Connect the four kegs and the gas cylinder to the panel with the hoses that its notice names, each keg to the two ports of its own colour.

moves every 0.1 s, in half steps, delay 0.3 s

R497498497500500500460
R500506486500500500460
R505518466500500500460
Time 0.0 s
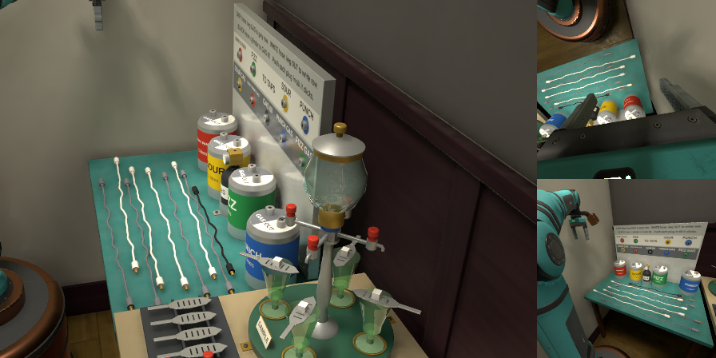C527 R378623750500600500477500597110

R513534443500498500460
R519548422500496500460
R525564405499490501477
R530574388496486502500
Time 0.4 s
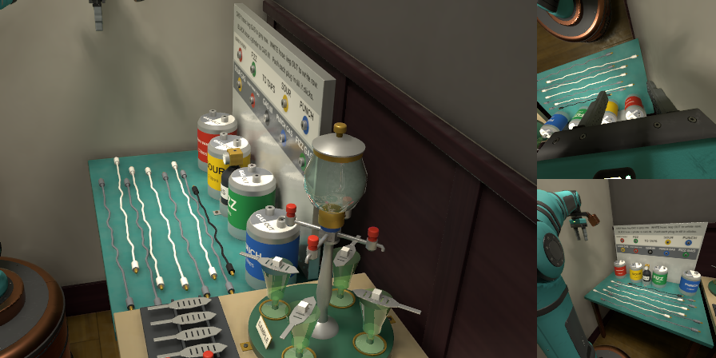C527 R379626746500600500477500597047

R534582378493478502500
R538586373492472503500
R544586373490466504500
R552586376489460506500
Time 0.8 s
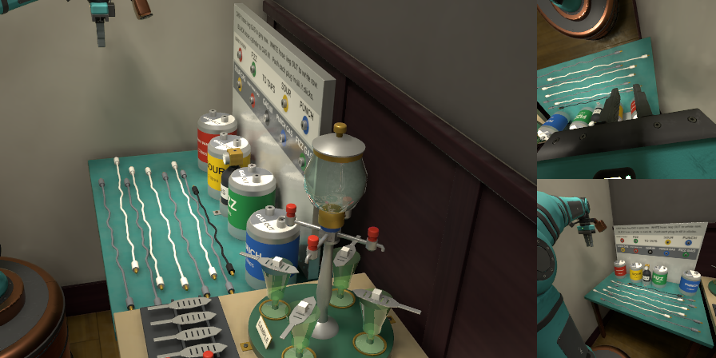C527 R383636731499600499472501596024

R561584378486456506500
R569584384485454507500
R575584386485452507500
R582582390485452507500
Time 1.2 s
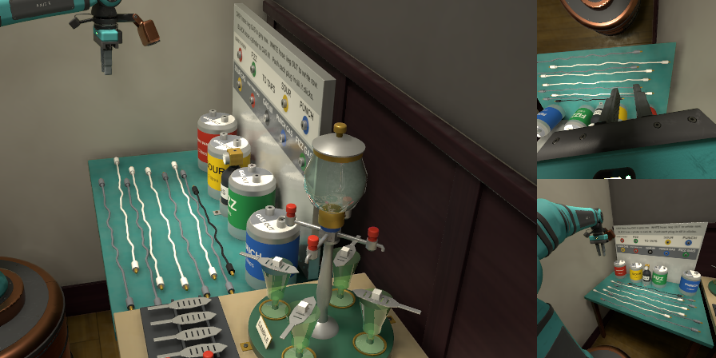C527 R391651711496600493453505588024

R588580393486450506500
R594578399486450506500
R598578400486450506500
R599578401485452507500
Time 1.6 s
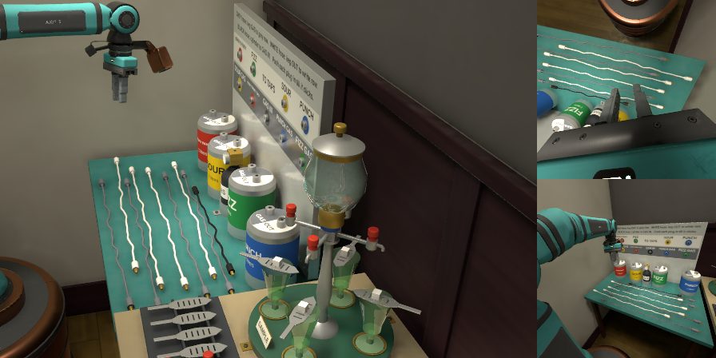C527 R406667690495598483428509569024

R601578403485452507500
R601578403486452506500
R601578403486450506500
R601578403486450506500
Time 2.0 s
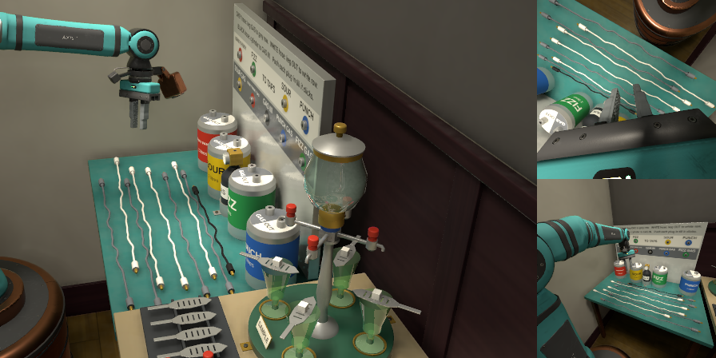C527 R420679676496597475413509549024

R601580403486450506500
R601580403486450506500
R599580401486452506500
R601580403486452506500
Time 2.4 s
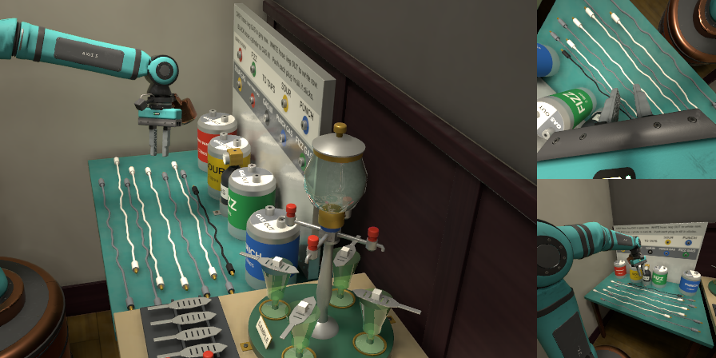C527 R439694658501594467402507519024

R601582403489456506500
R601582403490460504500
R599580401492466503500
R598578403493472502500
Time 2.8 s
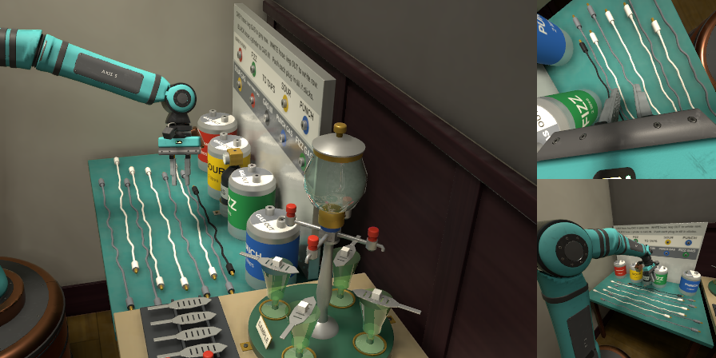C527 R453706643506592462400504494024

R594574410493480502500
R587570417494486500500
R575566427497490500500
R564560439499494499500
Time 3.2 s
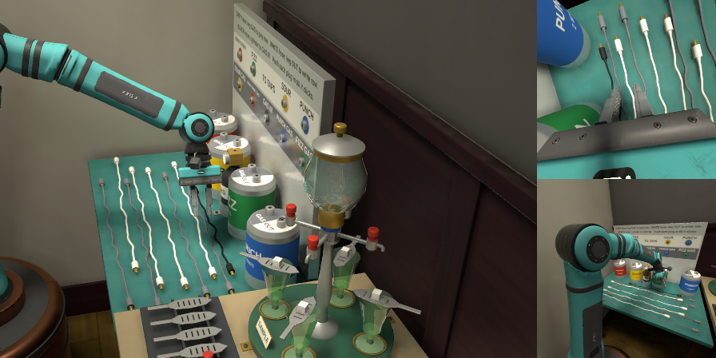C527 R471721625511591459403500474024

R547554454
R532550467
R521546473
hold
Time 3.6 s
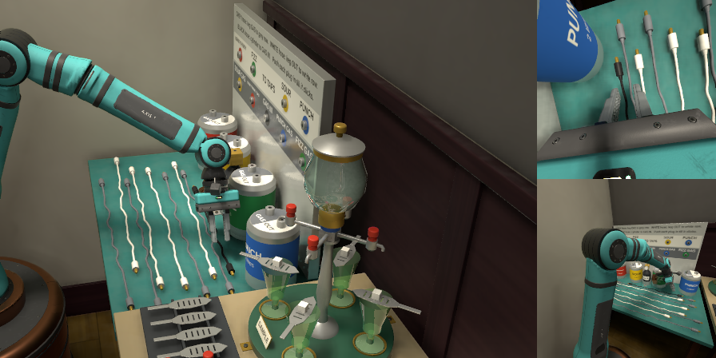C527 R481731616514591460405500468024

hold
R503506497
hold
hold
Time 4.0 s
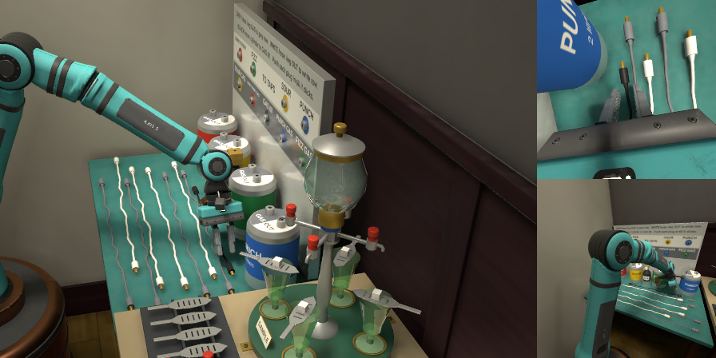C527 R485737612516592464406503465024

R505510489486516503500
R511516480485518505500
R514522474482518505500
R515524473480520506500
R512526476480522506500
R511526480480522506500
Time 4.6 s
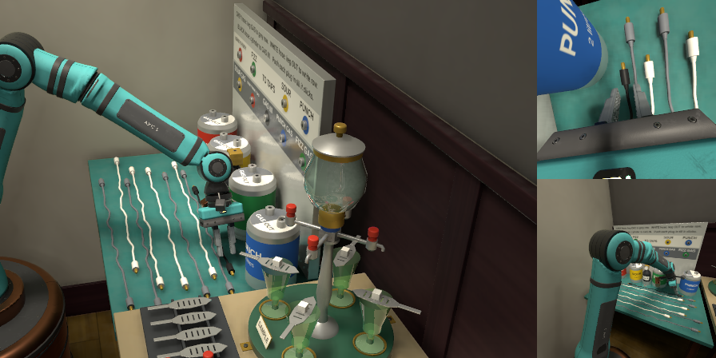C527 R485737611517591463406503465024

R507524484
R507524490482520505497
R507518493
R508516497
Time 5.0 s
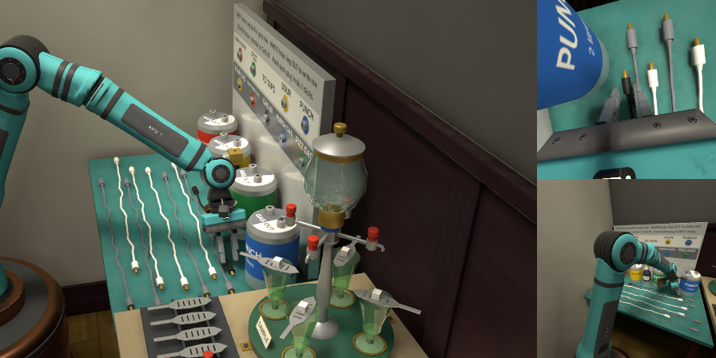C527 R487740607516591462406502465024

R507516498
R504522498
R503524497
R503524497
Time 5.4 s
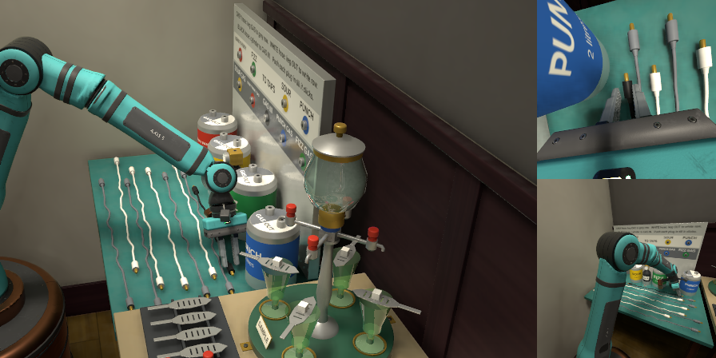C527 R488742606517591462407502464021

hold
R503518497475520512479
hold
hold
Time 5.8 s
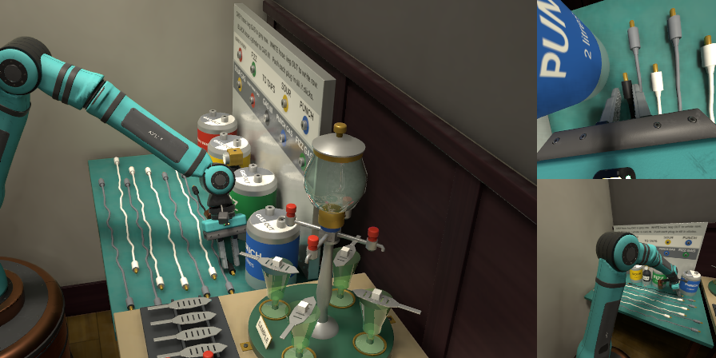C527 R488743606519592464406506465021

hold
hold
hold
R498502496
R497496500500502497500
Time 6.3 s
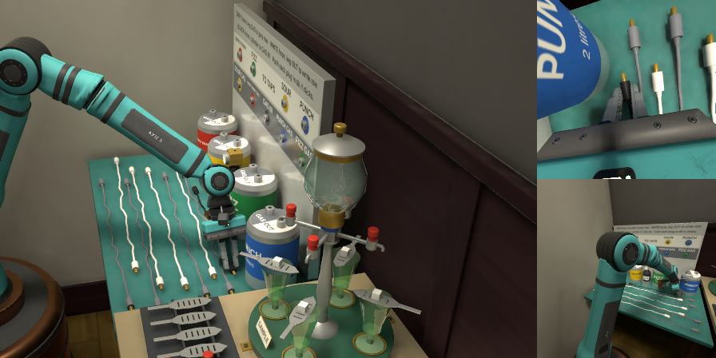C527 R488743606519591465406506466016

R497496500
R497496500500502497500
hold
hold
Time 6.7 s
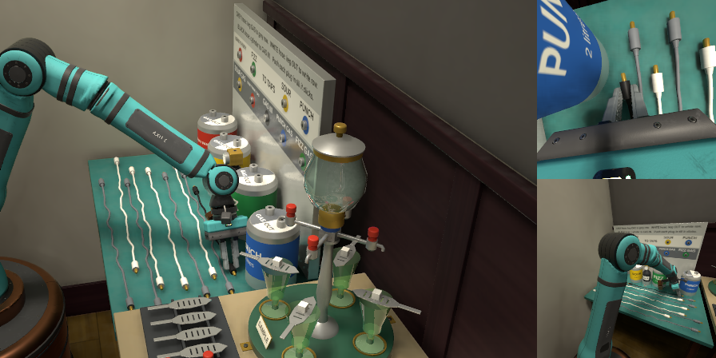C527 R488744605516591461406502465016

R502492507497484500500
R505488513496470502500
R506490517496466502500
R506496517496472502510
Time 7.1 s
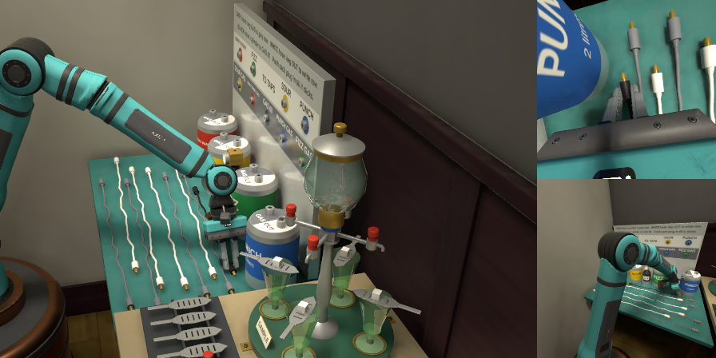C527 R488744605517591461406502465016

R505500513497484500505
hold
hold
R499498501
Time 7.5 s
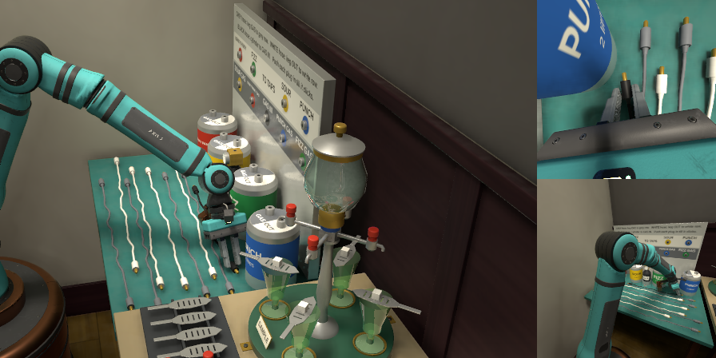C527 R489743608522590462414500450026

R499502501
R497506503
R497506503
hold
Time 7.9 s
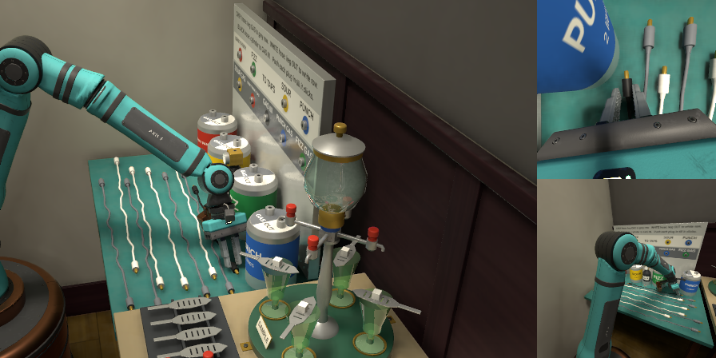C527 R490743608523590462415500448021

hold
hold
R497498500500500500479
hold
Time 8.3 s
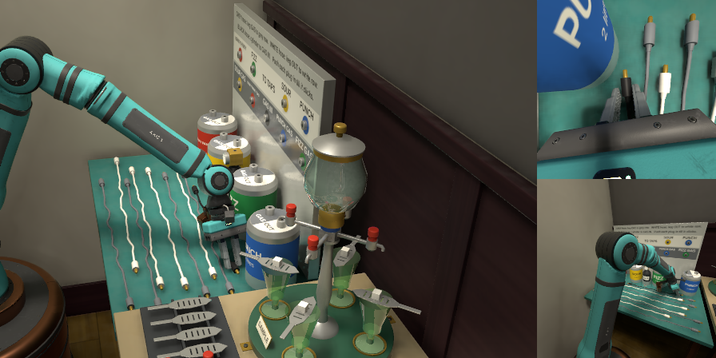C527 R490745608523590462415500448021

hold
hold
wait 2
R497474503
R492452506
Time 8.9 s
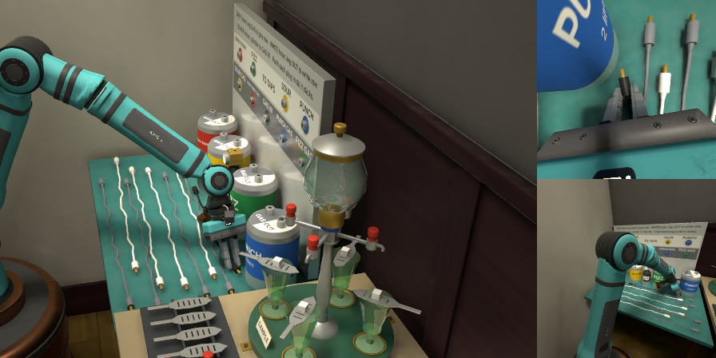C527 R489745608523590462415500448016

R472426518506504500500
R451416531513508498500
R430408547524516495500
R421404560537526493500
R425408564548534493500
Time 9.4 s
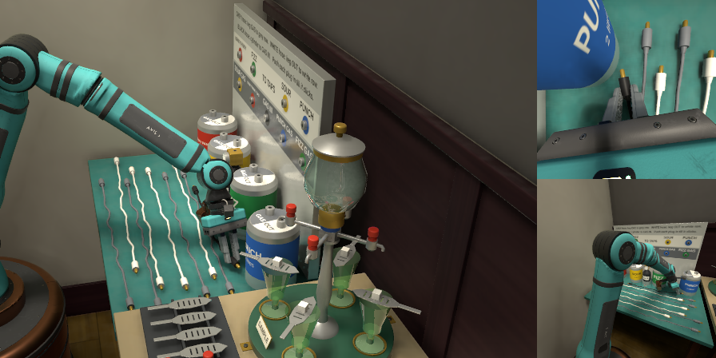C527 R487737610523590463414501449016

R437412567555538492500
R451418566559540490500
R461420567561542489500
R468420569559544487500
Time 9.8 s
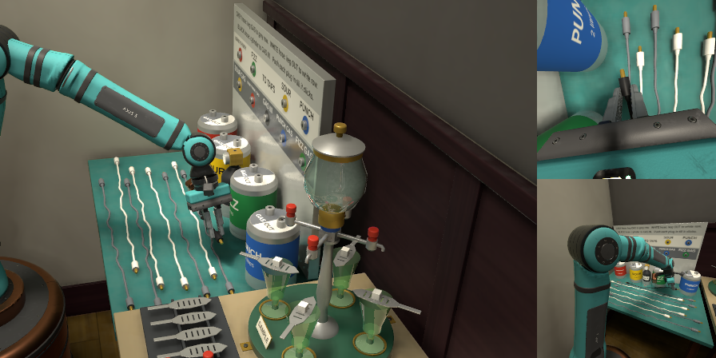C527 R476724618522595476409511461016

R472422570559544487500
R476422571559544487500
R481424573559542487500
R486426572559542487500
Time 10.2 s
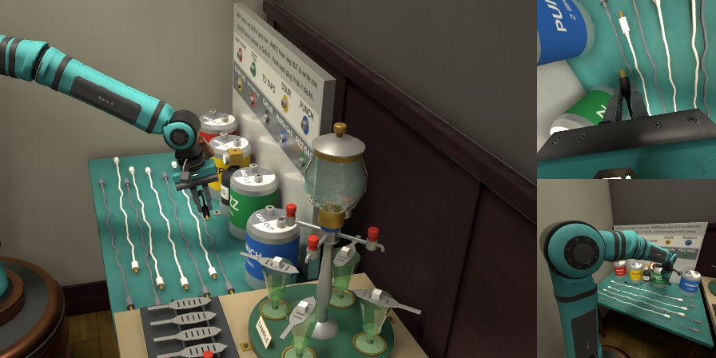C527 R469709630526596506404527494016

R490428574558544486500
R496430574558544486500
R498432575558544486500
R503436575558544483500
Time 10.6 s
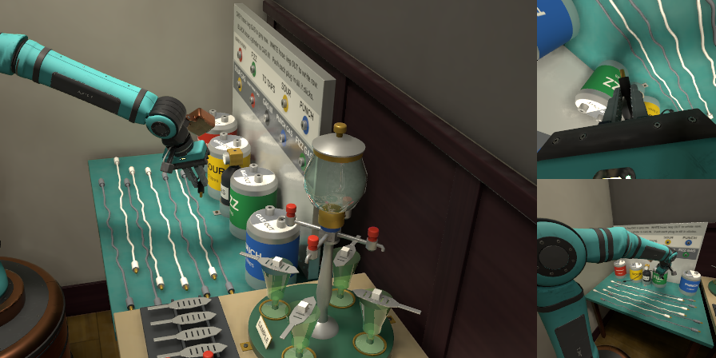C527 R466699641536590527407530523016

R510438576558544483500
R518440580556544482500
R526442583555542483500
R536450590551538485500
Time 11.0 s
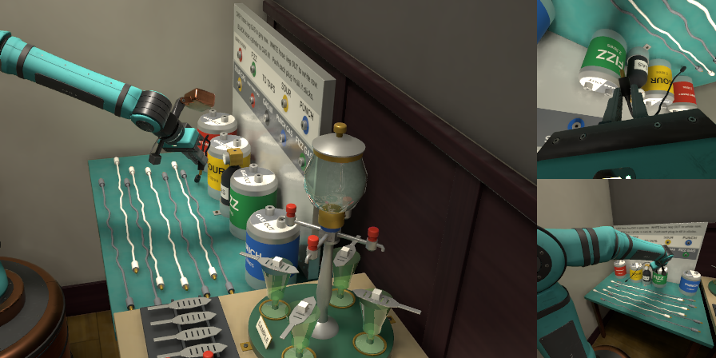C527 R465688653551574543420524555016

R548458595544532486500
R556476589529522489500
R560490576518514492500
R554500557
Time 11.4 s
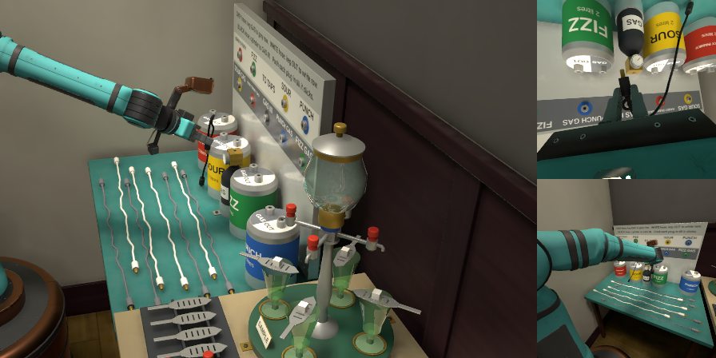C527 R470677669570552549440507579016

R546506541
R527504523
hold
R503496503
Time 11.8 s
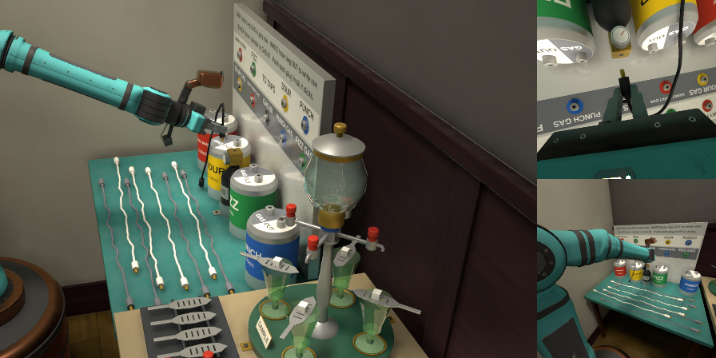C527 R479676680576544548447501585016

hold
hold
hold
hold
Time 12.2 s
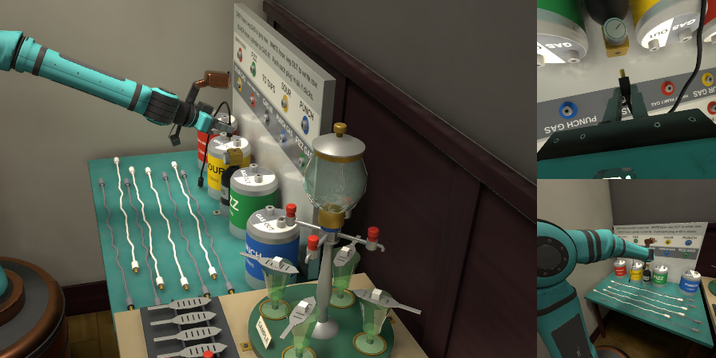C527 R483677683576544548447501585016

hold
R496496499
hold
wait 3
R509504503
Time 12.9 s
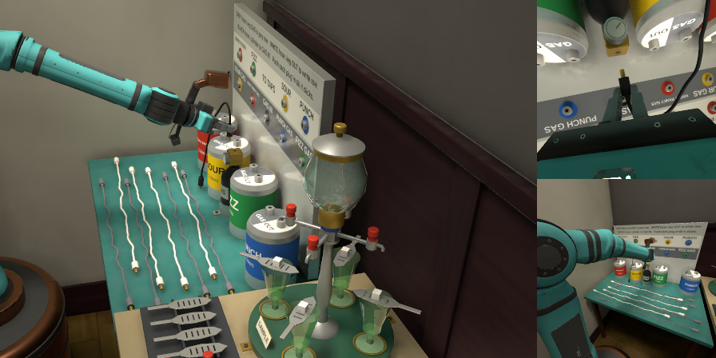C527 R483677683576544548447501585016

R519514507
R526522511501500501500
R523526511
R517524508
R510522504
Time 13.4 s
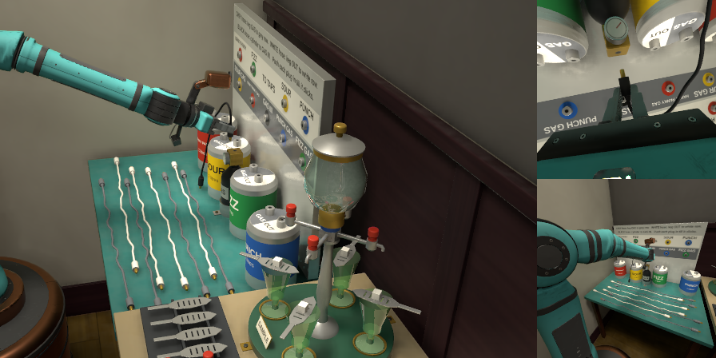C527 R484677683576544548447501585016

R506522503
R501520501
R500516500
R499512501
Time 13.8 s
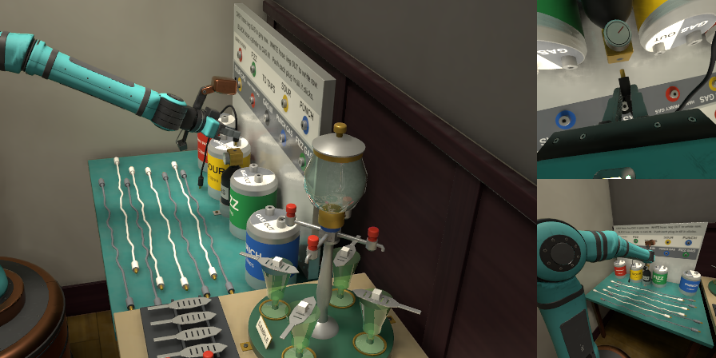C527 R488682685576544548447500585016

R497512500
R497512500
R499516499
R500522500
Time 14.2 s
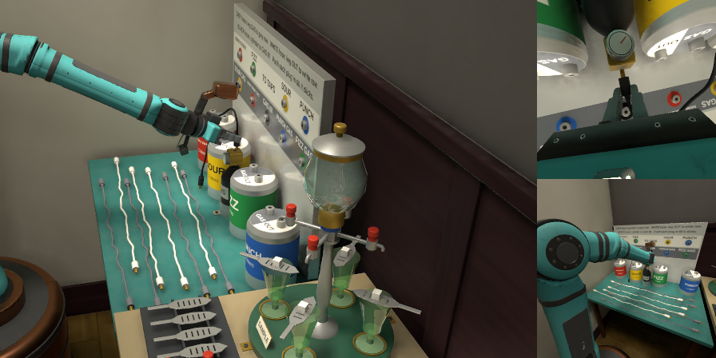C527 R488685685576544548447500585016

R501530501497500506500
R503536503496500507500
R504542501495500509500
R506548503493500510500
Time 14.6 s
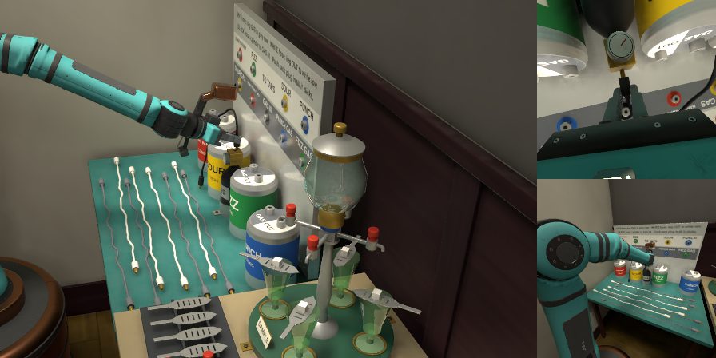C527 R488686685577542548447500585016

R504546501
R503544503
R500540500
R499534499496500510500
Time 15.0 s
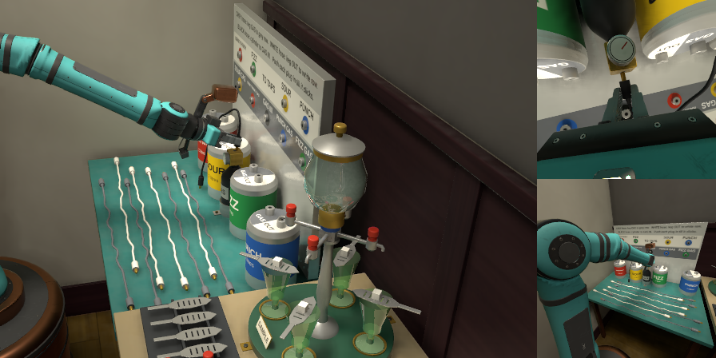C527 R489687685576543548447500585017

hold
hold
hold
hold
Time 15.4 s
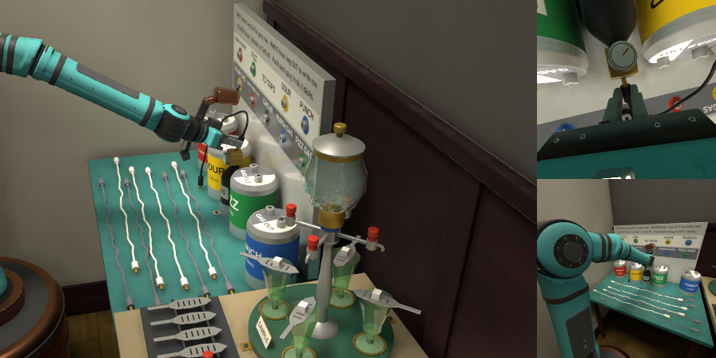C527 R489689686576544548447500584016

hold
hold
hold
R499516499497500503500
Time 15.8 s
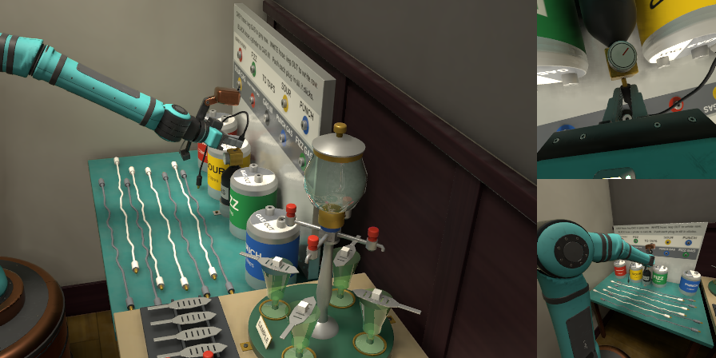C527 R489689686576544548446499584016

R500506500499500501500
R500502500
hold
hold
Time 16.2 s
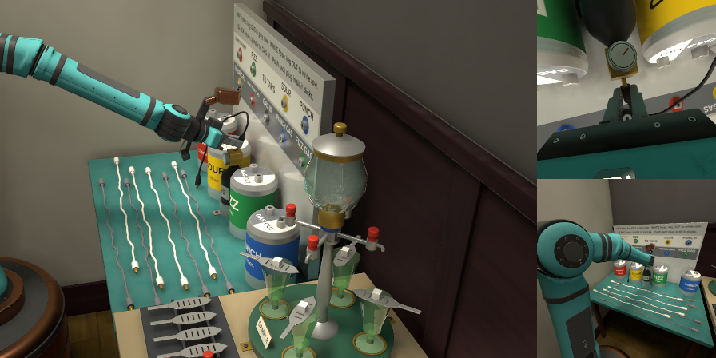C527 R489689686576544549446499584016

hold
hold
R499496499
R497492500501500499500
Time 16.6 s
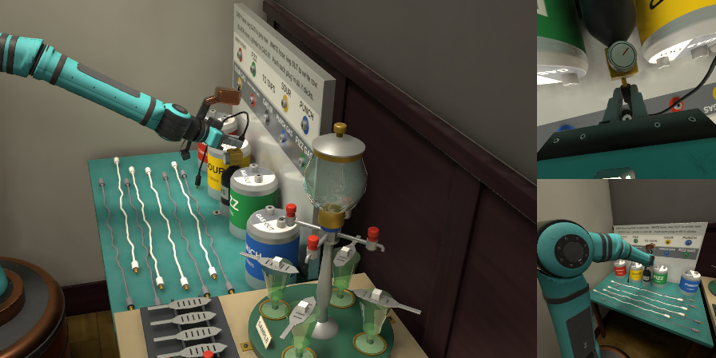C527 R489689686575544548446499584016

R497490500506500494500
R494490500510500487500
R494492497512500481500
R493494496514500477500
R493492496516500474500
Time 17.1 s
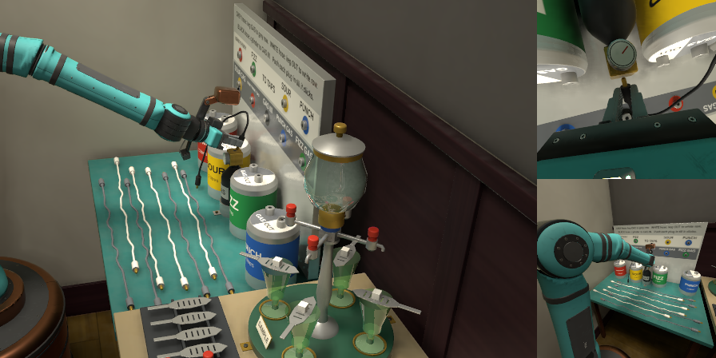C527 R489689686576543549446499584016

R491494497518502470500
R491492497522502466500
R491494495520502464500
R493498493515502473500
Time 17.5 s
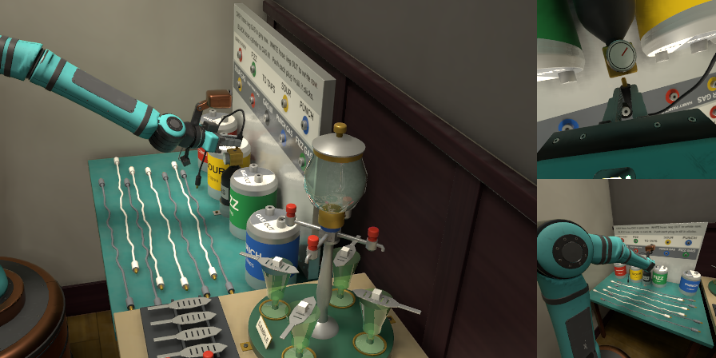C527 R488688686580528552446499584016

R497500494
R497504497
R499508501
R499510501
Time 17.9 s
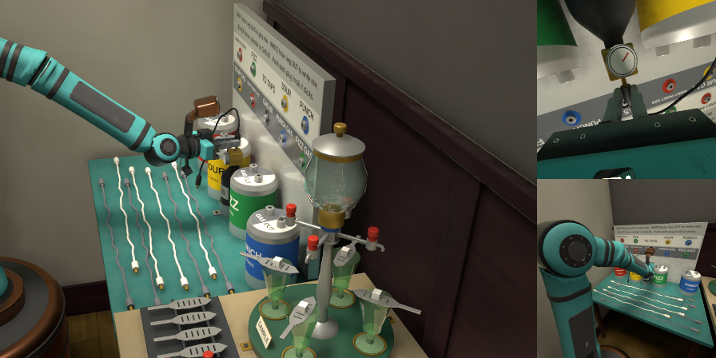C527 R487688685584508553447500585016

R499510501
hold
R500506500500500503500
hold
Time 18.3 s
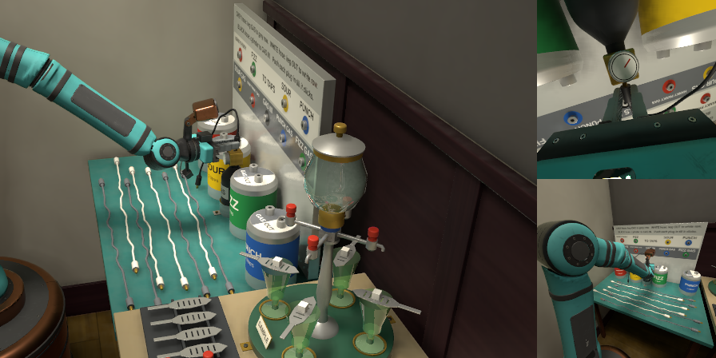C527 R487689685585507553447500585016

hold
hold
R497498500499500501500
R497492500501500499500
R494490497504500496500
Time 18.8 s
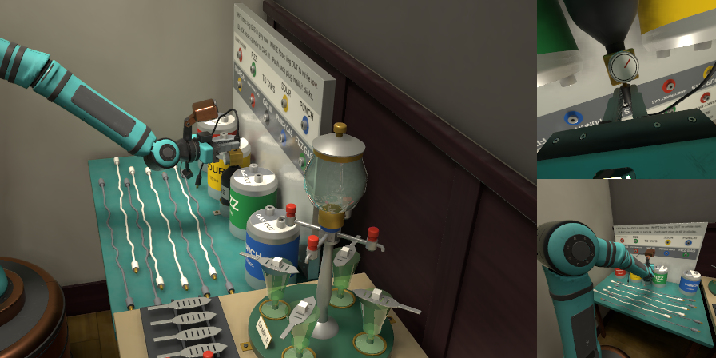C527 R487689685584506553447500585016

R490490496505500491500
R490496496505500491500
R494500497
R499506499
R499508499
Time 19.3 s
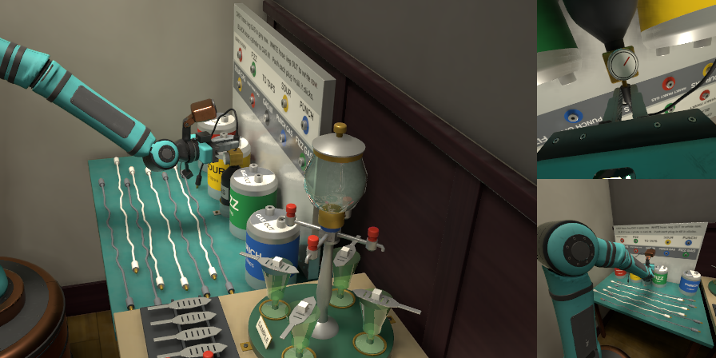C527 R487688684585503553447499585016

R497510500
R499508501499500501500
hold
hold
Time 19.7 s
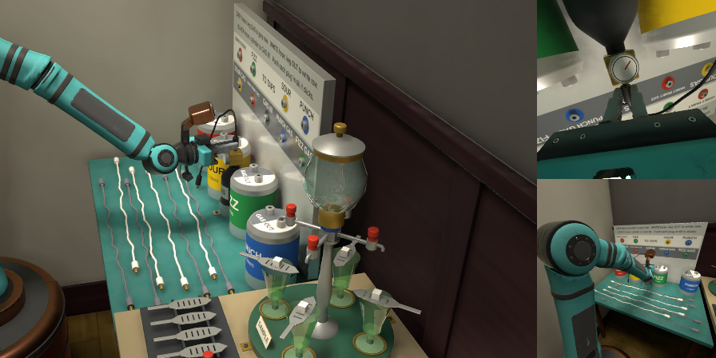C527 R486690684585501553447499585016

hold
R500504500
R499504499
R499506499
R499510499
R499514499
R500516500
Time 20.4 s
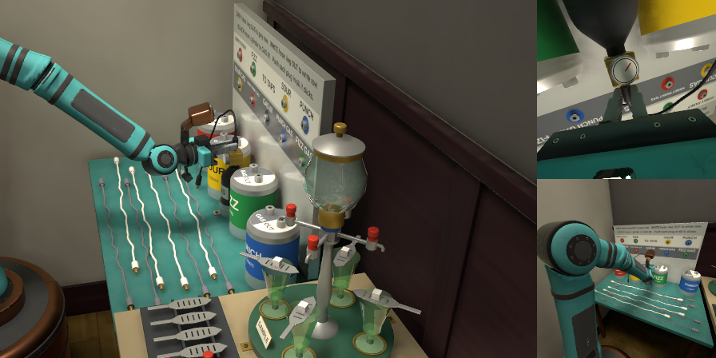C527 R486690684585501553447499585016

hold
hold
hold
R499502499
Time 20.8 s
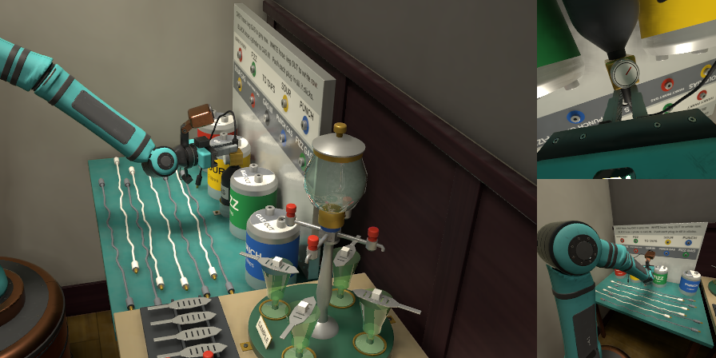C527 R486691684584500554446500584016

R499496499499500501500
hold
R499496499499500501510
R499496499500502500507
R497494500497500503500
R500494503490500516500
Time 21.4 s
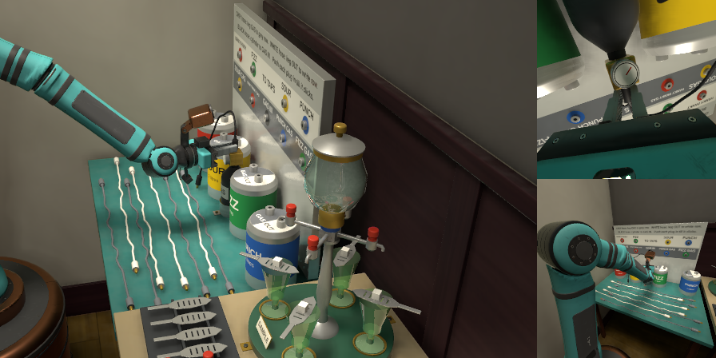C527 R486691684584501554446499584016

R502492504481500532500
R502490504477500539500
R501492501474500539500
R501492499477500533500
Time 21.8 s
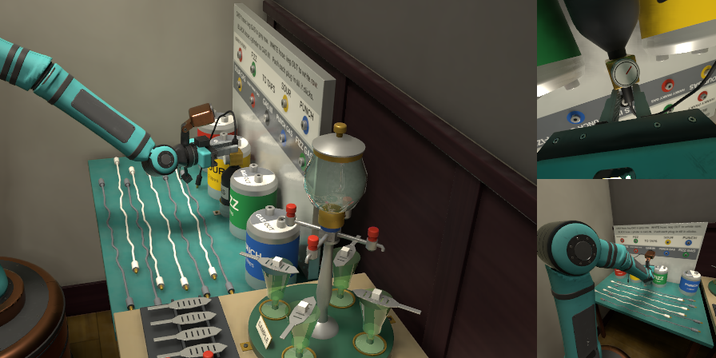C527 R486691684584504554446500584023

R503494500481500529500
R501492501485500524500
R501490501486502520477
hold
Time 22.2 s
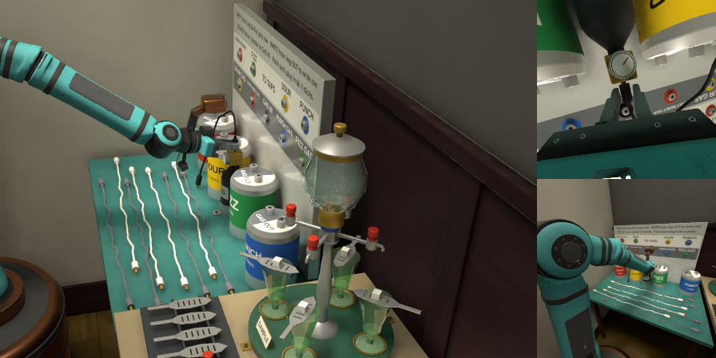C527 R487690685580532551446499584023

hold
R499496499
hold
hold
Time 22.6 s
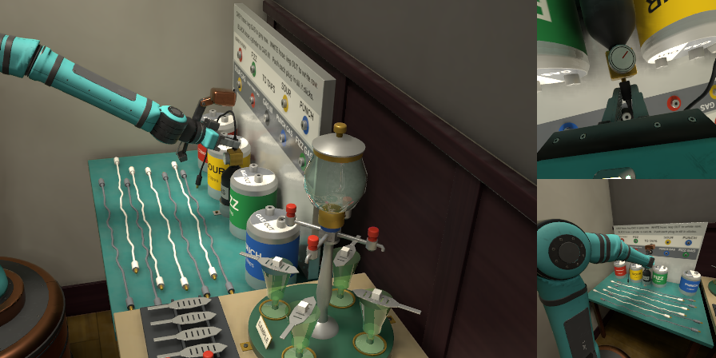C527 R487689685576544548447500585016

R499498499500500500500
R499502499
R501510499499500501500
R503516500497500503500
R503522500
R504528501497500506500
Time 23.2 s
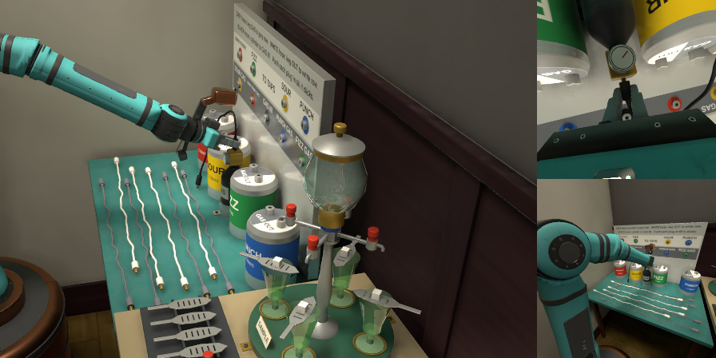C527 R487689685576544548447500585016

R504532501
R506536500496500507500
hold
hold
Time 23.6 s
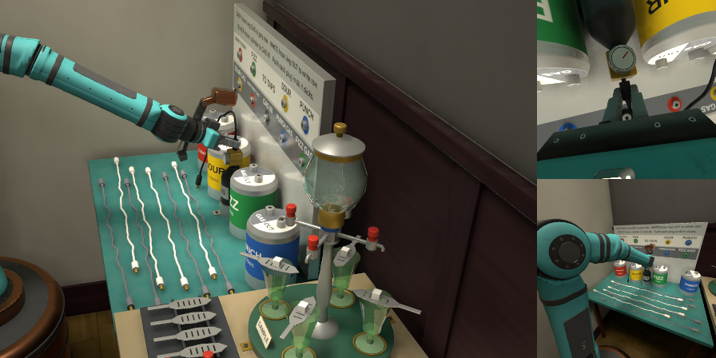C527 R487690685576544548447499585016

R504528501
hold
hold
R503516500497500503500
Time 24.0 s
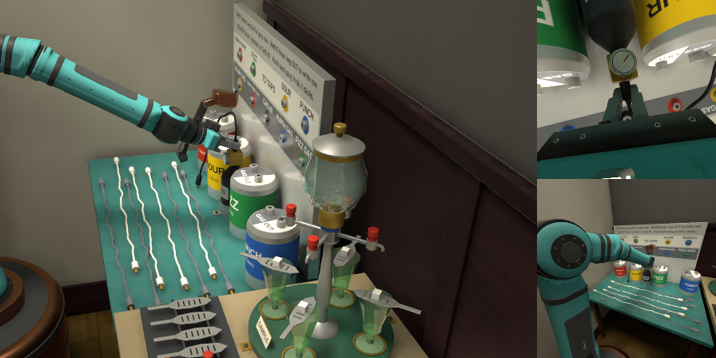C527 R488691685575544549446499584016

R500508500500500503500
R500500500501500501500
R497494500500500500500
hold
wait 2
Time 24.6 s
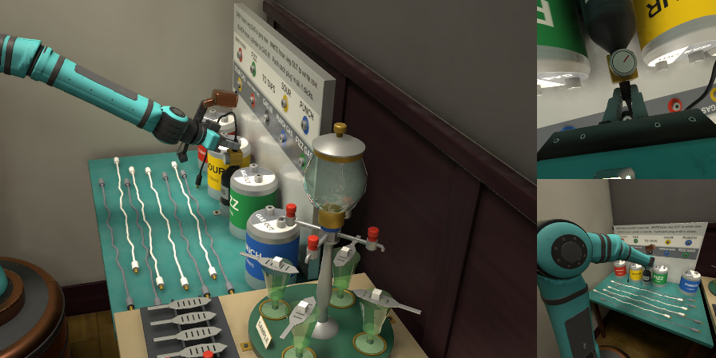C527 R488691685575544549446499584016

R497494500500500500515
hold
hold
R499498499
R490492493
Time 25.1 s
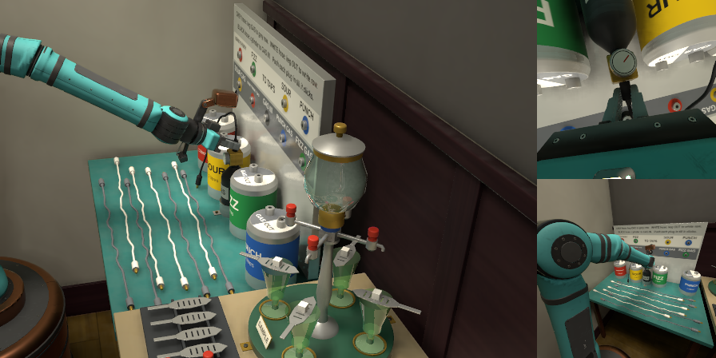C527 R488691685575544549446499584020

R473478482
R447464472
R420454465
R395460474493492502497
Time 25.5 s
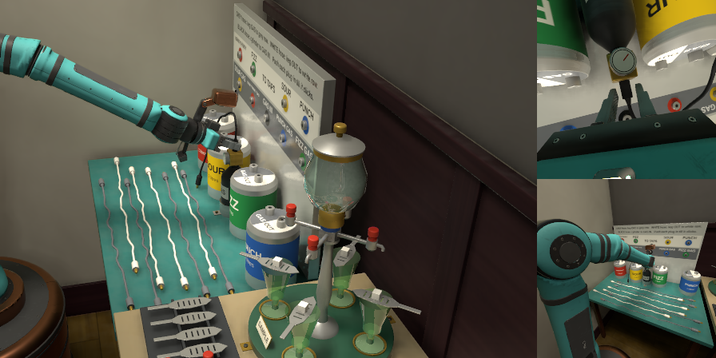C527 R487690685575545549446499584031

R375474495482482505500
R372496519468468508500
R386514538458460510500
R406528549451454511500
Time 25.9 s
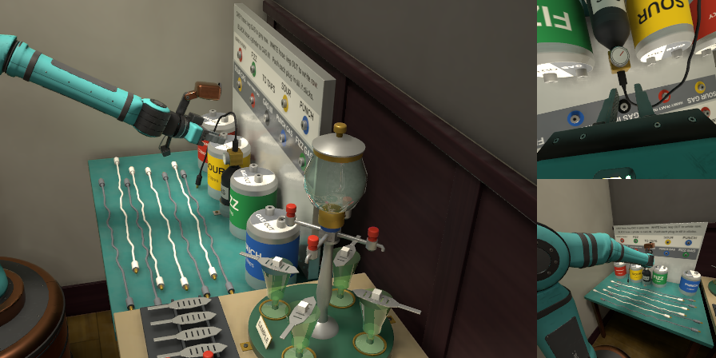C527 R474683680574545550444500583028

R425534558446450510500
R438536562445448511500
R445538566444448510500
R451540569444450510500
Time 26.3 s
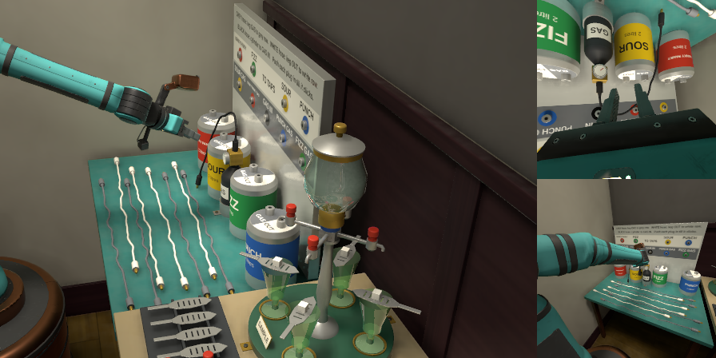C527 R455686686560561552427515567028

R455542570444450507500
R459544572444452507500
R464544573442452506500
R469548573442452506500
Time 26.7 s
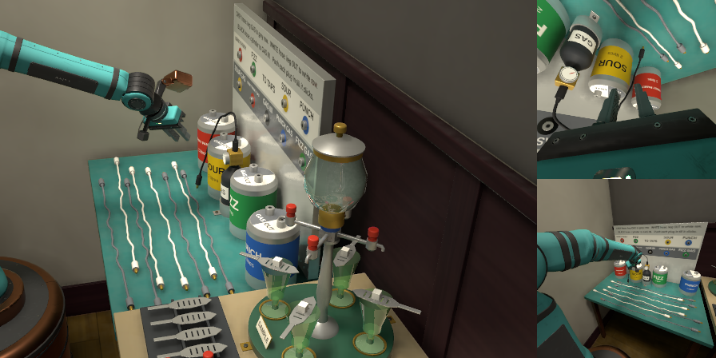C527 R446694698541581542410529531028

R473550571442454506500
R480556570442454506500
R487560565441456504500
R496566562439456506500
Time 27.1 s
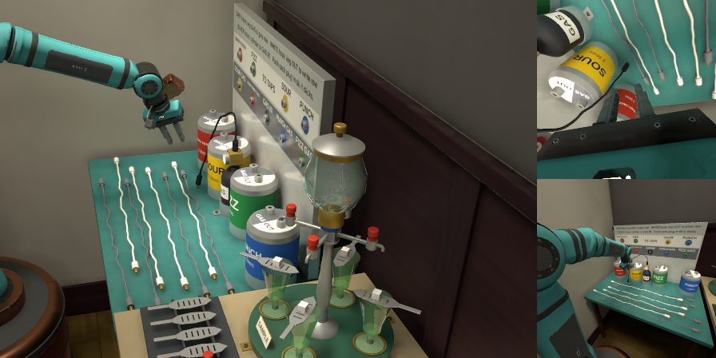C527 R441701709530592525405531499028

R504570559439458506500
R514576558442460506500
R523584557445464506500
R530586550455470504500
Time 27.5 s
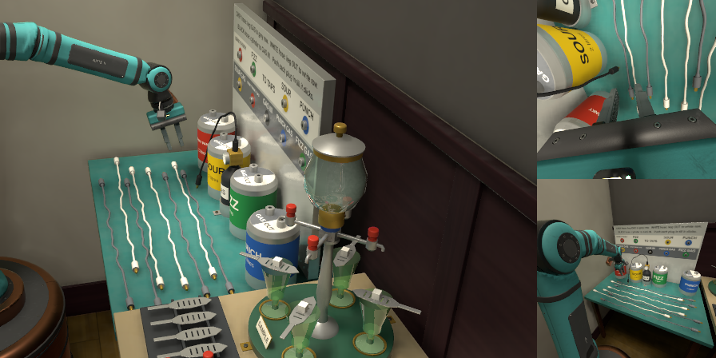C527 R439713721524597495410520462028

R534584543465478502500
R535572525477486501500
R534556505
R525536491
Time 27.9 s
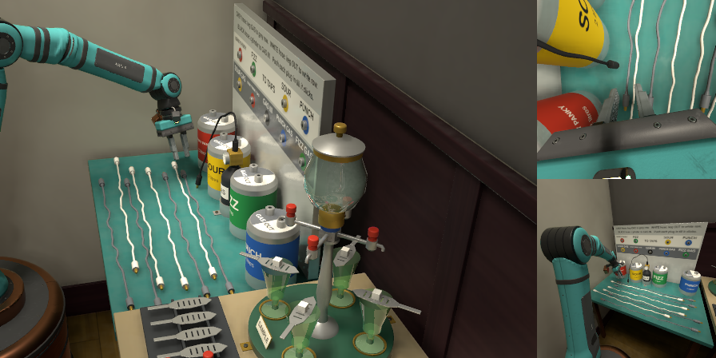C527 R444727730525593472419504442028

R515518490
hold
hold
hold
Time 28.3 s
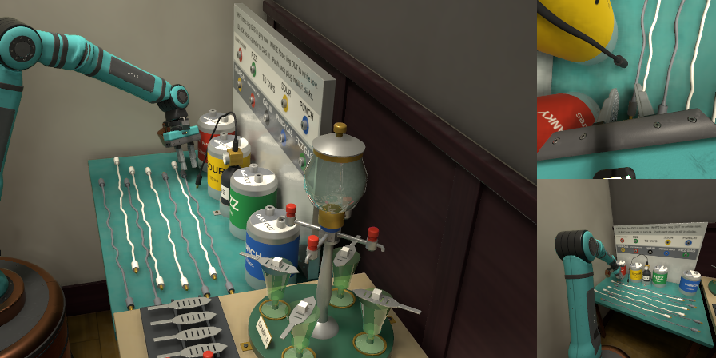C527 R448735731525591468420501440028

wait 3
R500496497
hold
hold
R507504484494494503500
R513510471489486506500
R522516463483478509500
R522516463480476509500
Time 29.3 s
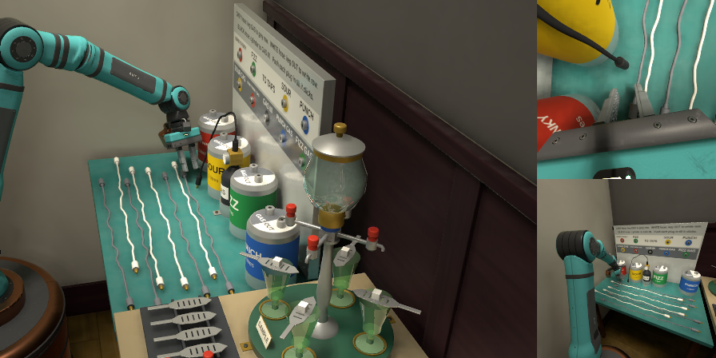C527 R449735731526591468420501439028

R520512467482478508500
R519510468485482507500
R518506473
R516504477
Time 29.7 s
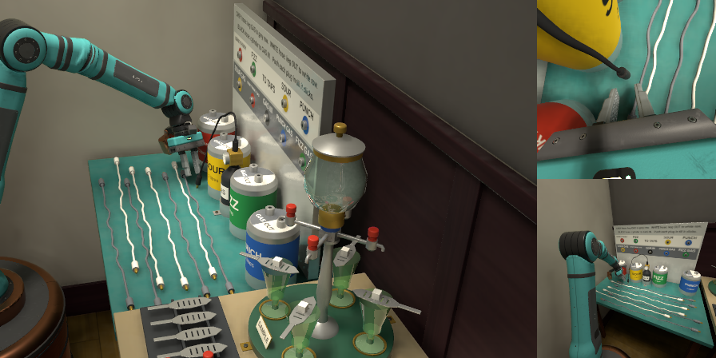C527 R452738726525590463427493432028

R514500483
R510498487499500499500
R505498491
hold
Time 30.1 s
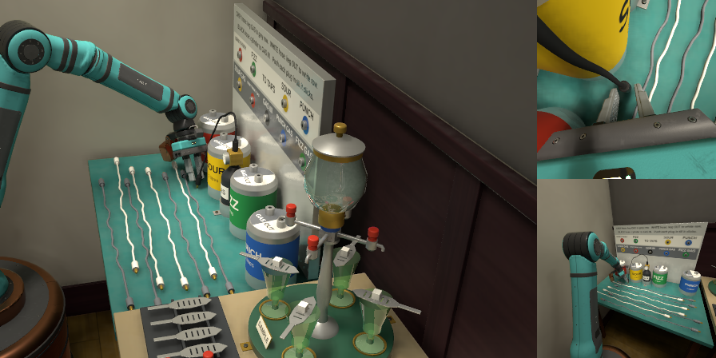C527 R455740721525588459433486427028

hold
hold
R499498499500500500472
hold
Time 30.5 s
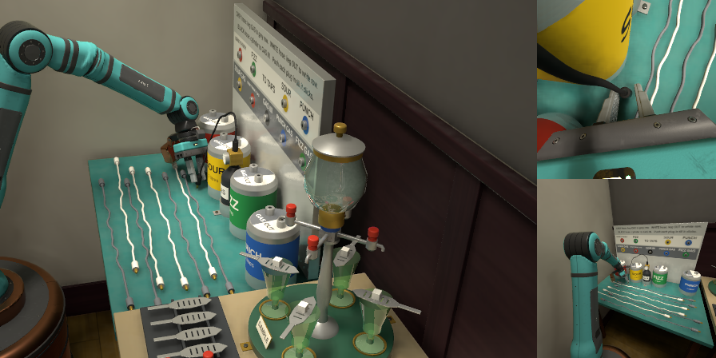C527 R456740720526587459433486427028

hold
hold
hold
hold
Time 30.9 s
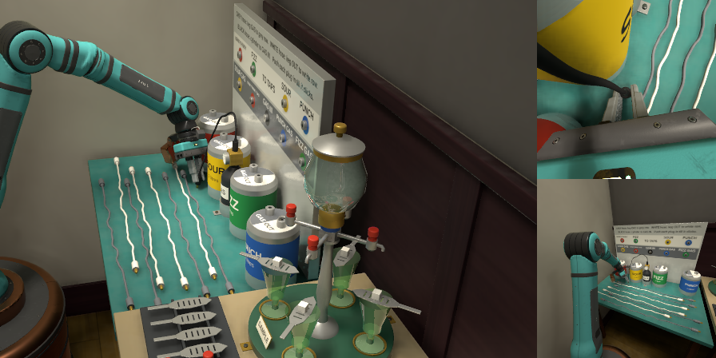C527 R456740720526587459433485427016

R497474497
R494448494503500500500
R483420481507504498500
R468404467513510498500
R454396450524522495500
R445394442534532494500
R446400438545542490500
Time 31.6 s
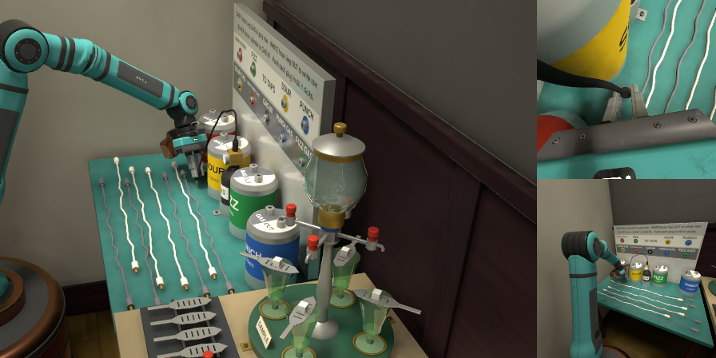C527 R455732718526588460432487428016

R453410439551546490500
R463418440555548492500
R473424441554550493500
R483426442554550493500
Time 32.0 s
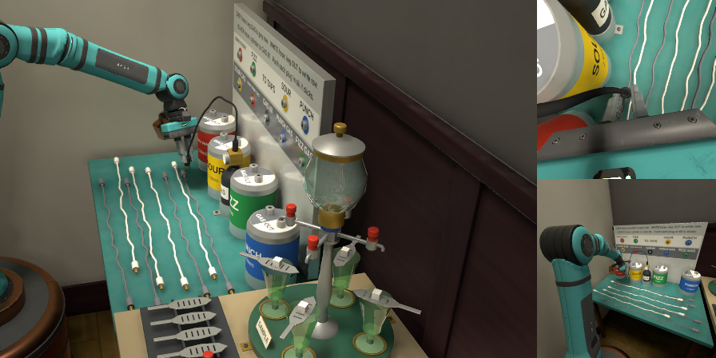C527 R448717710523593471422500438016

R490428441552550492500
R497430442552552492500
R506430445552552492500
R516434449552552492500
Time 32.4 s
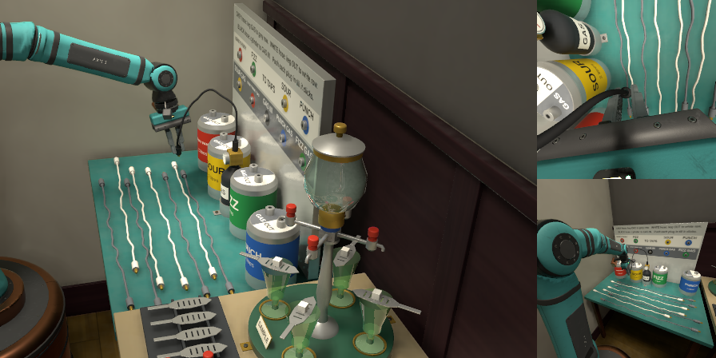C527 R442703700523597498407521470016

R524438451552552492500
R533442457552552492500
R539444462549552492500
R546446469549554492500
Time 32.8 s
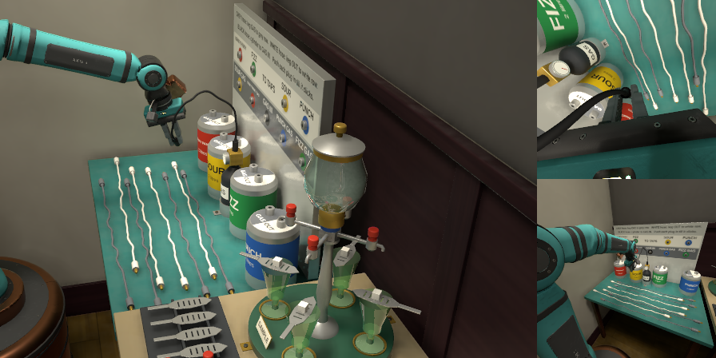C527 R443693692529594517404529502016

R550448476549554492500
R555450480551554490500
R558454486549554489500
R561456489549556489500
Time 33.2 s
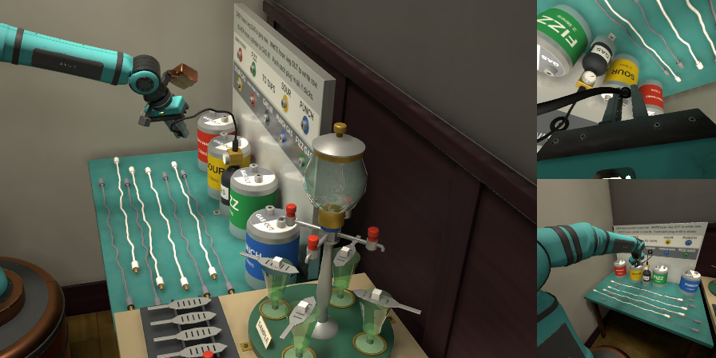C527 R451683685542584534413525543016

R562458493548556490500
R569456494548556490500
R578454497548554490500
R592450499544550489500
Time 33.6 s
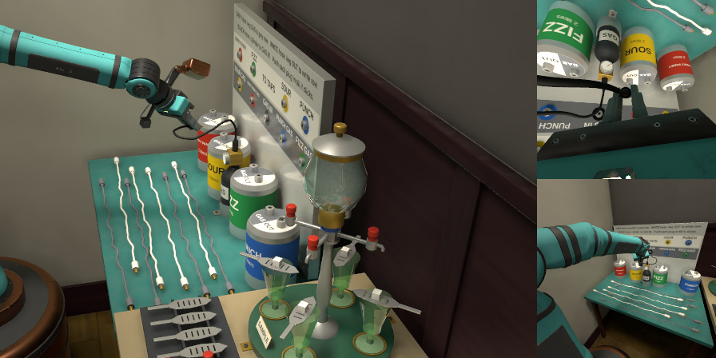C527 R459676683556572541430514570016

R602450500539544491500
R603458507527534492500
R595468510518522495500
R580480515
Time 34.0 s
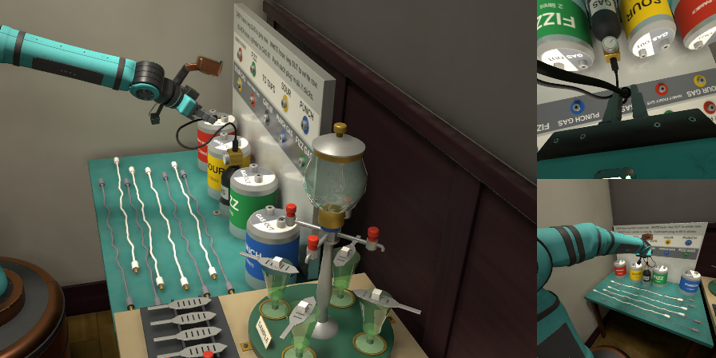C527 R472669682572558539456494590016

R561490514
R537494510
hold
hold
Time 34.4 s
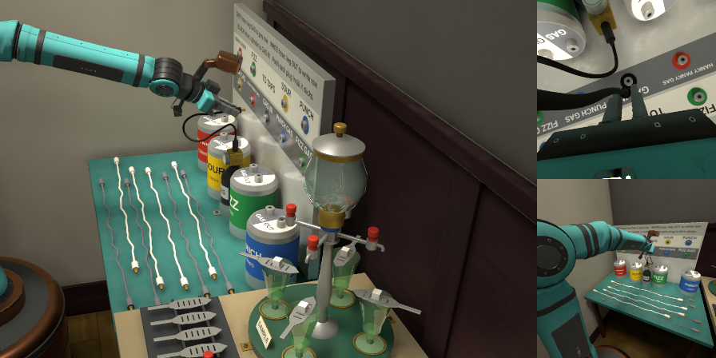C527 R490663684579551534470483594016

R499496501
hold
hold
R502514504501502499500
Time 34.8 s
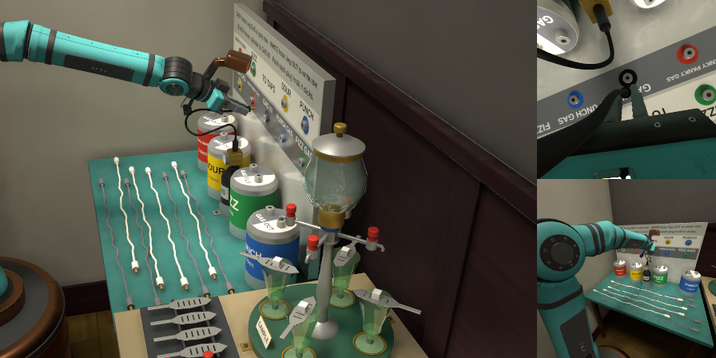C527 R494663685579551534470483594016

R506528508
R512538514
R516536515
R519528512
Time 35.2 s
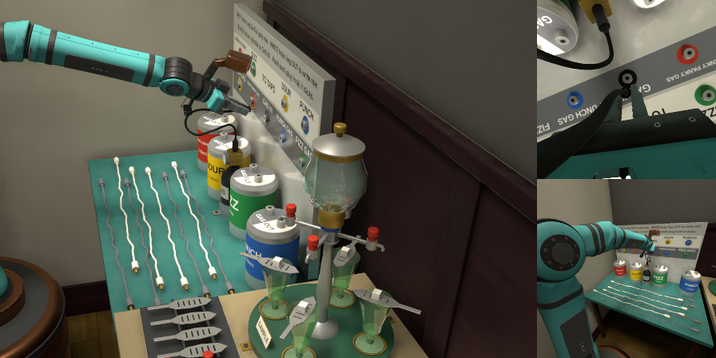C527 R494665685580550534471483594016

R520522511
R519512509
R520506508
R517500505
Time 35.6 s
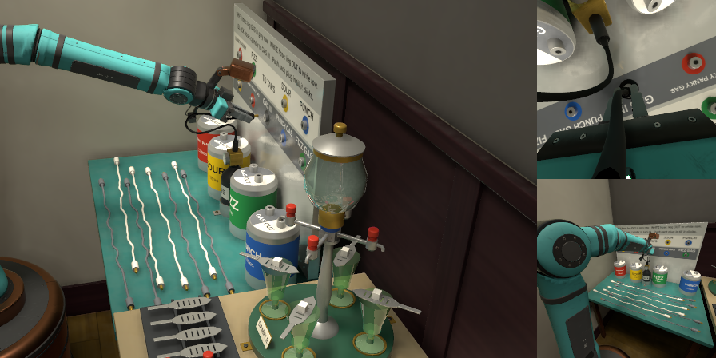C527 R497671688580550534471483594016

R514498505
R513498504
R510498504
R511498503
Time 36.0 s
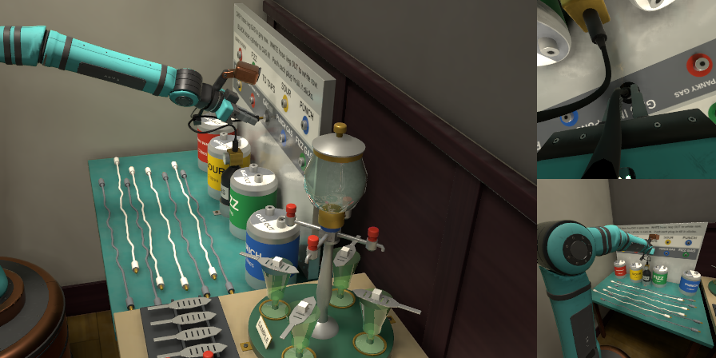C527 R500672689580550534471483594016

R510498504
hold
R509496503
hold
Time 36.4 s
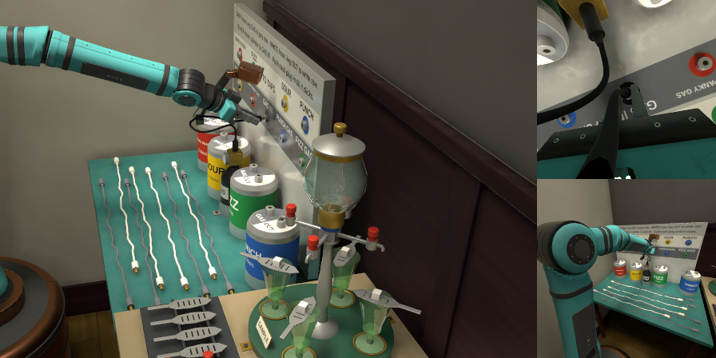C527 R502672689579551534471483594016

hold
hold
R503496503499500501500
R504498501499498504500
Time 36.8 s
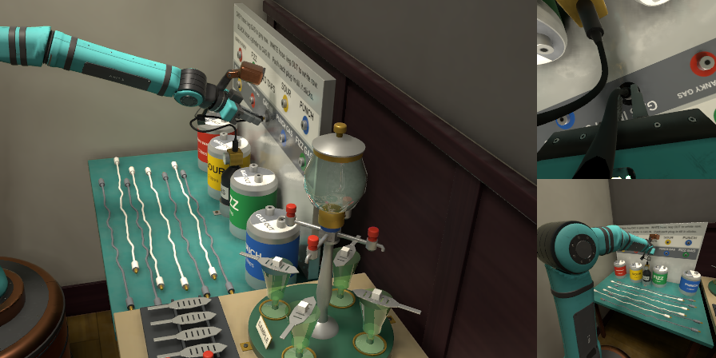C527 R503672690579551534471483594016

R507498504
R510500504
R514500505
R520502508
R526504508
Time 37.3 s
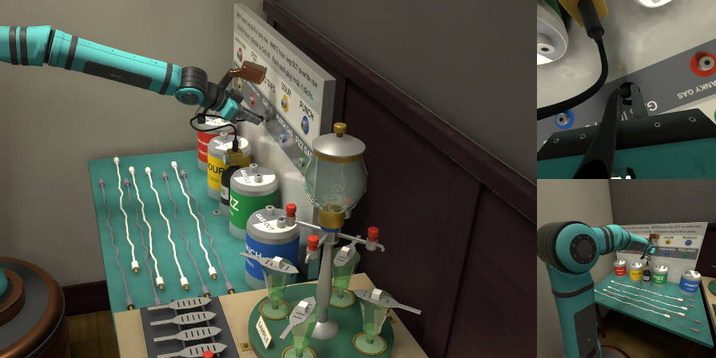C527 R503672690578553534471483594016

R531504511500502497500
R531506511
R531506511501502496500
R533506512
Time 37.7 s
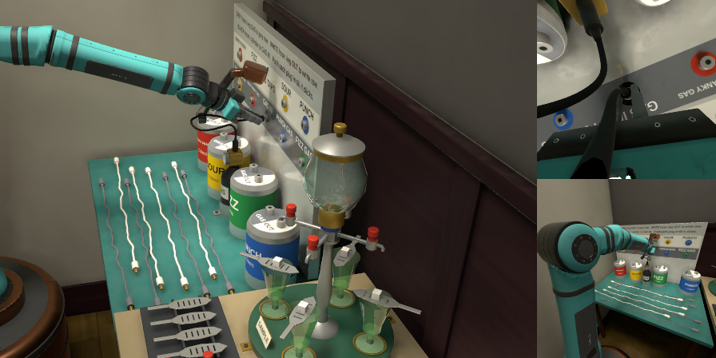C527 R504672690578553534471483594016

hold
R501500501500500500500
hold
hold
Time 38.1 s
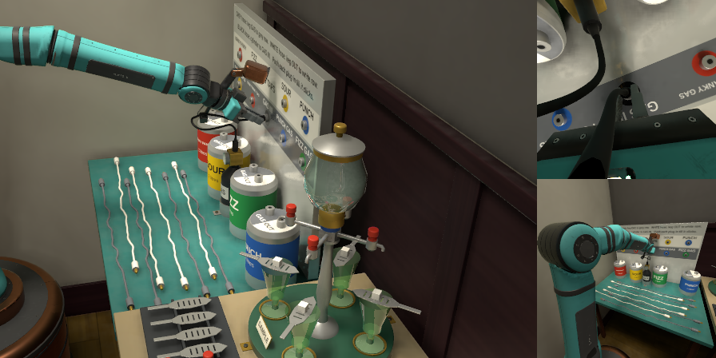C527 R504672690577554534471483594016

hold
hold
hold
R501500501
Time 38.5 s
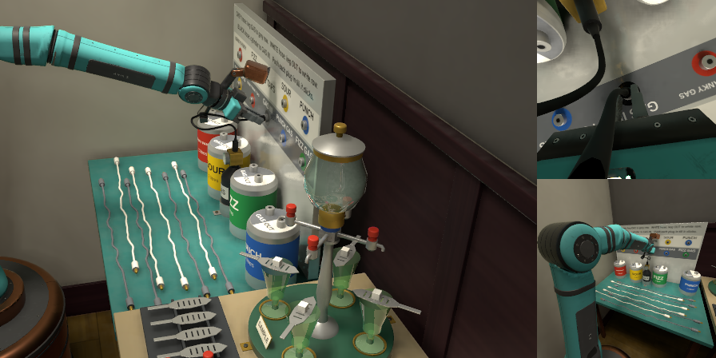C527 R504672690577554534471483594016

hold
hold
R500500500
R499500499
hold
hold
R497500500500500500515
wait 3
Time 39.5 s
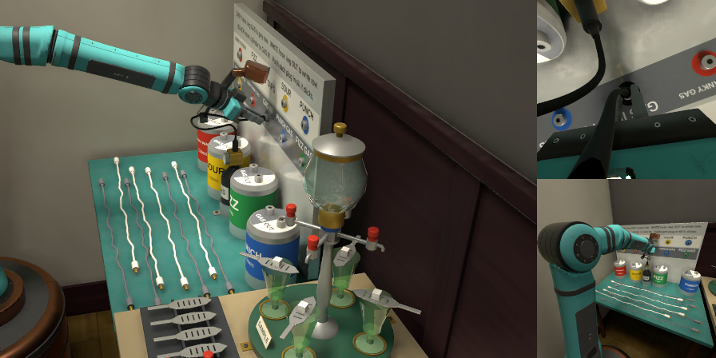C527 R504672690577554534471483594016

R496492499
R493474496
R488448492
R480418486
R470396482500500500493
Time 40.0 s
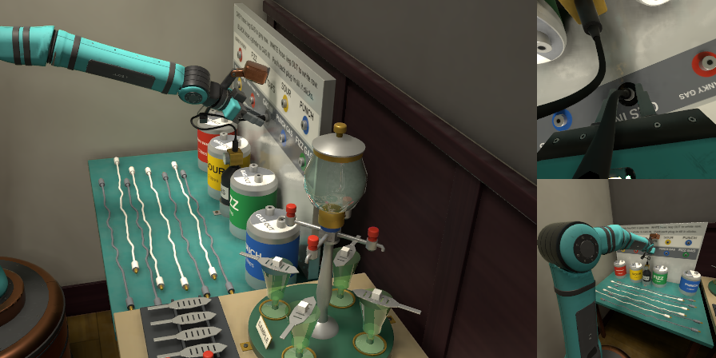C527 R504672690577554534471483594031

R449382479
R424384475502502504500
R392408474506506511500
R364446475510512518500
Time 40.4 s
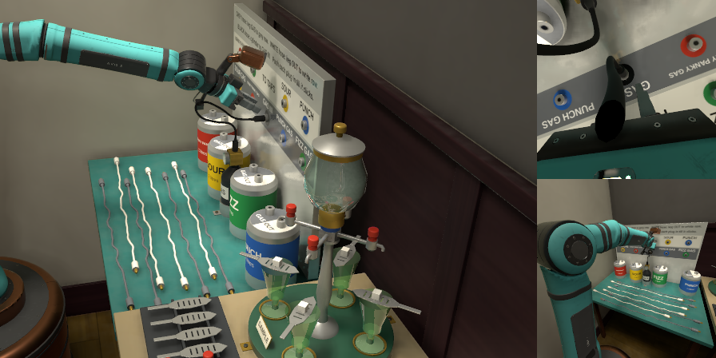C527 R500657688577554534471483594024

R348494480513518529500
R344528484518524539500
R351552491521528548500
R358564498523532555500
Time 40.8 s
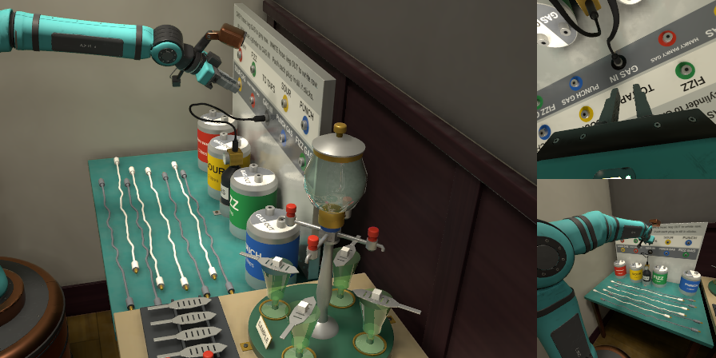C527 R483646684575557533476477594024

R367574509523534557500
R375582519521536559500
R388592531520538558500
R396600542518538559500
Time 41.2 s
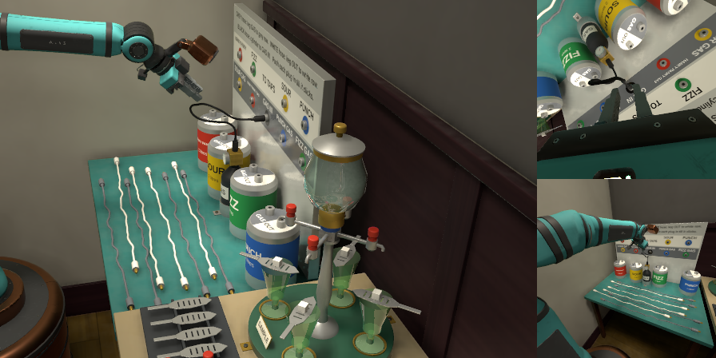C527 R459654682563572530499462593024

R412608554518538559500
R424612566518538559500
R438616574517538558500
R450616579517540558500
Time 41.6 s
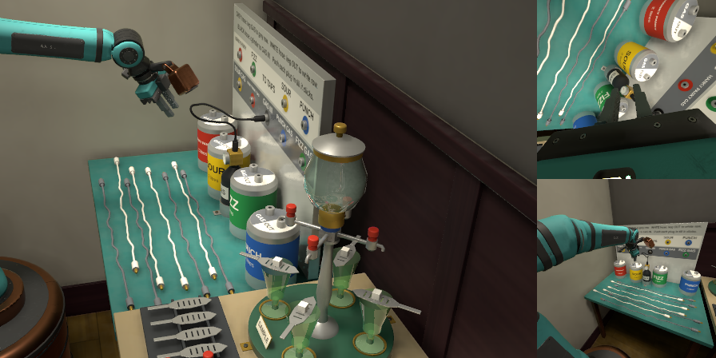C527 R440669688543586528532457584024

R461618582516540556500
R472618584516542556500
R487620587514542555500
R502620588514542552500
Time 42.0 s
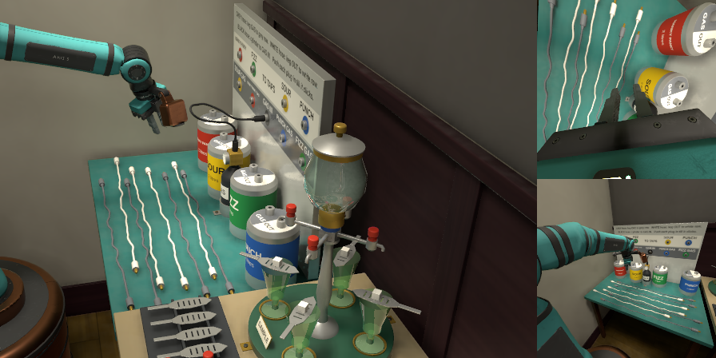C527 R430688699520593530563464569024

R523618589512540548500
R542614587512538542500
R554604579511530532500
R560594571508522524500
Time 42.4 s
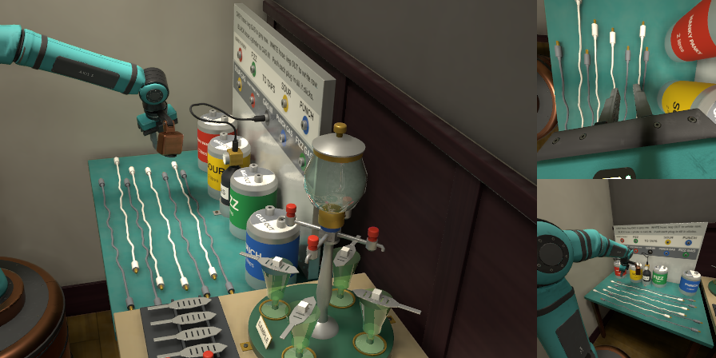C527 R429711715497593536588485546024

R554582560505514515500
R545572548503510508500
R529562536
R518552525
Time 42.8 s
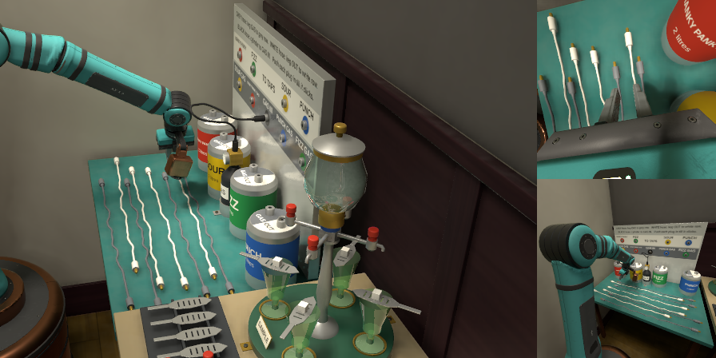C527 R437726727488591541595498532024

R507534515
hold
hold
hold
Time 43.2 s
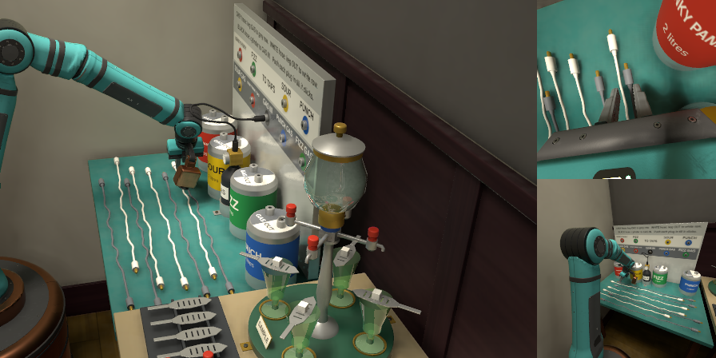C527 R442736733487590542596500529024

hold
R497504509500506500503
R496510521500510500500
R495516526500512500500
R495518526500512500500
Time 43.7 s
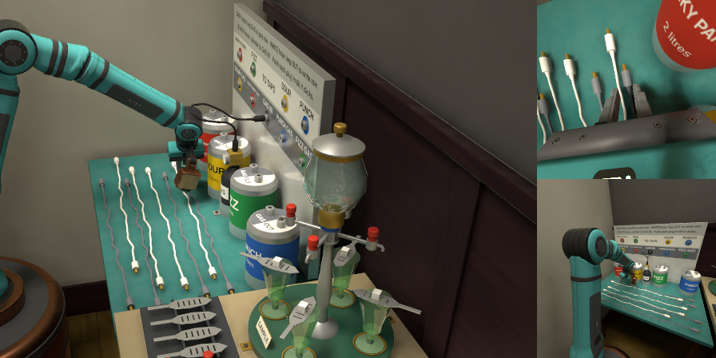C527 R443738734487590542596500529024

R495516517
R497514511500504500494
R506508506
R513504504
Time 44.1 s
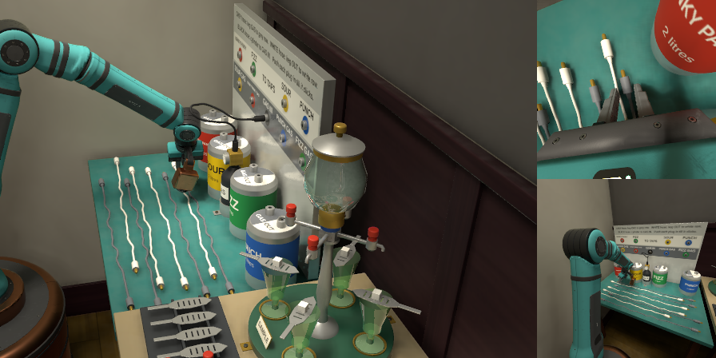C527 R442740737490590542597500524027

R513500501
R510500501
R506504500
R503510500
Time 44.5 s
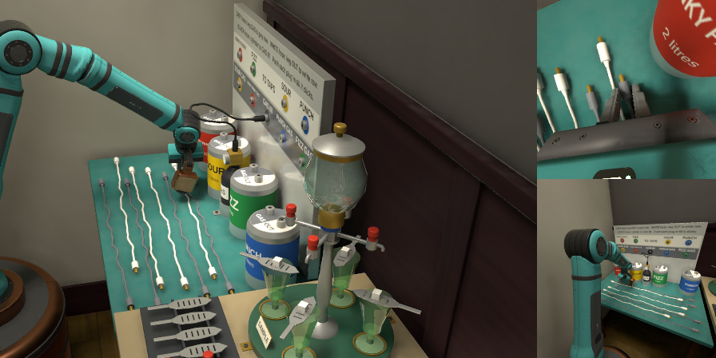C527 R443743739490590543598500522021

R500510497
R499508499
hold
hold
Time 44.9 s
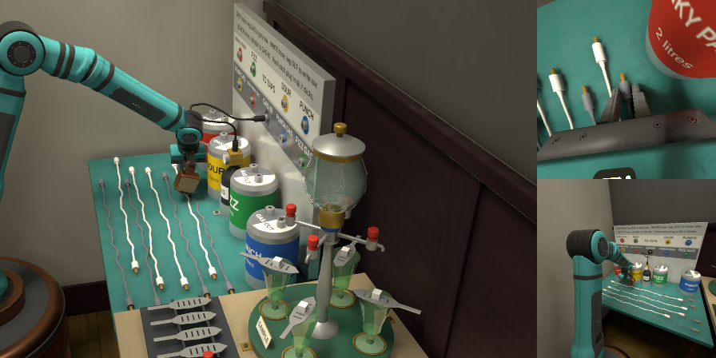C527 R444744739490590542598500522021

R499498499
R499498499500500500479
hold
hold
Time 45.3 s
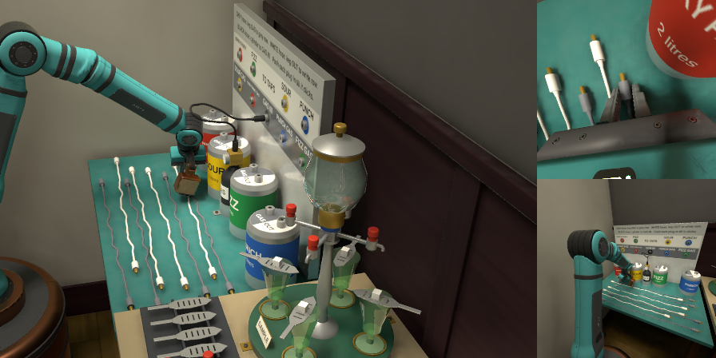C527 R444745739490590543598500522021

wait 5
R496498499
hold
hold
hold
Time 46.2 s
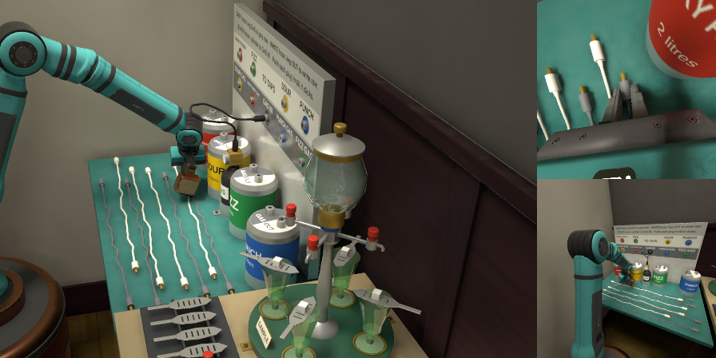C527 R444745739490590542598500522016

hold
R497476497
R493454493
R477428481497496494500
R461418466491490486500
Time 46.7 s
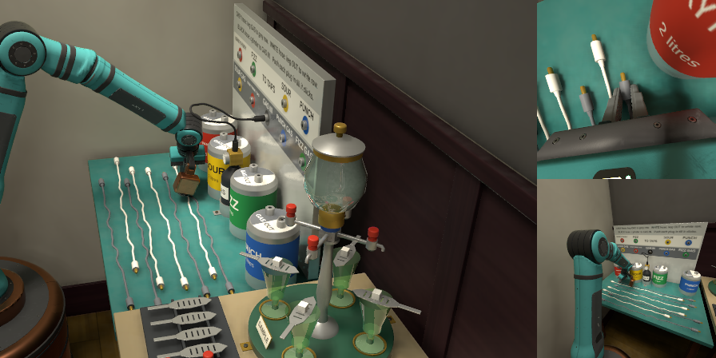C527 R444745739490590542598500522016

R447412455482480475500
R441414446472472465500
R444416449466466457500
R451420453464462454500
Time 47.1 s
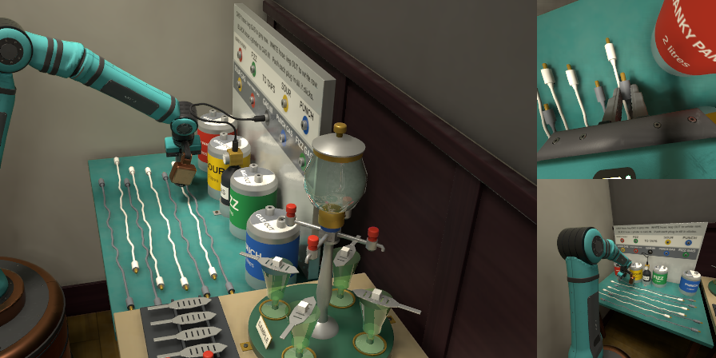C527 R440734736493591540597497525016

R461420457462462453500
R469420460462462453500
R475416462463462451500
R482412464465462453500
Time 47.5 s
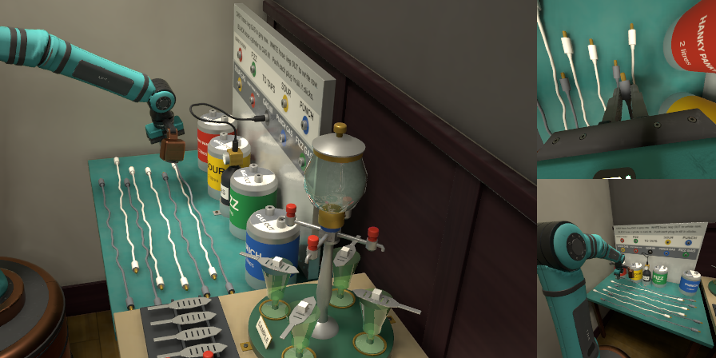C527 R430719727512597520585480548016

R492408468465462453500
R505408472463462451500
R516410477463462451500
R526412481463462451500
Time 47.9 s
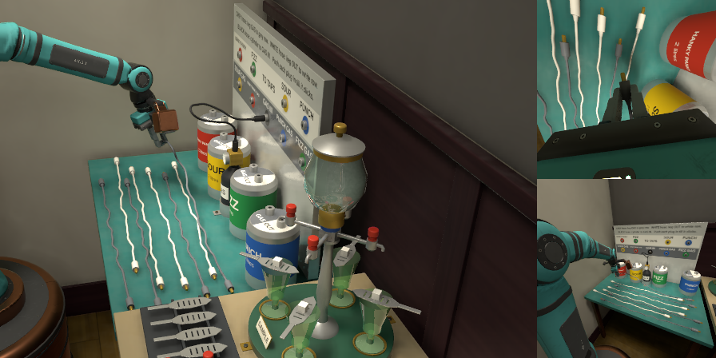C527 R427705721536593505565471570016

R536420488463460451500
R549430492463462451500
R559444499463462451500
R569454503463462451500
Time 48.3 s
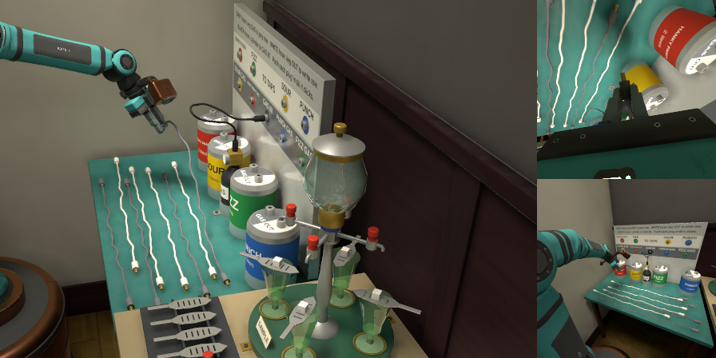C527 R431691718560580497539474588016

R581466505465462453500
R592472508466464454500
R605480509474470464500
R612486507480478472500
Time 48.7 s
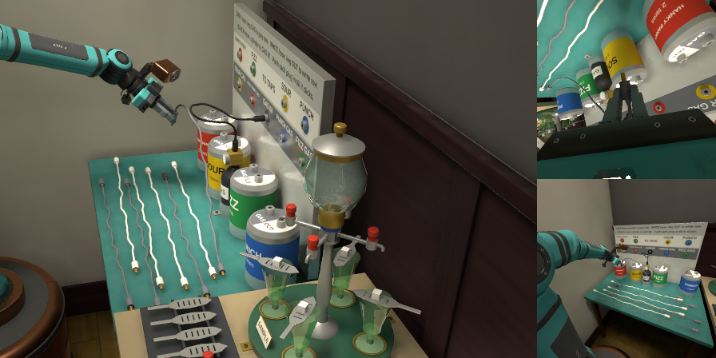C527 R440684718578563497516485598016

R608492506488486483500
R598494502
R579496501
R562496498
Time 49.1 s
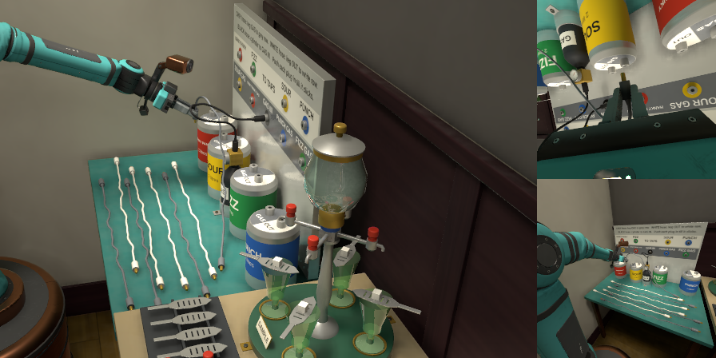C527 R460681720589545503497500600016

R537496499
hold
R504496498
hold
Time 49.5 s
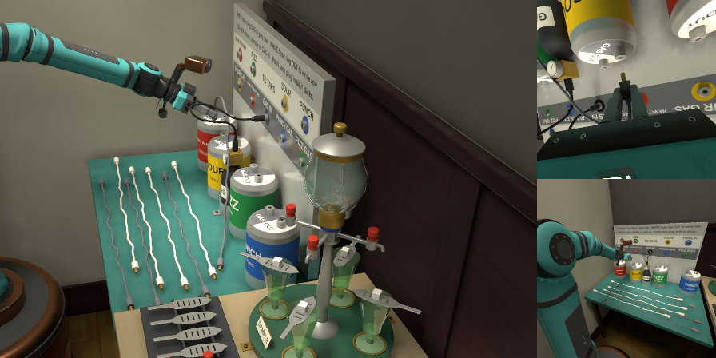C527 R471681720590544504496501600016

hold
hold
R507506498
R516514498
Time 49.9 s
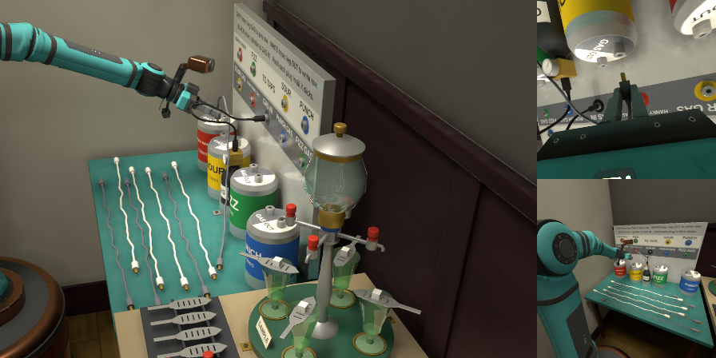C527 R473680720590544504496500600016

R521522498
R520524500501500499500
R514522500
R510520498
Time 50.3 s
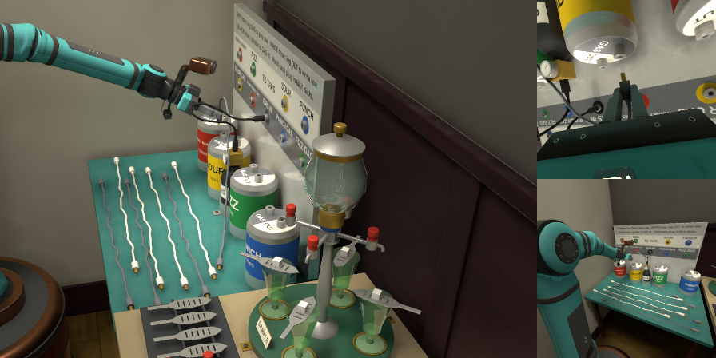C527 R475683720590544504496501600016

R504518498
R501516499
R499514499
R499514499
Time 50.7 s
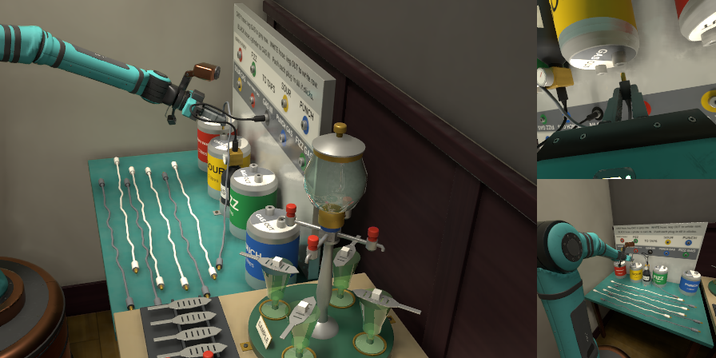C527 R477687720590544504496500600016

R498512496
R500512497
R500512497
R500516500500500503500
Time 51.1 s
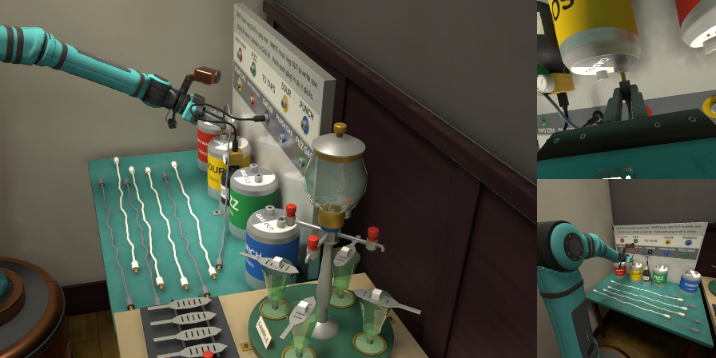C527 R477690720590544504496500600016

R500520500
R501526501500500506500
R501526501500500506500
R503530500500500508500
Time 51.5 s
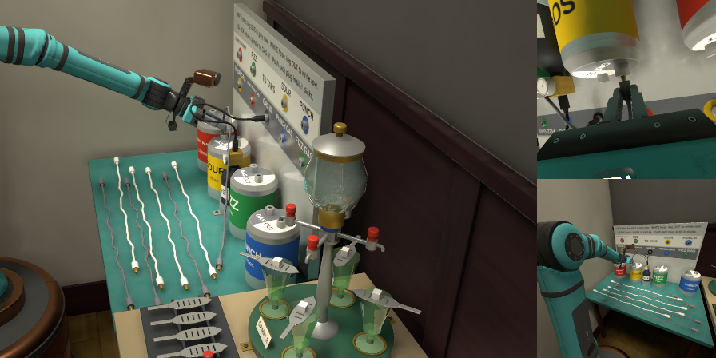C527 R477691720590543504496500600016

R504534501
R504536501
R504530501499500507500
hold
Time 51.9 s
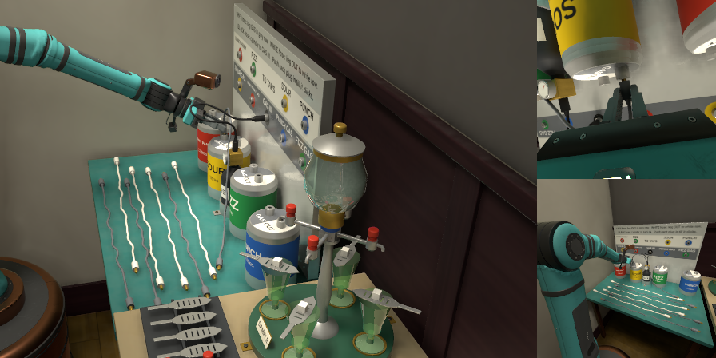C527 R477693720590544504496500600016

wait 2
R501518501500500506500
R500510500500500503500
R499502499501500501500
R497496497500500500500
hold
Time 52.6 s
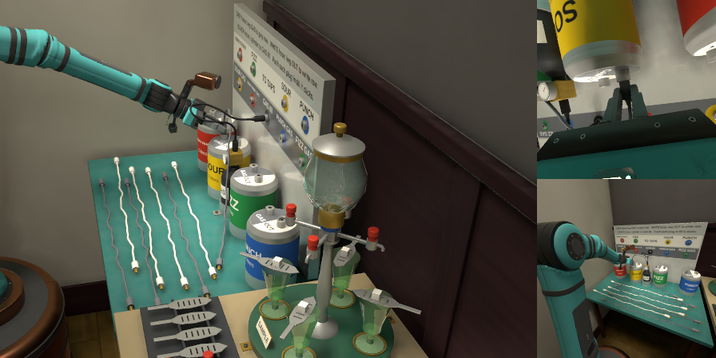C527 R477693720590544503496500600016

hold
hold
hold
hold
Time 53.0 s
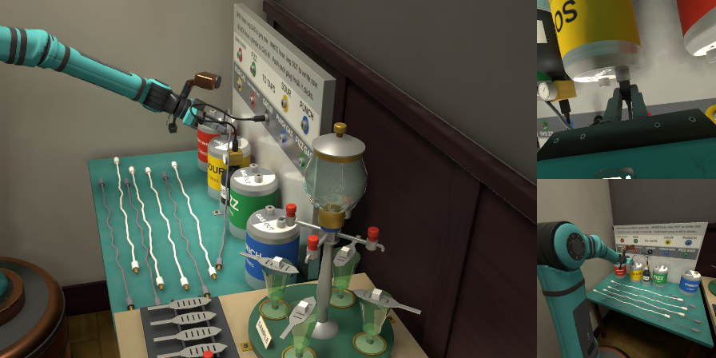C527 R477693720590544503496500600016

R496494499
hold
hold
R497494497501500499515
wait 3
R496496499
R480486498
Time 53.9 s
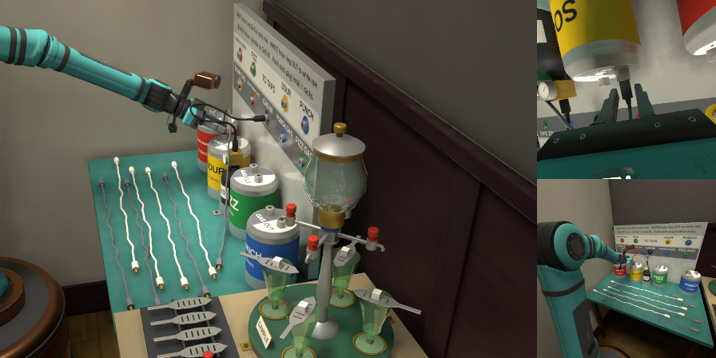C527 R477693720590543504496500600031

R457474495
R432462490
R410456481500502500500
R393468462500504503500
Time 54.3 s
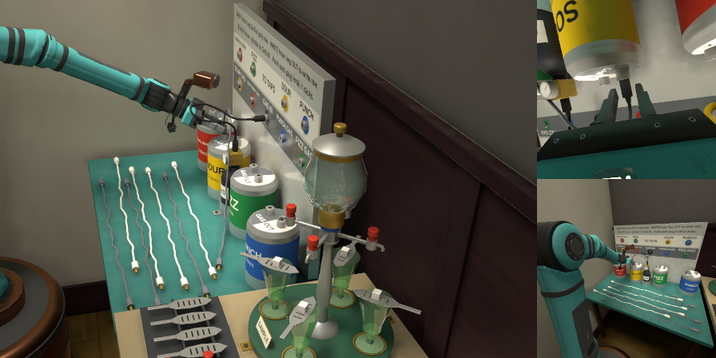C527 R476692720590543504496500600031

R382486438500510503500
R382512412500518506500
R391532394502528507500
R412548375502540510500
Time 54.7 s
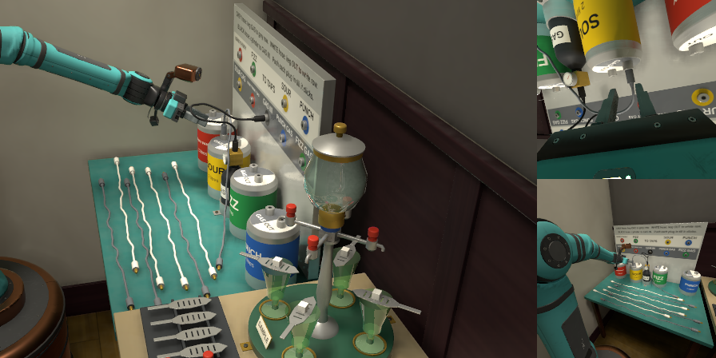C527 R458686715590544502498500600031

R433556362500550511500
R460560354500556511500
R481562349500560511500
R501562349500562511500
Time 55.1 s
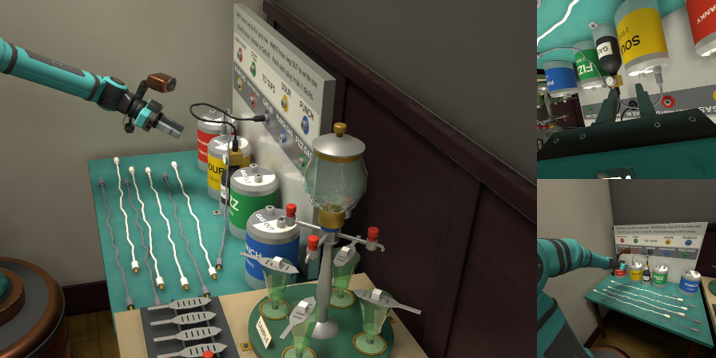C527 R443692696587548485518499598031

R518560348500562508500
R532558354500560508500
R545558357500560506500
R555556361502560504500
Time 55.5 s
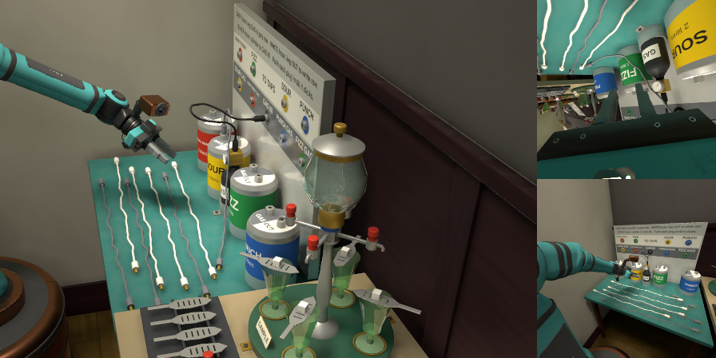C527 R441702674576552462545500589031

R565554365500560503500
R575550372501558501500
R582550379501558501500
R586548383503552500500
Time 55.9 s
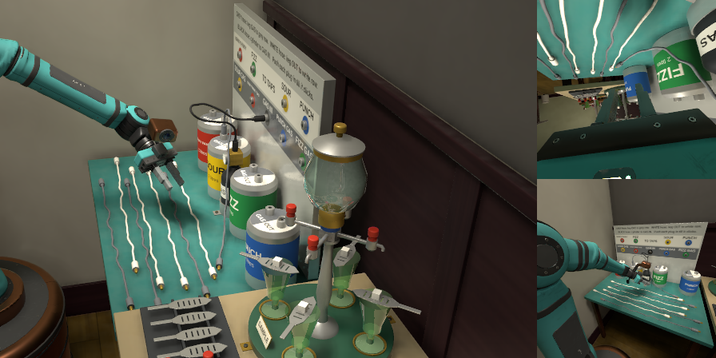C527 R450712649555556437575501566031

R589548389503546500500
R585544396501536499500
R580542405501526499500
R567542418500518500500
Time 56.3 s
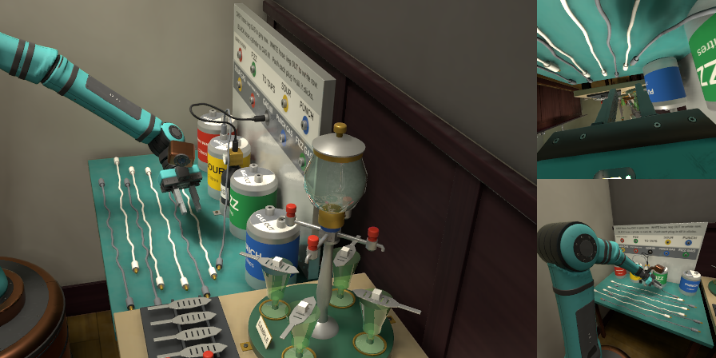C527 R462720632536557426590501544031

R556542432
R540540450499506499500
R527538465
R514526480
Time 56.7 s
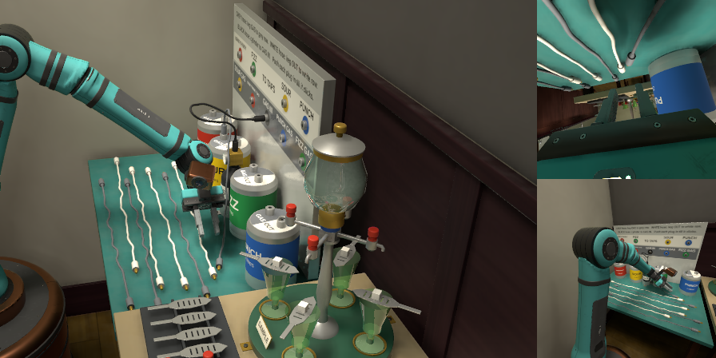C527 R474727616524558422596500530031

hold
hold
hold
hold
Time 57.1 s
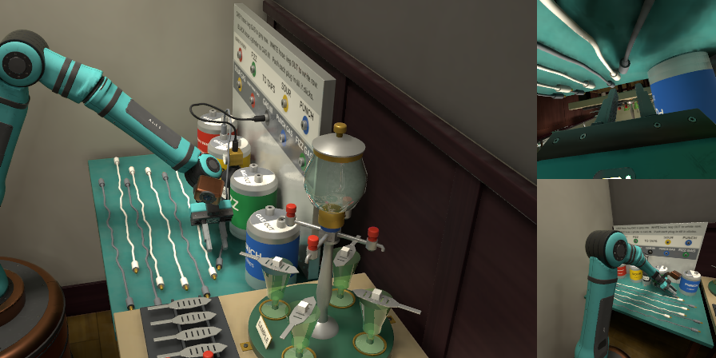C527 R479734611523557421596500528031

hold
R499498501
R500500503
hold
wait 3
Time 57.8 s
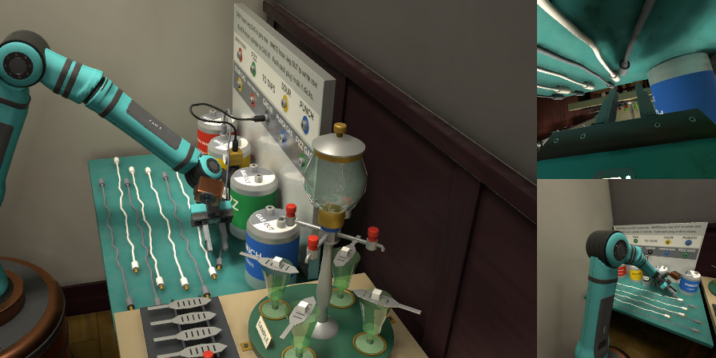C527 R479734611523557421596500528031

R501510499500496500500
R504524498500492500500
R506532497500488500500
R504532498500490500500
R501526499
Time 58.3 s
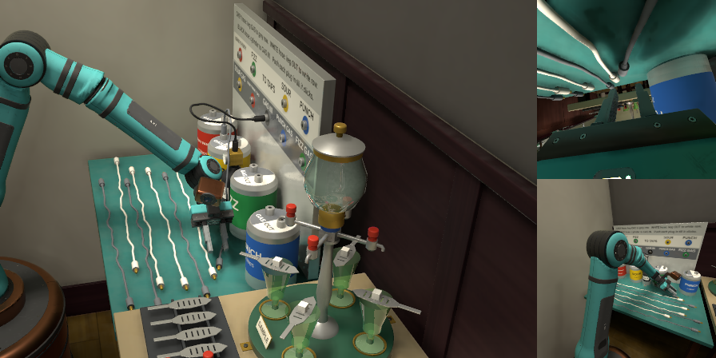C527 R480736611524557422596500530031

R500520500500496500490
R500512500
R500506500
R500506500
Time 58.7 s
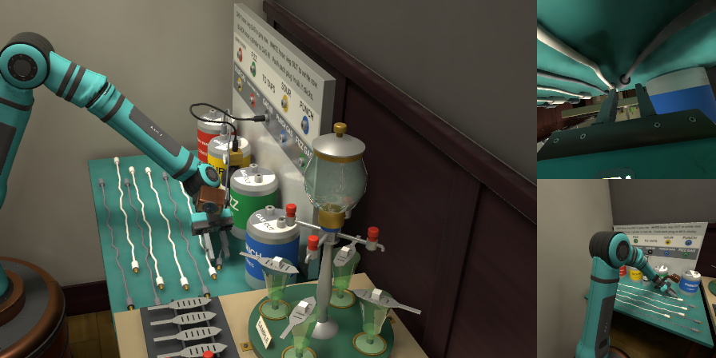C527 R480740610528557423594500534031

R500510500
R500510500
R500508500
hold
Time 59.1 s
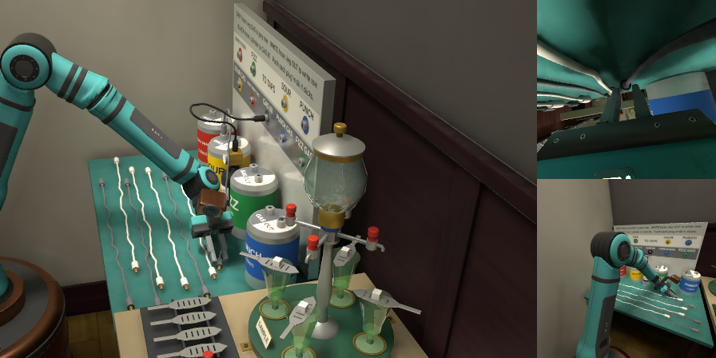C527 R481743610528557423594500535021

hold
hold
R499498501500500500479
hold
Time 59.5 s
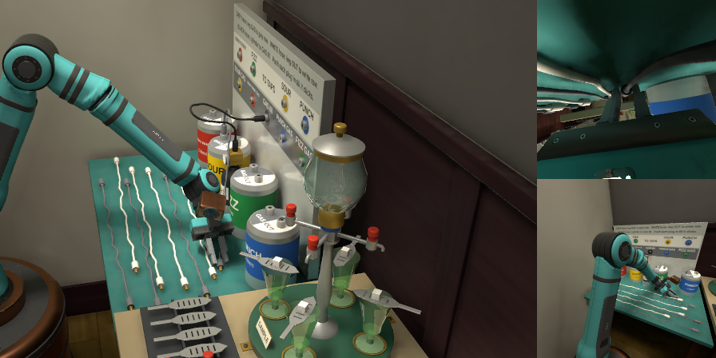C527 R481744610528557423594500535021

hold
hold
hold
hold
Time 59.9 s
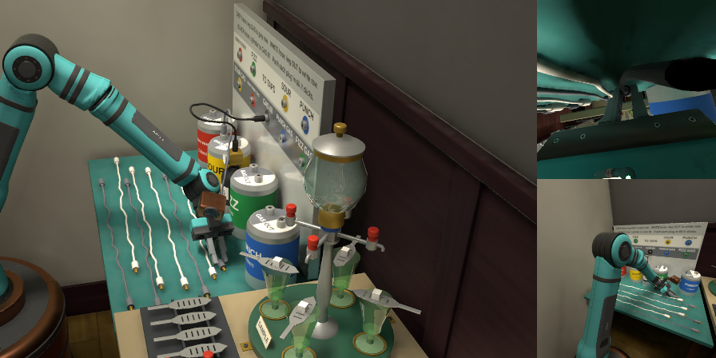C527 R481744610528557423594500535016

hold
R497496500
R497496500500502500500
R497496500500502500510
R500496500500500500508
R500498500
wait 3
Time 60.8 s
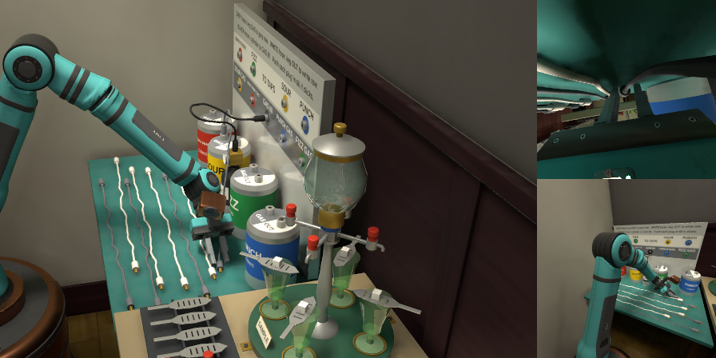C527 R481744611528557423594500534024

hold
R498496496
R501496493
R503498489
R503498489
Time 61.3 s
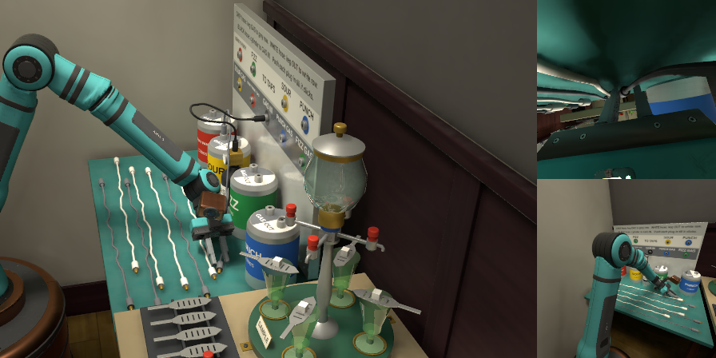C527 R481744610528558423594500534024

R503500491
hold
R499500499
hold
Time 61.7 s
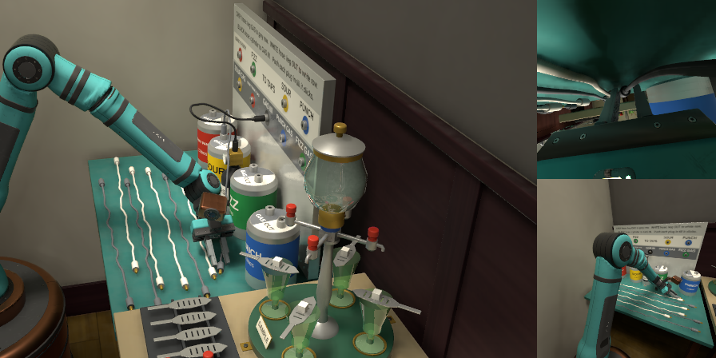C527 R482744609528558423594500534024

R497498500499500499476
hold
hold
hold
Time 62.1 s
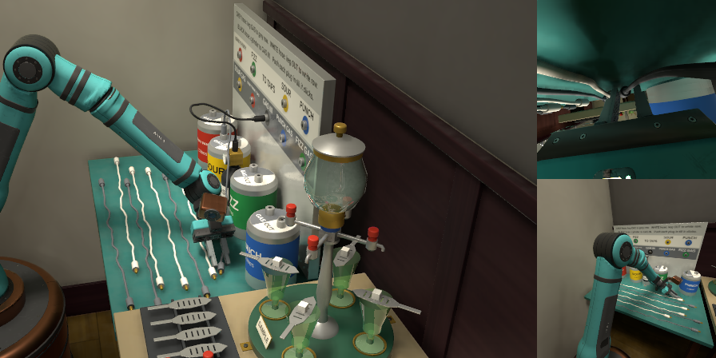C527 R482744608528557423594500534017

hold
hold
hold
hold
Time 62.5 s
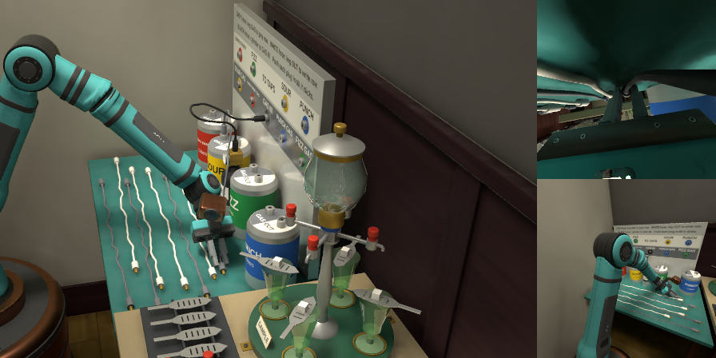C527 R482744608528557423594500534017

R497476503
R493450507
R481422526
R464410549500496500500
R448400572500490500500
R434396589499484499500
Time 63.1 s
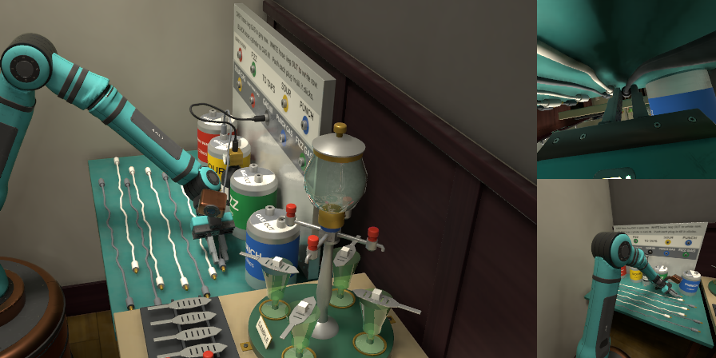C527 R481740609528557423594500534017

R427392597499478499500
R423392601497472500500
R423392601496464502500
R425392602496458502500
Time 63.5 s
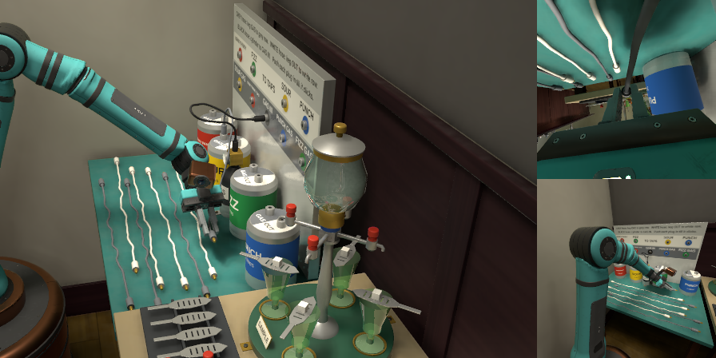C527 R473724621533556424592500540017

R429392606494452500500
R435394612497450500500
R442396619496448502500
R451398624496446502500
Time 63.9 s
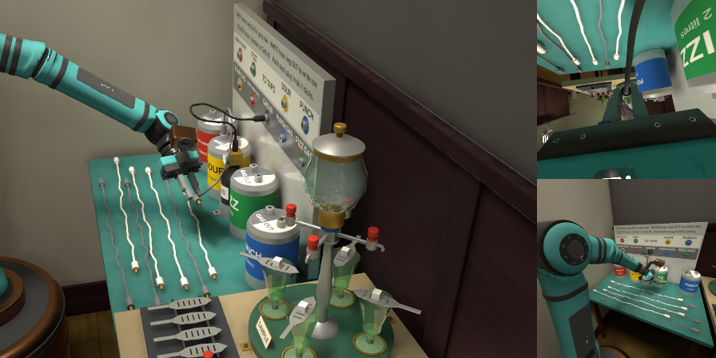C527 R460706638548555431582502558017

R462400632496444502500
R471402638496444502500
R482406646497444503500
R491412652499442501500
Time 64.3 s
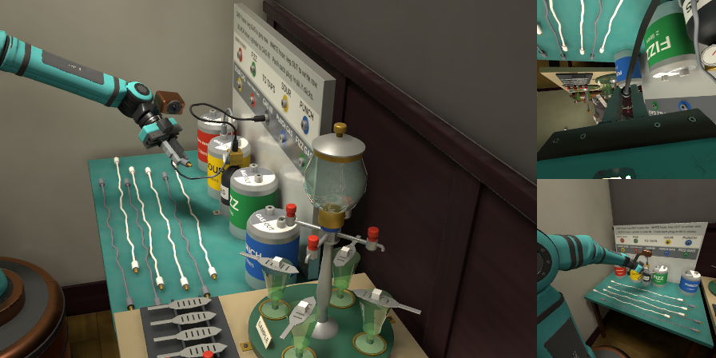C527 R450687660568553449558505581017

R500420657499442501500
R507430661499442501500
R514442668499442504500
R520452671499442504500
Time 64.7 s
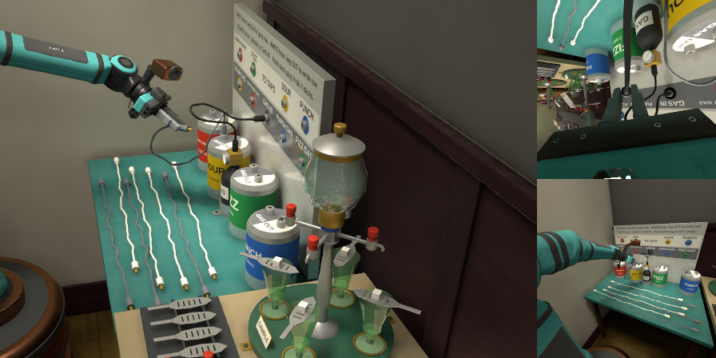C527 R448674682578553468533508594017

R525464673500444503500
R530474675501448501500
R534486673501454501500
R535492669501464501500
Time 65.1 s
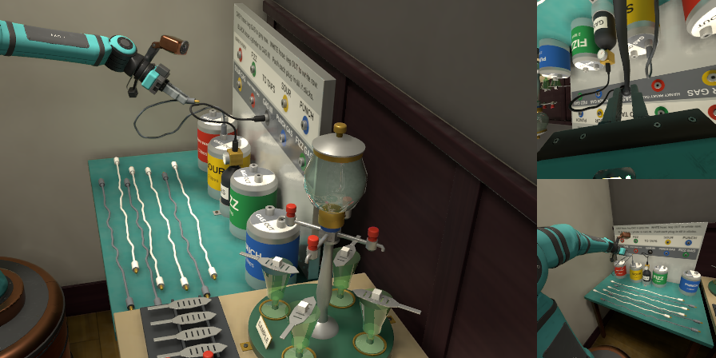C527 R450665709583555493501510600017

R539494656501474501500
R547496639503482500500
R556498612503488500500
R564498583
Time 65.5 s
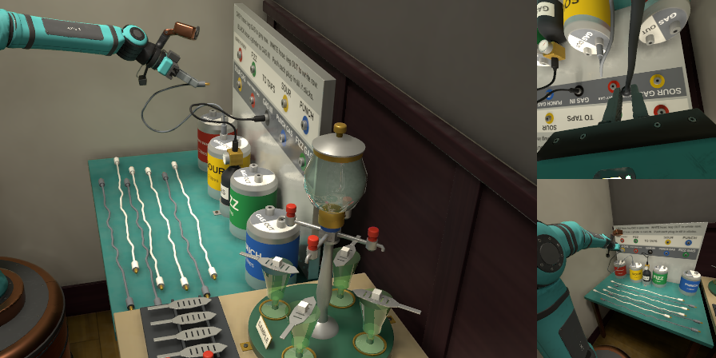C527 R455662737582556514477510597017

R565498554
R557496533
R539496515
hold
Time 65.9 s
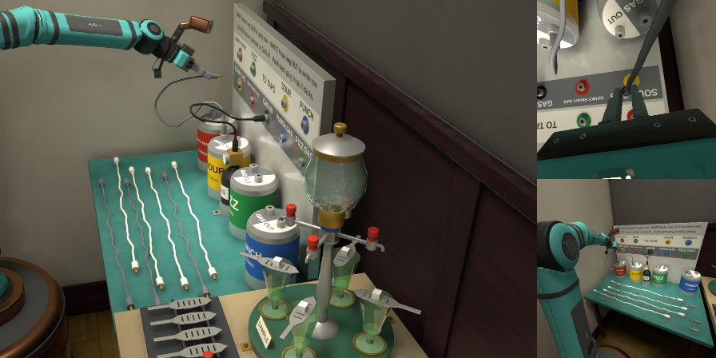C527 R466662757580556519471509595017

hold
R500498497
hold
hold
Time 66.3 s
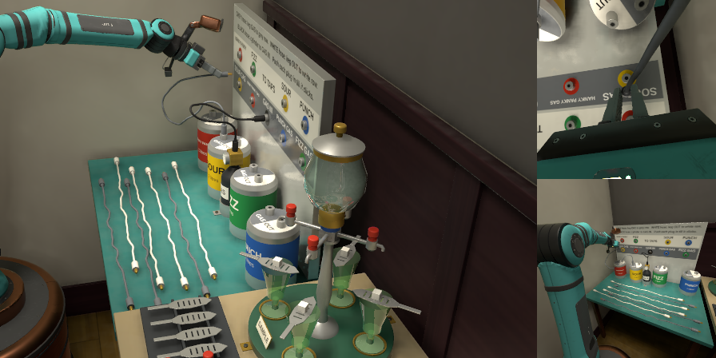C527 R470662759580556520471509595017

hold
hold
R498496496
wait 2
R497510494500498500500
R496524493501498499500
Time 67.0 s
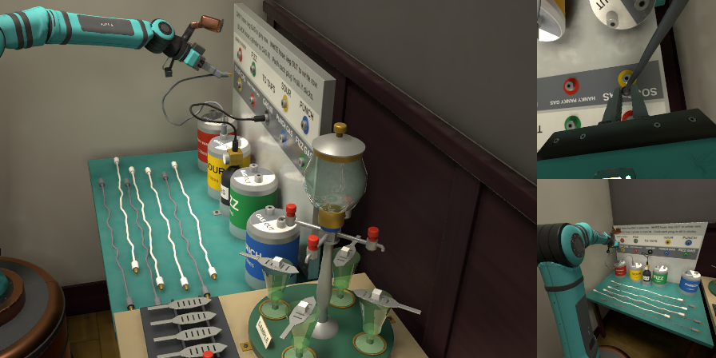C527 R471662759581556520471509595017

R498536493501496496500
R503536494501496496500
R507532496
R511524500
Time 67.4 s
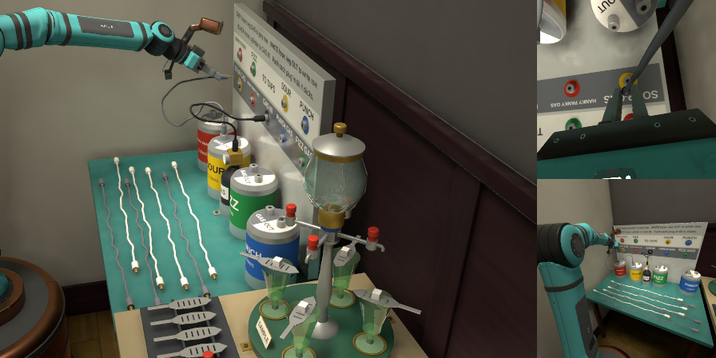C527 R470665758581556520470509595017

R514514502
R516506504
R516500501
R513498501
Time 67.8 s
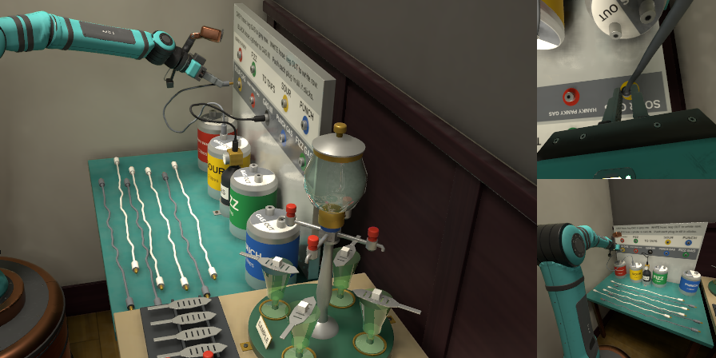C527 R472671758581554522469509595017

R513496501
R511496503501500499500
R513496501
R511498503
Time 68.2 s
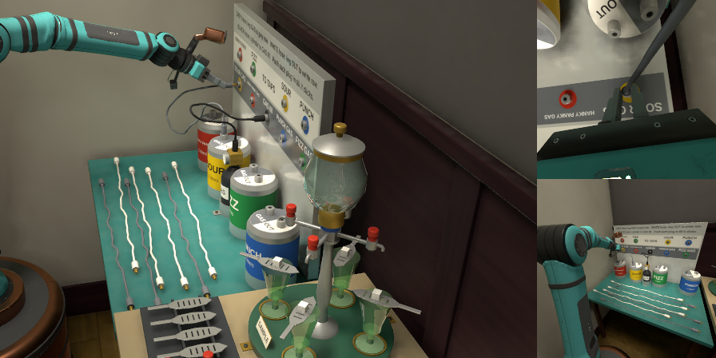C527 R475671759581554522469509595017

hold
hold
hold
R500496497
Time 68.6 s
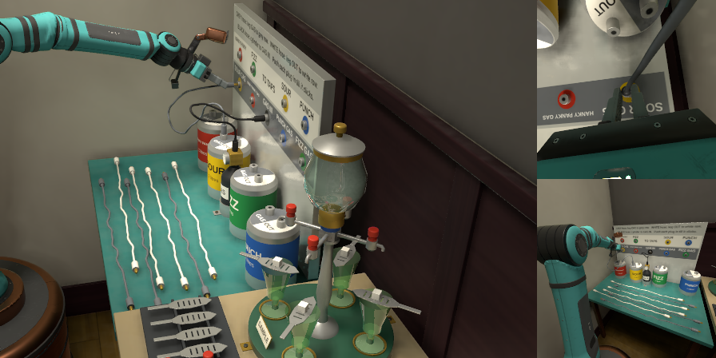C527 R475671759581555522469508595017

R490496493
R487502493
R487506493
R496506496
R504502498
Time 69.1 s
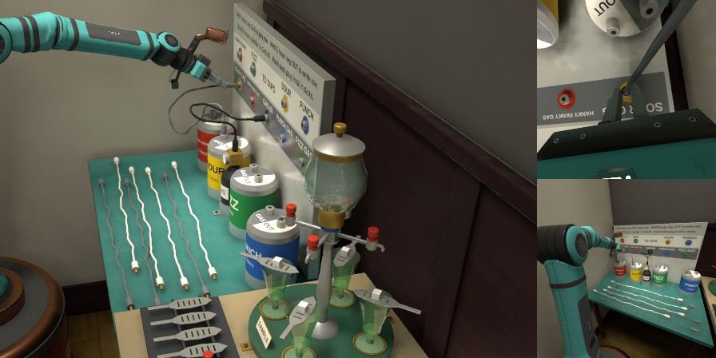C527 R475671759581554522469509595017

R510500501
R511498503
R511498503
R511498503
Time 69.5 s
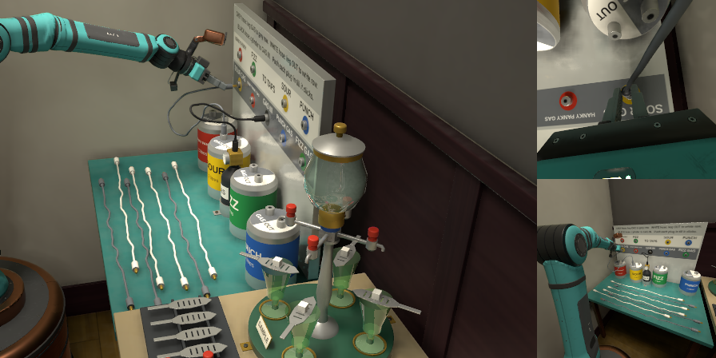C527 R475672759581554522469509595017

R511498503
hold
hold
hold
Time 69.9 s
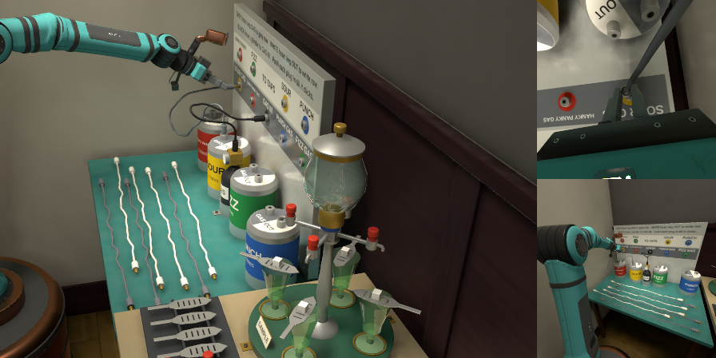C527 R475673759581555521469509595017

R500496497
R490494493
R487486493
R487476496
R493476499
R503484503
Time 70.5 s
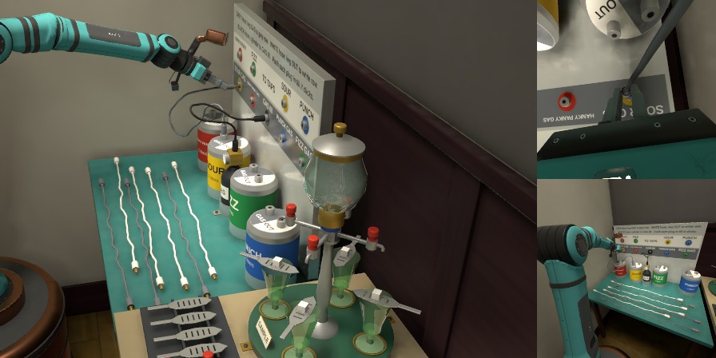C527 R475673759581554522469508595017

R509492503
R511496503
R511498500
R513498501
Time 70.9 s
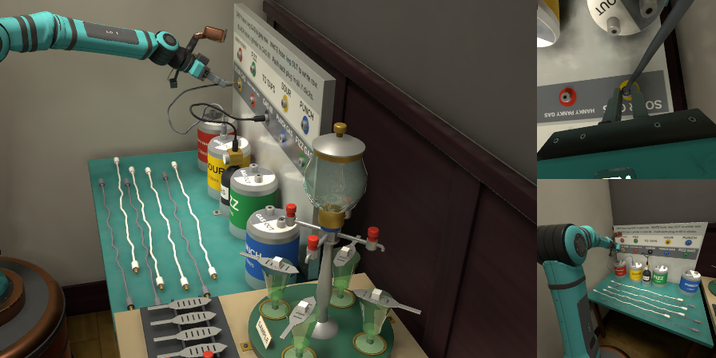C527 R475670759581554522469509595017

hold
hold
hold
hold
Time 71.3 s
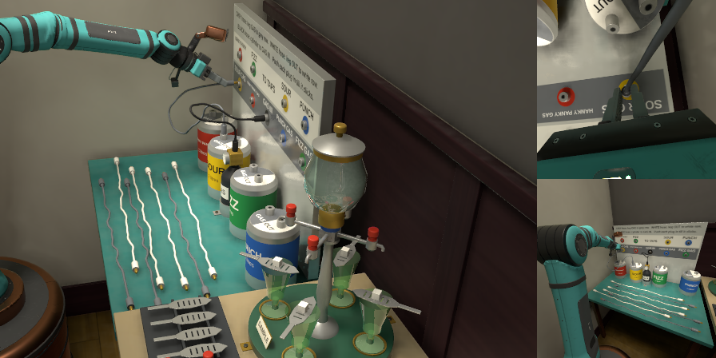C527 R475670759581555522469508595017

R500498497
R491498495500498500500
R490502493500490500500
R490506493500482500500
R496506496500482500500
R504502498
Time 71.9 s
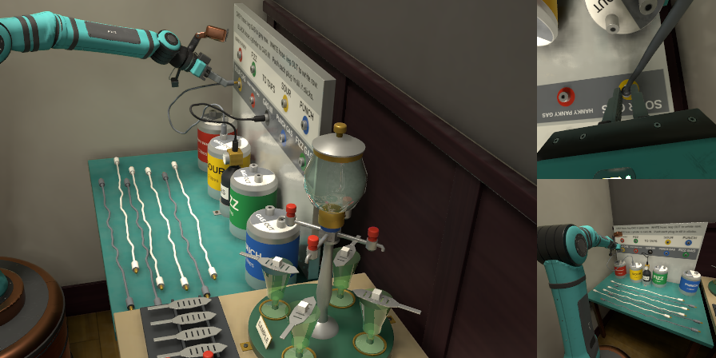C527 R475670759581554522469508595017

R509498503
R511498503
R510496501
R510498501501500499500
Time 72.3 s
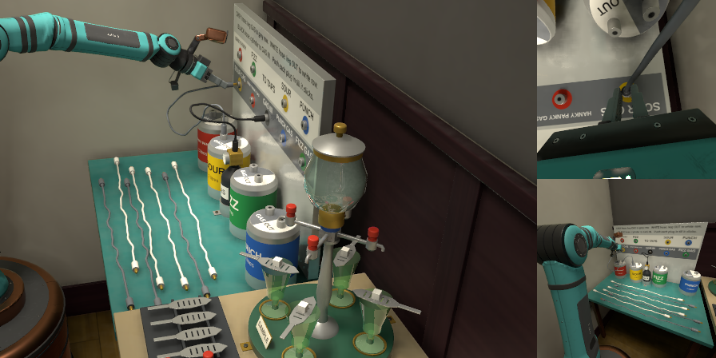C527 R475671759579555529461509591017

hold
hold
hold
R506498500
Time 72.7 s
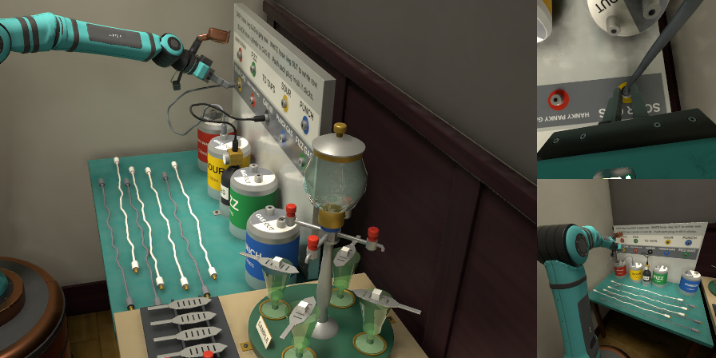C527 R476671760578555529460509591016

R508498500
R510498501
R511498500
R511498500
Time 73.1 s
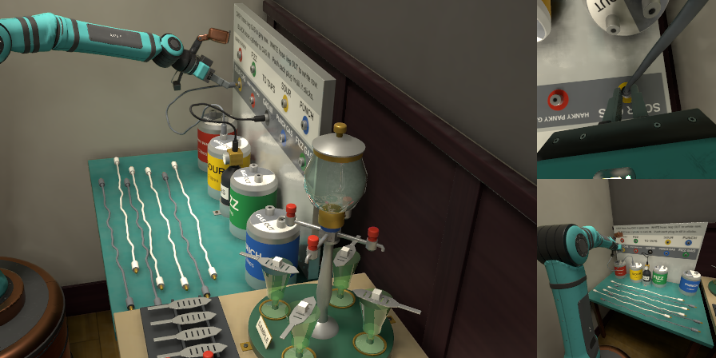C527 R477671760578555529460509591016

R516500501
hold
hold
hold
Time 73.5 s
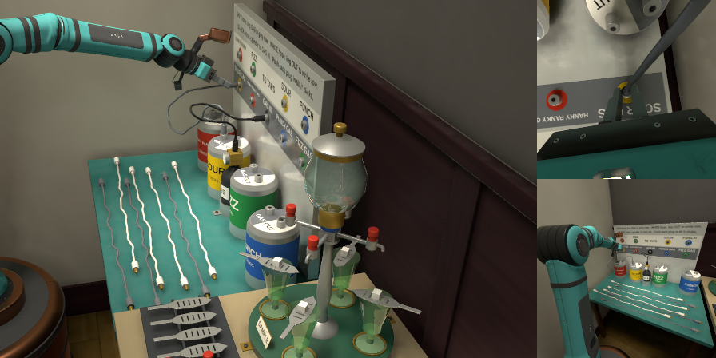C527 R477671760578555529460509591016

hold
R514500502
R517500502
R521502504501502496500
R526504505
R526504505501500496500
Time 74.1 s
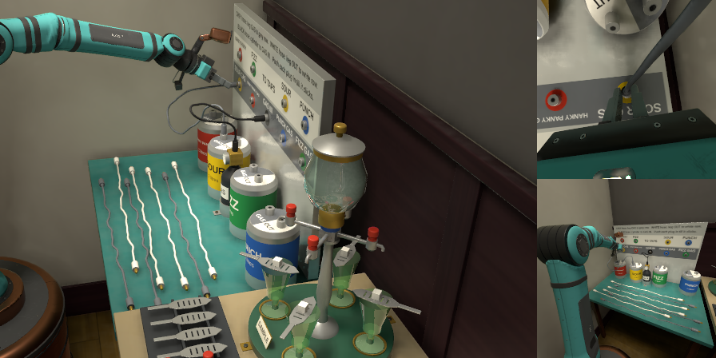C527 R478671760578555529460509591016

R530504506
R531504508
hold
R530504506
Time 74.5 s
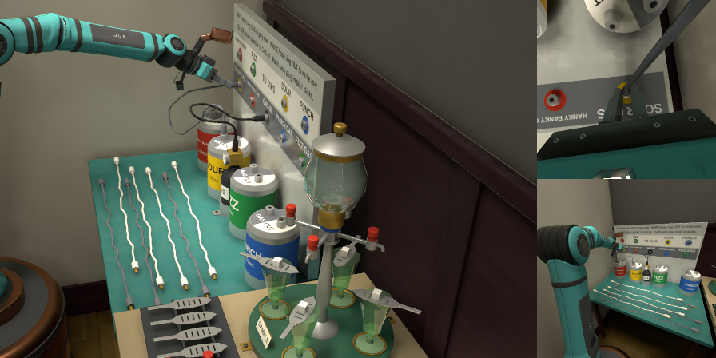C527 R479671760579555529461509592016

hold
hold
R518502501
R508500500501500499500
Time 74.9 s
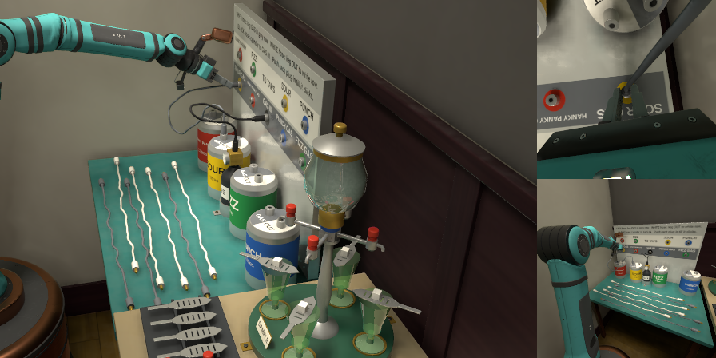C527 R479671761579555529461509592017

R503498497500500500500
R497496494
R496496493
hold
R497496494500500500500
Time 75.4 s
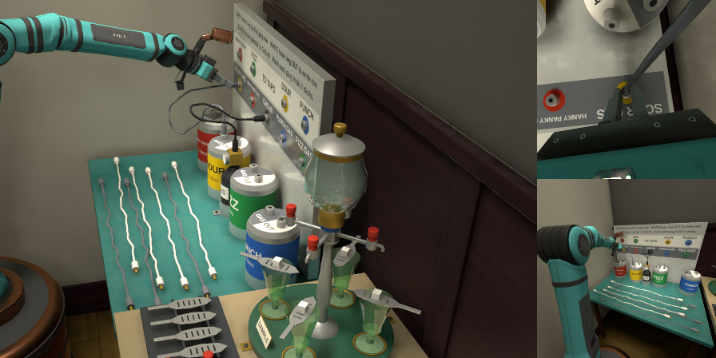C527 R479671761579555529461508592017

hold
hold
hold
R497496494500500500515
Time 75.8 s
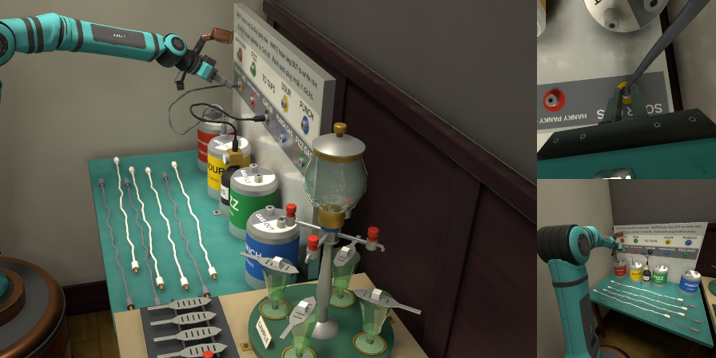C527 R479671761578555529460508591016

hold
hold
R497496497
R493486496
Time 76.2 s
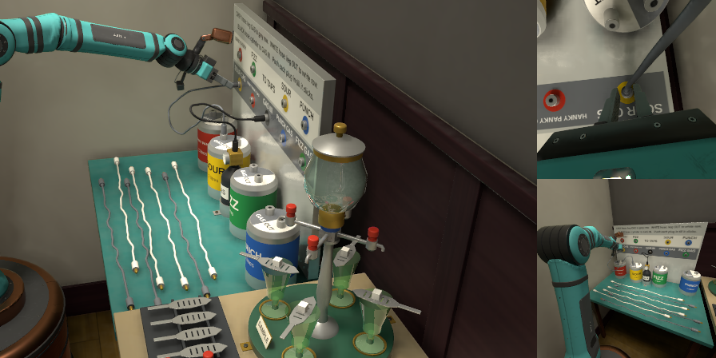C527 R479671760578555529460508591031

R480466492
R463440484
R444418477
R421412469500502503493
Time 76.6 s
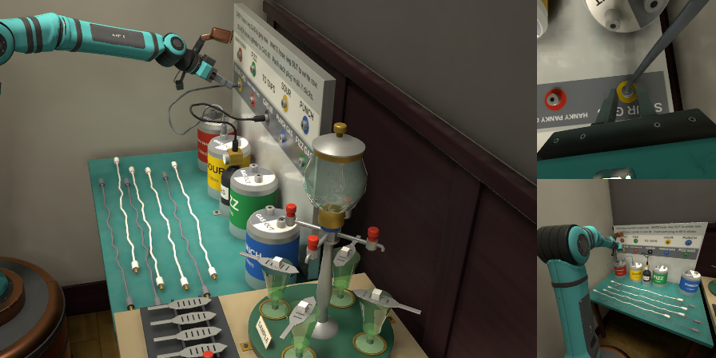C527 R478670760578555529460509591031

R393420462503506506500
R367448454507512513500
R350486448513518521500
R347518449518526531500
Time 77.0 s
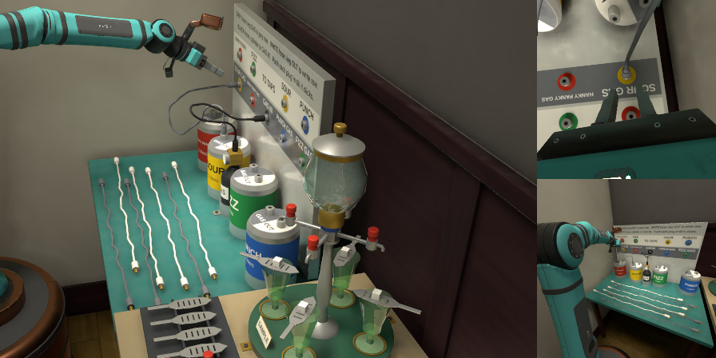C527 R469658757578555529461508592024

R350538451524534539500
R356548454525540546500
R362552454527544550500
R367558457525546552500
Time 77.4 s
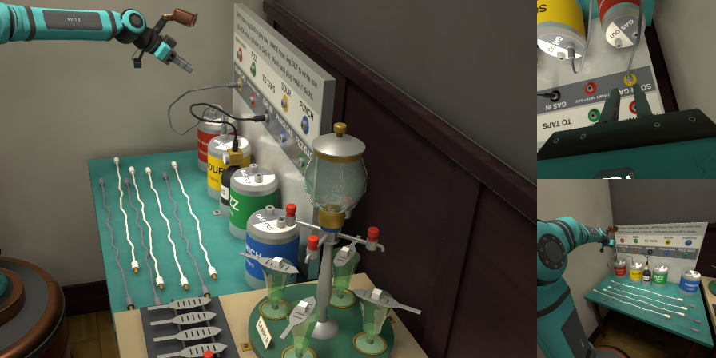C527 R445656749574562525471497596024

R373566459527548553500
R383578463525548555500
R393592467525548555500
R410604472524546553500
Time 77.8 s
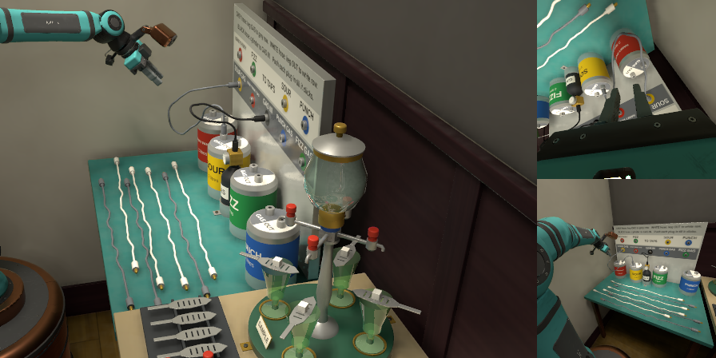C527 R422665741560577519499477597024

R426618479524548553500
R446628487524548553500
R464634494524548553500
R482634499522548552500
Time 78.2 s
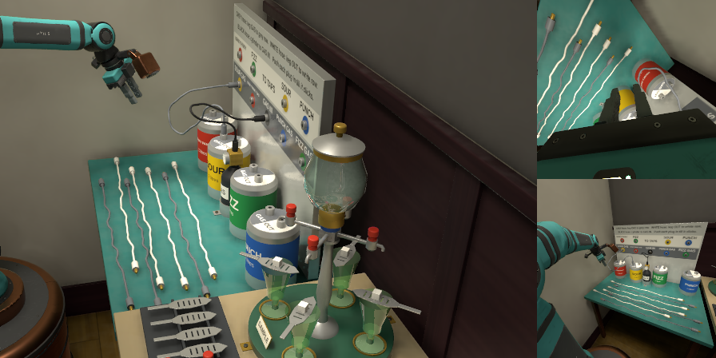C527 R405680736540590518533468589024

R497634503522548552500
R513632507521548550500
R527630512522548549500
R549620519520548546500
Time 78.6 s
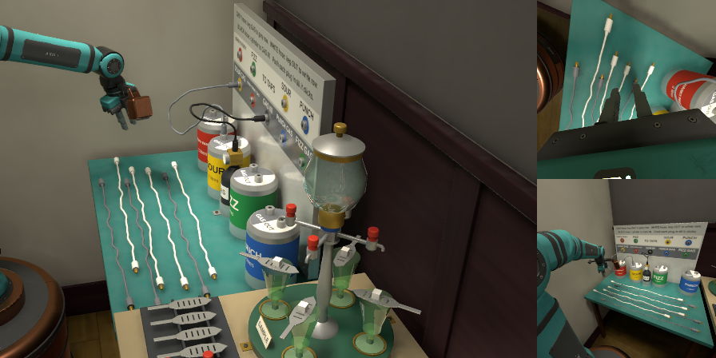C527 R400705735515596524568473568024

R574606526519546543500
R597580534516538538500
R614546540513530529500
R614520540509522520500
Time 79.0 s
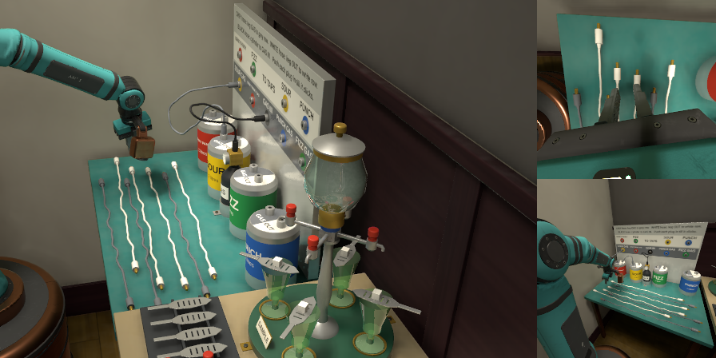C527 R405724738498594533588486546024

R604506536506514511500
R584512530503508506500
R557522524
R533526518
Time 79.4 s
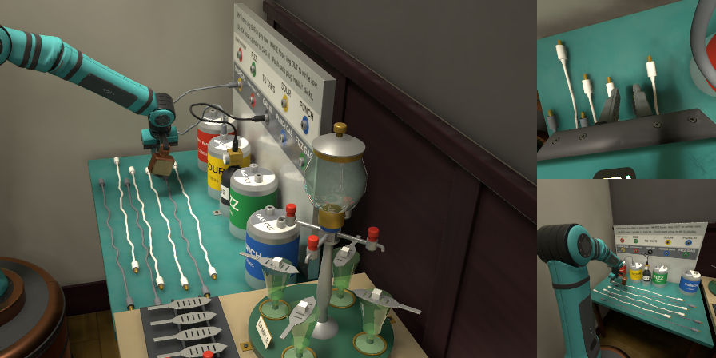C527 R425733745488590541596500529024

hold
hold
hold
R499498499
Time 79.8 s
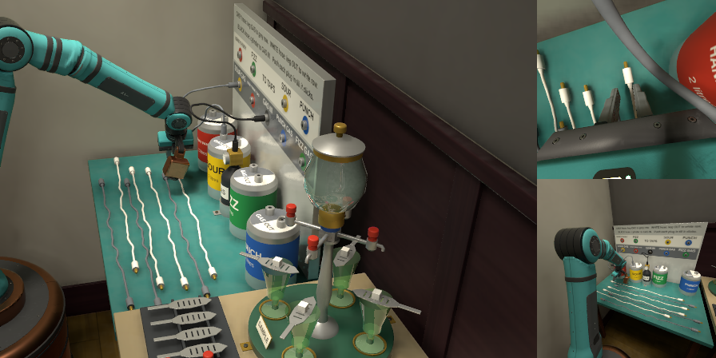C527 R433737749488590542596501528024

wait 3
R496506510
R492514523503502500500
R491520530
R491520527
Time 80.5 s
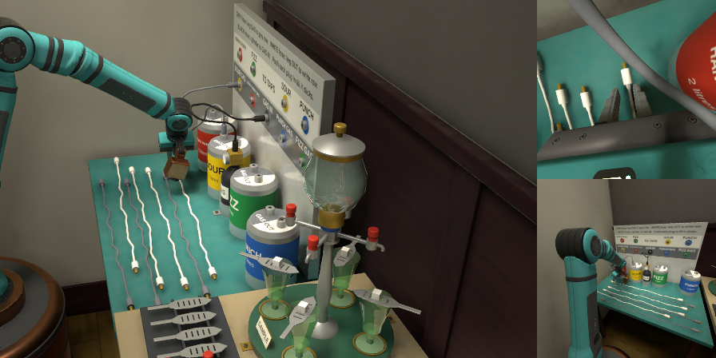C527 R433737749488590542596500527024

R493518519500502500500
R495516511
R496510504
R496506502
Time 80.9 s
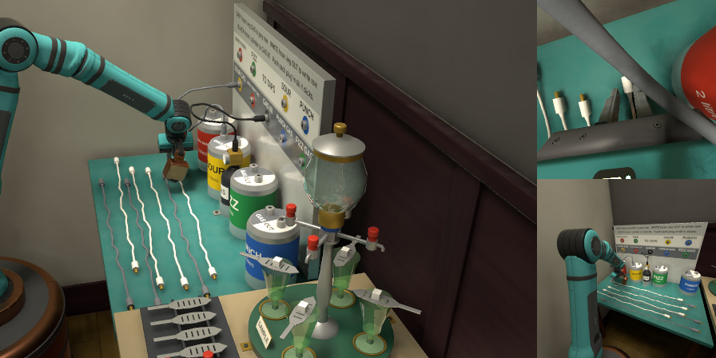C527 R432740753488590543596500527024

R496506499
R497510500
R499510499
R499508499
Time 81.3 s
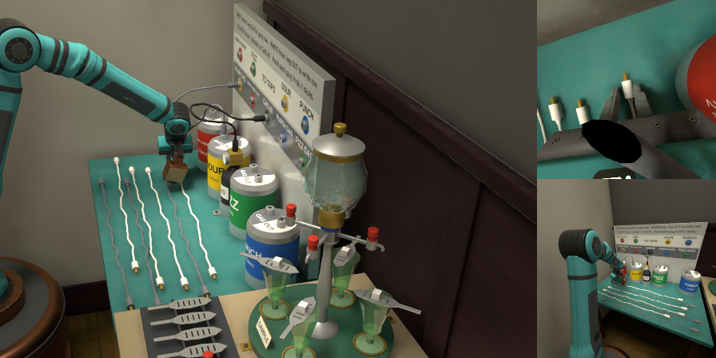C527 R431743755488590542597500526024

hold
R499500499
hold
R499498499500500500476
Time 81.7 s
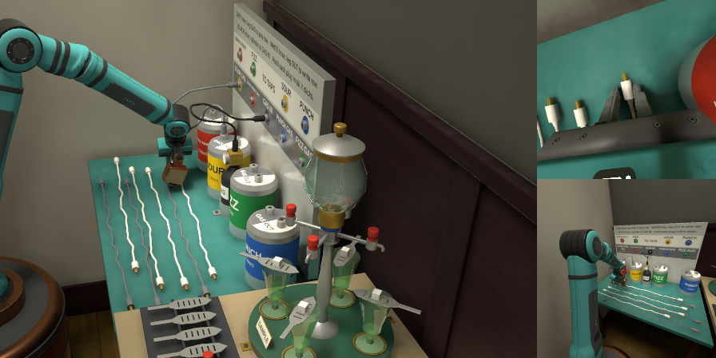C527 R431745755488590542597500526024

hold
hold
hold
hold
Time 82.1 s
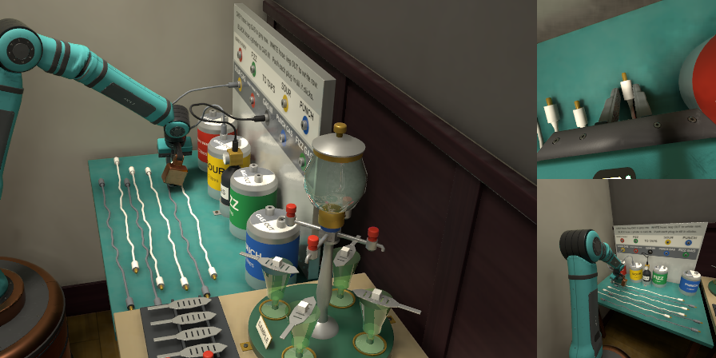C527 R431745755488590542597500526017

hold
R497476497
R490456493
R466442481
R436442466
R405448451496496493500
R385452441491492486500
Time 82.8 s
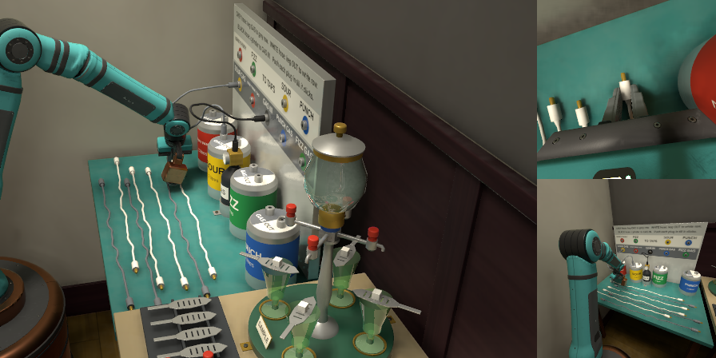C527 R431743755488590542597500526016

R385446435484484476500
R395434433477478467500
R424418438471472455500
R451406445466466440500
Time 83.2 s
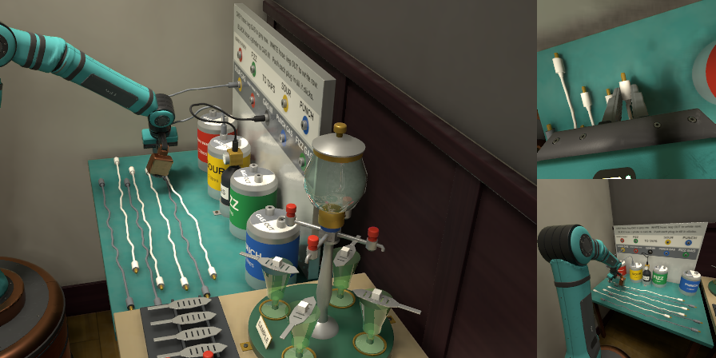C527 R415733747491591540596497528016

R475388454463466434500
R503382462460470446500
R529382472461470449500
R543382481459470450500
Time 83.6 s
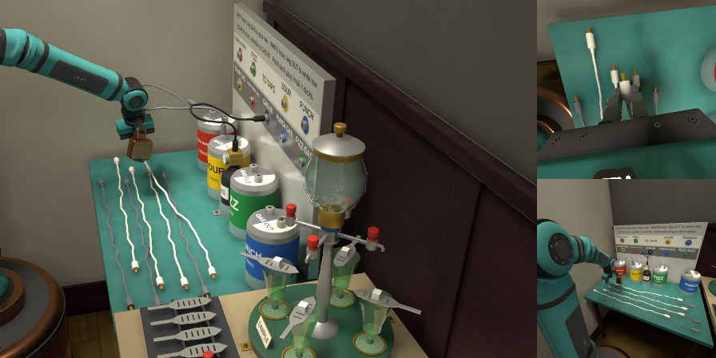C527 R404722738504596527590485542016

R558384492459470450500
R571392504459470450500
R582406518458470452500
R591418532456470450500
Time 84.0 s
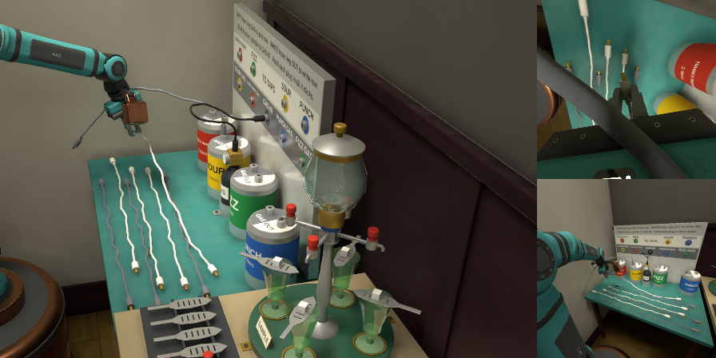C527 R406703732530595508574472561016

R599434544455468452500
R600446551455468452500
R602460558454468453500
R603470565455468454500
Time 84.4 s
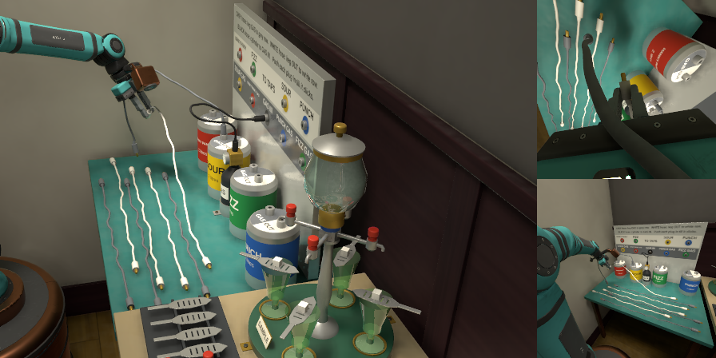C527 R420686735557581492551472582016

R612478571457468459500
R621480573461470463500
R623488565470476471500
R620494551478484479500
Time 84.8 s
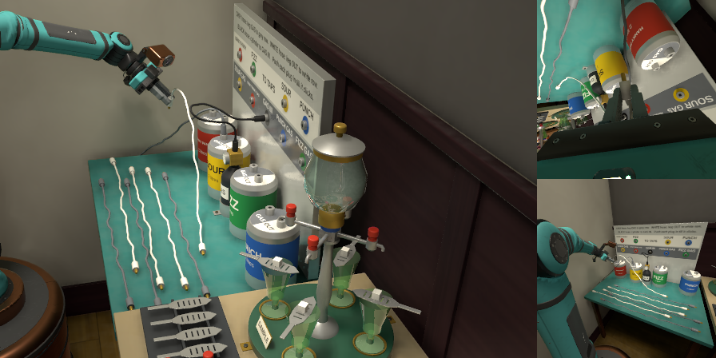C527 R435680743576564486531483593016

R610502530
R597508515494494494500
R578512502
R561512497500498497500
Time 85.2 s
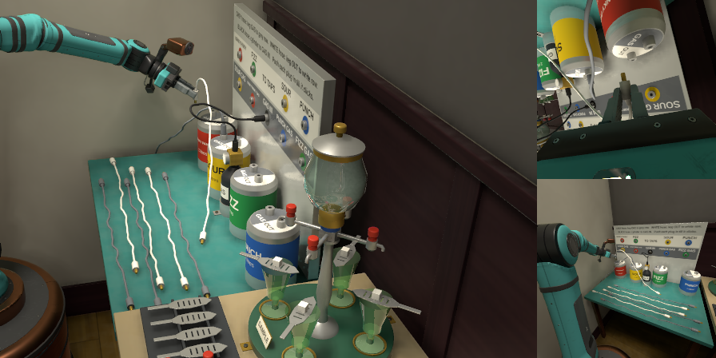C527 R455678755587547487516498599016

R537508496
R518502495
hold
hold
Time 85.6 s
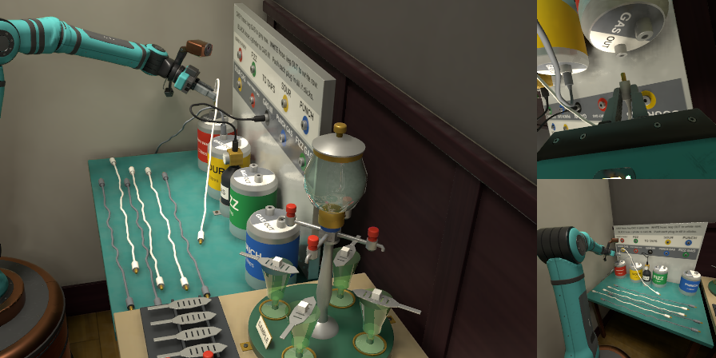C527 R469680757589545488513500599016

hold
R510508498
R521520498
R525528497
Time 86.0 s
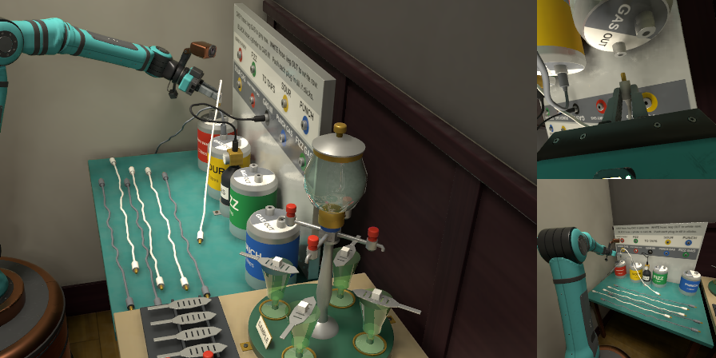C527 R471681756589544488513500599016

R521530498
R511526497
R506524497
R501520496
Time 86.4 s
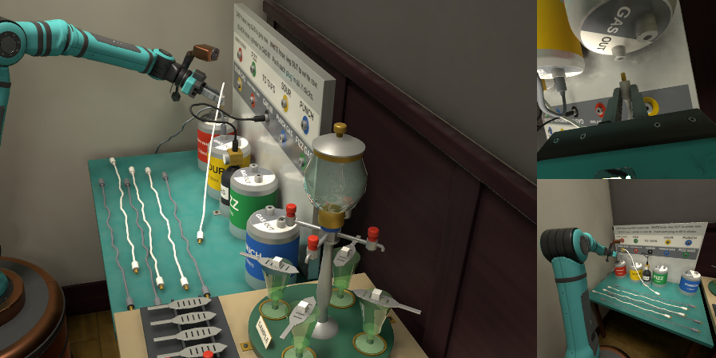C527 R475684756589544488513500599016

R500516497
R498512496
R499512499
R499512499
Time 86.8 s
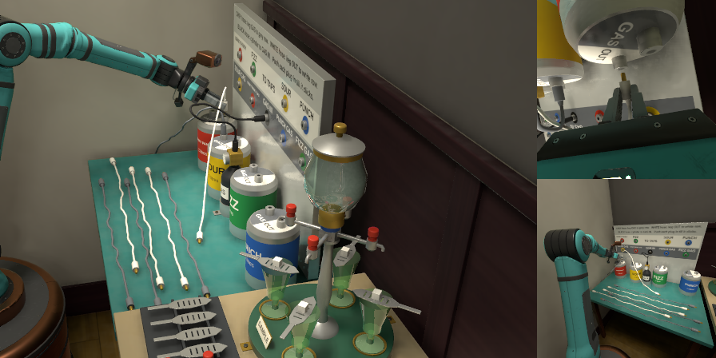C527 R476689756589544488513500599016

R500514500499500501500
R501520499499500504500
R503524500500500506500
R503524500502500507500
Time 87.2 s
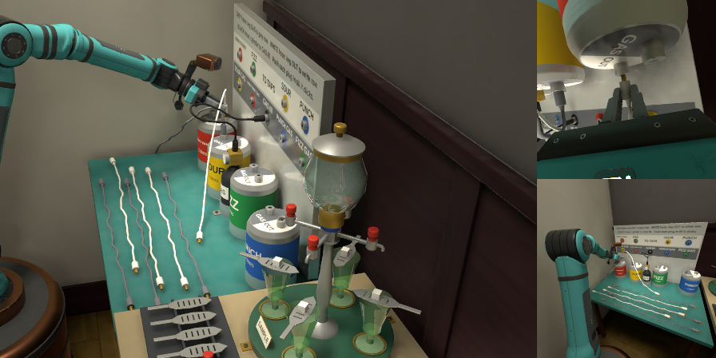C527 R476690756589543488513500599016

R504528501
R504532501
R506536503502500507500
hold
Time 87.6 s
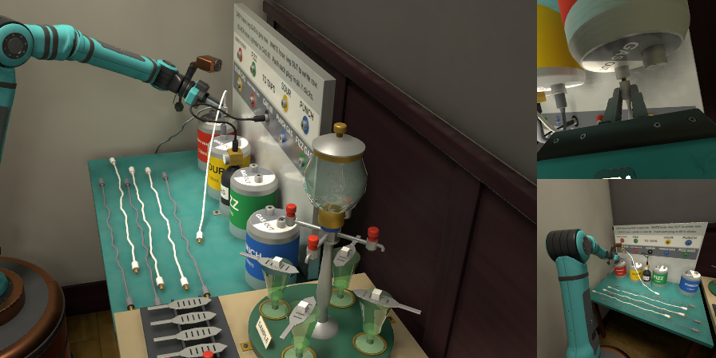C527 R476692756589544488514500599016

hold
hold
R503518500500500506500
R501508499500500503500
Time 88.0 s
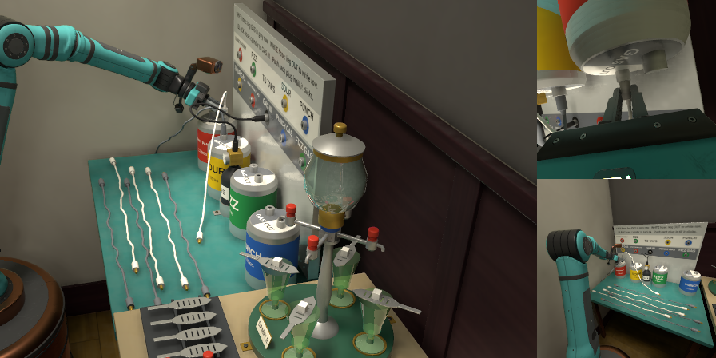C527 R476693756589544487514500599016

R499502499
R499496499500500500500
R499494499
hold
hold
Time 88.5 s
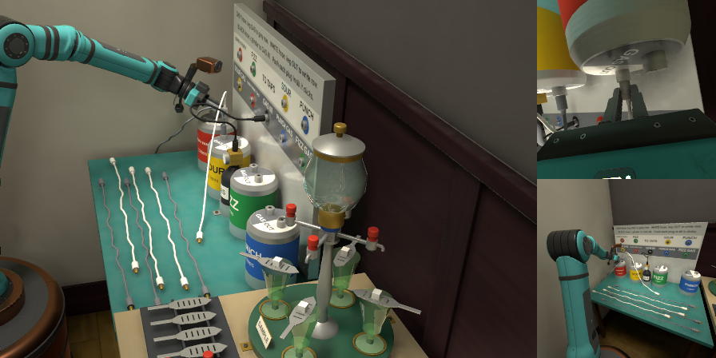C527 R476693756589544487515501599016

R499494499503498500515
hold
hold
R497496497500500500500
R494494497
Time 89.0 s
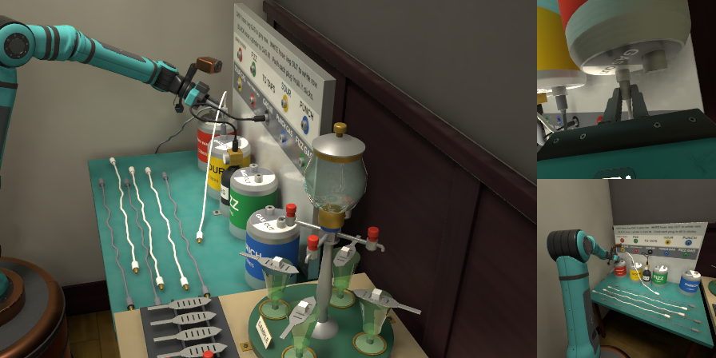C527 R476693756589544487514501599031

R477488501
R456478502
R427472505
R402472504503496503500
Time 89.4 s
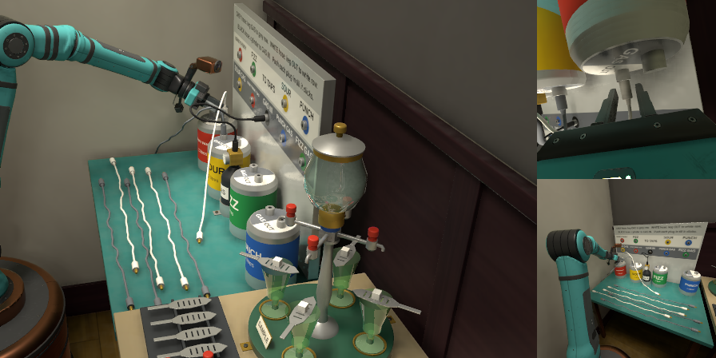C527 R475693756589544487514500599031

R381488494510486510500
R367504483517478517509
R357530482526472525500
R353548492533472529500
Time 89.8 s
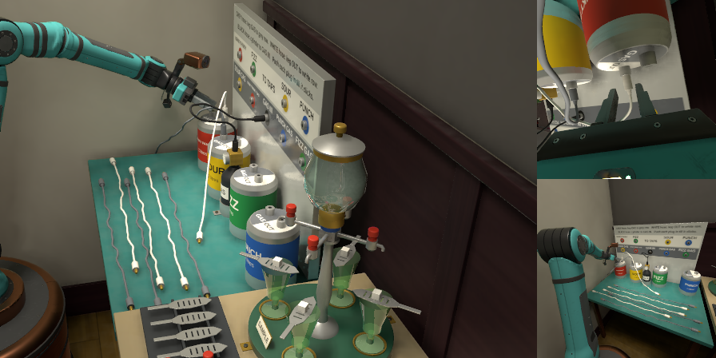C527 R461689757589545490512499599031

R353562509538476530500
R359570520540484530500
R376576531536494526500
R398578538532500522500
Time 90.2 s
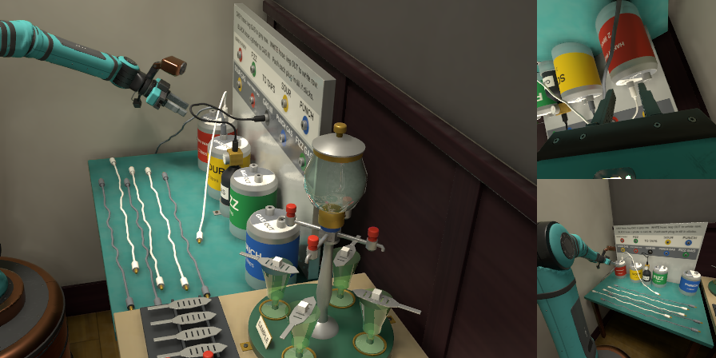C527 R440694755583556509499486599040

R434580540522504515500
R467578538516502510500
R496568530
R510554518503500503500
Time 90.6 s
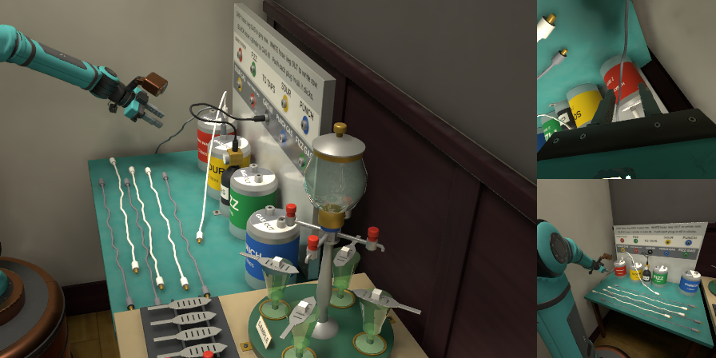C527 R420707760574563524499466594040

R512532508
hold
hold
hold
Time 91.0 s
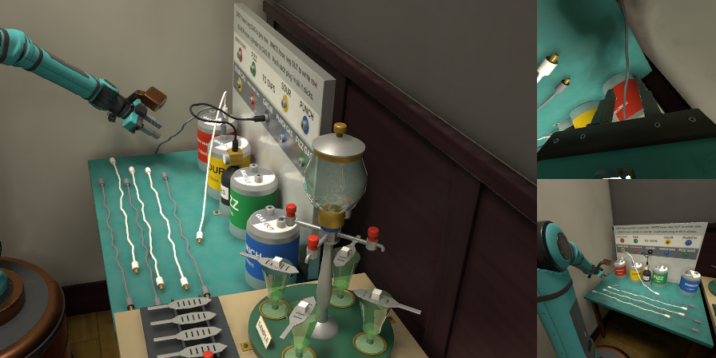C527 R420719765572564526501462592040

R511506503500500500490
R523516505
R530524509
R530526509
R527522509
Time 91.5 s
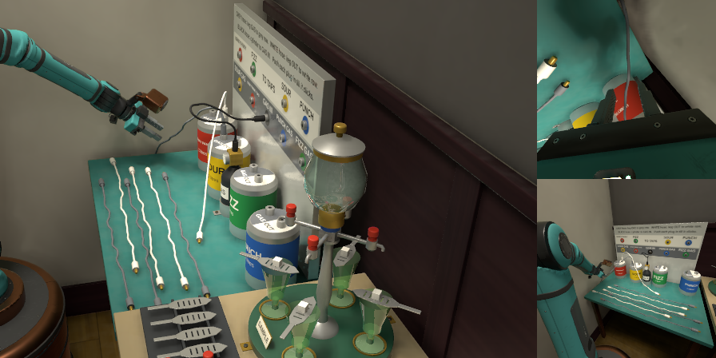C527 R420719766572564526501462592031

R526520508
R523516505
R518514504
R511508503
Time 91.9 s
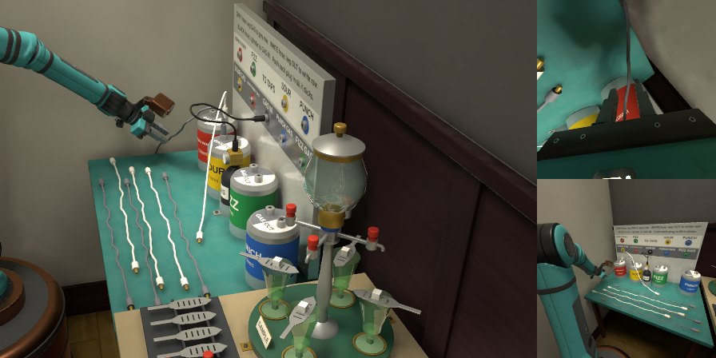C527 R426724768572565526501462593030

hold
hold
R499496499501502499470
hold
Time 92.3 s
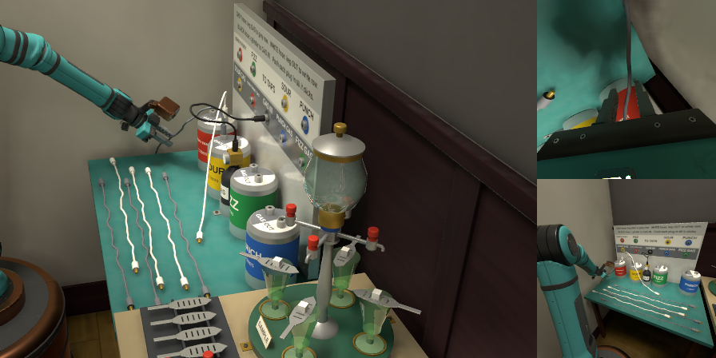C527 R429727769572564526501462593030

hold
hold
hold
hold
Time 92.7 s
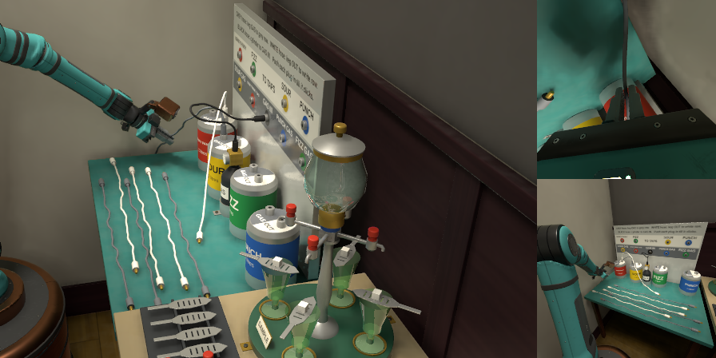C527 R429727769572564526501462592005

R500494497
R498476496
R500452494
R500424492
R503406489
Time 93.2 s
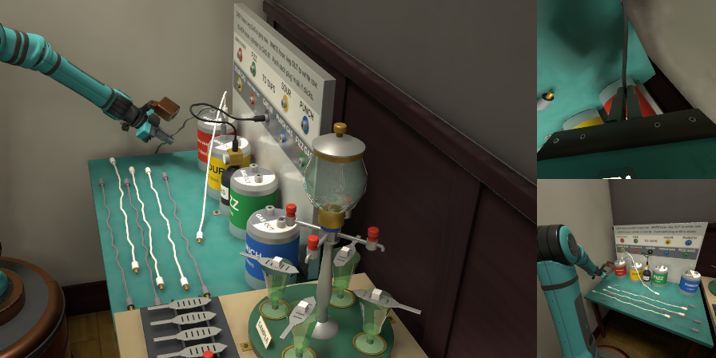C527 R429727769572564526501462592005

R504396484
R505394480
R506398473
R509404467
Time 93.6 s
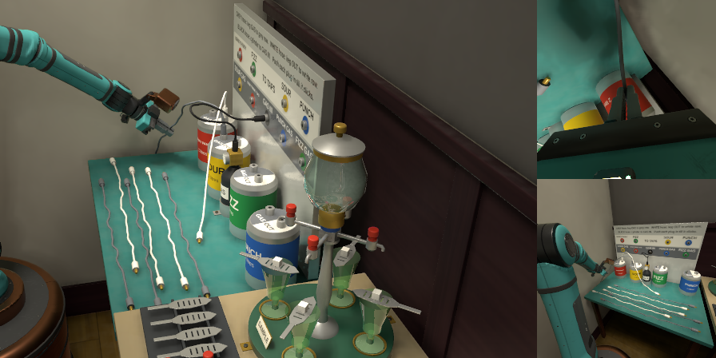C527 R429717768572564526501462592005

R512414462
R513420460
R514430456499500499500
R513438454
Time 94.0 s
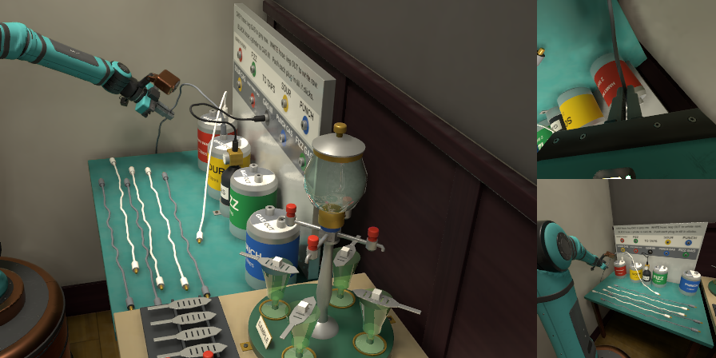C527 R430701764572564526501462592005

R514446456
R513452457
R513458460
R510464463
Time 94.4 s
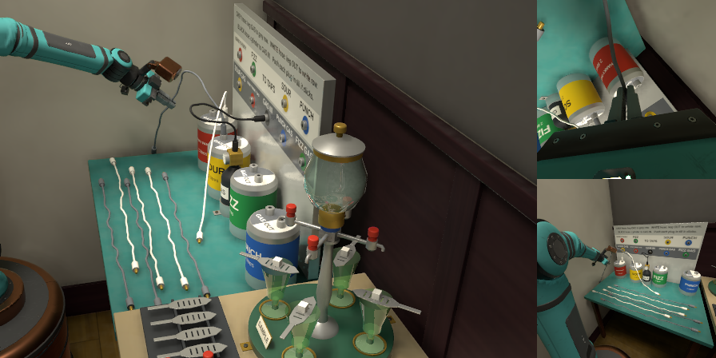C527 R433689757573564525501462593005

R510470466
R509474470
R505482480
hold
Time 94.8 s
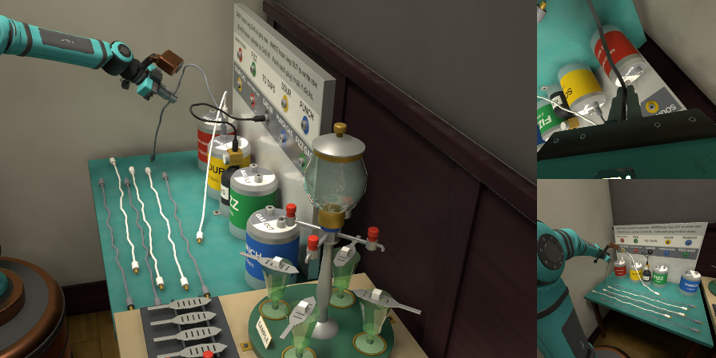C527 R435682751573564525501462593005

hold
hold
hold
hold
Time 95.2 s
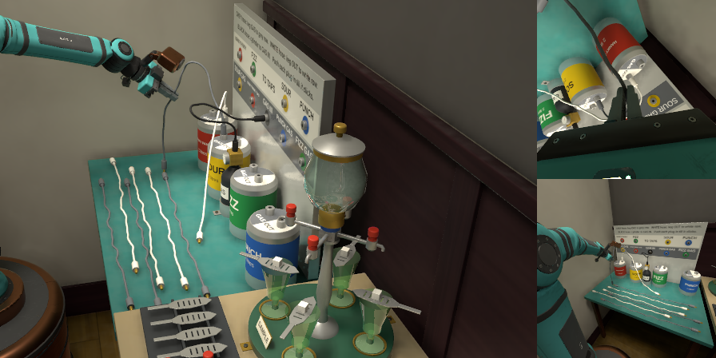C527 R437679747573564525501462593005

hold
hold
hold
hold
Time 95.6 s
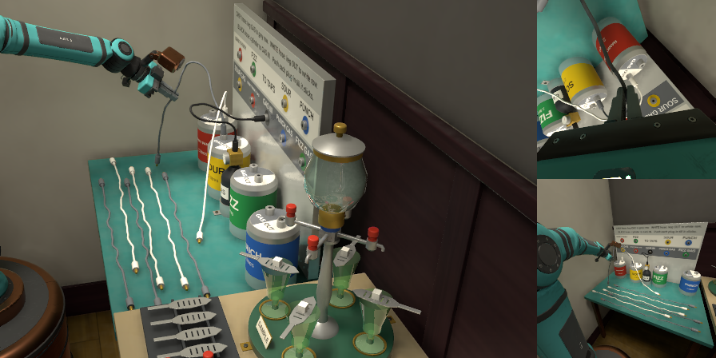C527 R437679747573564525501462593005

hold
hold
hold
hold
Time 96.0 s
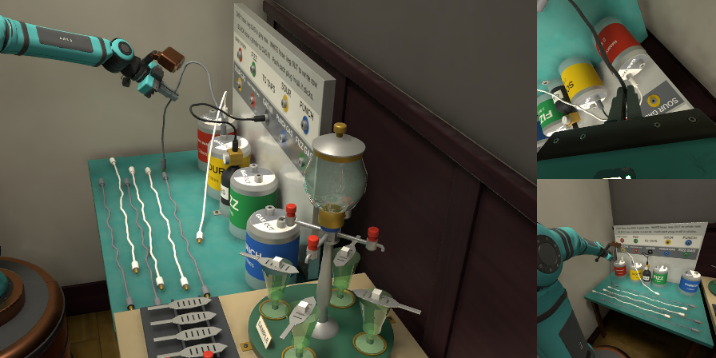C527 R437679748573564525501462593005

hold
hold
hold
hold
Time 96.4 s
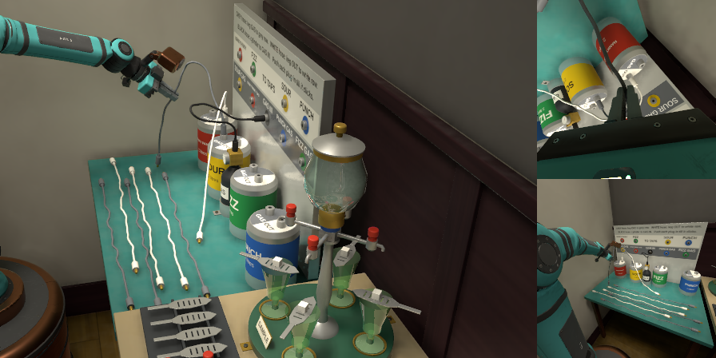C527 R437679748573564525501462593005

hold
hold
hold
hold
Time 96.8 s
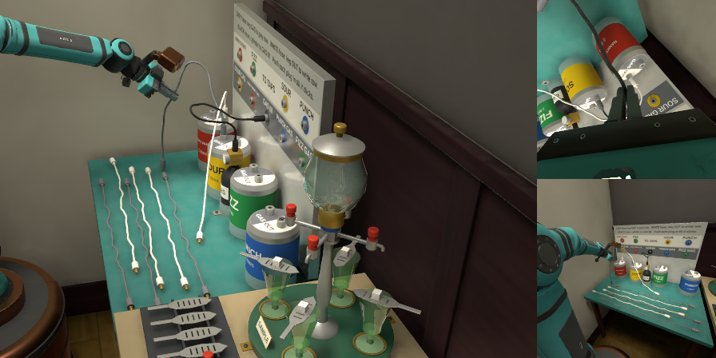C527 R437679748573564525501462593005

hold
hold
hold
hold
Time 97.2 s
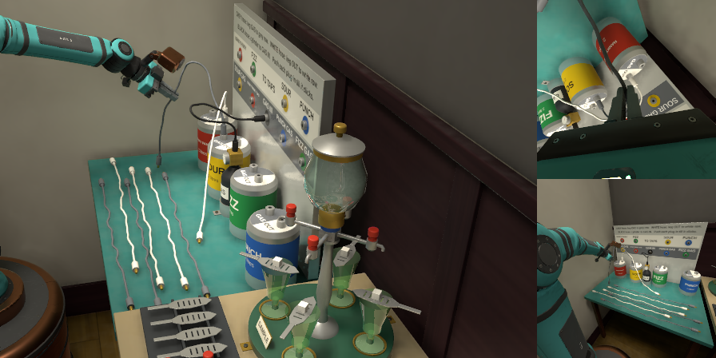C527 R437679748573564525501462593005

hold
hold
hold
hold
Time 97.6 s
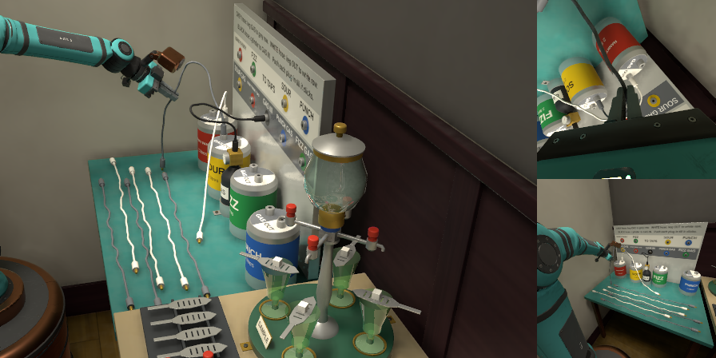C527 R437679748573564525501462593005

hold
hold
hold
hold
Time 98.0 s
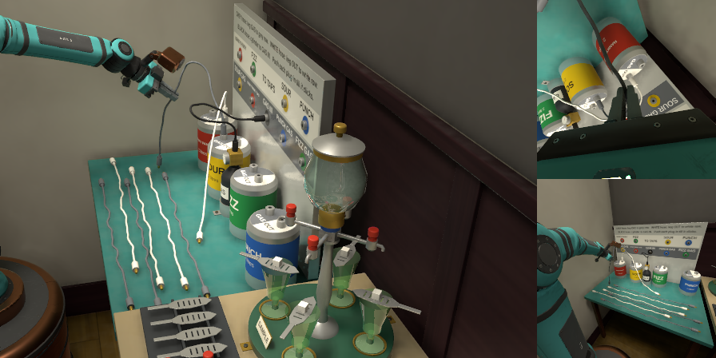C527 R437679748573564525501462593005

hold
hold
hold
hold
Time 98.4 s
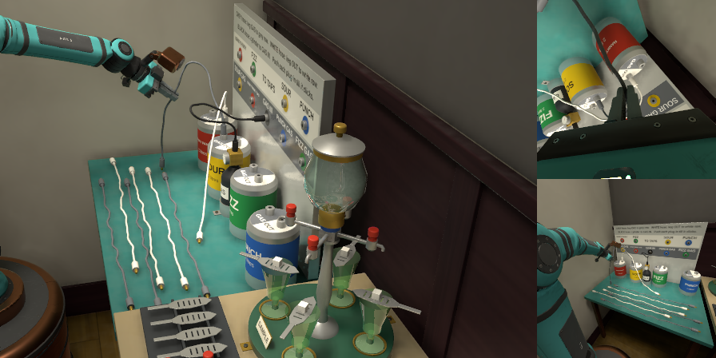C527 R437679748573564525501462593005

hold
hold
hold
hold
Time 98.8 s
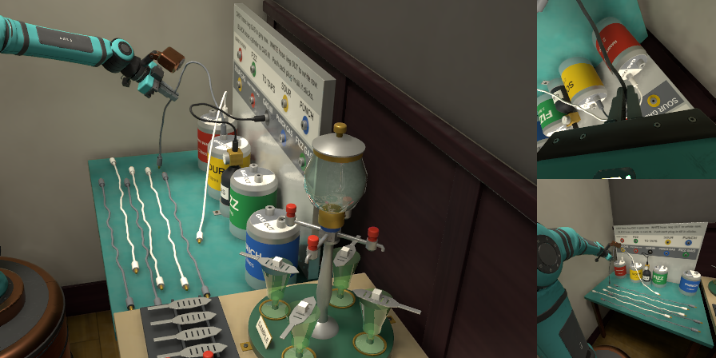C527 R437679748573564525501462593005

hold
hold
hold
hold
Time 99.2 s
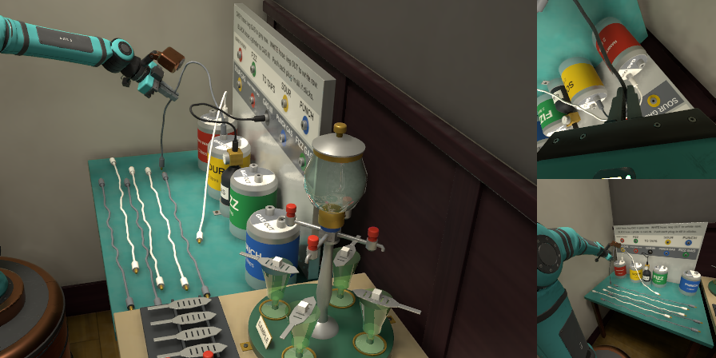C527 R437679748573564525501462593005

hold
hold
hold
hold
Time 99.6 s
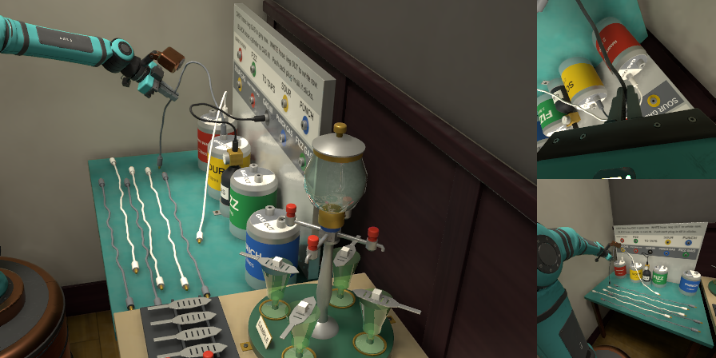C527 R437679748573564525501462593005

hold
hold
hold
hold
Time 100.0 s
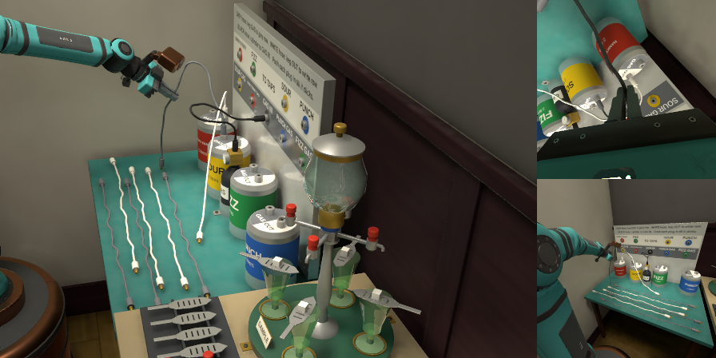C527 R437679748573564525501462593005

hold
hold
hold
hold
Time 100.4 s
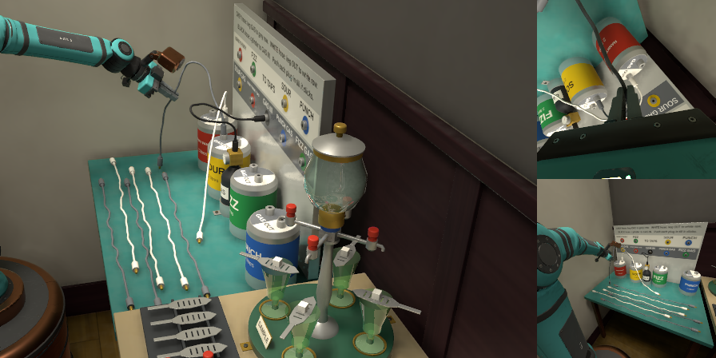C527 R437679748573564525501462593005

hold
hold
hold
hold
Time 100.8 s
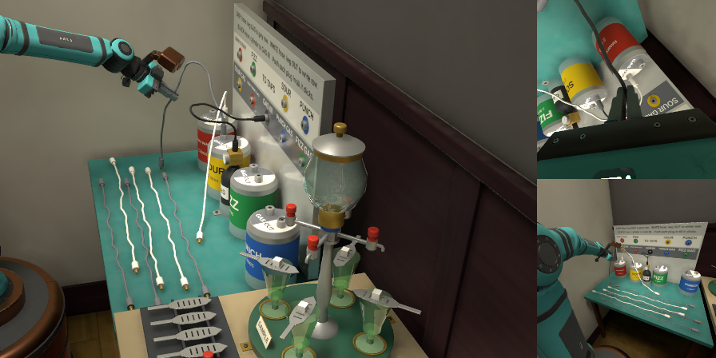C527 R437679748573564525501462593005

hold
R499496499
R502500513501500501500
R504506528501502501500
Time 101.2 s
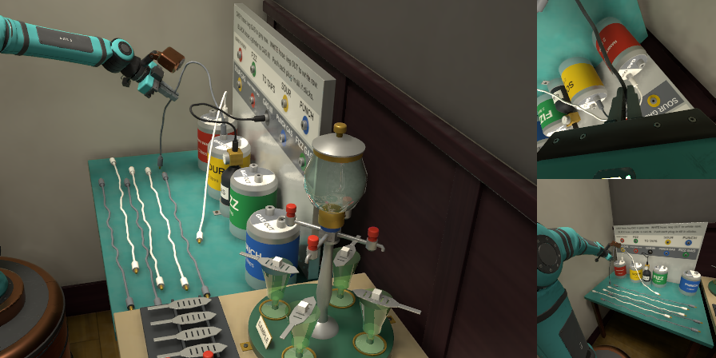C527 R437679748573564525501462593005

R508524541503508500500
R511542535506516500500
R513564501508528500500
R513580460511540503500
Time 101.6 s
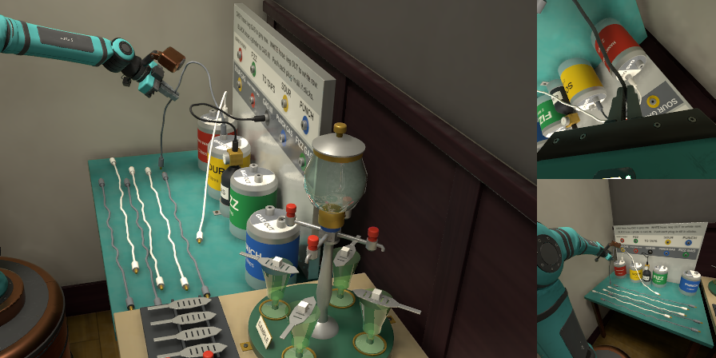C527 R437680750573564525502462592005

R511586428513548501500
R509586415513550501500
R509582415513550501500
R511576416513548501500
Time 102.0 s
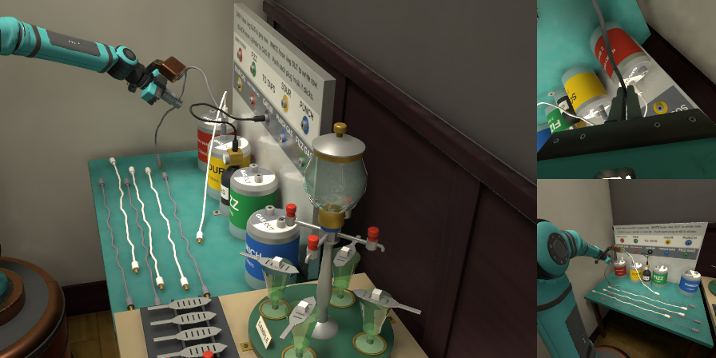C527 R439689752575563518514458590005

R509572421513544501500
R509568423511540503500
R510564429509534503500
R510562435507528501500
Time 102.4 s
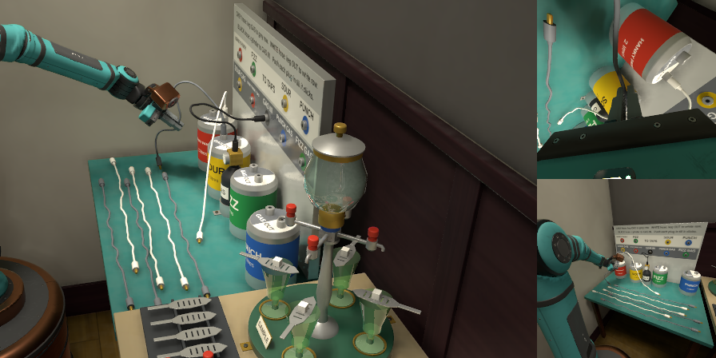C527 R441703738577563501539451578005

R507558443504518501500
R506556450503510500500
R506552456
R506548462500502500500
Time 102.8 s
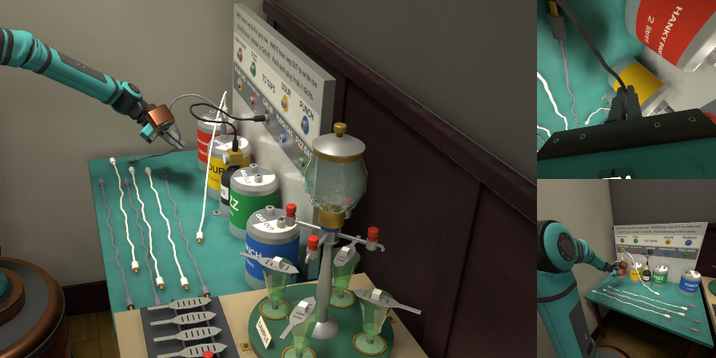C527 R443715726576564489554448566005

R506544464
R505540469
R505536472
R504530476
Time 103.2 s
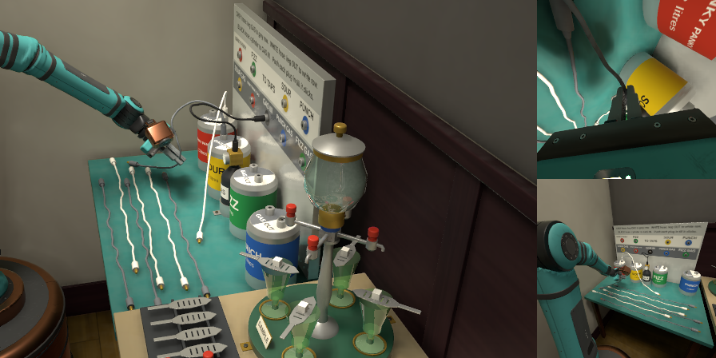C527 R444725718575565486557447563005

R502526480
R502520483
R501512487
hold
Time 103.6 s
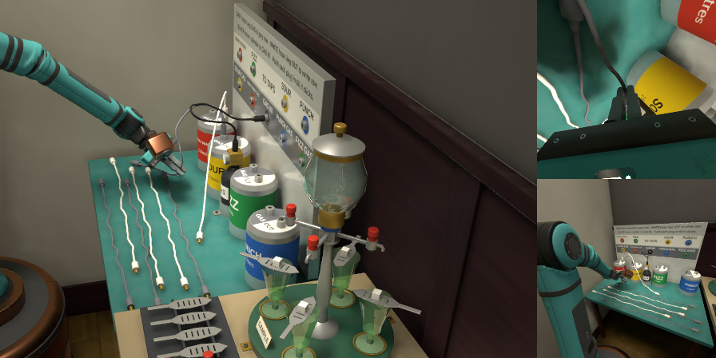C527 R445731714575565486557447563005

hold
R499498499
hold
hold
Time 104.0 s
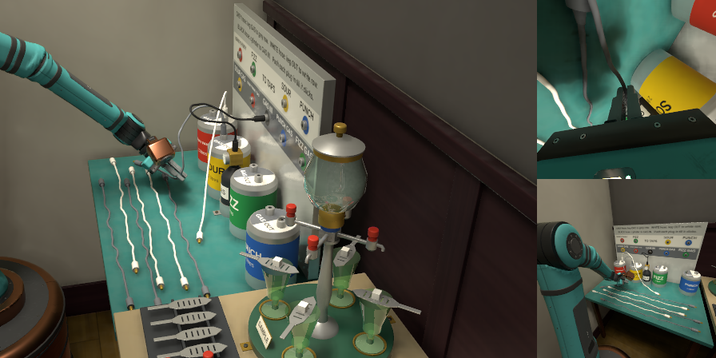C527 R446734712575565486557447563005

hold
R499498499500500500525
hold
hold
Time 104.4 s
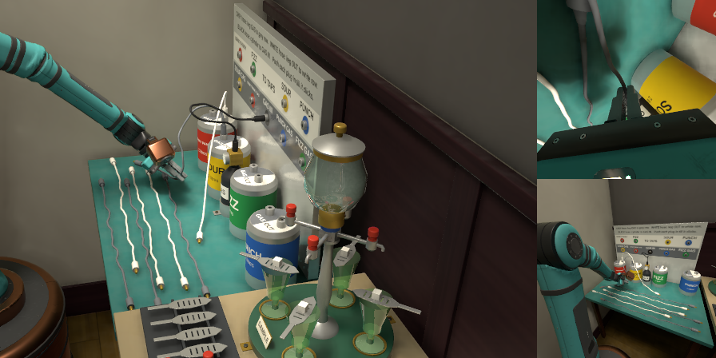C527 R446734712575565486557447563005

hold
R497494500
R486486500
R470474502
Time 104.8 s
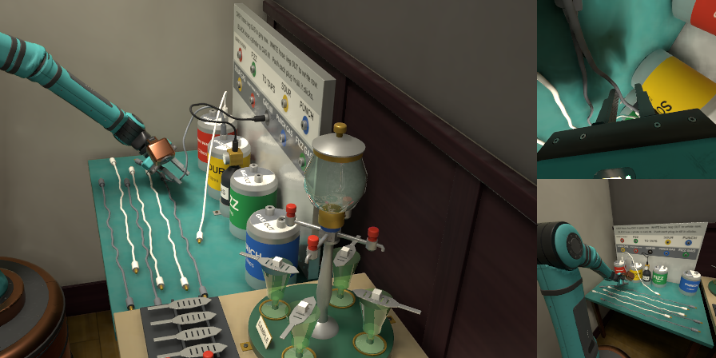C527 R446734712575565486557447563030

R452460501
R439450503
R434446503
R435446504
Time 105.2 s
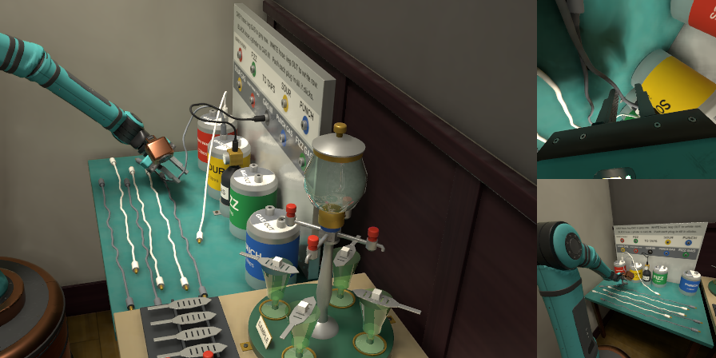C527 R443732712575565486557447563030

R439450503
R444452504
R448458503
R452462504
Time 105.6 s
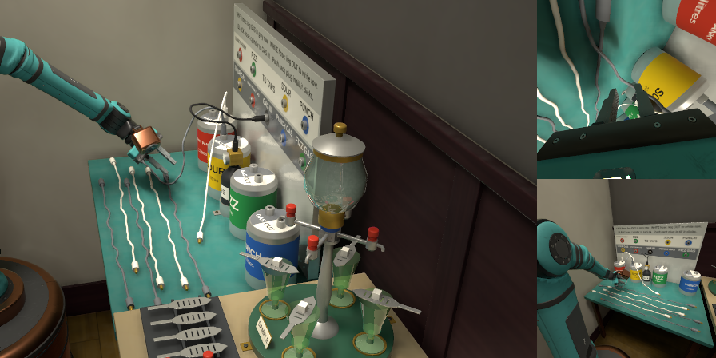C527 R433723713575565486557447563030

R459466502
R465470502
R477478501
hold
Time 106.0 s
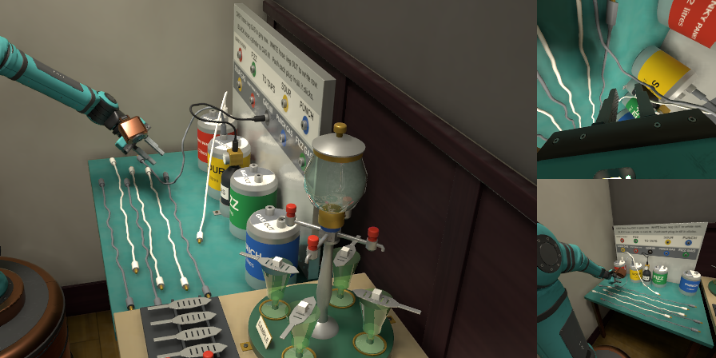C527 R425717714575565486557447563030

hold
hold
hold
hold
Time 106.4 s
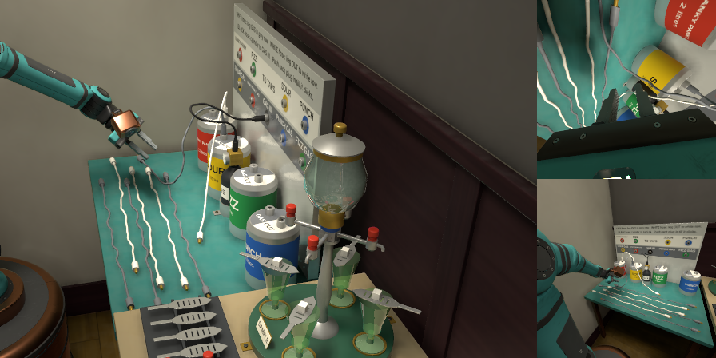C527 R421714714575565486557447563030

R480484506500498500495
R462468514497494500500
R440448526492478500500
R430440536484462502500
R430440538479446502500
R436446538477436503500
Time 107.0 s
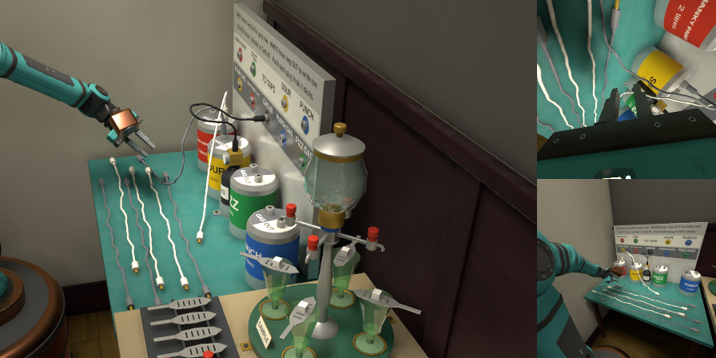C527 R417711716575565487556448564025

R444454532479432505500
R450460530482430505500
R455466529485430505500
R457468528487432505500
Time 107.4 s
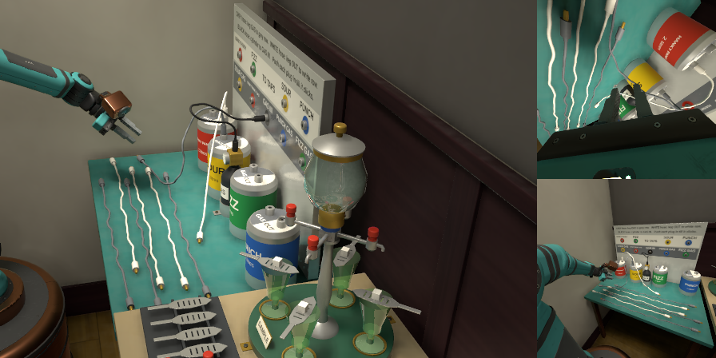C527 R406702722576565502534457584025

R460472528492436503500
R462476528494440503500
R467480526497444503500
R468484528497448503500
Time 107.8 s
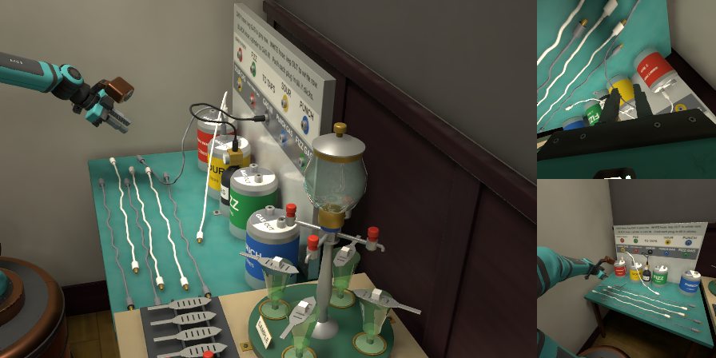C527 R398696727568569524500467594025

R471486525499452501500
R472490526499456501500
R474494528501458501500
R475498529501458501500
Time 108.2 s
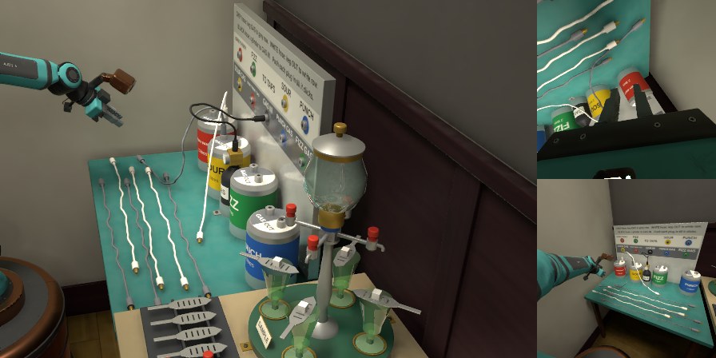C527 R393694732556571542471469590025

R478504529503456500500
R482508530503456500500
R487514531504456498500
R491518533506454500500
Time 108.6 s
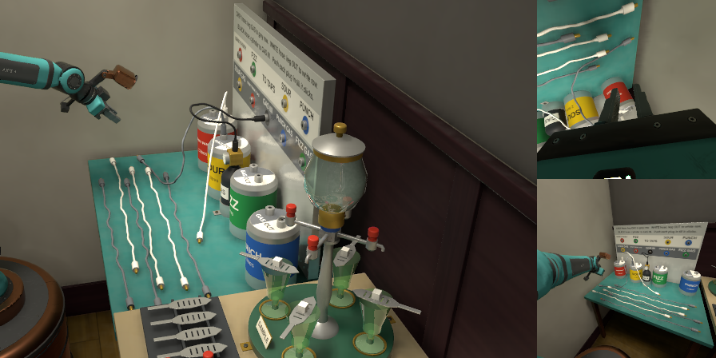C527 R389693736544571555450469581025

R497524533507452498500
R501528534508448497500
R505532535511444494500
R511536535513440493500
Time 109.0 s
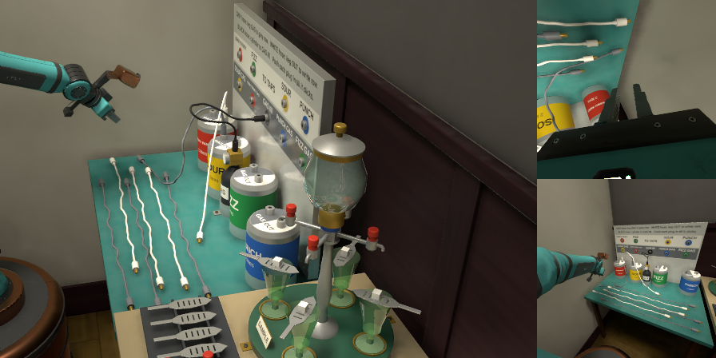C527 R387695741531570564433468567025

R514542535514434491500
R518544534515432487500
R521548533515430484500
R523548533518430481500
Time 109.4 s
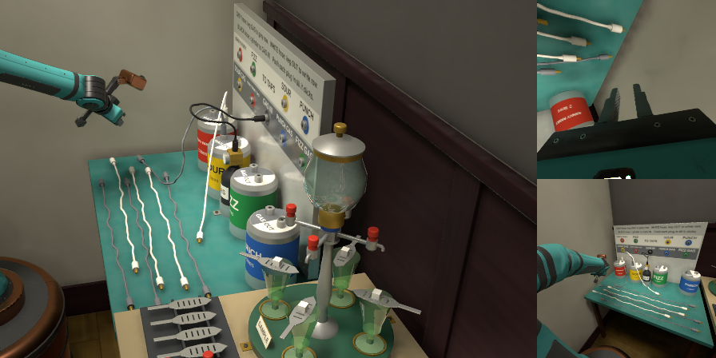C527 R388701746511567574415467542025

R526550533518430478500
R528554532518430476500
R532560536518434473500
R534568540516438471500
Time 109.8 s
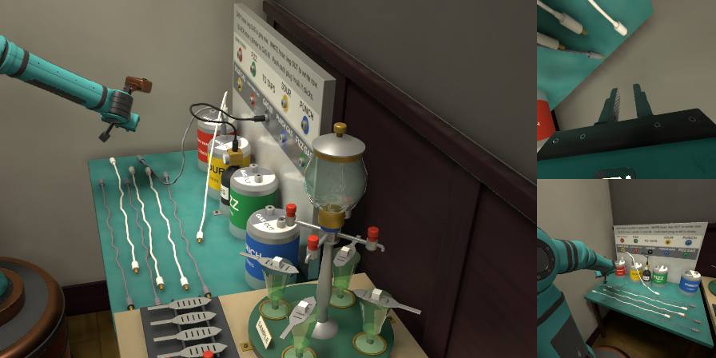C527 R391709752486561578404473503025

R534574540514450474500
R529574539511462480500
R519566532507478487500
R509556522
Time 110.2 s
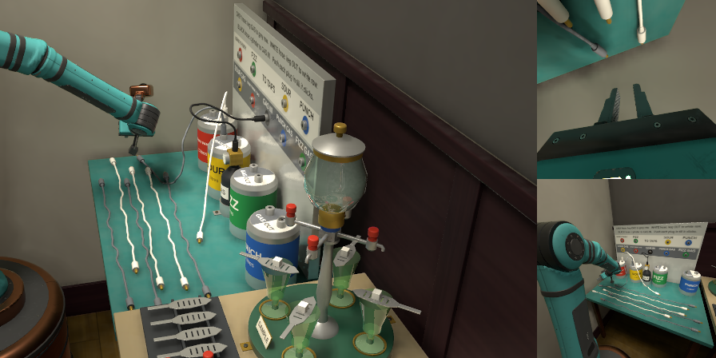C527 R397719758465557574407489464025

R503534511
R502516504
R500502500
hold
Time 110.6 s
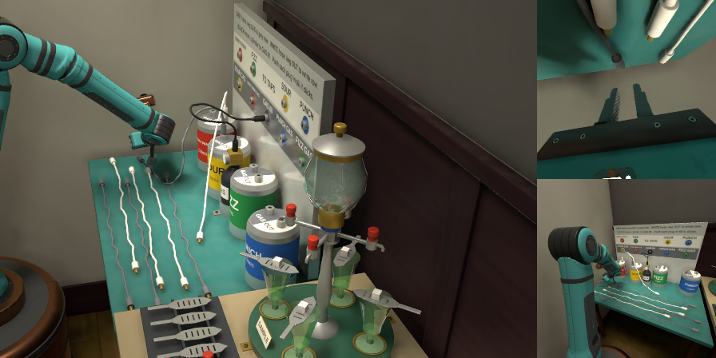C527 R401732765458557570414500448025

hold
R499512499
R499528499
R500538500
R500538500
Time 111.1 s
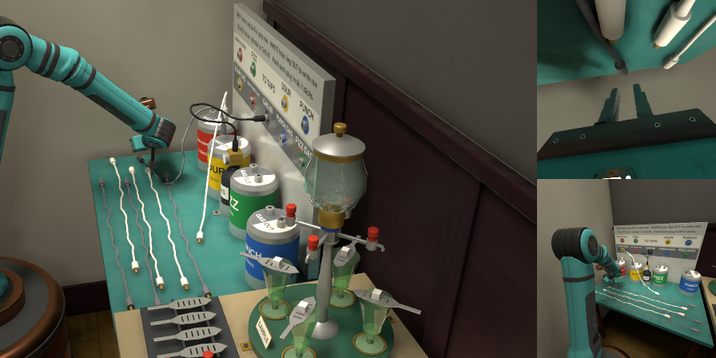C527 R401734765458557570414500448025

R499532499
R499526499
R499520499
R499516499
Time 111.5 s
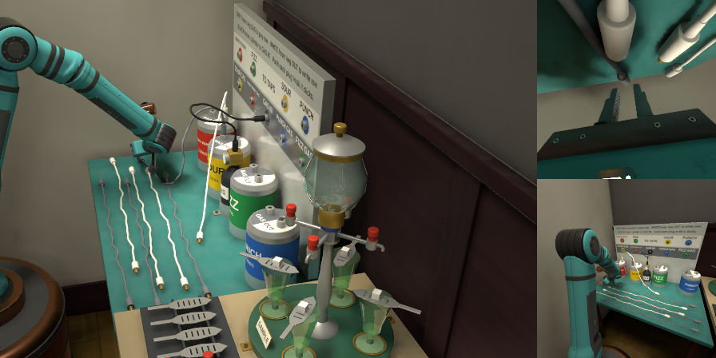C527 R401739766458557570414500448025

hold
R499504499
hold
R499498499501500499475
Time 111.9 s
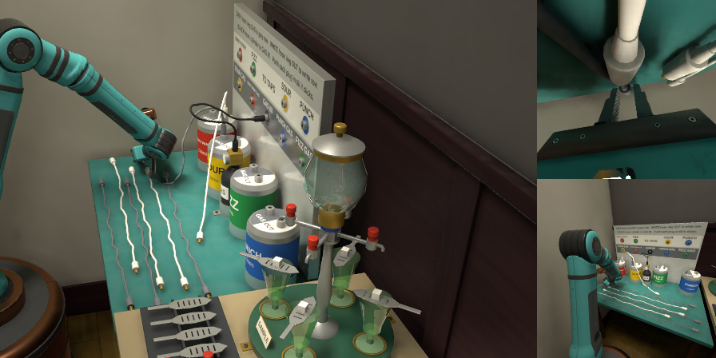C527 R401744766458557570414500449025

hold
hold
hold
hold
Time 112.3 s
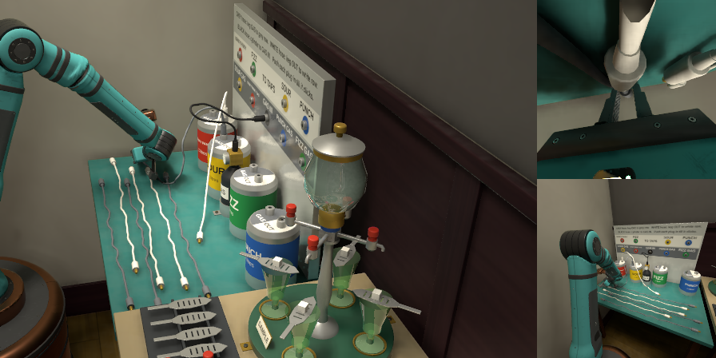C527 R401744766458557570414500449017

hold
R506476500
R513452501
R527422501499502501500
R537404496496506502500
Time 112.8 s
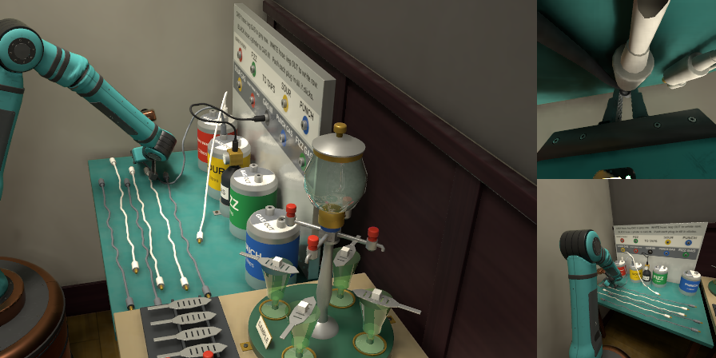C527 R401744766458557571414500449016

R546386492490520504500
R553374487485534505500
R552374486479548505500
R548380485477558503500
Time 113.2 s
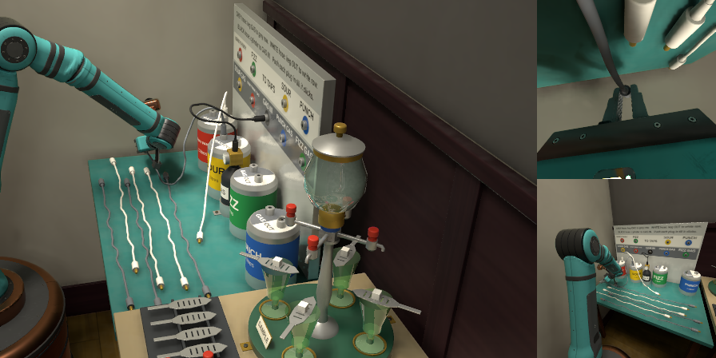C527 R407730766460558571412498452016

R544388486477564501500
R541396486477566498500
R541400486479566493500
R542404488481566491500
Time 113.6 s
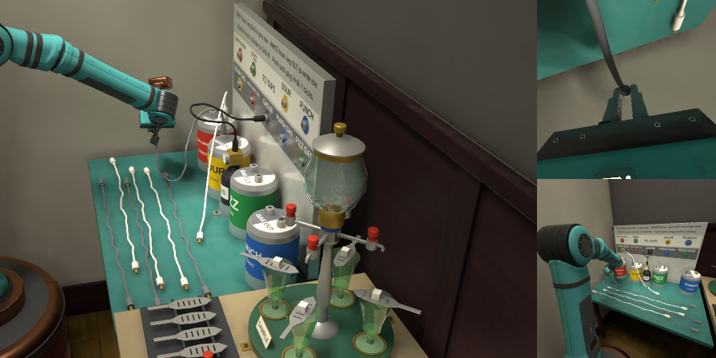C527 R415710763479567572402491480016

R544408486484564488500
R546412486487564485500
R546420486490560482500
R549424486492558482500
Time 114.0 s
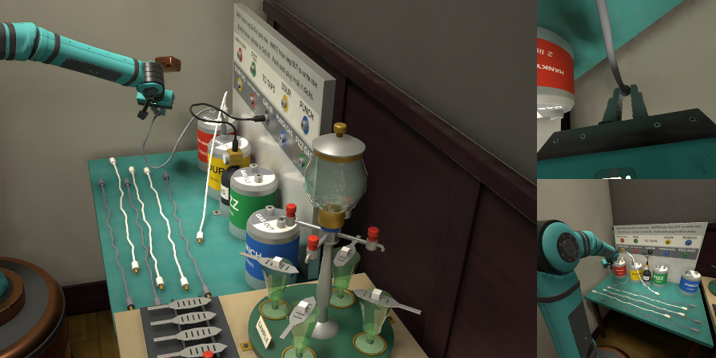C527 R421696762504574567401493514016

R548432488495556482500
R548438488498554482500
R548444490502550480500
R548448490504548482500
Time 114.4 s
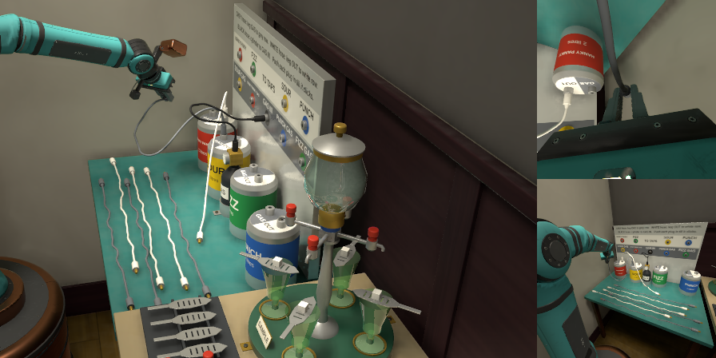C527 R429683759532577556412503547016

R549454492507546481500
R551456490507546481500
R558458489509548481500
R568458490512548481500
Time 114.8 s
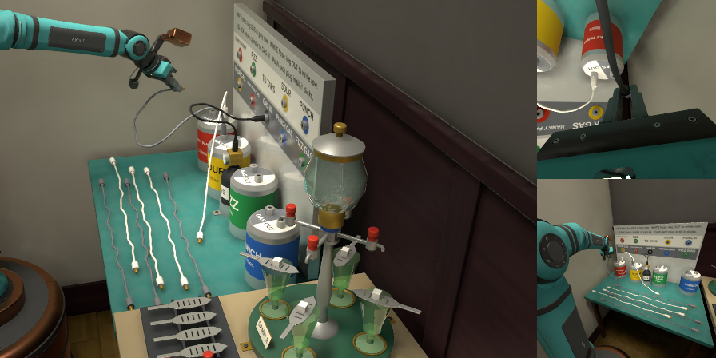C527 R437674758554572544429510570016

R585458492514548483500
R599460495512542484500
R600466499511532488500
R593474503508520491500
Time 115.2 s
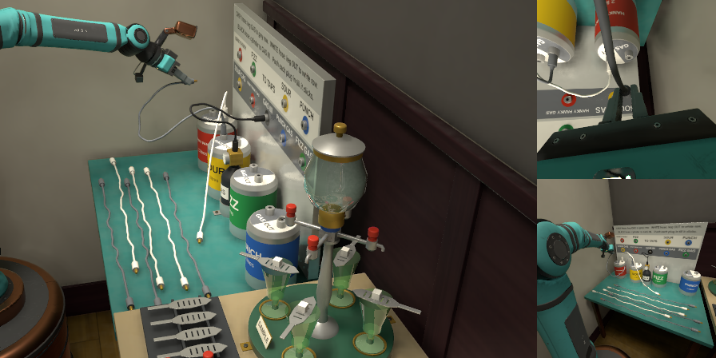C527 R448668757571564531452512587016

R575482508
R560490510
R536494506501502499500
R517496502
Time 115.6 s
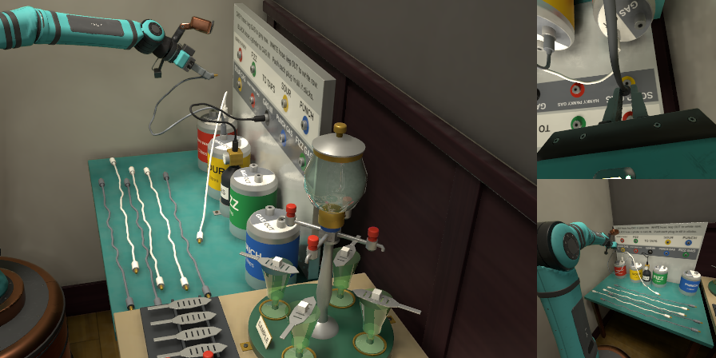C527 R464663757579558521469509595016

hold
hold
hold
hold
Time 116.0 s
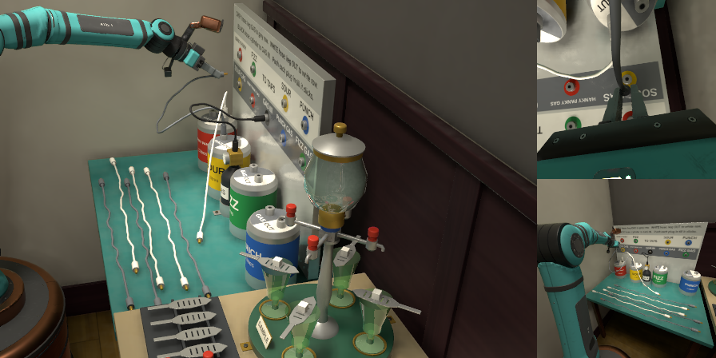C527 R470662759580557520470508595016

hold
R503514497
R508528497499500501500
R516540498
R518538501
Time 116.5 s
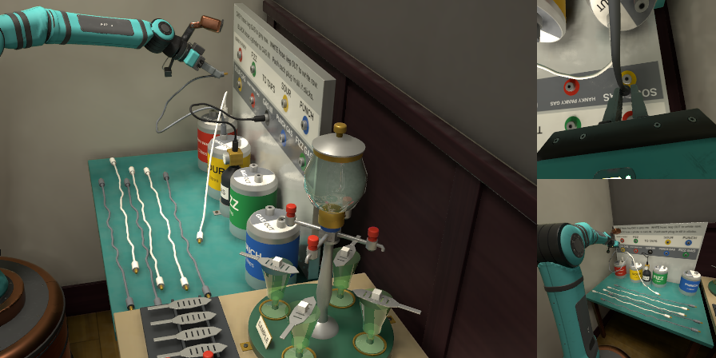C527 R470663759580557520470508595016

R518532501499500501500
R520524502
R520514502
R521506504
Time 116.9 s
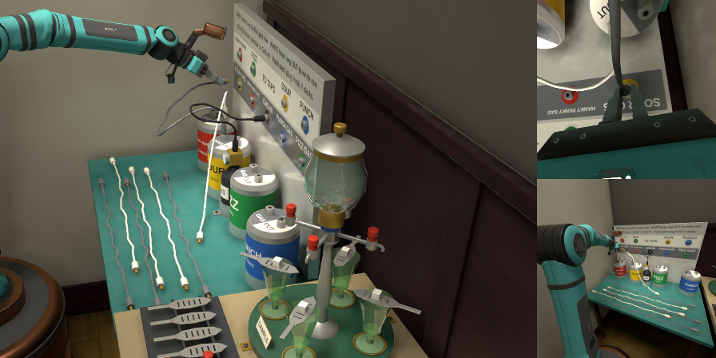C527 R473669759579557520470509595016

R518500504
R514498502
R513498501
R513498501
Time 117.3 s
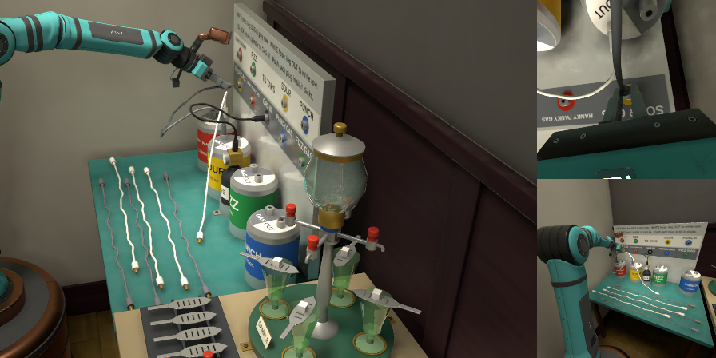C527 R477672760579558520470509595016

R513498501
R510498501
R508498500
hold
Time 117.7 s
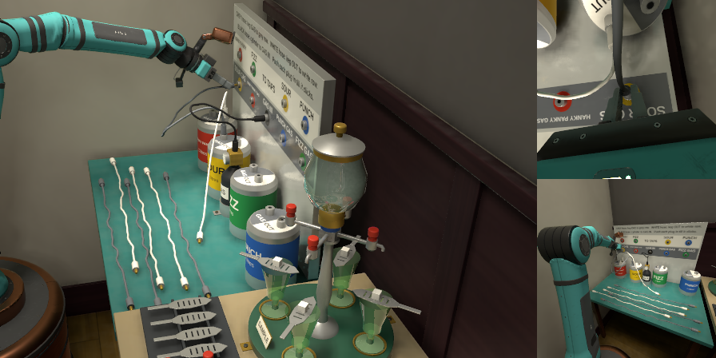C527 R479672761579558520470509595016

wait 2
R506496500501500499500
R506494500
R506490500503500497500
hold
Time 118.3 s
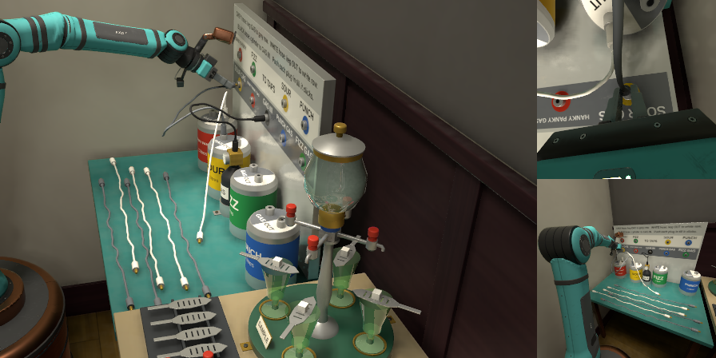C527 R479672761579558520470509595016

R504488498
R506488500
R507490498
R508492500
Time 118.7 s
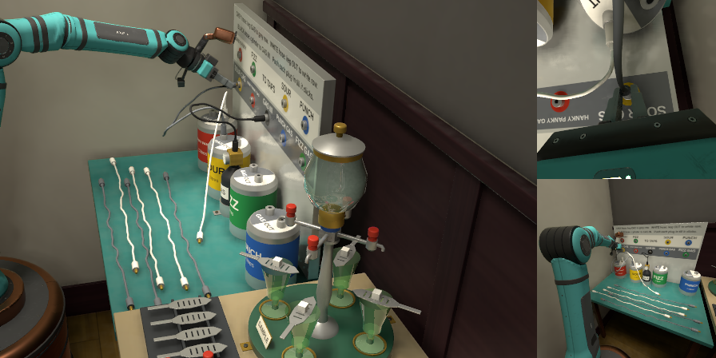C527 R480672761579558520470508595016

R513496501500500497500
R518500504
R526502505
R530504506501500496500
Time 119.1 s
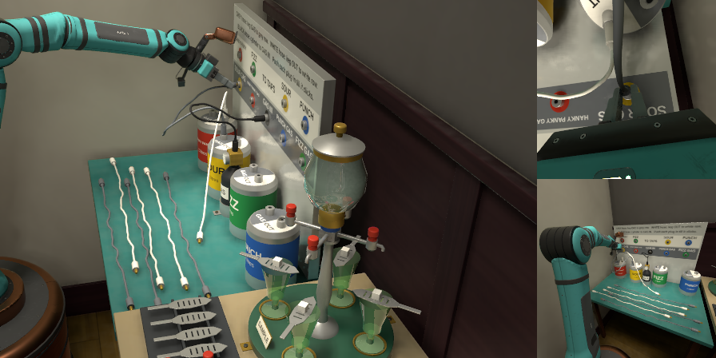C527 R480672761579558520470508595016

R534504508
R531506508
hold
hold
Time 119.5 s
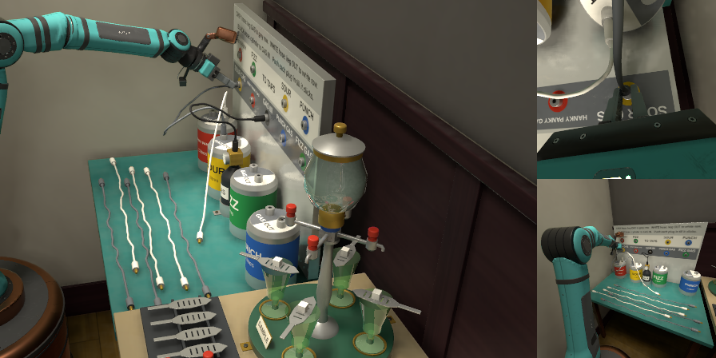C527 R482672761579559519470509595016

hold
hold
R518504504501500496500
R510502501500500497500
R501500499499500499500
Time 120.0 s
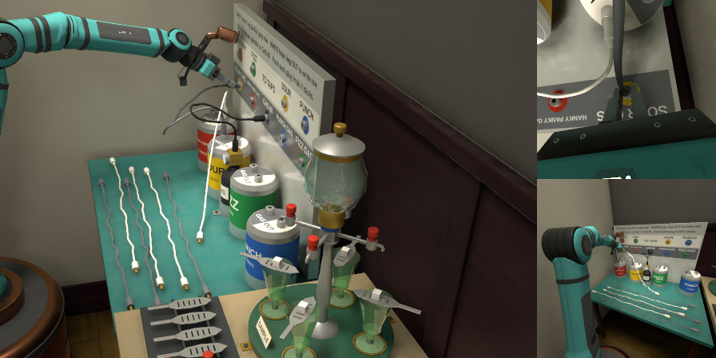C527 R482672762579559519470509595016

R497498497500500500500
R496498496
hold
hold
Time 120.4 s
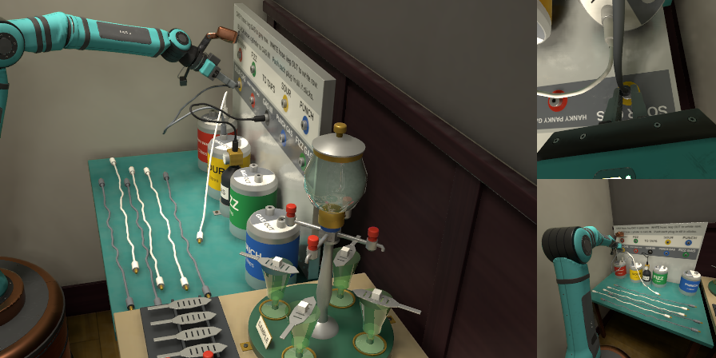C527 R482672762579559519471509595016

R498498496499500501515
hold
hold
hold
R494492497
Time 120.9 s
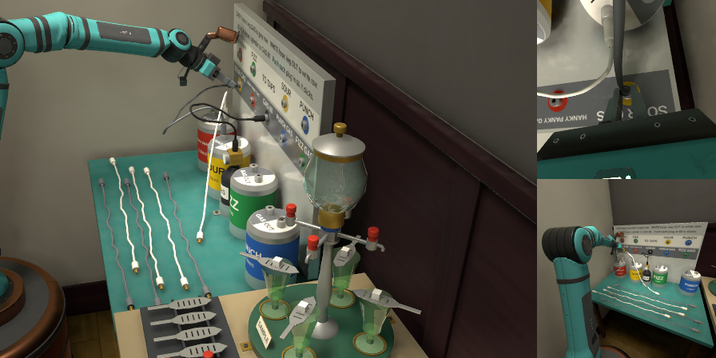C527 R482672762579559519470509595020

R486476495
R472454492
R456430486
R437414479
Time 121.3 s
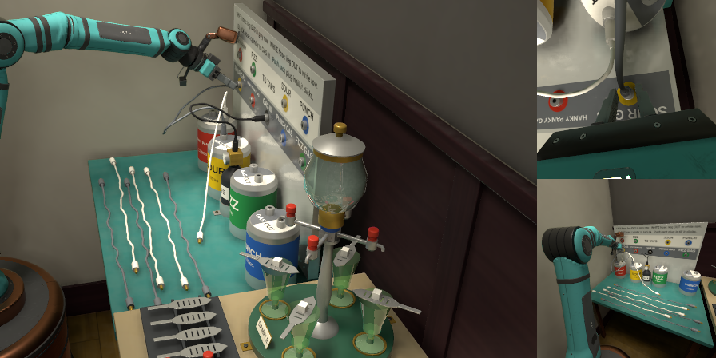C527 R481672761578559519470509595031

R416412464
R394420449
R378448431
R369480417
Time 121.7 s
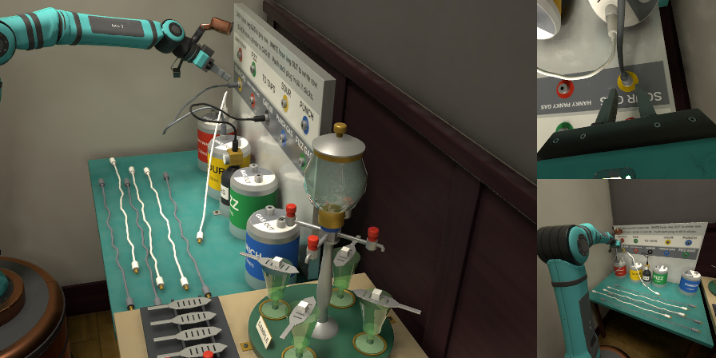C527 R475663760578559519470509595031

R369508408500504500500
R370522404499508501500
R372530403499516501500
R373534398497522503500
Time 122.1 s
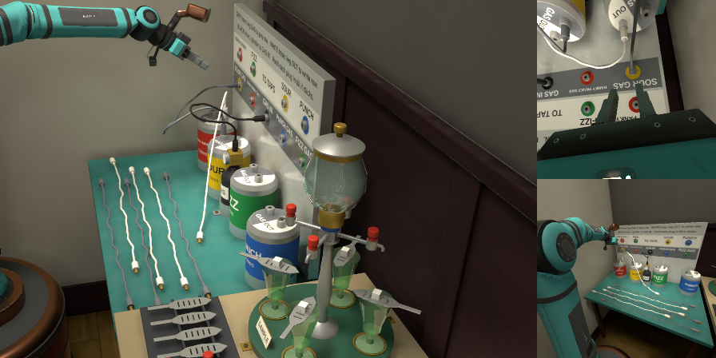C527 R454653748578559519470509595031

R380542391496532504500
R387548384493542504500
R401556375494552503500
R415562369493558502500
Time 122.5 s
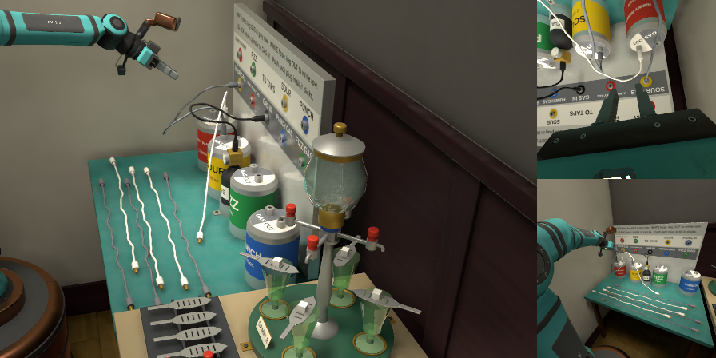C527 R433658732580559511479510597031

R436570362494562500500
R454576360493564499500
R477582359494564497500
R495584360496566496500
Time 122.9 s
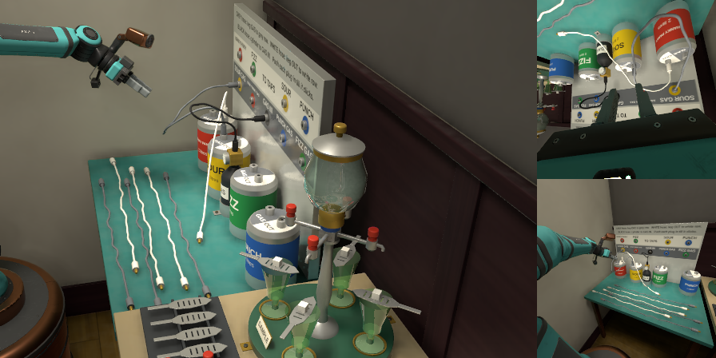C527 R418667714579560491502512599031

R512586362497566494500
R526588368498566493500
R541590376498566493500
R554588386500566492500
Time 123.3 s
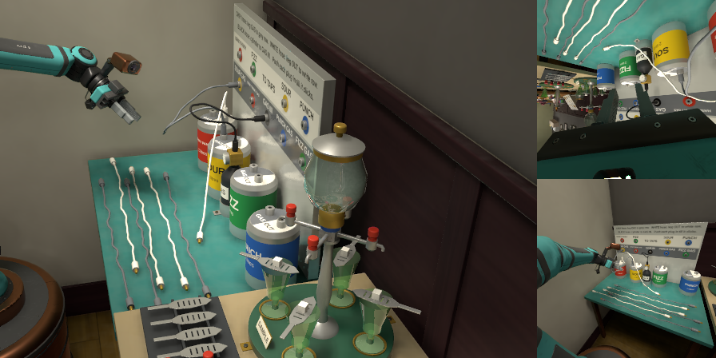C527 R413682688570559459541514590031

R567588395500566492500
R578586406501564490500
R591584419504564490500
R602580431504560490500
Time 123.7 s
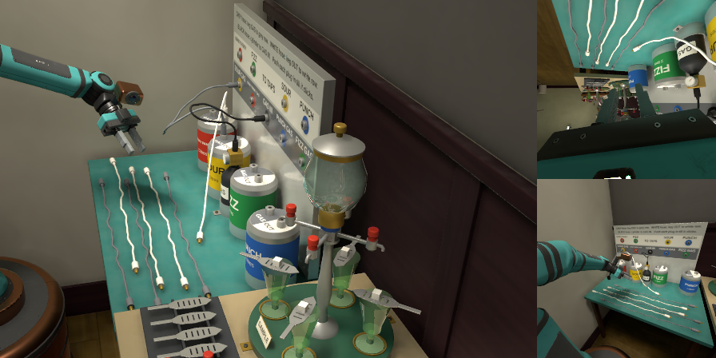C527 R420697668553556436572511569031

R612578441505554491500
R618576449504546493500
R616572453504536493500
R608566459503526494500
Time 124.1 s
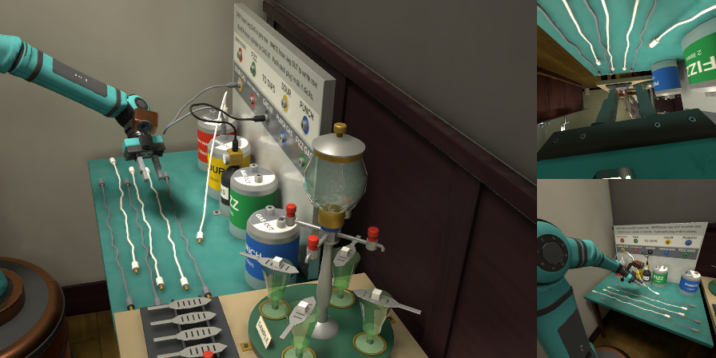C527 R433709656533556424590506543031

R591562462501516496500
R574558468501510499500
R552554475
R535546481
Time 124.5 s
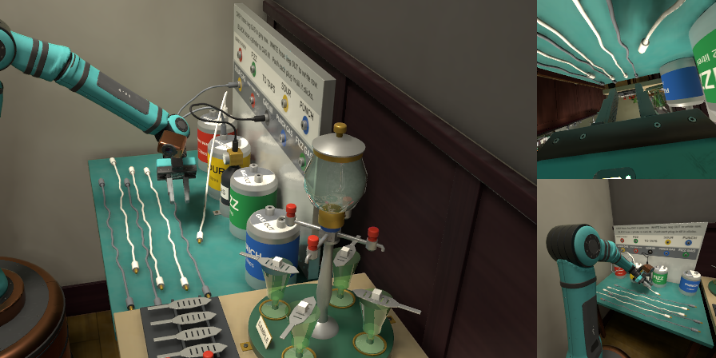C527 R452721648517557419598501522031

R515530487
R506516494
hold
hold
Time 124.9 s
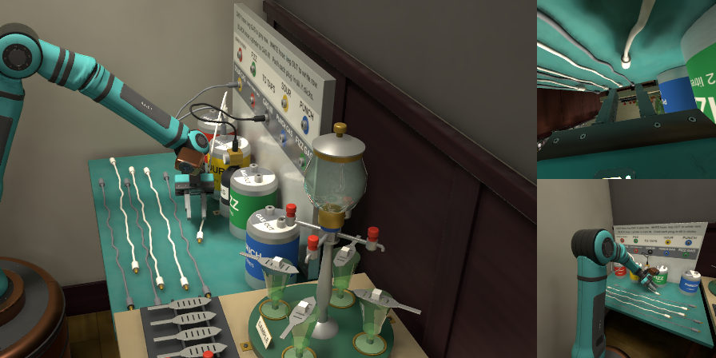C527 R462731644513557419599501517031

hold
hold
hold
hold
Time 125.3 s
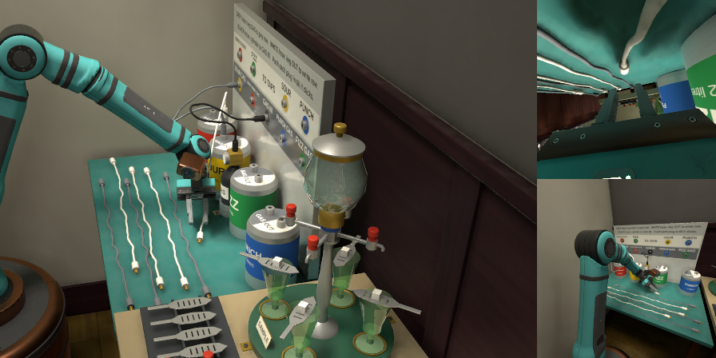C527 R463733643514557419598501517031

R499498501
hold
hold
hold
R500512497504502498496
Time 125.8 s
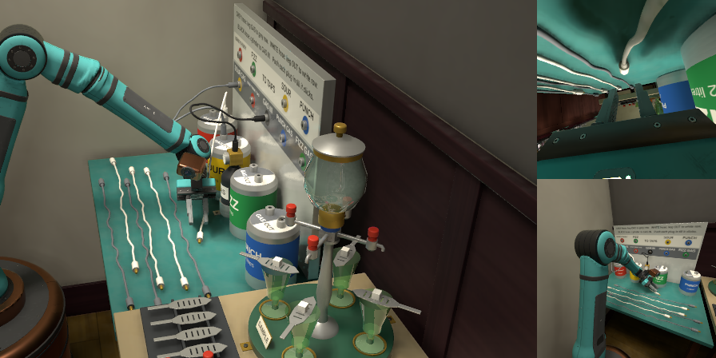C527 R463733643514557419598501517031

R503528494508502500500
R504540493511504500500
R504540496513504501500
R501534499
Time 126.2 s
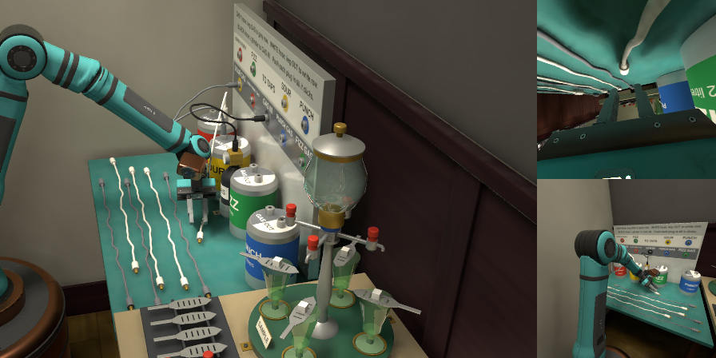C527 R463734643514557419599500517027

R500528500
R500522500503500500500
R499516501
hold
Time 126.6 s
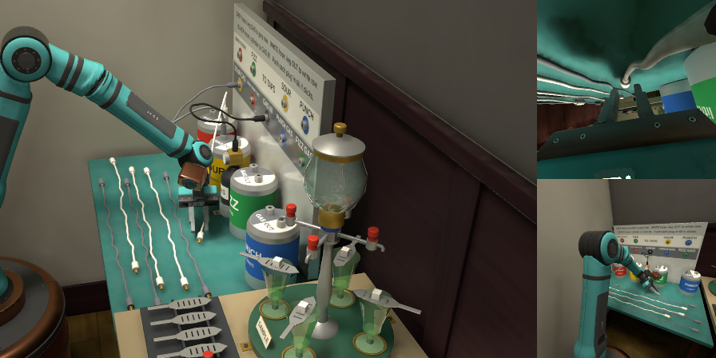C527 R464741643512563423599500515027

R497502500
hold
R499498499500500500473
hold
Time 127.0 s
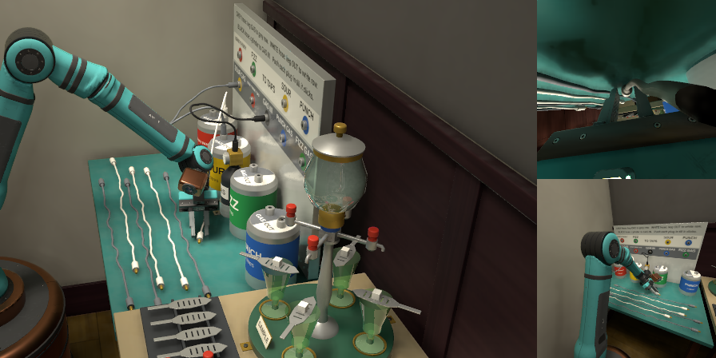C527 R464744643512563423599500515027

hold
hold
hold
hold
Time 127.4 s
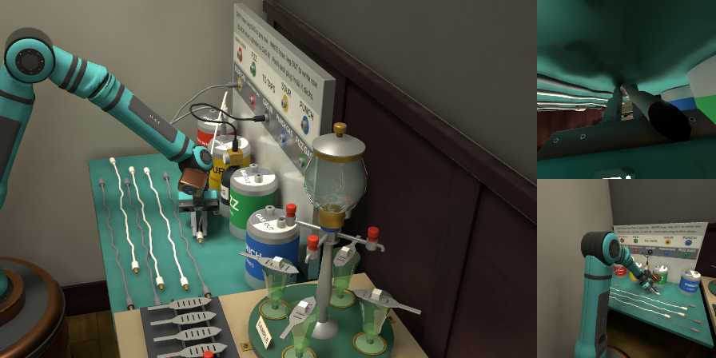C527 R464744643512563423599500515016

R484480496
R467460497
R446434507500498500500
R433420524500496500500
R419408544499490499500
R409400557497482497500
R404394566496472496500
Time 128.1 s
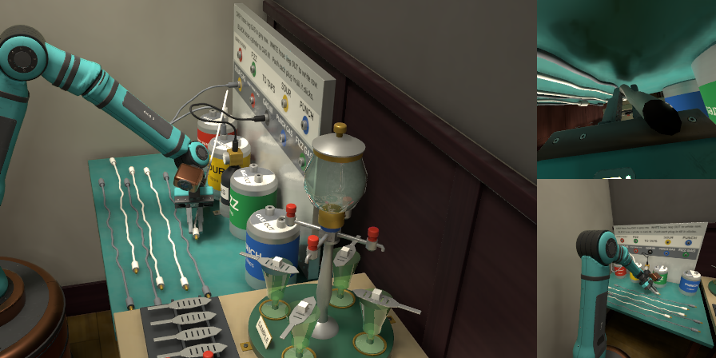C527 R460739643512563423599500515016

R401394569496464496500
R407394574496456496500
R414392578496450496500
R427390585493444496500
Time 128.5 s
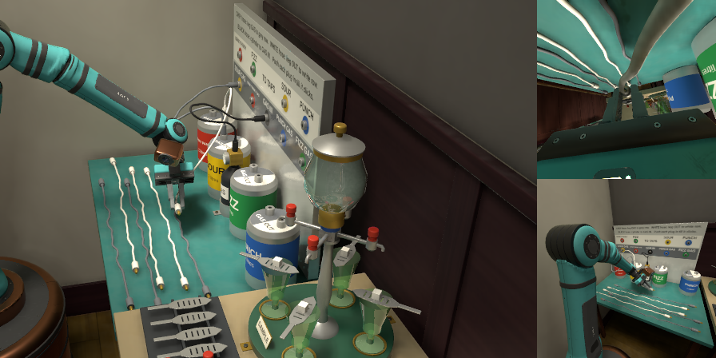C527 R446723651520562424597499524016

R439386593493440496500
R453384602493438496500
R469382608493436496500
R483382614491436497500
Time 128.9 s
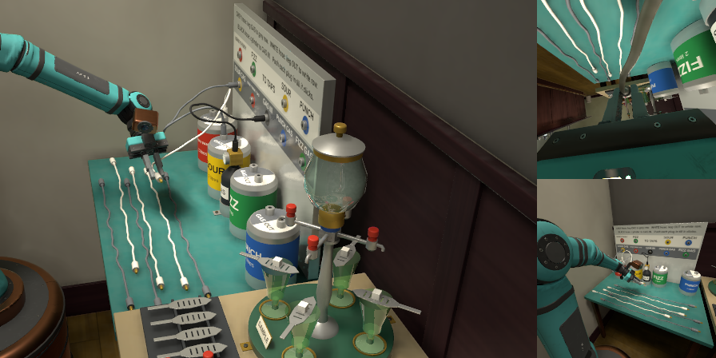C527 R431706664541559430587498550016

R494384619491436497500
R507386623493436499500
R519386625493434499500
R530390628494434500500
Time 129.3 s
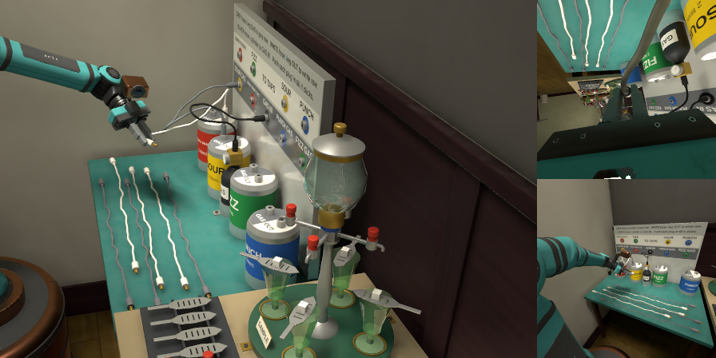C527 R425686682565554447564500577016

R540396629494434500500
R553402630494436500500
R565408631494436500500
R577416631496440502500
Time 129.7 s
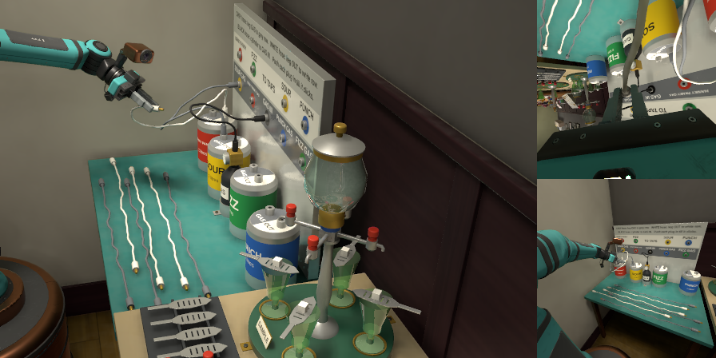C527 R427668702580553471532504595016

R585424631497446503500
R591430628499454501500
R594434625500464500500
R592442615500474500500
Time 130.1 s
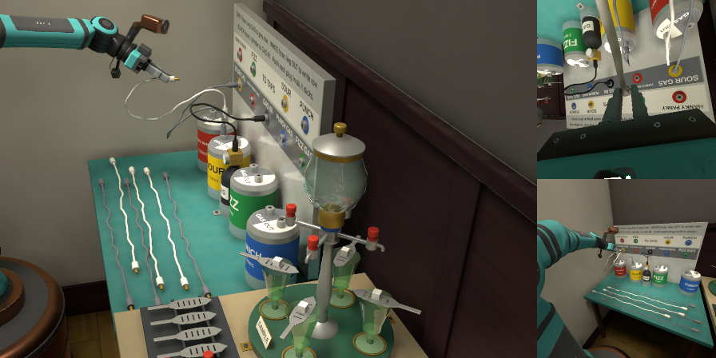C527 R436653724585553498497508600016

R592452601501484501500
R590466580501490499500
R585476562
R575484541501498499500
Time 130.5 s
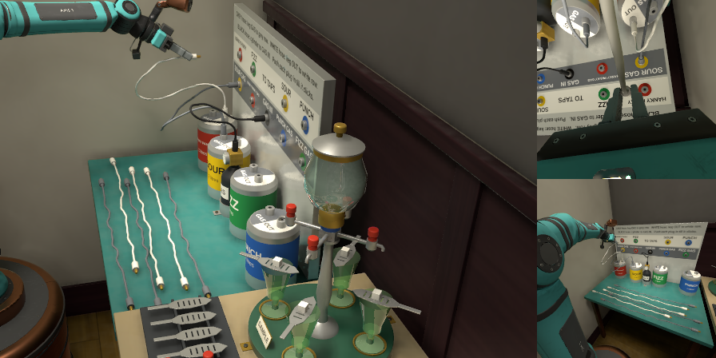C527 R451642745582555516475509596016

R560490527
R537494513
R518496504
hold
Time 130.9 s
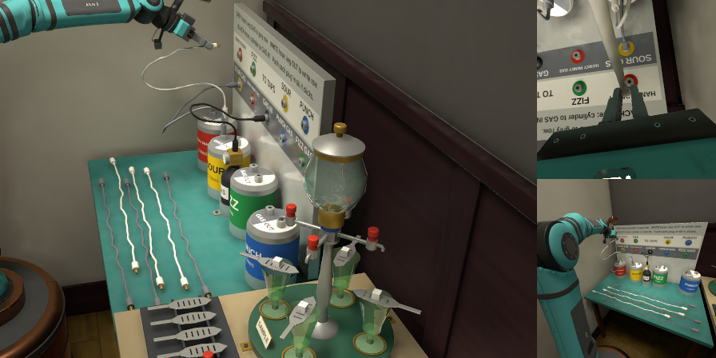C527 R466638758581555520471509595016

hold
hold
hold
hold
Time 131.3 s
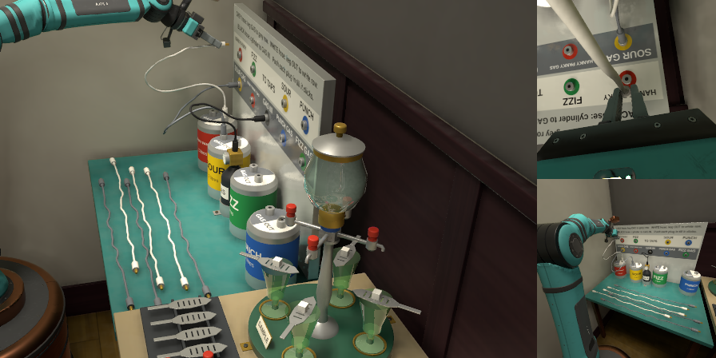C527 R470638759581555520471509595016

hold
R497496494
hold
hold
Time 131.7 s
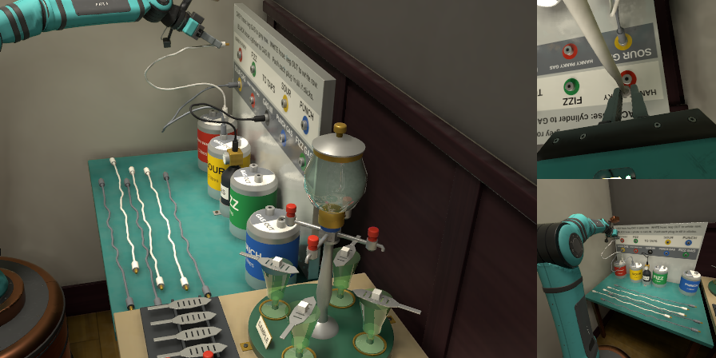C527 R470638759581555520471509595016

hold
hold
hold
hold
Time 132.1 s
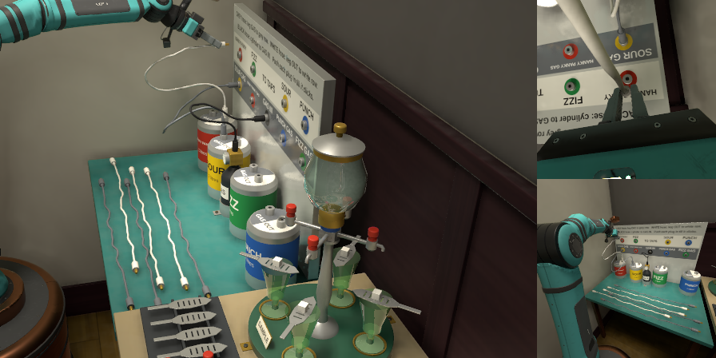C527 R470638759581555520471509595016

R504512498
R510528498
R516538501
R518536501499500501500
R520530502
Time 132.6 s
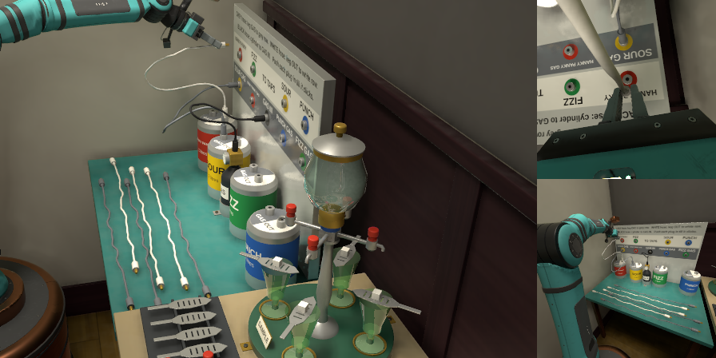C527 R470639759581555520471509595016

R520522502
R521514504
R518504504
R517500502
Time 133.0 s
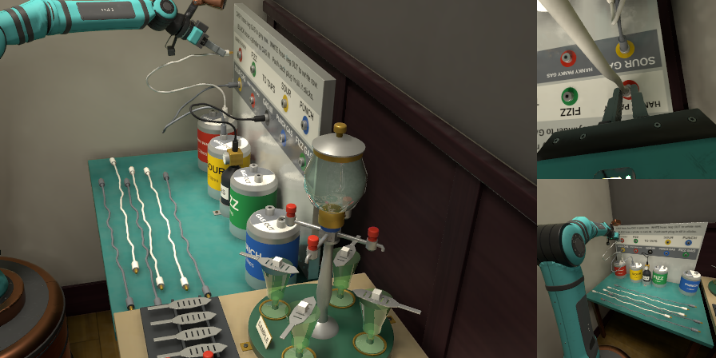C527 R474646759581556520471509595016

R514498502
R514496502
R513496501
R514496502
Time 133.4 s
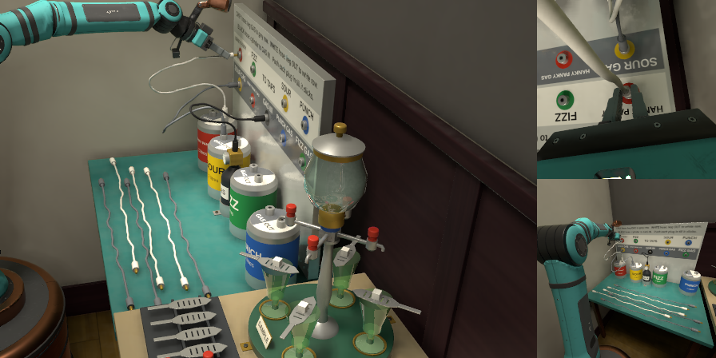C527 R477647760581556520471509595016

R518498504501498499500
R524500506
R527502506
R531504508501500496500
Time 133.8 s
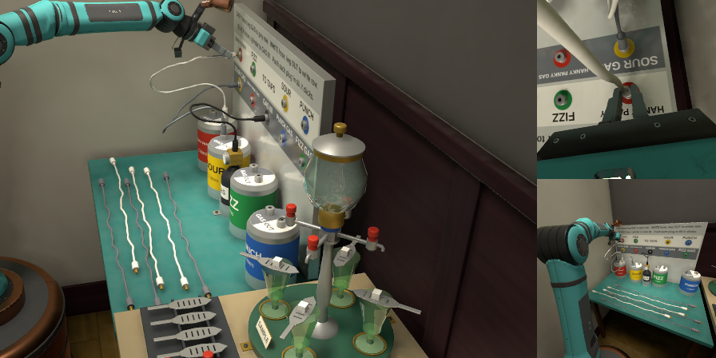C527 R479647761580556519471509595016

R537506510
R537506510503498494500
R536508509
R537508510
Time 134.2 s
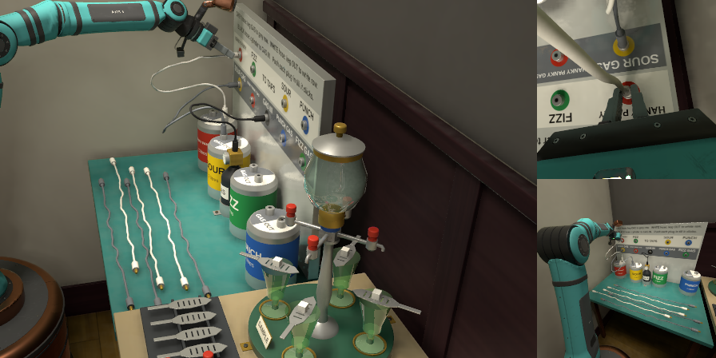C527 R481647761580556519471509595017

hold
hold
hold
R521504507501500496500
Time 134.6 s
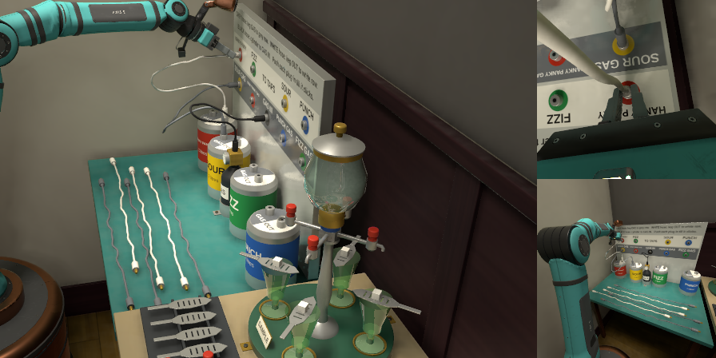C527 R481646761580556520470509595017

R511500503500500497500
R503498500
R497496497500500500500
R497496497
hold
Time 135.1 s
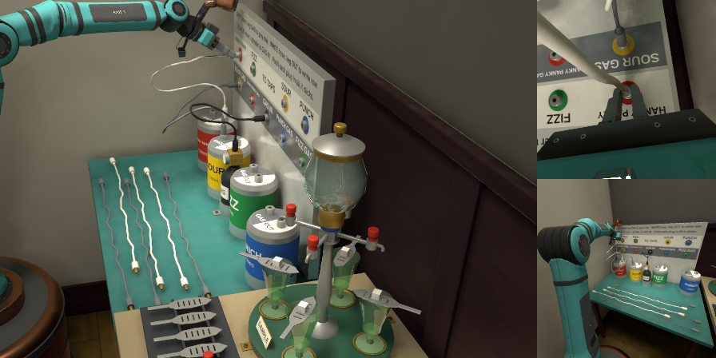C527 R481646761580556520470509595016

hold
R497496497500500500515
hold
hold
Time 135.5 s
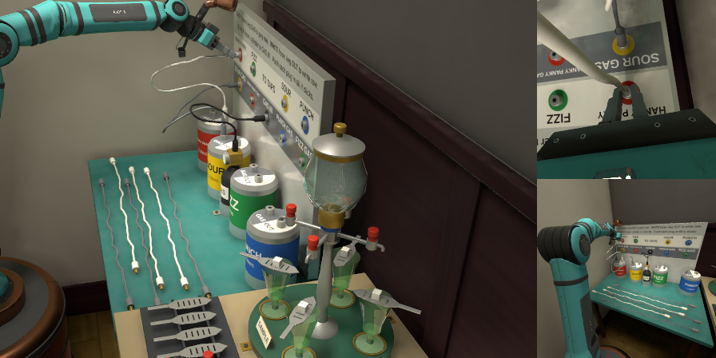C527 R481646761580556520470509595016

hold
R496494496
R483480492
R466460487
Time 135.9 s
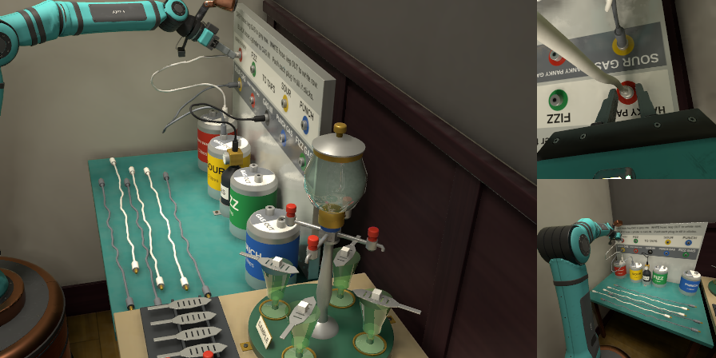C527 R481646761580557520470509595031

R444440474
R431428456500500500493
R425434423499498501500
R428448390496496504500
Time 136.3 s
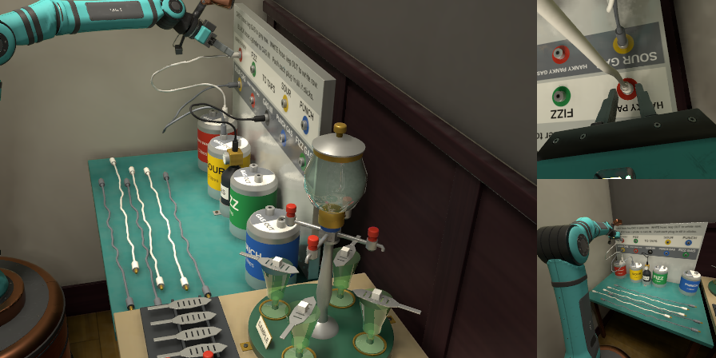C527 R478643761580557520470509595031

R439474361492492506500
R450492347486488509500
R458508341480482512500
R461512338476478516500
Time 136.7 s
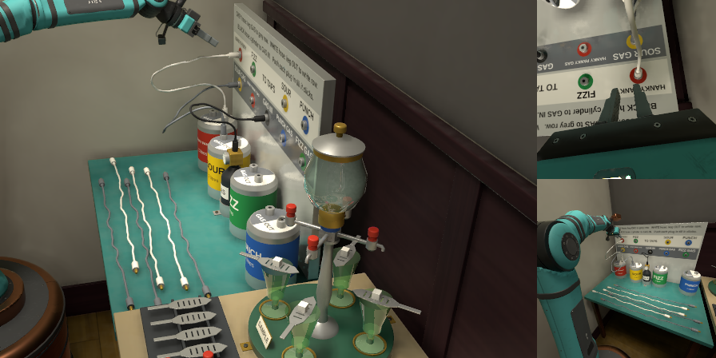C527 R466633748579558520469510594024

R464520341472474520500
R465526342468472522500
R468536345464468524500
R469544347462466525500
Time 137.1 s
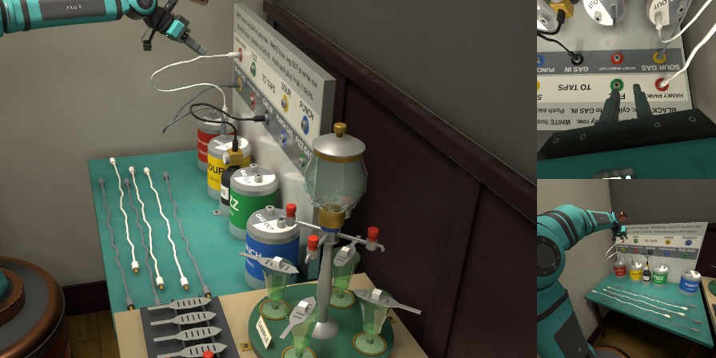C527 R459635721573565521458518589024

R471550348462464525500
R472558349462464525500
R474568351460464525500
R477574351460464525500
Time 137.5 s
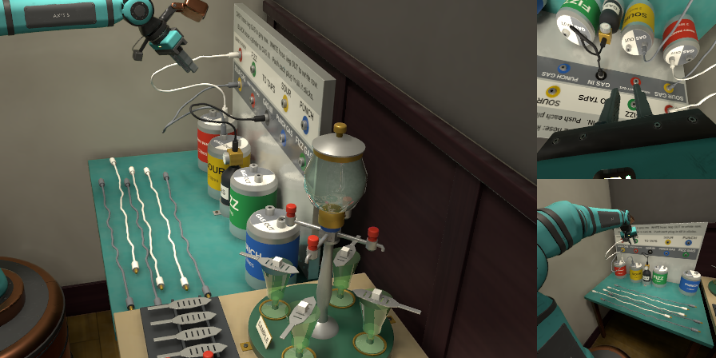C527 R454641696560578519440528575024

R479582353460464525500
R484586355460464525500
R491592359460464525500
R497596361460464525500
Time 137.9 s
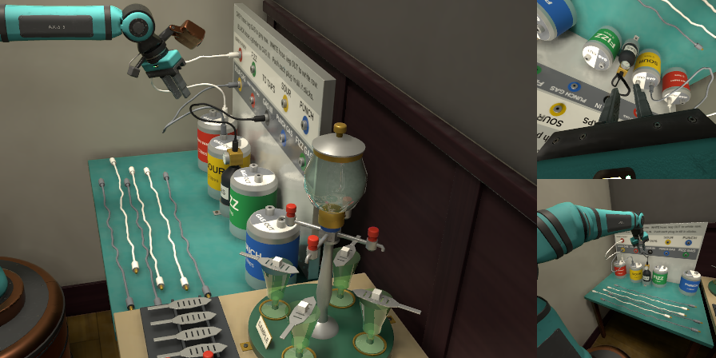C527 R450654668543590511420532551024

R504602366458464524500
R512606368458464524500
R518608374458464524500
R525612378460464522500
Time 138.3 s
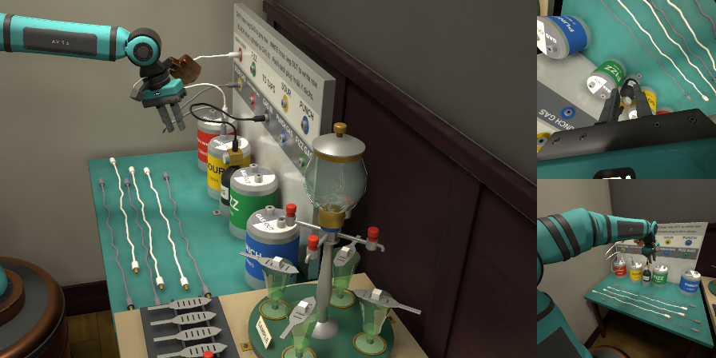C527 R449668648531595500409530528024

R532614382460464522500
R538618387461466521500
R545620391462468519500
R550620396466470518500
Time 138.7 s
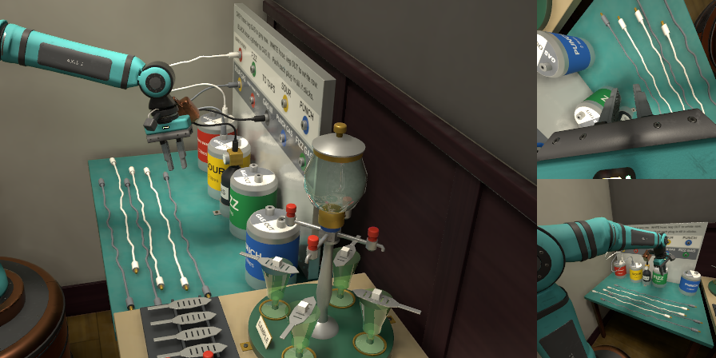C527 R453689624519596481402520499024

R551620400472474515500
R551618403476480510500
R549612408482484508500
R545604415486488506500
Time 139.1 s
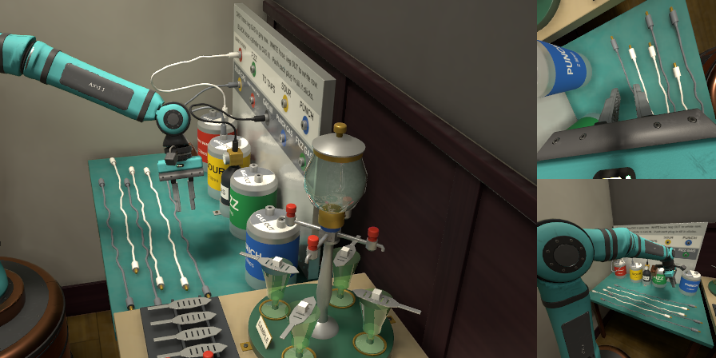C527 R461709607514593466402507479024

R539592430
R533582443494496500500
R523568458
R513554471
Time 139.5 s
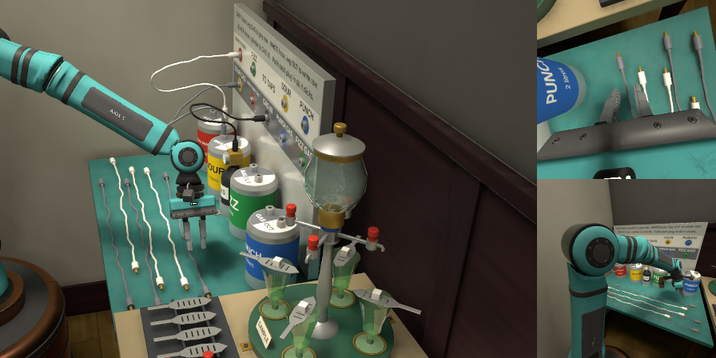C527 R468727592512591460404500472024

R507534484
hold
hold
hold
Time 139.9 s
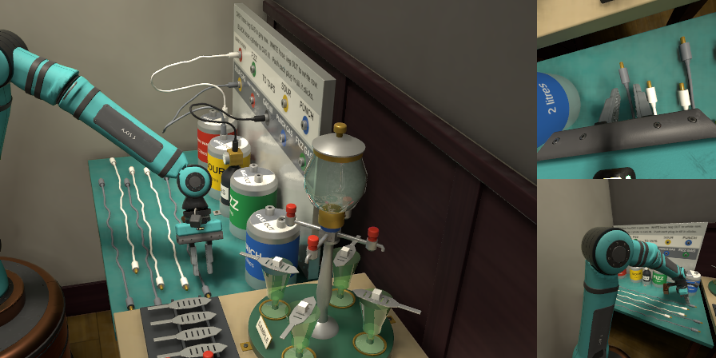C527 R472737586513590459404500471024

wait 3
R499498504
hold
R499498504
hold
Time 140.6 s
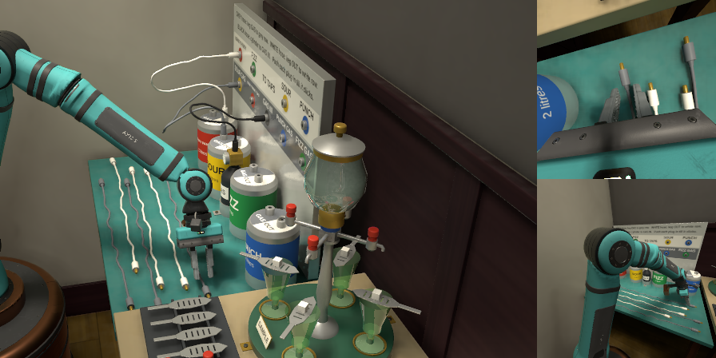C527 R472738586513590459404501471024

hold
R501502490499498501500
R505510477499494501500
R506518470499492501500
R505520472500492500500
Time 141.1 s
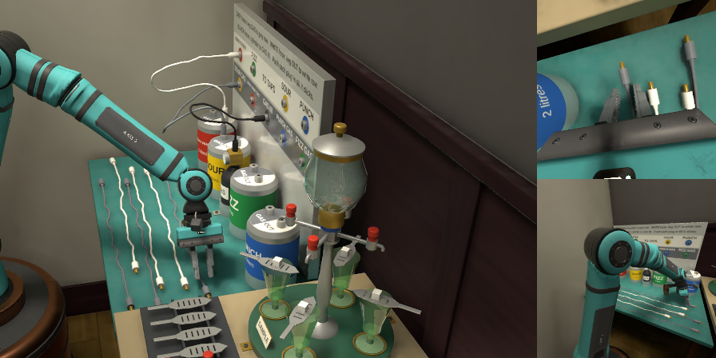C527 R472738586513590459404501471024

R502520480
R501520487
R500518494
R500514497
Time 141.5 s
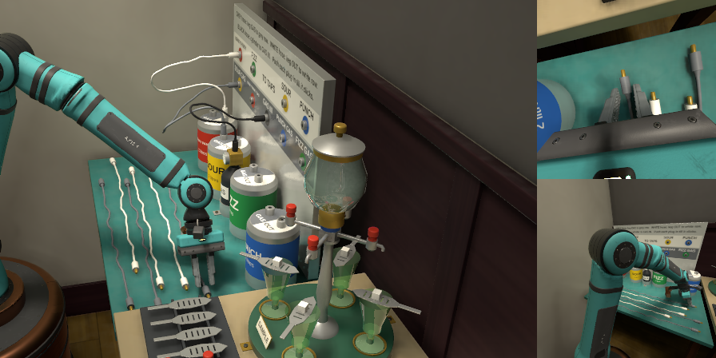C527 R473742581514590459406500467024

hold
R499502501499500499476
hold
R499498501
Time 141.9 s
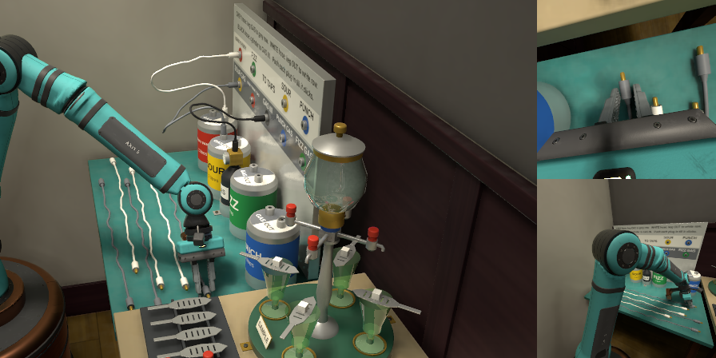C527 R473745580514590459406500466024

hold
R499494501
R499476501
R494450503
R486422509507504498500
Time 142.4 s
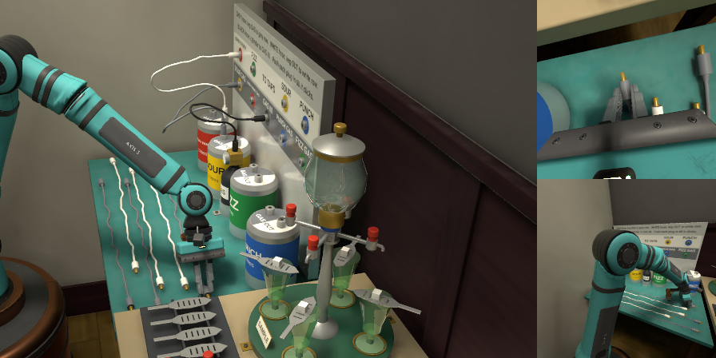C527 R473745580515590458406500466016

R476404516514510497500
R471392525528522491500
R474390530539530485500
R485394533548536482500
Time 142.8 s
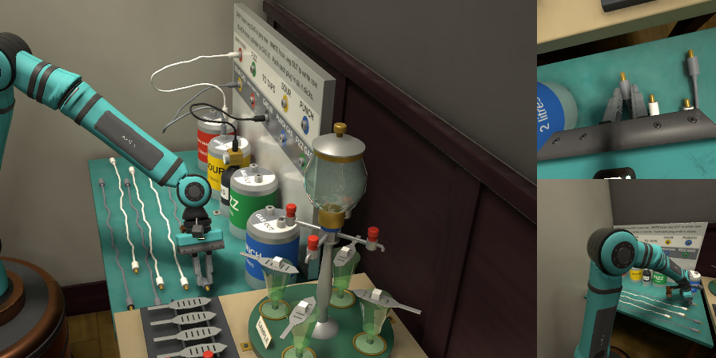C527 R472735581515591461405502468016

R498402534552538480500
R508408535555540480500
R515412534556540479500
R519414532557540477500
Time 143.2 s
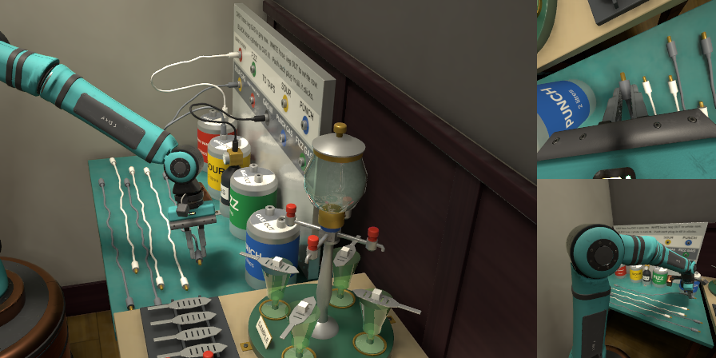C527 R469718587518597481402516489016

R525416529556538476500
R532420528556538476500
R537424525556538476500
R543430522557538477500
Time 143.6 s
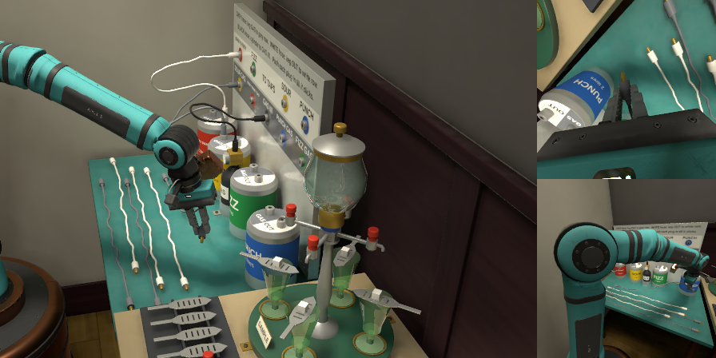C527 R471706591526596504404525515016

R547434517557536477500
R551440516557536475500
R553444511557536475500
R555450511559536476500
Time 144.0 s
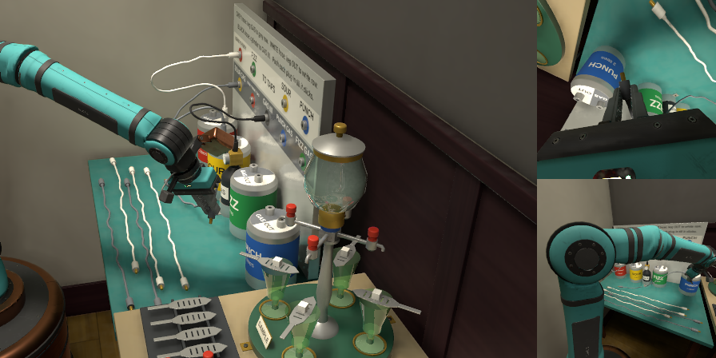C527 R478693595542587527415527544016

R558452508557534477500
R568458512557534477500
R575462519555532477500
R580476529543526483500
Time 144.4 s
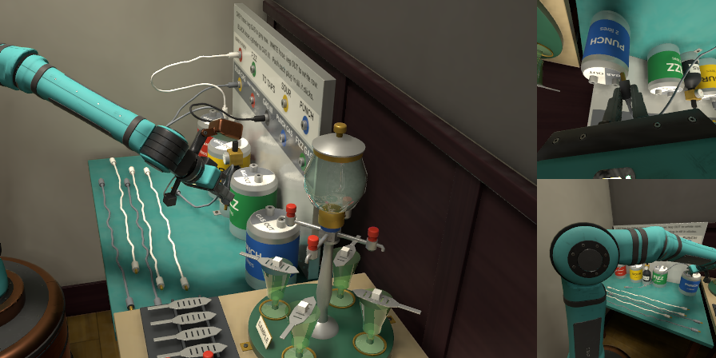C527 R487685597559568543430519568016

R579488533531518488500
R567498534
R552504530507504496500
R530504520
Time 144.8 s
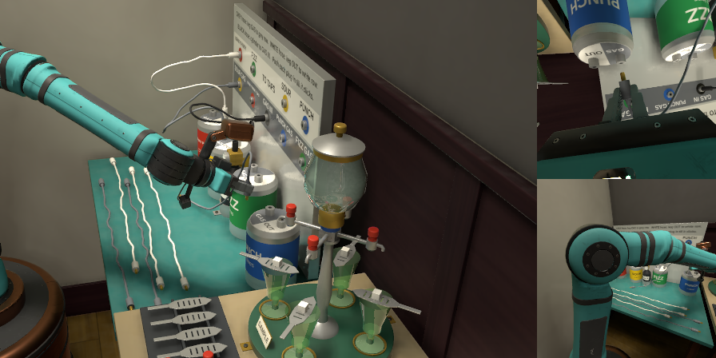C527 R502680601574546548445502583016

R513500512
hold
hold
hold
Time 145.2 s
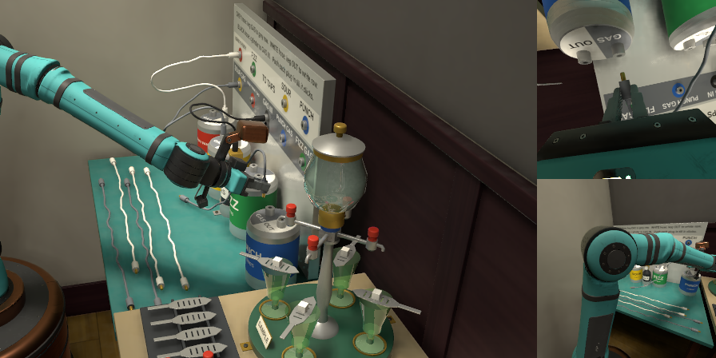C527 R509681605576544548446500584016

hold
R507508507
R516518510503500500500
R519528512
R516530510
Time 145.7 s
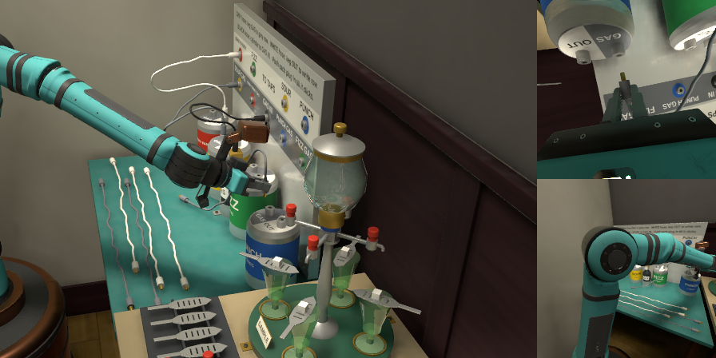C527 R509681605576544548446500584016

R509526508
R503522506
R500518503
R499514501
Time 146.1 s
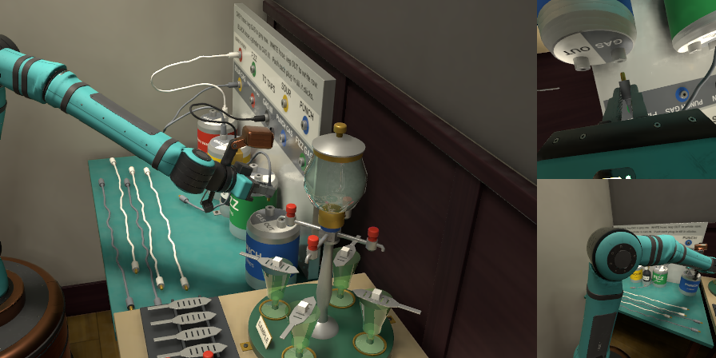C527 R512685606576543549446499584016

R497514500
R497512503
R497512503
R499514501499500501500
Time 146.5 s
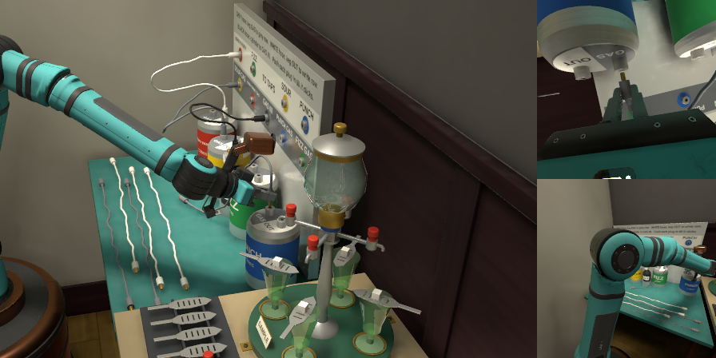C527 R513689607576543549446499584016

R500520503
R501524501497500506500
R501524501
R504530501496500507500
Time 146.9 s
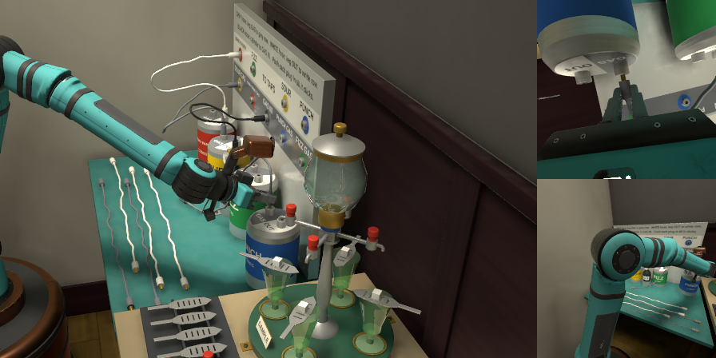C527 R513691607576542549446500584016

R504534501
R504534501
R504528501
hold
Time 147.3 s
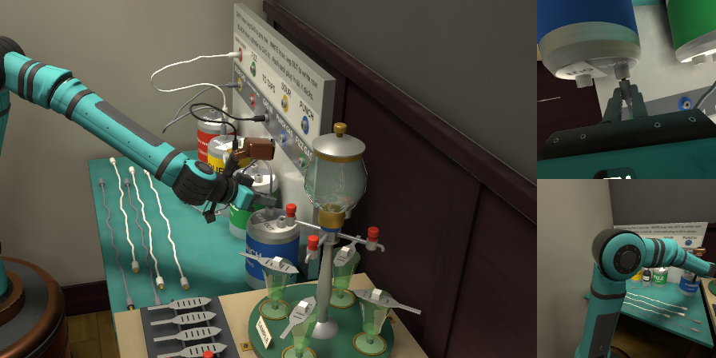C527 R513693607576543549446500584016

hold
R503518503499500504500
R500510503500500503500
R499502501501500501500
R497496503
R497494503501500499500
hold
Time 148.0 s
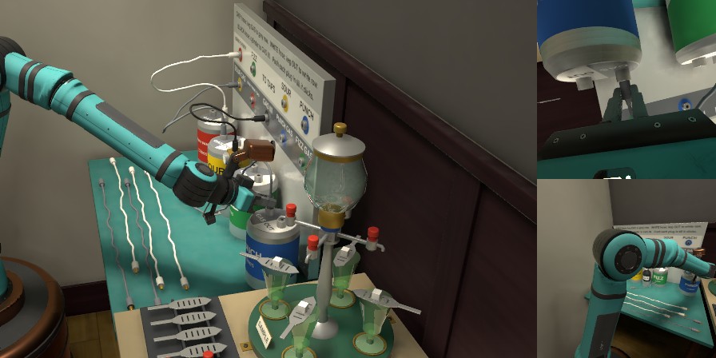C527 R513693607576543549446500584016

hold
hold
R497494503500500500515
hold
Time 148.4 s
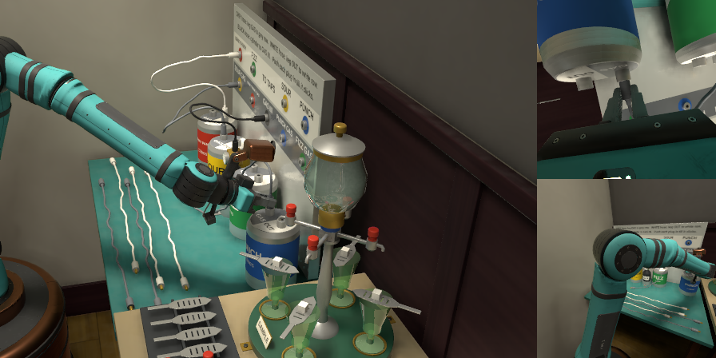C527 R513693607576543549446500584016

hold
hold
R496496499
R481486491
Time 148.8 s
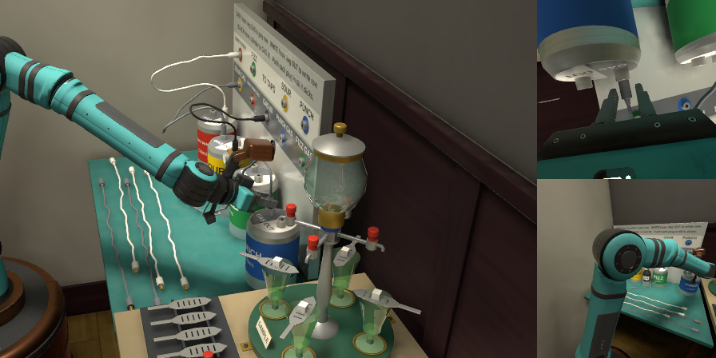C527 R513693607576543549446500584031

R463472481
R436458472
R413456475
R388472498500494500500
R371492531497484500500
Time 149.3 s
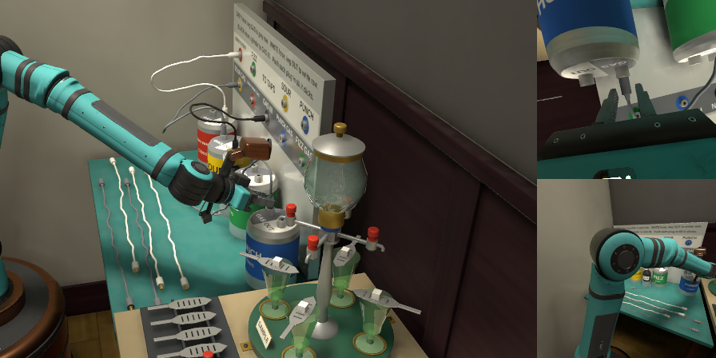C527 R509690605576543549446500584031

R366518566496472502500
R368534587493460502500
R377548601493448502500
R384554608492440503500
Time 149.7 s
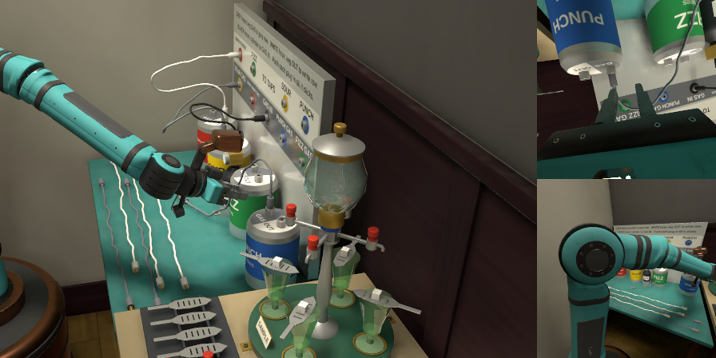C527 R488687607573543554440501580031

R392558613492434503500
R401560618492432506500
R411564622492432506500
R420566625492432506500
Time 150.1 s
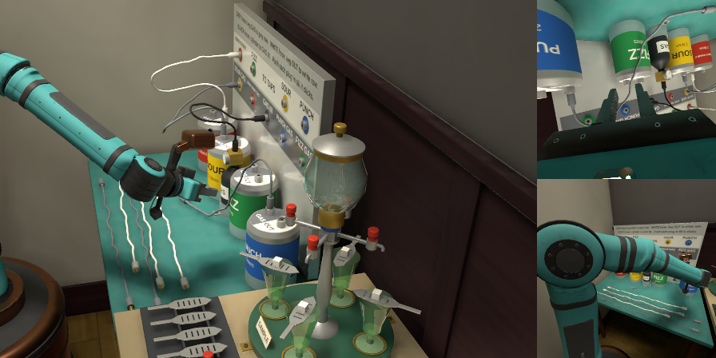C527 R469695624553547571419503558031

R430568629493432504500
R435568632493432504500
R447566634492434503500
R458564637492436503500
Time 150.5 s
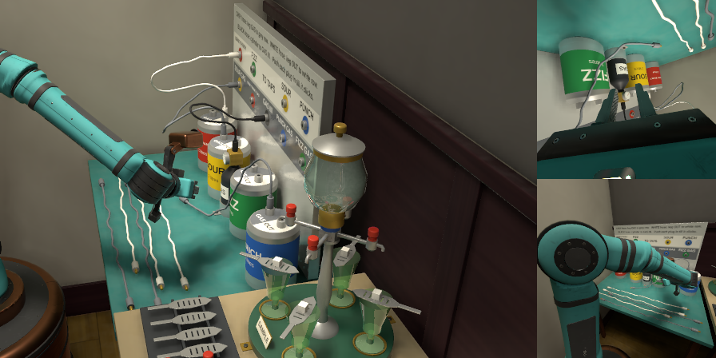C527 R457705641526551582404503529031

R469560639494440503500
R481556639494446503500
R491550635497456503500
R497546627497466503500
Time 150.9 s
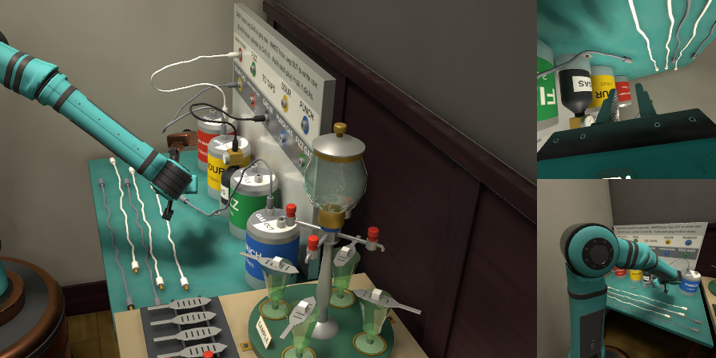C527 R448716663495555583400502492031

R500542610499478501500
R501542592500486500500
R499542568
R498540545
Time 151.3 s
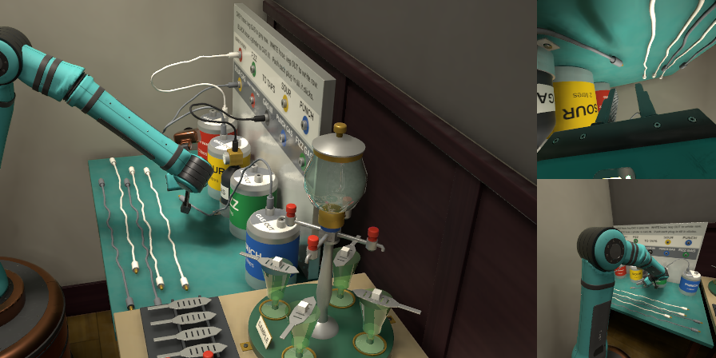C527 R447725685474557578405500468031

R498530526500500500500
hold
hold
hold
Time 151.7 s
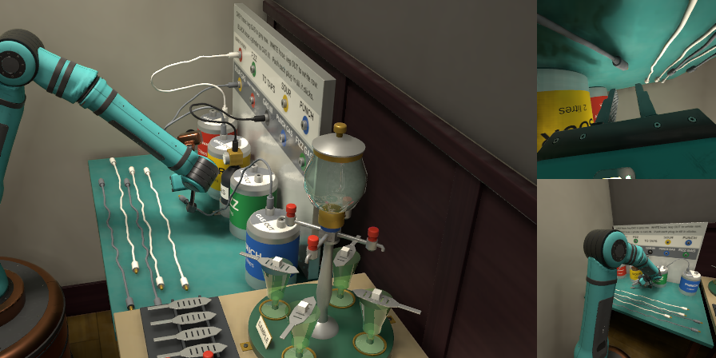C527 R447733696470557577407500464031

hold
R497512500500498500500
R497528500500494500500
R497538500500492500500
R497540500500492500500
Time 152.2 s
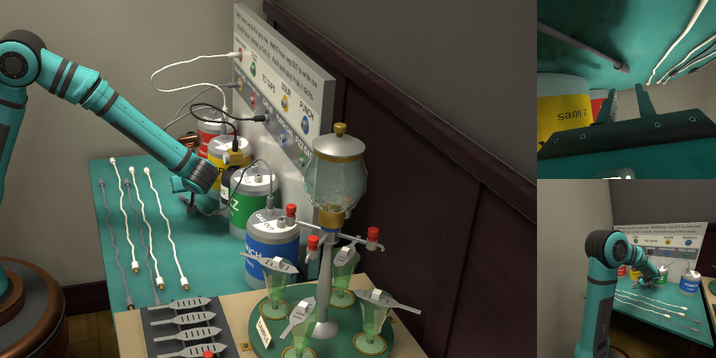C527 R447733697471557577407500464031

R497534500
R497528500499496499500
R497522500
R497516500
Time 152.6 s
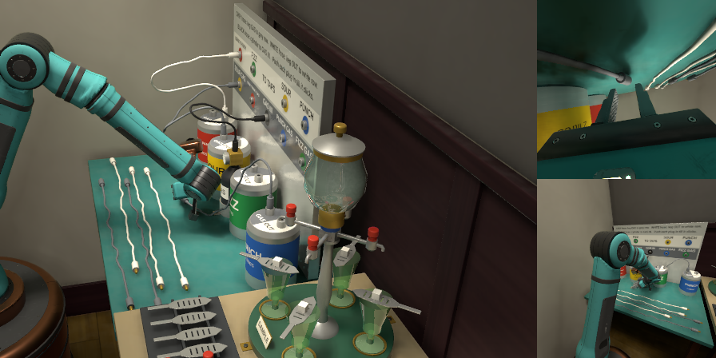C527 R446740697467557575408500460031

R497510500
hold
hold
R500498500500500500469
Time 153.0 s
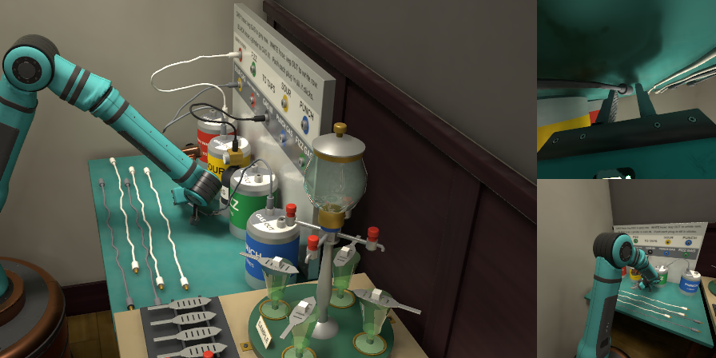C527 R446744697467558575409500459031

hold
hold
hold
hold
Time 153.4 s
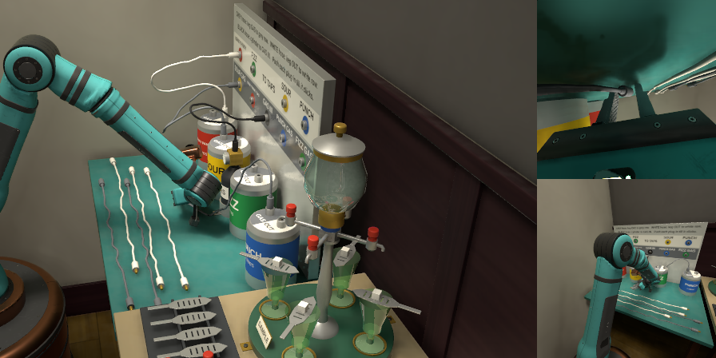C527 R446744697467557575409500459017

hold
hold
hold
hold
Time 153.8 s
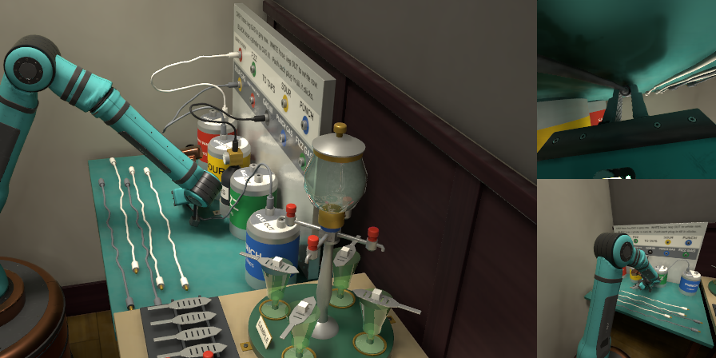C527 R446744697467557575409500459016

hold
R487480496
R476460488
R462440467500504500500
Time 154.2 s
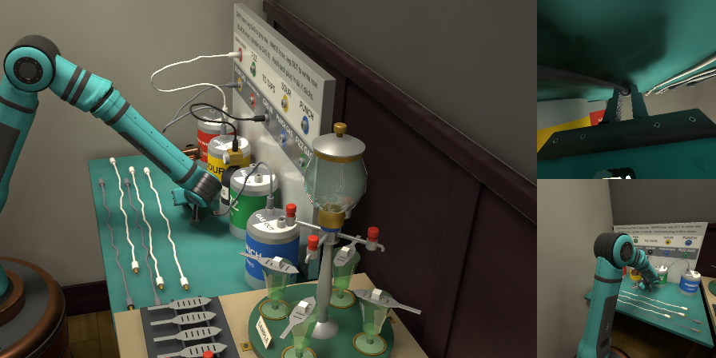C527 R446744697467557575409500459016

R455432443500508500500
R450428416501516501500
R447426399501524501500
R452418394502536504500
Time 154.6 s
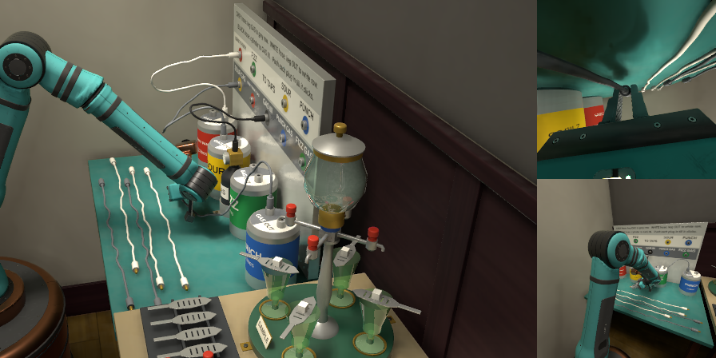C527 R442737692468557575408500461016

R461412393502546504500
R479402400500554506500
R498394410500560503500
R518386423500564503500
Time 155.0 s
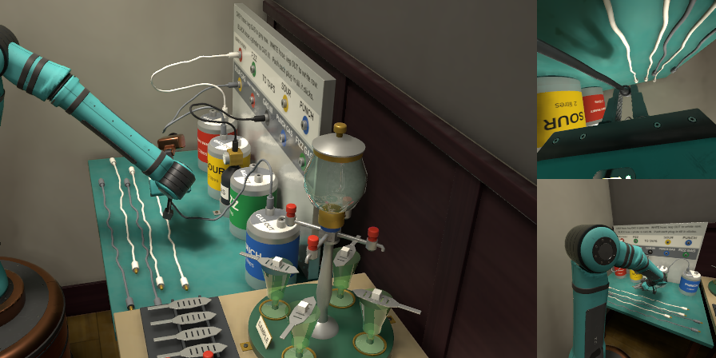C527 R435725677479556580403499475016

R534382436499568501500
R550382445499570501500
R562384452497570500500
R577390460497570500500
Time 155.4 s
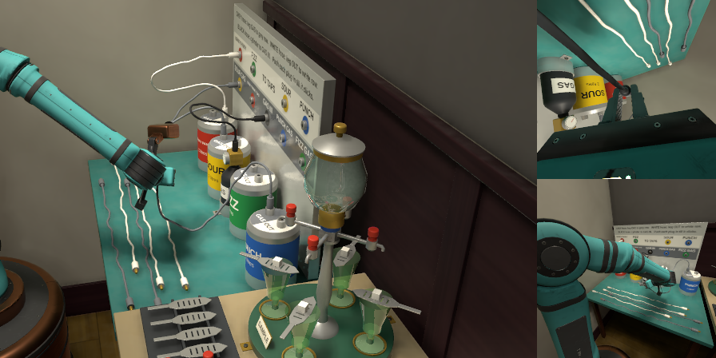C527 R435708663505555583400497509016

R587396467497570500500
R598404472497572497500
R606412476497572497500
R614420482496570496500
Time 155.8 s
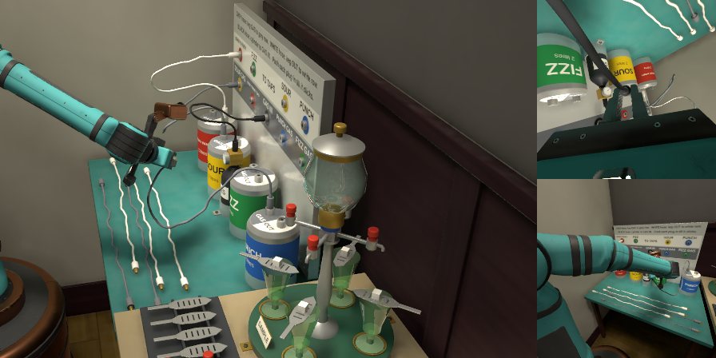C527 R445690654536557574412495547016

R621426486497568494500
R627430488497564494500
R631434490497556494500
R630442494497544494500
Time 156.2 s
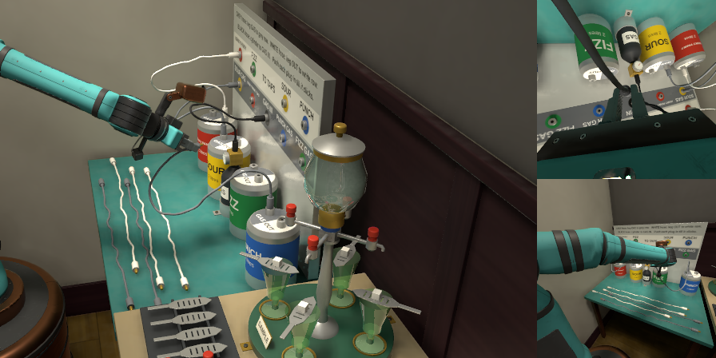C527 R463676650562558553437497577016

R624452500497532494500
R612464507498520496500
R596474512498512496500
R578484516
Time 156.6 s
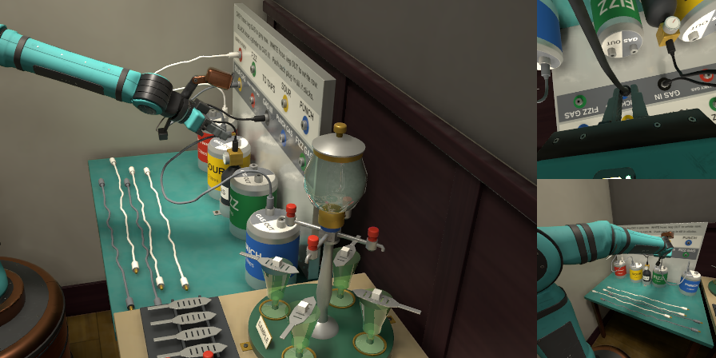C527 R484666648576558531463499593016

R560492516
R536496512
hold
hold
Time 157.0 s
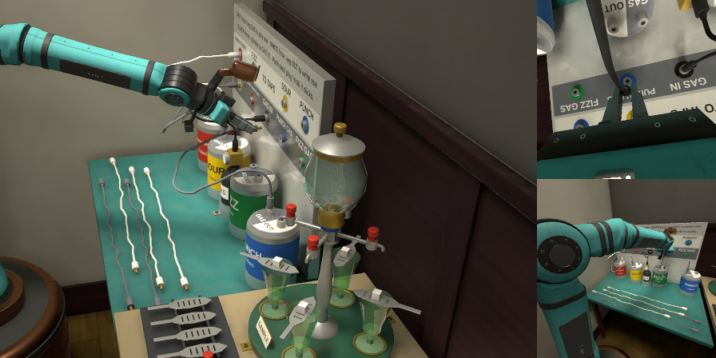C527 R501662650579557525470500595016

hold
hold
hold
hold
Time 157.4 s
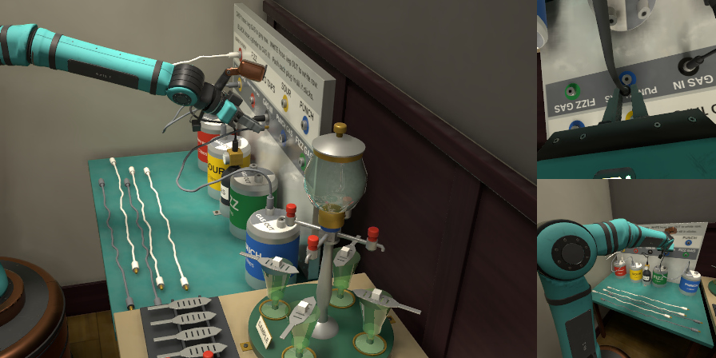C527 R503662651579556525470500595016

R504512501
R510526504
R517538505
R519536507500502500500
R521530507
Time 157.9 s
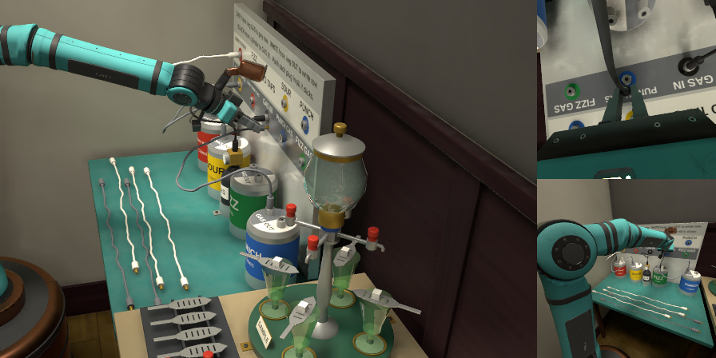C527 R503663651579556525470500595016

R521522507
R521514507
R519506507
R516500507
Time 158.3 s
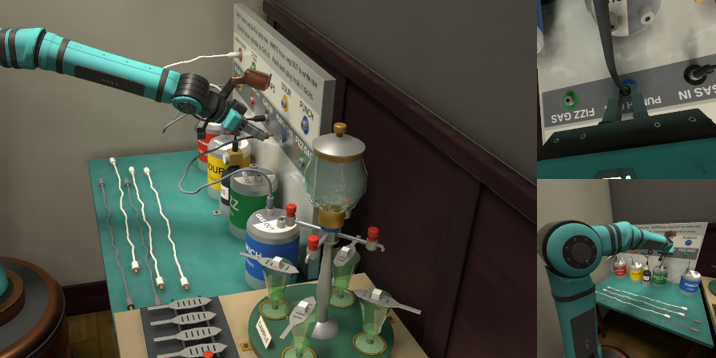C527 R507669652579557524470500596016

R514498505
R514498505
R513498504
R514498505
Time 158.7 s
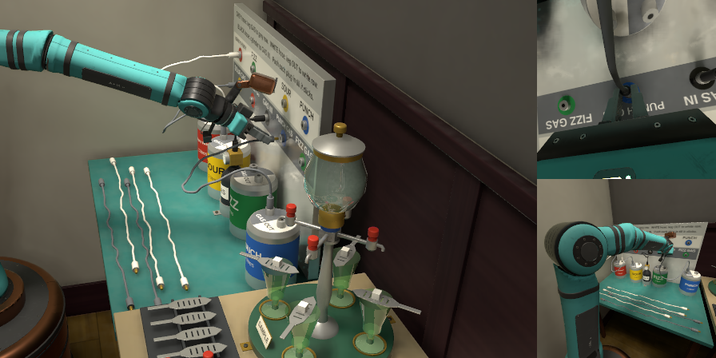C527 R511671653579557524471500596016

R514498505
R520500508
R526502508501500496500
R527504509
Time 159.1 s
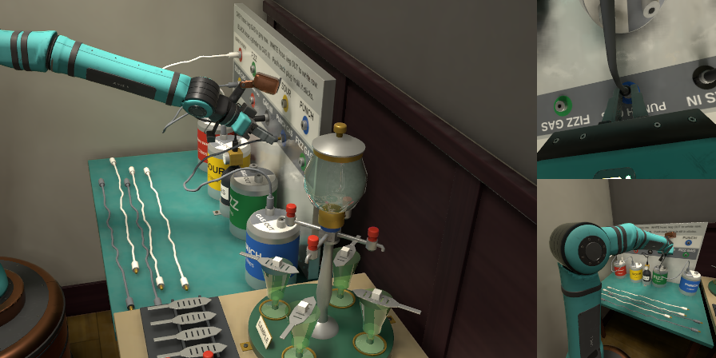C527 R512671654579557524471500596016

R531504511
R536506512
R537506510
R531506511
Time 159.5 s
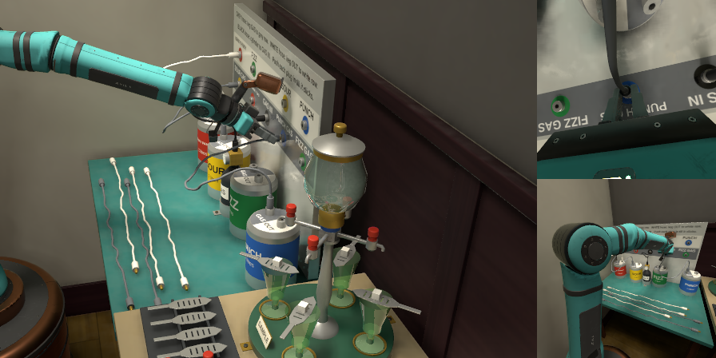C527 R514671654579557525470500595016

hold
hold
R521504507
R510500504501500499500
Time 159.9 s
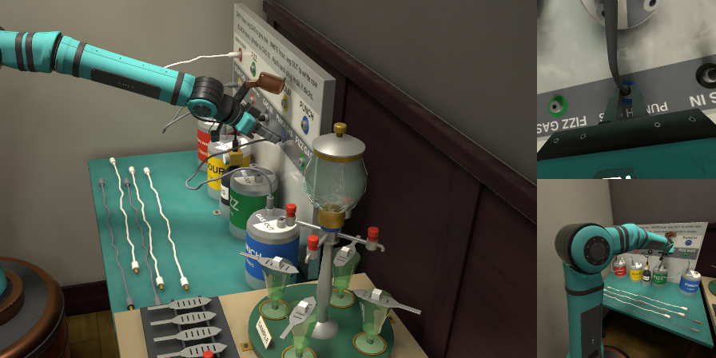C527 R515671655578557525470500595016

R503498503
R497496500500500500500
R497496500
hold
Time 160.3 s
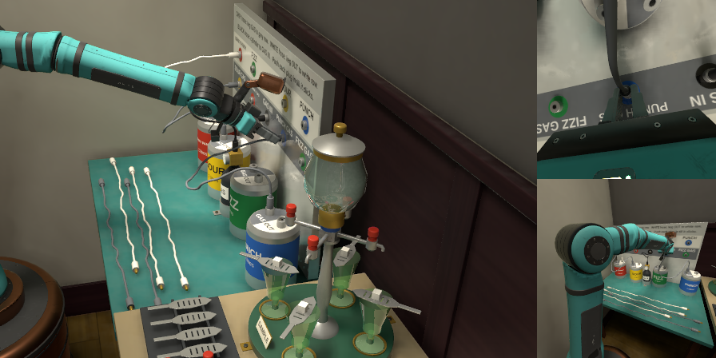C527 R515671655578557524470500595016

hold
R499496501500500500515
hold
hold
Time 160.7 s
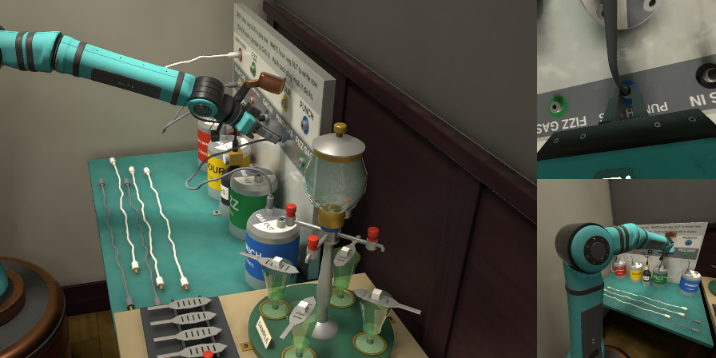C527 R515671655578557525470500595016

hold
R494494500
R484478496
R472456492
R453428488
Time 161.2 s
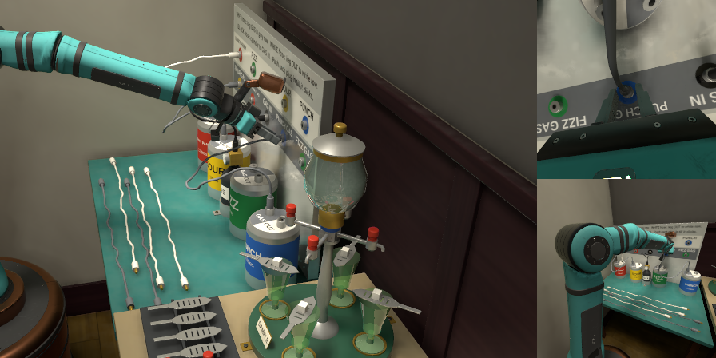C527 R515671655578557525470500595031

R433412486500500500493
R404408491501502501500
R378420497503504506500
R353448509505508513500
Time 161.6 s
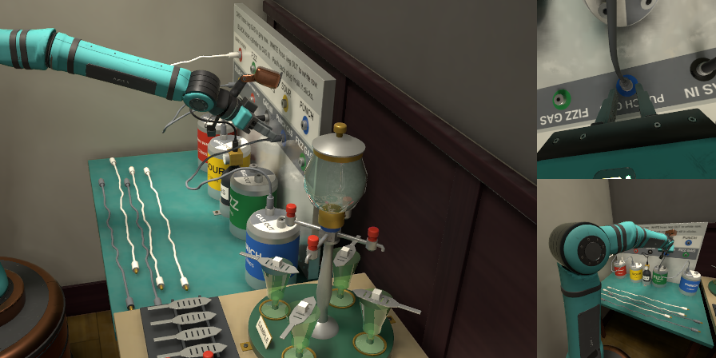C527 R511666654578557525470500595031

R342478518508512518500
R335506525512518528500
R334520530515524534500
R337528532518530542500
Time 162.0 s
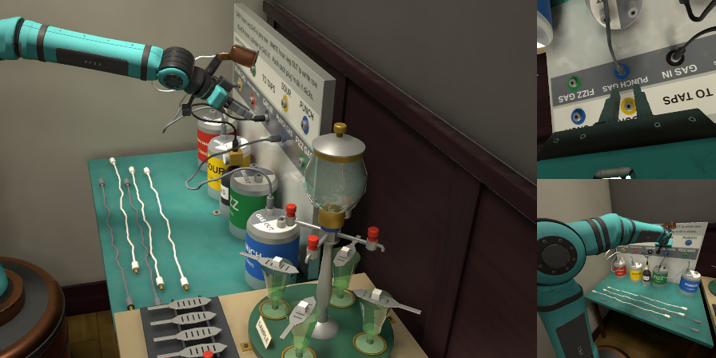C527 R490652653577560524473497596024

R338532534520534546500
R344538539520536549500
R347546545520538552500
R353558553520538552500
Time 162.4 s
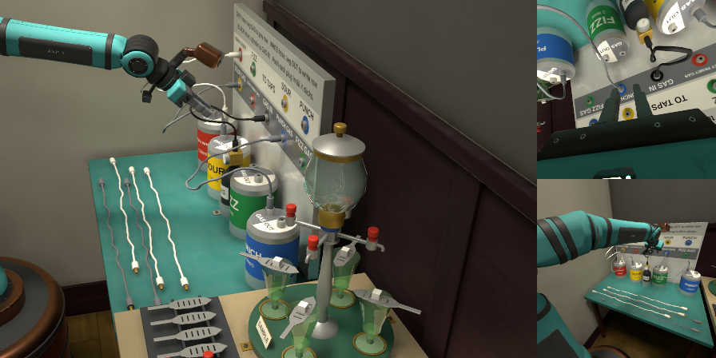C527 R466655657569570520485486598024

R360566560520540552500
R369576568520540552500
R379584575520540552500
R392594582520542552500
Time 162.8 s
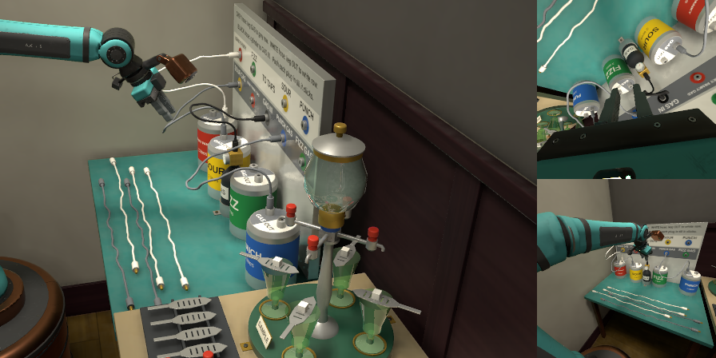C527 R441662664551584516512474596024

R400600587520542549500
R415606593520542549500
R423610595520542549500
R436612602521544548500
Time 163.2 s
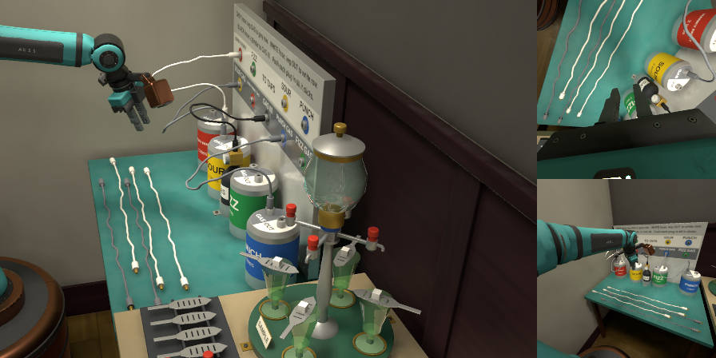C527 R420676676529594517542471586024

R447614607520544546500
R463612614519544543500
R480612616519542543500
R503608622519538538500
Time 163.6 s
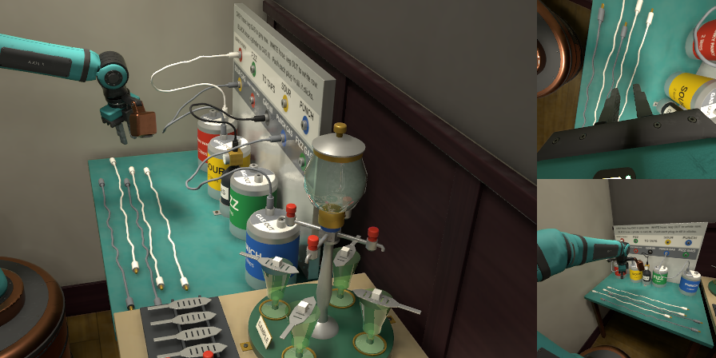C527 R406696693506597524572479567024

R523602621516532532500
R538592616513526524500
R544582608509518517500
R540574594506512511500
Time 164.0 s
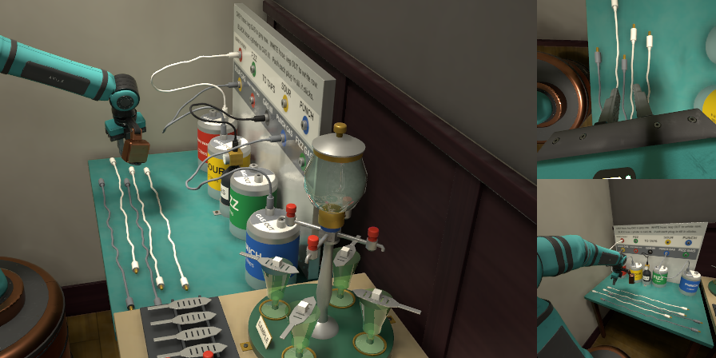C527 R403713710492594533587491548024

R533566578504508507500
R523560557
R514550541
R508534521
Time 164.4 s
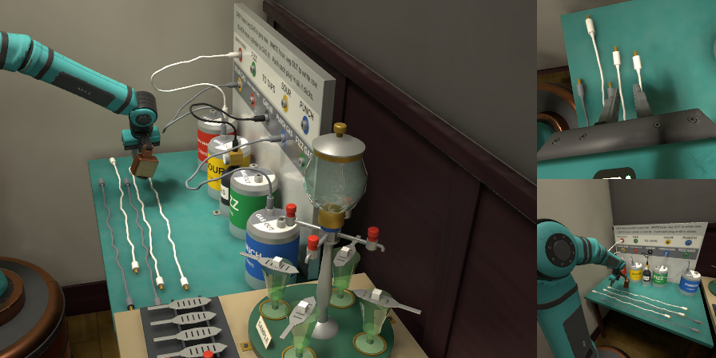C527 R409727728485591539593499537024

hold
hold
hold
hold
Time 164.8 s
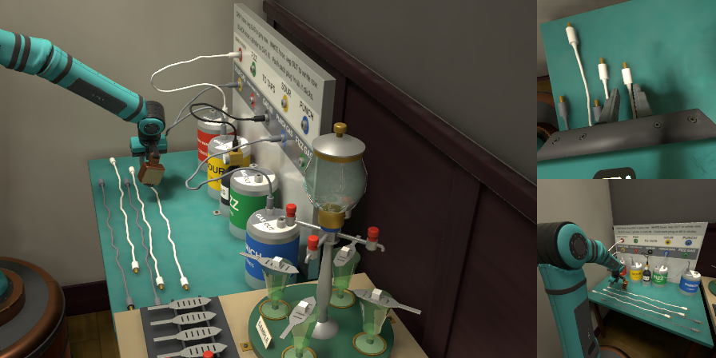C527 R412737736484590540594501535024

hold
hold
R498498496
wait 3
R496504510501502499500
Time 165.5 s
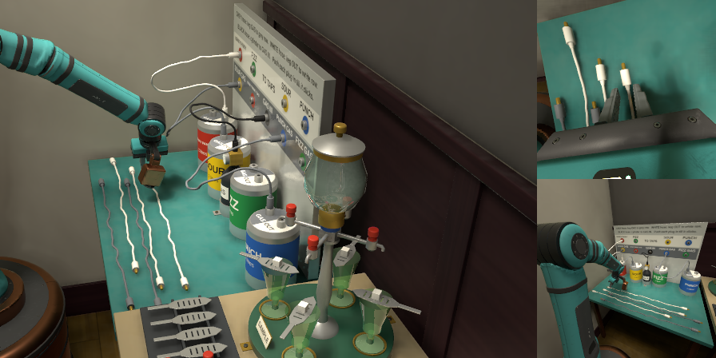C527 R412737736485590541594500535024

R492512523
R489520529503504500500
R489524526501504501500
R492524517
R495522511500502500500
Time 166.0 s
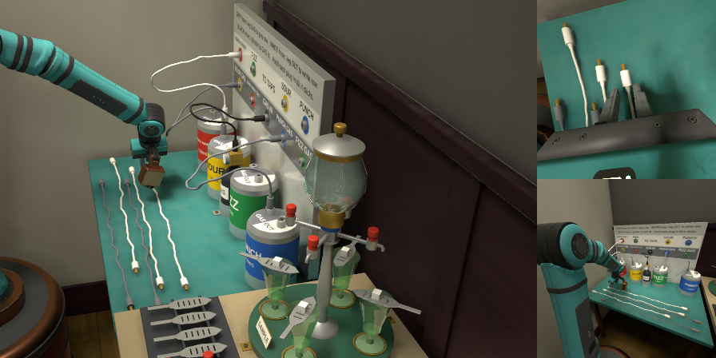C527 R412738737485590541594500534024

R497518506
R499514501
R499508499
R499504499500500500476
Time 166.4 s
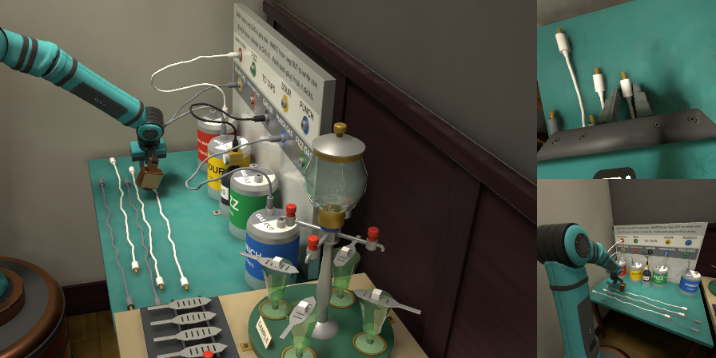C527 R411743741486590542595500533024

hold
hold
hold
R499494499
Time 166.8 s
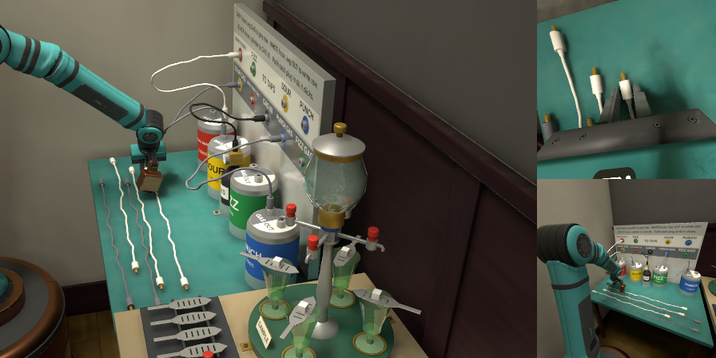C527 R411745741486590542595500532017

R498476496
R496450493
R487424476498498496500
R476408455497496492500
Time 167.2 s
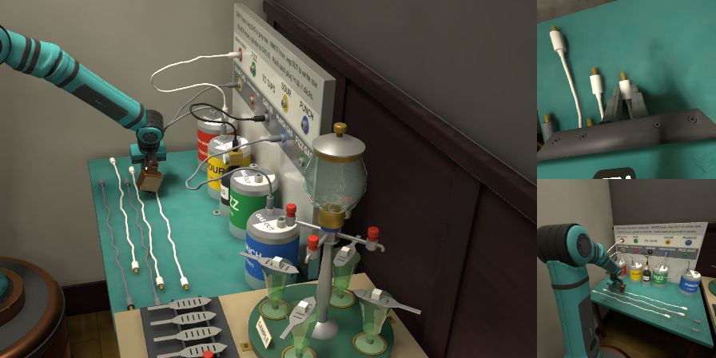C527 R411745741486590542595500532016

R466396434491490483500
R461388419484482476500
R462386412477474467500
R470386410472468460500
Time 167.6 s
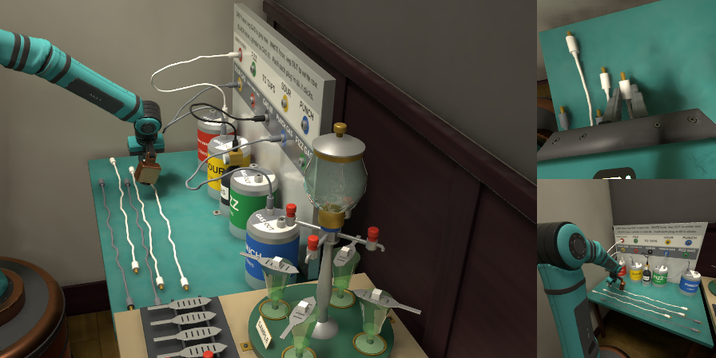C527 R408733737488591540594498534016

R482390411471466453500
R496394414468464450500
R511398413466464448500
R522402413465462447500
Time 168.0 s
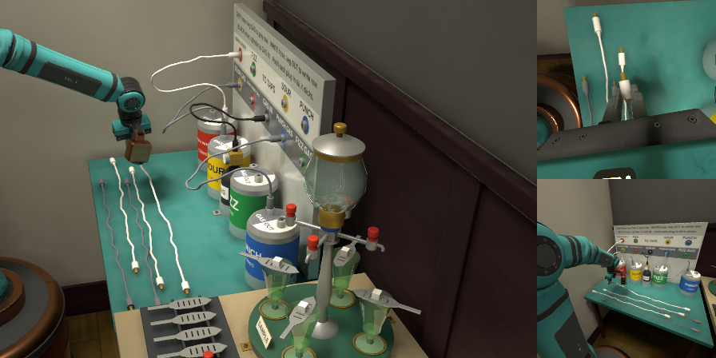C527 R403717725498595530588487546016

R538406414466462446500
R550410418466462446500
R570416429466462446500
R586424441466462446500
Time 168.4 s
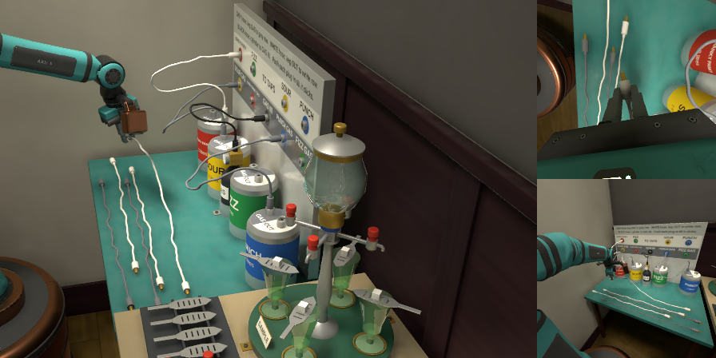C527 R404698709525596512568474569016

R605438459466460446500
R615450477466460446500
R623464498466462446500
R626472512468462447500
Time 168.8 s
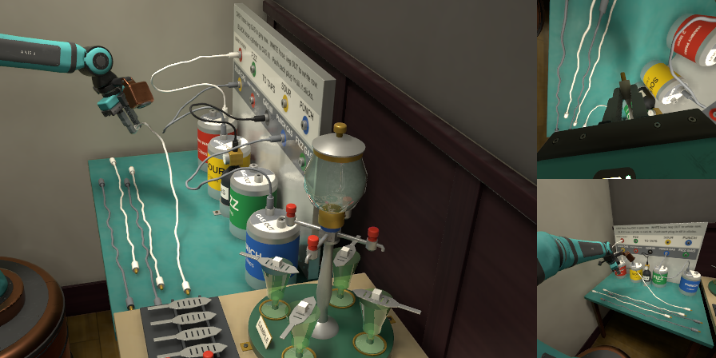C527 R414686698548588504545471584016

R626482521469462448500
R628488528470464450500
R630496532473466455500
R634500534478472462500
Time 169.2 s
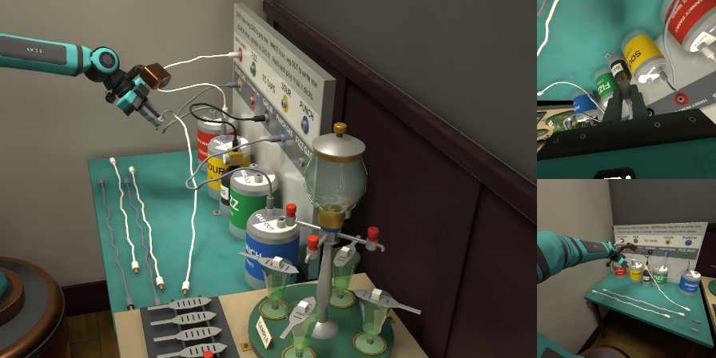C527 R436679696573568502514481597016

R632506532484478471500
R628510531490484479500
R614510528
R598510524
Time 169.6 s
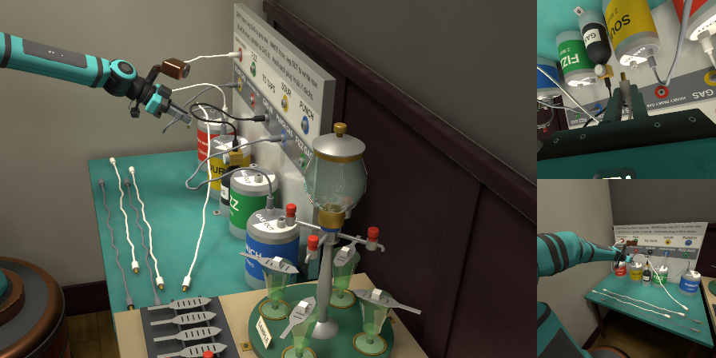C527 R458678701587549508493495600016

R580508518
R561506514
R538504509499500499500
hold
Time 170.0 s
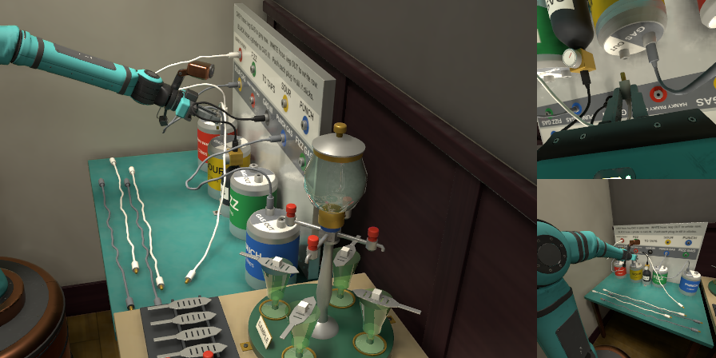C527 R475680706589544511488499599016

hold
hold
hold
hold
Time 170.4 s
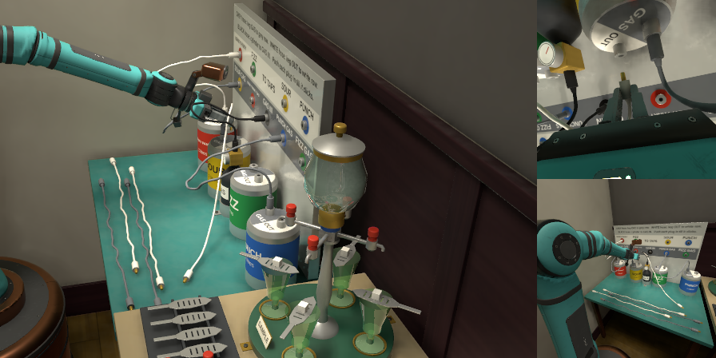C527 R484681708590543511488500599016

R510506501
R521516504
R526526505
R521528504
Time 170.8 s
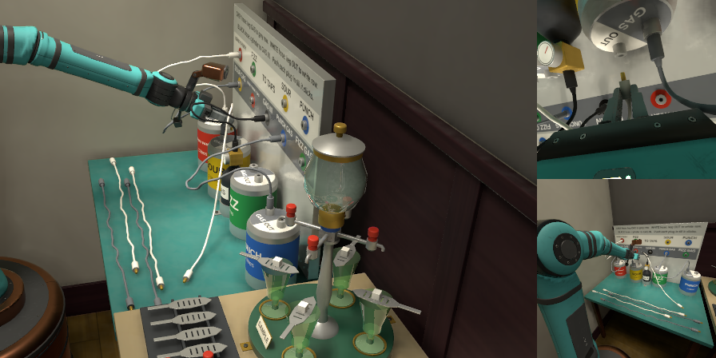C527 R484681708590543511488500599016

R511526503
R504522501
R500518500
R499516499
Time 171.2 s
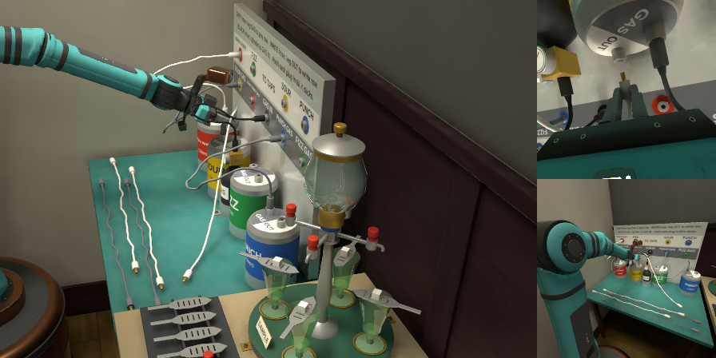C527 R487685709590543511488500599016

R499514499
R499514499
R500514497
R500516497499500501500
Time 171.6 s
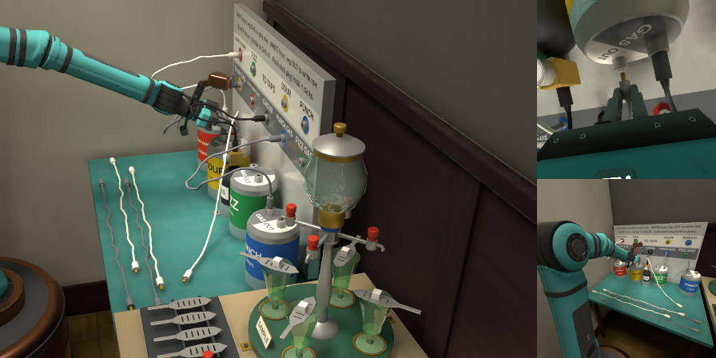C527 R488689709590543511488500599016

R501520499
R503524500499500504500
R504526501499500507500
R504528501
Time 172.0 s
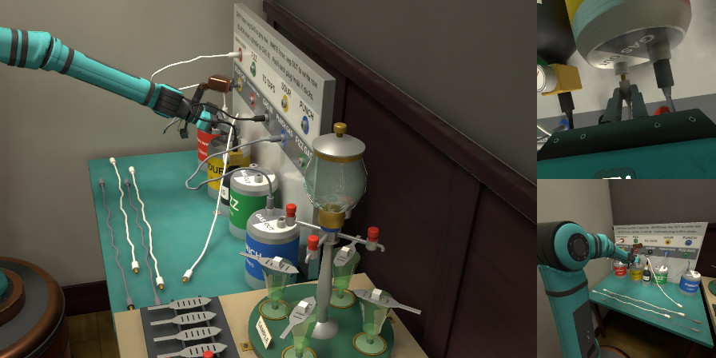C527 R488690709590543511488500599016

R504532501499500507500
R504534501499500507500
R504534501
hold
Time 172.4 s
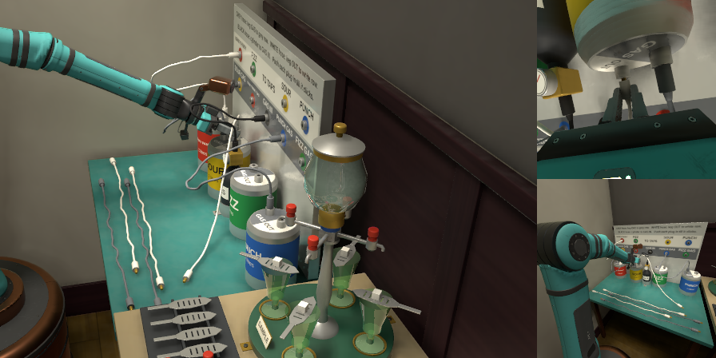C527 R488692709589543511488500599016

hold
hold
hold
hold
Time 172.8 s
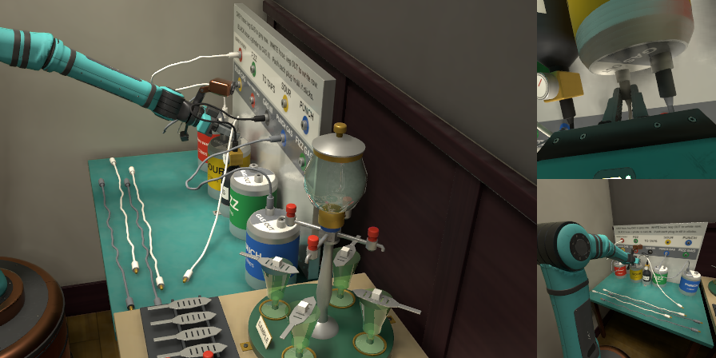C527 R488693709589544511488500599016

R503516500
R500508500500500503500
R500500500500500500500
R499496499
R499494499
hold
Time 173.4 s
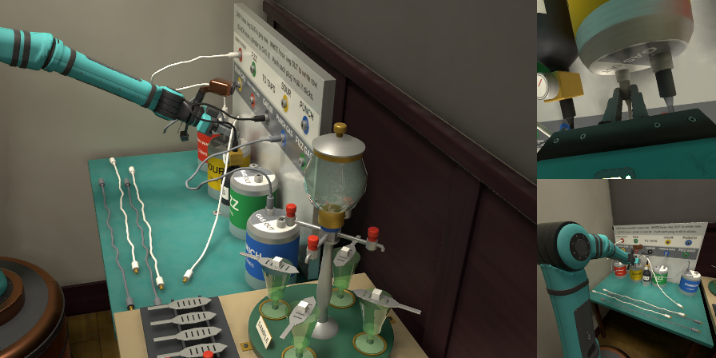C527 R488693709589544511488500599016

hold
hold
R499494499500500497515
hold
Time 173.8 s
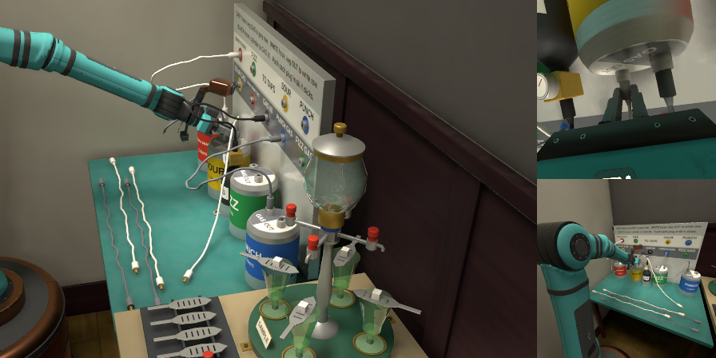C527 R488693709589544511488500599016

hold
hold
R489490497
R472476492
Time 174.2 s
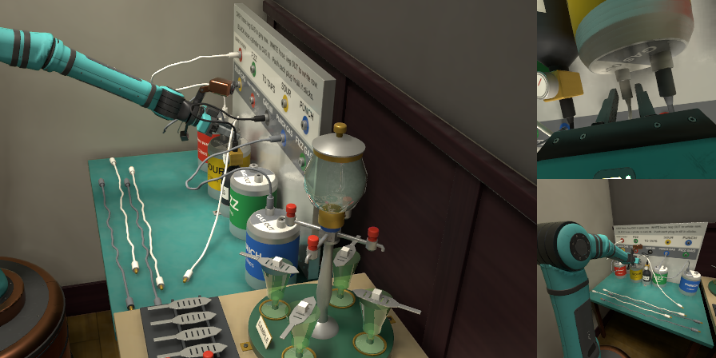C527 R488693709589544510488500599031

R446458487
R422444481
R399442473
R377450463
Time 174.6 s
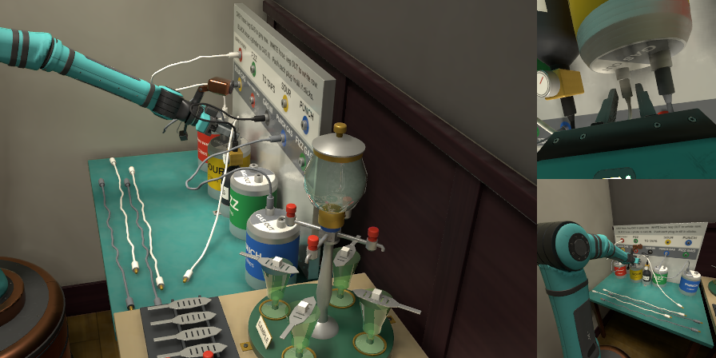C527 R486691708589543510488500599031

R360466455
R350482448
R347496446
R347504443501504501500
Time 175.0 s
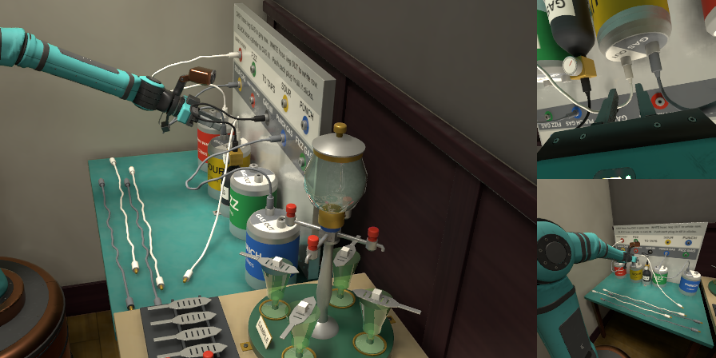C527 R469682704590543511488500599031

R348510436503510503500
R354516424504518504500
R368522407506530506500
R384532390506542506500
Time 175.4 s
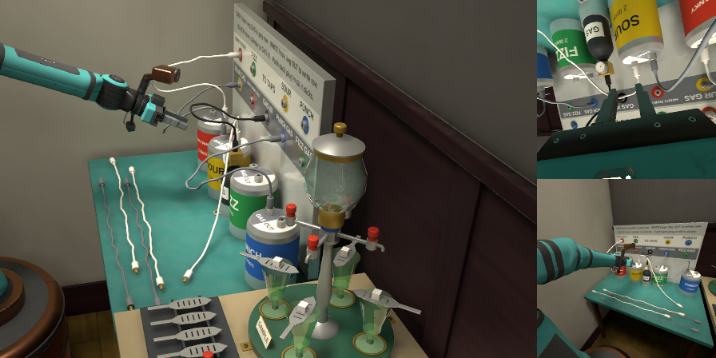C527 R444681695590543510489500599031

R411540371507554507500
R437548357507562510500
R467552352507568510500
R491556350507570510500
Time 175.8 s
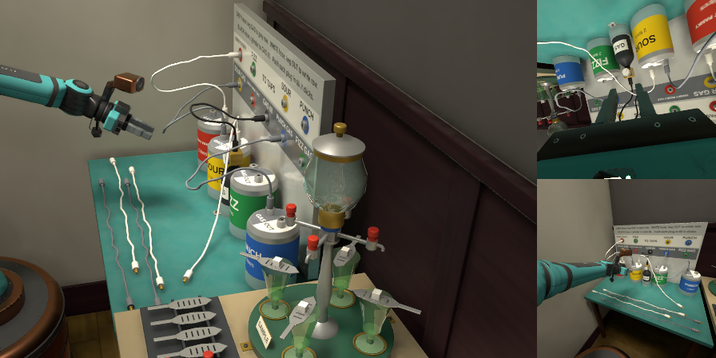C527 R422685679589545496506496600031

R509558354504572510500
R522558355504572510500
R532560362503572508500
R539560366503572508500
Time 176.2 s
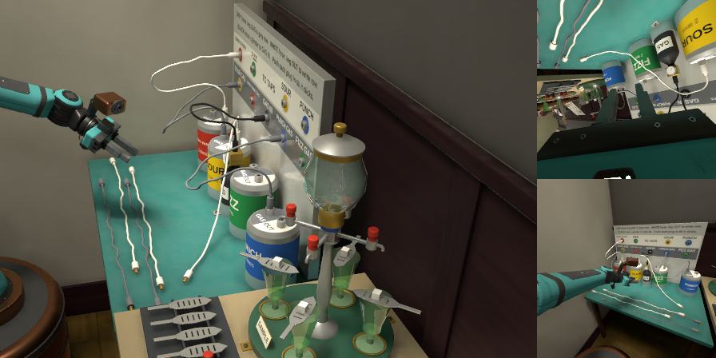C527 R417694655580550467542493590031

R548562374500572508500
R554560380500572508500
R559562385499570507500
R565560391500570506500
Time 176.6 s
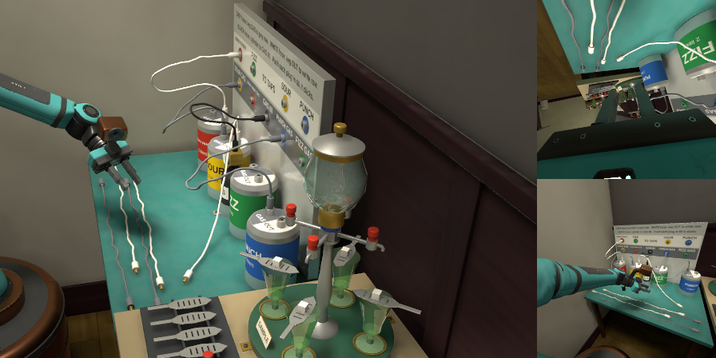C527 R421703635562555443571493570031

R570562395499566504500
R578564398499560504500
R584566406499550504500
R590564420499538504500
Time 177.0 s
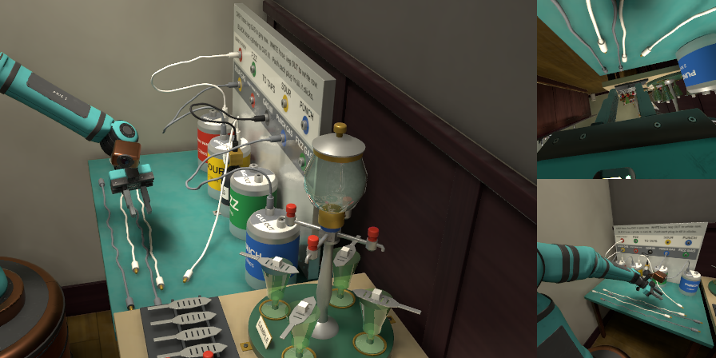C527 R430713616532557425593496537031

R592558441499526501500
R588550465497516500500
R579540484
R568530496
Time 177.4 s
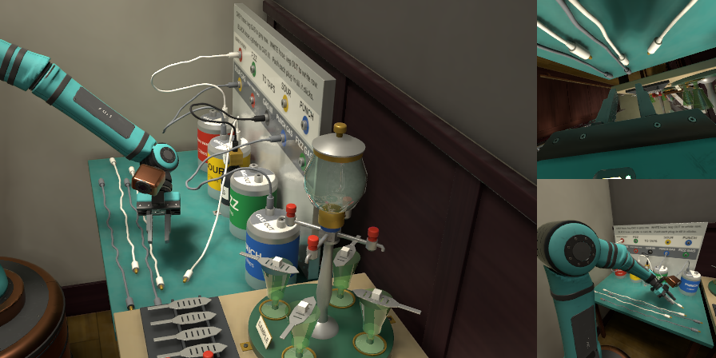C527 R446726599505558419600499506031

R550518500
hold
R510502501
hold
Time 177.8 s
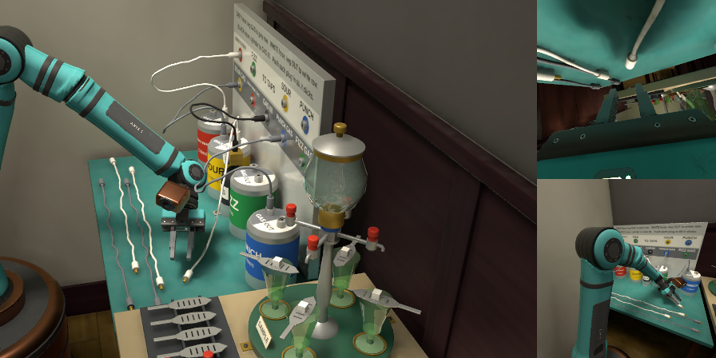C527 R457732596501557418600499500031

hold
R499498501
hold
R497496503
hold
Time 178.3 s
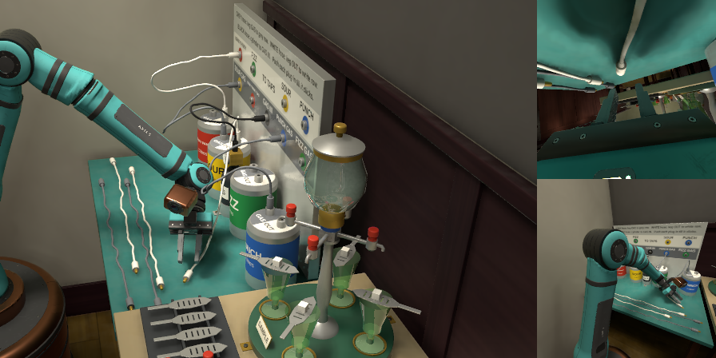C527 R461734596501557418600499501031

hold
R499498501
R499498501
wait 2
R497512500500496500500
R497528497501492501500
R496538496501488501500
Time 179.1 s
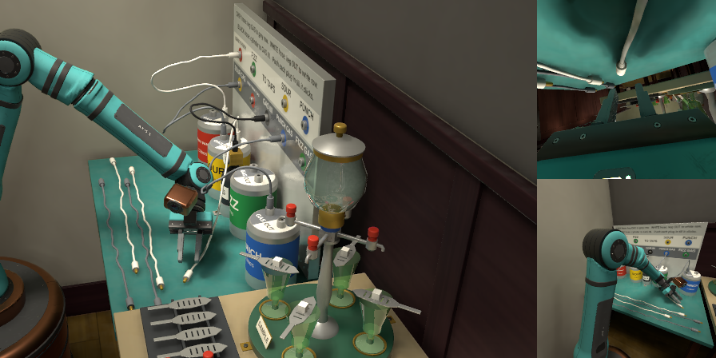C527 R461734596501557418600499501031

R496538496501488501500
R497532497500490500500
R497528497
R499522499500496500500
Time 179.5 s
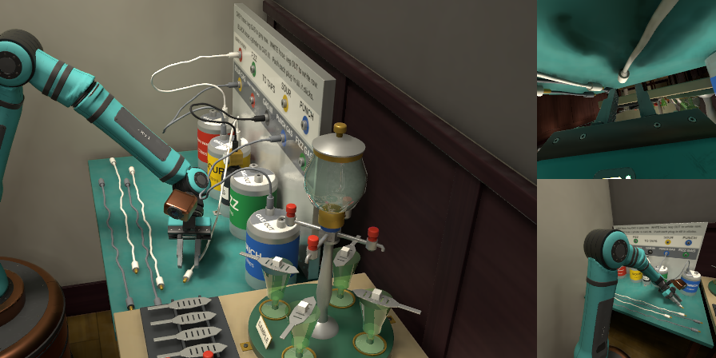C527 R461738596504558418600500505031

R499514501
R499508501
hold
hold
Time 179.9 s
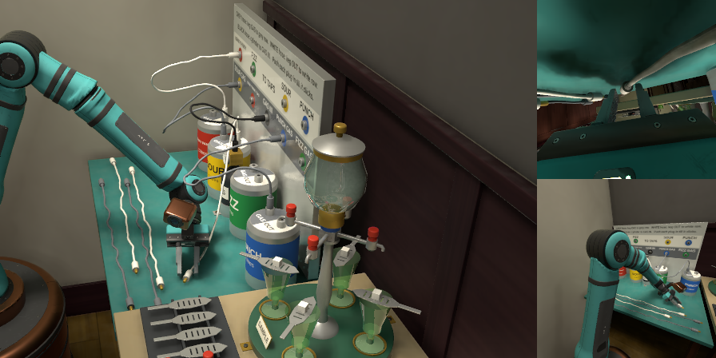C527 R461743595507558419600500509031

hold
R497498500500500500469
hold
hold
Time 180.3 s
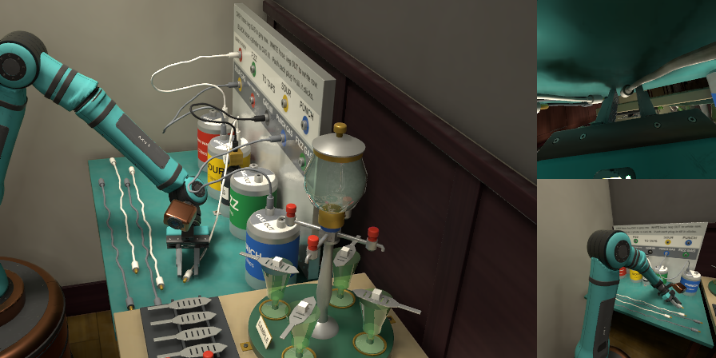C527 R461744596507558419600500509031

hold
hold
hold
hold
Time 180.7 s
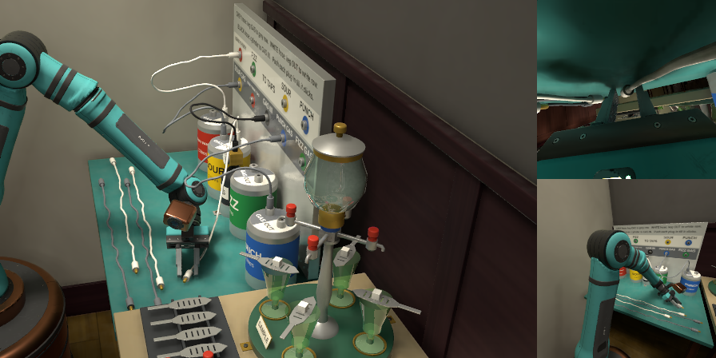C527 R460744596507558419600500509017

hold
hold
hold
hold
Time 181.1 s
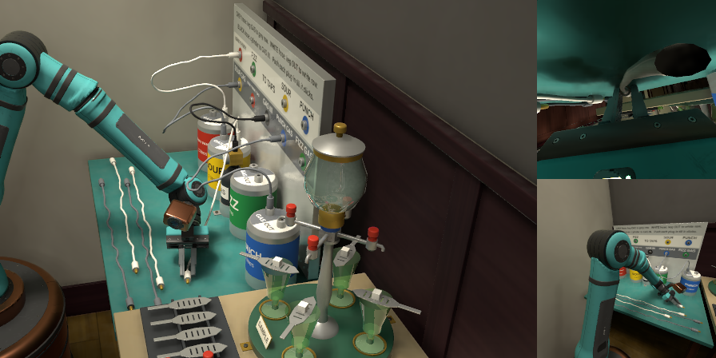C527 R460744596507558419600500509016

hold
R483486515
R468474530
R449456551
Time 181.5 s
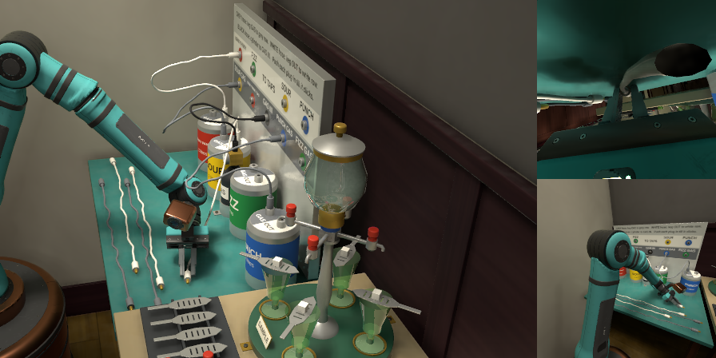C527 R460744596507558419600500509016

R438442562
R432420571501498501500
R431400572503492503500
R442378566503482506500
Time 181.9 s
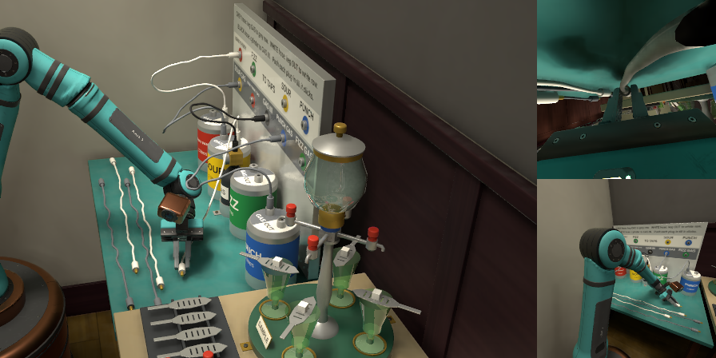C527 R455740601508558419600500509016

R456364558506472508500
R476356543509458508500
R489354531512448508500
R502356527513440507500
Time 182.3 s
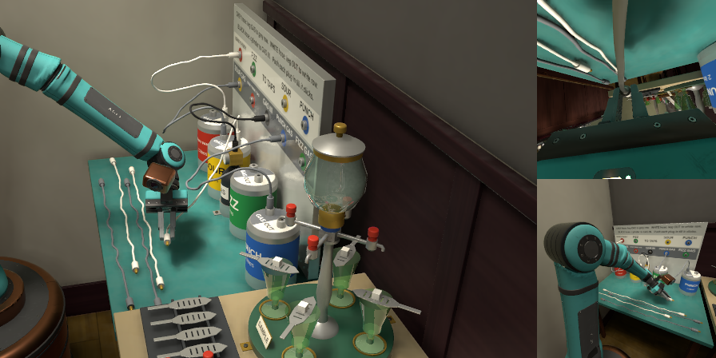C527 R444721614513559420598502518016

R509358528514436505500
R519364532516434504500
R524366536516434501500
R534372540513434498500
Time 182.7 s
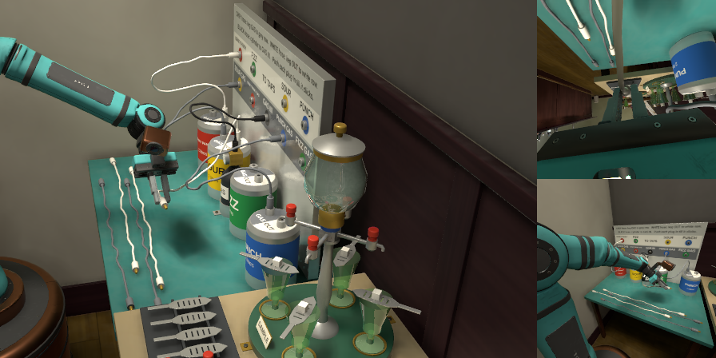C527 R444697619533566432588505548016

R538376544513434495500
R545384546513434493500
R549390547514434491500
R555400547512436490500
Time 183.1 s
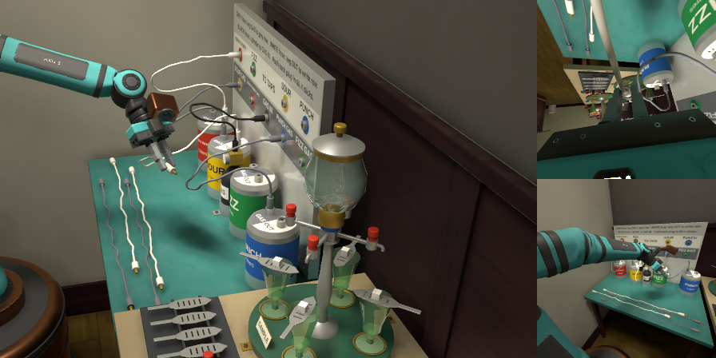C527 R448678624552570451567502574016

R559410545510440487500
R563420544507444487500
R565428542505446486500
R570434542505446486500
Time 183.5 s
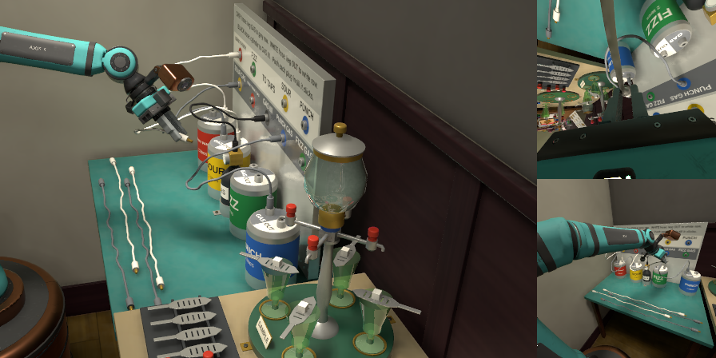C527 R456661632567571479535494593016

R577440543505448486500
R594444546504448484500
R609446548501452484500
R617452542501460487500
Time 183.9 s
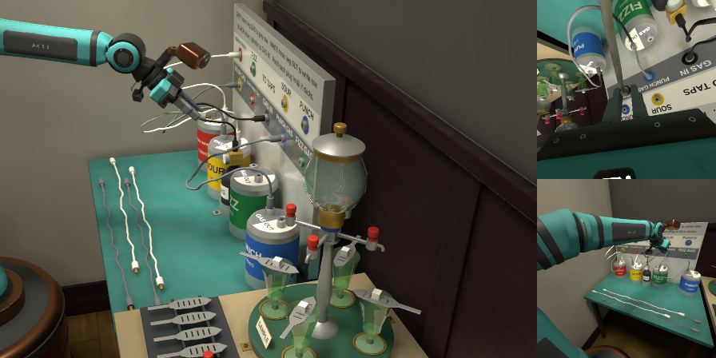C527 R468647640576565506501490599016

R617462537501470490500
R608474526501480493500
R597484517
R581490511500494497500
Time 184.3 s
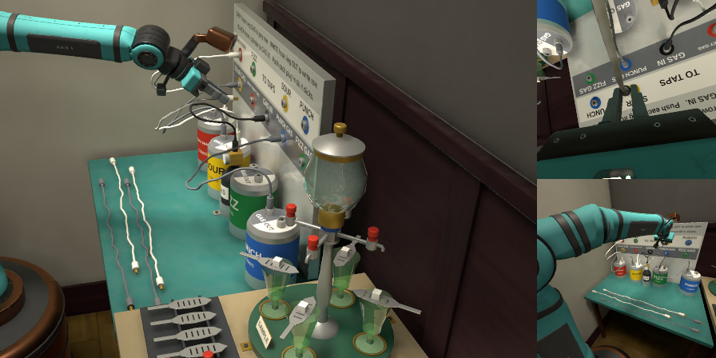C527 R484640647576560523478490597016

R562494507
R538496503
hold
hold
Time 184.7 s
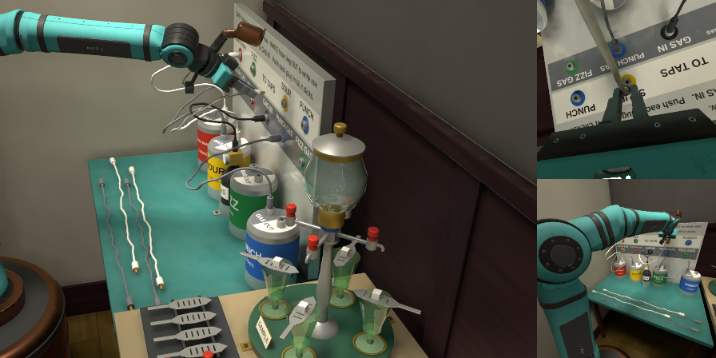C527 R500638650576558529471491595016

hold
hold
hold
hold
hold
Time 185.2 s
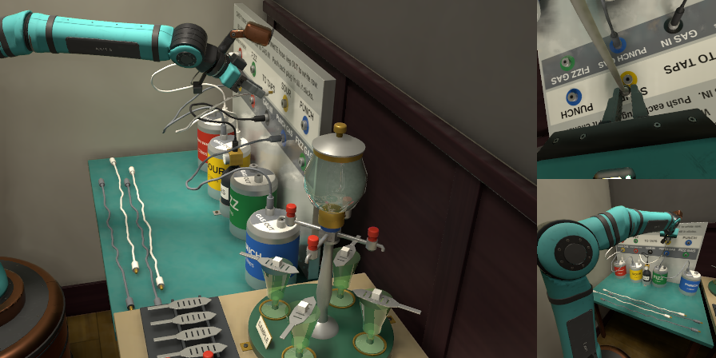C527 R504637650576558529471491595016

R502512504
R506528508
R512538511
R514536511
R517530511
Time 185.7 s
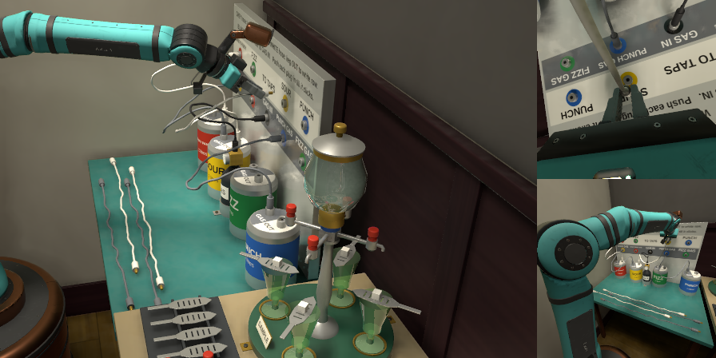C527 R505639650576558529471491595016

R519522509
R520514511
R519506509
R516500507
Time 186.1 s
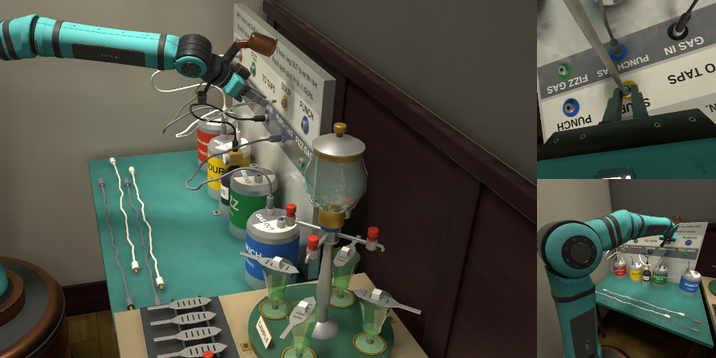C527 R508645652576558529471491595016

R514498505
R511498505
R511498505
R513498507
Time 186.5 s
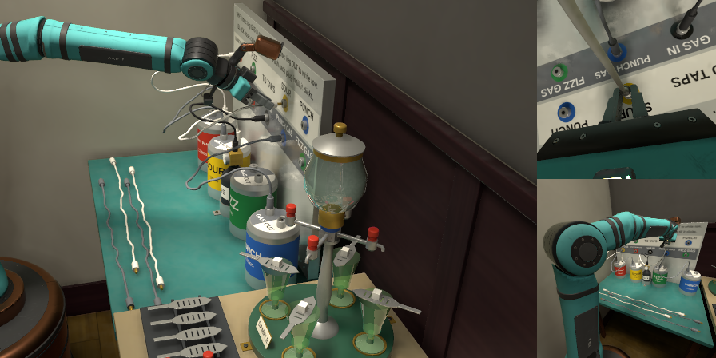C527 R511646653576558529471491595016

R519500507500500497500
R524502509
R527504509501500496500
R530504512
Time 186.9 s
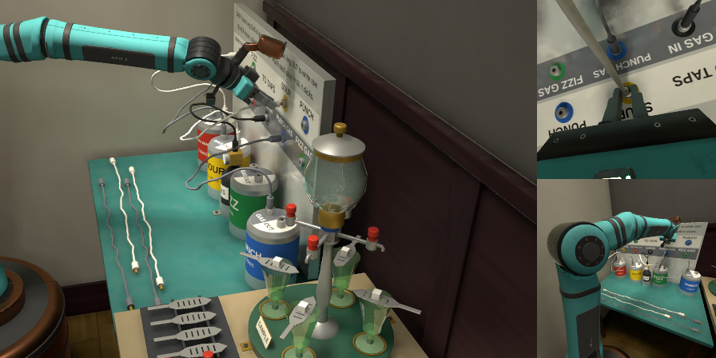C527 R513646654576558529471491595016

R536506512
R539508515
R536508512501502496500
R536508512501502493500
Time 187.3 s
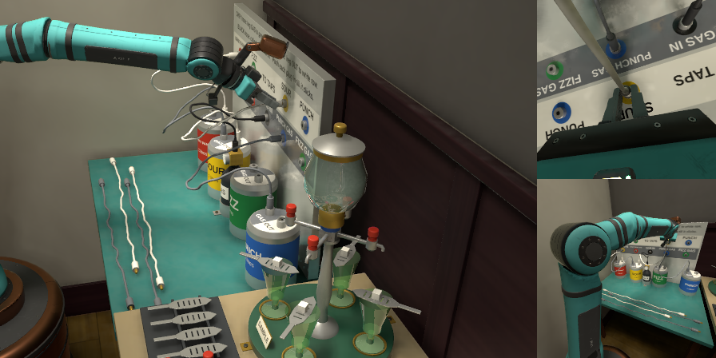C527 R514646654576558529470491595016

hold
hold
hold
hold
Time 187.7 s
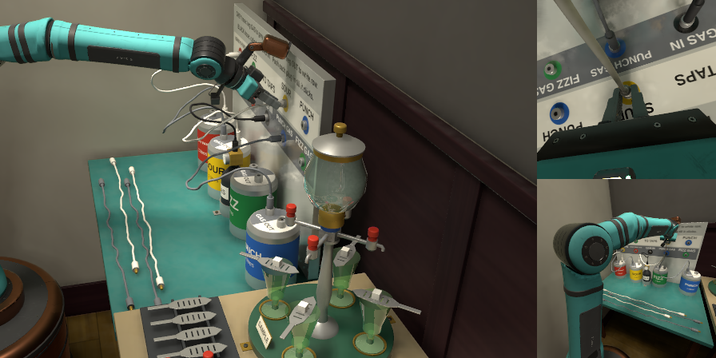C527 R515646655576559529470491595017

hold
R523504508501500496500
R511502505500500497500
R503500503500500500500
R497498500
R496498502
hold
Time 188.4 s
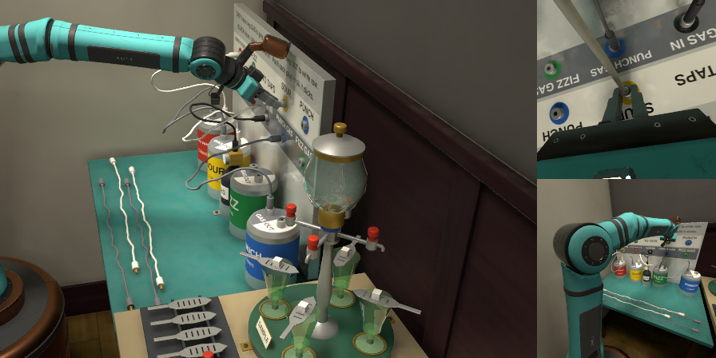C527 R515646655576558529470491595016

hold
R496498502500500500515
hold
hold
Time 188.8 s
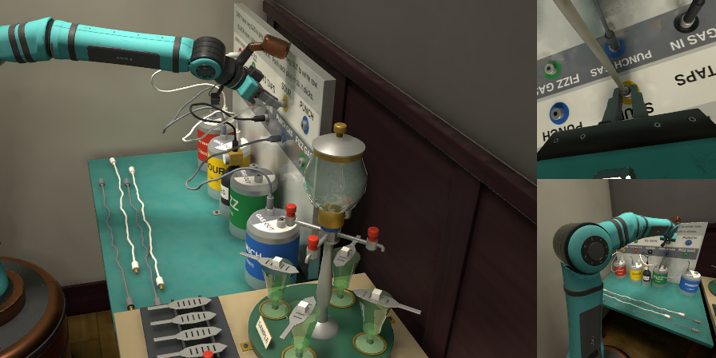C527 R515646655576558529470491595016

hold
R496492499
R483478495
R466460490
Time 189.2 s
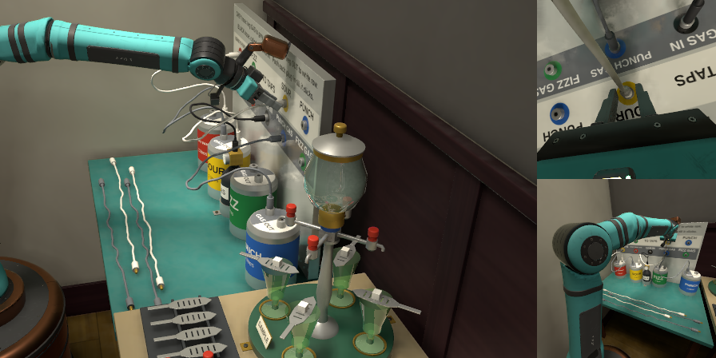C527 R515647655576559529470491595031

R442442480
R420432471497500500493
R397440457494496503500
R376452445490490504500
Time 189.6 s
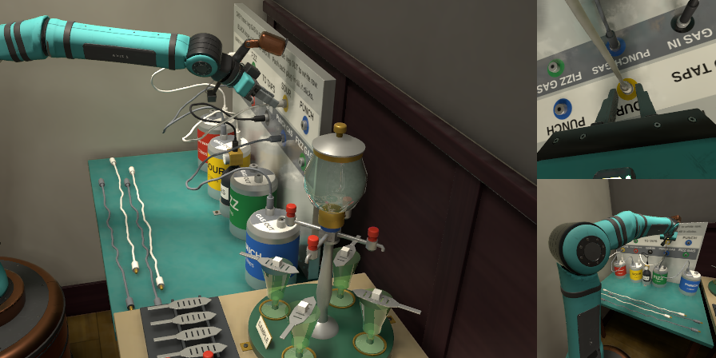C527 R510642653576558529470491595031

R360476436483482509500
R354496430476474513500
R355512429466464518500
R358522428461458521500
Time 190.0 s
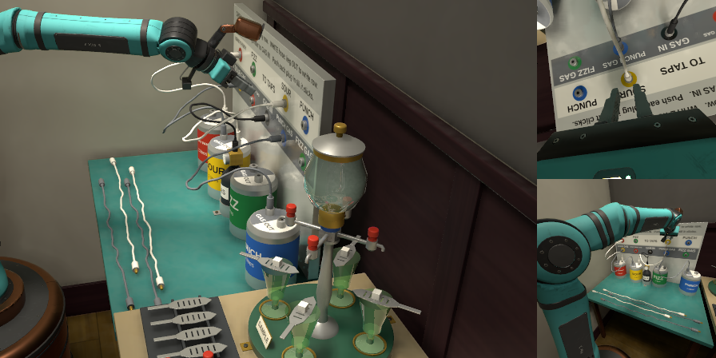C527 R495634646574561530467494594024

R365532430455454521500
R371542430454452522500
R378556428452452524500
R386568428452452524500
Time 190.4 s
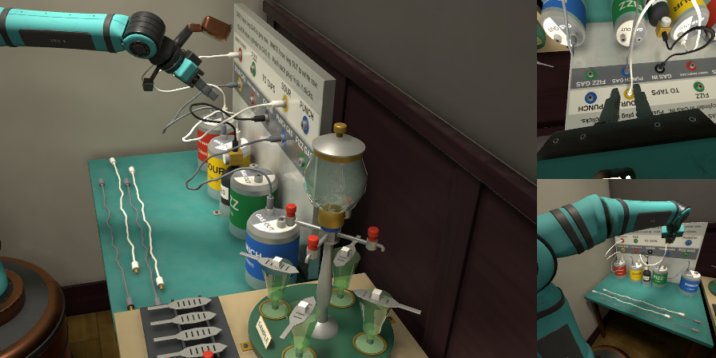C527 R468636633560574530446509584024

R396584429451452522500
R408596432450452524500
R425610434450452524500
R438620438450454524500
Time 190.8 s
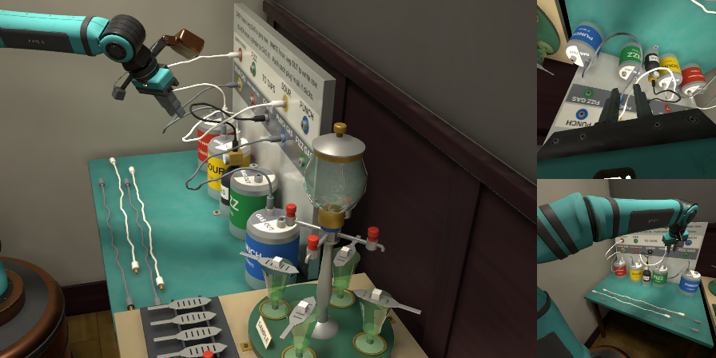C527 R451645622545586524427520565024

R453630445451454522500
R466636448451454522500
R479640455451454522500
R491640461450456521500
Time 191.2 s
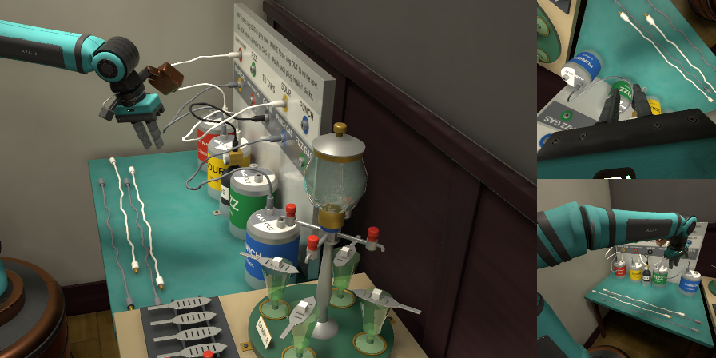C527 R438666610528596506409525532024

R499640466450456521500
R506642470451458520500
R513646471455462518500
R516646474462466516500
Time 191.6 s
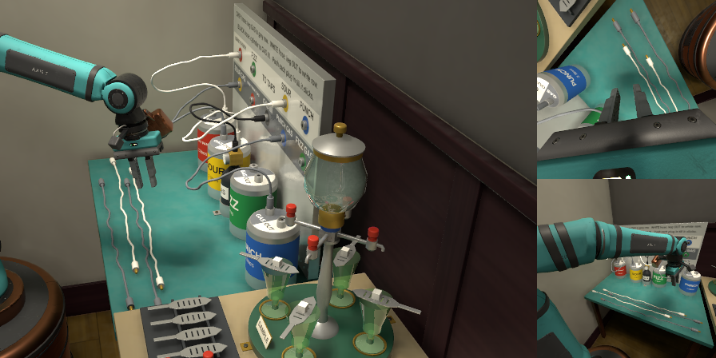C527 R436690603517597484402518501024

R519638477471474513500
R516628480476480510500
R514612480483488506500
R510598484492492503500
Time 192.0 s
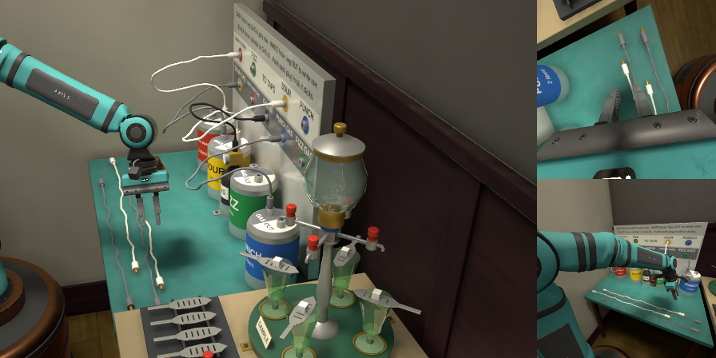C527 R438712599513593466402506480024

R508578486496496502500
R505560489
R501536493
hold
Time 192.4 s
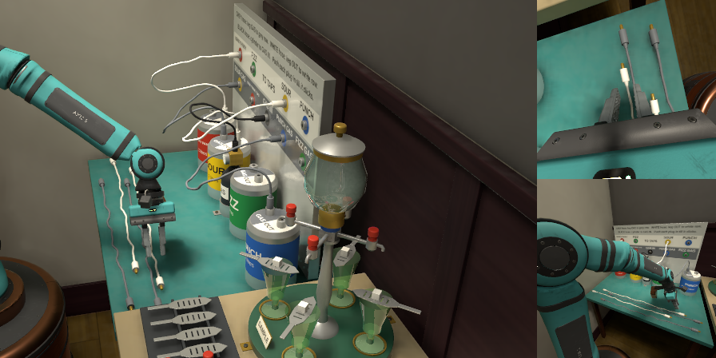C527 R441731596512590458404500472024

hold
hold
R500498500
hold
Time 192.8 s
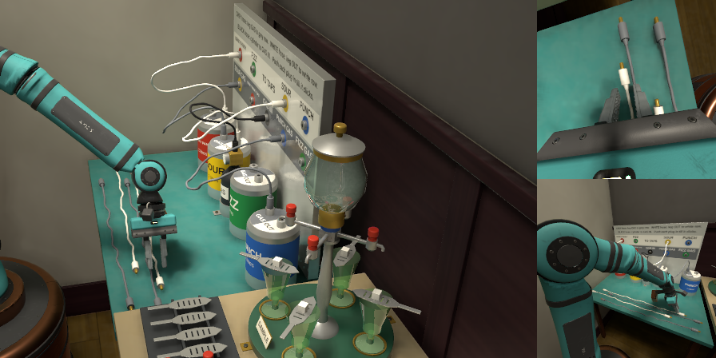C527 R442737594512590458404500472024

hold
R504504490
R509512479
R512518470500502500500
R511520471
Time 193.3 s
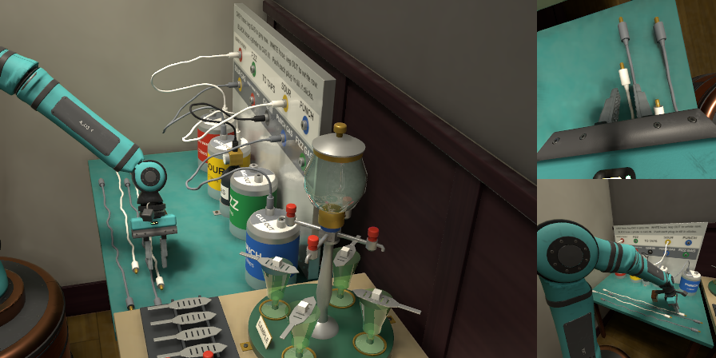C527 R442737594512590458404500472024

R508518480
R505516489
R511510497
R517504502
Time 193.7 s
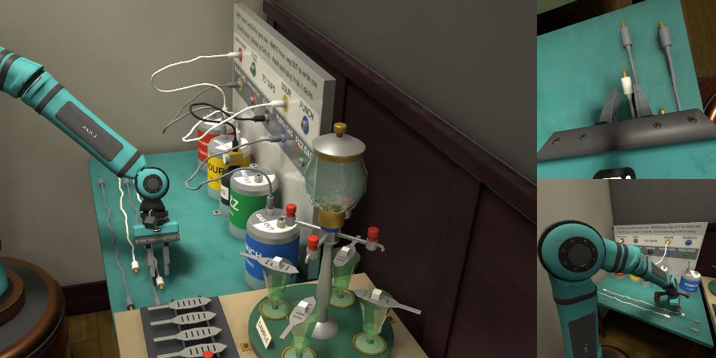C527 R444741590512590458404500473024

R520500505
R514500505
R507504504
R503508503
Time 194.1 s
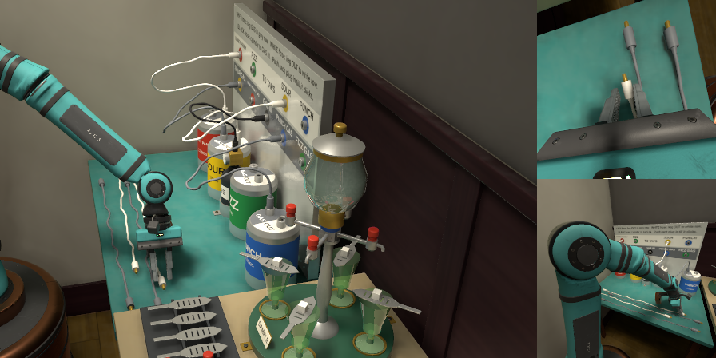C527 R447743589512590458404500473024

R500510500
R500508500
hold
R499500501
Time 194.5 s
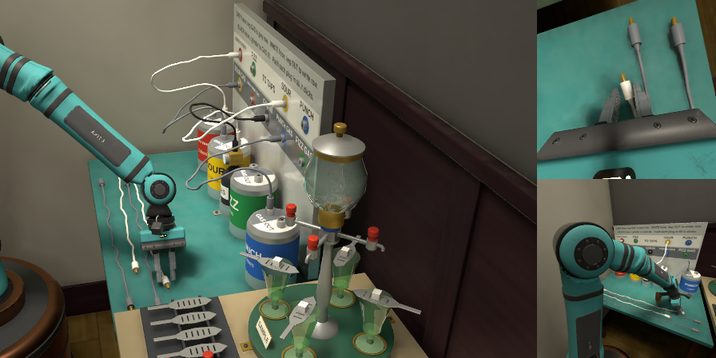C527 R448744589512590458404500473024

hold
R499498501500500500476
hold
hold
hold
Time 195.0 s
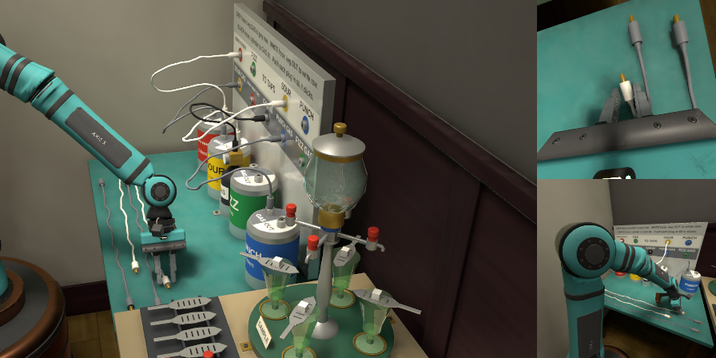C527 R448745589512590458404500473024

R497498500
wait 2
R497476503
R496450504501502499500
R488418513506502497500
R479400522510504496500
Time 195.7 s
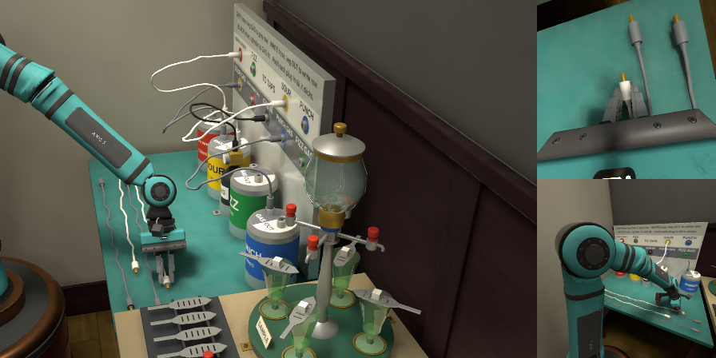C527 R448745589512590458404500473016

R471382533522508494500
R466372542535514489500
R469368545549520486500
R473374546558522483500
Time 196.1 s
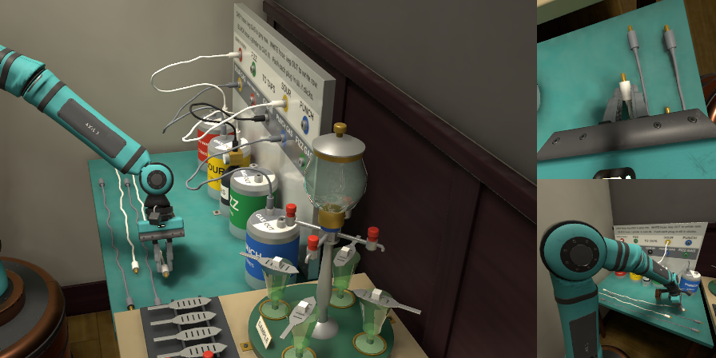C527 R446732591513591461403502474016

R483378547562524484500
R493380548563524483500
R503382552565526484500
R514386555565526484500
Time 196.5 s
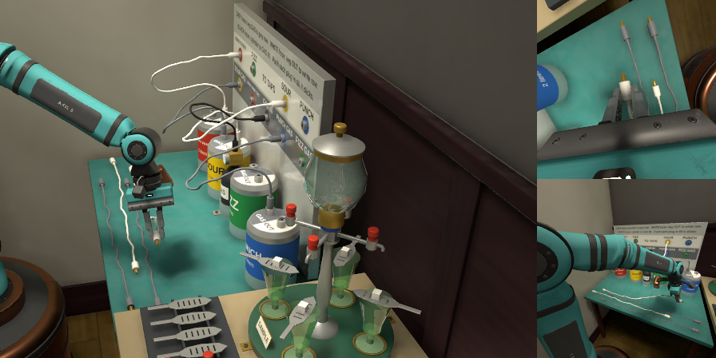C527 R441712599517597485402515487016

R528392560566528486500
R544400561568528487500
R562410562568528487500
R578424560568530487500
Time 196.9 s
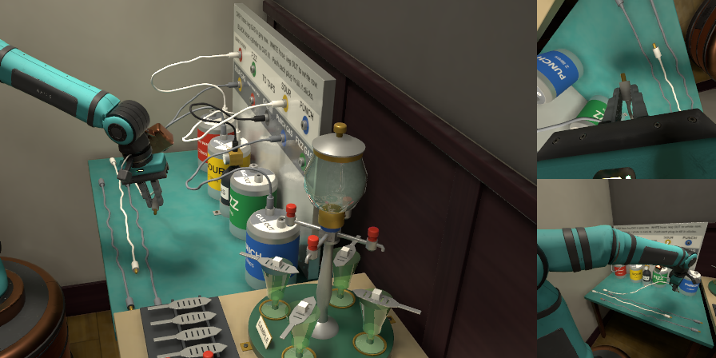C527 R441695606525596514403524506016

R592440560566530488500
R602456558565532490500
R609474560565534490500
R613488561563534491500
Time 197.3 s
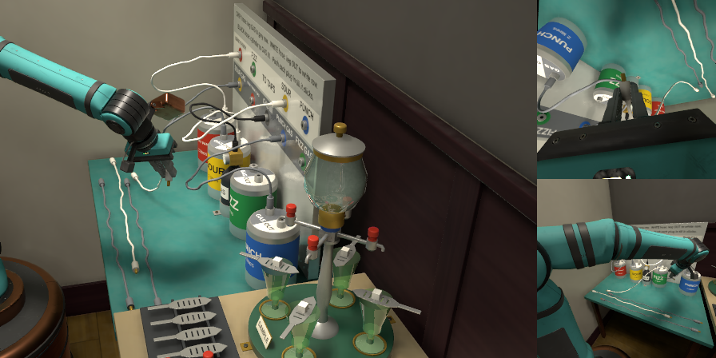C527 R450679616536583543408524531016

R620502568558534492500
R626514573548530493500
R621522576532522495500
R612524574520514497500
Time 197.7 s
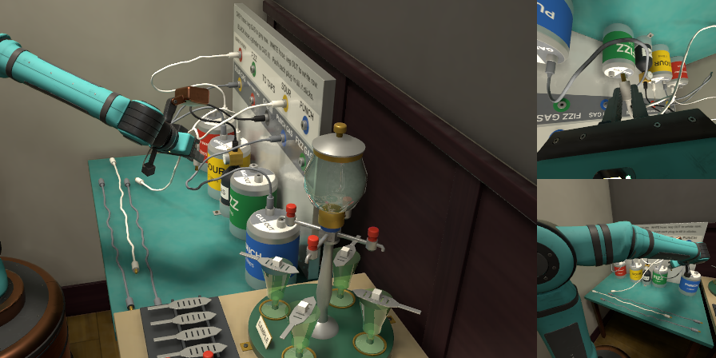C527 R468674626549561562417512554016

R595524566510508498500
R581524557
R565520548
R549516538
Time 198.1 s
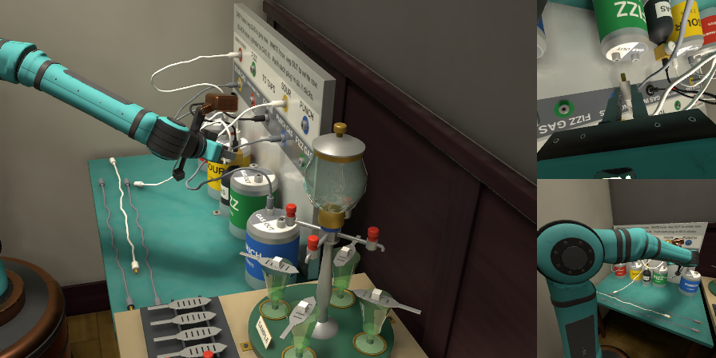C527 R490677639560545566426501567016

R530510526
hold
hold
hold
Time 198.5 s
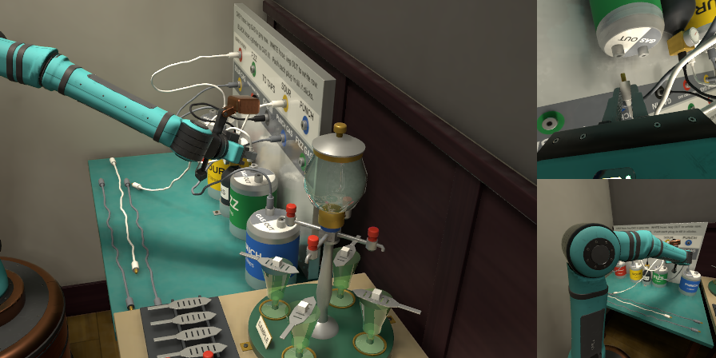C527 R501680647561544566426500568016

hold
hold
hold
hold
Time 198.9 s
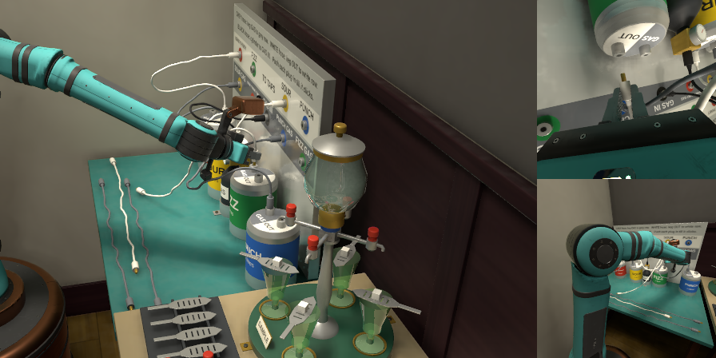C527 R502681648561544566426500568016

hold
hold
hold
R506508508
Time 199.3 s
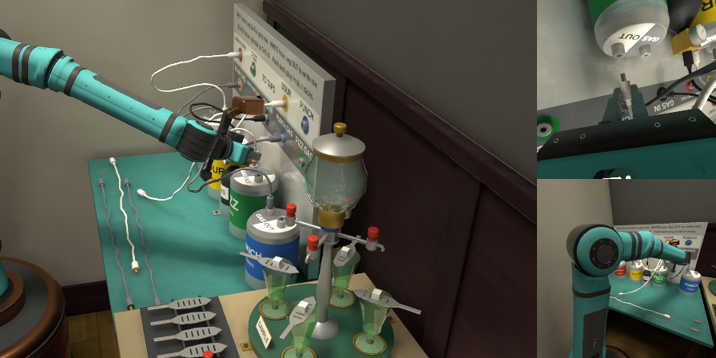C527 R502681648561544566426500568016

R513518515
R517528519
R515530517
R506528511
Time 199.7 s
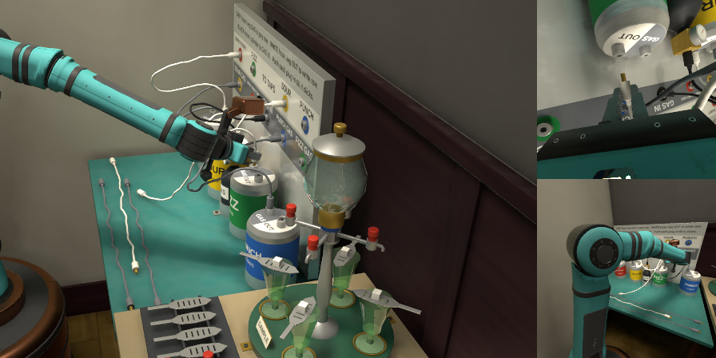C527 R502681648561544566426500568016

R502524507
R500518503
R499516501500500500500
R497514500
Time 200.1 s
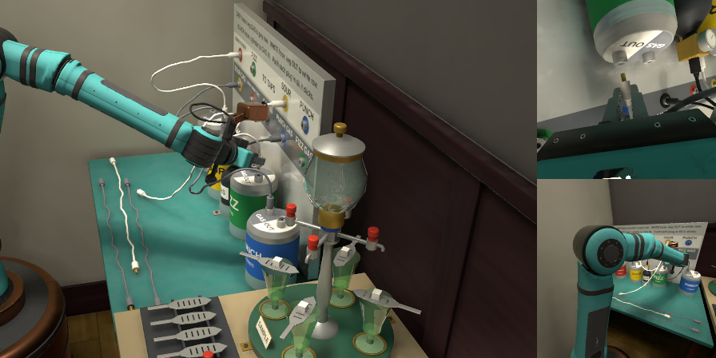C527 R505686651561544566426500568016

R497514500
R499514501
R500514503
R500520503499500501500
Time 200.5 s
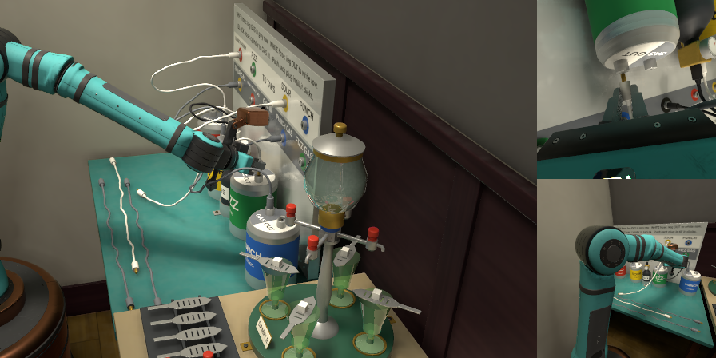C527 R505690651561544566426500568016

R501524501496500504500
R503530503
R503528503494500506500
R506532503
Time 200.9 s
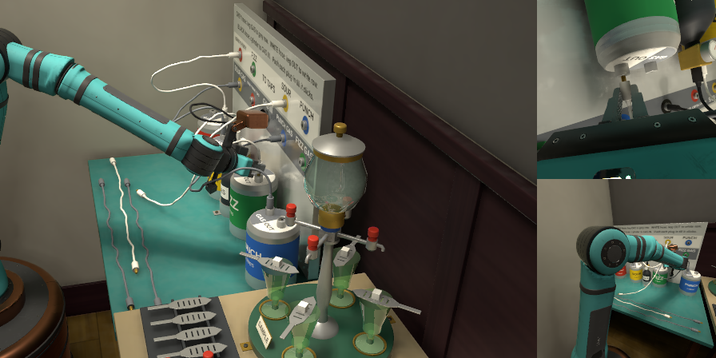C527 R505692651561543566426500568016

R506536503
R506536503494500506500
hold
hold
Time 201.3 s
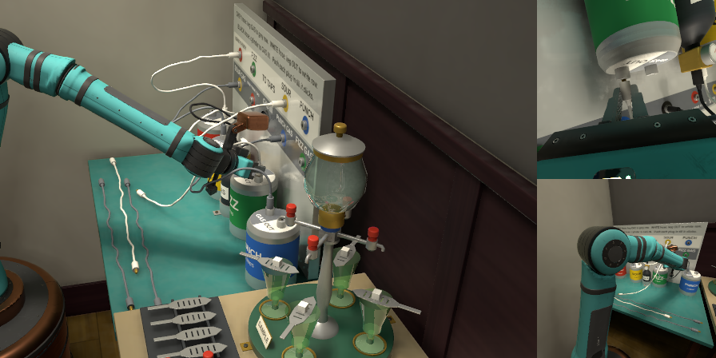C527 R505692651561544566426500567016

hold
R503518503497500503500
R500508503499500501500
R499502501500500500500
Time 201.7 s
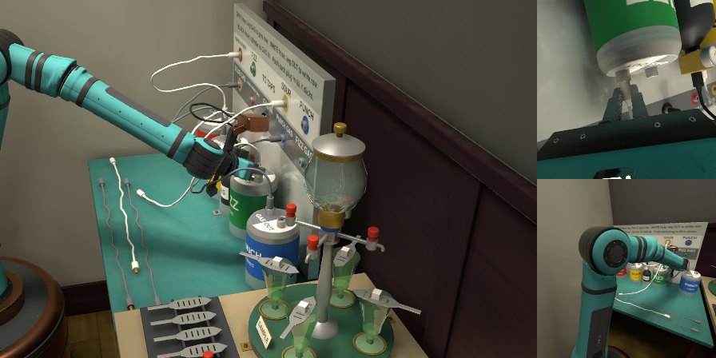C527 R505693651560544567426500567016

R499496501
R499494501500500500500
hold
hold
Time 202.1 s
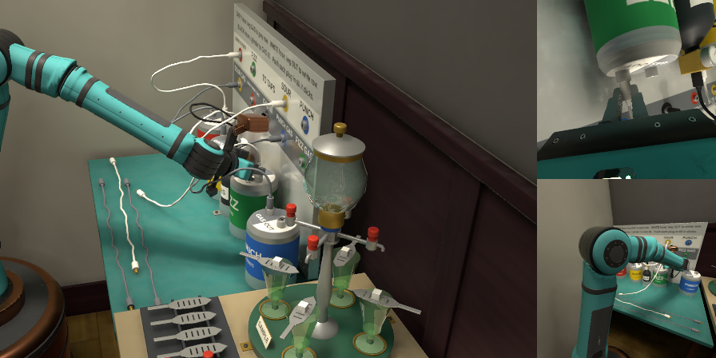C527 R505693651560544567426499567016

R499494501501500499515
hold
hold
hold
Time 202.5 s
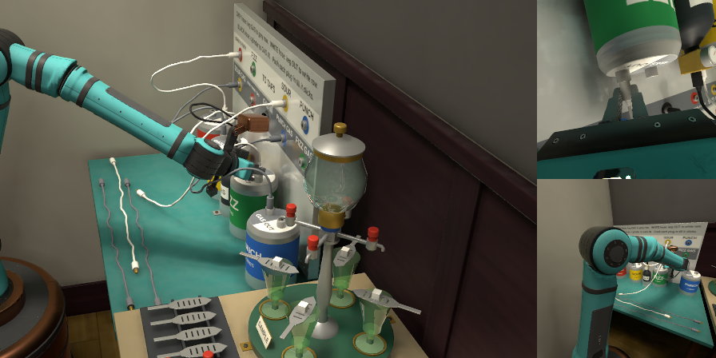C527 R505693651560544567426499567029

R496492502
R491476495
R486452489
R477424481
R467404474497500500493
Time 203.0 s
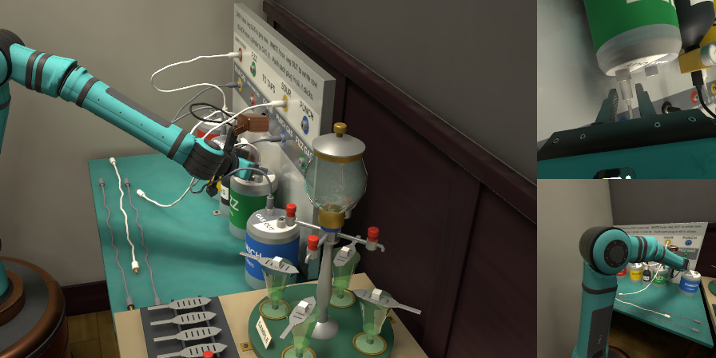C527 R505693651560543568426499567031

R444398460
R418400447500500500500
R391428435
R372454431
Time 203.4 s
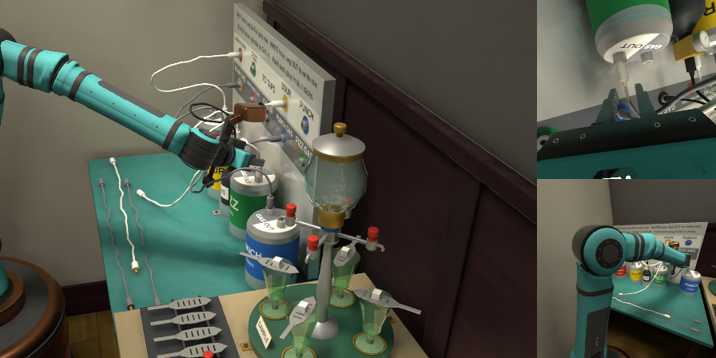C527 R501681648560543567425499567024

R361478428
R357492430
R353500434499498501500
R350508440497492500500
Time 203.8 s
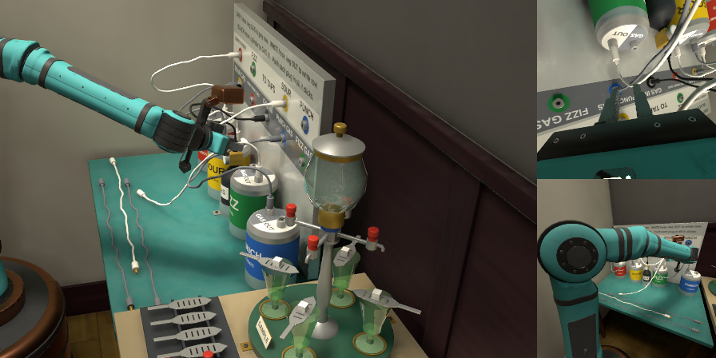C527 R484669637560543567426499567024

R345518457496482502500
R344532476494470500500
R347548507494456500500
R357564535493446502500
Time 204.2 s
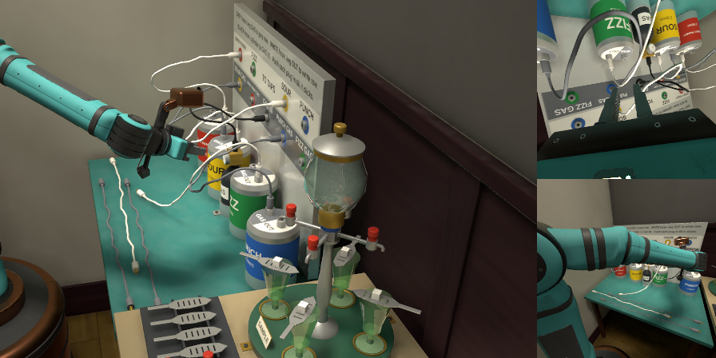C527 R460669625559543568424500565024

R376576564493438502500
R393582586493434502500
R412586601492432500500
R425588608492432500500
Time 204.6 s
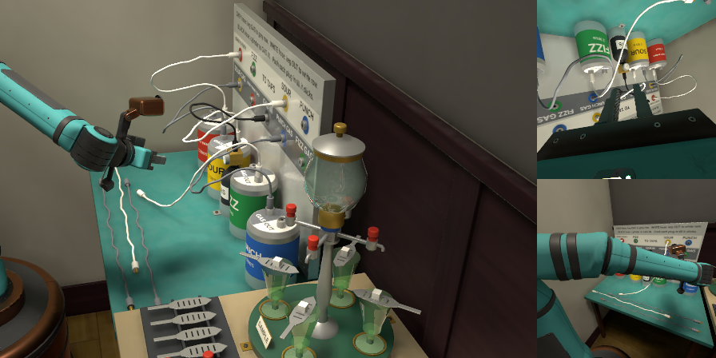C527 R438676625545545577413502549024

R435588615490432502500
R443586617492432503500
R452584620493434502500
R460582620493436502500
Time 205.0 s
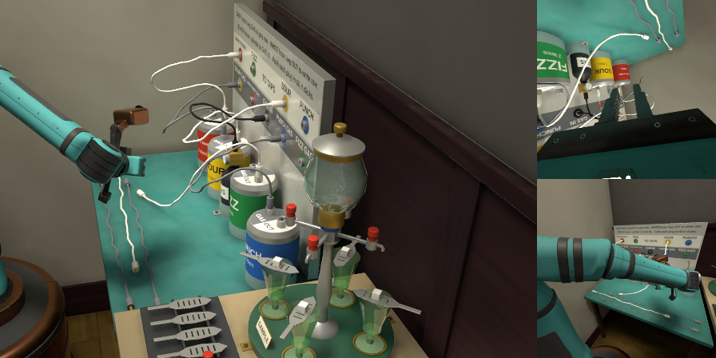C527 R422690640515549586401504515024

R472580622494438500500
R480576622494440500500
R490574626494446500500
R496572626494452500500
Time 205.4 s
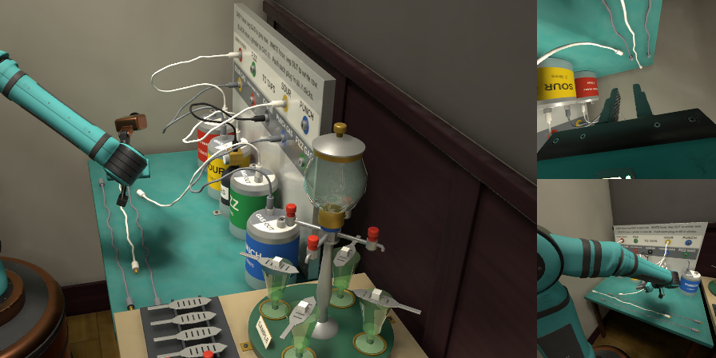C527 R414704659482553583403503478024

R502568623496464499500
R501564615497474500500
R504560600499484499500
R504556586
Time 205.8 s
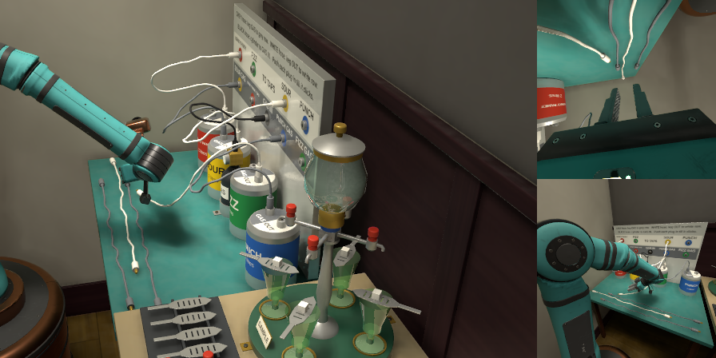C527 R412718682456557569416501446024

R504552565500496500500
R503544547
R502530527
R500514514
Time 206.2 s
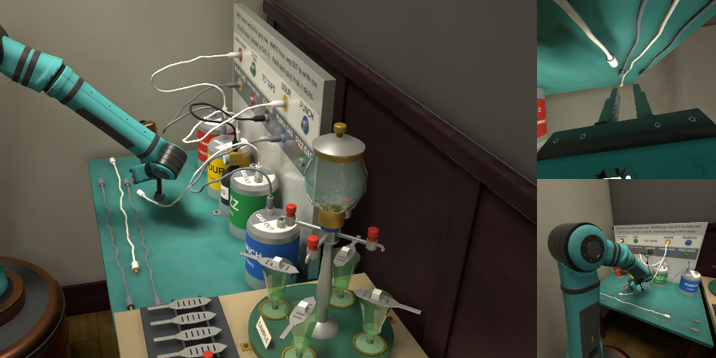C527 R412727697449558564422500438024

hold
hold
hold
hold
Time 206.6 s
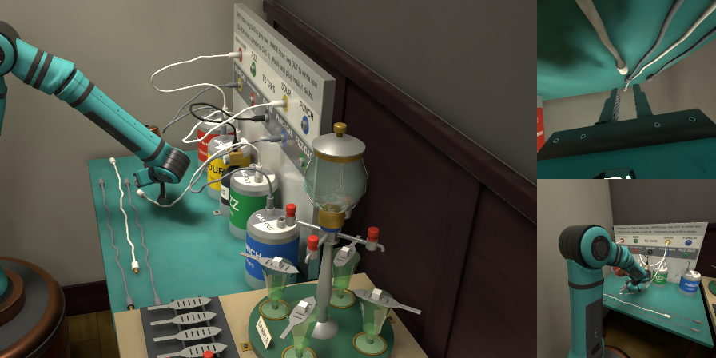C527 R413733703449557564422500437024

hold
R499498499
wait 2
R497514500
R496530499
R494540500500502500500
R494538500
R496532502
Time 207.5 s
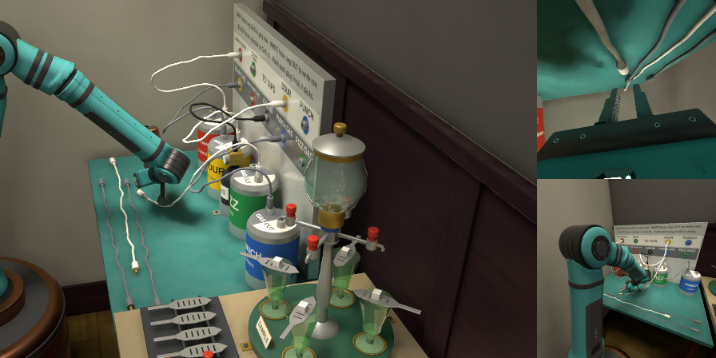C527 R413734703449557564422500438024

R497528500501502499500
R500522500
R499516499
R499510499500500500500
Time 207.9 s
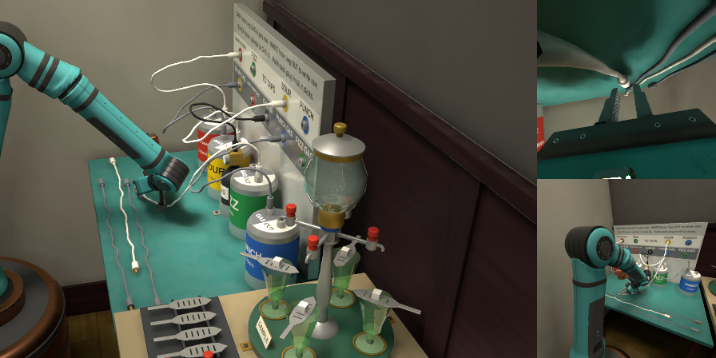C527 R412741703449557564421500438024

hold
hold
hold
R499500501500500500476
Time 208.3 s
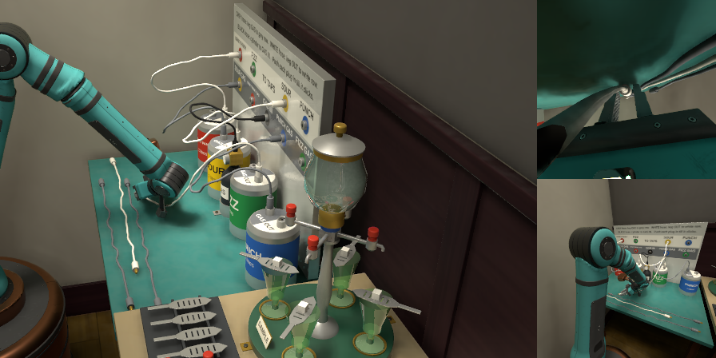C527 R412744703450557565421501439024

hold
hold
hold
hold
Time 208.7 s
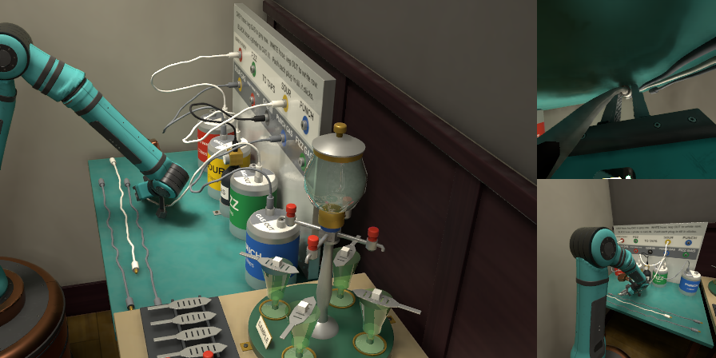C527 R412744703450557565421500439016

hold
R487480496
R476456494
R469422489500502500500
R473398488500506500500
R483374486499516501500
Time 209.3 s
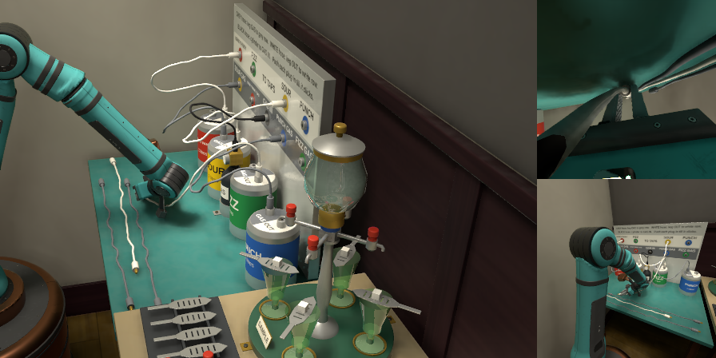C527 R411743703450557565421500439016

R490356488499524501500
R493346487500536503500
R493344487500546503500
R495348487499558504500
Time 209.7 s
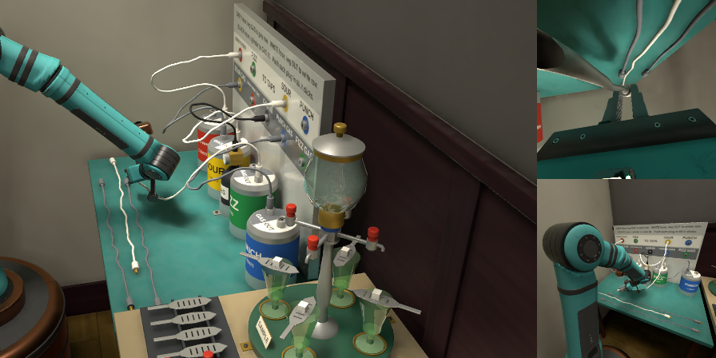C527 R407723701454557568417499445016

R500350492497564503500
R507354496497566503500
R516356498499568501500
R524358504499568501500
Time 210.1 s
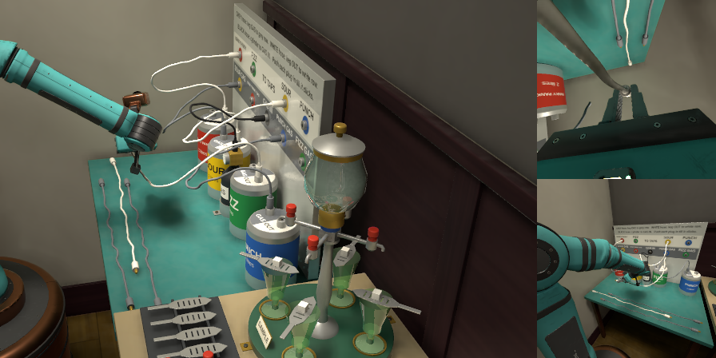C527 R407701699471557577406497467016

R531360508497570500500
R541362512497570497500
R551366516497570497500
R563374521498570496500
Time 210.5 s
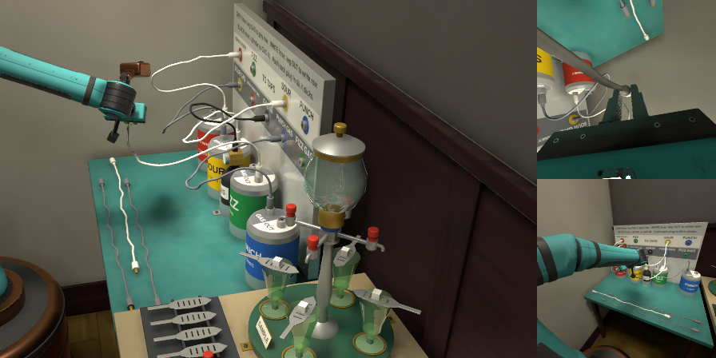C527 R410677699501559581400495505016

R573386525498568496500
R583400529497566494500
R593416530497564494500
R597434532498560493500
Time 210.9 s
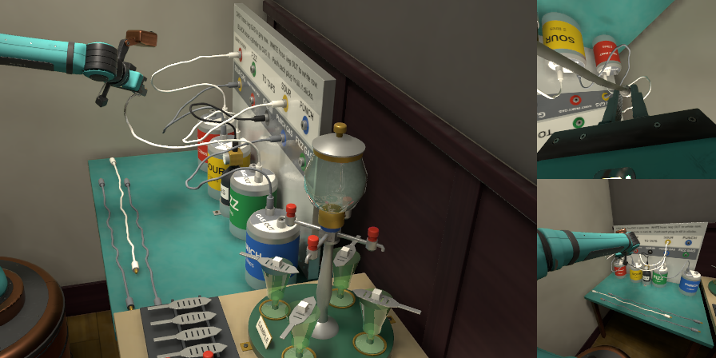C527 R420654702536560571412496548016

R598450533500556494500
R597464534500552494500
R601476536500550494500
R613484538498546493500
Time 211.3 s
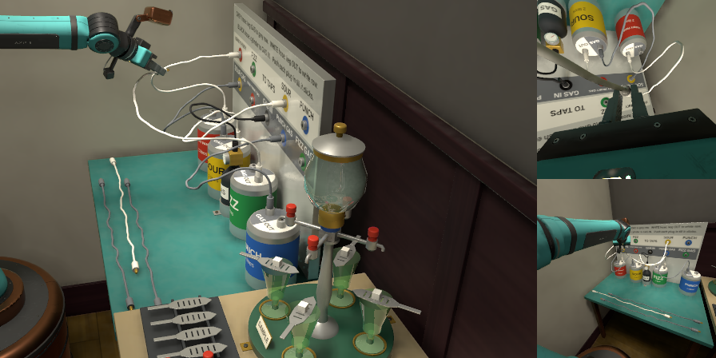C527 R433643706557560556431498573016

R623488539498542493500
R627490541500536494500
R623492537501528496500
R610492533501518496500
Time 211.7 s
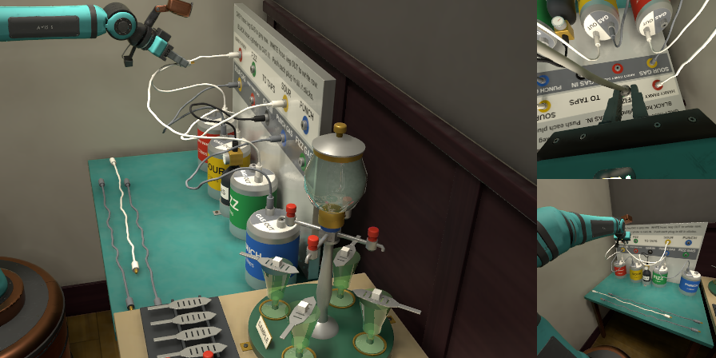C527 R454638713573559535457500590016

R595494527500512497500
R577494521
R560496516
R536496509501500499500
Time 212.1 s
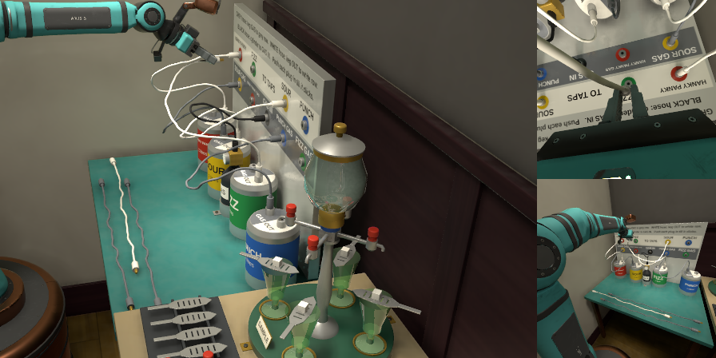C527 R471638718578558526468500595016

R518498504
hold
hold
R499498499
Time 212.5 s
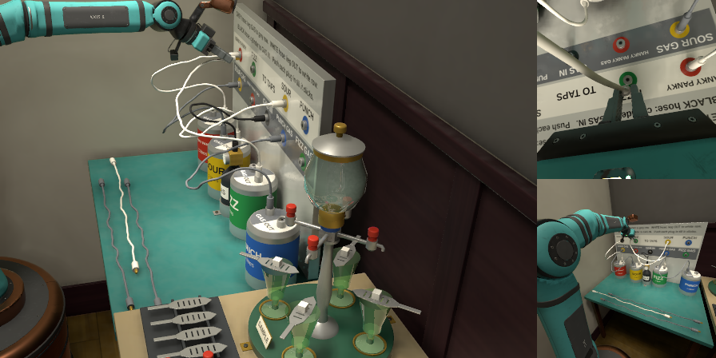C527 R481637721578557525470500595016

hold
R500506500
R506520503
R513532504
R517538505
R520534505
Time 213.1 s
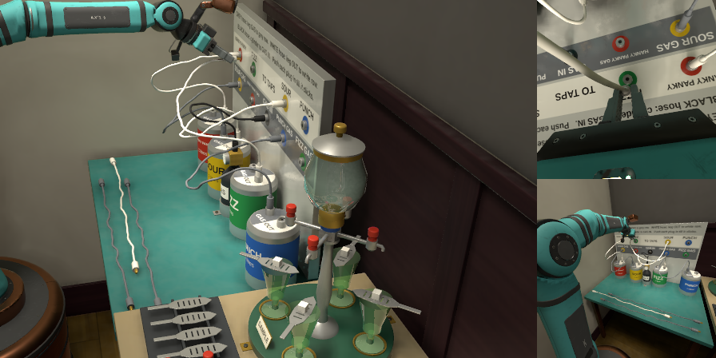C527 R481638721578557525470500595016

R520526505
R520516505
R520508505
R517504505
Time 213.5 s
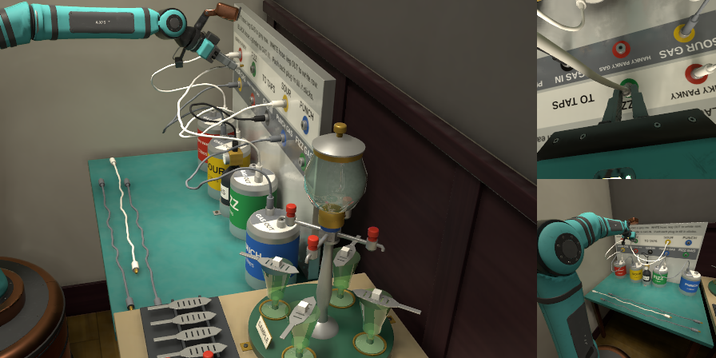C527 R484644722578557525470500595016

R516500504
R513496504
R513496504
R513496504
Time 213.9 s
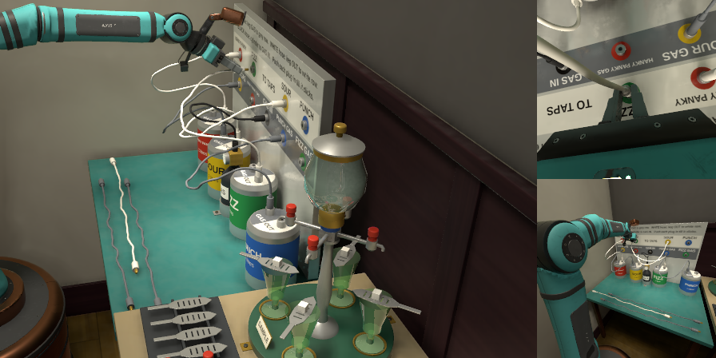C527 R488647724578557525470500595016

R516500504
R518500504
R523502505
R524504506
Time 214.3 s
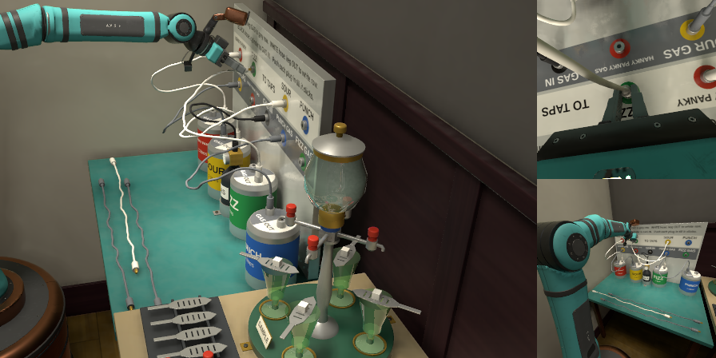C527 R490646724578557525470500595016

R528506508500500497500
R530506509501500496500
R530508509
R531508511
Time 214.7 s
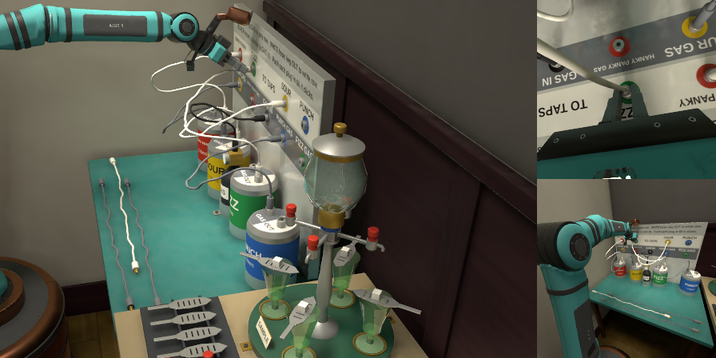C527 R492646725578557525470500595016

R533508509501500496500
hold
hold
hold
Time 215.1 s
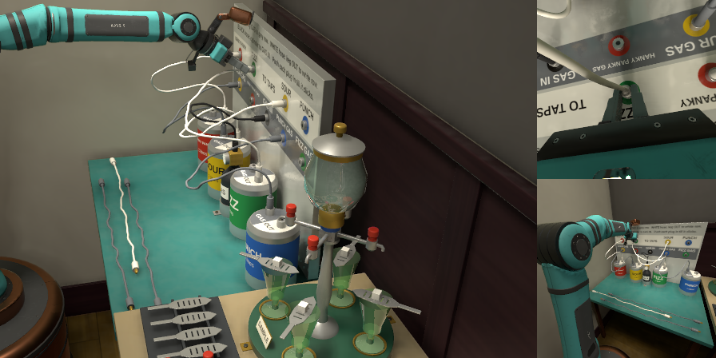C527 R493646725578557525470500595016

R520504505501500496500
R510502504501500499500
R503498500
R496498499500500500500
R496496499
hold
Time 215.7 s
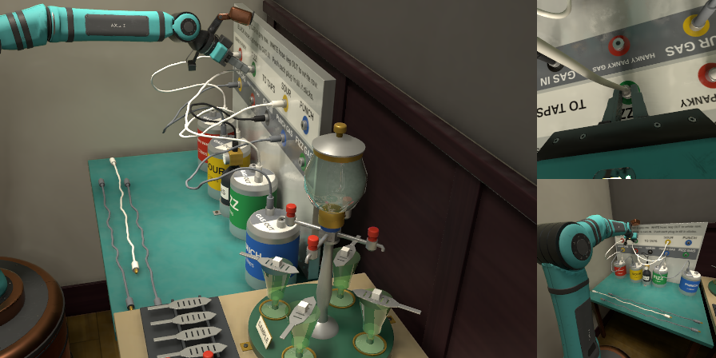C527 R493646725578558524470500595016

hold
hold
R497496497500500500515
hold
hold
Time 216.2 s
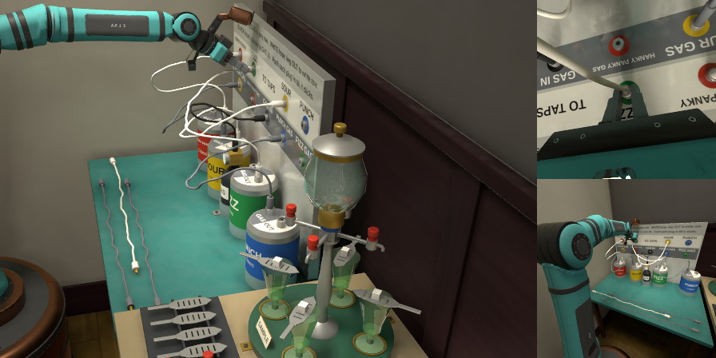C527 R493646725578558524470500595016

R497498497
R490490496
R476474491
R456452483
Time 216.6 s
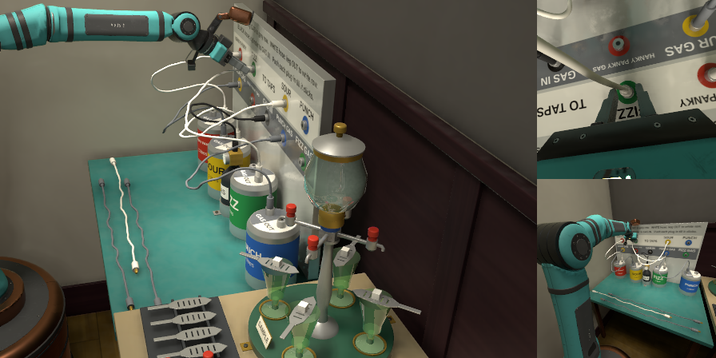C527 R492646725578558524470500595031

R437434473
R421432455499498501493
R408436432496496502500
R400454405493492504500
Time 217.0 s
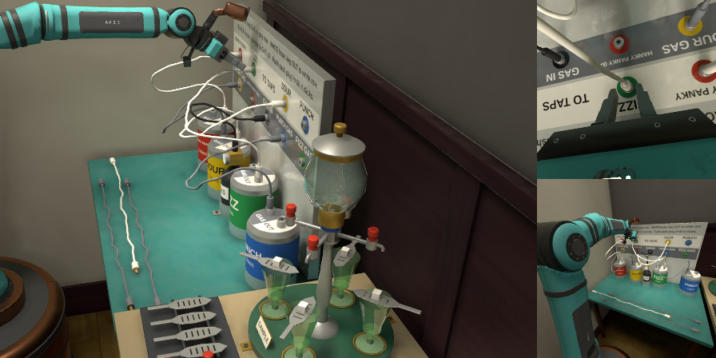C527 R487641723578558524470500595031

R401474386489486506500
R404492375485480510500
R408500371479476513500
R408506371473470513500
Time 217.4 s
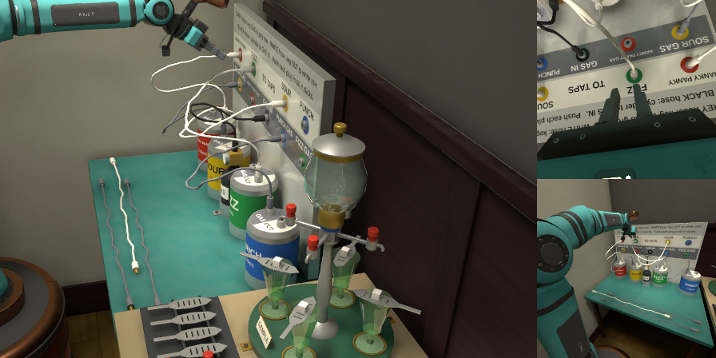C527 R471632709576560525466503594024

R411510371469466515500
R413520371466462518500
R418528369462460519500
R423540369461460521500
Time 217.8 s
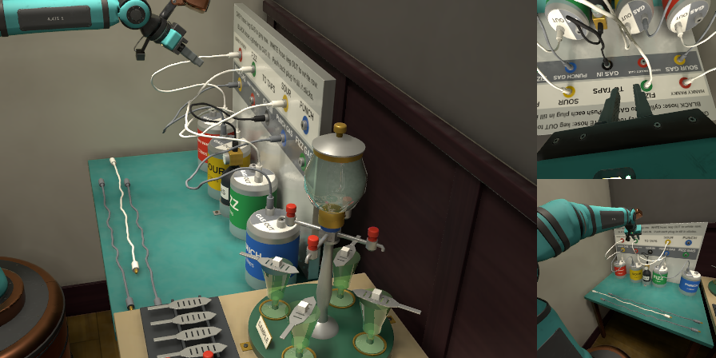C527 R456633688567568528451512586024

R429552369459460519500
R436564370459460519500
R443578371457460519500
R450588375457460519500
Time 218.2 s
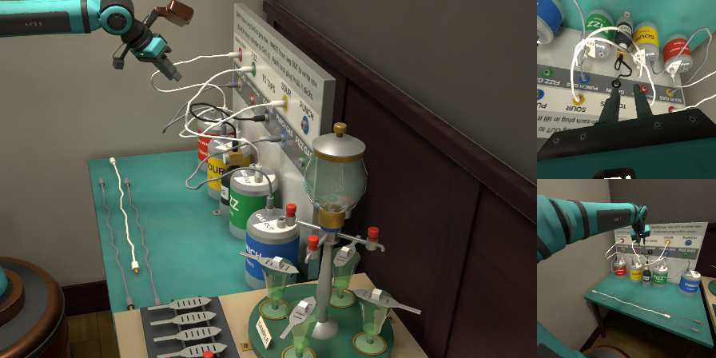C527 R444639666553581526431523569024

R459598378457460519500
R467606381457462519500
R476610383457464519500
R484614383455464521500
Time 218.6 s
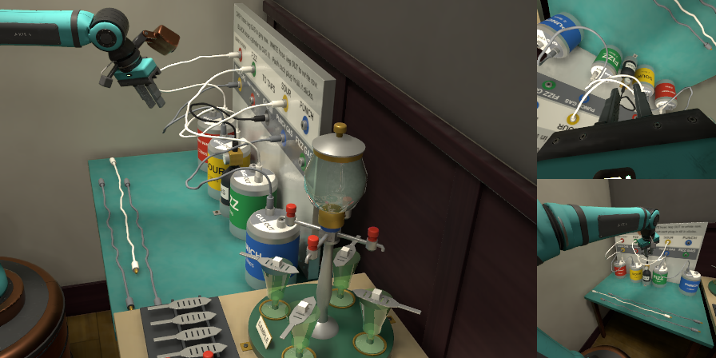C527 R435653646540590517415529544024

R492614384455464521500
R500618387454464520500
R506618390455466518500
R510618391455466518500
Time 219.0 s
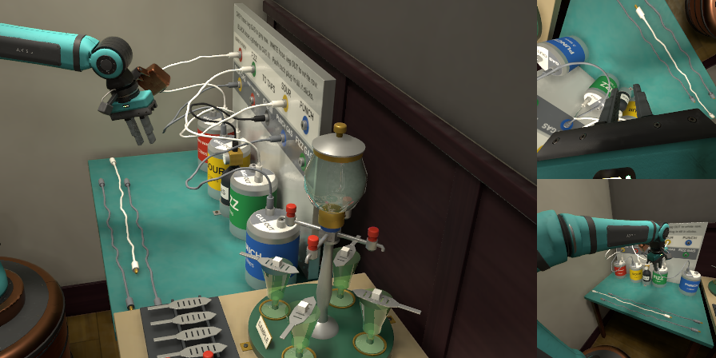C527 R432669629529596503406528521024

R517618392457468519500
R521620393458470518500
R526620395461472518500
R527618396465476514500
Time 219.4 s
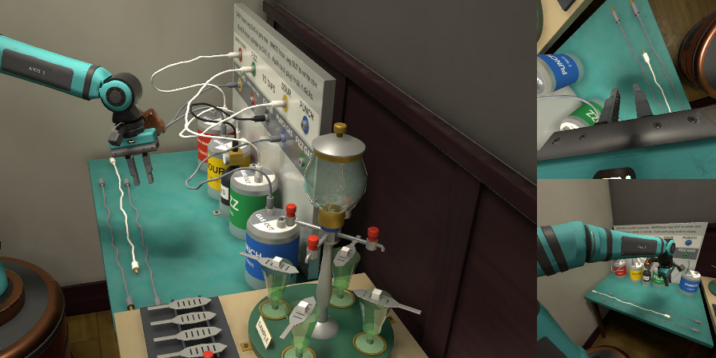C527 R433689611520597484402520496024

R529618397471480513500
R529612403478486509500
R526606412483490506500
R524594423487492505500
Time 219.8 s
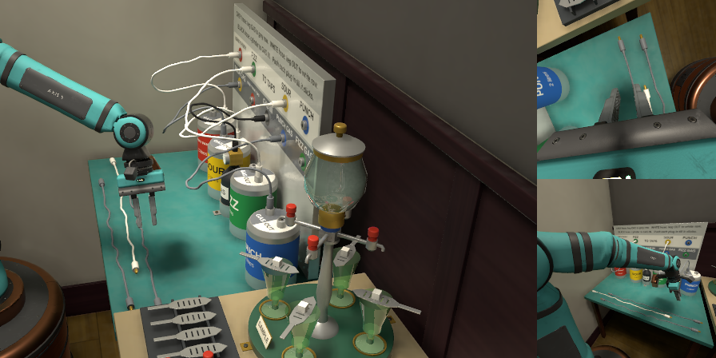C527 R437709593514593467403507478024

R520584436
R514572450
R510560466
R505542477
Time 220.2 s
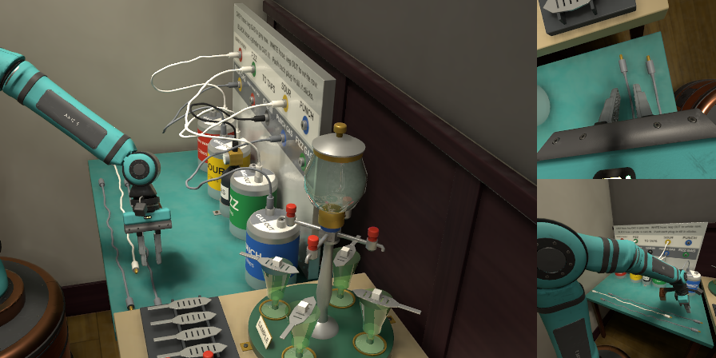C527 R442728577512590459404500471024

R504522490499500499500
R500508497
hold
hold
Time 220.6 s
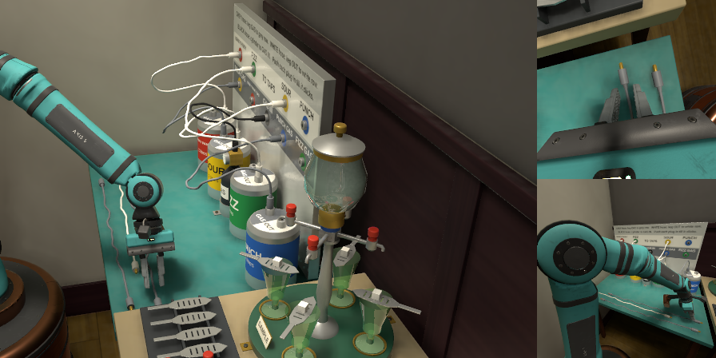C527 R443737572513590458404500471024

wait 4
R499496501
hold
hold
R504506490
R508514480500498500500
R512522473
R511524474499498499500
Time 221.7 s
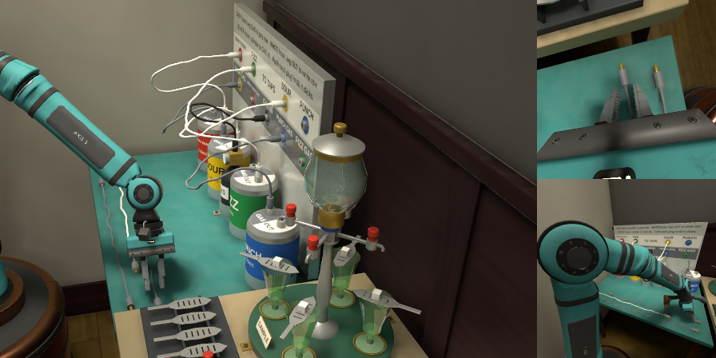C527 R443737572513590458404500471024

R507522481499498499500
R504522490
R501518496
R499514499
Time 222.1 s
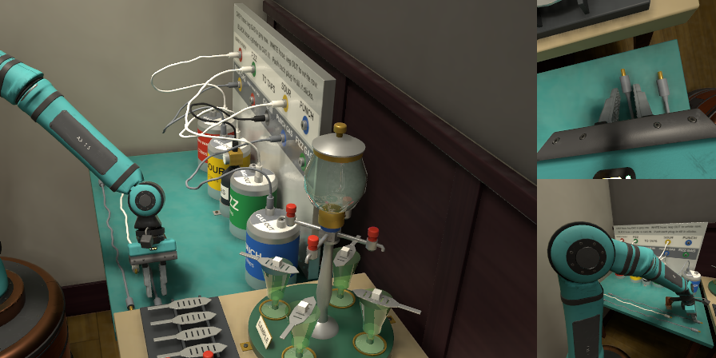C527 R445741568513590458405500470024

R499508499
R497502500500500500476
R499500501
R499498501
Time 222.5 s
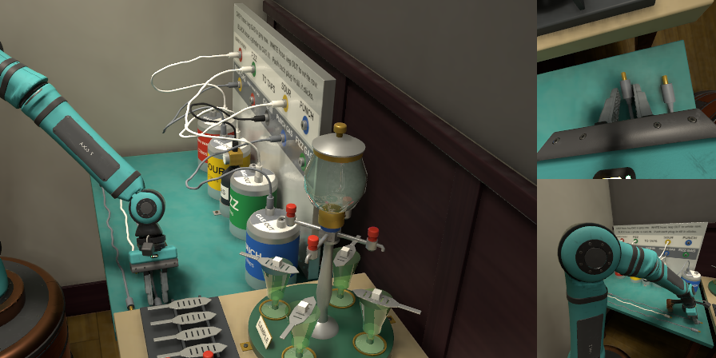C527 R446744567514590458405500469024

hold
R499494501
R497476503
R495452509
R485426527504502498500
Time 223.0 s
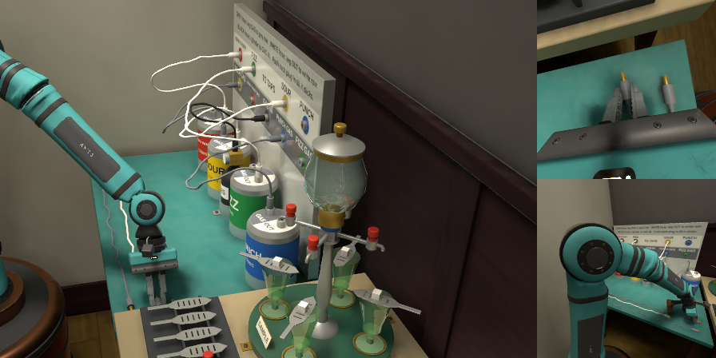C527 R446745567514590458405500469016

R474412550508504497500
R465402577518510492500
R458398596528514488500
R457396606541522483500
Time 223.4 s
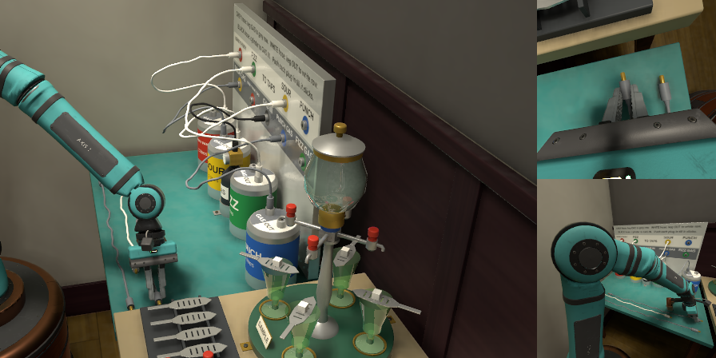C527 R445737569514590459405501470016

R462400610550526479500
R469406608556530479500
R476412607560532477500
R483418605562534479500
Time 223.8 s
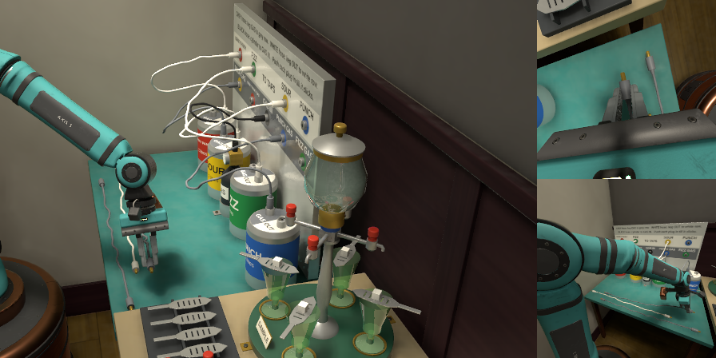C527 R438721585517595473403512480016

R487420606562536479500
R490424609560538480500
R493428612559538479500
R497434616559540479500
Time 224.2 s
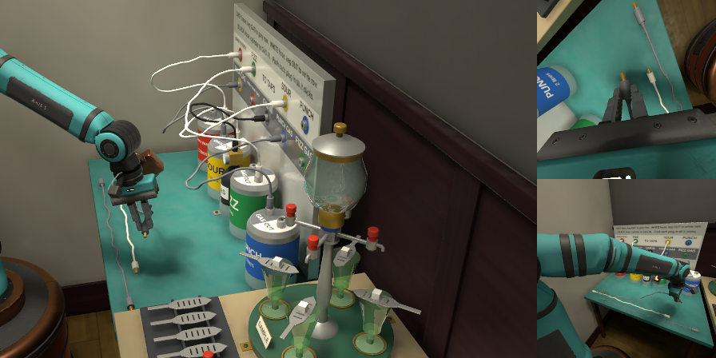C527 R435708600525597497403525501016

R501442617559540479500
R510452620558542480500
R520462618558544480500
R534478618556546479500
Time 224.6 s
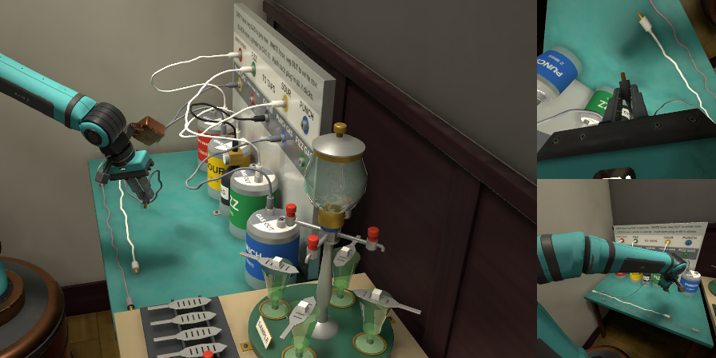C527 R433697618538590522410531531016

R551488612555546477500
R573492597553546479500
R594490581550546479500
R615484565546546480500
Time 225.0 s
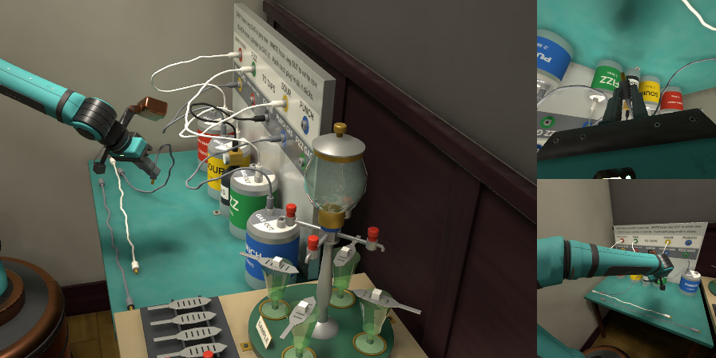C527 R437690640557573538427524564016

R630480555541542481500
R641478546532536484500
R647476540524528487500
R642476533514518491500
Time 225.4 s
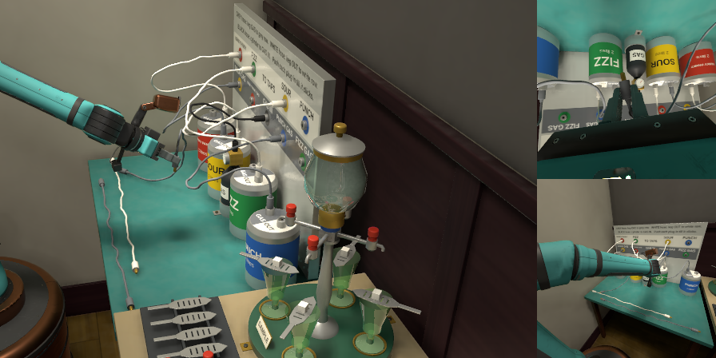C527 R453688654575554539449510585016

R632476529508510494500
R615476524
R597480520
R577482515
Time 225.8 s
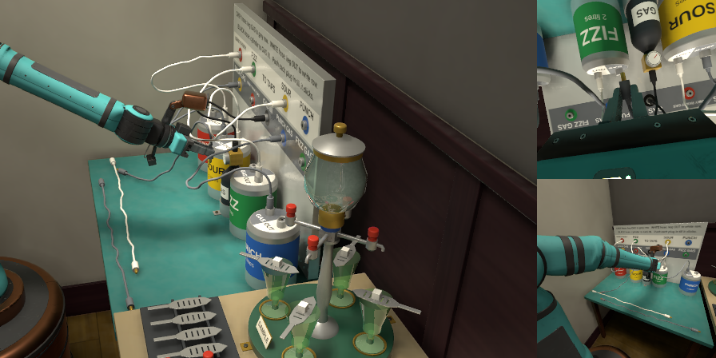C527 R474685660583545534462501592016

R560486513
R537488508
R518494504
hold
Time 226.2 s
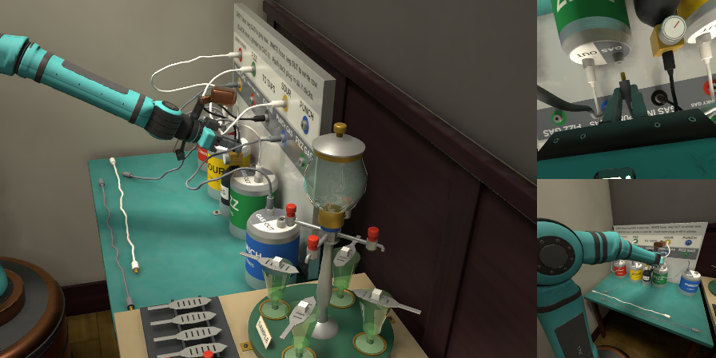C527 R493682664584543533464500593016

hold
hold
hold
R510508504
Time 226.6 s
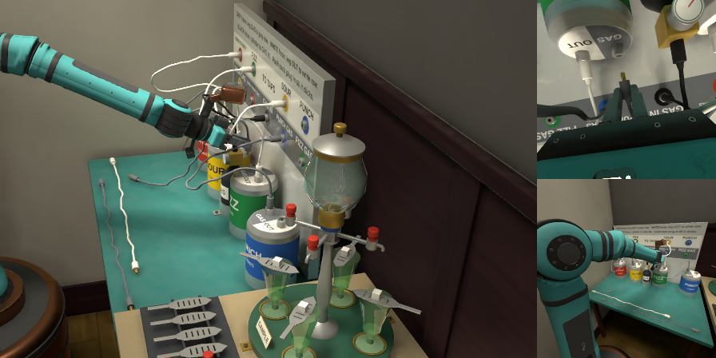C527 R497681665584543533464500593016

R520518505
R524528506
R520530505
R511526503
R506522503
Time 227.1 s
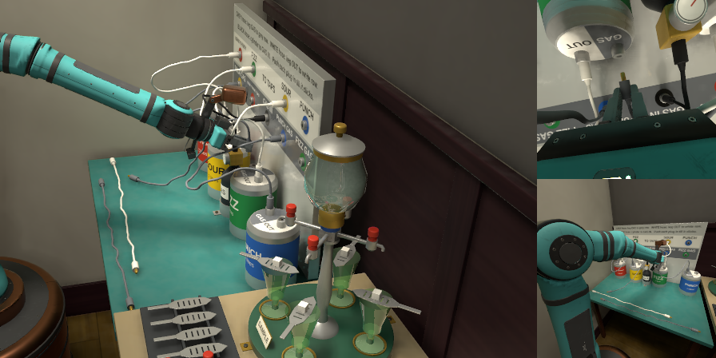C527 R499683665584543533464500593016

R501520501
R499518501500500503500
R499514501
R499512501
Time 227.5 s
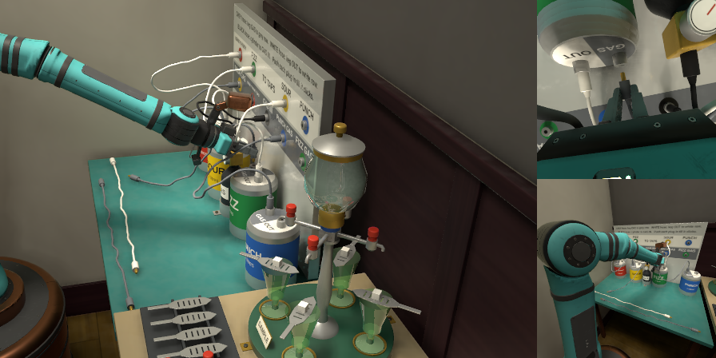C527 R501687666584543533464500593016

R500514500
R500514500
R500520500500500503500
R501524501499500504500
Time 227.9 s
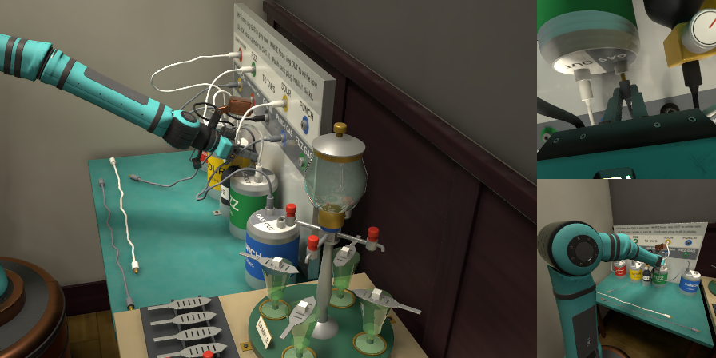C527 R501690666584544533464500593016

R504528501497500506500
R504528501497500506500
R504532501
R504536501499500507500
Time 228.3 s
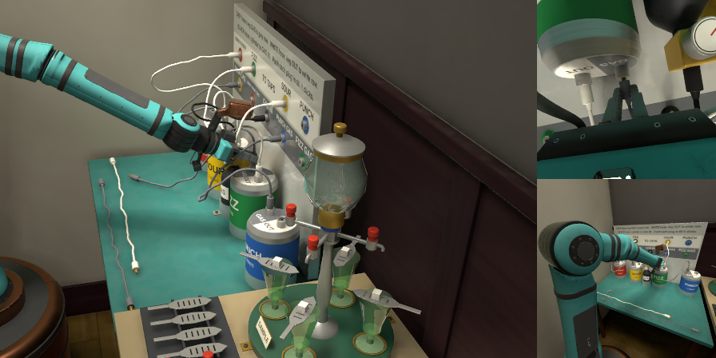C527 R501691666584543533463500593016

R504536501
hold
hold
hold
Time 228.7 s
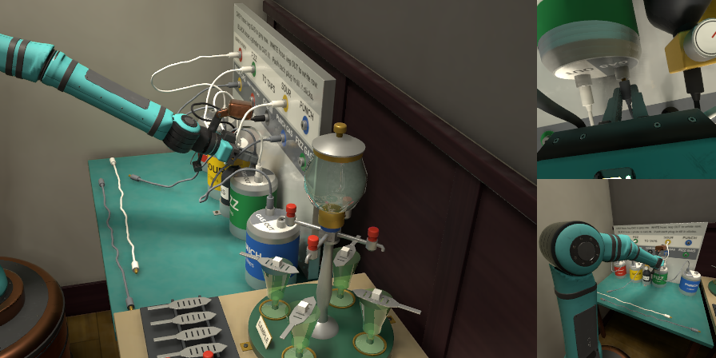C527 R502693666583544533463500593017

hold
hold
hold
R504516501
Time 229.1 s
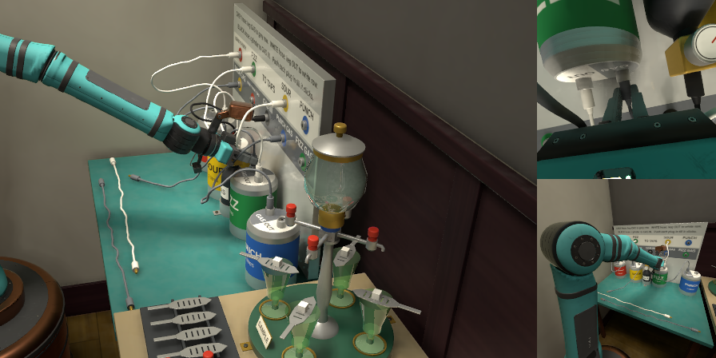C527 R501693666583544533463500593016

R501508501500500503500
R499500501
R499494501501500499500
hold
hold
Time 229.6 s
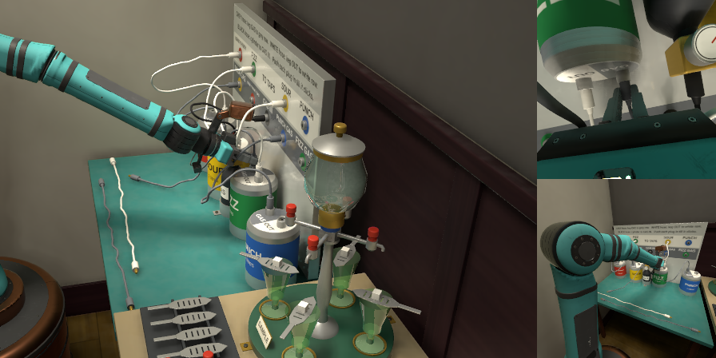C527 R501693666583545533463500593016

hold
hold
R499494501501500499515
hold
hold
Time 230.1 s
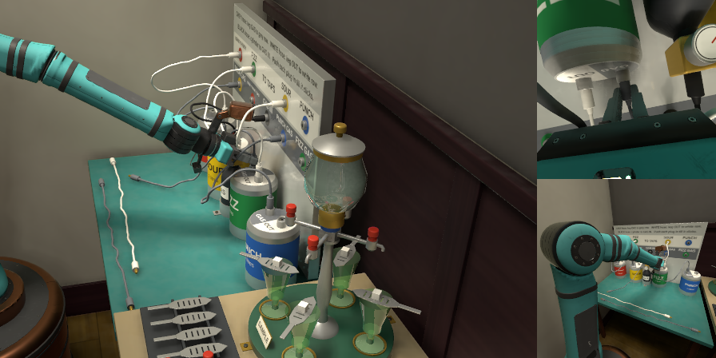C527 R501693666583545533463500593016

hold
R494496497500500500500
R477490492
R454482487
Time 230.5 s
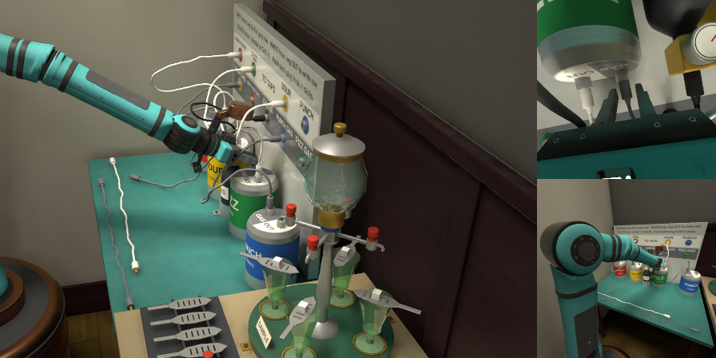C527 R501693666583544533463499593031

R427474478
R406470471500500500503
R383474463
R367480459
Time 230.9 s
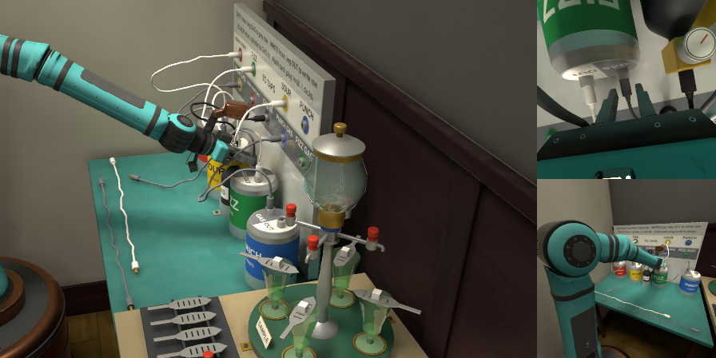C527 R497691665583544533463499593031

R355494455
R350506454
R349518453499494501500
R349524456496486502500
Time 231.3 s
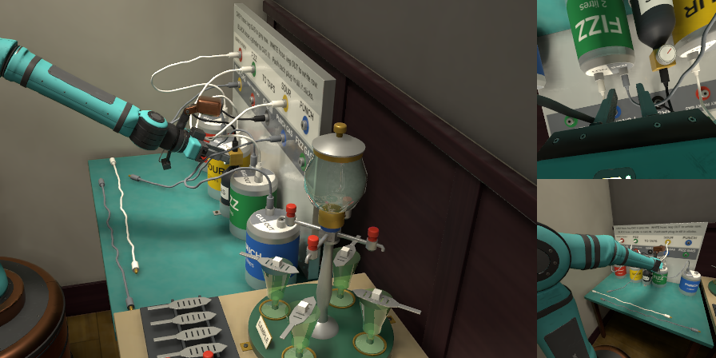C527 R478687659584544533463499593034

R349530461493472502500
R349534473490460502500
R355536489487446505500
R363536505486438506500
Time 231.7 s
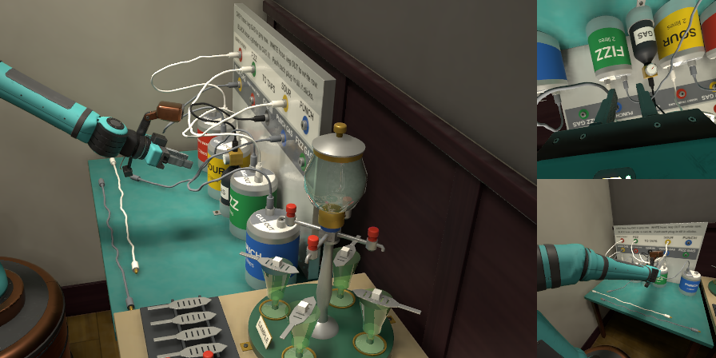C527 R450691650581544538457501590034

R373536526486432506500
R384538544487430507500
R394540565489428506500
R406540582490428507500
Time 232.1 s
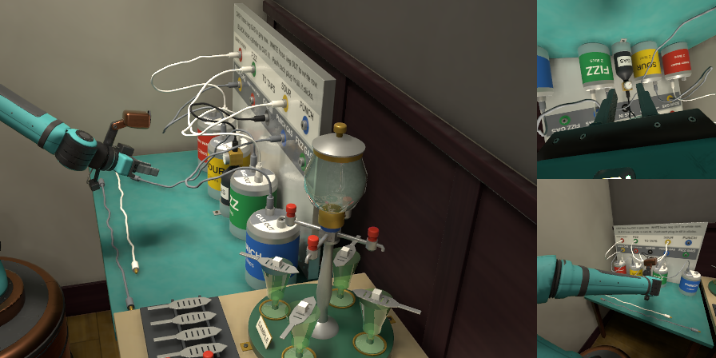C527 R427697650565549558431506572034

R422540597490426507500
R433540608493426507500
R448542613495428509500
R458542617496428507500
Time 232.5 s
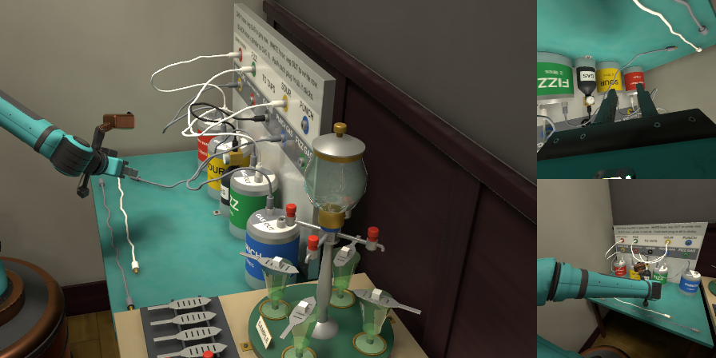C527 R413703660540554574410508543034

R469542620496430507500
R478542622499430507500
R489542625499432507500
R493542626502432507500
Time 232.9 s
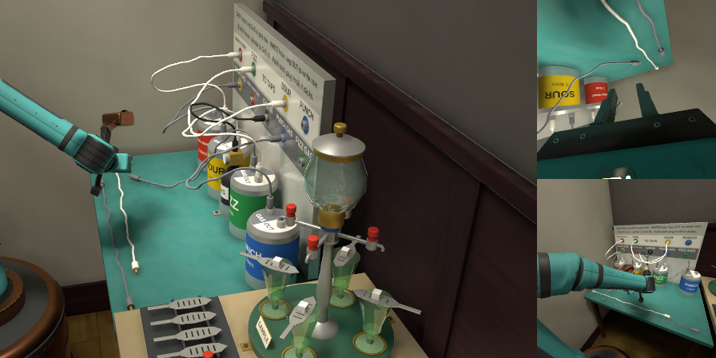C527 R403711681502559581400504499034

R499542629502436504500
R502544632503442503500
R502544629503454503500
R503542622503464503500
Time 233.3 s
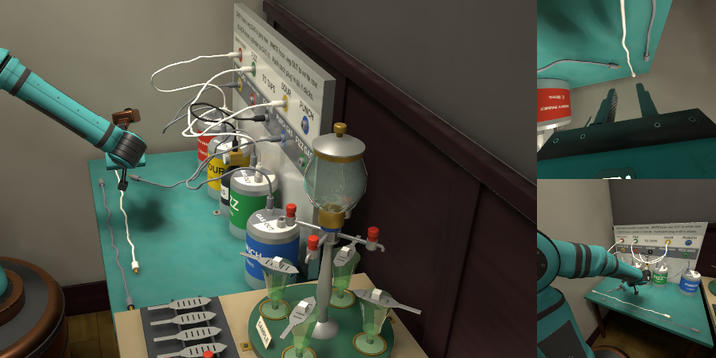C527 R402717699473559576406501466034

R501542606503476503500
R501542589503486500500
R497544567
R498540545
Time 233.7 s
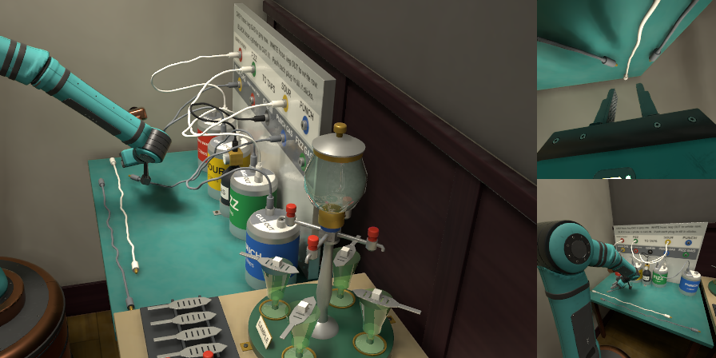C527 R402725719454558567418500443034

R496528524
R499514510
hold
hold
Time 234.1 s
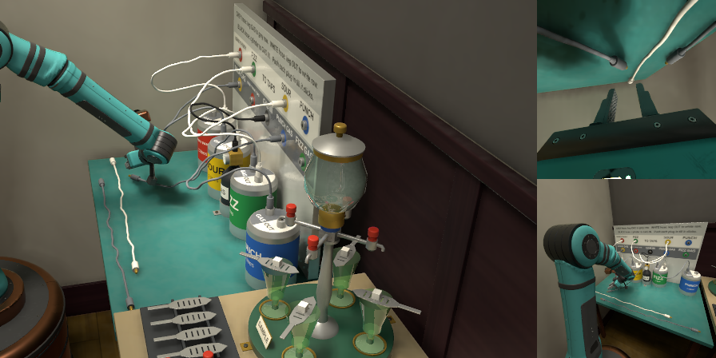C527 R402732730451558565420501439034

hold
hold
hold
R500498497
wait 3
R500512497500494500497
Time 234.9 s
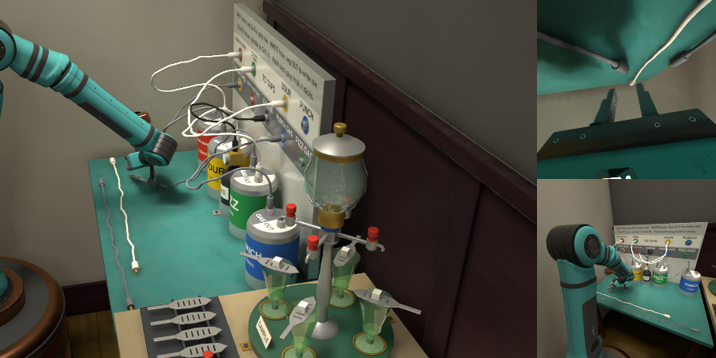C527 R402733731451557566420501440034

R500528497499488501500
R501538496499484501500
R500540497500482503500
R500534497
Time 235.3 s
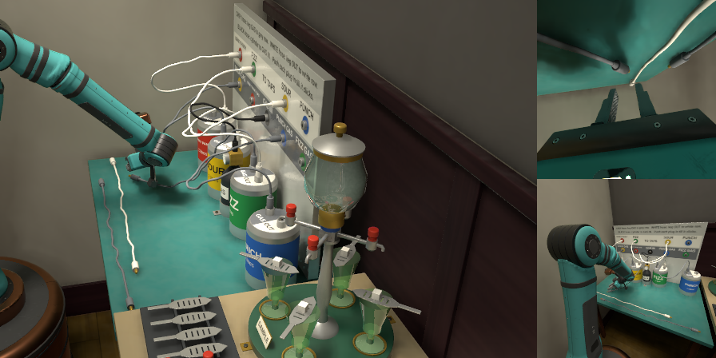C527 R402735731449557564422501438031

R499530499500492500500
R499522499
R499516499
hold
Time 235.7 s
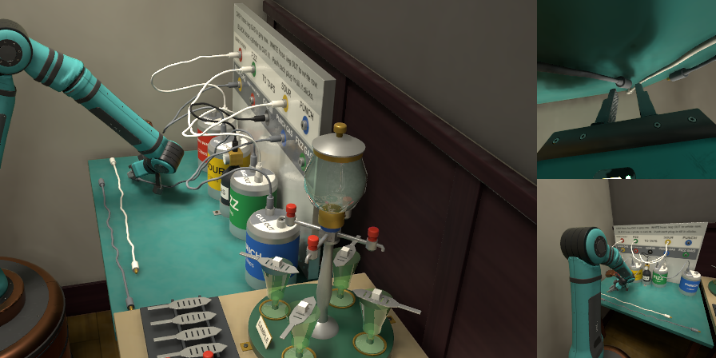C527 R402741731444557560427500432031

hold
hold
R499498499500500500469
hold
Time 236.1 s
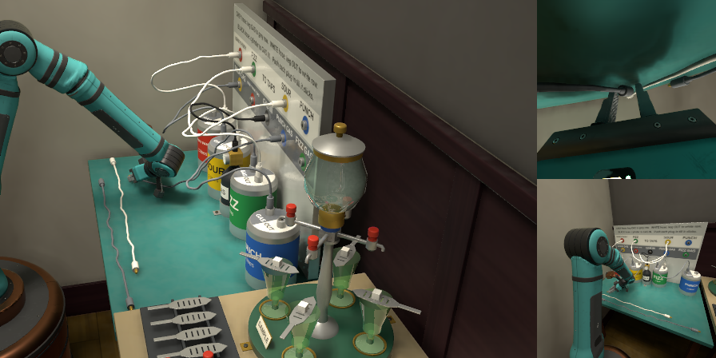C527 R402744730444557559427500431031

hold
hold
hold
hold
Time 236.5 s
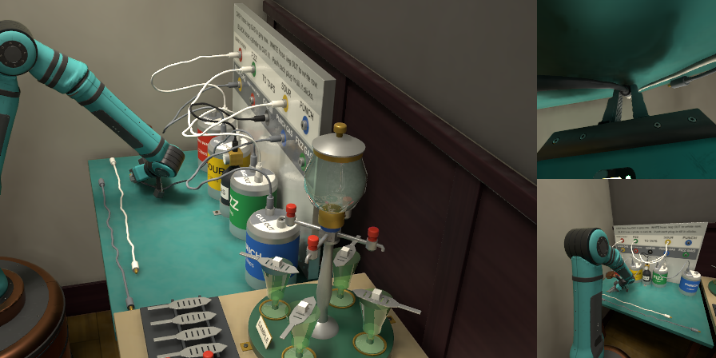C527 R402744730443557559427500431016

hold
hold
hold
hold
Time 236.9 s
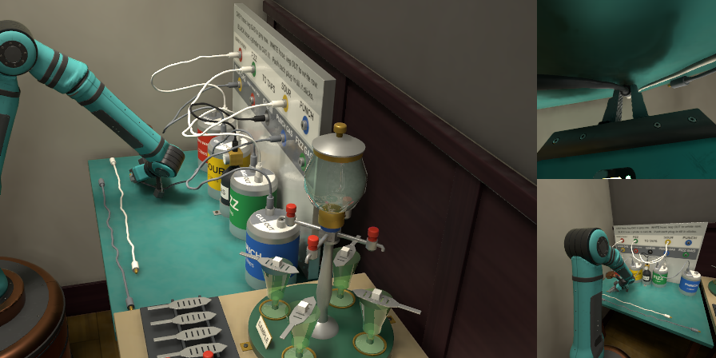C527 R402744730443557559427500431016

hold
hold
hold
R491476495
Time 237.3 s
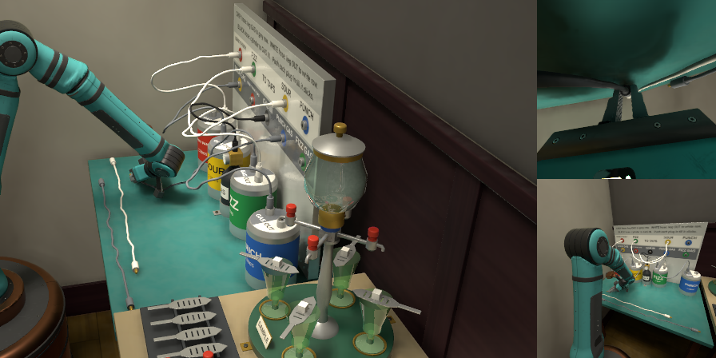C527 R402744730443557559427500431016

R487452488
R486426465
R493412441500504500500
R501402415500510500500
R506396395500516500500
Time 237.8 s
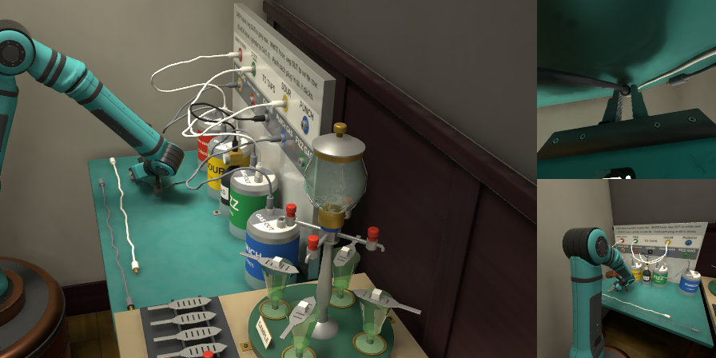C527 R401740729444557559427500431016

R507392385501522499500
R507392380501528499500
R507394380501536499500
R508396378501542499500
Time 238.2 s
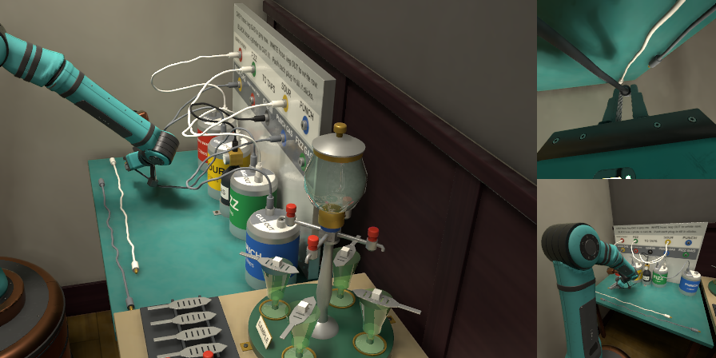C527 R401726718446557562424500435016

R510398380501548499500
R513402377501552499500
R515406377500556497500
R521410376501558499500
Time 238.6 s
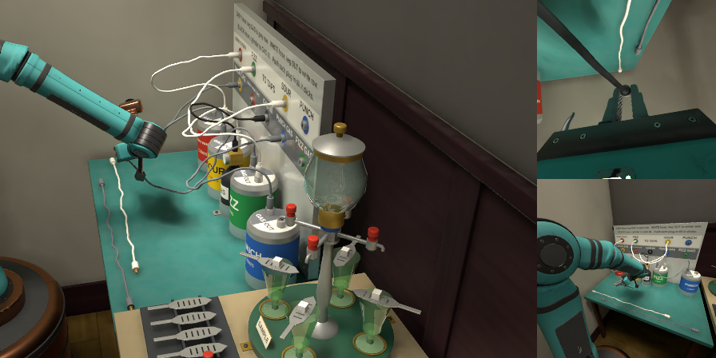C527 R403707695462557573412501453016

R527412376500560500500
R532414373500560500500
R538414370500560500500
R542416369500562500500
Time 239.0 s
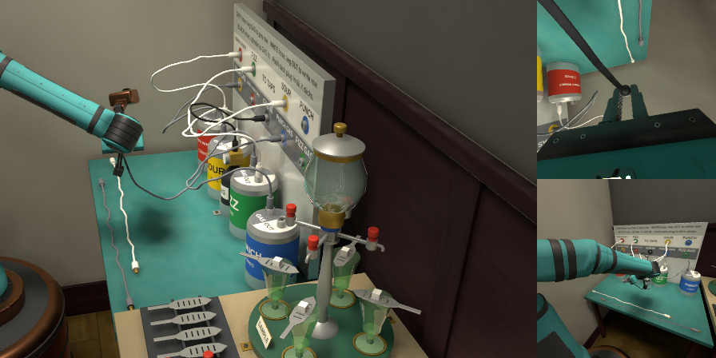C527 R406693677484556581402502479016

R552418367500562500500
R560422367500564500500
R573424371500566500500
R586428375500568500500
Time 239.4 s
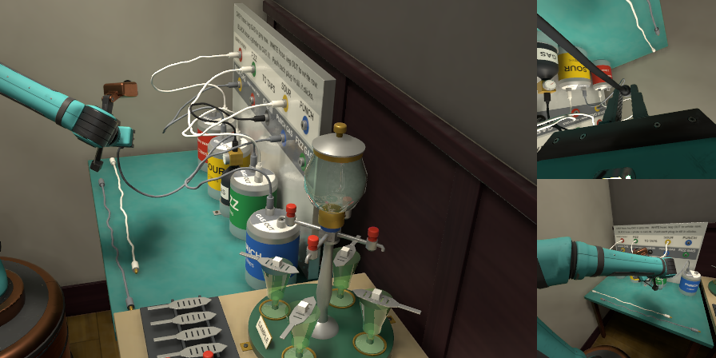C527 R412677653515556582402501517016

R602432384500568500500
R618440397500568500500
R635452416500566500500
R648464434499566501500
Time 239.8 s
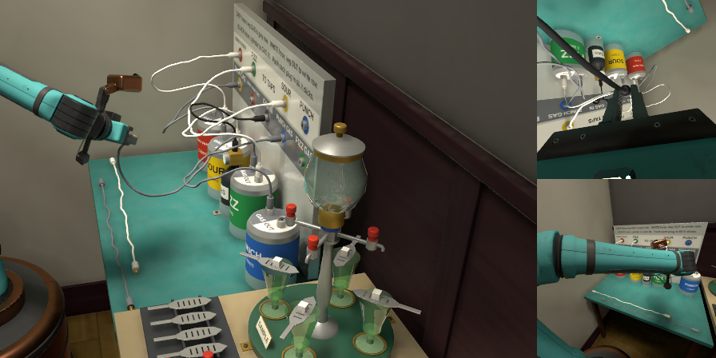C527 R425665632543556571414500552016

R660476454499562501500
R668486469497556500500
R671494480499548499500
R671502489499540499500
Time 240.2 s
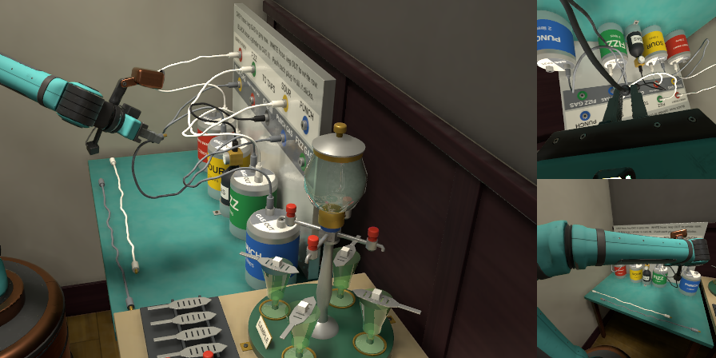C527 R447658619565557551439499579015

R668508494499530499500
R664512499499522499500
R654514500499514499500
R643516501
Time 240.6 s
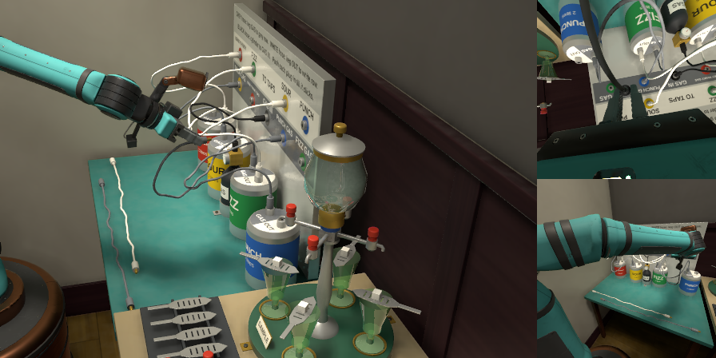C527 R471657615575558533460499592015

R625516503
R605514503
R584512502
R564508503
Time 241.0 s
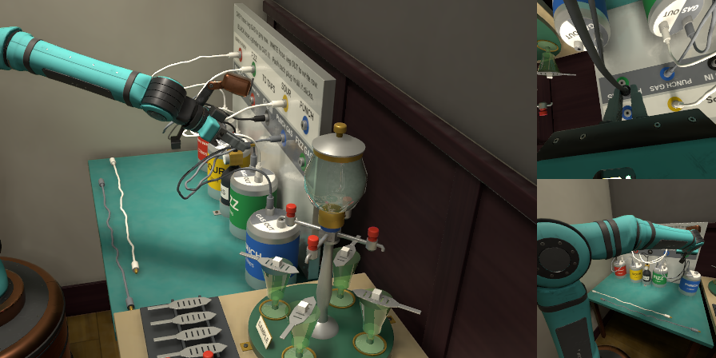C527 R500660615577558525469500595015

R541504503
hold
hold
hold
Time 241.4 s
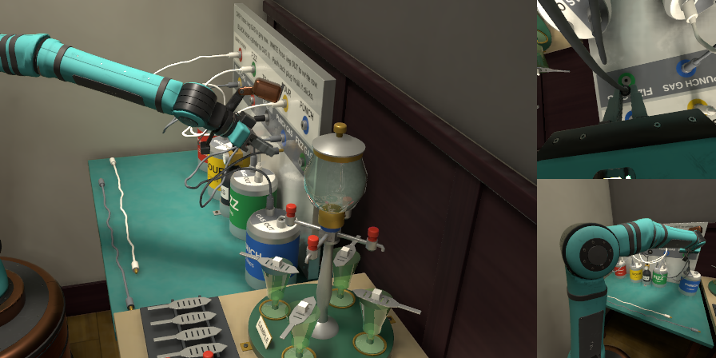C527 R513662615578558525470500595015

hold
hold
hold
R497496503
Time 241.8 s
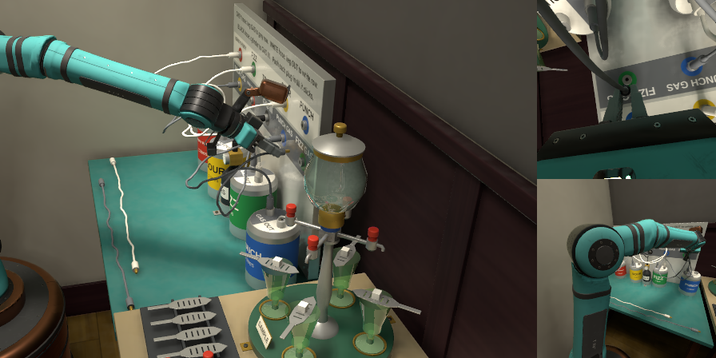C527 R516663615578558525470500595015

R496496504
hold
hold
hold
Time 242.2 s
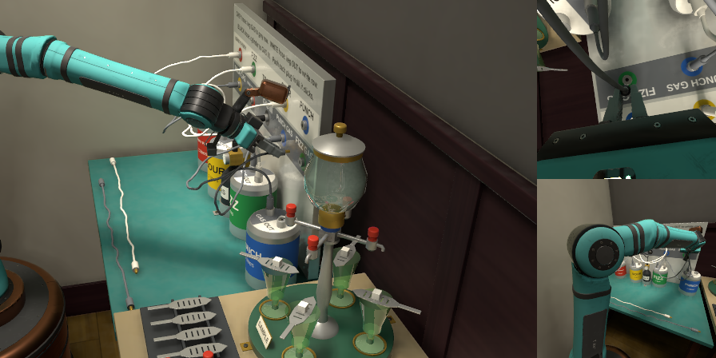C527 R516663615578558525470500595015

hold
hold
R501512501
R506526503
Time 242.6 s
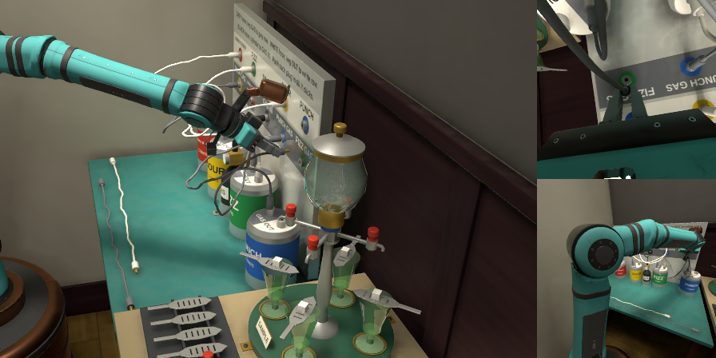C527 R516663615578558525470500595015

R510536504501502499500
R513534504
R516528507
R519522507
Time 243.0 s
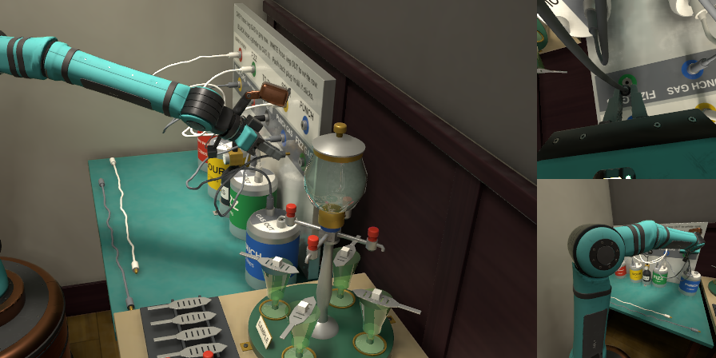C527 R516666615578558525470500595015

R519514507
R519504507
R516498507
R513496507
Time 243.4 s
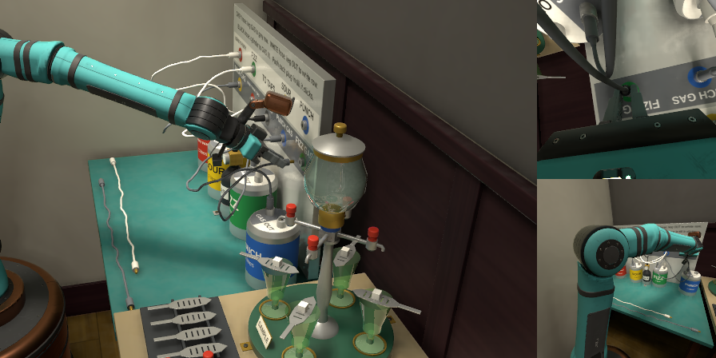C527 R520671616578557525470499596015

R513498507
R513498507
R513498507
R514498508
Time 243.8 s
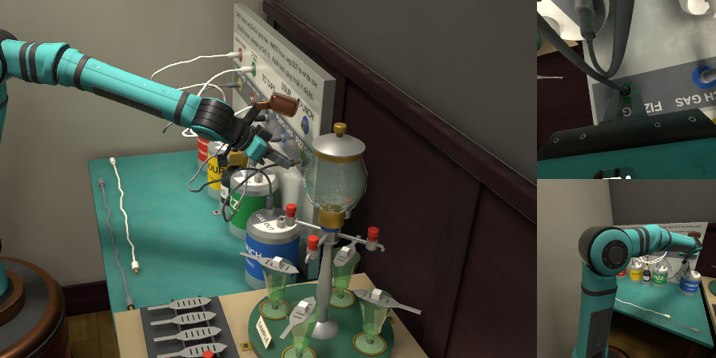C527 R522671617578557525470500596015

R520500508500500497500
R524502509
R527502509
R531504511501502496500
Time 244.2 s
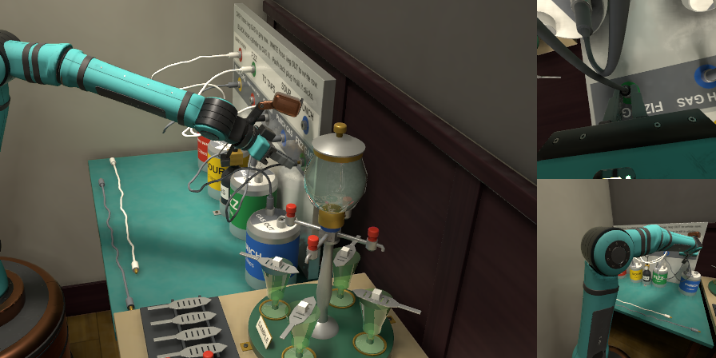C527 R524671618578558525470499595015

R533504512
R536506512
hold
hold
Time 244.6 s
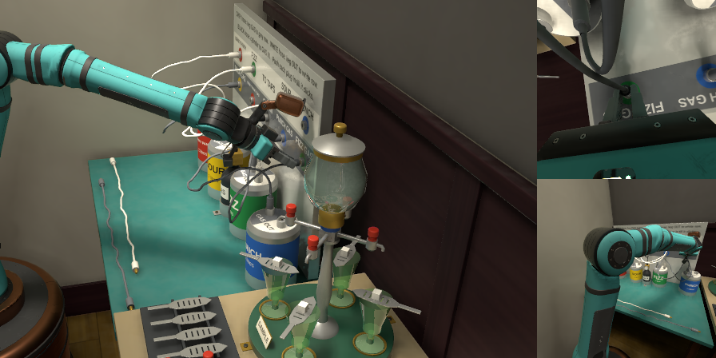C527 R526671618578557525470499595015

R527506509
R527506509500502494500
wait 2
R517504508501500496500
R507500504501500499500
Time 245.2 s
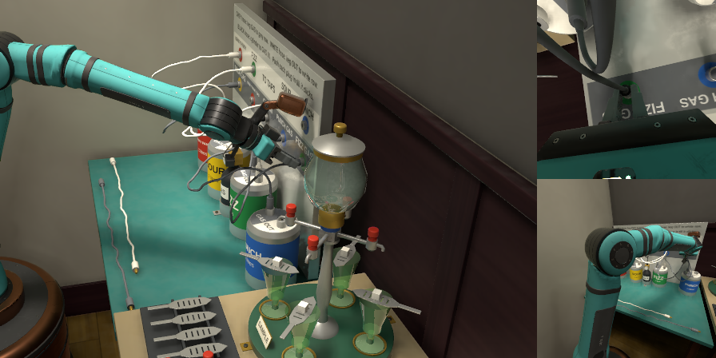C527 R527671618578557525470499595016

R501498501
R494496500
hold
hold
R496496502500500500500
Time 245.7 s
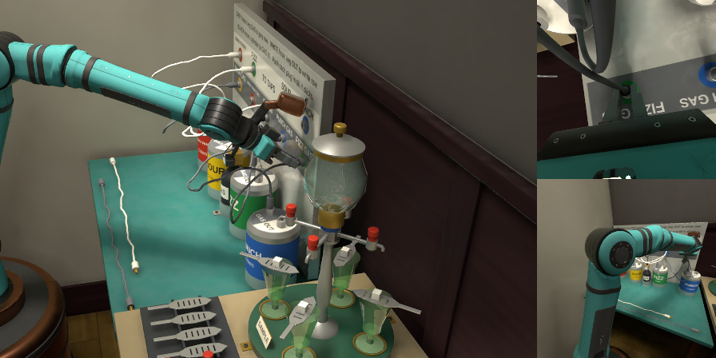C527 R527671618578557525470499595016

hold
hold
hold
R494496500500500500515
hold
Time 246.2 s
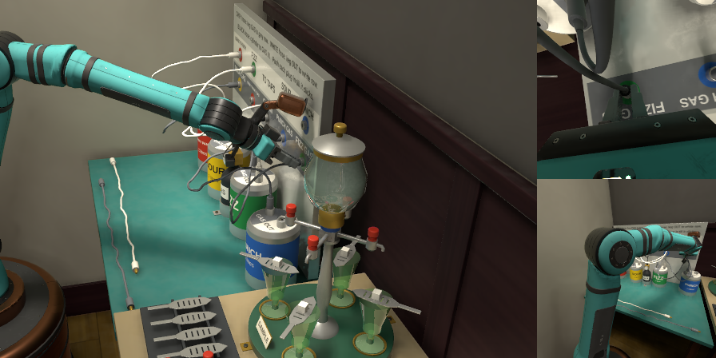C527 R527671618578557525470499595016

hold
hold
R490488499
R476472496
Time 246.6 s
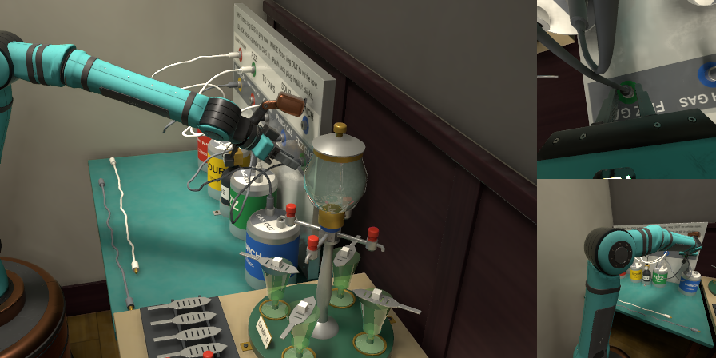C527 R526671618578557525470499595031

R456452488
R436436483
R413432475499498501494
R390436467493494504500
R370450459486486509500
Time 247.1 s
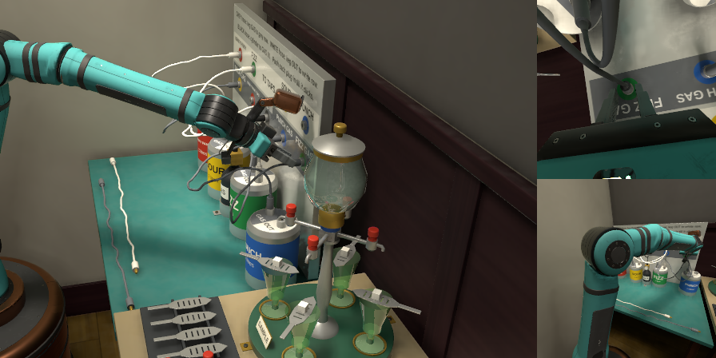C527 R523668617578557525470499595031

R356468457479476513500
R353486454472466518500
R356498457465458522500
R360506461461454524500
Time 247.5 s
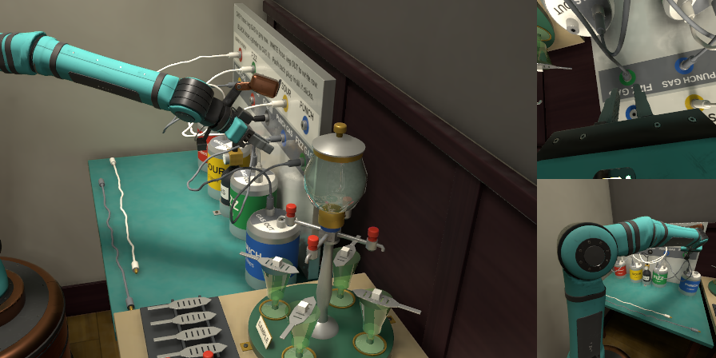C527 R507658612576559525467502594025

R363514467458452526500
R365522474455452527500
R368530482454452525500
R371540490454452525500
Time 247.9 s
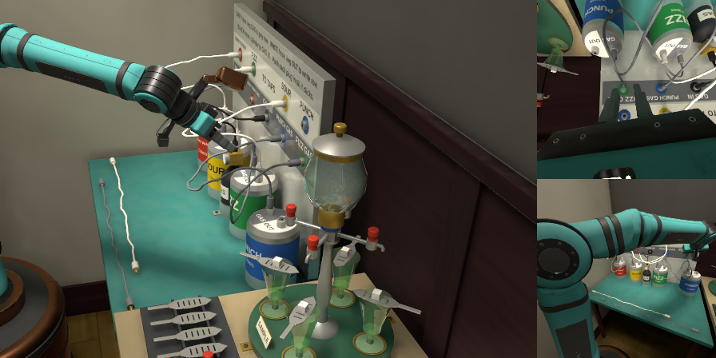C527 R481657604562573528444515582025

R375552497454452525500
R381562506452454524500
R386572516452454524500
R394582524451454522500
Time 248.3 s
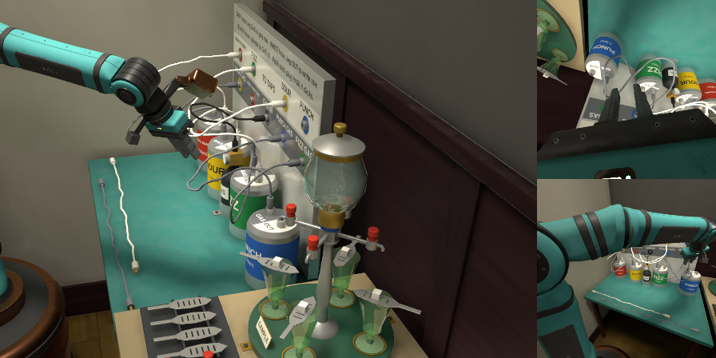C527 R459663601544587522422524558025

R403590526451456522500
R414598526451456522500
R424604524451458522500
R436612524451458522500
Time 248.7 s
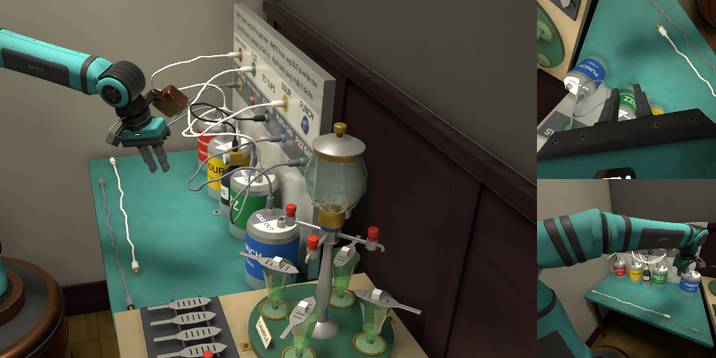C527 R441675603528596506408526528025

R448620522451460522500
R460628522452464521500
R471632519458468518500
R479632519466474515500
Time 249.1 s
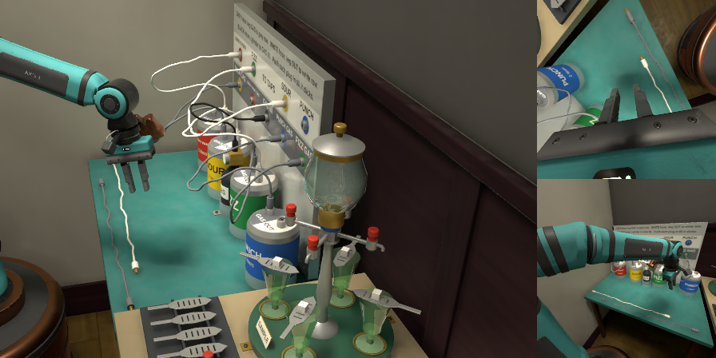C527 R430691606519597486402519502025

R485626516475480512500
R488614513483488509500
R490600507490492504500
R493584504
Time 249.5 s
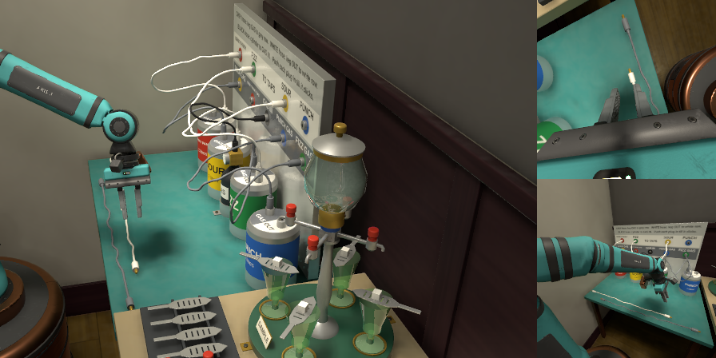C527 R424716610512592463403504478025

R496568499
R499548499
hold
R499508499
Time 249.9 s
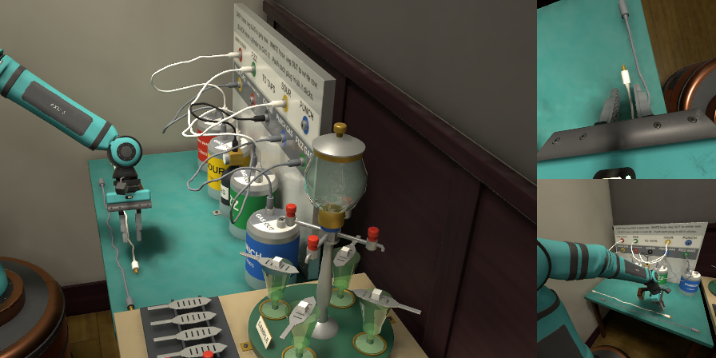C527 R423732611512590458404500473025

hold
hold
hold
hold
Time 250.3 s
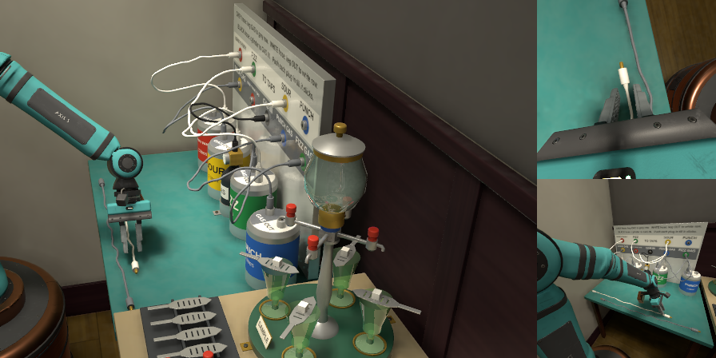C527 R423737611512590458404500473025

R500498500
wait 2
R504506487
R508514474500502500500
R511522469
R509524470
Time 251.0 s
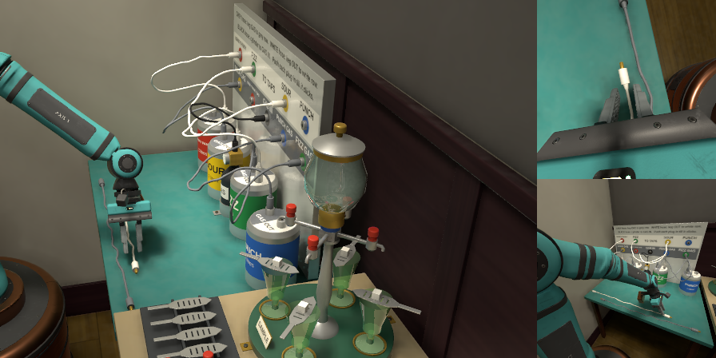C527 R423737611512590458404500473025

R507524479
R504524484
R500520492
R500516497499500499500
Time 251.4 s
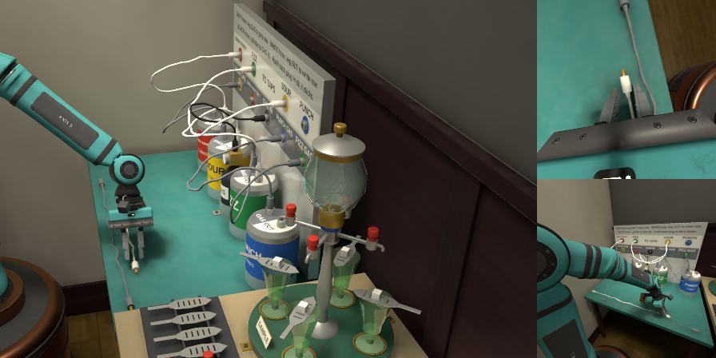C527 R425740607511590458404500474025

hold
R499504501500502500475
R497500500500500500500
hold
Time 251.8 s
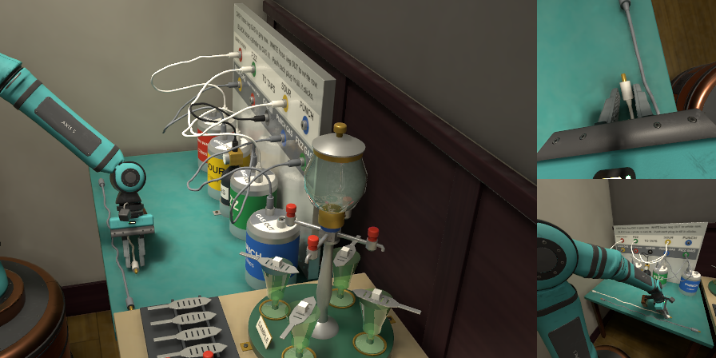C527 R425744604511590458404500474025

hold
R499496499
R499476499
R500452497
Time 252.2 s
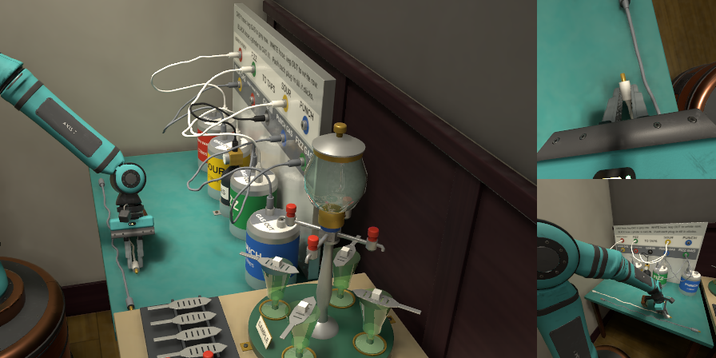C527 R425745605511590458403500474016

R501422490503504497500
R504400482508508494500
R508382469520516488500
R512372462529522481500
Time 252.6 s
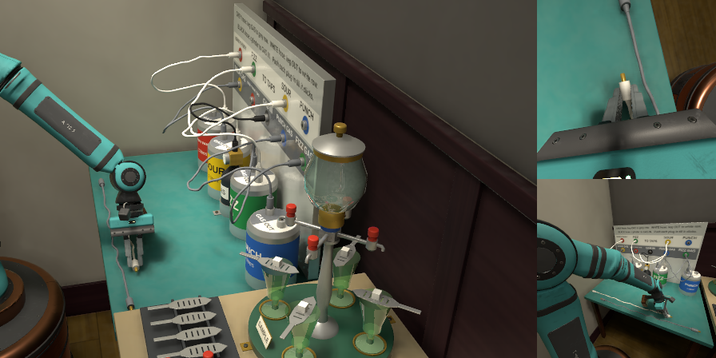C527 R425741604511590458403500474016

R523374458538528475500
R532380458543534472500
R541390459547536471500
R550396459549538469500
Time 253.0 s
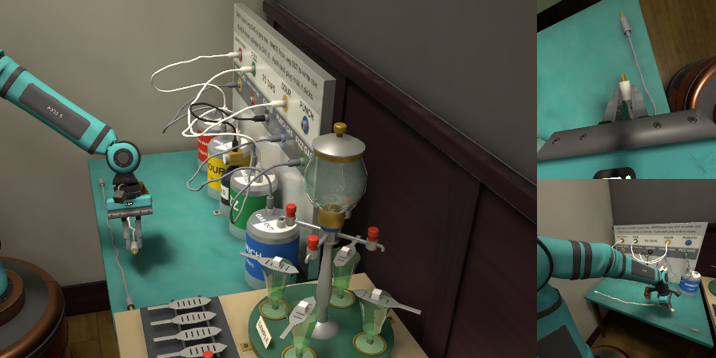C527 R427725600513593465402507481016

R558404459552538469500
R566410460552538469500
R574416463552538469500
R578420464552538469500
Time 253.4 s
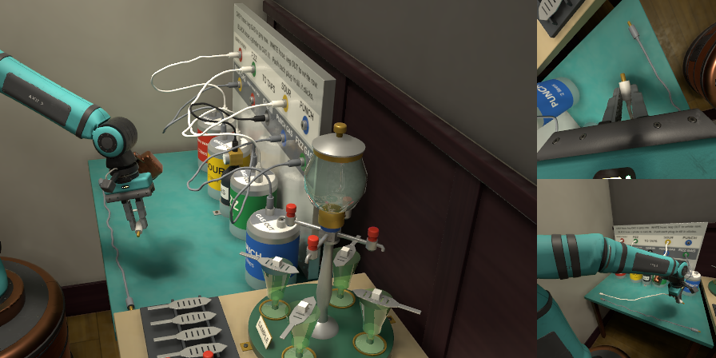C527 R433706593524596487403525506016

R586428468552538469500
R590434472553538470500
R594444479552538472500
R597452485552540472500
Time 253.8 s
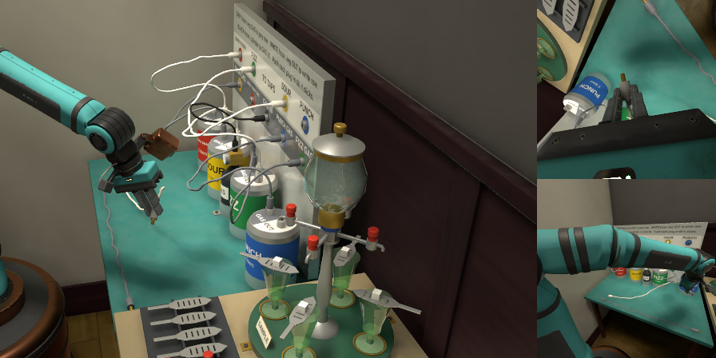C527 R445692587540591508413534536016

R599460492552540472500
R599468498553540470500
R602476503553540470500
R605484506552540472500
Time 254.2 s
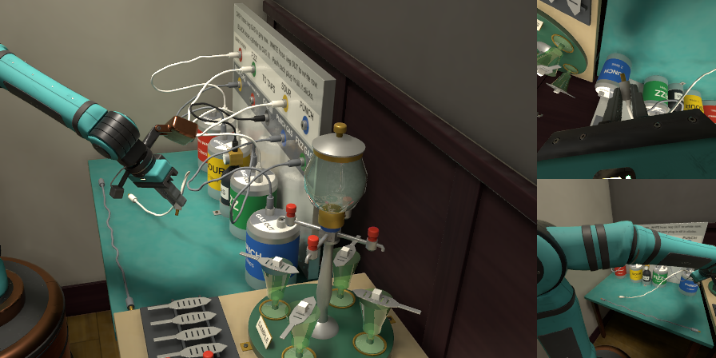C527 R461682583557579524430532564016

R616492514550540473500
R625498520546536478500
R628506525536528482500
R622510531522518488500
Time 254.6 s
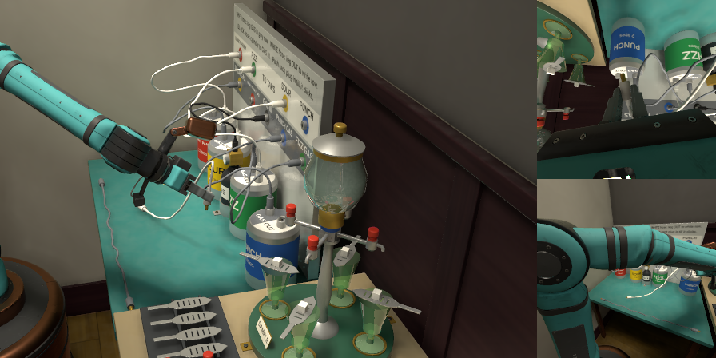C527 R478678582574560530451518586016

R608510531513510493500
R593512533
R576510528
R559508523
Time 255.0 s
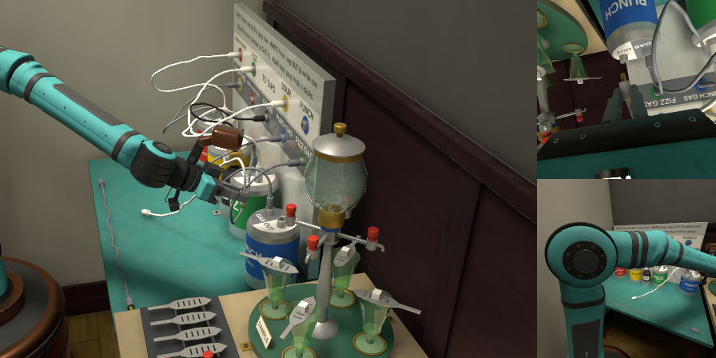C527 R499678585585545527468502595016

R536502515
hold
hold
hold
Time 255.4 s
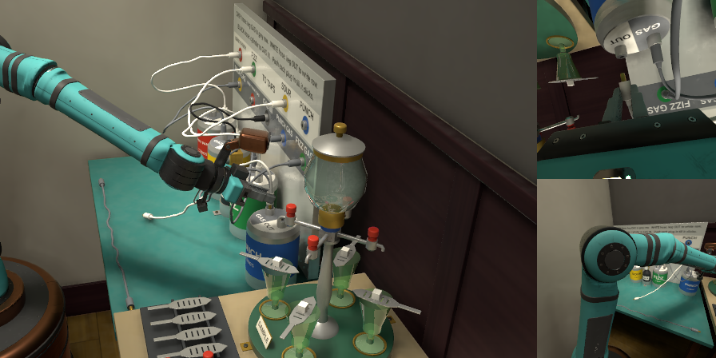C527 R514681590586543527470500595016

hold
hold
hold
hold
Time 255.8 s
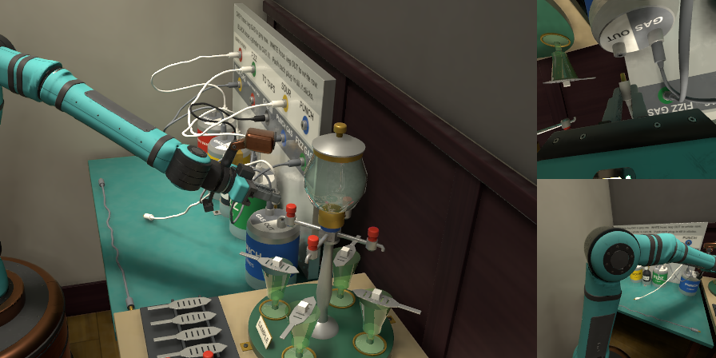C527 R516681591586543527470500595016

R496496502
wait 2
R509506505
R519518509
R524528512
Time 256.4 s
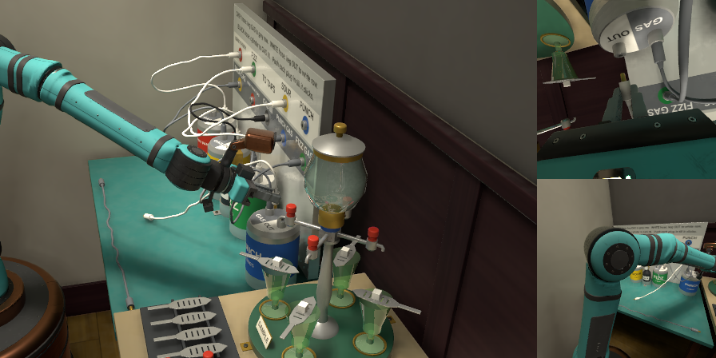C527 R515681591586543527470500595016

R519530509
R510526507
R503524506
R500518503
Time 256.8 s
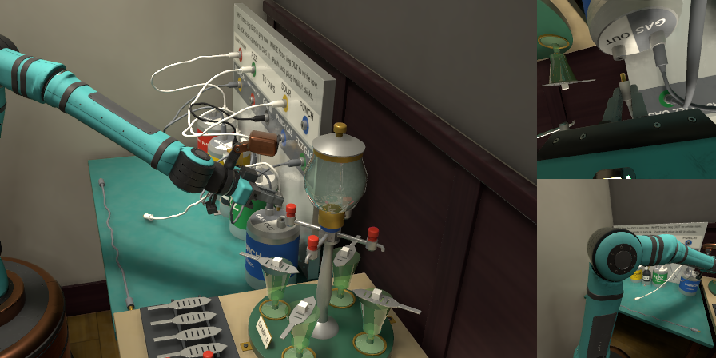C527 R518684592586543527470500595016

R499514501
R499512501
R499512501
R499512501499500501500
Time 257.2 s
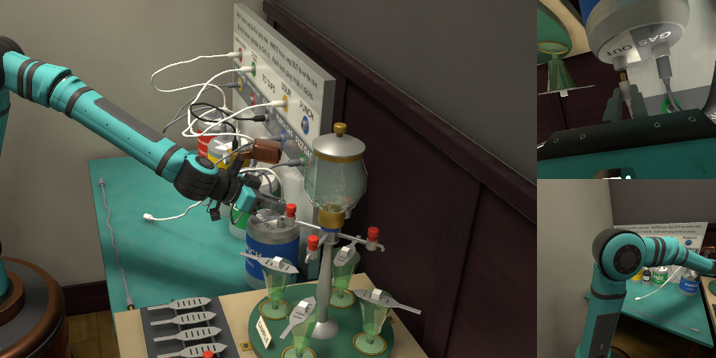C527 R519688592586543527470500595016

R499514501
R499518501497500503500
R501524501499500504500
R501528501499500507500
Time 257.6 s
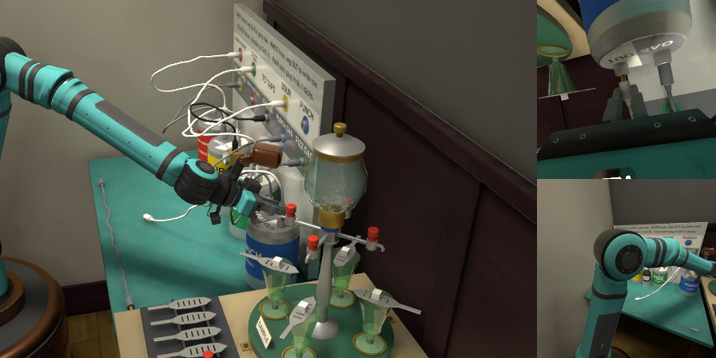C527 R520690592586543527470500595016

R503530500499500507500
R503532500497502509500
R503536500
hold
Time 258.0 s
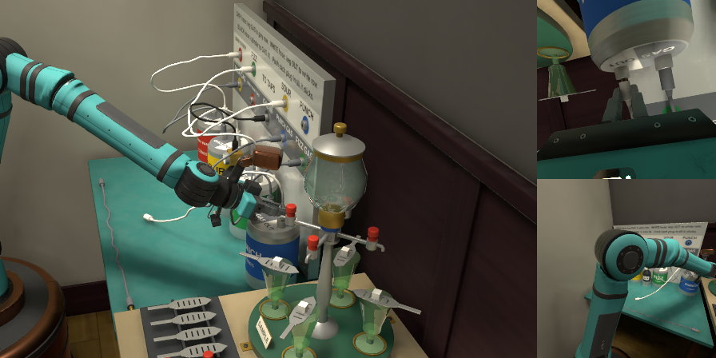C527 R520692592586543527470500595016

hold
R503526500
hold
hold
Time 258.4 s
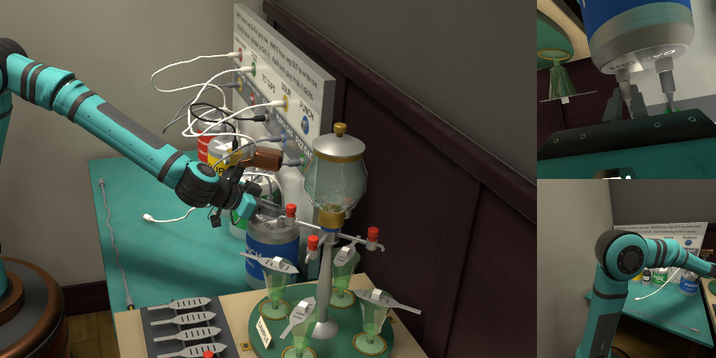C527 R520693592586544526471500596017

R501516501499500504500
R499508501
R497500503499500501500
R496494502
R496494502499500499500
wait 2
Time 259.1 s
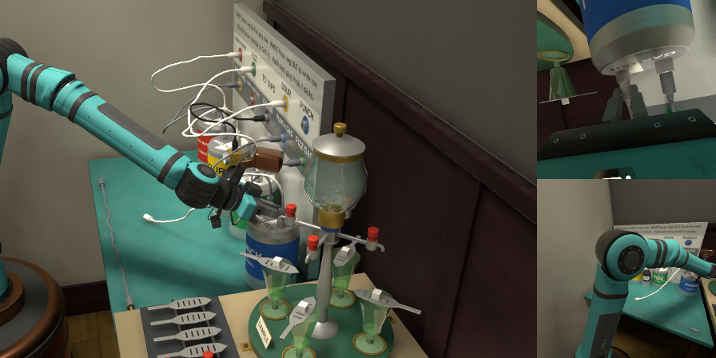C527 R520693592586544527470500596016

hold
hold
R496494502500500500515
hold
hold
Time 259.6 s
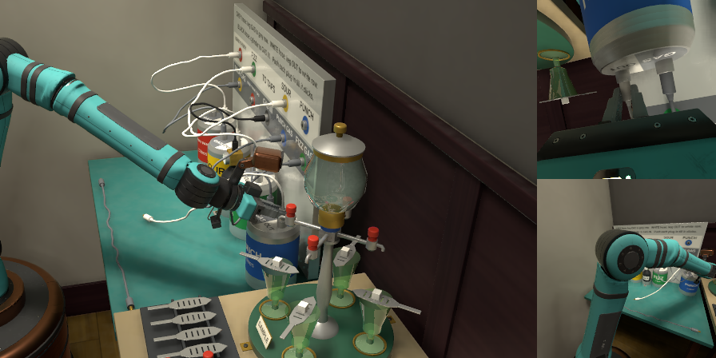C527 R520693592586544526470501596016

hold
R487494499
R466490492
R437482485
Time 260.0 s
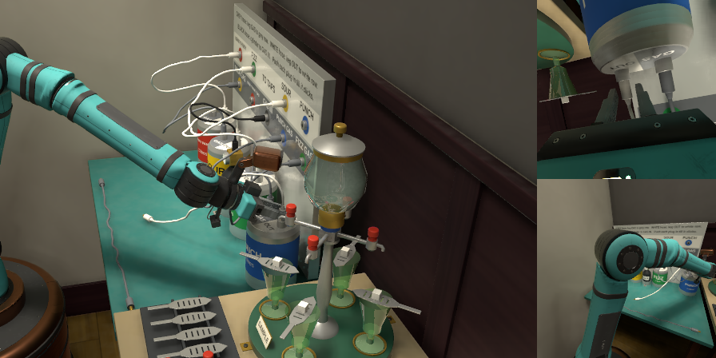C527 R520693592586544526470501596031

R412476477
R388474476500500500503
R368476479
R353484492500498500500
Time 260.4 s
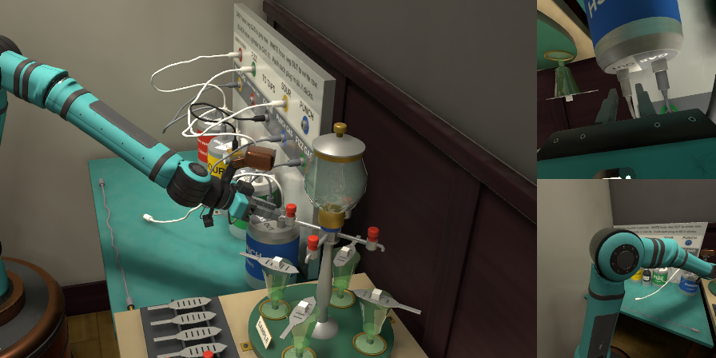C527 R514691591586544526470501596031

R345494507499492501500
R345506526497480503500
R348518546494464503500
R363528560494448503500
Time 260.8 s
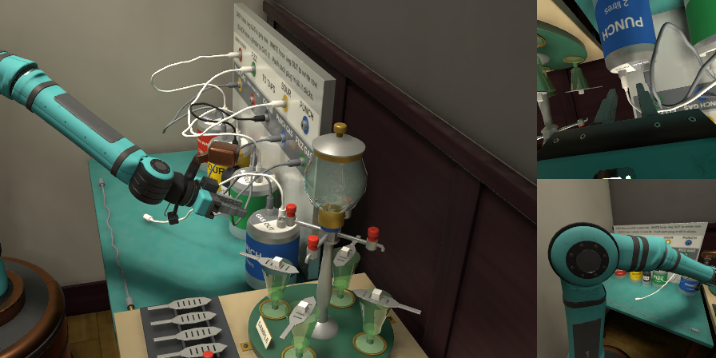C527 R492688588586543527470501595034

R380534571494436503500
R396540578494428506500
R407544583494426506500
R413544586494426506500
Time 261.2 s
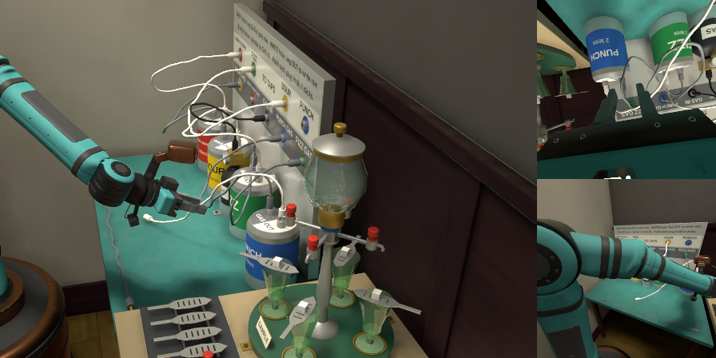C527 R468691595579545542451503587034

R417546587494426506500
R419546588493424504500
R419546588493424504500
R419546588493424504500
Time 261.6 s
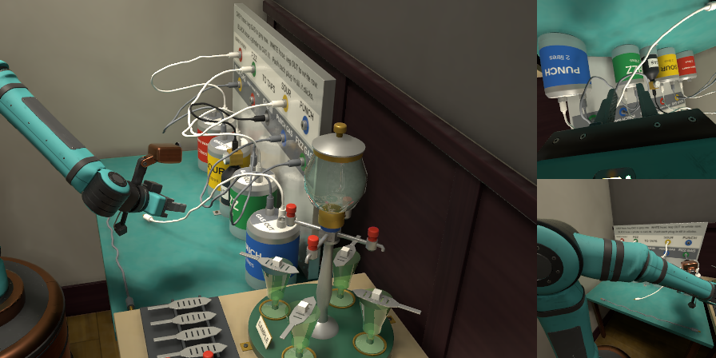C527 R453699608555549568421504561034

R419546588494426506500
R423548590494426506500
R426550592494426506500
R430556599493430504500
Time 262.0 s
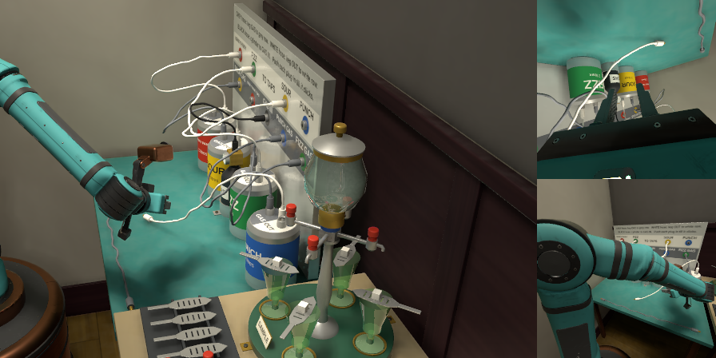C527 R438708624517553583402504518034

R435562609493436504500
R446566614496448504500
R462566613497464503500
R480562605499478501500
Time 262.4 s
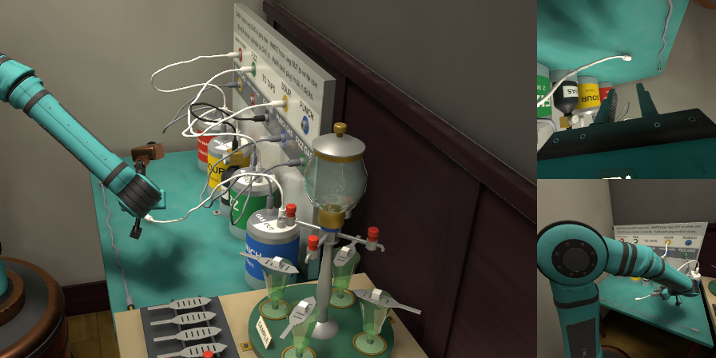C527 R427716638487556582402502483034

R497556593
R508546579
R513538562
R512526545
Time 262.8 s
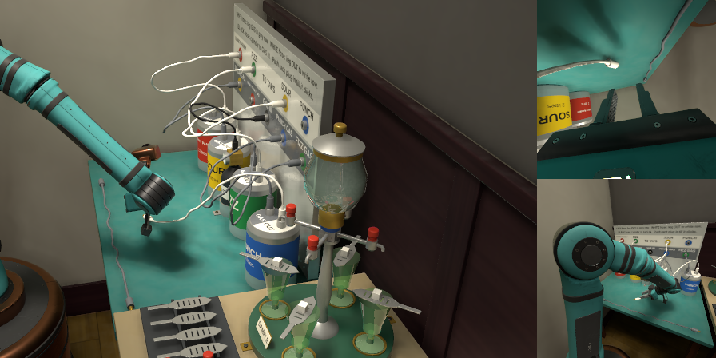C527 R421726656470557576407500463034

hold
R503504511
hold
hold
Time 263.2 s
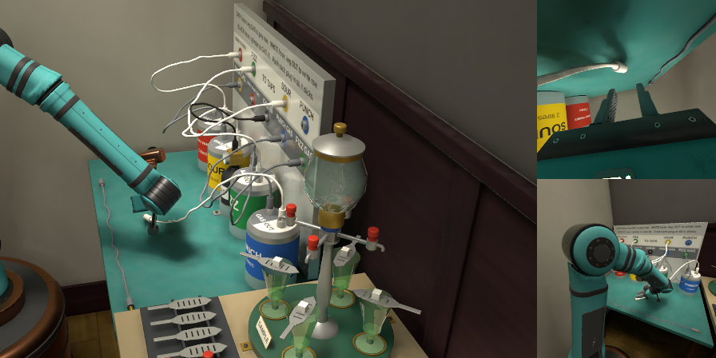C527 R423733666469557576407500462034

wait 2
R499514501494500497497
R499530501490498496500
R496540502486498495500
R497540500484496493500
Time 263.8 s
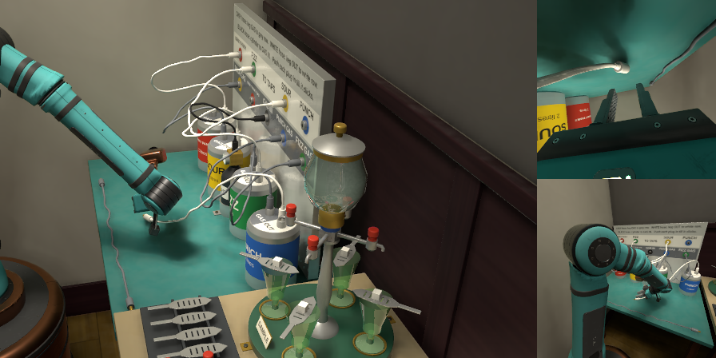C527 R424733666469557576407500462034

R497534500486498495500
R497528500
R499522499
R499516499
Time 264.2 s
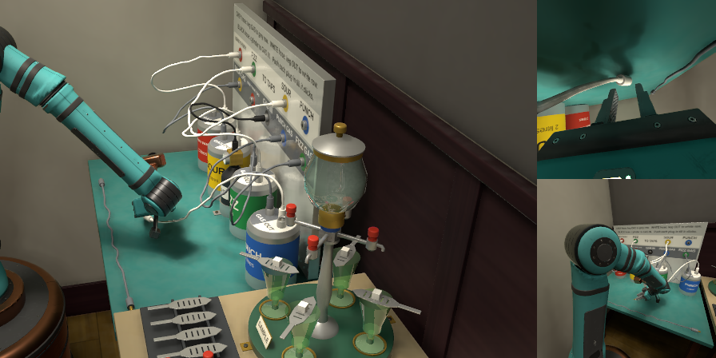C527 R424740667470564571408500461031

hold
hold
hold
R500498500500500500469
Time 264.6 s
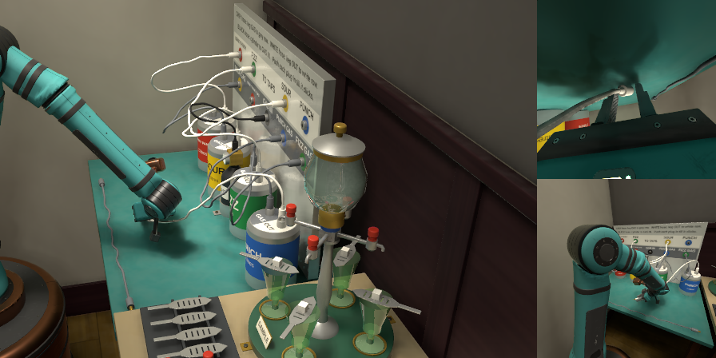C527 R424744666470566569408500461031

hold
hold
hold
hold
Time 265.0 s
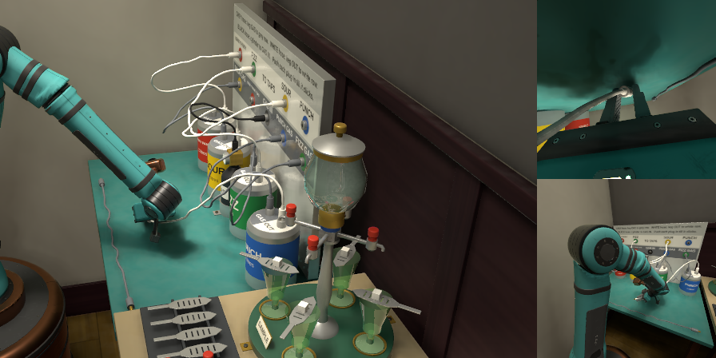C527 R424744666470566569408500461017

hold
hold
hold
R497500500
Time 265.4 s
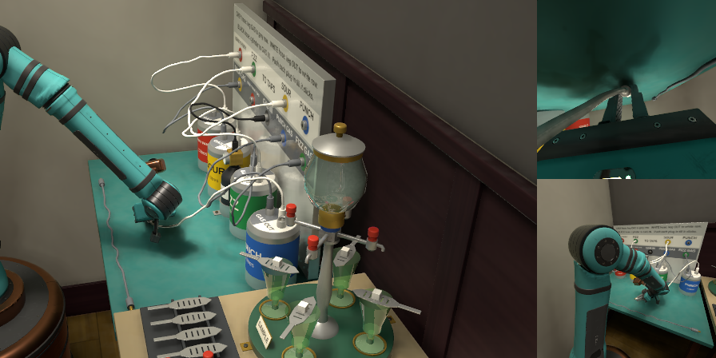C527 R424744666470566569408500461016

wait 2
R494478492
R488454480
R488422469
R490400458
R499380449500502500500
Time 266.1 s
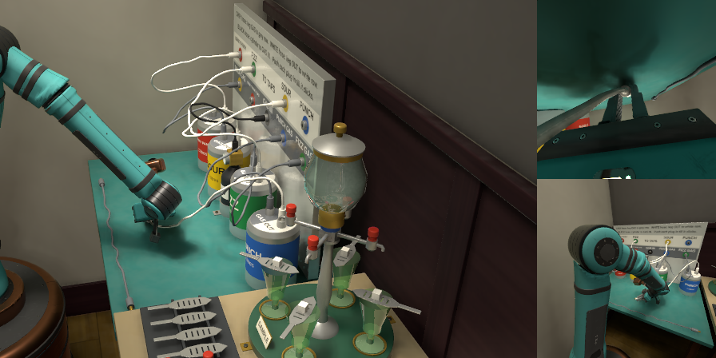C527 R423743666470566569408500461016

R507364440500508500500
R514356436501518499500
R521352432501530499500
R522354433504544498500
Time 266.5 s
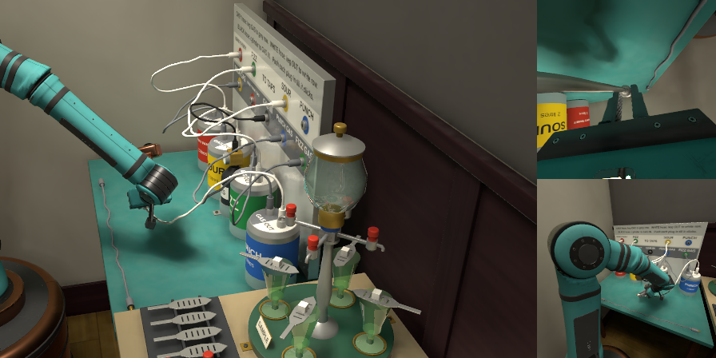C527 R423726658471566569408500462016

R524358434506556497500
R521362437506564497500
R523364439506570497500
R523364441506570497500
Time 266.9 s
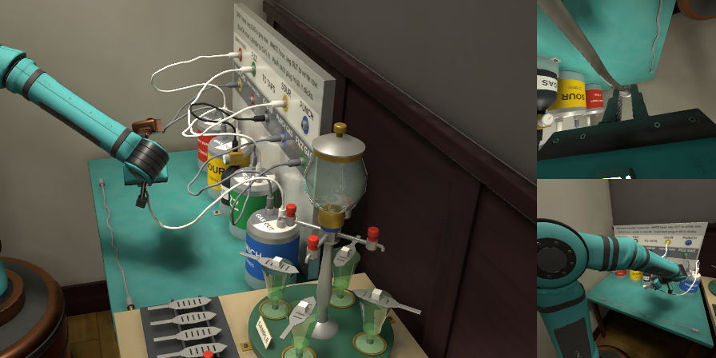C527 R426702647485565574402501479016

R525366441504572496500
R533368443504572496500
R541372445504572496500
R558380448506574494500
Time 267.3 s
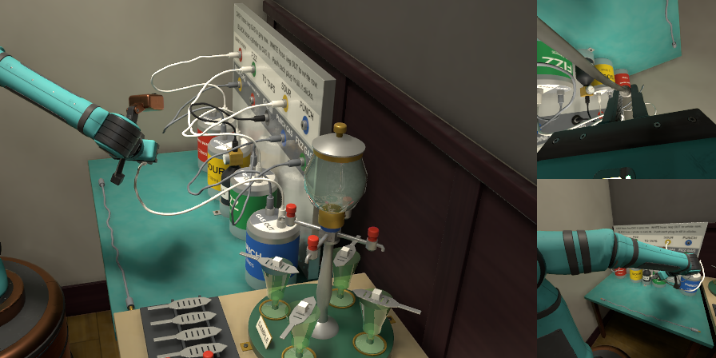C527 R430680637515563577402502518016

R574390449506574494500
R594402454506574494500
R606416458504574496500
R626432463504572496500
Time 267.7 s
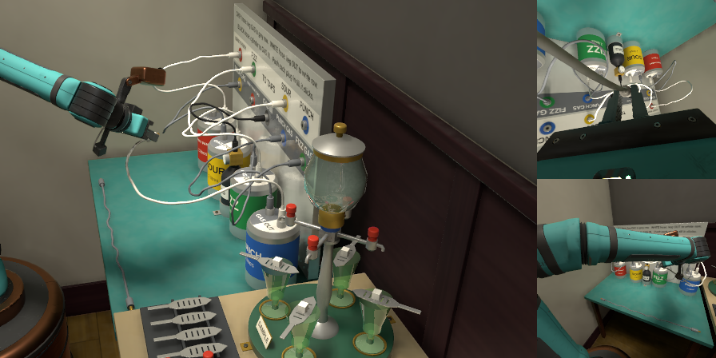C527 R439657626549560563420502560016

R639446467504568496500
R652458471504556496500
R658464474503544494500
R662472478501528496500
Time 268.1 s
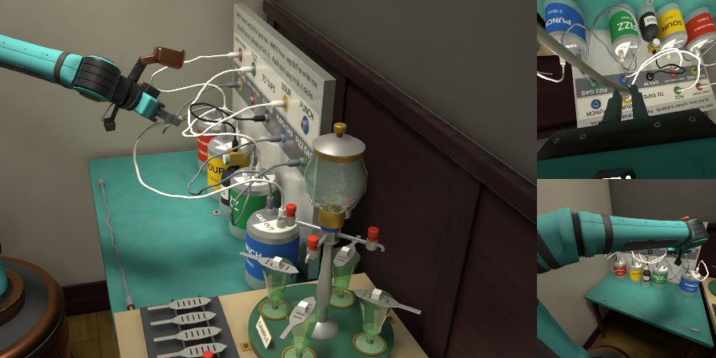C527 R456646620569558543447501585016

R659476481500516497500
R652482488
R640486492
R622490500
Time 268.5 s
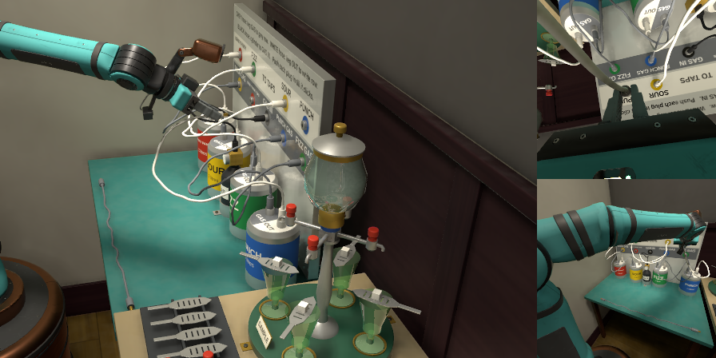C527 R482640615578556526469500595016

R605494503
R584494505
R564496506
R538496506
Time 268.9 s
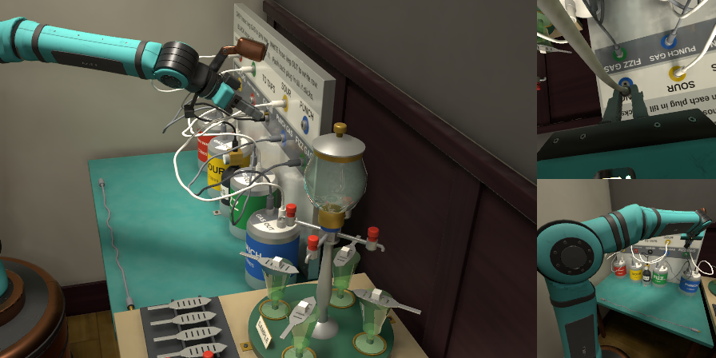C527 R505638614579557525470500595016

hold
hold
hold
hold
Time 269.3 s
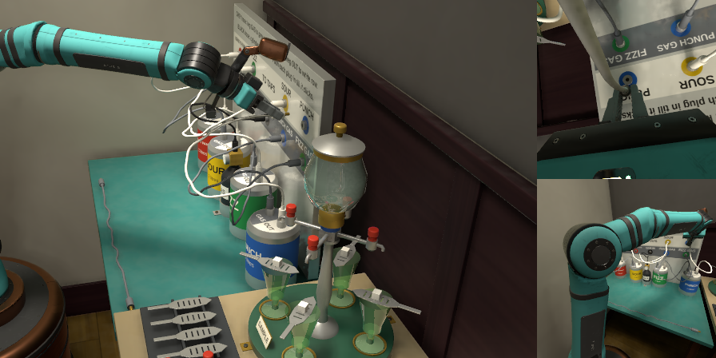C527 R516638615579556525470500595016

hold
R503512503
R509526505
R514536508
R517536508501500499500
R519528509
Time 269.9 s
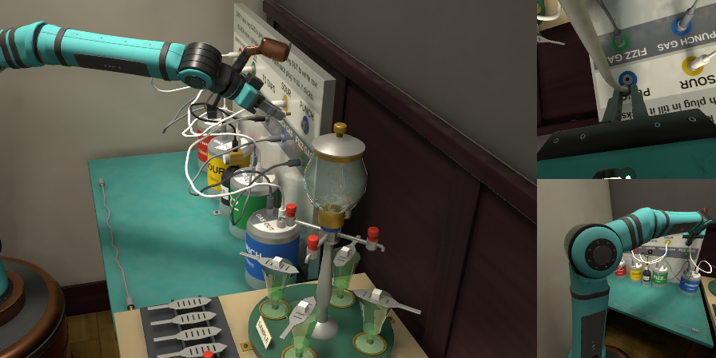C527 R516638615579556525470500595016

R520522508
R521512509
R520506508
R516500507
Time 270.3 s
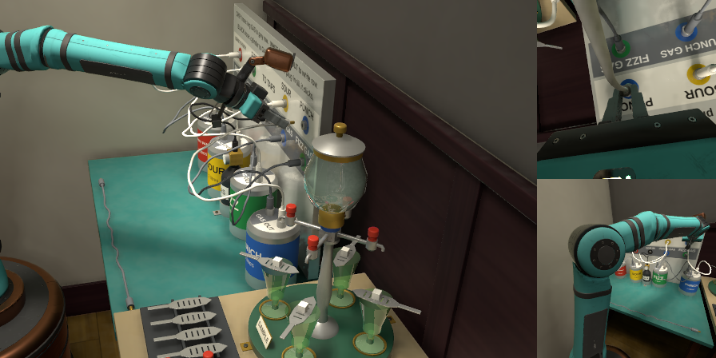C527 R519644616579555525470500595016

R513496507
R511496505
R513496507
R513498507499500499500
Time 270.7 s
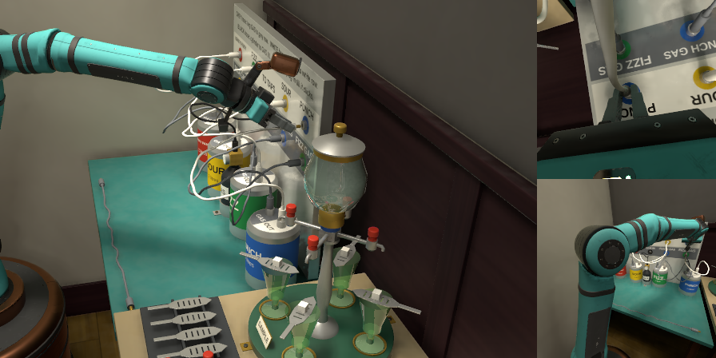C527 R523647617579556525470500595016

R517500508
R521502509
R527504509
R529504511501500496500
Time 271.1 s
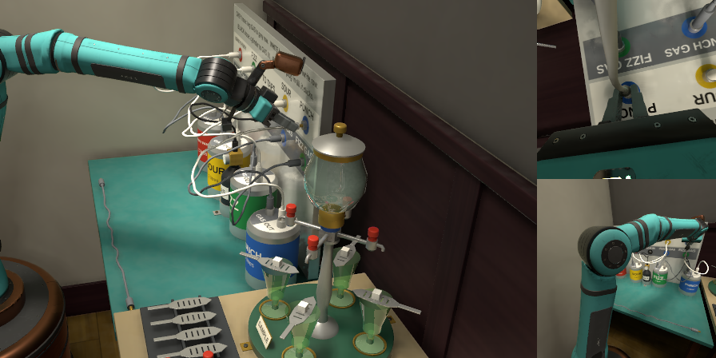C527 R525646618579556525470500595016

R534506510
R537508513
R540508513
hold
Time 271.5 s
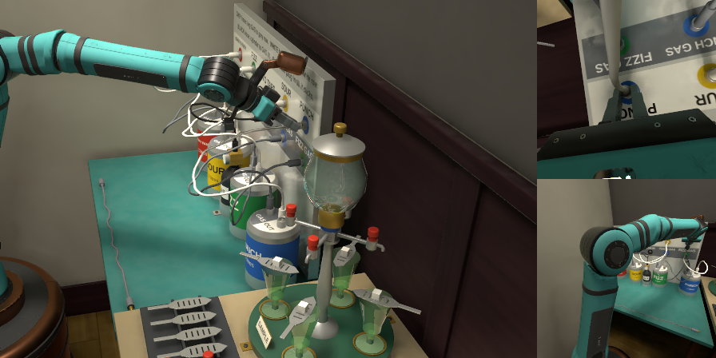C527 R526646618579556525470500595016

hold
hold
R521504507
R510500504500500497500
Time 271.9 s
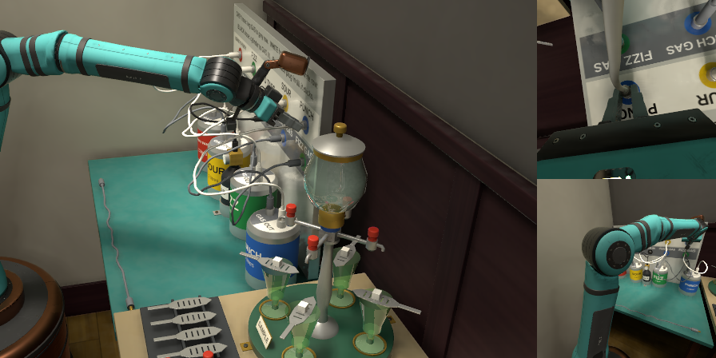C527 R527646619579556525470500595016

R501498501
R497496500500500500500
R496496502
hold
hold
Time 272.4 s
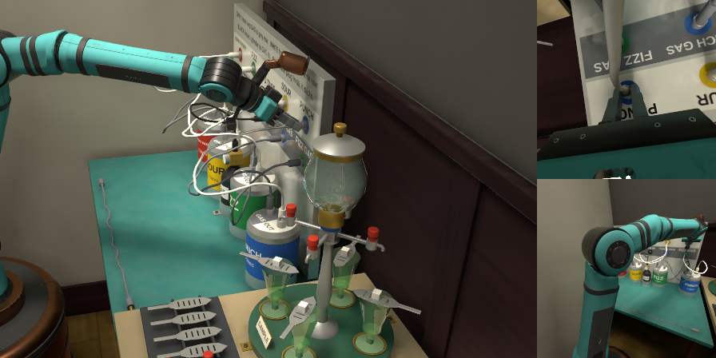C527 R527646619579556525470500595016

R497496503500500500515
hold
hold
hold
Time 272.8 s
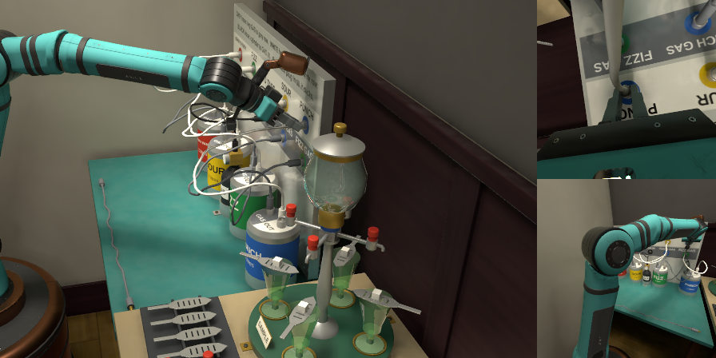C527 R527646619579556525470500595016

R494494500
R482480496
R464462491
R440440490
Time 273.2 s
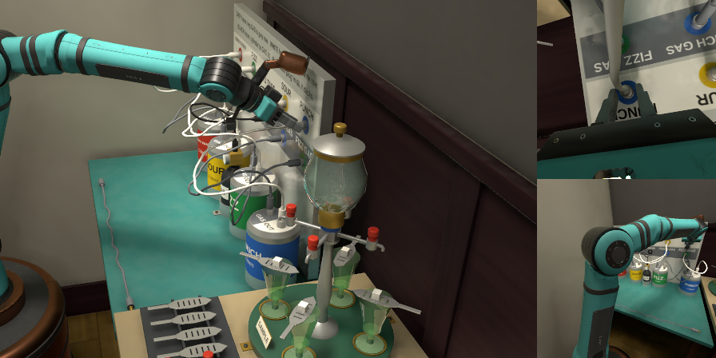C527 R527646618579556525470500595031

R419430492500500500493
R394432504501502501500
R372442519503504506500
R357462540506508511500
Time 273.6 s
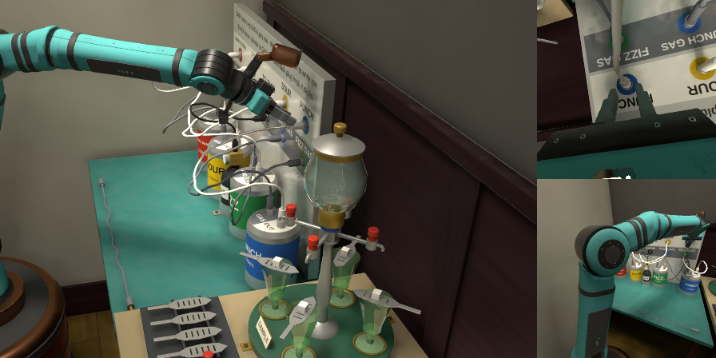C527 R521640617579556525470500595031

R350482556506512517500
R350496564509516522500
R349504569512520528500
R350510570516524535500
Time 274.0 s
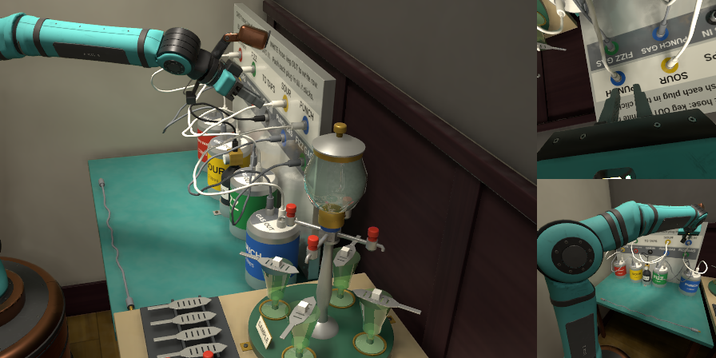C527 R497632622577559524474496596024

R352518572518528539500
R356528573519532541500
R359538576519534543500
R363550577521534545500
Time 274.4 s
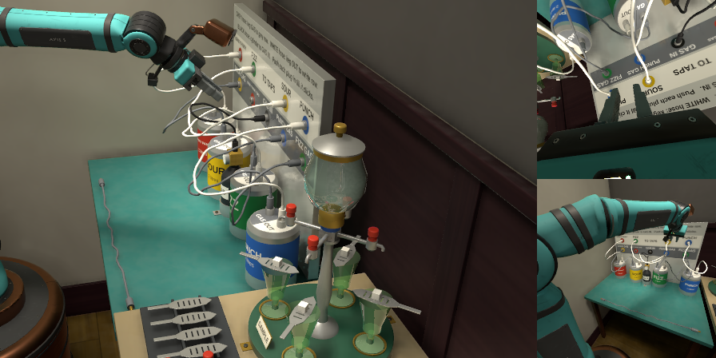C527 R476633632571568520486486598024

R368558578520536546500
R373570578520536546500
R377578579518536545500
R383588579518536545500
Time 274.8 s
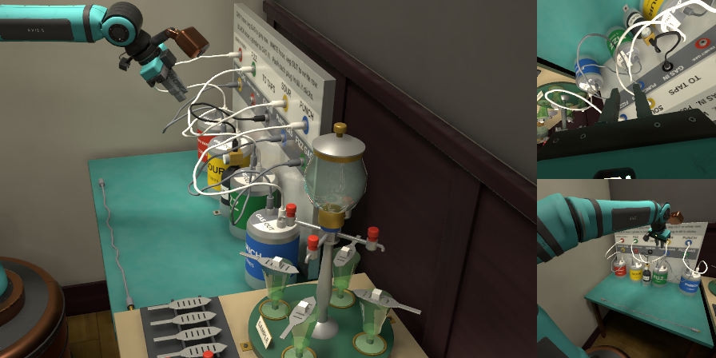C527 R450641646554583516513473595024

R390594580518536545500
R396600580520536546500
R400604582521536545500
R403606582519536543500
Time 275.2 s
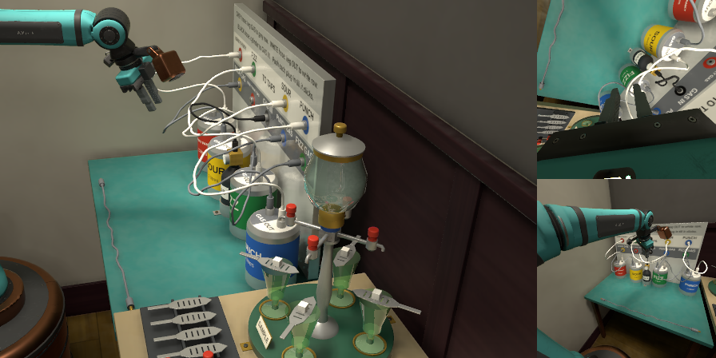C527 R430655659535592516540470586024

R404608583519536543500
R410610583518538542500
R414614584518538542500
R419616583519538541500
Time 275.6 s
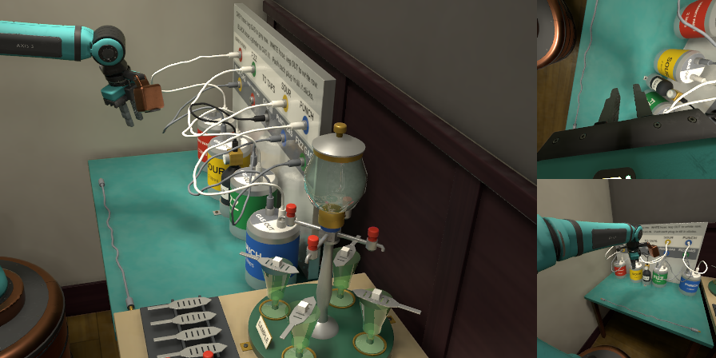C527 R414673672516596521564474572024

R423618584519536541500
R427620582518534536500
R431622584516532532500
R434624584513526527500
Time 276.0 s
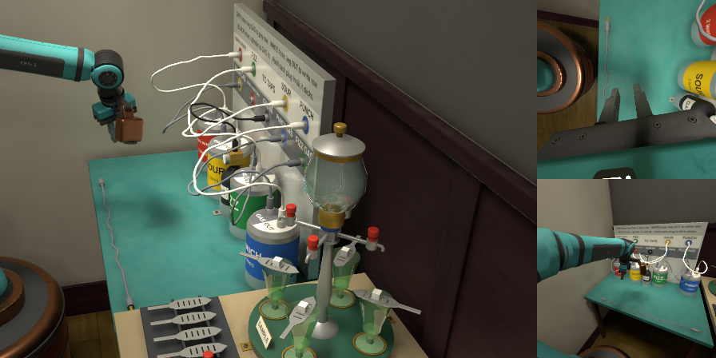C527 R400692686499596529583485553024

R437622581512522522500
R442616575510516515500
R448606569509512511500
R456592560
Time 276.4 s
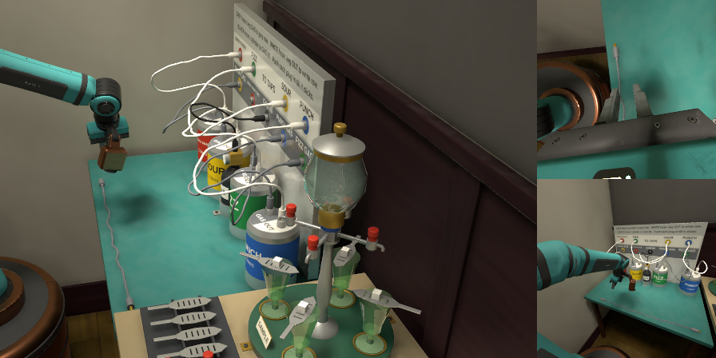C527 R389713699489592537592496538024

R464582549503504503500
R475568537501502501500
R484556526
R492536514
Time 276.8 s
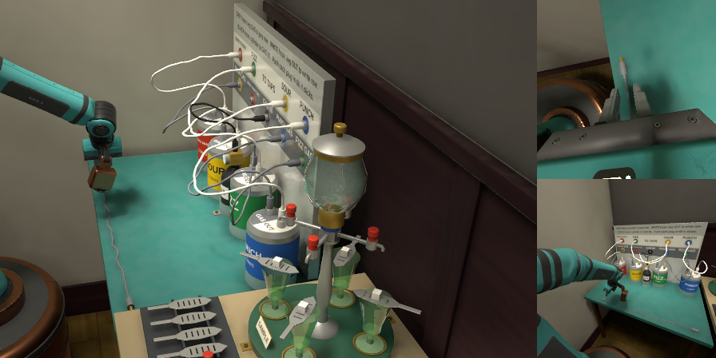C527 R381730710486590541595499533024

hold
hold
hold
hold
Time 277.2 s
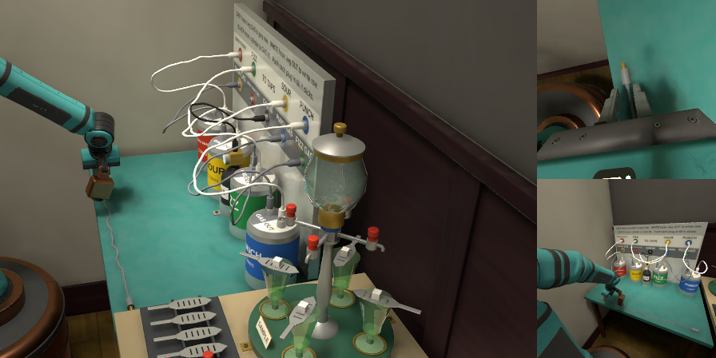C527 R379737713486590541595500532024

hold
R495506511
R492514523
R491522530
R491524527
R492522520
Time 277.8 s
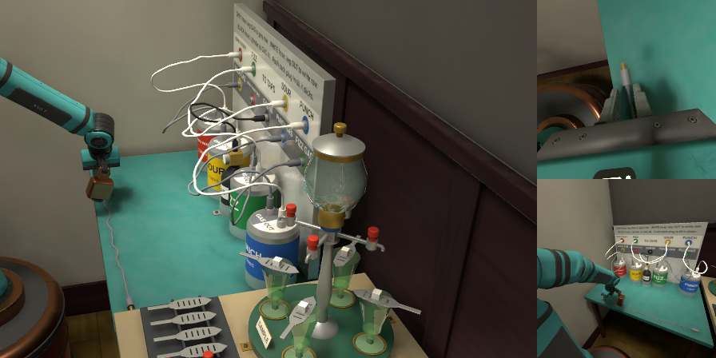C527 R379739714486590541595500532024

R495522511
R497518506
R497516503
hold
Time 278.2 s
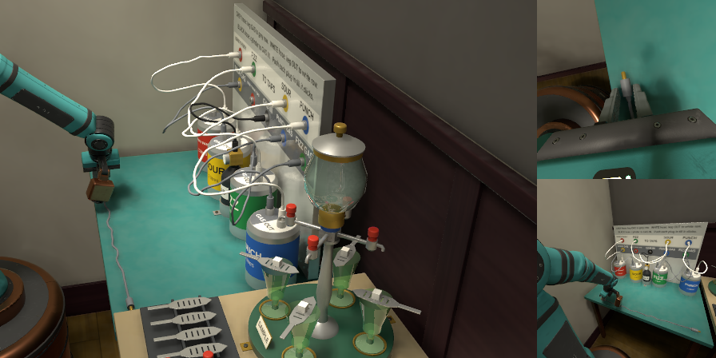C527 R378743718486590541595500532024

R500504500500500500476
hold
hold
hold
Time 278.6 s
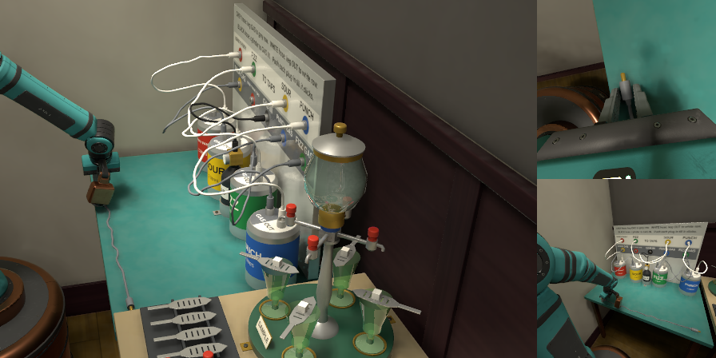C527 R378745719486590541595500532024

R497494500
R497476500
R499452501
R500422508500498497500
R500400517497494492500
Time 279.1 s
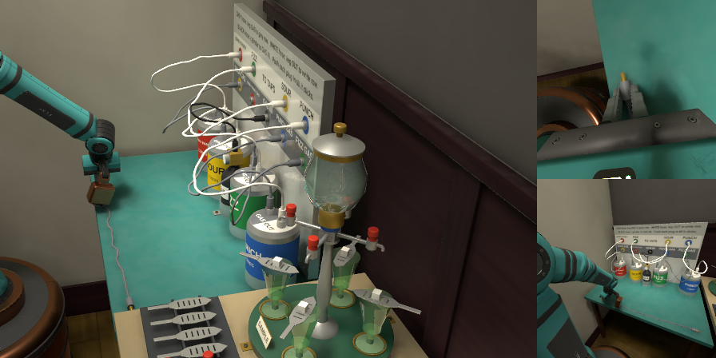C527 R378745719486590541595500532016

R502380530492486482500
R504368537488480472500
R507366542482472461500
R510368542480468454500
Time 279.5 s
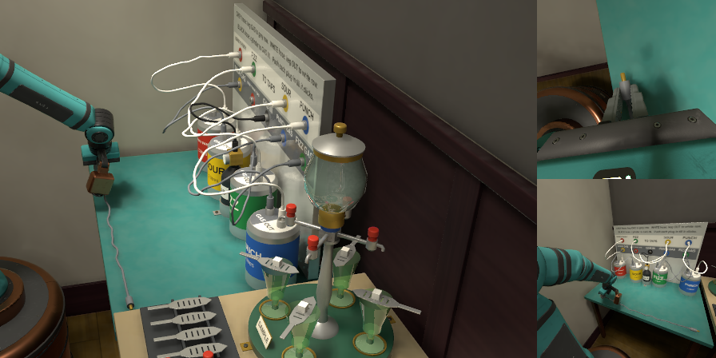C527 R378735720487590541594499533016

R514374544478464448500
R519378543477464445500
R525384546475464445500
R535388547475466445500
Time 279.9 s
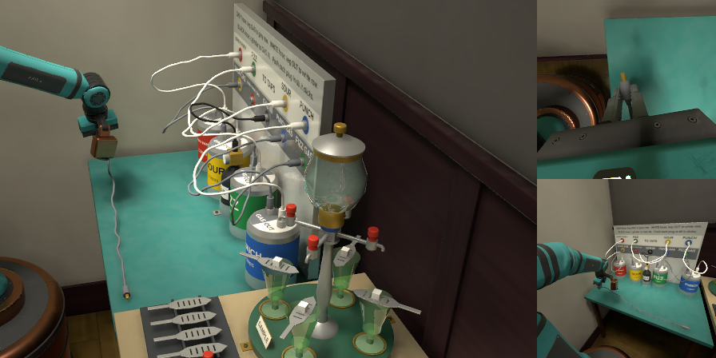C527 R379713727500595531587485547016

R552402552473466444500
R568418556472466446500
R584444560470466444500
R593466561469466446500
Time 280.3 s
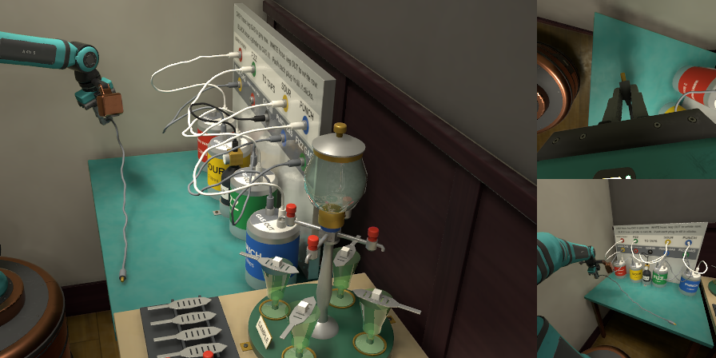C527 R384692735528594518565468569016

R596488561469466446500
R598502560469466446500
R598510557466464446500
R600512554465464447500
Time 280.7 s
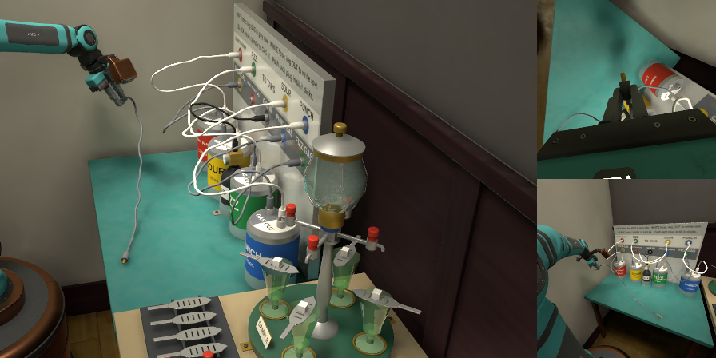C527 R398682745553584511538465586016

R606510551465464447500
R613506547465466450500
R624500544468468456500
R634496539471472461500
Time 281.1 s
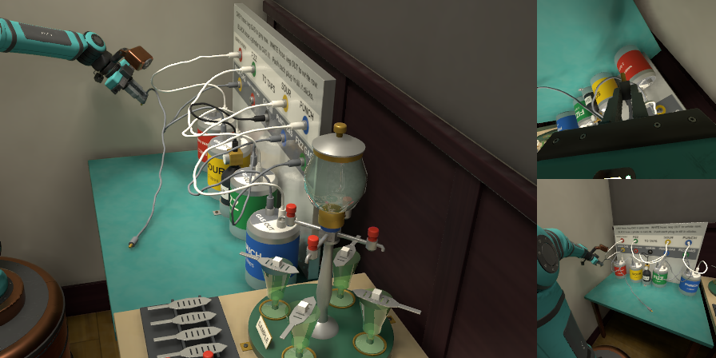C527 R414684755574566509510476596016

R637490533478478471500
R631490525485486481500
R615486516493492490500
R598488510
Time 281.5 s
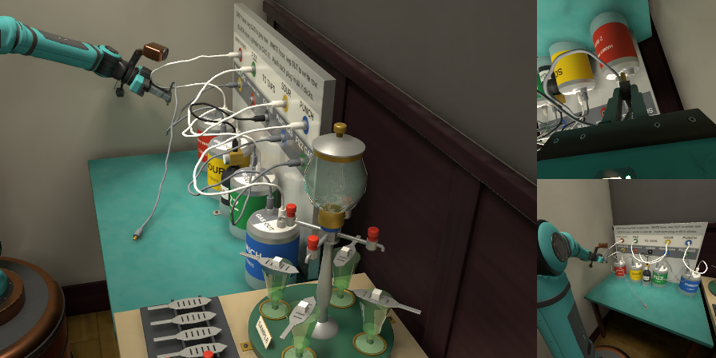C527 R432684762586550512491492599016

R579488507
R562488504
R540490502
hold
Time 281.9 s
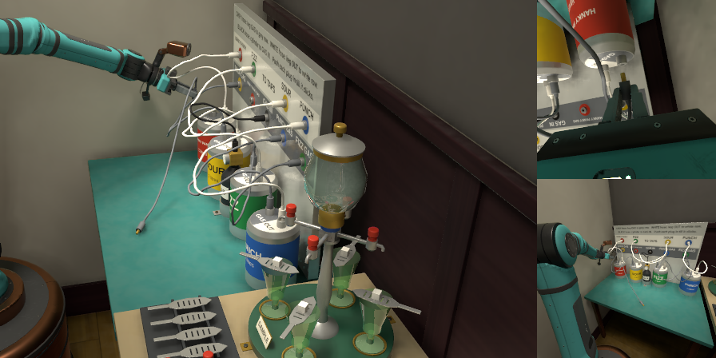C527 R454682767589544515484500599016

hold
hold
hold
hold
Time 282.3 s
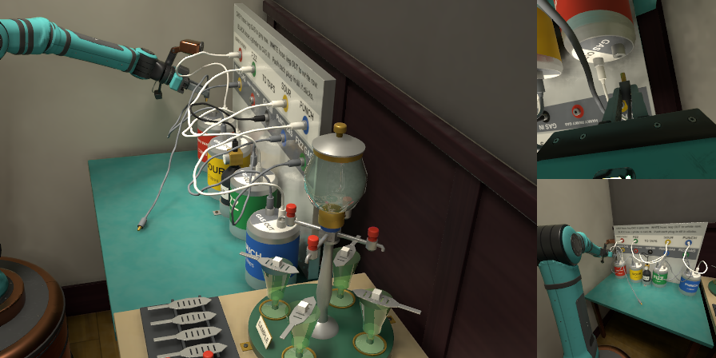C527 R460681768589543515484500599016

hold
hold
R498498496
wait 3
R510506498
R521518501499500499500
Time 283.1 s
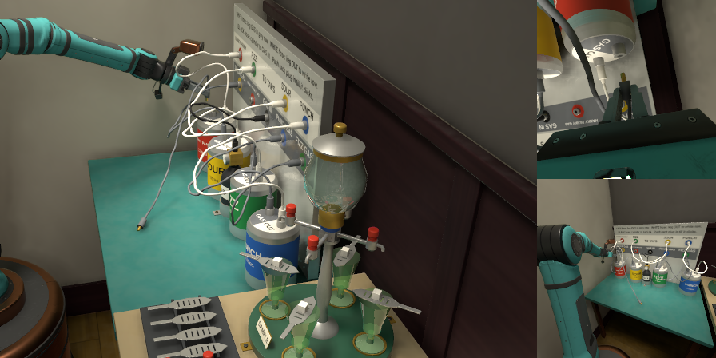C527 R460681767589543515484500599016

R526528502
R520530502
R511526500
R506522497
R503518497
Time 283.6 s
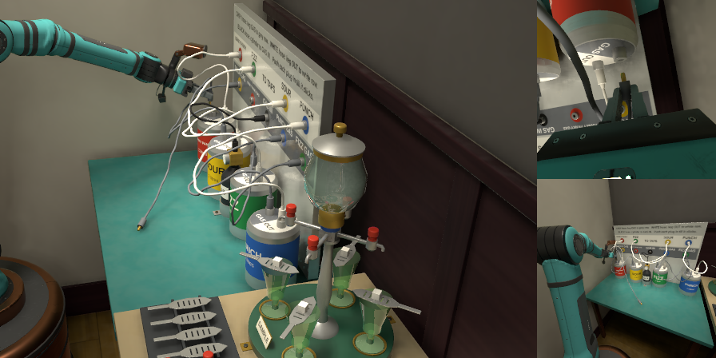C527 R464685768589543514484500599016

R500516497
R499514499
R499512499
R499512499
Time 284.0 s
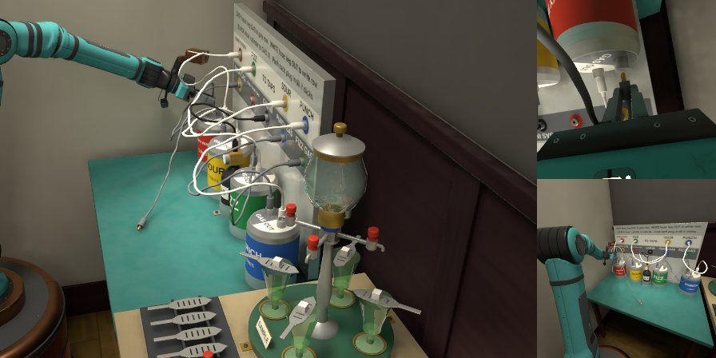C527 R465689768589543514484500599016

R500516497500500503500
R501522499
R501526499497500509500
R499526499
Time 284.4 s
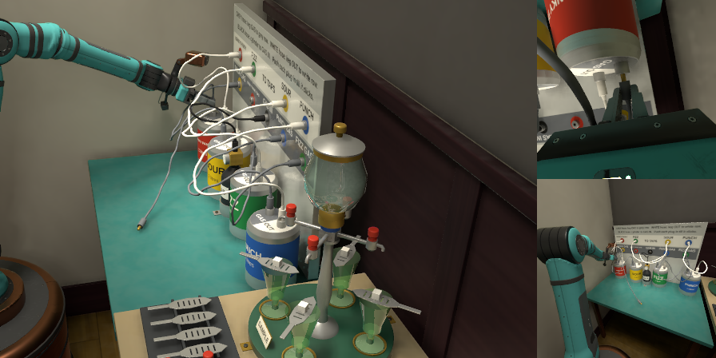C527 R465690768590542515484500599016

R501528499497500509500
R501532499
R503534500
R503534500497500509500
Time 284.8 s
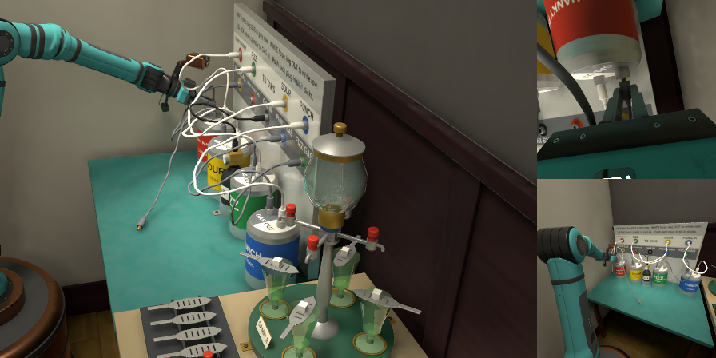C527 R465692768589542515484500599016

hold
hold
hold
R501518499499500507500
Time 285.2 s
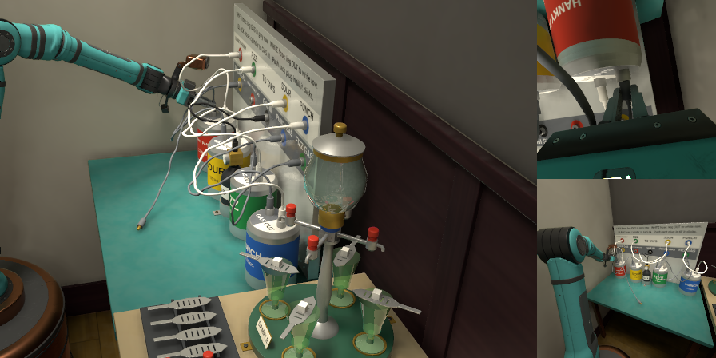C527 R465693768589542514484501599016

R501508499500500503500
R500500497500500500500
R498494496
hold
R498492496500500500500
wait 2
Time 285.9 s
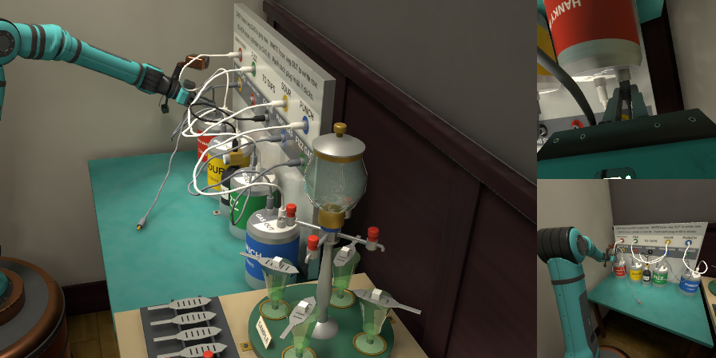C527 R465693768590542514484501599016

hold
R500494497500500500515
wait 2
R499496499
R487490499
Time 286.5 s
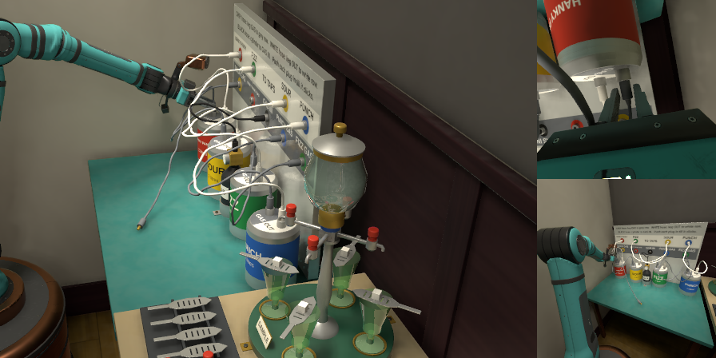C527 R465693768590542514484501599031

R469480498
R442466497
R418456494
R394456487500500500503
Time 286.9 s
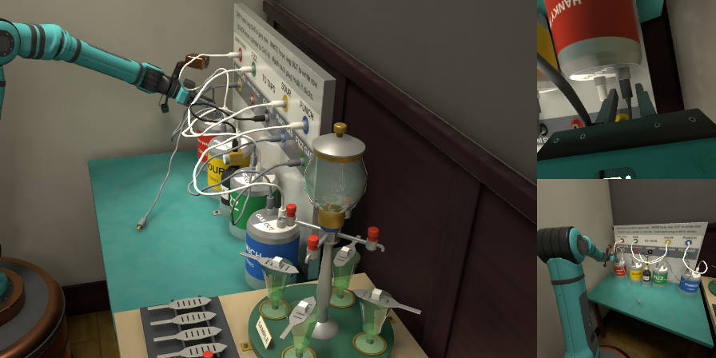C527 R464692768590542514484501599031

R374466476
R359478465
R350488454
R351498441500504500500
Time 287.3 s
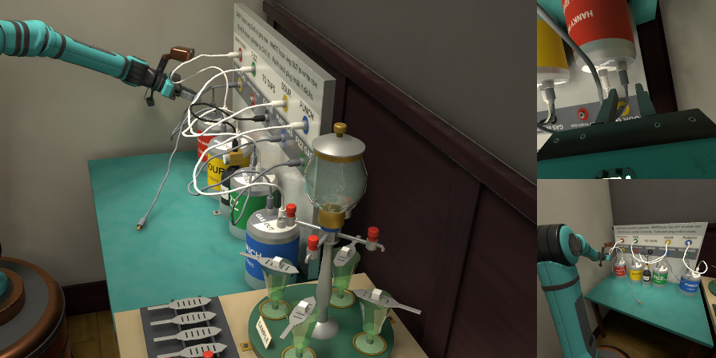C527 R451686767590542514484501599034

R360506424501512501500
R377520405502524504500
R398532386503540506500
R423542377503556506500
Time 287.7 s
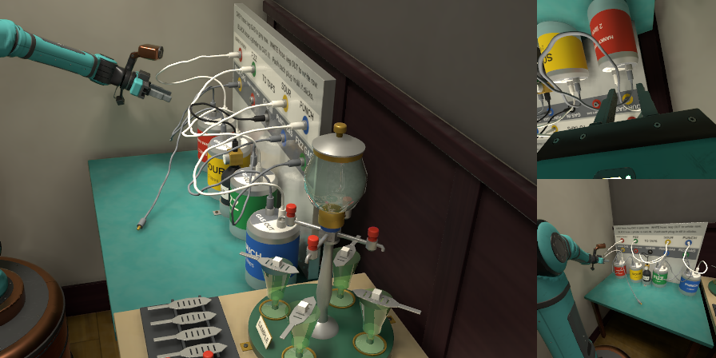C527 R424684758590541513486500599034

R447546375504566507500
R467546378504572507500
R480548379504574507500
R486548379504574507500
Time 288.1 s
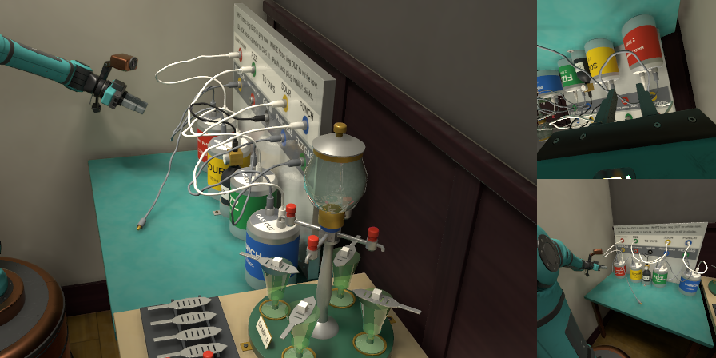C527 R410690739589544490512498599034

R490550380504574507500
R491550379504574510500
R493550380504574510500
R493550380504574507500
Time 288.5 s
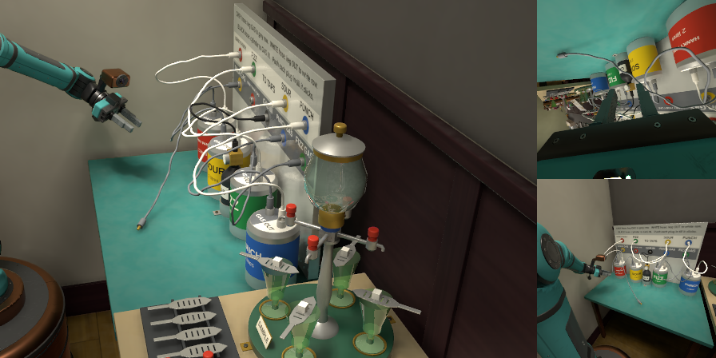C527 R407698722579547461546496588034

R493550380504574507500
R496550380504574507500
R500552378504574507500
R507558377504568507500
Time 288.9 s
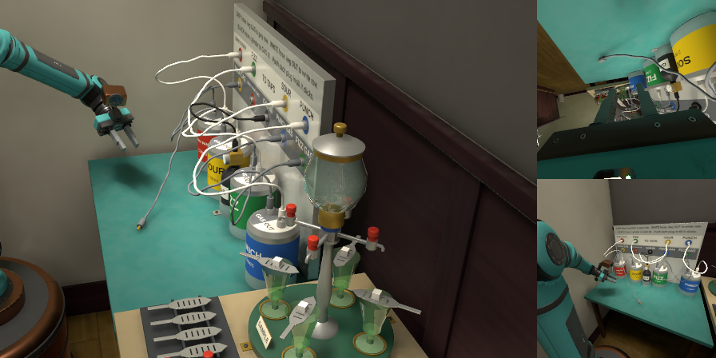C527 R406707700551553432581496558034

R517564375503560506500
R528566378502546504500
R540566389502530504500
R547562404501516501500
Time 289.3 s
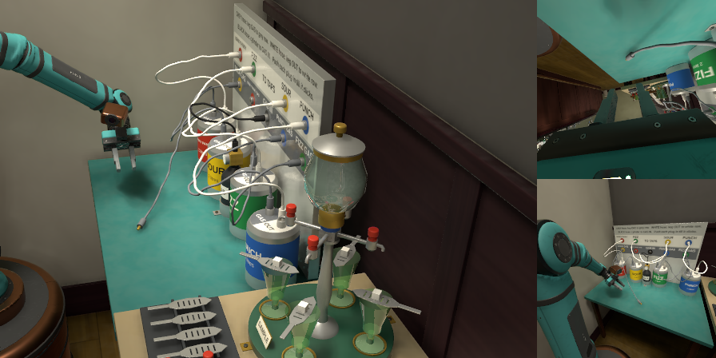C527 R406715683523556421596498527034

R552556422
R549548439
R546538455
R536526471
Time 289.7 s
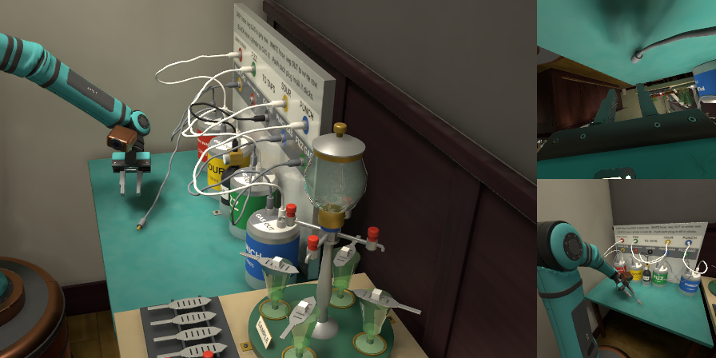C527 R414727664508557418600500510034

R521514484
hold
hold
hold
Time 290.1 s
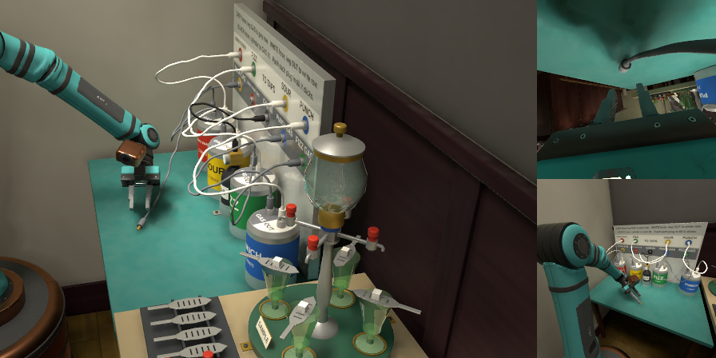C527 R420733658508557418600500509034

R498514496510500501500
R497528494517498502500
R497536492523498502500
R496534493520498502500
R496528496514498502500
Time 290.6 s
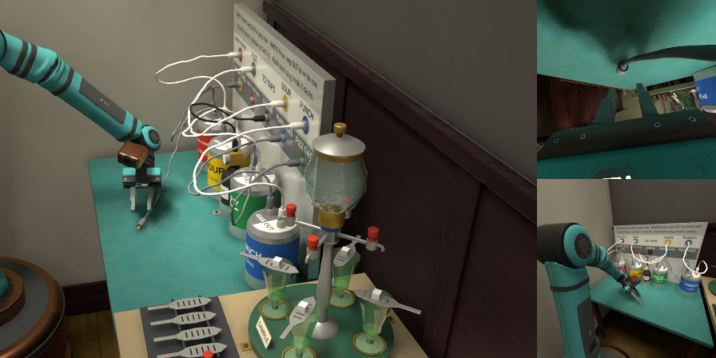C527 R420734657508559420600500509034

R497522497507498501487
R494514500
R493508499
R492508500
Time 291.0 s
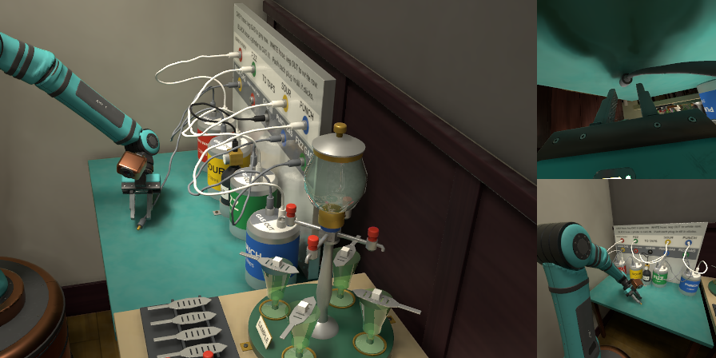C527 R420740656508567426599500511034

R494510500
R499510501
R500508500
R500504500
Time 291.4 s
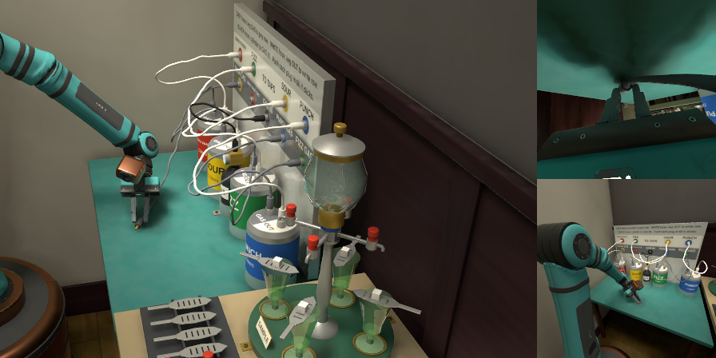C527 R419742657508568427599500511021

R499502499
R499500499500500500479
hold
hold
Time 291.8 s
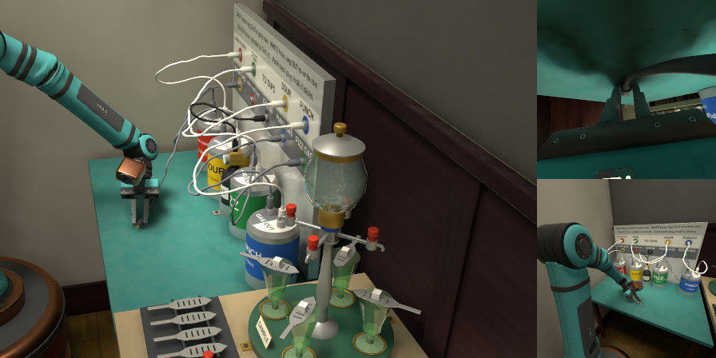C527 R419744657508568427599500511022

hold
hold
hold
hold
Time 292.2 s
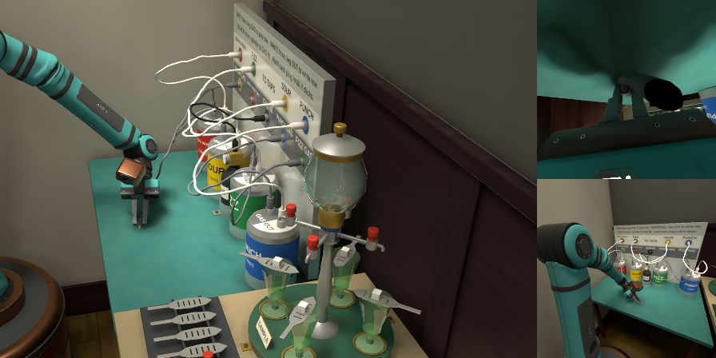C527 R419744657508568427599500511017

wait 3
R499498499500500500510
R499498499500500500507
hold
hold
R499498501496500499500
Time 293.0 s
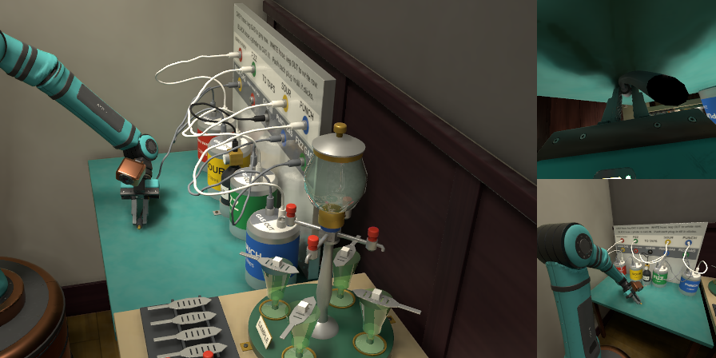C527 R419744657508568427599500511026

R499498504486500498500
R499498507479500496500
R500498508479500496500
R500498506484500499500
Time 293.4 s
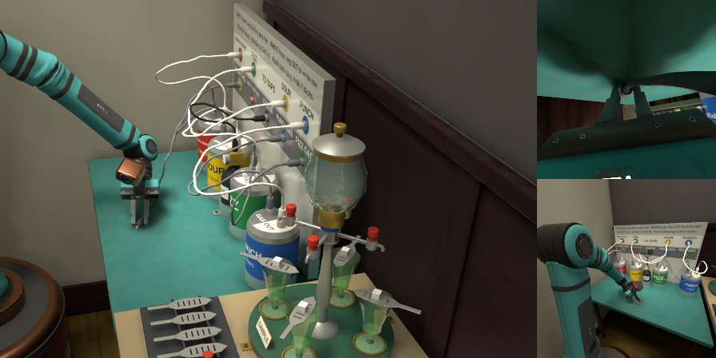C527 R419744657508567426599500511023

hold
hold
R499498499499500499500
hold
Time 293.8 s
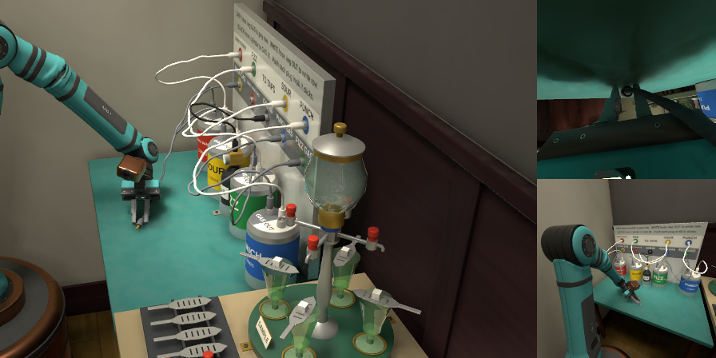C527 R419744658509558419599500511023

hold
hold
hold
R498500496500500500477
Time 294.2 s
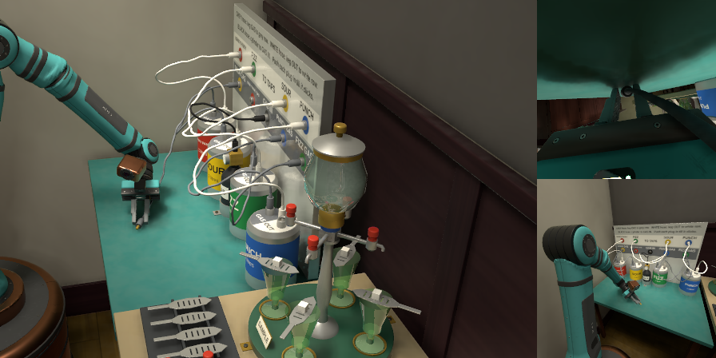C527 R419744658509557418599500511023

hold
hold
hold
hold
hold
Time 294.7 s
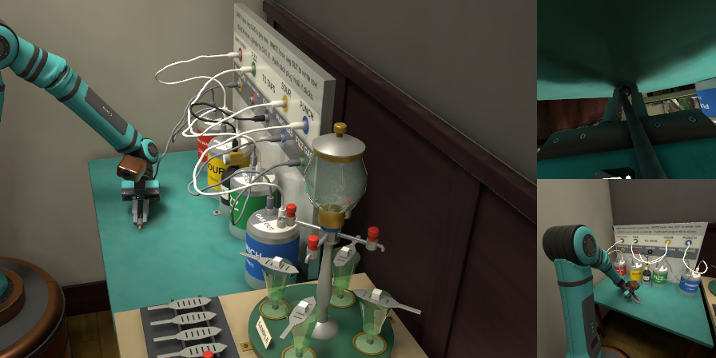C527 R419744658509557418599500511016

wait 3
R491476497
R486452498
R482422510500496500500
R481402526499492501500
R481384546494482506500
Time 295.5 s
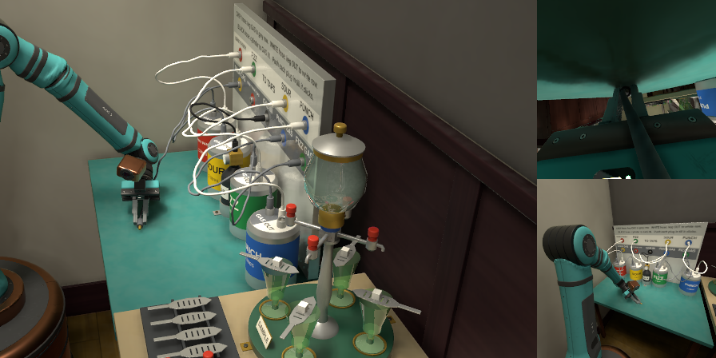C527 R419744658509557418599500511016

R480372558492470509500
R479368566486456512500
R480370567483446512500
R485378568482438513500
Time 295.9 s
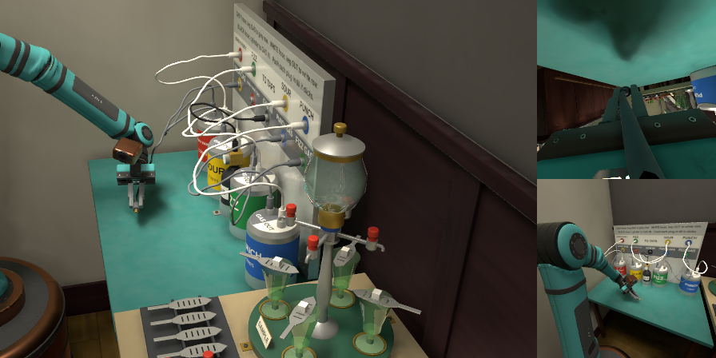C527 R416727663513556418598502517016

R488384568481434515500
R493390571481432515500
R496394574479432513500
R503396578479432513500
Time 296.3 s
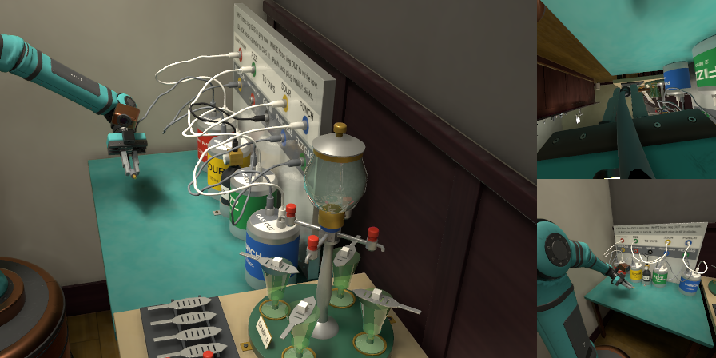C527 R413708673531551420590511542016

R508396582480432512500
R516398584480432512500
R526402588479432510500
R545410589479432510500
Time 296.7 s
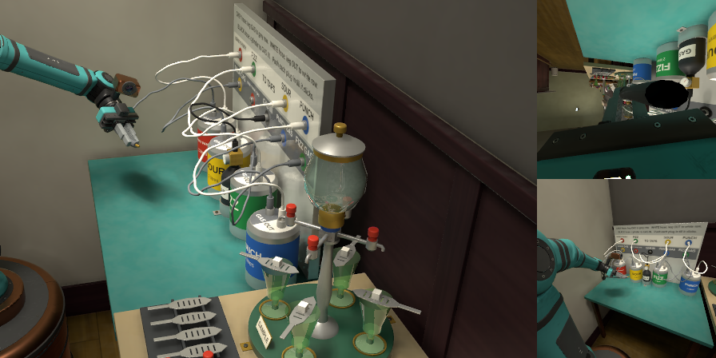C527 R412688687559545433563526573016

R563420590478432509500
R590438583478434509500
R611458575478434509500
R632474562478438509500
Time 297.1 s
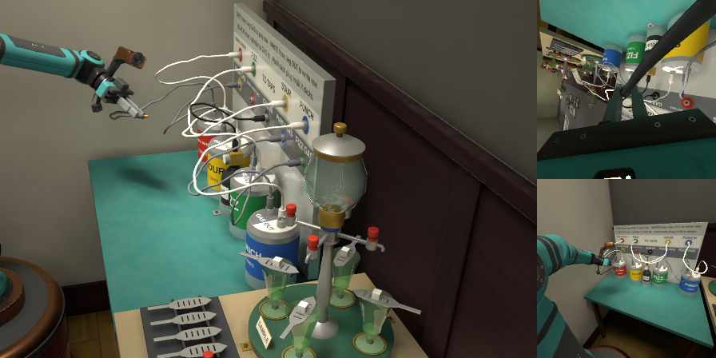C527 R416674700576543451534538586016

R644486552479444508500
R651490544483454506500
R652492540489464503500
R645494536493478502500
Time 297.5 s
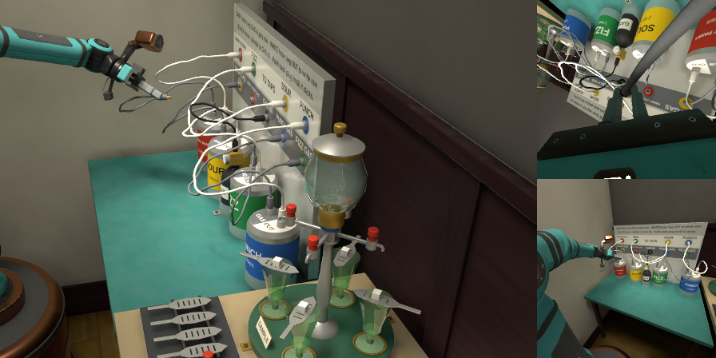C527 R436665714587544479495553585016

R634498531494486500500
R617500525
R601500522
R582498515501500499500
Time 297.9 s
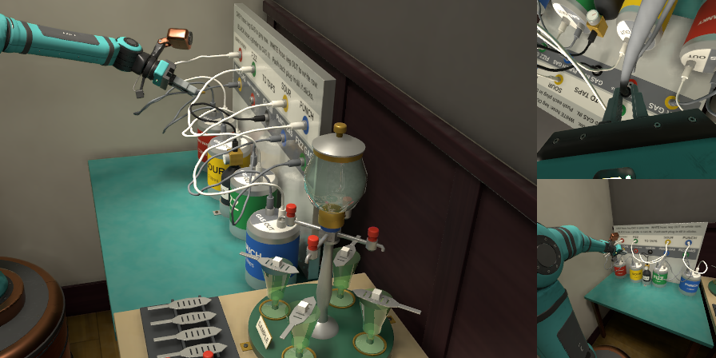C527 R457664721589545492478558578016

R563498513
R538498506
hold
hold
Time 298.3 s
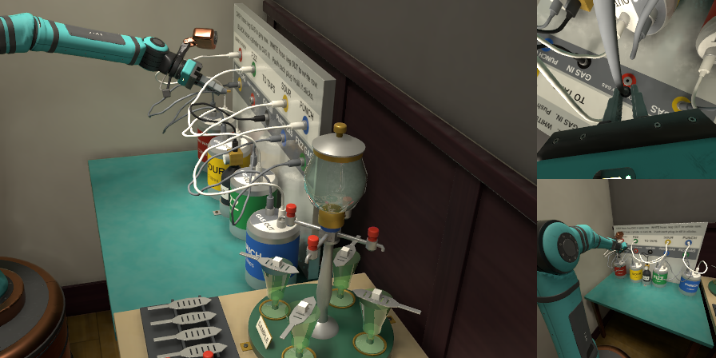C527 R477664726589545494476559577016

hold
R507510490
R515522484501498499500
R521530481
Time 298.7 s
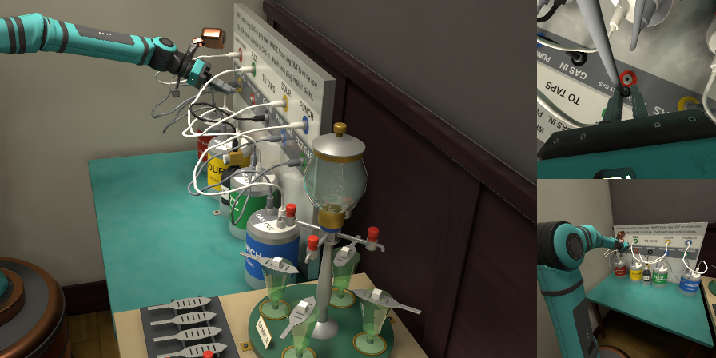C527 R480664726589544494476559577016

R522530482501496496500
R524524487
R524516490
R524508495
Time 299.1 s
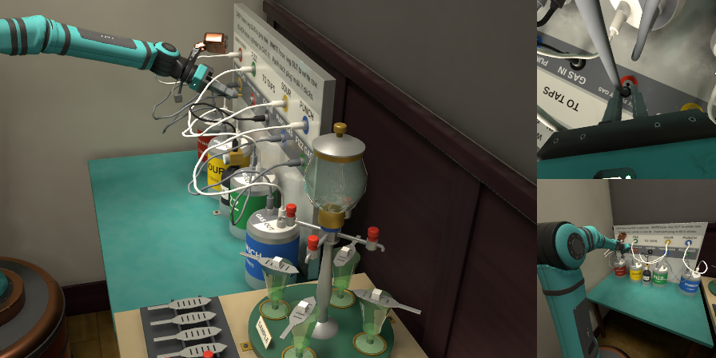C527 R483668724590544495476559577016

R520502500
R518500501
R514498502
R514498502
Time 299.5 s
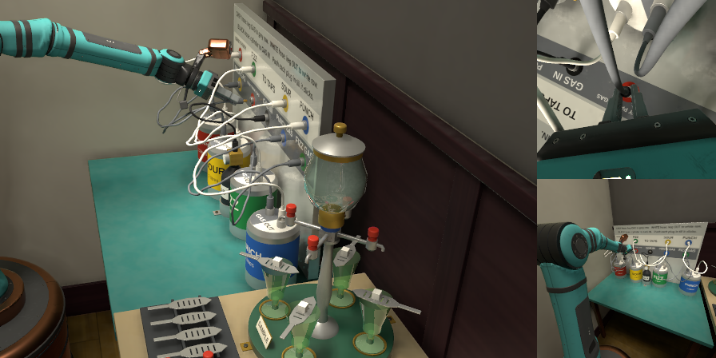C527 R487671723590543496476559577016

R514498502
R514498502
R518500504
R524502504501498499500
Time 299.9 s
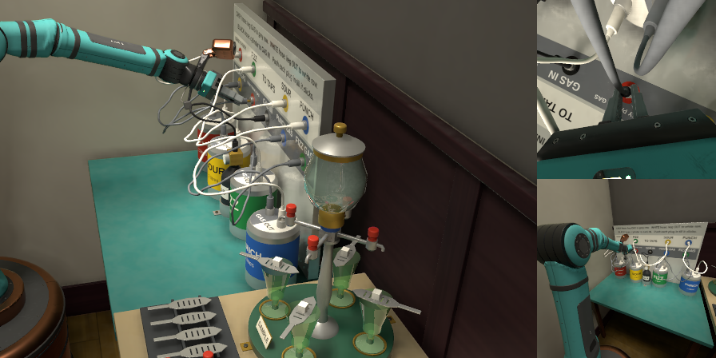C527 R490672724590543496476559577016

R528504505
R528504505
R534506508500498497500
R538506509501496496500
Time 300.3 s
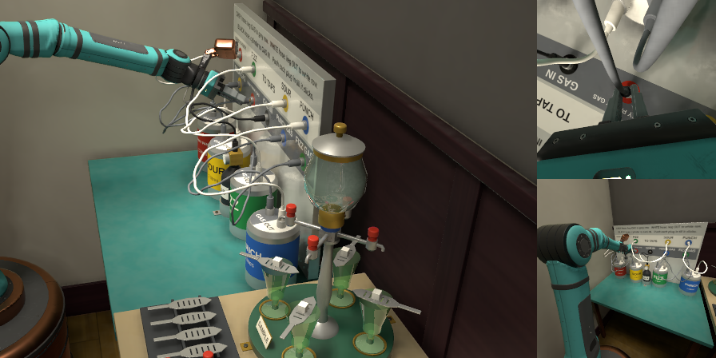C527 R491671725590543496476559577016

R533506506
R533506506
hold
hold
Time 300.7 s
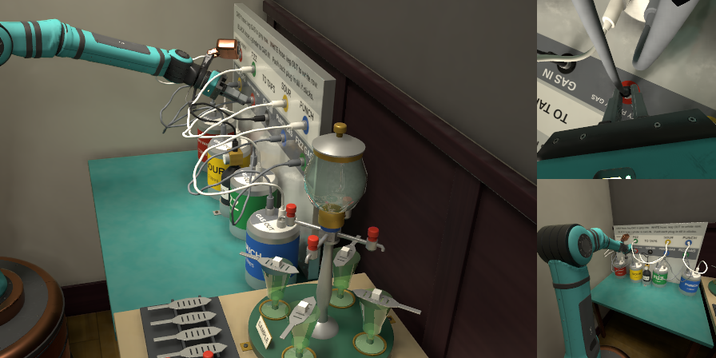C527 R493672725590543496476559577016

R521504504501498499500
R510502501
R503500500500500500500
R497498497
R497498497
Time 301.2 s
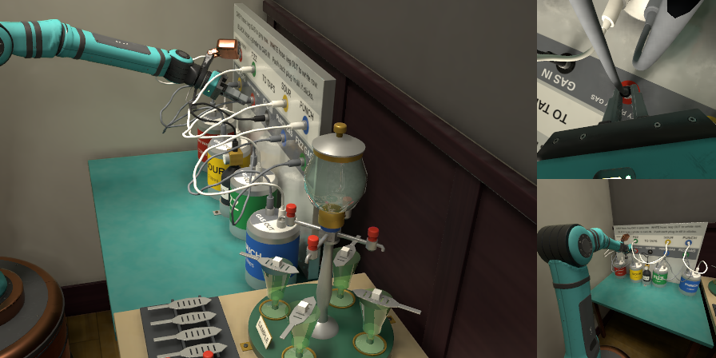C527 R493672725591542496476559577016

hold
hold
R497498497501500501515
hold
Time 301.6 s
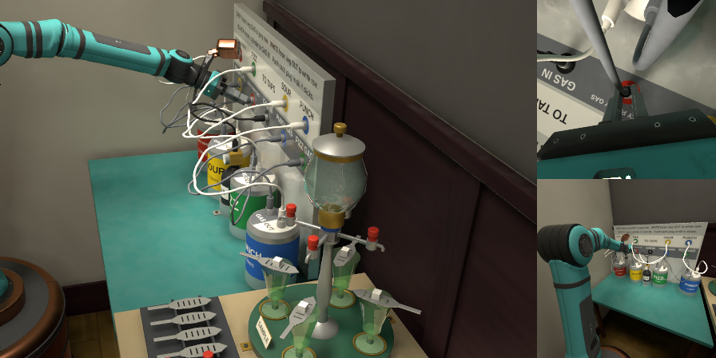C527 R493672725591542496476559577016

hold
R497496497500500500500
R491486497
R477468501
R459444502
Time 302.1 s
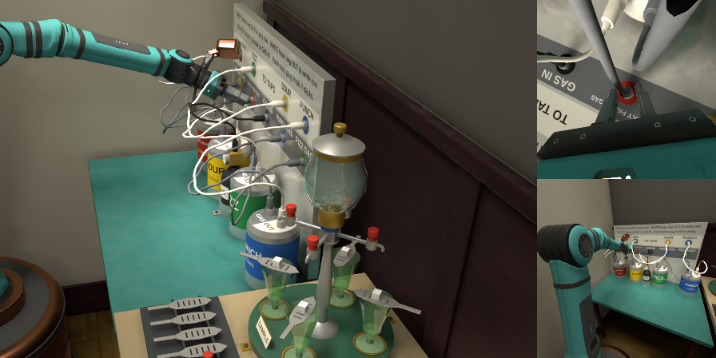C527 R493672725590543496476558577031

R439424503
R416416498501500501500
R389418489502500504500
R368436474502500507540
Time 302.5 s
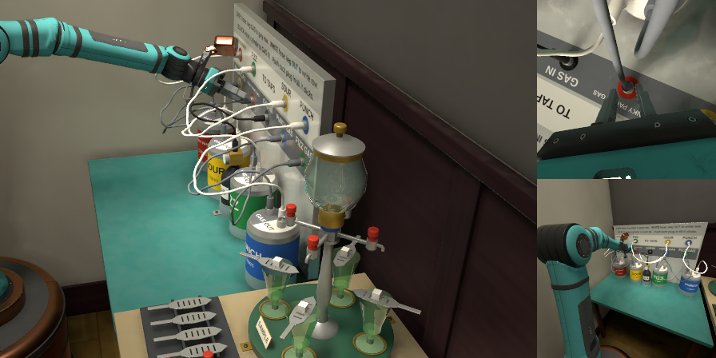C527 R490668725590543496476559577031

R355460458502500510540
R349484447502500507540
R350496440502500504540
R356496440500500500533
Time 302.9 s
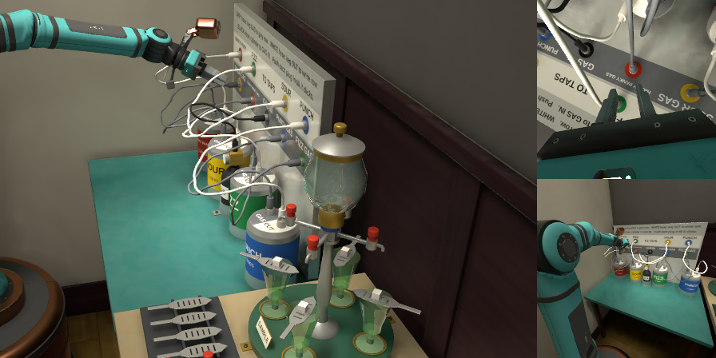C527 R474655724590544496475558578037

R368488444498500496500
R383482449498500493500
R400482452498500493500
R417488457
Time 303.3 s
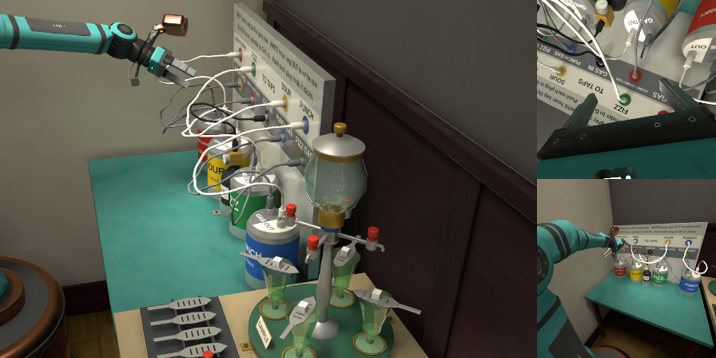C527 R446653714589546497473557578110

R434496462
R454500473
hold
hold
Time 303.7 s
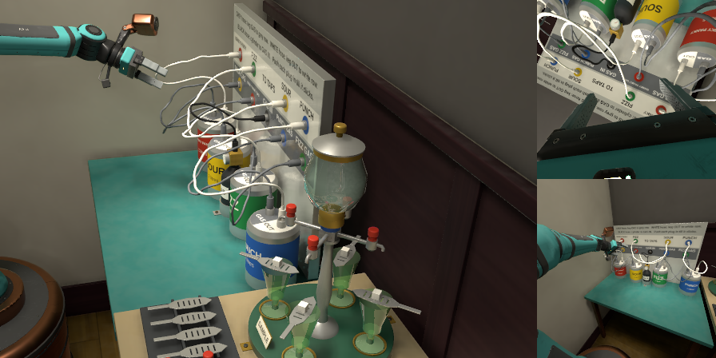C527 R430651706590543496475559577110

hold
R497498500
hold
hold
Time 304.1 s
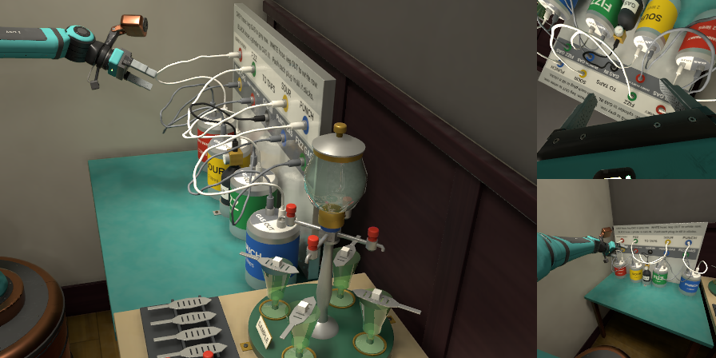C527 R426651704590543496475559577110

hold
hold
R497498500
hold
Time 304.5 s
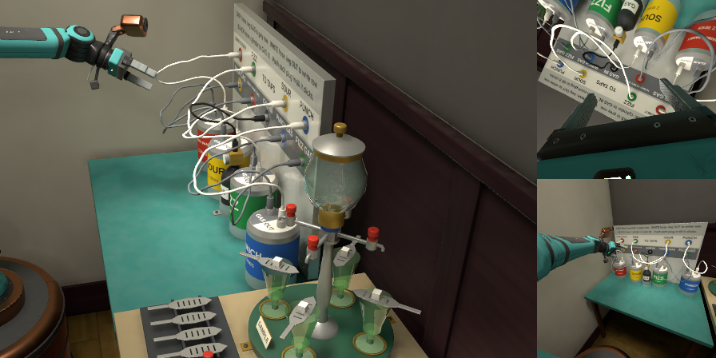C527 R426651704590543496475558577110

hold
hold
hold
hold
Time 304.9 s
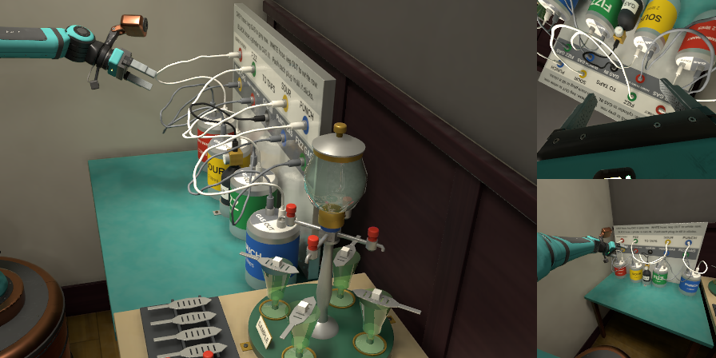C527 R426651704590543496475558577110

done
